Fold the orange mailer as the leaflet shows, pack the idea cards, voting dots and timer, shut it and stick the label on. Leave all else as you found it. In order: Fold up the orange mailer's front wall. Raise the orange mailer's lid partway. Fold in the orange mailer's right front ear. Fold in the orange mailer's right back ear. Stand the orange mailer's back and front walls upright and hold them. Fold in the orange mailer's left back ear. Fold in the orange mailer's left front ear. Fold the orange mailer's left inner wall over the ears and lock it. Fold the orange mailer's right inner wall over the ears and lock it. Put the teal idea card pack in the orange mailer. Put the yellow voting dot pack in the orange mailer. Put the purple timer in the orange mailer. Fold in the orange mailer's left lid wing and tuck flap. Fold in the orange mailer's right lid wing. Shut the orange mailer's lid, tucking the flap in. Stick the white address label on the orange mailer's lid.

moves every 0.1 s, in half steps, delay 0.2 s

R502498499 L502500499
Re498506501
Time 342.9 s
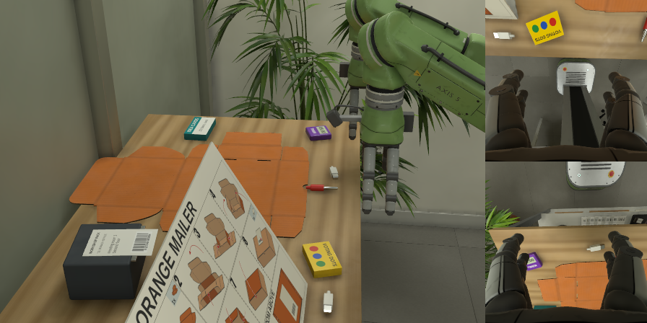C528 R563645566500600500483500401126t518426647i518574647m482574647r482426647e634604544 L554635478500600500517500599126t518574647i518426647m482426647r482574647e619599447

hold
L502498499
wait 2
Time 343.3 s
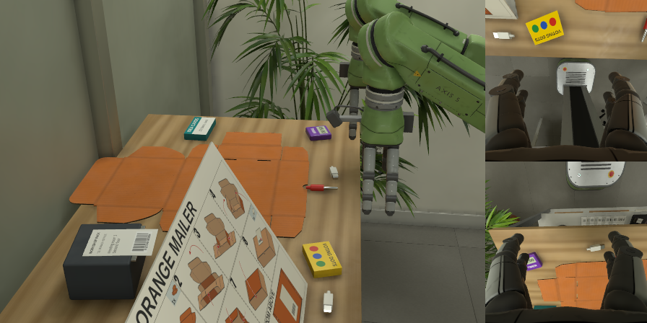C528 R563645566500600500483500401126t518426647i518574647m482574647r482426647e634605545 L554635478500600500517500599126t518574647i518426647m482426647r482574647e619599447

R502500499
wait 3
B503496501
B510486502
B520474503
B529463504
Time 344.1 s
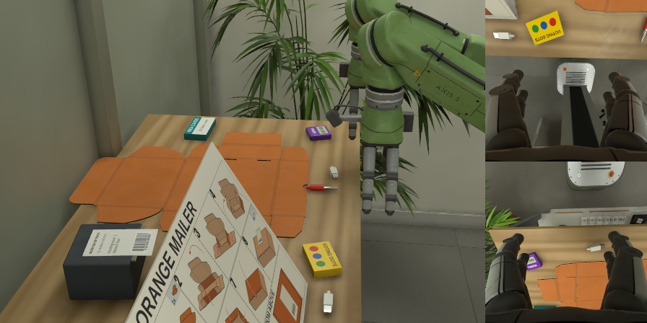C528 R562645567500600501483500401126t518426647i518574647m482574647r482426647e632605547 L553635478500600501517500599126t518574647i518426647m482426647r482574647e618599449

B535455505
B538450506
B537451506
B534456505
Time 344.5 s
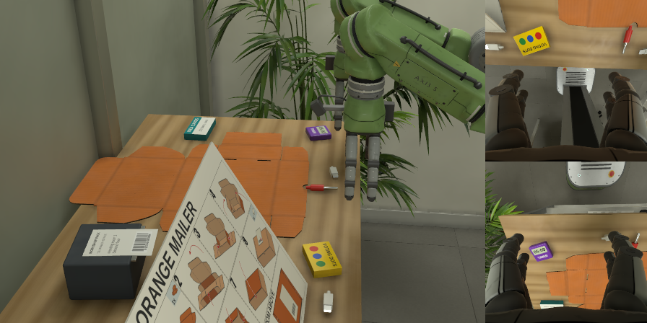C528 R551645586500600500484500401126t518426647i518574647m482574647r482426647e621605566 L543635498500600500515500599126t518574647i518426647m482426647r482574647e609599468

B527465504
B519476503
B509488502
hold
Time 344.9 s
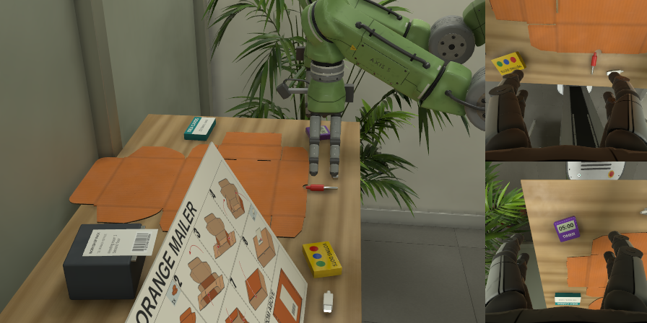C528 R541646602500600499486499401126t518426647i518574647m482574647r482426647e612605582 L534635513500600499514501599126t518574647i518426647m482426647r482574647e600599484

hold
hold
hold
hold
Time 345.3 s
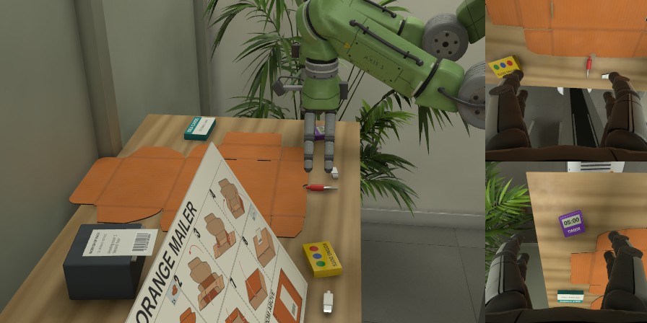C528 R541645602500600500486500401126t518426647i518574647m482574647r482426647e611605583 L534635513500600500514500599126t518574647i518426647m482426647r482574647e600599485

hold
hold
hold
hold
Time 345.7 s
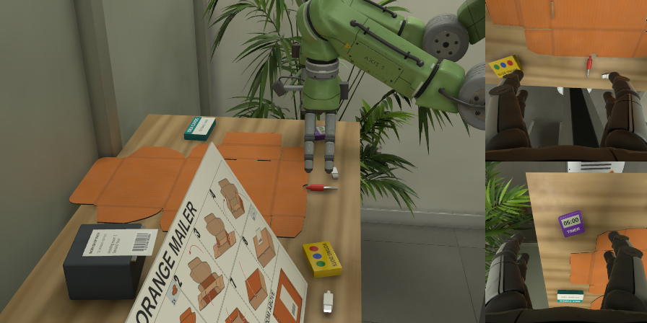C528 R540645603500600500486500401126t518426647i518574647m482574647r482426647e611605583 L533635514500600500514500599126t518574647i518426647m482426647r482574647e600599485

hold
hold
Re498502500 Le498500500
Re497506503 Le499504502
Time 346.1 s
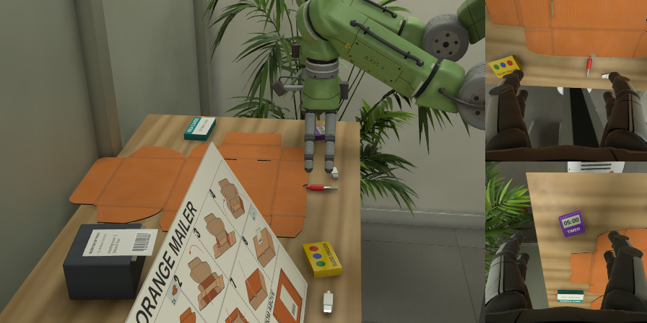C528 R540645602500600500486500401126t518426647i518574647m482574647r482426647e611605583 L533635514500600500514500599126t518574647i518426647m482426647r482574647e600599485

Re497508503 Le499504502
hold
hold
hold
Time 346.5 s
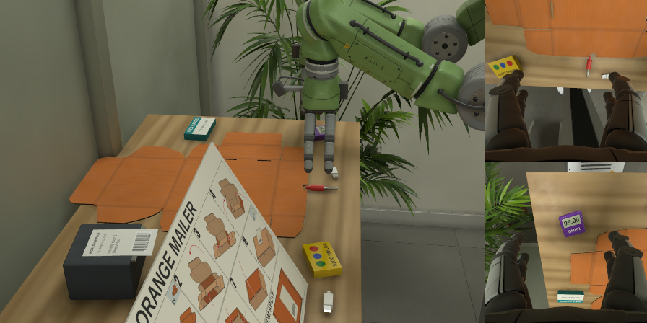C528 R540645603500600500486500401126t518426647i518574647m482574647r482426647e611606583 L533635514500600500514500599126t518574647i518426647m482426647r482574647e599599485

hold
hold
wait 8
R495486503505510505500t500502500i500499500m500499500r500501500 L467500484487512514500
R487474505510522508500t500507500i500493500m500493500r500507500e501486498 L434502469474522527500
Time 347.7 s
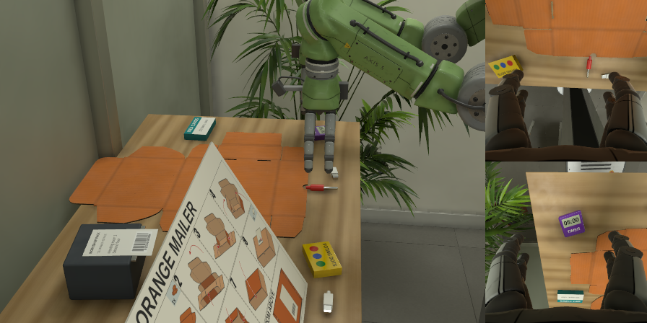C528 R540645602500600500486500401126t518426647i518574647m482574647r482426647e611606583 L533635514500600500514500599126t518574647i518426647m482426647r482574647e599599485

R483466506513526511500t500512500i500488500m500488500r500512500 L413500466468528535500
R483468504513526511500t500511500i500489500m500489500r500511500 L408496472466528537500
R484470502511526512500t500509499i500490499m500490499r500510499 L405492477467528539500
R483472498507526513500t500506500i500489500m500489500r500511500 L407492482469526541500
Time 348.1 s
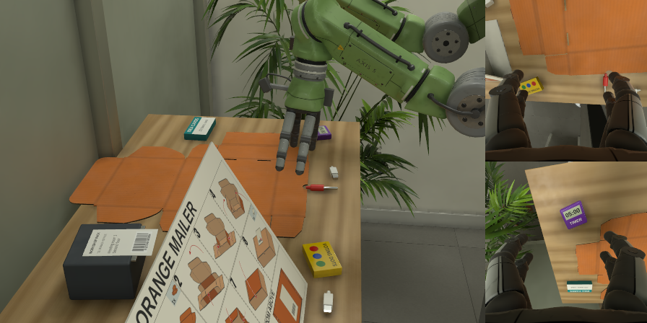C528 R536639604494599510467507406107t518439647i518562647m482562647r482438647e611604583 L514635507474595480530528591126t518574647i518426647m482426647r482574647e595604488

R486474495505526513500t500505500i500489500m500489500r500511500 L410492486469526539500
R487476491505526513500t500505500i500488500m500488500r500512500 L413492489469524539500
R486482487503524512500t500506500i500489498m500489498r500511498 L416496493468524537500
R486486485501524510500t500507500i500489493m500489493r500511493 L420498494468524537500
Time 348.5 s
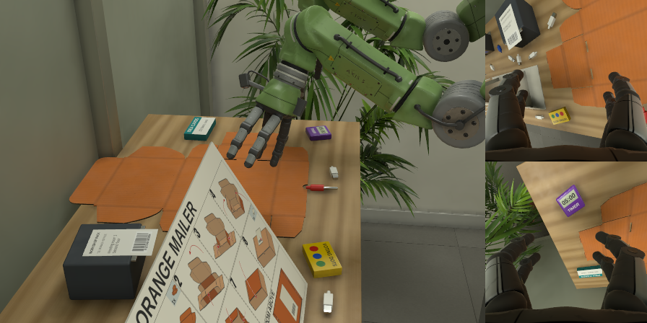C528 R532634603487598516450507414087t518446647i518549647m482549647r482451647e611603583 L494633504447578467534554577126t518574647i518426647m482426647r482574647e591610490

R487488483499524511500t500508500i500488487m500488487r500512487e496504499 L424502494468524535500e502516500
R491490482499524511500t500509498i500489486m500489486r500511486 L429504495468526535500
R493496479498522509500t500509494i500496493m500496493r500504493 L435506498468526535500
R494498477496522507500t500509491i500497495m500497495r500503495 L440508501467528533500
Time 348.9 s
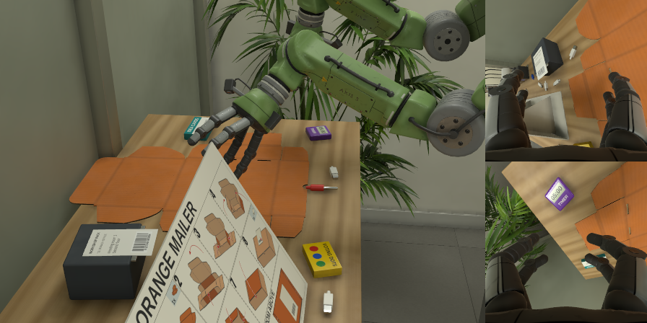C528 R529632600483597518436503424062t518456646i518533633m482533633r482467633e610603582 L478634503426556463529577556126t518574647i518426647m482426647r482574647e591614490

R495500479496524507500t500510488 L446508506469530531500
R495502481496524509500t500505494 L447506509469532531500
R496504483498524509500t500503495 L450504515468534529500
R498504486498524507500t500502496 L454504520468536527500
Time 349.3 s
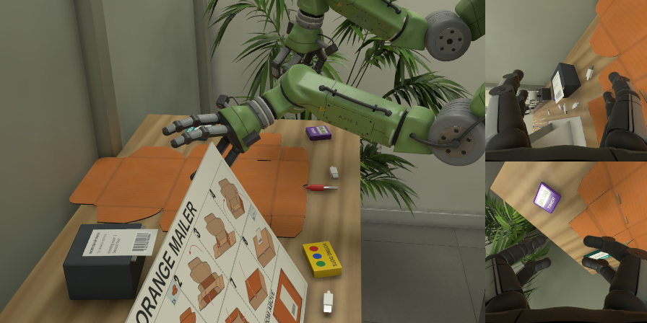C528 R528632596481596518424497435050t518466635i518531631m482531631r482469631e610603582 L466634504410530470520592532126t518574647i518426647m482426647r482574647e592619489

R499502490500524506500t500503499i500498500m500498500r500502500 L457500527469538524500
R500502494500524506500t500503501i500493498m500493498r500507498 L459496533469540522500
R500500498502526508500t500501499i500501500m500501500r500499500 L458490539470542520500
R501500504502528510500i500502500m500502500r500498500 L461490541469542516500
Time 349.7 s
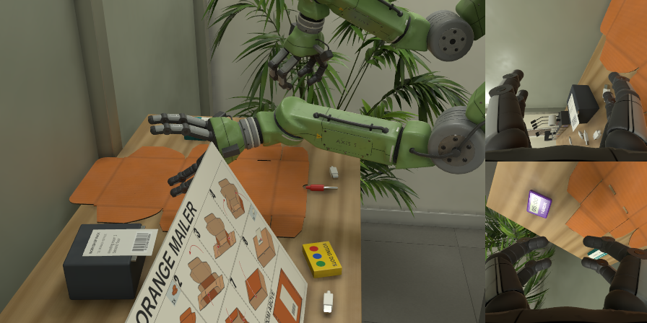C528 R527633594480596521415494448045t518468633i518530630m482530630r482470630e611602582 L457633510402512487511599510126t518574647i518426647m482426647r482574647e590622489

R504498507504528509500i500504501m500504501r500496501 L458486539468542512500
R504496509506528509500 L458486539465544509500
R503492512507526511500 L457482536464542505500
R504492516507526511500 L459482527465540501500
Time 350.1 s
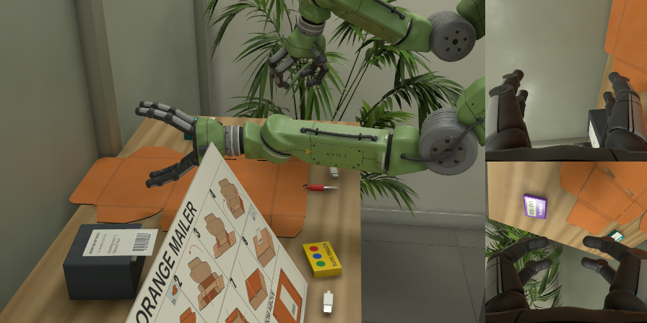C528 R527633595479594528407489466047t518469631i518531630m482531630r482469630e612602582 L448631519401504514501599485126t518574647i518426647m482426647r482574647e584620489

R504492516509528512500 L459482519462536495500
R503490514509528512500 L462486512461534491500
R503490512507526513500 L464488503460530488500
R502492510505524513500 L468492496460526481500e436414493
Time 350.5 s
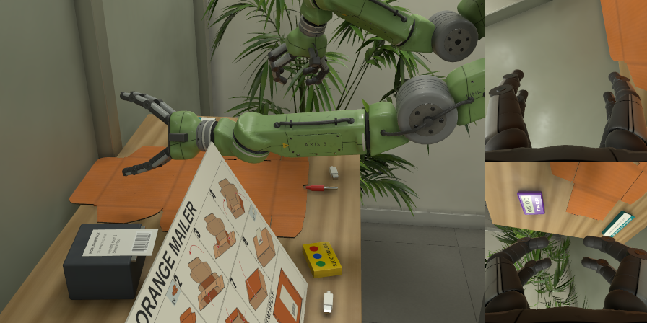C528 R528631599478590538403482486047t518469631i518531630m482531630r482469630e613603581 L439628524409514539495590457126t518574647i518426647m482426647r482574647e571601489

R502496501503524514500e504508499 L474498488459522477500e447440495
R503498495502524514500 L479502483458518473500e453458495
R501504487498522515500 L487508481458516472500e456464499
R499506480495520514500 L494510483459514469500e457466503
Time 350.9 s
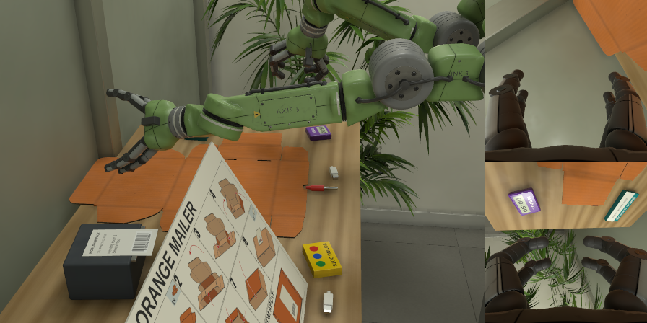C528 R528630600476587544403474500047t518469631i518531630m482531630r482469630e614604581 L434628523418536545499577436126t518574647i518426647m482426647r482574647e560588488

R498516469491518513500 L506520490460514465500e458468506
R498522461488518511500 L518524499462514462500e460476512
R500530451484516510500 L534530510463516460500
R501534440480514509500 L546536519464518457500
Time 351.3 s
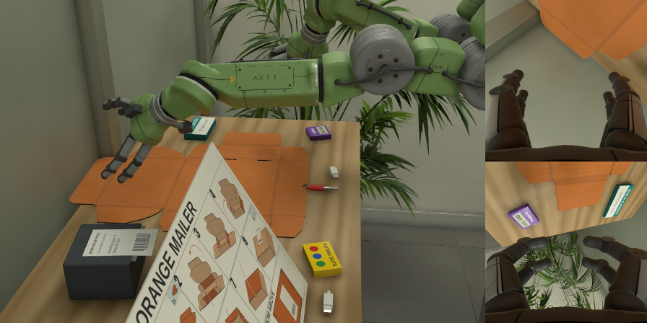C528 R527634593474587542408465517047t518469631i518531630m482531630r482469630e614605581 L436634520437568537508553415126t518574647i518426647m482426647r482574647e552582489

R507540430477512506500 L559538528464522456500
R511546421474512503500 L571542536464526456500
R517548411471512499500 L583542541463528454500
R522550408468514496500 L591542541461530454500
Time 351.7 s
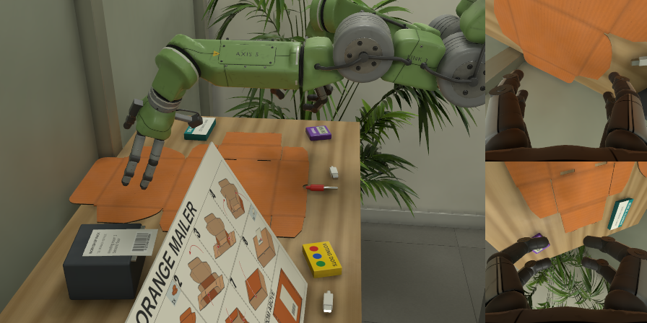C528 R528643577474592529411465531047t518469631i518531630m482531630r482469630e615605581 L448643526466591524505527404126t518574647i518426647m482426647r482574647e546578495

R529552404467514494500 L597534539460534455500
R534550407469514491500 L595528534462534458500
R525532438480508493500 L563514521476524471500
L529506509
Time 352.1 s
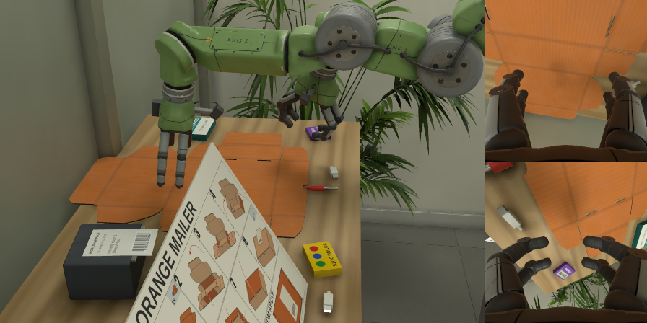C528 R533652560480597514414476544047t518469631i518531630m482531630r482469630e615604581 L465649532494600504490504401126t518574647i518426647m482426647r482574647e542576505

hold
R502498500
R502498500498500500500 L502500500500500500500
hold
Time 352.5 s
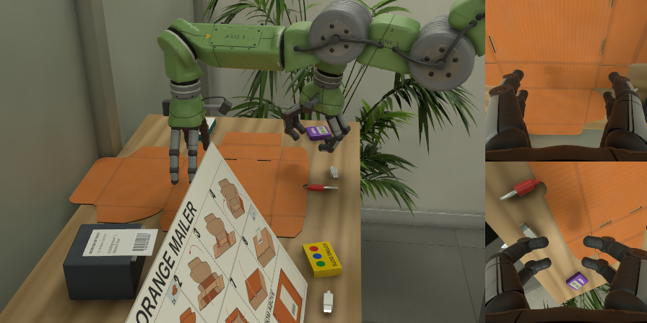C528 R534654557482598510414479546047t518469631i518531630m482531630r482469630e615604581 L469650533500600500486500401126t518574647i518426647m482426647r482574647e541576506

R500508502e498498500 L498516500e494518501
R497522503 L490548502
R493532504 L486570502
R489534505 L486568502
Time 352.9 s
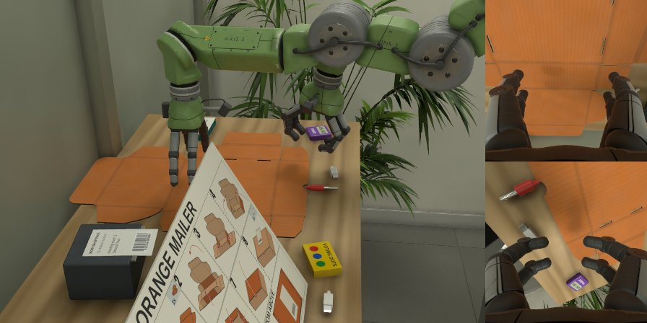C528 R534656557482598510414479546047t518469631i518531630m482531630r482469630e615605581 L468655533500600500486500401126t518574647i518426647m482426647r482574647e539579507

R489536507 L490556501
R491534506 L496540501
R495526503 L502524500
R499514502 L506516499
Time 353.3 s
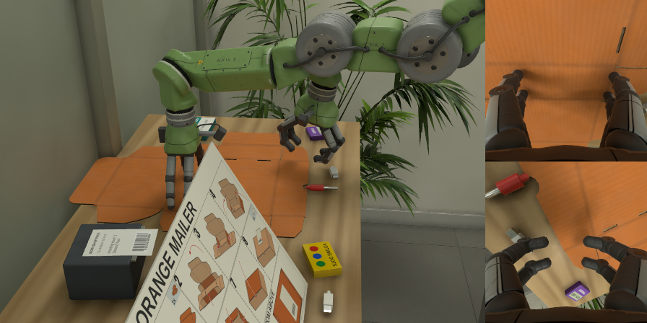C528 R531663558482598510414479547047t518469631i518531630m482531630r482469630e614607581 L465666533500600500486500401126t519574646i518426646m482425646r482575646e535582508

L505516495
L504516491
L504516484r500499501
L503516481
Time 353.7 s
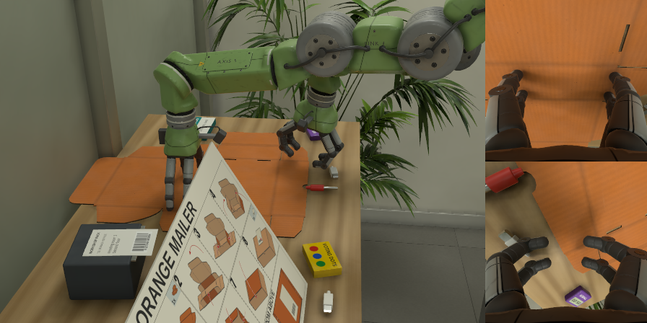C528 R531665559481598510414479546047t518469631i518531630m482531630r482469630e614608581 L465666533499600500486500401126t519574646i518425646m482425646r482574646e535582508

L503516481i500503501m500503501
hold
R501498496 Li500505502
Lm500505502r500500499
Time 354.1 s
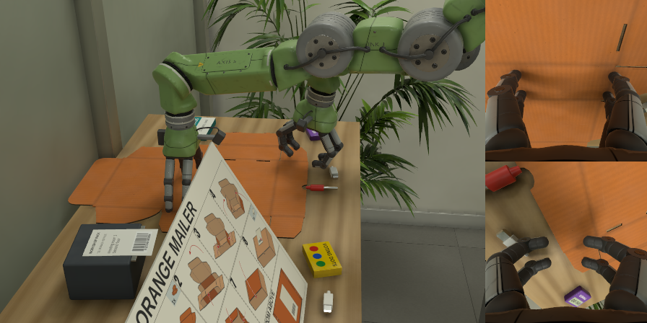C528 R531665559481598510414479547047t518469631i518531630m482531630r482469630e614608581 L464666532499600499486499401126t519574647i518423645m482423645r482573647e535582507

Li500506502
Li500506503m500506503r500501499
Li500507503
R499498496 Lm500507503
Li500508503
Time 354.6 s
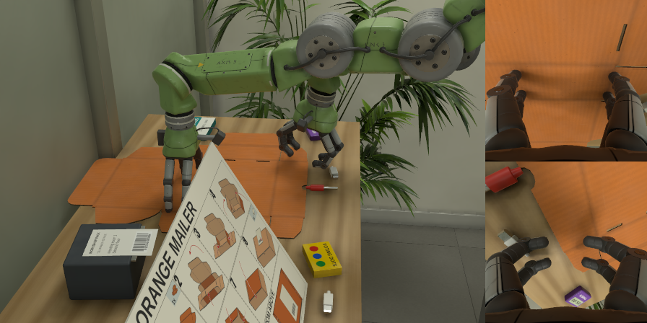C528 R531665559481598510414479546047t518469631i518531630m482531630r482469630e614608581 L464666532499600499486499401126t519574647i518423646m482424646r482573646e535582507

Lm500507503
Li500508503m500508503
Li500508503
R500502498 Lt499500500i500509503
R498510499 Lm500508502
R496516501 L508518490i500509503e505516495
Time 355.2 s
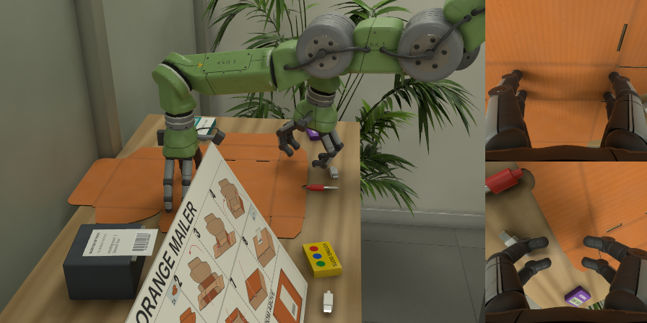C528 R531665559481598510414479546047t518469631i518531630m482531630r482469630e614608581 L464666532499600500486500401126t518574646i518425646m482425646r482574646e535582507

R497522503500498500500e498506500 Lm500508503e505522495
R497522503 L506520490r500501501
R492512502 Lt500500501
R488504501
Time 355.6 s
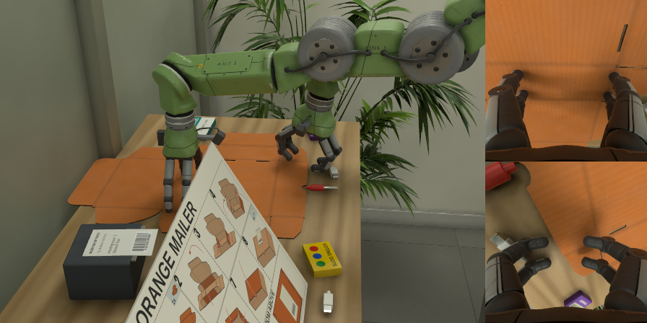C528 R530669559481598509414479546047t518469631i518531630m482531630r482469630e614609581 L464666532499600500486500401126t518574646i518426646m482426647r482574646e535584507

R484504502 Lt500499501i500507503
R484502500500500502500 Lm500506502
R488494501490502511500 Lt500499500r500500499
R492486500479502522500
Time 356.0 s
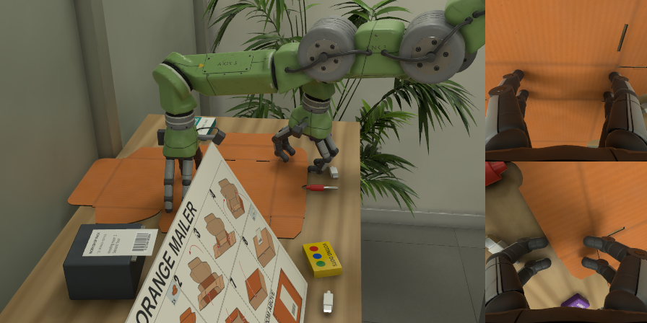C528 R528669560481598509413479545049t518467630i518531630m482531630r482468630e612609580 L464666532499600500486500401126t518574647i518426647m482427647r482575647e535584507

R496482501476504529500 Lm500505502r500499500
R498482500480506534500t500504499 Lr500498500
R498484499484508535500t500505498
R496484499484508535500t500506498
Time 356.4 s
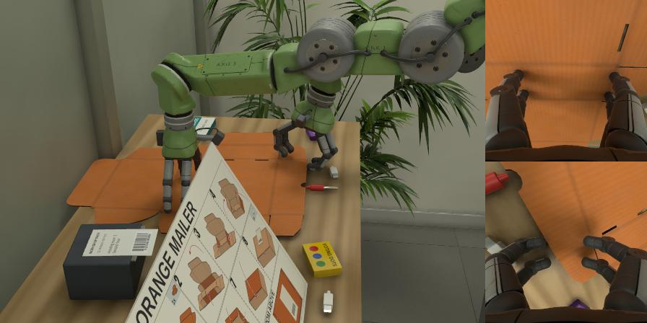C528 R527666560465594496418472551051t518464632i518531630m482531630r482468630e623610584 L464666531499600501486500401126t518575646i518427647m482427647r482575646e535584507

R496486499484508535500t500507498 Lt500498500m500504501
R493486498486506533500 Li500506502r500498501
R489490497488492519500t500507499
R484492496494476508500t501507499 Lm500503501r500497501
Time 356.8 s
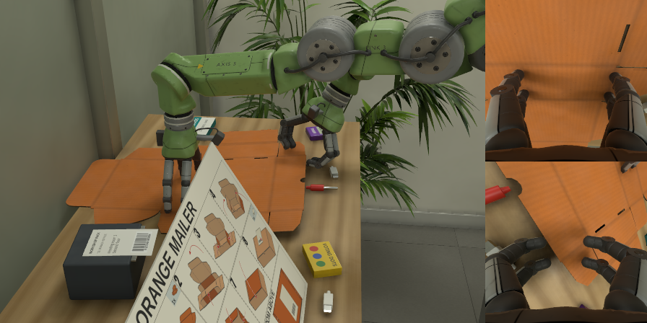C528 R527664560445582488428460557049t518466630i518531630m482531630r482468630e636611587 L464666531499600501487501401126t518575646i518427647m482427647r482575646e535584507

R482494494496468501500 Lt501497501
R481496490497466497500 Lt501497502r500497502
R481496490497466497500t500505500 Lm500502501
R487500491497464497500t500498501 Li500506502r500497502
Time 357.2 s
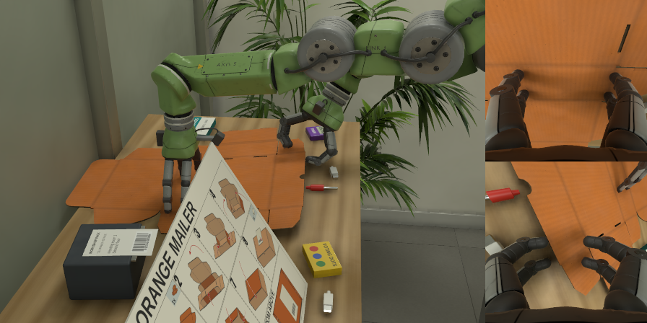C528 R525663559447581474419460543044t519472629i518531630m482531630r482468630e634612584 L464666531499600501486501401126t518575646i518426647m482427647r482575646e535584507

R490500492497464497500t499496501 L511520493t500497501i500505502m500502501
R491500490499462494500 Lt500497501m500502501
R491500490499462494500 Lr500497501
R493500489497464495500 Lm500502501r500497501
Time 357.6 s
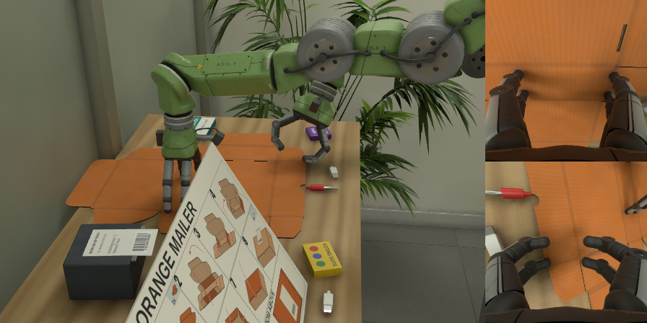C528 R523663557458582460409463521046t518469630i518532630m482531630r482468630e626613582 L464666531499600500486500401126t518574647i518426647m482427647r482574647e535584507

R493500489497464497500
R493500489499466496500 Lm500502501
R496500493499478496500
hold
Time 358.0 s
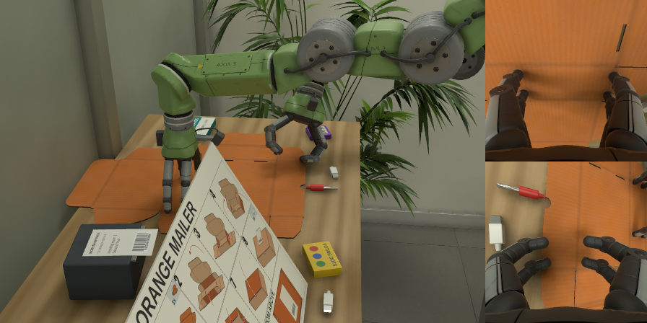C528 R522663555472582450406466498047t518469630i518531630m482531630r482468630e616613582 L464666531499600500486500401126t518574647i518426647m482426647r482574647e535584507

hold
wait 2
Lm500501500
R500500500 Li500506502
hold
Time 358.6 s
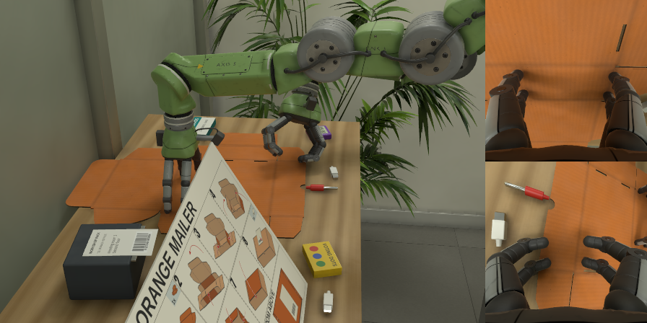C528 R522663554474582449406467495047t518469630i518532630m482531630r482468630e615613582 L464666531499600500486500401126t518574647i518426647m482426646r482574647e535584507

R500500500 Lr500497500
hold
Lm500501501
hold
R501498498503492503500 Lr500498501
R505496495504478509500
R506494490507468513500
R508496492508466515500
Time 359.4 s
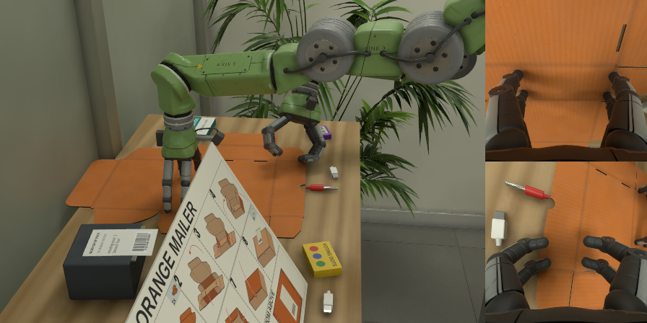C528 R522663554475582449407466491047t518469630i518532630m482531630r482468630e614613582 L464666531499600500486500401126t518574647i518426646m482426647r482573646e535584507

R508494492510466514500 Lr500499502
R508496492510468516500
R506496492515478517500 Lr500499501
R507500494522494521500 Li500506503m500501500
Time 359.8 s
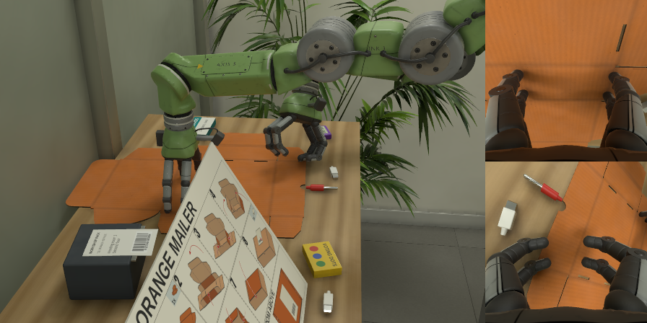C528 R524662553479583448417457464047t518469630i518532630m482531630r482468630e614614582 L464666531499600500486500401126t518574647i518426646m482426647r482574647e535584507

R505500495525506525500
R503500495527510526500 Lt500498501
R501498496527510526500
R501498496525510525500 Lr500499500
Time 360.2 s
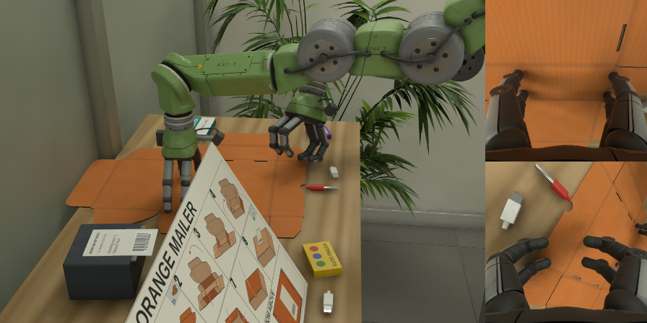C528 R524662552466586462425451456047t518469630i518531630m482531630r482468630e622615582 L464666531499600500486500401126t518574647i518426647m482426647r482574647e535584507

R498496499518518520500
R494496501506528515500 Li500506502
R493494504499536511500 Lm500500501
R493494504496538507500
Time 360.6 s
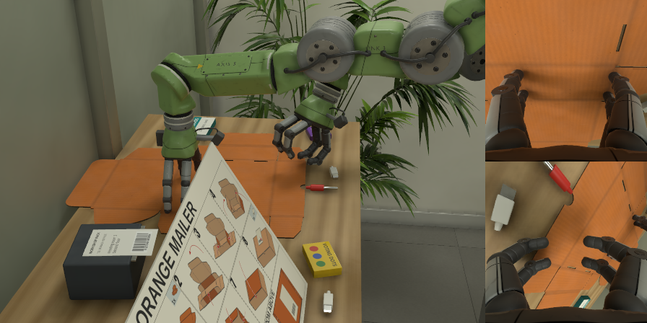C528 R524661552451584477427446457047t518469630i518532630m482531630r482468630e629615585 L464666531499600500486500401126t518574647i518426647m482426647r482574647e535584507

R491492504496538507500 Lr500499500
R491494506496538507500 Li500506501
R494494508496538507500 Lm500500499
R493494506496538507500
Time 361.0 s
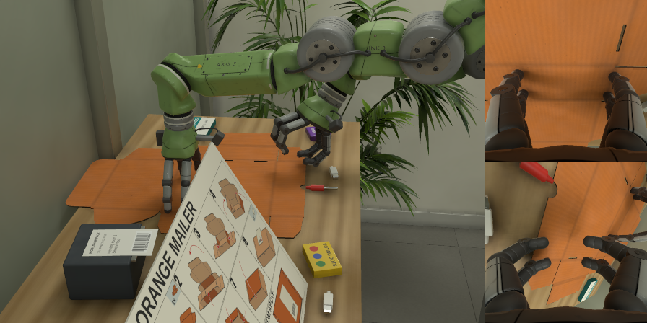C528 R522660554442581489422441479047t518469630i518532630m482531630r482468630e630615587 L464666531499600500486500401126t518574647i518426647m482426647r482574646e535584507

R493492506496538507500 Lr500500501
R494492508496538507500 Lt501498500
R496494507498532507500
hold
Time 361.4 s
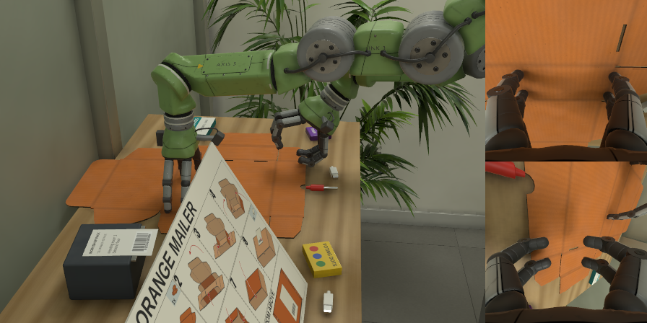C528 R520658556437578503422437502047t518469630i518532630m482531630r482468630e628616588 L464666531499600500486500401126t518574647i518427646m482426646r482574646e535584507

R500500500500504500500 Lt500498501i500505503
hold
Lr500499500
R504504499498504492500
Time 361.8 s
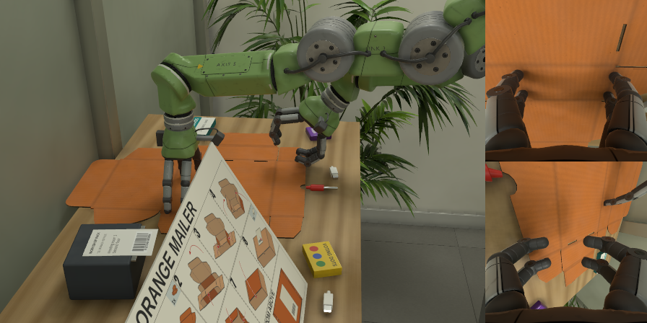C528 R520658557436576509424435511047t518469630i518532630m482531630r482468630e627616588 L464666531499600500486500401126t519574646i518426647m482426646r482574647e535584507

R511510503495514481500 Lm500500501
R516514506491520473500
R518516506490524469500 Lm500501501
R520518505490524469500
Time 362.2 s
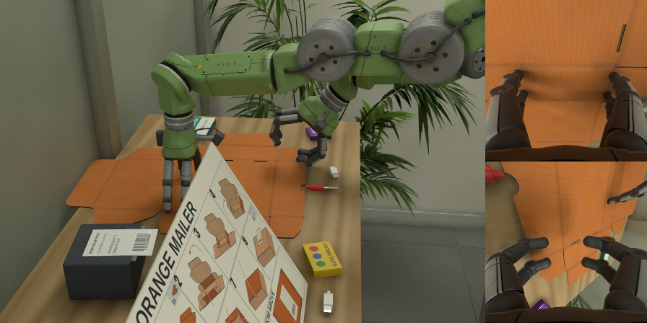C528 R521659558443582511420442517047t518469630i518531630m482531630r482468630e624615586 L464666531499600500486500401126t518574646i518426647m482426646r482574647e535584507

R520516507492524467500
R520518507492522467500
R520518505490522469500 Lm500501500
R515522502492518475500
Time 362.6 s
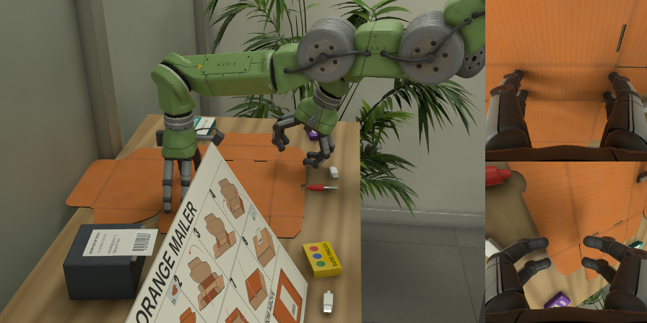C528 R526663559464593512414462534047t518469630i518532630m482531630r482468630e617613582 L464666531499600500486500401126t518574646i518426647m482426647r482574647e535584507

R507528502493510481500
R498526500
R492514500
R486504502 Li500505501
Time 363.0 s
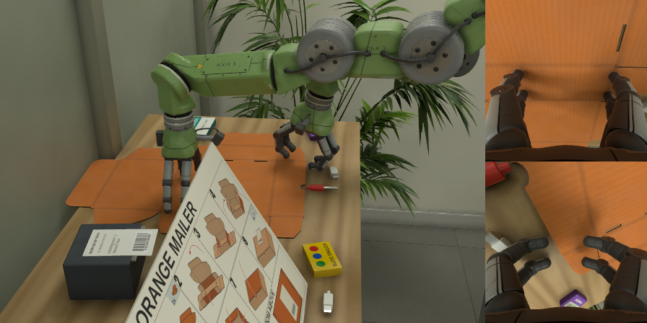C528 R529669560481598510413478545047t518469630i518532630m482532630r482468630e613612580 L464666531499600500486500401126t518574646i518426647m482426646r482574647e535584507

R484504502
R486500502493500506500t501499501
R490490501482500517500
R492484500476502527500t501503501 Li500505502
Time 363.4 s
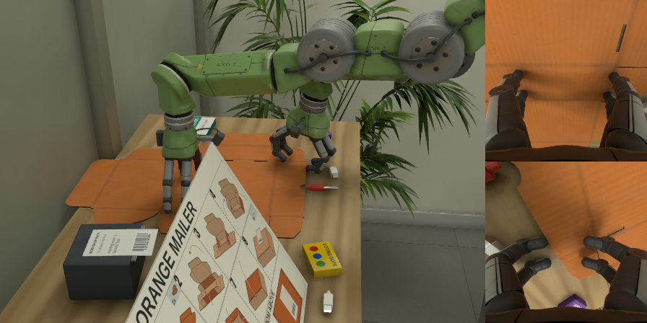C528 R527669561481598508413479545050t518465630i518532630m482532630r482468630e611612580 L464666531499600500486500401126t518574646i518426646m482426646r482574647e535584507

R496482501479506532500t500505500
R498484500482508535500t500508499
R496484501484508535500t500509498
R496484499484508535500t500510497 Lt501498501
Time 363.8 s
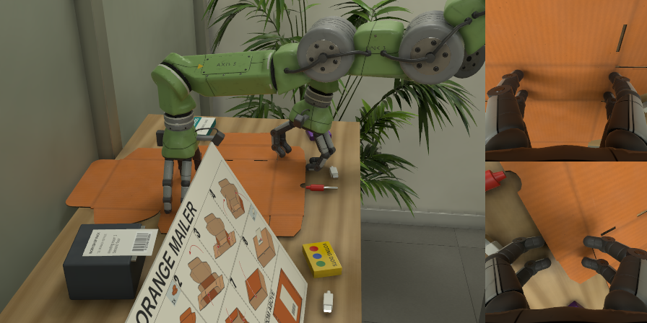C528 R526666561463593494419470550053t519462633i518532630m482532630r482468630e624613584 L464666531499600500486500401126t518574646i518426646m482426646r482574646e535584507

R494484500485510537500t500511497
R489486499487500528500t500511497
R483488498491484515500t500511497
R478492495495472503500t500511497
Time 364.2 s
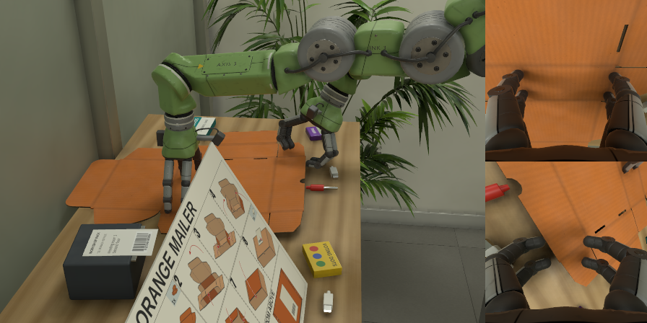C528 R527664561445583487427460556051t519464631i518532630m482532630r482468630e636614586 L464666531499600500486500401126t518574647i518426646m482426646r482574646e535584507

R478496495498468499500t500511498 Li500504503m500502501
R478496495498466499500t500511498 Lt501498501
R478496493498466499500t500511499
R478496493498466499500
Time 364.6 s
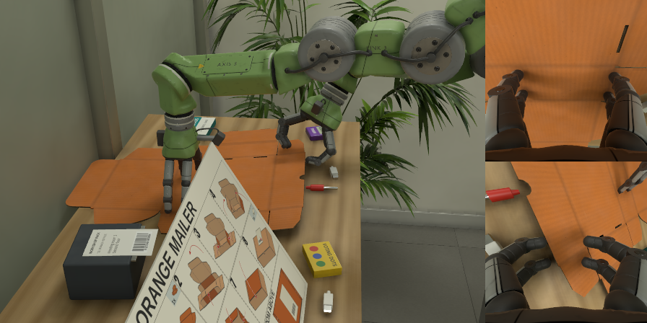C528 R525663559448581473417461541049t519467630i518532630m482532630r482468630e633615583 L464666531499600500486500401126t518574647i518426647m482426646r482574647e535584507

R477496491498466499500
R477496489499466496500t500510499 Li500504501
R479498489499466496500
R478496487498464499500t499510499
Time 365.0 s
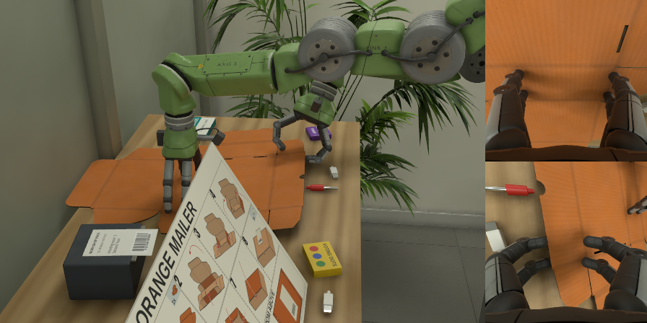C528 R524664558459582459409464519048t519468630i518532630m482531630r482468630e624616582 L464666531499600500486500401126t518574647i518426648m482426647r482574647e535584507

R480498487498464499500t499511499 Li500504501
R483496490498474499500
R486496495500488498500t500511499 Li500504501
hold
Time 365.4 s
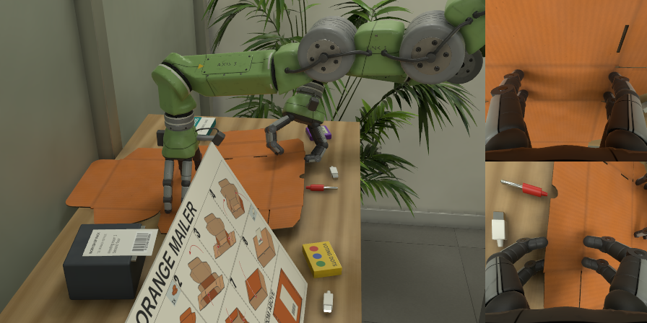C528 R522664555474582449406467495048t518468632i518532630m482532630r482468630e615616582 L464666531499600500486500401126t518574647i518426647m482426647r482574646e535584507

R489496497500500502500
R489498497
Li500503501
Rt501511498
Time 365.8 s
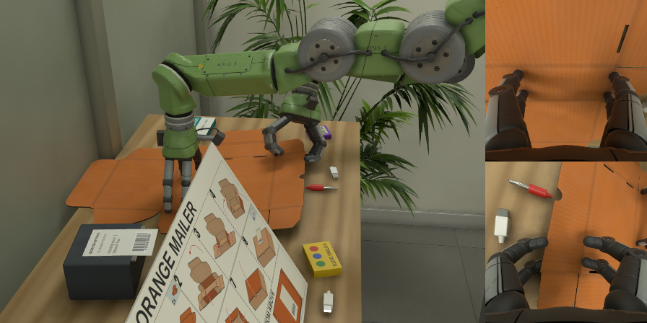C528 R522664555476582448406467492048t518468633i518532630m482532630r482468630e614616582 L464666531499600500486500401126t518574647i518426647m482426647r482574646e535584507

R491496496501494504500 Lm500501500
R494494493505482511500
R496492491508472515500t500510498
R499492488508466516500
R501492489510466516500t500506498
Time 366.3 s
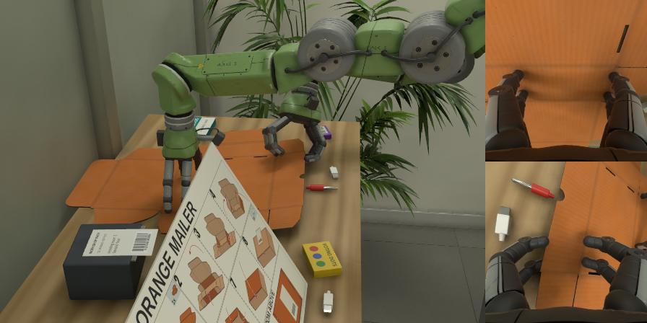C528 R523663554477582447408464484045t519470633i518532630m482532630r482468630e613616582 L464666531499600500486500401126t519574647i518426646m482426646r482574646e535584507

R502494491510468516500
R502496491515478519500t500502499 Lt501499500r500498501
R504498491520494524500t499500500
R504498493525504527500t500499500 Lt500499500m500502501
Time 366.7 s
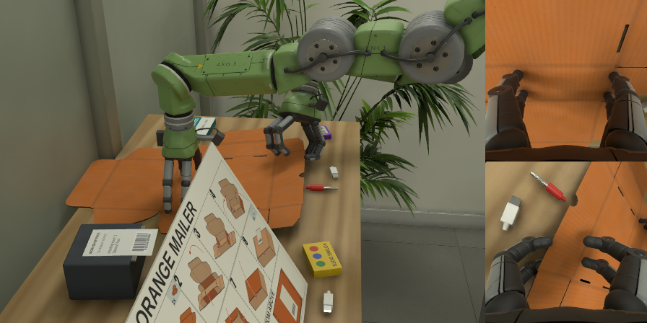C528 R524662553479584449420455459041t519475631i518532630m482532630r482468630e613616582 L464666531499600500486500401126t519574647i518426646m482426646r482574647e535584507

R503498495527508526500t500497500 Li500504502
R501498496527510526500t500496500
R501498496525512527500t500496500
R500496498518518522500t500496499
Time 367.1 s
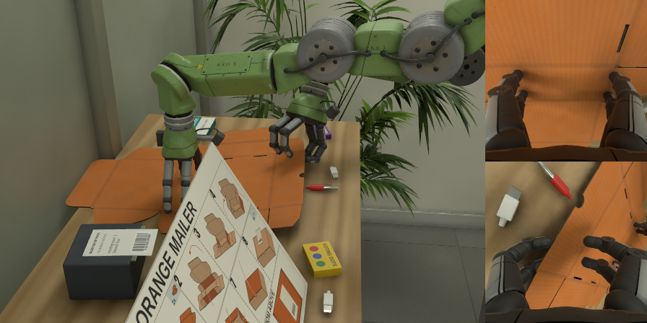C528 R524662552462586466427450454043t519472631i518532630m482532630r482467631e623618583 L464666531499600500486500401126t519574646i518426646m482426646r482574647e535584507

R496494501506528515500 Lt500498501
R493494504498536509500r500502499
R491494504496538507500
R491492504496538507500 Lt500497502m500502502
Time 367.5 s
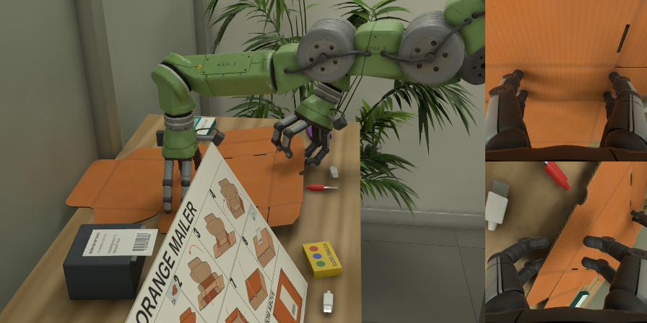C528 R523661553447583480426444464047t519468630i518532630m482532630r482467631e629618585 L464666531499600500486500401126t519574646i518426647m482426646r482574647e535584507

R493492506496538507500
R494492508496538507500
R494492508496538507500
R494492508497538505500r500502499
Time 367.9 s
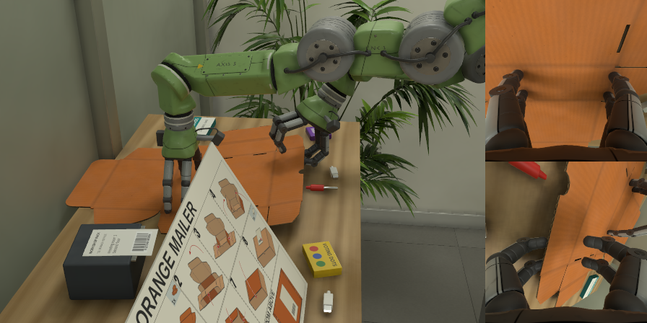C528 R521659555439579493422439486047t519468630i518532630m482532630r482468631e630618587 L464666531499600500486500401126t519574647i518426647m482426647r482574647e535584507

R494492508497538505500 Lt500498500m500503500
R495494505497530505500
R499496502499516504500
hold
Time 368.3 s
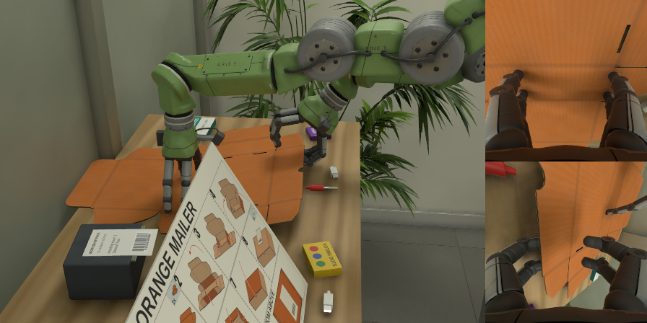C528 R519658557436577507424436508048t519468630i518532630m482532630r482468630e627618587 L464666531499600500486500401126t519574647i518426647m482426647r482574647e535584507

R500500500500500500500 Lr500499500
Rr500502500
hold
R496484499494500501500
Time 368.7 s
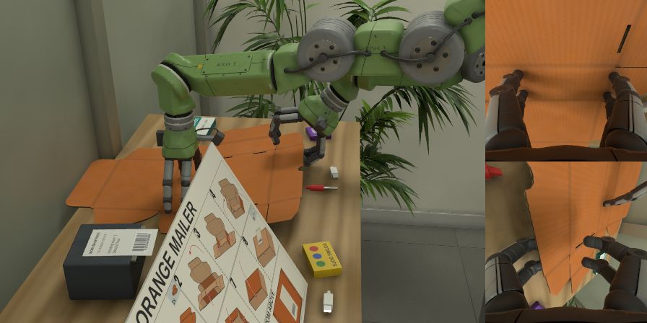C528 R519658557436576508424435509048t519468630i518532630m482532630r482468630e627618588 L464666531499600500486500401126t519574646i518426647m482426646r482574647e535584507

R484456502481500505500t500501501 Lt499498501
R472430505473500507500e499498490
R464420505471500507500
R458422505479500507500r500499500
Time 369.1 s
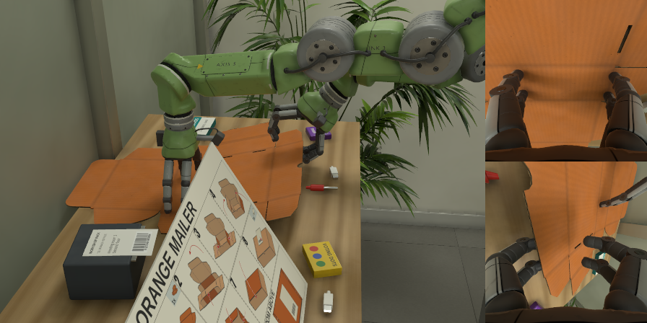C528 R517650558434575499426435517049t519467631i518532630m482532630r482469630e628617587 L464666531499600500486500401126t518574646i518426647m482426646r482574646e535584507

R450424505t500503499 Lt500497502
R445428504
R443426504 Lt500497501r500498501
hold
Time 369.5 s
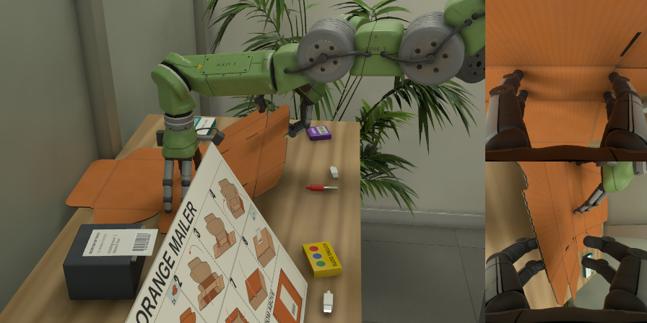C528 R507635559431572492428434523048t519468631i518532630m482532630r482469630e619616583 L464666531499600500486500401126t518574647i518426647m482426646r482574646e535584507

R510512498t499502499
R546558493 Lm500503502
R556574492 Lt500498501
R551578491502500500500t500501499 Lr500499501
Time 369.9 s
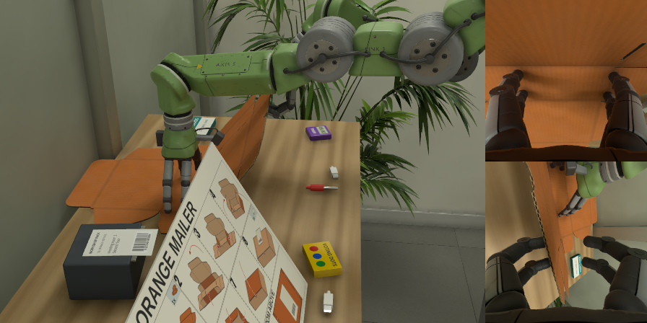C528 R505633559432573493428434523047t518469631i518532630m482532630r482469630e619616583 L464666531500600500486500401126t518574647i518426647m482426646r482574647e535584507

R545584491504500499500
R538588488508500498500t501500500
R531588486510500498500t500500501
R522570488508500498500t500499501 L512498497m500503501e514512497
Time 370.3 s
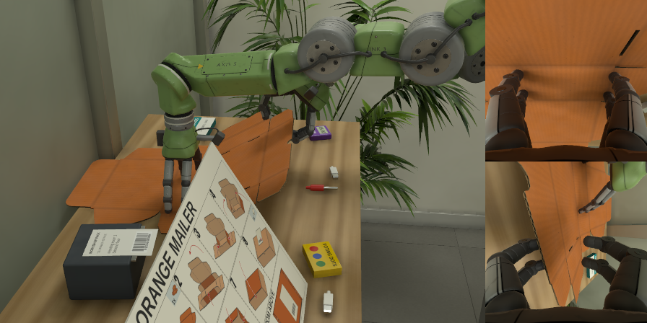C528 R515649557432573494428434521046t518470630i518532630m482532630r482469630e630618587 L464666531499600500486500401126t518574647i518426647m482426647r482574647e535584507

R511536493504500499500 L518460499e527520493
L535436499500498502500e551536489
R504498499e500506500 L561440497502498508500t500501499i500499499m500499499r500500499e578544482
Re500508500 L586472490501498510500t500502499i500497499m500498499r500501499
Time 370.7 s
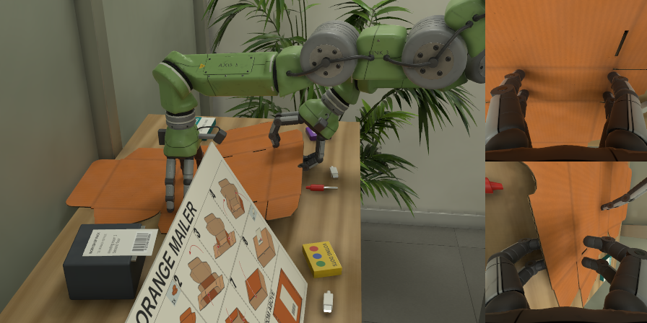C528 R518661556433574498427434518047t518469631i518532630m482532630r482469630e631619589 L466661531500600500486500401126t518572647i518429648m482428648r482573647e541588505

L592502489501498512500
L574522491502498508500
L544540495
L518546498500500500500
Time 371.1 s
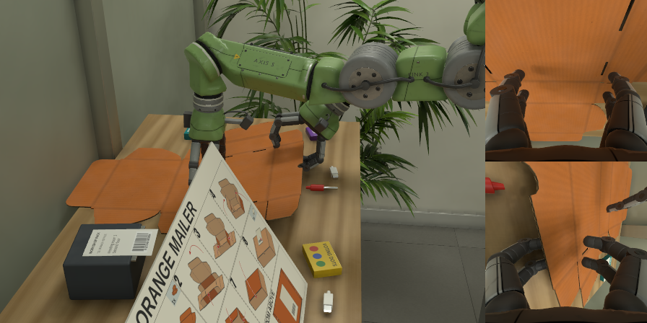C528 R519660556432574497427434518047t518469631i518532630m482532630r482469630e632619589 L482657530492600501488500401126t518574647i518426647m482427647r482574647e560599500

L506556499
R492492500500500498500 L504546499
R480474501499500494500
R466462503499498488500t501504498
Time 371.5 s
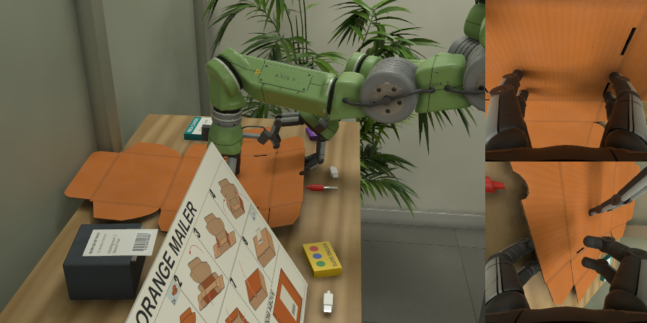C528 R519661556433574498427434518050t518465632i518532630m482532630r482468631e631620588 L485665529491600502488501401126t519575646i518424646m482427647r482574647e562602500

R455464503498498484500t501505497 L505524497t500498501i500503501
R449472503498498482500t501506497 Lt500498501
R447482503497498480500t500507496 Li500504501
R447492503497498478500t500507497r500503499 Lt500498501
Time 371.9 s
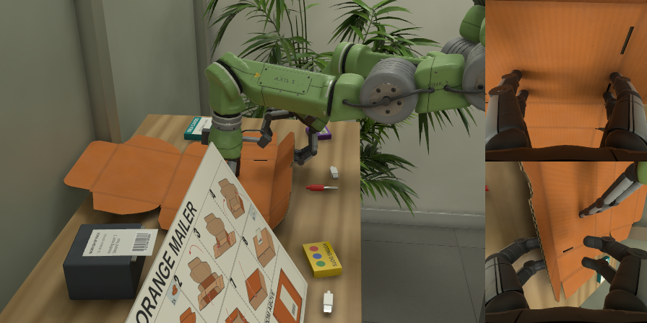C528 R512656557439579497422440518051t519464632i518532630m482532630r482466631e620619583 L485666529491600501488500401126t519575646i518424646m482427647r482574647e561602500

R446502506496498476500t500507497 Lt500497502i500505502
R450512505495496472500t500506498
R453522504496496468500t500505499r500504499 Li500506503
R460526504495496466500
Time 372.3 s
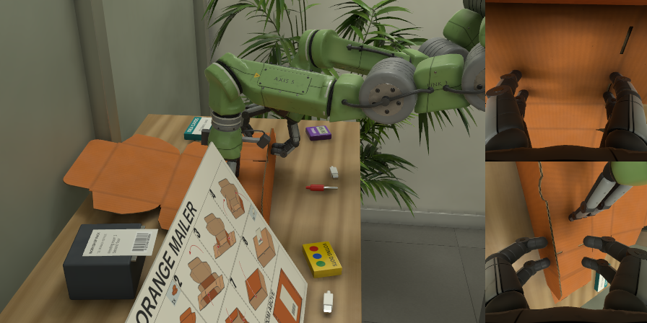C528 R503655557452587493413453517046t519469629i518532630m482532630r482466631e603616579 L485666529491600501489500401126t519575646i518424645m482427647r482574647e561602500

R466530503495494464500t500498501 Lt499496501i500507503
R476524502497494472500t500496502r500507499 L507522496
hold
Rt500497502r500510501 Li500508503
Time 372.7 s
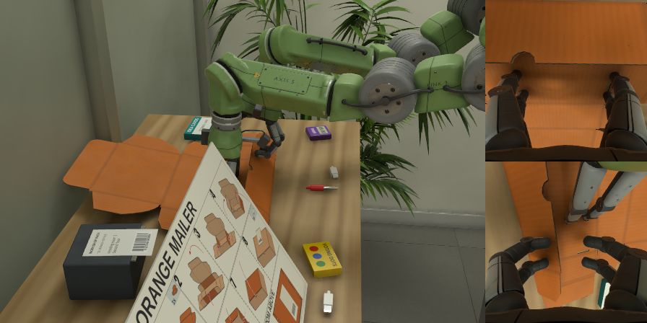C528 R496660558474596489404476515044t519472629i518532630m482532630r482464629e586610577 L485666529491600501489500401126t518575646i518424646m482427647r482574647e561602500

R496512501500500500500r500511501
Rt499497502r500512501 Lt500495502i500509504
Rr500512501 Lt501495502
Rr500513500 Li500510504
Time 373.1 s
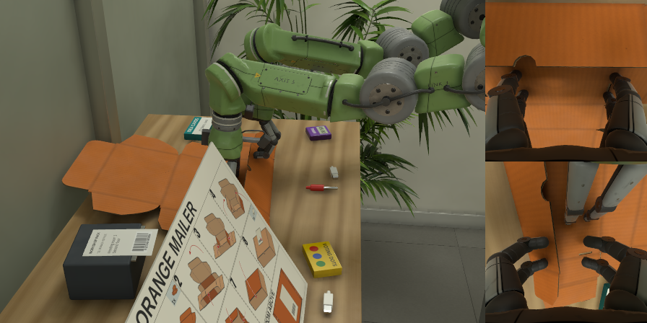C528 R496660558478597489403480515048t518468631i518532630m482532630r482464630e584610577 L485666529491600501489500401126t518575646i518424646m482427647r482574647e561602500

R493492504496506501500t500500501r500514500 Lt501494502
R492456510491518498500t500501499 Li500511503
R480434519485532498500r500513499
R466440527478544495500
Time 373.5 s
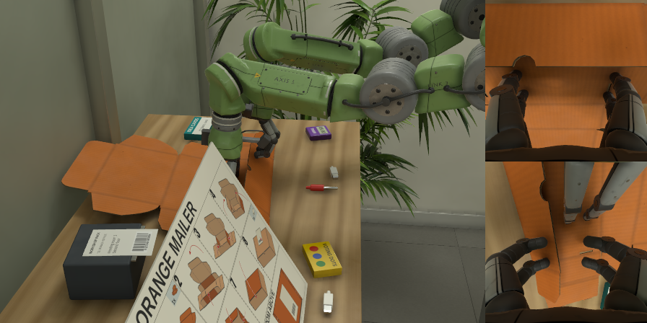C528 R495656559478597488404481521048t518467632i518532630m482532630r482471631e584608577 L485666529491600501489500401126t519575646i518424646m482427647r482574647e561602500

R444466533473554490500r500497500 Lt500493503i500512504
R419488539466564488500r500492501
R402502544464570487500r500491500 Lt500492503i500513505
R394508547464574487500r500494500 Lt500492503
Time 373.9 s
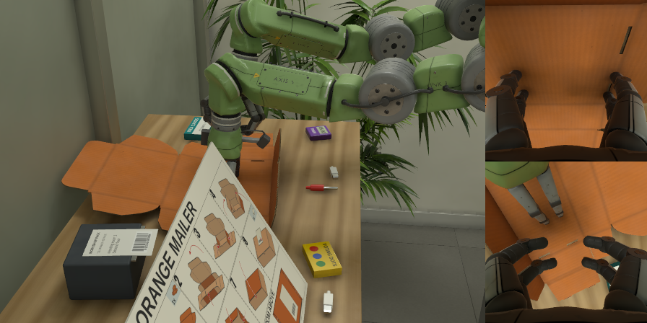C528 R484648565478595479418494557048t518468630i518532630m482532630r482475630e574601580 L485666529491600501488500401126t519575646i518424645m482427647r482574647e561602500

R393506550464576489500 Li500514505
R392506554462576489500
R398506553465570490500 Lt499491503i500515505
R408506550469562491500e425450538 Li500515506e506508499
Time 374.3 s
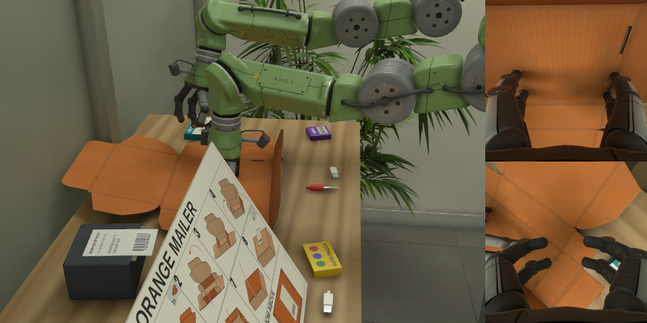C528 R459649576472589465464524590048t518468630i518532630m482532630r482469630e556591588 L485666529491600501488500401126t519575646i518424646m482427647r482574647e562602500

R418506543473554492500 Lt499491504i500516506
R444504531482538494500
R473500515493520498500 Lt499490504
Li500516505
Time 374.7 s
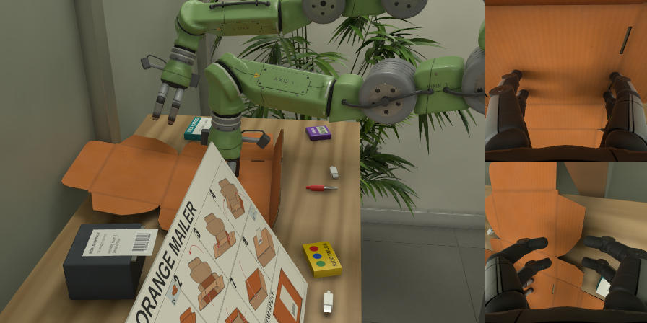C528 R445650584465585461496540591048t518468630i518532630m482532630r482469630e541580595 L485666530491600501488500401126t519575646i518424646m482427647r482574647e562602500

Li500517505
Lt499489503
hold
R505500497 L511522495i500518505
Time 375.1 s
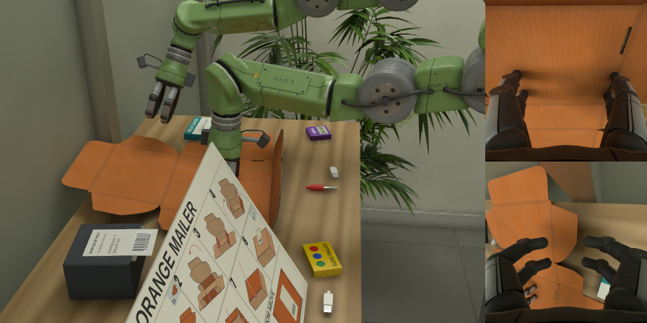C528 R445650584464585462497540592048t518468630i518532630m482532630r482469630e541579595 L485666529491600501489500401126t518575646i518424646m482427647r482574647e562602500

R516500492e521532495 L524522490
R528500487 L537522484t500488504i500518506
R535500485 L547522482
R535498485 L550522479i500518506
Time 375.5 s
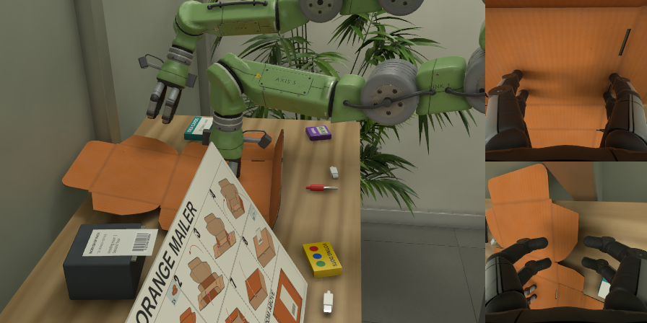C528 R448650583464585462497540592048t518468630i518532630m482532630r482469630e545585594 L487666528491600502488500401126t516574646i518425646m482427647r482574647e565602499

R535498485 L550522479t503489504
R530498486 L545522480
R518500491 L531524486t503490503i500518505
L518524491t503491503
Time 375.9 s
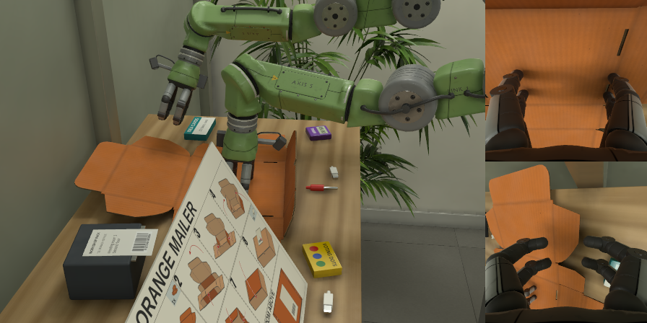C528 R454650581464585462497540592048t518468630i518532630m482532630r482469630e552591592 L494666526490600501488500401126t517573647i518426647m482427647r482574647e572604496

hold
hold
R493518498500498500500
R486536495 Lt503492502
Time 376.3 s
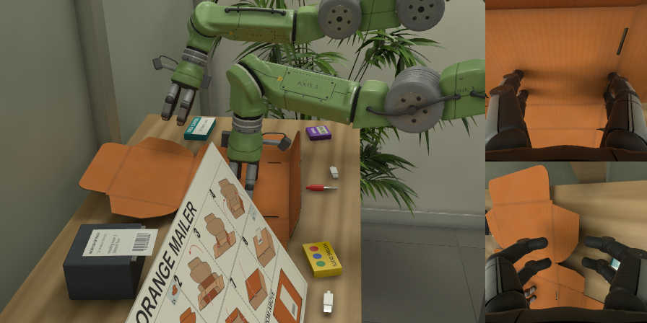C528 R454650580464585462497540592048t518468630i518532630m482532630r482469630e553591592 L495666526491600501487500401126t518573647i518426647m482427647r482574647e572604496

R482544494500496500500
R480544493
R480544495500498502500
R483540492500498502500
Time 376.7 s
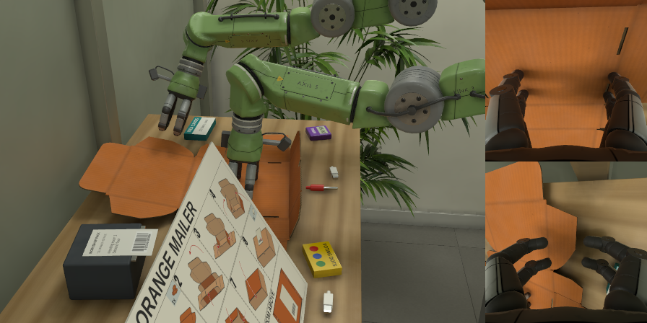C528 R451658580465585461495540591048t518468630i518532630m482532630r482469630e547589592 L495666526491600502487500401126t518573647i518426647m482427647r482574647e572604496

R489524474 Lt503493503
R495508456500500502500
R498500445501500504500
R499494449500500506500
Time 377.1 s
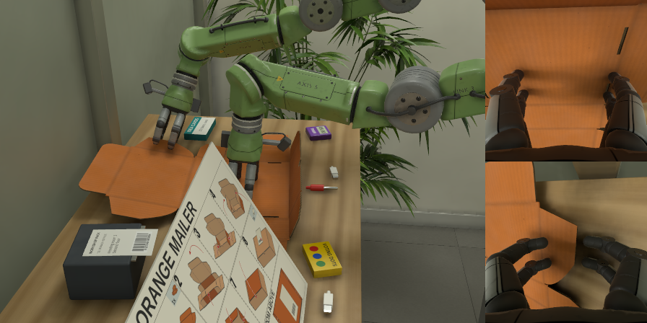C528 R448664575465585460494540591048t518468630i518532630m482532630r482469630e543586591 L495666526491600502487500401126t518573647i518427647m482427647r482574647e573604496

R508478465494496516500 L513522493499498504500t503493502
R517458487488492526500 L513522495501496512500
R529444499482488534500 L513520495500496516500i500516505
R535436501479484540500 L514520497501496518500
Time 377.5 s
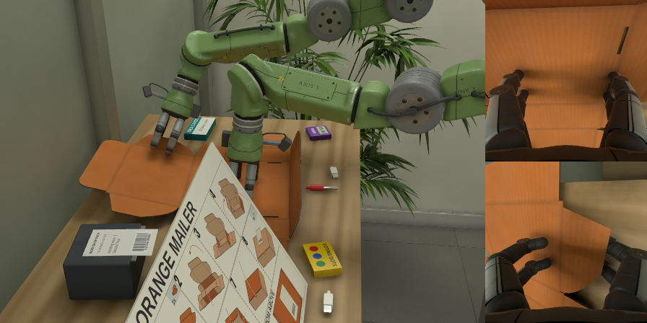C528 R449659568456578455485543589048t518468630i518532631m482532630r482469630e551594588 L495665526485599502487501401126t519573647i518427647m482427647r482574647e575605495

R546434501478482545500 L512520497502494522500
R554434501481480548500i500499500 L510520498502494522500t502494502i500516504e548530486
R562438499481478548500e551540506 L508520498500494523500e544532487
R566442500481478548500e576548507 L506520499500494523500i500515504e527520493
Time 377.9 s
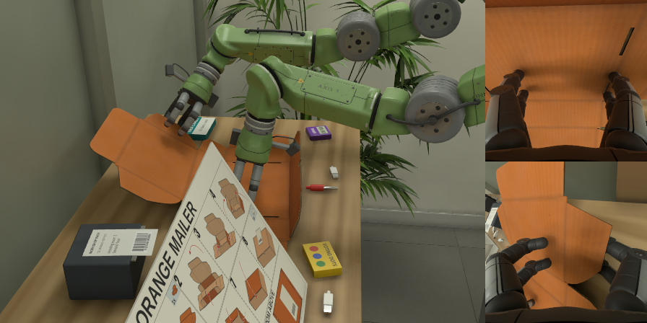C528 R457646567443558441464546581049t518468630i518533631m482532631r482469630e568607590 L495665526473596505488501401126t519574647i518427647m482427647r482574647e583609492

R570446501483480548500e547530505 L504520501500494523500e544520485
R582458498489482546500i500498499 L504520501500494525500
R590466496495486545500m500498499 L504520501499494521500i500513504
R597478494497488544500i500499500m500497499 L504520499
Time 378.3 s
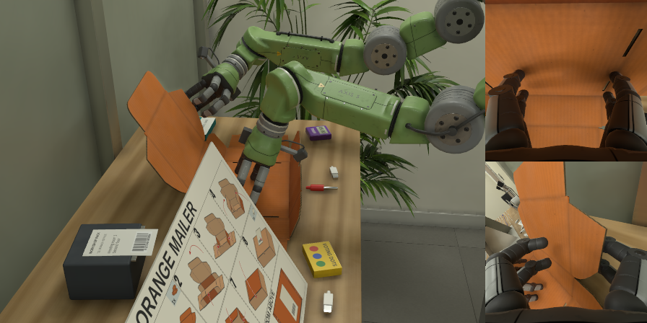C528 R471635567438532428439538569048t518468630i518532631m482534631r482469630e584614591 L495664526458591506489502401126t520575646i518428647m482427647r482574647e591613489

R597488494499488544500 L502522500497496505500i500512504
R597500494501492545500i500501500m500496498 Lt500491503i500511504
R597514492502496549500
R597530492503498551500m500495498 Li500510504
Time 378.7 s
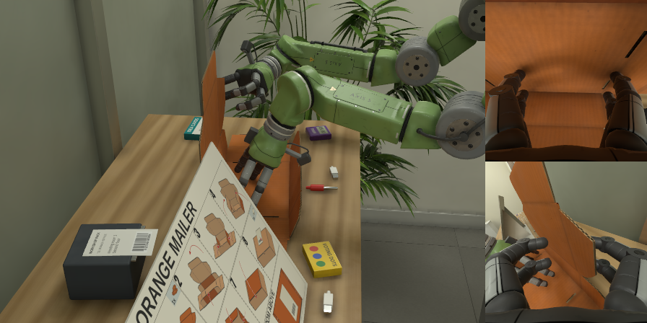C528 R494631565436510424425512565047t518468630i518531631m482534631r482469630e603620587 L496664526454588506490502401126t520576646i518429647m482427647r482574647e593614488

R567528495503500534500 Lt500491503
R500506502498506492500e515514494 L500522500t500491503e500502502
R438482508497510455500m500496499 Li500509503e502506501
R406474513497514439500
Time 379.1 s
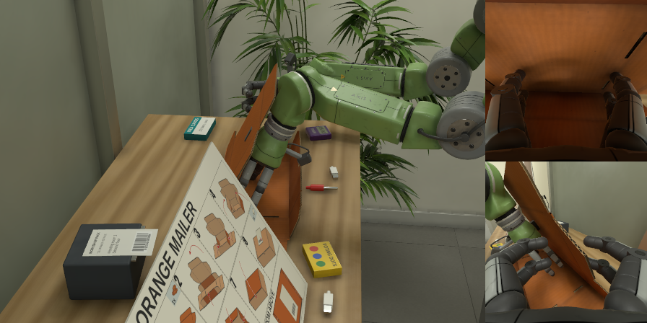C528 R502633565433503426426504567048t518468630i518532630m482531630r482469630e615624582 L496664526453588506490502401126t519575646i518428648m482427647r482574647e593614488

R401480515498516436500 Lt500490504i500508503
R401494515500520436500m500499500
R404502520505522437500 Li500507503
R411508533511524439500 Li500507502
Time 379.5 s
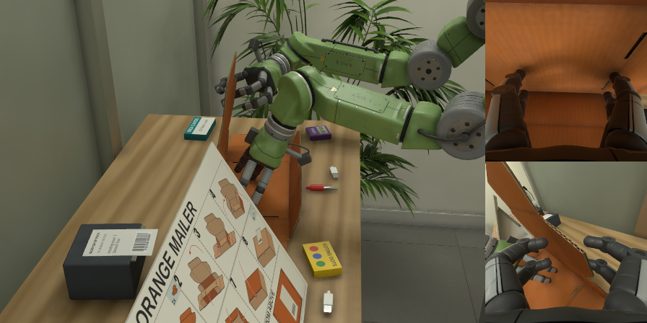C528 R485631567433528431438530573048t518468630i518532630m482530630r482469630e600619587 L496664526453588506491502400126t518575647i518428648m482427647r482574647e593614488

R424512548516526442500m500500501 Lt500491503
R441518567522530447500m500501500 Li500506502
R460516568523528459500m500501500 Li500506502
R480510544515518478500m500502500
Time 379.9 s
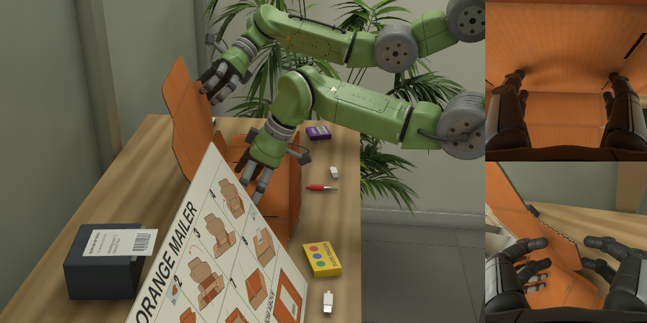C528 R470634576440559446466542584048t518468630i518532630m482530630r482469630e581609591 L496664526454588506491502400126t518574647i518428647m482427647r482574647e593614488

R492504517
Li500505502
Lt501492503
Lt501492502i500505501
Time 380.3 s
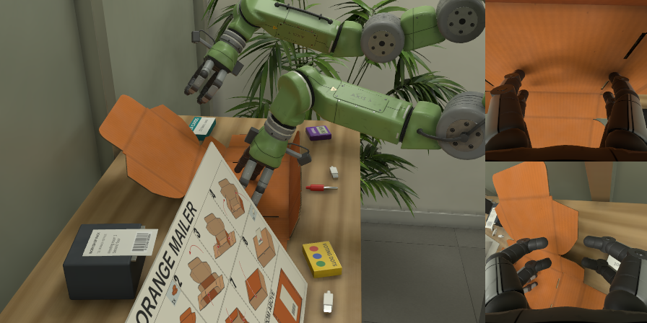C528 R468635582442568455477539589048t518468630i518532630m482531630r482469630e577605591 L496664526454588506491502400126t518574647i518428647m482427647r482574647e593614488

Li500504501
R495504503
hold
hold
Lt500492503i500504502
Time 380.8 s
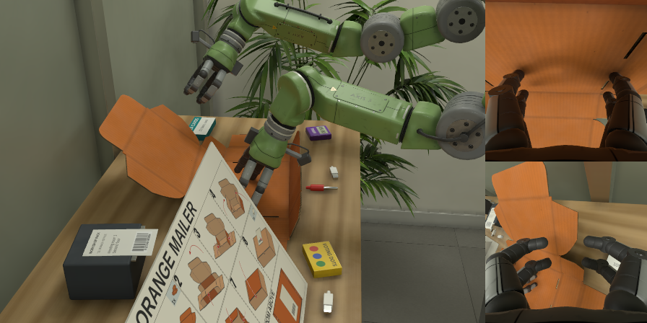C528 R467636582442568455477539589048t518468630i518532630m482531630r482469630e577605592 L496664526453588506491502400126t519574646i518427647m482427647r482574647e593614488

hold
Li500503502
R529516509512480497500e507506504
R573536519528452495500e517508508
R603550525540432494500e524508506
R609550524542426494500e525506502 Li500503501
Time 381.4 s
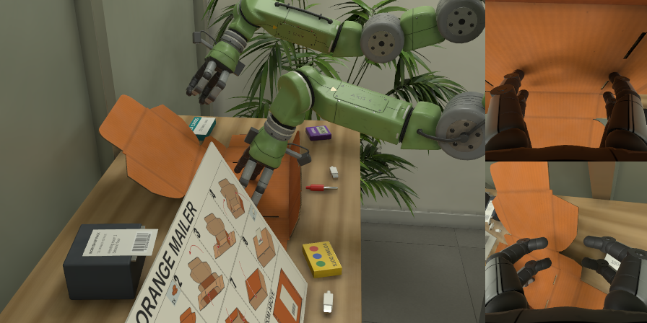C528 R477640584453575453459529587048t518468630i518532630m482531630r482469630e579606592 L496664526454588506491502400126t518574646i518427647m482427647r482574647e593614488

R608550520544426493500
R607552516544424493500
R610554511544424493500 Li500502501
R610554509544426493500
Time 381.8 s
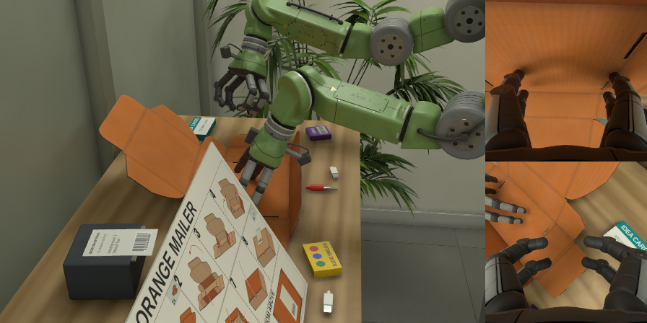C528 R497649587475588459425509565048t518468630i518532630m482531630r482469630e585608591 L496664526453588506491502400126t518574646i518427647m482427647r482574647e593614488

R611554507544426493500
R612556502543426491500
R580544488531446492500
R531528469515474494500
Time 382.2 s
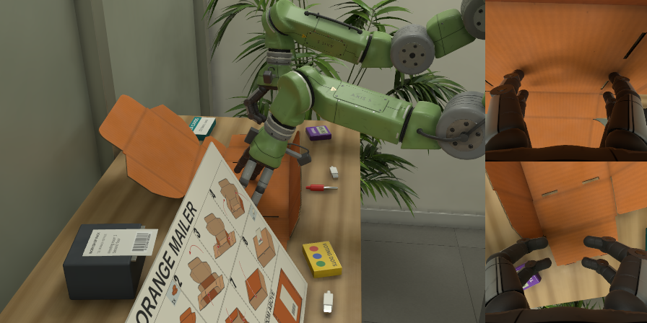C528 R523661589496598483401499515048t518468630i518532630m482531630r482469630e598613586 L496664526453588506491501400126t518574647i518427647m482427647r482574647e593614488

R495518458e499512490 Le502502500
R486516454 Lt501493503i500502500
R471508468
R452494490500500500500
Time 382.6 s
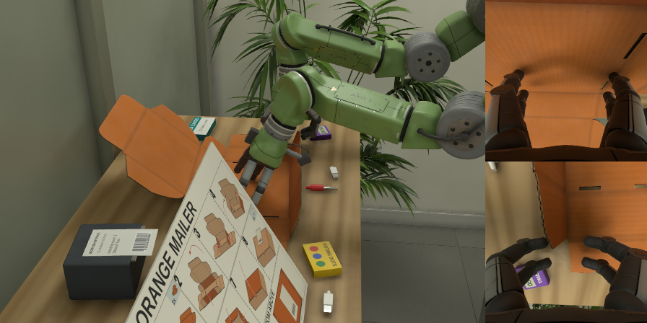C528 R524665581499599486400500509048t518468630i518532630m482531630r482469630e600616583 L496664526453588505491501400126t518574647i518427647m482427647r482574647e593614488

R437486497 Li500501501
R436484492
R445484477t501501500 Lt500493502
R455482462t501502500 Lt500494502
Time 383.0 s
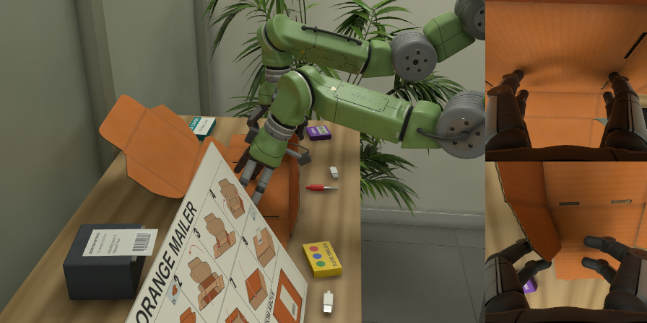C528 R512662579499599486400500509049t518467631i518532630m482531630r482469630e590613583 L495664526453588505491501400126t519574647i518426647m482427647r482574647e593614488

R473484449
R489486441
R505494439
R516500440
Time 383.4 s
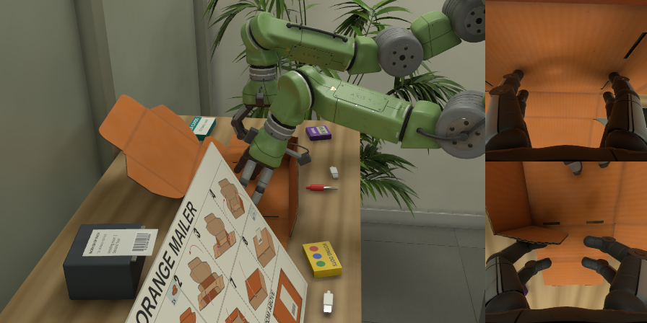C528 R508659570499599487400500509048t519468631i518532630m482532630r482469630e584610581 L495664526453588505491501400126t519574647i518426647m482427647r482574647e593614488

R512504472
R496500516
R487500561
R488502592
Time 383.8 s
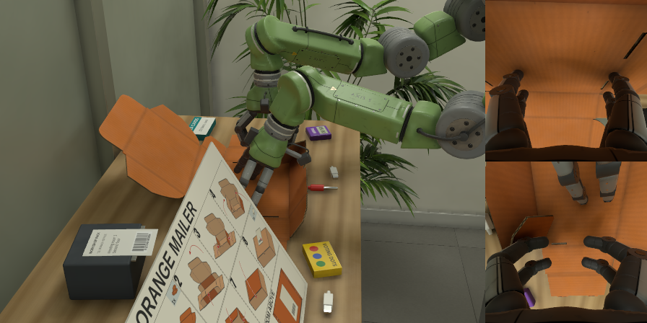C528 R509659564498599486400500509047t519469631i518532630m482532630r482469630e585610579 L495664526453588505491501400126t518574647i518426647m482427647r482574647e593614489

R496502606 Lt500495502
R503500611t500499500
R506502579
R503502536
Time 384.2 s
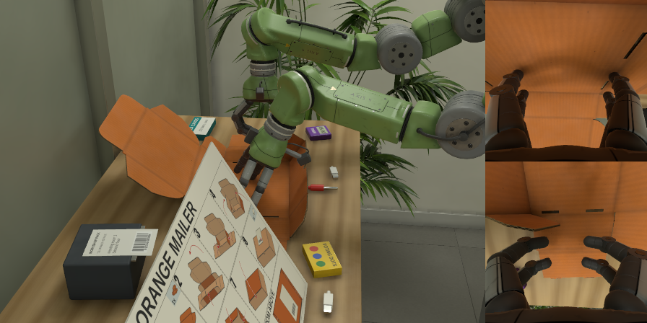C528 R508659583499599486400500509047t519469631i518532630m482532630r482469630e584610585 L495664526453588505491501400126t518574647i518426647m482427647r482574647e593614488

hold
hold
hold
hold
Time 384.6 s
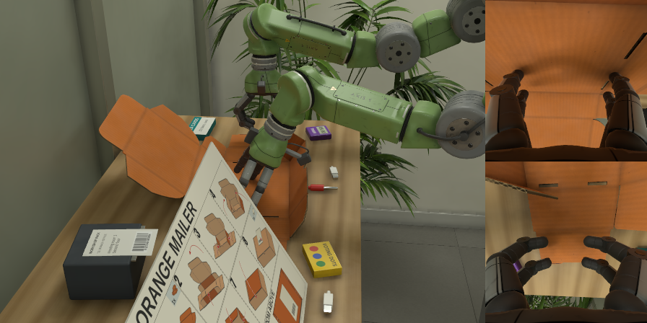C528 R509659588499599486400500509048t519468631i518532630m482532630r482469630e585610586 L495664526453588505491501400126t518575647i518426647m482427647r482574647e593614488

R447514509522506497500
R395526518546512493500
R371528520556514492500 Lt501495502
R378528516552512493500
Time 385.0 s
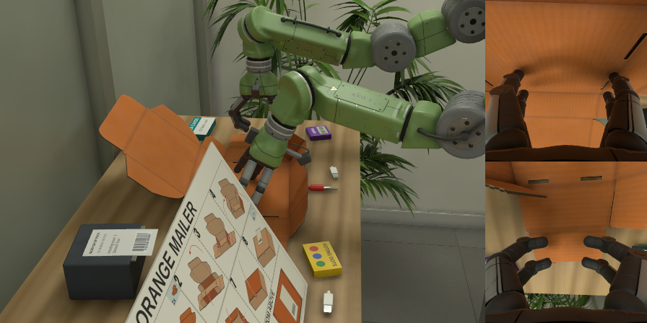C528 R496663591502600505401502515048t519468631i518532630m482532630r482469630e574608585 L495664526453588505491502400126t518575647i518426647m482427647r482574647e593614488

R418522500531504498500e415452474
R465518478499494504500e475480490
R503518464475488508500e522510505 Le502510500
R514518459467486508500
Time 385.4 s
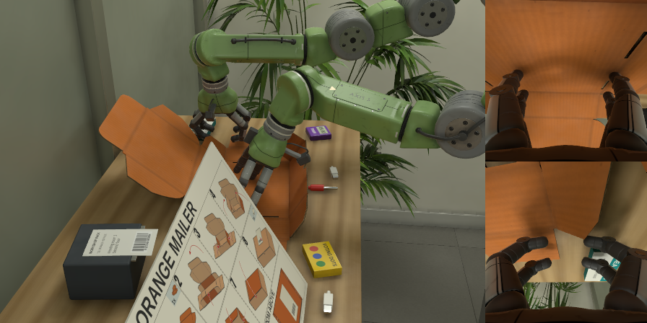C528 R483666591505598521401502517048t519468631i518532630m482532630r482469630e556599580 L495664526454588505491501400126t519575647i518425646m482427647r482574647e593613489

R523502467467488506500
R534480479464494505500
R542464485468498502500 Li500503501
R543460483477500500500
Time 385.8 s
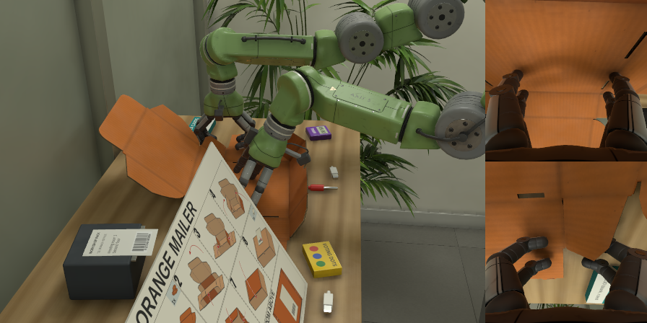C528 R488666583499600494400499509049t519468631i518533630m482532630r482469630e565603583 L495664526453588505491501400126t519575647i518425646m482427647r482574647e593614489

R531462469487500499500
R520466456494500500500i500498500
R504476443 Lt500494502
R491486440i500498500
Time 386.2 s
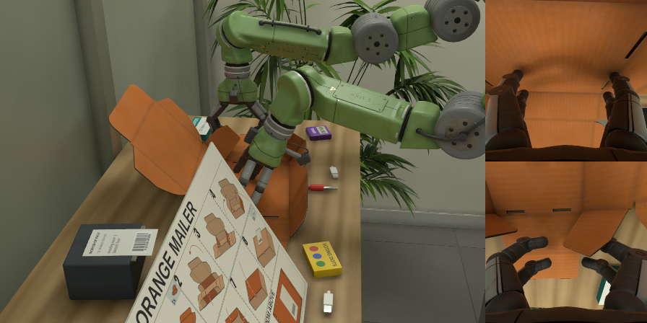C528 R494658576498599486400499509048t519468631i518532631m482532630r482469630e572603583 L495664526453588505491501400126t519575647i518425646m482427647r482574647e593614489

R479500441
R474510445 Li500504502
R485510473
R503498512
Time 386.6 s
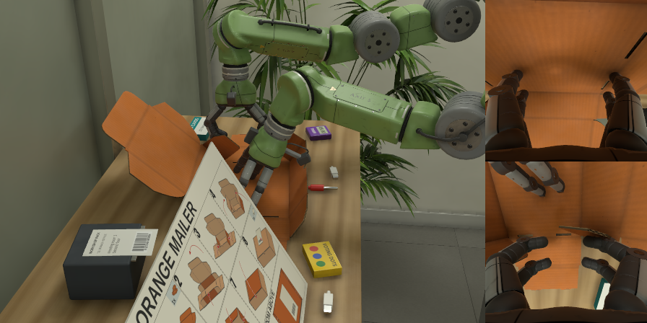C528 R491658565499599486400500509047t519468631i518531631m482532630r482469630e568601579 L495664526453588505492501400126t518575646i518425646m482427647r482574647e593614489

R518490555
R522490585
R518496603 Li500505502
R513500608i500501500
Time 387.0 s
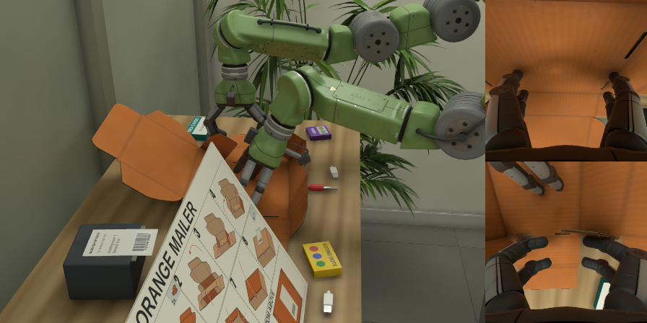C528 R493657573498599486400500509047t519468631i518531631m482532630r482469630e571601582 L495664526453588505492501400126t518575646i518425646m482427647r482574647e593614489

R509502582
R504502540
Li500505502
hold
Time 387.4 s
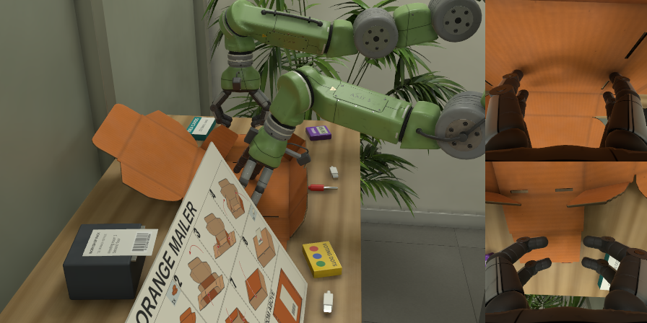C528 R495657589499599486400500509048t519468631i518532631m482532630r482469630e572601588 L495664526453588505491501400126t518575646i518425646m482427647r482574647e593614488

hold
hold
Li500506502
R500500500 Lt500493502
hold
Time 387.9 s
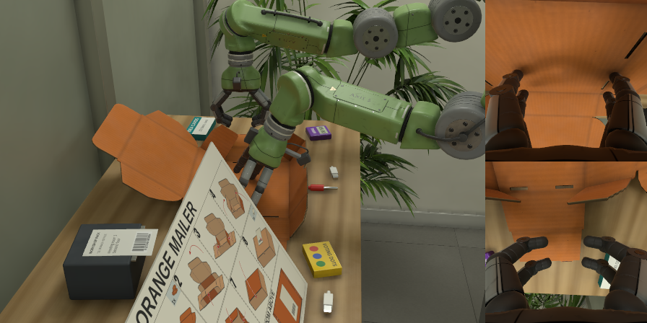C528 R496657589499599486400500509048t519468631i518532631m482532630r482469630e572601588 L495664526453588505491501400126t518575646i518425646m482427647r482574647e593614489

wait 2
Rt500496502i500504502m500504503r500495503
Rt500482508i500522510m500522510r500478510
Rt500456507i500548509m500548509r500451509 Lt500492503
Rt500440496i500557499m500558499r500443499 Li500507503
Rt499451490i500547490m500548490r500452490
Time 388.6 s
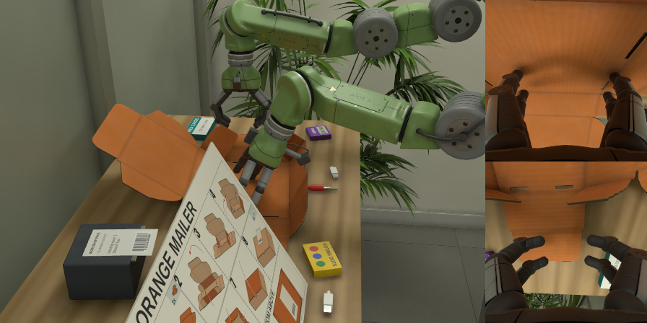C528 R496657589499599486400500509086t519450639i518552641m482552640r482448640e572601588 L495664526453588505492501400126t518575646i518425646m482427647r482574647e593614488

Rt499472488i500527488m500527488r500473488
Rt500490494i500514492m500513492r500486492
Lt501491504
Li500508503
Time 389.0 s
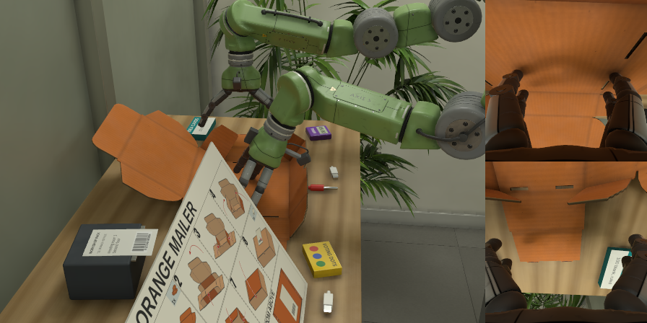C528 R496657589499599486400500509126t518400628i518600630m482600630r482399630e572601588 L495664526453588505492501400126t518575646i518425646m482427647r482574647e593614488

R492502500478502503500e496506517
R481506499442506508500e492508543 Le502508500
R472506497415510513500
R468502496405512516500
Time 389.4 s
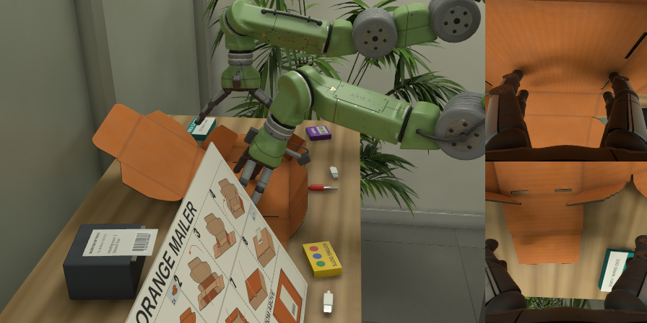C528 R493657588495593462401499512126t519399627i518602628m482601629r482397628e571602591 L495664526453588505492501400126t518574647i518425646m482427647r482574647e593615489

R467502492405512516500
R466502490405512516500 Lt500492503
R462502481427512512500 Li500509503
R453504469460508506500
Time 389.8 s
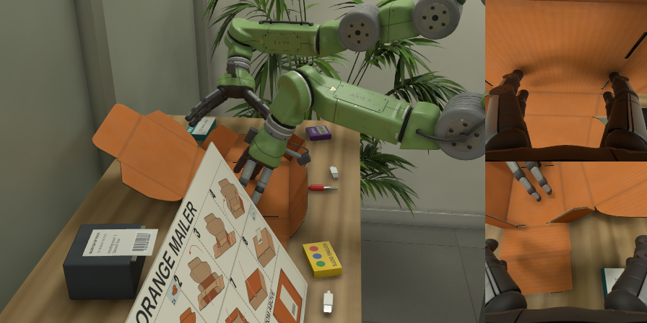C528 R487657585484556419402499519126t519399627i518602628m482602629r482397628e565602605 L495664526453588505491501400126t518575647i518425646m482427647r482574647e593614488

R448510458
R449514455 Lt501491503
R463508462500498502500
R499482482500490502500e492500492
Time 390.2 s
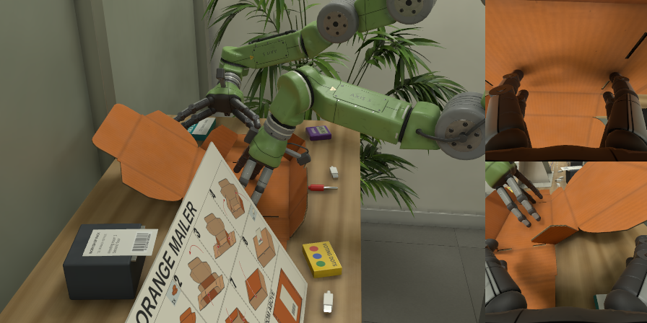C528 R478658577480540411402500522126t519399627i518602628m482602629r482397628e553597608 L495664526453588505491501400126t518575647i518426647m482427647r482574647e593614488

R533462500502480500500e521514495
R556458508504474499500 Lt500491502
R564468508502472500500
R569484505504470499500
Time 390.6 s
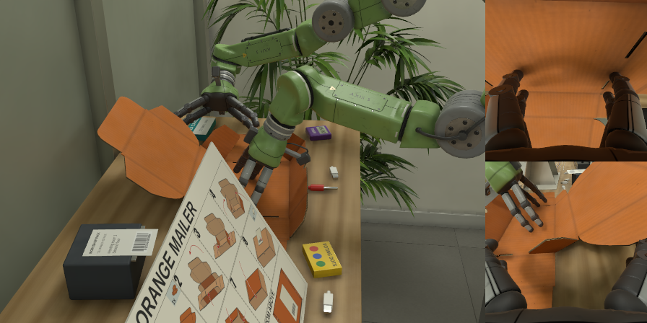C528 R482652576490541410401500511126t519399627i518603628m482602629r482397628e554598606 L495664526453588505491501400126t519575646i518426646m482427647r482574647e593613488

R568498501506470499500
R565516490510472499500i500499501
R559532479513478501500 Lt500490504
R547546467513484501500i500498501 Li500509503
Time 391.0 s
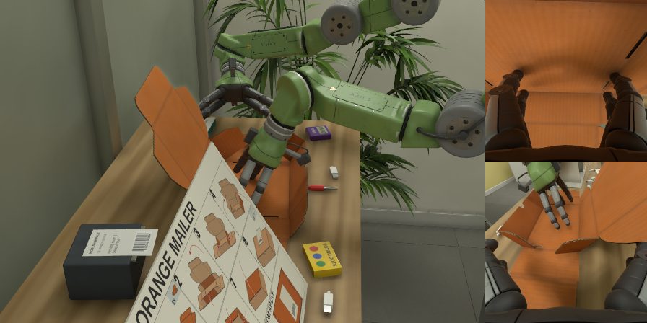C528 R497652575509547412401500490126t519399627i518603628m482602629r482397628e559599604 L495664526453588506491502400126t518575646i518426646m482427647r482574647e593613488

R536550462511488501500
R532550465 Lt501489504
R528544470502500501500
R520528472496516499500i500501499
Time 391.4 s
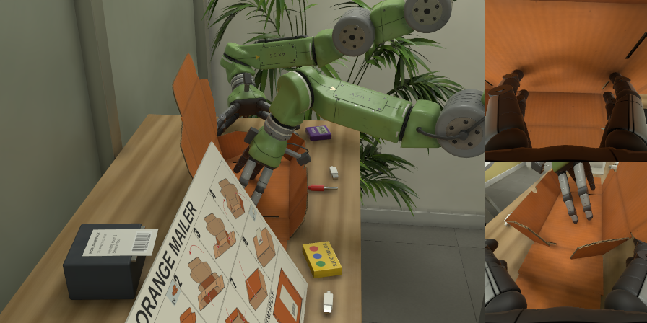C528 R504661570514552416401500484126t519399627i518601630m482602629r482397628e565606599 L495664526453588505491501400126t518575646i518426646m482427647r482574647e593613488

R512510472491528498500
R507502471487532499500i500502499 L504520499t500489504i500510504
R502500475485530500500i500502499
R496498483485518500500i500501499
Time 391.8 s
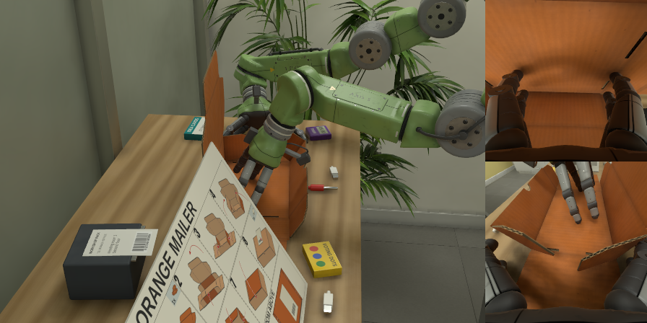C528 R506664564500548412400500499126t519399627i518602629m482602629r482397628e576613595 L495664526453588505491501400126t519575646i518425646m482427647r482574647e593613488

R490496492484508500500
R484496496482504502500i500497502 Lt501489504
R485498498484502502500m500495503r500505503
Rm500489507r500511507e485482506
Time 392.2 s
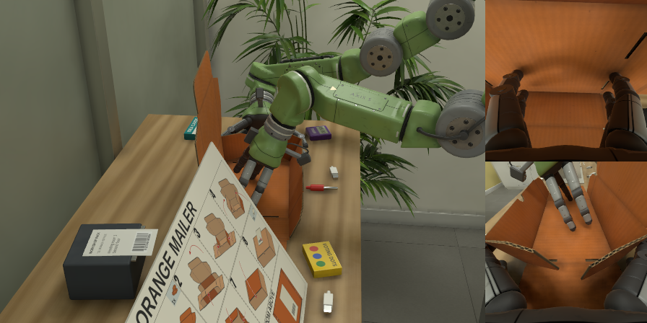C528 R504663561492536407400500509126t519399627i518602629m482601629r482397628e578615595 L495664526453588505491501400126t518575647i518426647m482427647r482574647e593613488

Rm500487508r500513508
Rm500488508r500512508
Rm500489507r500511507 Li500511503
Rm500495504r500511508
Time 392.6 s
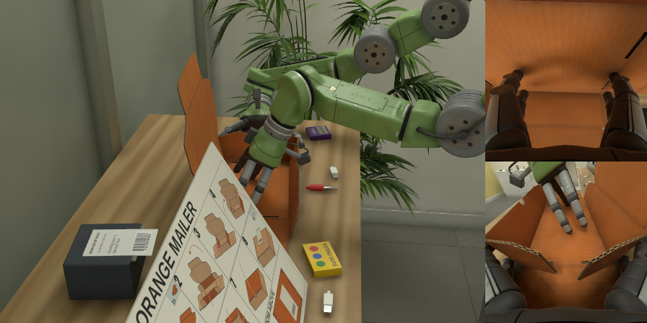C528 R504663561492534406400500509126t519399627i518601629m482590637r482410636e576614596 L495664526453588505491501400126t518575647i518426647m482427647r482574647e593613488

Rt500503503i500495504m500494503r500506503
Rt500508505i500488508m500485506r500515506
Rt500512508i500480513m500475509r500524509 Lt500488503i500511504
Rt500512507i500480512m500474509r500525509
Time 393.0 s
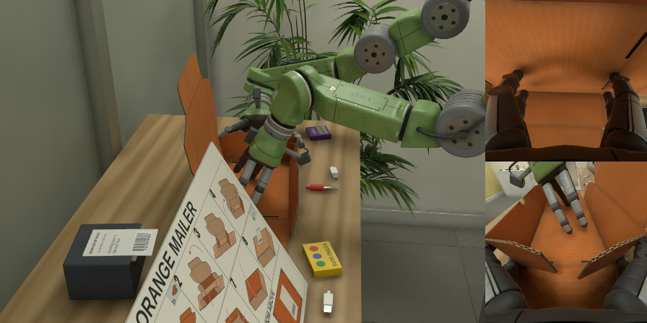C528 R504663562492534406400500509126t519401629i518599631m482588638r482413639e576613596 L495664526453588505491501400126t518575647i518426646m482427647r482574647e593613488

Ri500484510m500476509r500524509
R501502496500500500500t500504502i500489506
Rt500502501i500490505
Lt501488504
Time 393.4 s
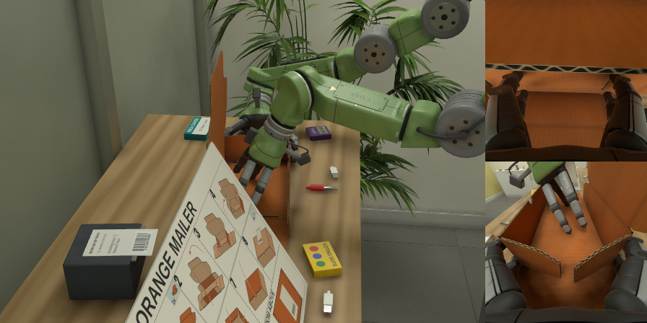C528 R503663562491534406400500509126t519414636i518586639m482583640r482416640e576613596 L495664526453588505491502400126t518575646i518426646m482427647r482574647e593613488

R503502495i500490505 Lt501487504
hold
Lt501487505
R500500498500500500500 L500500498500500500500i500512505
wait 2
Lt500489503i500508502
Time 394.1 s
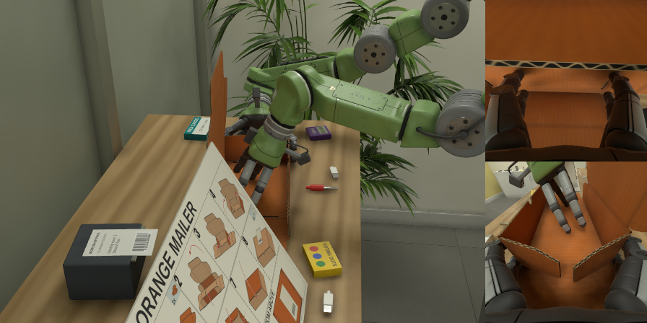C528 R503663562491534406400500510126t519414637i518585640m482582641r482415639e576614596 L495664526454589505491502400126t519573647i518429648m482427647r482574647e593613488

Lt499490503i500507502
R505500497 Li500506502
R506502492502498500500 Li500505502
R508502490 Lt499491502i500505501
Li500504501
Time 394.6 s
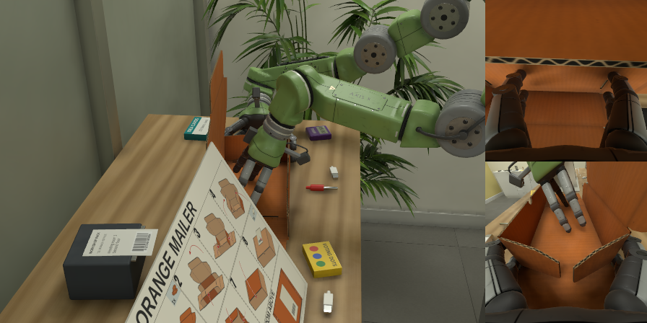C528 R503663562491534406400500510126t519414637i518585640m482582640r482415639e576614596 L495664526454588505491502400126t519573647i518429648m482427647r482574647e593613488

Lt499492502
Li500503501
Li500502501
L503488503t500497501i500503499m500504500r500495500
L507456502t500499500i500508499m500510500r500489500
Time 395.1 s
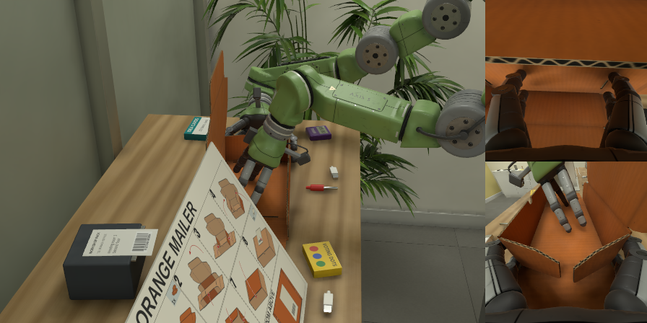C528 R503663562491534406401500510126t519414637i518585640m482582640r482415639e577614596 L495664526454588506491502400126t518574647i518429648m482427647r482574647e594613488

R500496494500496500500 L509424502500498502500i500508498m500511499r500488500
R493482498500494500500 L510412498500494500500t500502499i500509498m500510499r500489499
R485468498502492500500 L506412499500494500500i500510499m500510499r500489499
R479462499502494500500 L504412499498494500500i500512500m500512500r500488500
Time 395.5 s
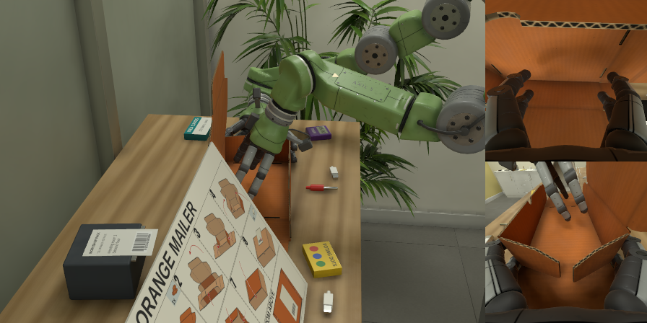C528 R502661561493534406400500507126t519414637i518582641m482581641r482415640e576613596 L496649526453588505493502400116t518573647i518441646m482440647r482559647e594610488

R477460500500494500500m500480507 L504414499i500511500m500512500r500489500
R484466500500494500500i500494503 L504426499500496500500t500486503i500514501m500514501r500486501
R492480500 L504460499t500494500i500502500m500502500r500498500
L504488499t500491499i500501500m500501500r500499500
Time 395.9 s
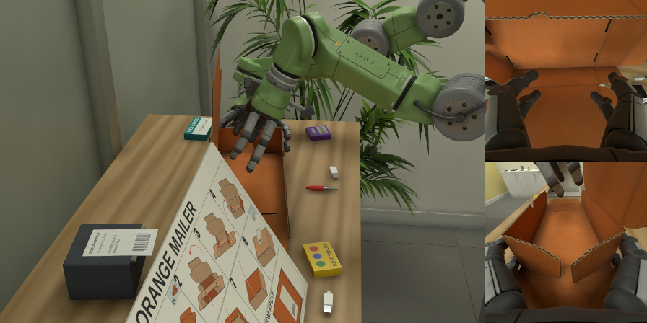C528 R499654561497535406400500503126t519414637i518581642m482581641r482415639e570609597 L497635526453588503496501400102t518571647i518453647m482452647r482547646e591604490

Lt500491498
Lt500486499
R502498500 Lt500489500i500505500m500506500r500495500
Lt500483501i500522498m500522498r500478498
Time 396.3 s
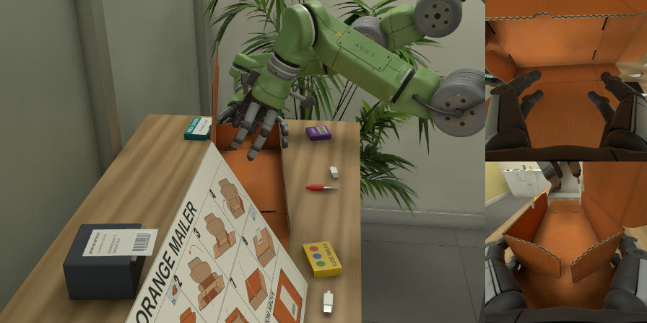C528 R498654561497535406400500503126t519414637i518581642m482581641r482415639e570608597 L497633526453588503497502400087t518556646i518454647m482453647r482546647e591604490

Lt500496500i500499500m500499500r500501500
Lt500493500i500503500m500503500r500497500
Lt500502500i500488501m500488501r500512501
Lt500501500i500493500m500493500r500507500
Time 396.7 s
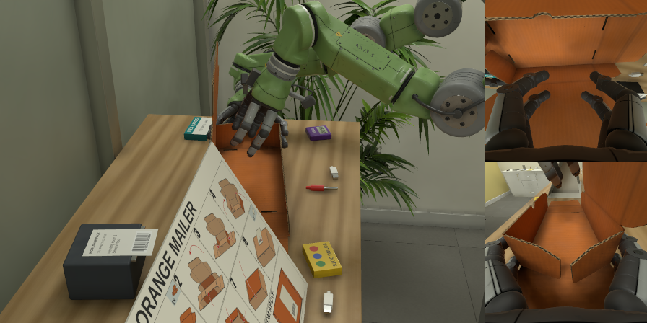C528 R498653561497535406400500503126t519414637i518581642m482581641r482415639e570608597 L497633526453588503497502400068t518544647i518460647m482460647r482540647e591604490

Lm500494500
R502496500 L502494500
R498490500 L501476498
R494486501 L501464496500498498500
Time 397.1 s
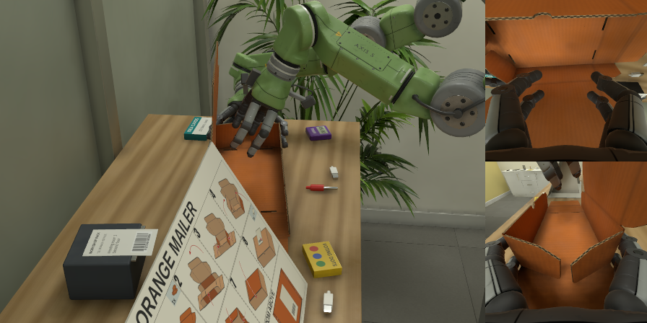C528 R498653561497535406400500503126t519414637i518581642m482581641r482415639e570608597 L497633526453588503497502400076t518546647i518454647m482454647r482546647e591604490

L503474495e491494504
R500496500498500500500 Le495502503
hold
hold
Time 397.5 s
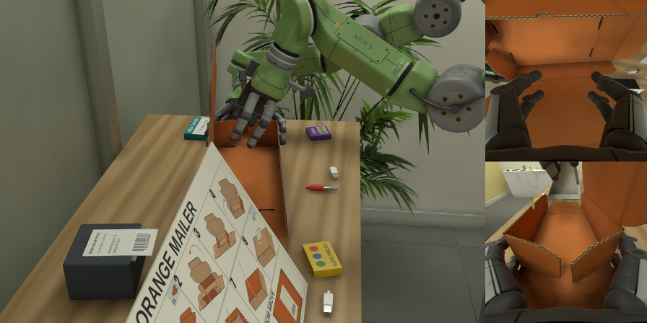C528 R497652561497534406400500503126t519414637i518581642m482581641r482415639e569608597 L497629525454589502497501400076t518546647i518454647m482454647r482546647e590603491

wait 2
R505496497
L504498499
hold
R504498499
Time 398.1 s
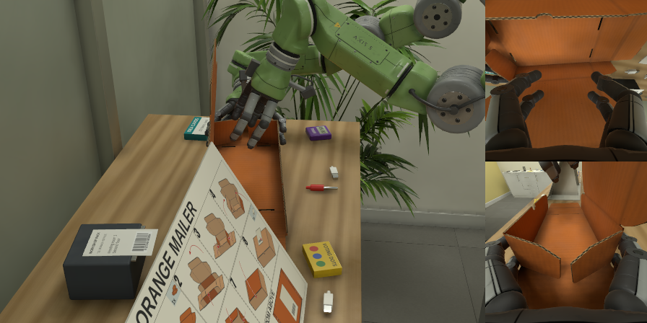C528 R497651561497534406400500503126t519414637i518581642m482581641r482415639e570608597 L497629525454589502497501400076t518546647i518454647m482454647r482546647e590602491

hold
hold
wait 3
B500499501
B499491505
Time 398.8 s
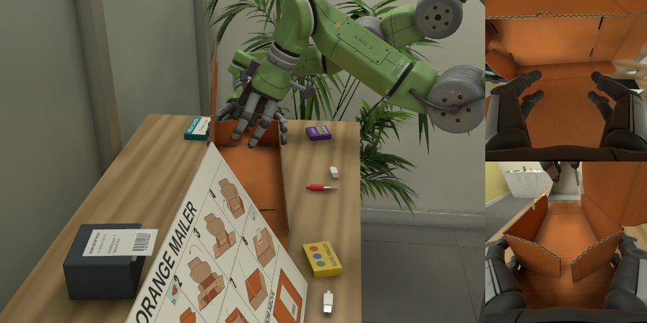C528 R498651561497534406400500503126t519414637i518581642m482581641r482415639e570608597 L497628525454589502497501400076t518546647i518454647m482454647r482546647e590602491

B496477514
B494462522
B493452529
B493447531
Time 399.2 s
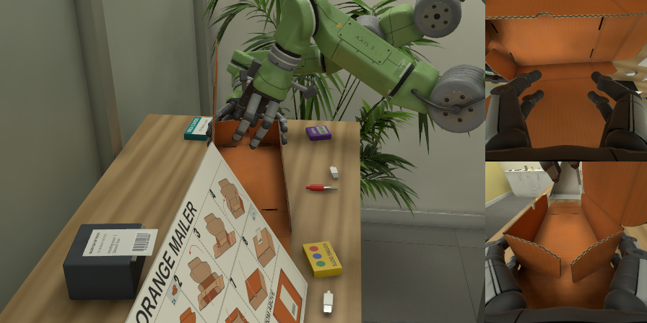C528 R498652562501535406400500499126t519414637i518581642m482581641r482415639e570608603 L499629526454589501501502400076t518546647i518454647m482454647r482546647e594602497

B493449530
B494457525
B496470518
L498502484 B498485510
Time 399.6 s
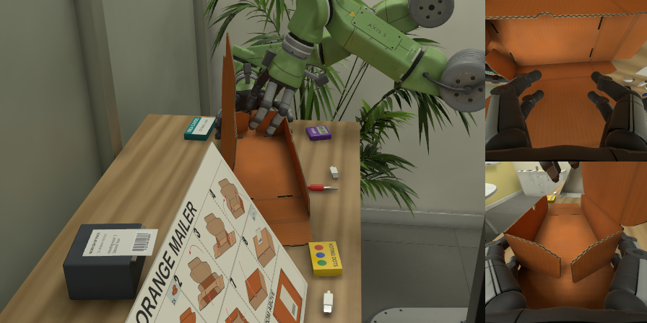C528 R502651575508533406400500491126t519414637i518581642m482581641r482415639e570608617 L506628539453588496509501400076t518546647i518454647m482454647r482546647e602602514

hold
hold
hold
hold
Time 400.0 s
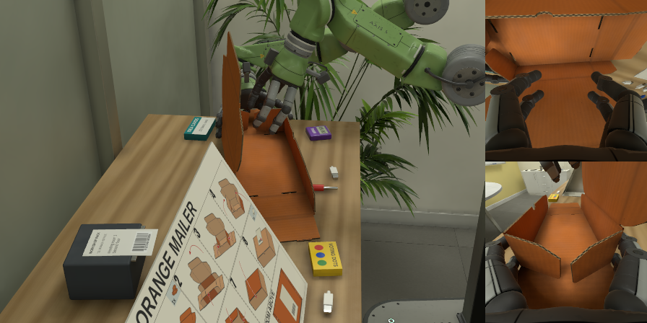C528 R502652574510534407401500489126t519414637i518581642m482581641r482415639e569608620 L506629538454589496511502401076t518546647i518454647m482454647r482546647e603603517

hold
hold
hold
hold
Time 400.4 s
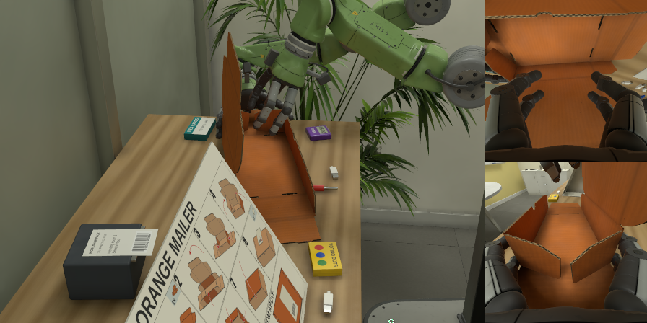C528 R502651575510534406401500490126t519414637i518581642m482581641r482415639e569608620 L507628539454589496511501401076t518546647i518454647m482454647r482546647e603602517

hold
hold
hold
hold
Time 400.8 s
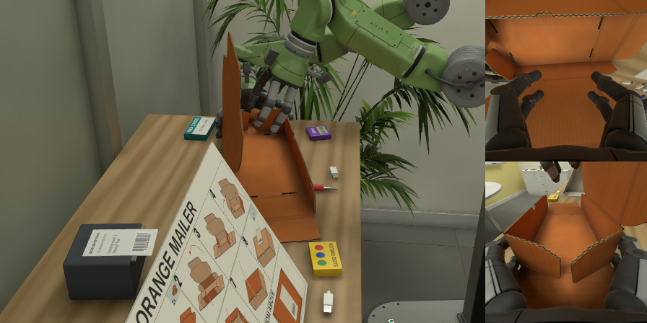C528 R502651575510534407401500490126t519414637i518581642m482581641r482415639e569608620 L507628539454589496511501401076t518546647i518454647m482454647r482546647e603602517

hold
hold
hold
hold
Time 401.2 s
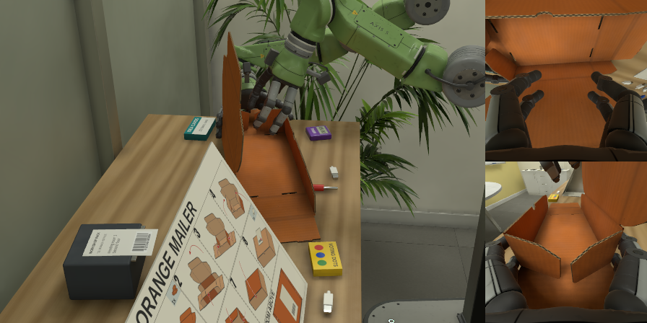C528 R502651575510534407401500490126t519414637i518581642m482581641r482415639e569608620 L507628539454589496511501401076t518546647i518454647m482454647r482546647e603602517

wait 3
R502520502
R504542502
R504556502
R502550502 L501500494502496498500
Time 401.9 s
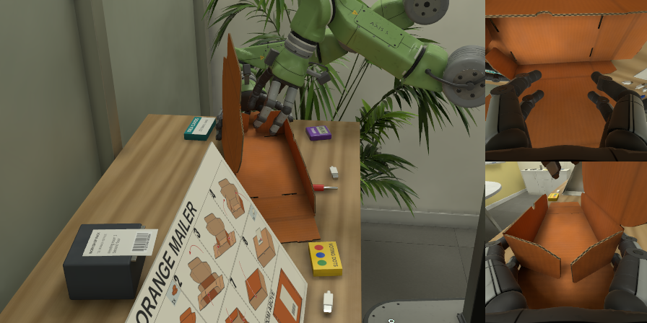C528 R503657575510534406401500489126t519414637i518581642m482581641r482415639e568609620 L507628539454589496511501401076t518546647i518454647m482454647r482546647e603602517

R504532502 L502508466515470488500e484500498
R504512500 L502518433528442477500e467500494
L502524413535426470500e460494488
Ri500491504 L502526411537424470500e458488481
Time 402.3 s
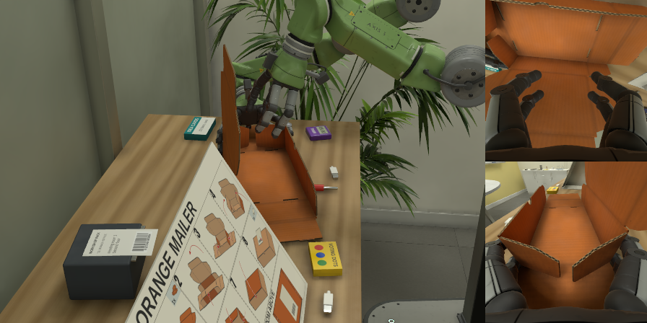C528 R503663575510533406401500490126t519414636i518584641m482581641r482414639e566610621 L507630533462592496531509405076t518546647i518454647m482454647r482546647e600602517

L506526413537424470500e459486477
L508528413537424470500e462486470
Re496498500 L510526414537424470500e466478466
L512528416537424468500
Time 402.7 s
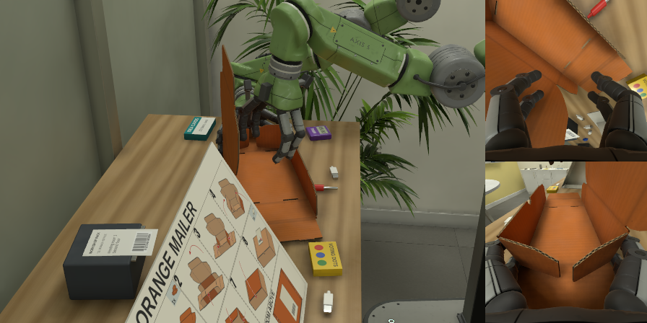C528 R503663575510534406401500490126t519414636i518583641m482581641r482414639e565609621 L508636515482598507577518439076t518546647i518454647m482454647r482546647e592600512

L511528420537424468500
Rr500524509 L508532427535428470500e469486457
L489544437530442478500e461502456
L468560449524462485500
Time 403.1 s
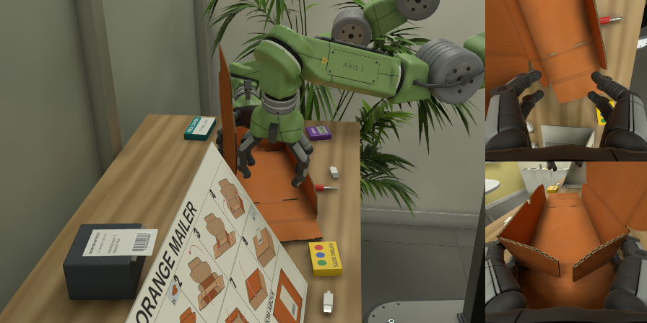C528 R503663575510534406401500490126t519414636i518583641m482581641r482414639e566609621 L510644498496595530600505497076t518546647i518454647m482454647r482546647e586595503

L440578467519482494500
L427584480514494500500
L448558490
Rm500481506 L479522496
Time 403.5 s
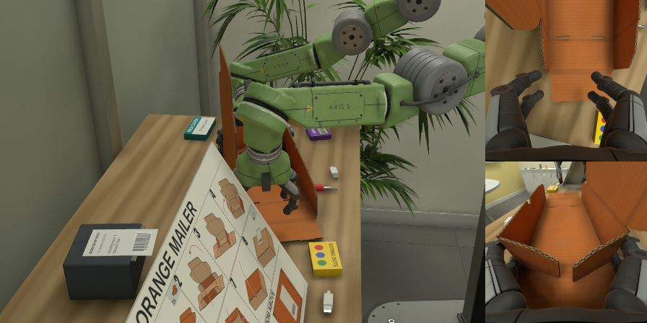C528 R502663575510534406401500490126t519413636i518583641m482581641r482414639e566610621 L498659491497590543600498509076t518546647i518454647m482454647r482546647e573597495

hold
Rm500482506 L502498504498500502500
hold
hold
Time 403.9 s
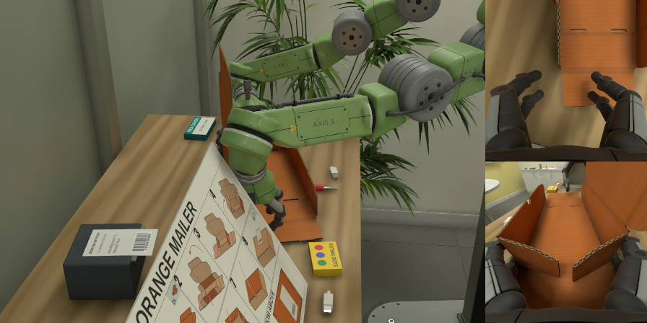C528 R503663575510534406401500490126t519413636i518583641m482581641r482414639e566610621 L497660491496591542600500510076t518546647i518454647m482454647r482546647e571598494

hold
hold
L502498502
L502498504
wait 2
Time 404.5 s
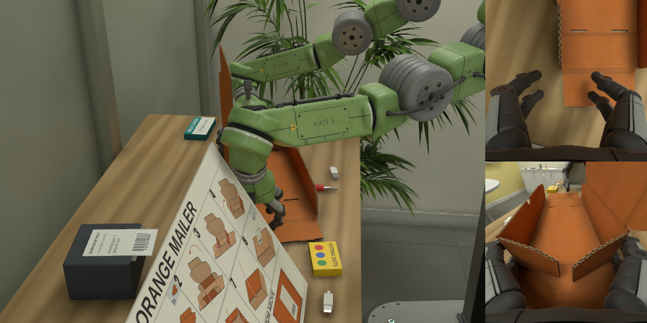C528 R503663575510534406401500490126t519413636i518583641m482581641r482414639e566610621 L497660492496591542600500509076t518546647i518454647m482454647r482546647e571598494

hold
R500500500502502500500t500502501 L502498498
R496500498502506500500 L502498496
R494500499500506500500m500483506 L503500494
R494500497500506500500 L503500494
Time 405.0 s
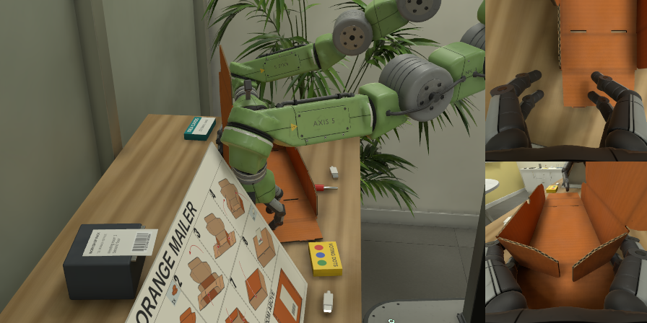C528 R502663575508534406400500491126t519413636i518583641m482581641r482414639e567610621 L497660491496591542600500509076t518546647i518454647m482454647r482546647e571598494

hold
R500500500500504500500i500491504
hold
hold
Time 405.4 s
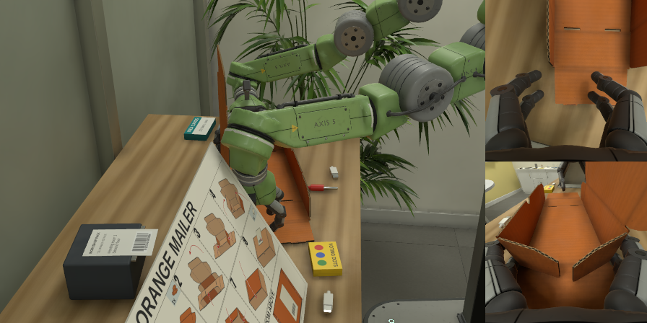C528 R501663575506534406400500494126t519413636i518583641m482581641r482414639e567611620 L497660490496591542600500509076t518546647i518454647m482454647r482546647e571598493

R502500500 L498498518
L496498537
L495498547500502500500
L499498546
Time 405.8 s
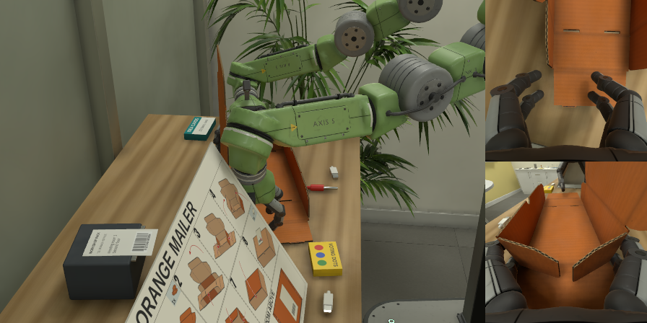C528 R501663575506534406400500494126t519413636i518582641m482581641r482414639e567611621 L496660494496591542600500510076t518546647i518454647m482454647r482546647e571598495

L518498536496500500500
L539498526492500499500
L551496520488500499500
L547494523488500499500
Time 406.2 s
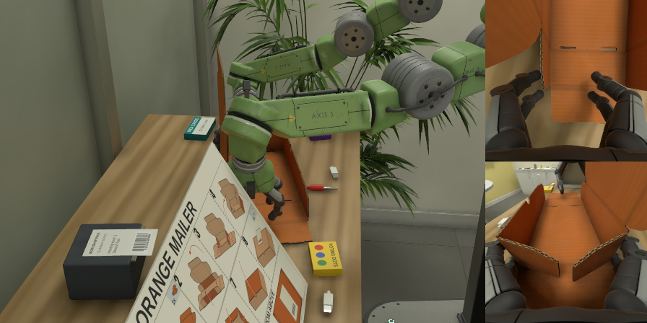C528 R501663575506534406400500494126t519413636i518582641m482581641r482414639e567611620 L501660501496592538600500509077t518546647i518453647m482454647r482546647e576600499

L534496536488500497500
Rr500525509 L518496552486502498500
L505496562484502498500
L502496566484502498500i500503500
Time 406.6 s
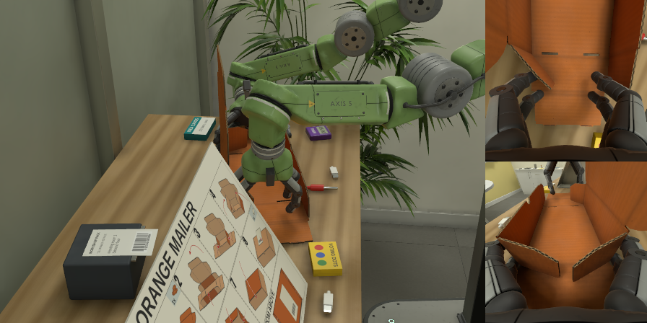C528 R501663575506534406400500494126t519413636i518582641m482581641r482414639e567611621 L506659508497595530600500509078t518546647i518452647m482454647r482546647e584601505

L500496568486502498500
L499498561488502499500
Rm500483506 L503498506
L506500443502500500500
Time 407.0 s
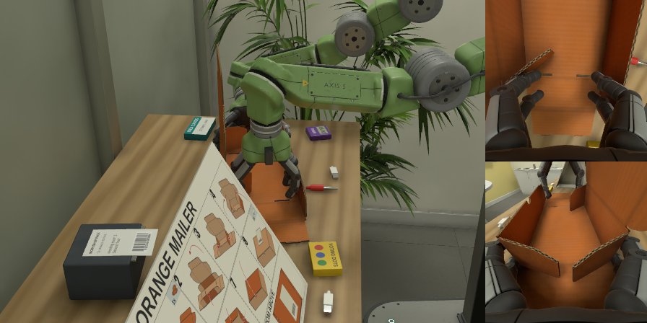C528 R501663575505534406400500495126t519414636i518583641m482581641r482414639e568611621 L506659520498598519600500509075t518546647i518455647m482454647r482546647e585601511

L509500406508500499500i500499500e496506468
Re494496501 L511502400508500501500i500498500
Ri500490505 L511500402508500501500
Rm500484506 L516500412506500501500
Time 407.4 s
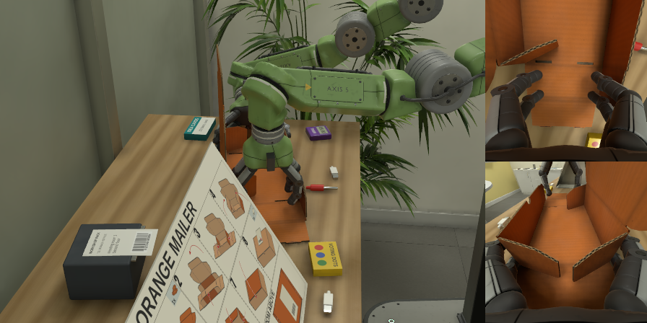C528 R501663575505534406400500495126t519414636i518583641m482581641r482414639e568611621 L508659503498597523600500509076t518546647i518455647m482454647r482546647e585601506

L541500441504500500500
L564498475
L569498504500500500500
L557500526
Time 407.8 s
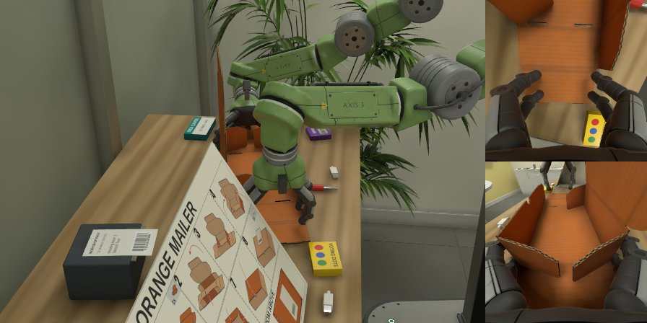C528 R501663575505534406400500495126t519414636i518583641m482581641r482414639e568611621 L517659493498597526600500509076t518546647i518454647m482454647r482546647e589601503

L531500543
L506500552
L476500537
Ri500489505 L456500517
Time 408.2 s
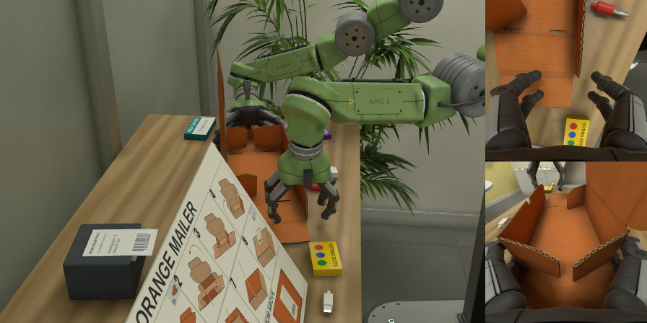C528 R501663575505534406400500495126t519414636i518583641m482581641r482414639e567611620 L522659501497597526600500509076t518546647i518454647m482454647r482546647e597602507

L444498506e445498490
L447498510e447500492
Re496496500 L459498525498500500500
L471498542496500500500
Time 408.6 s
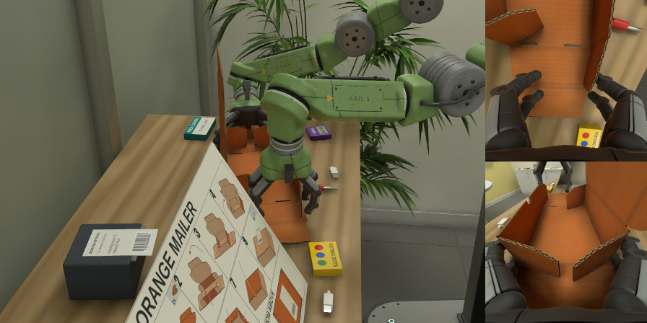C528 R501663575505534406400500495126t519414636i518583641m482581641r482414639e568612620 L512659503498597526600499509078t518547647i518454647m482454647r482546647e588602505

L483496558494500501500
L492498567494500501500
L494496573494500501500
L495498575494498501500t501499500
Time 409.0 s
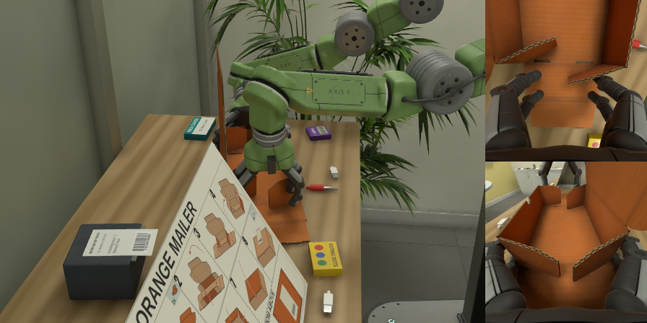C528 R501663575505534406400500494126t519414636i518583641m482581641r482414639e567611621 L507659515499598522600500508077t518547647i518454647m482454647r482546647e585601508

L495498575494498501500
L494498569496500500500
L497498543498500500500t501500499
hold
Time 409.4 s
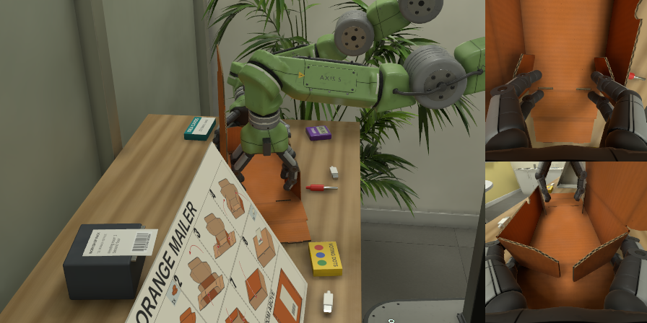C528 R501663575505534406400500494126t519414636i518583641m482581641r482414639e567611621 L506659528499598518600500508075t518546647i518454647m482454647r482546647e584600514

L504500500500500500500t500501500
Li500498500
Lr500501500
hold
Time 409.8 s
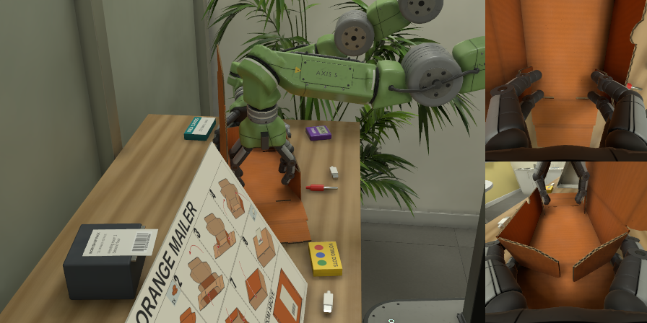C528 R501663575505534406400500494126t519414636i518583641m482581641r482414639e567611621 L506659530499598517600500508076t519546646i518454647m482454647r482546647e584600514

Rm500484505
Ri500488505
L502500498
L502500496
Ri500489505
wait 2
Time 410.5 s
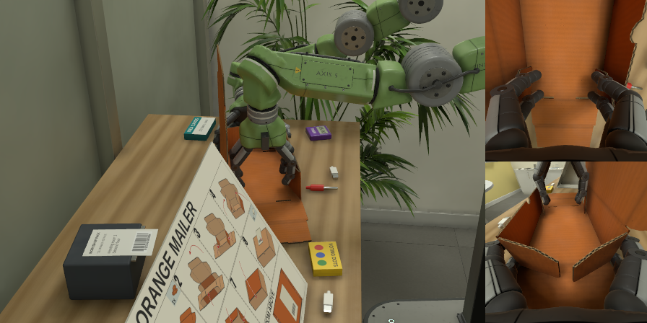C528 R501663575505534406400500494126t519414636i518582641m482581641r482414639e567611621 L506659530499598518600500508077t519546647i518454647m482454647r482546647e584600514

L505486457504500502500t500495500i500505500m500505500r500495500
Rm500485506 L508474414508500501500t500489500i500511500m500511500r500489500e505498471
L510466392510500501500t500494500i500509500m500509500r500491500e502494462
L510468394510504503500t500483498i500525496m500525496r500475496e496492462
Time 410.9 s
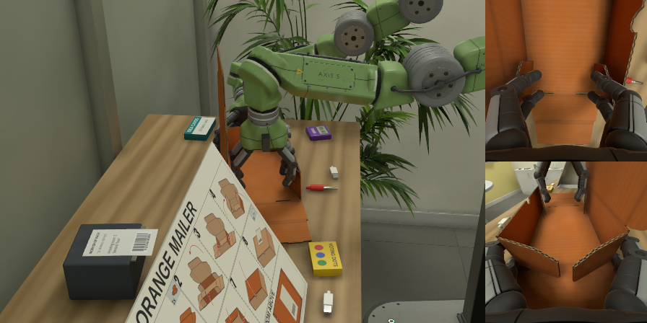C528 R501663575505534406400500494126t519414636i518582641m482581641r482414639e567611620 L506656522498598520600500508068t519541647i518458647m482458647r482543647e585600511

L506472409511522511500t500473493i500539488m500539488r500461488
L500478428510544521500t500499500i500500501m500500501r500500501
L496486452509550523500i500487503m500487503r500513503
L499494478504532516500
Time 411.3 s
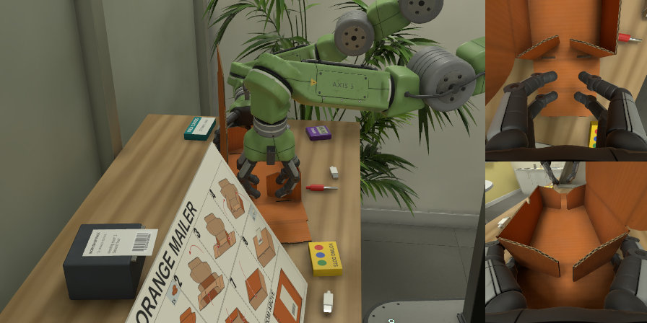C528 R501663575505534406400500494126t519414636i518583641m482581641r482414639e567611621 L507651503495596529600507494016t519520643i518487641m482488641r482513641e585599504

L502498496t500505501
Rm500485505
R502498500 L502498500500500500500
hold
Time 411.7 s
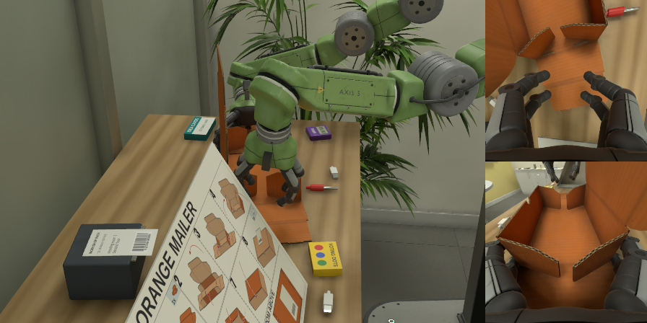C528 R501663575505534406400500494126t519414636i518583641m482581641r482414639e567611621 L506650501492595531597515480052t519534647i518466647m482466647r482534647e585600503

hold
hold
hold
R502500502t500501501 L499496492503524512500
Rr500525509 L498494480507550523500
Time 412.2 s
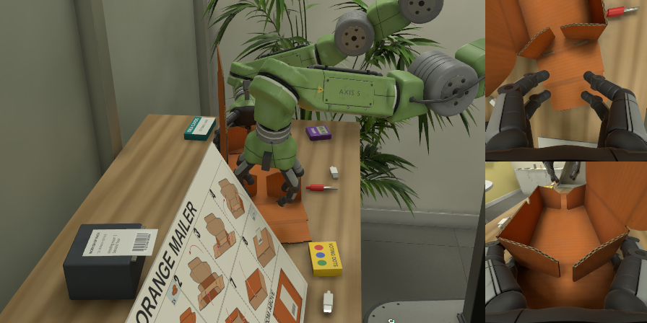C528 R501663575505534406400500494126t519414636i518582641m482581641r482414639e567611621 L506650500492595532597515480052t519534647i518466647m482466647r482534647e585600503

R502500502 L498492466510570533500
L501490458513580539500
L504490451513584541500
Rm500486505 L506490447513586543500
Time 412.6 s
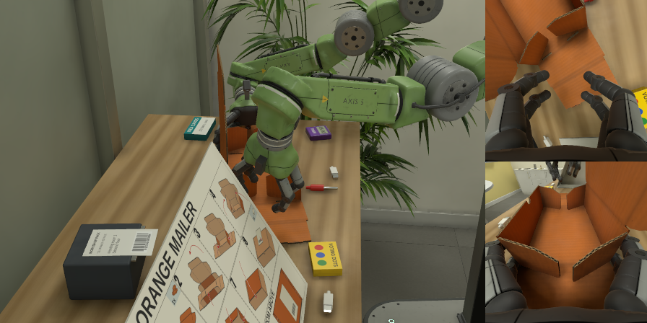C528 R501663575505534406400500494126t519413637i518582641m482581641r482414639e567610621 L506648495489590542574535443052t519534647i518466647m482466647r482534647e583601498

L506492443513588543500
R504500502500500502500 L508496445511582541500
R508492501499500512500 L502508464504552538500
R512482503499500524500 L496524486498520534500
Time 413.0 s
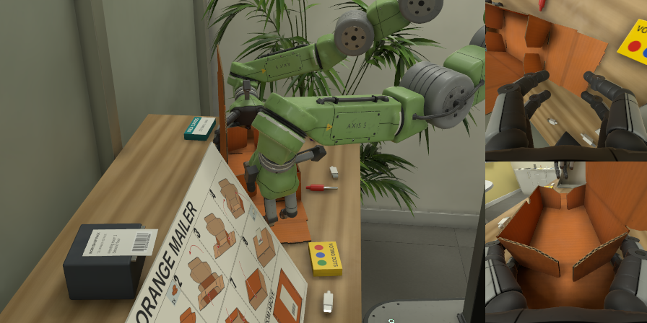C528 R501663575505534406400500494126t519413637i518583641m482581641r482414639e567611621 L507647484493583556517556419052t519534647i518466647m482466647r482534647e577600489

R516476502498500532500 L496532500496504533500
R516474502496500537500 L494532503496500533500
R516474502496500535500 L492534501496498535500
R512476503496500533500 L490534503497498530500
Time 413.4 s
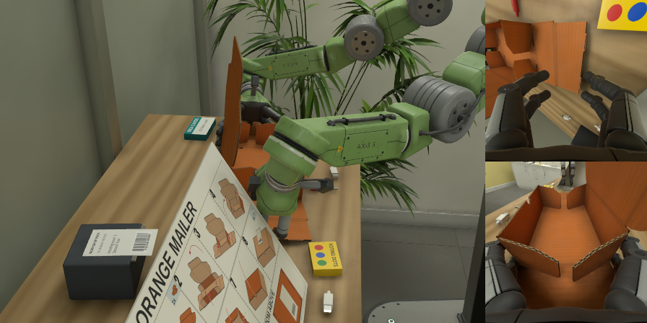C528 R503658575497533406403477495126t519413637i518582641m482581641r482414639e576615620 L505654482477580555494556417052t519534647i518466647m482466647r482534647e582608489

R508484501498500520500 L493522525498500520500
L496506549
L497498565e518518532
R500500502i500488505 L499494563500498498500e511514527
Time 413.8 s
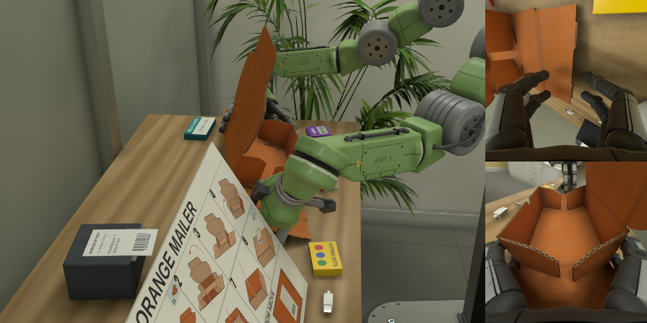C528 R505656575494531405406466495126t519413637i518582641m482581641r482414639e582617619 L503658486467577555487554417052t519534647i518466647m482466647r482534647e588615494

R496508502501498488500 L505486546503500488500e495496513
R492514499501500476500 L513474527503500475500e478480501
R490520497503500470500i500489505r500526509 L516470516503500470500e469470494
R490524497504500467500e472486503 L518472514502500468500e467464494
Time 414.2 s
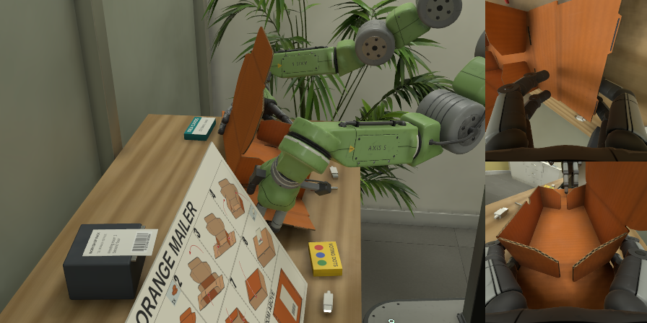C528 R503658575498532405403477495126t519413637i518582641m482581641r482414639e578615619 L504654496476580555494555417053t519534647i518466647m482466647r482534647e588615497

R490524499504500467500e452482505 L518470514504500467500e479476494
R492524501505502469500r500526510e470490503 L518468518502500468500t499500500e469456495
R496514500502502482500 L510460531497500478500
L504450548495502491500
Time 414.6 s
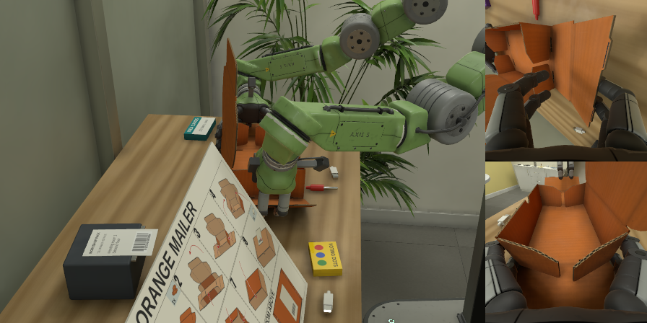C528 R501662575505534406400498494126t519413637i518583641m482581641r482414639e569612621 L507650499491582556505557418053t519535647i518466647m482466647r482535647e582608496

L501448560492502497500
L497452565490500499500
L496462567488500499500t501499500r500498500
Rt500501500i500491504m500490504r500520508 L494470569486500500500
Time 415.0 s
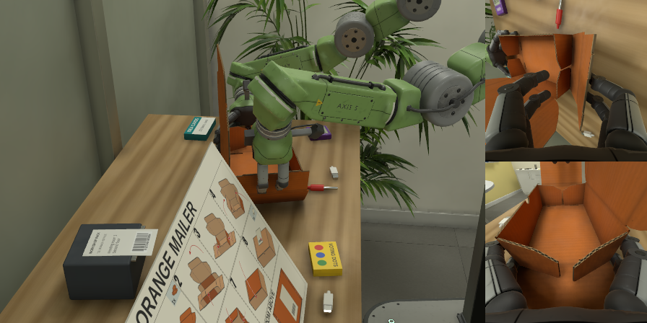C528 R501663575506534406400500494126t519413636i518582641m482581641r482414639e567612621 L507639511495586550508551414053t518535647i518466647m482466647r482536647e582602501

Ri500497501m500497501r500506503 L494480573486500498500
Rt500499500i500501500m500501500r500499500 L497490575488500499500
Rt500498499i500501499m500501499r500499499e492490503 L496498569t500498500
Rt500498499i500502499m500502499r500499499 L497508561496500500500r500498500
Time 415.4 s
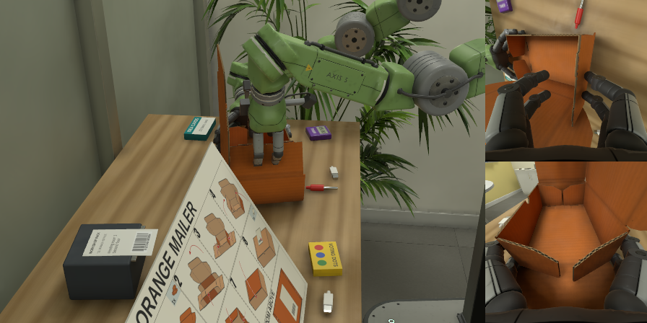C528 R501663575506534406400500494126t519413636i518584641m482582641r482412638e568612621 L506636524496590542508543410053t519535647i518466647m482466647r482535647e582601507

R502498500500500500500t500498498r500500499 L498522553494500499500
Rm500501499 L499534546492500499500t500498499
Ri500498501 L498546538492500499500r500495499
L499552528492500499500r500494499
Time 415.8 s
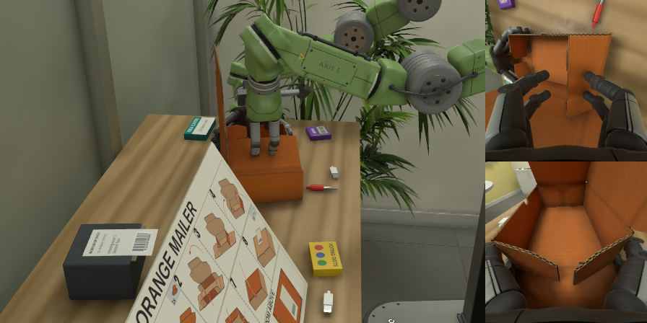C528 R501663576506534406400501494126t519410634i518588638m482584639r482410636e567611621 L505641536497593537508537407052t519533646i518466647m482466647r482538647e582603512

Ri500497502 L502538514t500501500r500494499
Ri500496502 L502518504
Ri500495502 Lt500502501r500501500
Rt500501501i500494503r500502502 Lr500502501
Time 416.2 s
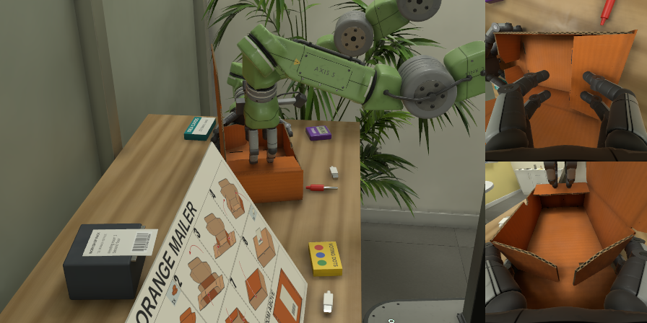C528 R501663576506534406400501494126t519409634i518588638m482584639r482410635e567611621 L505647539497594534508534406051t519533646i518466647m482466647r482532646e582606514

Lt500503501r500503501
Ri500495503r500503502
L504496496
Ri500495503r500504502 L505460487
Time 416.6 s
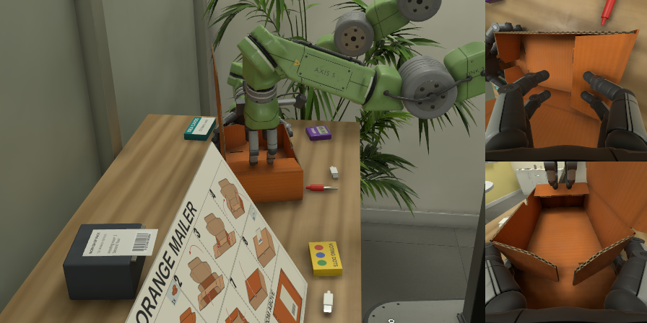C528 R501663575506534406400501494126t519409634i518587638m482584639r482409636e567611621 L505647539497594534508534406052t519534646i518466647m482466647r482534647e582606514

Rt500501501i500495503 L505424475
L505418457
Rr500504502 L507438439t500499500
Rt500501500 L510470414
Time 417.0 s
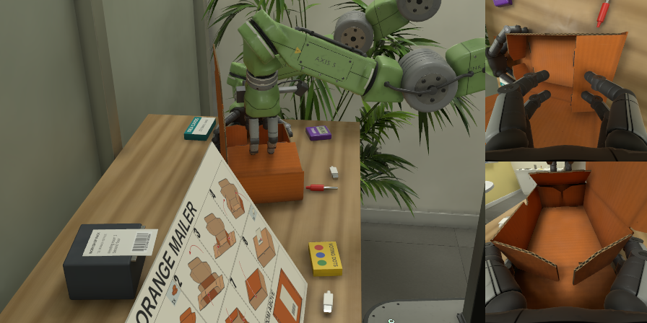C528 R501663575506534406400501494126t519410634i518585639m482584639r482410636e567611621 L505634533497594534508534406054t519536647i518466647m482466647r482535647e581600513

Re496500500 L510494398e504478467
Rt500501500r500503502 L511506390
Rt500501500 L511508390
L511506390
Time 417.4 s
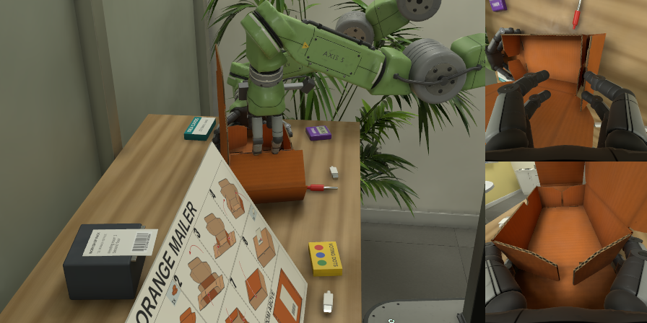C528 R501663575506534406400501494126t519410634i518585639m482584639r482411636e567611621 L507632515497594535508535407053t519535647i518466647m482466647r482535647e582595506

L512506394
L513516402
L510530416
L506556447
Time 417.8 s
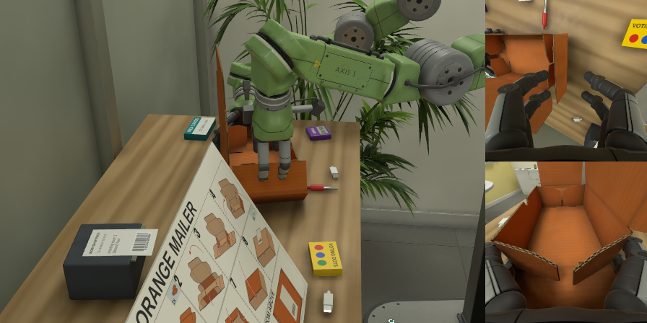C528 R501663575506534406400501494126t519411634i518585639m482584639r482410636e567611621 L509634494497594535508535407053t519535647i518466647m482466647r482535647e581594499

Rt500499500r500504503 L504576479
L500556520
L498518551
L498492567496500500500
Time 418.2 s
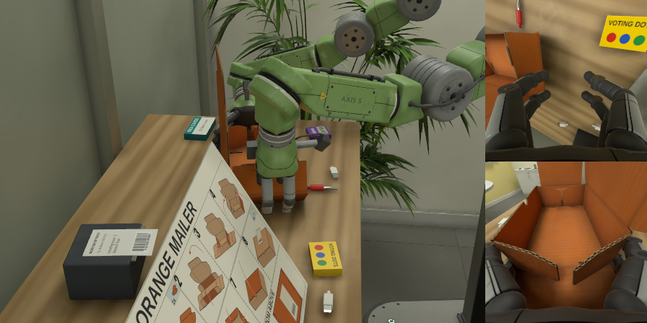C528 R501663575506534406400501494126t519410634i518585640m482584639r482410636e567611621 L509647489497594535508535407053t519535647i518466647m482466647r482535647e581601497

Rr500505502 L498488569494500501500
Ri500497501 L496486569488500499500
L496488567484500498500
L496492567478500499500m500499500
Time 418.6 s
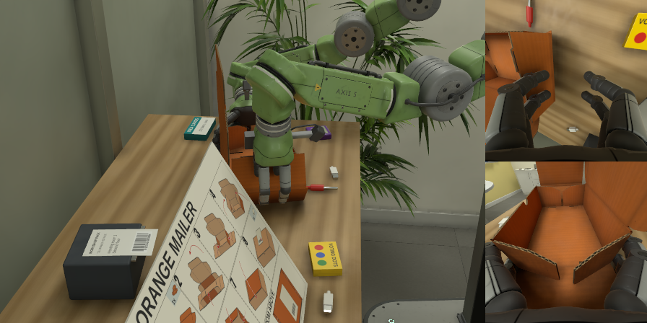C528 R501663575506534406400501494126t519410634i518585639m482584639r482411637e567611621 L508644503498596528508528404053t519535647i518466647m482466647r482535647e583601503

L497500563474500499500
Ri500498502 L500514548474500499500
L500528532477500497500
L500540520479500496500
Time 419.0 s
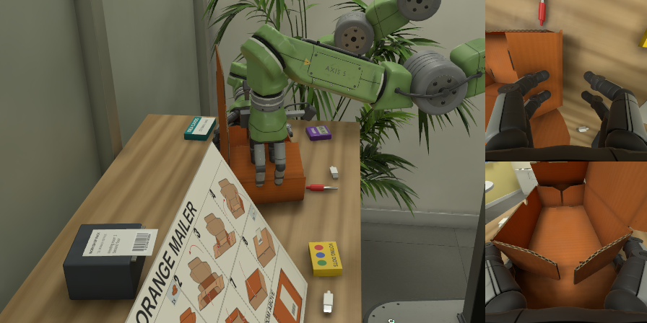C528 R501663575506534406400501494126t519410634i518585639m482584639r482412637e567611621 L507646514498599511509511401053t519535647i518466647m482466646r482535647e583602510

L500542516480500498500m500499500
L501528524
Ri500496502r500502501 L502522534494500499500m500499501r500499500
Rt500501501 L500524536
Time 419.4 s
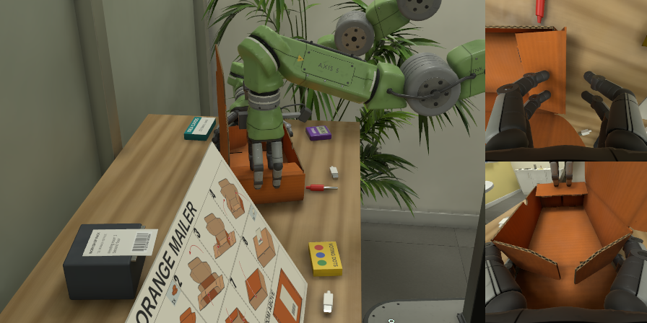C528 R501663575505534406400500494126t519410634i518586639m482584639r482412637e567611621 L506650517499600501509501400049t519535647i518470644m482466646r482535647e582604514

Rt500502501 L499526528t500497500i500497503m500502501r500497500
Rt500502502i500496502 L502532514t500496499i500502501m500505499r500495499
Rt500503502 L504538502t500489498i500514498m500515497r500485497
L505538493t500481495i500527493m500527492r500473492
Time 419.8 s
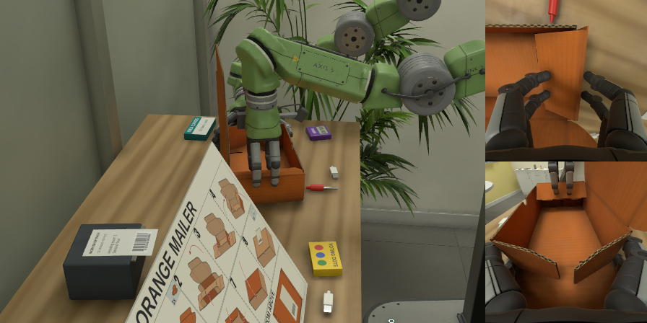C528 R501663575505534406400500494126t519411635i518585639m482584639r482411636e567611621 L506654524500600500509500400048t519532647i518469646m482467647r482533647e582605516

L503530492t500489498i500518496m500516496r500483496
Rr500502501 L503524492t500490498i500515497m500512497r500485496
L503520494t500493499i500508499m500505500r500487498
Rt500502501r500501501 L503518494t500491498i500509498m500506499r500485496
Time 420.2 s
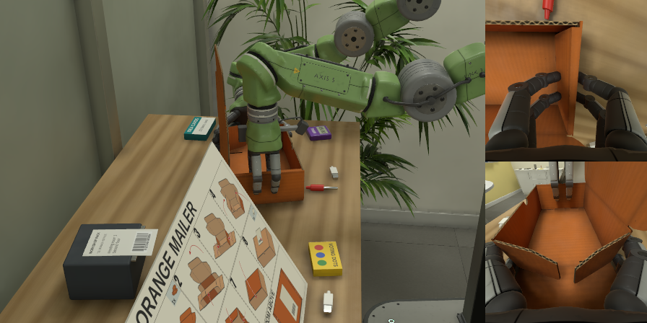C528 R501663575506534406400500494126t519412635i518585639m482584639r482412637e567611621 L506661522500600500509500400016t519518644i518487642m482487642r482518643e583608515

L505518491t500491498i500511497m500508499r500485496
Rt500502501 L505518491i500513496m500510497r500484495
Ri500497501 L505518489t500491497i500516494m500513495r500484494
Li500518494m500515495r500483494
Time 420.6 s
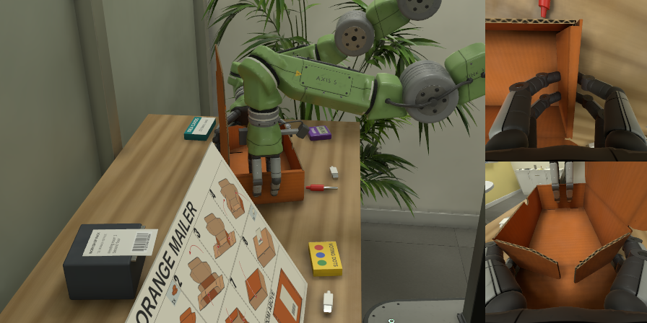C528 R501663575506534406400500494126t519412636i518585639m482584639r482411637e567611621 L506661521499600500509500400014t519516644i518485643m482486643r482516644e583609515

L505518489t500490496i500519493m500516494r500482493
L505516487i500520492m500517493r500481492
Rt500495498i500501500m500505498r500499500 L504516485t500489495i500521492m500518493r500480492
Rt500499501i500493503m500496502r500507504 Lt500489495i500522491m500519492r500480491
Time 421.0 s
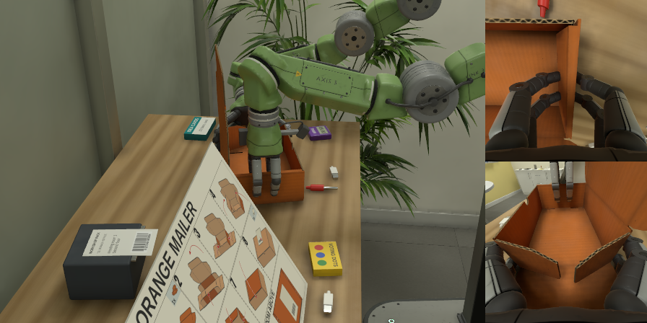C528 R501663576506534406400500494126t519412636i518585639m482584639r482412637e567611621 L506661521499600500509500400013t519514644i518486643m482486643r482515643e583609515

Rt500506504i500484507m500486506r500516508 Lt500489495i500522491m500519492r500480491
Rt500512507i500476509m500478509r500524510 Lt500489495i500521491m500518492r500480490
Rt500511505i500479508 Lt500490496r500481491
R502500496t500508503i500483506m500485505r500521508 L506514495t500490495i500520490m500517492r500480490
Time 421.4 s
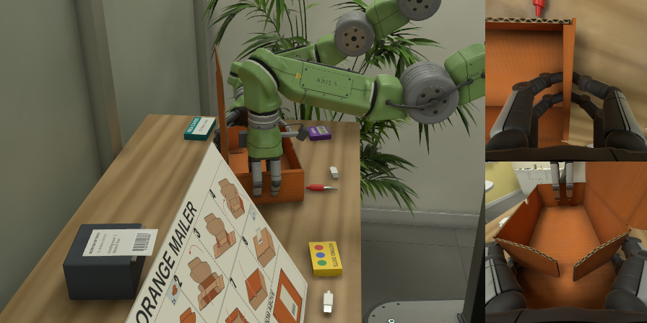C528 R501663576506534406400500494126t519412637i518581641m482581641r482413638e567611621 L506662520499600500509500400004t519511642i518491642m482491641r482511642e583609515

Rt500506502i500486505m500488504r500518507 L506518495t500489495i500521489m500518491r500479490
Rt500504502i500488505m500490504r500516507 Lt500488494i500522488m500519490r500478489
Ri500487505m500489504r500518507 Li500523488m500520490
Rt500507504i500482507m500484506r500522509
Rm500483506
Rt500506503i500483506m500485505r500521508 Lt500490496i500520490m500517492r500481491
Ri500485506m500486505r500518508 L506518495t500495498i500514494m500511496r500487495
Rt500504503i500486506m500488505 L506520495t500498500i500510497m500507498r500491497
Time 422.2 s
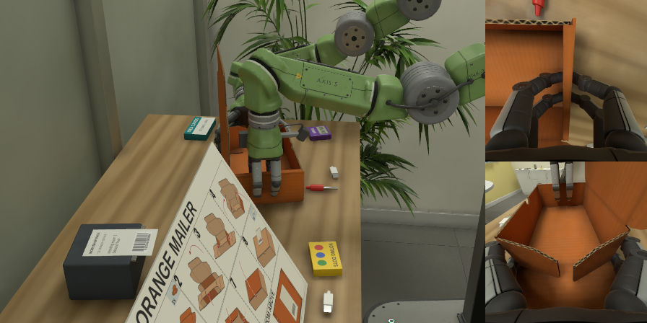C528 R501663576506534406400500494126t519413637i518581641m482581641r482413638e567611621 L506662520499600500509500400004t519510642i518491641m482491641r482510641e583609514

Rt500504502i500487505r500517507 L506522495t500500501i500507498m500504499r500494498
Rm500489504 Lt500501500i500505499m500502500r500496499
Rt500503502i500489505m500491504r500515507 L504516496t500501500i500503499m500501500r500497500
Rt500502501i500491504m500492503r500514506 Lt500501501i500502500m500500501r500498501
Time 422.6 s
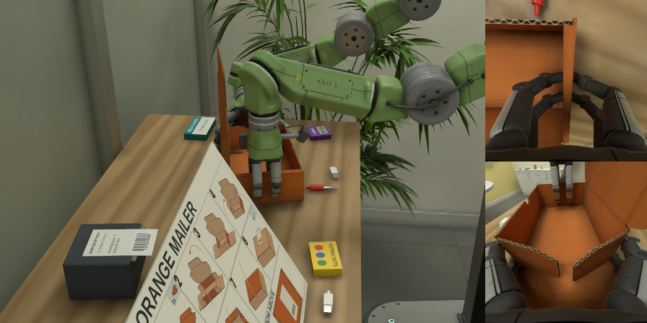C528 R501663576506534406400500494126t519412637i518581641m482581641r482413638e567611621 L506664520499600500509500400006t519512643i518490642m482490642r482512642e583610515

Rt500504502i500490505m500491504r500516508 Lt500502501i500502500m500499501r500499500
Rt500503501i500490504m500492503r500515506 Li500501500m500499501
Rr500515507 Lt500495499i500508498m500506499r500492498
Ri500490504 L504502498t500492498i500512496m500510497r500488496
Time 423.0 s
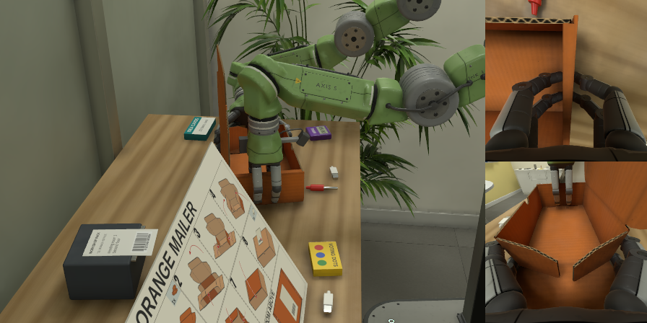C528 R501663575506534406400500494126t519412637i518582641m482581641r482413638e567611621 L506665520500600500509500400009t519514644i518490643m482489643r482512643e583610514

Rt500504502i500487505m500489504r500518508 Lt500492498i500513496m500510496r500488496
Rt500507504i500483507m500485506r500523509 L502504498i500513495m500510496r500488496
Ri500482507m500483506r500524509
Rm500484506
L502500498r500488495
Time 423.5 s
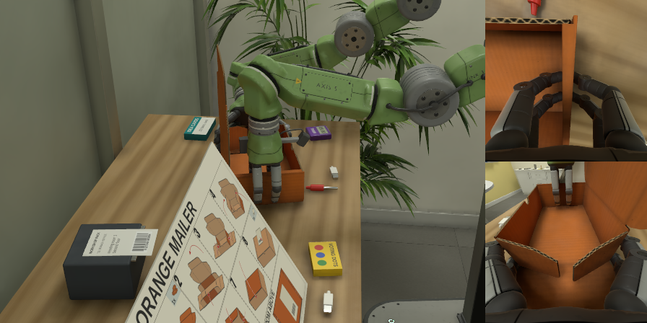C528 R501663575506534406400500494126t519413637i518581641m482581641r482413638e567611621 L506665520500600500509500400005t519511644i518491643m482491643r482511643e583610514

Rr500522509
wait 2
Rr500523509
Rt500504502i500487505m500489505r500518508
Rt500502501i500490504m500491504r500516507 L502504498
Rt500501501i500491504m500492503r500515507 L502506498
Rt500501500i500492503m500493502r500514506
Rt500501500i500493503m500494502r500513506 L502506498
Rt500501500
Rt500503502i500489505m500490505r500517508
Rt500507504i500481507m500482507r500525510 L502504498t500496499i500509497m500506498r500492497
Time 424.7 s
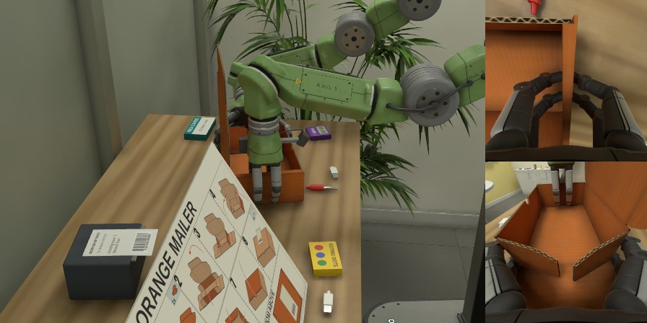C528 R501663575506534406400500494126t519413637i518582641m482581641r482413638e567611621 L506665520500600500509500400005t519511644i518490643m482490643r482511643e583610514

L502498498t500499500i500502500m500502500r500498500
Rt500505503i500483507m500484506r500522509 L502490498t500501500i500499500m500499500r500501500
R502498498t500503502i500487505m500488504r500519508 L502484498t500501500i500499500m500499500r500501500
Rt500502501i500490504m500491503r500517507 L502482498t500502499i500499499m500498499r500502499
Rt500501500i500492503m500493502r500515506 Lt500503500i500498500m500498500r500502500
Ri500494503m500495502r500514506 Lt500508501i500491501m500491501r500508501
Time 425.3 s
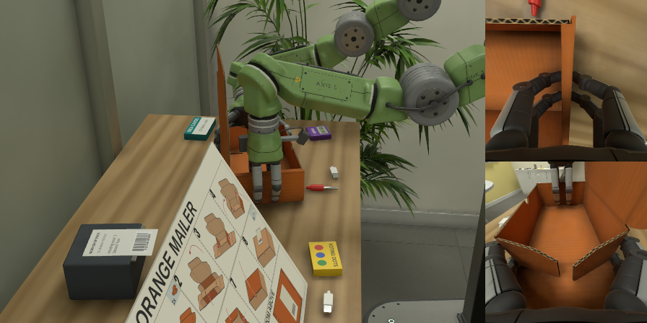C528 R501663575506534406400501494126t519412637i518581641m482581641r482413638e567611621 L506663519500600500509500400009t519513644i518488644m482488644r482513644e583609514

Ri500493503 Lt500510502i500487502m500489502r500510502
Rt500503502i500488505m500489505r500519508 L502498500t500509502m500489502r500510502
Rt500506503i500482507m500484506r500523509
Ri500481507m500483506r500525509 Lt500503501i500497501m500496501r500504501
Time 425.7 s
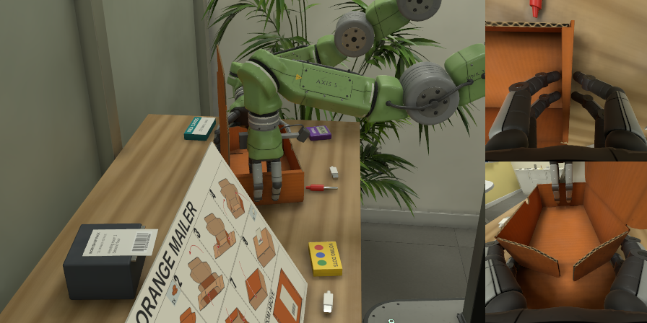C528 R501663575506534406400501494126t519412636i518582640m482582641r482413638e567611621 L506662519500600500509500400026t519521645i518479645m482480645r482520645e583609514

Rt500505502i500484506m500485505r500522509 L502486500
Rt500504502i500486506m500487505r500521509 L502450500
Ri500486505 L500420504t500501500
Ri500485506m500486505r500523509 L500414516
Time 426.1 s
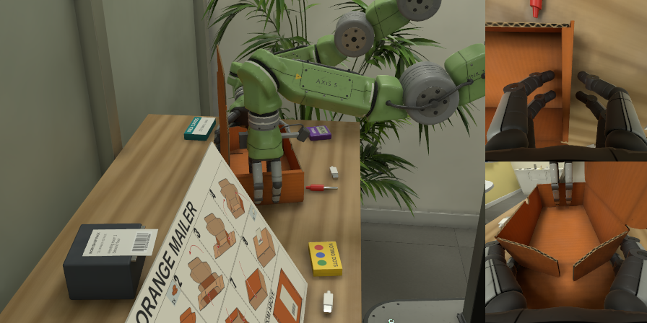C528 R501663575506534406400501494126t519413637i518581641m482581641r482414638e568611621 L506660519500600500509500400035t519525647i518474647m482475646r482525646e583607514

Ri500486506m500487505r500522509 L501436526
Ri500487505r500521508 L500474532
Rt500503502i500488505m500488504r500520508 L499506530
Rm500489504r500519508 L500524520
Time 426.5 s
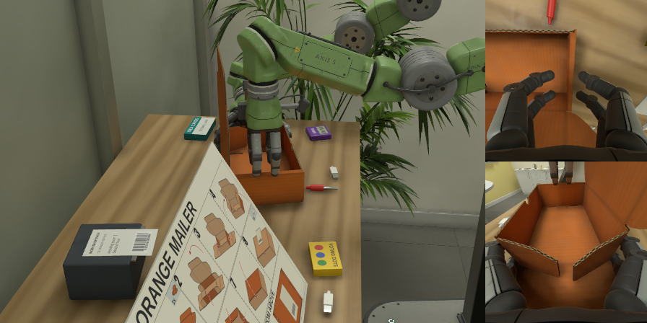C528 R501663575506534406400501494126t519413637i518581641m482581641r482413638e567611621 L506645523499600500509500400036t519526646i518474647m482475646r482525646e581601516

Ri500489505m500490504 L501524506
Rt499502501i500490504m500491504r500518508 L502516500
Rt499501500i500491504m500492503r500517507 Lr500502501
Ri500491504m500492503r500515507
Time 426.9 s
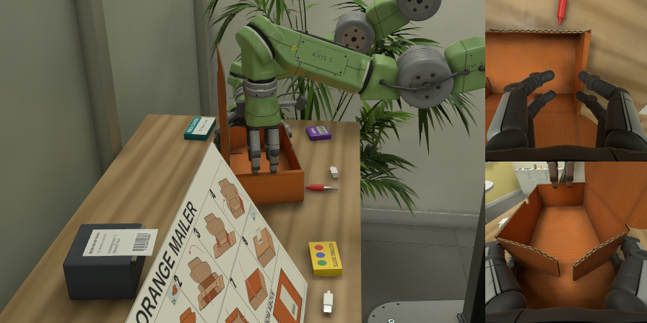C528 R501663575506534406400500494126t519413637i518582641m482581641r482414638e567611621 L506648526500600499509499400036t519526646i518474647m482475646r482525646e581602517

Rt500499500i500491504m500492503
Rt500501501i500489504m500490504r500517507 Lt499500501r500503501
Rt500504502i500486505m500487505r500521508
Rt500504502i500488505m500489505r500520508
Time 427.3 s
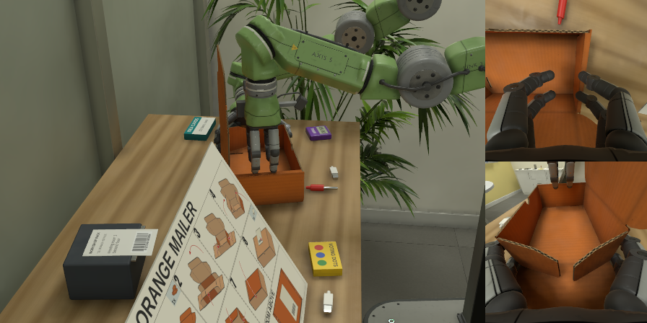C528 R501663575506534406400501494126t518412636i518582641m482581641r482413638e567611621 L506648526500600499509499400036t519526646i518474647m482475646r482524646e581602517

Rt500505503i500484506m500485506r500524509 Lr500504501
Rt501506503i500482507m500482506r500526509 Lt499501501
Ri500481507 Lt499501502r500504502
Lr500505502
Rm500482506
hold
Lr500505501
hold
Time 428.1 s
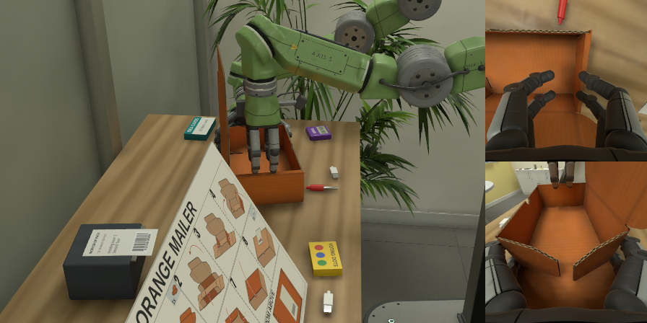C528 R501663575506534406400501494126t519413637i518581641m482581641r482414638e567611621 L506648526500600499509499400036t518526647i518474647m482475646r482525647e580602517

hold
R500500498 Lt499500500
R498500498 Lr500506501
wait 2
L504516498r500506501
L504518498
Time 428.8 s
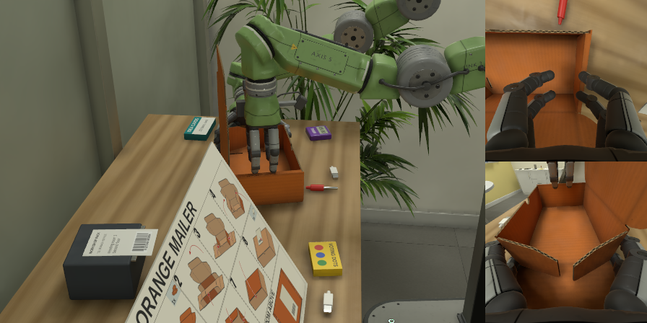C528 R501663575506534406400501494126t519413637i518581641m482581641r482414638e567611621 L506648526500600499509499400036t518526647i518474647m482475646r482525647e580602517

L504522498
Lt499499501r500507501
Rr500527510 L504524498
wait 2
Rt500502501i500491504m500491503r500513506 L506500499506496499500i500501500r500502500
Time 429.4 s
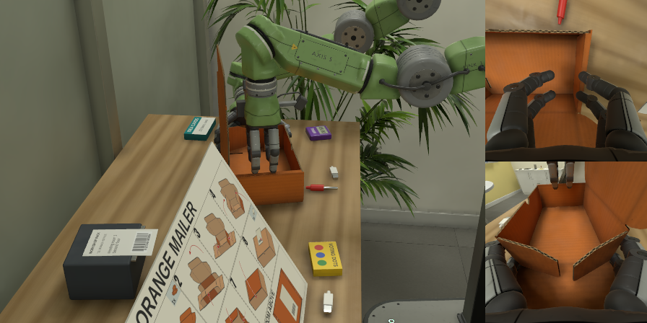C528 R501663575506534406400501494126t519413637i518581641m482581641r482414638e566611621 L506648526500600498509498400036t518526646i518474647m482475646r482525646e580602517

Rt500499500i500500501m500500501r500500501 L510482501506490499500t500490497i500516495m500515496r500486496
Rt500499499i500501499m500501499r500499499 L514478502506470499500t501479492i500530488m500529489r500470489
R505496506t500499499i500502499m500502499r500499499 L521482506507452495500t501475489i500535484m500535484r500464484
R504484538t500499498i500502498m500502498r500499499 L527492509507442493500t500506503i500490504m500491504r500509504
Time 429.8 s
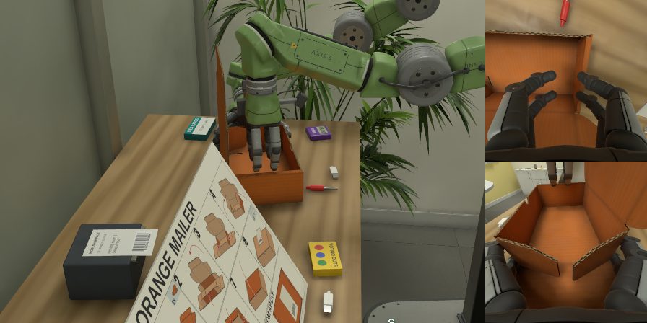C528 R500663575506534406400500494126t519411636i518583641m482582641r482411637e567611621 L507646527501600500518500402014t518517644i518487643m482486643r482514643e581600517

R500476554t500497498i500502498m500503498r500498499 L525496509505450493500t500514506r500517507
R498482538t500490493i500514492m500515492r500490494 L515500506502472498500m500483506
Rt500490493i500517490m500517490r500488492 L504500502
Rt500492494m500515491
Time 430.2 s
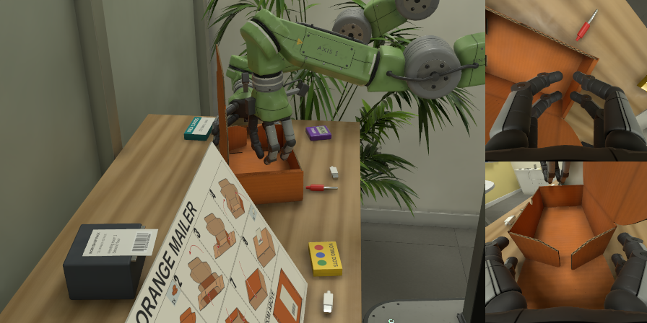C528 R500660583505534406400500494126t519405631i518591636m482591636r482406634e566609624 L511645529504600504549502413027t518522647i518479646m482479646r482521647e584597516

R502498498i500508495r500494496 L502500498500500500500
hold
Rt500502502i500498501m500499501r500502501
R502488518510500501500t500508507i500490506m500492505r500510506 L510498503502480498500
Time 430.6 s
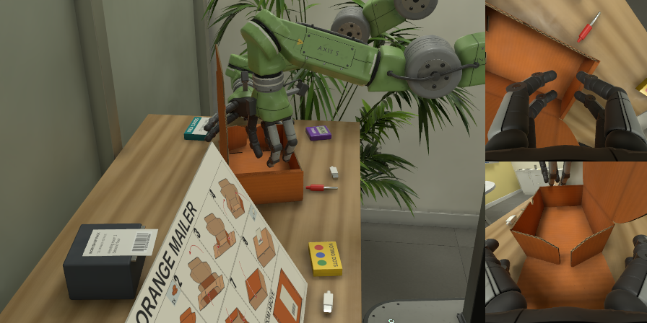C528 R500660583506534406400500494126t519400627i518602629m482601629r482399629e566609624 L511645528504600504549502413030t518523647i518477647m482477647r482522647e584597516

R501476542524498501500t500513511i500487508m500487508r500513508 L521498508505452493500
R500468550534498502500t500512510i500487508m500488508r500513508 L529498511507436491500
R503470544537498504500t500512509i500489508m500489507r500512508 L531498510507436491500e520502496
R502474536537498504500t500511507i500488508m500489507r500512508 L529500509507438491500e520516496
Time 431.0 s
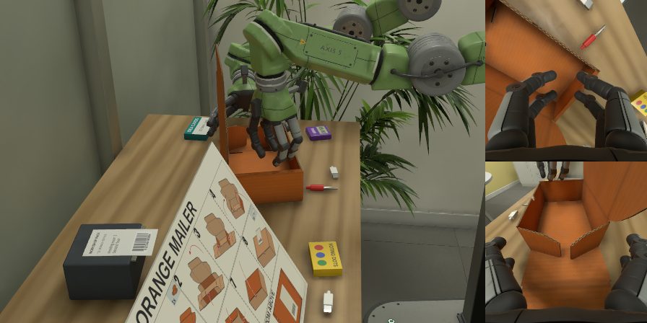C528 R500657590506547412400500494126t519411637i518590636m482591636r482410636e568608625 L514645530506599508571502429030t518523647i518477647m482477647r482522647e587595516

R502480532537498504500t500511507i500488507m500487508r500511507 L527500509505438493500e520518496
R499490530547498503500t500509505i500487506m500488507r500511506 L527502509505438491500e524514495
R501500530561498503500t500508503i500488504m500489505r500511504 L527502511505438491500e526514495
R501514522573498506500t500507501i500490502m500488502r500511502 L527500511507440493500e528512495
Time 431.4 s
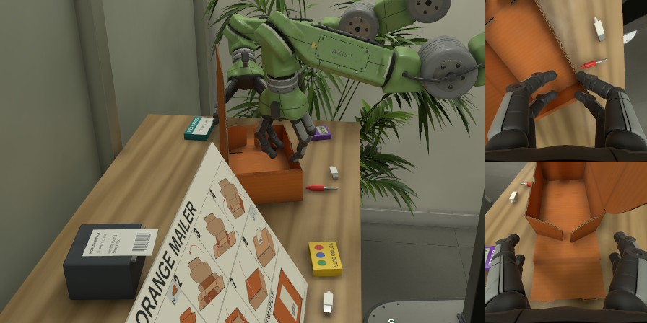C528 R500654597505570428400500493126t519424645i518577645m482578645r482423645e571606623 L520645533506599515594499467030t518523647i518477647m482477647r482522647e592598515

R502530514583498507500t500506500i500489500m500489500r500511500e509508473 L527498511507440493500e530514497
R501526508565500505500t500504500i500488500m500489500r500511500 L521500506505456493500e520510498
R500510502533500504500t500505500i500489500m500489500r500511500 L510500501
Rt500509500i500488500m500488500r500511500e499512494 L504500500500496498500e498498500
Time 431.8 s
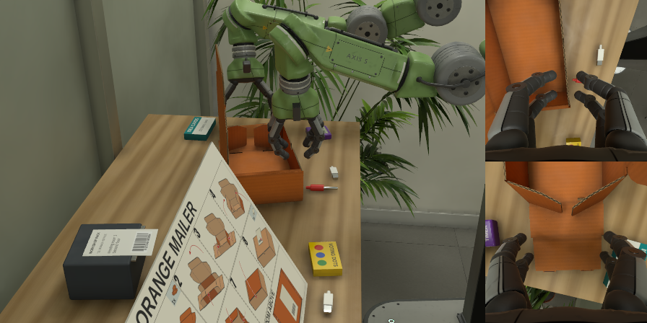C528 R500659603503596471400500492114t519432647i518562647m482563647r482437647e574607615 L524645535503598521600495505030t518523647i518477647m482477647r482522647e598600514

Rt500510500i500488500m500488500r500511500e498506498 Le498500500
Rt500509500i500495500m500490500r500510500
Rt500508500i500495500m500495500r500504500
Rt500508500i500497500m500496500r500503500
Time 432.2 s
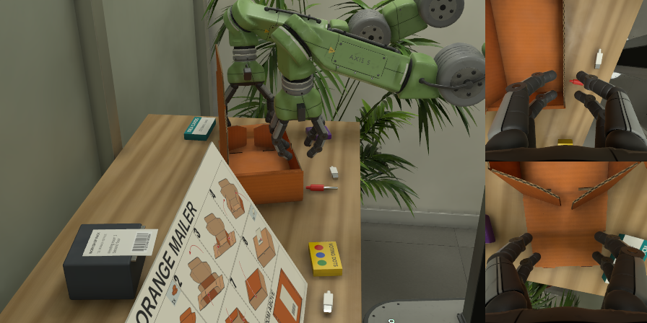C528 R499659603502597474400500492091t519443647i518550647m482550647r482450647e575608614 L525645535504598521600495507030t518523647i518477647m482477647r482522647e598600514

Rt500507500i500499500m500499500r500501500
R504498500t500506500i500486499m500486499r500515499
Rt500500499i500499500m500499500r500501500
Rt500502500i500496500m500496500r500504500
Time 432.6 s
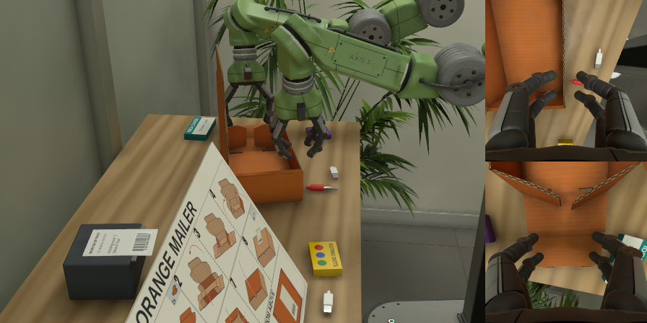C528 R500659603502597474400500492074t519452647i518543646m482542646r482458647e575608614 L525645535504598521600494507030t518523647i518477647m482477647r482522647e598600514

Ri500505500m500506500r500494500
R504498500
hold
Ri500502500 L502504502t500496500i500504500m500504500r500497500
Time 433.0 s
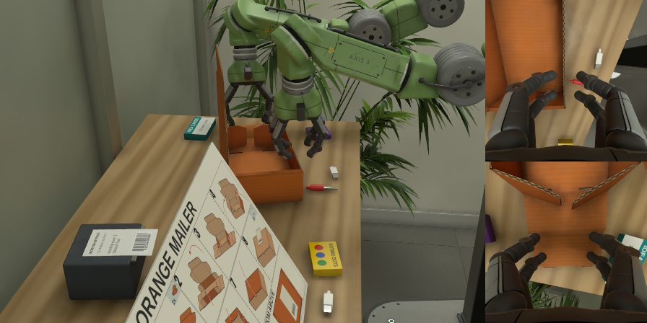C528 R500659603502597474400500492076t519453647i518545646m482545646r482455647e575608614 L525645535504598521600494507030t518523647i518477647m482477647r482522647e598600514

L501518506t500495498i500507498m500507498r500492498
R502500500 L501532510t500499500i500501500m500501500r500499500
L501536512t500497499i500504499m500503499r500496499
L501536512t500490497i500513495m500513495r500487495
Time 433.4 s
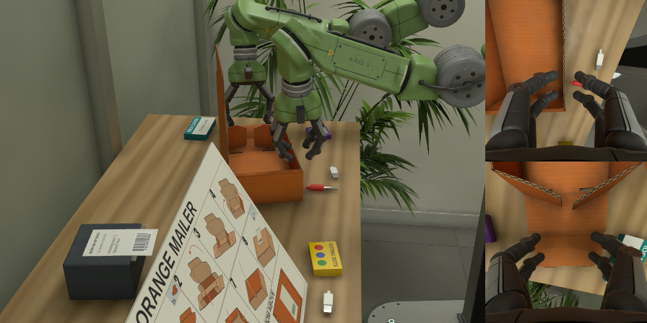C528 R500659603502597474400500492077t519453647i518546646m482546646r482454647e575608614 L525650536504598521600494507023t518520646i518481646m482481646r482518646e598602514

L501536512t500501500i500500501m500499500r500500501
L501534510t500496499i500507498m500507498r500492498
L503520506500500502500t500502502i500497503m500496503r500503503
Lt500498501i500502501m500500502r500498501
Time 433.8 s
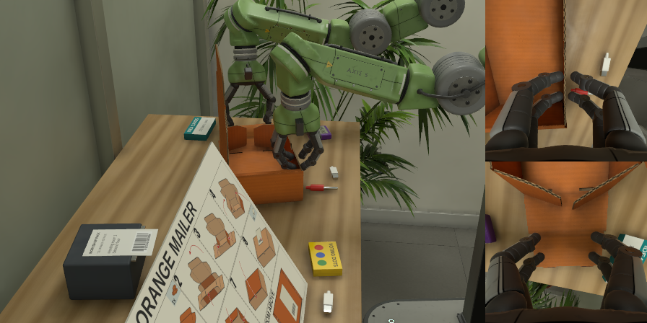C528 R500659603502597474400500492077t519453647i518546646m482546646r482454647e575608614 L524656538504598521600494507015t518516645i518486645m482485644r482513645e598606515

Lt500498502i500501502m500500503r500499502
Lt500497501i500503501m500503501r500496501
Lt500496500i500504500m500504500r500496500
Lt500494500i500505500m500506500r500495500
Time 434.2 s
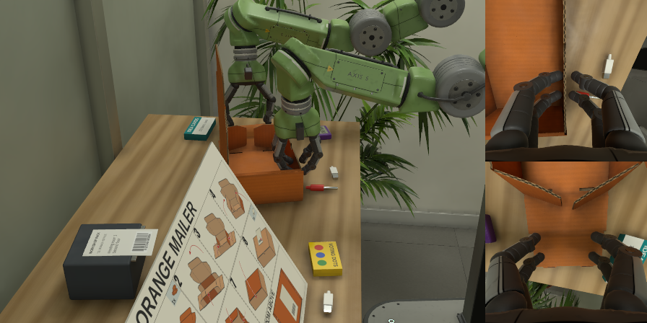C528 R500659603502597474400500492077t519453647i518546646m482546646r482454647e575608614 L525657539504598521600495507010t518513647i518488647m482486647r482511647e598606515

Li500506500m500505500r500494500
Lt500495500i500502500m500505500
Li500503499m500504499r500497499
R503498492 L502500500t500490495i500517492m500516492r500483491
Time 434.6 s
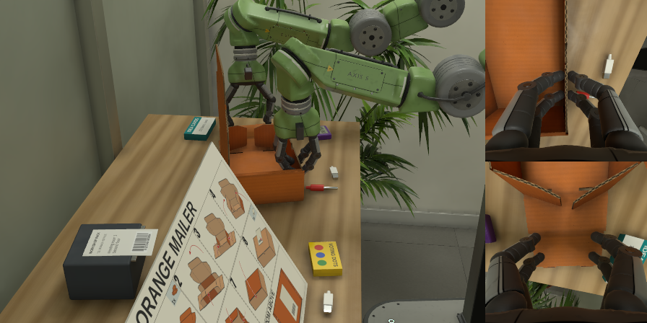C528 R500659603502597474400500492077t519453647i518546646m482546646r482454647e575608614 L524657539503598521600495507001t518508647i518491648m482491647r482508648e598606515

R504498467502500500500 Lt500481488i500531481m500529482r500470481
R506498443504500500500 Lt500476484i500538474m500536475r500463474
R508498431506500501500 Li500536475
R508496429 Lt500477486r500465475
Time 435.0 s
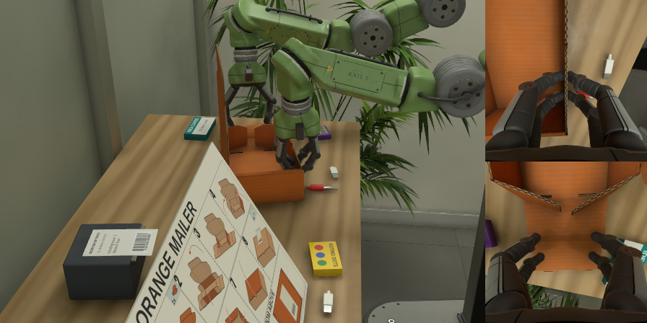C528 R500659597502597476400500492077t519453647i518546646m482546646r482454647e576608611 L524657539504598521600495507000t518505645i518493646m482493646r482506646e598606515

R508496431504500502500 Lm500534477
R508498431504500500500
R508498431504500500500
R506498431504500500500
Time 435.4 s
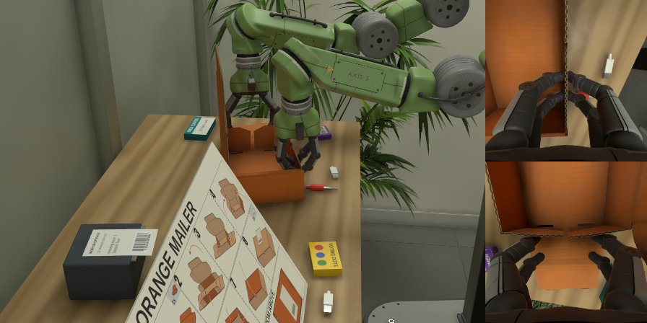C528 R501659583502598479400500492077t519454647i518546646m482546646r482454647e576608606 L525657538503598521600495507000t518505645i518493646m482493646r482506646e598606515

R506498429504498502500
R507498437504498502500
R506498463
R502494502498500500500t500503500i500496500m500496500r500504500
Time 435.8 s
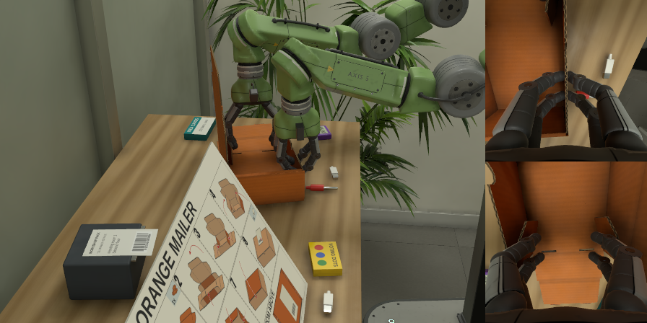C528 R502659568502599483400500491076t519454647i518546647m482546646r482454647e575607600 L524657538503598521600495507000t518505645i518493646m482494646r482506646e598606515

R498484551494500501500t500509500i500490500m500490500r500510500
R494472589492500499500t500502500i500496500m500496500r500504500
R492468608490500499500t500514498i500480497m500479497r500521497
R492468604488494501500t500525494i500465491m500465491r500535491
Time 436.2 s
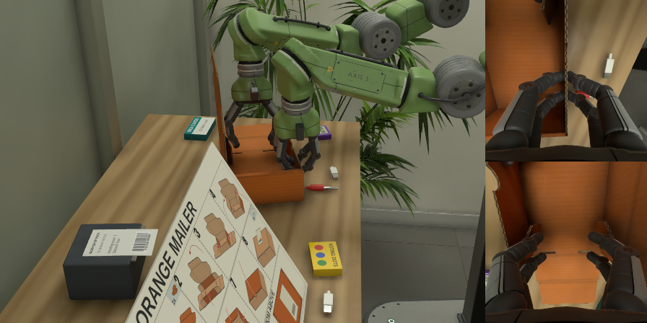C528 R502656576502598480400500491063t519460647i518539647m482540646r482460647e576606603 L524657538503598521600495507000t518505645i518493646m482494646r482506646e598606515

R494474587487474510500t500531491i500459486m500458486r500541486
R494478569484450520500t500495501i500509502m500509502r500491502
R496484549485438528500m500523507
R499492524490458519500
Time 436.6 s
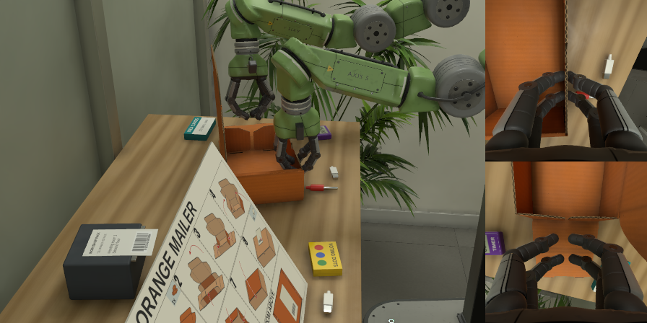C528 R500650594500595470404492474006t519484641i518507638m482508639r482492639e576605612 L524657539503598521600495507000t518505645i518493646m482494646r482506646e598606515

R503498506497482508500
hold
hold
R502494514493470513500
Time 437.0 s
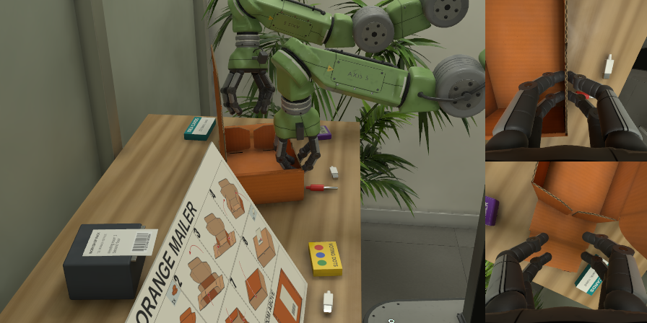C528 R499650598497594466412482457053t519465646i518534646m482534647r482466646e577607614 L524657539503598521600495507000t518505645i518493646m482494646r482506646e598606515

R502492532487442526500
R503490542482426534500
R503492544482426534500
R505492546484426534500
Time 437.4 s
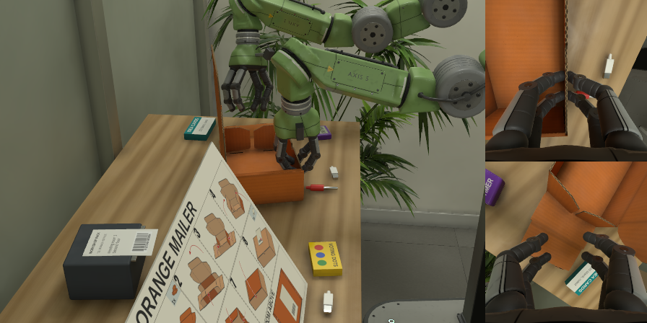C528 R499648602496590458434466433053t519465646i518534646m482534647r482466646e576608617 L524657538503598521600495507000t518505645i518493646m482494646r482506646e598606515

R505494548484426534500
R508494549484424532500
R508498549485430528500 L500496500500500498500
R508512533491456507500 L492484499501500488500
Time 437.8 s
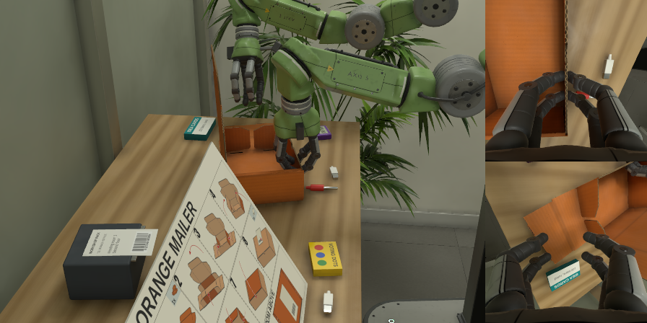C528 R500647612501584446486446417053t519465646i518534646m482534647r482466646e573606624 L524657539503598521600495507000t518505645i518493646m482494646r482506646e598606515

R510526513498482484500e463468512 L482468498503500475500e466482504
R512534499503496470500 L475460497504500467500
R512536497504500467500 L473460495502500466500
R512538499504502467500e474490503 L475458495502500466500e410414504
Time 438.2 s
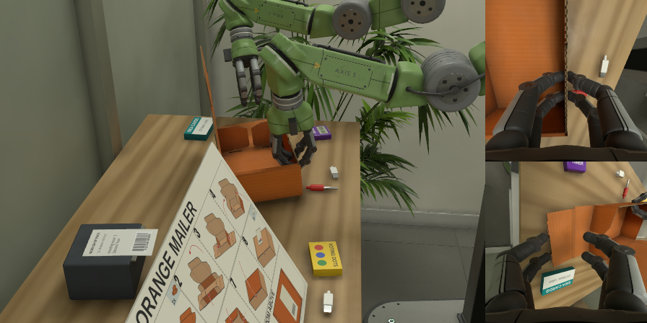C528 R503652616520580444498443418053t519465646i518534646m482534647r482466646e565600628 L521651539520595523597478507000t518505645i518493646m482494646r482506646e588601516

R512534497505502469500 L481462496503500470500
R511520475502500480500 L492474497502500480500
R510504450 L500490498
R511496436
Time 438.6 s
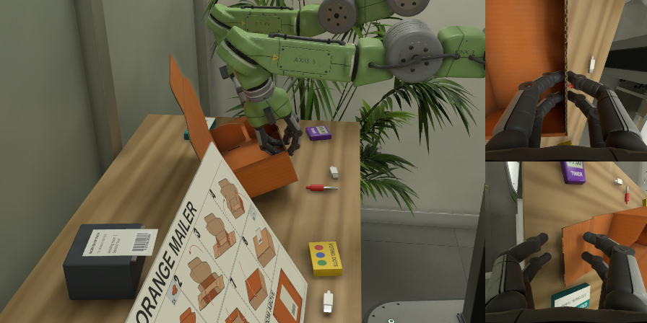C528 R504658615533577445488446417053t519465646i518534646m482534647r482466646e558598628 L517645538536590524592461506000t518505645i518493646m482494646r482506646e573587516

R509492437500500504500 L508502499500500504500
R501484454500500514500 L514516500500500514500
R491474473499500524500 L520530502497500525500
R486468483497500530500 L527538503497500530500
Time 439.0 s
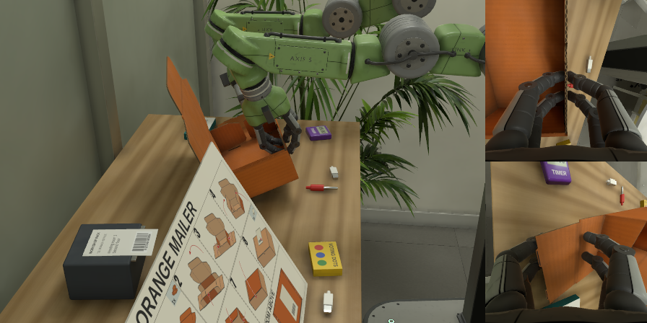C528 R505656602528579445491445417053t519465646i518534646m482534647r482466646e562601622 L519647538531592524594467507000t518505645i518493646m482494646r482506646e575589516

R486466485496500533500 L529538503498502532500
R486468485496500533500t500501501 L530540501498502532500
R488466483497500530500 L526536501495500531500
R494458468502500520500 L516524500496500521500
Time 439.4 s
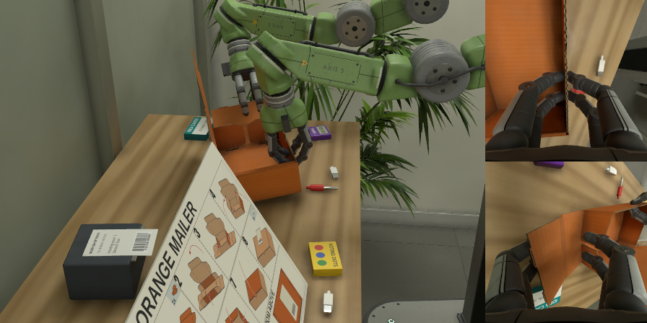C528 R501651600512582444502443418054t519464646i518534646m482534647r482466646e569606620 L523654539512597523599486507000t518505645i518493646m482494646r482506646e592602515

R500450452507500509500t500502500
R503448441508500503500
R507454437510500501500
R509462435512500501500t500503499
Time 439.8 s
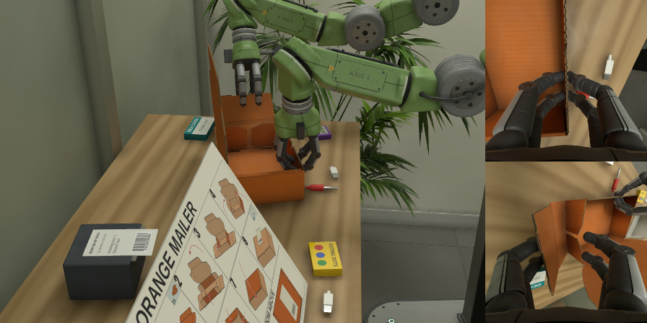C528 R501641590504585447508447415054t519464647i518534646m482534647r482465646e573606616 L524657539503598521600495508000t518505645i518493646m482494646r482506646e599606515

R508470431514500500500 L504500500
R510480428514500500500
R510488426512500501500t499502499
R508498431508500501500
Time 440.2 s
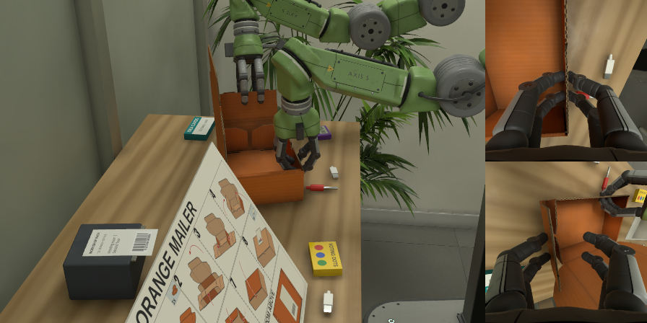C528 R502636578504589455508455411053t519466647i518534646m482534647r482465646e573603609 L524657538503598521600495508000t518505645i518493646m482494646r482506646e599606515

R507508437
R506522447504500502500t500502500
R507534455508500501500
R506546463510500501500r500503500
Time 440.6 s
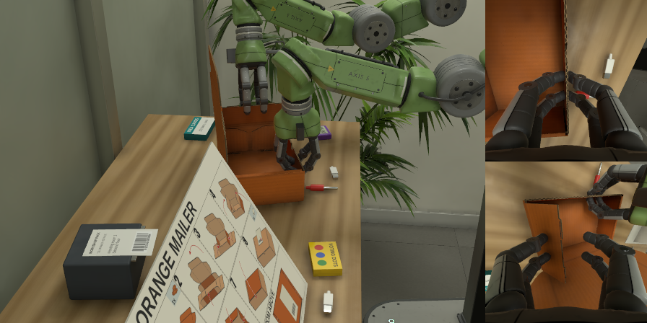C528 R503639564503592461508461408053t518465646i518534646m482534647r482463646e573604603 L524658538503598521600495508000t518505645i518493646m482494646r482506646e599606515

R505552473508500501500
R504538485t501500500
R504516496502500500500t501499500r500503500
R502502502
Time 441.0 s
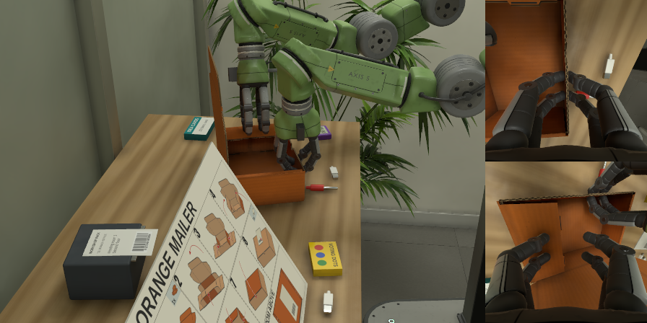C528 R503647559503594466508466406051t518467646i518534646m482534647r482466646e574607600 L524658538503598521600495508000t518505645i518493646m482494646r482506646e599606515

Rt500498501r500500501
Rr500499500
Rt500497501
L502496502
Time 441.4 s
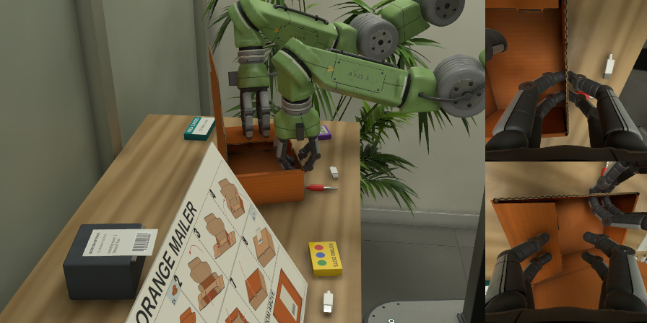C528 R503647559503594466508466406051t519467647i518534646m482534647r482466647e574607600 L524657538503598521600495508000t518505645i518493646m482494646r482506646e599606515

Rt500497500
hold
hold
R501458510
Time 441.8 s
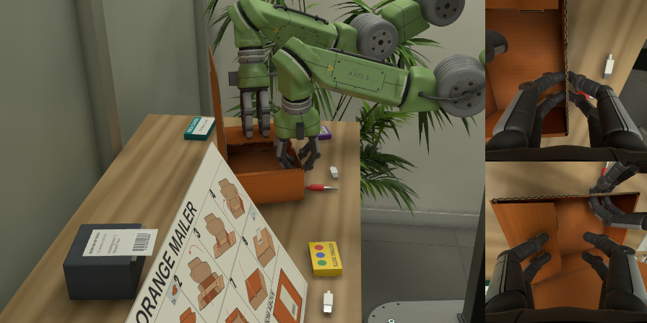C528 R503647559503594466508466406052t519466647i518534646m482534647r482466646e574607600 L524657539503598521600495508000t518505645i518493646m482494646r482506646e599606515

R501418522t499498500
R499412542
R497438559
R494468583t500501500
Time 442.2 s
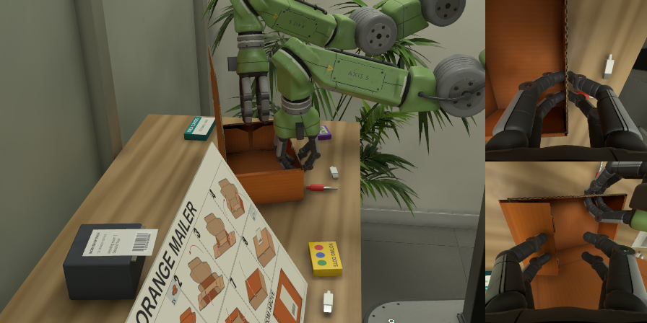C528 R503635564503594466508466406054t518464647i518534646m482534647r482466646e573601601 L524657539503598521600495507000t518505645i518493646m482494646r482506646e599606515

R493492599
R493506610t501502500
R493508610
R493506610
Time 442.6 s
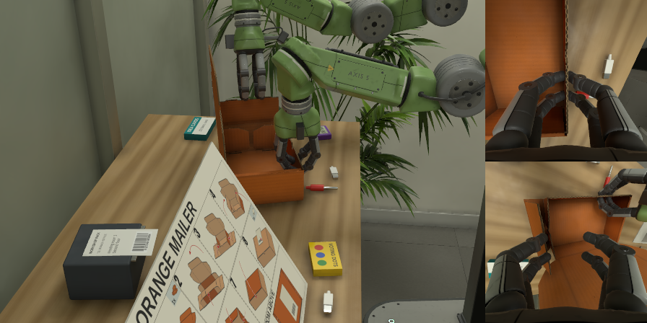C528 R501632583503594466508466406054t518465647i518534646m482534647r482466646e572598608 L524657539503598521600495507000t518505645i518493646m482494646r482506646e599606515

R494506605
R493516597
R495530583
R498556553
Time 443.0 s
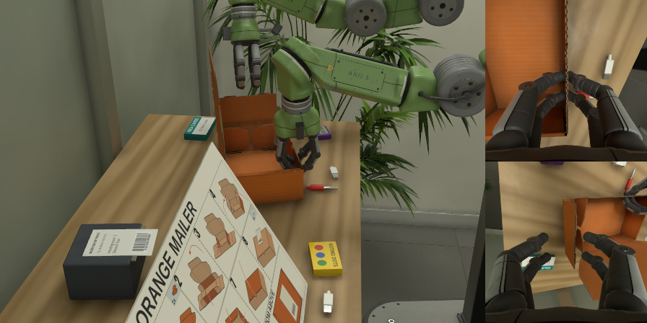C528 R499634604503594466508465407053t519466647i518534646m482534647r482466646e571597617 L524657539503598521600495507000t518505645i518493646m482494646r482506646e599606515

R500576520
R504556479
R506518449
R508492433502500502500
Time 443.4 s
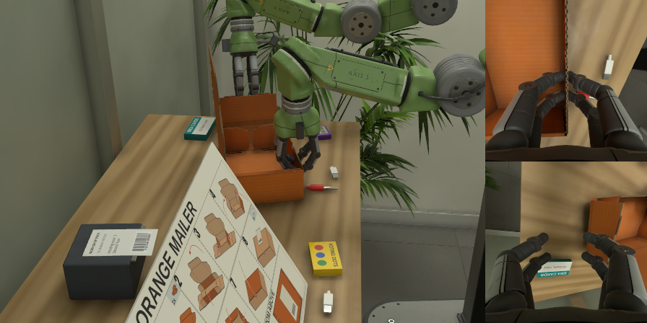C528 R499646610504594466508465407053t519466647i518534646m482534647r482466646e571604619 L524657539503598521600495507000t518505645i518493646m482494646r482506646e599606515

R510488432506500501500
R508486433510500503500
R508486433516500502500
R507492435522500501500
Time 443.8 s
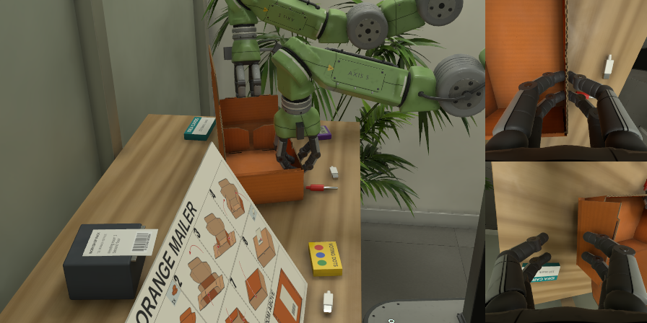C528 R500645595502596471509471405053t519466647i518534646m482534647r482466646e573605613 L525657539503598521600495507000t518505645i518493646m482494646r482506646e599606515

R507500437526500501500
R506514451527500503500i500501501
R504526465525500503500
R504538479520500502500
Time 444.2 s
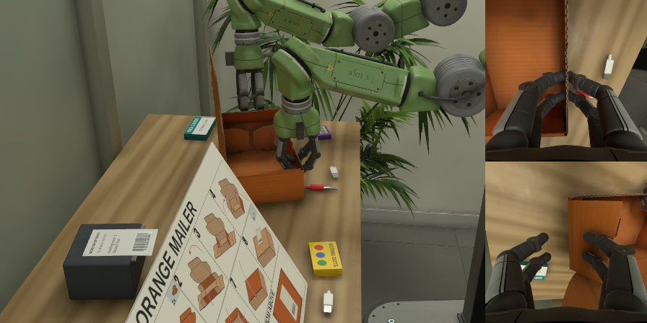C528 R501645585501599487509487401052t519466647i518534646m482534647r482466646e574604604 L524657539503598521600495507000t518505645i518493646m482494646r482506646e599606515

R504542483518500502500
R505528477512500503500
R506520465i500502501
R506518463m500502500
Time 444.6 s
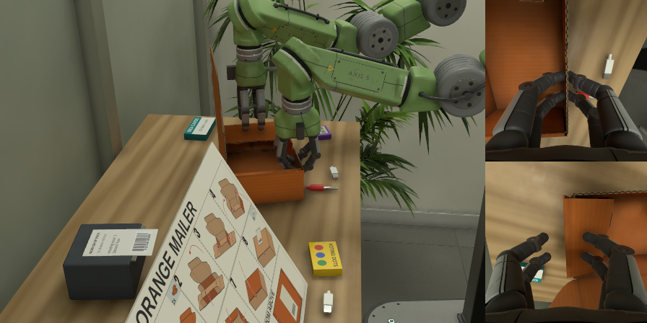C528 R501650581499600499509499400051t519466647i518532646m482533646r482466646e574607600 L525657539503598521600495507000t518505645i518493646m482494646r482506646e598606515

R507520471t500503500i500499501m500498500r500503500
R506528485i500495500m500495500r500505500
R504536500t500511498i500485497m500484497r500515497
R503536506t500521494i500470491m500471491r500529491
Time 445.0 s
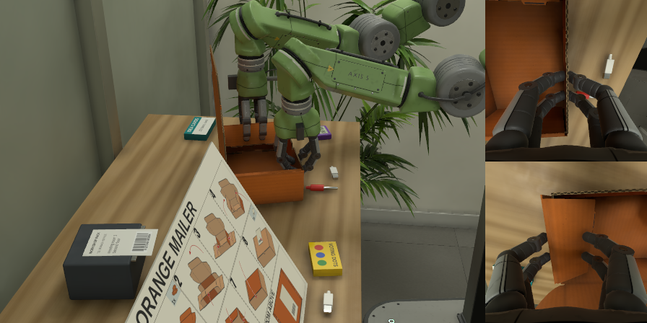C528 R502656574500600500509500400048t519468647i518531646m482531646r482468646e574608598 L524657539503598521600495507000t518505645i518493646m482494646r482506646e599606515

R501530510t500517495i500475492m500475492r500524492
R503524508500500500500t500516495i500480493m500479493r500523493
R502520504t500514497i500488497m500487497r500520495
R503524508t500514496i500487496m500485496r500520494
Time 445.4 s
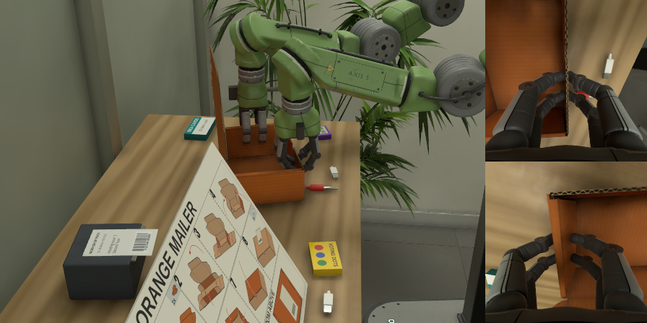C528 R502660576499600500509500400016t519481643i518513641m482514642r482482642e575610598 L525657539503598521600495507000t518505645i518493646m482494646r482506646e599606515

R503528510t500514496i500482494m500482494r500521493
R503530510t500514494i500480492m500480491r500521491
R503530510t500515494i500479491m500478491r500522491
R503530512i500478491m500477490r500523490
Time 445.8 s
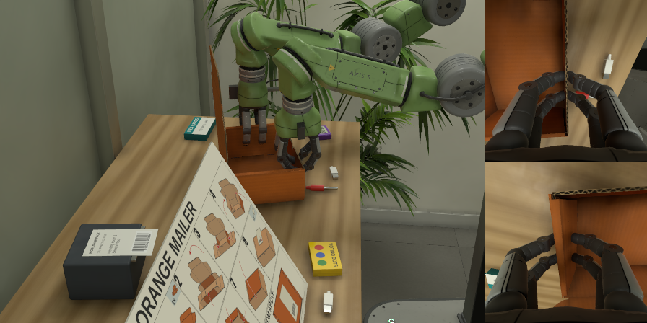C528 R502659576498600499509499400015t519483644i518514642m482515643r482484643e575610599 L525657539503598521600496508000t518505645i518493646m482494646r482506646e598606515

R504528514t500516493i500477489m500476489r500524489
R504528514t500516493i500476489m500475489r500525489
R504526514t500517492i500475488m500474488r500526488
Ri500474487m500473487r500527487
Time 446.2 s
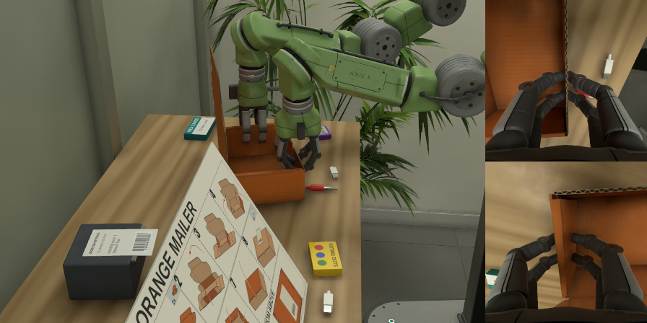C528 R502660577498600498509499400014t519484643i518514642m482515643r482485643e575610599 L525657539503598521600496508000t518505645i518493646m482494646r482506646e598606515

hold
R504530514
R504534514
hold
Li500535477
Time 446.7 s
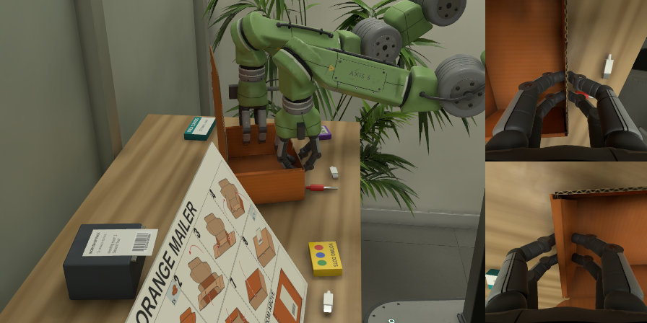C528 R502660577498600498510498400014t519484643i518514642m482515643r482485643e575610599 L525657539503598521600496508000t519505645i518493646m482494646r482506646e598606515

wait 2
R503536512t499512495i500479492m500479491r500520492
Rt499509497i500484495m500483494r500515495
R504538514t500506498i500488497m500487496r500512496
R504540514t500504499i500490498m500490498r500509498
Rt500503500i500492499m500492499r500507499
R503536512t500502500i500493499m500492499r500505499
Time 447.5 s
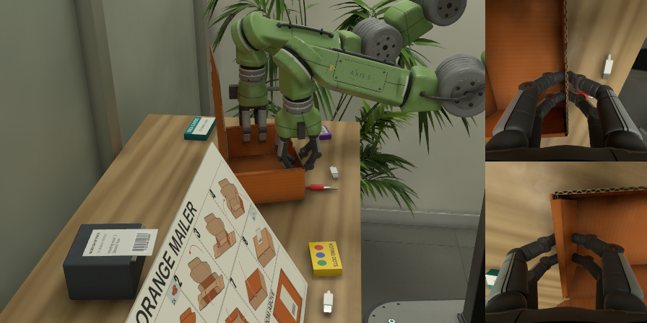C528 R501660577498600498509498400016t519484643i518516642m482516643r482485643e575611599 L525657539503598521600496508000t519505645i518493646m482494646r482506646e598606515

Rt500502500i500493499m500492499r500505499
Rm500492499r500505499
Ri500490498m500490498r500507498
R505520511t500506497i500487496m500487496r500511496
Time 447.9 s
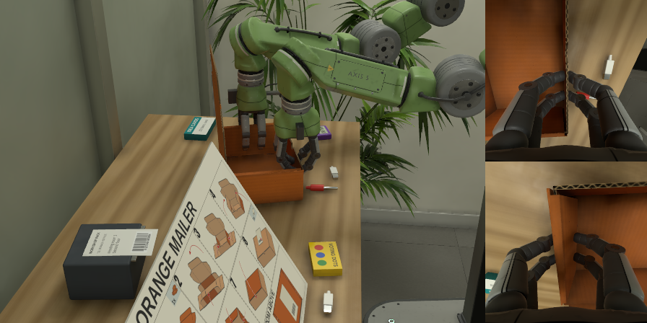C528 R501662577499600499509499400019t519483645i518518644m482518644r482483644e575611599 L524657539503598521600495507000t519505645i518493646m482494646r482506646e598606515

Ri500486497m500486496r500512496
R505522511i500486496
R505524511t500506498
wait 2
R505516511t500505498i500490497m500489497r500509497
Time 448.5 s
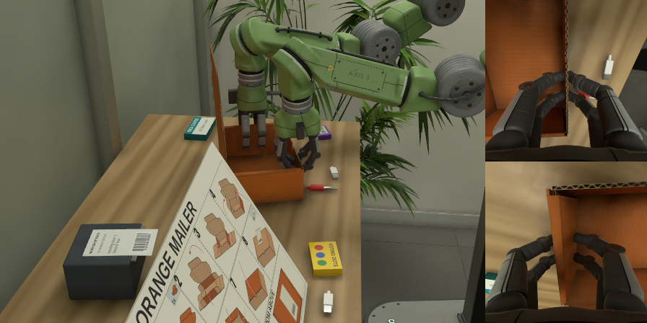C528 R501662577499600498509499400019t519483644i518518643m482518644r482484644e575611599 L525657539503598521600496507000t519505645i518493646m482494646r482506646e598606515

R505508511t500502499i500496499m500496499r500503499
R505502509t500499500i500500501m500501500r500499500
R505496509t500498500i500501500
Rt500497500i500501500m500501500r500498500
R505498506r500498500
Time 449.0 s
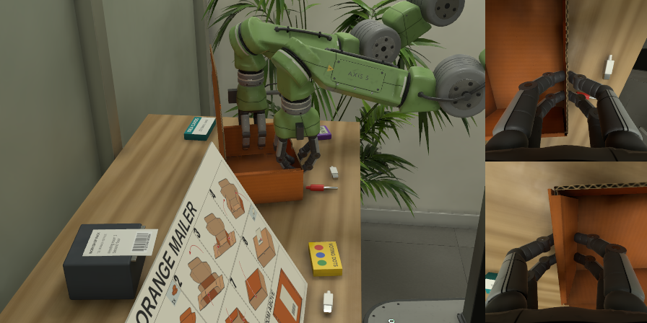C528 R501662578500600499509499400022t519482644i518520644m482520644r482483644e575611599 L524657539503598521600495507000t519506646i518493646m482494646r482506646e598606515

R504498504
hold
Ri500498499
Ri500497499m500498500
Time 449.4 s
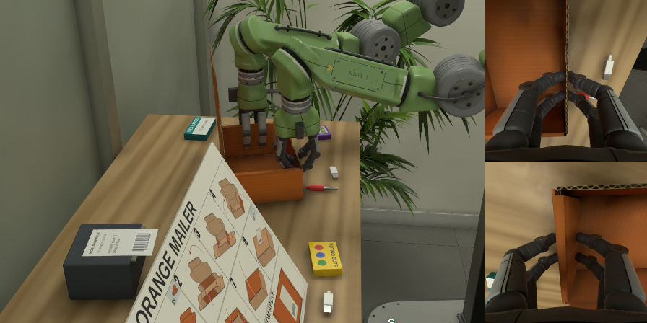C528 R502662578500600500509500400026t519480644i518522644m482522644r482481644e575611599 L524657539503598521600495507000t518506646i518493646m482494646r482506646e598606515

hold
R502504500
R502508496i500496499m500497499
R502508496
R502506498
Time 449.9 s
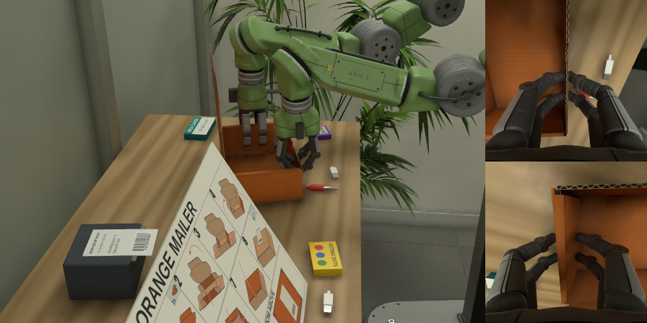C528 R502662578500600500509500400025t519480644i518521643m482521644r482481644e575611599 L524657539503598521600495507000t518506646i518493646m482494646r482506646e598606515

hold
Ri500498500
Rt500497503i500505503m500505503r500498502
Rt500499502i500506503r500500502
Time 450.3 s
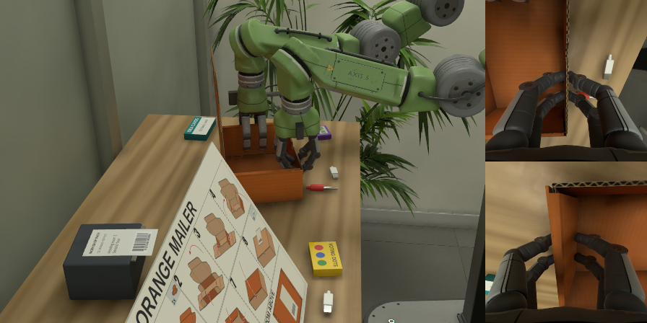C528 R502663577500600500509500400024t519480644i518520643m482520644r482481644e575611599 L524657539503598521600495507000t518506646i518493646m482493646r482506646e598606515

R502502502t500500502m500505503r500501502
Rt500504501m500502501r500503501
Rr500504500
Rt500505500i500501501r500505500
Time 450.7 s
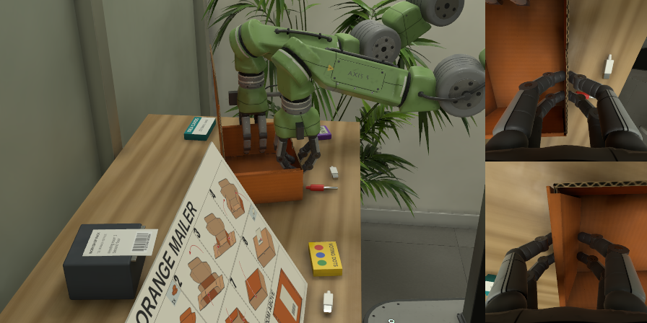C528 R502663578500600500509500400031t519479646i518526646m482526647r482481647e575611599 L524657539503598521600495507000t518506646i518493646m482494646r482506646e598606515

Rt500506500r500505500
Rt500506500r500500499
Rt500504498i500492498m500492498r500507497
Rt500513494i500476492m500476492r500521491
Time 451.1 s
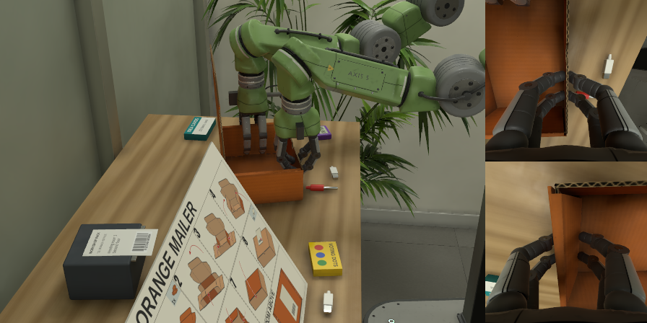C528 R502663578500600500509500400027t519485647i518528647m482527647r482483647e575611599 L525657539503598521600495507000t518506646i518493646m482494646r482506646e599606515

Rt500522488i500464484m500463484r500533483
Rt500525486i500464482m500463482r500535479
Ri500469485m500468484
R504496498t500522488i500479490m500477488r500531482
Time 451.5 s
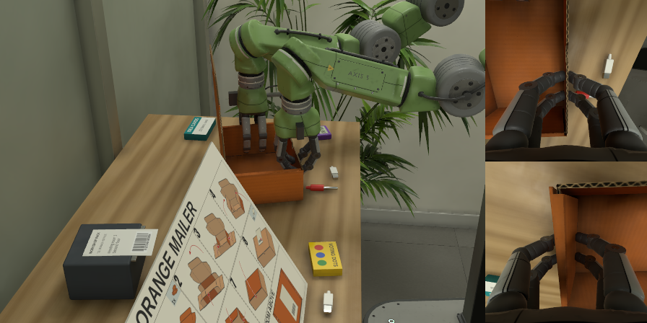C528 R502664578500600500509500400003t518491644i518510642m482511642r482492643e575611599 L525657538503598521600495507000t518505646i518493646m482494646r482506646e599606515

R504494500
R502494500t500521489
R502494500
hold
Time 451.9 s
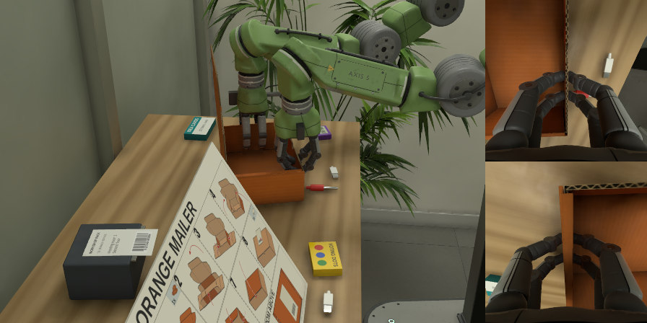C528 R502663579500600500509500400003t518492644i518512643m482512643r482493644e576611599 L525657538503598521600495507000t518505646i518493646m482494646r482506646e599606515

hold
R502500498
R502504498
hold
hold
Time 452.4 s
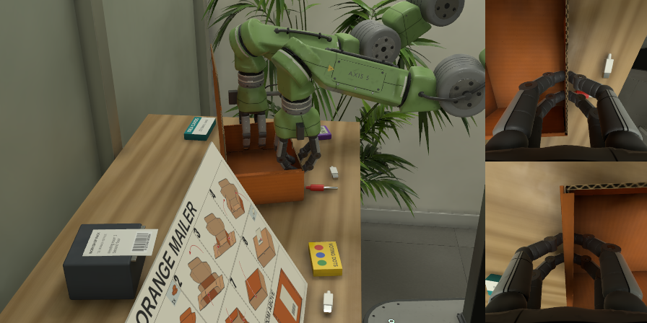C528 R502664579500600500509500400003t518493644i518512643m482512643r482493644e575611599 L525657538503598521600495507000t518505646i518493646m482494646r482506646e599606515

hold
R504500498t500515492i500484493m500482492r500523487
Rt500512494i500489496m500487495r500518491
R504502498t500509496i500493498m500490497r500515493
Rt500508496i500495499m500493497r500513494
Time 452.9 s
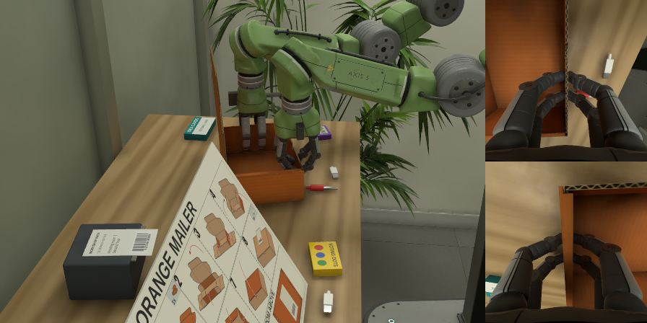C528 R502664579500600500509500400004t518493644i518512643m482512644r482493644e576611599 L525657538503598521600495507000t518505646i518493646m482494646r482506646e599606515

Rt500507497i500497499m500494498r500511495
Rt500506497i500498499m500496498r500510495
Rt500505498i500498500m500496499r500508497
Ri500499500m500496499
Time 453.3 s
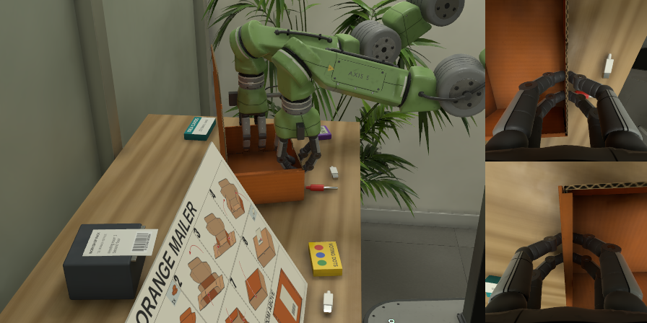C528 R502664579500600500509500400005t518492645i518513644m482513644r482493644e576612599 L525657538503598521600495507000t518505646i518493646m482494646r482506646e599606515

Rt500504498m500496499r500507497
Rm500497499
Rt500505497i500497499m500495498r500509496
R502504498t500508496i500493498m500491497r500513494
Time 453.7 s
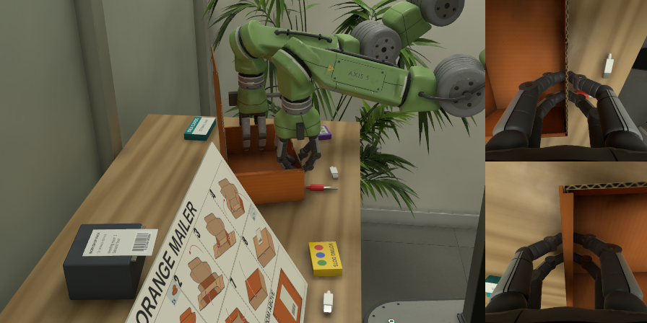C528 R502664579500600500509500400006t518492645i518514644m482514644r482493644e576612599 L525657538503598521600495507000t518505646i518493646m482494646r482506646e599606515

Rt500509496i500492497m500490496
R504506498r500513494
hold
R504506498
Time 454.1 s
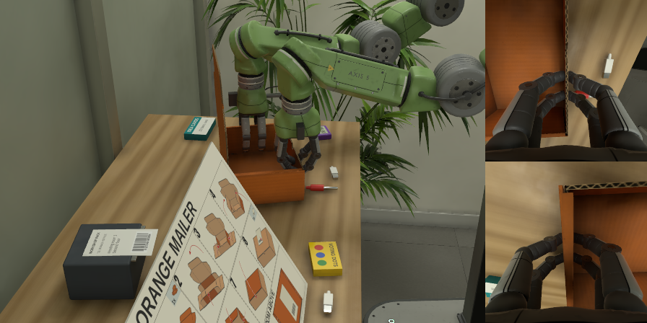C528 R501665579499600500509500400005t518493644i518513644m482514644r482493644e576612599 L525657538503598521600495507000t518505646i518493646m482494646r482506646e598606515

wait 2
R504498498t500504498i500496499m500495498r500507497
R504492498t500500499i500499500m500499500r500501500
R504486498t500499500i500501500m500501500r500499500
R504482498t500499500i500502500m500502500r500499500
R504484498t500499500i500503500m500503500r500499499
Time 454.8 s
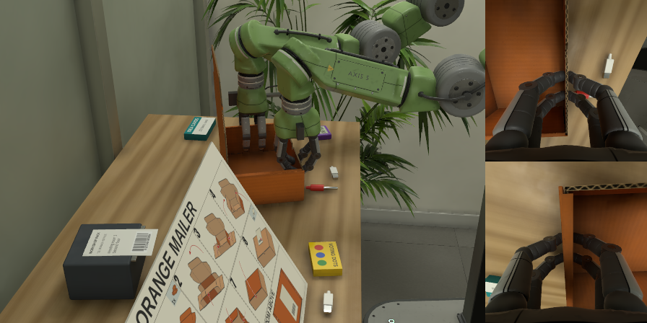C528 R502664579500600500509500400007t518491645i518514644m482514644r482491645e576611599 L524657538503598521600495507000t518505646i518493646m482494646r482506646e598606515

Rt500499499i500503500m500503500r500499499
Rt500488500i500510501m500510501r500488500
Rt500483501i500511502m500511502r500483501
Rm500509502
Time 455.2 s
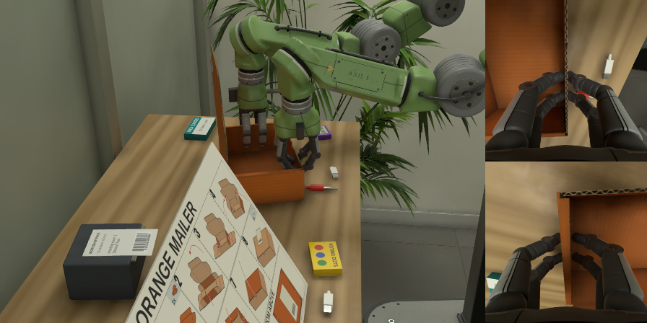C528 R502662578500600500509500400015t518487645i518518644m482518645r482487645e575611599 L525657539503598521600495507000t518505646i518493646m482494646r482506646e599606515

Rt500494501i500504501m500503501r500492501
Ri500500501r500498501
hold
R502498502
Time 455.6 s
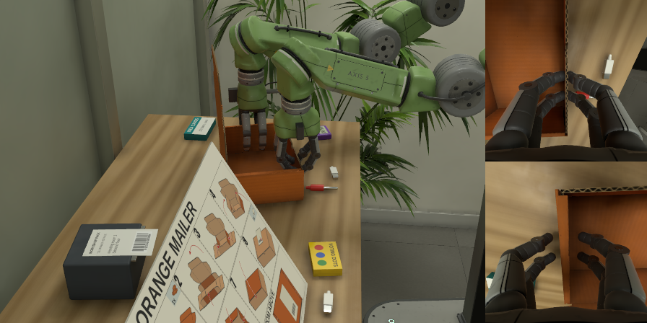C528 R502662579500600500509500400036t518474646i518526647m482526646r482474646e575611599 L524657539503598521600495507000t518505646i518493646m482494646r482506646e598606515

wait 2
R502500502
Ri500501500 Lt500476485
hold
R502478502
R502444500
R502418498
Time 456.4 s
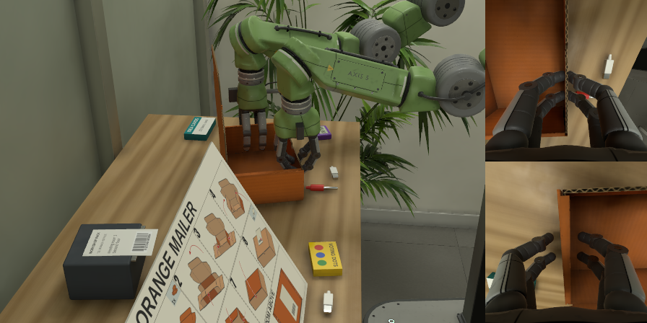C528 R502661579500600500509500400037t518474646i518526647m482526646r482474646e575610599 L524657539503598521600495507000t518505646i518493646m482494646r482506646e598606515

R503416494
R504438479
R506474461
R506506461
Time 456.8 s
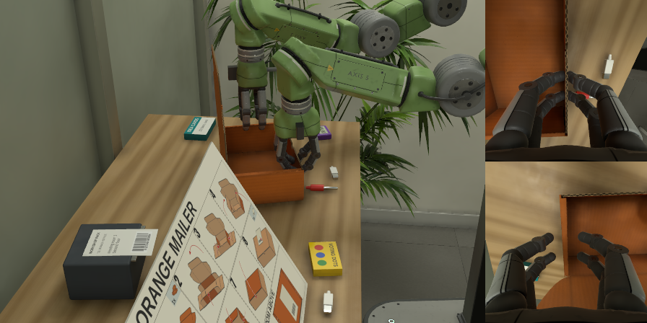C528 R502645577499600500509500400037t518474646i518526647m482526646r482474646e574603598 L525657539503598521600495507000t518505646i518493646m482494646r482506646e598606515

R503520477
R502524496
R502526502
R502522502
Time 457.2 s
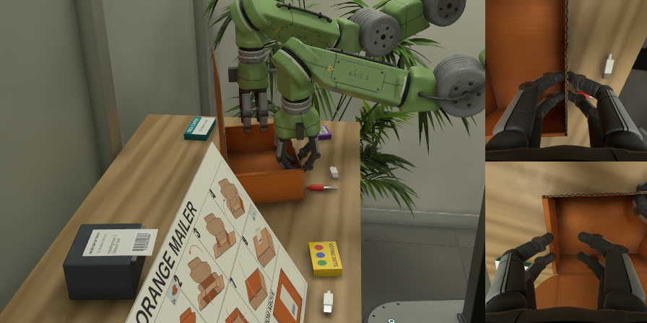C528 R502648572500600500509500400037t518474646i518526647m482526646r482475646e573604596 L524657539503598521600495507000t518505646i518493646m482494646r482506646e598606515

R504520500
Rt500502500i500495499m500496500r500501502
R504518500t500506499i500490497m500491498r500506500
Rt500508498i500487496m500488497r500509499
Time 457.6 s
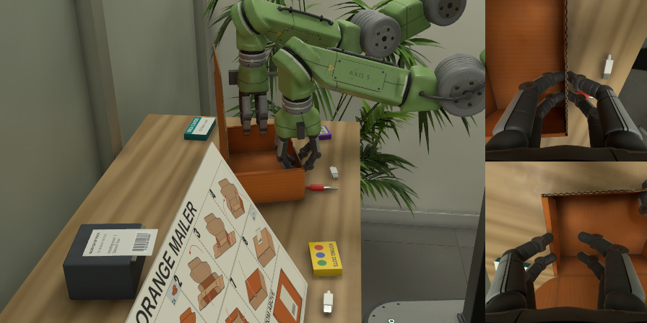C528 R502649572499600501509501400035t518474646i518524646m482524646r482476644e573604596 L525657539503598521600495507000t518505645i518493646m482494646r482506646e598606515

hold
Rt500504499i500498499m500498499r500504500
R506518495t500500501i500505502m500505502r500500502
R505520493t500499501i500507502m500507502r500498502
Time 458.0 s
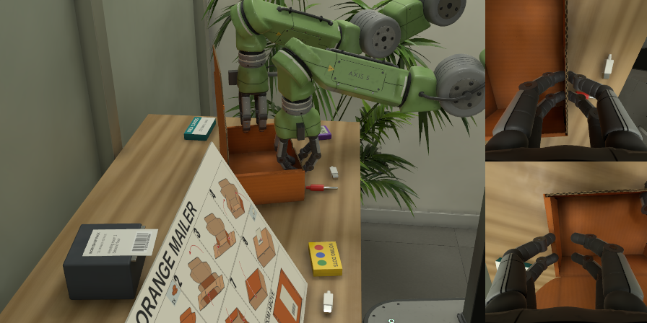C528 R502649573499600501509502400021t518477645i518514643m482515644r482479643e573604596 L525657539503598521600495507000t518505646i518493646m482494646r482506646e598606515

R506524495t500499501i500507502m500507502r500497502
R504528498t500499500r500497502
Ri500503501m500504500
Rt500499501
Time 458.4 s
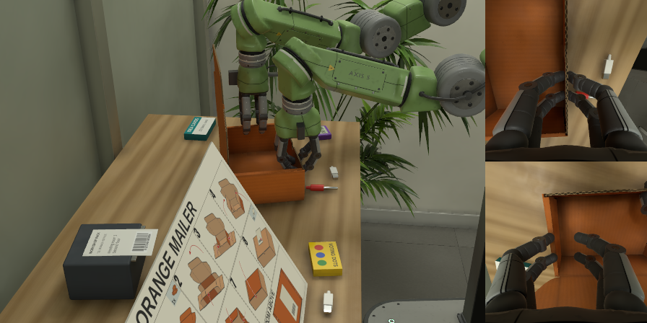C528 R502649572499600502509502400030t518475645i518521645m482522646r482477644e573604596 L525657539503598521600495507000t518505645i518493646m482494646r482506646e598606515

Rt500503500i500497499m500497499r500502501
Rt500506500i500492498m500491498r500506501
Rt500507499i500490497m500489497r500508500
R506528497m500492498
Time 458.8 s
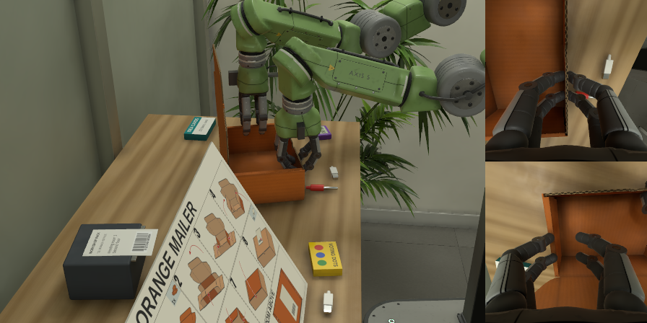C528 R502649573499600502508502400026t519476645i518518645m482519645r482479643e573604596 L525657539503598521600495507000t518505645i518493646m482494646r482506646e598606515

R506530495t500503500i500499500m500499500r500503501
R505532493t500500501i500504502m500505502r500499502
R505534493t500499501i500507502m500507502r500497502
R505536493t500498502i500507502m500507502r500496503
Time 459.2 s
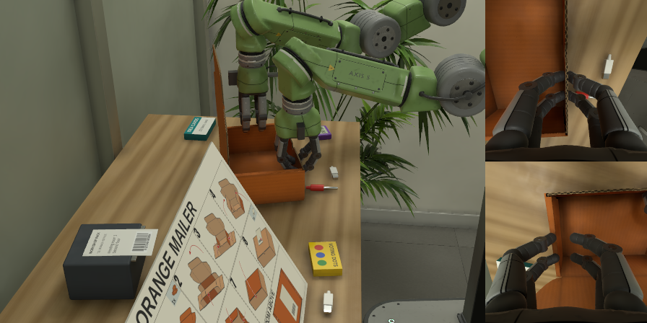C528 R502649573498600502508502400021t519478644i518515644m482516644r482480643e573604596 L525657539503598521600495507000t518505645i518493646m482494646r482506646e598606515

Rt500498502m500505501r500496503
R506536495i500504501m500504501r500496503
Ri500501500m500501500r500497503
Rt500501501i500498499m500498499r500500502
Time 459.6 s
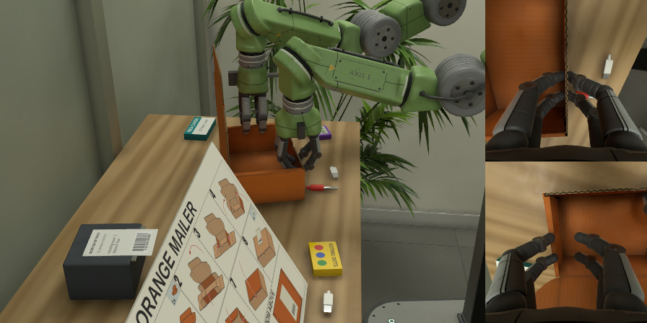C528 R502649573498600502509503400030t519476645i518521646m482522646r482478643e573604596 L525657539503598521600496507000t518505645i518493646m482494646r482506646e598606515

R506528497t500504500i500494498m500494498r500504501
R504516498t500505500i500493498m500493498r500505501
R504502498494498497500
R504486496t500503500i500499500m500499500r500502501
R504482496t500501500i500503501m500503501r500500501
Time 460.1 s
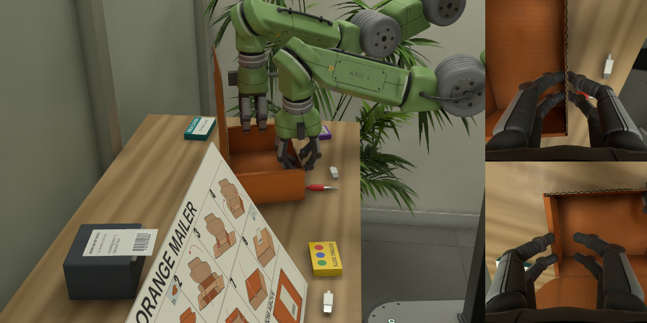C528 R502649573500600502509502400023t519477645i518516644m482517644r482479644e573604596 L525657539503598521600495507000t518505646i518493646m482494646r482506646e598606515

R504484496t500498501i500511503m500510503r500493503
hold
R504498500
Ri500503500
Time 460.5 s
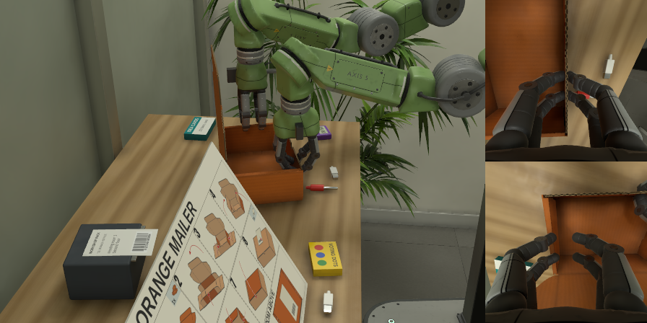C528 R502647572500600500510500400029t519476646i518521646m482522646r482478646e573603596 L524657539503598521600495507000t518505645i518493646m482494646r482506646e598606515

R502500500r500499500
hold
R502500500
R502502498
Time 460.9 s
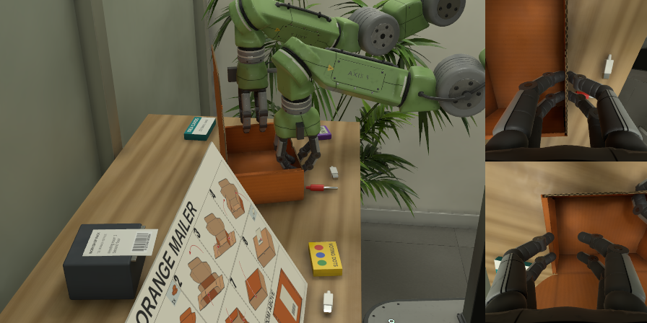C528 R502647572500600500510500400036t519474647i518526646m482526647r482474647e573603596 L524657539503598521600495507000t518505646i518493646m482494646r482506646e598606515

R502510500
R502516500
R502516502
R502518502
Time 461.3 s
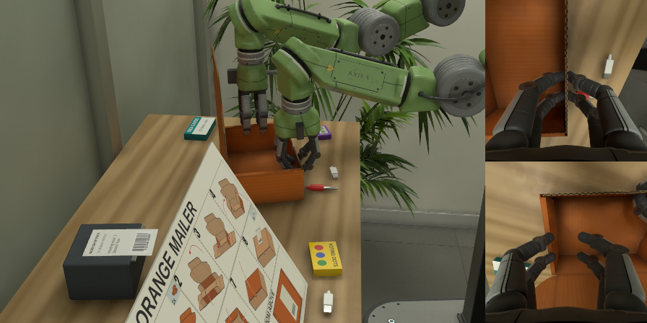C528 R502648571500600500510500400035t519475646i518526646m482526647r482475647e573603596 L525657539503598521600495507000t518505646i518493646m482494646r482506646e598606515

R502524504
R502526504t499498501r500498500
hold
R504524502t499496502r500496501
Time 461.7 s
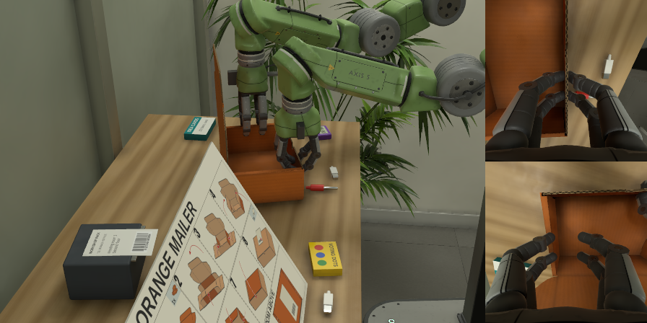C528 R502649572500600501509501400033t519477645i518526646m482526647r482477646e573603596 L525657539503598521600496507000t518505646i518493646m482494646r482506646e598606515

Rt499495503r500495502
Rr500494502
Rt499494503
Rr500494502 L500498500
R504520502t498494503r500494501
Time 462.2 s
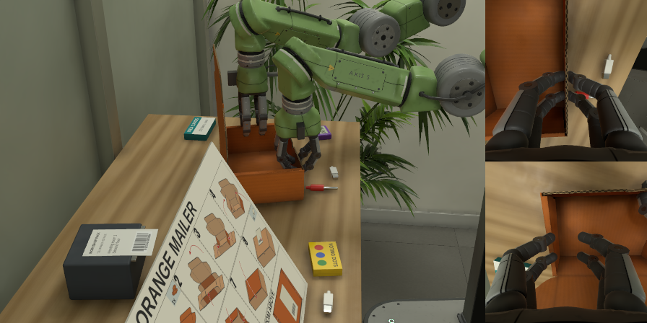C528 R502649572500600501509501400034t519476645i518526646m482526647r482476646e573603596 L525657539503598521600496507000t518505646i518493646m482494646r482506646e598606515

R504502500r500493501
R504484498t498494503r500493501
R502466496
R504458496t500499501r500501500
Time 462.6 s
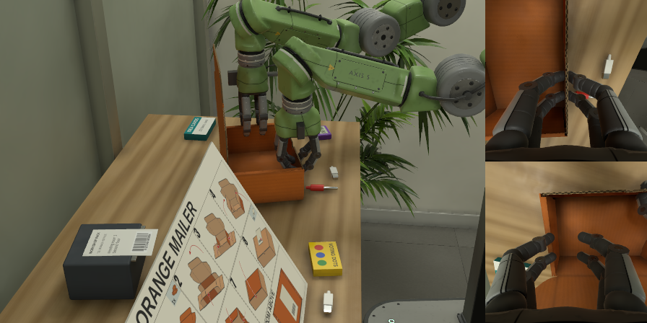C528 R502648571500600501510501400037t517473647i518526646m482526647r482473647e573603595 L525657539503598521600495507000t518505646i518493646m482494646r482506646e598606515

R506470497t501503499r500504500
Rt502504498
hold
hold
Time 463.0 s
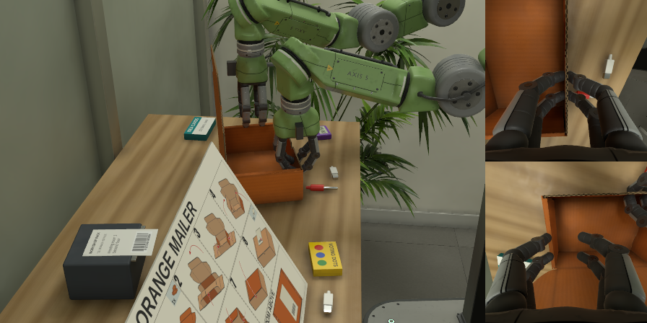C528 R502642571500600500510500400039t517471648i518526646m482526647r482472647e573600595 L524657539503598521600495507000t518505645i518493646m482494646r482506646e599606515

hold
hold
R502500500
R502500500
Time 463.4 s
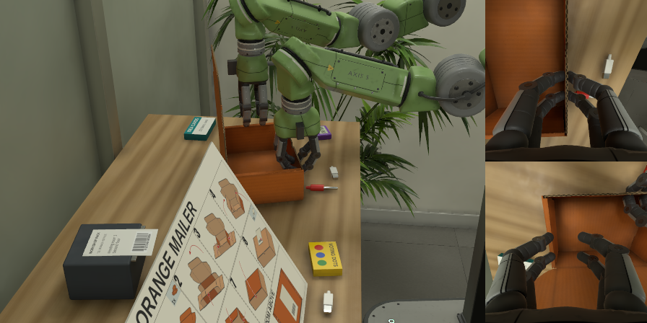C528 R502642571500600500510500400036t519474647i518526646m482526647r482473647e572600595 L524657539503598521600495507000t518505646i518493646m482494646r482506646e598606515

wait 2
R499508524t500504500i500497500m500496500r500505499
R495518545t500504499i500495499m500494498r500506498
R497534545t500512496i500483495m500482494r500519494
R499544530t500504500i500497500m500496500r500504500
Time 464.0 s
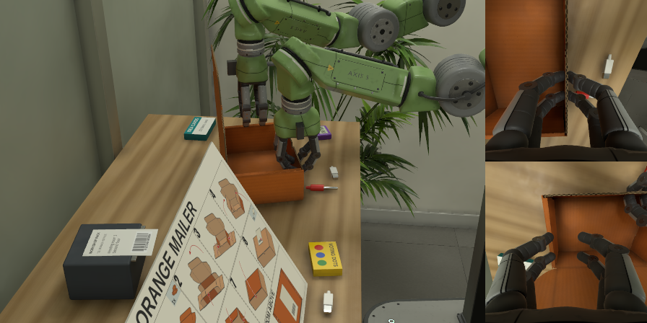C528 R502644573500600500510500400034t519475647i518525646m482525647r482475647e573601597 L524657539503598521600495507000t518505646i518493646m482494646r482506646e598606515

R502554514t500500501m500501501r500499501
R500556504t500508498i500489497m500490497r500510497
R502558500t500500501i500501501m500502501r500498501
R502554500t500505498i500493498m500492498r500508498
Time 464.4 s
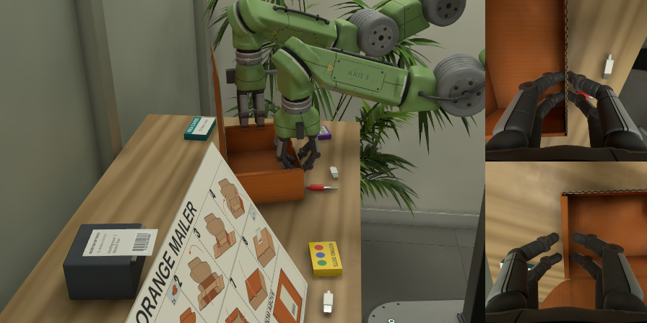C528 R501655579501600500510500400020t519482646i518518645m482517645r482483645e574606599 L524657539503598521600495507000t518505646i518493646m482494646r482506646e598606515

R502536500t500495502i500507503m500508503r500493503
Rm500505502
Ri500505502
Rt500501501i500499501m500499501r500501501
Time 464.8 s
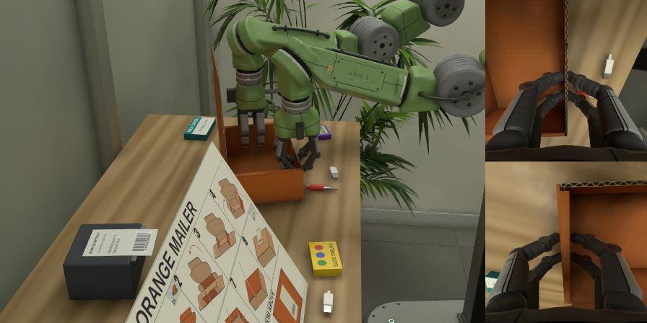C528 R501663578500600500510500400016t519483645i518515645m482515645r482486645e575609599 L524657539503598521600495507000t518505646i518493646m482494646r482506646e598606515

Rt500504500i500495500m500496500r500505500
Rt500505500m500495500
Rt500505500i500494500m500495500r500506500 Lt500476484r500465476
Rt500505500i500495500m500495500r500505500
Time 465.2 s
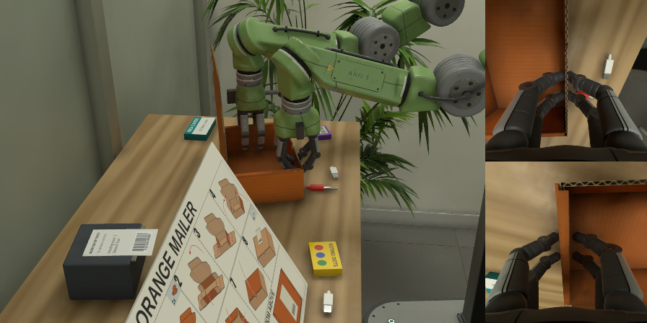C528 R501662578500600500510500400016t519484647i518516647m482516647r482485647e575609599 L524657539503598521600495507000t518505646i518493646m482494646r482506646e598606515

Rt500505500i500495500m500495500r500505500
Rt500505500i500499500m500495500r500501500
Rt500509496i500486494m500486494r500514494
Rt500518490i500472484m500473484r500528484
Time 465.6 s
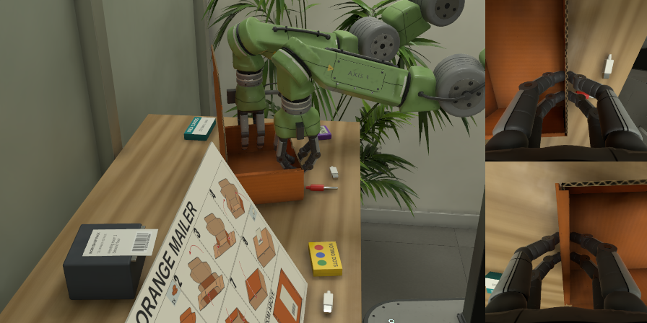C528 R501662578500600500510500400007t519489647i518512647m482512647r482488647e575609599 L524657539503598521600495507000t518505645i518493646m482494646r482506646e598606515

Rt500525484i500463475m500464475r500537475
Ri500465477m500465477
R502500500m500466478r500535477
R504504500
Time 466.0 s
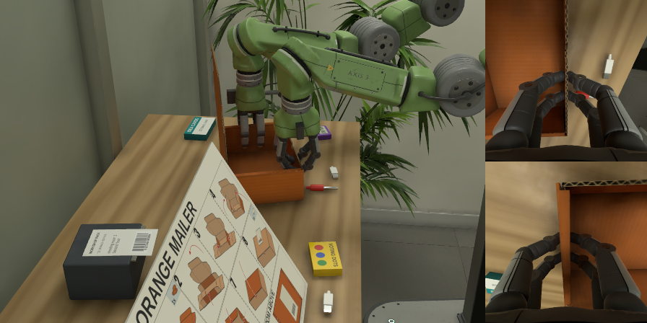C528 R501663578500600500510500400003t519491646i518509646m482509646r482491646e575609599 L524657539503598521600495507000t518505645i518493646m482494646r482506646e598606515

R504506500
R502506502
R502506502
hold
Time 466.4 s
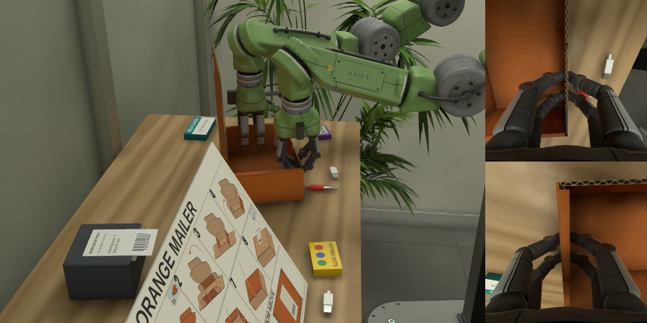C528 R501663578500600500510500400003t519491646i518509646m482509646r482491646e575610599 L525657539503598521600495507000t518505645i518493646m482494646r482506646e598606515

hold
R502506500508500499500
R504508498516500500500
R504510498520500502500
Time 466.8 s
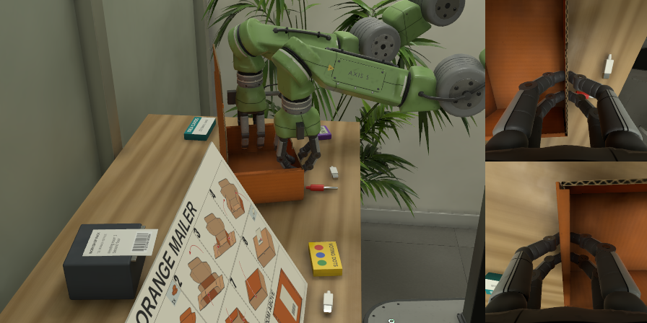C528 R501663578500600503510503401003t519491645i518509646m482509646r482491646e575610599 L525657539503598521600495507000t518505645i518493646m482494646r482506646e598606515

R504510498520500502500
R504512498520502502500
R502512500520500500500i500467479m500468479
R502512500514500498500i500468480m500468480
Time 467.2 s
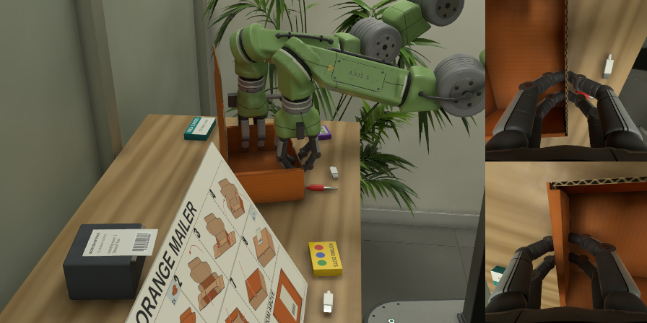C528 R501663578498599515510515402003t519490646i518508645m482508645r482490646e574609595 L525657539503598521600495507000t518505645i518493646m482494646r482506646e598606515

hold
Ri500469482m500470482
hold
R500500500500500500500
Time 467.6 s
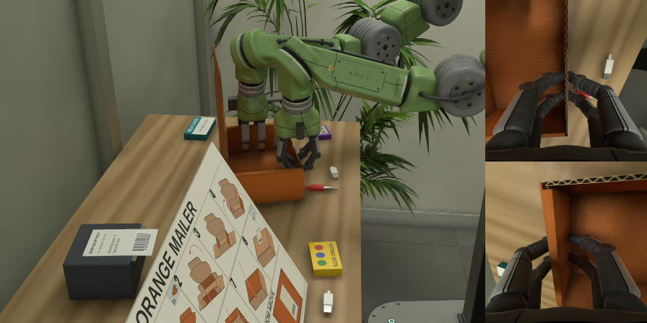C528 R501663578498598520510520403003t519489646i518508644m482508644r482489646e573608594 L525657539503598521600495507000t518505645i518493646m482494646r482506646e598606515

hold
hold
hold
hold
R502498502500500500500
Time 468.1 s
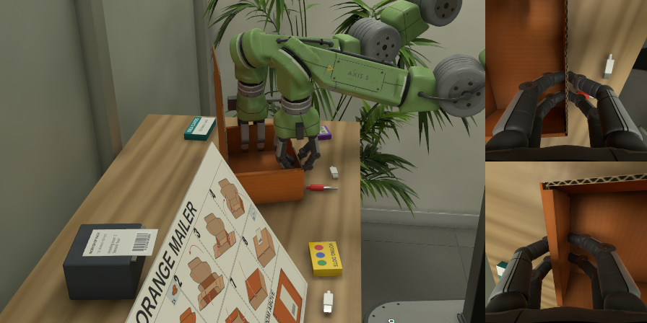C528 R501663578498598520510520403003t519489646i518508644m482508644r482489646e574608594 L524657539503598521600495507000t518505645i518493646m482494646r482506646e598606515

Rt499526485r500537476
hold
R502500500
Lm500533477
R502498502500500500500 Lt500477484i500534477m500532477r500466476
Lt500477485i500535476
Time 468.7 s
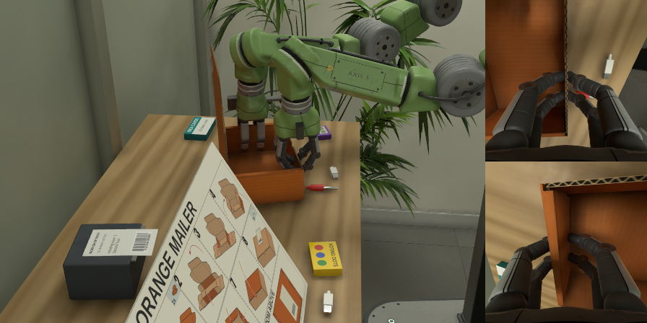C528 R501663578498598520510520403003t518489646i518508644m482508645r482489646e574608594 L524657539503598521600495507000t518505645i518493646m482494646r482506646e598606515

hold
Lt500478485i500534476m500531477r500467476
Rt500518491i500479490m500479490r500526486 Lm500532477r500466476
Rt500504498i500495498m500495498r500507497 Lt500477485m500532478
Rt500499500i500501500m500501500r500499500 Lm500531478
Rt500499500i500501500r500499500 Li500535477m500533479r500465477
Rt500499500i500501500m500501500r500499500
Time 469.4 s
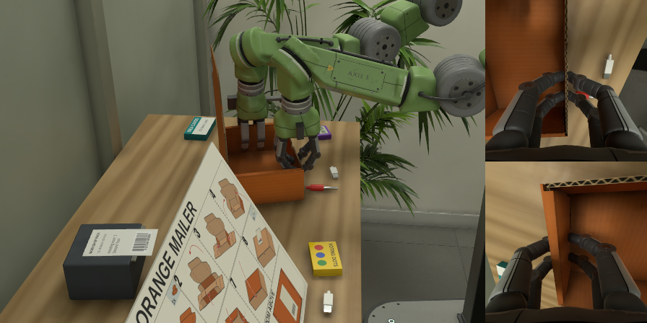C528 R501663578498598520510520402006t518488646i518509645m482510645r482488647e574608594 L524657539503598521600495507000t518505645i518493646m482494645r482506646e598606515

Rt500498500i500502500m500502500r500499500
Rt500493499i500508500m500508500r500493499
Rt500487500i500516501m500516501r500486499
Rt500490500i500514501m500514501r500488500
Ri500509501m500509501
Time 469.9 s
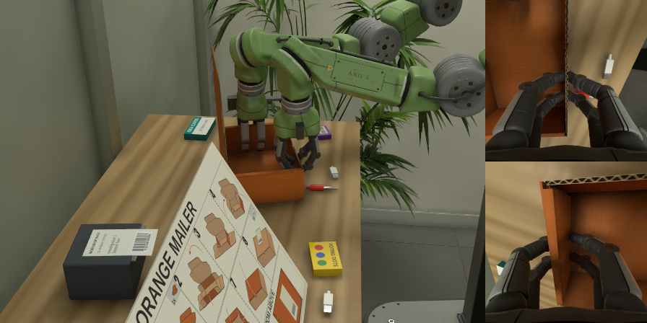C528 R501663578498598520510520403020t518480646i518517645m482517645r482482646e574608594 L524657539503598521600495507000t518505645i518493646m482494645r482506646e598606515

Rt500498500
hold
R502496502496500500500
R504484504486502500500
R505472507475502497500
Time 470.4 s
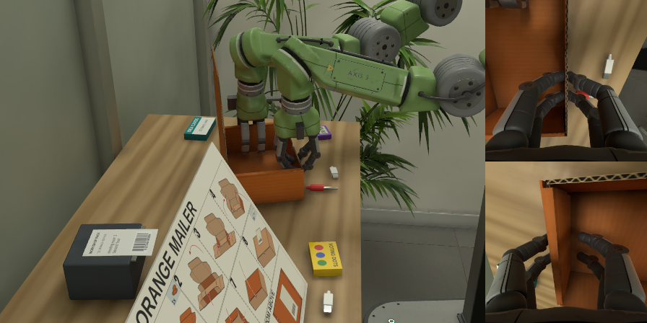C528 R501663578498598519510519402035t518474646i518525646m482526646r482474647e574608594 L524657539503598521600495507000t518505645i518493646m482494645r482506646e598606515

R503456508473500497500
R503444506475500497500
R502428500
R503430490
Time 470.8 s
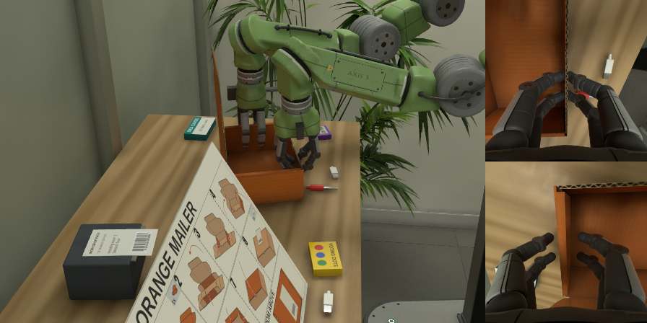C528 R501657578499600504510504401036t518474646i518525646m482526646r482474647e574606598 L524657539503598521600495507000t518505645i518493646m482494645r482506646e598606515

R504456467
R507490455
R504512467
R503520488
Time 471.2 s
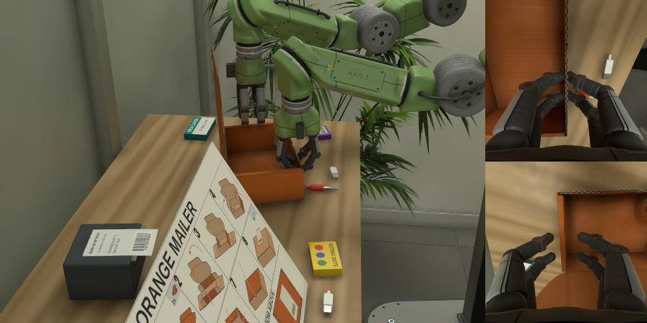C528 R501646574500600500509500400036t518474646i518525646m482526646r482474647e573601596 L524657539503598521600495507000t518505645i518493646m482494645r482506646e598606515

R502520500
R502516504
R504518504 Lt500477486m500534478
R504524502t500499501
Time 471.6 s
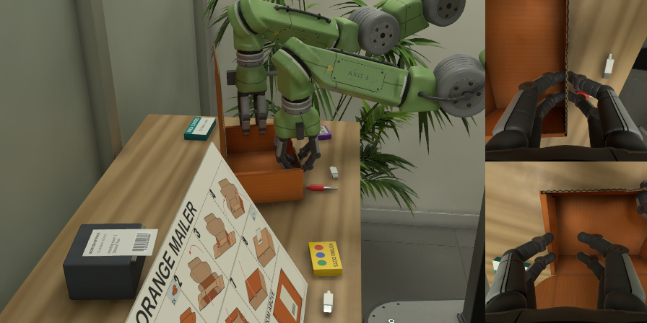C528 R501649571500600501509501400035t519474646i518525646m482526646r482475646e573602596 L525657539503598521600495507000t518506645i518493646m482493645r482506646e598606515

R502528502
R504532504r500497501
R504532504t499497502r500496501
Rt499497503
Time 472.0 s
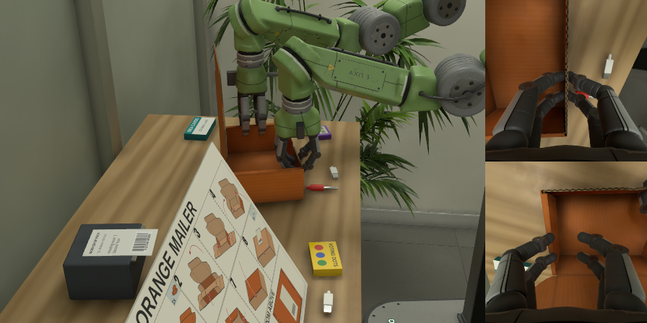C528 R501649572499600502509502400033t519476645i518525646m482526646r482477646e572602595 L525657539503598521600496507000t518505645i518493646m482493646r482506646e598606515

Rt499496504r500494502
Rt499495504r500493502
hold
Rt499494504r500492502
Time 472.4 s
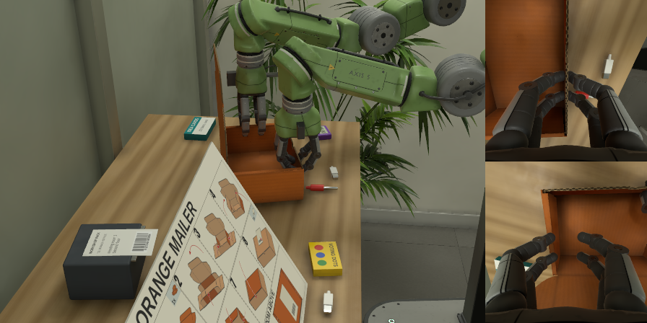C528 R501649572500600503509503400033t519477645i518525646m482526646r482477646e572602595 L525657539503598521600496507000t518505645i518493646m482493646r482506646e598606515

R504526504r500492502
R504506504t498494504r500492502
R503492510492500499500t499501501i500497500m500497500r500501501
R499486528484500500500t500503499i500496500m500496500r500504500
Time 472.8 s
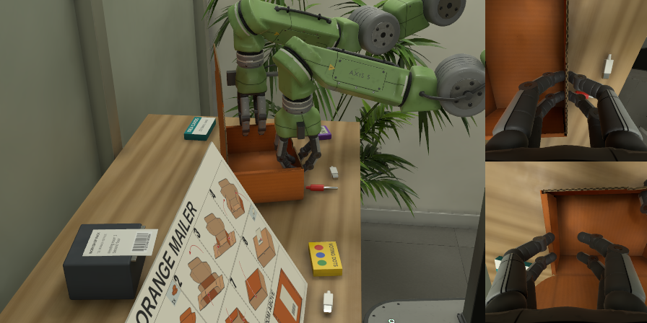C528 R502648572500600502510502400034t518475647i518525646m482526646r482474647e572602595 L525657539503598521600496507000t518506645i518493646m482493645r482506646e598606515

R499488540478500501500t501508498m500496500r500507499
R502506538480500500500i500496500m500496500r500507499
R503526524486500500500i500496501m500496501
R503544510492500499500i500498499m500498499r500503499
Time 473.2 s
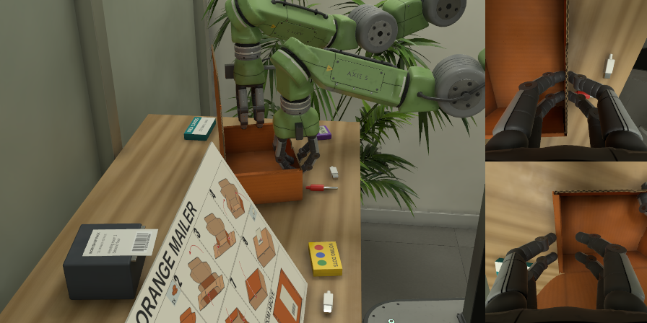C528 R501648578501600491509491401025t518481647i518522646m482522646r482479647e574603601 L524657539503598521600495507000t518506645i518493646m482494646r482506646e598606515

R500546504494500501500t500512496i500483494m500483494r500517494
R500530500t500501500i500499500m500499500r500501500
Rt500498500
Rt500493502r500493503
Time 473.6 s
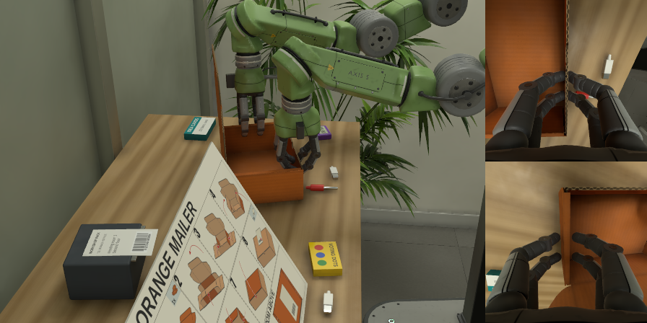C528 R501656579501599486509486401008t518488645i518512644m482512644r482488644e575607603 L524657539503598521600495507000t518506645i518493646m482493646r482506646e598606515

Rt500502501i500499501m500499501r500501501
Rt500503501i500496501m500496501
Rt500504500i500495500m500495500r500505500
R502500500t500505500i500495500m500495500r500505500
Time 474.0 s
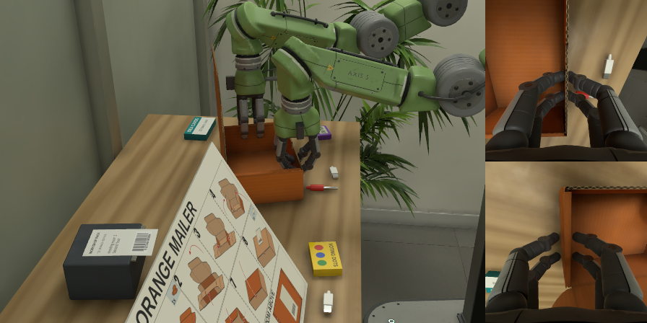C528 R501656579501599486509486401014t518486647i518515647m482515647r482485646e575607603 L524657539503598521600495507000t518506645i518493646m482493646r482506646e598606515

Rt500505500i500494500m500494500r500505500
Rt500505500i500495500m500494500r500505500
Rt500502499i500497499m500497499r500502499
Rt500512494i500483491m500483491r500517492
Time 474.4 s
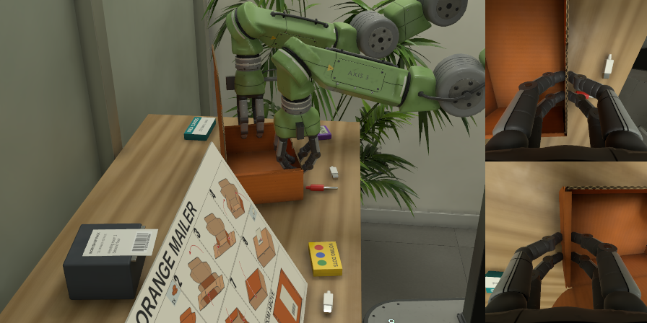C528 R501656579501599486509486401007t518488647i518512648m482511648r482488647e575607603 L524657539503598521600495507000t518506645i518493646m482494646r482506646e598606515

Rt500521488i500470482m500470482r500530482
Rt500526484i500464476m500464476r500537476
R502498500502500500500t500525485r500535477
R504500498512500501500r500534478
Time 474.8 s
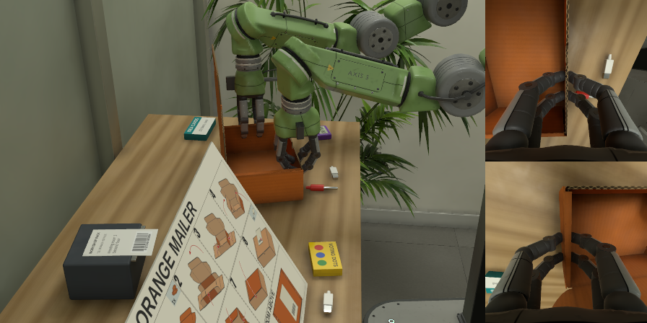C528 R501656579501599486509486401003t518490646i518510646m482510646r482490646e575607603 L524657539503598521600495507000t518506645i518493646m482494646r482506646e598606515

R504502496520500502500t500524486
R504504496525500503500e494506479 Le498498500
R504506496525500503500
R504508496524500501500
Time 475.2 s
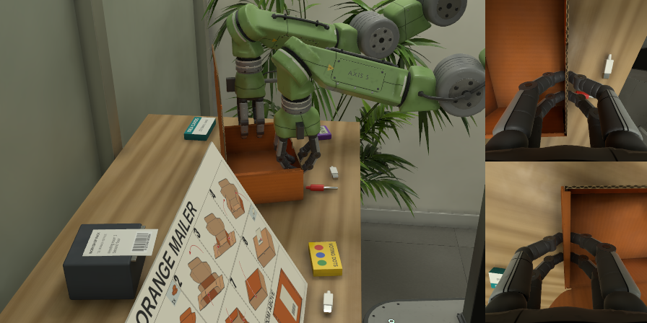C528 R501656579500600498510498400003t518490646i518509645m482509645r482490646e574607600 L524657539503598521600495507000t518506645i518493646m482494646r482506646e598606515

R502508496524500501500i500467479m500467479
R502512498526500501500
R502512498522500501500i500468481m500469481
R502510500514500500500
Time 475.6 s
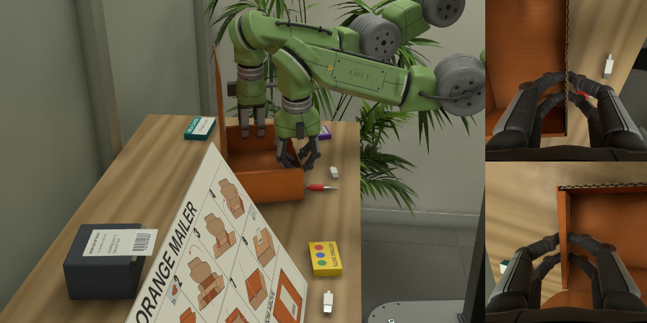C528 R501657578498599517510517402003t519489646i518508644m482508644r482489646e573606595 L525657539503598521600495507000t518506645i518493646m482493645r482506646e598606515

R502510502
Rt500526485i500470483m500470483r500536477
hold
hold
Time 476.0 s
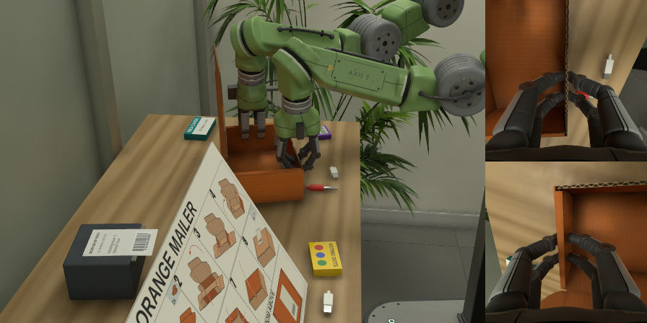C528 R501657578498598520510520403003t519489646i518508644m482507644r482489646e573606594 L525657539503598521600495507000t518506645i518493646m482493646r482506646e598606515

R502508504490500499500
R503506506477500497500
R503504508471502495500t500527484m500471483r500537476
R501504508469500495500
R503502506470500497500
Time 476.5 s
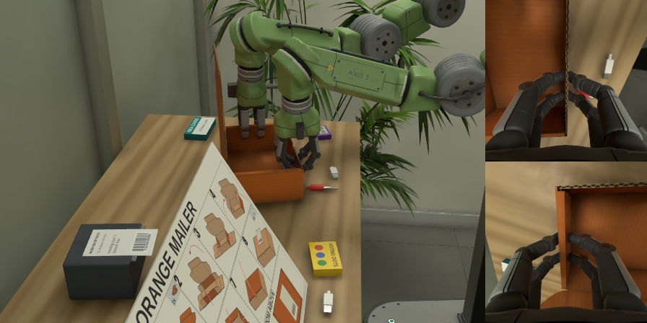C528 R501657578499600508510508401003t519489646i518508645m482508644r482489646e574607597 L524657539503598521600495507000t518506645i518493646m482493645r482506646e598606515

R503502506470500497500
R503500506471500495500i500468480m500468481
R503500506471500495500
hold
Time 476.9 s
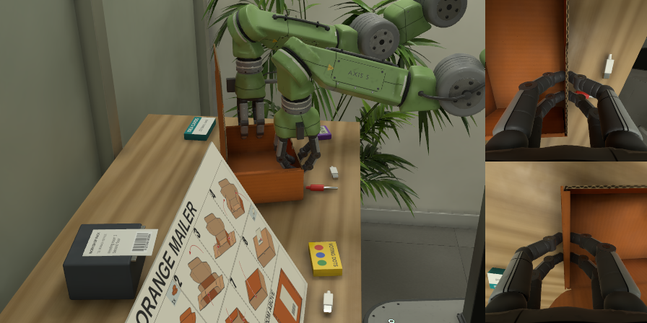C528 R501656579501599488510488401003t519491645i518510646m482509646r482490645e575607602 L524657539503598521600495507000t518506645i518493646m482494645r482506646e598606515

R502500502492500499500i500466479m500466479r500534478
hold
hold
R502500498502500500500t500519490i500472485m500473485r500527485 Lt500482490i500528483m500527484r500473483
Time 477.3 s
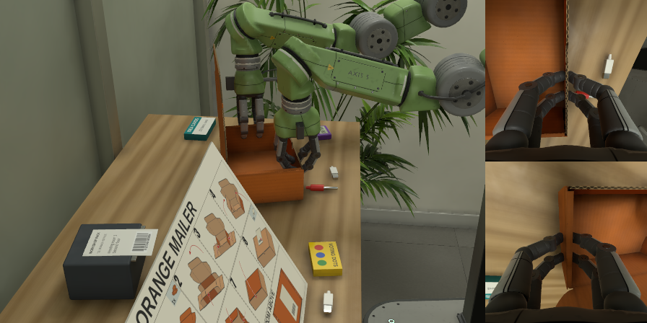C528 R501656579502598480510480403003t519491645i518510646m482510646r482491645e575608604 L524657539503598521600495507000t518506645i518493646m482494645r482506646e599605515

R504500498504500500500t500507497i500490496m500490496r500510496 Lt500494497i500510496m500510496r500490496
R504500498504500500500t500499500i500501500m500501500r500500501 Lt500501500i500499500m500499500r500501500
R502500500506500501500t500499500i500501500m500501500r500499500 Lt500501500
R502500500506500501500t500499500i500501500m500501500r500499500 Lt500501500i500498500m500498500r500501500
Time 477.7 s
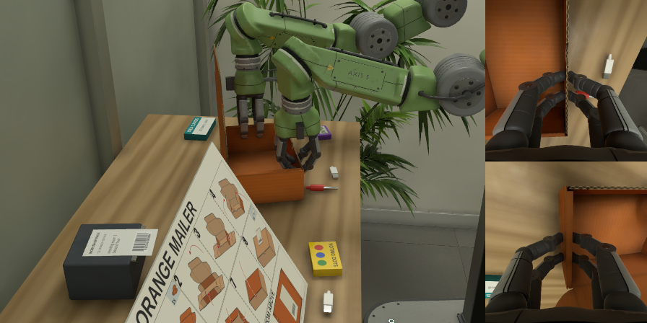C528 R501656579502598482510482402007t519489646i518512647m482512647r482489646e575607603 L525657539503598521600495507000t518508646i518492647m482492646r482508647e599605515

R502500498506500499500t500498499i500501499m500501499r500498499 Lt500501499i500498499m500498499r500501499
R502498500506502499500t500494500i500506500m500507500r500494500 Lt500505500i500494500m500494500r500506500
R502492500508500501500t500486500i500514499m500514499r500486500 L502494500498500498500t500513500i500489500m500489500r500514499
R504458500516500502500t500487501i500513500m500513500r500486501 L502470500489500491500t500513501i500488501m500488501
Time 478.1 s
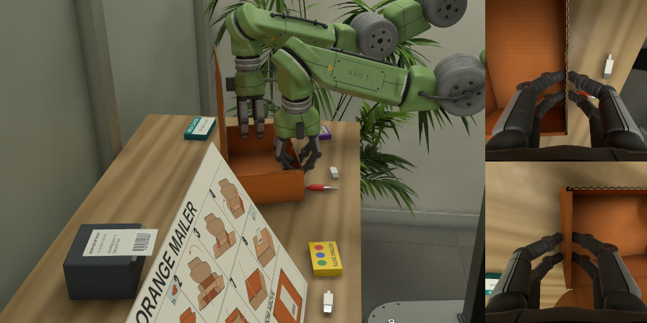C528 R501656579502599486509486401011t519487645i518514646m482514646r482487645e574607602 L524657539503598521600495507004t518510645i518489646m482490646r482510646e598605515

R511428507523500503500t500497501i500503500m500503500r500497501 L502444498478500484500t500502501i500498500m500497501r500503500
R535430540518504502500t500498501i500503501m500503501r500497501 L501434492472506481500t500502500i500496500m500496500r500503500
R563458577510508501500t500493500i500507500m500507500r500493500 L502442484474518485500t500507500i500492500m500492500r500507500
R583478605504510500500t500486500i500514500m500514500r500486500 L503460475487546493500t500515500i500486500m500486500r500514500
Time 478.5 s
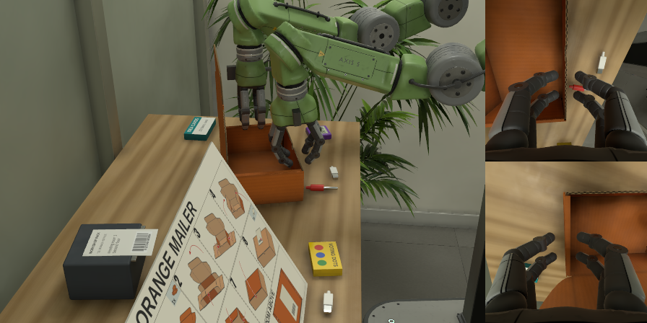C528 R503646582500600498509498400030t519477647i518523647m482523646r482477647e576603601 L525648537512599508599487507021t518518647i518481647m482481647r482519646e592597517

R592484616502510498500t500483500i500517500m500517500r500482500 L506476469498572502500t500518500i500482500m500482500r500517500
R594486618500510498500t500487500i500514500m500514500r500486500e593478540 L508488461505588507500t500517500i500483500m500482500r500517500e513532490
R587488607500510498500i500508500m500508500e584480529 L507494455507592509500r500512500e519534488
R556492568e550490514 L506496451507590507500i500493500m500493500e521526488
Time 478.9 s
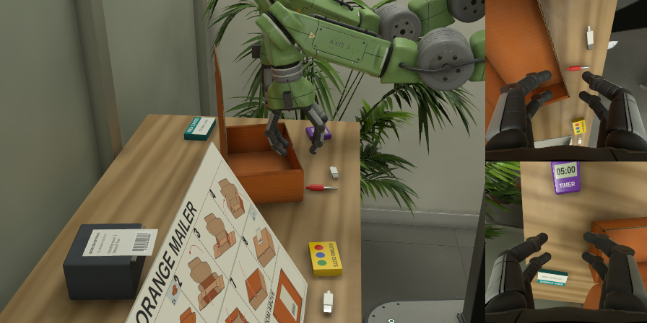C528 R520642604499600499502499400063t519460647i518539647m482539647r482461647e594602609 L525642531513599498593487465057t518537646i518464647m482464647r482536646e591596517

R523498528e515498504 L506498451507590507500e523520487
Rm500501500 L504496451507592507500
L504496451507592507500e527512487
L507496453507592507500e525506489
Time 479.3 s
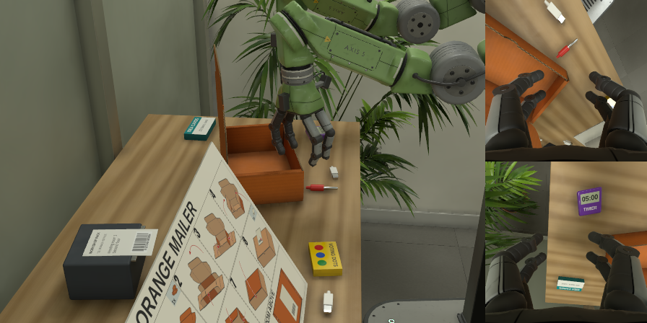C528 R527641613500600499499499400069t519457646i518542647m482542647r482457647e601601611 L526642521506600497553495415070t518543646i518458647m482457647r482542646e596601515

Re500498500 L509494457507586507500e521506490
L507496473503556506500e511506493
L503496490500522502500e504500498
Le500498500
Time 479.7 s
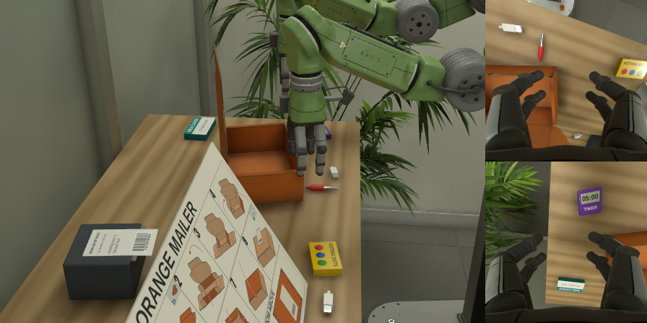C528 R527641613500600500499500400069t519457646i518542647m482543647r482457647e601601611 L527641513500600500501500400070t518543646i518457647m482457647r482542646e600602512

hold
Ri500501500
Rt500495501i500505501m500505501r500495501
Rt500486503i500515502m500515502r500485502
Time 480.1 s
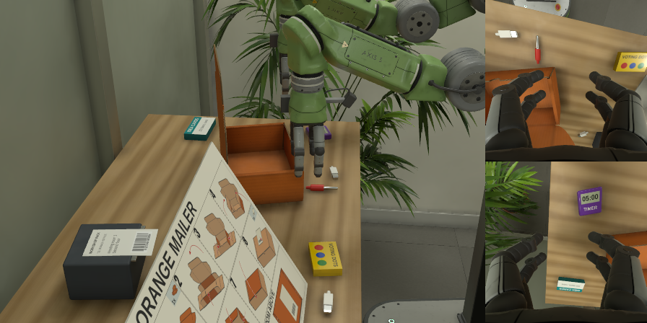C528 R527641613500600500499500400069t519457646i518542647m482543647r482457647e601601611 L526641513500600500499500400070t518543646i518457647m482457647r482542646e600602512

Rt500475501i500525501m500524501r500476501
Rt500475499i500525499m500526499r500474499
Ri500518498
Rt500492498
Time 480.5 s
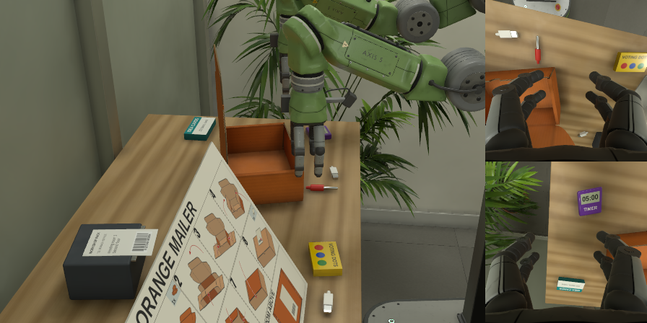C528 R527641613500600500499500400115t519434648i518565649m482565648r482435648e601601611 L527641513500600500499500400070t518543646i518457647m482457647r482542646e600602512

Rt500497499 L502500500
hold
R502500500
L502500500
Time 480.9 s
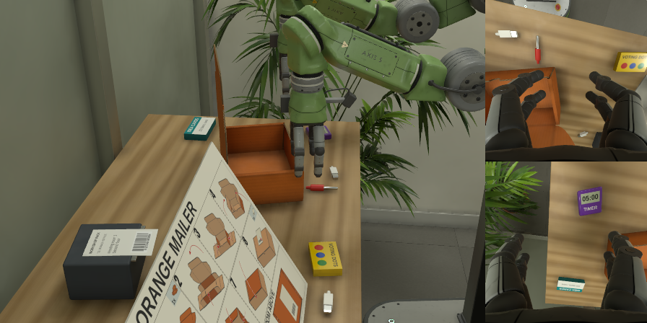C528 R527641613500600500499500400126t519426646i518574647m482573647r482427647e601601611 L527641513500600500499500400070t518543646i518457647m482457647r482542646e600602512

R502500500
R502500500e500502500 Le502498502
Re500498500
hold
hold
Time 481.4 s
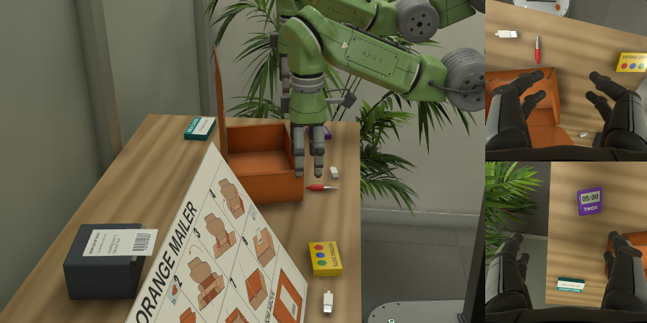C528 R527641613500600500499500400126t519426646i518574647m482573647r482427647e601601611 L527641513500600500499500400070t518543646i518457647m482457647r482542646e600602512

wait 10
L502500500
hold
hold
R492500499500494500500t500501501
R445502498500462502500t500507501i500494500m500494500r500506500
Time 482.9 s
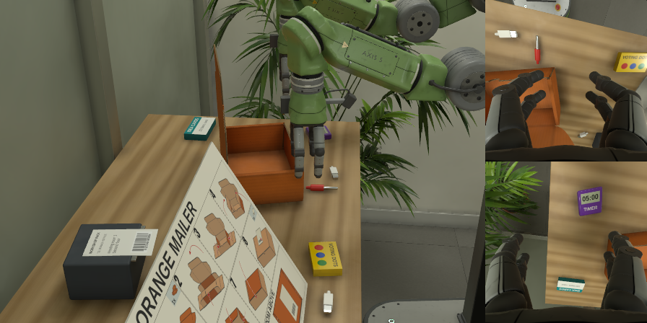C528 R527641613500600500499500400126t519426646i518574647m482573647r482427647e601600611 L527641513500600500499500400070t518543646i518457647m482457647r482542646e600602512

R393504496502426504500t500513500i500488500m500489500r500511500e401500499
R362504494503408506500m500489500r500511500
R356504492505404506500t500509499i500490499m500490499r500510499
R356502492503402506500t500506499i500490499m500490499r500510499
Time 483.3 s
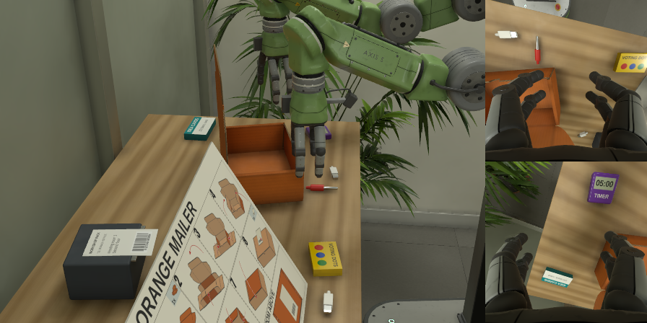C528 R510643612499600500540501408110t519437647i518563647m482563647r482437647e584600611 L527641513500600500499500400070t518543646i518457647m482457647r482542646e600602512

R358500494503402508500t500505500i500489500m500489500r500511500
R360500494503402508500t500505500i500488500m500488500r500512500
R369500495503408510500t500506500i500495500m500495500r500506500
R415500496501440508500t500508500i500495500m500495500r500505500
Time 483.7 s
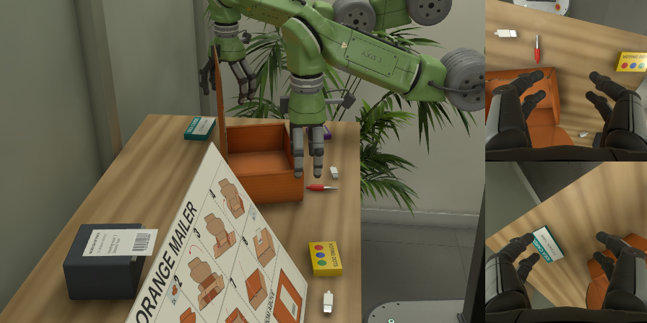C528 R480644611497600500589503454091t519444647i518551647m482551647r482449647e558596611 L526641513500600500499500400070t518543646i518457647m482457647r482542646e600602512

R468498500501476506500t500508500
Rt500503501i500488500m500488500r500512500
Rt500498500i500498500m500499500r500501500
Rt500502500
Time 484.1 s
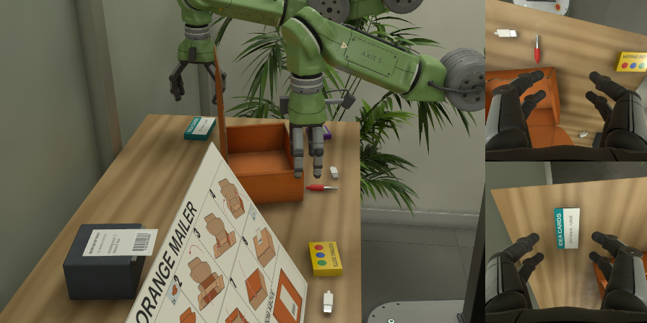C528 R469644610495600500598505480075t519452647i518543647m482543647r482457647e549591611 L526641513500600500499500400070t518543646i518457647m482457647r482542646e600602512

Ri500504500m500504500
R498522498t500503500
R498558498500500502500
R500580498
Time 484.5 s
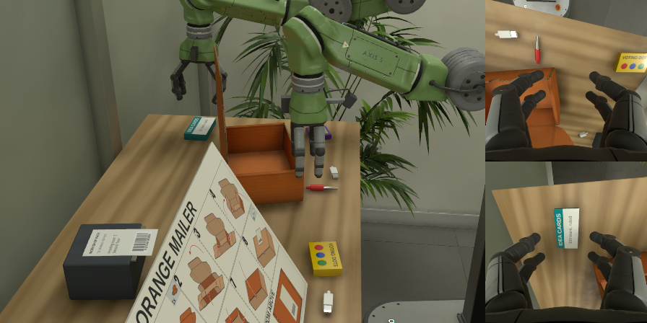C528 R469645610494600500598506479075t519454647i518545647m482545647r482454647e549591611 L527641513500600500499500400070t518543646i518457647m482457647r482542646e600602512

R502574500
R502558500
R504550500
R504536500
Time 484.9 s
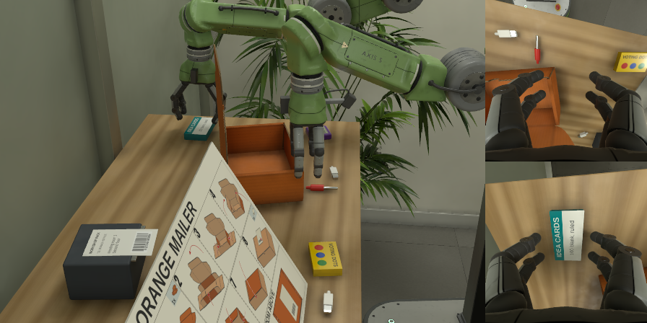C528 R468661610494600500598506479076t519454647i518545647m482545647r482454647e550595611 L527641513500600500499500400070t518543646i518457647m482457647r482542646e600602512

hold
R502502500
R502498500
hold
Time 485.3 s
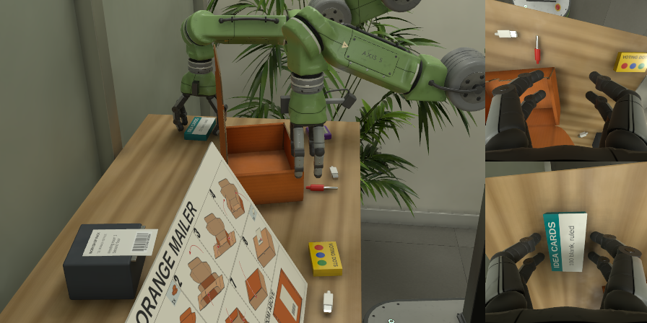C528 R468665610493600500598507479076t519454647i518545647m482545647r482454647e550597611 L527641513500600500499500400070t518543646i518457647m482457647r482542646e600602512

Rt500505500i500495500m500495500r500505500
hold
Rt500505500i500495500r500505500
Rt500505500i500495500m500495500r500505500
Rt500505500i500495500m500495500r500505500
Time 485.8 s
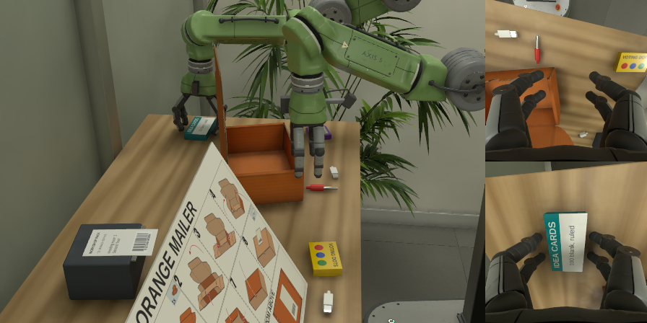C528 R468665610493600500598507479067t519458647i518541647m482541647r482458647e550596610 L527641513500600500499500400070t518543646i518457647m482457647r482542646e600602512

Rt500505500i500495500m500495500r500505500
Rt500505500i500495500m500495500r500505500
Rt500505500i500495500m500495500r500505500
Rt500500499i500499500m500495500r500505500
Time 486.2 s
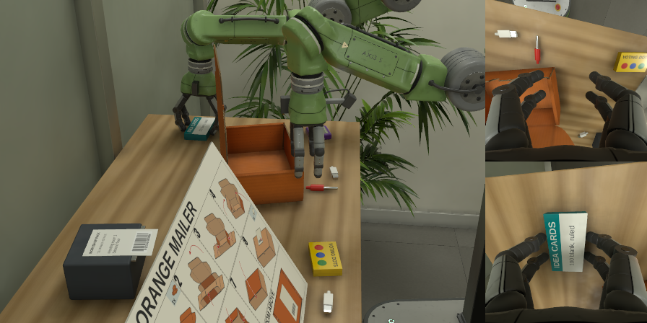C528 R468665610493600500598507479057t519463647i518537647m482537647r482463647e550596610 L527641513500600500499500400070t518543646i518457647m482457647r482542646e600602512

Rt500503499i500496499m500496499
Rt500507498i500490498m500490498r500509498
Rt500512498i500484497m500485497r500515497
R502482500t500512498i500484497m500484497r500516497
R502456500
R502428500
R504412500
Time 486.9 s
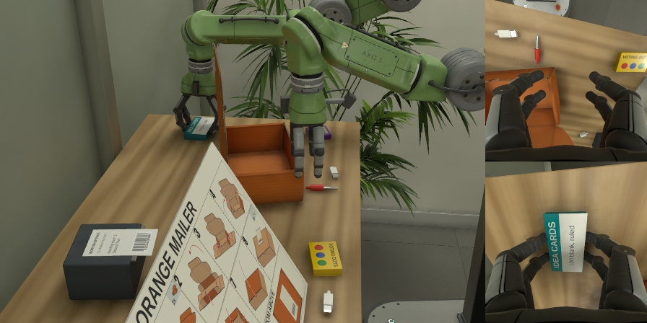C528 R468663610493600500598507479053t519466646i518535646m482535647r482466646e550596610 L526641513500600500499500400070t518543646i518457647m482457647r482542646e600602512

R510408501
R522416499500504500500
R540436501500520498500
R561460503498542496500
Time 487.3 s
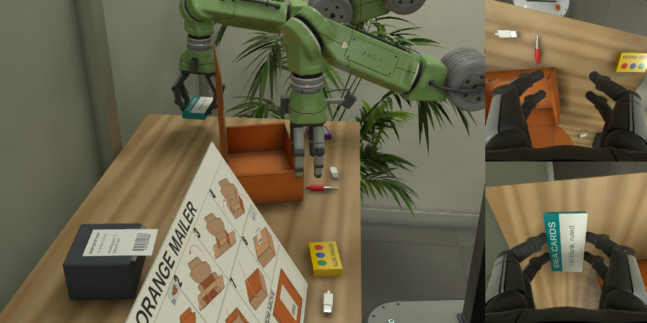C528 R469646610492600500598507479053t519466646i518535646m482535647r482466646e551593610 L527641513500600500499500400070t518543646i518457647m482457647r482542646e600602512

R577482503498556496500
R591496504498562496500
R595502505498564496500
R599504505497564494500
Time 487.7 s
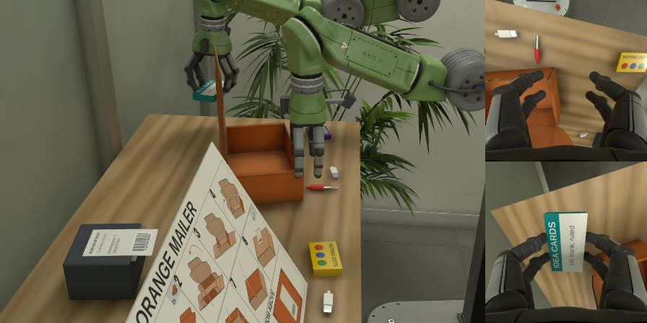C528 R481639610493600501587506452053t519466646i518535646m482535647r482466646e563596610 L526641513500600500499500400070t518543646i518457647m482457647r482542646e600602512

R597504505497564494500
R597504505497564494500
R597504505497564494500
R597504505497564494500
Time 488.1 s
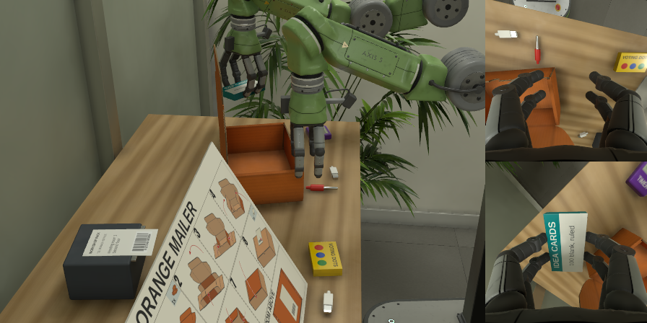C528 R501640611495600502558504418053t519466646i518535646m482535647r482466646e580599611 L527641513500600500499500400070t518543646i518457647m482457647r482542646e600602512

R597504505497564494500e581498503
R597504505497564494500e581506503
R577504503498552496500e561508501
R543502503498528496500e530504501
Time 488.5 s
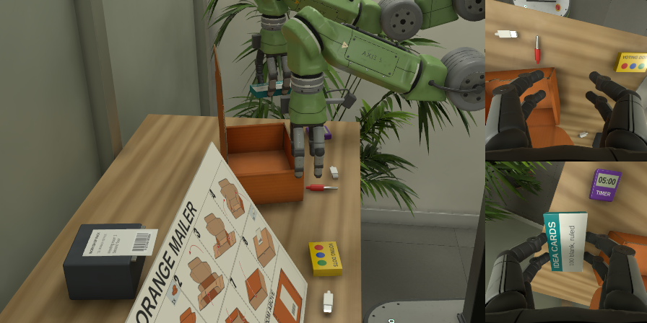C528 R520640612498600501517501401053t519466646i518535646m482535647r482466646e598600611 L527641513500600500499500400070t518543646i518457647m482457647r482542646e600602512

R512500501e504500502
hold
hold
hold
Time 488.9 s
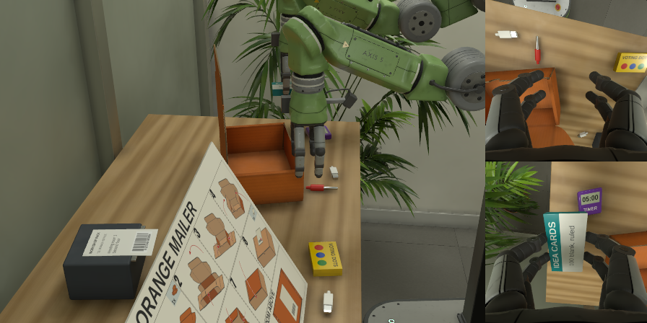C528 R528641613500600500499500400053t519466646i518535646m482535647r482466646e601600611 L527641513500600500499500400070t518543646i518457647m482457647r482542646e600602512

hold
R506498499
R506498499
hold
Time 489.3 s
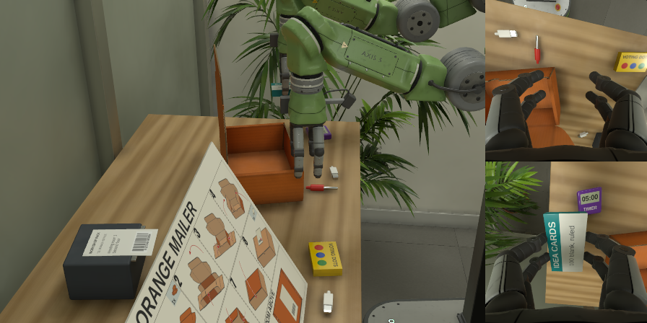C528 R528641613500600500499500400053t519466646i518535646m482535647r482466646e602600611 L527641513500600500499500400070t518543646i518457647m482457647r482542646e600602512

hold
hold
R484498464502498502500
R465496427504496502500
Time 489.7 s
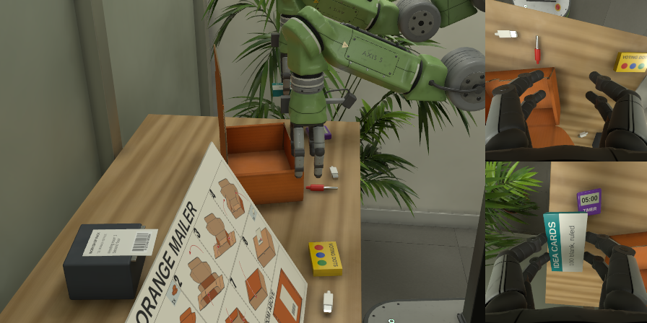C528 R528641613500600500499500400053t519466646i518535646m482535647r482466646e602600611 L527641513500600500499500400070t518543646i518457647m482457647r482542646e600602512

R457494406
R455494407502496502500
R455494405502496502500
R457494406502494502500
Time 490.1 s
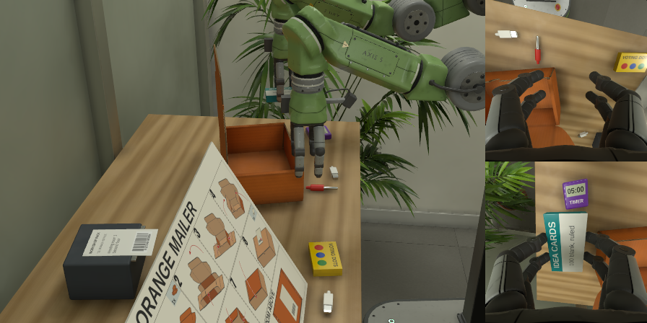C528 R521640599500600502501502400053t519466646i518535646m482535647r482466646e593598607 L527641513500600500499500400070t518543646i518457647m482457647r482542646e600602512

R457494406502494502500
R457494406502496502500
R457494408502496504500
R459496410502496504500
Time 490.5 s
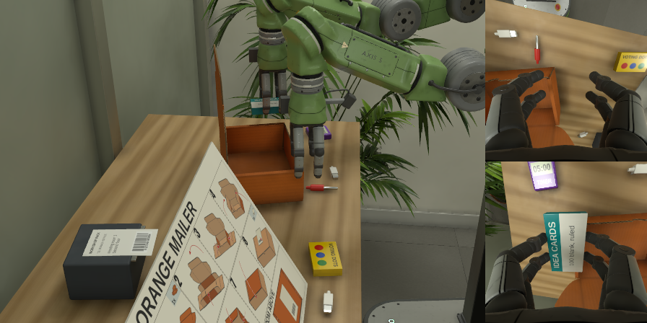C528 R512640580500600505505505400053t519466646i518535646m482535647r482466646e582594599 L527641513500600500499500400070t518543646i518457647m482457647r482542646e600602512

R463510422500496502500
R471530439500496502500
R484558464
R494578485
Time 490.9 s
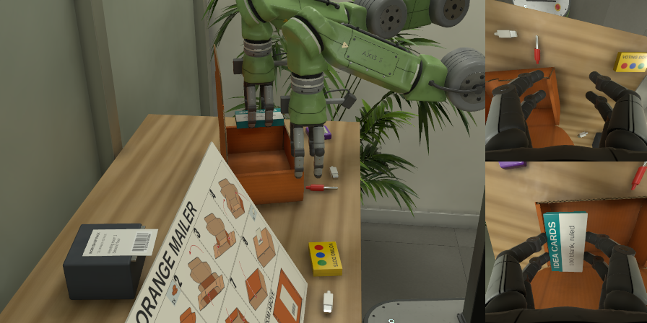C528 R503642561499600507508507401053t519466646i518535646m482535647r482466646e572592590 L526641512500600500499500400070t518543646i518457647m482457647r482542646e600602512

R500582500
R502572504
R502558504
R502546502
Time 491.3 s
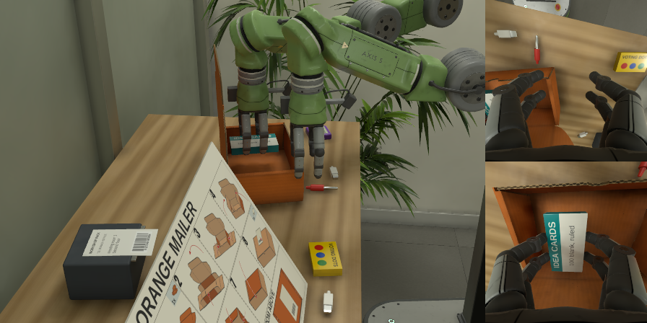C528 R501656559499600507508507401053t519466646i518535646m482535647r482466646e572598589 L527641512500600500499500400070t518543646i518457647m482457647r482542646e600602512

R500526502
hold
R502498502
hold
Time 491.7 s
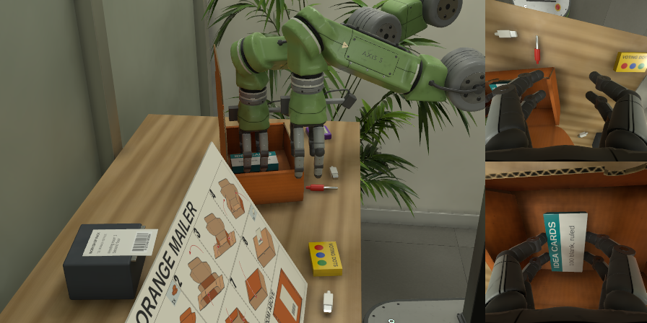C528 R501664559498600507508507401053t519466646i518535646m482535647r482466646e572601589 L527641512500600500499500400070t518543646i518457647m482457647r482542646e600602512

hold
hold
R500498502
hold
R500496502
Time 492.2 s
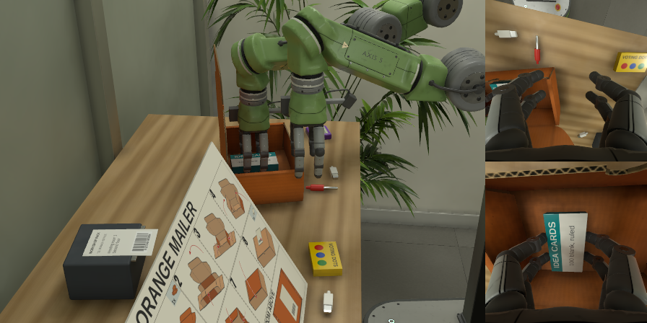C528 R501664559498600507508507401053t519466646i518535646m482535647r482466646e572601589 L527641513500600500499500400070t518543646i518457647m482457647r482542646e600602512

hold
hold
hold
Rt500505500i500492499m500492499r500508499
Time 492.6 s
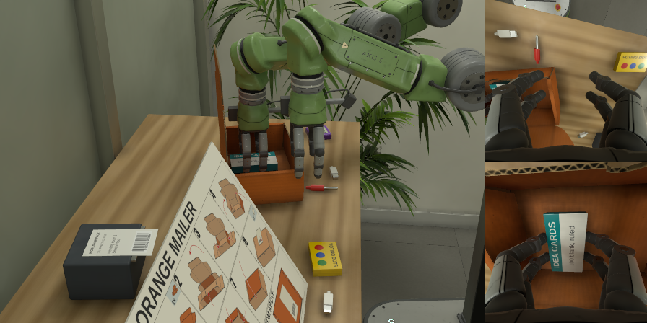C528 R501664559498600507508507401054t519465647i518535646m482535647r482465647e572601589 L527641513500600500499500400070t518543646i518457647m482457647r482542646e600602512

Rt500501500i500499500m500499500r500501500
Rt500499500i500501500m500501500r500499500
Rt500499500i500502500m500502500r500499500
Rt500498500i500502500m500502500r500498500
Rt500497500i500503500m500503500r500497500
Rt500495500i500505500m500505500r500495500
R502500502i500504500m500504500
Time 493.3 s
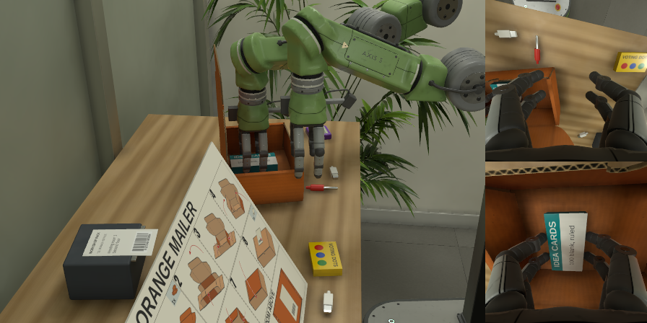C528 R501664559498600507508507401059t519463647i518538647m482538647r482463647e572601589 L527641513500600500499500400070t518543646i518457647m482457647r482542646e600602512

hold
hold
R502484502e498504498 Le498498500
R502456502e498492498
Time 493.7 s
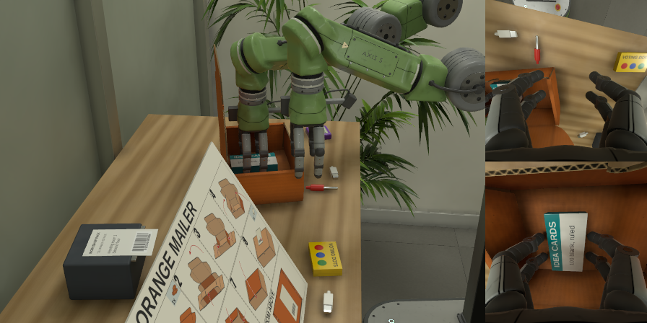C528 R501664559498600507508507401066t519459647i518541647m482541647r482459647e572601589 L527641513500600500499500400070t518543646i518457647m482457647r482542646e600602512

R502428500e496478498
R502406500
R507404507
R512412521
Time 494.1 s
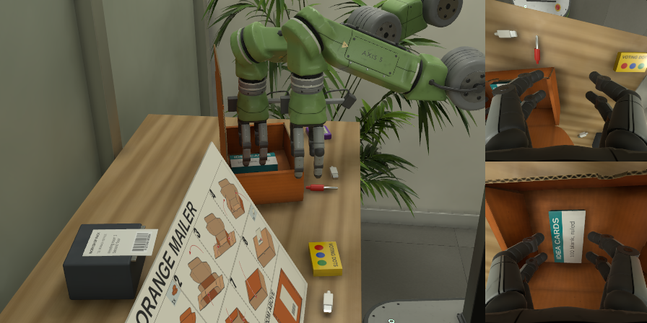C528 R501654559498600507508507401067t519459647i518541647m482541647r482459647e572597589 L527641512500600500499500400070t518543646i518457647m482457647r482542646e600601512

R526438551500502498500
R542468586498504498500
R555494614496506496500
R563504628496508496500
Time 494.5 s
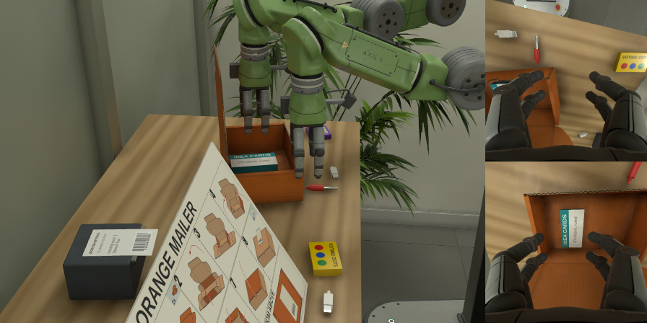C528 R504639565497600506508506401067t519459647i518541647m482541647r482459647e577593594 L526641512500600500499500400070t518543646i518457647m482457647r482542646e600601512

R565508629496508496500
R565510629496506496500
R565510627498506496500e567520543
R565510625498506498500e562520535
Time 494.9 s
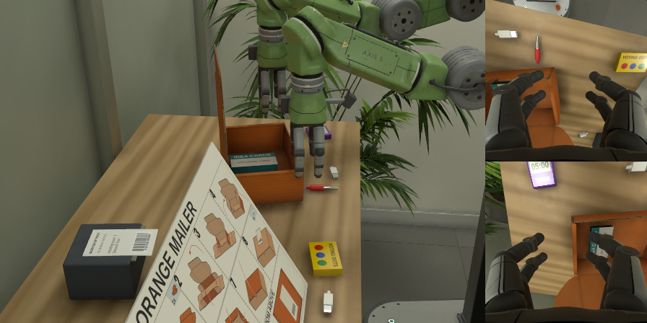C528 R517639590498600502503502400067t519459647i518541647m482541647r482459647e592597606 L527641513500600500499500400070t518543646i518457647m482457647r482542646e600601512

R552508601498506498500e547514523
R528504553e521502510
R510502515e502498502
Re496498500
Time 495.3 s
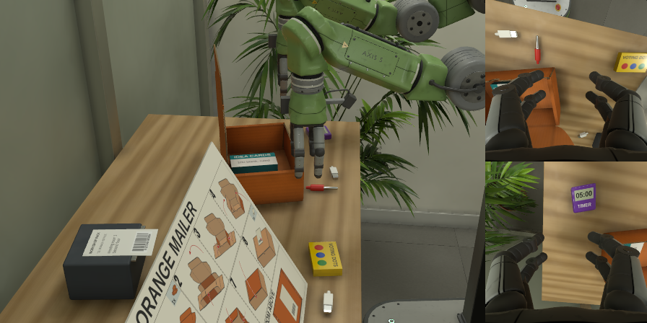C528 R528641613499600499499499400067t519459647i518541647m482541647r482459647e602600611 L527641513500600500499500400070t518543646i518457647m482457647r482542646e600602512

hold
hold
B499501499
B494507494
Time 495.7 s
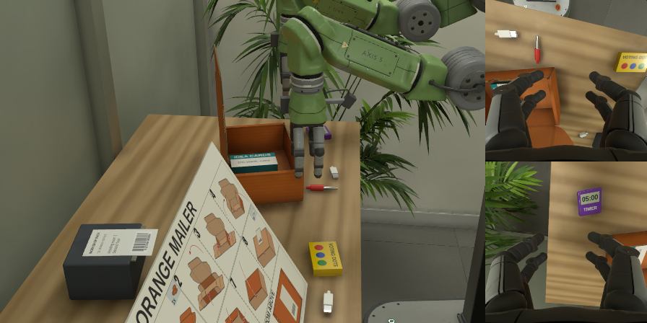C528 R528641613500600500499500400067t519459647i518541647m482541647r482459647e602600611 L526641513500600500499500400070t518543646i518457647m482457647r482542646e600602512

B485518484
B475530472
B467540463
B464545460
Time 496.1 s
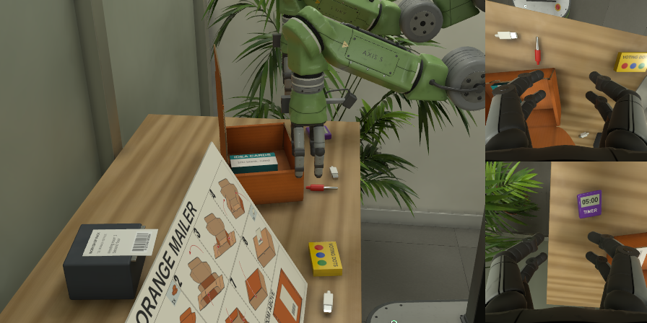C528 R534642612500600499495499400067t519459647i518541647m482541647r482459647e610600606 L529642512501600499495499400070t518543646i518457647m482457647r482542646e604602507

B464545461
B469538465
B477528474
B488515485
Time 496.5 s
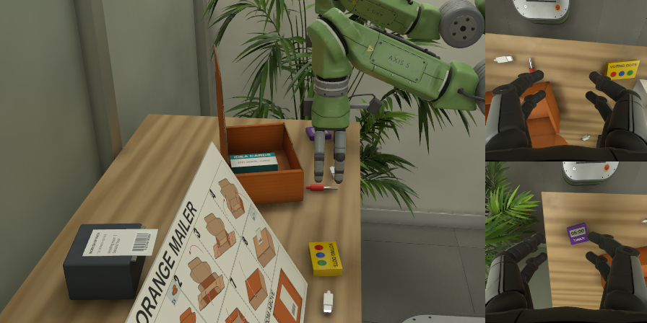C528 R554640603499600500485500401067t519459647i518541647m482541647r482459647e628600591 L539641504500600500485500401070t518543646i518457647m482457647r482542646e612602493

hold
hold
hold
hold
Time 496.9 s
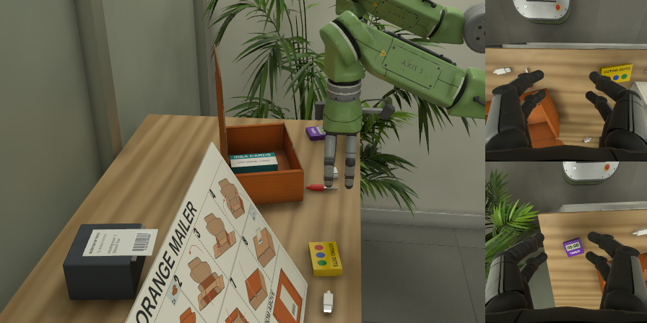C528 R560641601500600500481500402067t519459647i518541647m482541647r482459647e632600588 L541641503500600500482500402070t518543646i518457647m482457647r482542646e613602490

hold
hold
hold
hold
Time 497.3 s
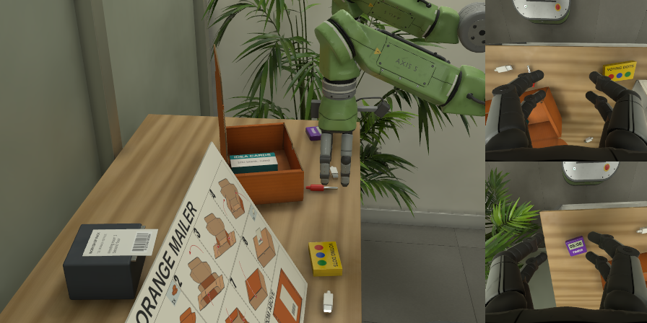C528 R559641602500600500481500402067t519459647i518541647m482541647r482459647e632600588 L540641504500600500482500402070t518543646i518457647m482457647r482542646e613602490

hold
hold
R471506494500482500500t500498500i500502500m500502500r500498500
R440512487500466500500
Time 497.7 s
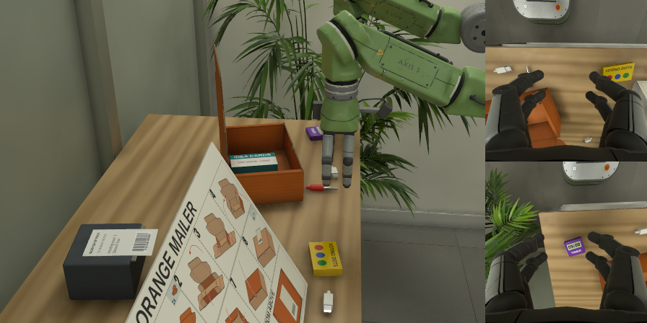C528 R559641602500600500481500402067t519459647i518541647m482541647r482459647e632600587 L540641504500600500482500402070t518543646i518457647m482457647r482542646e613602490

R421516482500456500500r500498500
R425516485500458500500
R451510490501472502500
hold
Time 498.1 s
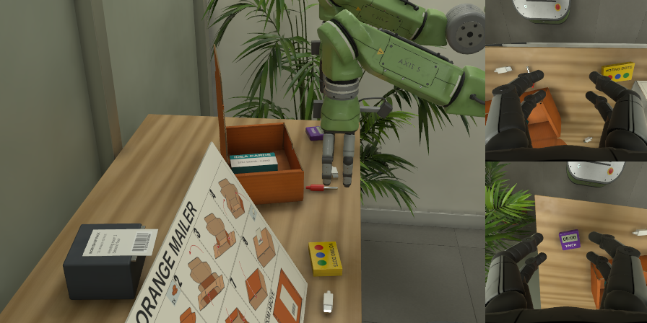C528 R547644600501600500504500400070t519457647i518543647m482543647r482457647e618601589 L541641504500600500482500402070t518543646i518457647m482457647r482542646e613602490

hold
hold
hold
R500500500
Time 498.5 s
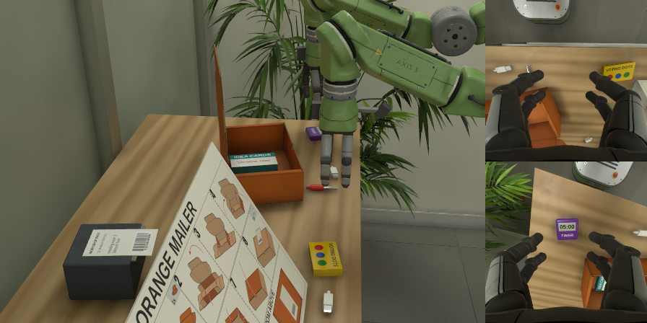C528 R543644599500600500513500401070t519457647i518543647m482543647r482457647e617602589 L541641504500600500482500402070t518543646i518457647m482457647r482542646e613602490

R498502499
hold
hold
hold
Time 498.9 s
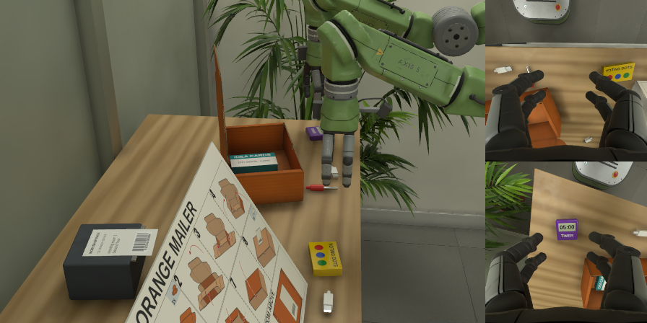C528 R543645599500600500513500401070t519457647i518543647m482543647r482457647e617602589 L540641504500600500482500402070t518543646i518457647m482457647r482542646e613602490

R506538498
R505574496500498500500
R503584497
R499566498
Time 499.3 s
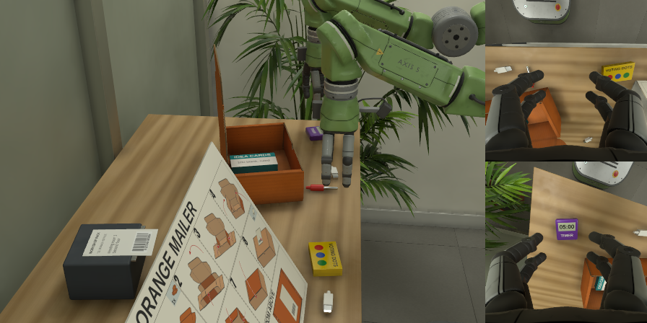C528 R543650598500600500513500401070t519457647i518543647m482543647r482457647e618606588 L541641504500600500482500402070t518543646i518457647m482457647r482542646e613602490

R502554499
R504546499
R504526499
R502508499
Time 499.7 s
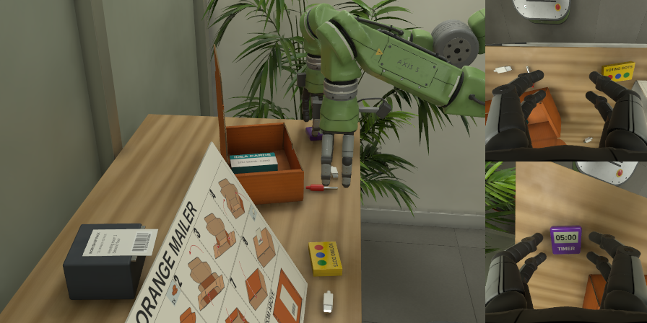C528 R543664598501600500513500401070t519457647i518543647m482543647r482457647e619611588 L540641504500600500482500402070t518543646i518457647m482457647r482542646e613602490

hold
hold
Rt500505500i500495500m500495500r500505500
hold
Rt500505500i500495500m500495500r500505500
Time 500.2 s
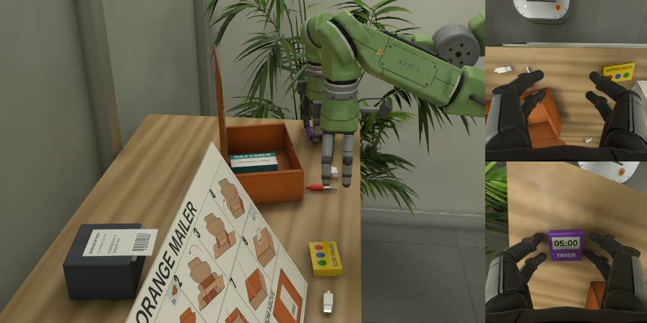C528 R543666598500600500513500401070t519457647i518543647m482543647r482457647e619612588 L540641504500600500482500402070t518543646i518457647m482457647r482542646e613602490

Rt500505500i500495500m500495500r500505500
Rt500505500i500495500m500495500r500505500
Rt500505500i500495500m500495500r500505500
Rt500505500i500495500m500495500r500505500
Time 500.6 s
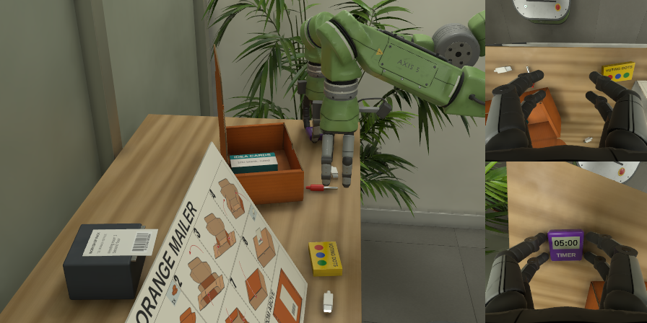C528 R543666598500600500513500401058t519464647i518537647m482537647r482463647e619612588 L540641504500600500482500402070t518543646i518457647m482457647r482542646e613602490

Rt500501500i500499500m500495500r500505500
Rt500503499i500496499m500496499r500504499
Rt500507498i500490498m500490498r500509498
Rt500511498i500484497m500484497r500515497
Rt500511498i500484497m500484497r500516497
R502484499
R502454499
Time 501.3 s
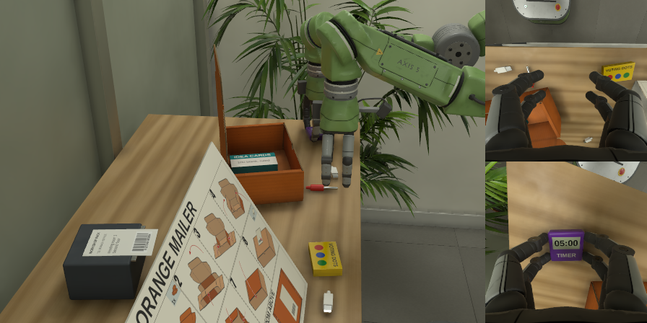C528 R543666598500600500513500401050t519467646i518533646m482533647r482467646e619612588 L540641504500600500482500402070t518543646i518457647m482457647r482542646e613602490

R502424499
R502404499
R513404502500504500500
R530418508499514498500
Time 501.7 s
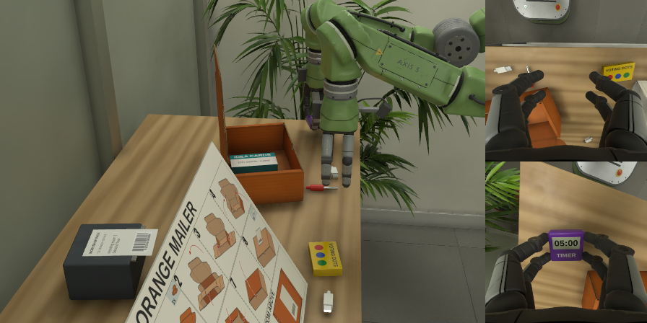C528 R543650598499600500513500401050t519467646i518533646m482533647r482467646e618606588 L540641504500600500482500402070t518543646i518457647m482457647r482542646e613602490

R558444514499530498500
R592474522499550498500e576490496
R592496522499548498500e575506494
R554500513499528498500
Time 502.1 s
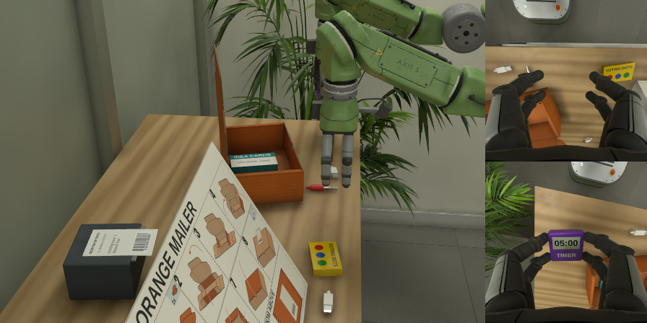C528 R554641601499600500494500400050t519467646i518533646m482533647r482467646e627600588 L540641504500600500482500402070t518543646i518457647m482457647r482542646e613602490

hold
hold
hold
R502500499
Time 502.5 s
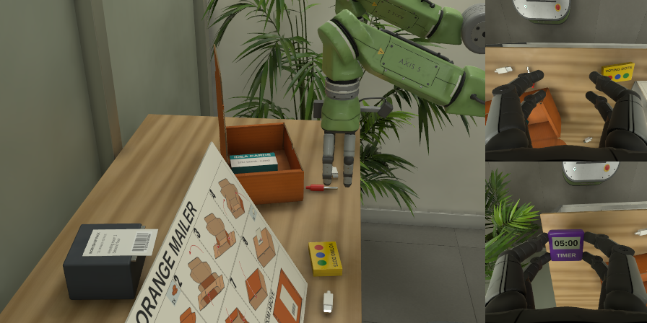C528 R560641602500600500482500402050t519467646i518533646m482533647r482467646e632601588 L541641504500600500482500402070t518543646i518457647m482457647r482542646e613602490

B500499501
B501493510
B504480527
B507466546
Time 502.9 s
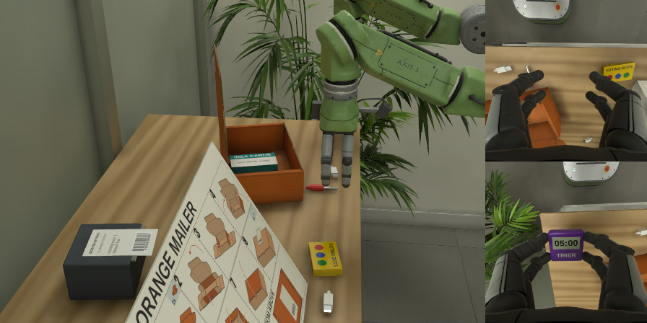C528 R560641602500600500482500402050t519467646i518533646m482533647r482467646e632601588 L541641503500600500482500402070t518543646i518457647m482457647r482542646e613602491

B510456559
B511452564
B511453562
B509460553
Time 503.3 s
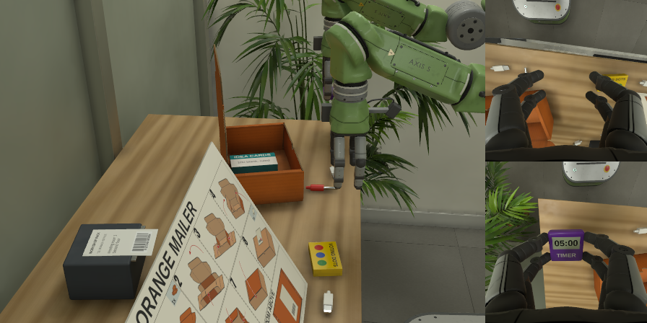C528 R549641603500600500497500400050t519467646i518533646m482533647r482467646e623601600 L546641503500600500497500400070t518543646i518457647m482457647r482542646e619602501

B507471539
B503487520
hold
hold
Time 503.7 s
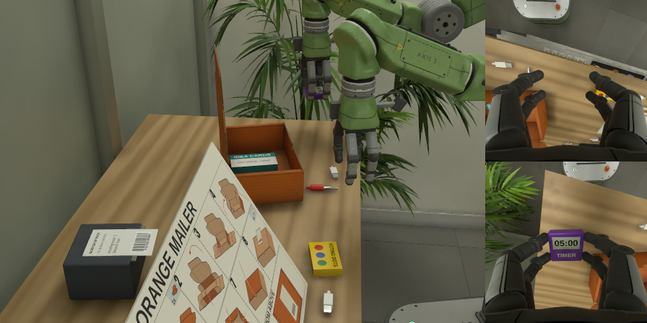C528 R540641604501600500509499400050t519467646i518533646m482533647r482467646e614601608 L548641504500600500509500400070t518543646i518457647m482457647r482542646e622602510

hold
hold
hold
hold
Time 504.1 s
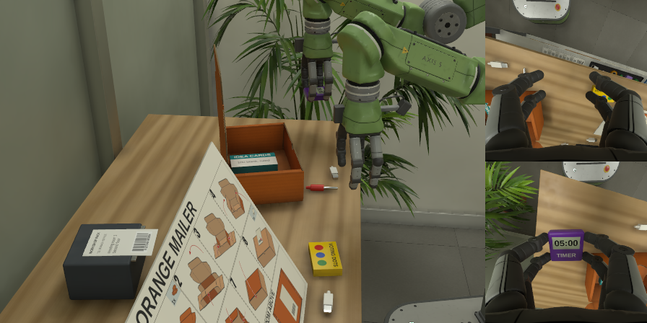C528 R542641602500600500509500400050t519467646i518533646m482533647r482467646e615601608 L549641502500600500509500400070t518543646i518457647m482457647r482542646e622602509

hold
hold
hold
hold
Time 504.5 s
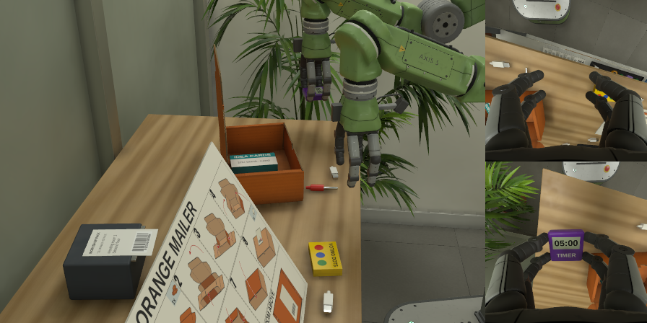C528 R541641603501600500509500400050t519467646i518533646m482533647r482467646e614601608 L549641503500600500509500400070t518543646i518457647m482457647r482542646e622602509

L488502476500468500500t500498500i500503500m500503500r500497500
L473504452500436500500t500494500i500508500m500509500r500491500
L465504439500420500500t500497500i500503500m500503500r500496500
L467506437500418502500t500501500i500499500m500499500r500502500
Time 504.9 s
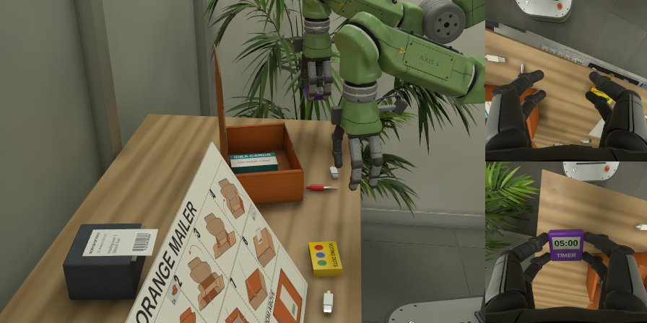C528 R541641603500600500509500400050t519467646i518533646m482533647r482467646e614601608 L545642496501600500537500407063t518540646i518461647m482462647r482538646e619600508

L469506436498420502500
L469504437498418502500t500502500r500504500
L467502437498420502500
L467504437500418502500m500499500e458488473
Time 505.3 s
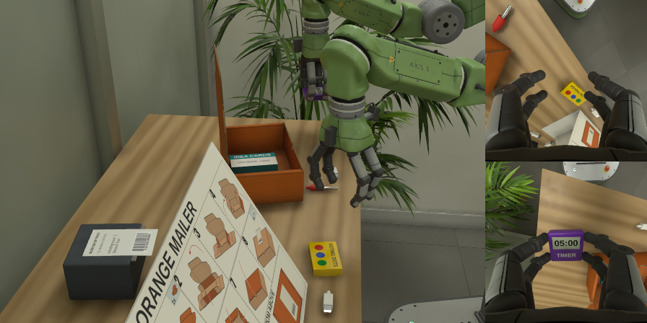C528 R541641602500600500509500400050t519467646i518533646m482533647r482467646e615601608 L538643483500600500582500442067t518542646i518459647m482459647r482541646e612597504

L467506439500420500500e460490471
L469504442498424500500e462490473
L481502462498452502500
L496500486498480502500
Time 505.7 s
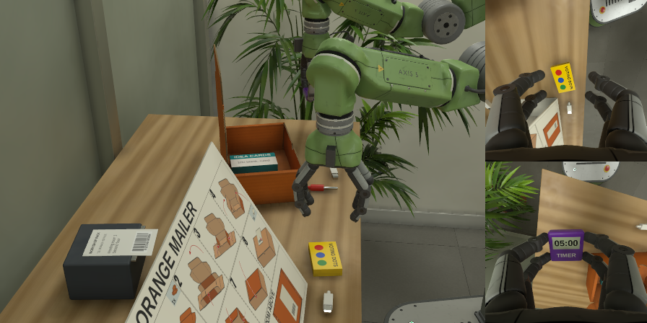C528 R541641603500600500509500400050t519467646i518533646m482533647r482467646e615601608 L532644472501600501599499487067t518542646i518459647m482459647r482541646e603594498

hold
hold
hold
hold
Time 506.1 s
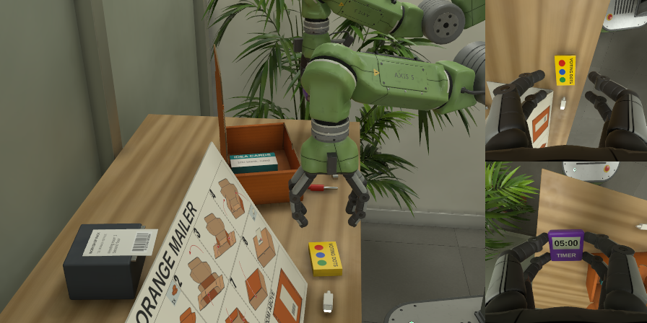C528 R541641603500600500509500400050t519467646i518533646m482533647r482467646e615601608 L531645470500600500600500496067t518542646i518459647m482459647r482541646e603594497

L500500500
L500500500
hold
L502498502
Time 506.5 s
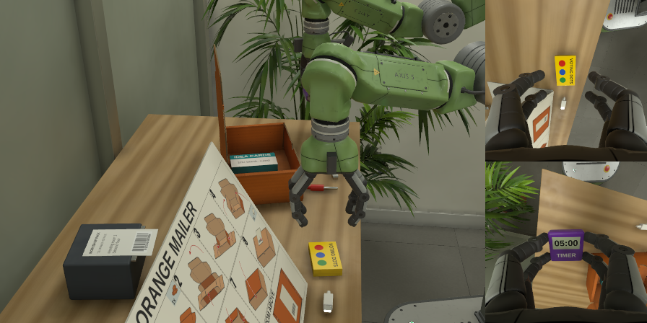C528 R541641602500600500509500400050t519467646i518533646m482533647r482467646e614601608 L531645470500600500600500496067t518542646i518459647m482459647r482541646e603594497

hold
hold
L502538496500496500500
L502574490500494500500
L502584490500494500500
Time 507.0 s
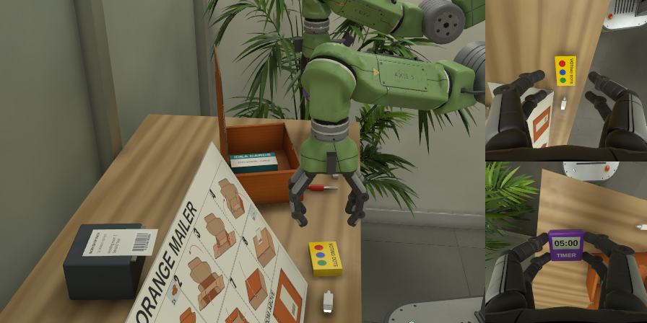C528 R541641603500600500509500400050t519467646i518533646m482533647r482467646e615601608 L531645470500600500600500496067t518542646i518459647m482459647r482541646e603595497

L500568494500496502500
L502556498
L502546500
L502526502
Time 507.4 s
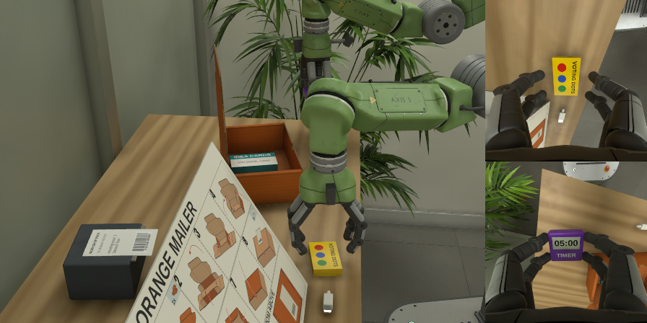C528 R541641602500600500509500400050t519467646i518533646m482533647r482467646e615601608 L531661468500600500600500500067t518542646i518459647m482459647r482541646e603602497

L502508502
hold
hold
hold
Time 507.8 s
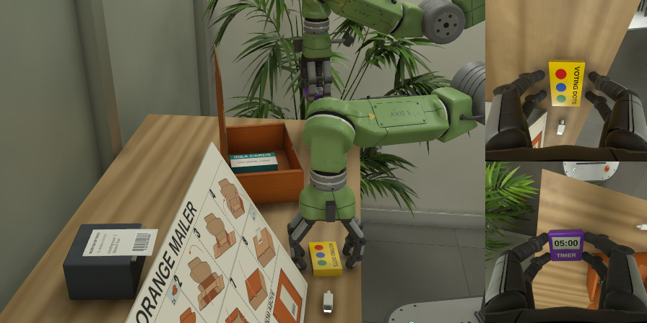C528 R541641602500600500509500400050t519467646i518533646m482533647r482467646e615601608 L531666468500600500600500500067t518542646i518459647m482459647r482541646e603603497

Lt500497500i500503500m500503500r500497500
Lt500495500i500505500m500505500r500495500
Lt500495500
Lt500495500i500505500m500505500r500495500
Lt500495500i500505500m500505500r500495500
Lt500495500i500505500m500505500r500495500
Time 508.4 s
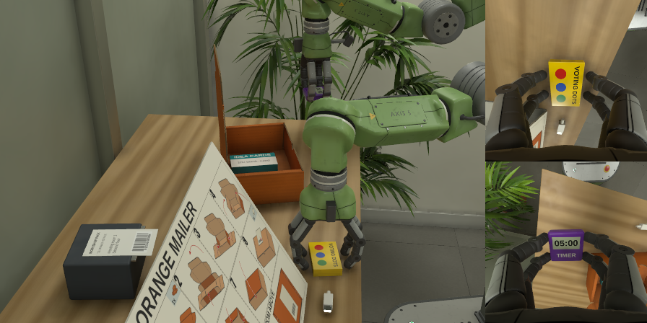C528 R541641603500600500509500400050t519467646i518533646m482533647r482467646e615601608 L531666468500600500600500500057t518537647i518464647m482463647r482537646e603603497

Lt500495500i500505500m500505500r500495500
Lt500495500i500505500m500505500r500495500
Lt500499500i500501500m500505500r500495500
Lt500498499i500505499m500504499r500496499
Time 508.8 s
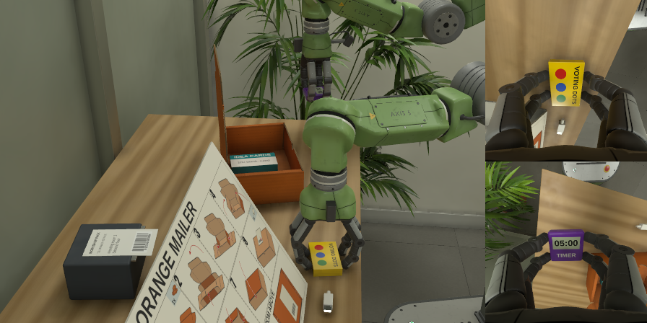C528 R541641603500600500509500400050t519467646i518533646m482533647r482467646e615601608 L531666468500600500600500500048t518531647i518468647m482468647r482531647e603603497

Lt500494499i500511498m500510498r500491498
Lt500489497i500516496m500515496r500485496
L502494500i500516496m500515496
L502470500
L502440502t500490498
L502414502
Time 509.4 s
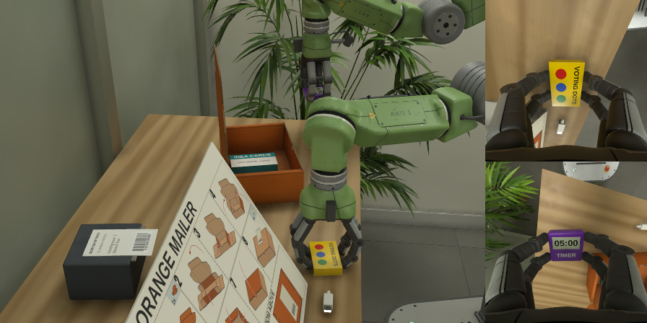C528 R541641602500600500509500400050t519467646i518533646m482533647r482467646e615601608 L531664468500600500600500500045t518530646i518470646m482470646r482531646e603603497

L504404504r500485497
L508412512500508500500
L514430522500518498500
L519454532500536498500
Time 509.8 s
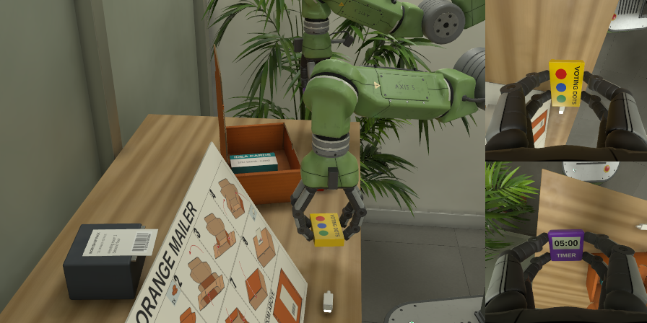C528 R541641603500600500509500400050t519467646i518533646m482533647r482467646e615601608 L531646469499600500600501498045t518530646i518470646m482470646r482530646e603595497

L523474536500554498500
L527492544500564500500
Re498498500 L529498548502566500500e526520520
L529500550502566498500
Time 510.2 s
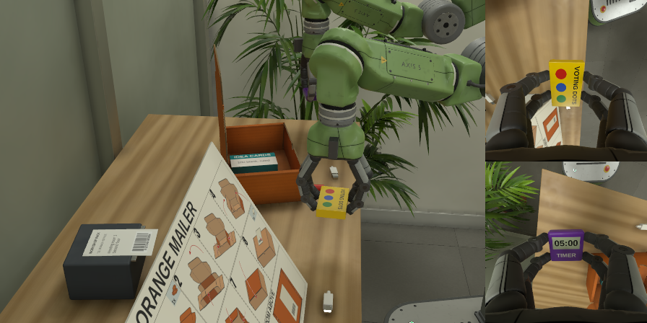C528 R541641603500600500509500400050t519467646i518533646m482533647r482467646e614601608 L535640476499600499594501465045t518530646i518470646m482470646r482530646e608594501

L529500552500566498500
L531502552500566500500
L531502552500566500500
L531500552500566498500
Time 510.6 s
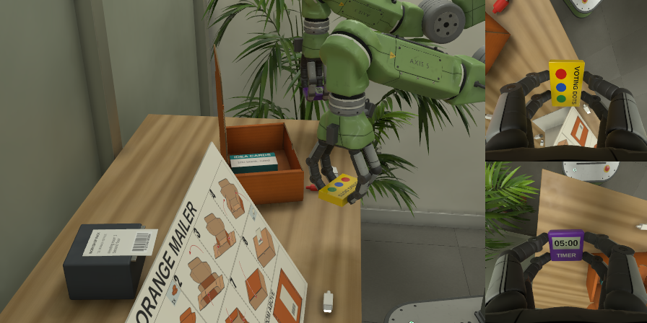C528 R541641603500600500509500400050t519467646i518533646m482533647r482467646e615601608 L541641487499600500568500426045t518530646i518470646m482470646r482530646e614598505

L531500552500566498500
L531502550502566500500
L529502546502562500500
L518502530500540498500
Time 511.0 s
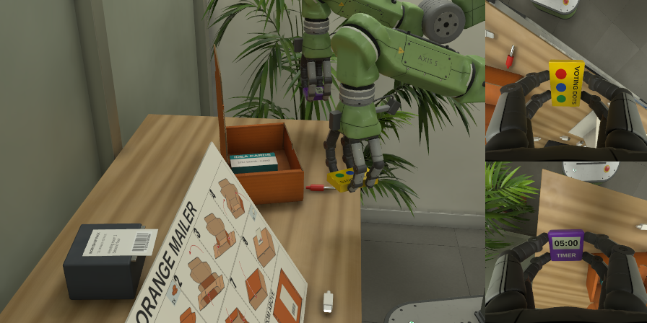C528 R541641603500600500509500400050t519467646i518533646m482533647r482467646e614601608 L548641498499600500521500402045t518530646i518470646m482470646r482530646e621600508

hold
hold
L500500500502498500500
hold
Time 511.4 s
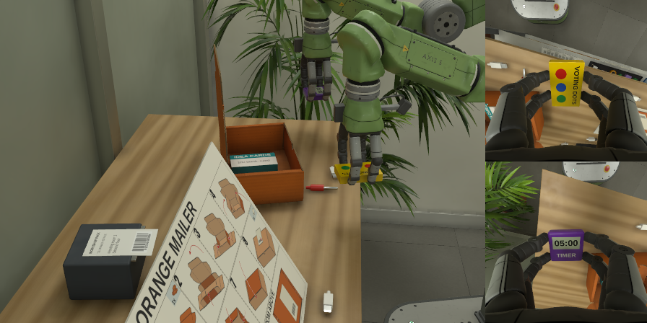C528 R541641603500600500509500400050t519467646i518533646m482533647r482467646e614601608 L549641501500600499509499400045t518530646i518470646m482470646r482530646e623601509

L498498504
L472496526
L441496551
L423496563
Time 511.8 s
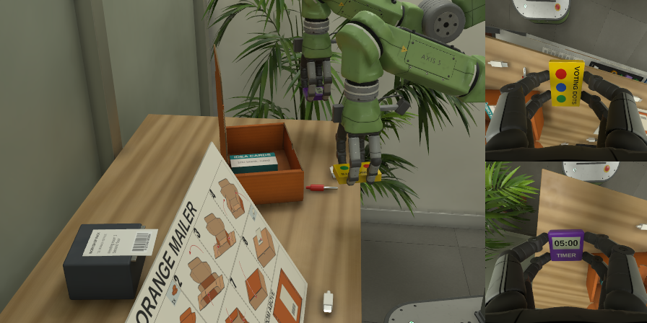C528 R541641603500600500509500400050t519467646i518533646m482533647r482467646e614601608 L546641504500600500509500400045t518530646i518470646m482470646r482530646e621601509

L419496567
L421496567
L423494567
L423494565
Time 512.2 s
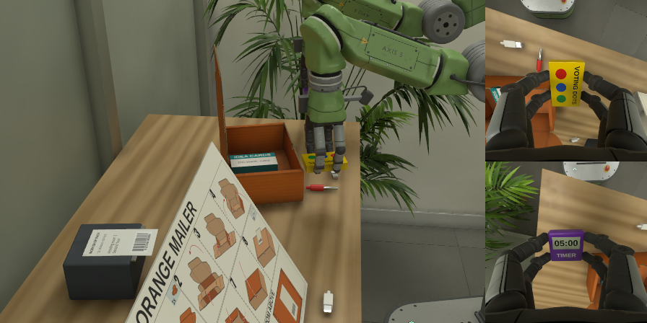C528 R541641603500600500509500400050t519467646i518533646m482533647r482467646e614601608 L529641518501600500509500400045t518530646i518470646m482470646r482530646e605597512

L423494565500502504500
L423496565
L425498563
L433510555
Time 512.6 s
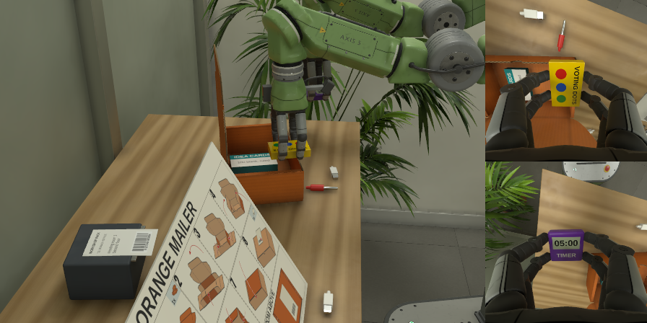C528 R541641603500600500509500400050t519467646i518533646m482533647r482467646e615601608 L515640530501600500509500400045t518530646i518470646m482470646r482530646e590593518

L449530543
L470558526
L486578512
L498582502
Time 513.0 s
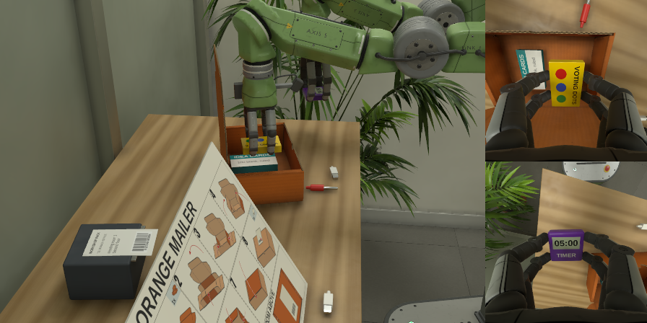C528 R541641603500600500509500400050t519467646i518533646m482533647r482467646e615601608 L504646539501600500508500400045t518530646i518470646m482470646r482530646e579590523

L502572498
L502558498
L502546498
L502526498
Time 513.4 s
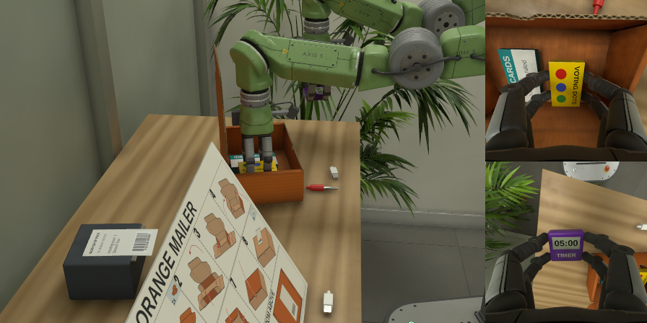C528 R541641603500600500509500400050t519467646i518533646m482533647r482467646e615601608 L503661539500600500508500400045t518530646i518470646m482470646r482530646e579596523

hold
hold
hold
hold
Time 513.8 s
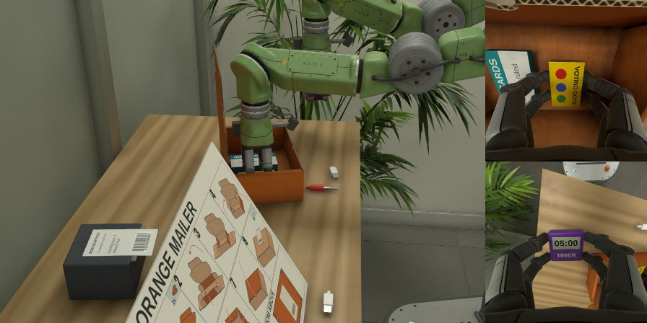C528 R541641603500600500509500400050t519467646i518533646m482533647r482467646e615601608 L503665539500600500509500400045t518530646i518470646m482470646r482530646e579597523

L502500500
Lt500495499i500507499m500507499r500492499
Lt500499500i500501500m500501500r500499500
Lt500501500i500499500m500499500r500501500
Lt500502500i500498500m500499500r500502500
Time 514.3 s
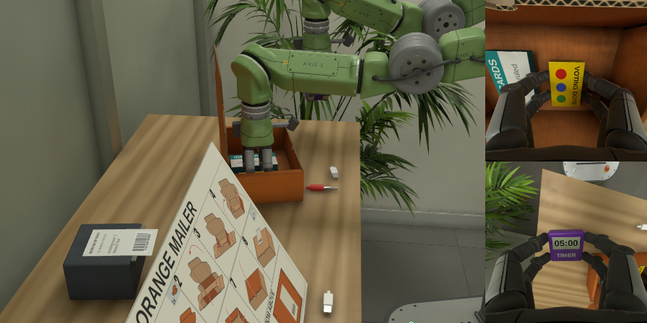C528 R541641603500600500509500400050t519467646i518533646m482533647r482467646e615601608 L503665539500600500509500400047t518531647i518469647m482469647r482531647e579597523

Lt500502500i500498500m500498500r500502500
Lt500503500i500498500m500498500r500502500
Lt500504500i500496500m500495500r500504500
Lm500496500
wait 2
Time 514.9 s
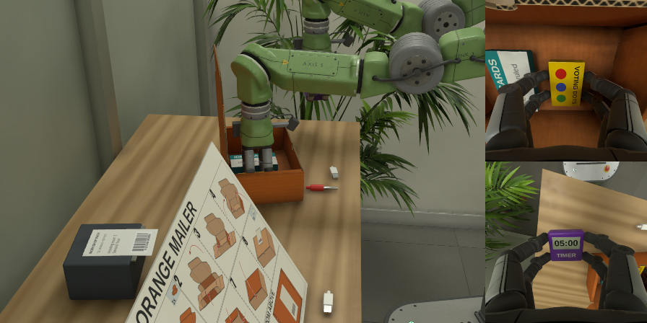C528 R541641603500600500509500400050t519467646i518533646m482533647r482467646e615601608 L503665539500600500509500400055t518536647i518465647m482465646r482536647e579597523

L502484500
L502456500
L502428500
Re498498500 L504406500e494476500
L510404494e498476498
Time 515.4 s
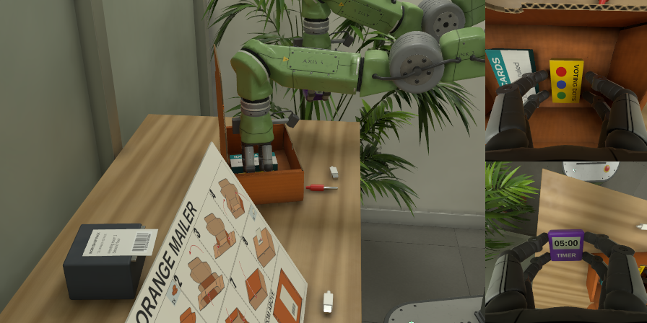C528 R541641603500600500509500400050t519467646i518533646m482533647r482467646e615601608 L503660539499600500509500400057t518537647i518464647m482464646r482537647e579595523

L520412484e504478494
L543436463500500498500
L575468439
L599492420
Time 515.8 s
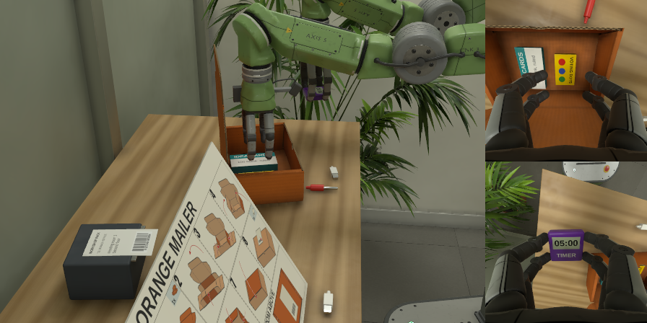C528 R541641603501600500509500400050t519467646i518533646m482533647r482467646e615600608 L507640536499600500508500400057t518537647i518464647m482464646r482537647e582592522

L609502412
L613506408
L613508408
L611508410
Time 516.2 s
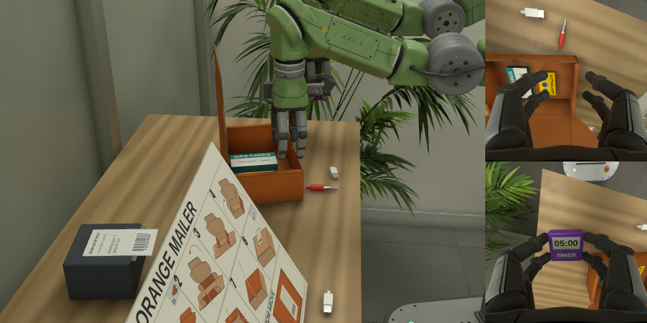C528 R541641603501600500509500400050t519467646i518533646m482533647r482467646e615600608 L524639522498600500509500400057t518537647i518464647m482463646r482537647e602598514

L609508412
L587506431
L547504463
L516502488
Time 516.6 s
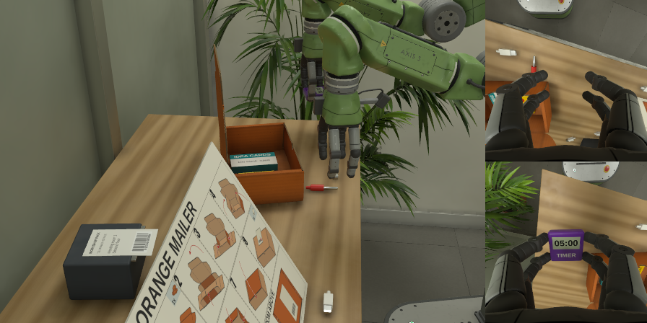C528 R541641603501600500509500400050t519467646i518533646m482533647r482467646e615600608 L546641504499600500509500400057t518537647i518464647m482464646r482537647e622602509

L502502500500498498500
hold
hold
R475496468e468502491
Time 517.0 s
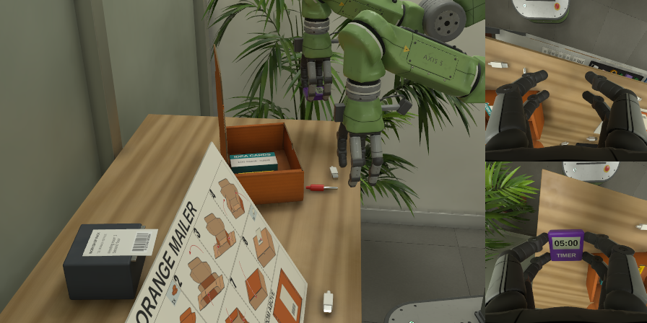C528 R541641603500600500509500400050t519467646i518533646m482533647r482467646e615600608 L549641501500600500509500400057t518537647i518464647m482463646r482537647e623601509

R445496435
R427496417
R425496417 L500500498
R427494417
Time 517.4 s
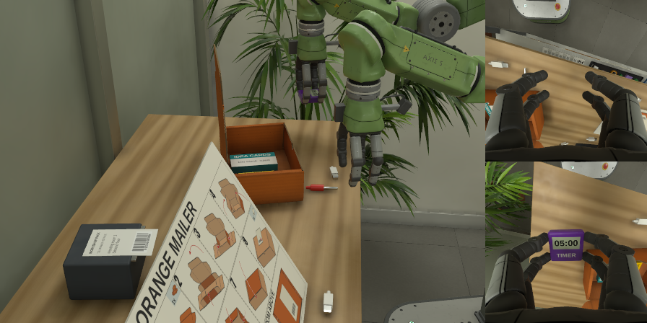C528 R534641595501600500509500400050t519467646i518533646m482533647r482467646e604599605 L550641501499600500509500400057t518537647i518464647m482463646r482537647e623602509

R429494417
R431494419
R431494419
R431496421
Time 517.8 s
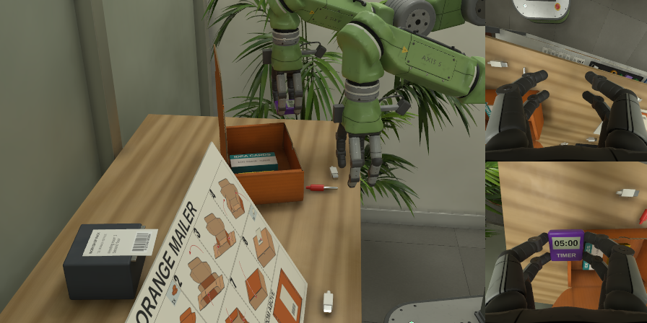C528 R517640576501600500509500400050t519467646i518533646m482533647r482467646e588594597 L549641501500600500509500400057t518537647i518464647m482463646r482537647e623602509

R435504427
R449530445
R467554465
R486572482
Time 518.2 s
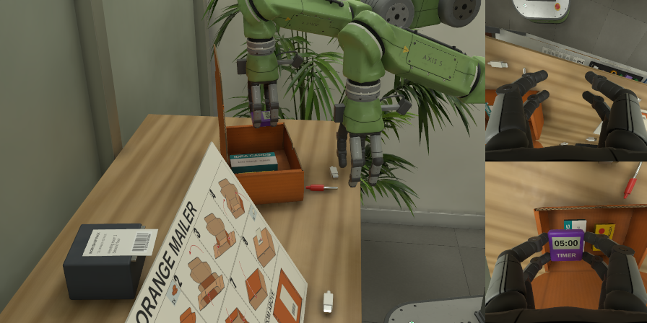C528 R505641562502600501509500400050t519467646i518533646m482533647r482467646e575589588 L549641501500600500509500400057t518537647i518464647m482463646r482537647e623602509

R496572494498500504500
R502564502
R504552504
R502530502
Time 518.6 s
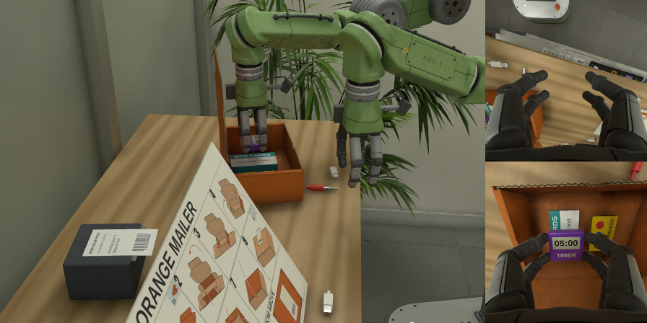C528 R501655559501600500509500400050t519467646i518533646m482533647r482467646e573594587 L549641501500600500509500400057t518537647i518464647m482463646r482537647e623602509

hold
hold
hold
Rt500505499i500492499m500492499r500508499
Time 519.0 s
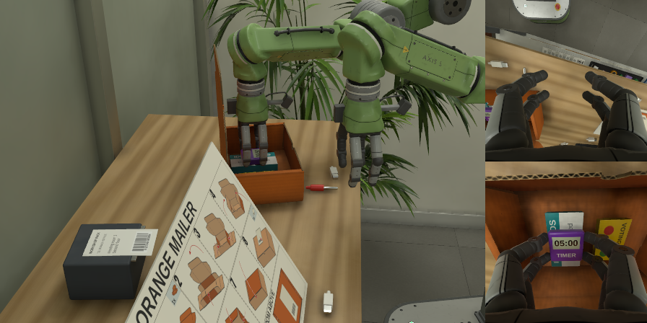C528 R501661559500600500509500400050t519467646i518533646m482533647r482467646e573596587 L549641501500600500509500400057t518537647i518464647m482463646r482537647e623602509

Rt500501500i500499500m500499500r500501500
Rt500499500i500501500m500501500r500499500
Rt500498500i500502500m500502500r500498500
Rt500498500i500502500m500502500r500498500
Rt500497500i500503500m500503500r500497500
Rt500496500i500504500m500504500r500496500
Ri500503500m500503500
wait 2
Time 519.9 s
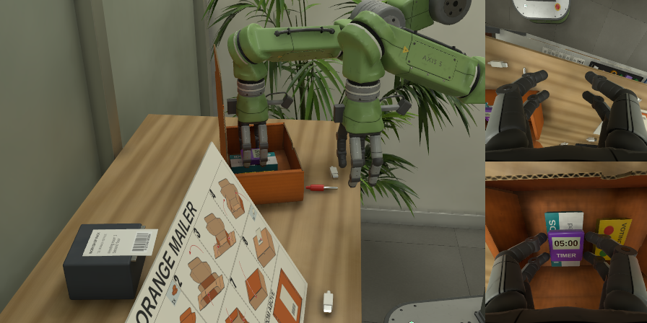C528 R501661559500600500509500400061t519461646i518539647m482539647r482461647e574596587 L549641501500600500509500400057t518537647i518464647m482463646r482537647e623602509

R502484502
R502460502e498492498
R502436502e498484498
R504418500
R510416508
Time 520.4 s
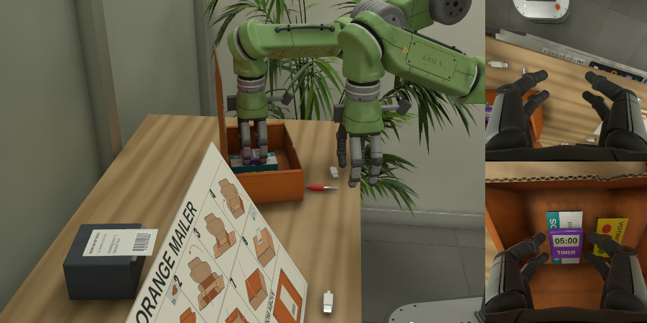C528 R501656559500600500509500400062t519461646i518539647m482539647r482461647e574595587 L549641501500600500509500400057t518537647i518464647m482463646r482537647e623602509

R524428524
R545452547
R565478571
R581498589
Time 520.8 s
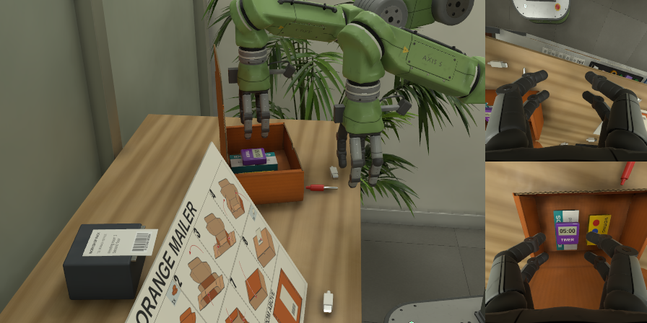C528 R506639563499600500509500400062t519461646i518539647m482539647r482461647e578591590 L549641501500600500509500400057t518537647i518464647m482464646r482537647e623602509

R590504597
R592506597
R590508597
R590508595
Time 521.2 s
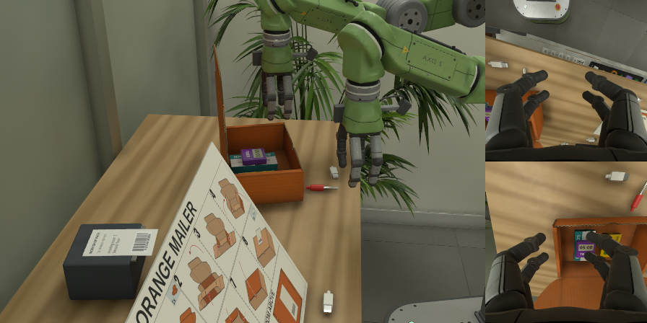C528 R520639579499600499509499400062t519461646i518539647m482539647r482461647e595597600 L549641501500600500509500400057t518537647i518464647m482464646r482537647e623602509

R590508595
R571506575
R539504539
hold
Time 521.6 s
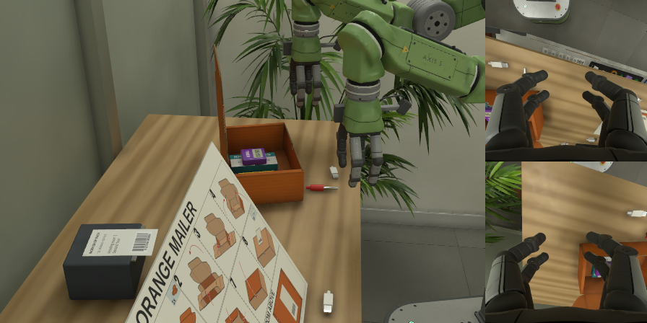C528 R538640598499600499509499400062t519461646i518539647m482539647r482461647e613600607 L549641501500600500509500400057t518537647i518464647m482464646r482537647e623602509

hold
hold
hold
hold
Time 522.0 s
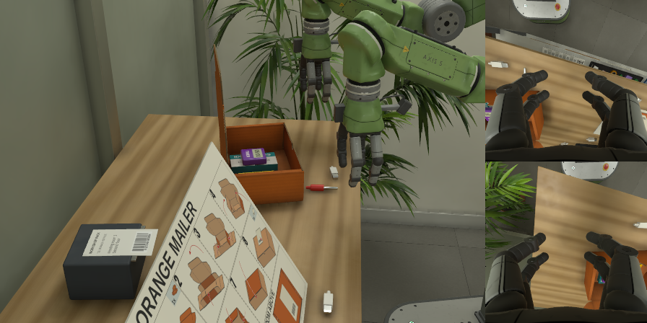C528 R540641601500600500509500400062t519461646i518539647m482539647r482461647e614600608 L549641501500600500509500400057t518537647i518464647m482464646r482537647e623602509

hold
hold
R502500502
hold
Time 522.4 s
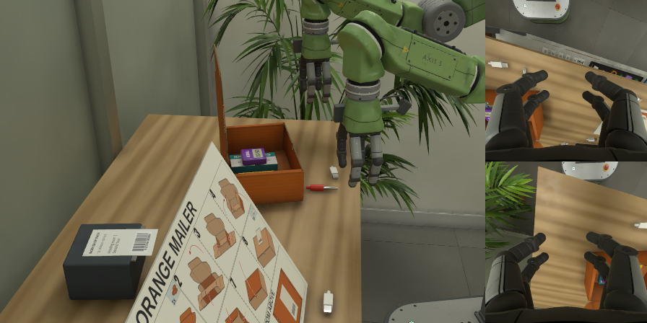C528 R540641601500600500509500400062t519461646i518539647m482539647r482461647e614600608 L549641501500600500509500400057t518537647i518464647m482463646r482537647e623602509

hold
R466478479484530498500t500503500i500497500m500497500r500503500e460494501 L468486499508476492500t500497500i500503500m500503500r500497500e500502500
R431456459466560497500t500508500i500492500m500492500r500508500 L434474497518452486500t500492500i500508500m500508500r500492500
R409442449456574497500t500512500i500488500m500488500r500512500e418470505 L410466495524440480500t500488500i500512500m500512500r500488500e428454485
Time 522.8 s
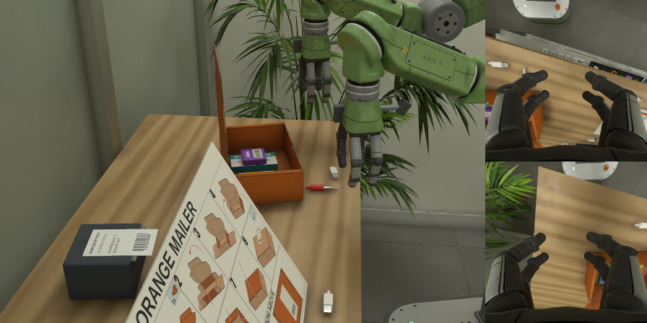C528 R539640599500600496502496400061t519462646i518539647m482539647r482461647e612600608 L548641501501600502515502401057t518536647i518464647m482464646r482536647e620601509

R409442449456574495500t500511500i500488500m500488500r500512500 L412466495524438480500t500492500i500508500m500508500r500492500
R417434451458574491500t500504499i500494499m500494499r500506499e434474507 L416464495524438480500t500493499i500511498m500511498r500489498
R425422453460574483500t500513497i500481495m500481495r500519495e434460507 L420460497524438482500t500498500i500502500m500502500r500498500e444454479
R433410457463568469500t500501500i500499500m500498500r500502500 L424464497522438484500t500496499i500506499m500505499r500495499
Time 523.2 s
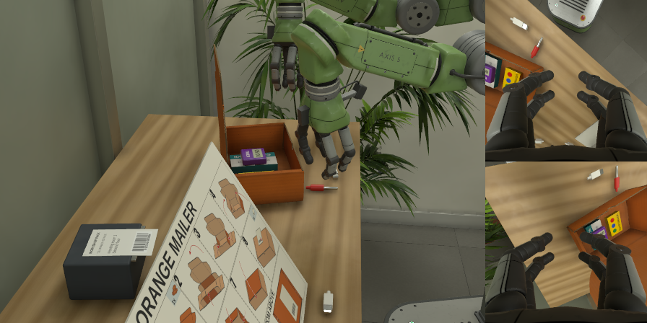C528 R518626587495594465446468422037t519474646i518526646m482526646r482474646e596593609 L528633501511597523560512421032t518525646i518476646m482476646r482524646e598587503

R439402459465562455500t500509498i500488497m500487497r500513497 L422466495524438482500t500487496i500517494m500517494r500483494
R441394459467560447500t500496501i500506502m500507502r500494502e406406510 L418464495524438482500t500498499i500504499m500504499r500496499e421458461
R441394461467558445500t500497501e412424509 L416468497524438484500t500503502i500496502m500497502r500503502e431478463
R439398461467556447500m500508502e416442509 L418468497522438484500t500507503i500490504e439484465
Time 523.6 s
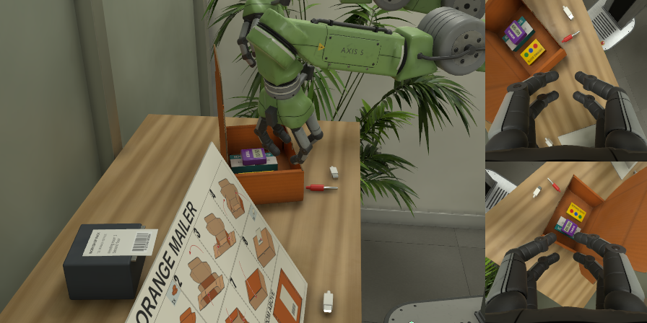C528 R507608579502585447414475456021t519480645i518518644m482517645r482483645e579576610 L514627501510591541587512452013t518516644i518487643m482487643r482514643e582577495

R435408461469552452500r500496501 L420466497522436484500r500506502
R423442457482534472500 L426466499522438484500
R411474455492514490500 L430466497520442486500m500499500
R437496465 L454480499514460492500
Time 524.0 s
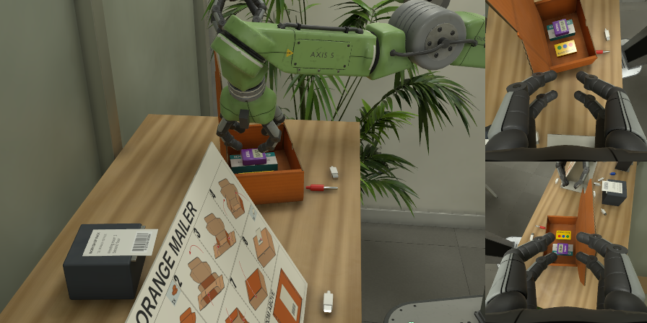C528 R492591570508571430400501490032t519476646i518524646m482524646r482476646e563563611 L496620501500582557600503494030t518523647i518477647m482478647r482522647e570571489

R474500484 L480492498
hold
hold
hold
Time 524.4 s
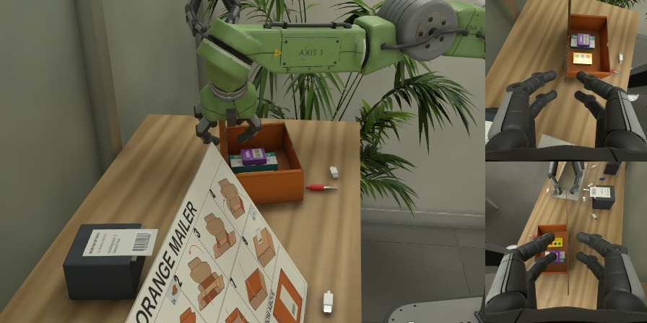C528 R483591565508571429400502491033t519476646i518524646m482525647r482476647e556559609 L489617500493579561599499512030t518523647i518477647m482477647r482523647e568568487

hold
L504502502
L504502502
L506500502
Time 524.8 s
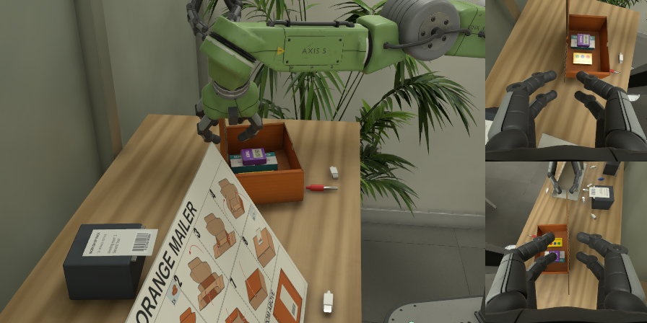C528 R484591565507571429400501491033t519476646i518524646m482525647r482476647e556560609 L490617501493579561599499512030t518523647i518477647m482477647r482523647e568569487

hold
hold
hold
R504524476502498496500t500504500i500496500m500495500r500505500 L500522520500510500500t500495500i500505500m500505500r500495500
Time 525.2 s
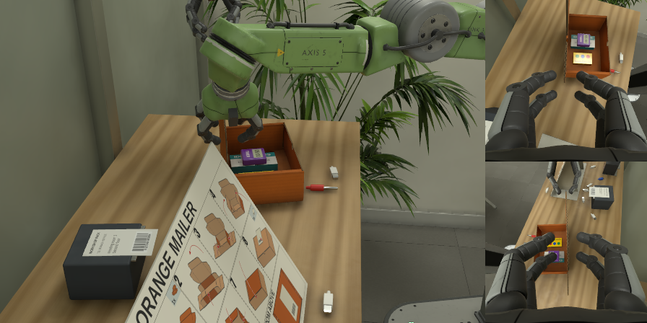C528 R484591565507571429400501491033t519476646i518524646m482525647r482476647e556560609 L490618501493579561599499512030t518523647i518477647m482477647r482523647e568569487

R505548452502498490500 L497544536500520498500t500493498i500510497m500510497r500491497
R505554446t500504500m500495500r500505500 L497552542500516498500t500498500i500503500m500502500r500498500
R505544456t500504500i500496500m500496500r500503500 L499544536t500496499i500505499m500505499r500496499
R509536464t500506498i500491498m500491497r500509497 L505542536500502502500t500489496i500514495m500514495r500486495
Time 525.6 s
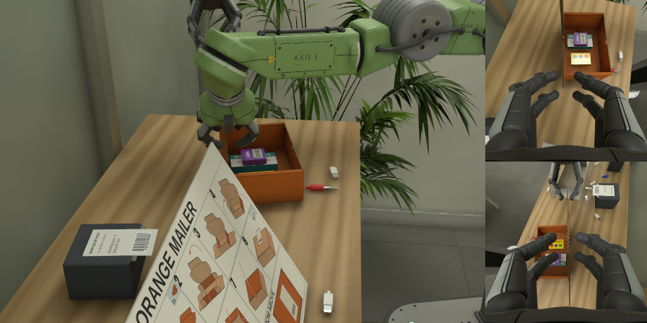C528 R484598558511571430401506490025t519479646i518521646m482520647r482480647e554562606 L489625506500579562600498503018t518518646i518484645m482484645r482517645e564570489

R513532468t500501500i500499500m500498500r500502500 L507536534t500497501i500502501m500502501r500497501
R512520480t500504501i500497501m500496501r500504501 L508522522t500498502i500502502m500502502r500499502
Rt500502501i500498501 Lt500501502i500493503m500498503r500507503
Rt500504501m500496501r500504501 L504500502t500496500m500503501
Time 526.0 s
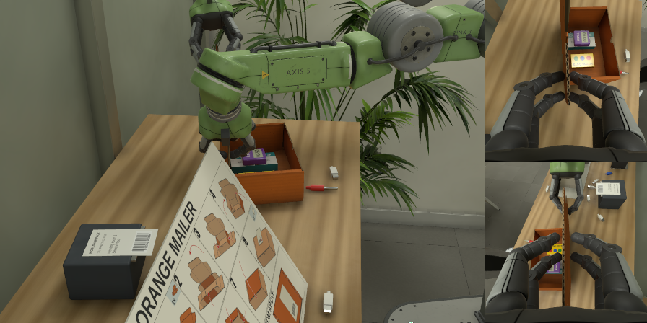C528 R485605551511571430401505490018t519483646i518517646m482516646r482484646e556568602 L489632512500579562600499501009t518513646i518488646m482488646r482512645e564575492

Rt500505500i500495500m500494500r500506500 Lt500494500i500497500m500505500
Rt500505500i500495500m500494499r500506499e488530498 Lm500505500e498530500
Rt500506499m500494499r500506499 Lt500496500m500505500
Rt500505500i500495500m500494500r500506500 Lt500498499i500504499m500504498r500497499
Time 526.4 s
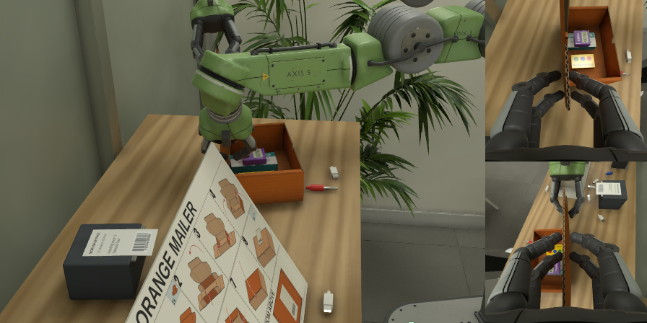C528 R485605551511571430401505490007t519489647i518512647m482510647r482490647e555568602 L489632512500579562600499502008t518508647i518484647m482491647r482516646e565577492

Rt500505500i500495500 Lt500491495i500516493m500515492r500485494
Rt500499500i500495500m500500499r500500499 Lt500482489i500529485m500527483r500472486
Rt500503499i500497499m500494498r500504498 Lt500476484i500534479m500533477r500467480
Rt500513494i500484492m500480490r500519491 Lt500477485i500529482m500531479r500471483
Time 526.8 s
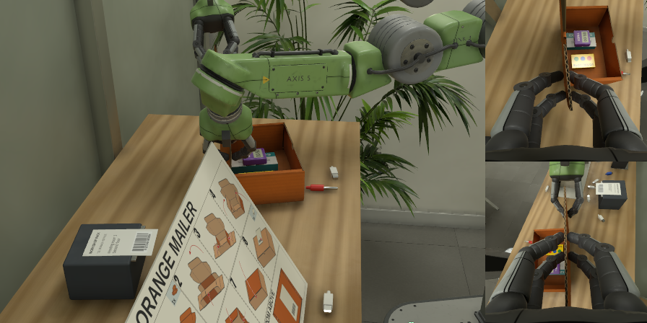C528 R485605551511571430401505490001t519492647i518508647m482509648r482493648e556568602 L489633512500579562600499502000t518505645i518492644m482496645r482510644e565580492

Rt500523487i500472482m500468481r500531481 Lt500477486i500528483
Rt500527483i500466476m500462473r500537474
R506498502500500504500i500466476m500462473r500536475
R512500502496500524500
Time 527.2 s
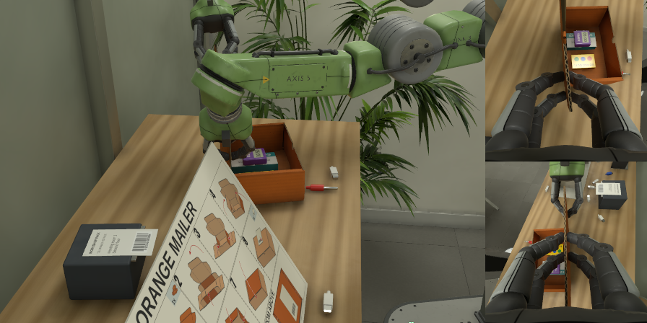C528 R485605551511571430401505490000t519494646i518506646m482507647r482495646e556568602 L489633512500579562600499502000t519505645i518492644m482496645r482509644e565580492

R520502504495500546500t500525485m500462474
R528504506493500560500t500524485
R528506506493498566500
R526510506493498568500 L504496500500498498500
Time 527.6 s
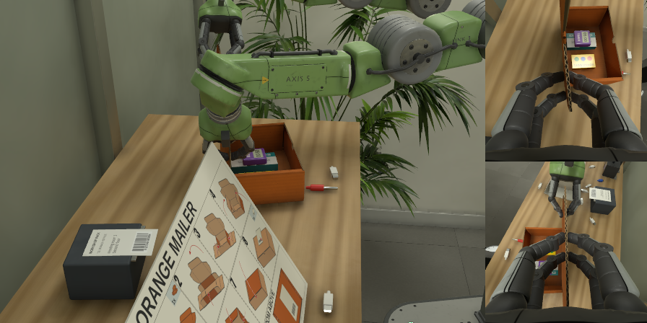C528 R487605551492569428403479491000t519495646i518507646m482506646r482494646e567582603 L489633512500579562600499501000t519505645i518492644m482496645r482509644e565580492

R524514504493498568500
R522518504493498568500
R522520504493498570500 L502498502m500530480
R520524504493500570500
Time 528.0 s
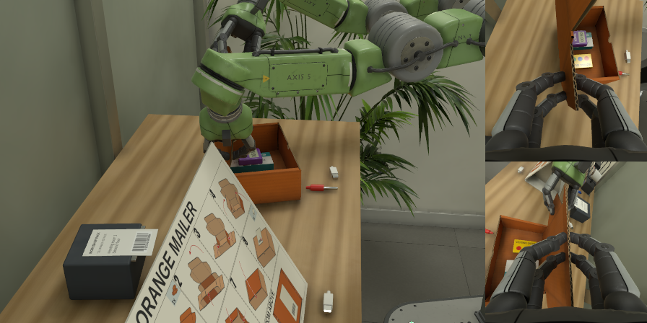C528 R491607552462555425423437493000t519496645i518508646m482506646r482494646e586602605 L489632512500579562600498502000t519505645i518493643m482496645r482509644e564579492

R518526504493500568500t499521487i500464475m500464475
R514526502493498568500 L502496502500500498500
R510528502495498570500
R506530500495500570500
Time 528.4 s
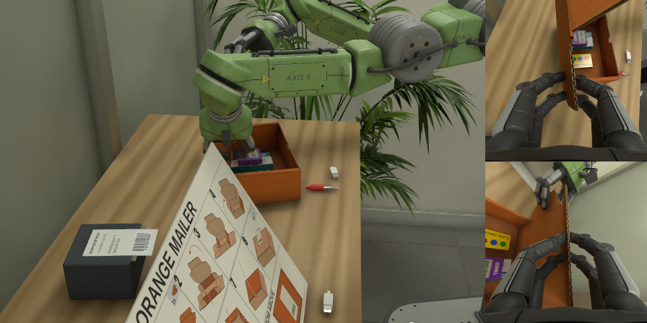C528 R494611552442524422466406497000t518496645i518508646m482506647r482494646e603617607 L489632512500579562600498502000t519505645i518493643m482496645r482509644e564579492

R506530500493500570500
R502530500493500570500
R498530500493500570500 L504496502
R496530500493502570500 L504496502502500498500t500477485m500529481r500472482
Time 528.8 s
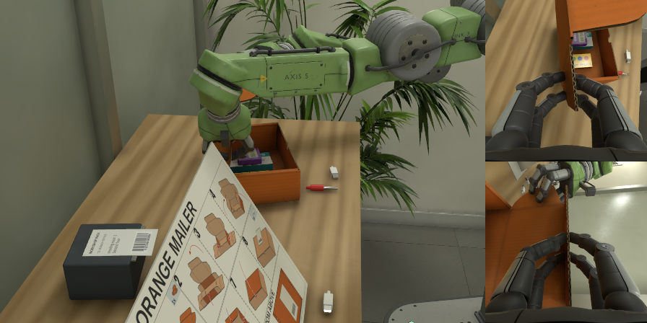C528 R494615552438495422507400501000t518496645i518508646m482506647r482494646e610626608 L489633512501579562600498502000t518505645i518493643m482496645r482509644e564578492

R494528500495502566500t500518490i500468480m500468480r500532480
R498512500498502530500t500508496i500485493m500485493r500515493 L504496502500500498500
R504494500504500482500t500499500i500500501m500500501r500500501
R510480500507500452500i500501500m500501500r500499500 L506496502
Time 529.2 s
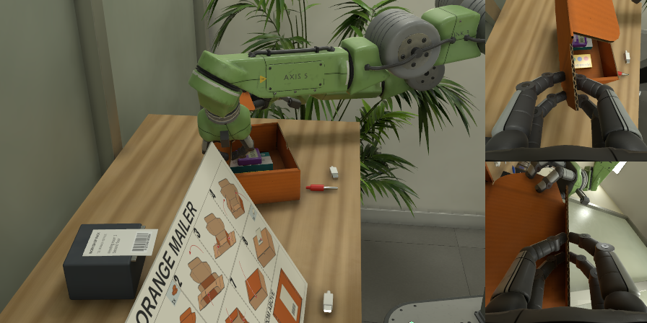C528 R493619552444469423544410505000t519495646i518508646m482507647r482494647e605629607 L488633512501579562600497502000t518505645i518493643m482496645r482509644e563577492

R512474502507500444500t500499500i500501500m500501500r500498500
R508474500505500442500t500498500i500501499m500501499r500498499
R502476500505500440500t500495500i500502499m500504499r500496499
R496478500507500440500t500489501i500509499m500511499r500489500
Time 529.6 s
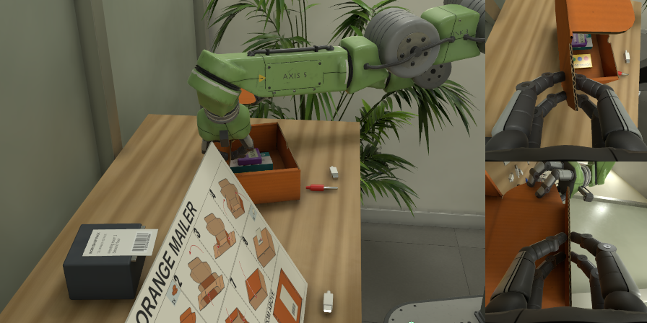C528 R495615552437497422504400501003t519493646i518513647m482510648r482491647e611627608 L489632512501579562600497502000t518505645i518493643m482496645r482509644e563577492

R494478502507500440500t500486501i500514499m500515499r500486500
R496476504507502442500t500488501i500514499m500511500
R500474506505502444500i500509499m500506500
R516468526503500456500i500501500 Lm500528482r500471481
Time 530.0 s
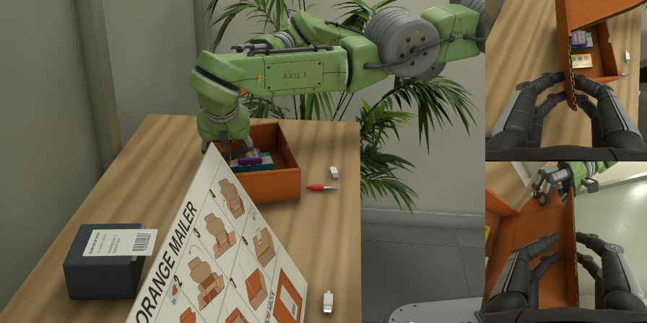C528 R494611552442526423463407496031t519479647i518526646m482523647r482478647e605620607 L488633512502579562600497502000t519505645i518493643m482496645r482509644e563577492

R535462553504500474500i500496501
R537466575504500480500
R523476582504502476500
R491496584507502454500
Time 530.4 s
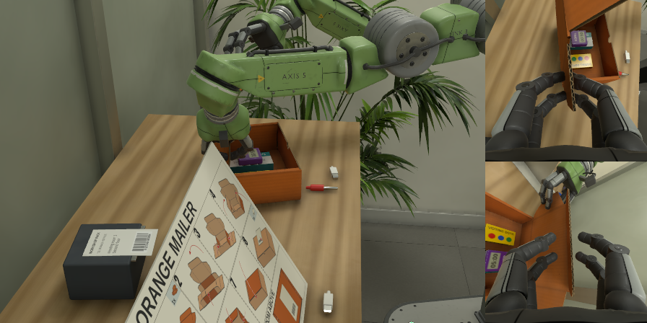C528 R499606561447539424447416494031t519477647i518525647m482523647r482477647e602615609 L488632512502579562600496502000t519505645i518493644m482496645r482509644e563577492

R459514587513504430500
R439524587517506416500
R435528585519508416500
R447526573517506430500
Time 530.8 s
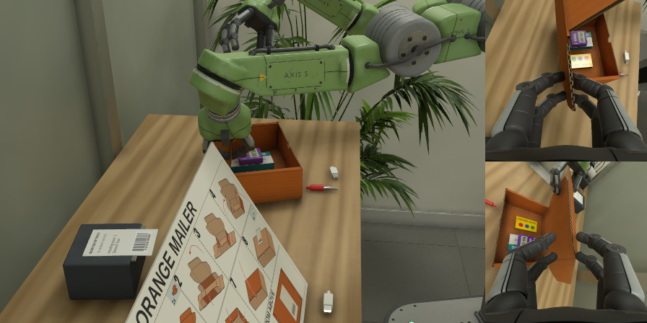C528 R493608578468562429416446491030t519477647i518523647m482523647r482477647e584600615 L489632512501579562600497502000t519505645i518493644m482496645r482509644e563577492

R463518557513504446500
R475514544509504458500
R477512538509504462500
R477512534509504466500
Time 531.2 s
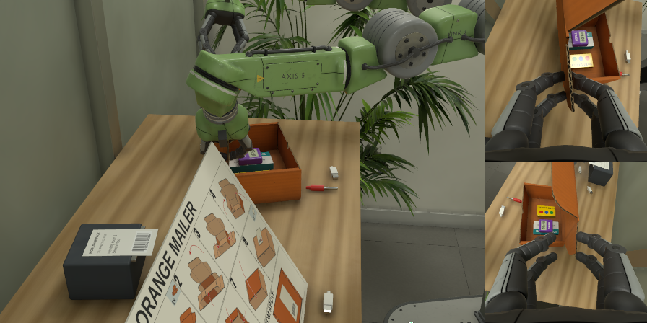C528 R484613591496576436401487490030t519477647i518523647m482523647r482477647e563578620 L488633512501579562600497502000t519505645i518493644m482496645r482509644e563577492

R486506520508502478500 Lt500477485m500528483
R496502508504502492500
hold
hold
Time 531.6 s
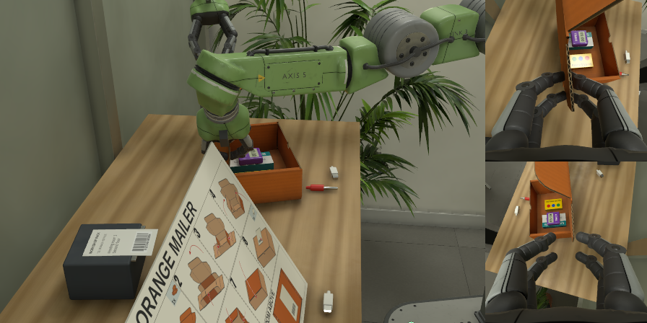C528 R480615596509579439400504492030t519477647i518523647m482523647r482477647e552565622 L488633512502579562600496502000t519505645i518493644m482496645r482509644e563577492

hold
hold
R506500498 L506496500
R506500496 L508496500
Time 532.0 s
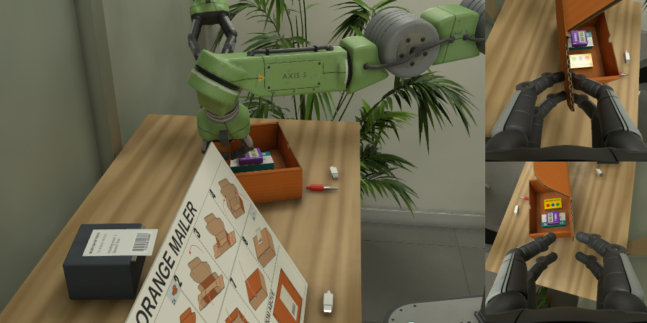C528 R481615596508579439400504492030t519477647i518523647m482523647r482477647e553566622 L488632512502579562600497502000t519505645i518493644m482496645r482509644e563577492

hold
hold
R506496500 L506494500
hold
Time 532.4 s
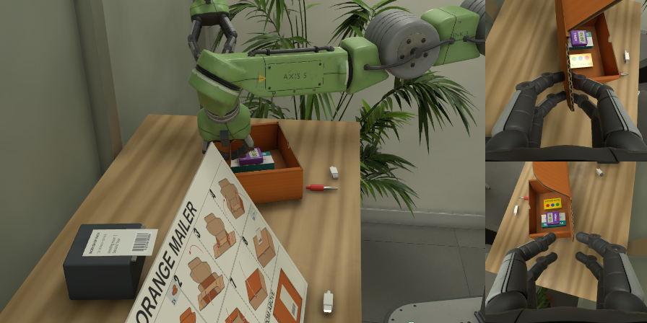C528 R481615596508579439400504492030t519477647i518523647m482523647r482477647e553566622 L489632512502579562600496502000t519505645i518493644m482496645r482509644e563578492

R502512486500500502500t500505500i500495500m500495500r500505500e496520494 Lm500527484r500471481e496492498
R493540462500502504500
R493560448500502504500t500501500i500498500m500498500r500502500 L504498500
R497554452t500507498i500490497m500491497r500509497
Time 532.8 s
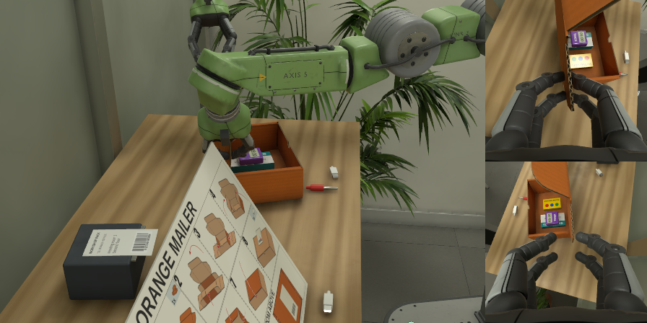C528 R480619593507579439400503492023t519481647i518520647m482520647r482480647e553570620 L489632512502579562600497502000t519505645i518493644m482496645r482509643e563577492

R503546460t500501500i500499500m500498500r500501500
R505542466m500499500
R508534472t500502501i500498501m500498501r500501501
R506516486t500504500i500496500m500496500r500503500
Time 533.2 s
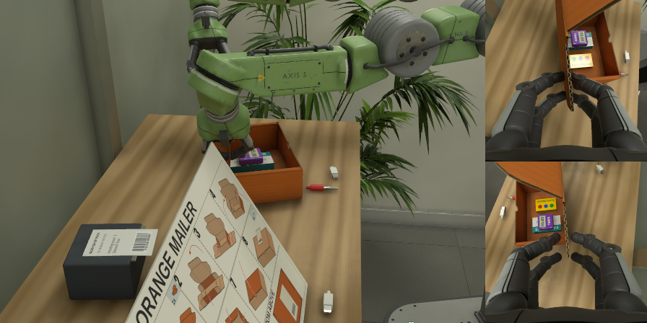C528 R479631583506579439400502493018t519483647i518517647m482517646r482483646e553577616 L489632512502579562600496502000t519505645i518493644m482496645r482509643e563577492

Rt500505500i500495500m500496500r500504500
Rt500505500i500495500m500496500r500504500e498506500 Le496494498
Rt500505500i500495500m500496500r500504500
Rt500505500i500495500m500496500r500504500
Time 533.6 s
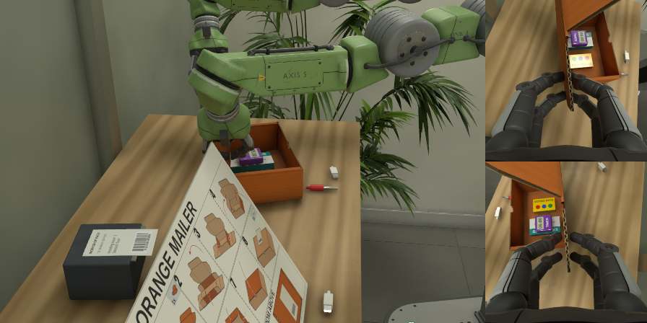C528 R479632582505579439400501493008t519488647i518512647m482513646r482486646e553579615 L489632512502579562600496502000t519505645i518493644m482496645r482509643e563577492

Rt500505500i500495500m500496500r500504500
Rt500501500i500495500m500501500r500504500
Ri500499500m500501500r500504501
Rt500500499i500500499r500504500
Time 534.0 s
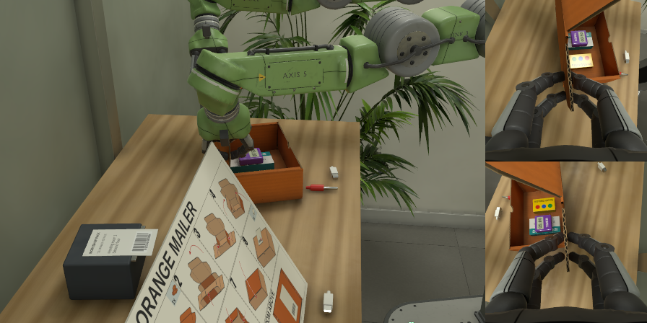C528 R479632582505579439400501493000t519492647i518508647m482511647r482491646e553579615 L489632512502579562600496502000t519505645i518493644m482496645r482509643e563577492

Rt500502499i500497499m500499500r500501500
R506498500t500512495i500482492m500485493r500513493
Rt500521489i500469482m500471484r500526484
Rt500527484i500462474m500464477r500534476
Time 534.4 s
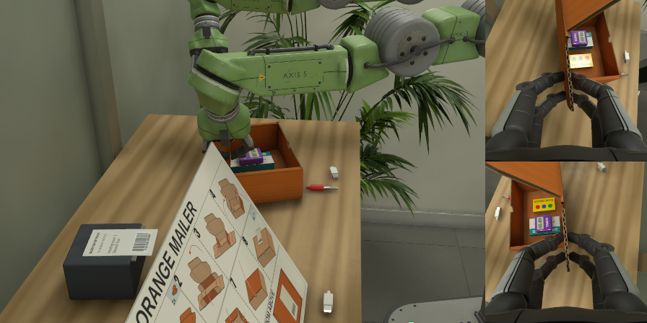C528 R479632582505579439400501493000t519493647i518508647m482510646r482494646e553579615 L489632512502579562600496502000t519505645i518493644m482496645r482509643e563577492

R508498500500510500500m500466478r500532477 L508498502500490502500i500528482m500526485r500470480
R514498500500526502500m500467479 L514498502500472502500e542558507
R522498498500540502500 L520498504500456502500
R526496498500548502500e566576493 L524496508500448502500
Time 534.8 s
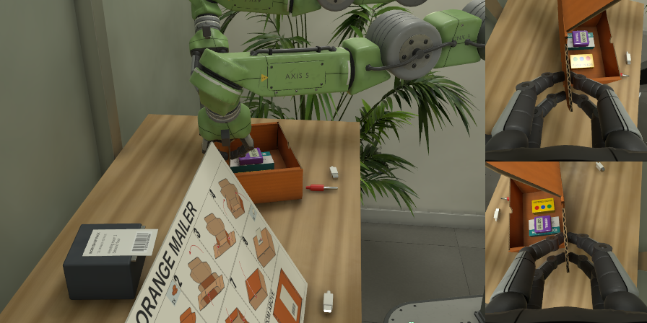C528 R479632582501579439400501501000t519494646i518506646m482508645r482495645e557584615 L489633512496579561599497510000t519505645i518493644m482495645r482508643e568582493

R526498496500550502500e566576491 L522496510500446502500m500528484r500472481
R522498494500550502500 L518498510500444502500
R518500492498550502500 L514498510500444502500
R518504490498550502500 L516502510502444504500
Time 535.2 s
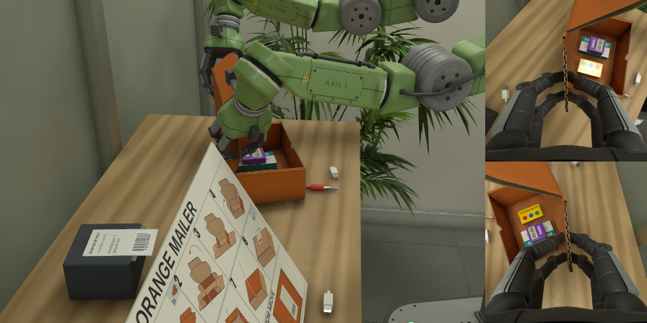C528 R484632581476579444408499538000t518494646i518506646m482508645r482496645e572598613 L492632513470579553586499551000t519505645i518493644m482495645r482507643e583597497

R520502490496552504500r500531479 L516500512502444504500
R522502490496552506500 L518502514502444506500
R522500490496550508500 L518500516502446508500
R520502488498550508500 L518502518502446508500
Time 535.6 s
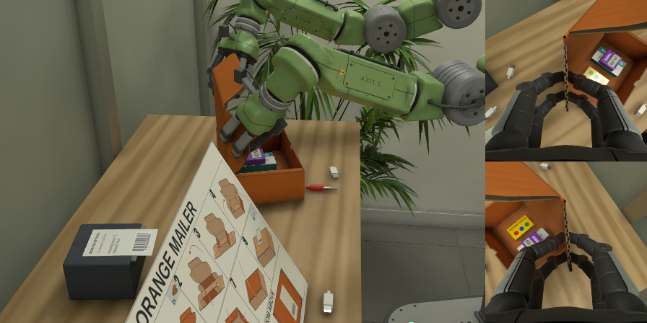C528 R487632580455577454427498568000t518494646i518506646m482508645r482496645e586607609 L495632515449578537560502580000t519505645i518493644m482495646r482507643e598606503

R518502488496550508500 L516502518502444508500
R516504486494550508500 L514504520504444510500
R516504486492550510500 L514504520504446512500
R516506486490550512500 L514504520506446514500
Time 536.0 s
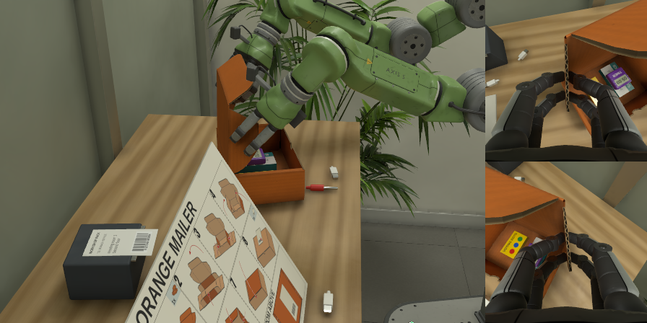C528 R489633578438573472455497589000t518494646i518506646m482508645r482496645e599613606 L497633518434574515525503597000t519505645i518493644m482495646r482507643e610612510

R518508488490548514500 L514506520506448516500
R522512490490540522500 L518510518504452522500
R526516494488528530500t500526484r500530480 L520514516502462530500
R528524500491514540500 L526520512501476542500
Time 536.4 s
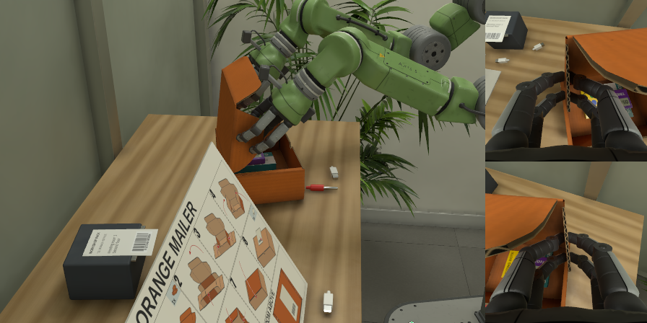C528 R492634576425565487482499598000t518494646i518506646m482508645r482496645e609618604 L500634521426567495494501600000t519505645i518493644m482495646r482507643e619616514

R528528504493502546500 L530526506497492548500
R528532508497492548500 L532530499489508552500
R522530510501488544500 L528528498487514546500
R512520508502490528500 L518518500490512528500
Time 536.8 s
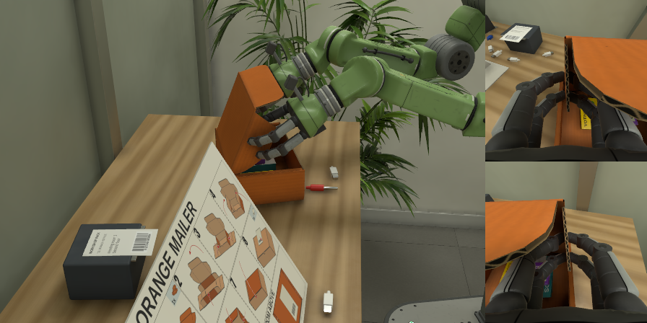C528 R497638576409540487486500599000t518494646i518506646m482508645r482496645e626625608 L504638522410541487486500599000t519505645i518493644m482495646r482507643e635623512

R504508504
hold
hold
L500500500
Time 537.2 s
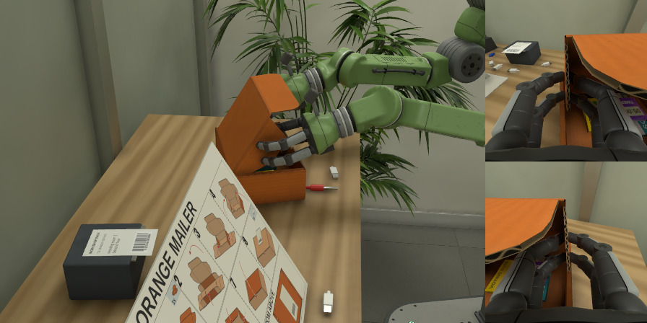C528 R498640577406529483482497598000t518494646i518506647m482508645r482495645e631626610 L506640522405530490491503599000t519505645i518493644m482495646r482507643e641625510

Rt500523486i500466477m500470482r500528483
Rt500511494i500483491m500486493r500514493 L502498500
Rt500499500i500500501m500500501r500501500
Ri500501500m500501500r500499500
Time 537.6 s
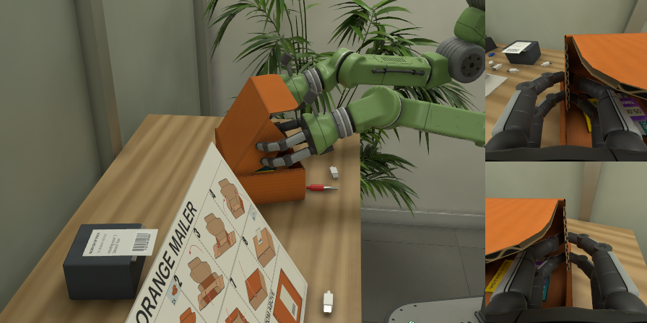C528 R498640577406529483482497598000t518493646i518507647m482508646r482494645e631626610 L506640522405530490490503599000t519505645i518493644m482495646r482507643e641625510

Rt500499500i500501500m500502500r500499500
Rt500499499i500501499m500502499r500499499
Rt500497499i500503499m500503499r500497499
Rt500490499i500511499m500509500r500490500
Rt500491500i500510499m500508501r500489501 Li501529481m501529483r501473482
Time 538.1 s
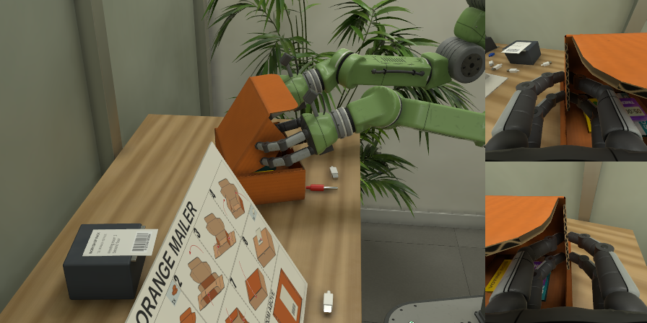C528 R498641577406529483482497598004t518490646i518510647m482511645r482491645e631627610 L506640522405530490491503599000t519505645i518493644m482495646r482507643e641625510

Rt500494501i500507500m500505501r500492501
Rr500497501
R520492504
R544486507
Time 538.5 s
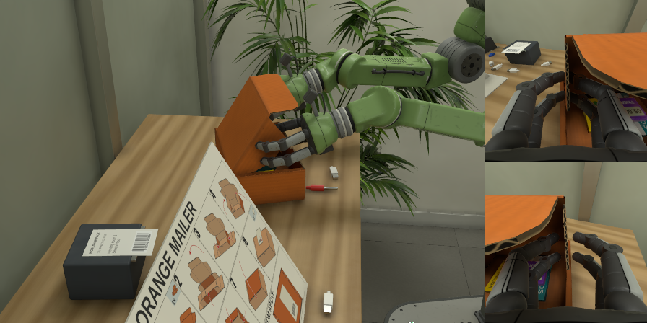C528 R498640577406529483482497598020t518482647i518518646m482518646r482482646e631627610 L506640522405530490491503599000t519505645i518493644m482495646r482507643e641625510

R562482509
R564480509
R564480509
R562480511t500499500i500501500m500501500r500499500
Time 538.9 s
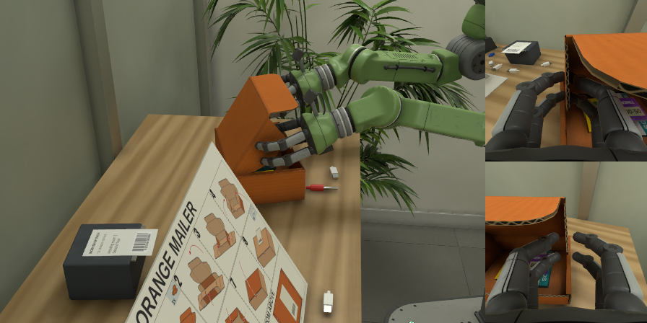C528 R509637578406529483482497598020t518482647i518519646m482518646r482482646e641625613 L506640522405530490491503599000t519505645i518493644m482495645r482507643e641625510

R543484533500510490500t500493500i500506500m500507500r500493500
R513490564500528474500t500490500i500509500m500510500r500490500
R491494586499540464500r500491500
R486494592499544460500
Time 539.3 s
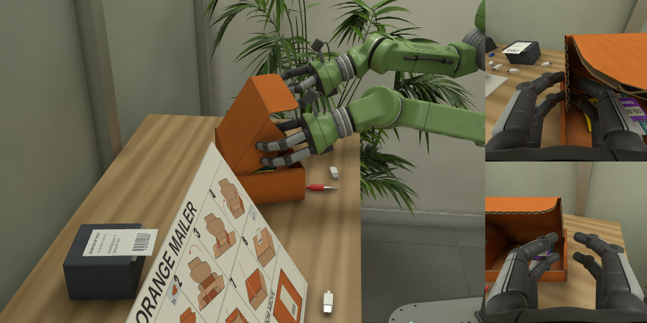C528 R517635586407537491489498599030t518477647i518523647m482523646r482478646e648622615 L506640522405530490491503599000t519505645i518493644m482495645r482507643e641625510

R481480566513514464500
R474458530531470465500i500501500
R470442504541440467500
R468434497544430469500
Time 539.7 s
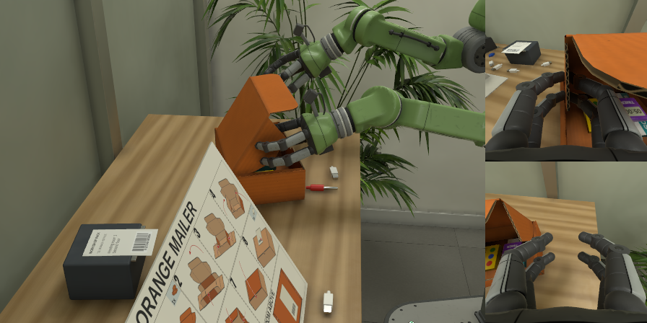C528 R513630599421561500490486598039t518472647i518527647m482528646r482472647e636620610 L506640522405530490491503599000t519505645i518493644m482495645r482507643e641625510

R470436492542428469500
R472440490542426469500
R478442480542426469500
R485446468542428469500
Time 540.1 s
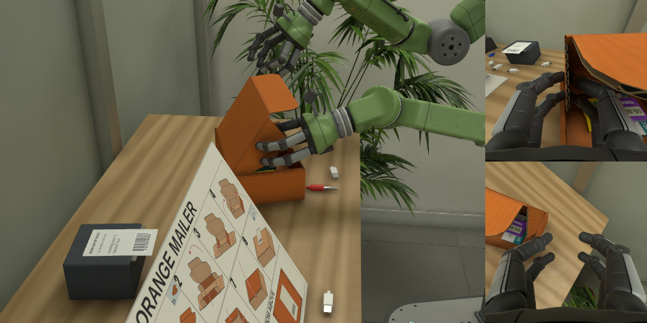C528 R507619597437576486445468577040t518472647i518528647m482528646r482472647e613611608 L506640522405530490490503599000t519505645i518493644m482495645r482507643e641625510

R499450452542430469500
R509454440544428469500
R513460432544428469500
R513466428542430469500
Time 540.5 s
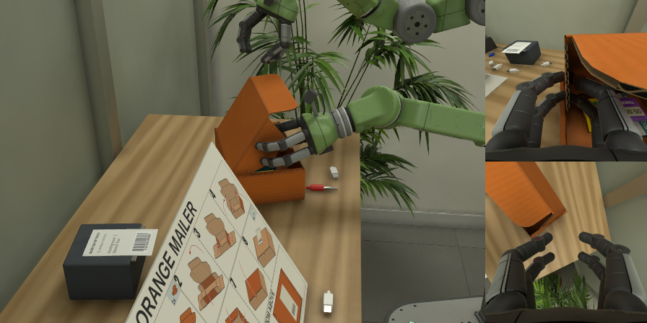C528 R506610588463592486410468529040t518472647i518528647m482528646r482472647e594595605 L506640522405530490490503599000t519505645i518493644m482495645r482507643e641625510

R513482414532446475500
R512498396518470486500
R514516382508488494500
R514524378 Li501529480m501529483r501473483
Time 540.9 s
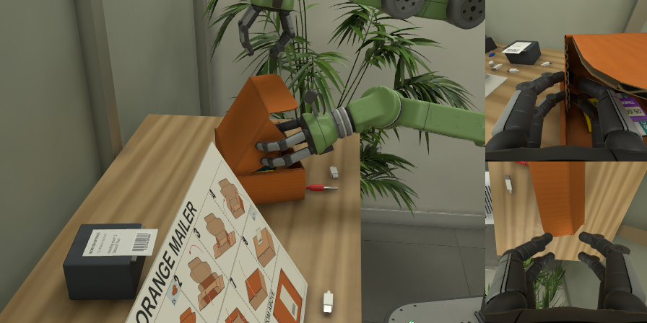C528 R509606571482598497403482487040t518472647i518528647m482528646r482472647e585581594 L506640522405530490490503599000t519505645i518493644m482495645r482507643e641625510

R511532410500500502500e497510460
R505536458498502504500e508522486
R504540494496500506500
R504540506496500506500 Lt499479487i501527483m501526485r501476485
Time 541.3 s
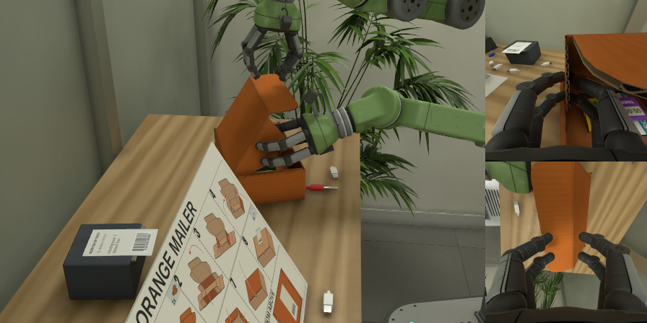C528 R510612552482598498403482485040t518472647i518528647m482528646r482472647e584582586 L506640522405530490491503599000t519505645i518493644m482495645r482507643e641626510

R504528506 Lt500490495i500513494m500513495r500488495
Lt500501500i500501500m500501500r500500501
Li500499500m500499500r500501500
Lt500501499i500498499m500499499r500501499
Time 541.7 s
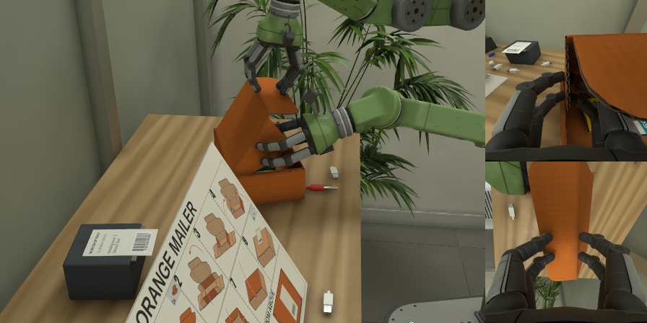C528 R511617553480598497403479485039t518473647i518528647m482528646r482472646e587587587 L506640522405530490490503599000t518507646i518492645m482494646r482509644e641626510

Lt500501499i500498499m500499499r500502499
Rt500499500 Lt500503500i500497500m500497500r500504500
Lt500509501i500492502m500490500r500508502
Lm500489500
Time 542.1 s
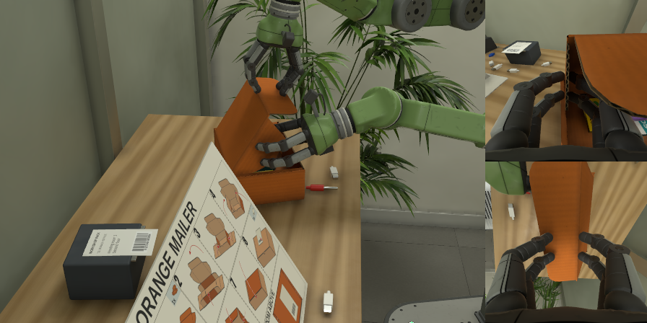C528 R511617553480598497403479485039t518472647i518528647m482528646r482472646e587587587 L506640522405529490491503600005t518510645i518489644m482490646r482511644e641626510

Lm500492500r500505502
Li500498501m500497500
Li500499501r500501501
Lt500501500r500501501
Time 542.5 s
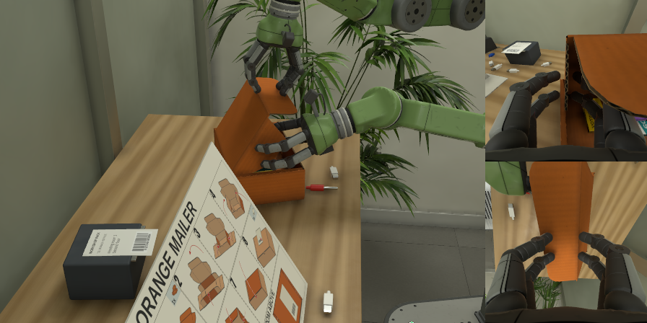C528 R511617553480598497403479485040t518472647i518528647m482528646r482472646e587587587 L506640522405529490491503600019t518517646i518482646m482481646r482518646e641626510

Rr500499501
hold
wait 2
R500500502r500498500
R498500502 L498500500
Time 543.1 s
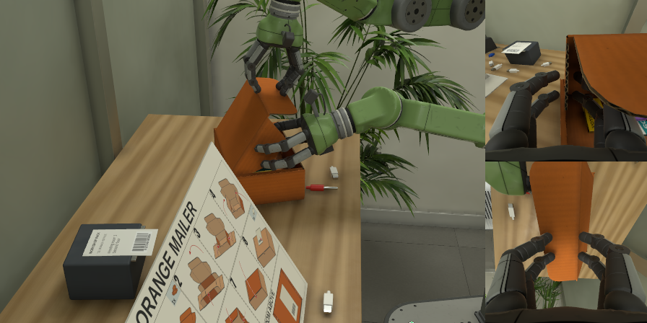C528 R511617553480598497403479485040t518472647i518528647m482528646r482473647e587587587 L506640522405529490491503600020t518518646i518482646m482481646r482518646e641626510

hold
R500500502
hold
hold
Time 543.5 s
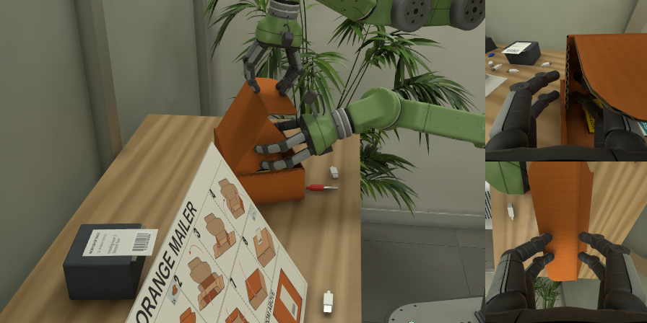C528 R510618553480598497403479485040t518472647i518528647m482528646r482471647e586587587 L506641522405529490491503600020t518518646i518482646m482481646r482518646e641626510

L528492504
L552484507
Rr500501500 L568480507500498500500
L568480507
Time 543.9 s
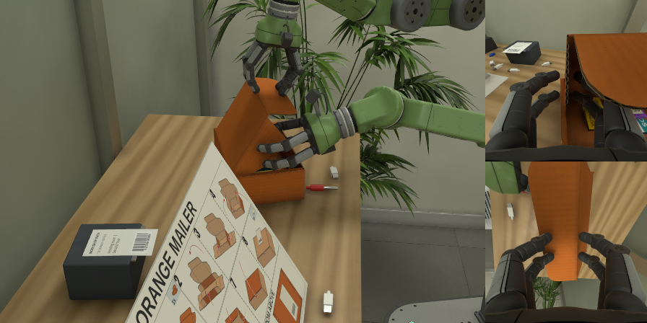C528 R510618553480598497403479486040t518472647i518528647m482528646r482471647e586587587 L512639523405529490491503600020t518518646i518482646m482481646r482518646e645625509

L566480507
L562482501500496498500t500504500i500496500m500497500r500503500
L545486467504482486500t500509500i500491500m500491500r500509500
L527492432510466472500t500514500i500485500m500486500r500514500
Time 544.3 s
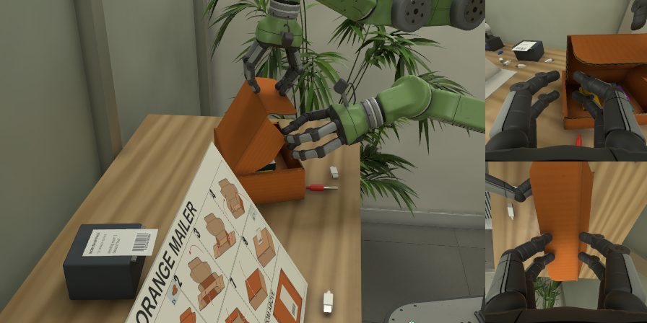C528 R510618553480598497403479485040t518472647i518528647m482528646r482473646e586587587 L524635523405530489489503599021t518519646i518482647m482481646r482518647e656623504

L517494412511458464500t500516500i500483500m500484500r500517500
Rr500499500 L509498410511460458500
R502500502 L471508424515486446500
L429514441521514434500
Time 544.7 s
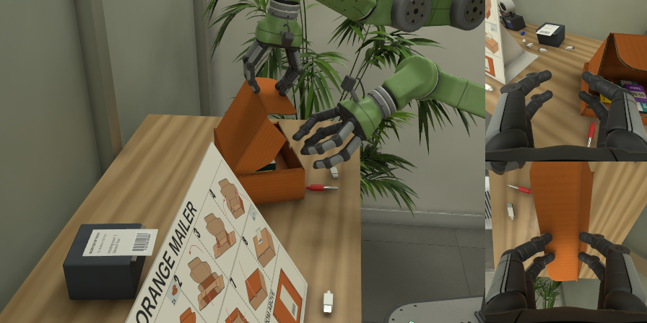C528 R510618553480598497403479485040t518472647i518528647m482528646r482472646e586587587 L529635507420551470465501594054t518536646i518465647m482466646r482534647e652621507

L423510463517544440500
Rr500499501 L444504483509568454500
Rr500499501 L470506496502584472500
L484502504498592484500
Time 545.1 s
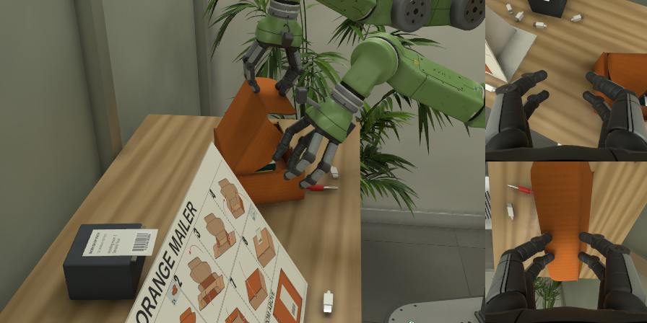C528 R510618553480598497403479485040t518472647i518528647m482528646r482472646e586587587 L516639499443582493491502600059t518538646i518463646m482463646r482537647e624615510

L492504510494598490500
Re498502500 L488502514494598492500e429464469
L484504518494598492500
Rr500499500 L480506522496598492500
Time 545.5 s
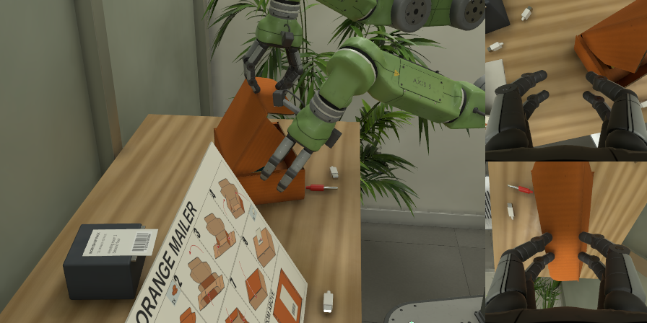C528 R511617553479598497403479485040t518472647i518528647m482528646r482472647e586587587 L513640501460587527562504578059t518538646i518463646m482463646r482537646e611610504

L480506524496598492500
L478504526494596492500
L484500522496570494500
L494498512498534498500
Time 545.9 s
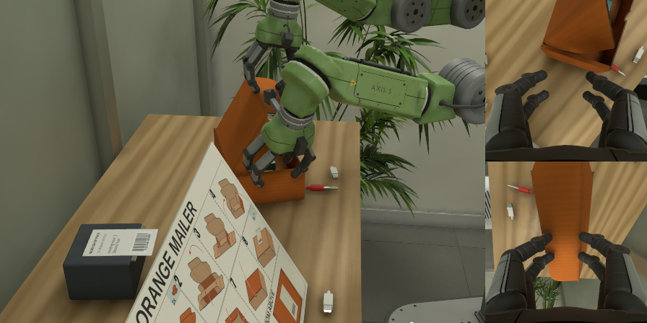C528 R510618553480598497403479485040t518472647i518528647m482528646r482471647e586587587 L510642506486590541596501529059t518538646i518463646m482463646r482537646e592599499

Rr500501500
hold
L504496502
hold
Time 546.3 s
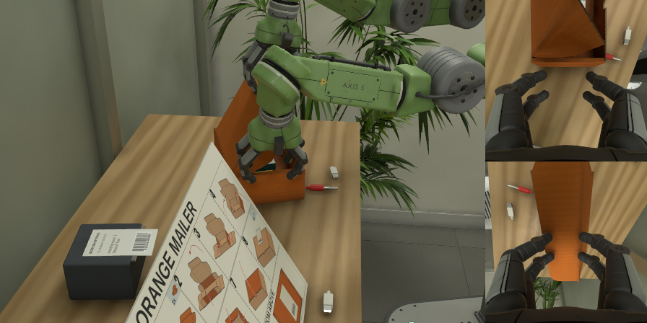C528 R510618553480598497403479485040t518472647i518528647m482528646r482472647e586587587 L509642507494590542599500514059t518538646i518463646m482463646r482537646e588596499

hold
L494516530498498498500
L491530554498496498500
L493536550
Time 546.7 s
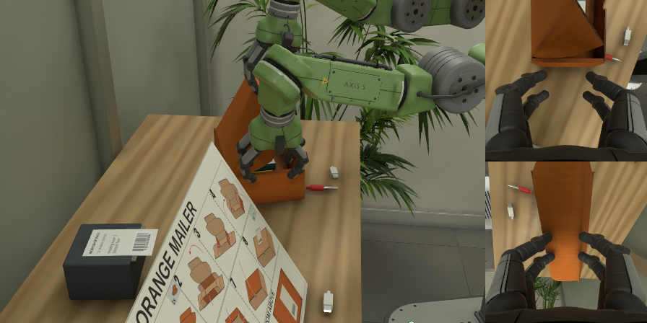C528 R510618553480598497403479485040t518472647i518528647m482528646r482472647e586587587 L508643509494591542599500515059t518538646i518463646m482463646r482537646e587597499

L496532524
L500534506
R502502500500500502500 L502534502
R506516502498500510500 L504524502
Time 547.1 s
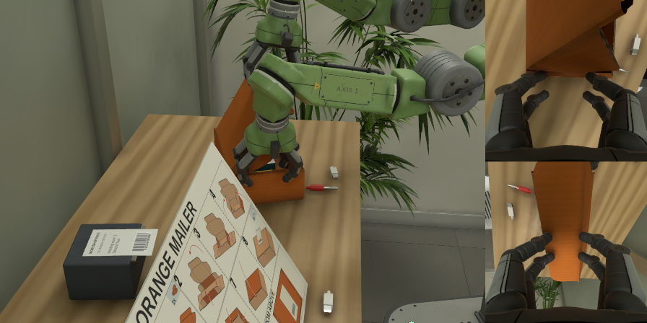C528 R510618553480598497403479485040t518472647i518528647m482528646r482472647e586587587 L507650515493591541599500516059t518538646i518463646m482463646r482537646e587600502

R510532504496500518500r500499500
R512544506496500520500 Li500499501
R510550504498498520500m500501501 Lt499500501
R504556504498498524500i500504502
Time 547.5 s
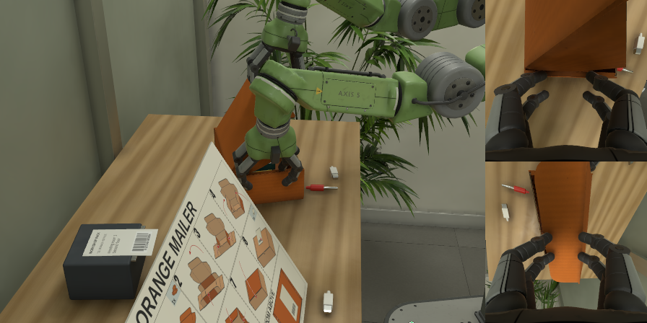C528 R512621553469595495406469486037t518472647i518525645m482525645r482471647e592595589 L507650515492590542599501516059t519537646i518462646m482463646r482537646e587600502

R500558504496500528500m500506503
R498554500494500530500i500508503m500506503 Li500502502
R500546498495500532500i500509503m500505502r500501500 Li500503502
R500542496495500534500t500501500i500511503m500503500 Li500503503
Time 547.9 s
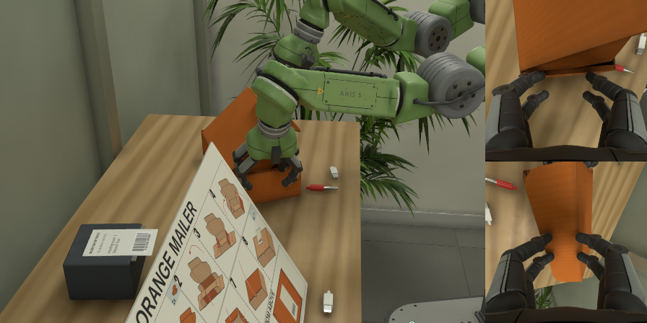C528 R513630554449585492415448487034t518472647i518522645m482528647r482471647e604608594 L507651515491590542599502517061t518538647i518460645m482463646r482537646e588601502

R498536496497500532500i500512504m500499499
R496524496498500522500i500512504 Li500505503
Ri500511503
Rt500499500 Li500506502
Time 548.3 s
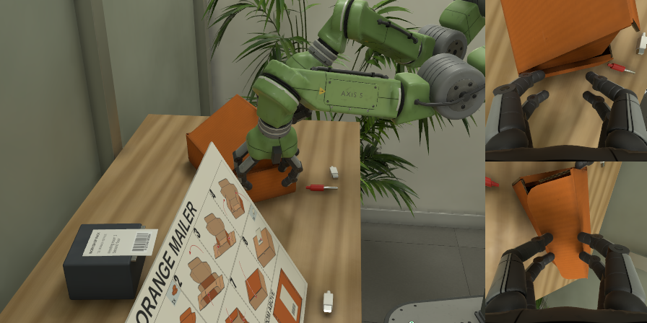C528 R513635554434574490426433489038t518473646i518528647m482529647r482472647e614616600 L507651515490590542599503517062t518538647i518459647m482463646r482537646e588601502

Li500506501
R494506494502498496500t500498501 Li500506501
R490504494504492490500 Li500507501
R486500492508488480500 Li500507500
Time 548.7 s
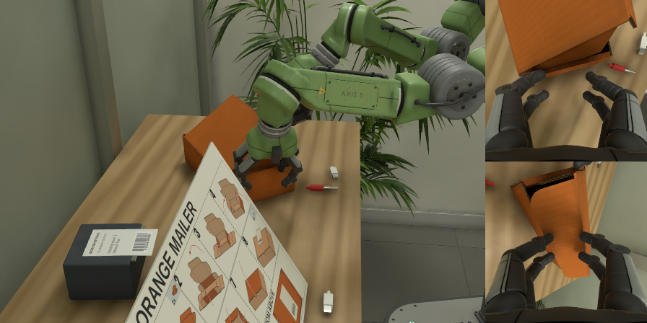C528 R513635554434574489427433489040t518473646i518529647m482528647r482472647e615616600 L507650515490590542598503517061t518538647i518460647m482463646r482537646e588601502

R484496490510484476500t500498500i500506502 Li500508500
R484496488508484474500
R486498488508482474500i500506502 Li500508500
R486500488510482474500i500507502
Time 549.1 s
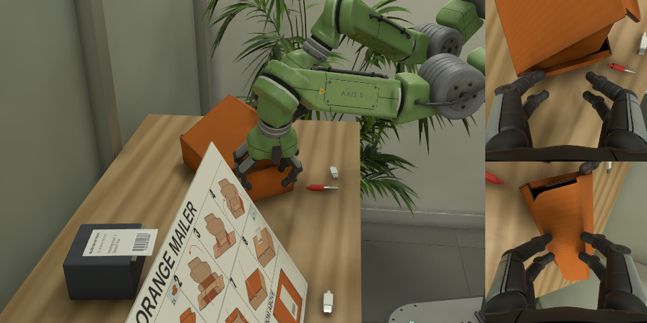C528 R511633554447584487419446478041t518471647i518528647m482528647r482472647e607612596 L507651515490590542598503517060t518538647i518461647m482463646r482537646e588601502

R486498488510482474500 Li500508501
R488498488510484474500t500501500
R488498488508484474500i500512503
R490498490508484476500i500514503
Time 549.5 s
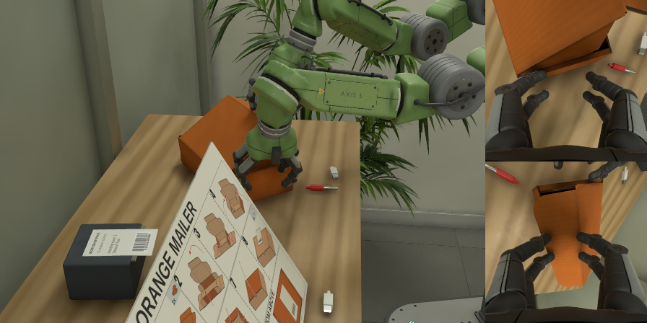C528 R510632552464592487415461465036t518471647i518522645m482528647r482472647e597605593 L506651515490590542598503517059t518538647i518462646m482463646r482537646e588601502

R492500492506490484500t500501500i500517503
Ri500518504
Ri500520504
Ri500522504
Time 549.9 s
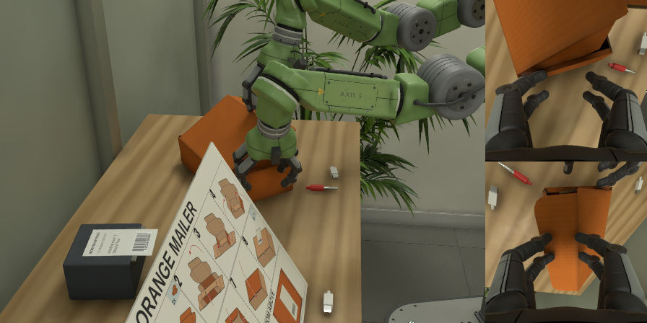C528 R509631552473595487414470459033t518472647i518521645m482528647r482472647e591599591 L506651515490590542598503517059t518538647i518463646m482463646r482537646e588601502

Ri500523504 L508516502
Ri500524504 L512500494
Ri500525504 L514482484t500497500i500506500m500502500r500497500e496496494
Ri500519501 L502468478500488496500t500495500i500506500m500505501r500495500e496492492
Ri500509500 L490466478500474496500
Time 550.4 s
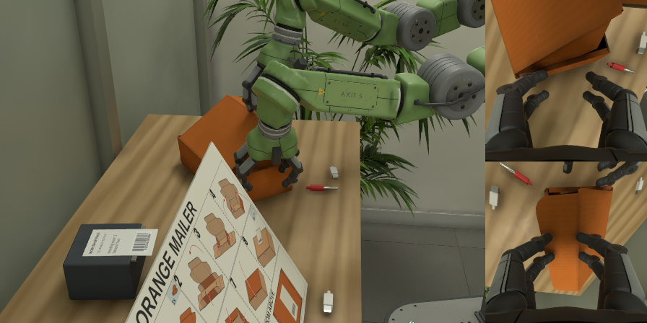C528 R509631551473595487414470459046t518472647i518534648m482529647r482472647e591599590 L508651514492591542599501517054t518537647i518467647m482463646r482537646e588601501

Ri500502499 L474476484500456494500t500495500m500505501r500495500
Ri500496499 L460484487500444494500t500495500m500505500r500495500
Ri500492499 L452488489500438496500t500498500i500501500m500501500r500499500
Ri500488499 L450488489500436496500t500493498i500510497m500510497r500490498
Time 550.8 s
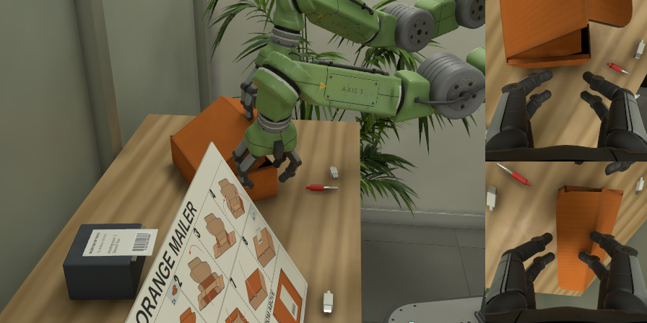C528 R509632551473595488414470459058t518472647i518546648m482528647r482472647e591599590 L504645510486591539592497538044t518532647i518471647m482468647r482532647e587599500

Ri500488499 L452490491500434496500t500498500i500500499m500502500r500498500
Ri500489499 L452492493500434496500t500495499i500506499m500507499r500493499
Ri500490499 L454494499500436498500t500502501i500495501m500498501r500502501
Ri500495500 L454498507500436498500
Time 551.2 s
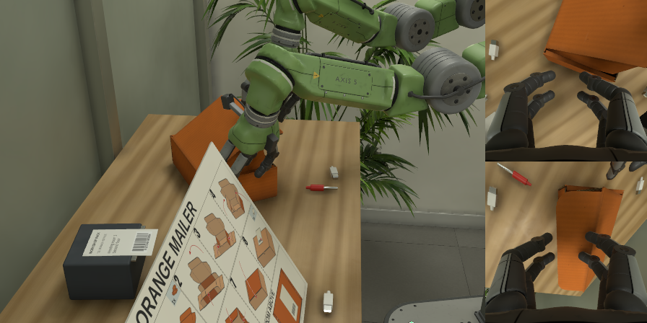C528 R509632551473596488414470459046t518472647i518534647m482528647r482472647e591599590 L493643507474592530566494575035t518527646i518476646m482474646r482526646e584597502

Ri500498500 L450504519504436496500
L446512531510438494500
L445518545514438494500m500499500
L447522557516438494500e456476531
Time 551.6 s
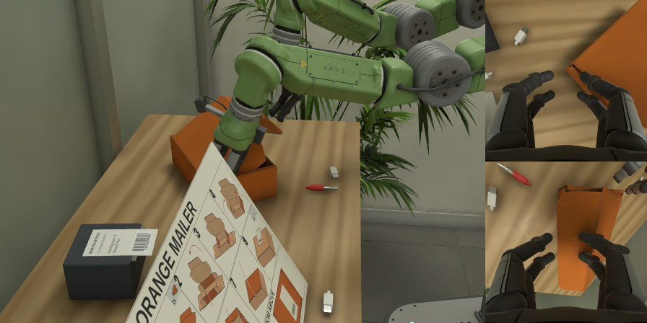C528 R509632551473595488414470459040t518472647i518528647m482528647r482472647e591599590 L482644509466592519526490596040t518528647i518472646m482473646r482528647e579593505

Re496500498 L447526565516438494500e453476535
L451530567516438494500
L455532563514442494500r500506501
L467542555512450492500r500507502
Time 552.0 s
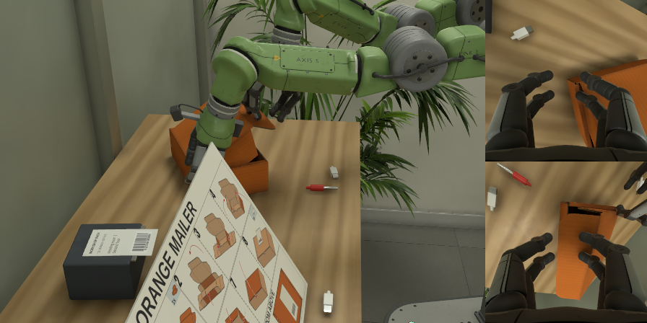C528 R509632551473596488414470459040t518472647i518528647m482528647r482472647e591599590 L469648521463592514478477595040t518528647i518472646m482472646r482523645e569587511

L489554538508470492500r500509504
L508564522504488492500r500513506
L516564512500500492500r500515507
L518562508496502492500r500518509
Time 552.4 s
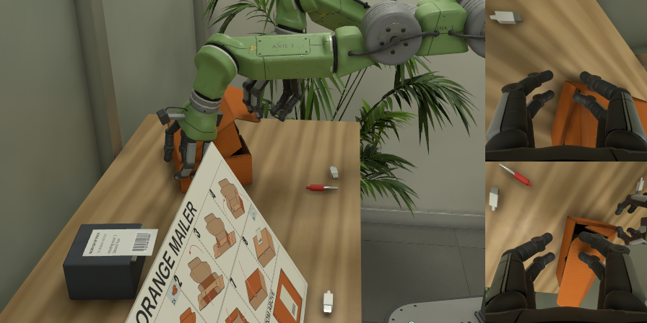C528 R510631551473595488414470459040t518472647i518528647m482528647r482472647e591599590 L464650528463592513455470584040t518528647i518472646m482472646r482519640e562579515

L518560510r500519510
Lr500520510
R494500506 Lr500522511
R484484508500502498500 Lr500523510
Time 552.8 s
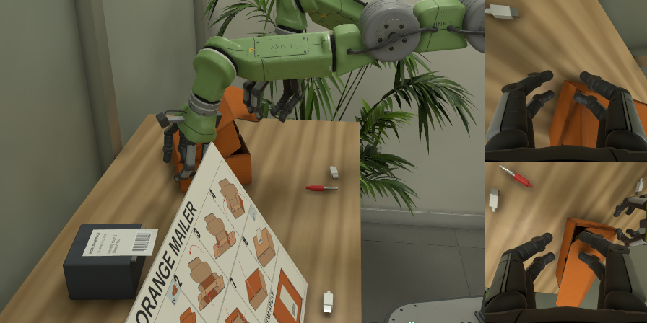C528 R510631551473595488414470459040t518472647i518528647m482528647r482472647e590599590 L464650527464592515455469584040t518528647i518472646m482472646r482520641e561578515

R472470514500504496500 Lr500523510
R458474529502510494500
R451490543502516492500 Lr500523509
R447498551502518490500 Lr500523508
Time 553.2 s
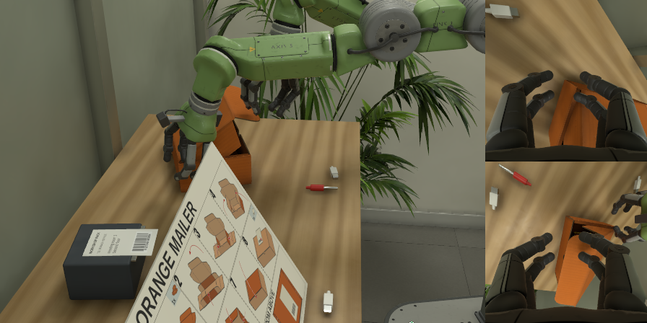C528 R506627553474596489412472462040t518472647i518528647m482528647r482472647e586595590 L464649527464592515455468584040t518528647i518472646m482472646r482521643e561578515

R447500553502518490500 Lr500524508
R445500551502518490500
R447502549502518490500 Lr500525508
R455506541502514492500
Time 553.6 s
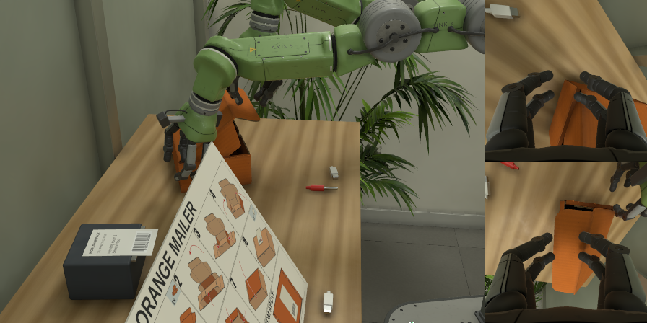C528 R498626562479598493407478472040t518472647i518528647m482528647r482472647e577589591 L464649527464592515456468584040t518528647i518472646m482472646r482521643e561578514

R467516533502510496500
R478526520502506498500 Lr500526508
R488530510
R494522504 Lr500527508
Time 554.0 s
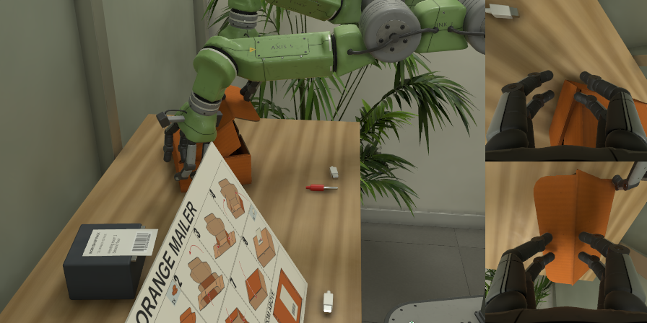C528 R490627569484599496403483480040t518472647i518528647m482528647r482472647e571586593 L464649527464592516456468584040t518528647i518472646m482472646r482521643e561578514

hold
Lr500525507
Rr500499500
R492504502
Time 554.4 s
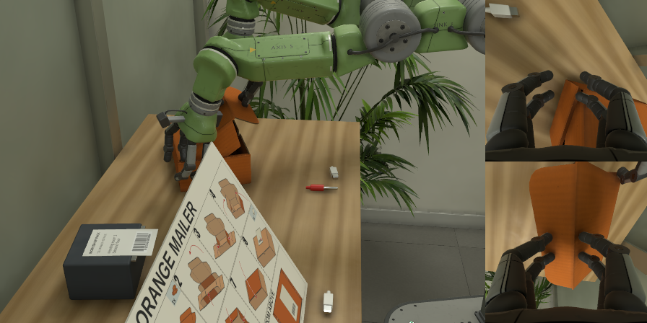C528 R490630570484599497403483481040t518472647i518528647m482528647r482473646e572587593 L464650527464592516456468584040t518528647i518472646m482472646r482524644e561579514

hold
L512554512492500494500
Re500498500 L510540508494500496500e508532508
L506524506
L502510502496500498500
L500492500496500500500r500507501
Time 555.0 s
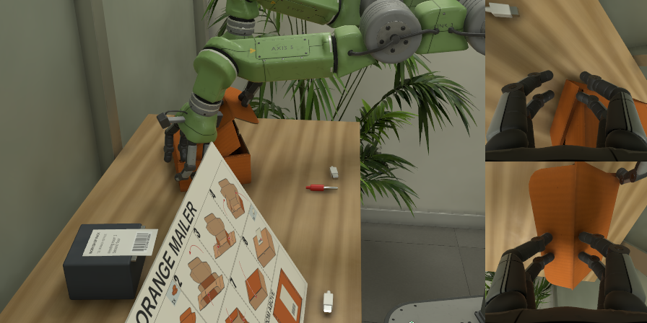C528 R490630570484599497403483481040t518472647i518528647m482528647r482471646e571587593 L464650527464592517456467583040t518528647i518472646m482472646r482534647e562581514

R504500502 L504472496r500497500
Rr500501501 L508458494r500491499
L510456492r500484497
Rr500501501 L508468494r500485497
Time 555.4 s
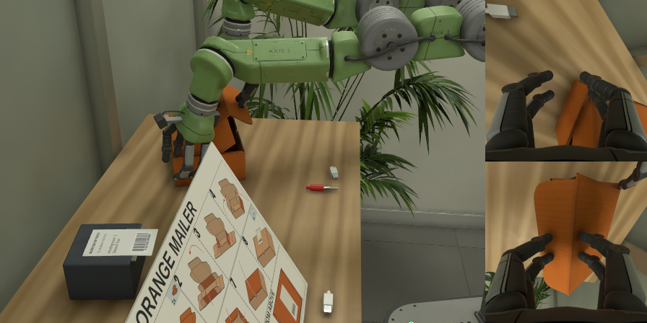C528 R488631570484599497403484481040t518472647i518528647m482528647r482471646e572587593 L463648527464592516455468584040t518528647i518472646m482472646r482545650e564581514

Rr500501500 L504486498500500500500r500489497
L502498500
hold
Lr500499500
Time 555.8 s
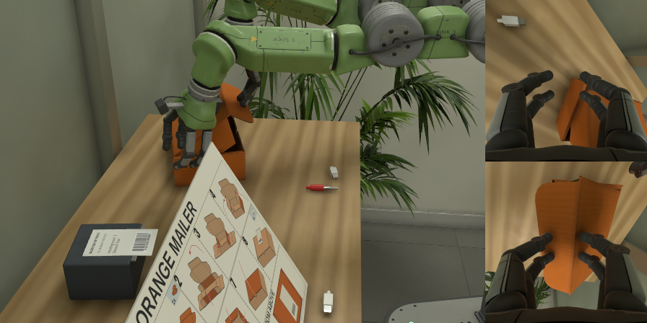C528 R489631570484599497403483481040t518472647i518528647m482528647r482471647e572587593 L464642526464592515455469584040t518528647i518472646m482472646r482529646e564580514

Rr500502499
hold
Rr500502499 L506500500
L506500500
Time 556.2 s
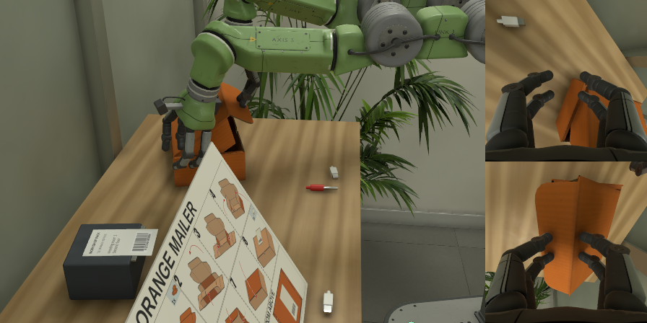C528 R489631570484599497403484481040t518472647i518528647m482528647r482472647e572587593 L464642526464592515455469584040t518528647i518472646m482472646r482528646e564580513

hold
hold
L504498500
L504498498
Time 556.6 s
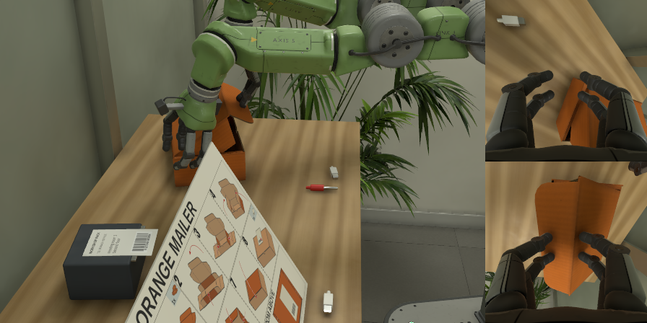C528 R489631570484599497403483481040t518472647i518528647m482528647r482472646e572587593 L464642526464592515455469584040t518528647i518472646m482472646r482528646e564580513

R504500496 L508498494500498500500 B501500498
R508500488500498500500r500501500 L512498486 B503500495
R512500480500496500500 L518500478500496500500 B505500491
R513500474500494500500 L521500470500494500500 B506500488
R517500467500494500500 L529502463500494500500 B508500485
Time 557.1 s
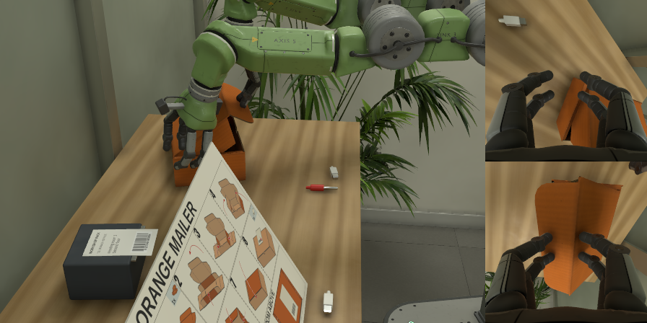C528 R489631570484599497403483481040t518472647i518528647m482528647r482472646e572587593 L464642525464592515455469584040t518528647i518472646m482472646r482528646e564582513

R521500461500492500500 L532498457500492500500 B510501482
R522500457498492500500 L536500450500492500500 B511501480
R521500453498490500500r500500501 L537498446500490500500 B511501478
R524500452500490500500 L540500443500490500500 B512500477
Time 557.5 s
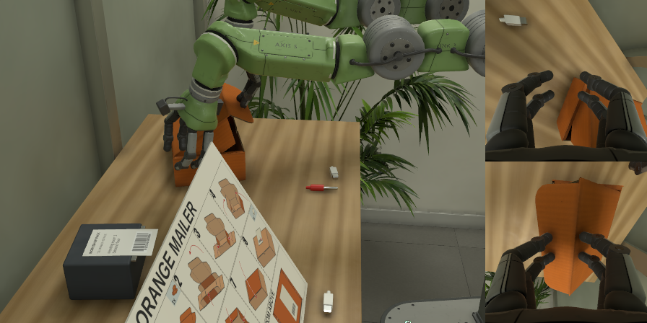C528 R489631569484599496403484481040t518472647i518528647m482528647r482472646e572587593 L464642525464592515455468583040t518528647i518472646m482472646r482528646e565587513

R526500451500490500500 L541498444500492500500 B513500477
R525500451500492500500 L540500445500492498500 B513500477
R522500453498492500500 L538500447500490498500 B512501477
R522500456498492500500 L535500450500490500500 B511501478
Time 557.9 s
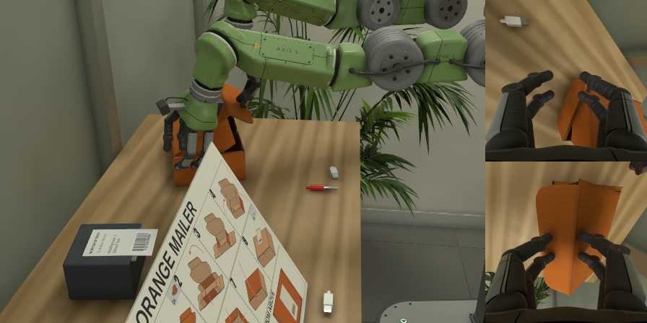C528 R489631569484599497403484480040t518472647i518528647m482528647r482472647e571587594 L465642525464592515455468583040t518528647i518472646m482472646r482528646e565592514

R522500460500492500500 L533500452500492500500 B510501481
R520500464500492500500r500501499 L529500458500494498500 B509500484
R517500472500494500500r500501499 L524498467500494500500 B508500486
R512498479498496500500 L520498476 B506500489
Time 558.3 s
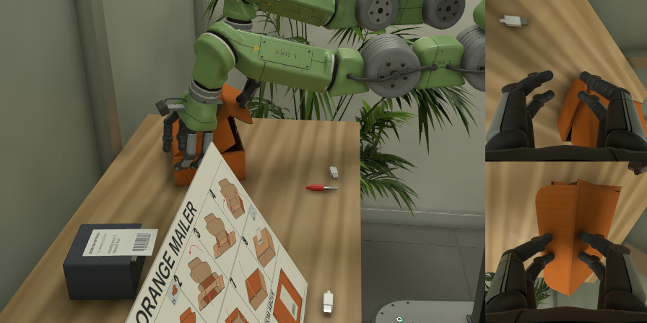C528 R489631569484599497403484480040t518472647i518528647m482528647r482472647e571588594 L464642525464592515455468583040t518528647i518472646m482472646r482528646e564595514

R508498488 L513498485 B504500492
R505498495500498500500 L508498492
R504500499 L506498499500498500500
hold
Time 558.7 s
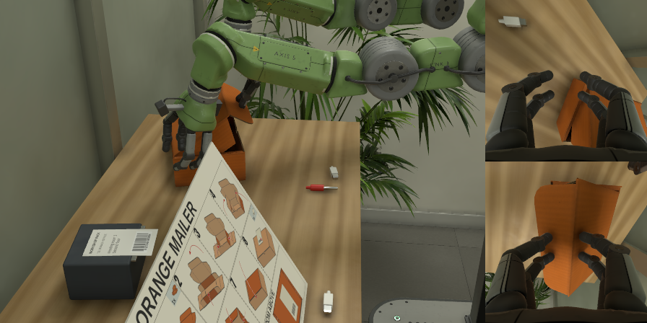C528 R489631569484599496403484481040t518472647i518528647m482528647r482472646e570588595 L464642525464592516455468584040t518528647i518472646m482472646r482528646e564596515

Rr500501500
hold
hold
L486494503500512502500t500504500i500496500m500496500r500504500
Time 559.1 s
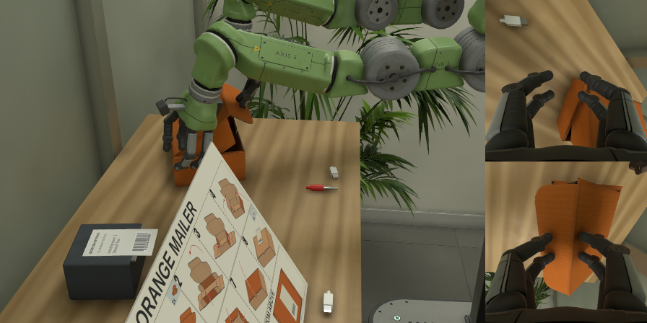C528 R489631569484599497403484481040t518472647i518528647m482528647r482472646e570588595 L464642525464592515455468583040t518528647i518472646m482472646r482528646e564596515

L472488504500526502500t500507500i500492500m500492500r500507500
L462484503498532502500i500493500
L462486503498532502500
L464486506501532504500
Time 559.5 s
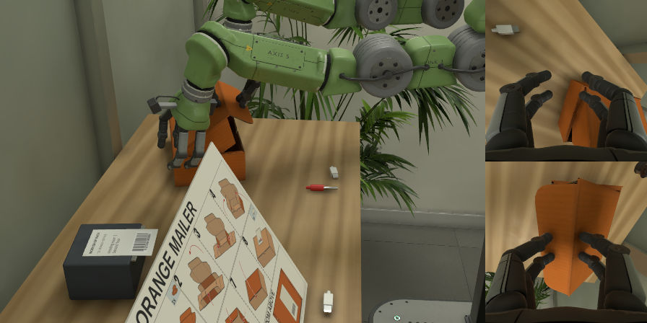C528 R489631569484599497403484481040t518472647i518528647m482528647r482472646e570588595 L458641526466592521470468590053t518534647i518466646m482466646r482534646e558593514

L467486508501532504500
L470488511501532504500
L473490514499530504500
L477496526498520502500
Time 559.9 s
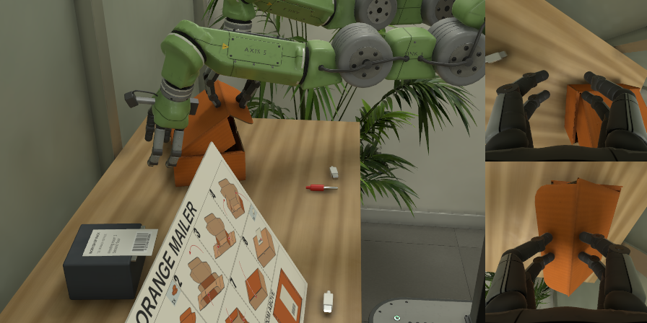C528 R489631569484599497403484481040t518472647i518528647m482528647r482472646e570588595 L452639527469591528489467594054t518535647i518465646m482465646r482535646e549587512

L481498541500510502500
Rr500501501 L486502555
L492506563
L495510569498500500500
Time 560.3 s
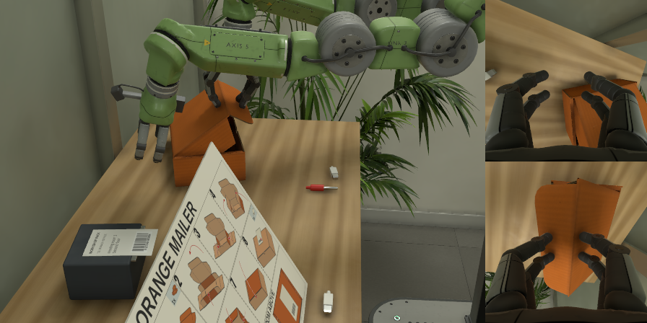C528 R489631569484599497403484481040t518472647i518528647m482528647r482472647e570588595 L447639535471591531499467594054t518535647i518465646m482465646r482535646e543583515

L498510570
L497510568
L497510568
L495510567
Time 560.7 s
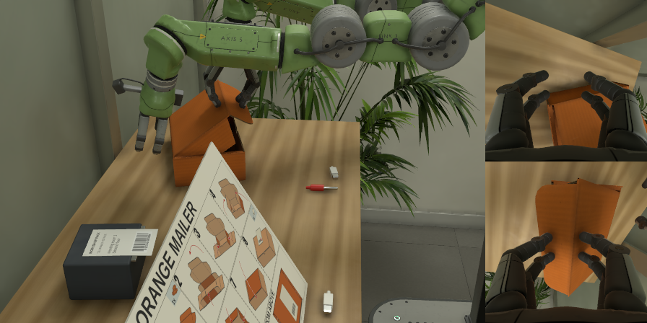C528 R489631569484599497403484481040t518472647i518528647m482528647r482472647e570587595 L446642550472591530499468595054t518535647i518465646m482465646r482535646e541582522

Rr500500499 L498510562
L501506541
hold
hold
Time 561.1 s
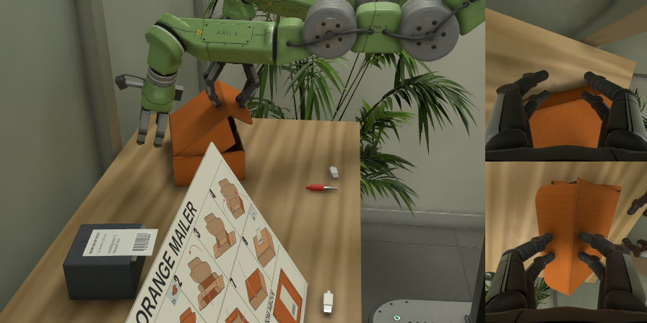C528 R489631569484599497403484481040t518472647i518528647m482528647r482472646e570588595 L444644560471591530499468595054t518535647i518465646m482465646r482535646e539579527

L504496499
hold
hold
L504514501
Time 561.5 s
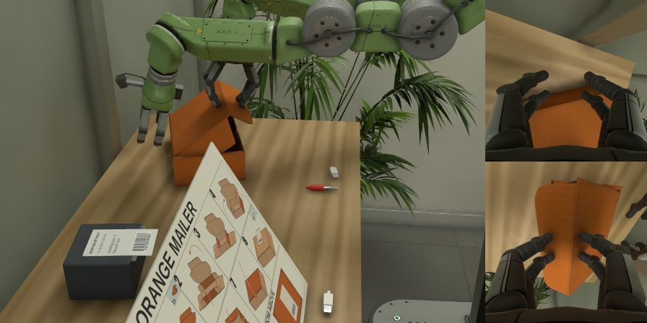C528 R489631569484599497403484481040t518472647i518528647m482528647r482472646e570588595 L445643560471591531499468595054t518535647i518465646m482465646r482535646e539579528

L504532501
L506542501
L504540499
Rr500500501 L504540499
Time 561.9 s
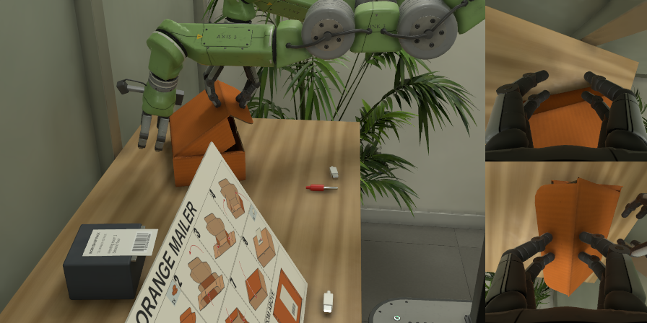C528 R489631569484599497403484481040t518472647i518528647m482528647r482472646e570588595 L445650561472591531499468595054t518535647i518465646m482465646r482535646e538581528

L506538499
L511530502
L515520501
L513510501
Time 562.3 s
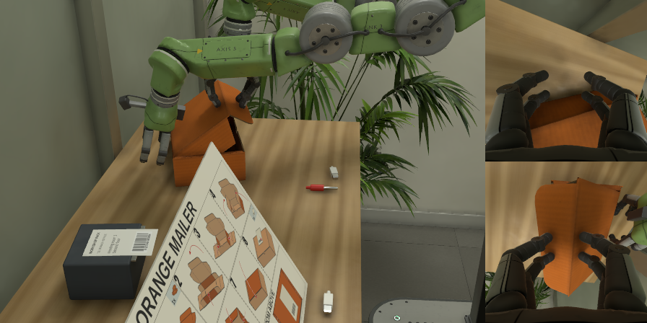C528 R489631569484599497403484481040t518472647i518528647m482528647r482472647e570587595 L445657560471591531499468595054t518535647i518465646m482465646r482535646e538583528

hold
L504498501
hold
R504498501 L506498501
R515498503 L517498502e512522499
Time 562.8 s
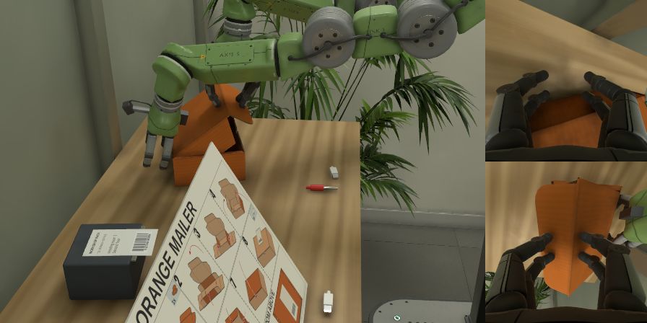C528 R489631569484599497403484481040t518472647i518528647m482528647r482472647e570588595 L446658561471591531499468595054t518535647i518465646m482465646r482535646e539585528

R528498504 L530498504
R538500506 L540498503
R540498505r500500499 L542498505
R538498506 L540498505r500501500
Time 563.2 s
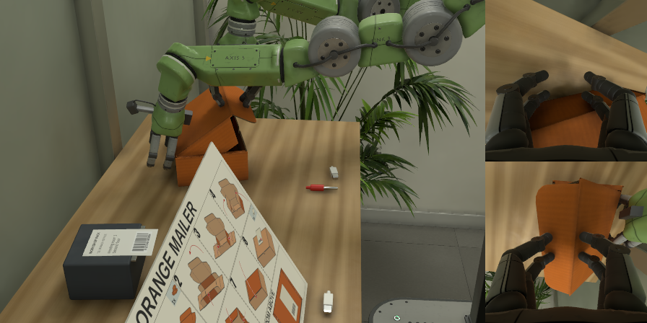C528 R493631570484599496403484481041t518472647i518528647m482528647r482472647e574589596 L450658561471591531498468595054t518535647i518465646m482465646r482535646e544591527

R534498505 L538498506
R534500505 L536498506
R532500505 L534500505
R521500503 L523500503
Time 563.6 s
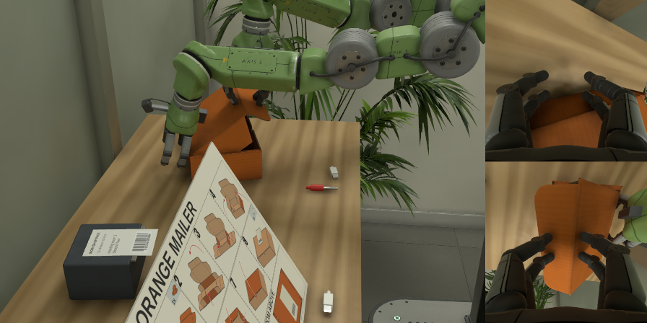C528 R501631571484599496403484481040t518472647i518528647m482528647r482472646e580591597 L458658562471591530498468595054t518535647i518465646m482465646r482535646e552596527

L511498502
Lr500501501
hold
Rr500501501
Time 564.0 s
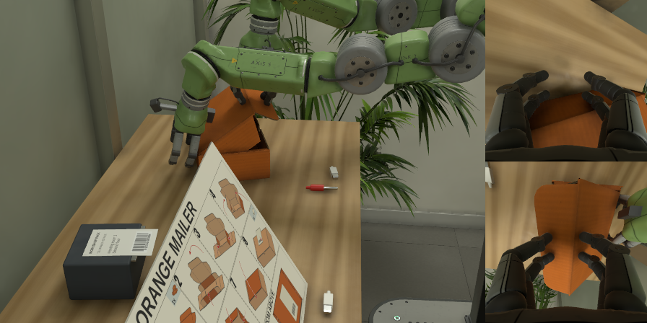C528 R502631571484599496403484481040t518472647i518528647m482528647r482471646e582592598 L460658562471591530498468595054t518535647i518465646m482465646r482536647e554598527

hold
hold
Rr500502500 L500498502
Lr500499499
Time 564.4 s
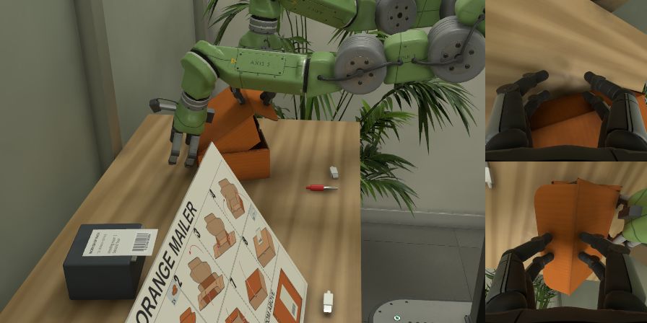C528 R502631571484599497403484481040t518472647i518528647m482528647r482471647e582592598 L460658562471591531499468595054t518535647i518465646m482465646r482536647e554598527

Rr500502500
hold
hold
R502504500499504513500r500502499
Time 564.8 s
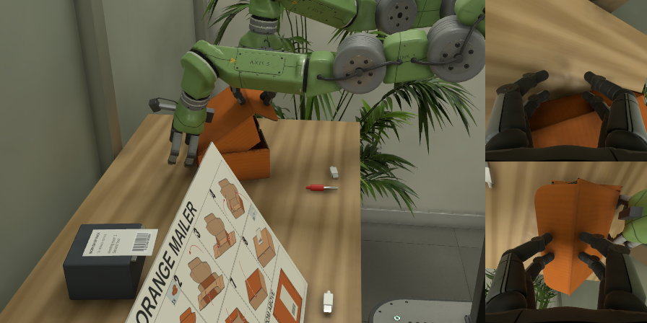C528 R502631571484599497403484481040t518472647i518528647m482528647r482471647e582592598 L460658562471591531499468595054t518535647i518465646m482465646r482535646e554598527

R502510500496508526500
R502512500495508532500
R500512498495508532500r500502500
R497512497495506532500
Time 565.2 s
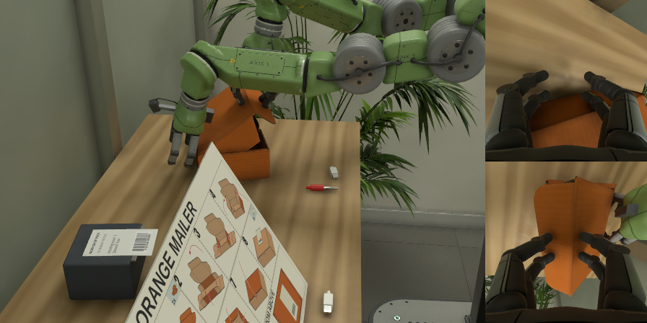C528 R502632571471596496406471485040t518472647i518528647m482528647r482473646e589598599 L460658562471591531499468595054t518535647i518465646m482465646r482535646e554598527

R493514497493502532500
R491516498493500534500r500501500
R489514498495500534500
R487512497495500534500
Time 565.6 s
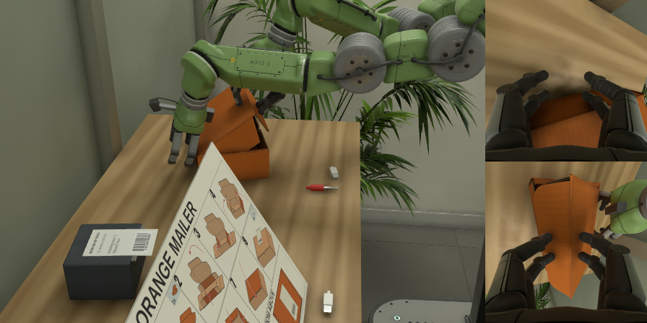C528 R500634571451587493414450489040t518472647i518528647m482528647r482473646e598607602 L460658562471591531499468595054t518535647i518465646m482465646r482535646e554598527

R487508499495500534500r500501501 Lr500500501
R492506500497500523500
hold
R498500498
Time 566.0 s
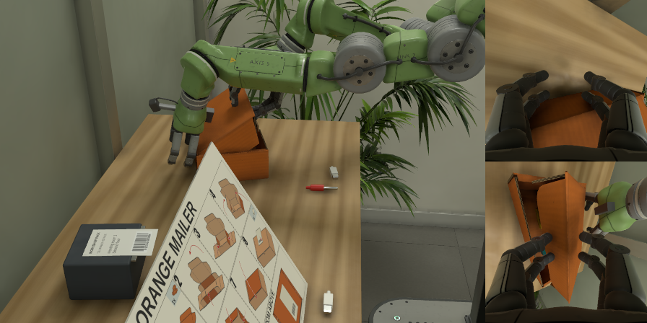C528 R498636571435575492425434490040t518472647i518528647m482528647r482472647e606613605 L460658562471591531498468595054t518535647i518465646m482465646r482536647e553597527

hold
hold
R502516500 Lr500500499
R504530499
R508538500
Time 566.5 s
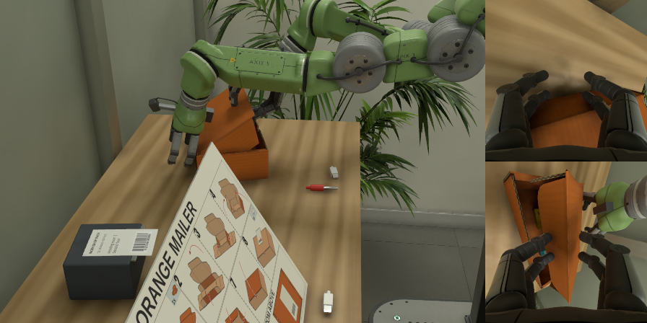C528 R497636570434575491426433490041t518471647i518528647m482528647r482472647e607613605 L460658562471591531498468595054t518535647i518465646m482465646r482536647e553597527

R512536499500498500500t500501500
R525532501502498489500
R533524503501500479500t500502499r500502499
R531516503504500470500m500497499 Lr500501500
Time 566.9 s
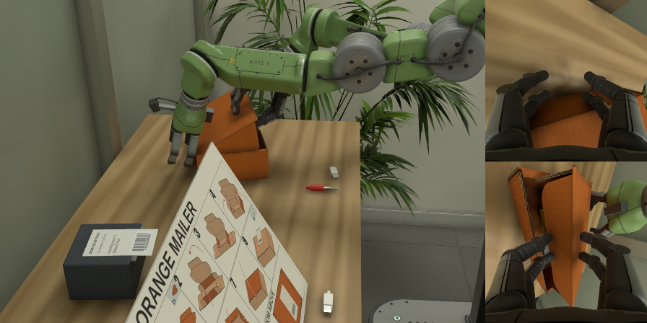C528 R500643571436576491425435490043t518471647i518531647m482530647r482471647e609615606 L460658562471591530498468595054t518535647i518465646m482465646r482535646e553597527

R521510501505500466500i500495499m500495499
R513506501504500464500i500495499m500495499r500501500
R506504501505500466500t500499500i500495499m500495499r500499500 L502498500
R504508501505500468500t500499501i500495499m500495499
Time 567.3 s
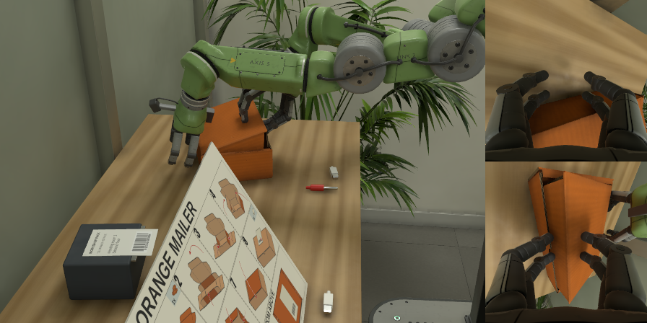C528 R505646571454588493412453488041t518474646i518530647m482530647r482473646e603611604 L460658562471591530499468595054t518535647i518465646m482465646r482536646e554598527

R506514501504500470500m500495499
R506520501503500477500
R506524501502500483500i500496499m500496500
R504520501
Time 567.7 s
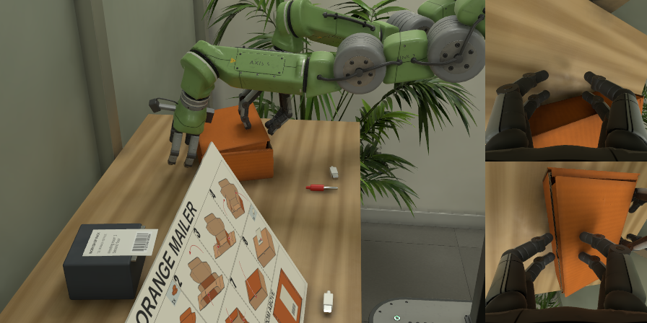C528 R506649571472596496405472487039t518472647i518528646m482528646r482472646e594605601 L460658562471591531499468595054t518535647i518465646m482465646r482536646e554598527

Ri500497500
R504504501
Ri500500501m500498501
R502498502500500498500m500498500
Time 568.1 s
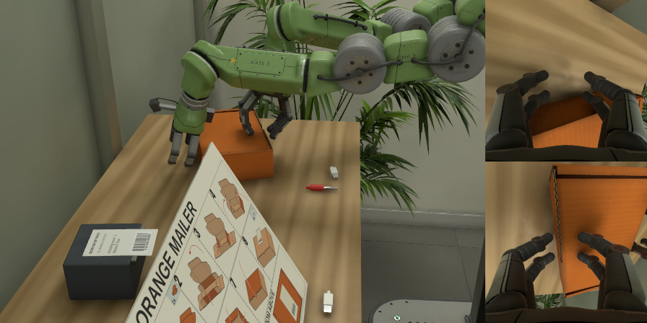C528 R506651571475597497404475487037t518472647i518526646m482527646r482472646e593605600 L460658562471591531499468595054t518535647i518465646m482465646r482536646e554598527

R494464499501500494500m500498500
R487432499500500492500i500501500m500498500
R487436499m500501500e469468491
Ri500502500m500502500e487490495
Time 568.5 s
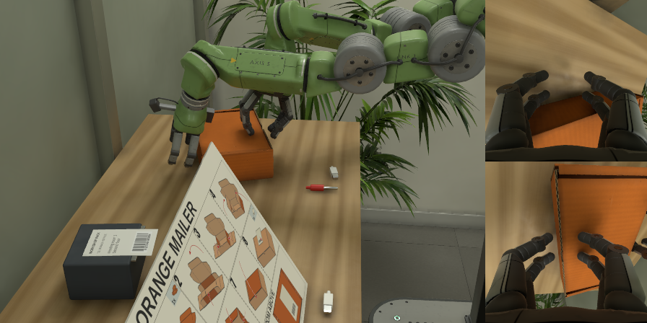C528 R505644571479598497403478487037t518472647i518526647m482526647r482472646e589601599 L460658562471591530499468595054t518535647i518465646m482465646r482536646e554598527

hold
R502496500
R506498507t500503500i500497500m500497500r500502500 L502494500
R519496539500506502500t500506500i500495500m500495500r500504500 L502472498
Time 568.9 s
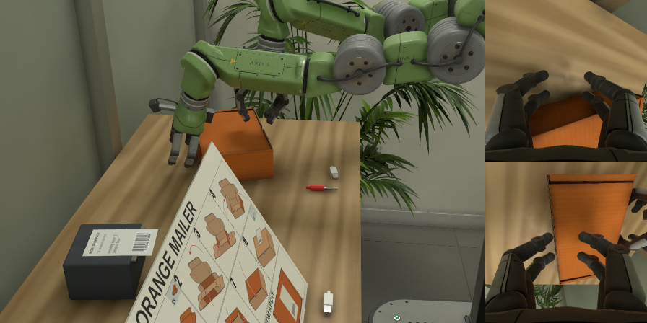C528 R505641571480598497403479487039t518472647i518527647m482527647r482472646e588599599 L460658562471591531499468595054t518535647i518465646m482465646r482536646e554598527

R536496576500510502500 L499446494
R545494597500514502500t500504500i500495500m500496500r500504500 L501432494
R547494600500514502500t500502499i500497499m500497499 L508434488500504500500
R545494600500514502500t500508498i500489497m500489497r500510498e550512532 L527442465494524501500
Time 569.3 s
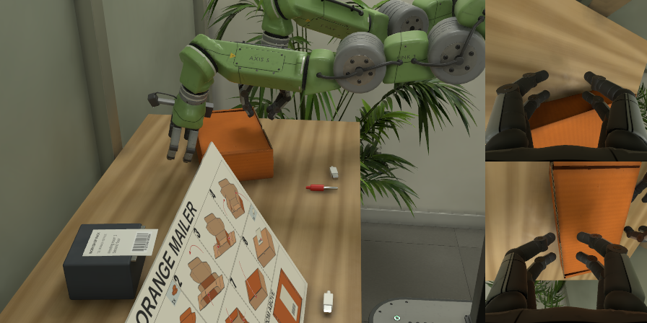C528 R509641581478598498403478491029t518478647i518523647m482523647r482476646e596601605 L459651561471591531499468595054t518535647i518465646m482465646r482536646e554595526

R545494600502514500500t500501500i500499500m500499500r500501500e545516529 L550452439488546501500
R545494598502514500500t500499501i500501501r500501501e540520524 L571462416482564502500
R545494597502514502500t500496501e537520520 L584472409478574501500t500497500i500502500m500503500r500497500
R545494598500514502500e538516516 L597480412476582501500t500491500i500508500m500508500r500492500
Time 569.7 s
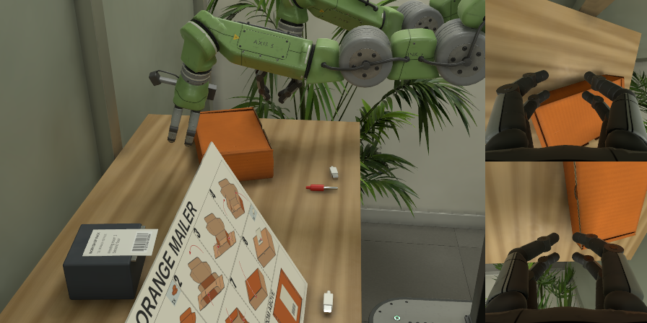C528 R518639602477597500403477501019t518482646i518517645m482517645r482481646e606605611 L466640553476592531519473594054t518535647i518465646m482465646r482536646e558594521

R544494593500514502500 L606486423476584501500t500488500i500512500m500512500r500488500
R528498561 L614496433475586499500t500488500i500512500m500512500r500488500
R512500524502504500500 L620502440473588500500t500488500i500512500m500512500r500488500
R502500502 L623506445473590500500t500495500i500511500m500511500r500489500
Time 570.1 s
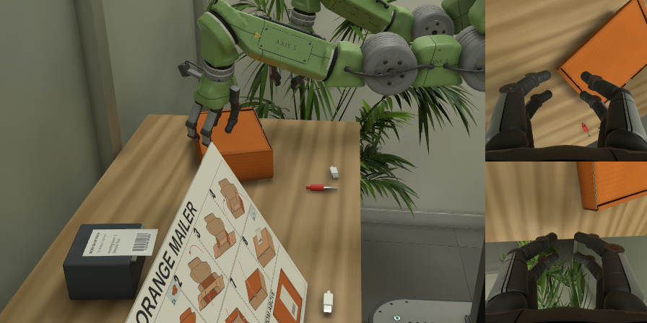C528 R527638621475597502404475511025t518479647i518520647m482520646r482479647e613607613 L489637534491597523573491568033t518524647i518475646m482475647r482526646e569596516

L625510445473590500500t500494500i500505500m500505500r500495500
L627510446473590500500i500505500m500505500r500495500e598526496
L618508451475584499500t500495499i500504499m500505499r500496499
L577504470483554498500t500490496i500514495m500514495r500486495
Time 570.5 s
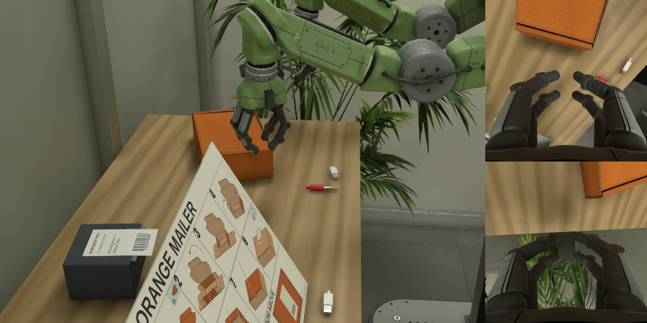C528 R527639622476597502404476511025t518479647i518520647m482520646r482479647e613607613 L511638524498600510598500520018t518517647i518483646m482483647r482517646e588601515

L532500489493522497500t500498499i500502499m500502499r500498499
L506502499t500502501i500498501m500497501r500502501
Lr500506503
Lm500496502
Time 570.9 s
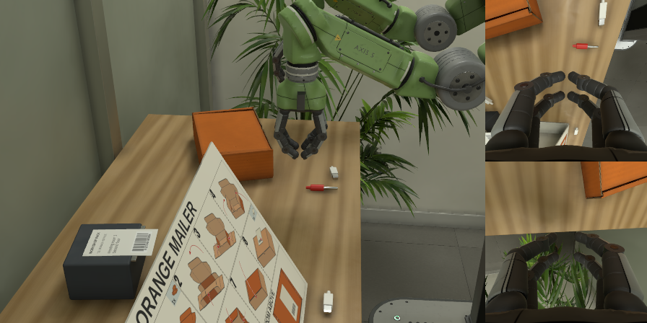C528 R527638622476597503404476511025t518479647i518520647m482520646r482479647e613607613 L524638519499600501599501489003t518510645i518491644m482491644r482510644e596603515

hold
L506500499
hold
R502498500
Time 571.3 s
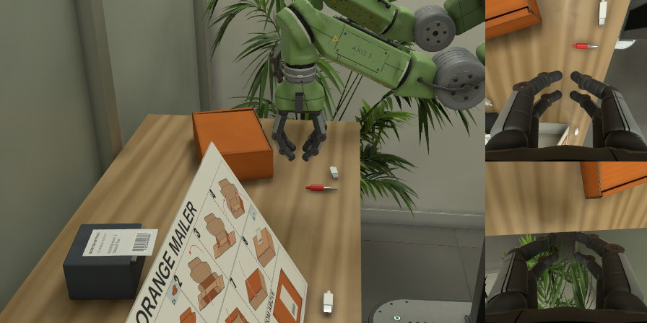C528 R527639622476597503404476511025t518479647i518520647m482520646r482479647e613607613 L524638519500600501599500489012t518514647i518486646m482485647r482515647e596602515

hold
hold
B500503502
B501511507
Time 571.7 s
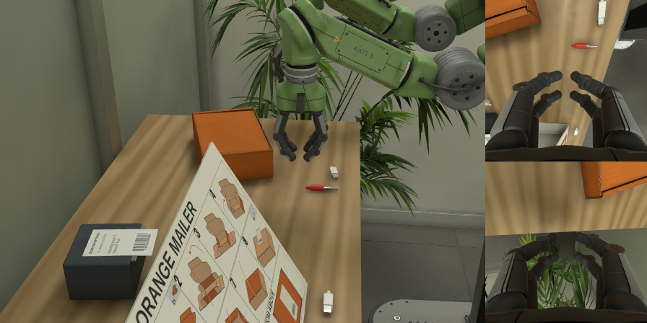C528 R527638622476597503404476511025t518479647i518520647m482520646r482479647e613607613 L524639518500600501599500489012t518514647i518486646m482485647r482515647e596603515

B502523514
B502535522
B502546528
B503554534
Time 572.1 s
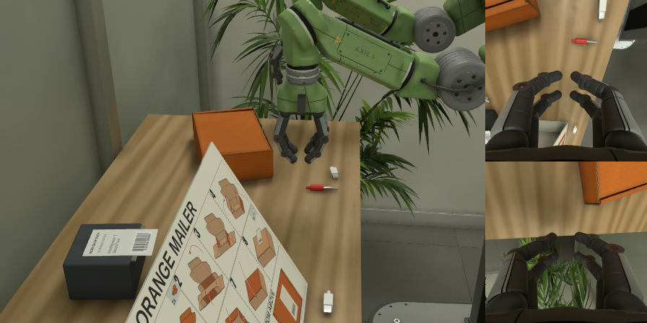C528 R523639611476597501403476508025t518479647i518520647m482520646r482479647e610607605 L524638508500600500600500492012t518514647i518486646m482485647r482515647e597603506

B504560537
R504498499 B503562539
B503562539
L504498504 B502559538
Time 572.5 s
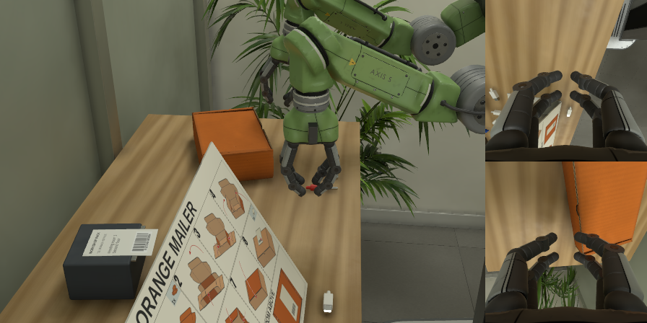C528 R515638574476597499403476498025t518479647i518520647m482520646r482479647e602607578 L526639471500600501600500503012t518514647i518486646m482485647r482515647e599603478

B503555535
B502547530
B502538524
B501527517
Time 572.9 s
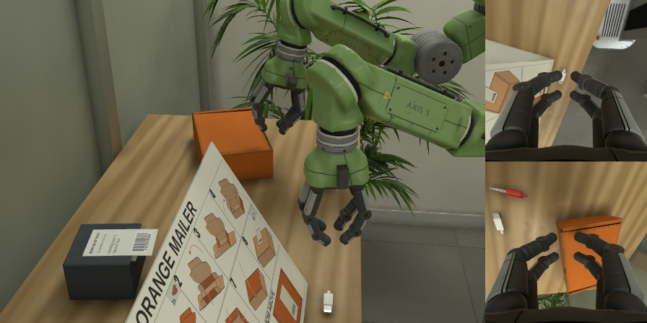C528 R512638542476597497404476489025t518479647i518520647m482520646r482479647e597607552 L532639441500600501599500512012t518514647i518486646m482485647r482515647e604603453

B501514509
hold
hold
hold
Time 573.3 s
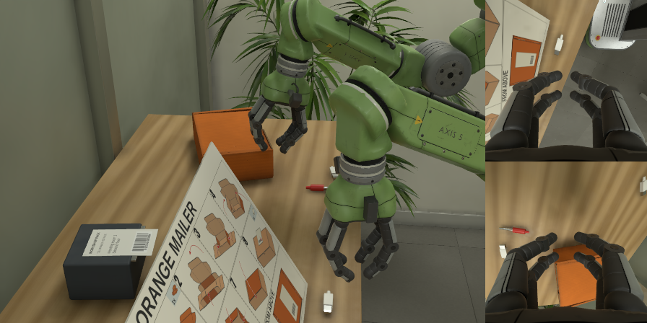C528 R511638527476597496404476485025t518479647i518520647m482520646r482479647e596607543 L536639427500600501599500516012t518514647i518486646m482485647r482515647e607602444

hold
hold
hold
hold
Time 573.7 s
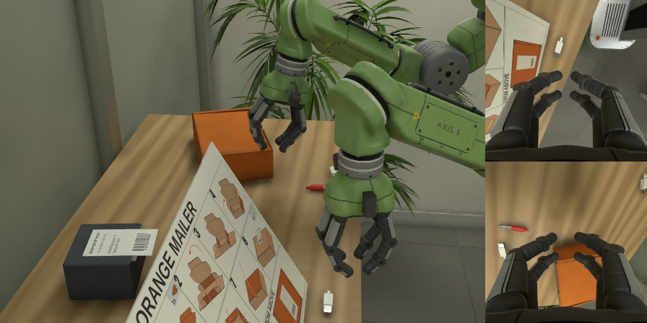C528 R511639529476597496404476485025t518479647i518520647m482520646r482479647e596607544 L536639429500600500599500516012t518514647i518486646m482485647r482515647e607603445

hold
hold
R461500482493500522500t500499500i500502500m500502500r500499499
R420498458486502543500
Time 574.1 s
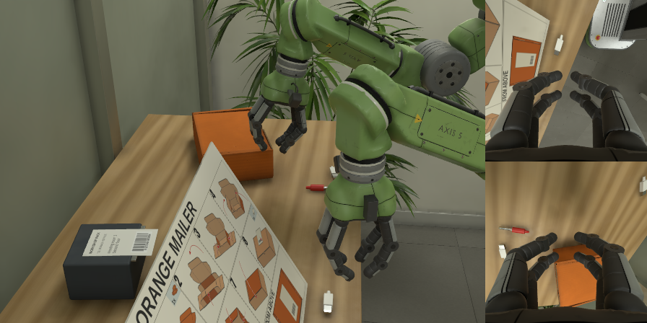C528 R511638528476597496404476485025t518479647i518520647m482520646r482479647e596607544 L536639428500600501599500516012t518514647i518486646m482485647r482515647e607603444

R396498445483502553500i500501500m500501500r500499500
R397498443483502555500
R396500445483502557500
R398500445481502557500
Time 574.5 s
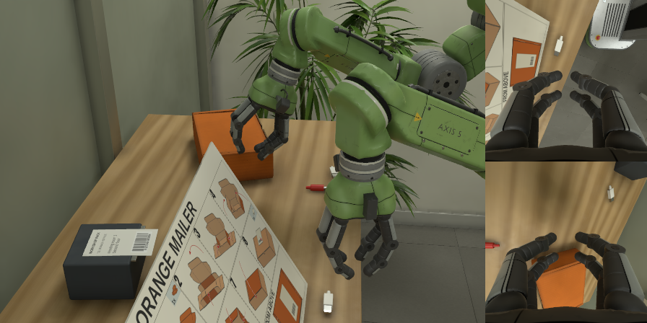C528 R494638520451586488414450489028t518478647i518522647m482522646r482478646e594615543 L536639428500600500599500516012t518514647i518486646m482485647r482515647e607603444

R403504441481502557500
R415508438483502555500
R439514439490502548500
R461516442494500536500
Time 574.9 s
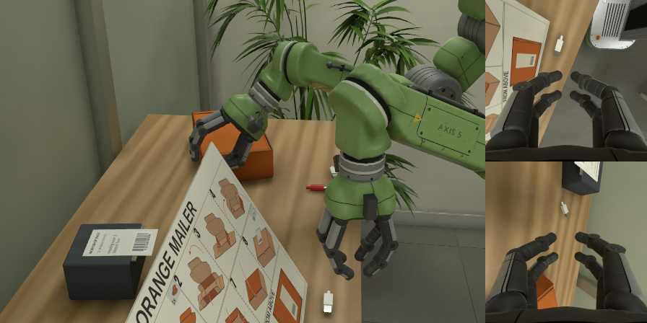C528 R473638508423560481439421498028t518478647i518522647m482522646r482478647e592622541 L536639428500600500599500516012t518514647i518486646m482485647r482515647e607603444

R479520441499500526500
R487524439499500522500
R493528438499500522500
R495530438501500522500
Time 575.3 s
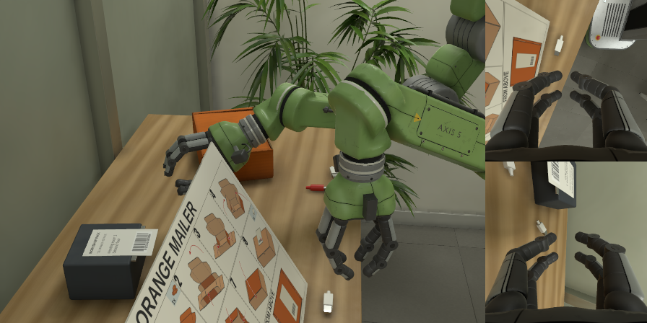C528 R464642496411541480458409501028t518478647i518522647m482522646r482478647e590626538 L536639428500600500599500516012t518514647i518486646m482485647r482515647e607603444

R497528436501500522500
R497526440501498520500
R500516462499498512500
hold
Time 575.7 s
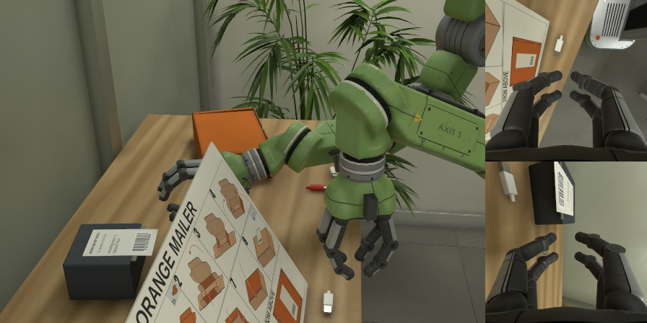C528 R463647483406527480472404501028t518478647i518522647m482522646r482478647e588628534 L536639428500600500599500516012t518514647i518486646m482485647r482515647e607603444

hold
R502498504
R500498500
R497500486
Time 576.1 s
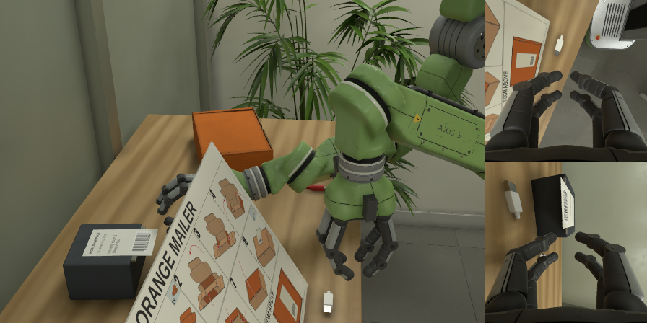C528 R462649479405524479475403501028t518478647i518522647m482522646r482478647e587629533 L536639428500600501599500516012t518514647i518486646m482485647r482515647e607603444

R493502470
R492504462
R492502462t500503500i500497500m500498500r500503500
R490502463t500505500i500495500m500495500r500505500
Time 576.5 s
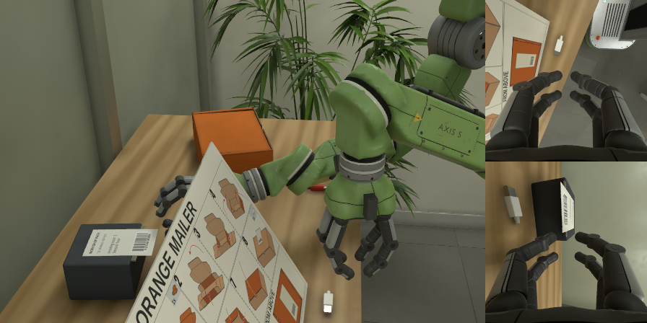C528 R461650474405524479476403501028t518478647i518522647m482522646r482478647e584628530 L536639428500600501599500516012t518514647i518486646m482485647r482515647e607603444

R487502469
R485502473t500506498i500491497m500491497r500510497
R485500479t500501500i500499500m500499500r500501500
R489500487
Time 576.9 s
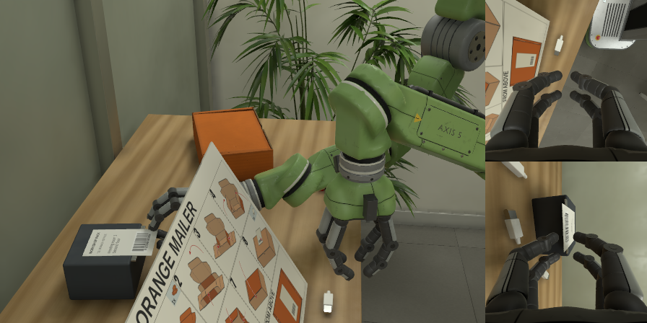C528 R458650467405524479476403501017t518483646i518517646m482517646r482484646e580626526 L536639428500600501599500516012t518514647i518486646m482485647r482515647e607603444

hold
Rm500501501
Rt500502500i500498500m500498500r500503500
Rt500505500i500495500m500496500r500505500
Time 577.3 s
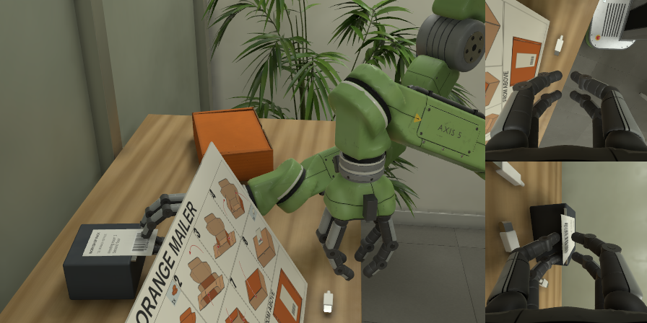C528 R456650465405524479475403501017t518483647i518517647m482517646r482483647e578626524 L536639428500600501599500516012t518514647i518486646m482485647r482515647e607603444

Rm500495500r500505500
Rt500505500i500495500m500496500r500505500
Rt500505500i500495500m500495500r500505500
Rt500505500i500495500m500495500r500505500
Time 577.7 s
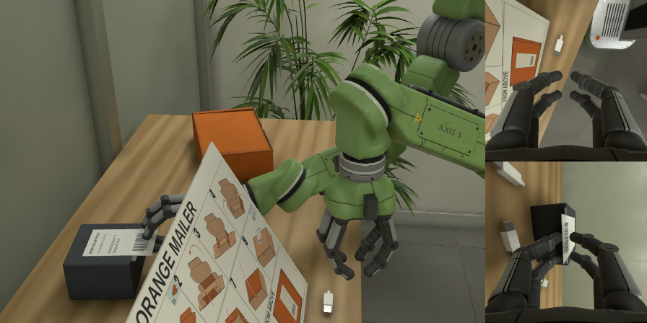C528 R456650466405524479475403501007t518489647i518512647m482512646r482489647e578626524 L536639428500600501599500516012t518514647i518486646m482485647r482515647e607603444

Rt500505500i500495500m500495500r500506500
Rt500504500i500495500m500495500r500505500
Rt500504498i500494497m500494497r500506497
Rt500514492i500480489m500480489r500519489
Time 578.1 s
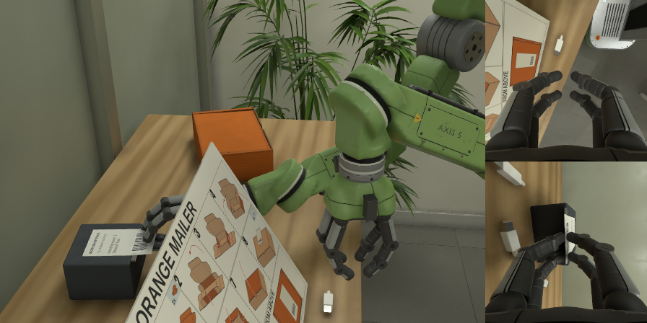C528 R457650466405524479475403501000t518493647i518508647m482509647r482494647e578626524 L536639428500600501599500516012t518514647i518486646m482485647r482515647e607603444

Rt500522486i500468479m500468479r500531479
Rt500525484i500465476m500465476r500534475
R504498502500500502500m500466477
R508488502502500508500r500533477
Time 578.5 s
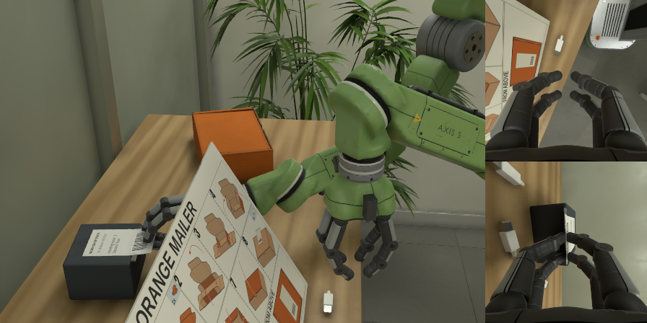C528 R456650465405524479476403501000t518495645i518506646m482507645r482496646e578626524 L536639428500600501599500516012t518514647i518486646m482485647r482515647e607603444

R510476502501500514500i500467477m500467478
R512464507499500518500r500533476
R512452509499500518500
R509444514499500518500m500472481r500536474
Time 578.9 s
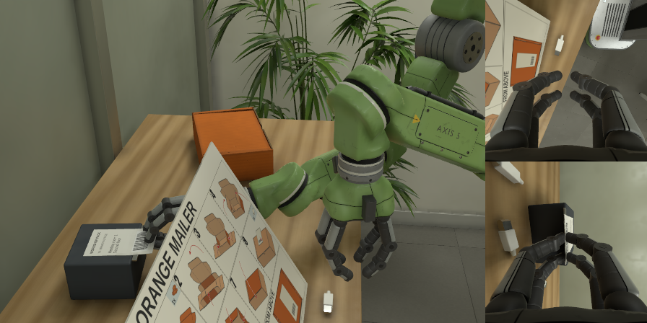C528 R457649466404517479483401500000t518495645i518505645m482502644r482492647e579627525 L535639428500600501599500516012t518514647i518486646m482485647r482515647e607603444

R509456518499500514500m500474482r500538472
R505480516
hold
hold
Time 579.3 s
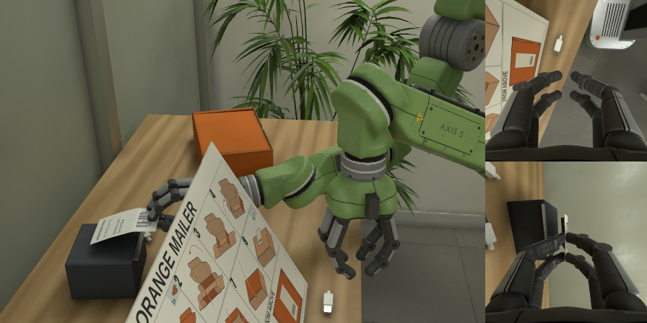C528 R458640469403509479491400501000t518495645i518505645m482503644r482494646e581628527 L536639428499600501599500516012t518514647i518486646m482485647r482515647e607603444

hold
R503492524500500498500
R506486548500500496500
R507480560500500494500
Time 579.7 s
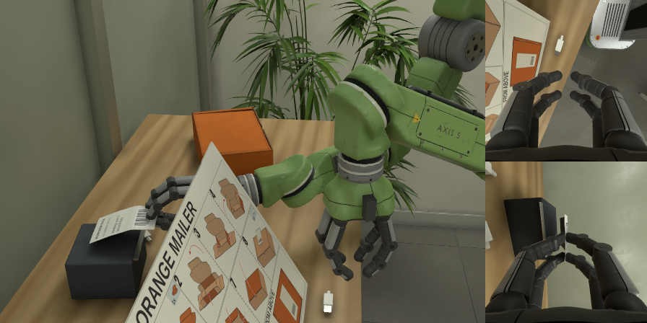C528 R458641470403510479490400501000t518495645i518505645m482504644r482494646e582628528 L535639428500600501599500516012t518514647i518486646m482485647r482515647e607603444

R509476562500500490500
R513464565499502480500
R521452565497502472500
R527442563498500466500
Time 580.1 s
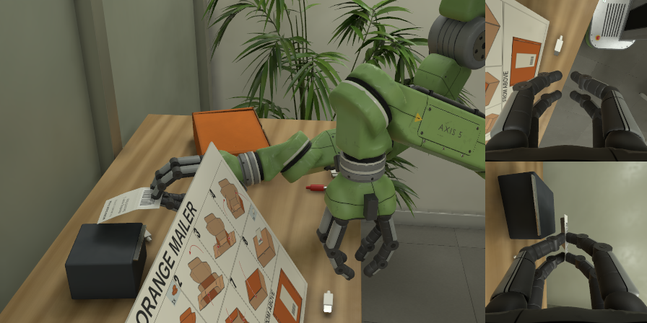C528 R459636483404518480482402501000t518495645i518505645m482504644r482494646e587627534 L536639428500600501599500516012t518514647i518486646m482485647r482515647e607603444

R529438561500498464500
R522454541499498474500m500473483
R511478519
R502500504500502496500
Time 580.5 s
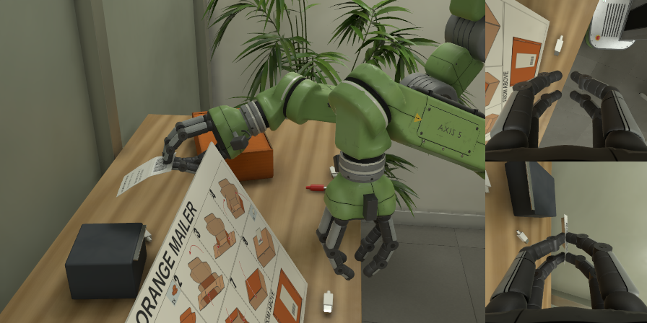C528 R465625494410538479461408501000t518495645i518505645m482504644r482494646e589621538 L536639428500600501599500516012t518514647i518486646m482485647r482515647e607603444

hold
hold
R502498500500500500500
B499495497
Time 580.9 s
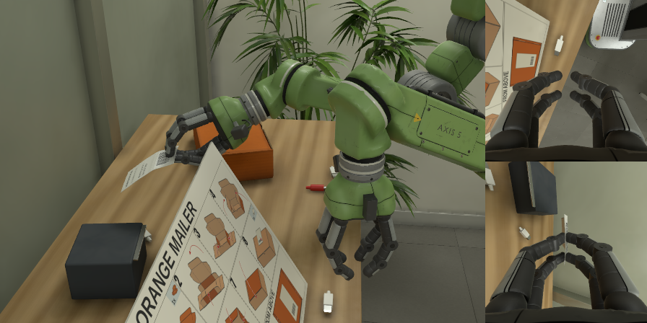C528 R465625495410539479459409502000t518495645i518505645m482504644r482494646e589621538 L536639428500600501599500516012t518514647i518486646m482485647r482515647e607603444

Rm500474484 B498486490
B496473480
B494461472
B492450465
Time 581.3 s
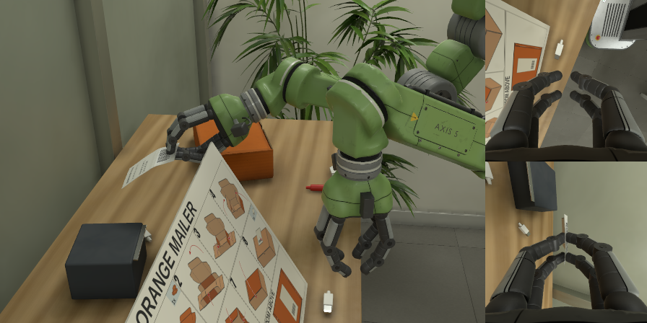C528 R465625503410540482459409502000t518495645i518505645m482504644r482494646e590621544 L534639434500600501599500513012t518514647i518486646m482485647r482515647e605603450

B491443459
B490438455
B489436454
B488437455
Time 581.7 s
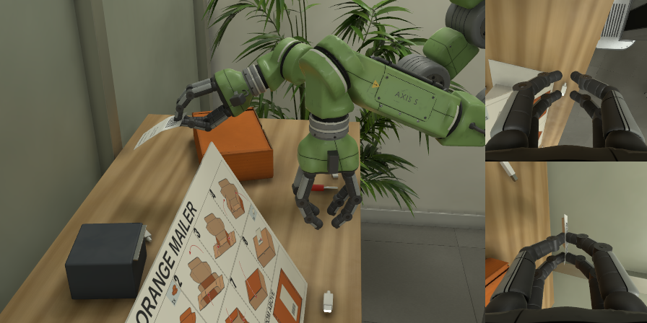C528 R467625553408539493460409508000t518495645i518505645m482504644r482494646e596621571 L527639476500600500600500500012t518514647i518486646m482485647r482515647e600602476

B489441457
B491446461
Rm500475485r500537472 B493453466
B494464474
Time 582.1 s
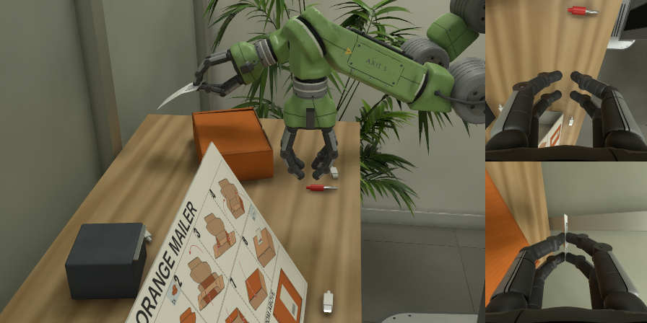C528 R476625596408539504461409513000t518495645i518505645m482504644r482494646e606621600 L527639513500600500599500489012t518514647i518486646m482485647r482515647e599603506

B496476482
B498488491
hold
hold
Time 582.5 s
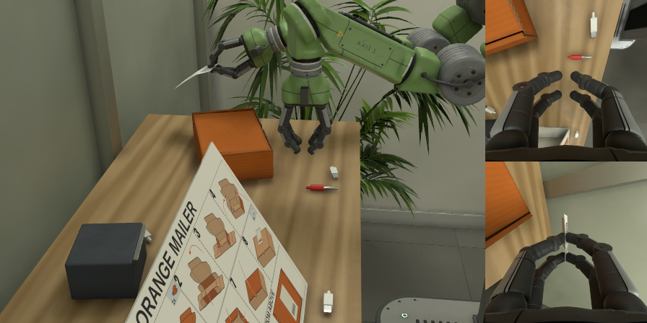C528 R481625613408539508462409515000t518495645i518505645m482504644r482494646e612621613 L527639527500600500599500484012t518514647i518486646m482485647r482515647e599603519

hold
hold
hold
R515500486499490498500 L465490530500494500500
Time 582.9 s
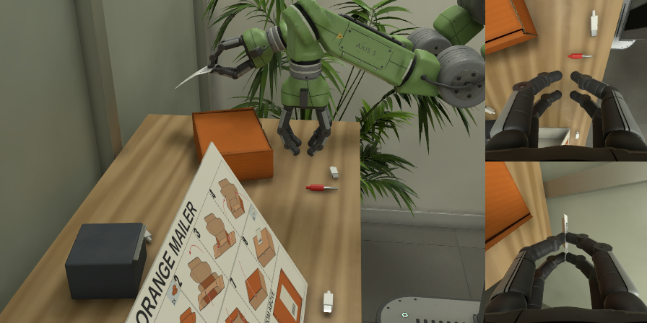C528 R480625610409539508462409514000t518495645i518505645m482504644r482494646e612621613 L527639525500600501599500484012t518514647i518486646m482485647r482515647e599603519

R524504460500478494500 L425486552500486500500
R527506447500472492500 L401482563498482501500
R524508445500472492500 L401484563498482501500
R525506447498472492500e506500500 L401482563501482502500e407456532
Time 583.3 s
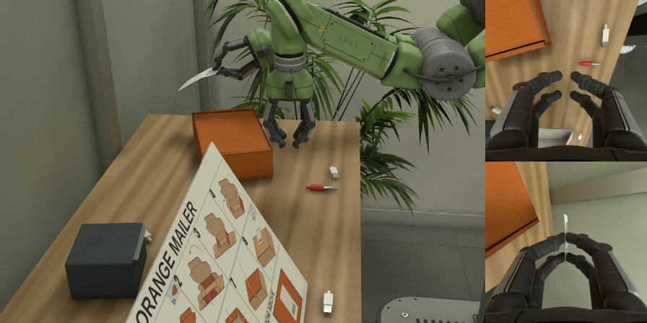C528 R484626605410543498457410509000t518495645i518505645m482504644r482494646e614621613 L515637534501600500600499492012t518514647i518486646m482485647r482515647e586599522

R527504447498472492500m500475486r500537471e504500501 L404482564501484504500
R529504448500472492500e502498501 L404480564501484504500
R529506448500470492500e502496499 L406482564501482502500
R527506447498470492500 L404480564501482502500
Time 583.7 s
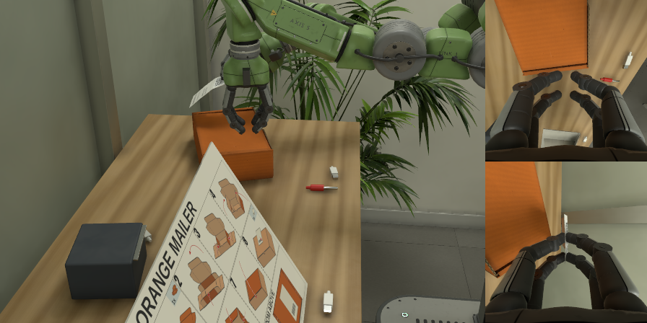C528 R490628592415548479451413500000t518495645i518505645m482504645r482495646e616621613 L492633548501600500600499505012t518514647i518486646m482485647r482515647e567590529

R523506450498474492500 L409482561499484504500
R516504467499482496500 L440488539499490504500
R508500485499492498500
hold
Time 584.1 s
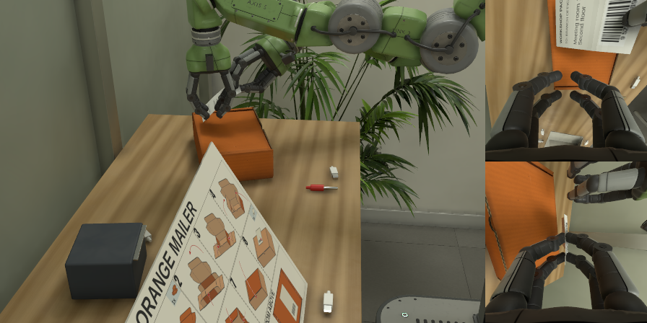C528 R493629584421551466448415493000t518495645i518505645m482504645r482495646e616620613 L477631558501600499599499514012t518514647i518486646m482485647r482515647e550579537

hold
hold
hold
R498502501 L498500501
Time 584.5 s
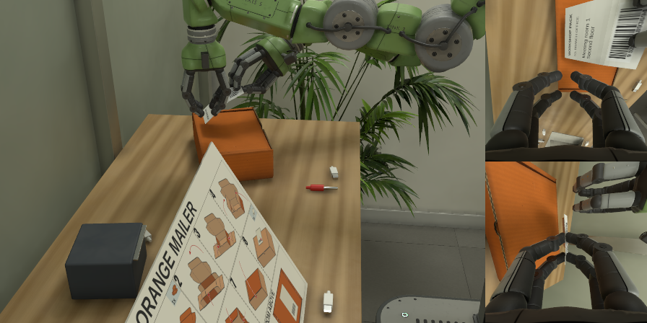C528 R494629583421551465448415493000t518495645i518505645m482504645r482495646e616620613 L477631558500600499599500515012t518514647i518486646m482485647r482515647e550579537

L498498499
R500500500
hold
hold
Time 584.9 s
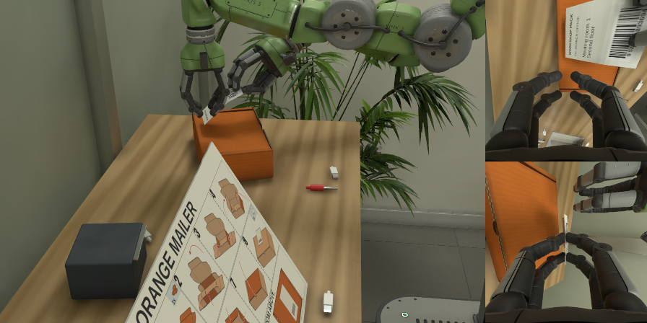C528 R493630583421551465448415493000t518495645i518505645m482504645r482495646e616620613 L476631558500600499599500514012t518514647i518486646m482485647r482515647e550579537

hold
R502510499 L501508525
R501524502m500476487 L497516549502498501500
R501532504 L494520562
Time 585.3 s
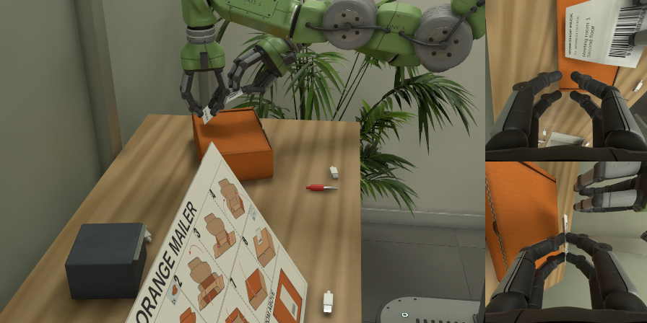C528 R493630583421551466448415493000t518495645i518505645m482504645r482495646e616620613 L476631559500600499599500515012t518514647i518486646m482485647r482515647e550579537

R501532504 L494518562
R505530503 L497520557
R509528502 L501524549
R513528501 L511536532
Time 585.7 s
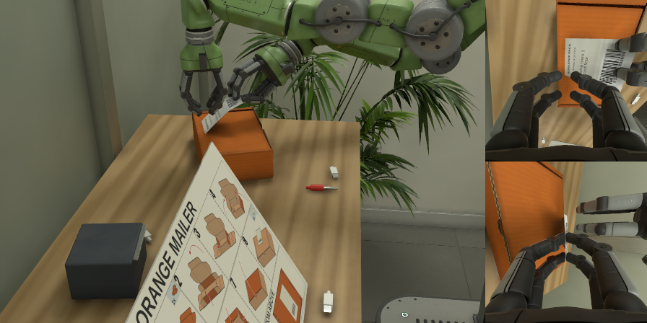C528 R493638584421551465448415493000t518495645i518505645m482505645r482495646e617622613 L474636573500600500599500515012t518514647i518486646m482485647r482515647e547577544

R512524499 L520546519
R508516500 L519546507
Rr500537470 L511542503501500502500
L506538500
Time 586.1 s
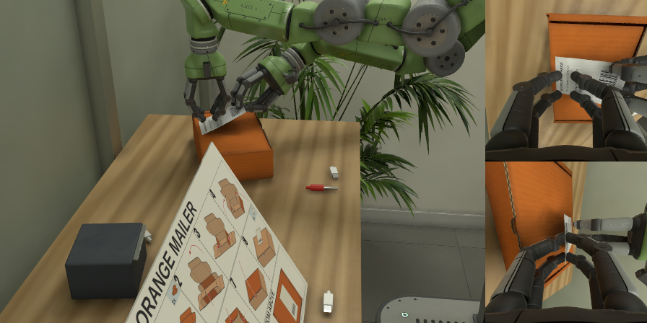C528 R495642584421551465448415493000t518495645i518505645m482505645r482495646e620623614 L477644577500600500599500515012t518514647i518486646m482485647r482515647e548582546

L506538498501500502500
L504526499
L506524498500500500500t501500500
Li500499501
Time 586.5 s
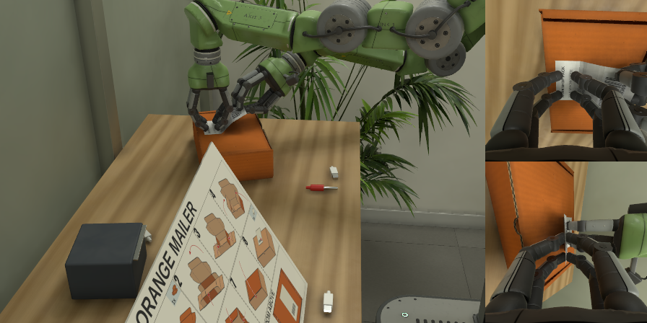C528 R495642584421551466448415493000t518495645i518505645m482505645r482495646e620623614 L477648577498600500599502515012t518514646i518487646m482487646r482515646e549584546

Li500498501m500498501
Rt500518489i500474483m500481490r500530479
Rt500507497i500490496m500493498r500511495 Lr500499501
Rt500499500i500501500m500500501r500499500 Lt500501501
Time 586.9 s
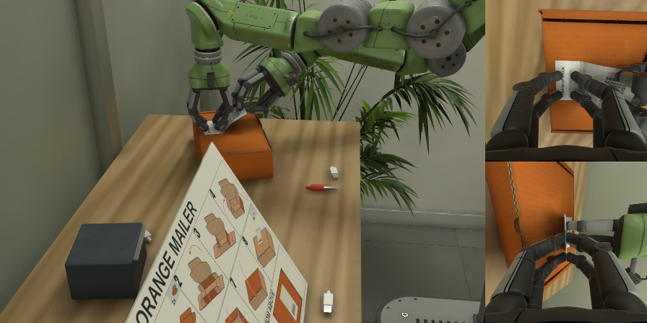C528 R495642584421551466448415493000t518495645i518505646m482505645r482495646e619623614 L477648577498600500599502515012t518514646i518487646m482487646r482515646e549584546

Rt500499500i500501500m500501500r500499500 Lm500497502
Rt500498499i500502499m500501499r500498499 Li500497502
Rt500498499i500502499m500502499r500498499
Rt500494500i500506500m500506500r500494500
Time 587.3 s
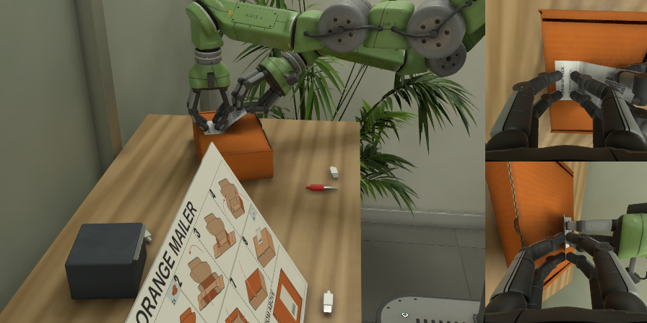C528 R495642584421551466448415493000t518492646i518507646m482507645r482492646e619623614 L477648577497600500599502515011t518514646i518486646m482486646r482515646e549584546

Rt500487501i500512501m500512501r500487500 Lt500502501r500499501
Rt500479501i500517501m500517501r500479500 Lm500496502
Rt500479500m500514501r500480500 Li500496502
Rt500483499r500484499
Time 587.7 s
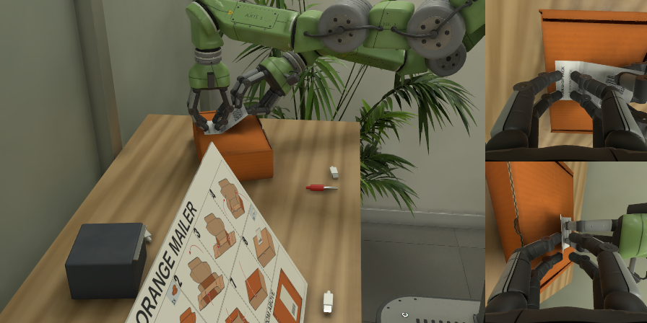C528 R495642584421551465448415493020t518481646i518517646m482516646r482481646e619623614 L477648577497600500599503515011t518514646i518487646m482486646r482514646e549584546

R499500498m500505500r500491499
Rt500497500i500496500m500498500r500499499 Lr500500501
Rt500515498i500481494m500485495r500519496 Li500495502
Rt500527493i500468486m500471488r500534489 Lt500502501m500495503
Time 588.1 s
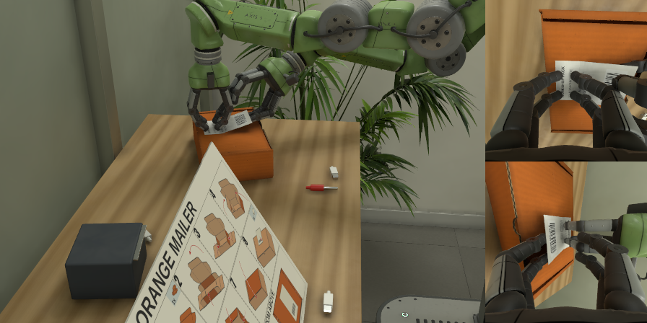C528 R495642584421551466448415493044t518465645i518525646m482522646r482467646e619623614 L477648577498600500599502515011t518514647i518487646m482487646r482515646e549584546

Rt500530490i500466482m500466482r500538484
Rt500515495i500483492m500481491r500522491 Lt501503501i500494502r500499502
Rt500507499i500497502m500492499r500511497 Lm500494503
Rt500501502i500503505m500498503r500504501
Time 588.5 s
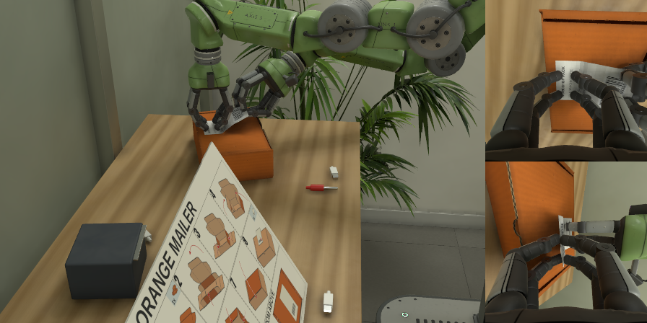C528 R494642584421551465448415493000t518486641i518498636m482501638r482489641e619623614 L477648577498600500599502515012t518515647i518487646m482487646r482515647e549584546

Rt500498502i500506505m500502503r500499502 Lm500493502r500499501
Rt500496502i500507504m500504503r500496502 Lt500501500
R500500500t500494502i500510505m500506503r500494502 Lt499501500
R507498502i500509504m500508504r500494502
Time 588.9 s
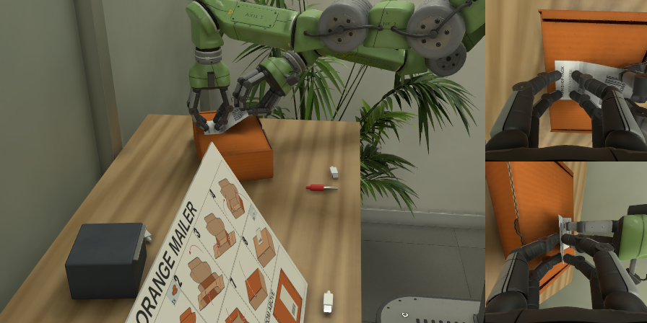C528 R495642584421551465448415493003t518484644i518503641m482503642r482488644e619623614 L477648577497600500599503515015t519515647i518485647m482486647r482514647e549584547

R513496503t500496501i500507503m500507503r500495501 Lm500494502r500501501
R519494503i500505501m500506502r500497500
R526492503t501500500m500504501r500498500 Lt500499500i500496502
R530490504i500503501r500500499 Lm500493502
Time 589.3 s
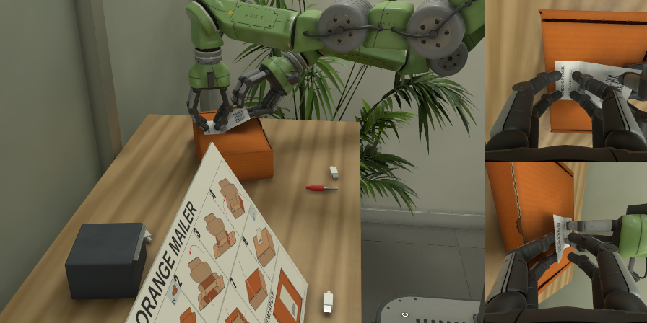C528 R496642584421551466448415493019t518477647i518512645m482511645r482480647e621623614 L477648577498600500599502515016t518517647i518485646m482486646r482515647e549584546

R531490506m500502501 Lt500498500i500496502
R520492505t500501499r500501499 Lt500498500i500497501r500500501
R509496504 Li500498501
Rm500501500
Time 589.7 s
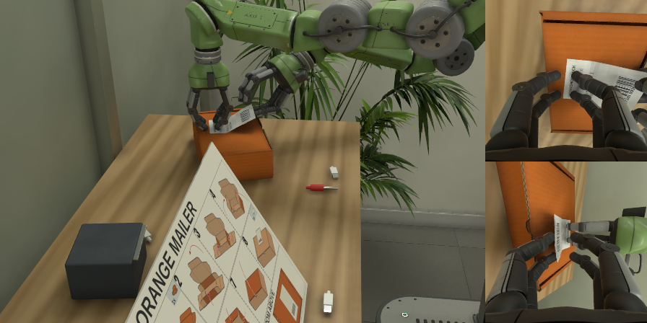C528 R501640585421551466448415493023t519476648i518514646m482513646r482478647e625623614 L477648578498600500599502516015t518515647i518484647m482484647r482515647e549584546

Ri500501500r500501499 Li500499501
Lm500496502
Lt500499500i500500501
hold
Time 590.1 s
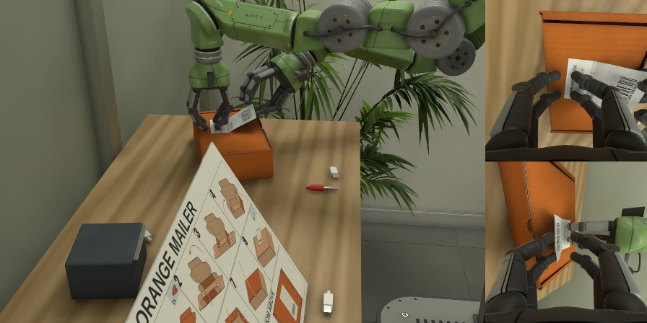C528 R501640585421551465448415493023t518476647i518515646m482514646r482478647e625623614 L477648578498600500599502516015t518515647i518484647m482484647r482515647e549584546

hold
R509498502 Lt500498499
R516498504
R522498504t500498500i500504500m500504500r500498499 Li500501500m500496501
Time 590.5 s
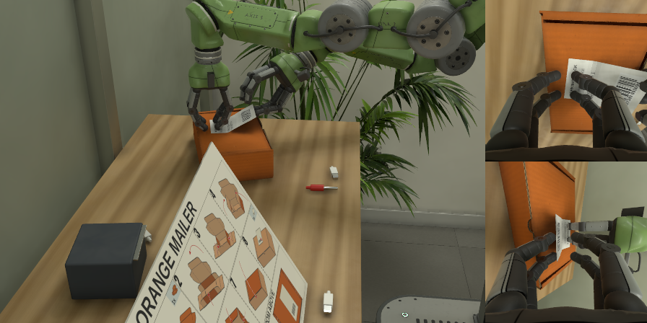C528 R502640585421551465448415493023t518477647i518515646m482514646r482477648e626623614 L477648578497600500599502516014t518515647i518484647m482485647r482515647e549584546

R522500504i500510500m500511500 L507526496499500498500t500501500r500501501
R513500503t500497500i500510500m500511500r500496499 Lm500495502
hold
Rt500499500 Lr500503502
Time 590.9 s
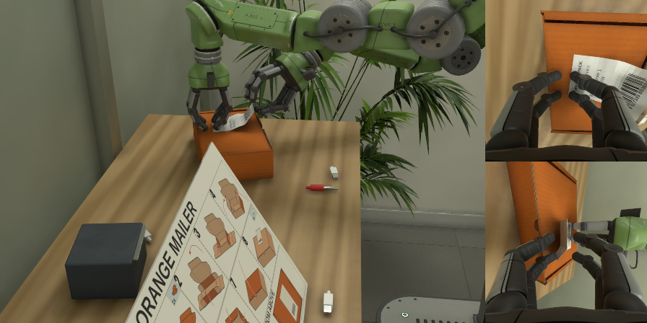C528 R505640585421551465448415493032t518475647i518522646m482522646r482475647e629623615 L477648578497600500599503516012t518513646i518485646m482486646r482512646e549584546

Lt500502501r500504502
Rm500501500r500500501
L499500498500500500500r500505502
hold
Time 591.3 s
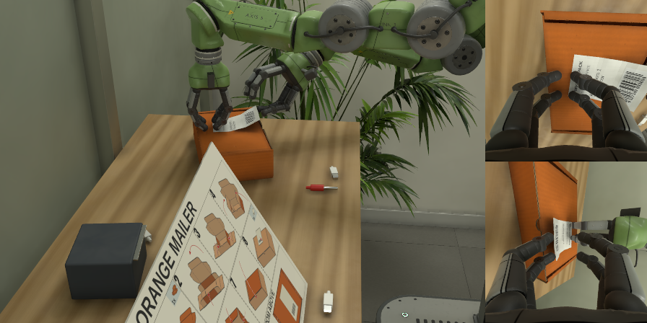C528 R505640586421551465448415493036t518474647i518526646m482526646r482473647e629623615 L477648578497600500599503516012t518514646i518485647m482486646r482512646e549584546

Rr500501500 Lr500505502
Lr500503501
Lt500499500m500498501
L504504499
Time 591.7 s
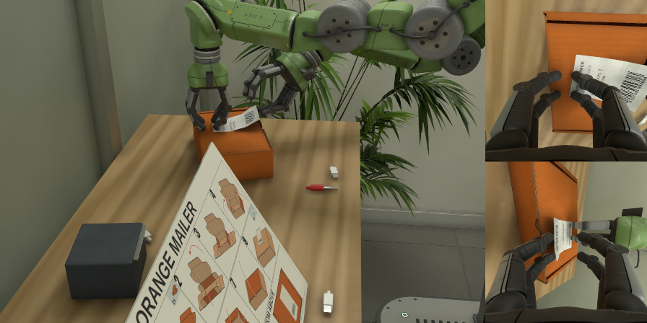C528 R505640586421551465448415493036t518474647i518526646m482526646r482474647e630623615 L476648578497600500599503516014t518515647i518485647m482483648r482515647e549584546

R501500498502498501500 Lr500502501
R501502496509496504500 Lm500499500
R498502492516494506500 Lm500501500
R497502490521494507500
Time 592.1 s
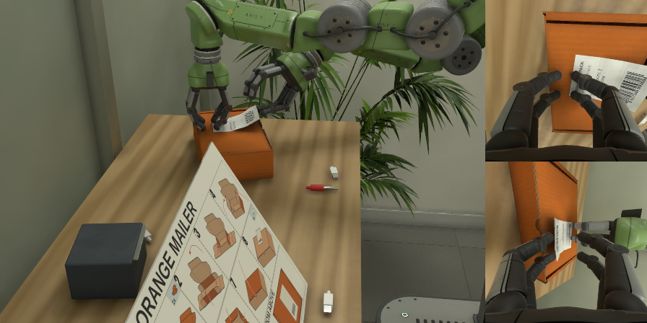C528 R505640585421551466449415490036t518474647i518526646m482526646r482474647e630623615 L476648578496600500599504516013t518514647i518485647m482483648r482516647e549584546

R497502490521496507500 Lr500501501
R498502492514504504500 Lm500501499r500501500
R498500492507512502500 Lm500502499
R496500493502518499500 Lr500501500
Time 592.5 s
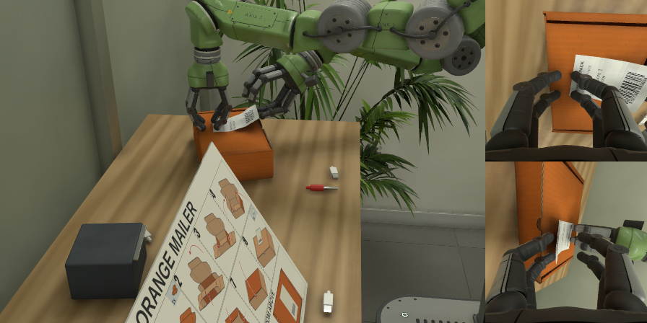C528 R504641584420552471452415478036t518474647i518526646m482526646r482474647e629623615 L476648578497600500599503516013t518514647i518485647m482484648r482516647e549584547

R496498495500522500500 Lr500500501
R496498495498522501500
R498500492498522499500
R498500492498524499500
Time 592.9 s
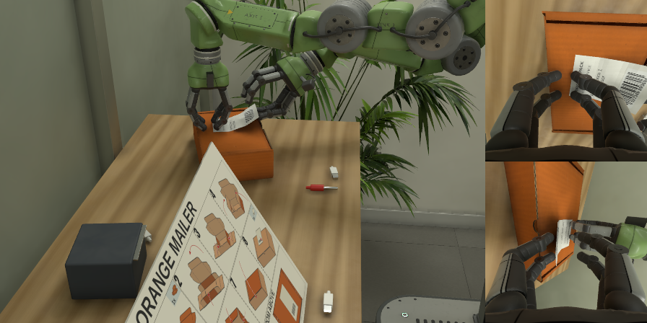C528 R503640583416552483450415485036t518474647i518526646m482526646r482474647e628623614 L476648578497600500599503516013t518514647i518485647m482485647r482515647e549584547

R496500495498522499500
Lr500500501
R500500500500504500500 Lr500499500
R502500499 Lr500499500
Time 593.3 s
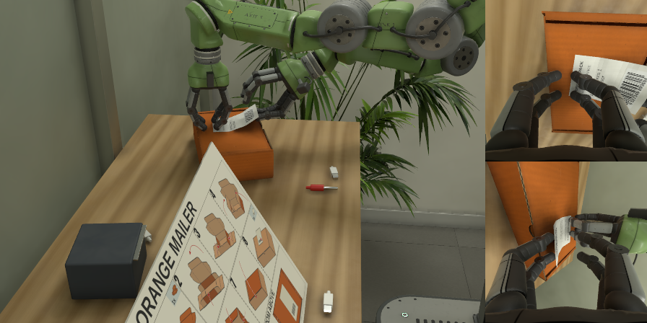C528 R502641582415553493448415493036t518474647i518526646m482526646r482474647e626623613 L476648578497600500599503516013t518514647i518485647m482485647r482515647e549584547

hold
Rt500504500i500497500m500496500r500505500
Rt500505500i500495500m500495500r500506500
Rt500505500
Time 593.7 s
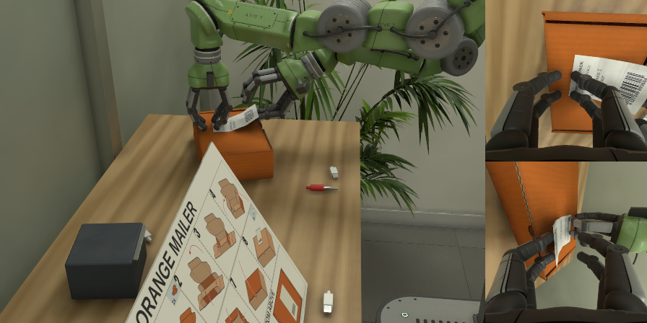C528 R502641582415553493448415493033t518476647i518525646m482525646r482476647e626623613 L477648578497600500599503516013t518514647i518485647m482485647r482515647e549584547

Rt500505500i500496500m500495500r500506500
Rt500505500i500496500m500495500r500506500
Rt500505500i500496500r500506500
Rt500505500i500496500m500495500r500506500 Lt500501500
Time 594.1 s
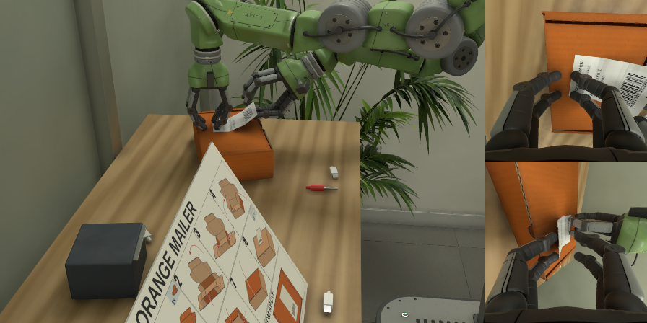C528 R502641582415553493448415493023t518481647i518520646m482520646r482482647e626623613 L477648578497600500599503516013t518514647i518485647m482485647r482515647e549584547

Rt500505500i500496500m500495500r500506500
Rt500505500i500496500m500495500r500506500
Rt500505500i500496500m500495500r500506500
Rt500505500i500496500m500495500r500506500
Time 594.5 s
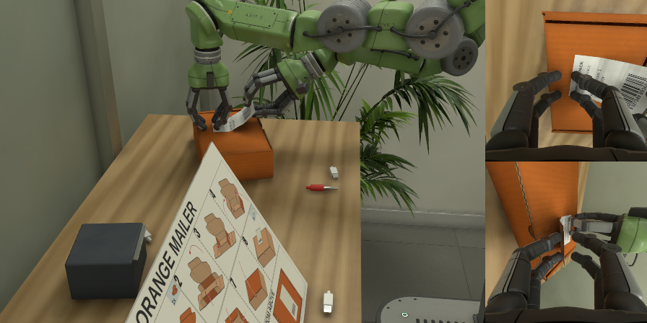C528 R502641582415553493448415493011t518488647i518515646m482513647r482489647e626623613 L477648578497600500599503516014t518515647i518485647m482485647r482515647e549584547

Rt500505500i500496500m500495500r500506500
Rt500505500i500495500m500495500
Rt500504500i500495500m500495500 Lr500499500
Ri500495500m500499500r500502499 L501500498t500496500i500505500m500504500r500496500
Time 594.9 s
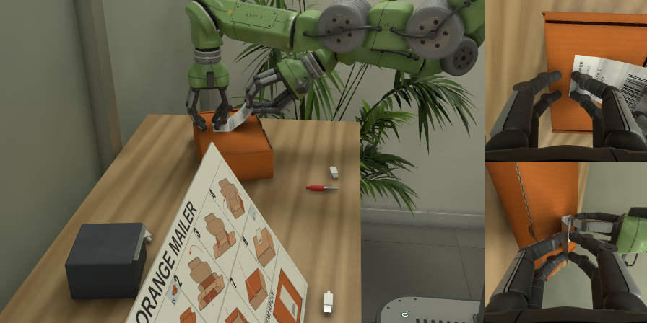C528 R502641582415553493448415493002t518493647i518511646m482510647r482494647e626623613 L477648578497600500599503516014t518515647i518485647m482485647r482515647e549584547

Rt500502499i500498499m500496498r500505498 L503488495t500495500i500506500m500505500r500495500
Rt500512494i500483492m500482491r500520490 L506480486t500495500i500506500m500505500r500495500
Rt500521487i500470482m500469481r500532480 L512482468501500498500t500495500i500506500m500506500r500495500
Rt500525483i500465476m500464475r500537473 L518492452t500495500i500506500m500506500r500495500
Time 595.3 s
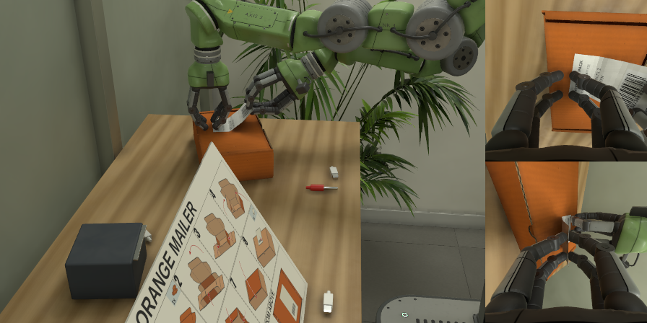C528 R502641582415553493448415493000t518496646i518509646m482508646r482496647e626623613 L477646576497600500599503516003t518510647i518491647m482490647r482510647e550584546

Rm500464475r500535474 L519496443501502498500t500495500m500506500r500495500
Rt500523485i500466477r500535474 L519500443499502496500t500493496i500512494m500511495r500489495
L518500445499502496500t500482491i500526485m500525486r500475486
Ri500467478 L516506454
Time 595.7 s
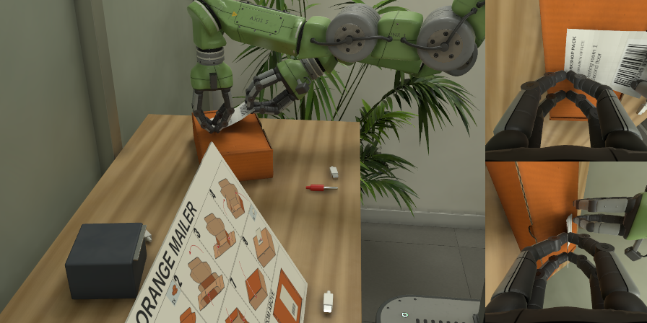C528 R502641582415553493448415493000t518497645i518507645m482507646r482497646e626623613 L480646565499600500599501515000t518506646i518495647m482495647r482506647e554588540

L511512472t500490496i500514493m500513494r500486494
L504518486t500498499i500505498m500504498r500496498
L503522495
L503520497i500505498m500504498r500496498
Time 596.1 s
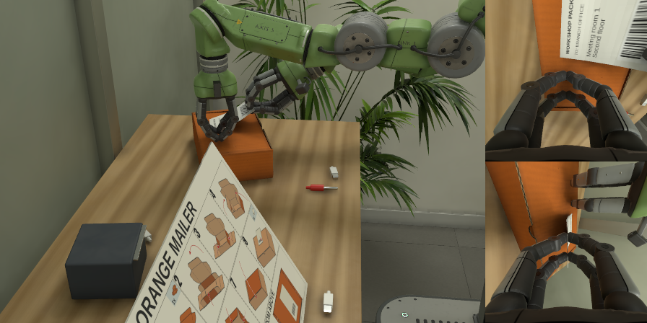C528 R502641582415553493448415493000t518497645i518507645m482507646r482497646e626623613 L482648560500600500599500515000t518506647i518495647m482495647r482506647e556590536

L506518498500500500500t500495497i500506497m500505497r500493497
Lt500485492i500520489m500520489r500479489
Lt500476486i500533478m500532479r500467479
Lt500474484i500536474m500535475r500464475
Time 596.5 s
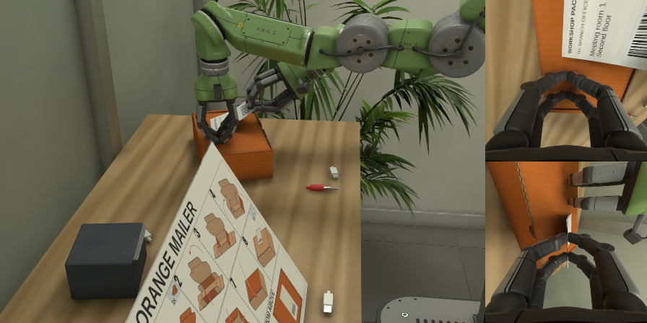C528 R503640582415553493448415493000t518497645i518507645m482507646r482497646e626623613 L482649560498600501599502515000t518506646i518495646m482495646r482506646e556591536

R500498500 Li500536475
R498494499
R496490499 Lm500535476r500465476
R494488500
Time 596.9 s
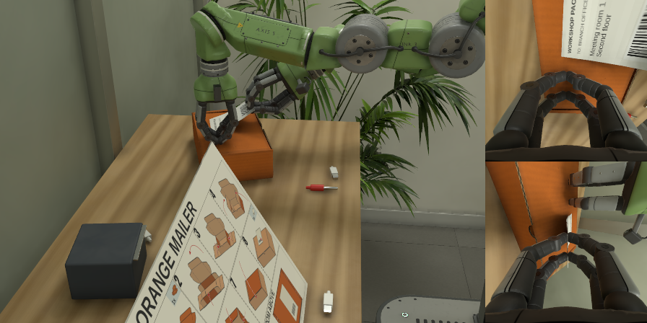C528 R502640582415553493448415493000t518497645i518507645m482507646r482497646e626623613 L482649559498600501599502515000t518505645i518495646m482495645r482505645e556591536

R494490500498500501500
R494490500
R494490500
R494488500
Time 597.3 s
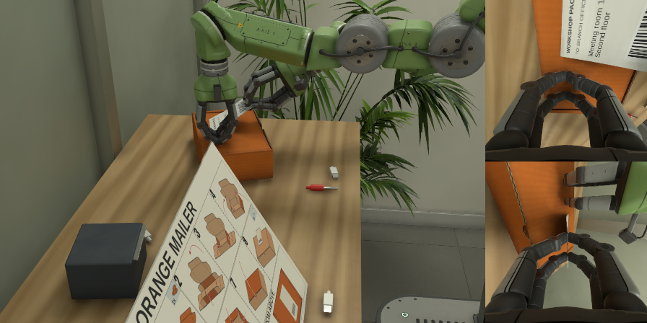C528 R501638582415552493448415494000t518497645i518507645m482507646r482497646e624623612 L482649559498600501599502515000t518505645i518495646m482495645r482505645e556591536

R494488500498502499500
R494488500
R494490500
R493490498
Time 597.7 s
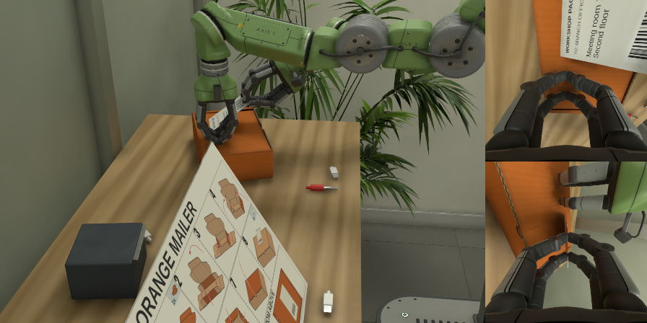C528 R499636582415553493447415495000t518497645i518507645m482507646r482497646e623622612 L482649559498600501599502515000t518505645i518495646m482495645r482505645e556591536

R493488498
R494488500498500501500
R496490499
R496490499
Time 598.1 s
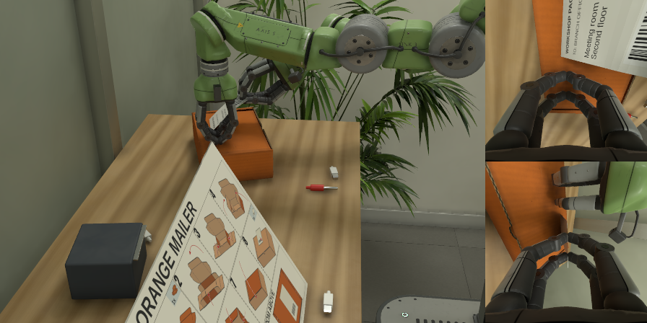C528 R498634582415553493447415496000t518497645i518507645m482507646r482497646e621621611 L482649559498600501599502515000t518505645i518495646m482495645r482505645e556591536

R496490499
R494488500
R494488500
R496488499
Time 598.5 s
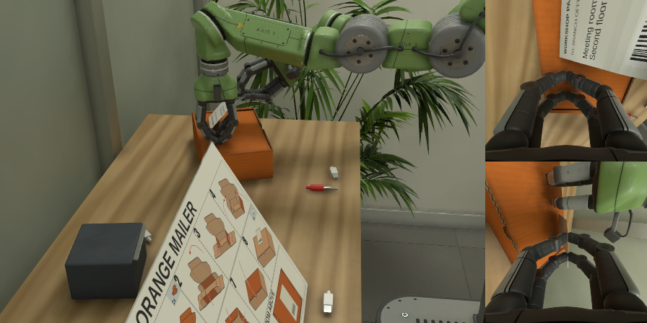C528 R497632582415553493447415496000t518497645i518507645m482507646r482497646e620621611 L482649559498600501599502515000t518505645i518495646m482495645r482505645e556591536

R496488499
R496488499
R494488500t500522486m500464475r500535473
R494490500
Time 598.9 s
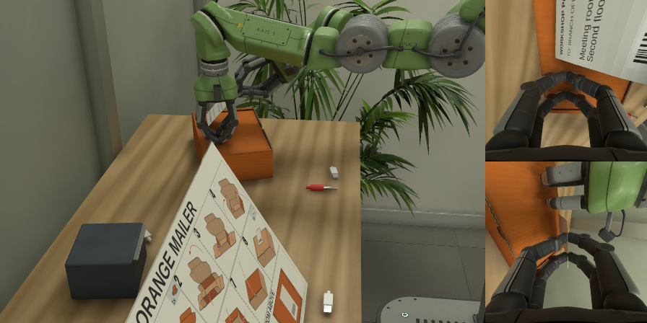C528 R496629582415553493447415496000t518497645i518507645m482507646r482497646e618620610 L482649559498600501599502515000t518505645i518495646m482495645r482505645e556591536

R496490499
R496490499
R496488499
R496492499
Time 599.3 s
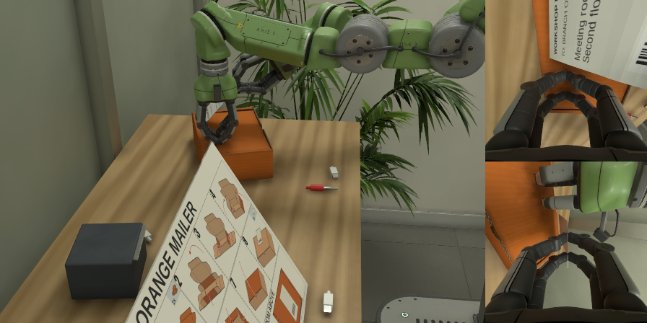C528 R494627582415553493447415496000t518497645i518507645m482507646r482497646e617620610 L482649559498600501599502515000t518505645i518495646m482495645r482505645e556591536

hold
R500498500
hold
hold
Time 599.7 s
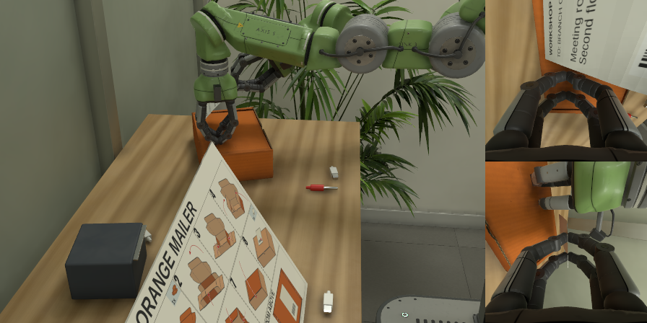C528 R494626582415553493447415496000t518497645i518507645m482507646r482497646e616619610 L482649559498600501599502515000t518505645i518495646m482495645r482505645e556591536

hold
R500514494500496500500
R501528487500494500500
R501536487500492500500
R503534489500494500500 L506514498
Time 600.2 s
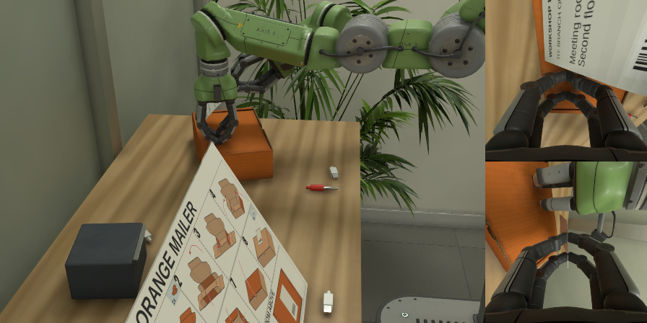C528 R494629581416553491447415495000t518497645i518507645m482507646r482497646e616620610 L482649559498600501599502515000t518505645i518495646m482495645r482505645e556591536

R507530496500496500500 L502502499
R510528499 L500488500
R513526501 L496474499499500498500
R515526500 L496464499
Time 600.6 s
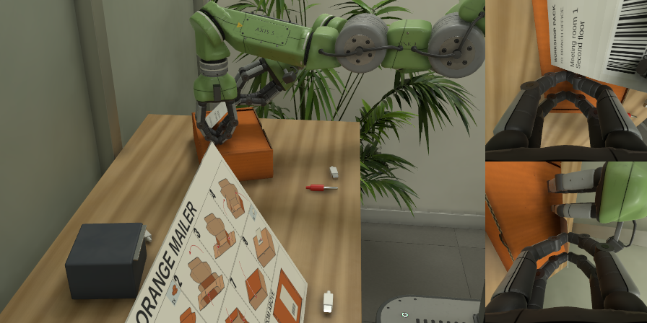C528 R495637580416553488447415493000t518497645i518507645m482507646r482497646e618622611 L481648559500600500599500514000t518505645i518495646m482495645r482505645e555590536

R517526502 L498474501
R515524502 L502488506
R511516501 L499498527
L494498552
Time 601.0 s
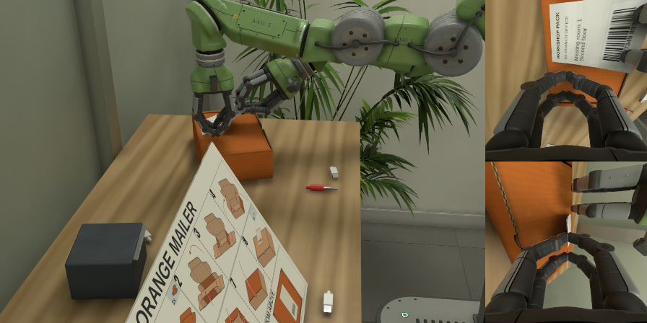C528 R497641580416553488448415493000t518497645i518507645m482507646r482497646e622623612 L480643560500600500599500515000t518505645i518495646m482495645r482505645e554587536

Re498498501 L490498567501498502500t500478487i500533478m500532479r500468479e479486537
Rt500521487i500467479r500536473 L492500567t500484492i500524486m500523487r500477487
L496508553501500502500t500492495i500515492m500513493r500487493
L499514535t500499498i500504498m500503498r500497498
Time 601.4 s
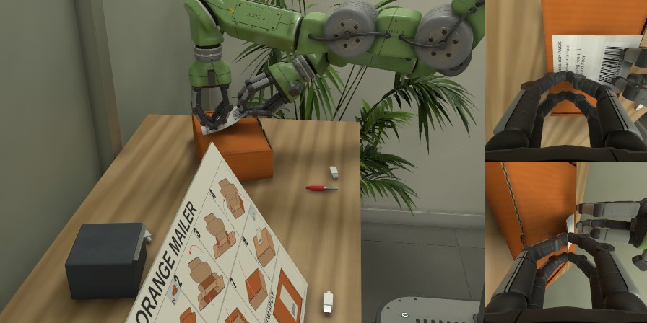C528 R498642580416553488448415493000t518497645i518507645m482507646r482497646e622623612 L478644572500600500599500516000t518505646i518495646m482495646r482505646e551584543

L502524516501500502500t500500499i500503499m500502499r500498499
L505530505501500504500m500502499r500498499
L506534500i500503499
L506530500
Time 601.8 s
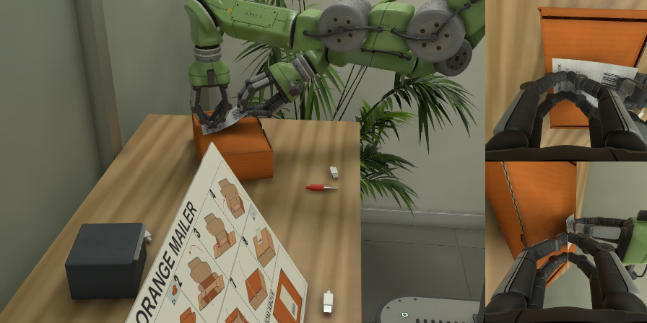C528 R498642580416553488448415493000t518497645i518507645m482507646r482497646e622623612 L478648577499600500599501515000t518508646i518495646m482494646r482507646e550585546

L506532500t500493497i500509496m500509496r500491496
L506532500t500483491i500522487m500522487r500477487
Lt500474485i500534476m500534477r500466477
Li500534476m500534477r500466477
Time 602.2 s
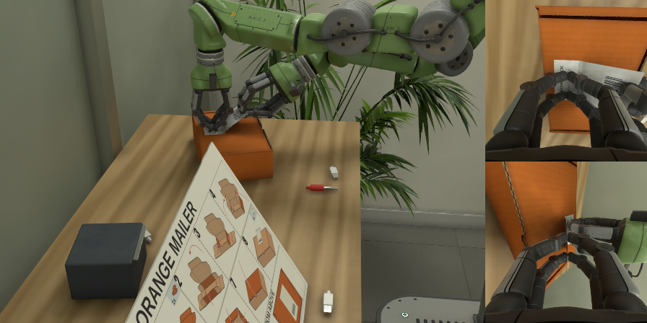C528 R498642580416553488448415493000t518497645i518507646m482507646r482497646e622623612 L478649577496600501599503515000t518506645i518496645m482495644r482506644e550586546

Rt500517491i500475486m500471483r500529481 Lt500504502i500497502m500496502r500504502
Rt500506497i500491496m500489495r500511495 Lt500501502i500499502m500499503r500501503
Rt500499500i500501500m500501500r500499500
Rt500499500i500501500m500501500r500499500
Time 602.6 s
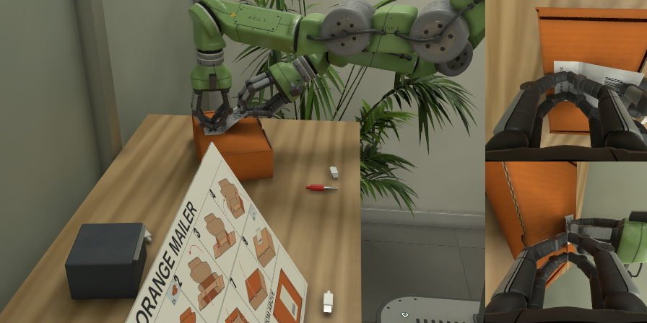C528 R498642580416553488448415493000t518496646i518508646m482508646r482497647e622623612 L478649577496600501599503515000t518507645i518495645m482495645r482506645e550586546

Rt500498500i500502500m500502500r500498500 Lt500499501m500500501r500500501
Rt500498500i500502500m500502500 Lt500491495i500515492m500514493r500486493
Rt500494500i500506500m500505500r500493500 Lt500481490i500528483m500527484r500473484
Rt500486500i500511500m500511500r500484499 Lt501476485i500535475m500534476r500466476
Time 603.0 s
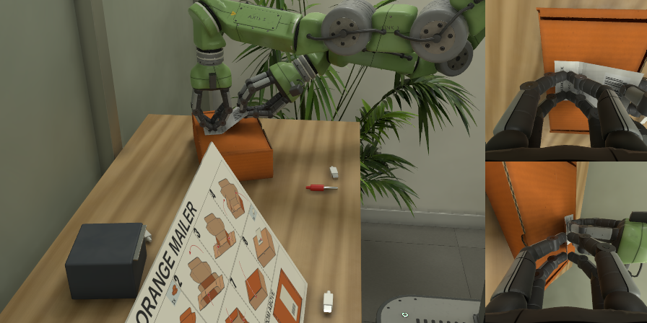C528 R498642580416553488448415493000t518494646i518510646m482510646r482494647e622623612 L478649577496600501599504515000t518506646i518495646m482495645r482506645e550586546

Rt500478499i500516500m500515500r500477498 Lr500466477
Rt500478499i500514501m500513500r500476498
Rt500483498i500508500m500508500r500482497 Li500534477m500533478r500467478
Rt500490499r500489498 Lt500477486
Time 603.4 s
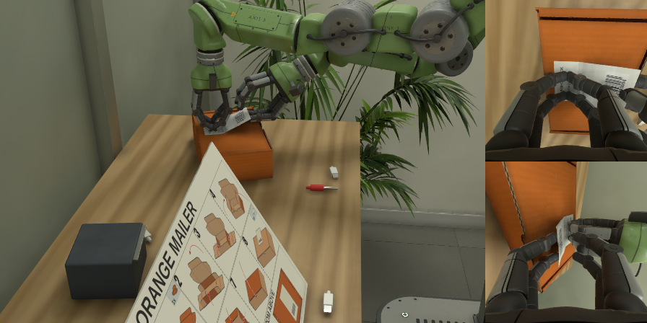C528 R498642580416553488448415493034t518473646i518523646m482523647r482474646e622623612 L478649577496600501599503515000t518505645i518496645m482496644r482505645e550586546

Rt500504500i500492498m500491498r500507499
Rt500518497i500478493m500477492r500524495
Rt500529493i500466486m500466485r500537488
Rt500527491i500468484m500468483r500536485
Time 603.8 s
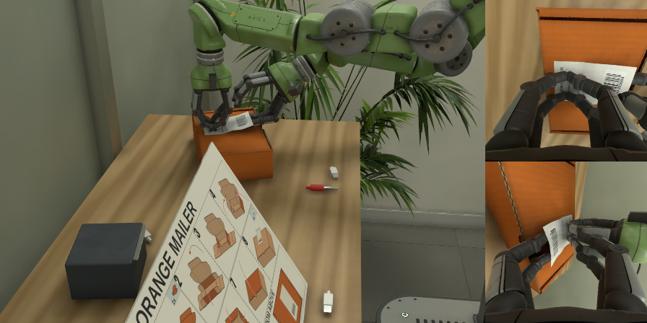C528 R498642580416552488448415493021t518477644i518514643m482512643r482479644e622623612 L478649577497600501599503515000t518505645i518496645m482496645r482505645e550586546

Rt500513496i500484494m500485494r500520493
Rt500505500i500499502m500496501r500509498
Rt500500502i500503505m500501504r500503501
Rt500497502i500506504m500503503r500499501
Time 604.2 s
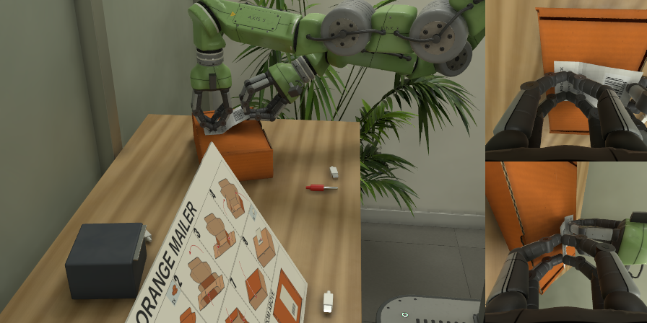C528 R498642580416553488448415493000t518488642i518500639m482501639r482489643e622623612 L478649577497600501599503515000t518505645i518496645m482496645r482505645e550586546

Rt500495502i500507504m500505503r500496502
R500500500t500493502i500509503m500506502r500493502
R504498501i500509503m500509504
R509496502t500496501i500507502r500495501
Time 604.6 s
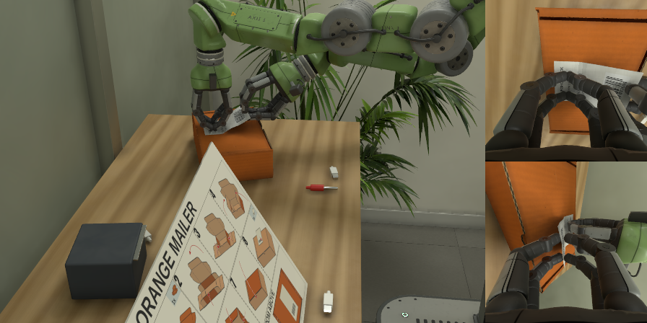C528 R498642580416553488448415493010t518482645i518509644m482506643r482485645e622623612 L478649577496600501599503515000t518505645i518496645m482496645r482505645e550586546

R513496503m500506502r500497500
R518494503i500503501
R518494503t500500499m500503500r500500499
Ri500502501m500502501 L507530496498500499500
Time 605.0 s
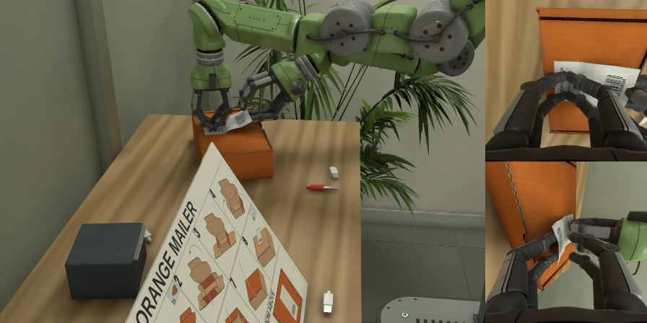C528 R499641580416552488448415493020t518478647i518514645m482513646r482479647e624623612 L478649577497600501599503515000t518505645i518496645m482496644r482505645e550586546

hold
Rm500500501r500502499
Rt500499500i500507500m500508500r500499499
Rt500496500i500510500m500511500r500494500
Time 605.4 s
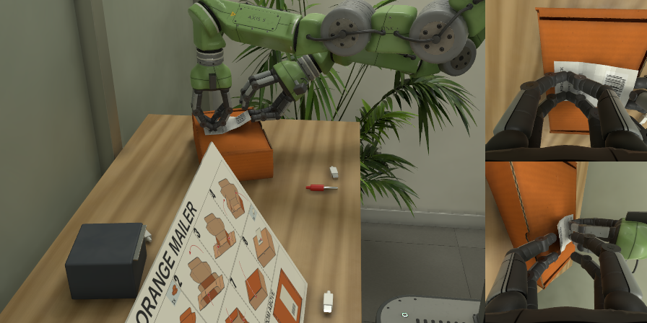C528 R501641581416552488448415493021t518478646i518516646m482515646r482480647e625623613 L478649577496600501599504515000t518505645i518496645m482496645r482505645e550586546

hold
Rr500496500
R502500499
R524496504 L508528498
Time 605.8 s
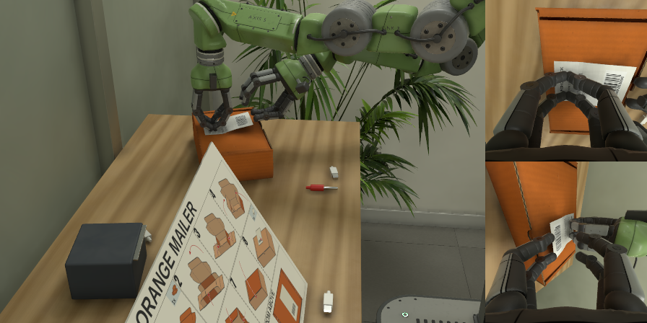C528 R501641581416553488448415493034t518475646i518525646m482525647r482474647e625623613 L478649577496600501599504515000t518505645i518496645m482496645r482505645e550586546

R537494506
L508526498
hold
R498500501
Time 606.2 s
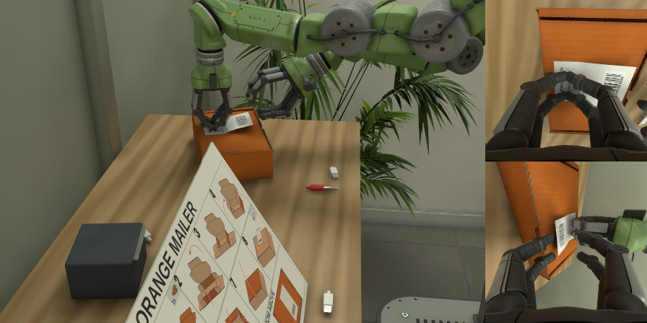C528 R507640581416553488448415493035t518474646i518525646m482526647r482474647e630623614 L478649577496600500599504515000t518505645i518496645m482496645r482505645e550586546

hold
hold
L500500500500500500500
hold
hold
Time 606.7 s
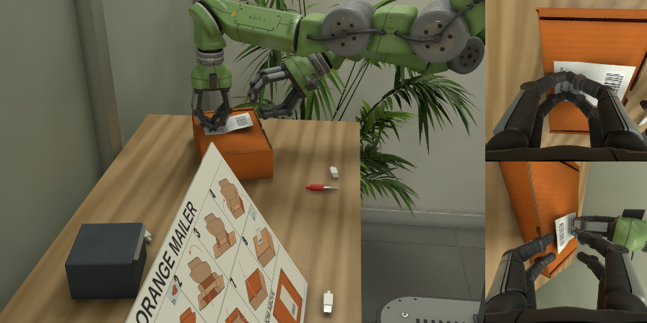C528 R507640581416553488448415493035t518474646i518525646m482526647r482474647e630623614 L478649577496600500599504515000t518505645i518496645m482496645r482505645e551586546

hold
hold
R522484525502502491500 L507510496499500498500
R533472553503506481500 L511518495
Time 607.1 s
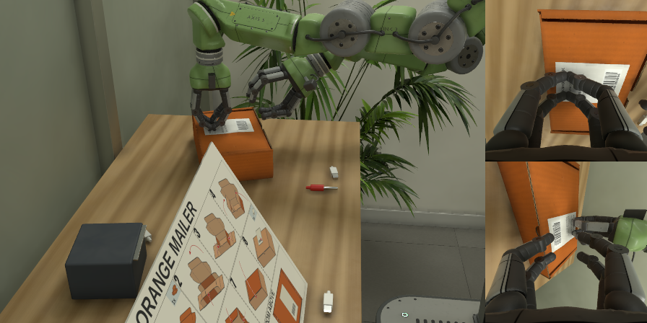C528 R506640582416553488448415493035t518474646i518525646m482526647r482474647e630623615 L478649577496600501599504515000t518505645i518496645m482496645r482505645e551586546

R532462576502508470500 L513520496497500497500t500483491i500525484m500525485r500475485
R518462586503510466500 L514520498t500496498i500508496m500508496r500492496
R511460590504510463500 L514520498t500507501i500493501m500493501r500507501
R508462587504510463500 L514520498t500506502m500494502r500506502
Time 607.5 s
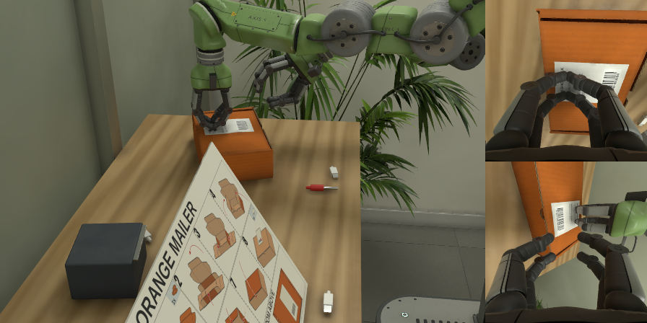C528 R512633595426567493433426495035t518474646i518525646m482526647r482474647e629618615 L478649577496600500599504515000t518505645i518495645m482495645r482505645e551586546

R506474559503506474500 L514520498t500510502i500490502m500490502r500510502
L514518498m500492502r500508502
L516518498t501515502i500486502m500486502r500514502
L514518498t501511503i500489503m500489503r500511503
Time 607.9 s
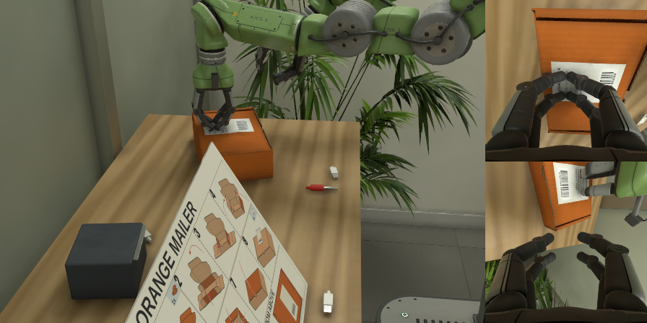C528 R514629607438579497422438496035t518474646i518525646m482526647r482474647e622612614 L479649578496600500599504515002t518508645i518491645m482491645r482508645e552586546

L513520496t501516502i500484502m500484502r500516502
R500500500 L512520497t500514503i500486502
L512520497t500519503i500482502m500482502r500520503
L514520498t500516503
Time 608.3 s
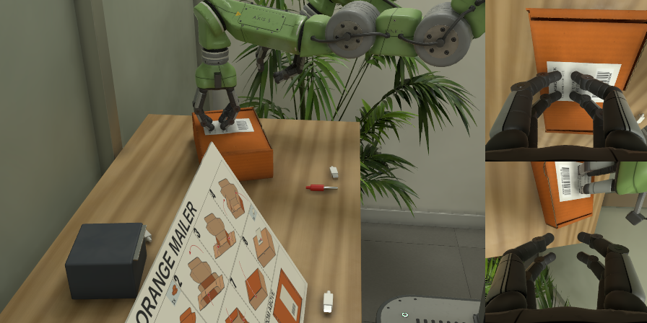C528 R514628607438579497421438496035t518474646i518525646m482526647r482474647e621612614 L481649578496600500599504515019t519517645i518482646m482482646r482516645e553587546

Lt500519502i500484501m500485501r500520502
L513522496499500498500t500516501i500486501m500486501r500518501
L512522497t500514500i500486500m500487500r500517500
L512522497t500511500i500487500m500487500r500517500
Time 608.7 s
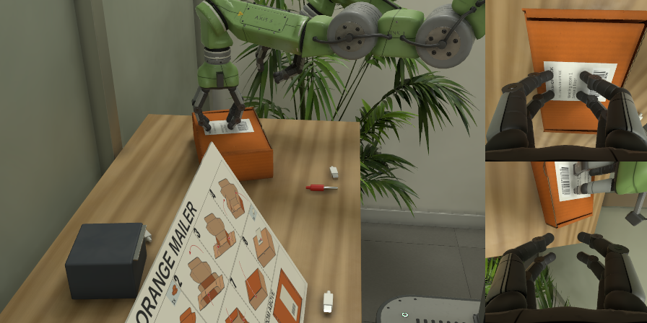C528 R514628607438579497421438496035t518474646i518525646m482526647r482474647e621612614 L482648578497600500599503515047t519532647i518470646m482470646r482529646e554588546

L512520497t500496500i500505500m500504500r500496500
L512520497t500485498i500515498m500515498r500485498
L512520497t500483498i500519498m500519498r500481498
L514520498t500487498i500515498m500515498r500485498
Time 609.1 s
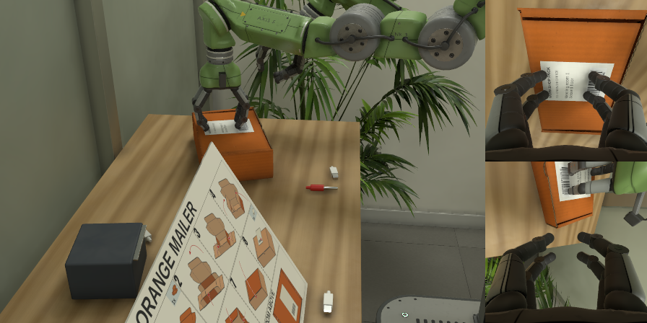C528 R514629608438579497421438496035t518474646i518525646m482526647r482474647e621612614 L483649578497600500599503515062t519540647i518463646m482463646r482537646e555589545

L512518497t500490499i500508499r500492499
L508516498t500493499i500504499m500504499
L507516496t500499501i500497501m500497501r500503501
L507516496t500501501i500493502m500493502r500508502
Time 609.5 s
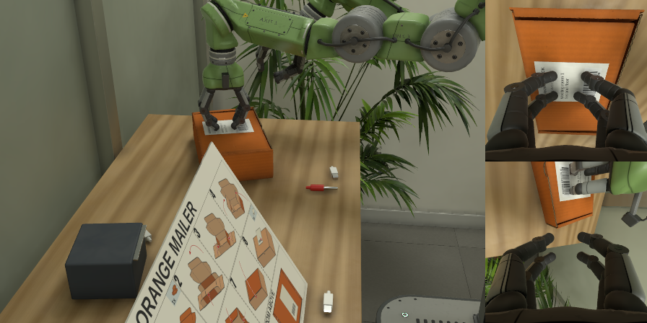C528 R514628608438579497421438496035t518474646i518525646m482526647r482474647e621612614 L485649578498600500599502515033t519529645i518480644m482479644r482520644e556589545

L510516497t500509502i500483503m500483503r500517503
L512516497t500504502i500488503m500488503r500512503
L512516497t500511502i500482503m500482503r500518503
L510518497t500516502i500477502m500477502r500523502
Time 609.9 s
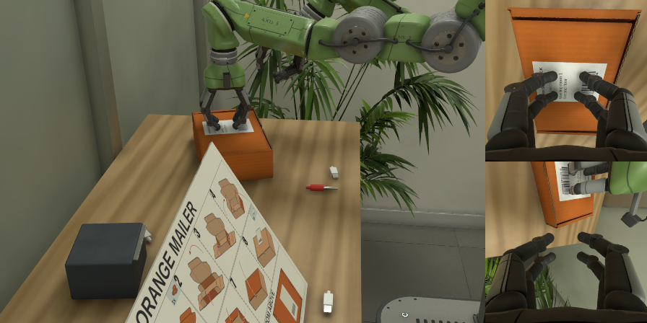C528 R514629608438579497421438496035t518474646i518525646m482526647r482474647e621612614 L486649579497600500599503515038t519529645i518476645m482475644r482525645e558590545

L507518496t500522500i500471500m500472500r500529500
Lt500519499i500473499m500474499r500528499
Lt500509499i500478498m500480499r500523499
Lt500498500m500488499r500517499
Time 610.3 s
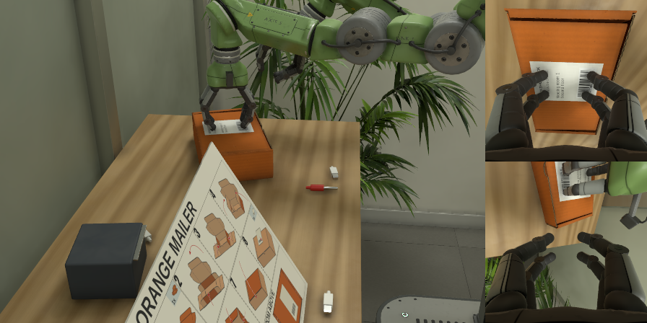C528 R514628607438579497421438496035t518474646i518525646m482526647r482474647e621612614 L487649579497600500599503515076t519548647i518456646m482455646r482542646e558590545

L505512496t500493501i500493500m500498501r500512500
L507486496t500493501i500506502m500505502r500500502
L507458494t500482500i500528502m500525502r500470500
L504434493t500474496i500544497m500542497r500451494
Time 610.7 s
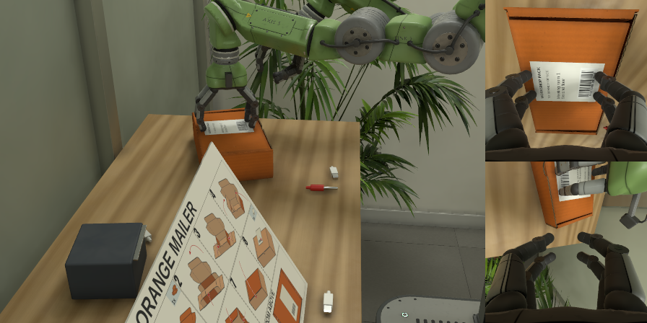C528 R513629608438579497421438496035t518474646i518525646m482526647r482474647e621612614 L487649579498600499599502515095t519550646i518439645m482440645r482560645e558590545

L510432483t500473494i500545492m500544492r500451489
L529448455t500514501i500492500m500492500r500511501
L548466425499500498500t500520503i500478503m500479502r500526505
L559478405t500508503i500486504m500486504r500518506e552522446
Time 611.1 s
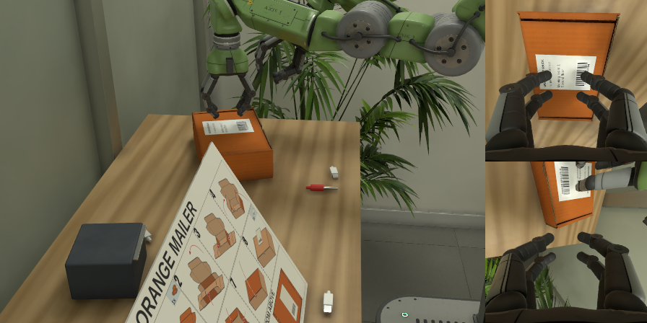C528 R513629608439579497421438496035t518474646i518525646m482526647r482474647e622612614 L489637576497600500599503515024t519522643i518482642m482482643r482513640e561586542

L558482397501500496500t500499500i500495500m500496500r500507500
L558486397t500502500i500495500m500496500r500505500
L558486397t500509500i500491500m500491500r500509500
Re498498501 L561486398499500496500r500508500e556514455
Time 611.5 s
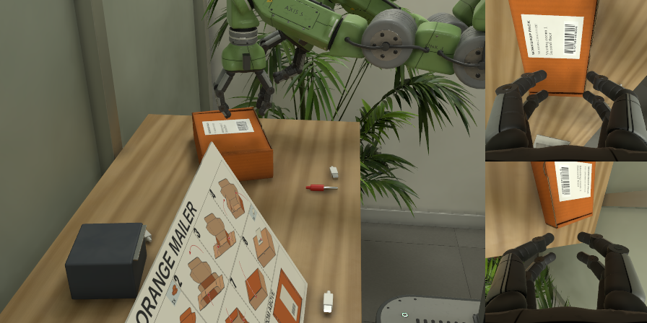C528 R514628607438579497421438496035t518474646i518525646m482526647r482474647e622612614 L500633557498600501599502515058t519537647i518463647m482463647r482537647e573590531

Re500496500 L559486405e548520462
L539492437e529512477
Le508500492
hold
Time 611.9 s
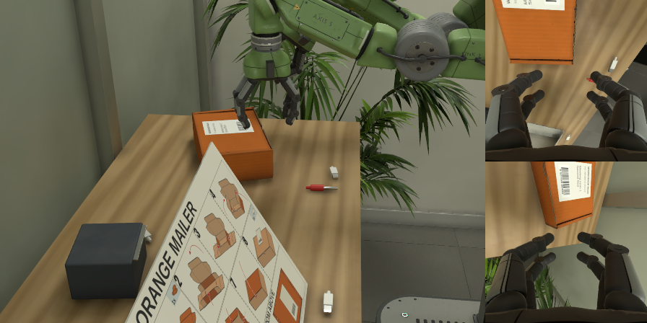C528 R514629607439579497421439496035t518474646i518525646m482526647r482474647e622612614 L511630538499600501599501515075t519546647i518455647m482454647r482545647e584593523

L500500500
hold
hold
hold
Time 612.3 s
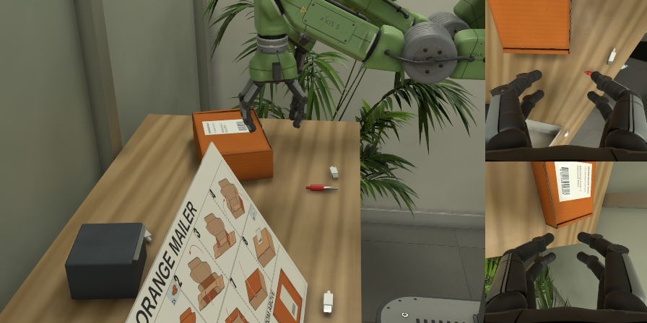C528 R513629607439579497421439496035t518474646i518525646m482526647r482474647e622612614 L512630537500600500599500515075t519546647i518454647m482454647r482546647e584592523

hold
hold
hold
hold
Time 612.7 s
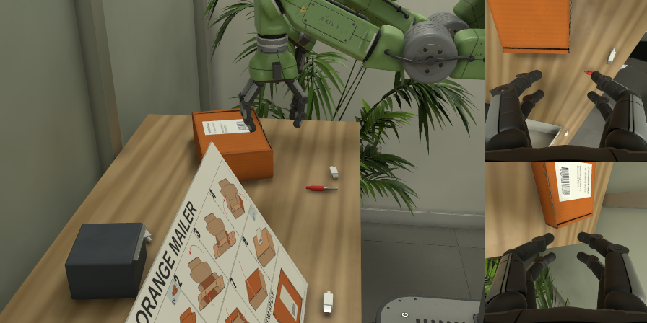C528 R514629607438579497421438496035t518474646i518525646m482526647r482474647e622612614 L512630536500600500599500515075t519546647i518454647m482454647r482546647e584592523

hold
hold
hold
hold
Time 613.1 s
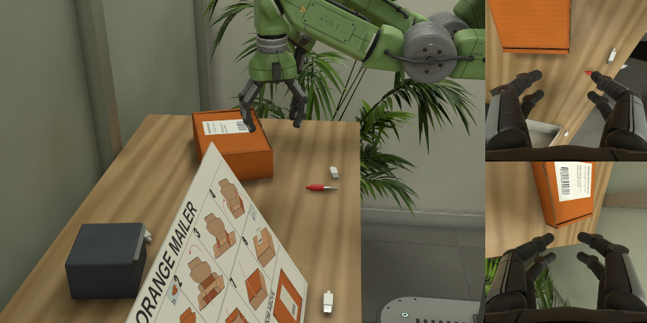C528 R513629607439579497421438496035t518474646i518525646m482526647r482474647e622612614 L512630536500600500599500515075t519546647i518454647m482454647r482546647e584592523

hold
hold
hold
hold
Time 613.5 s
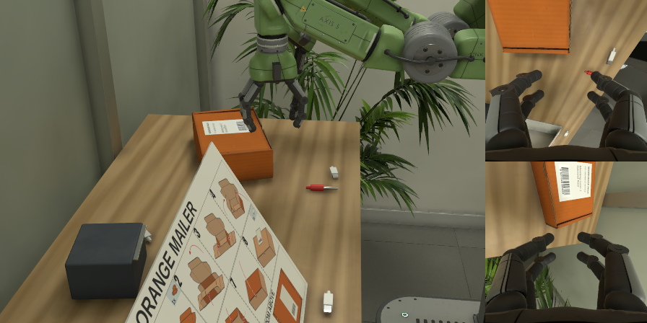C528 R513629607438579497421438496035t518474646i518525646m482526647r482474647e622612614 L512630536500600500599500515075t519546647i518454647m482454647r482546647e584592523

done
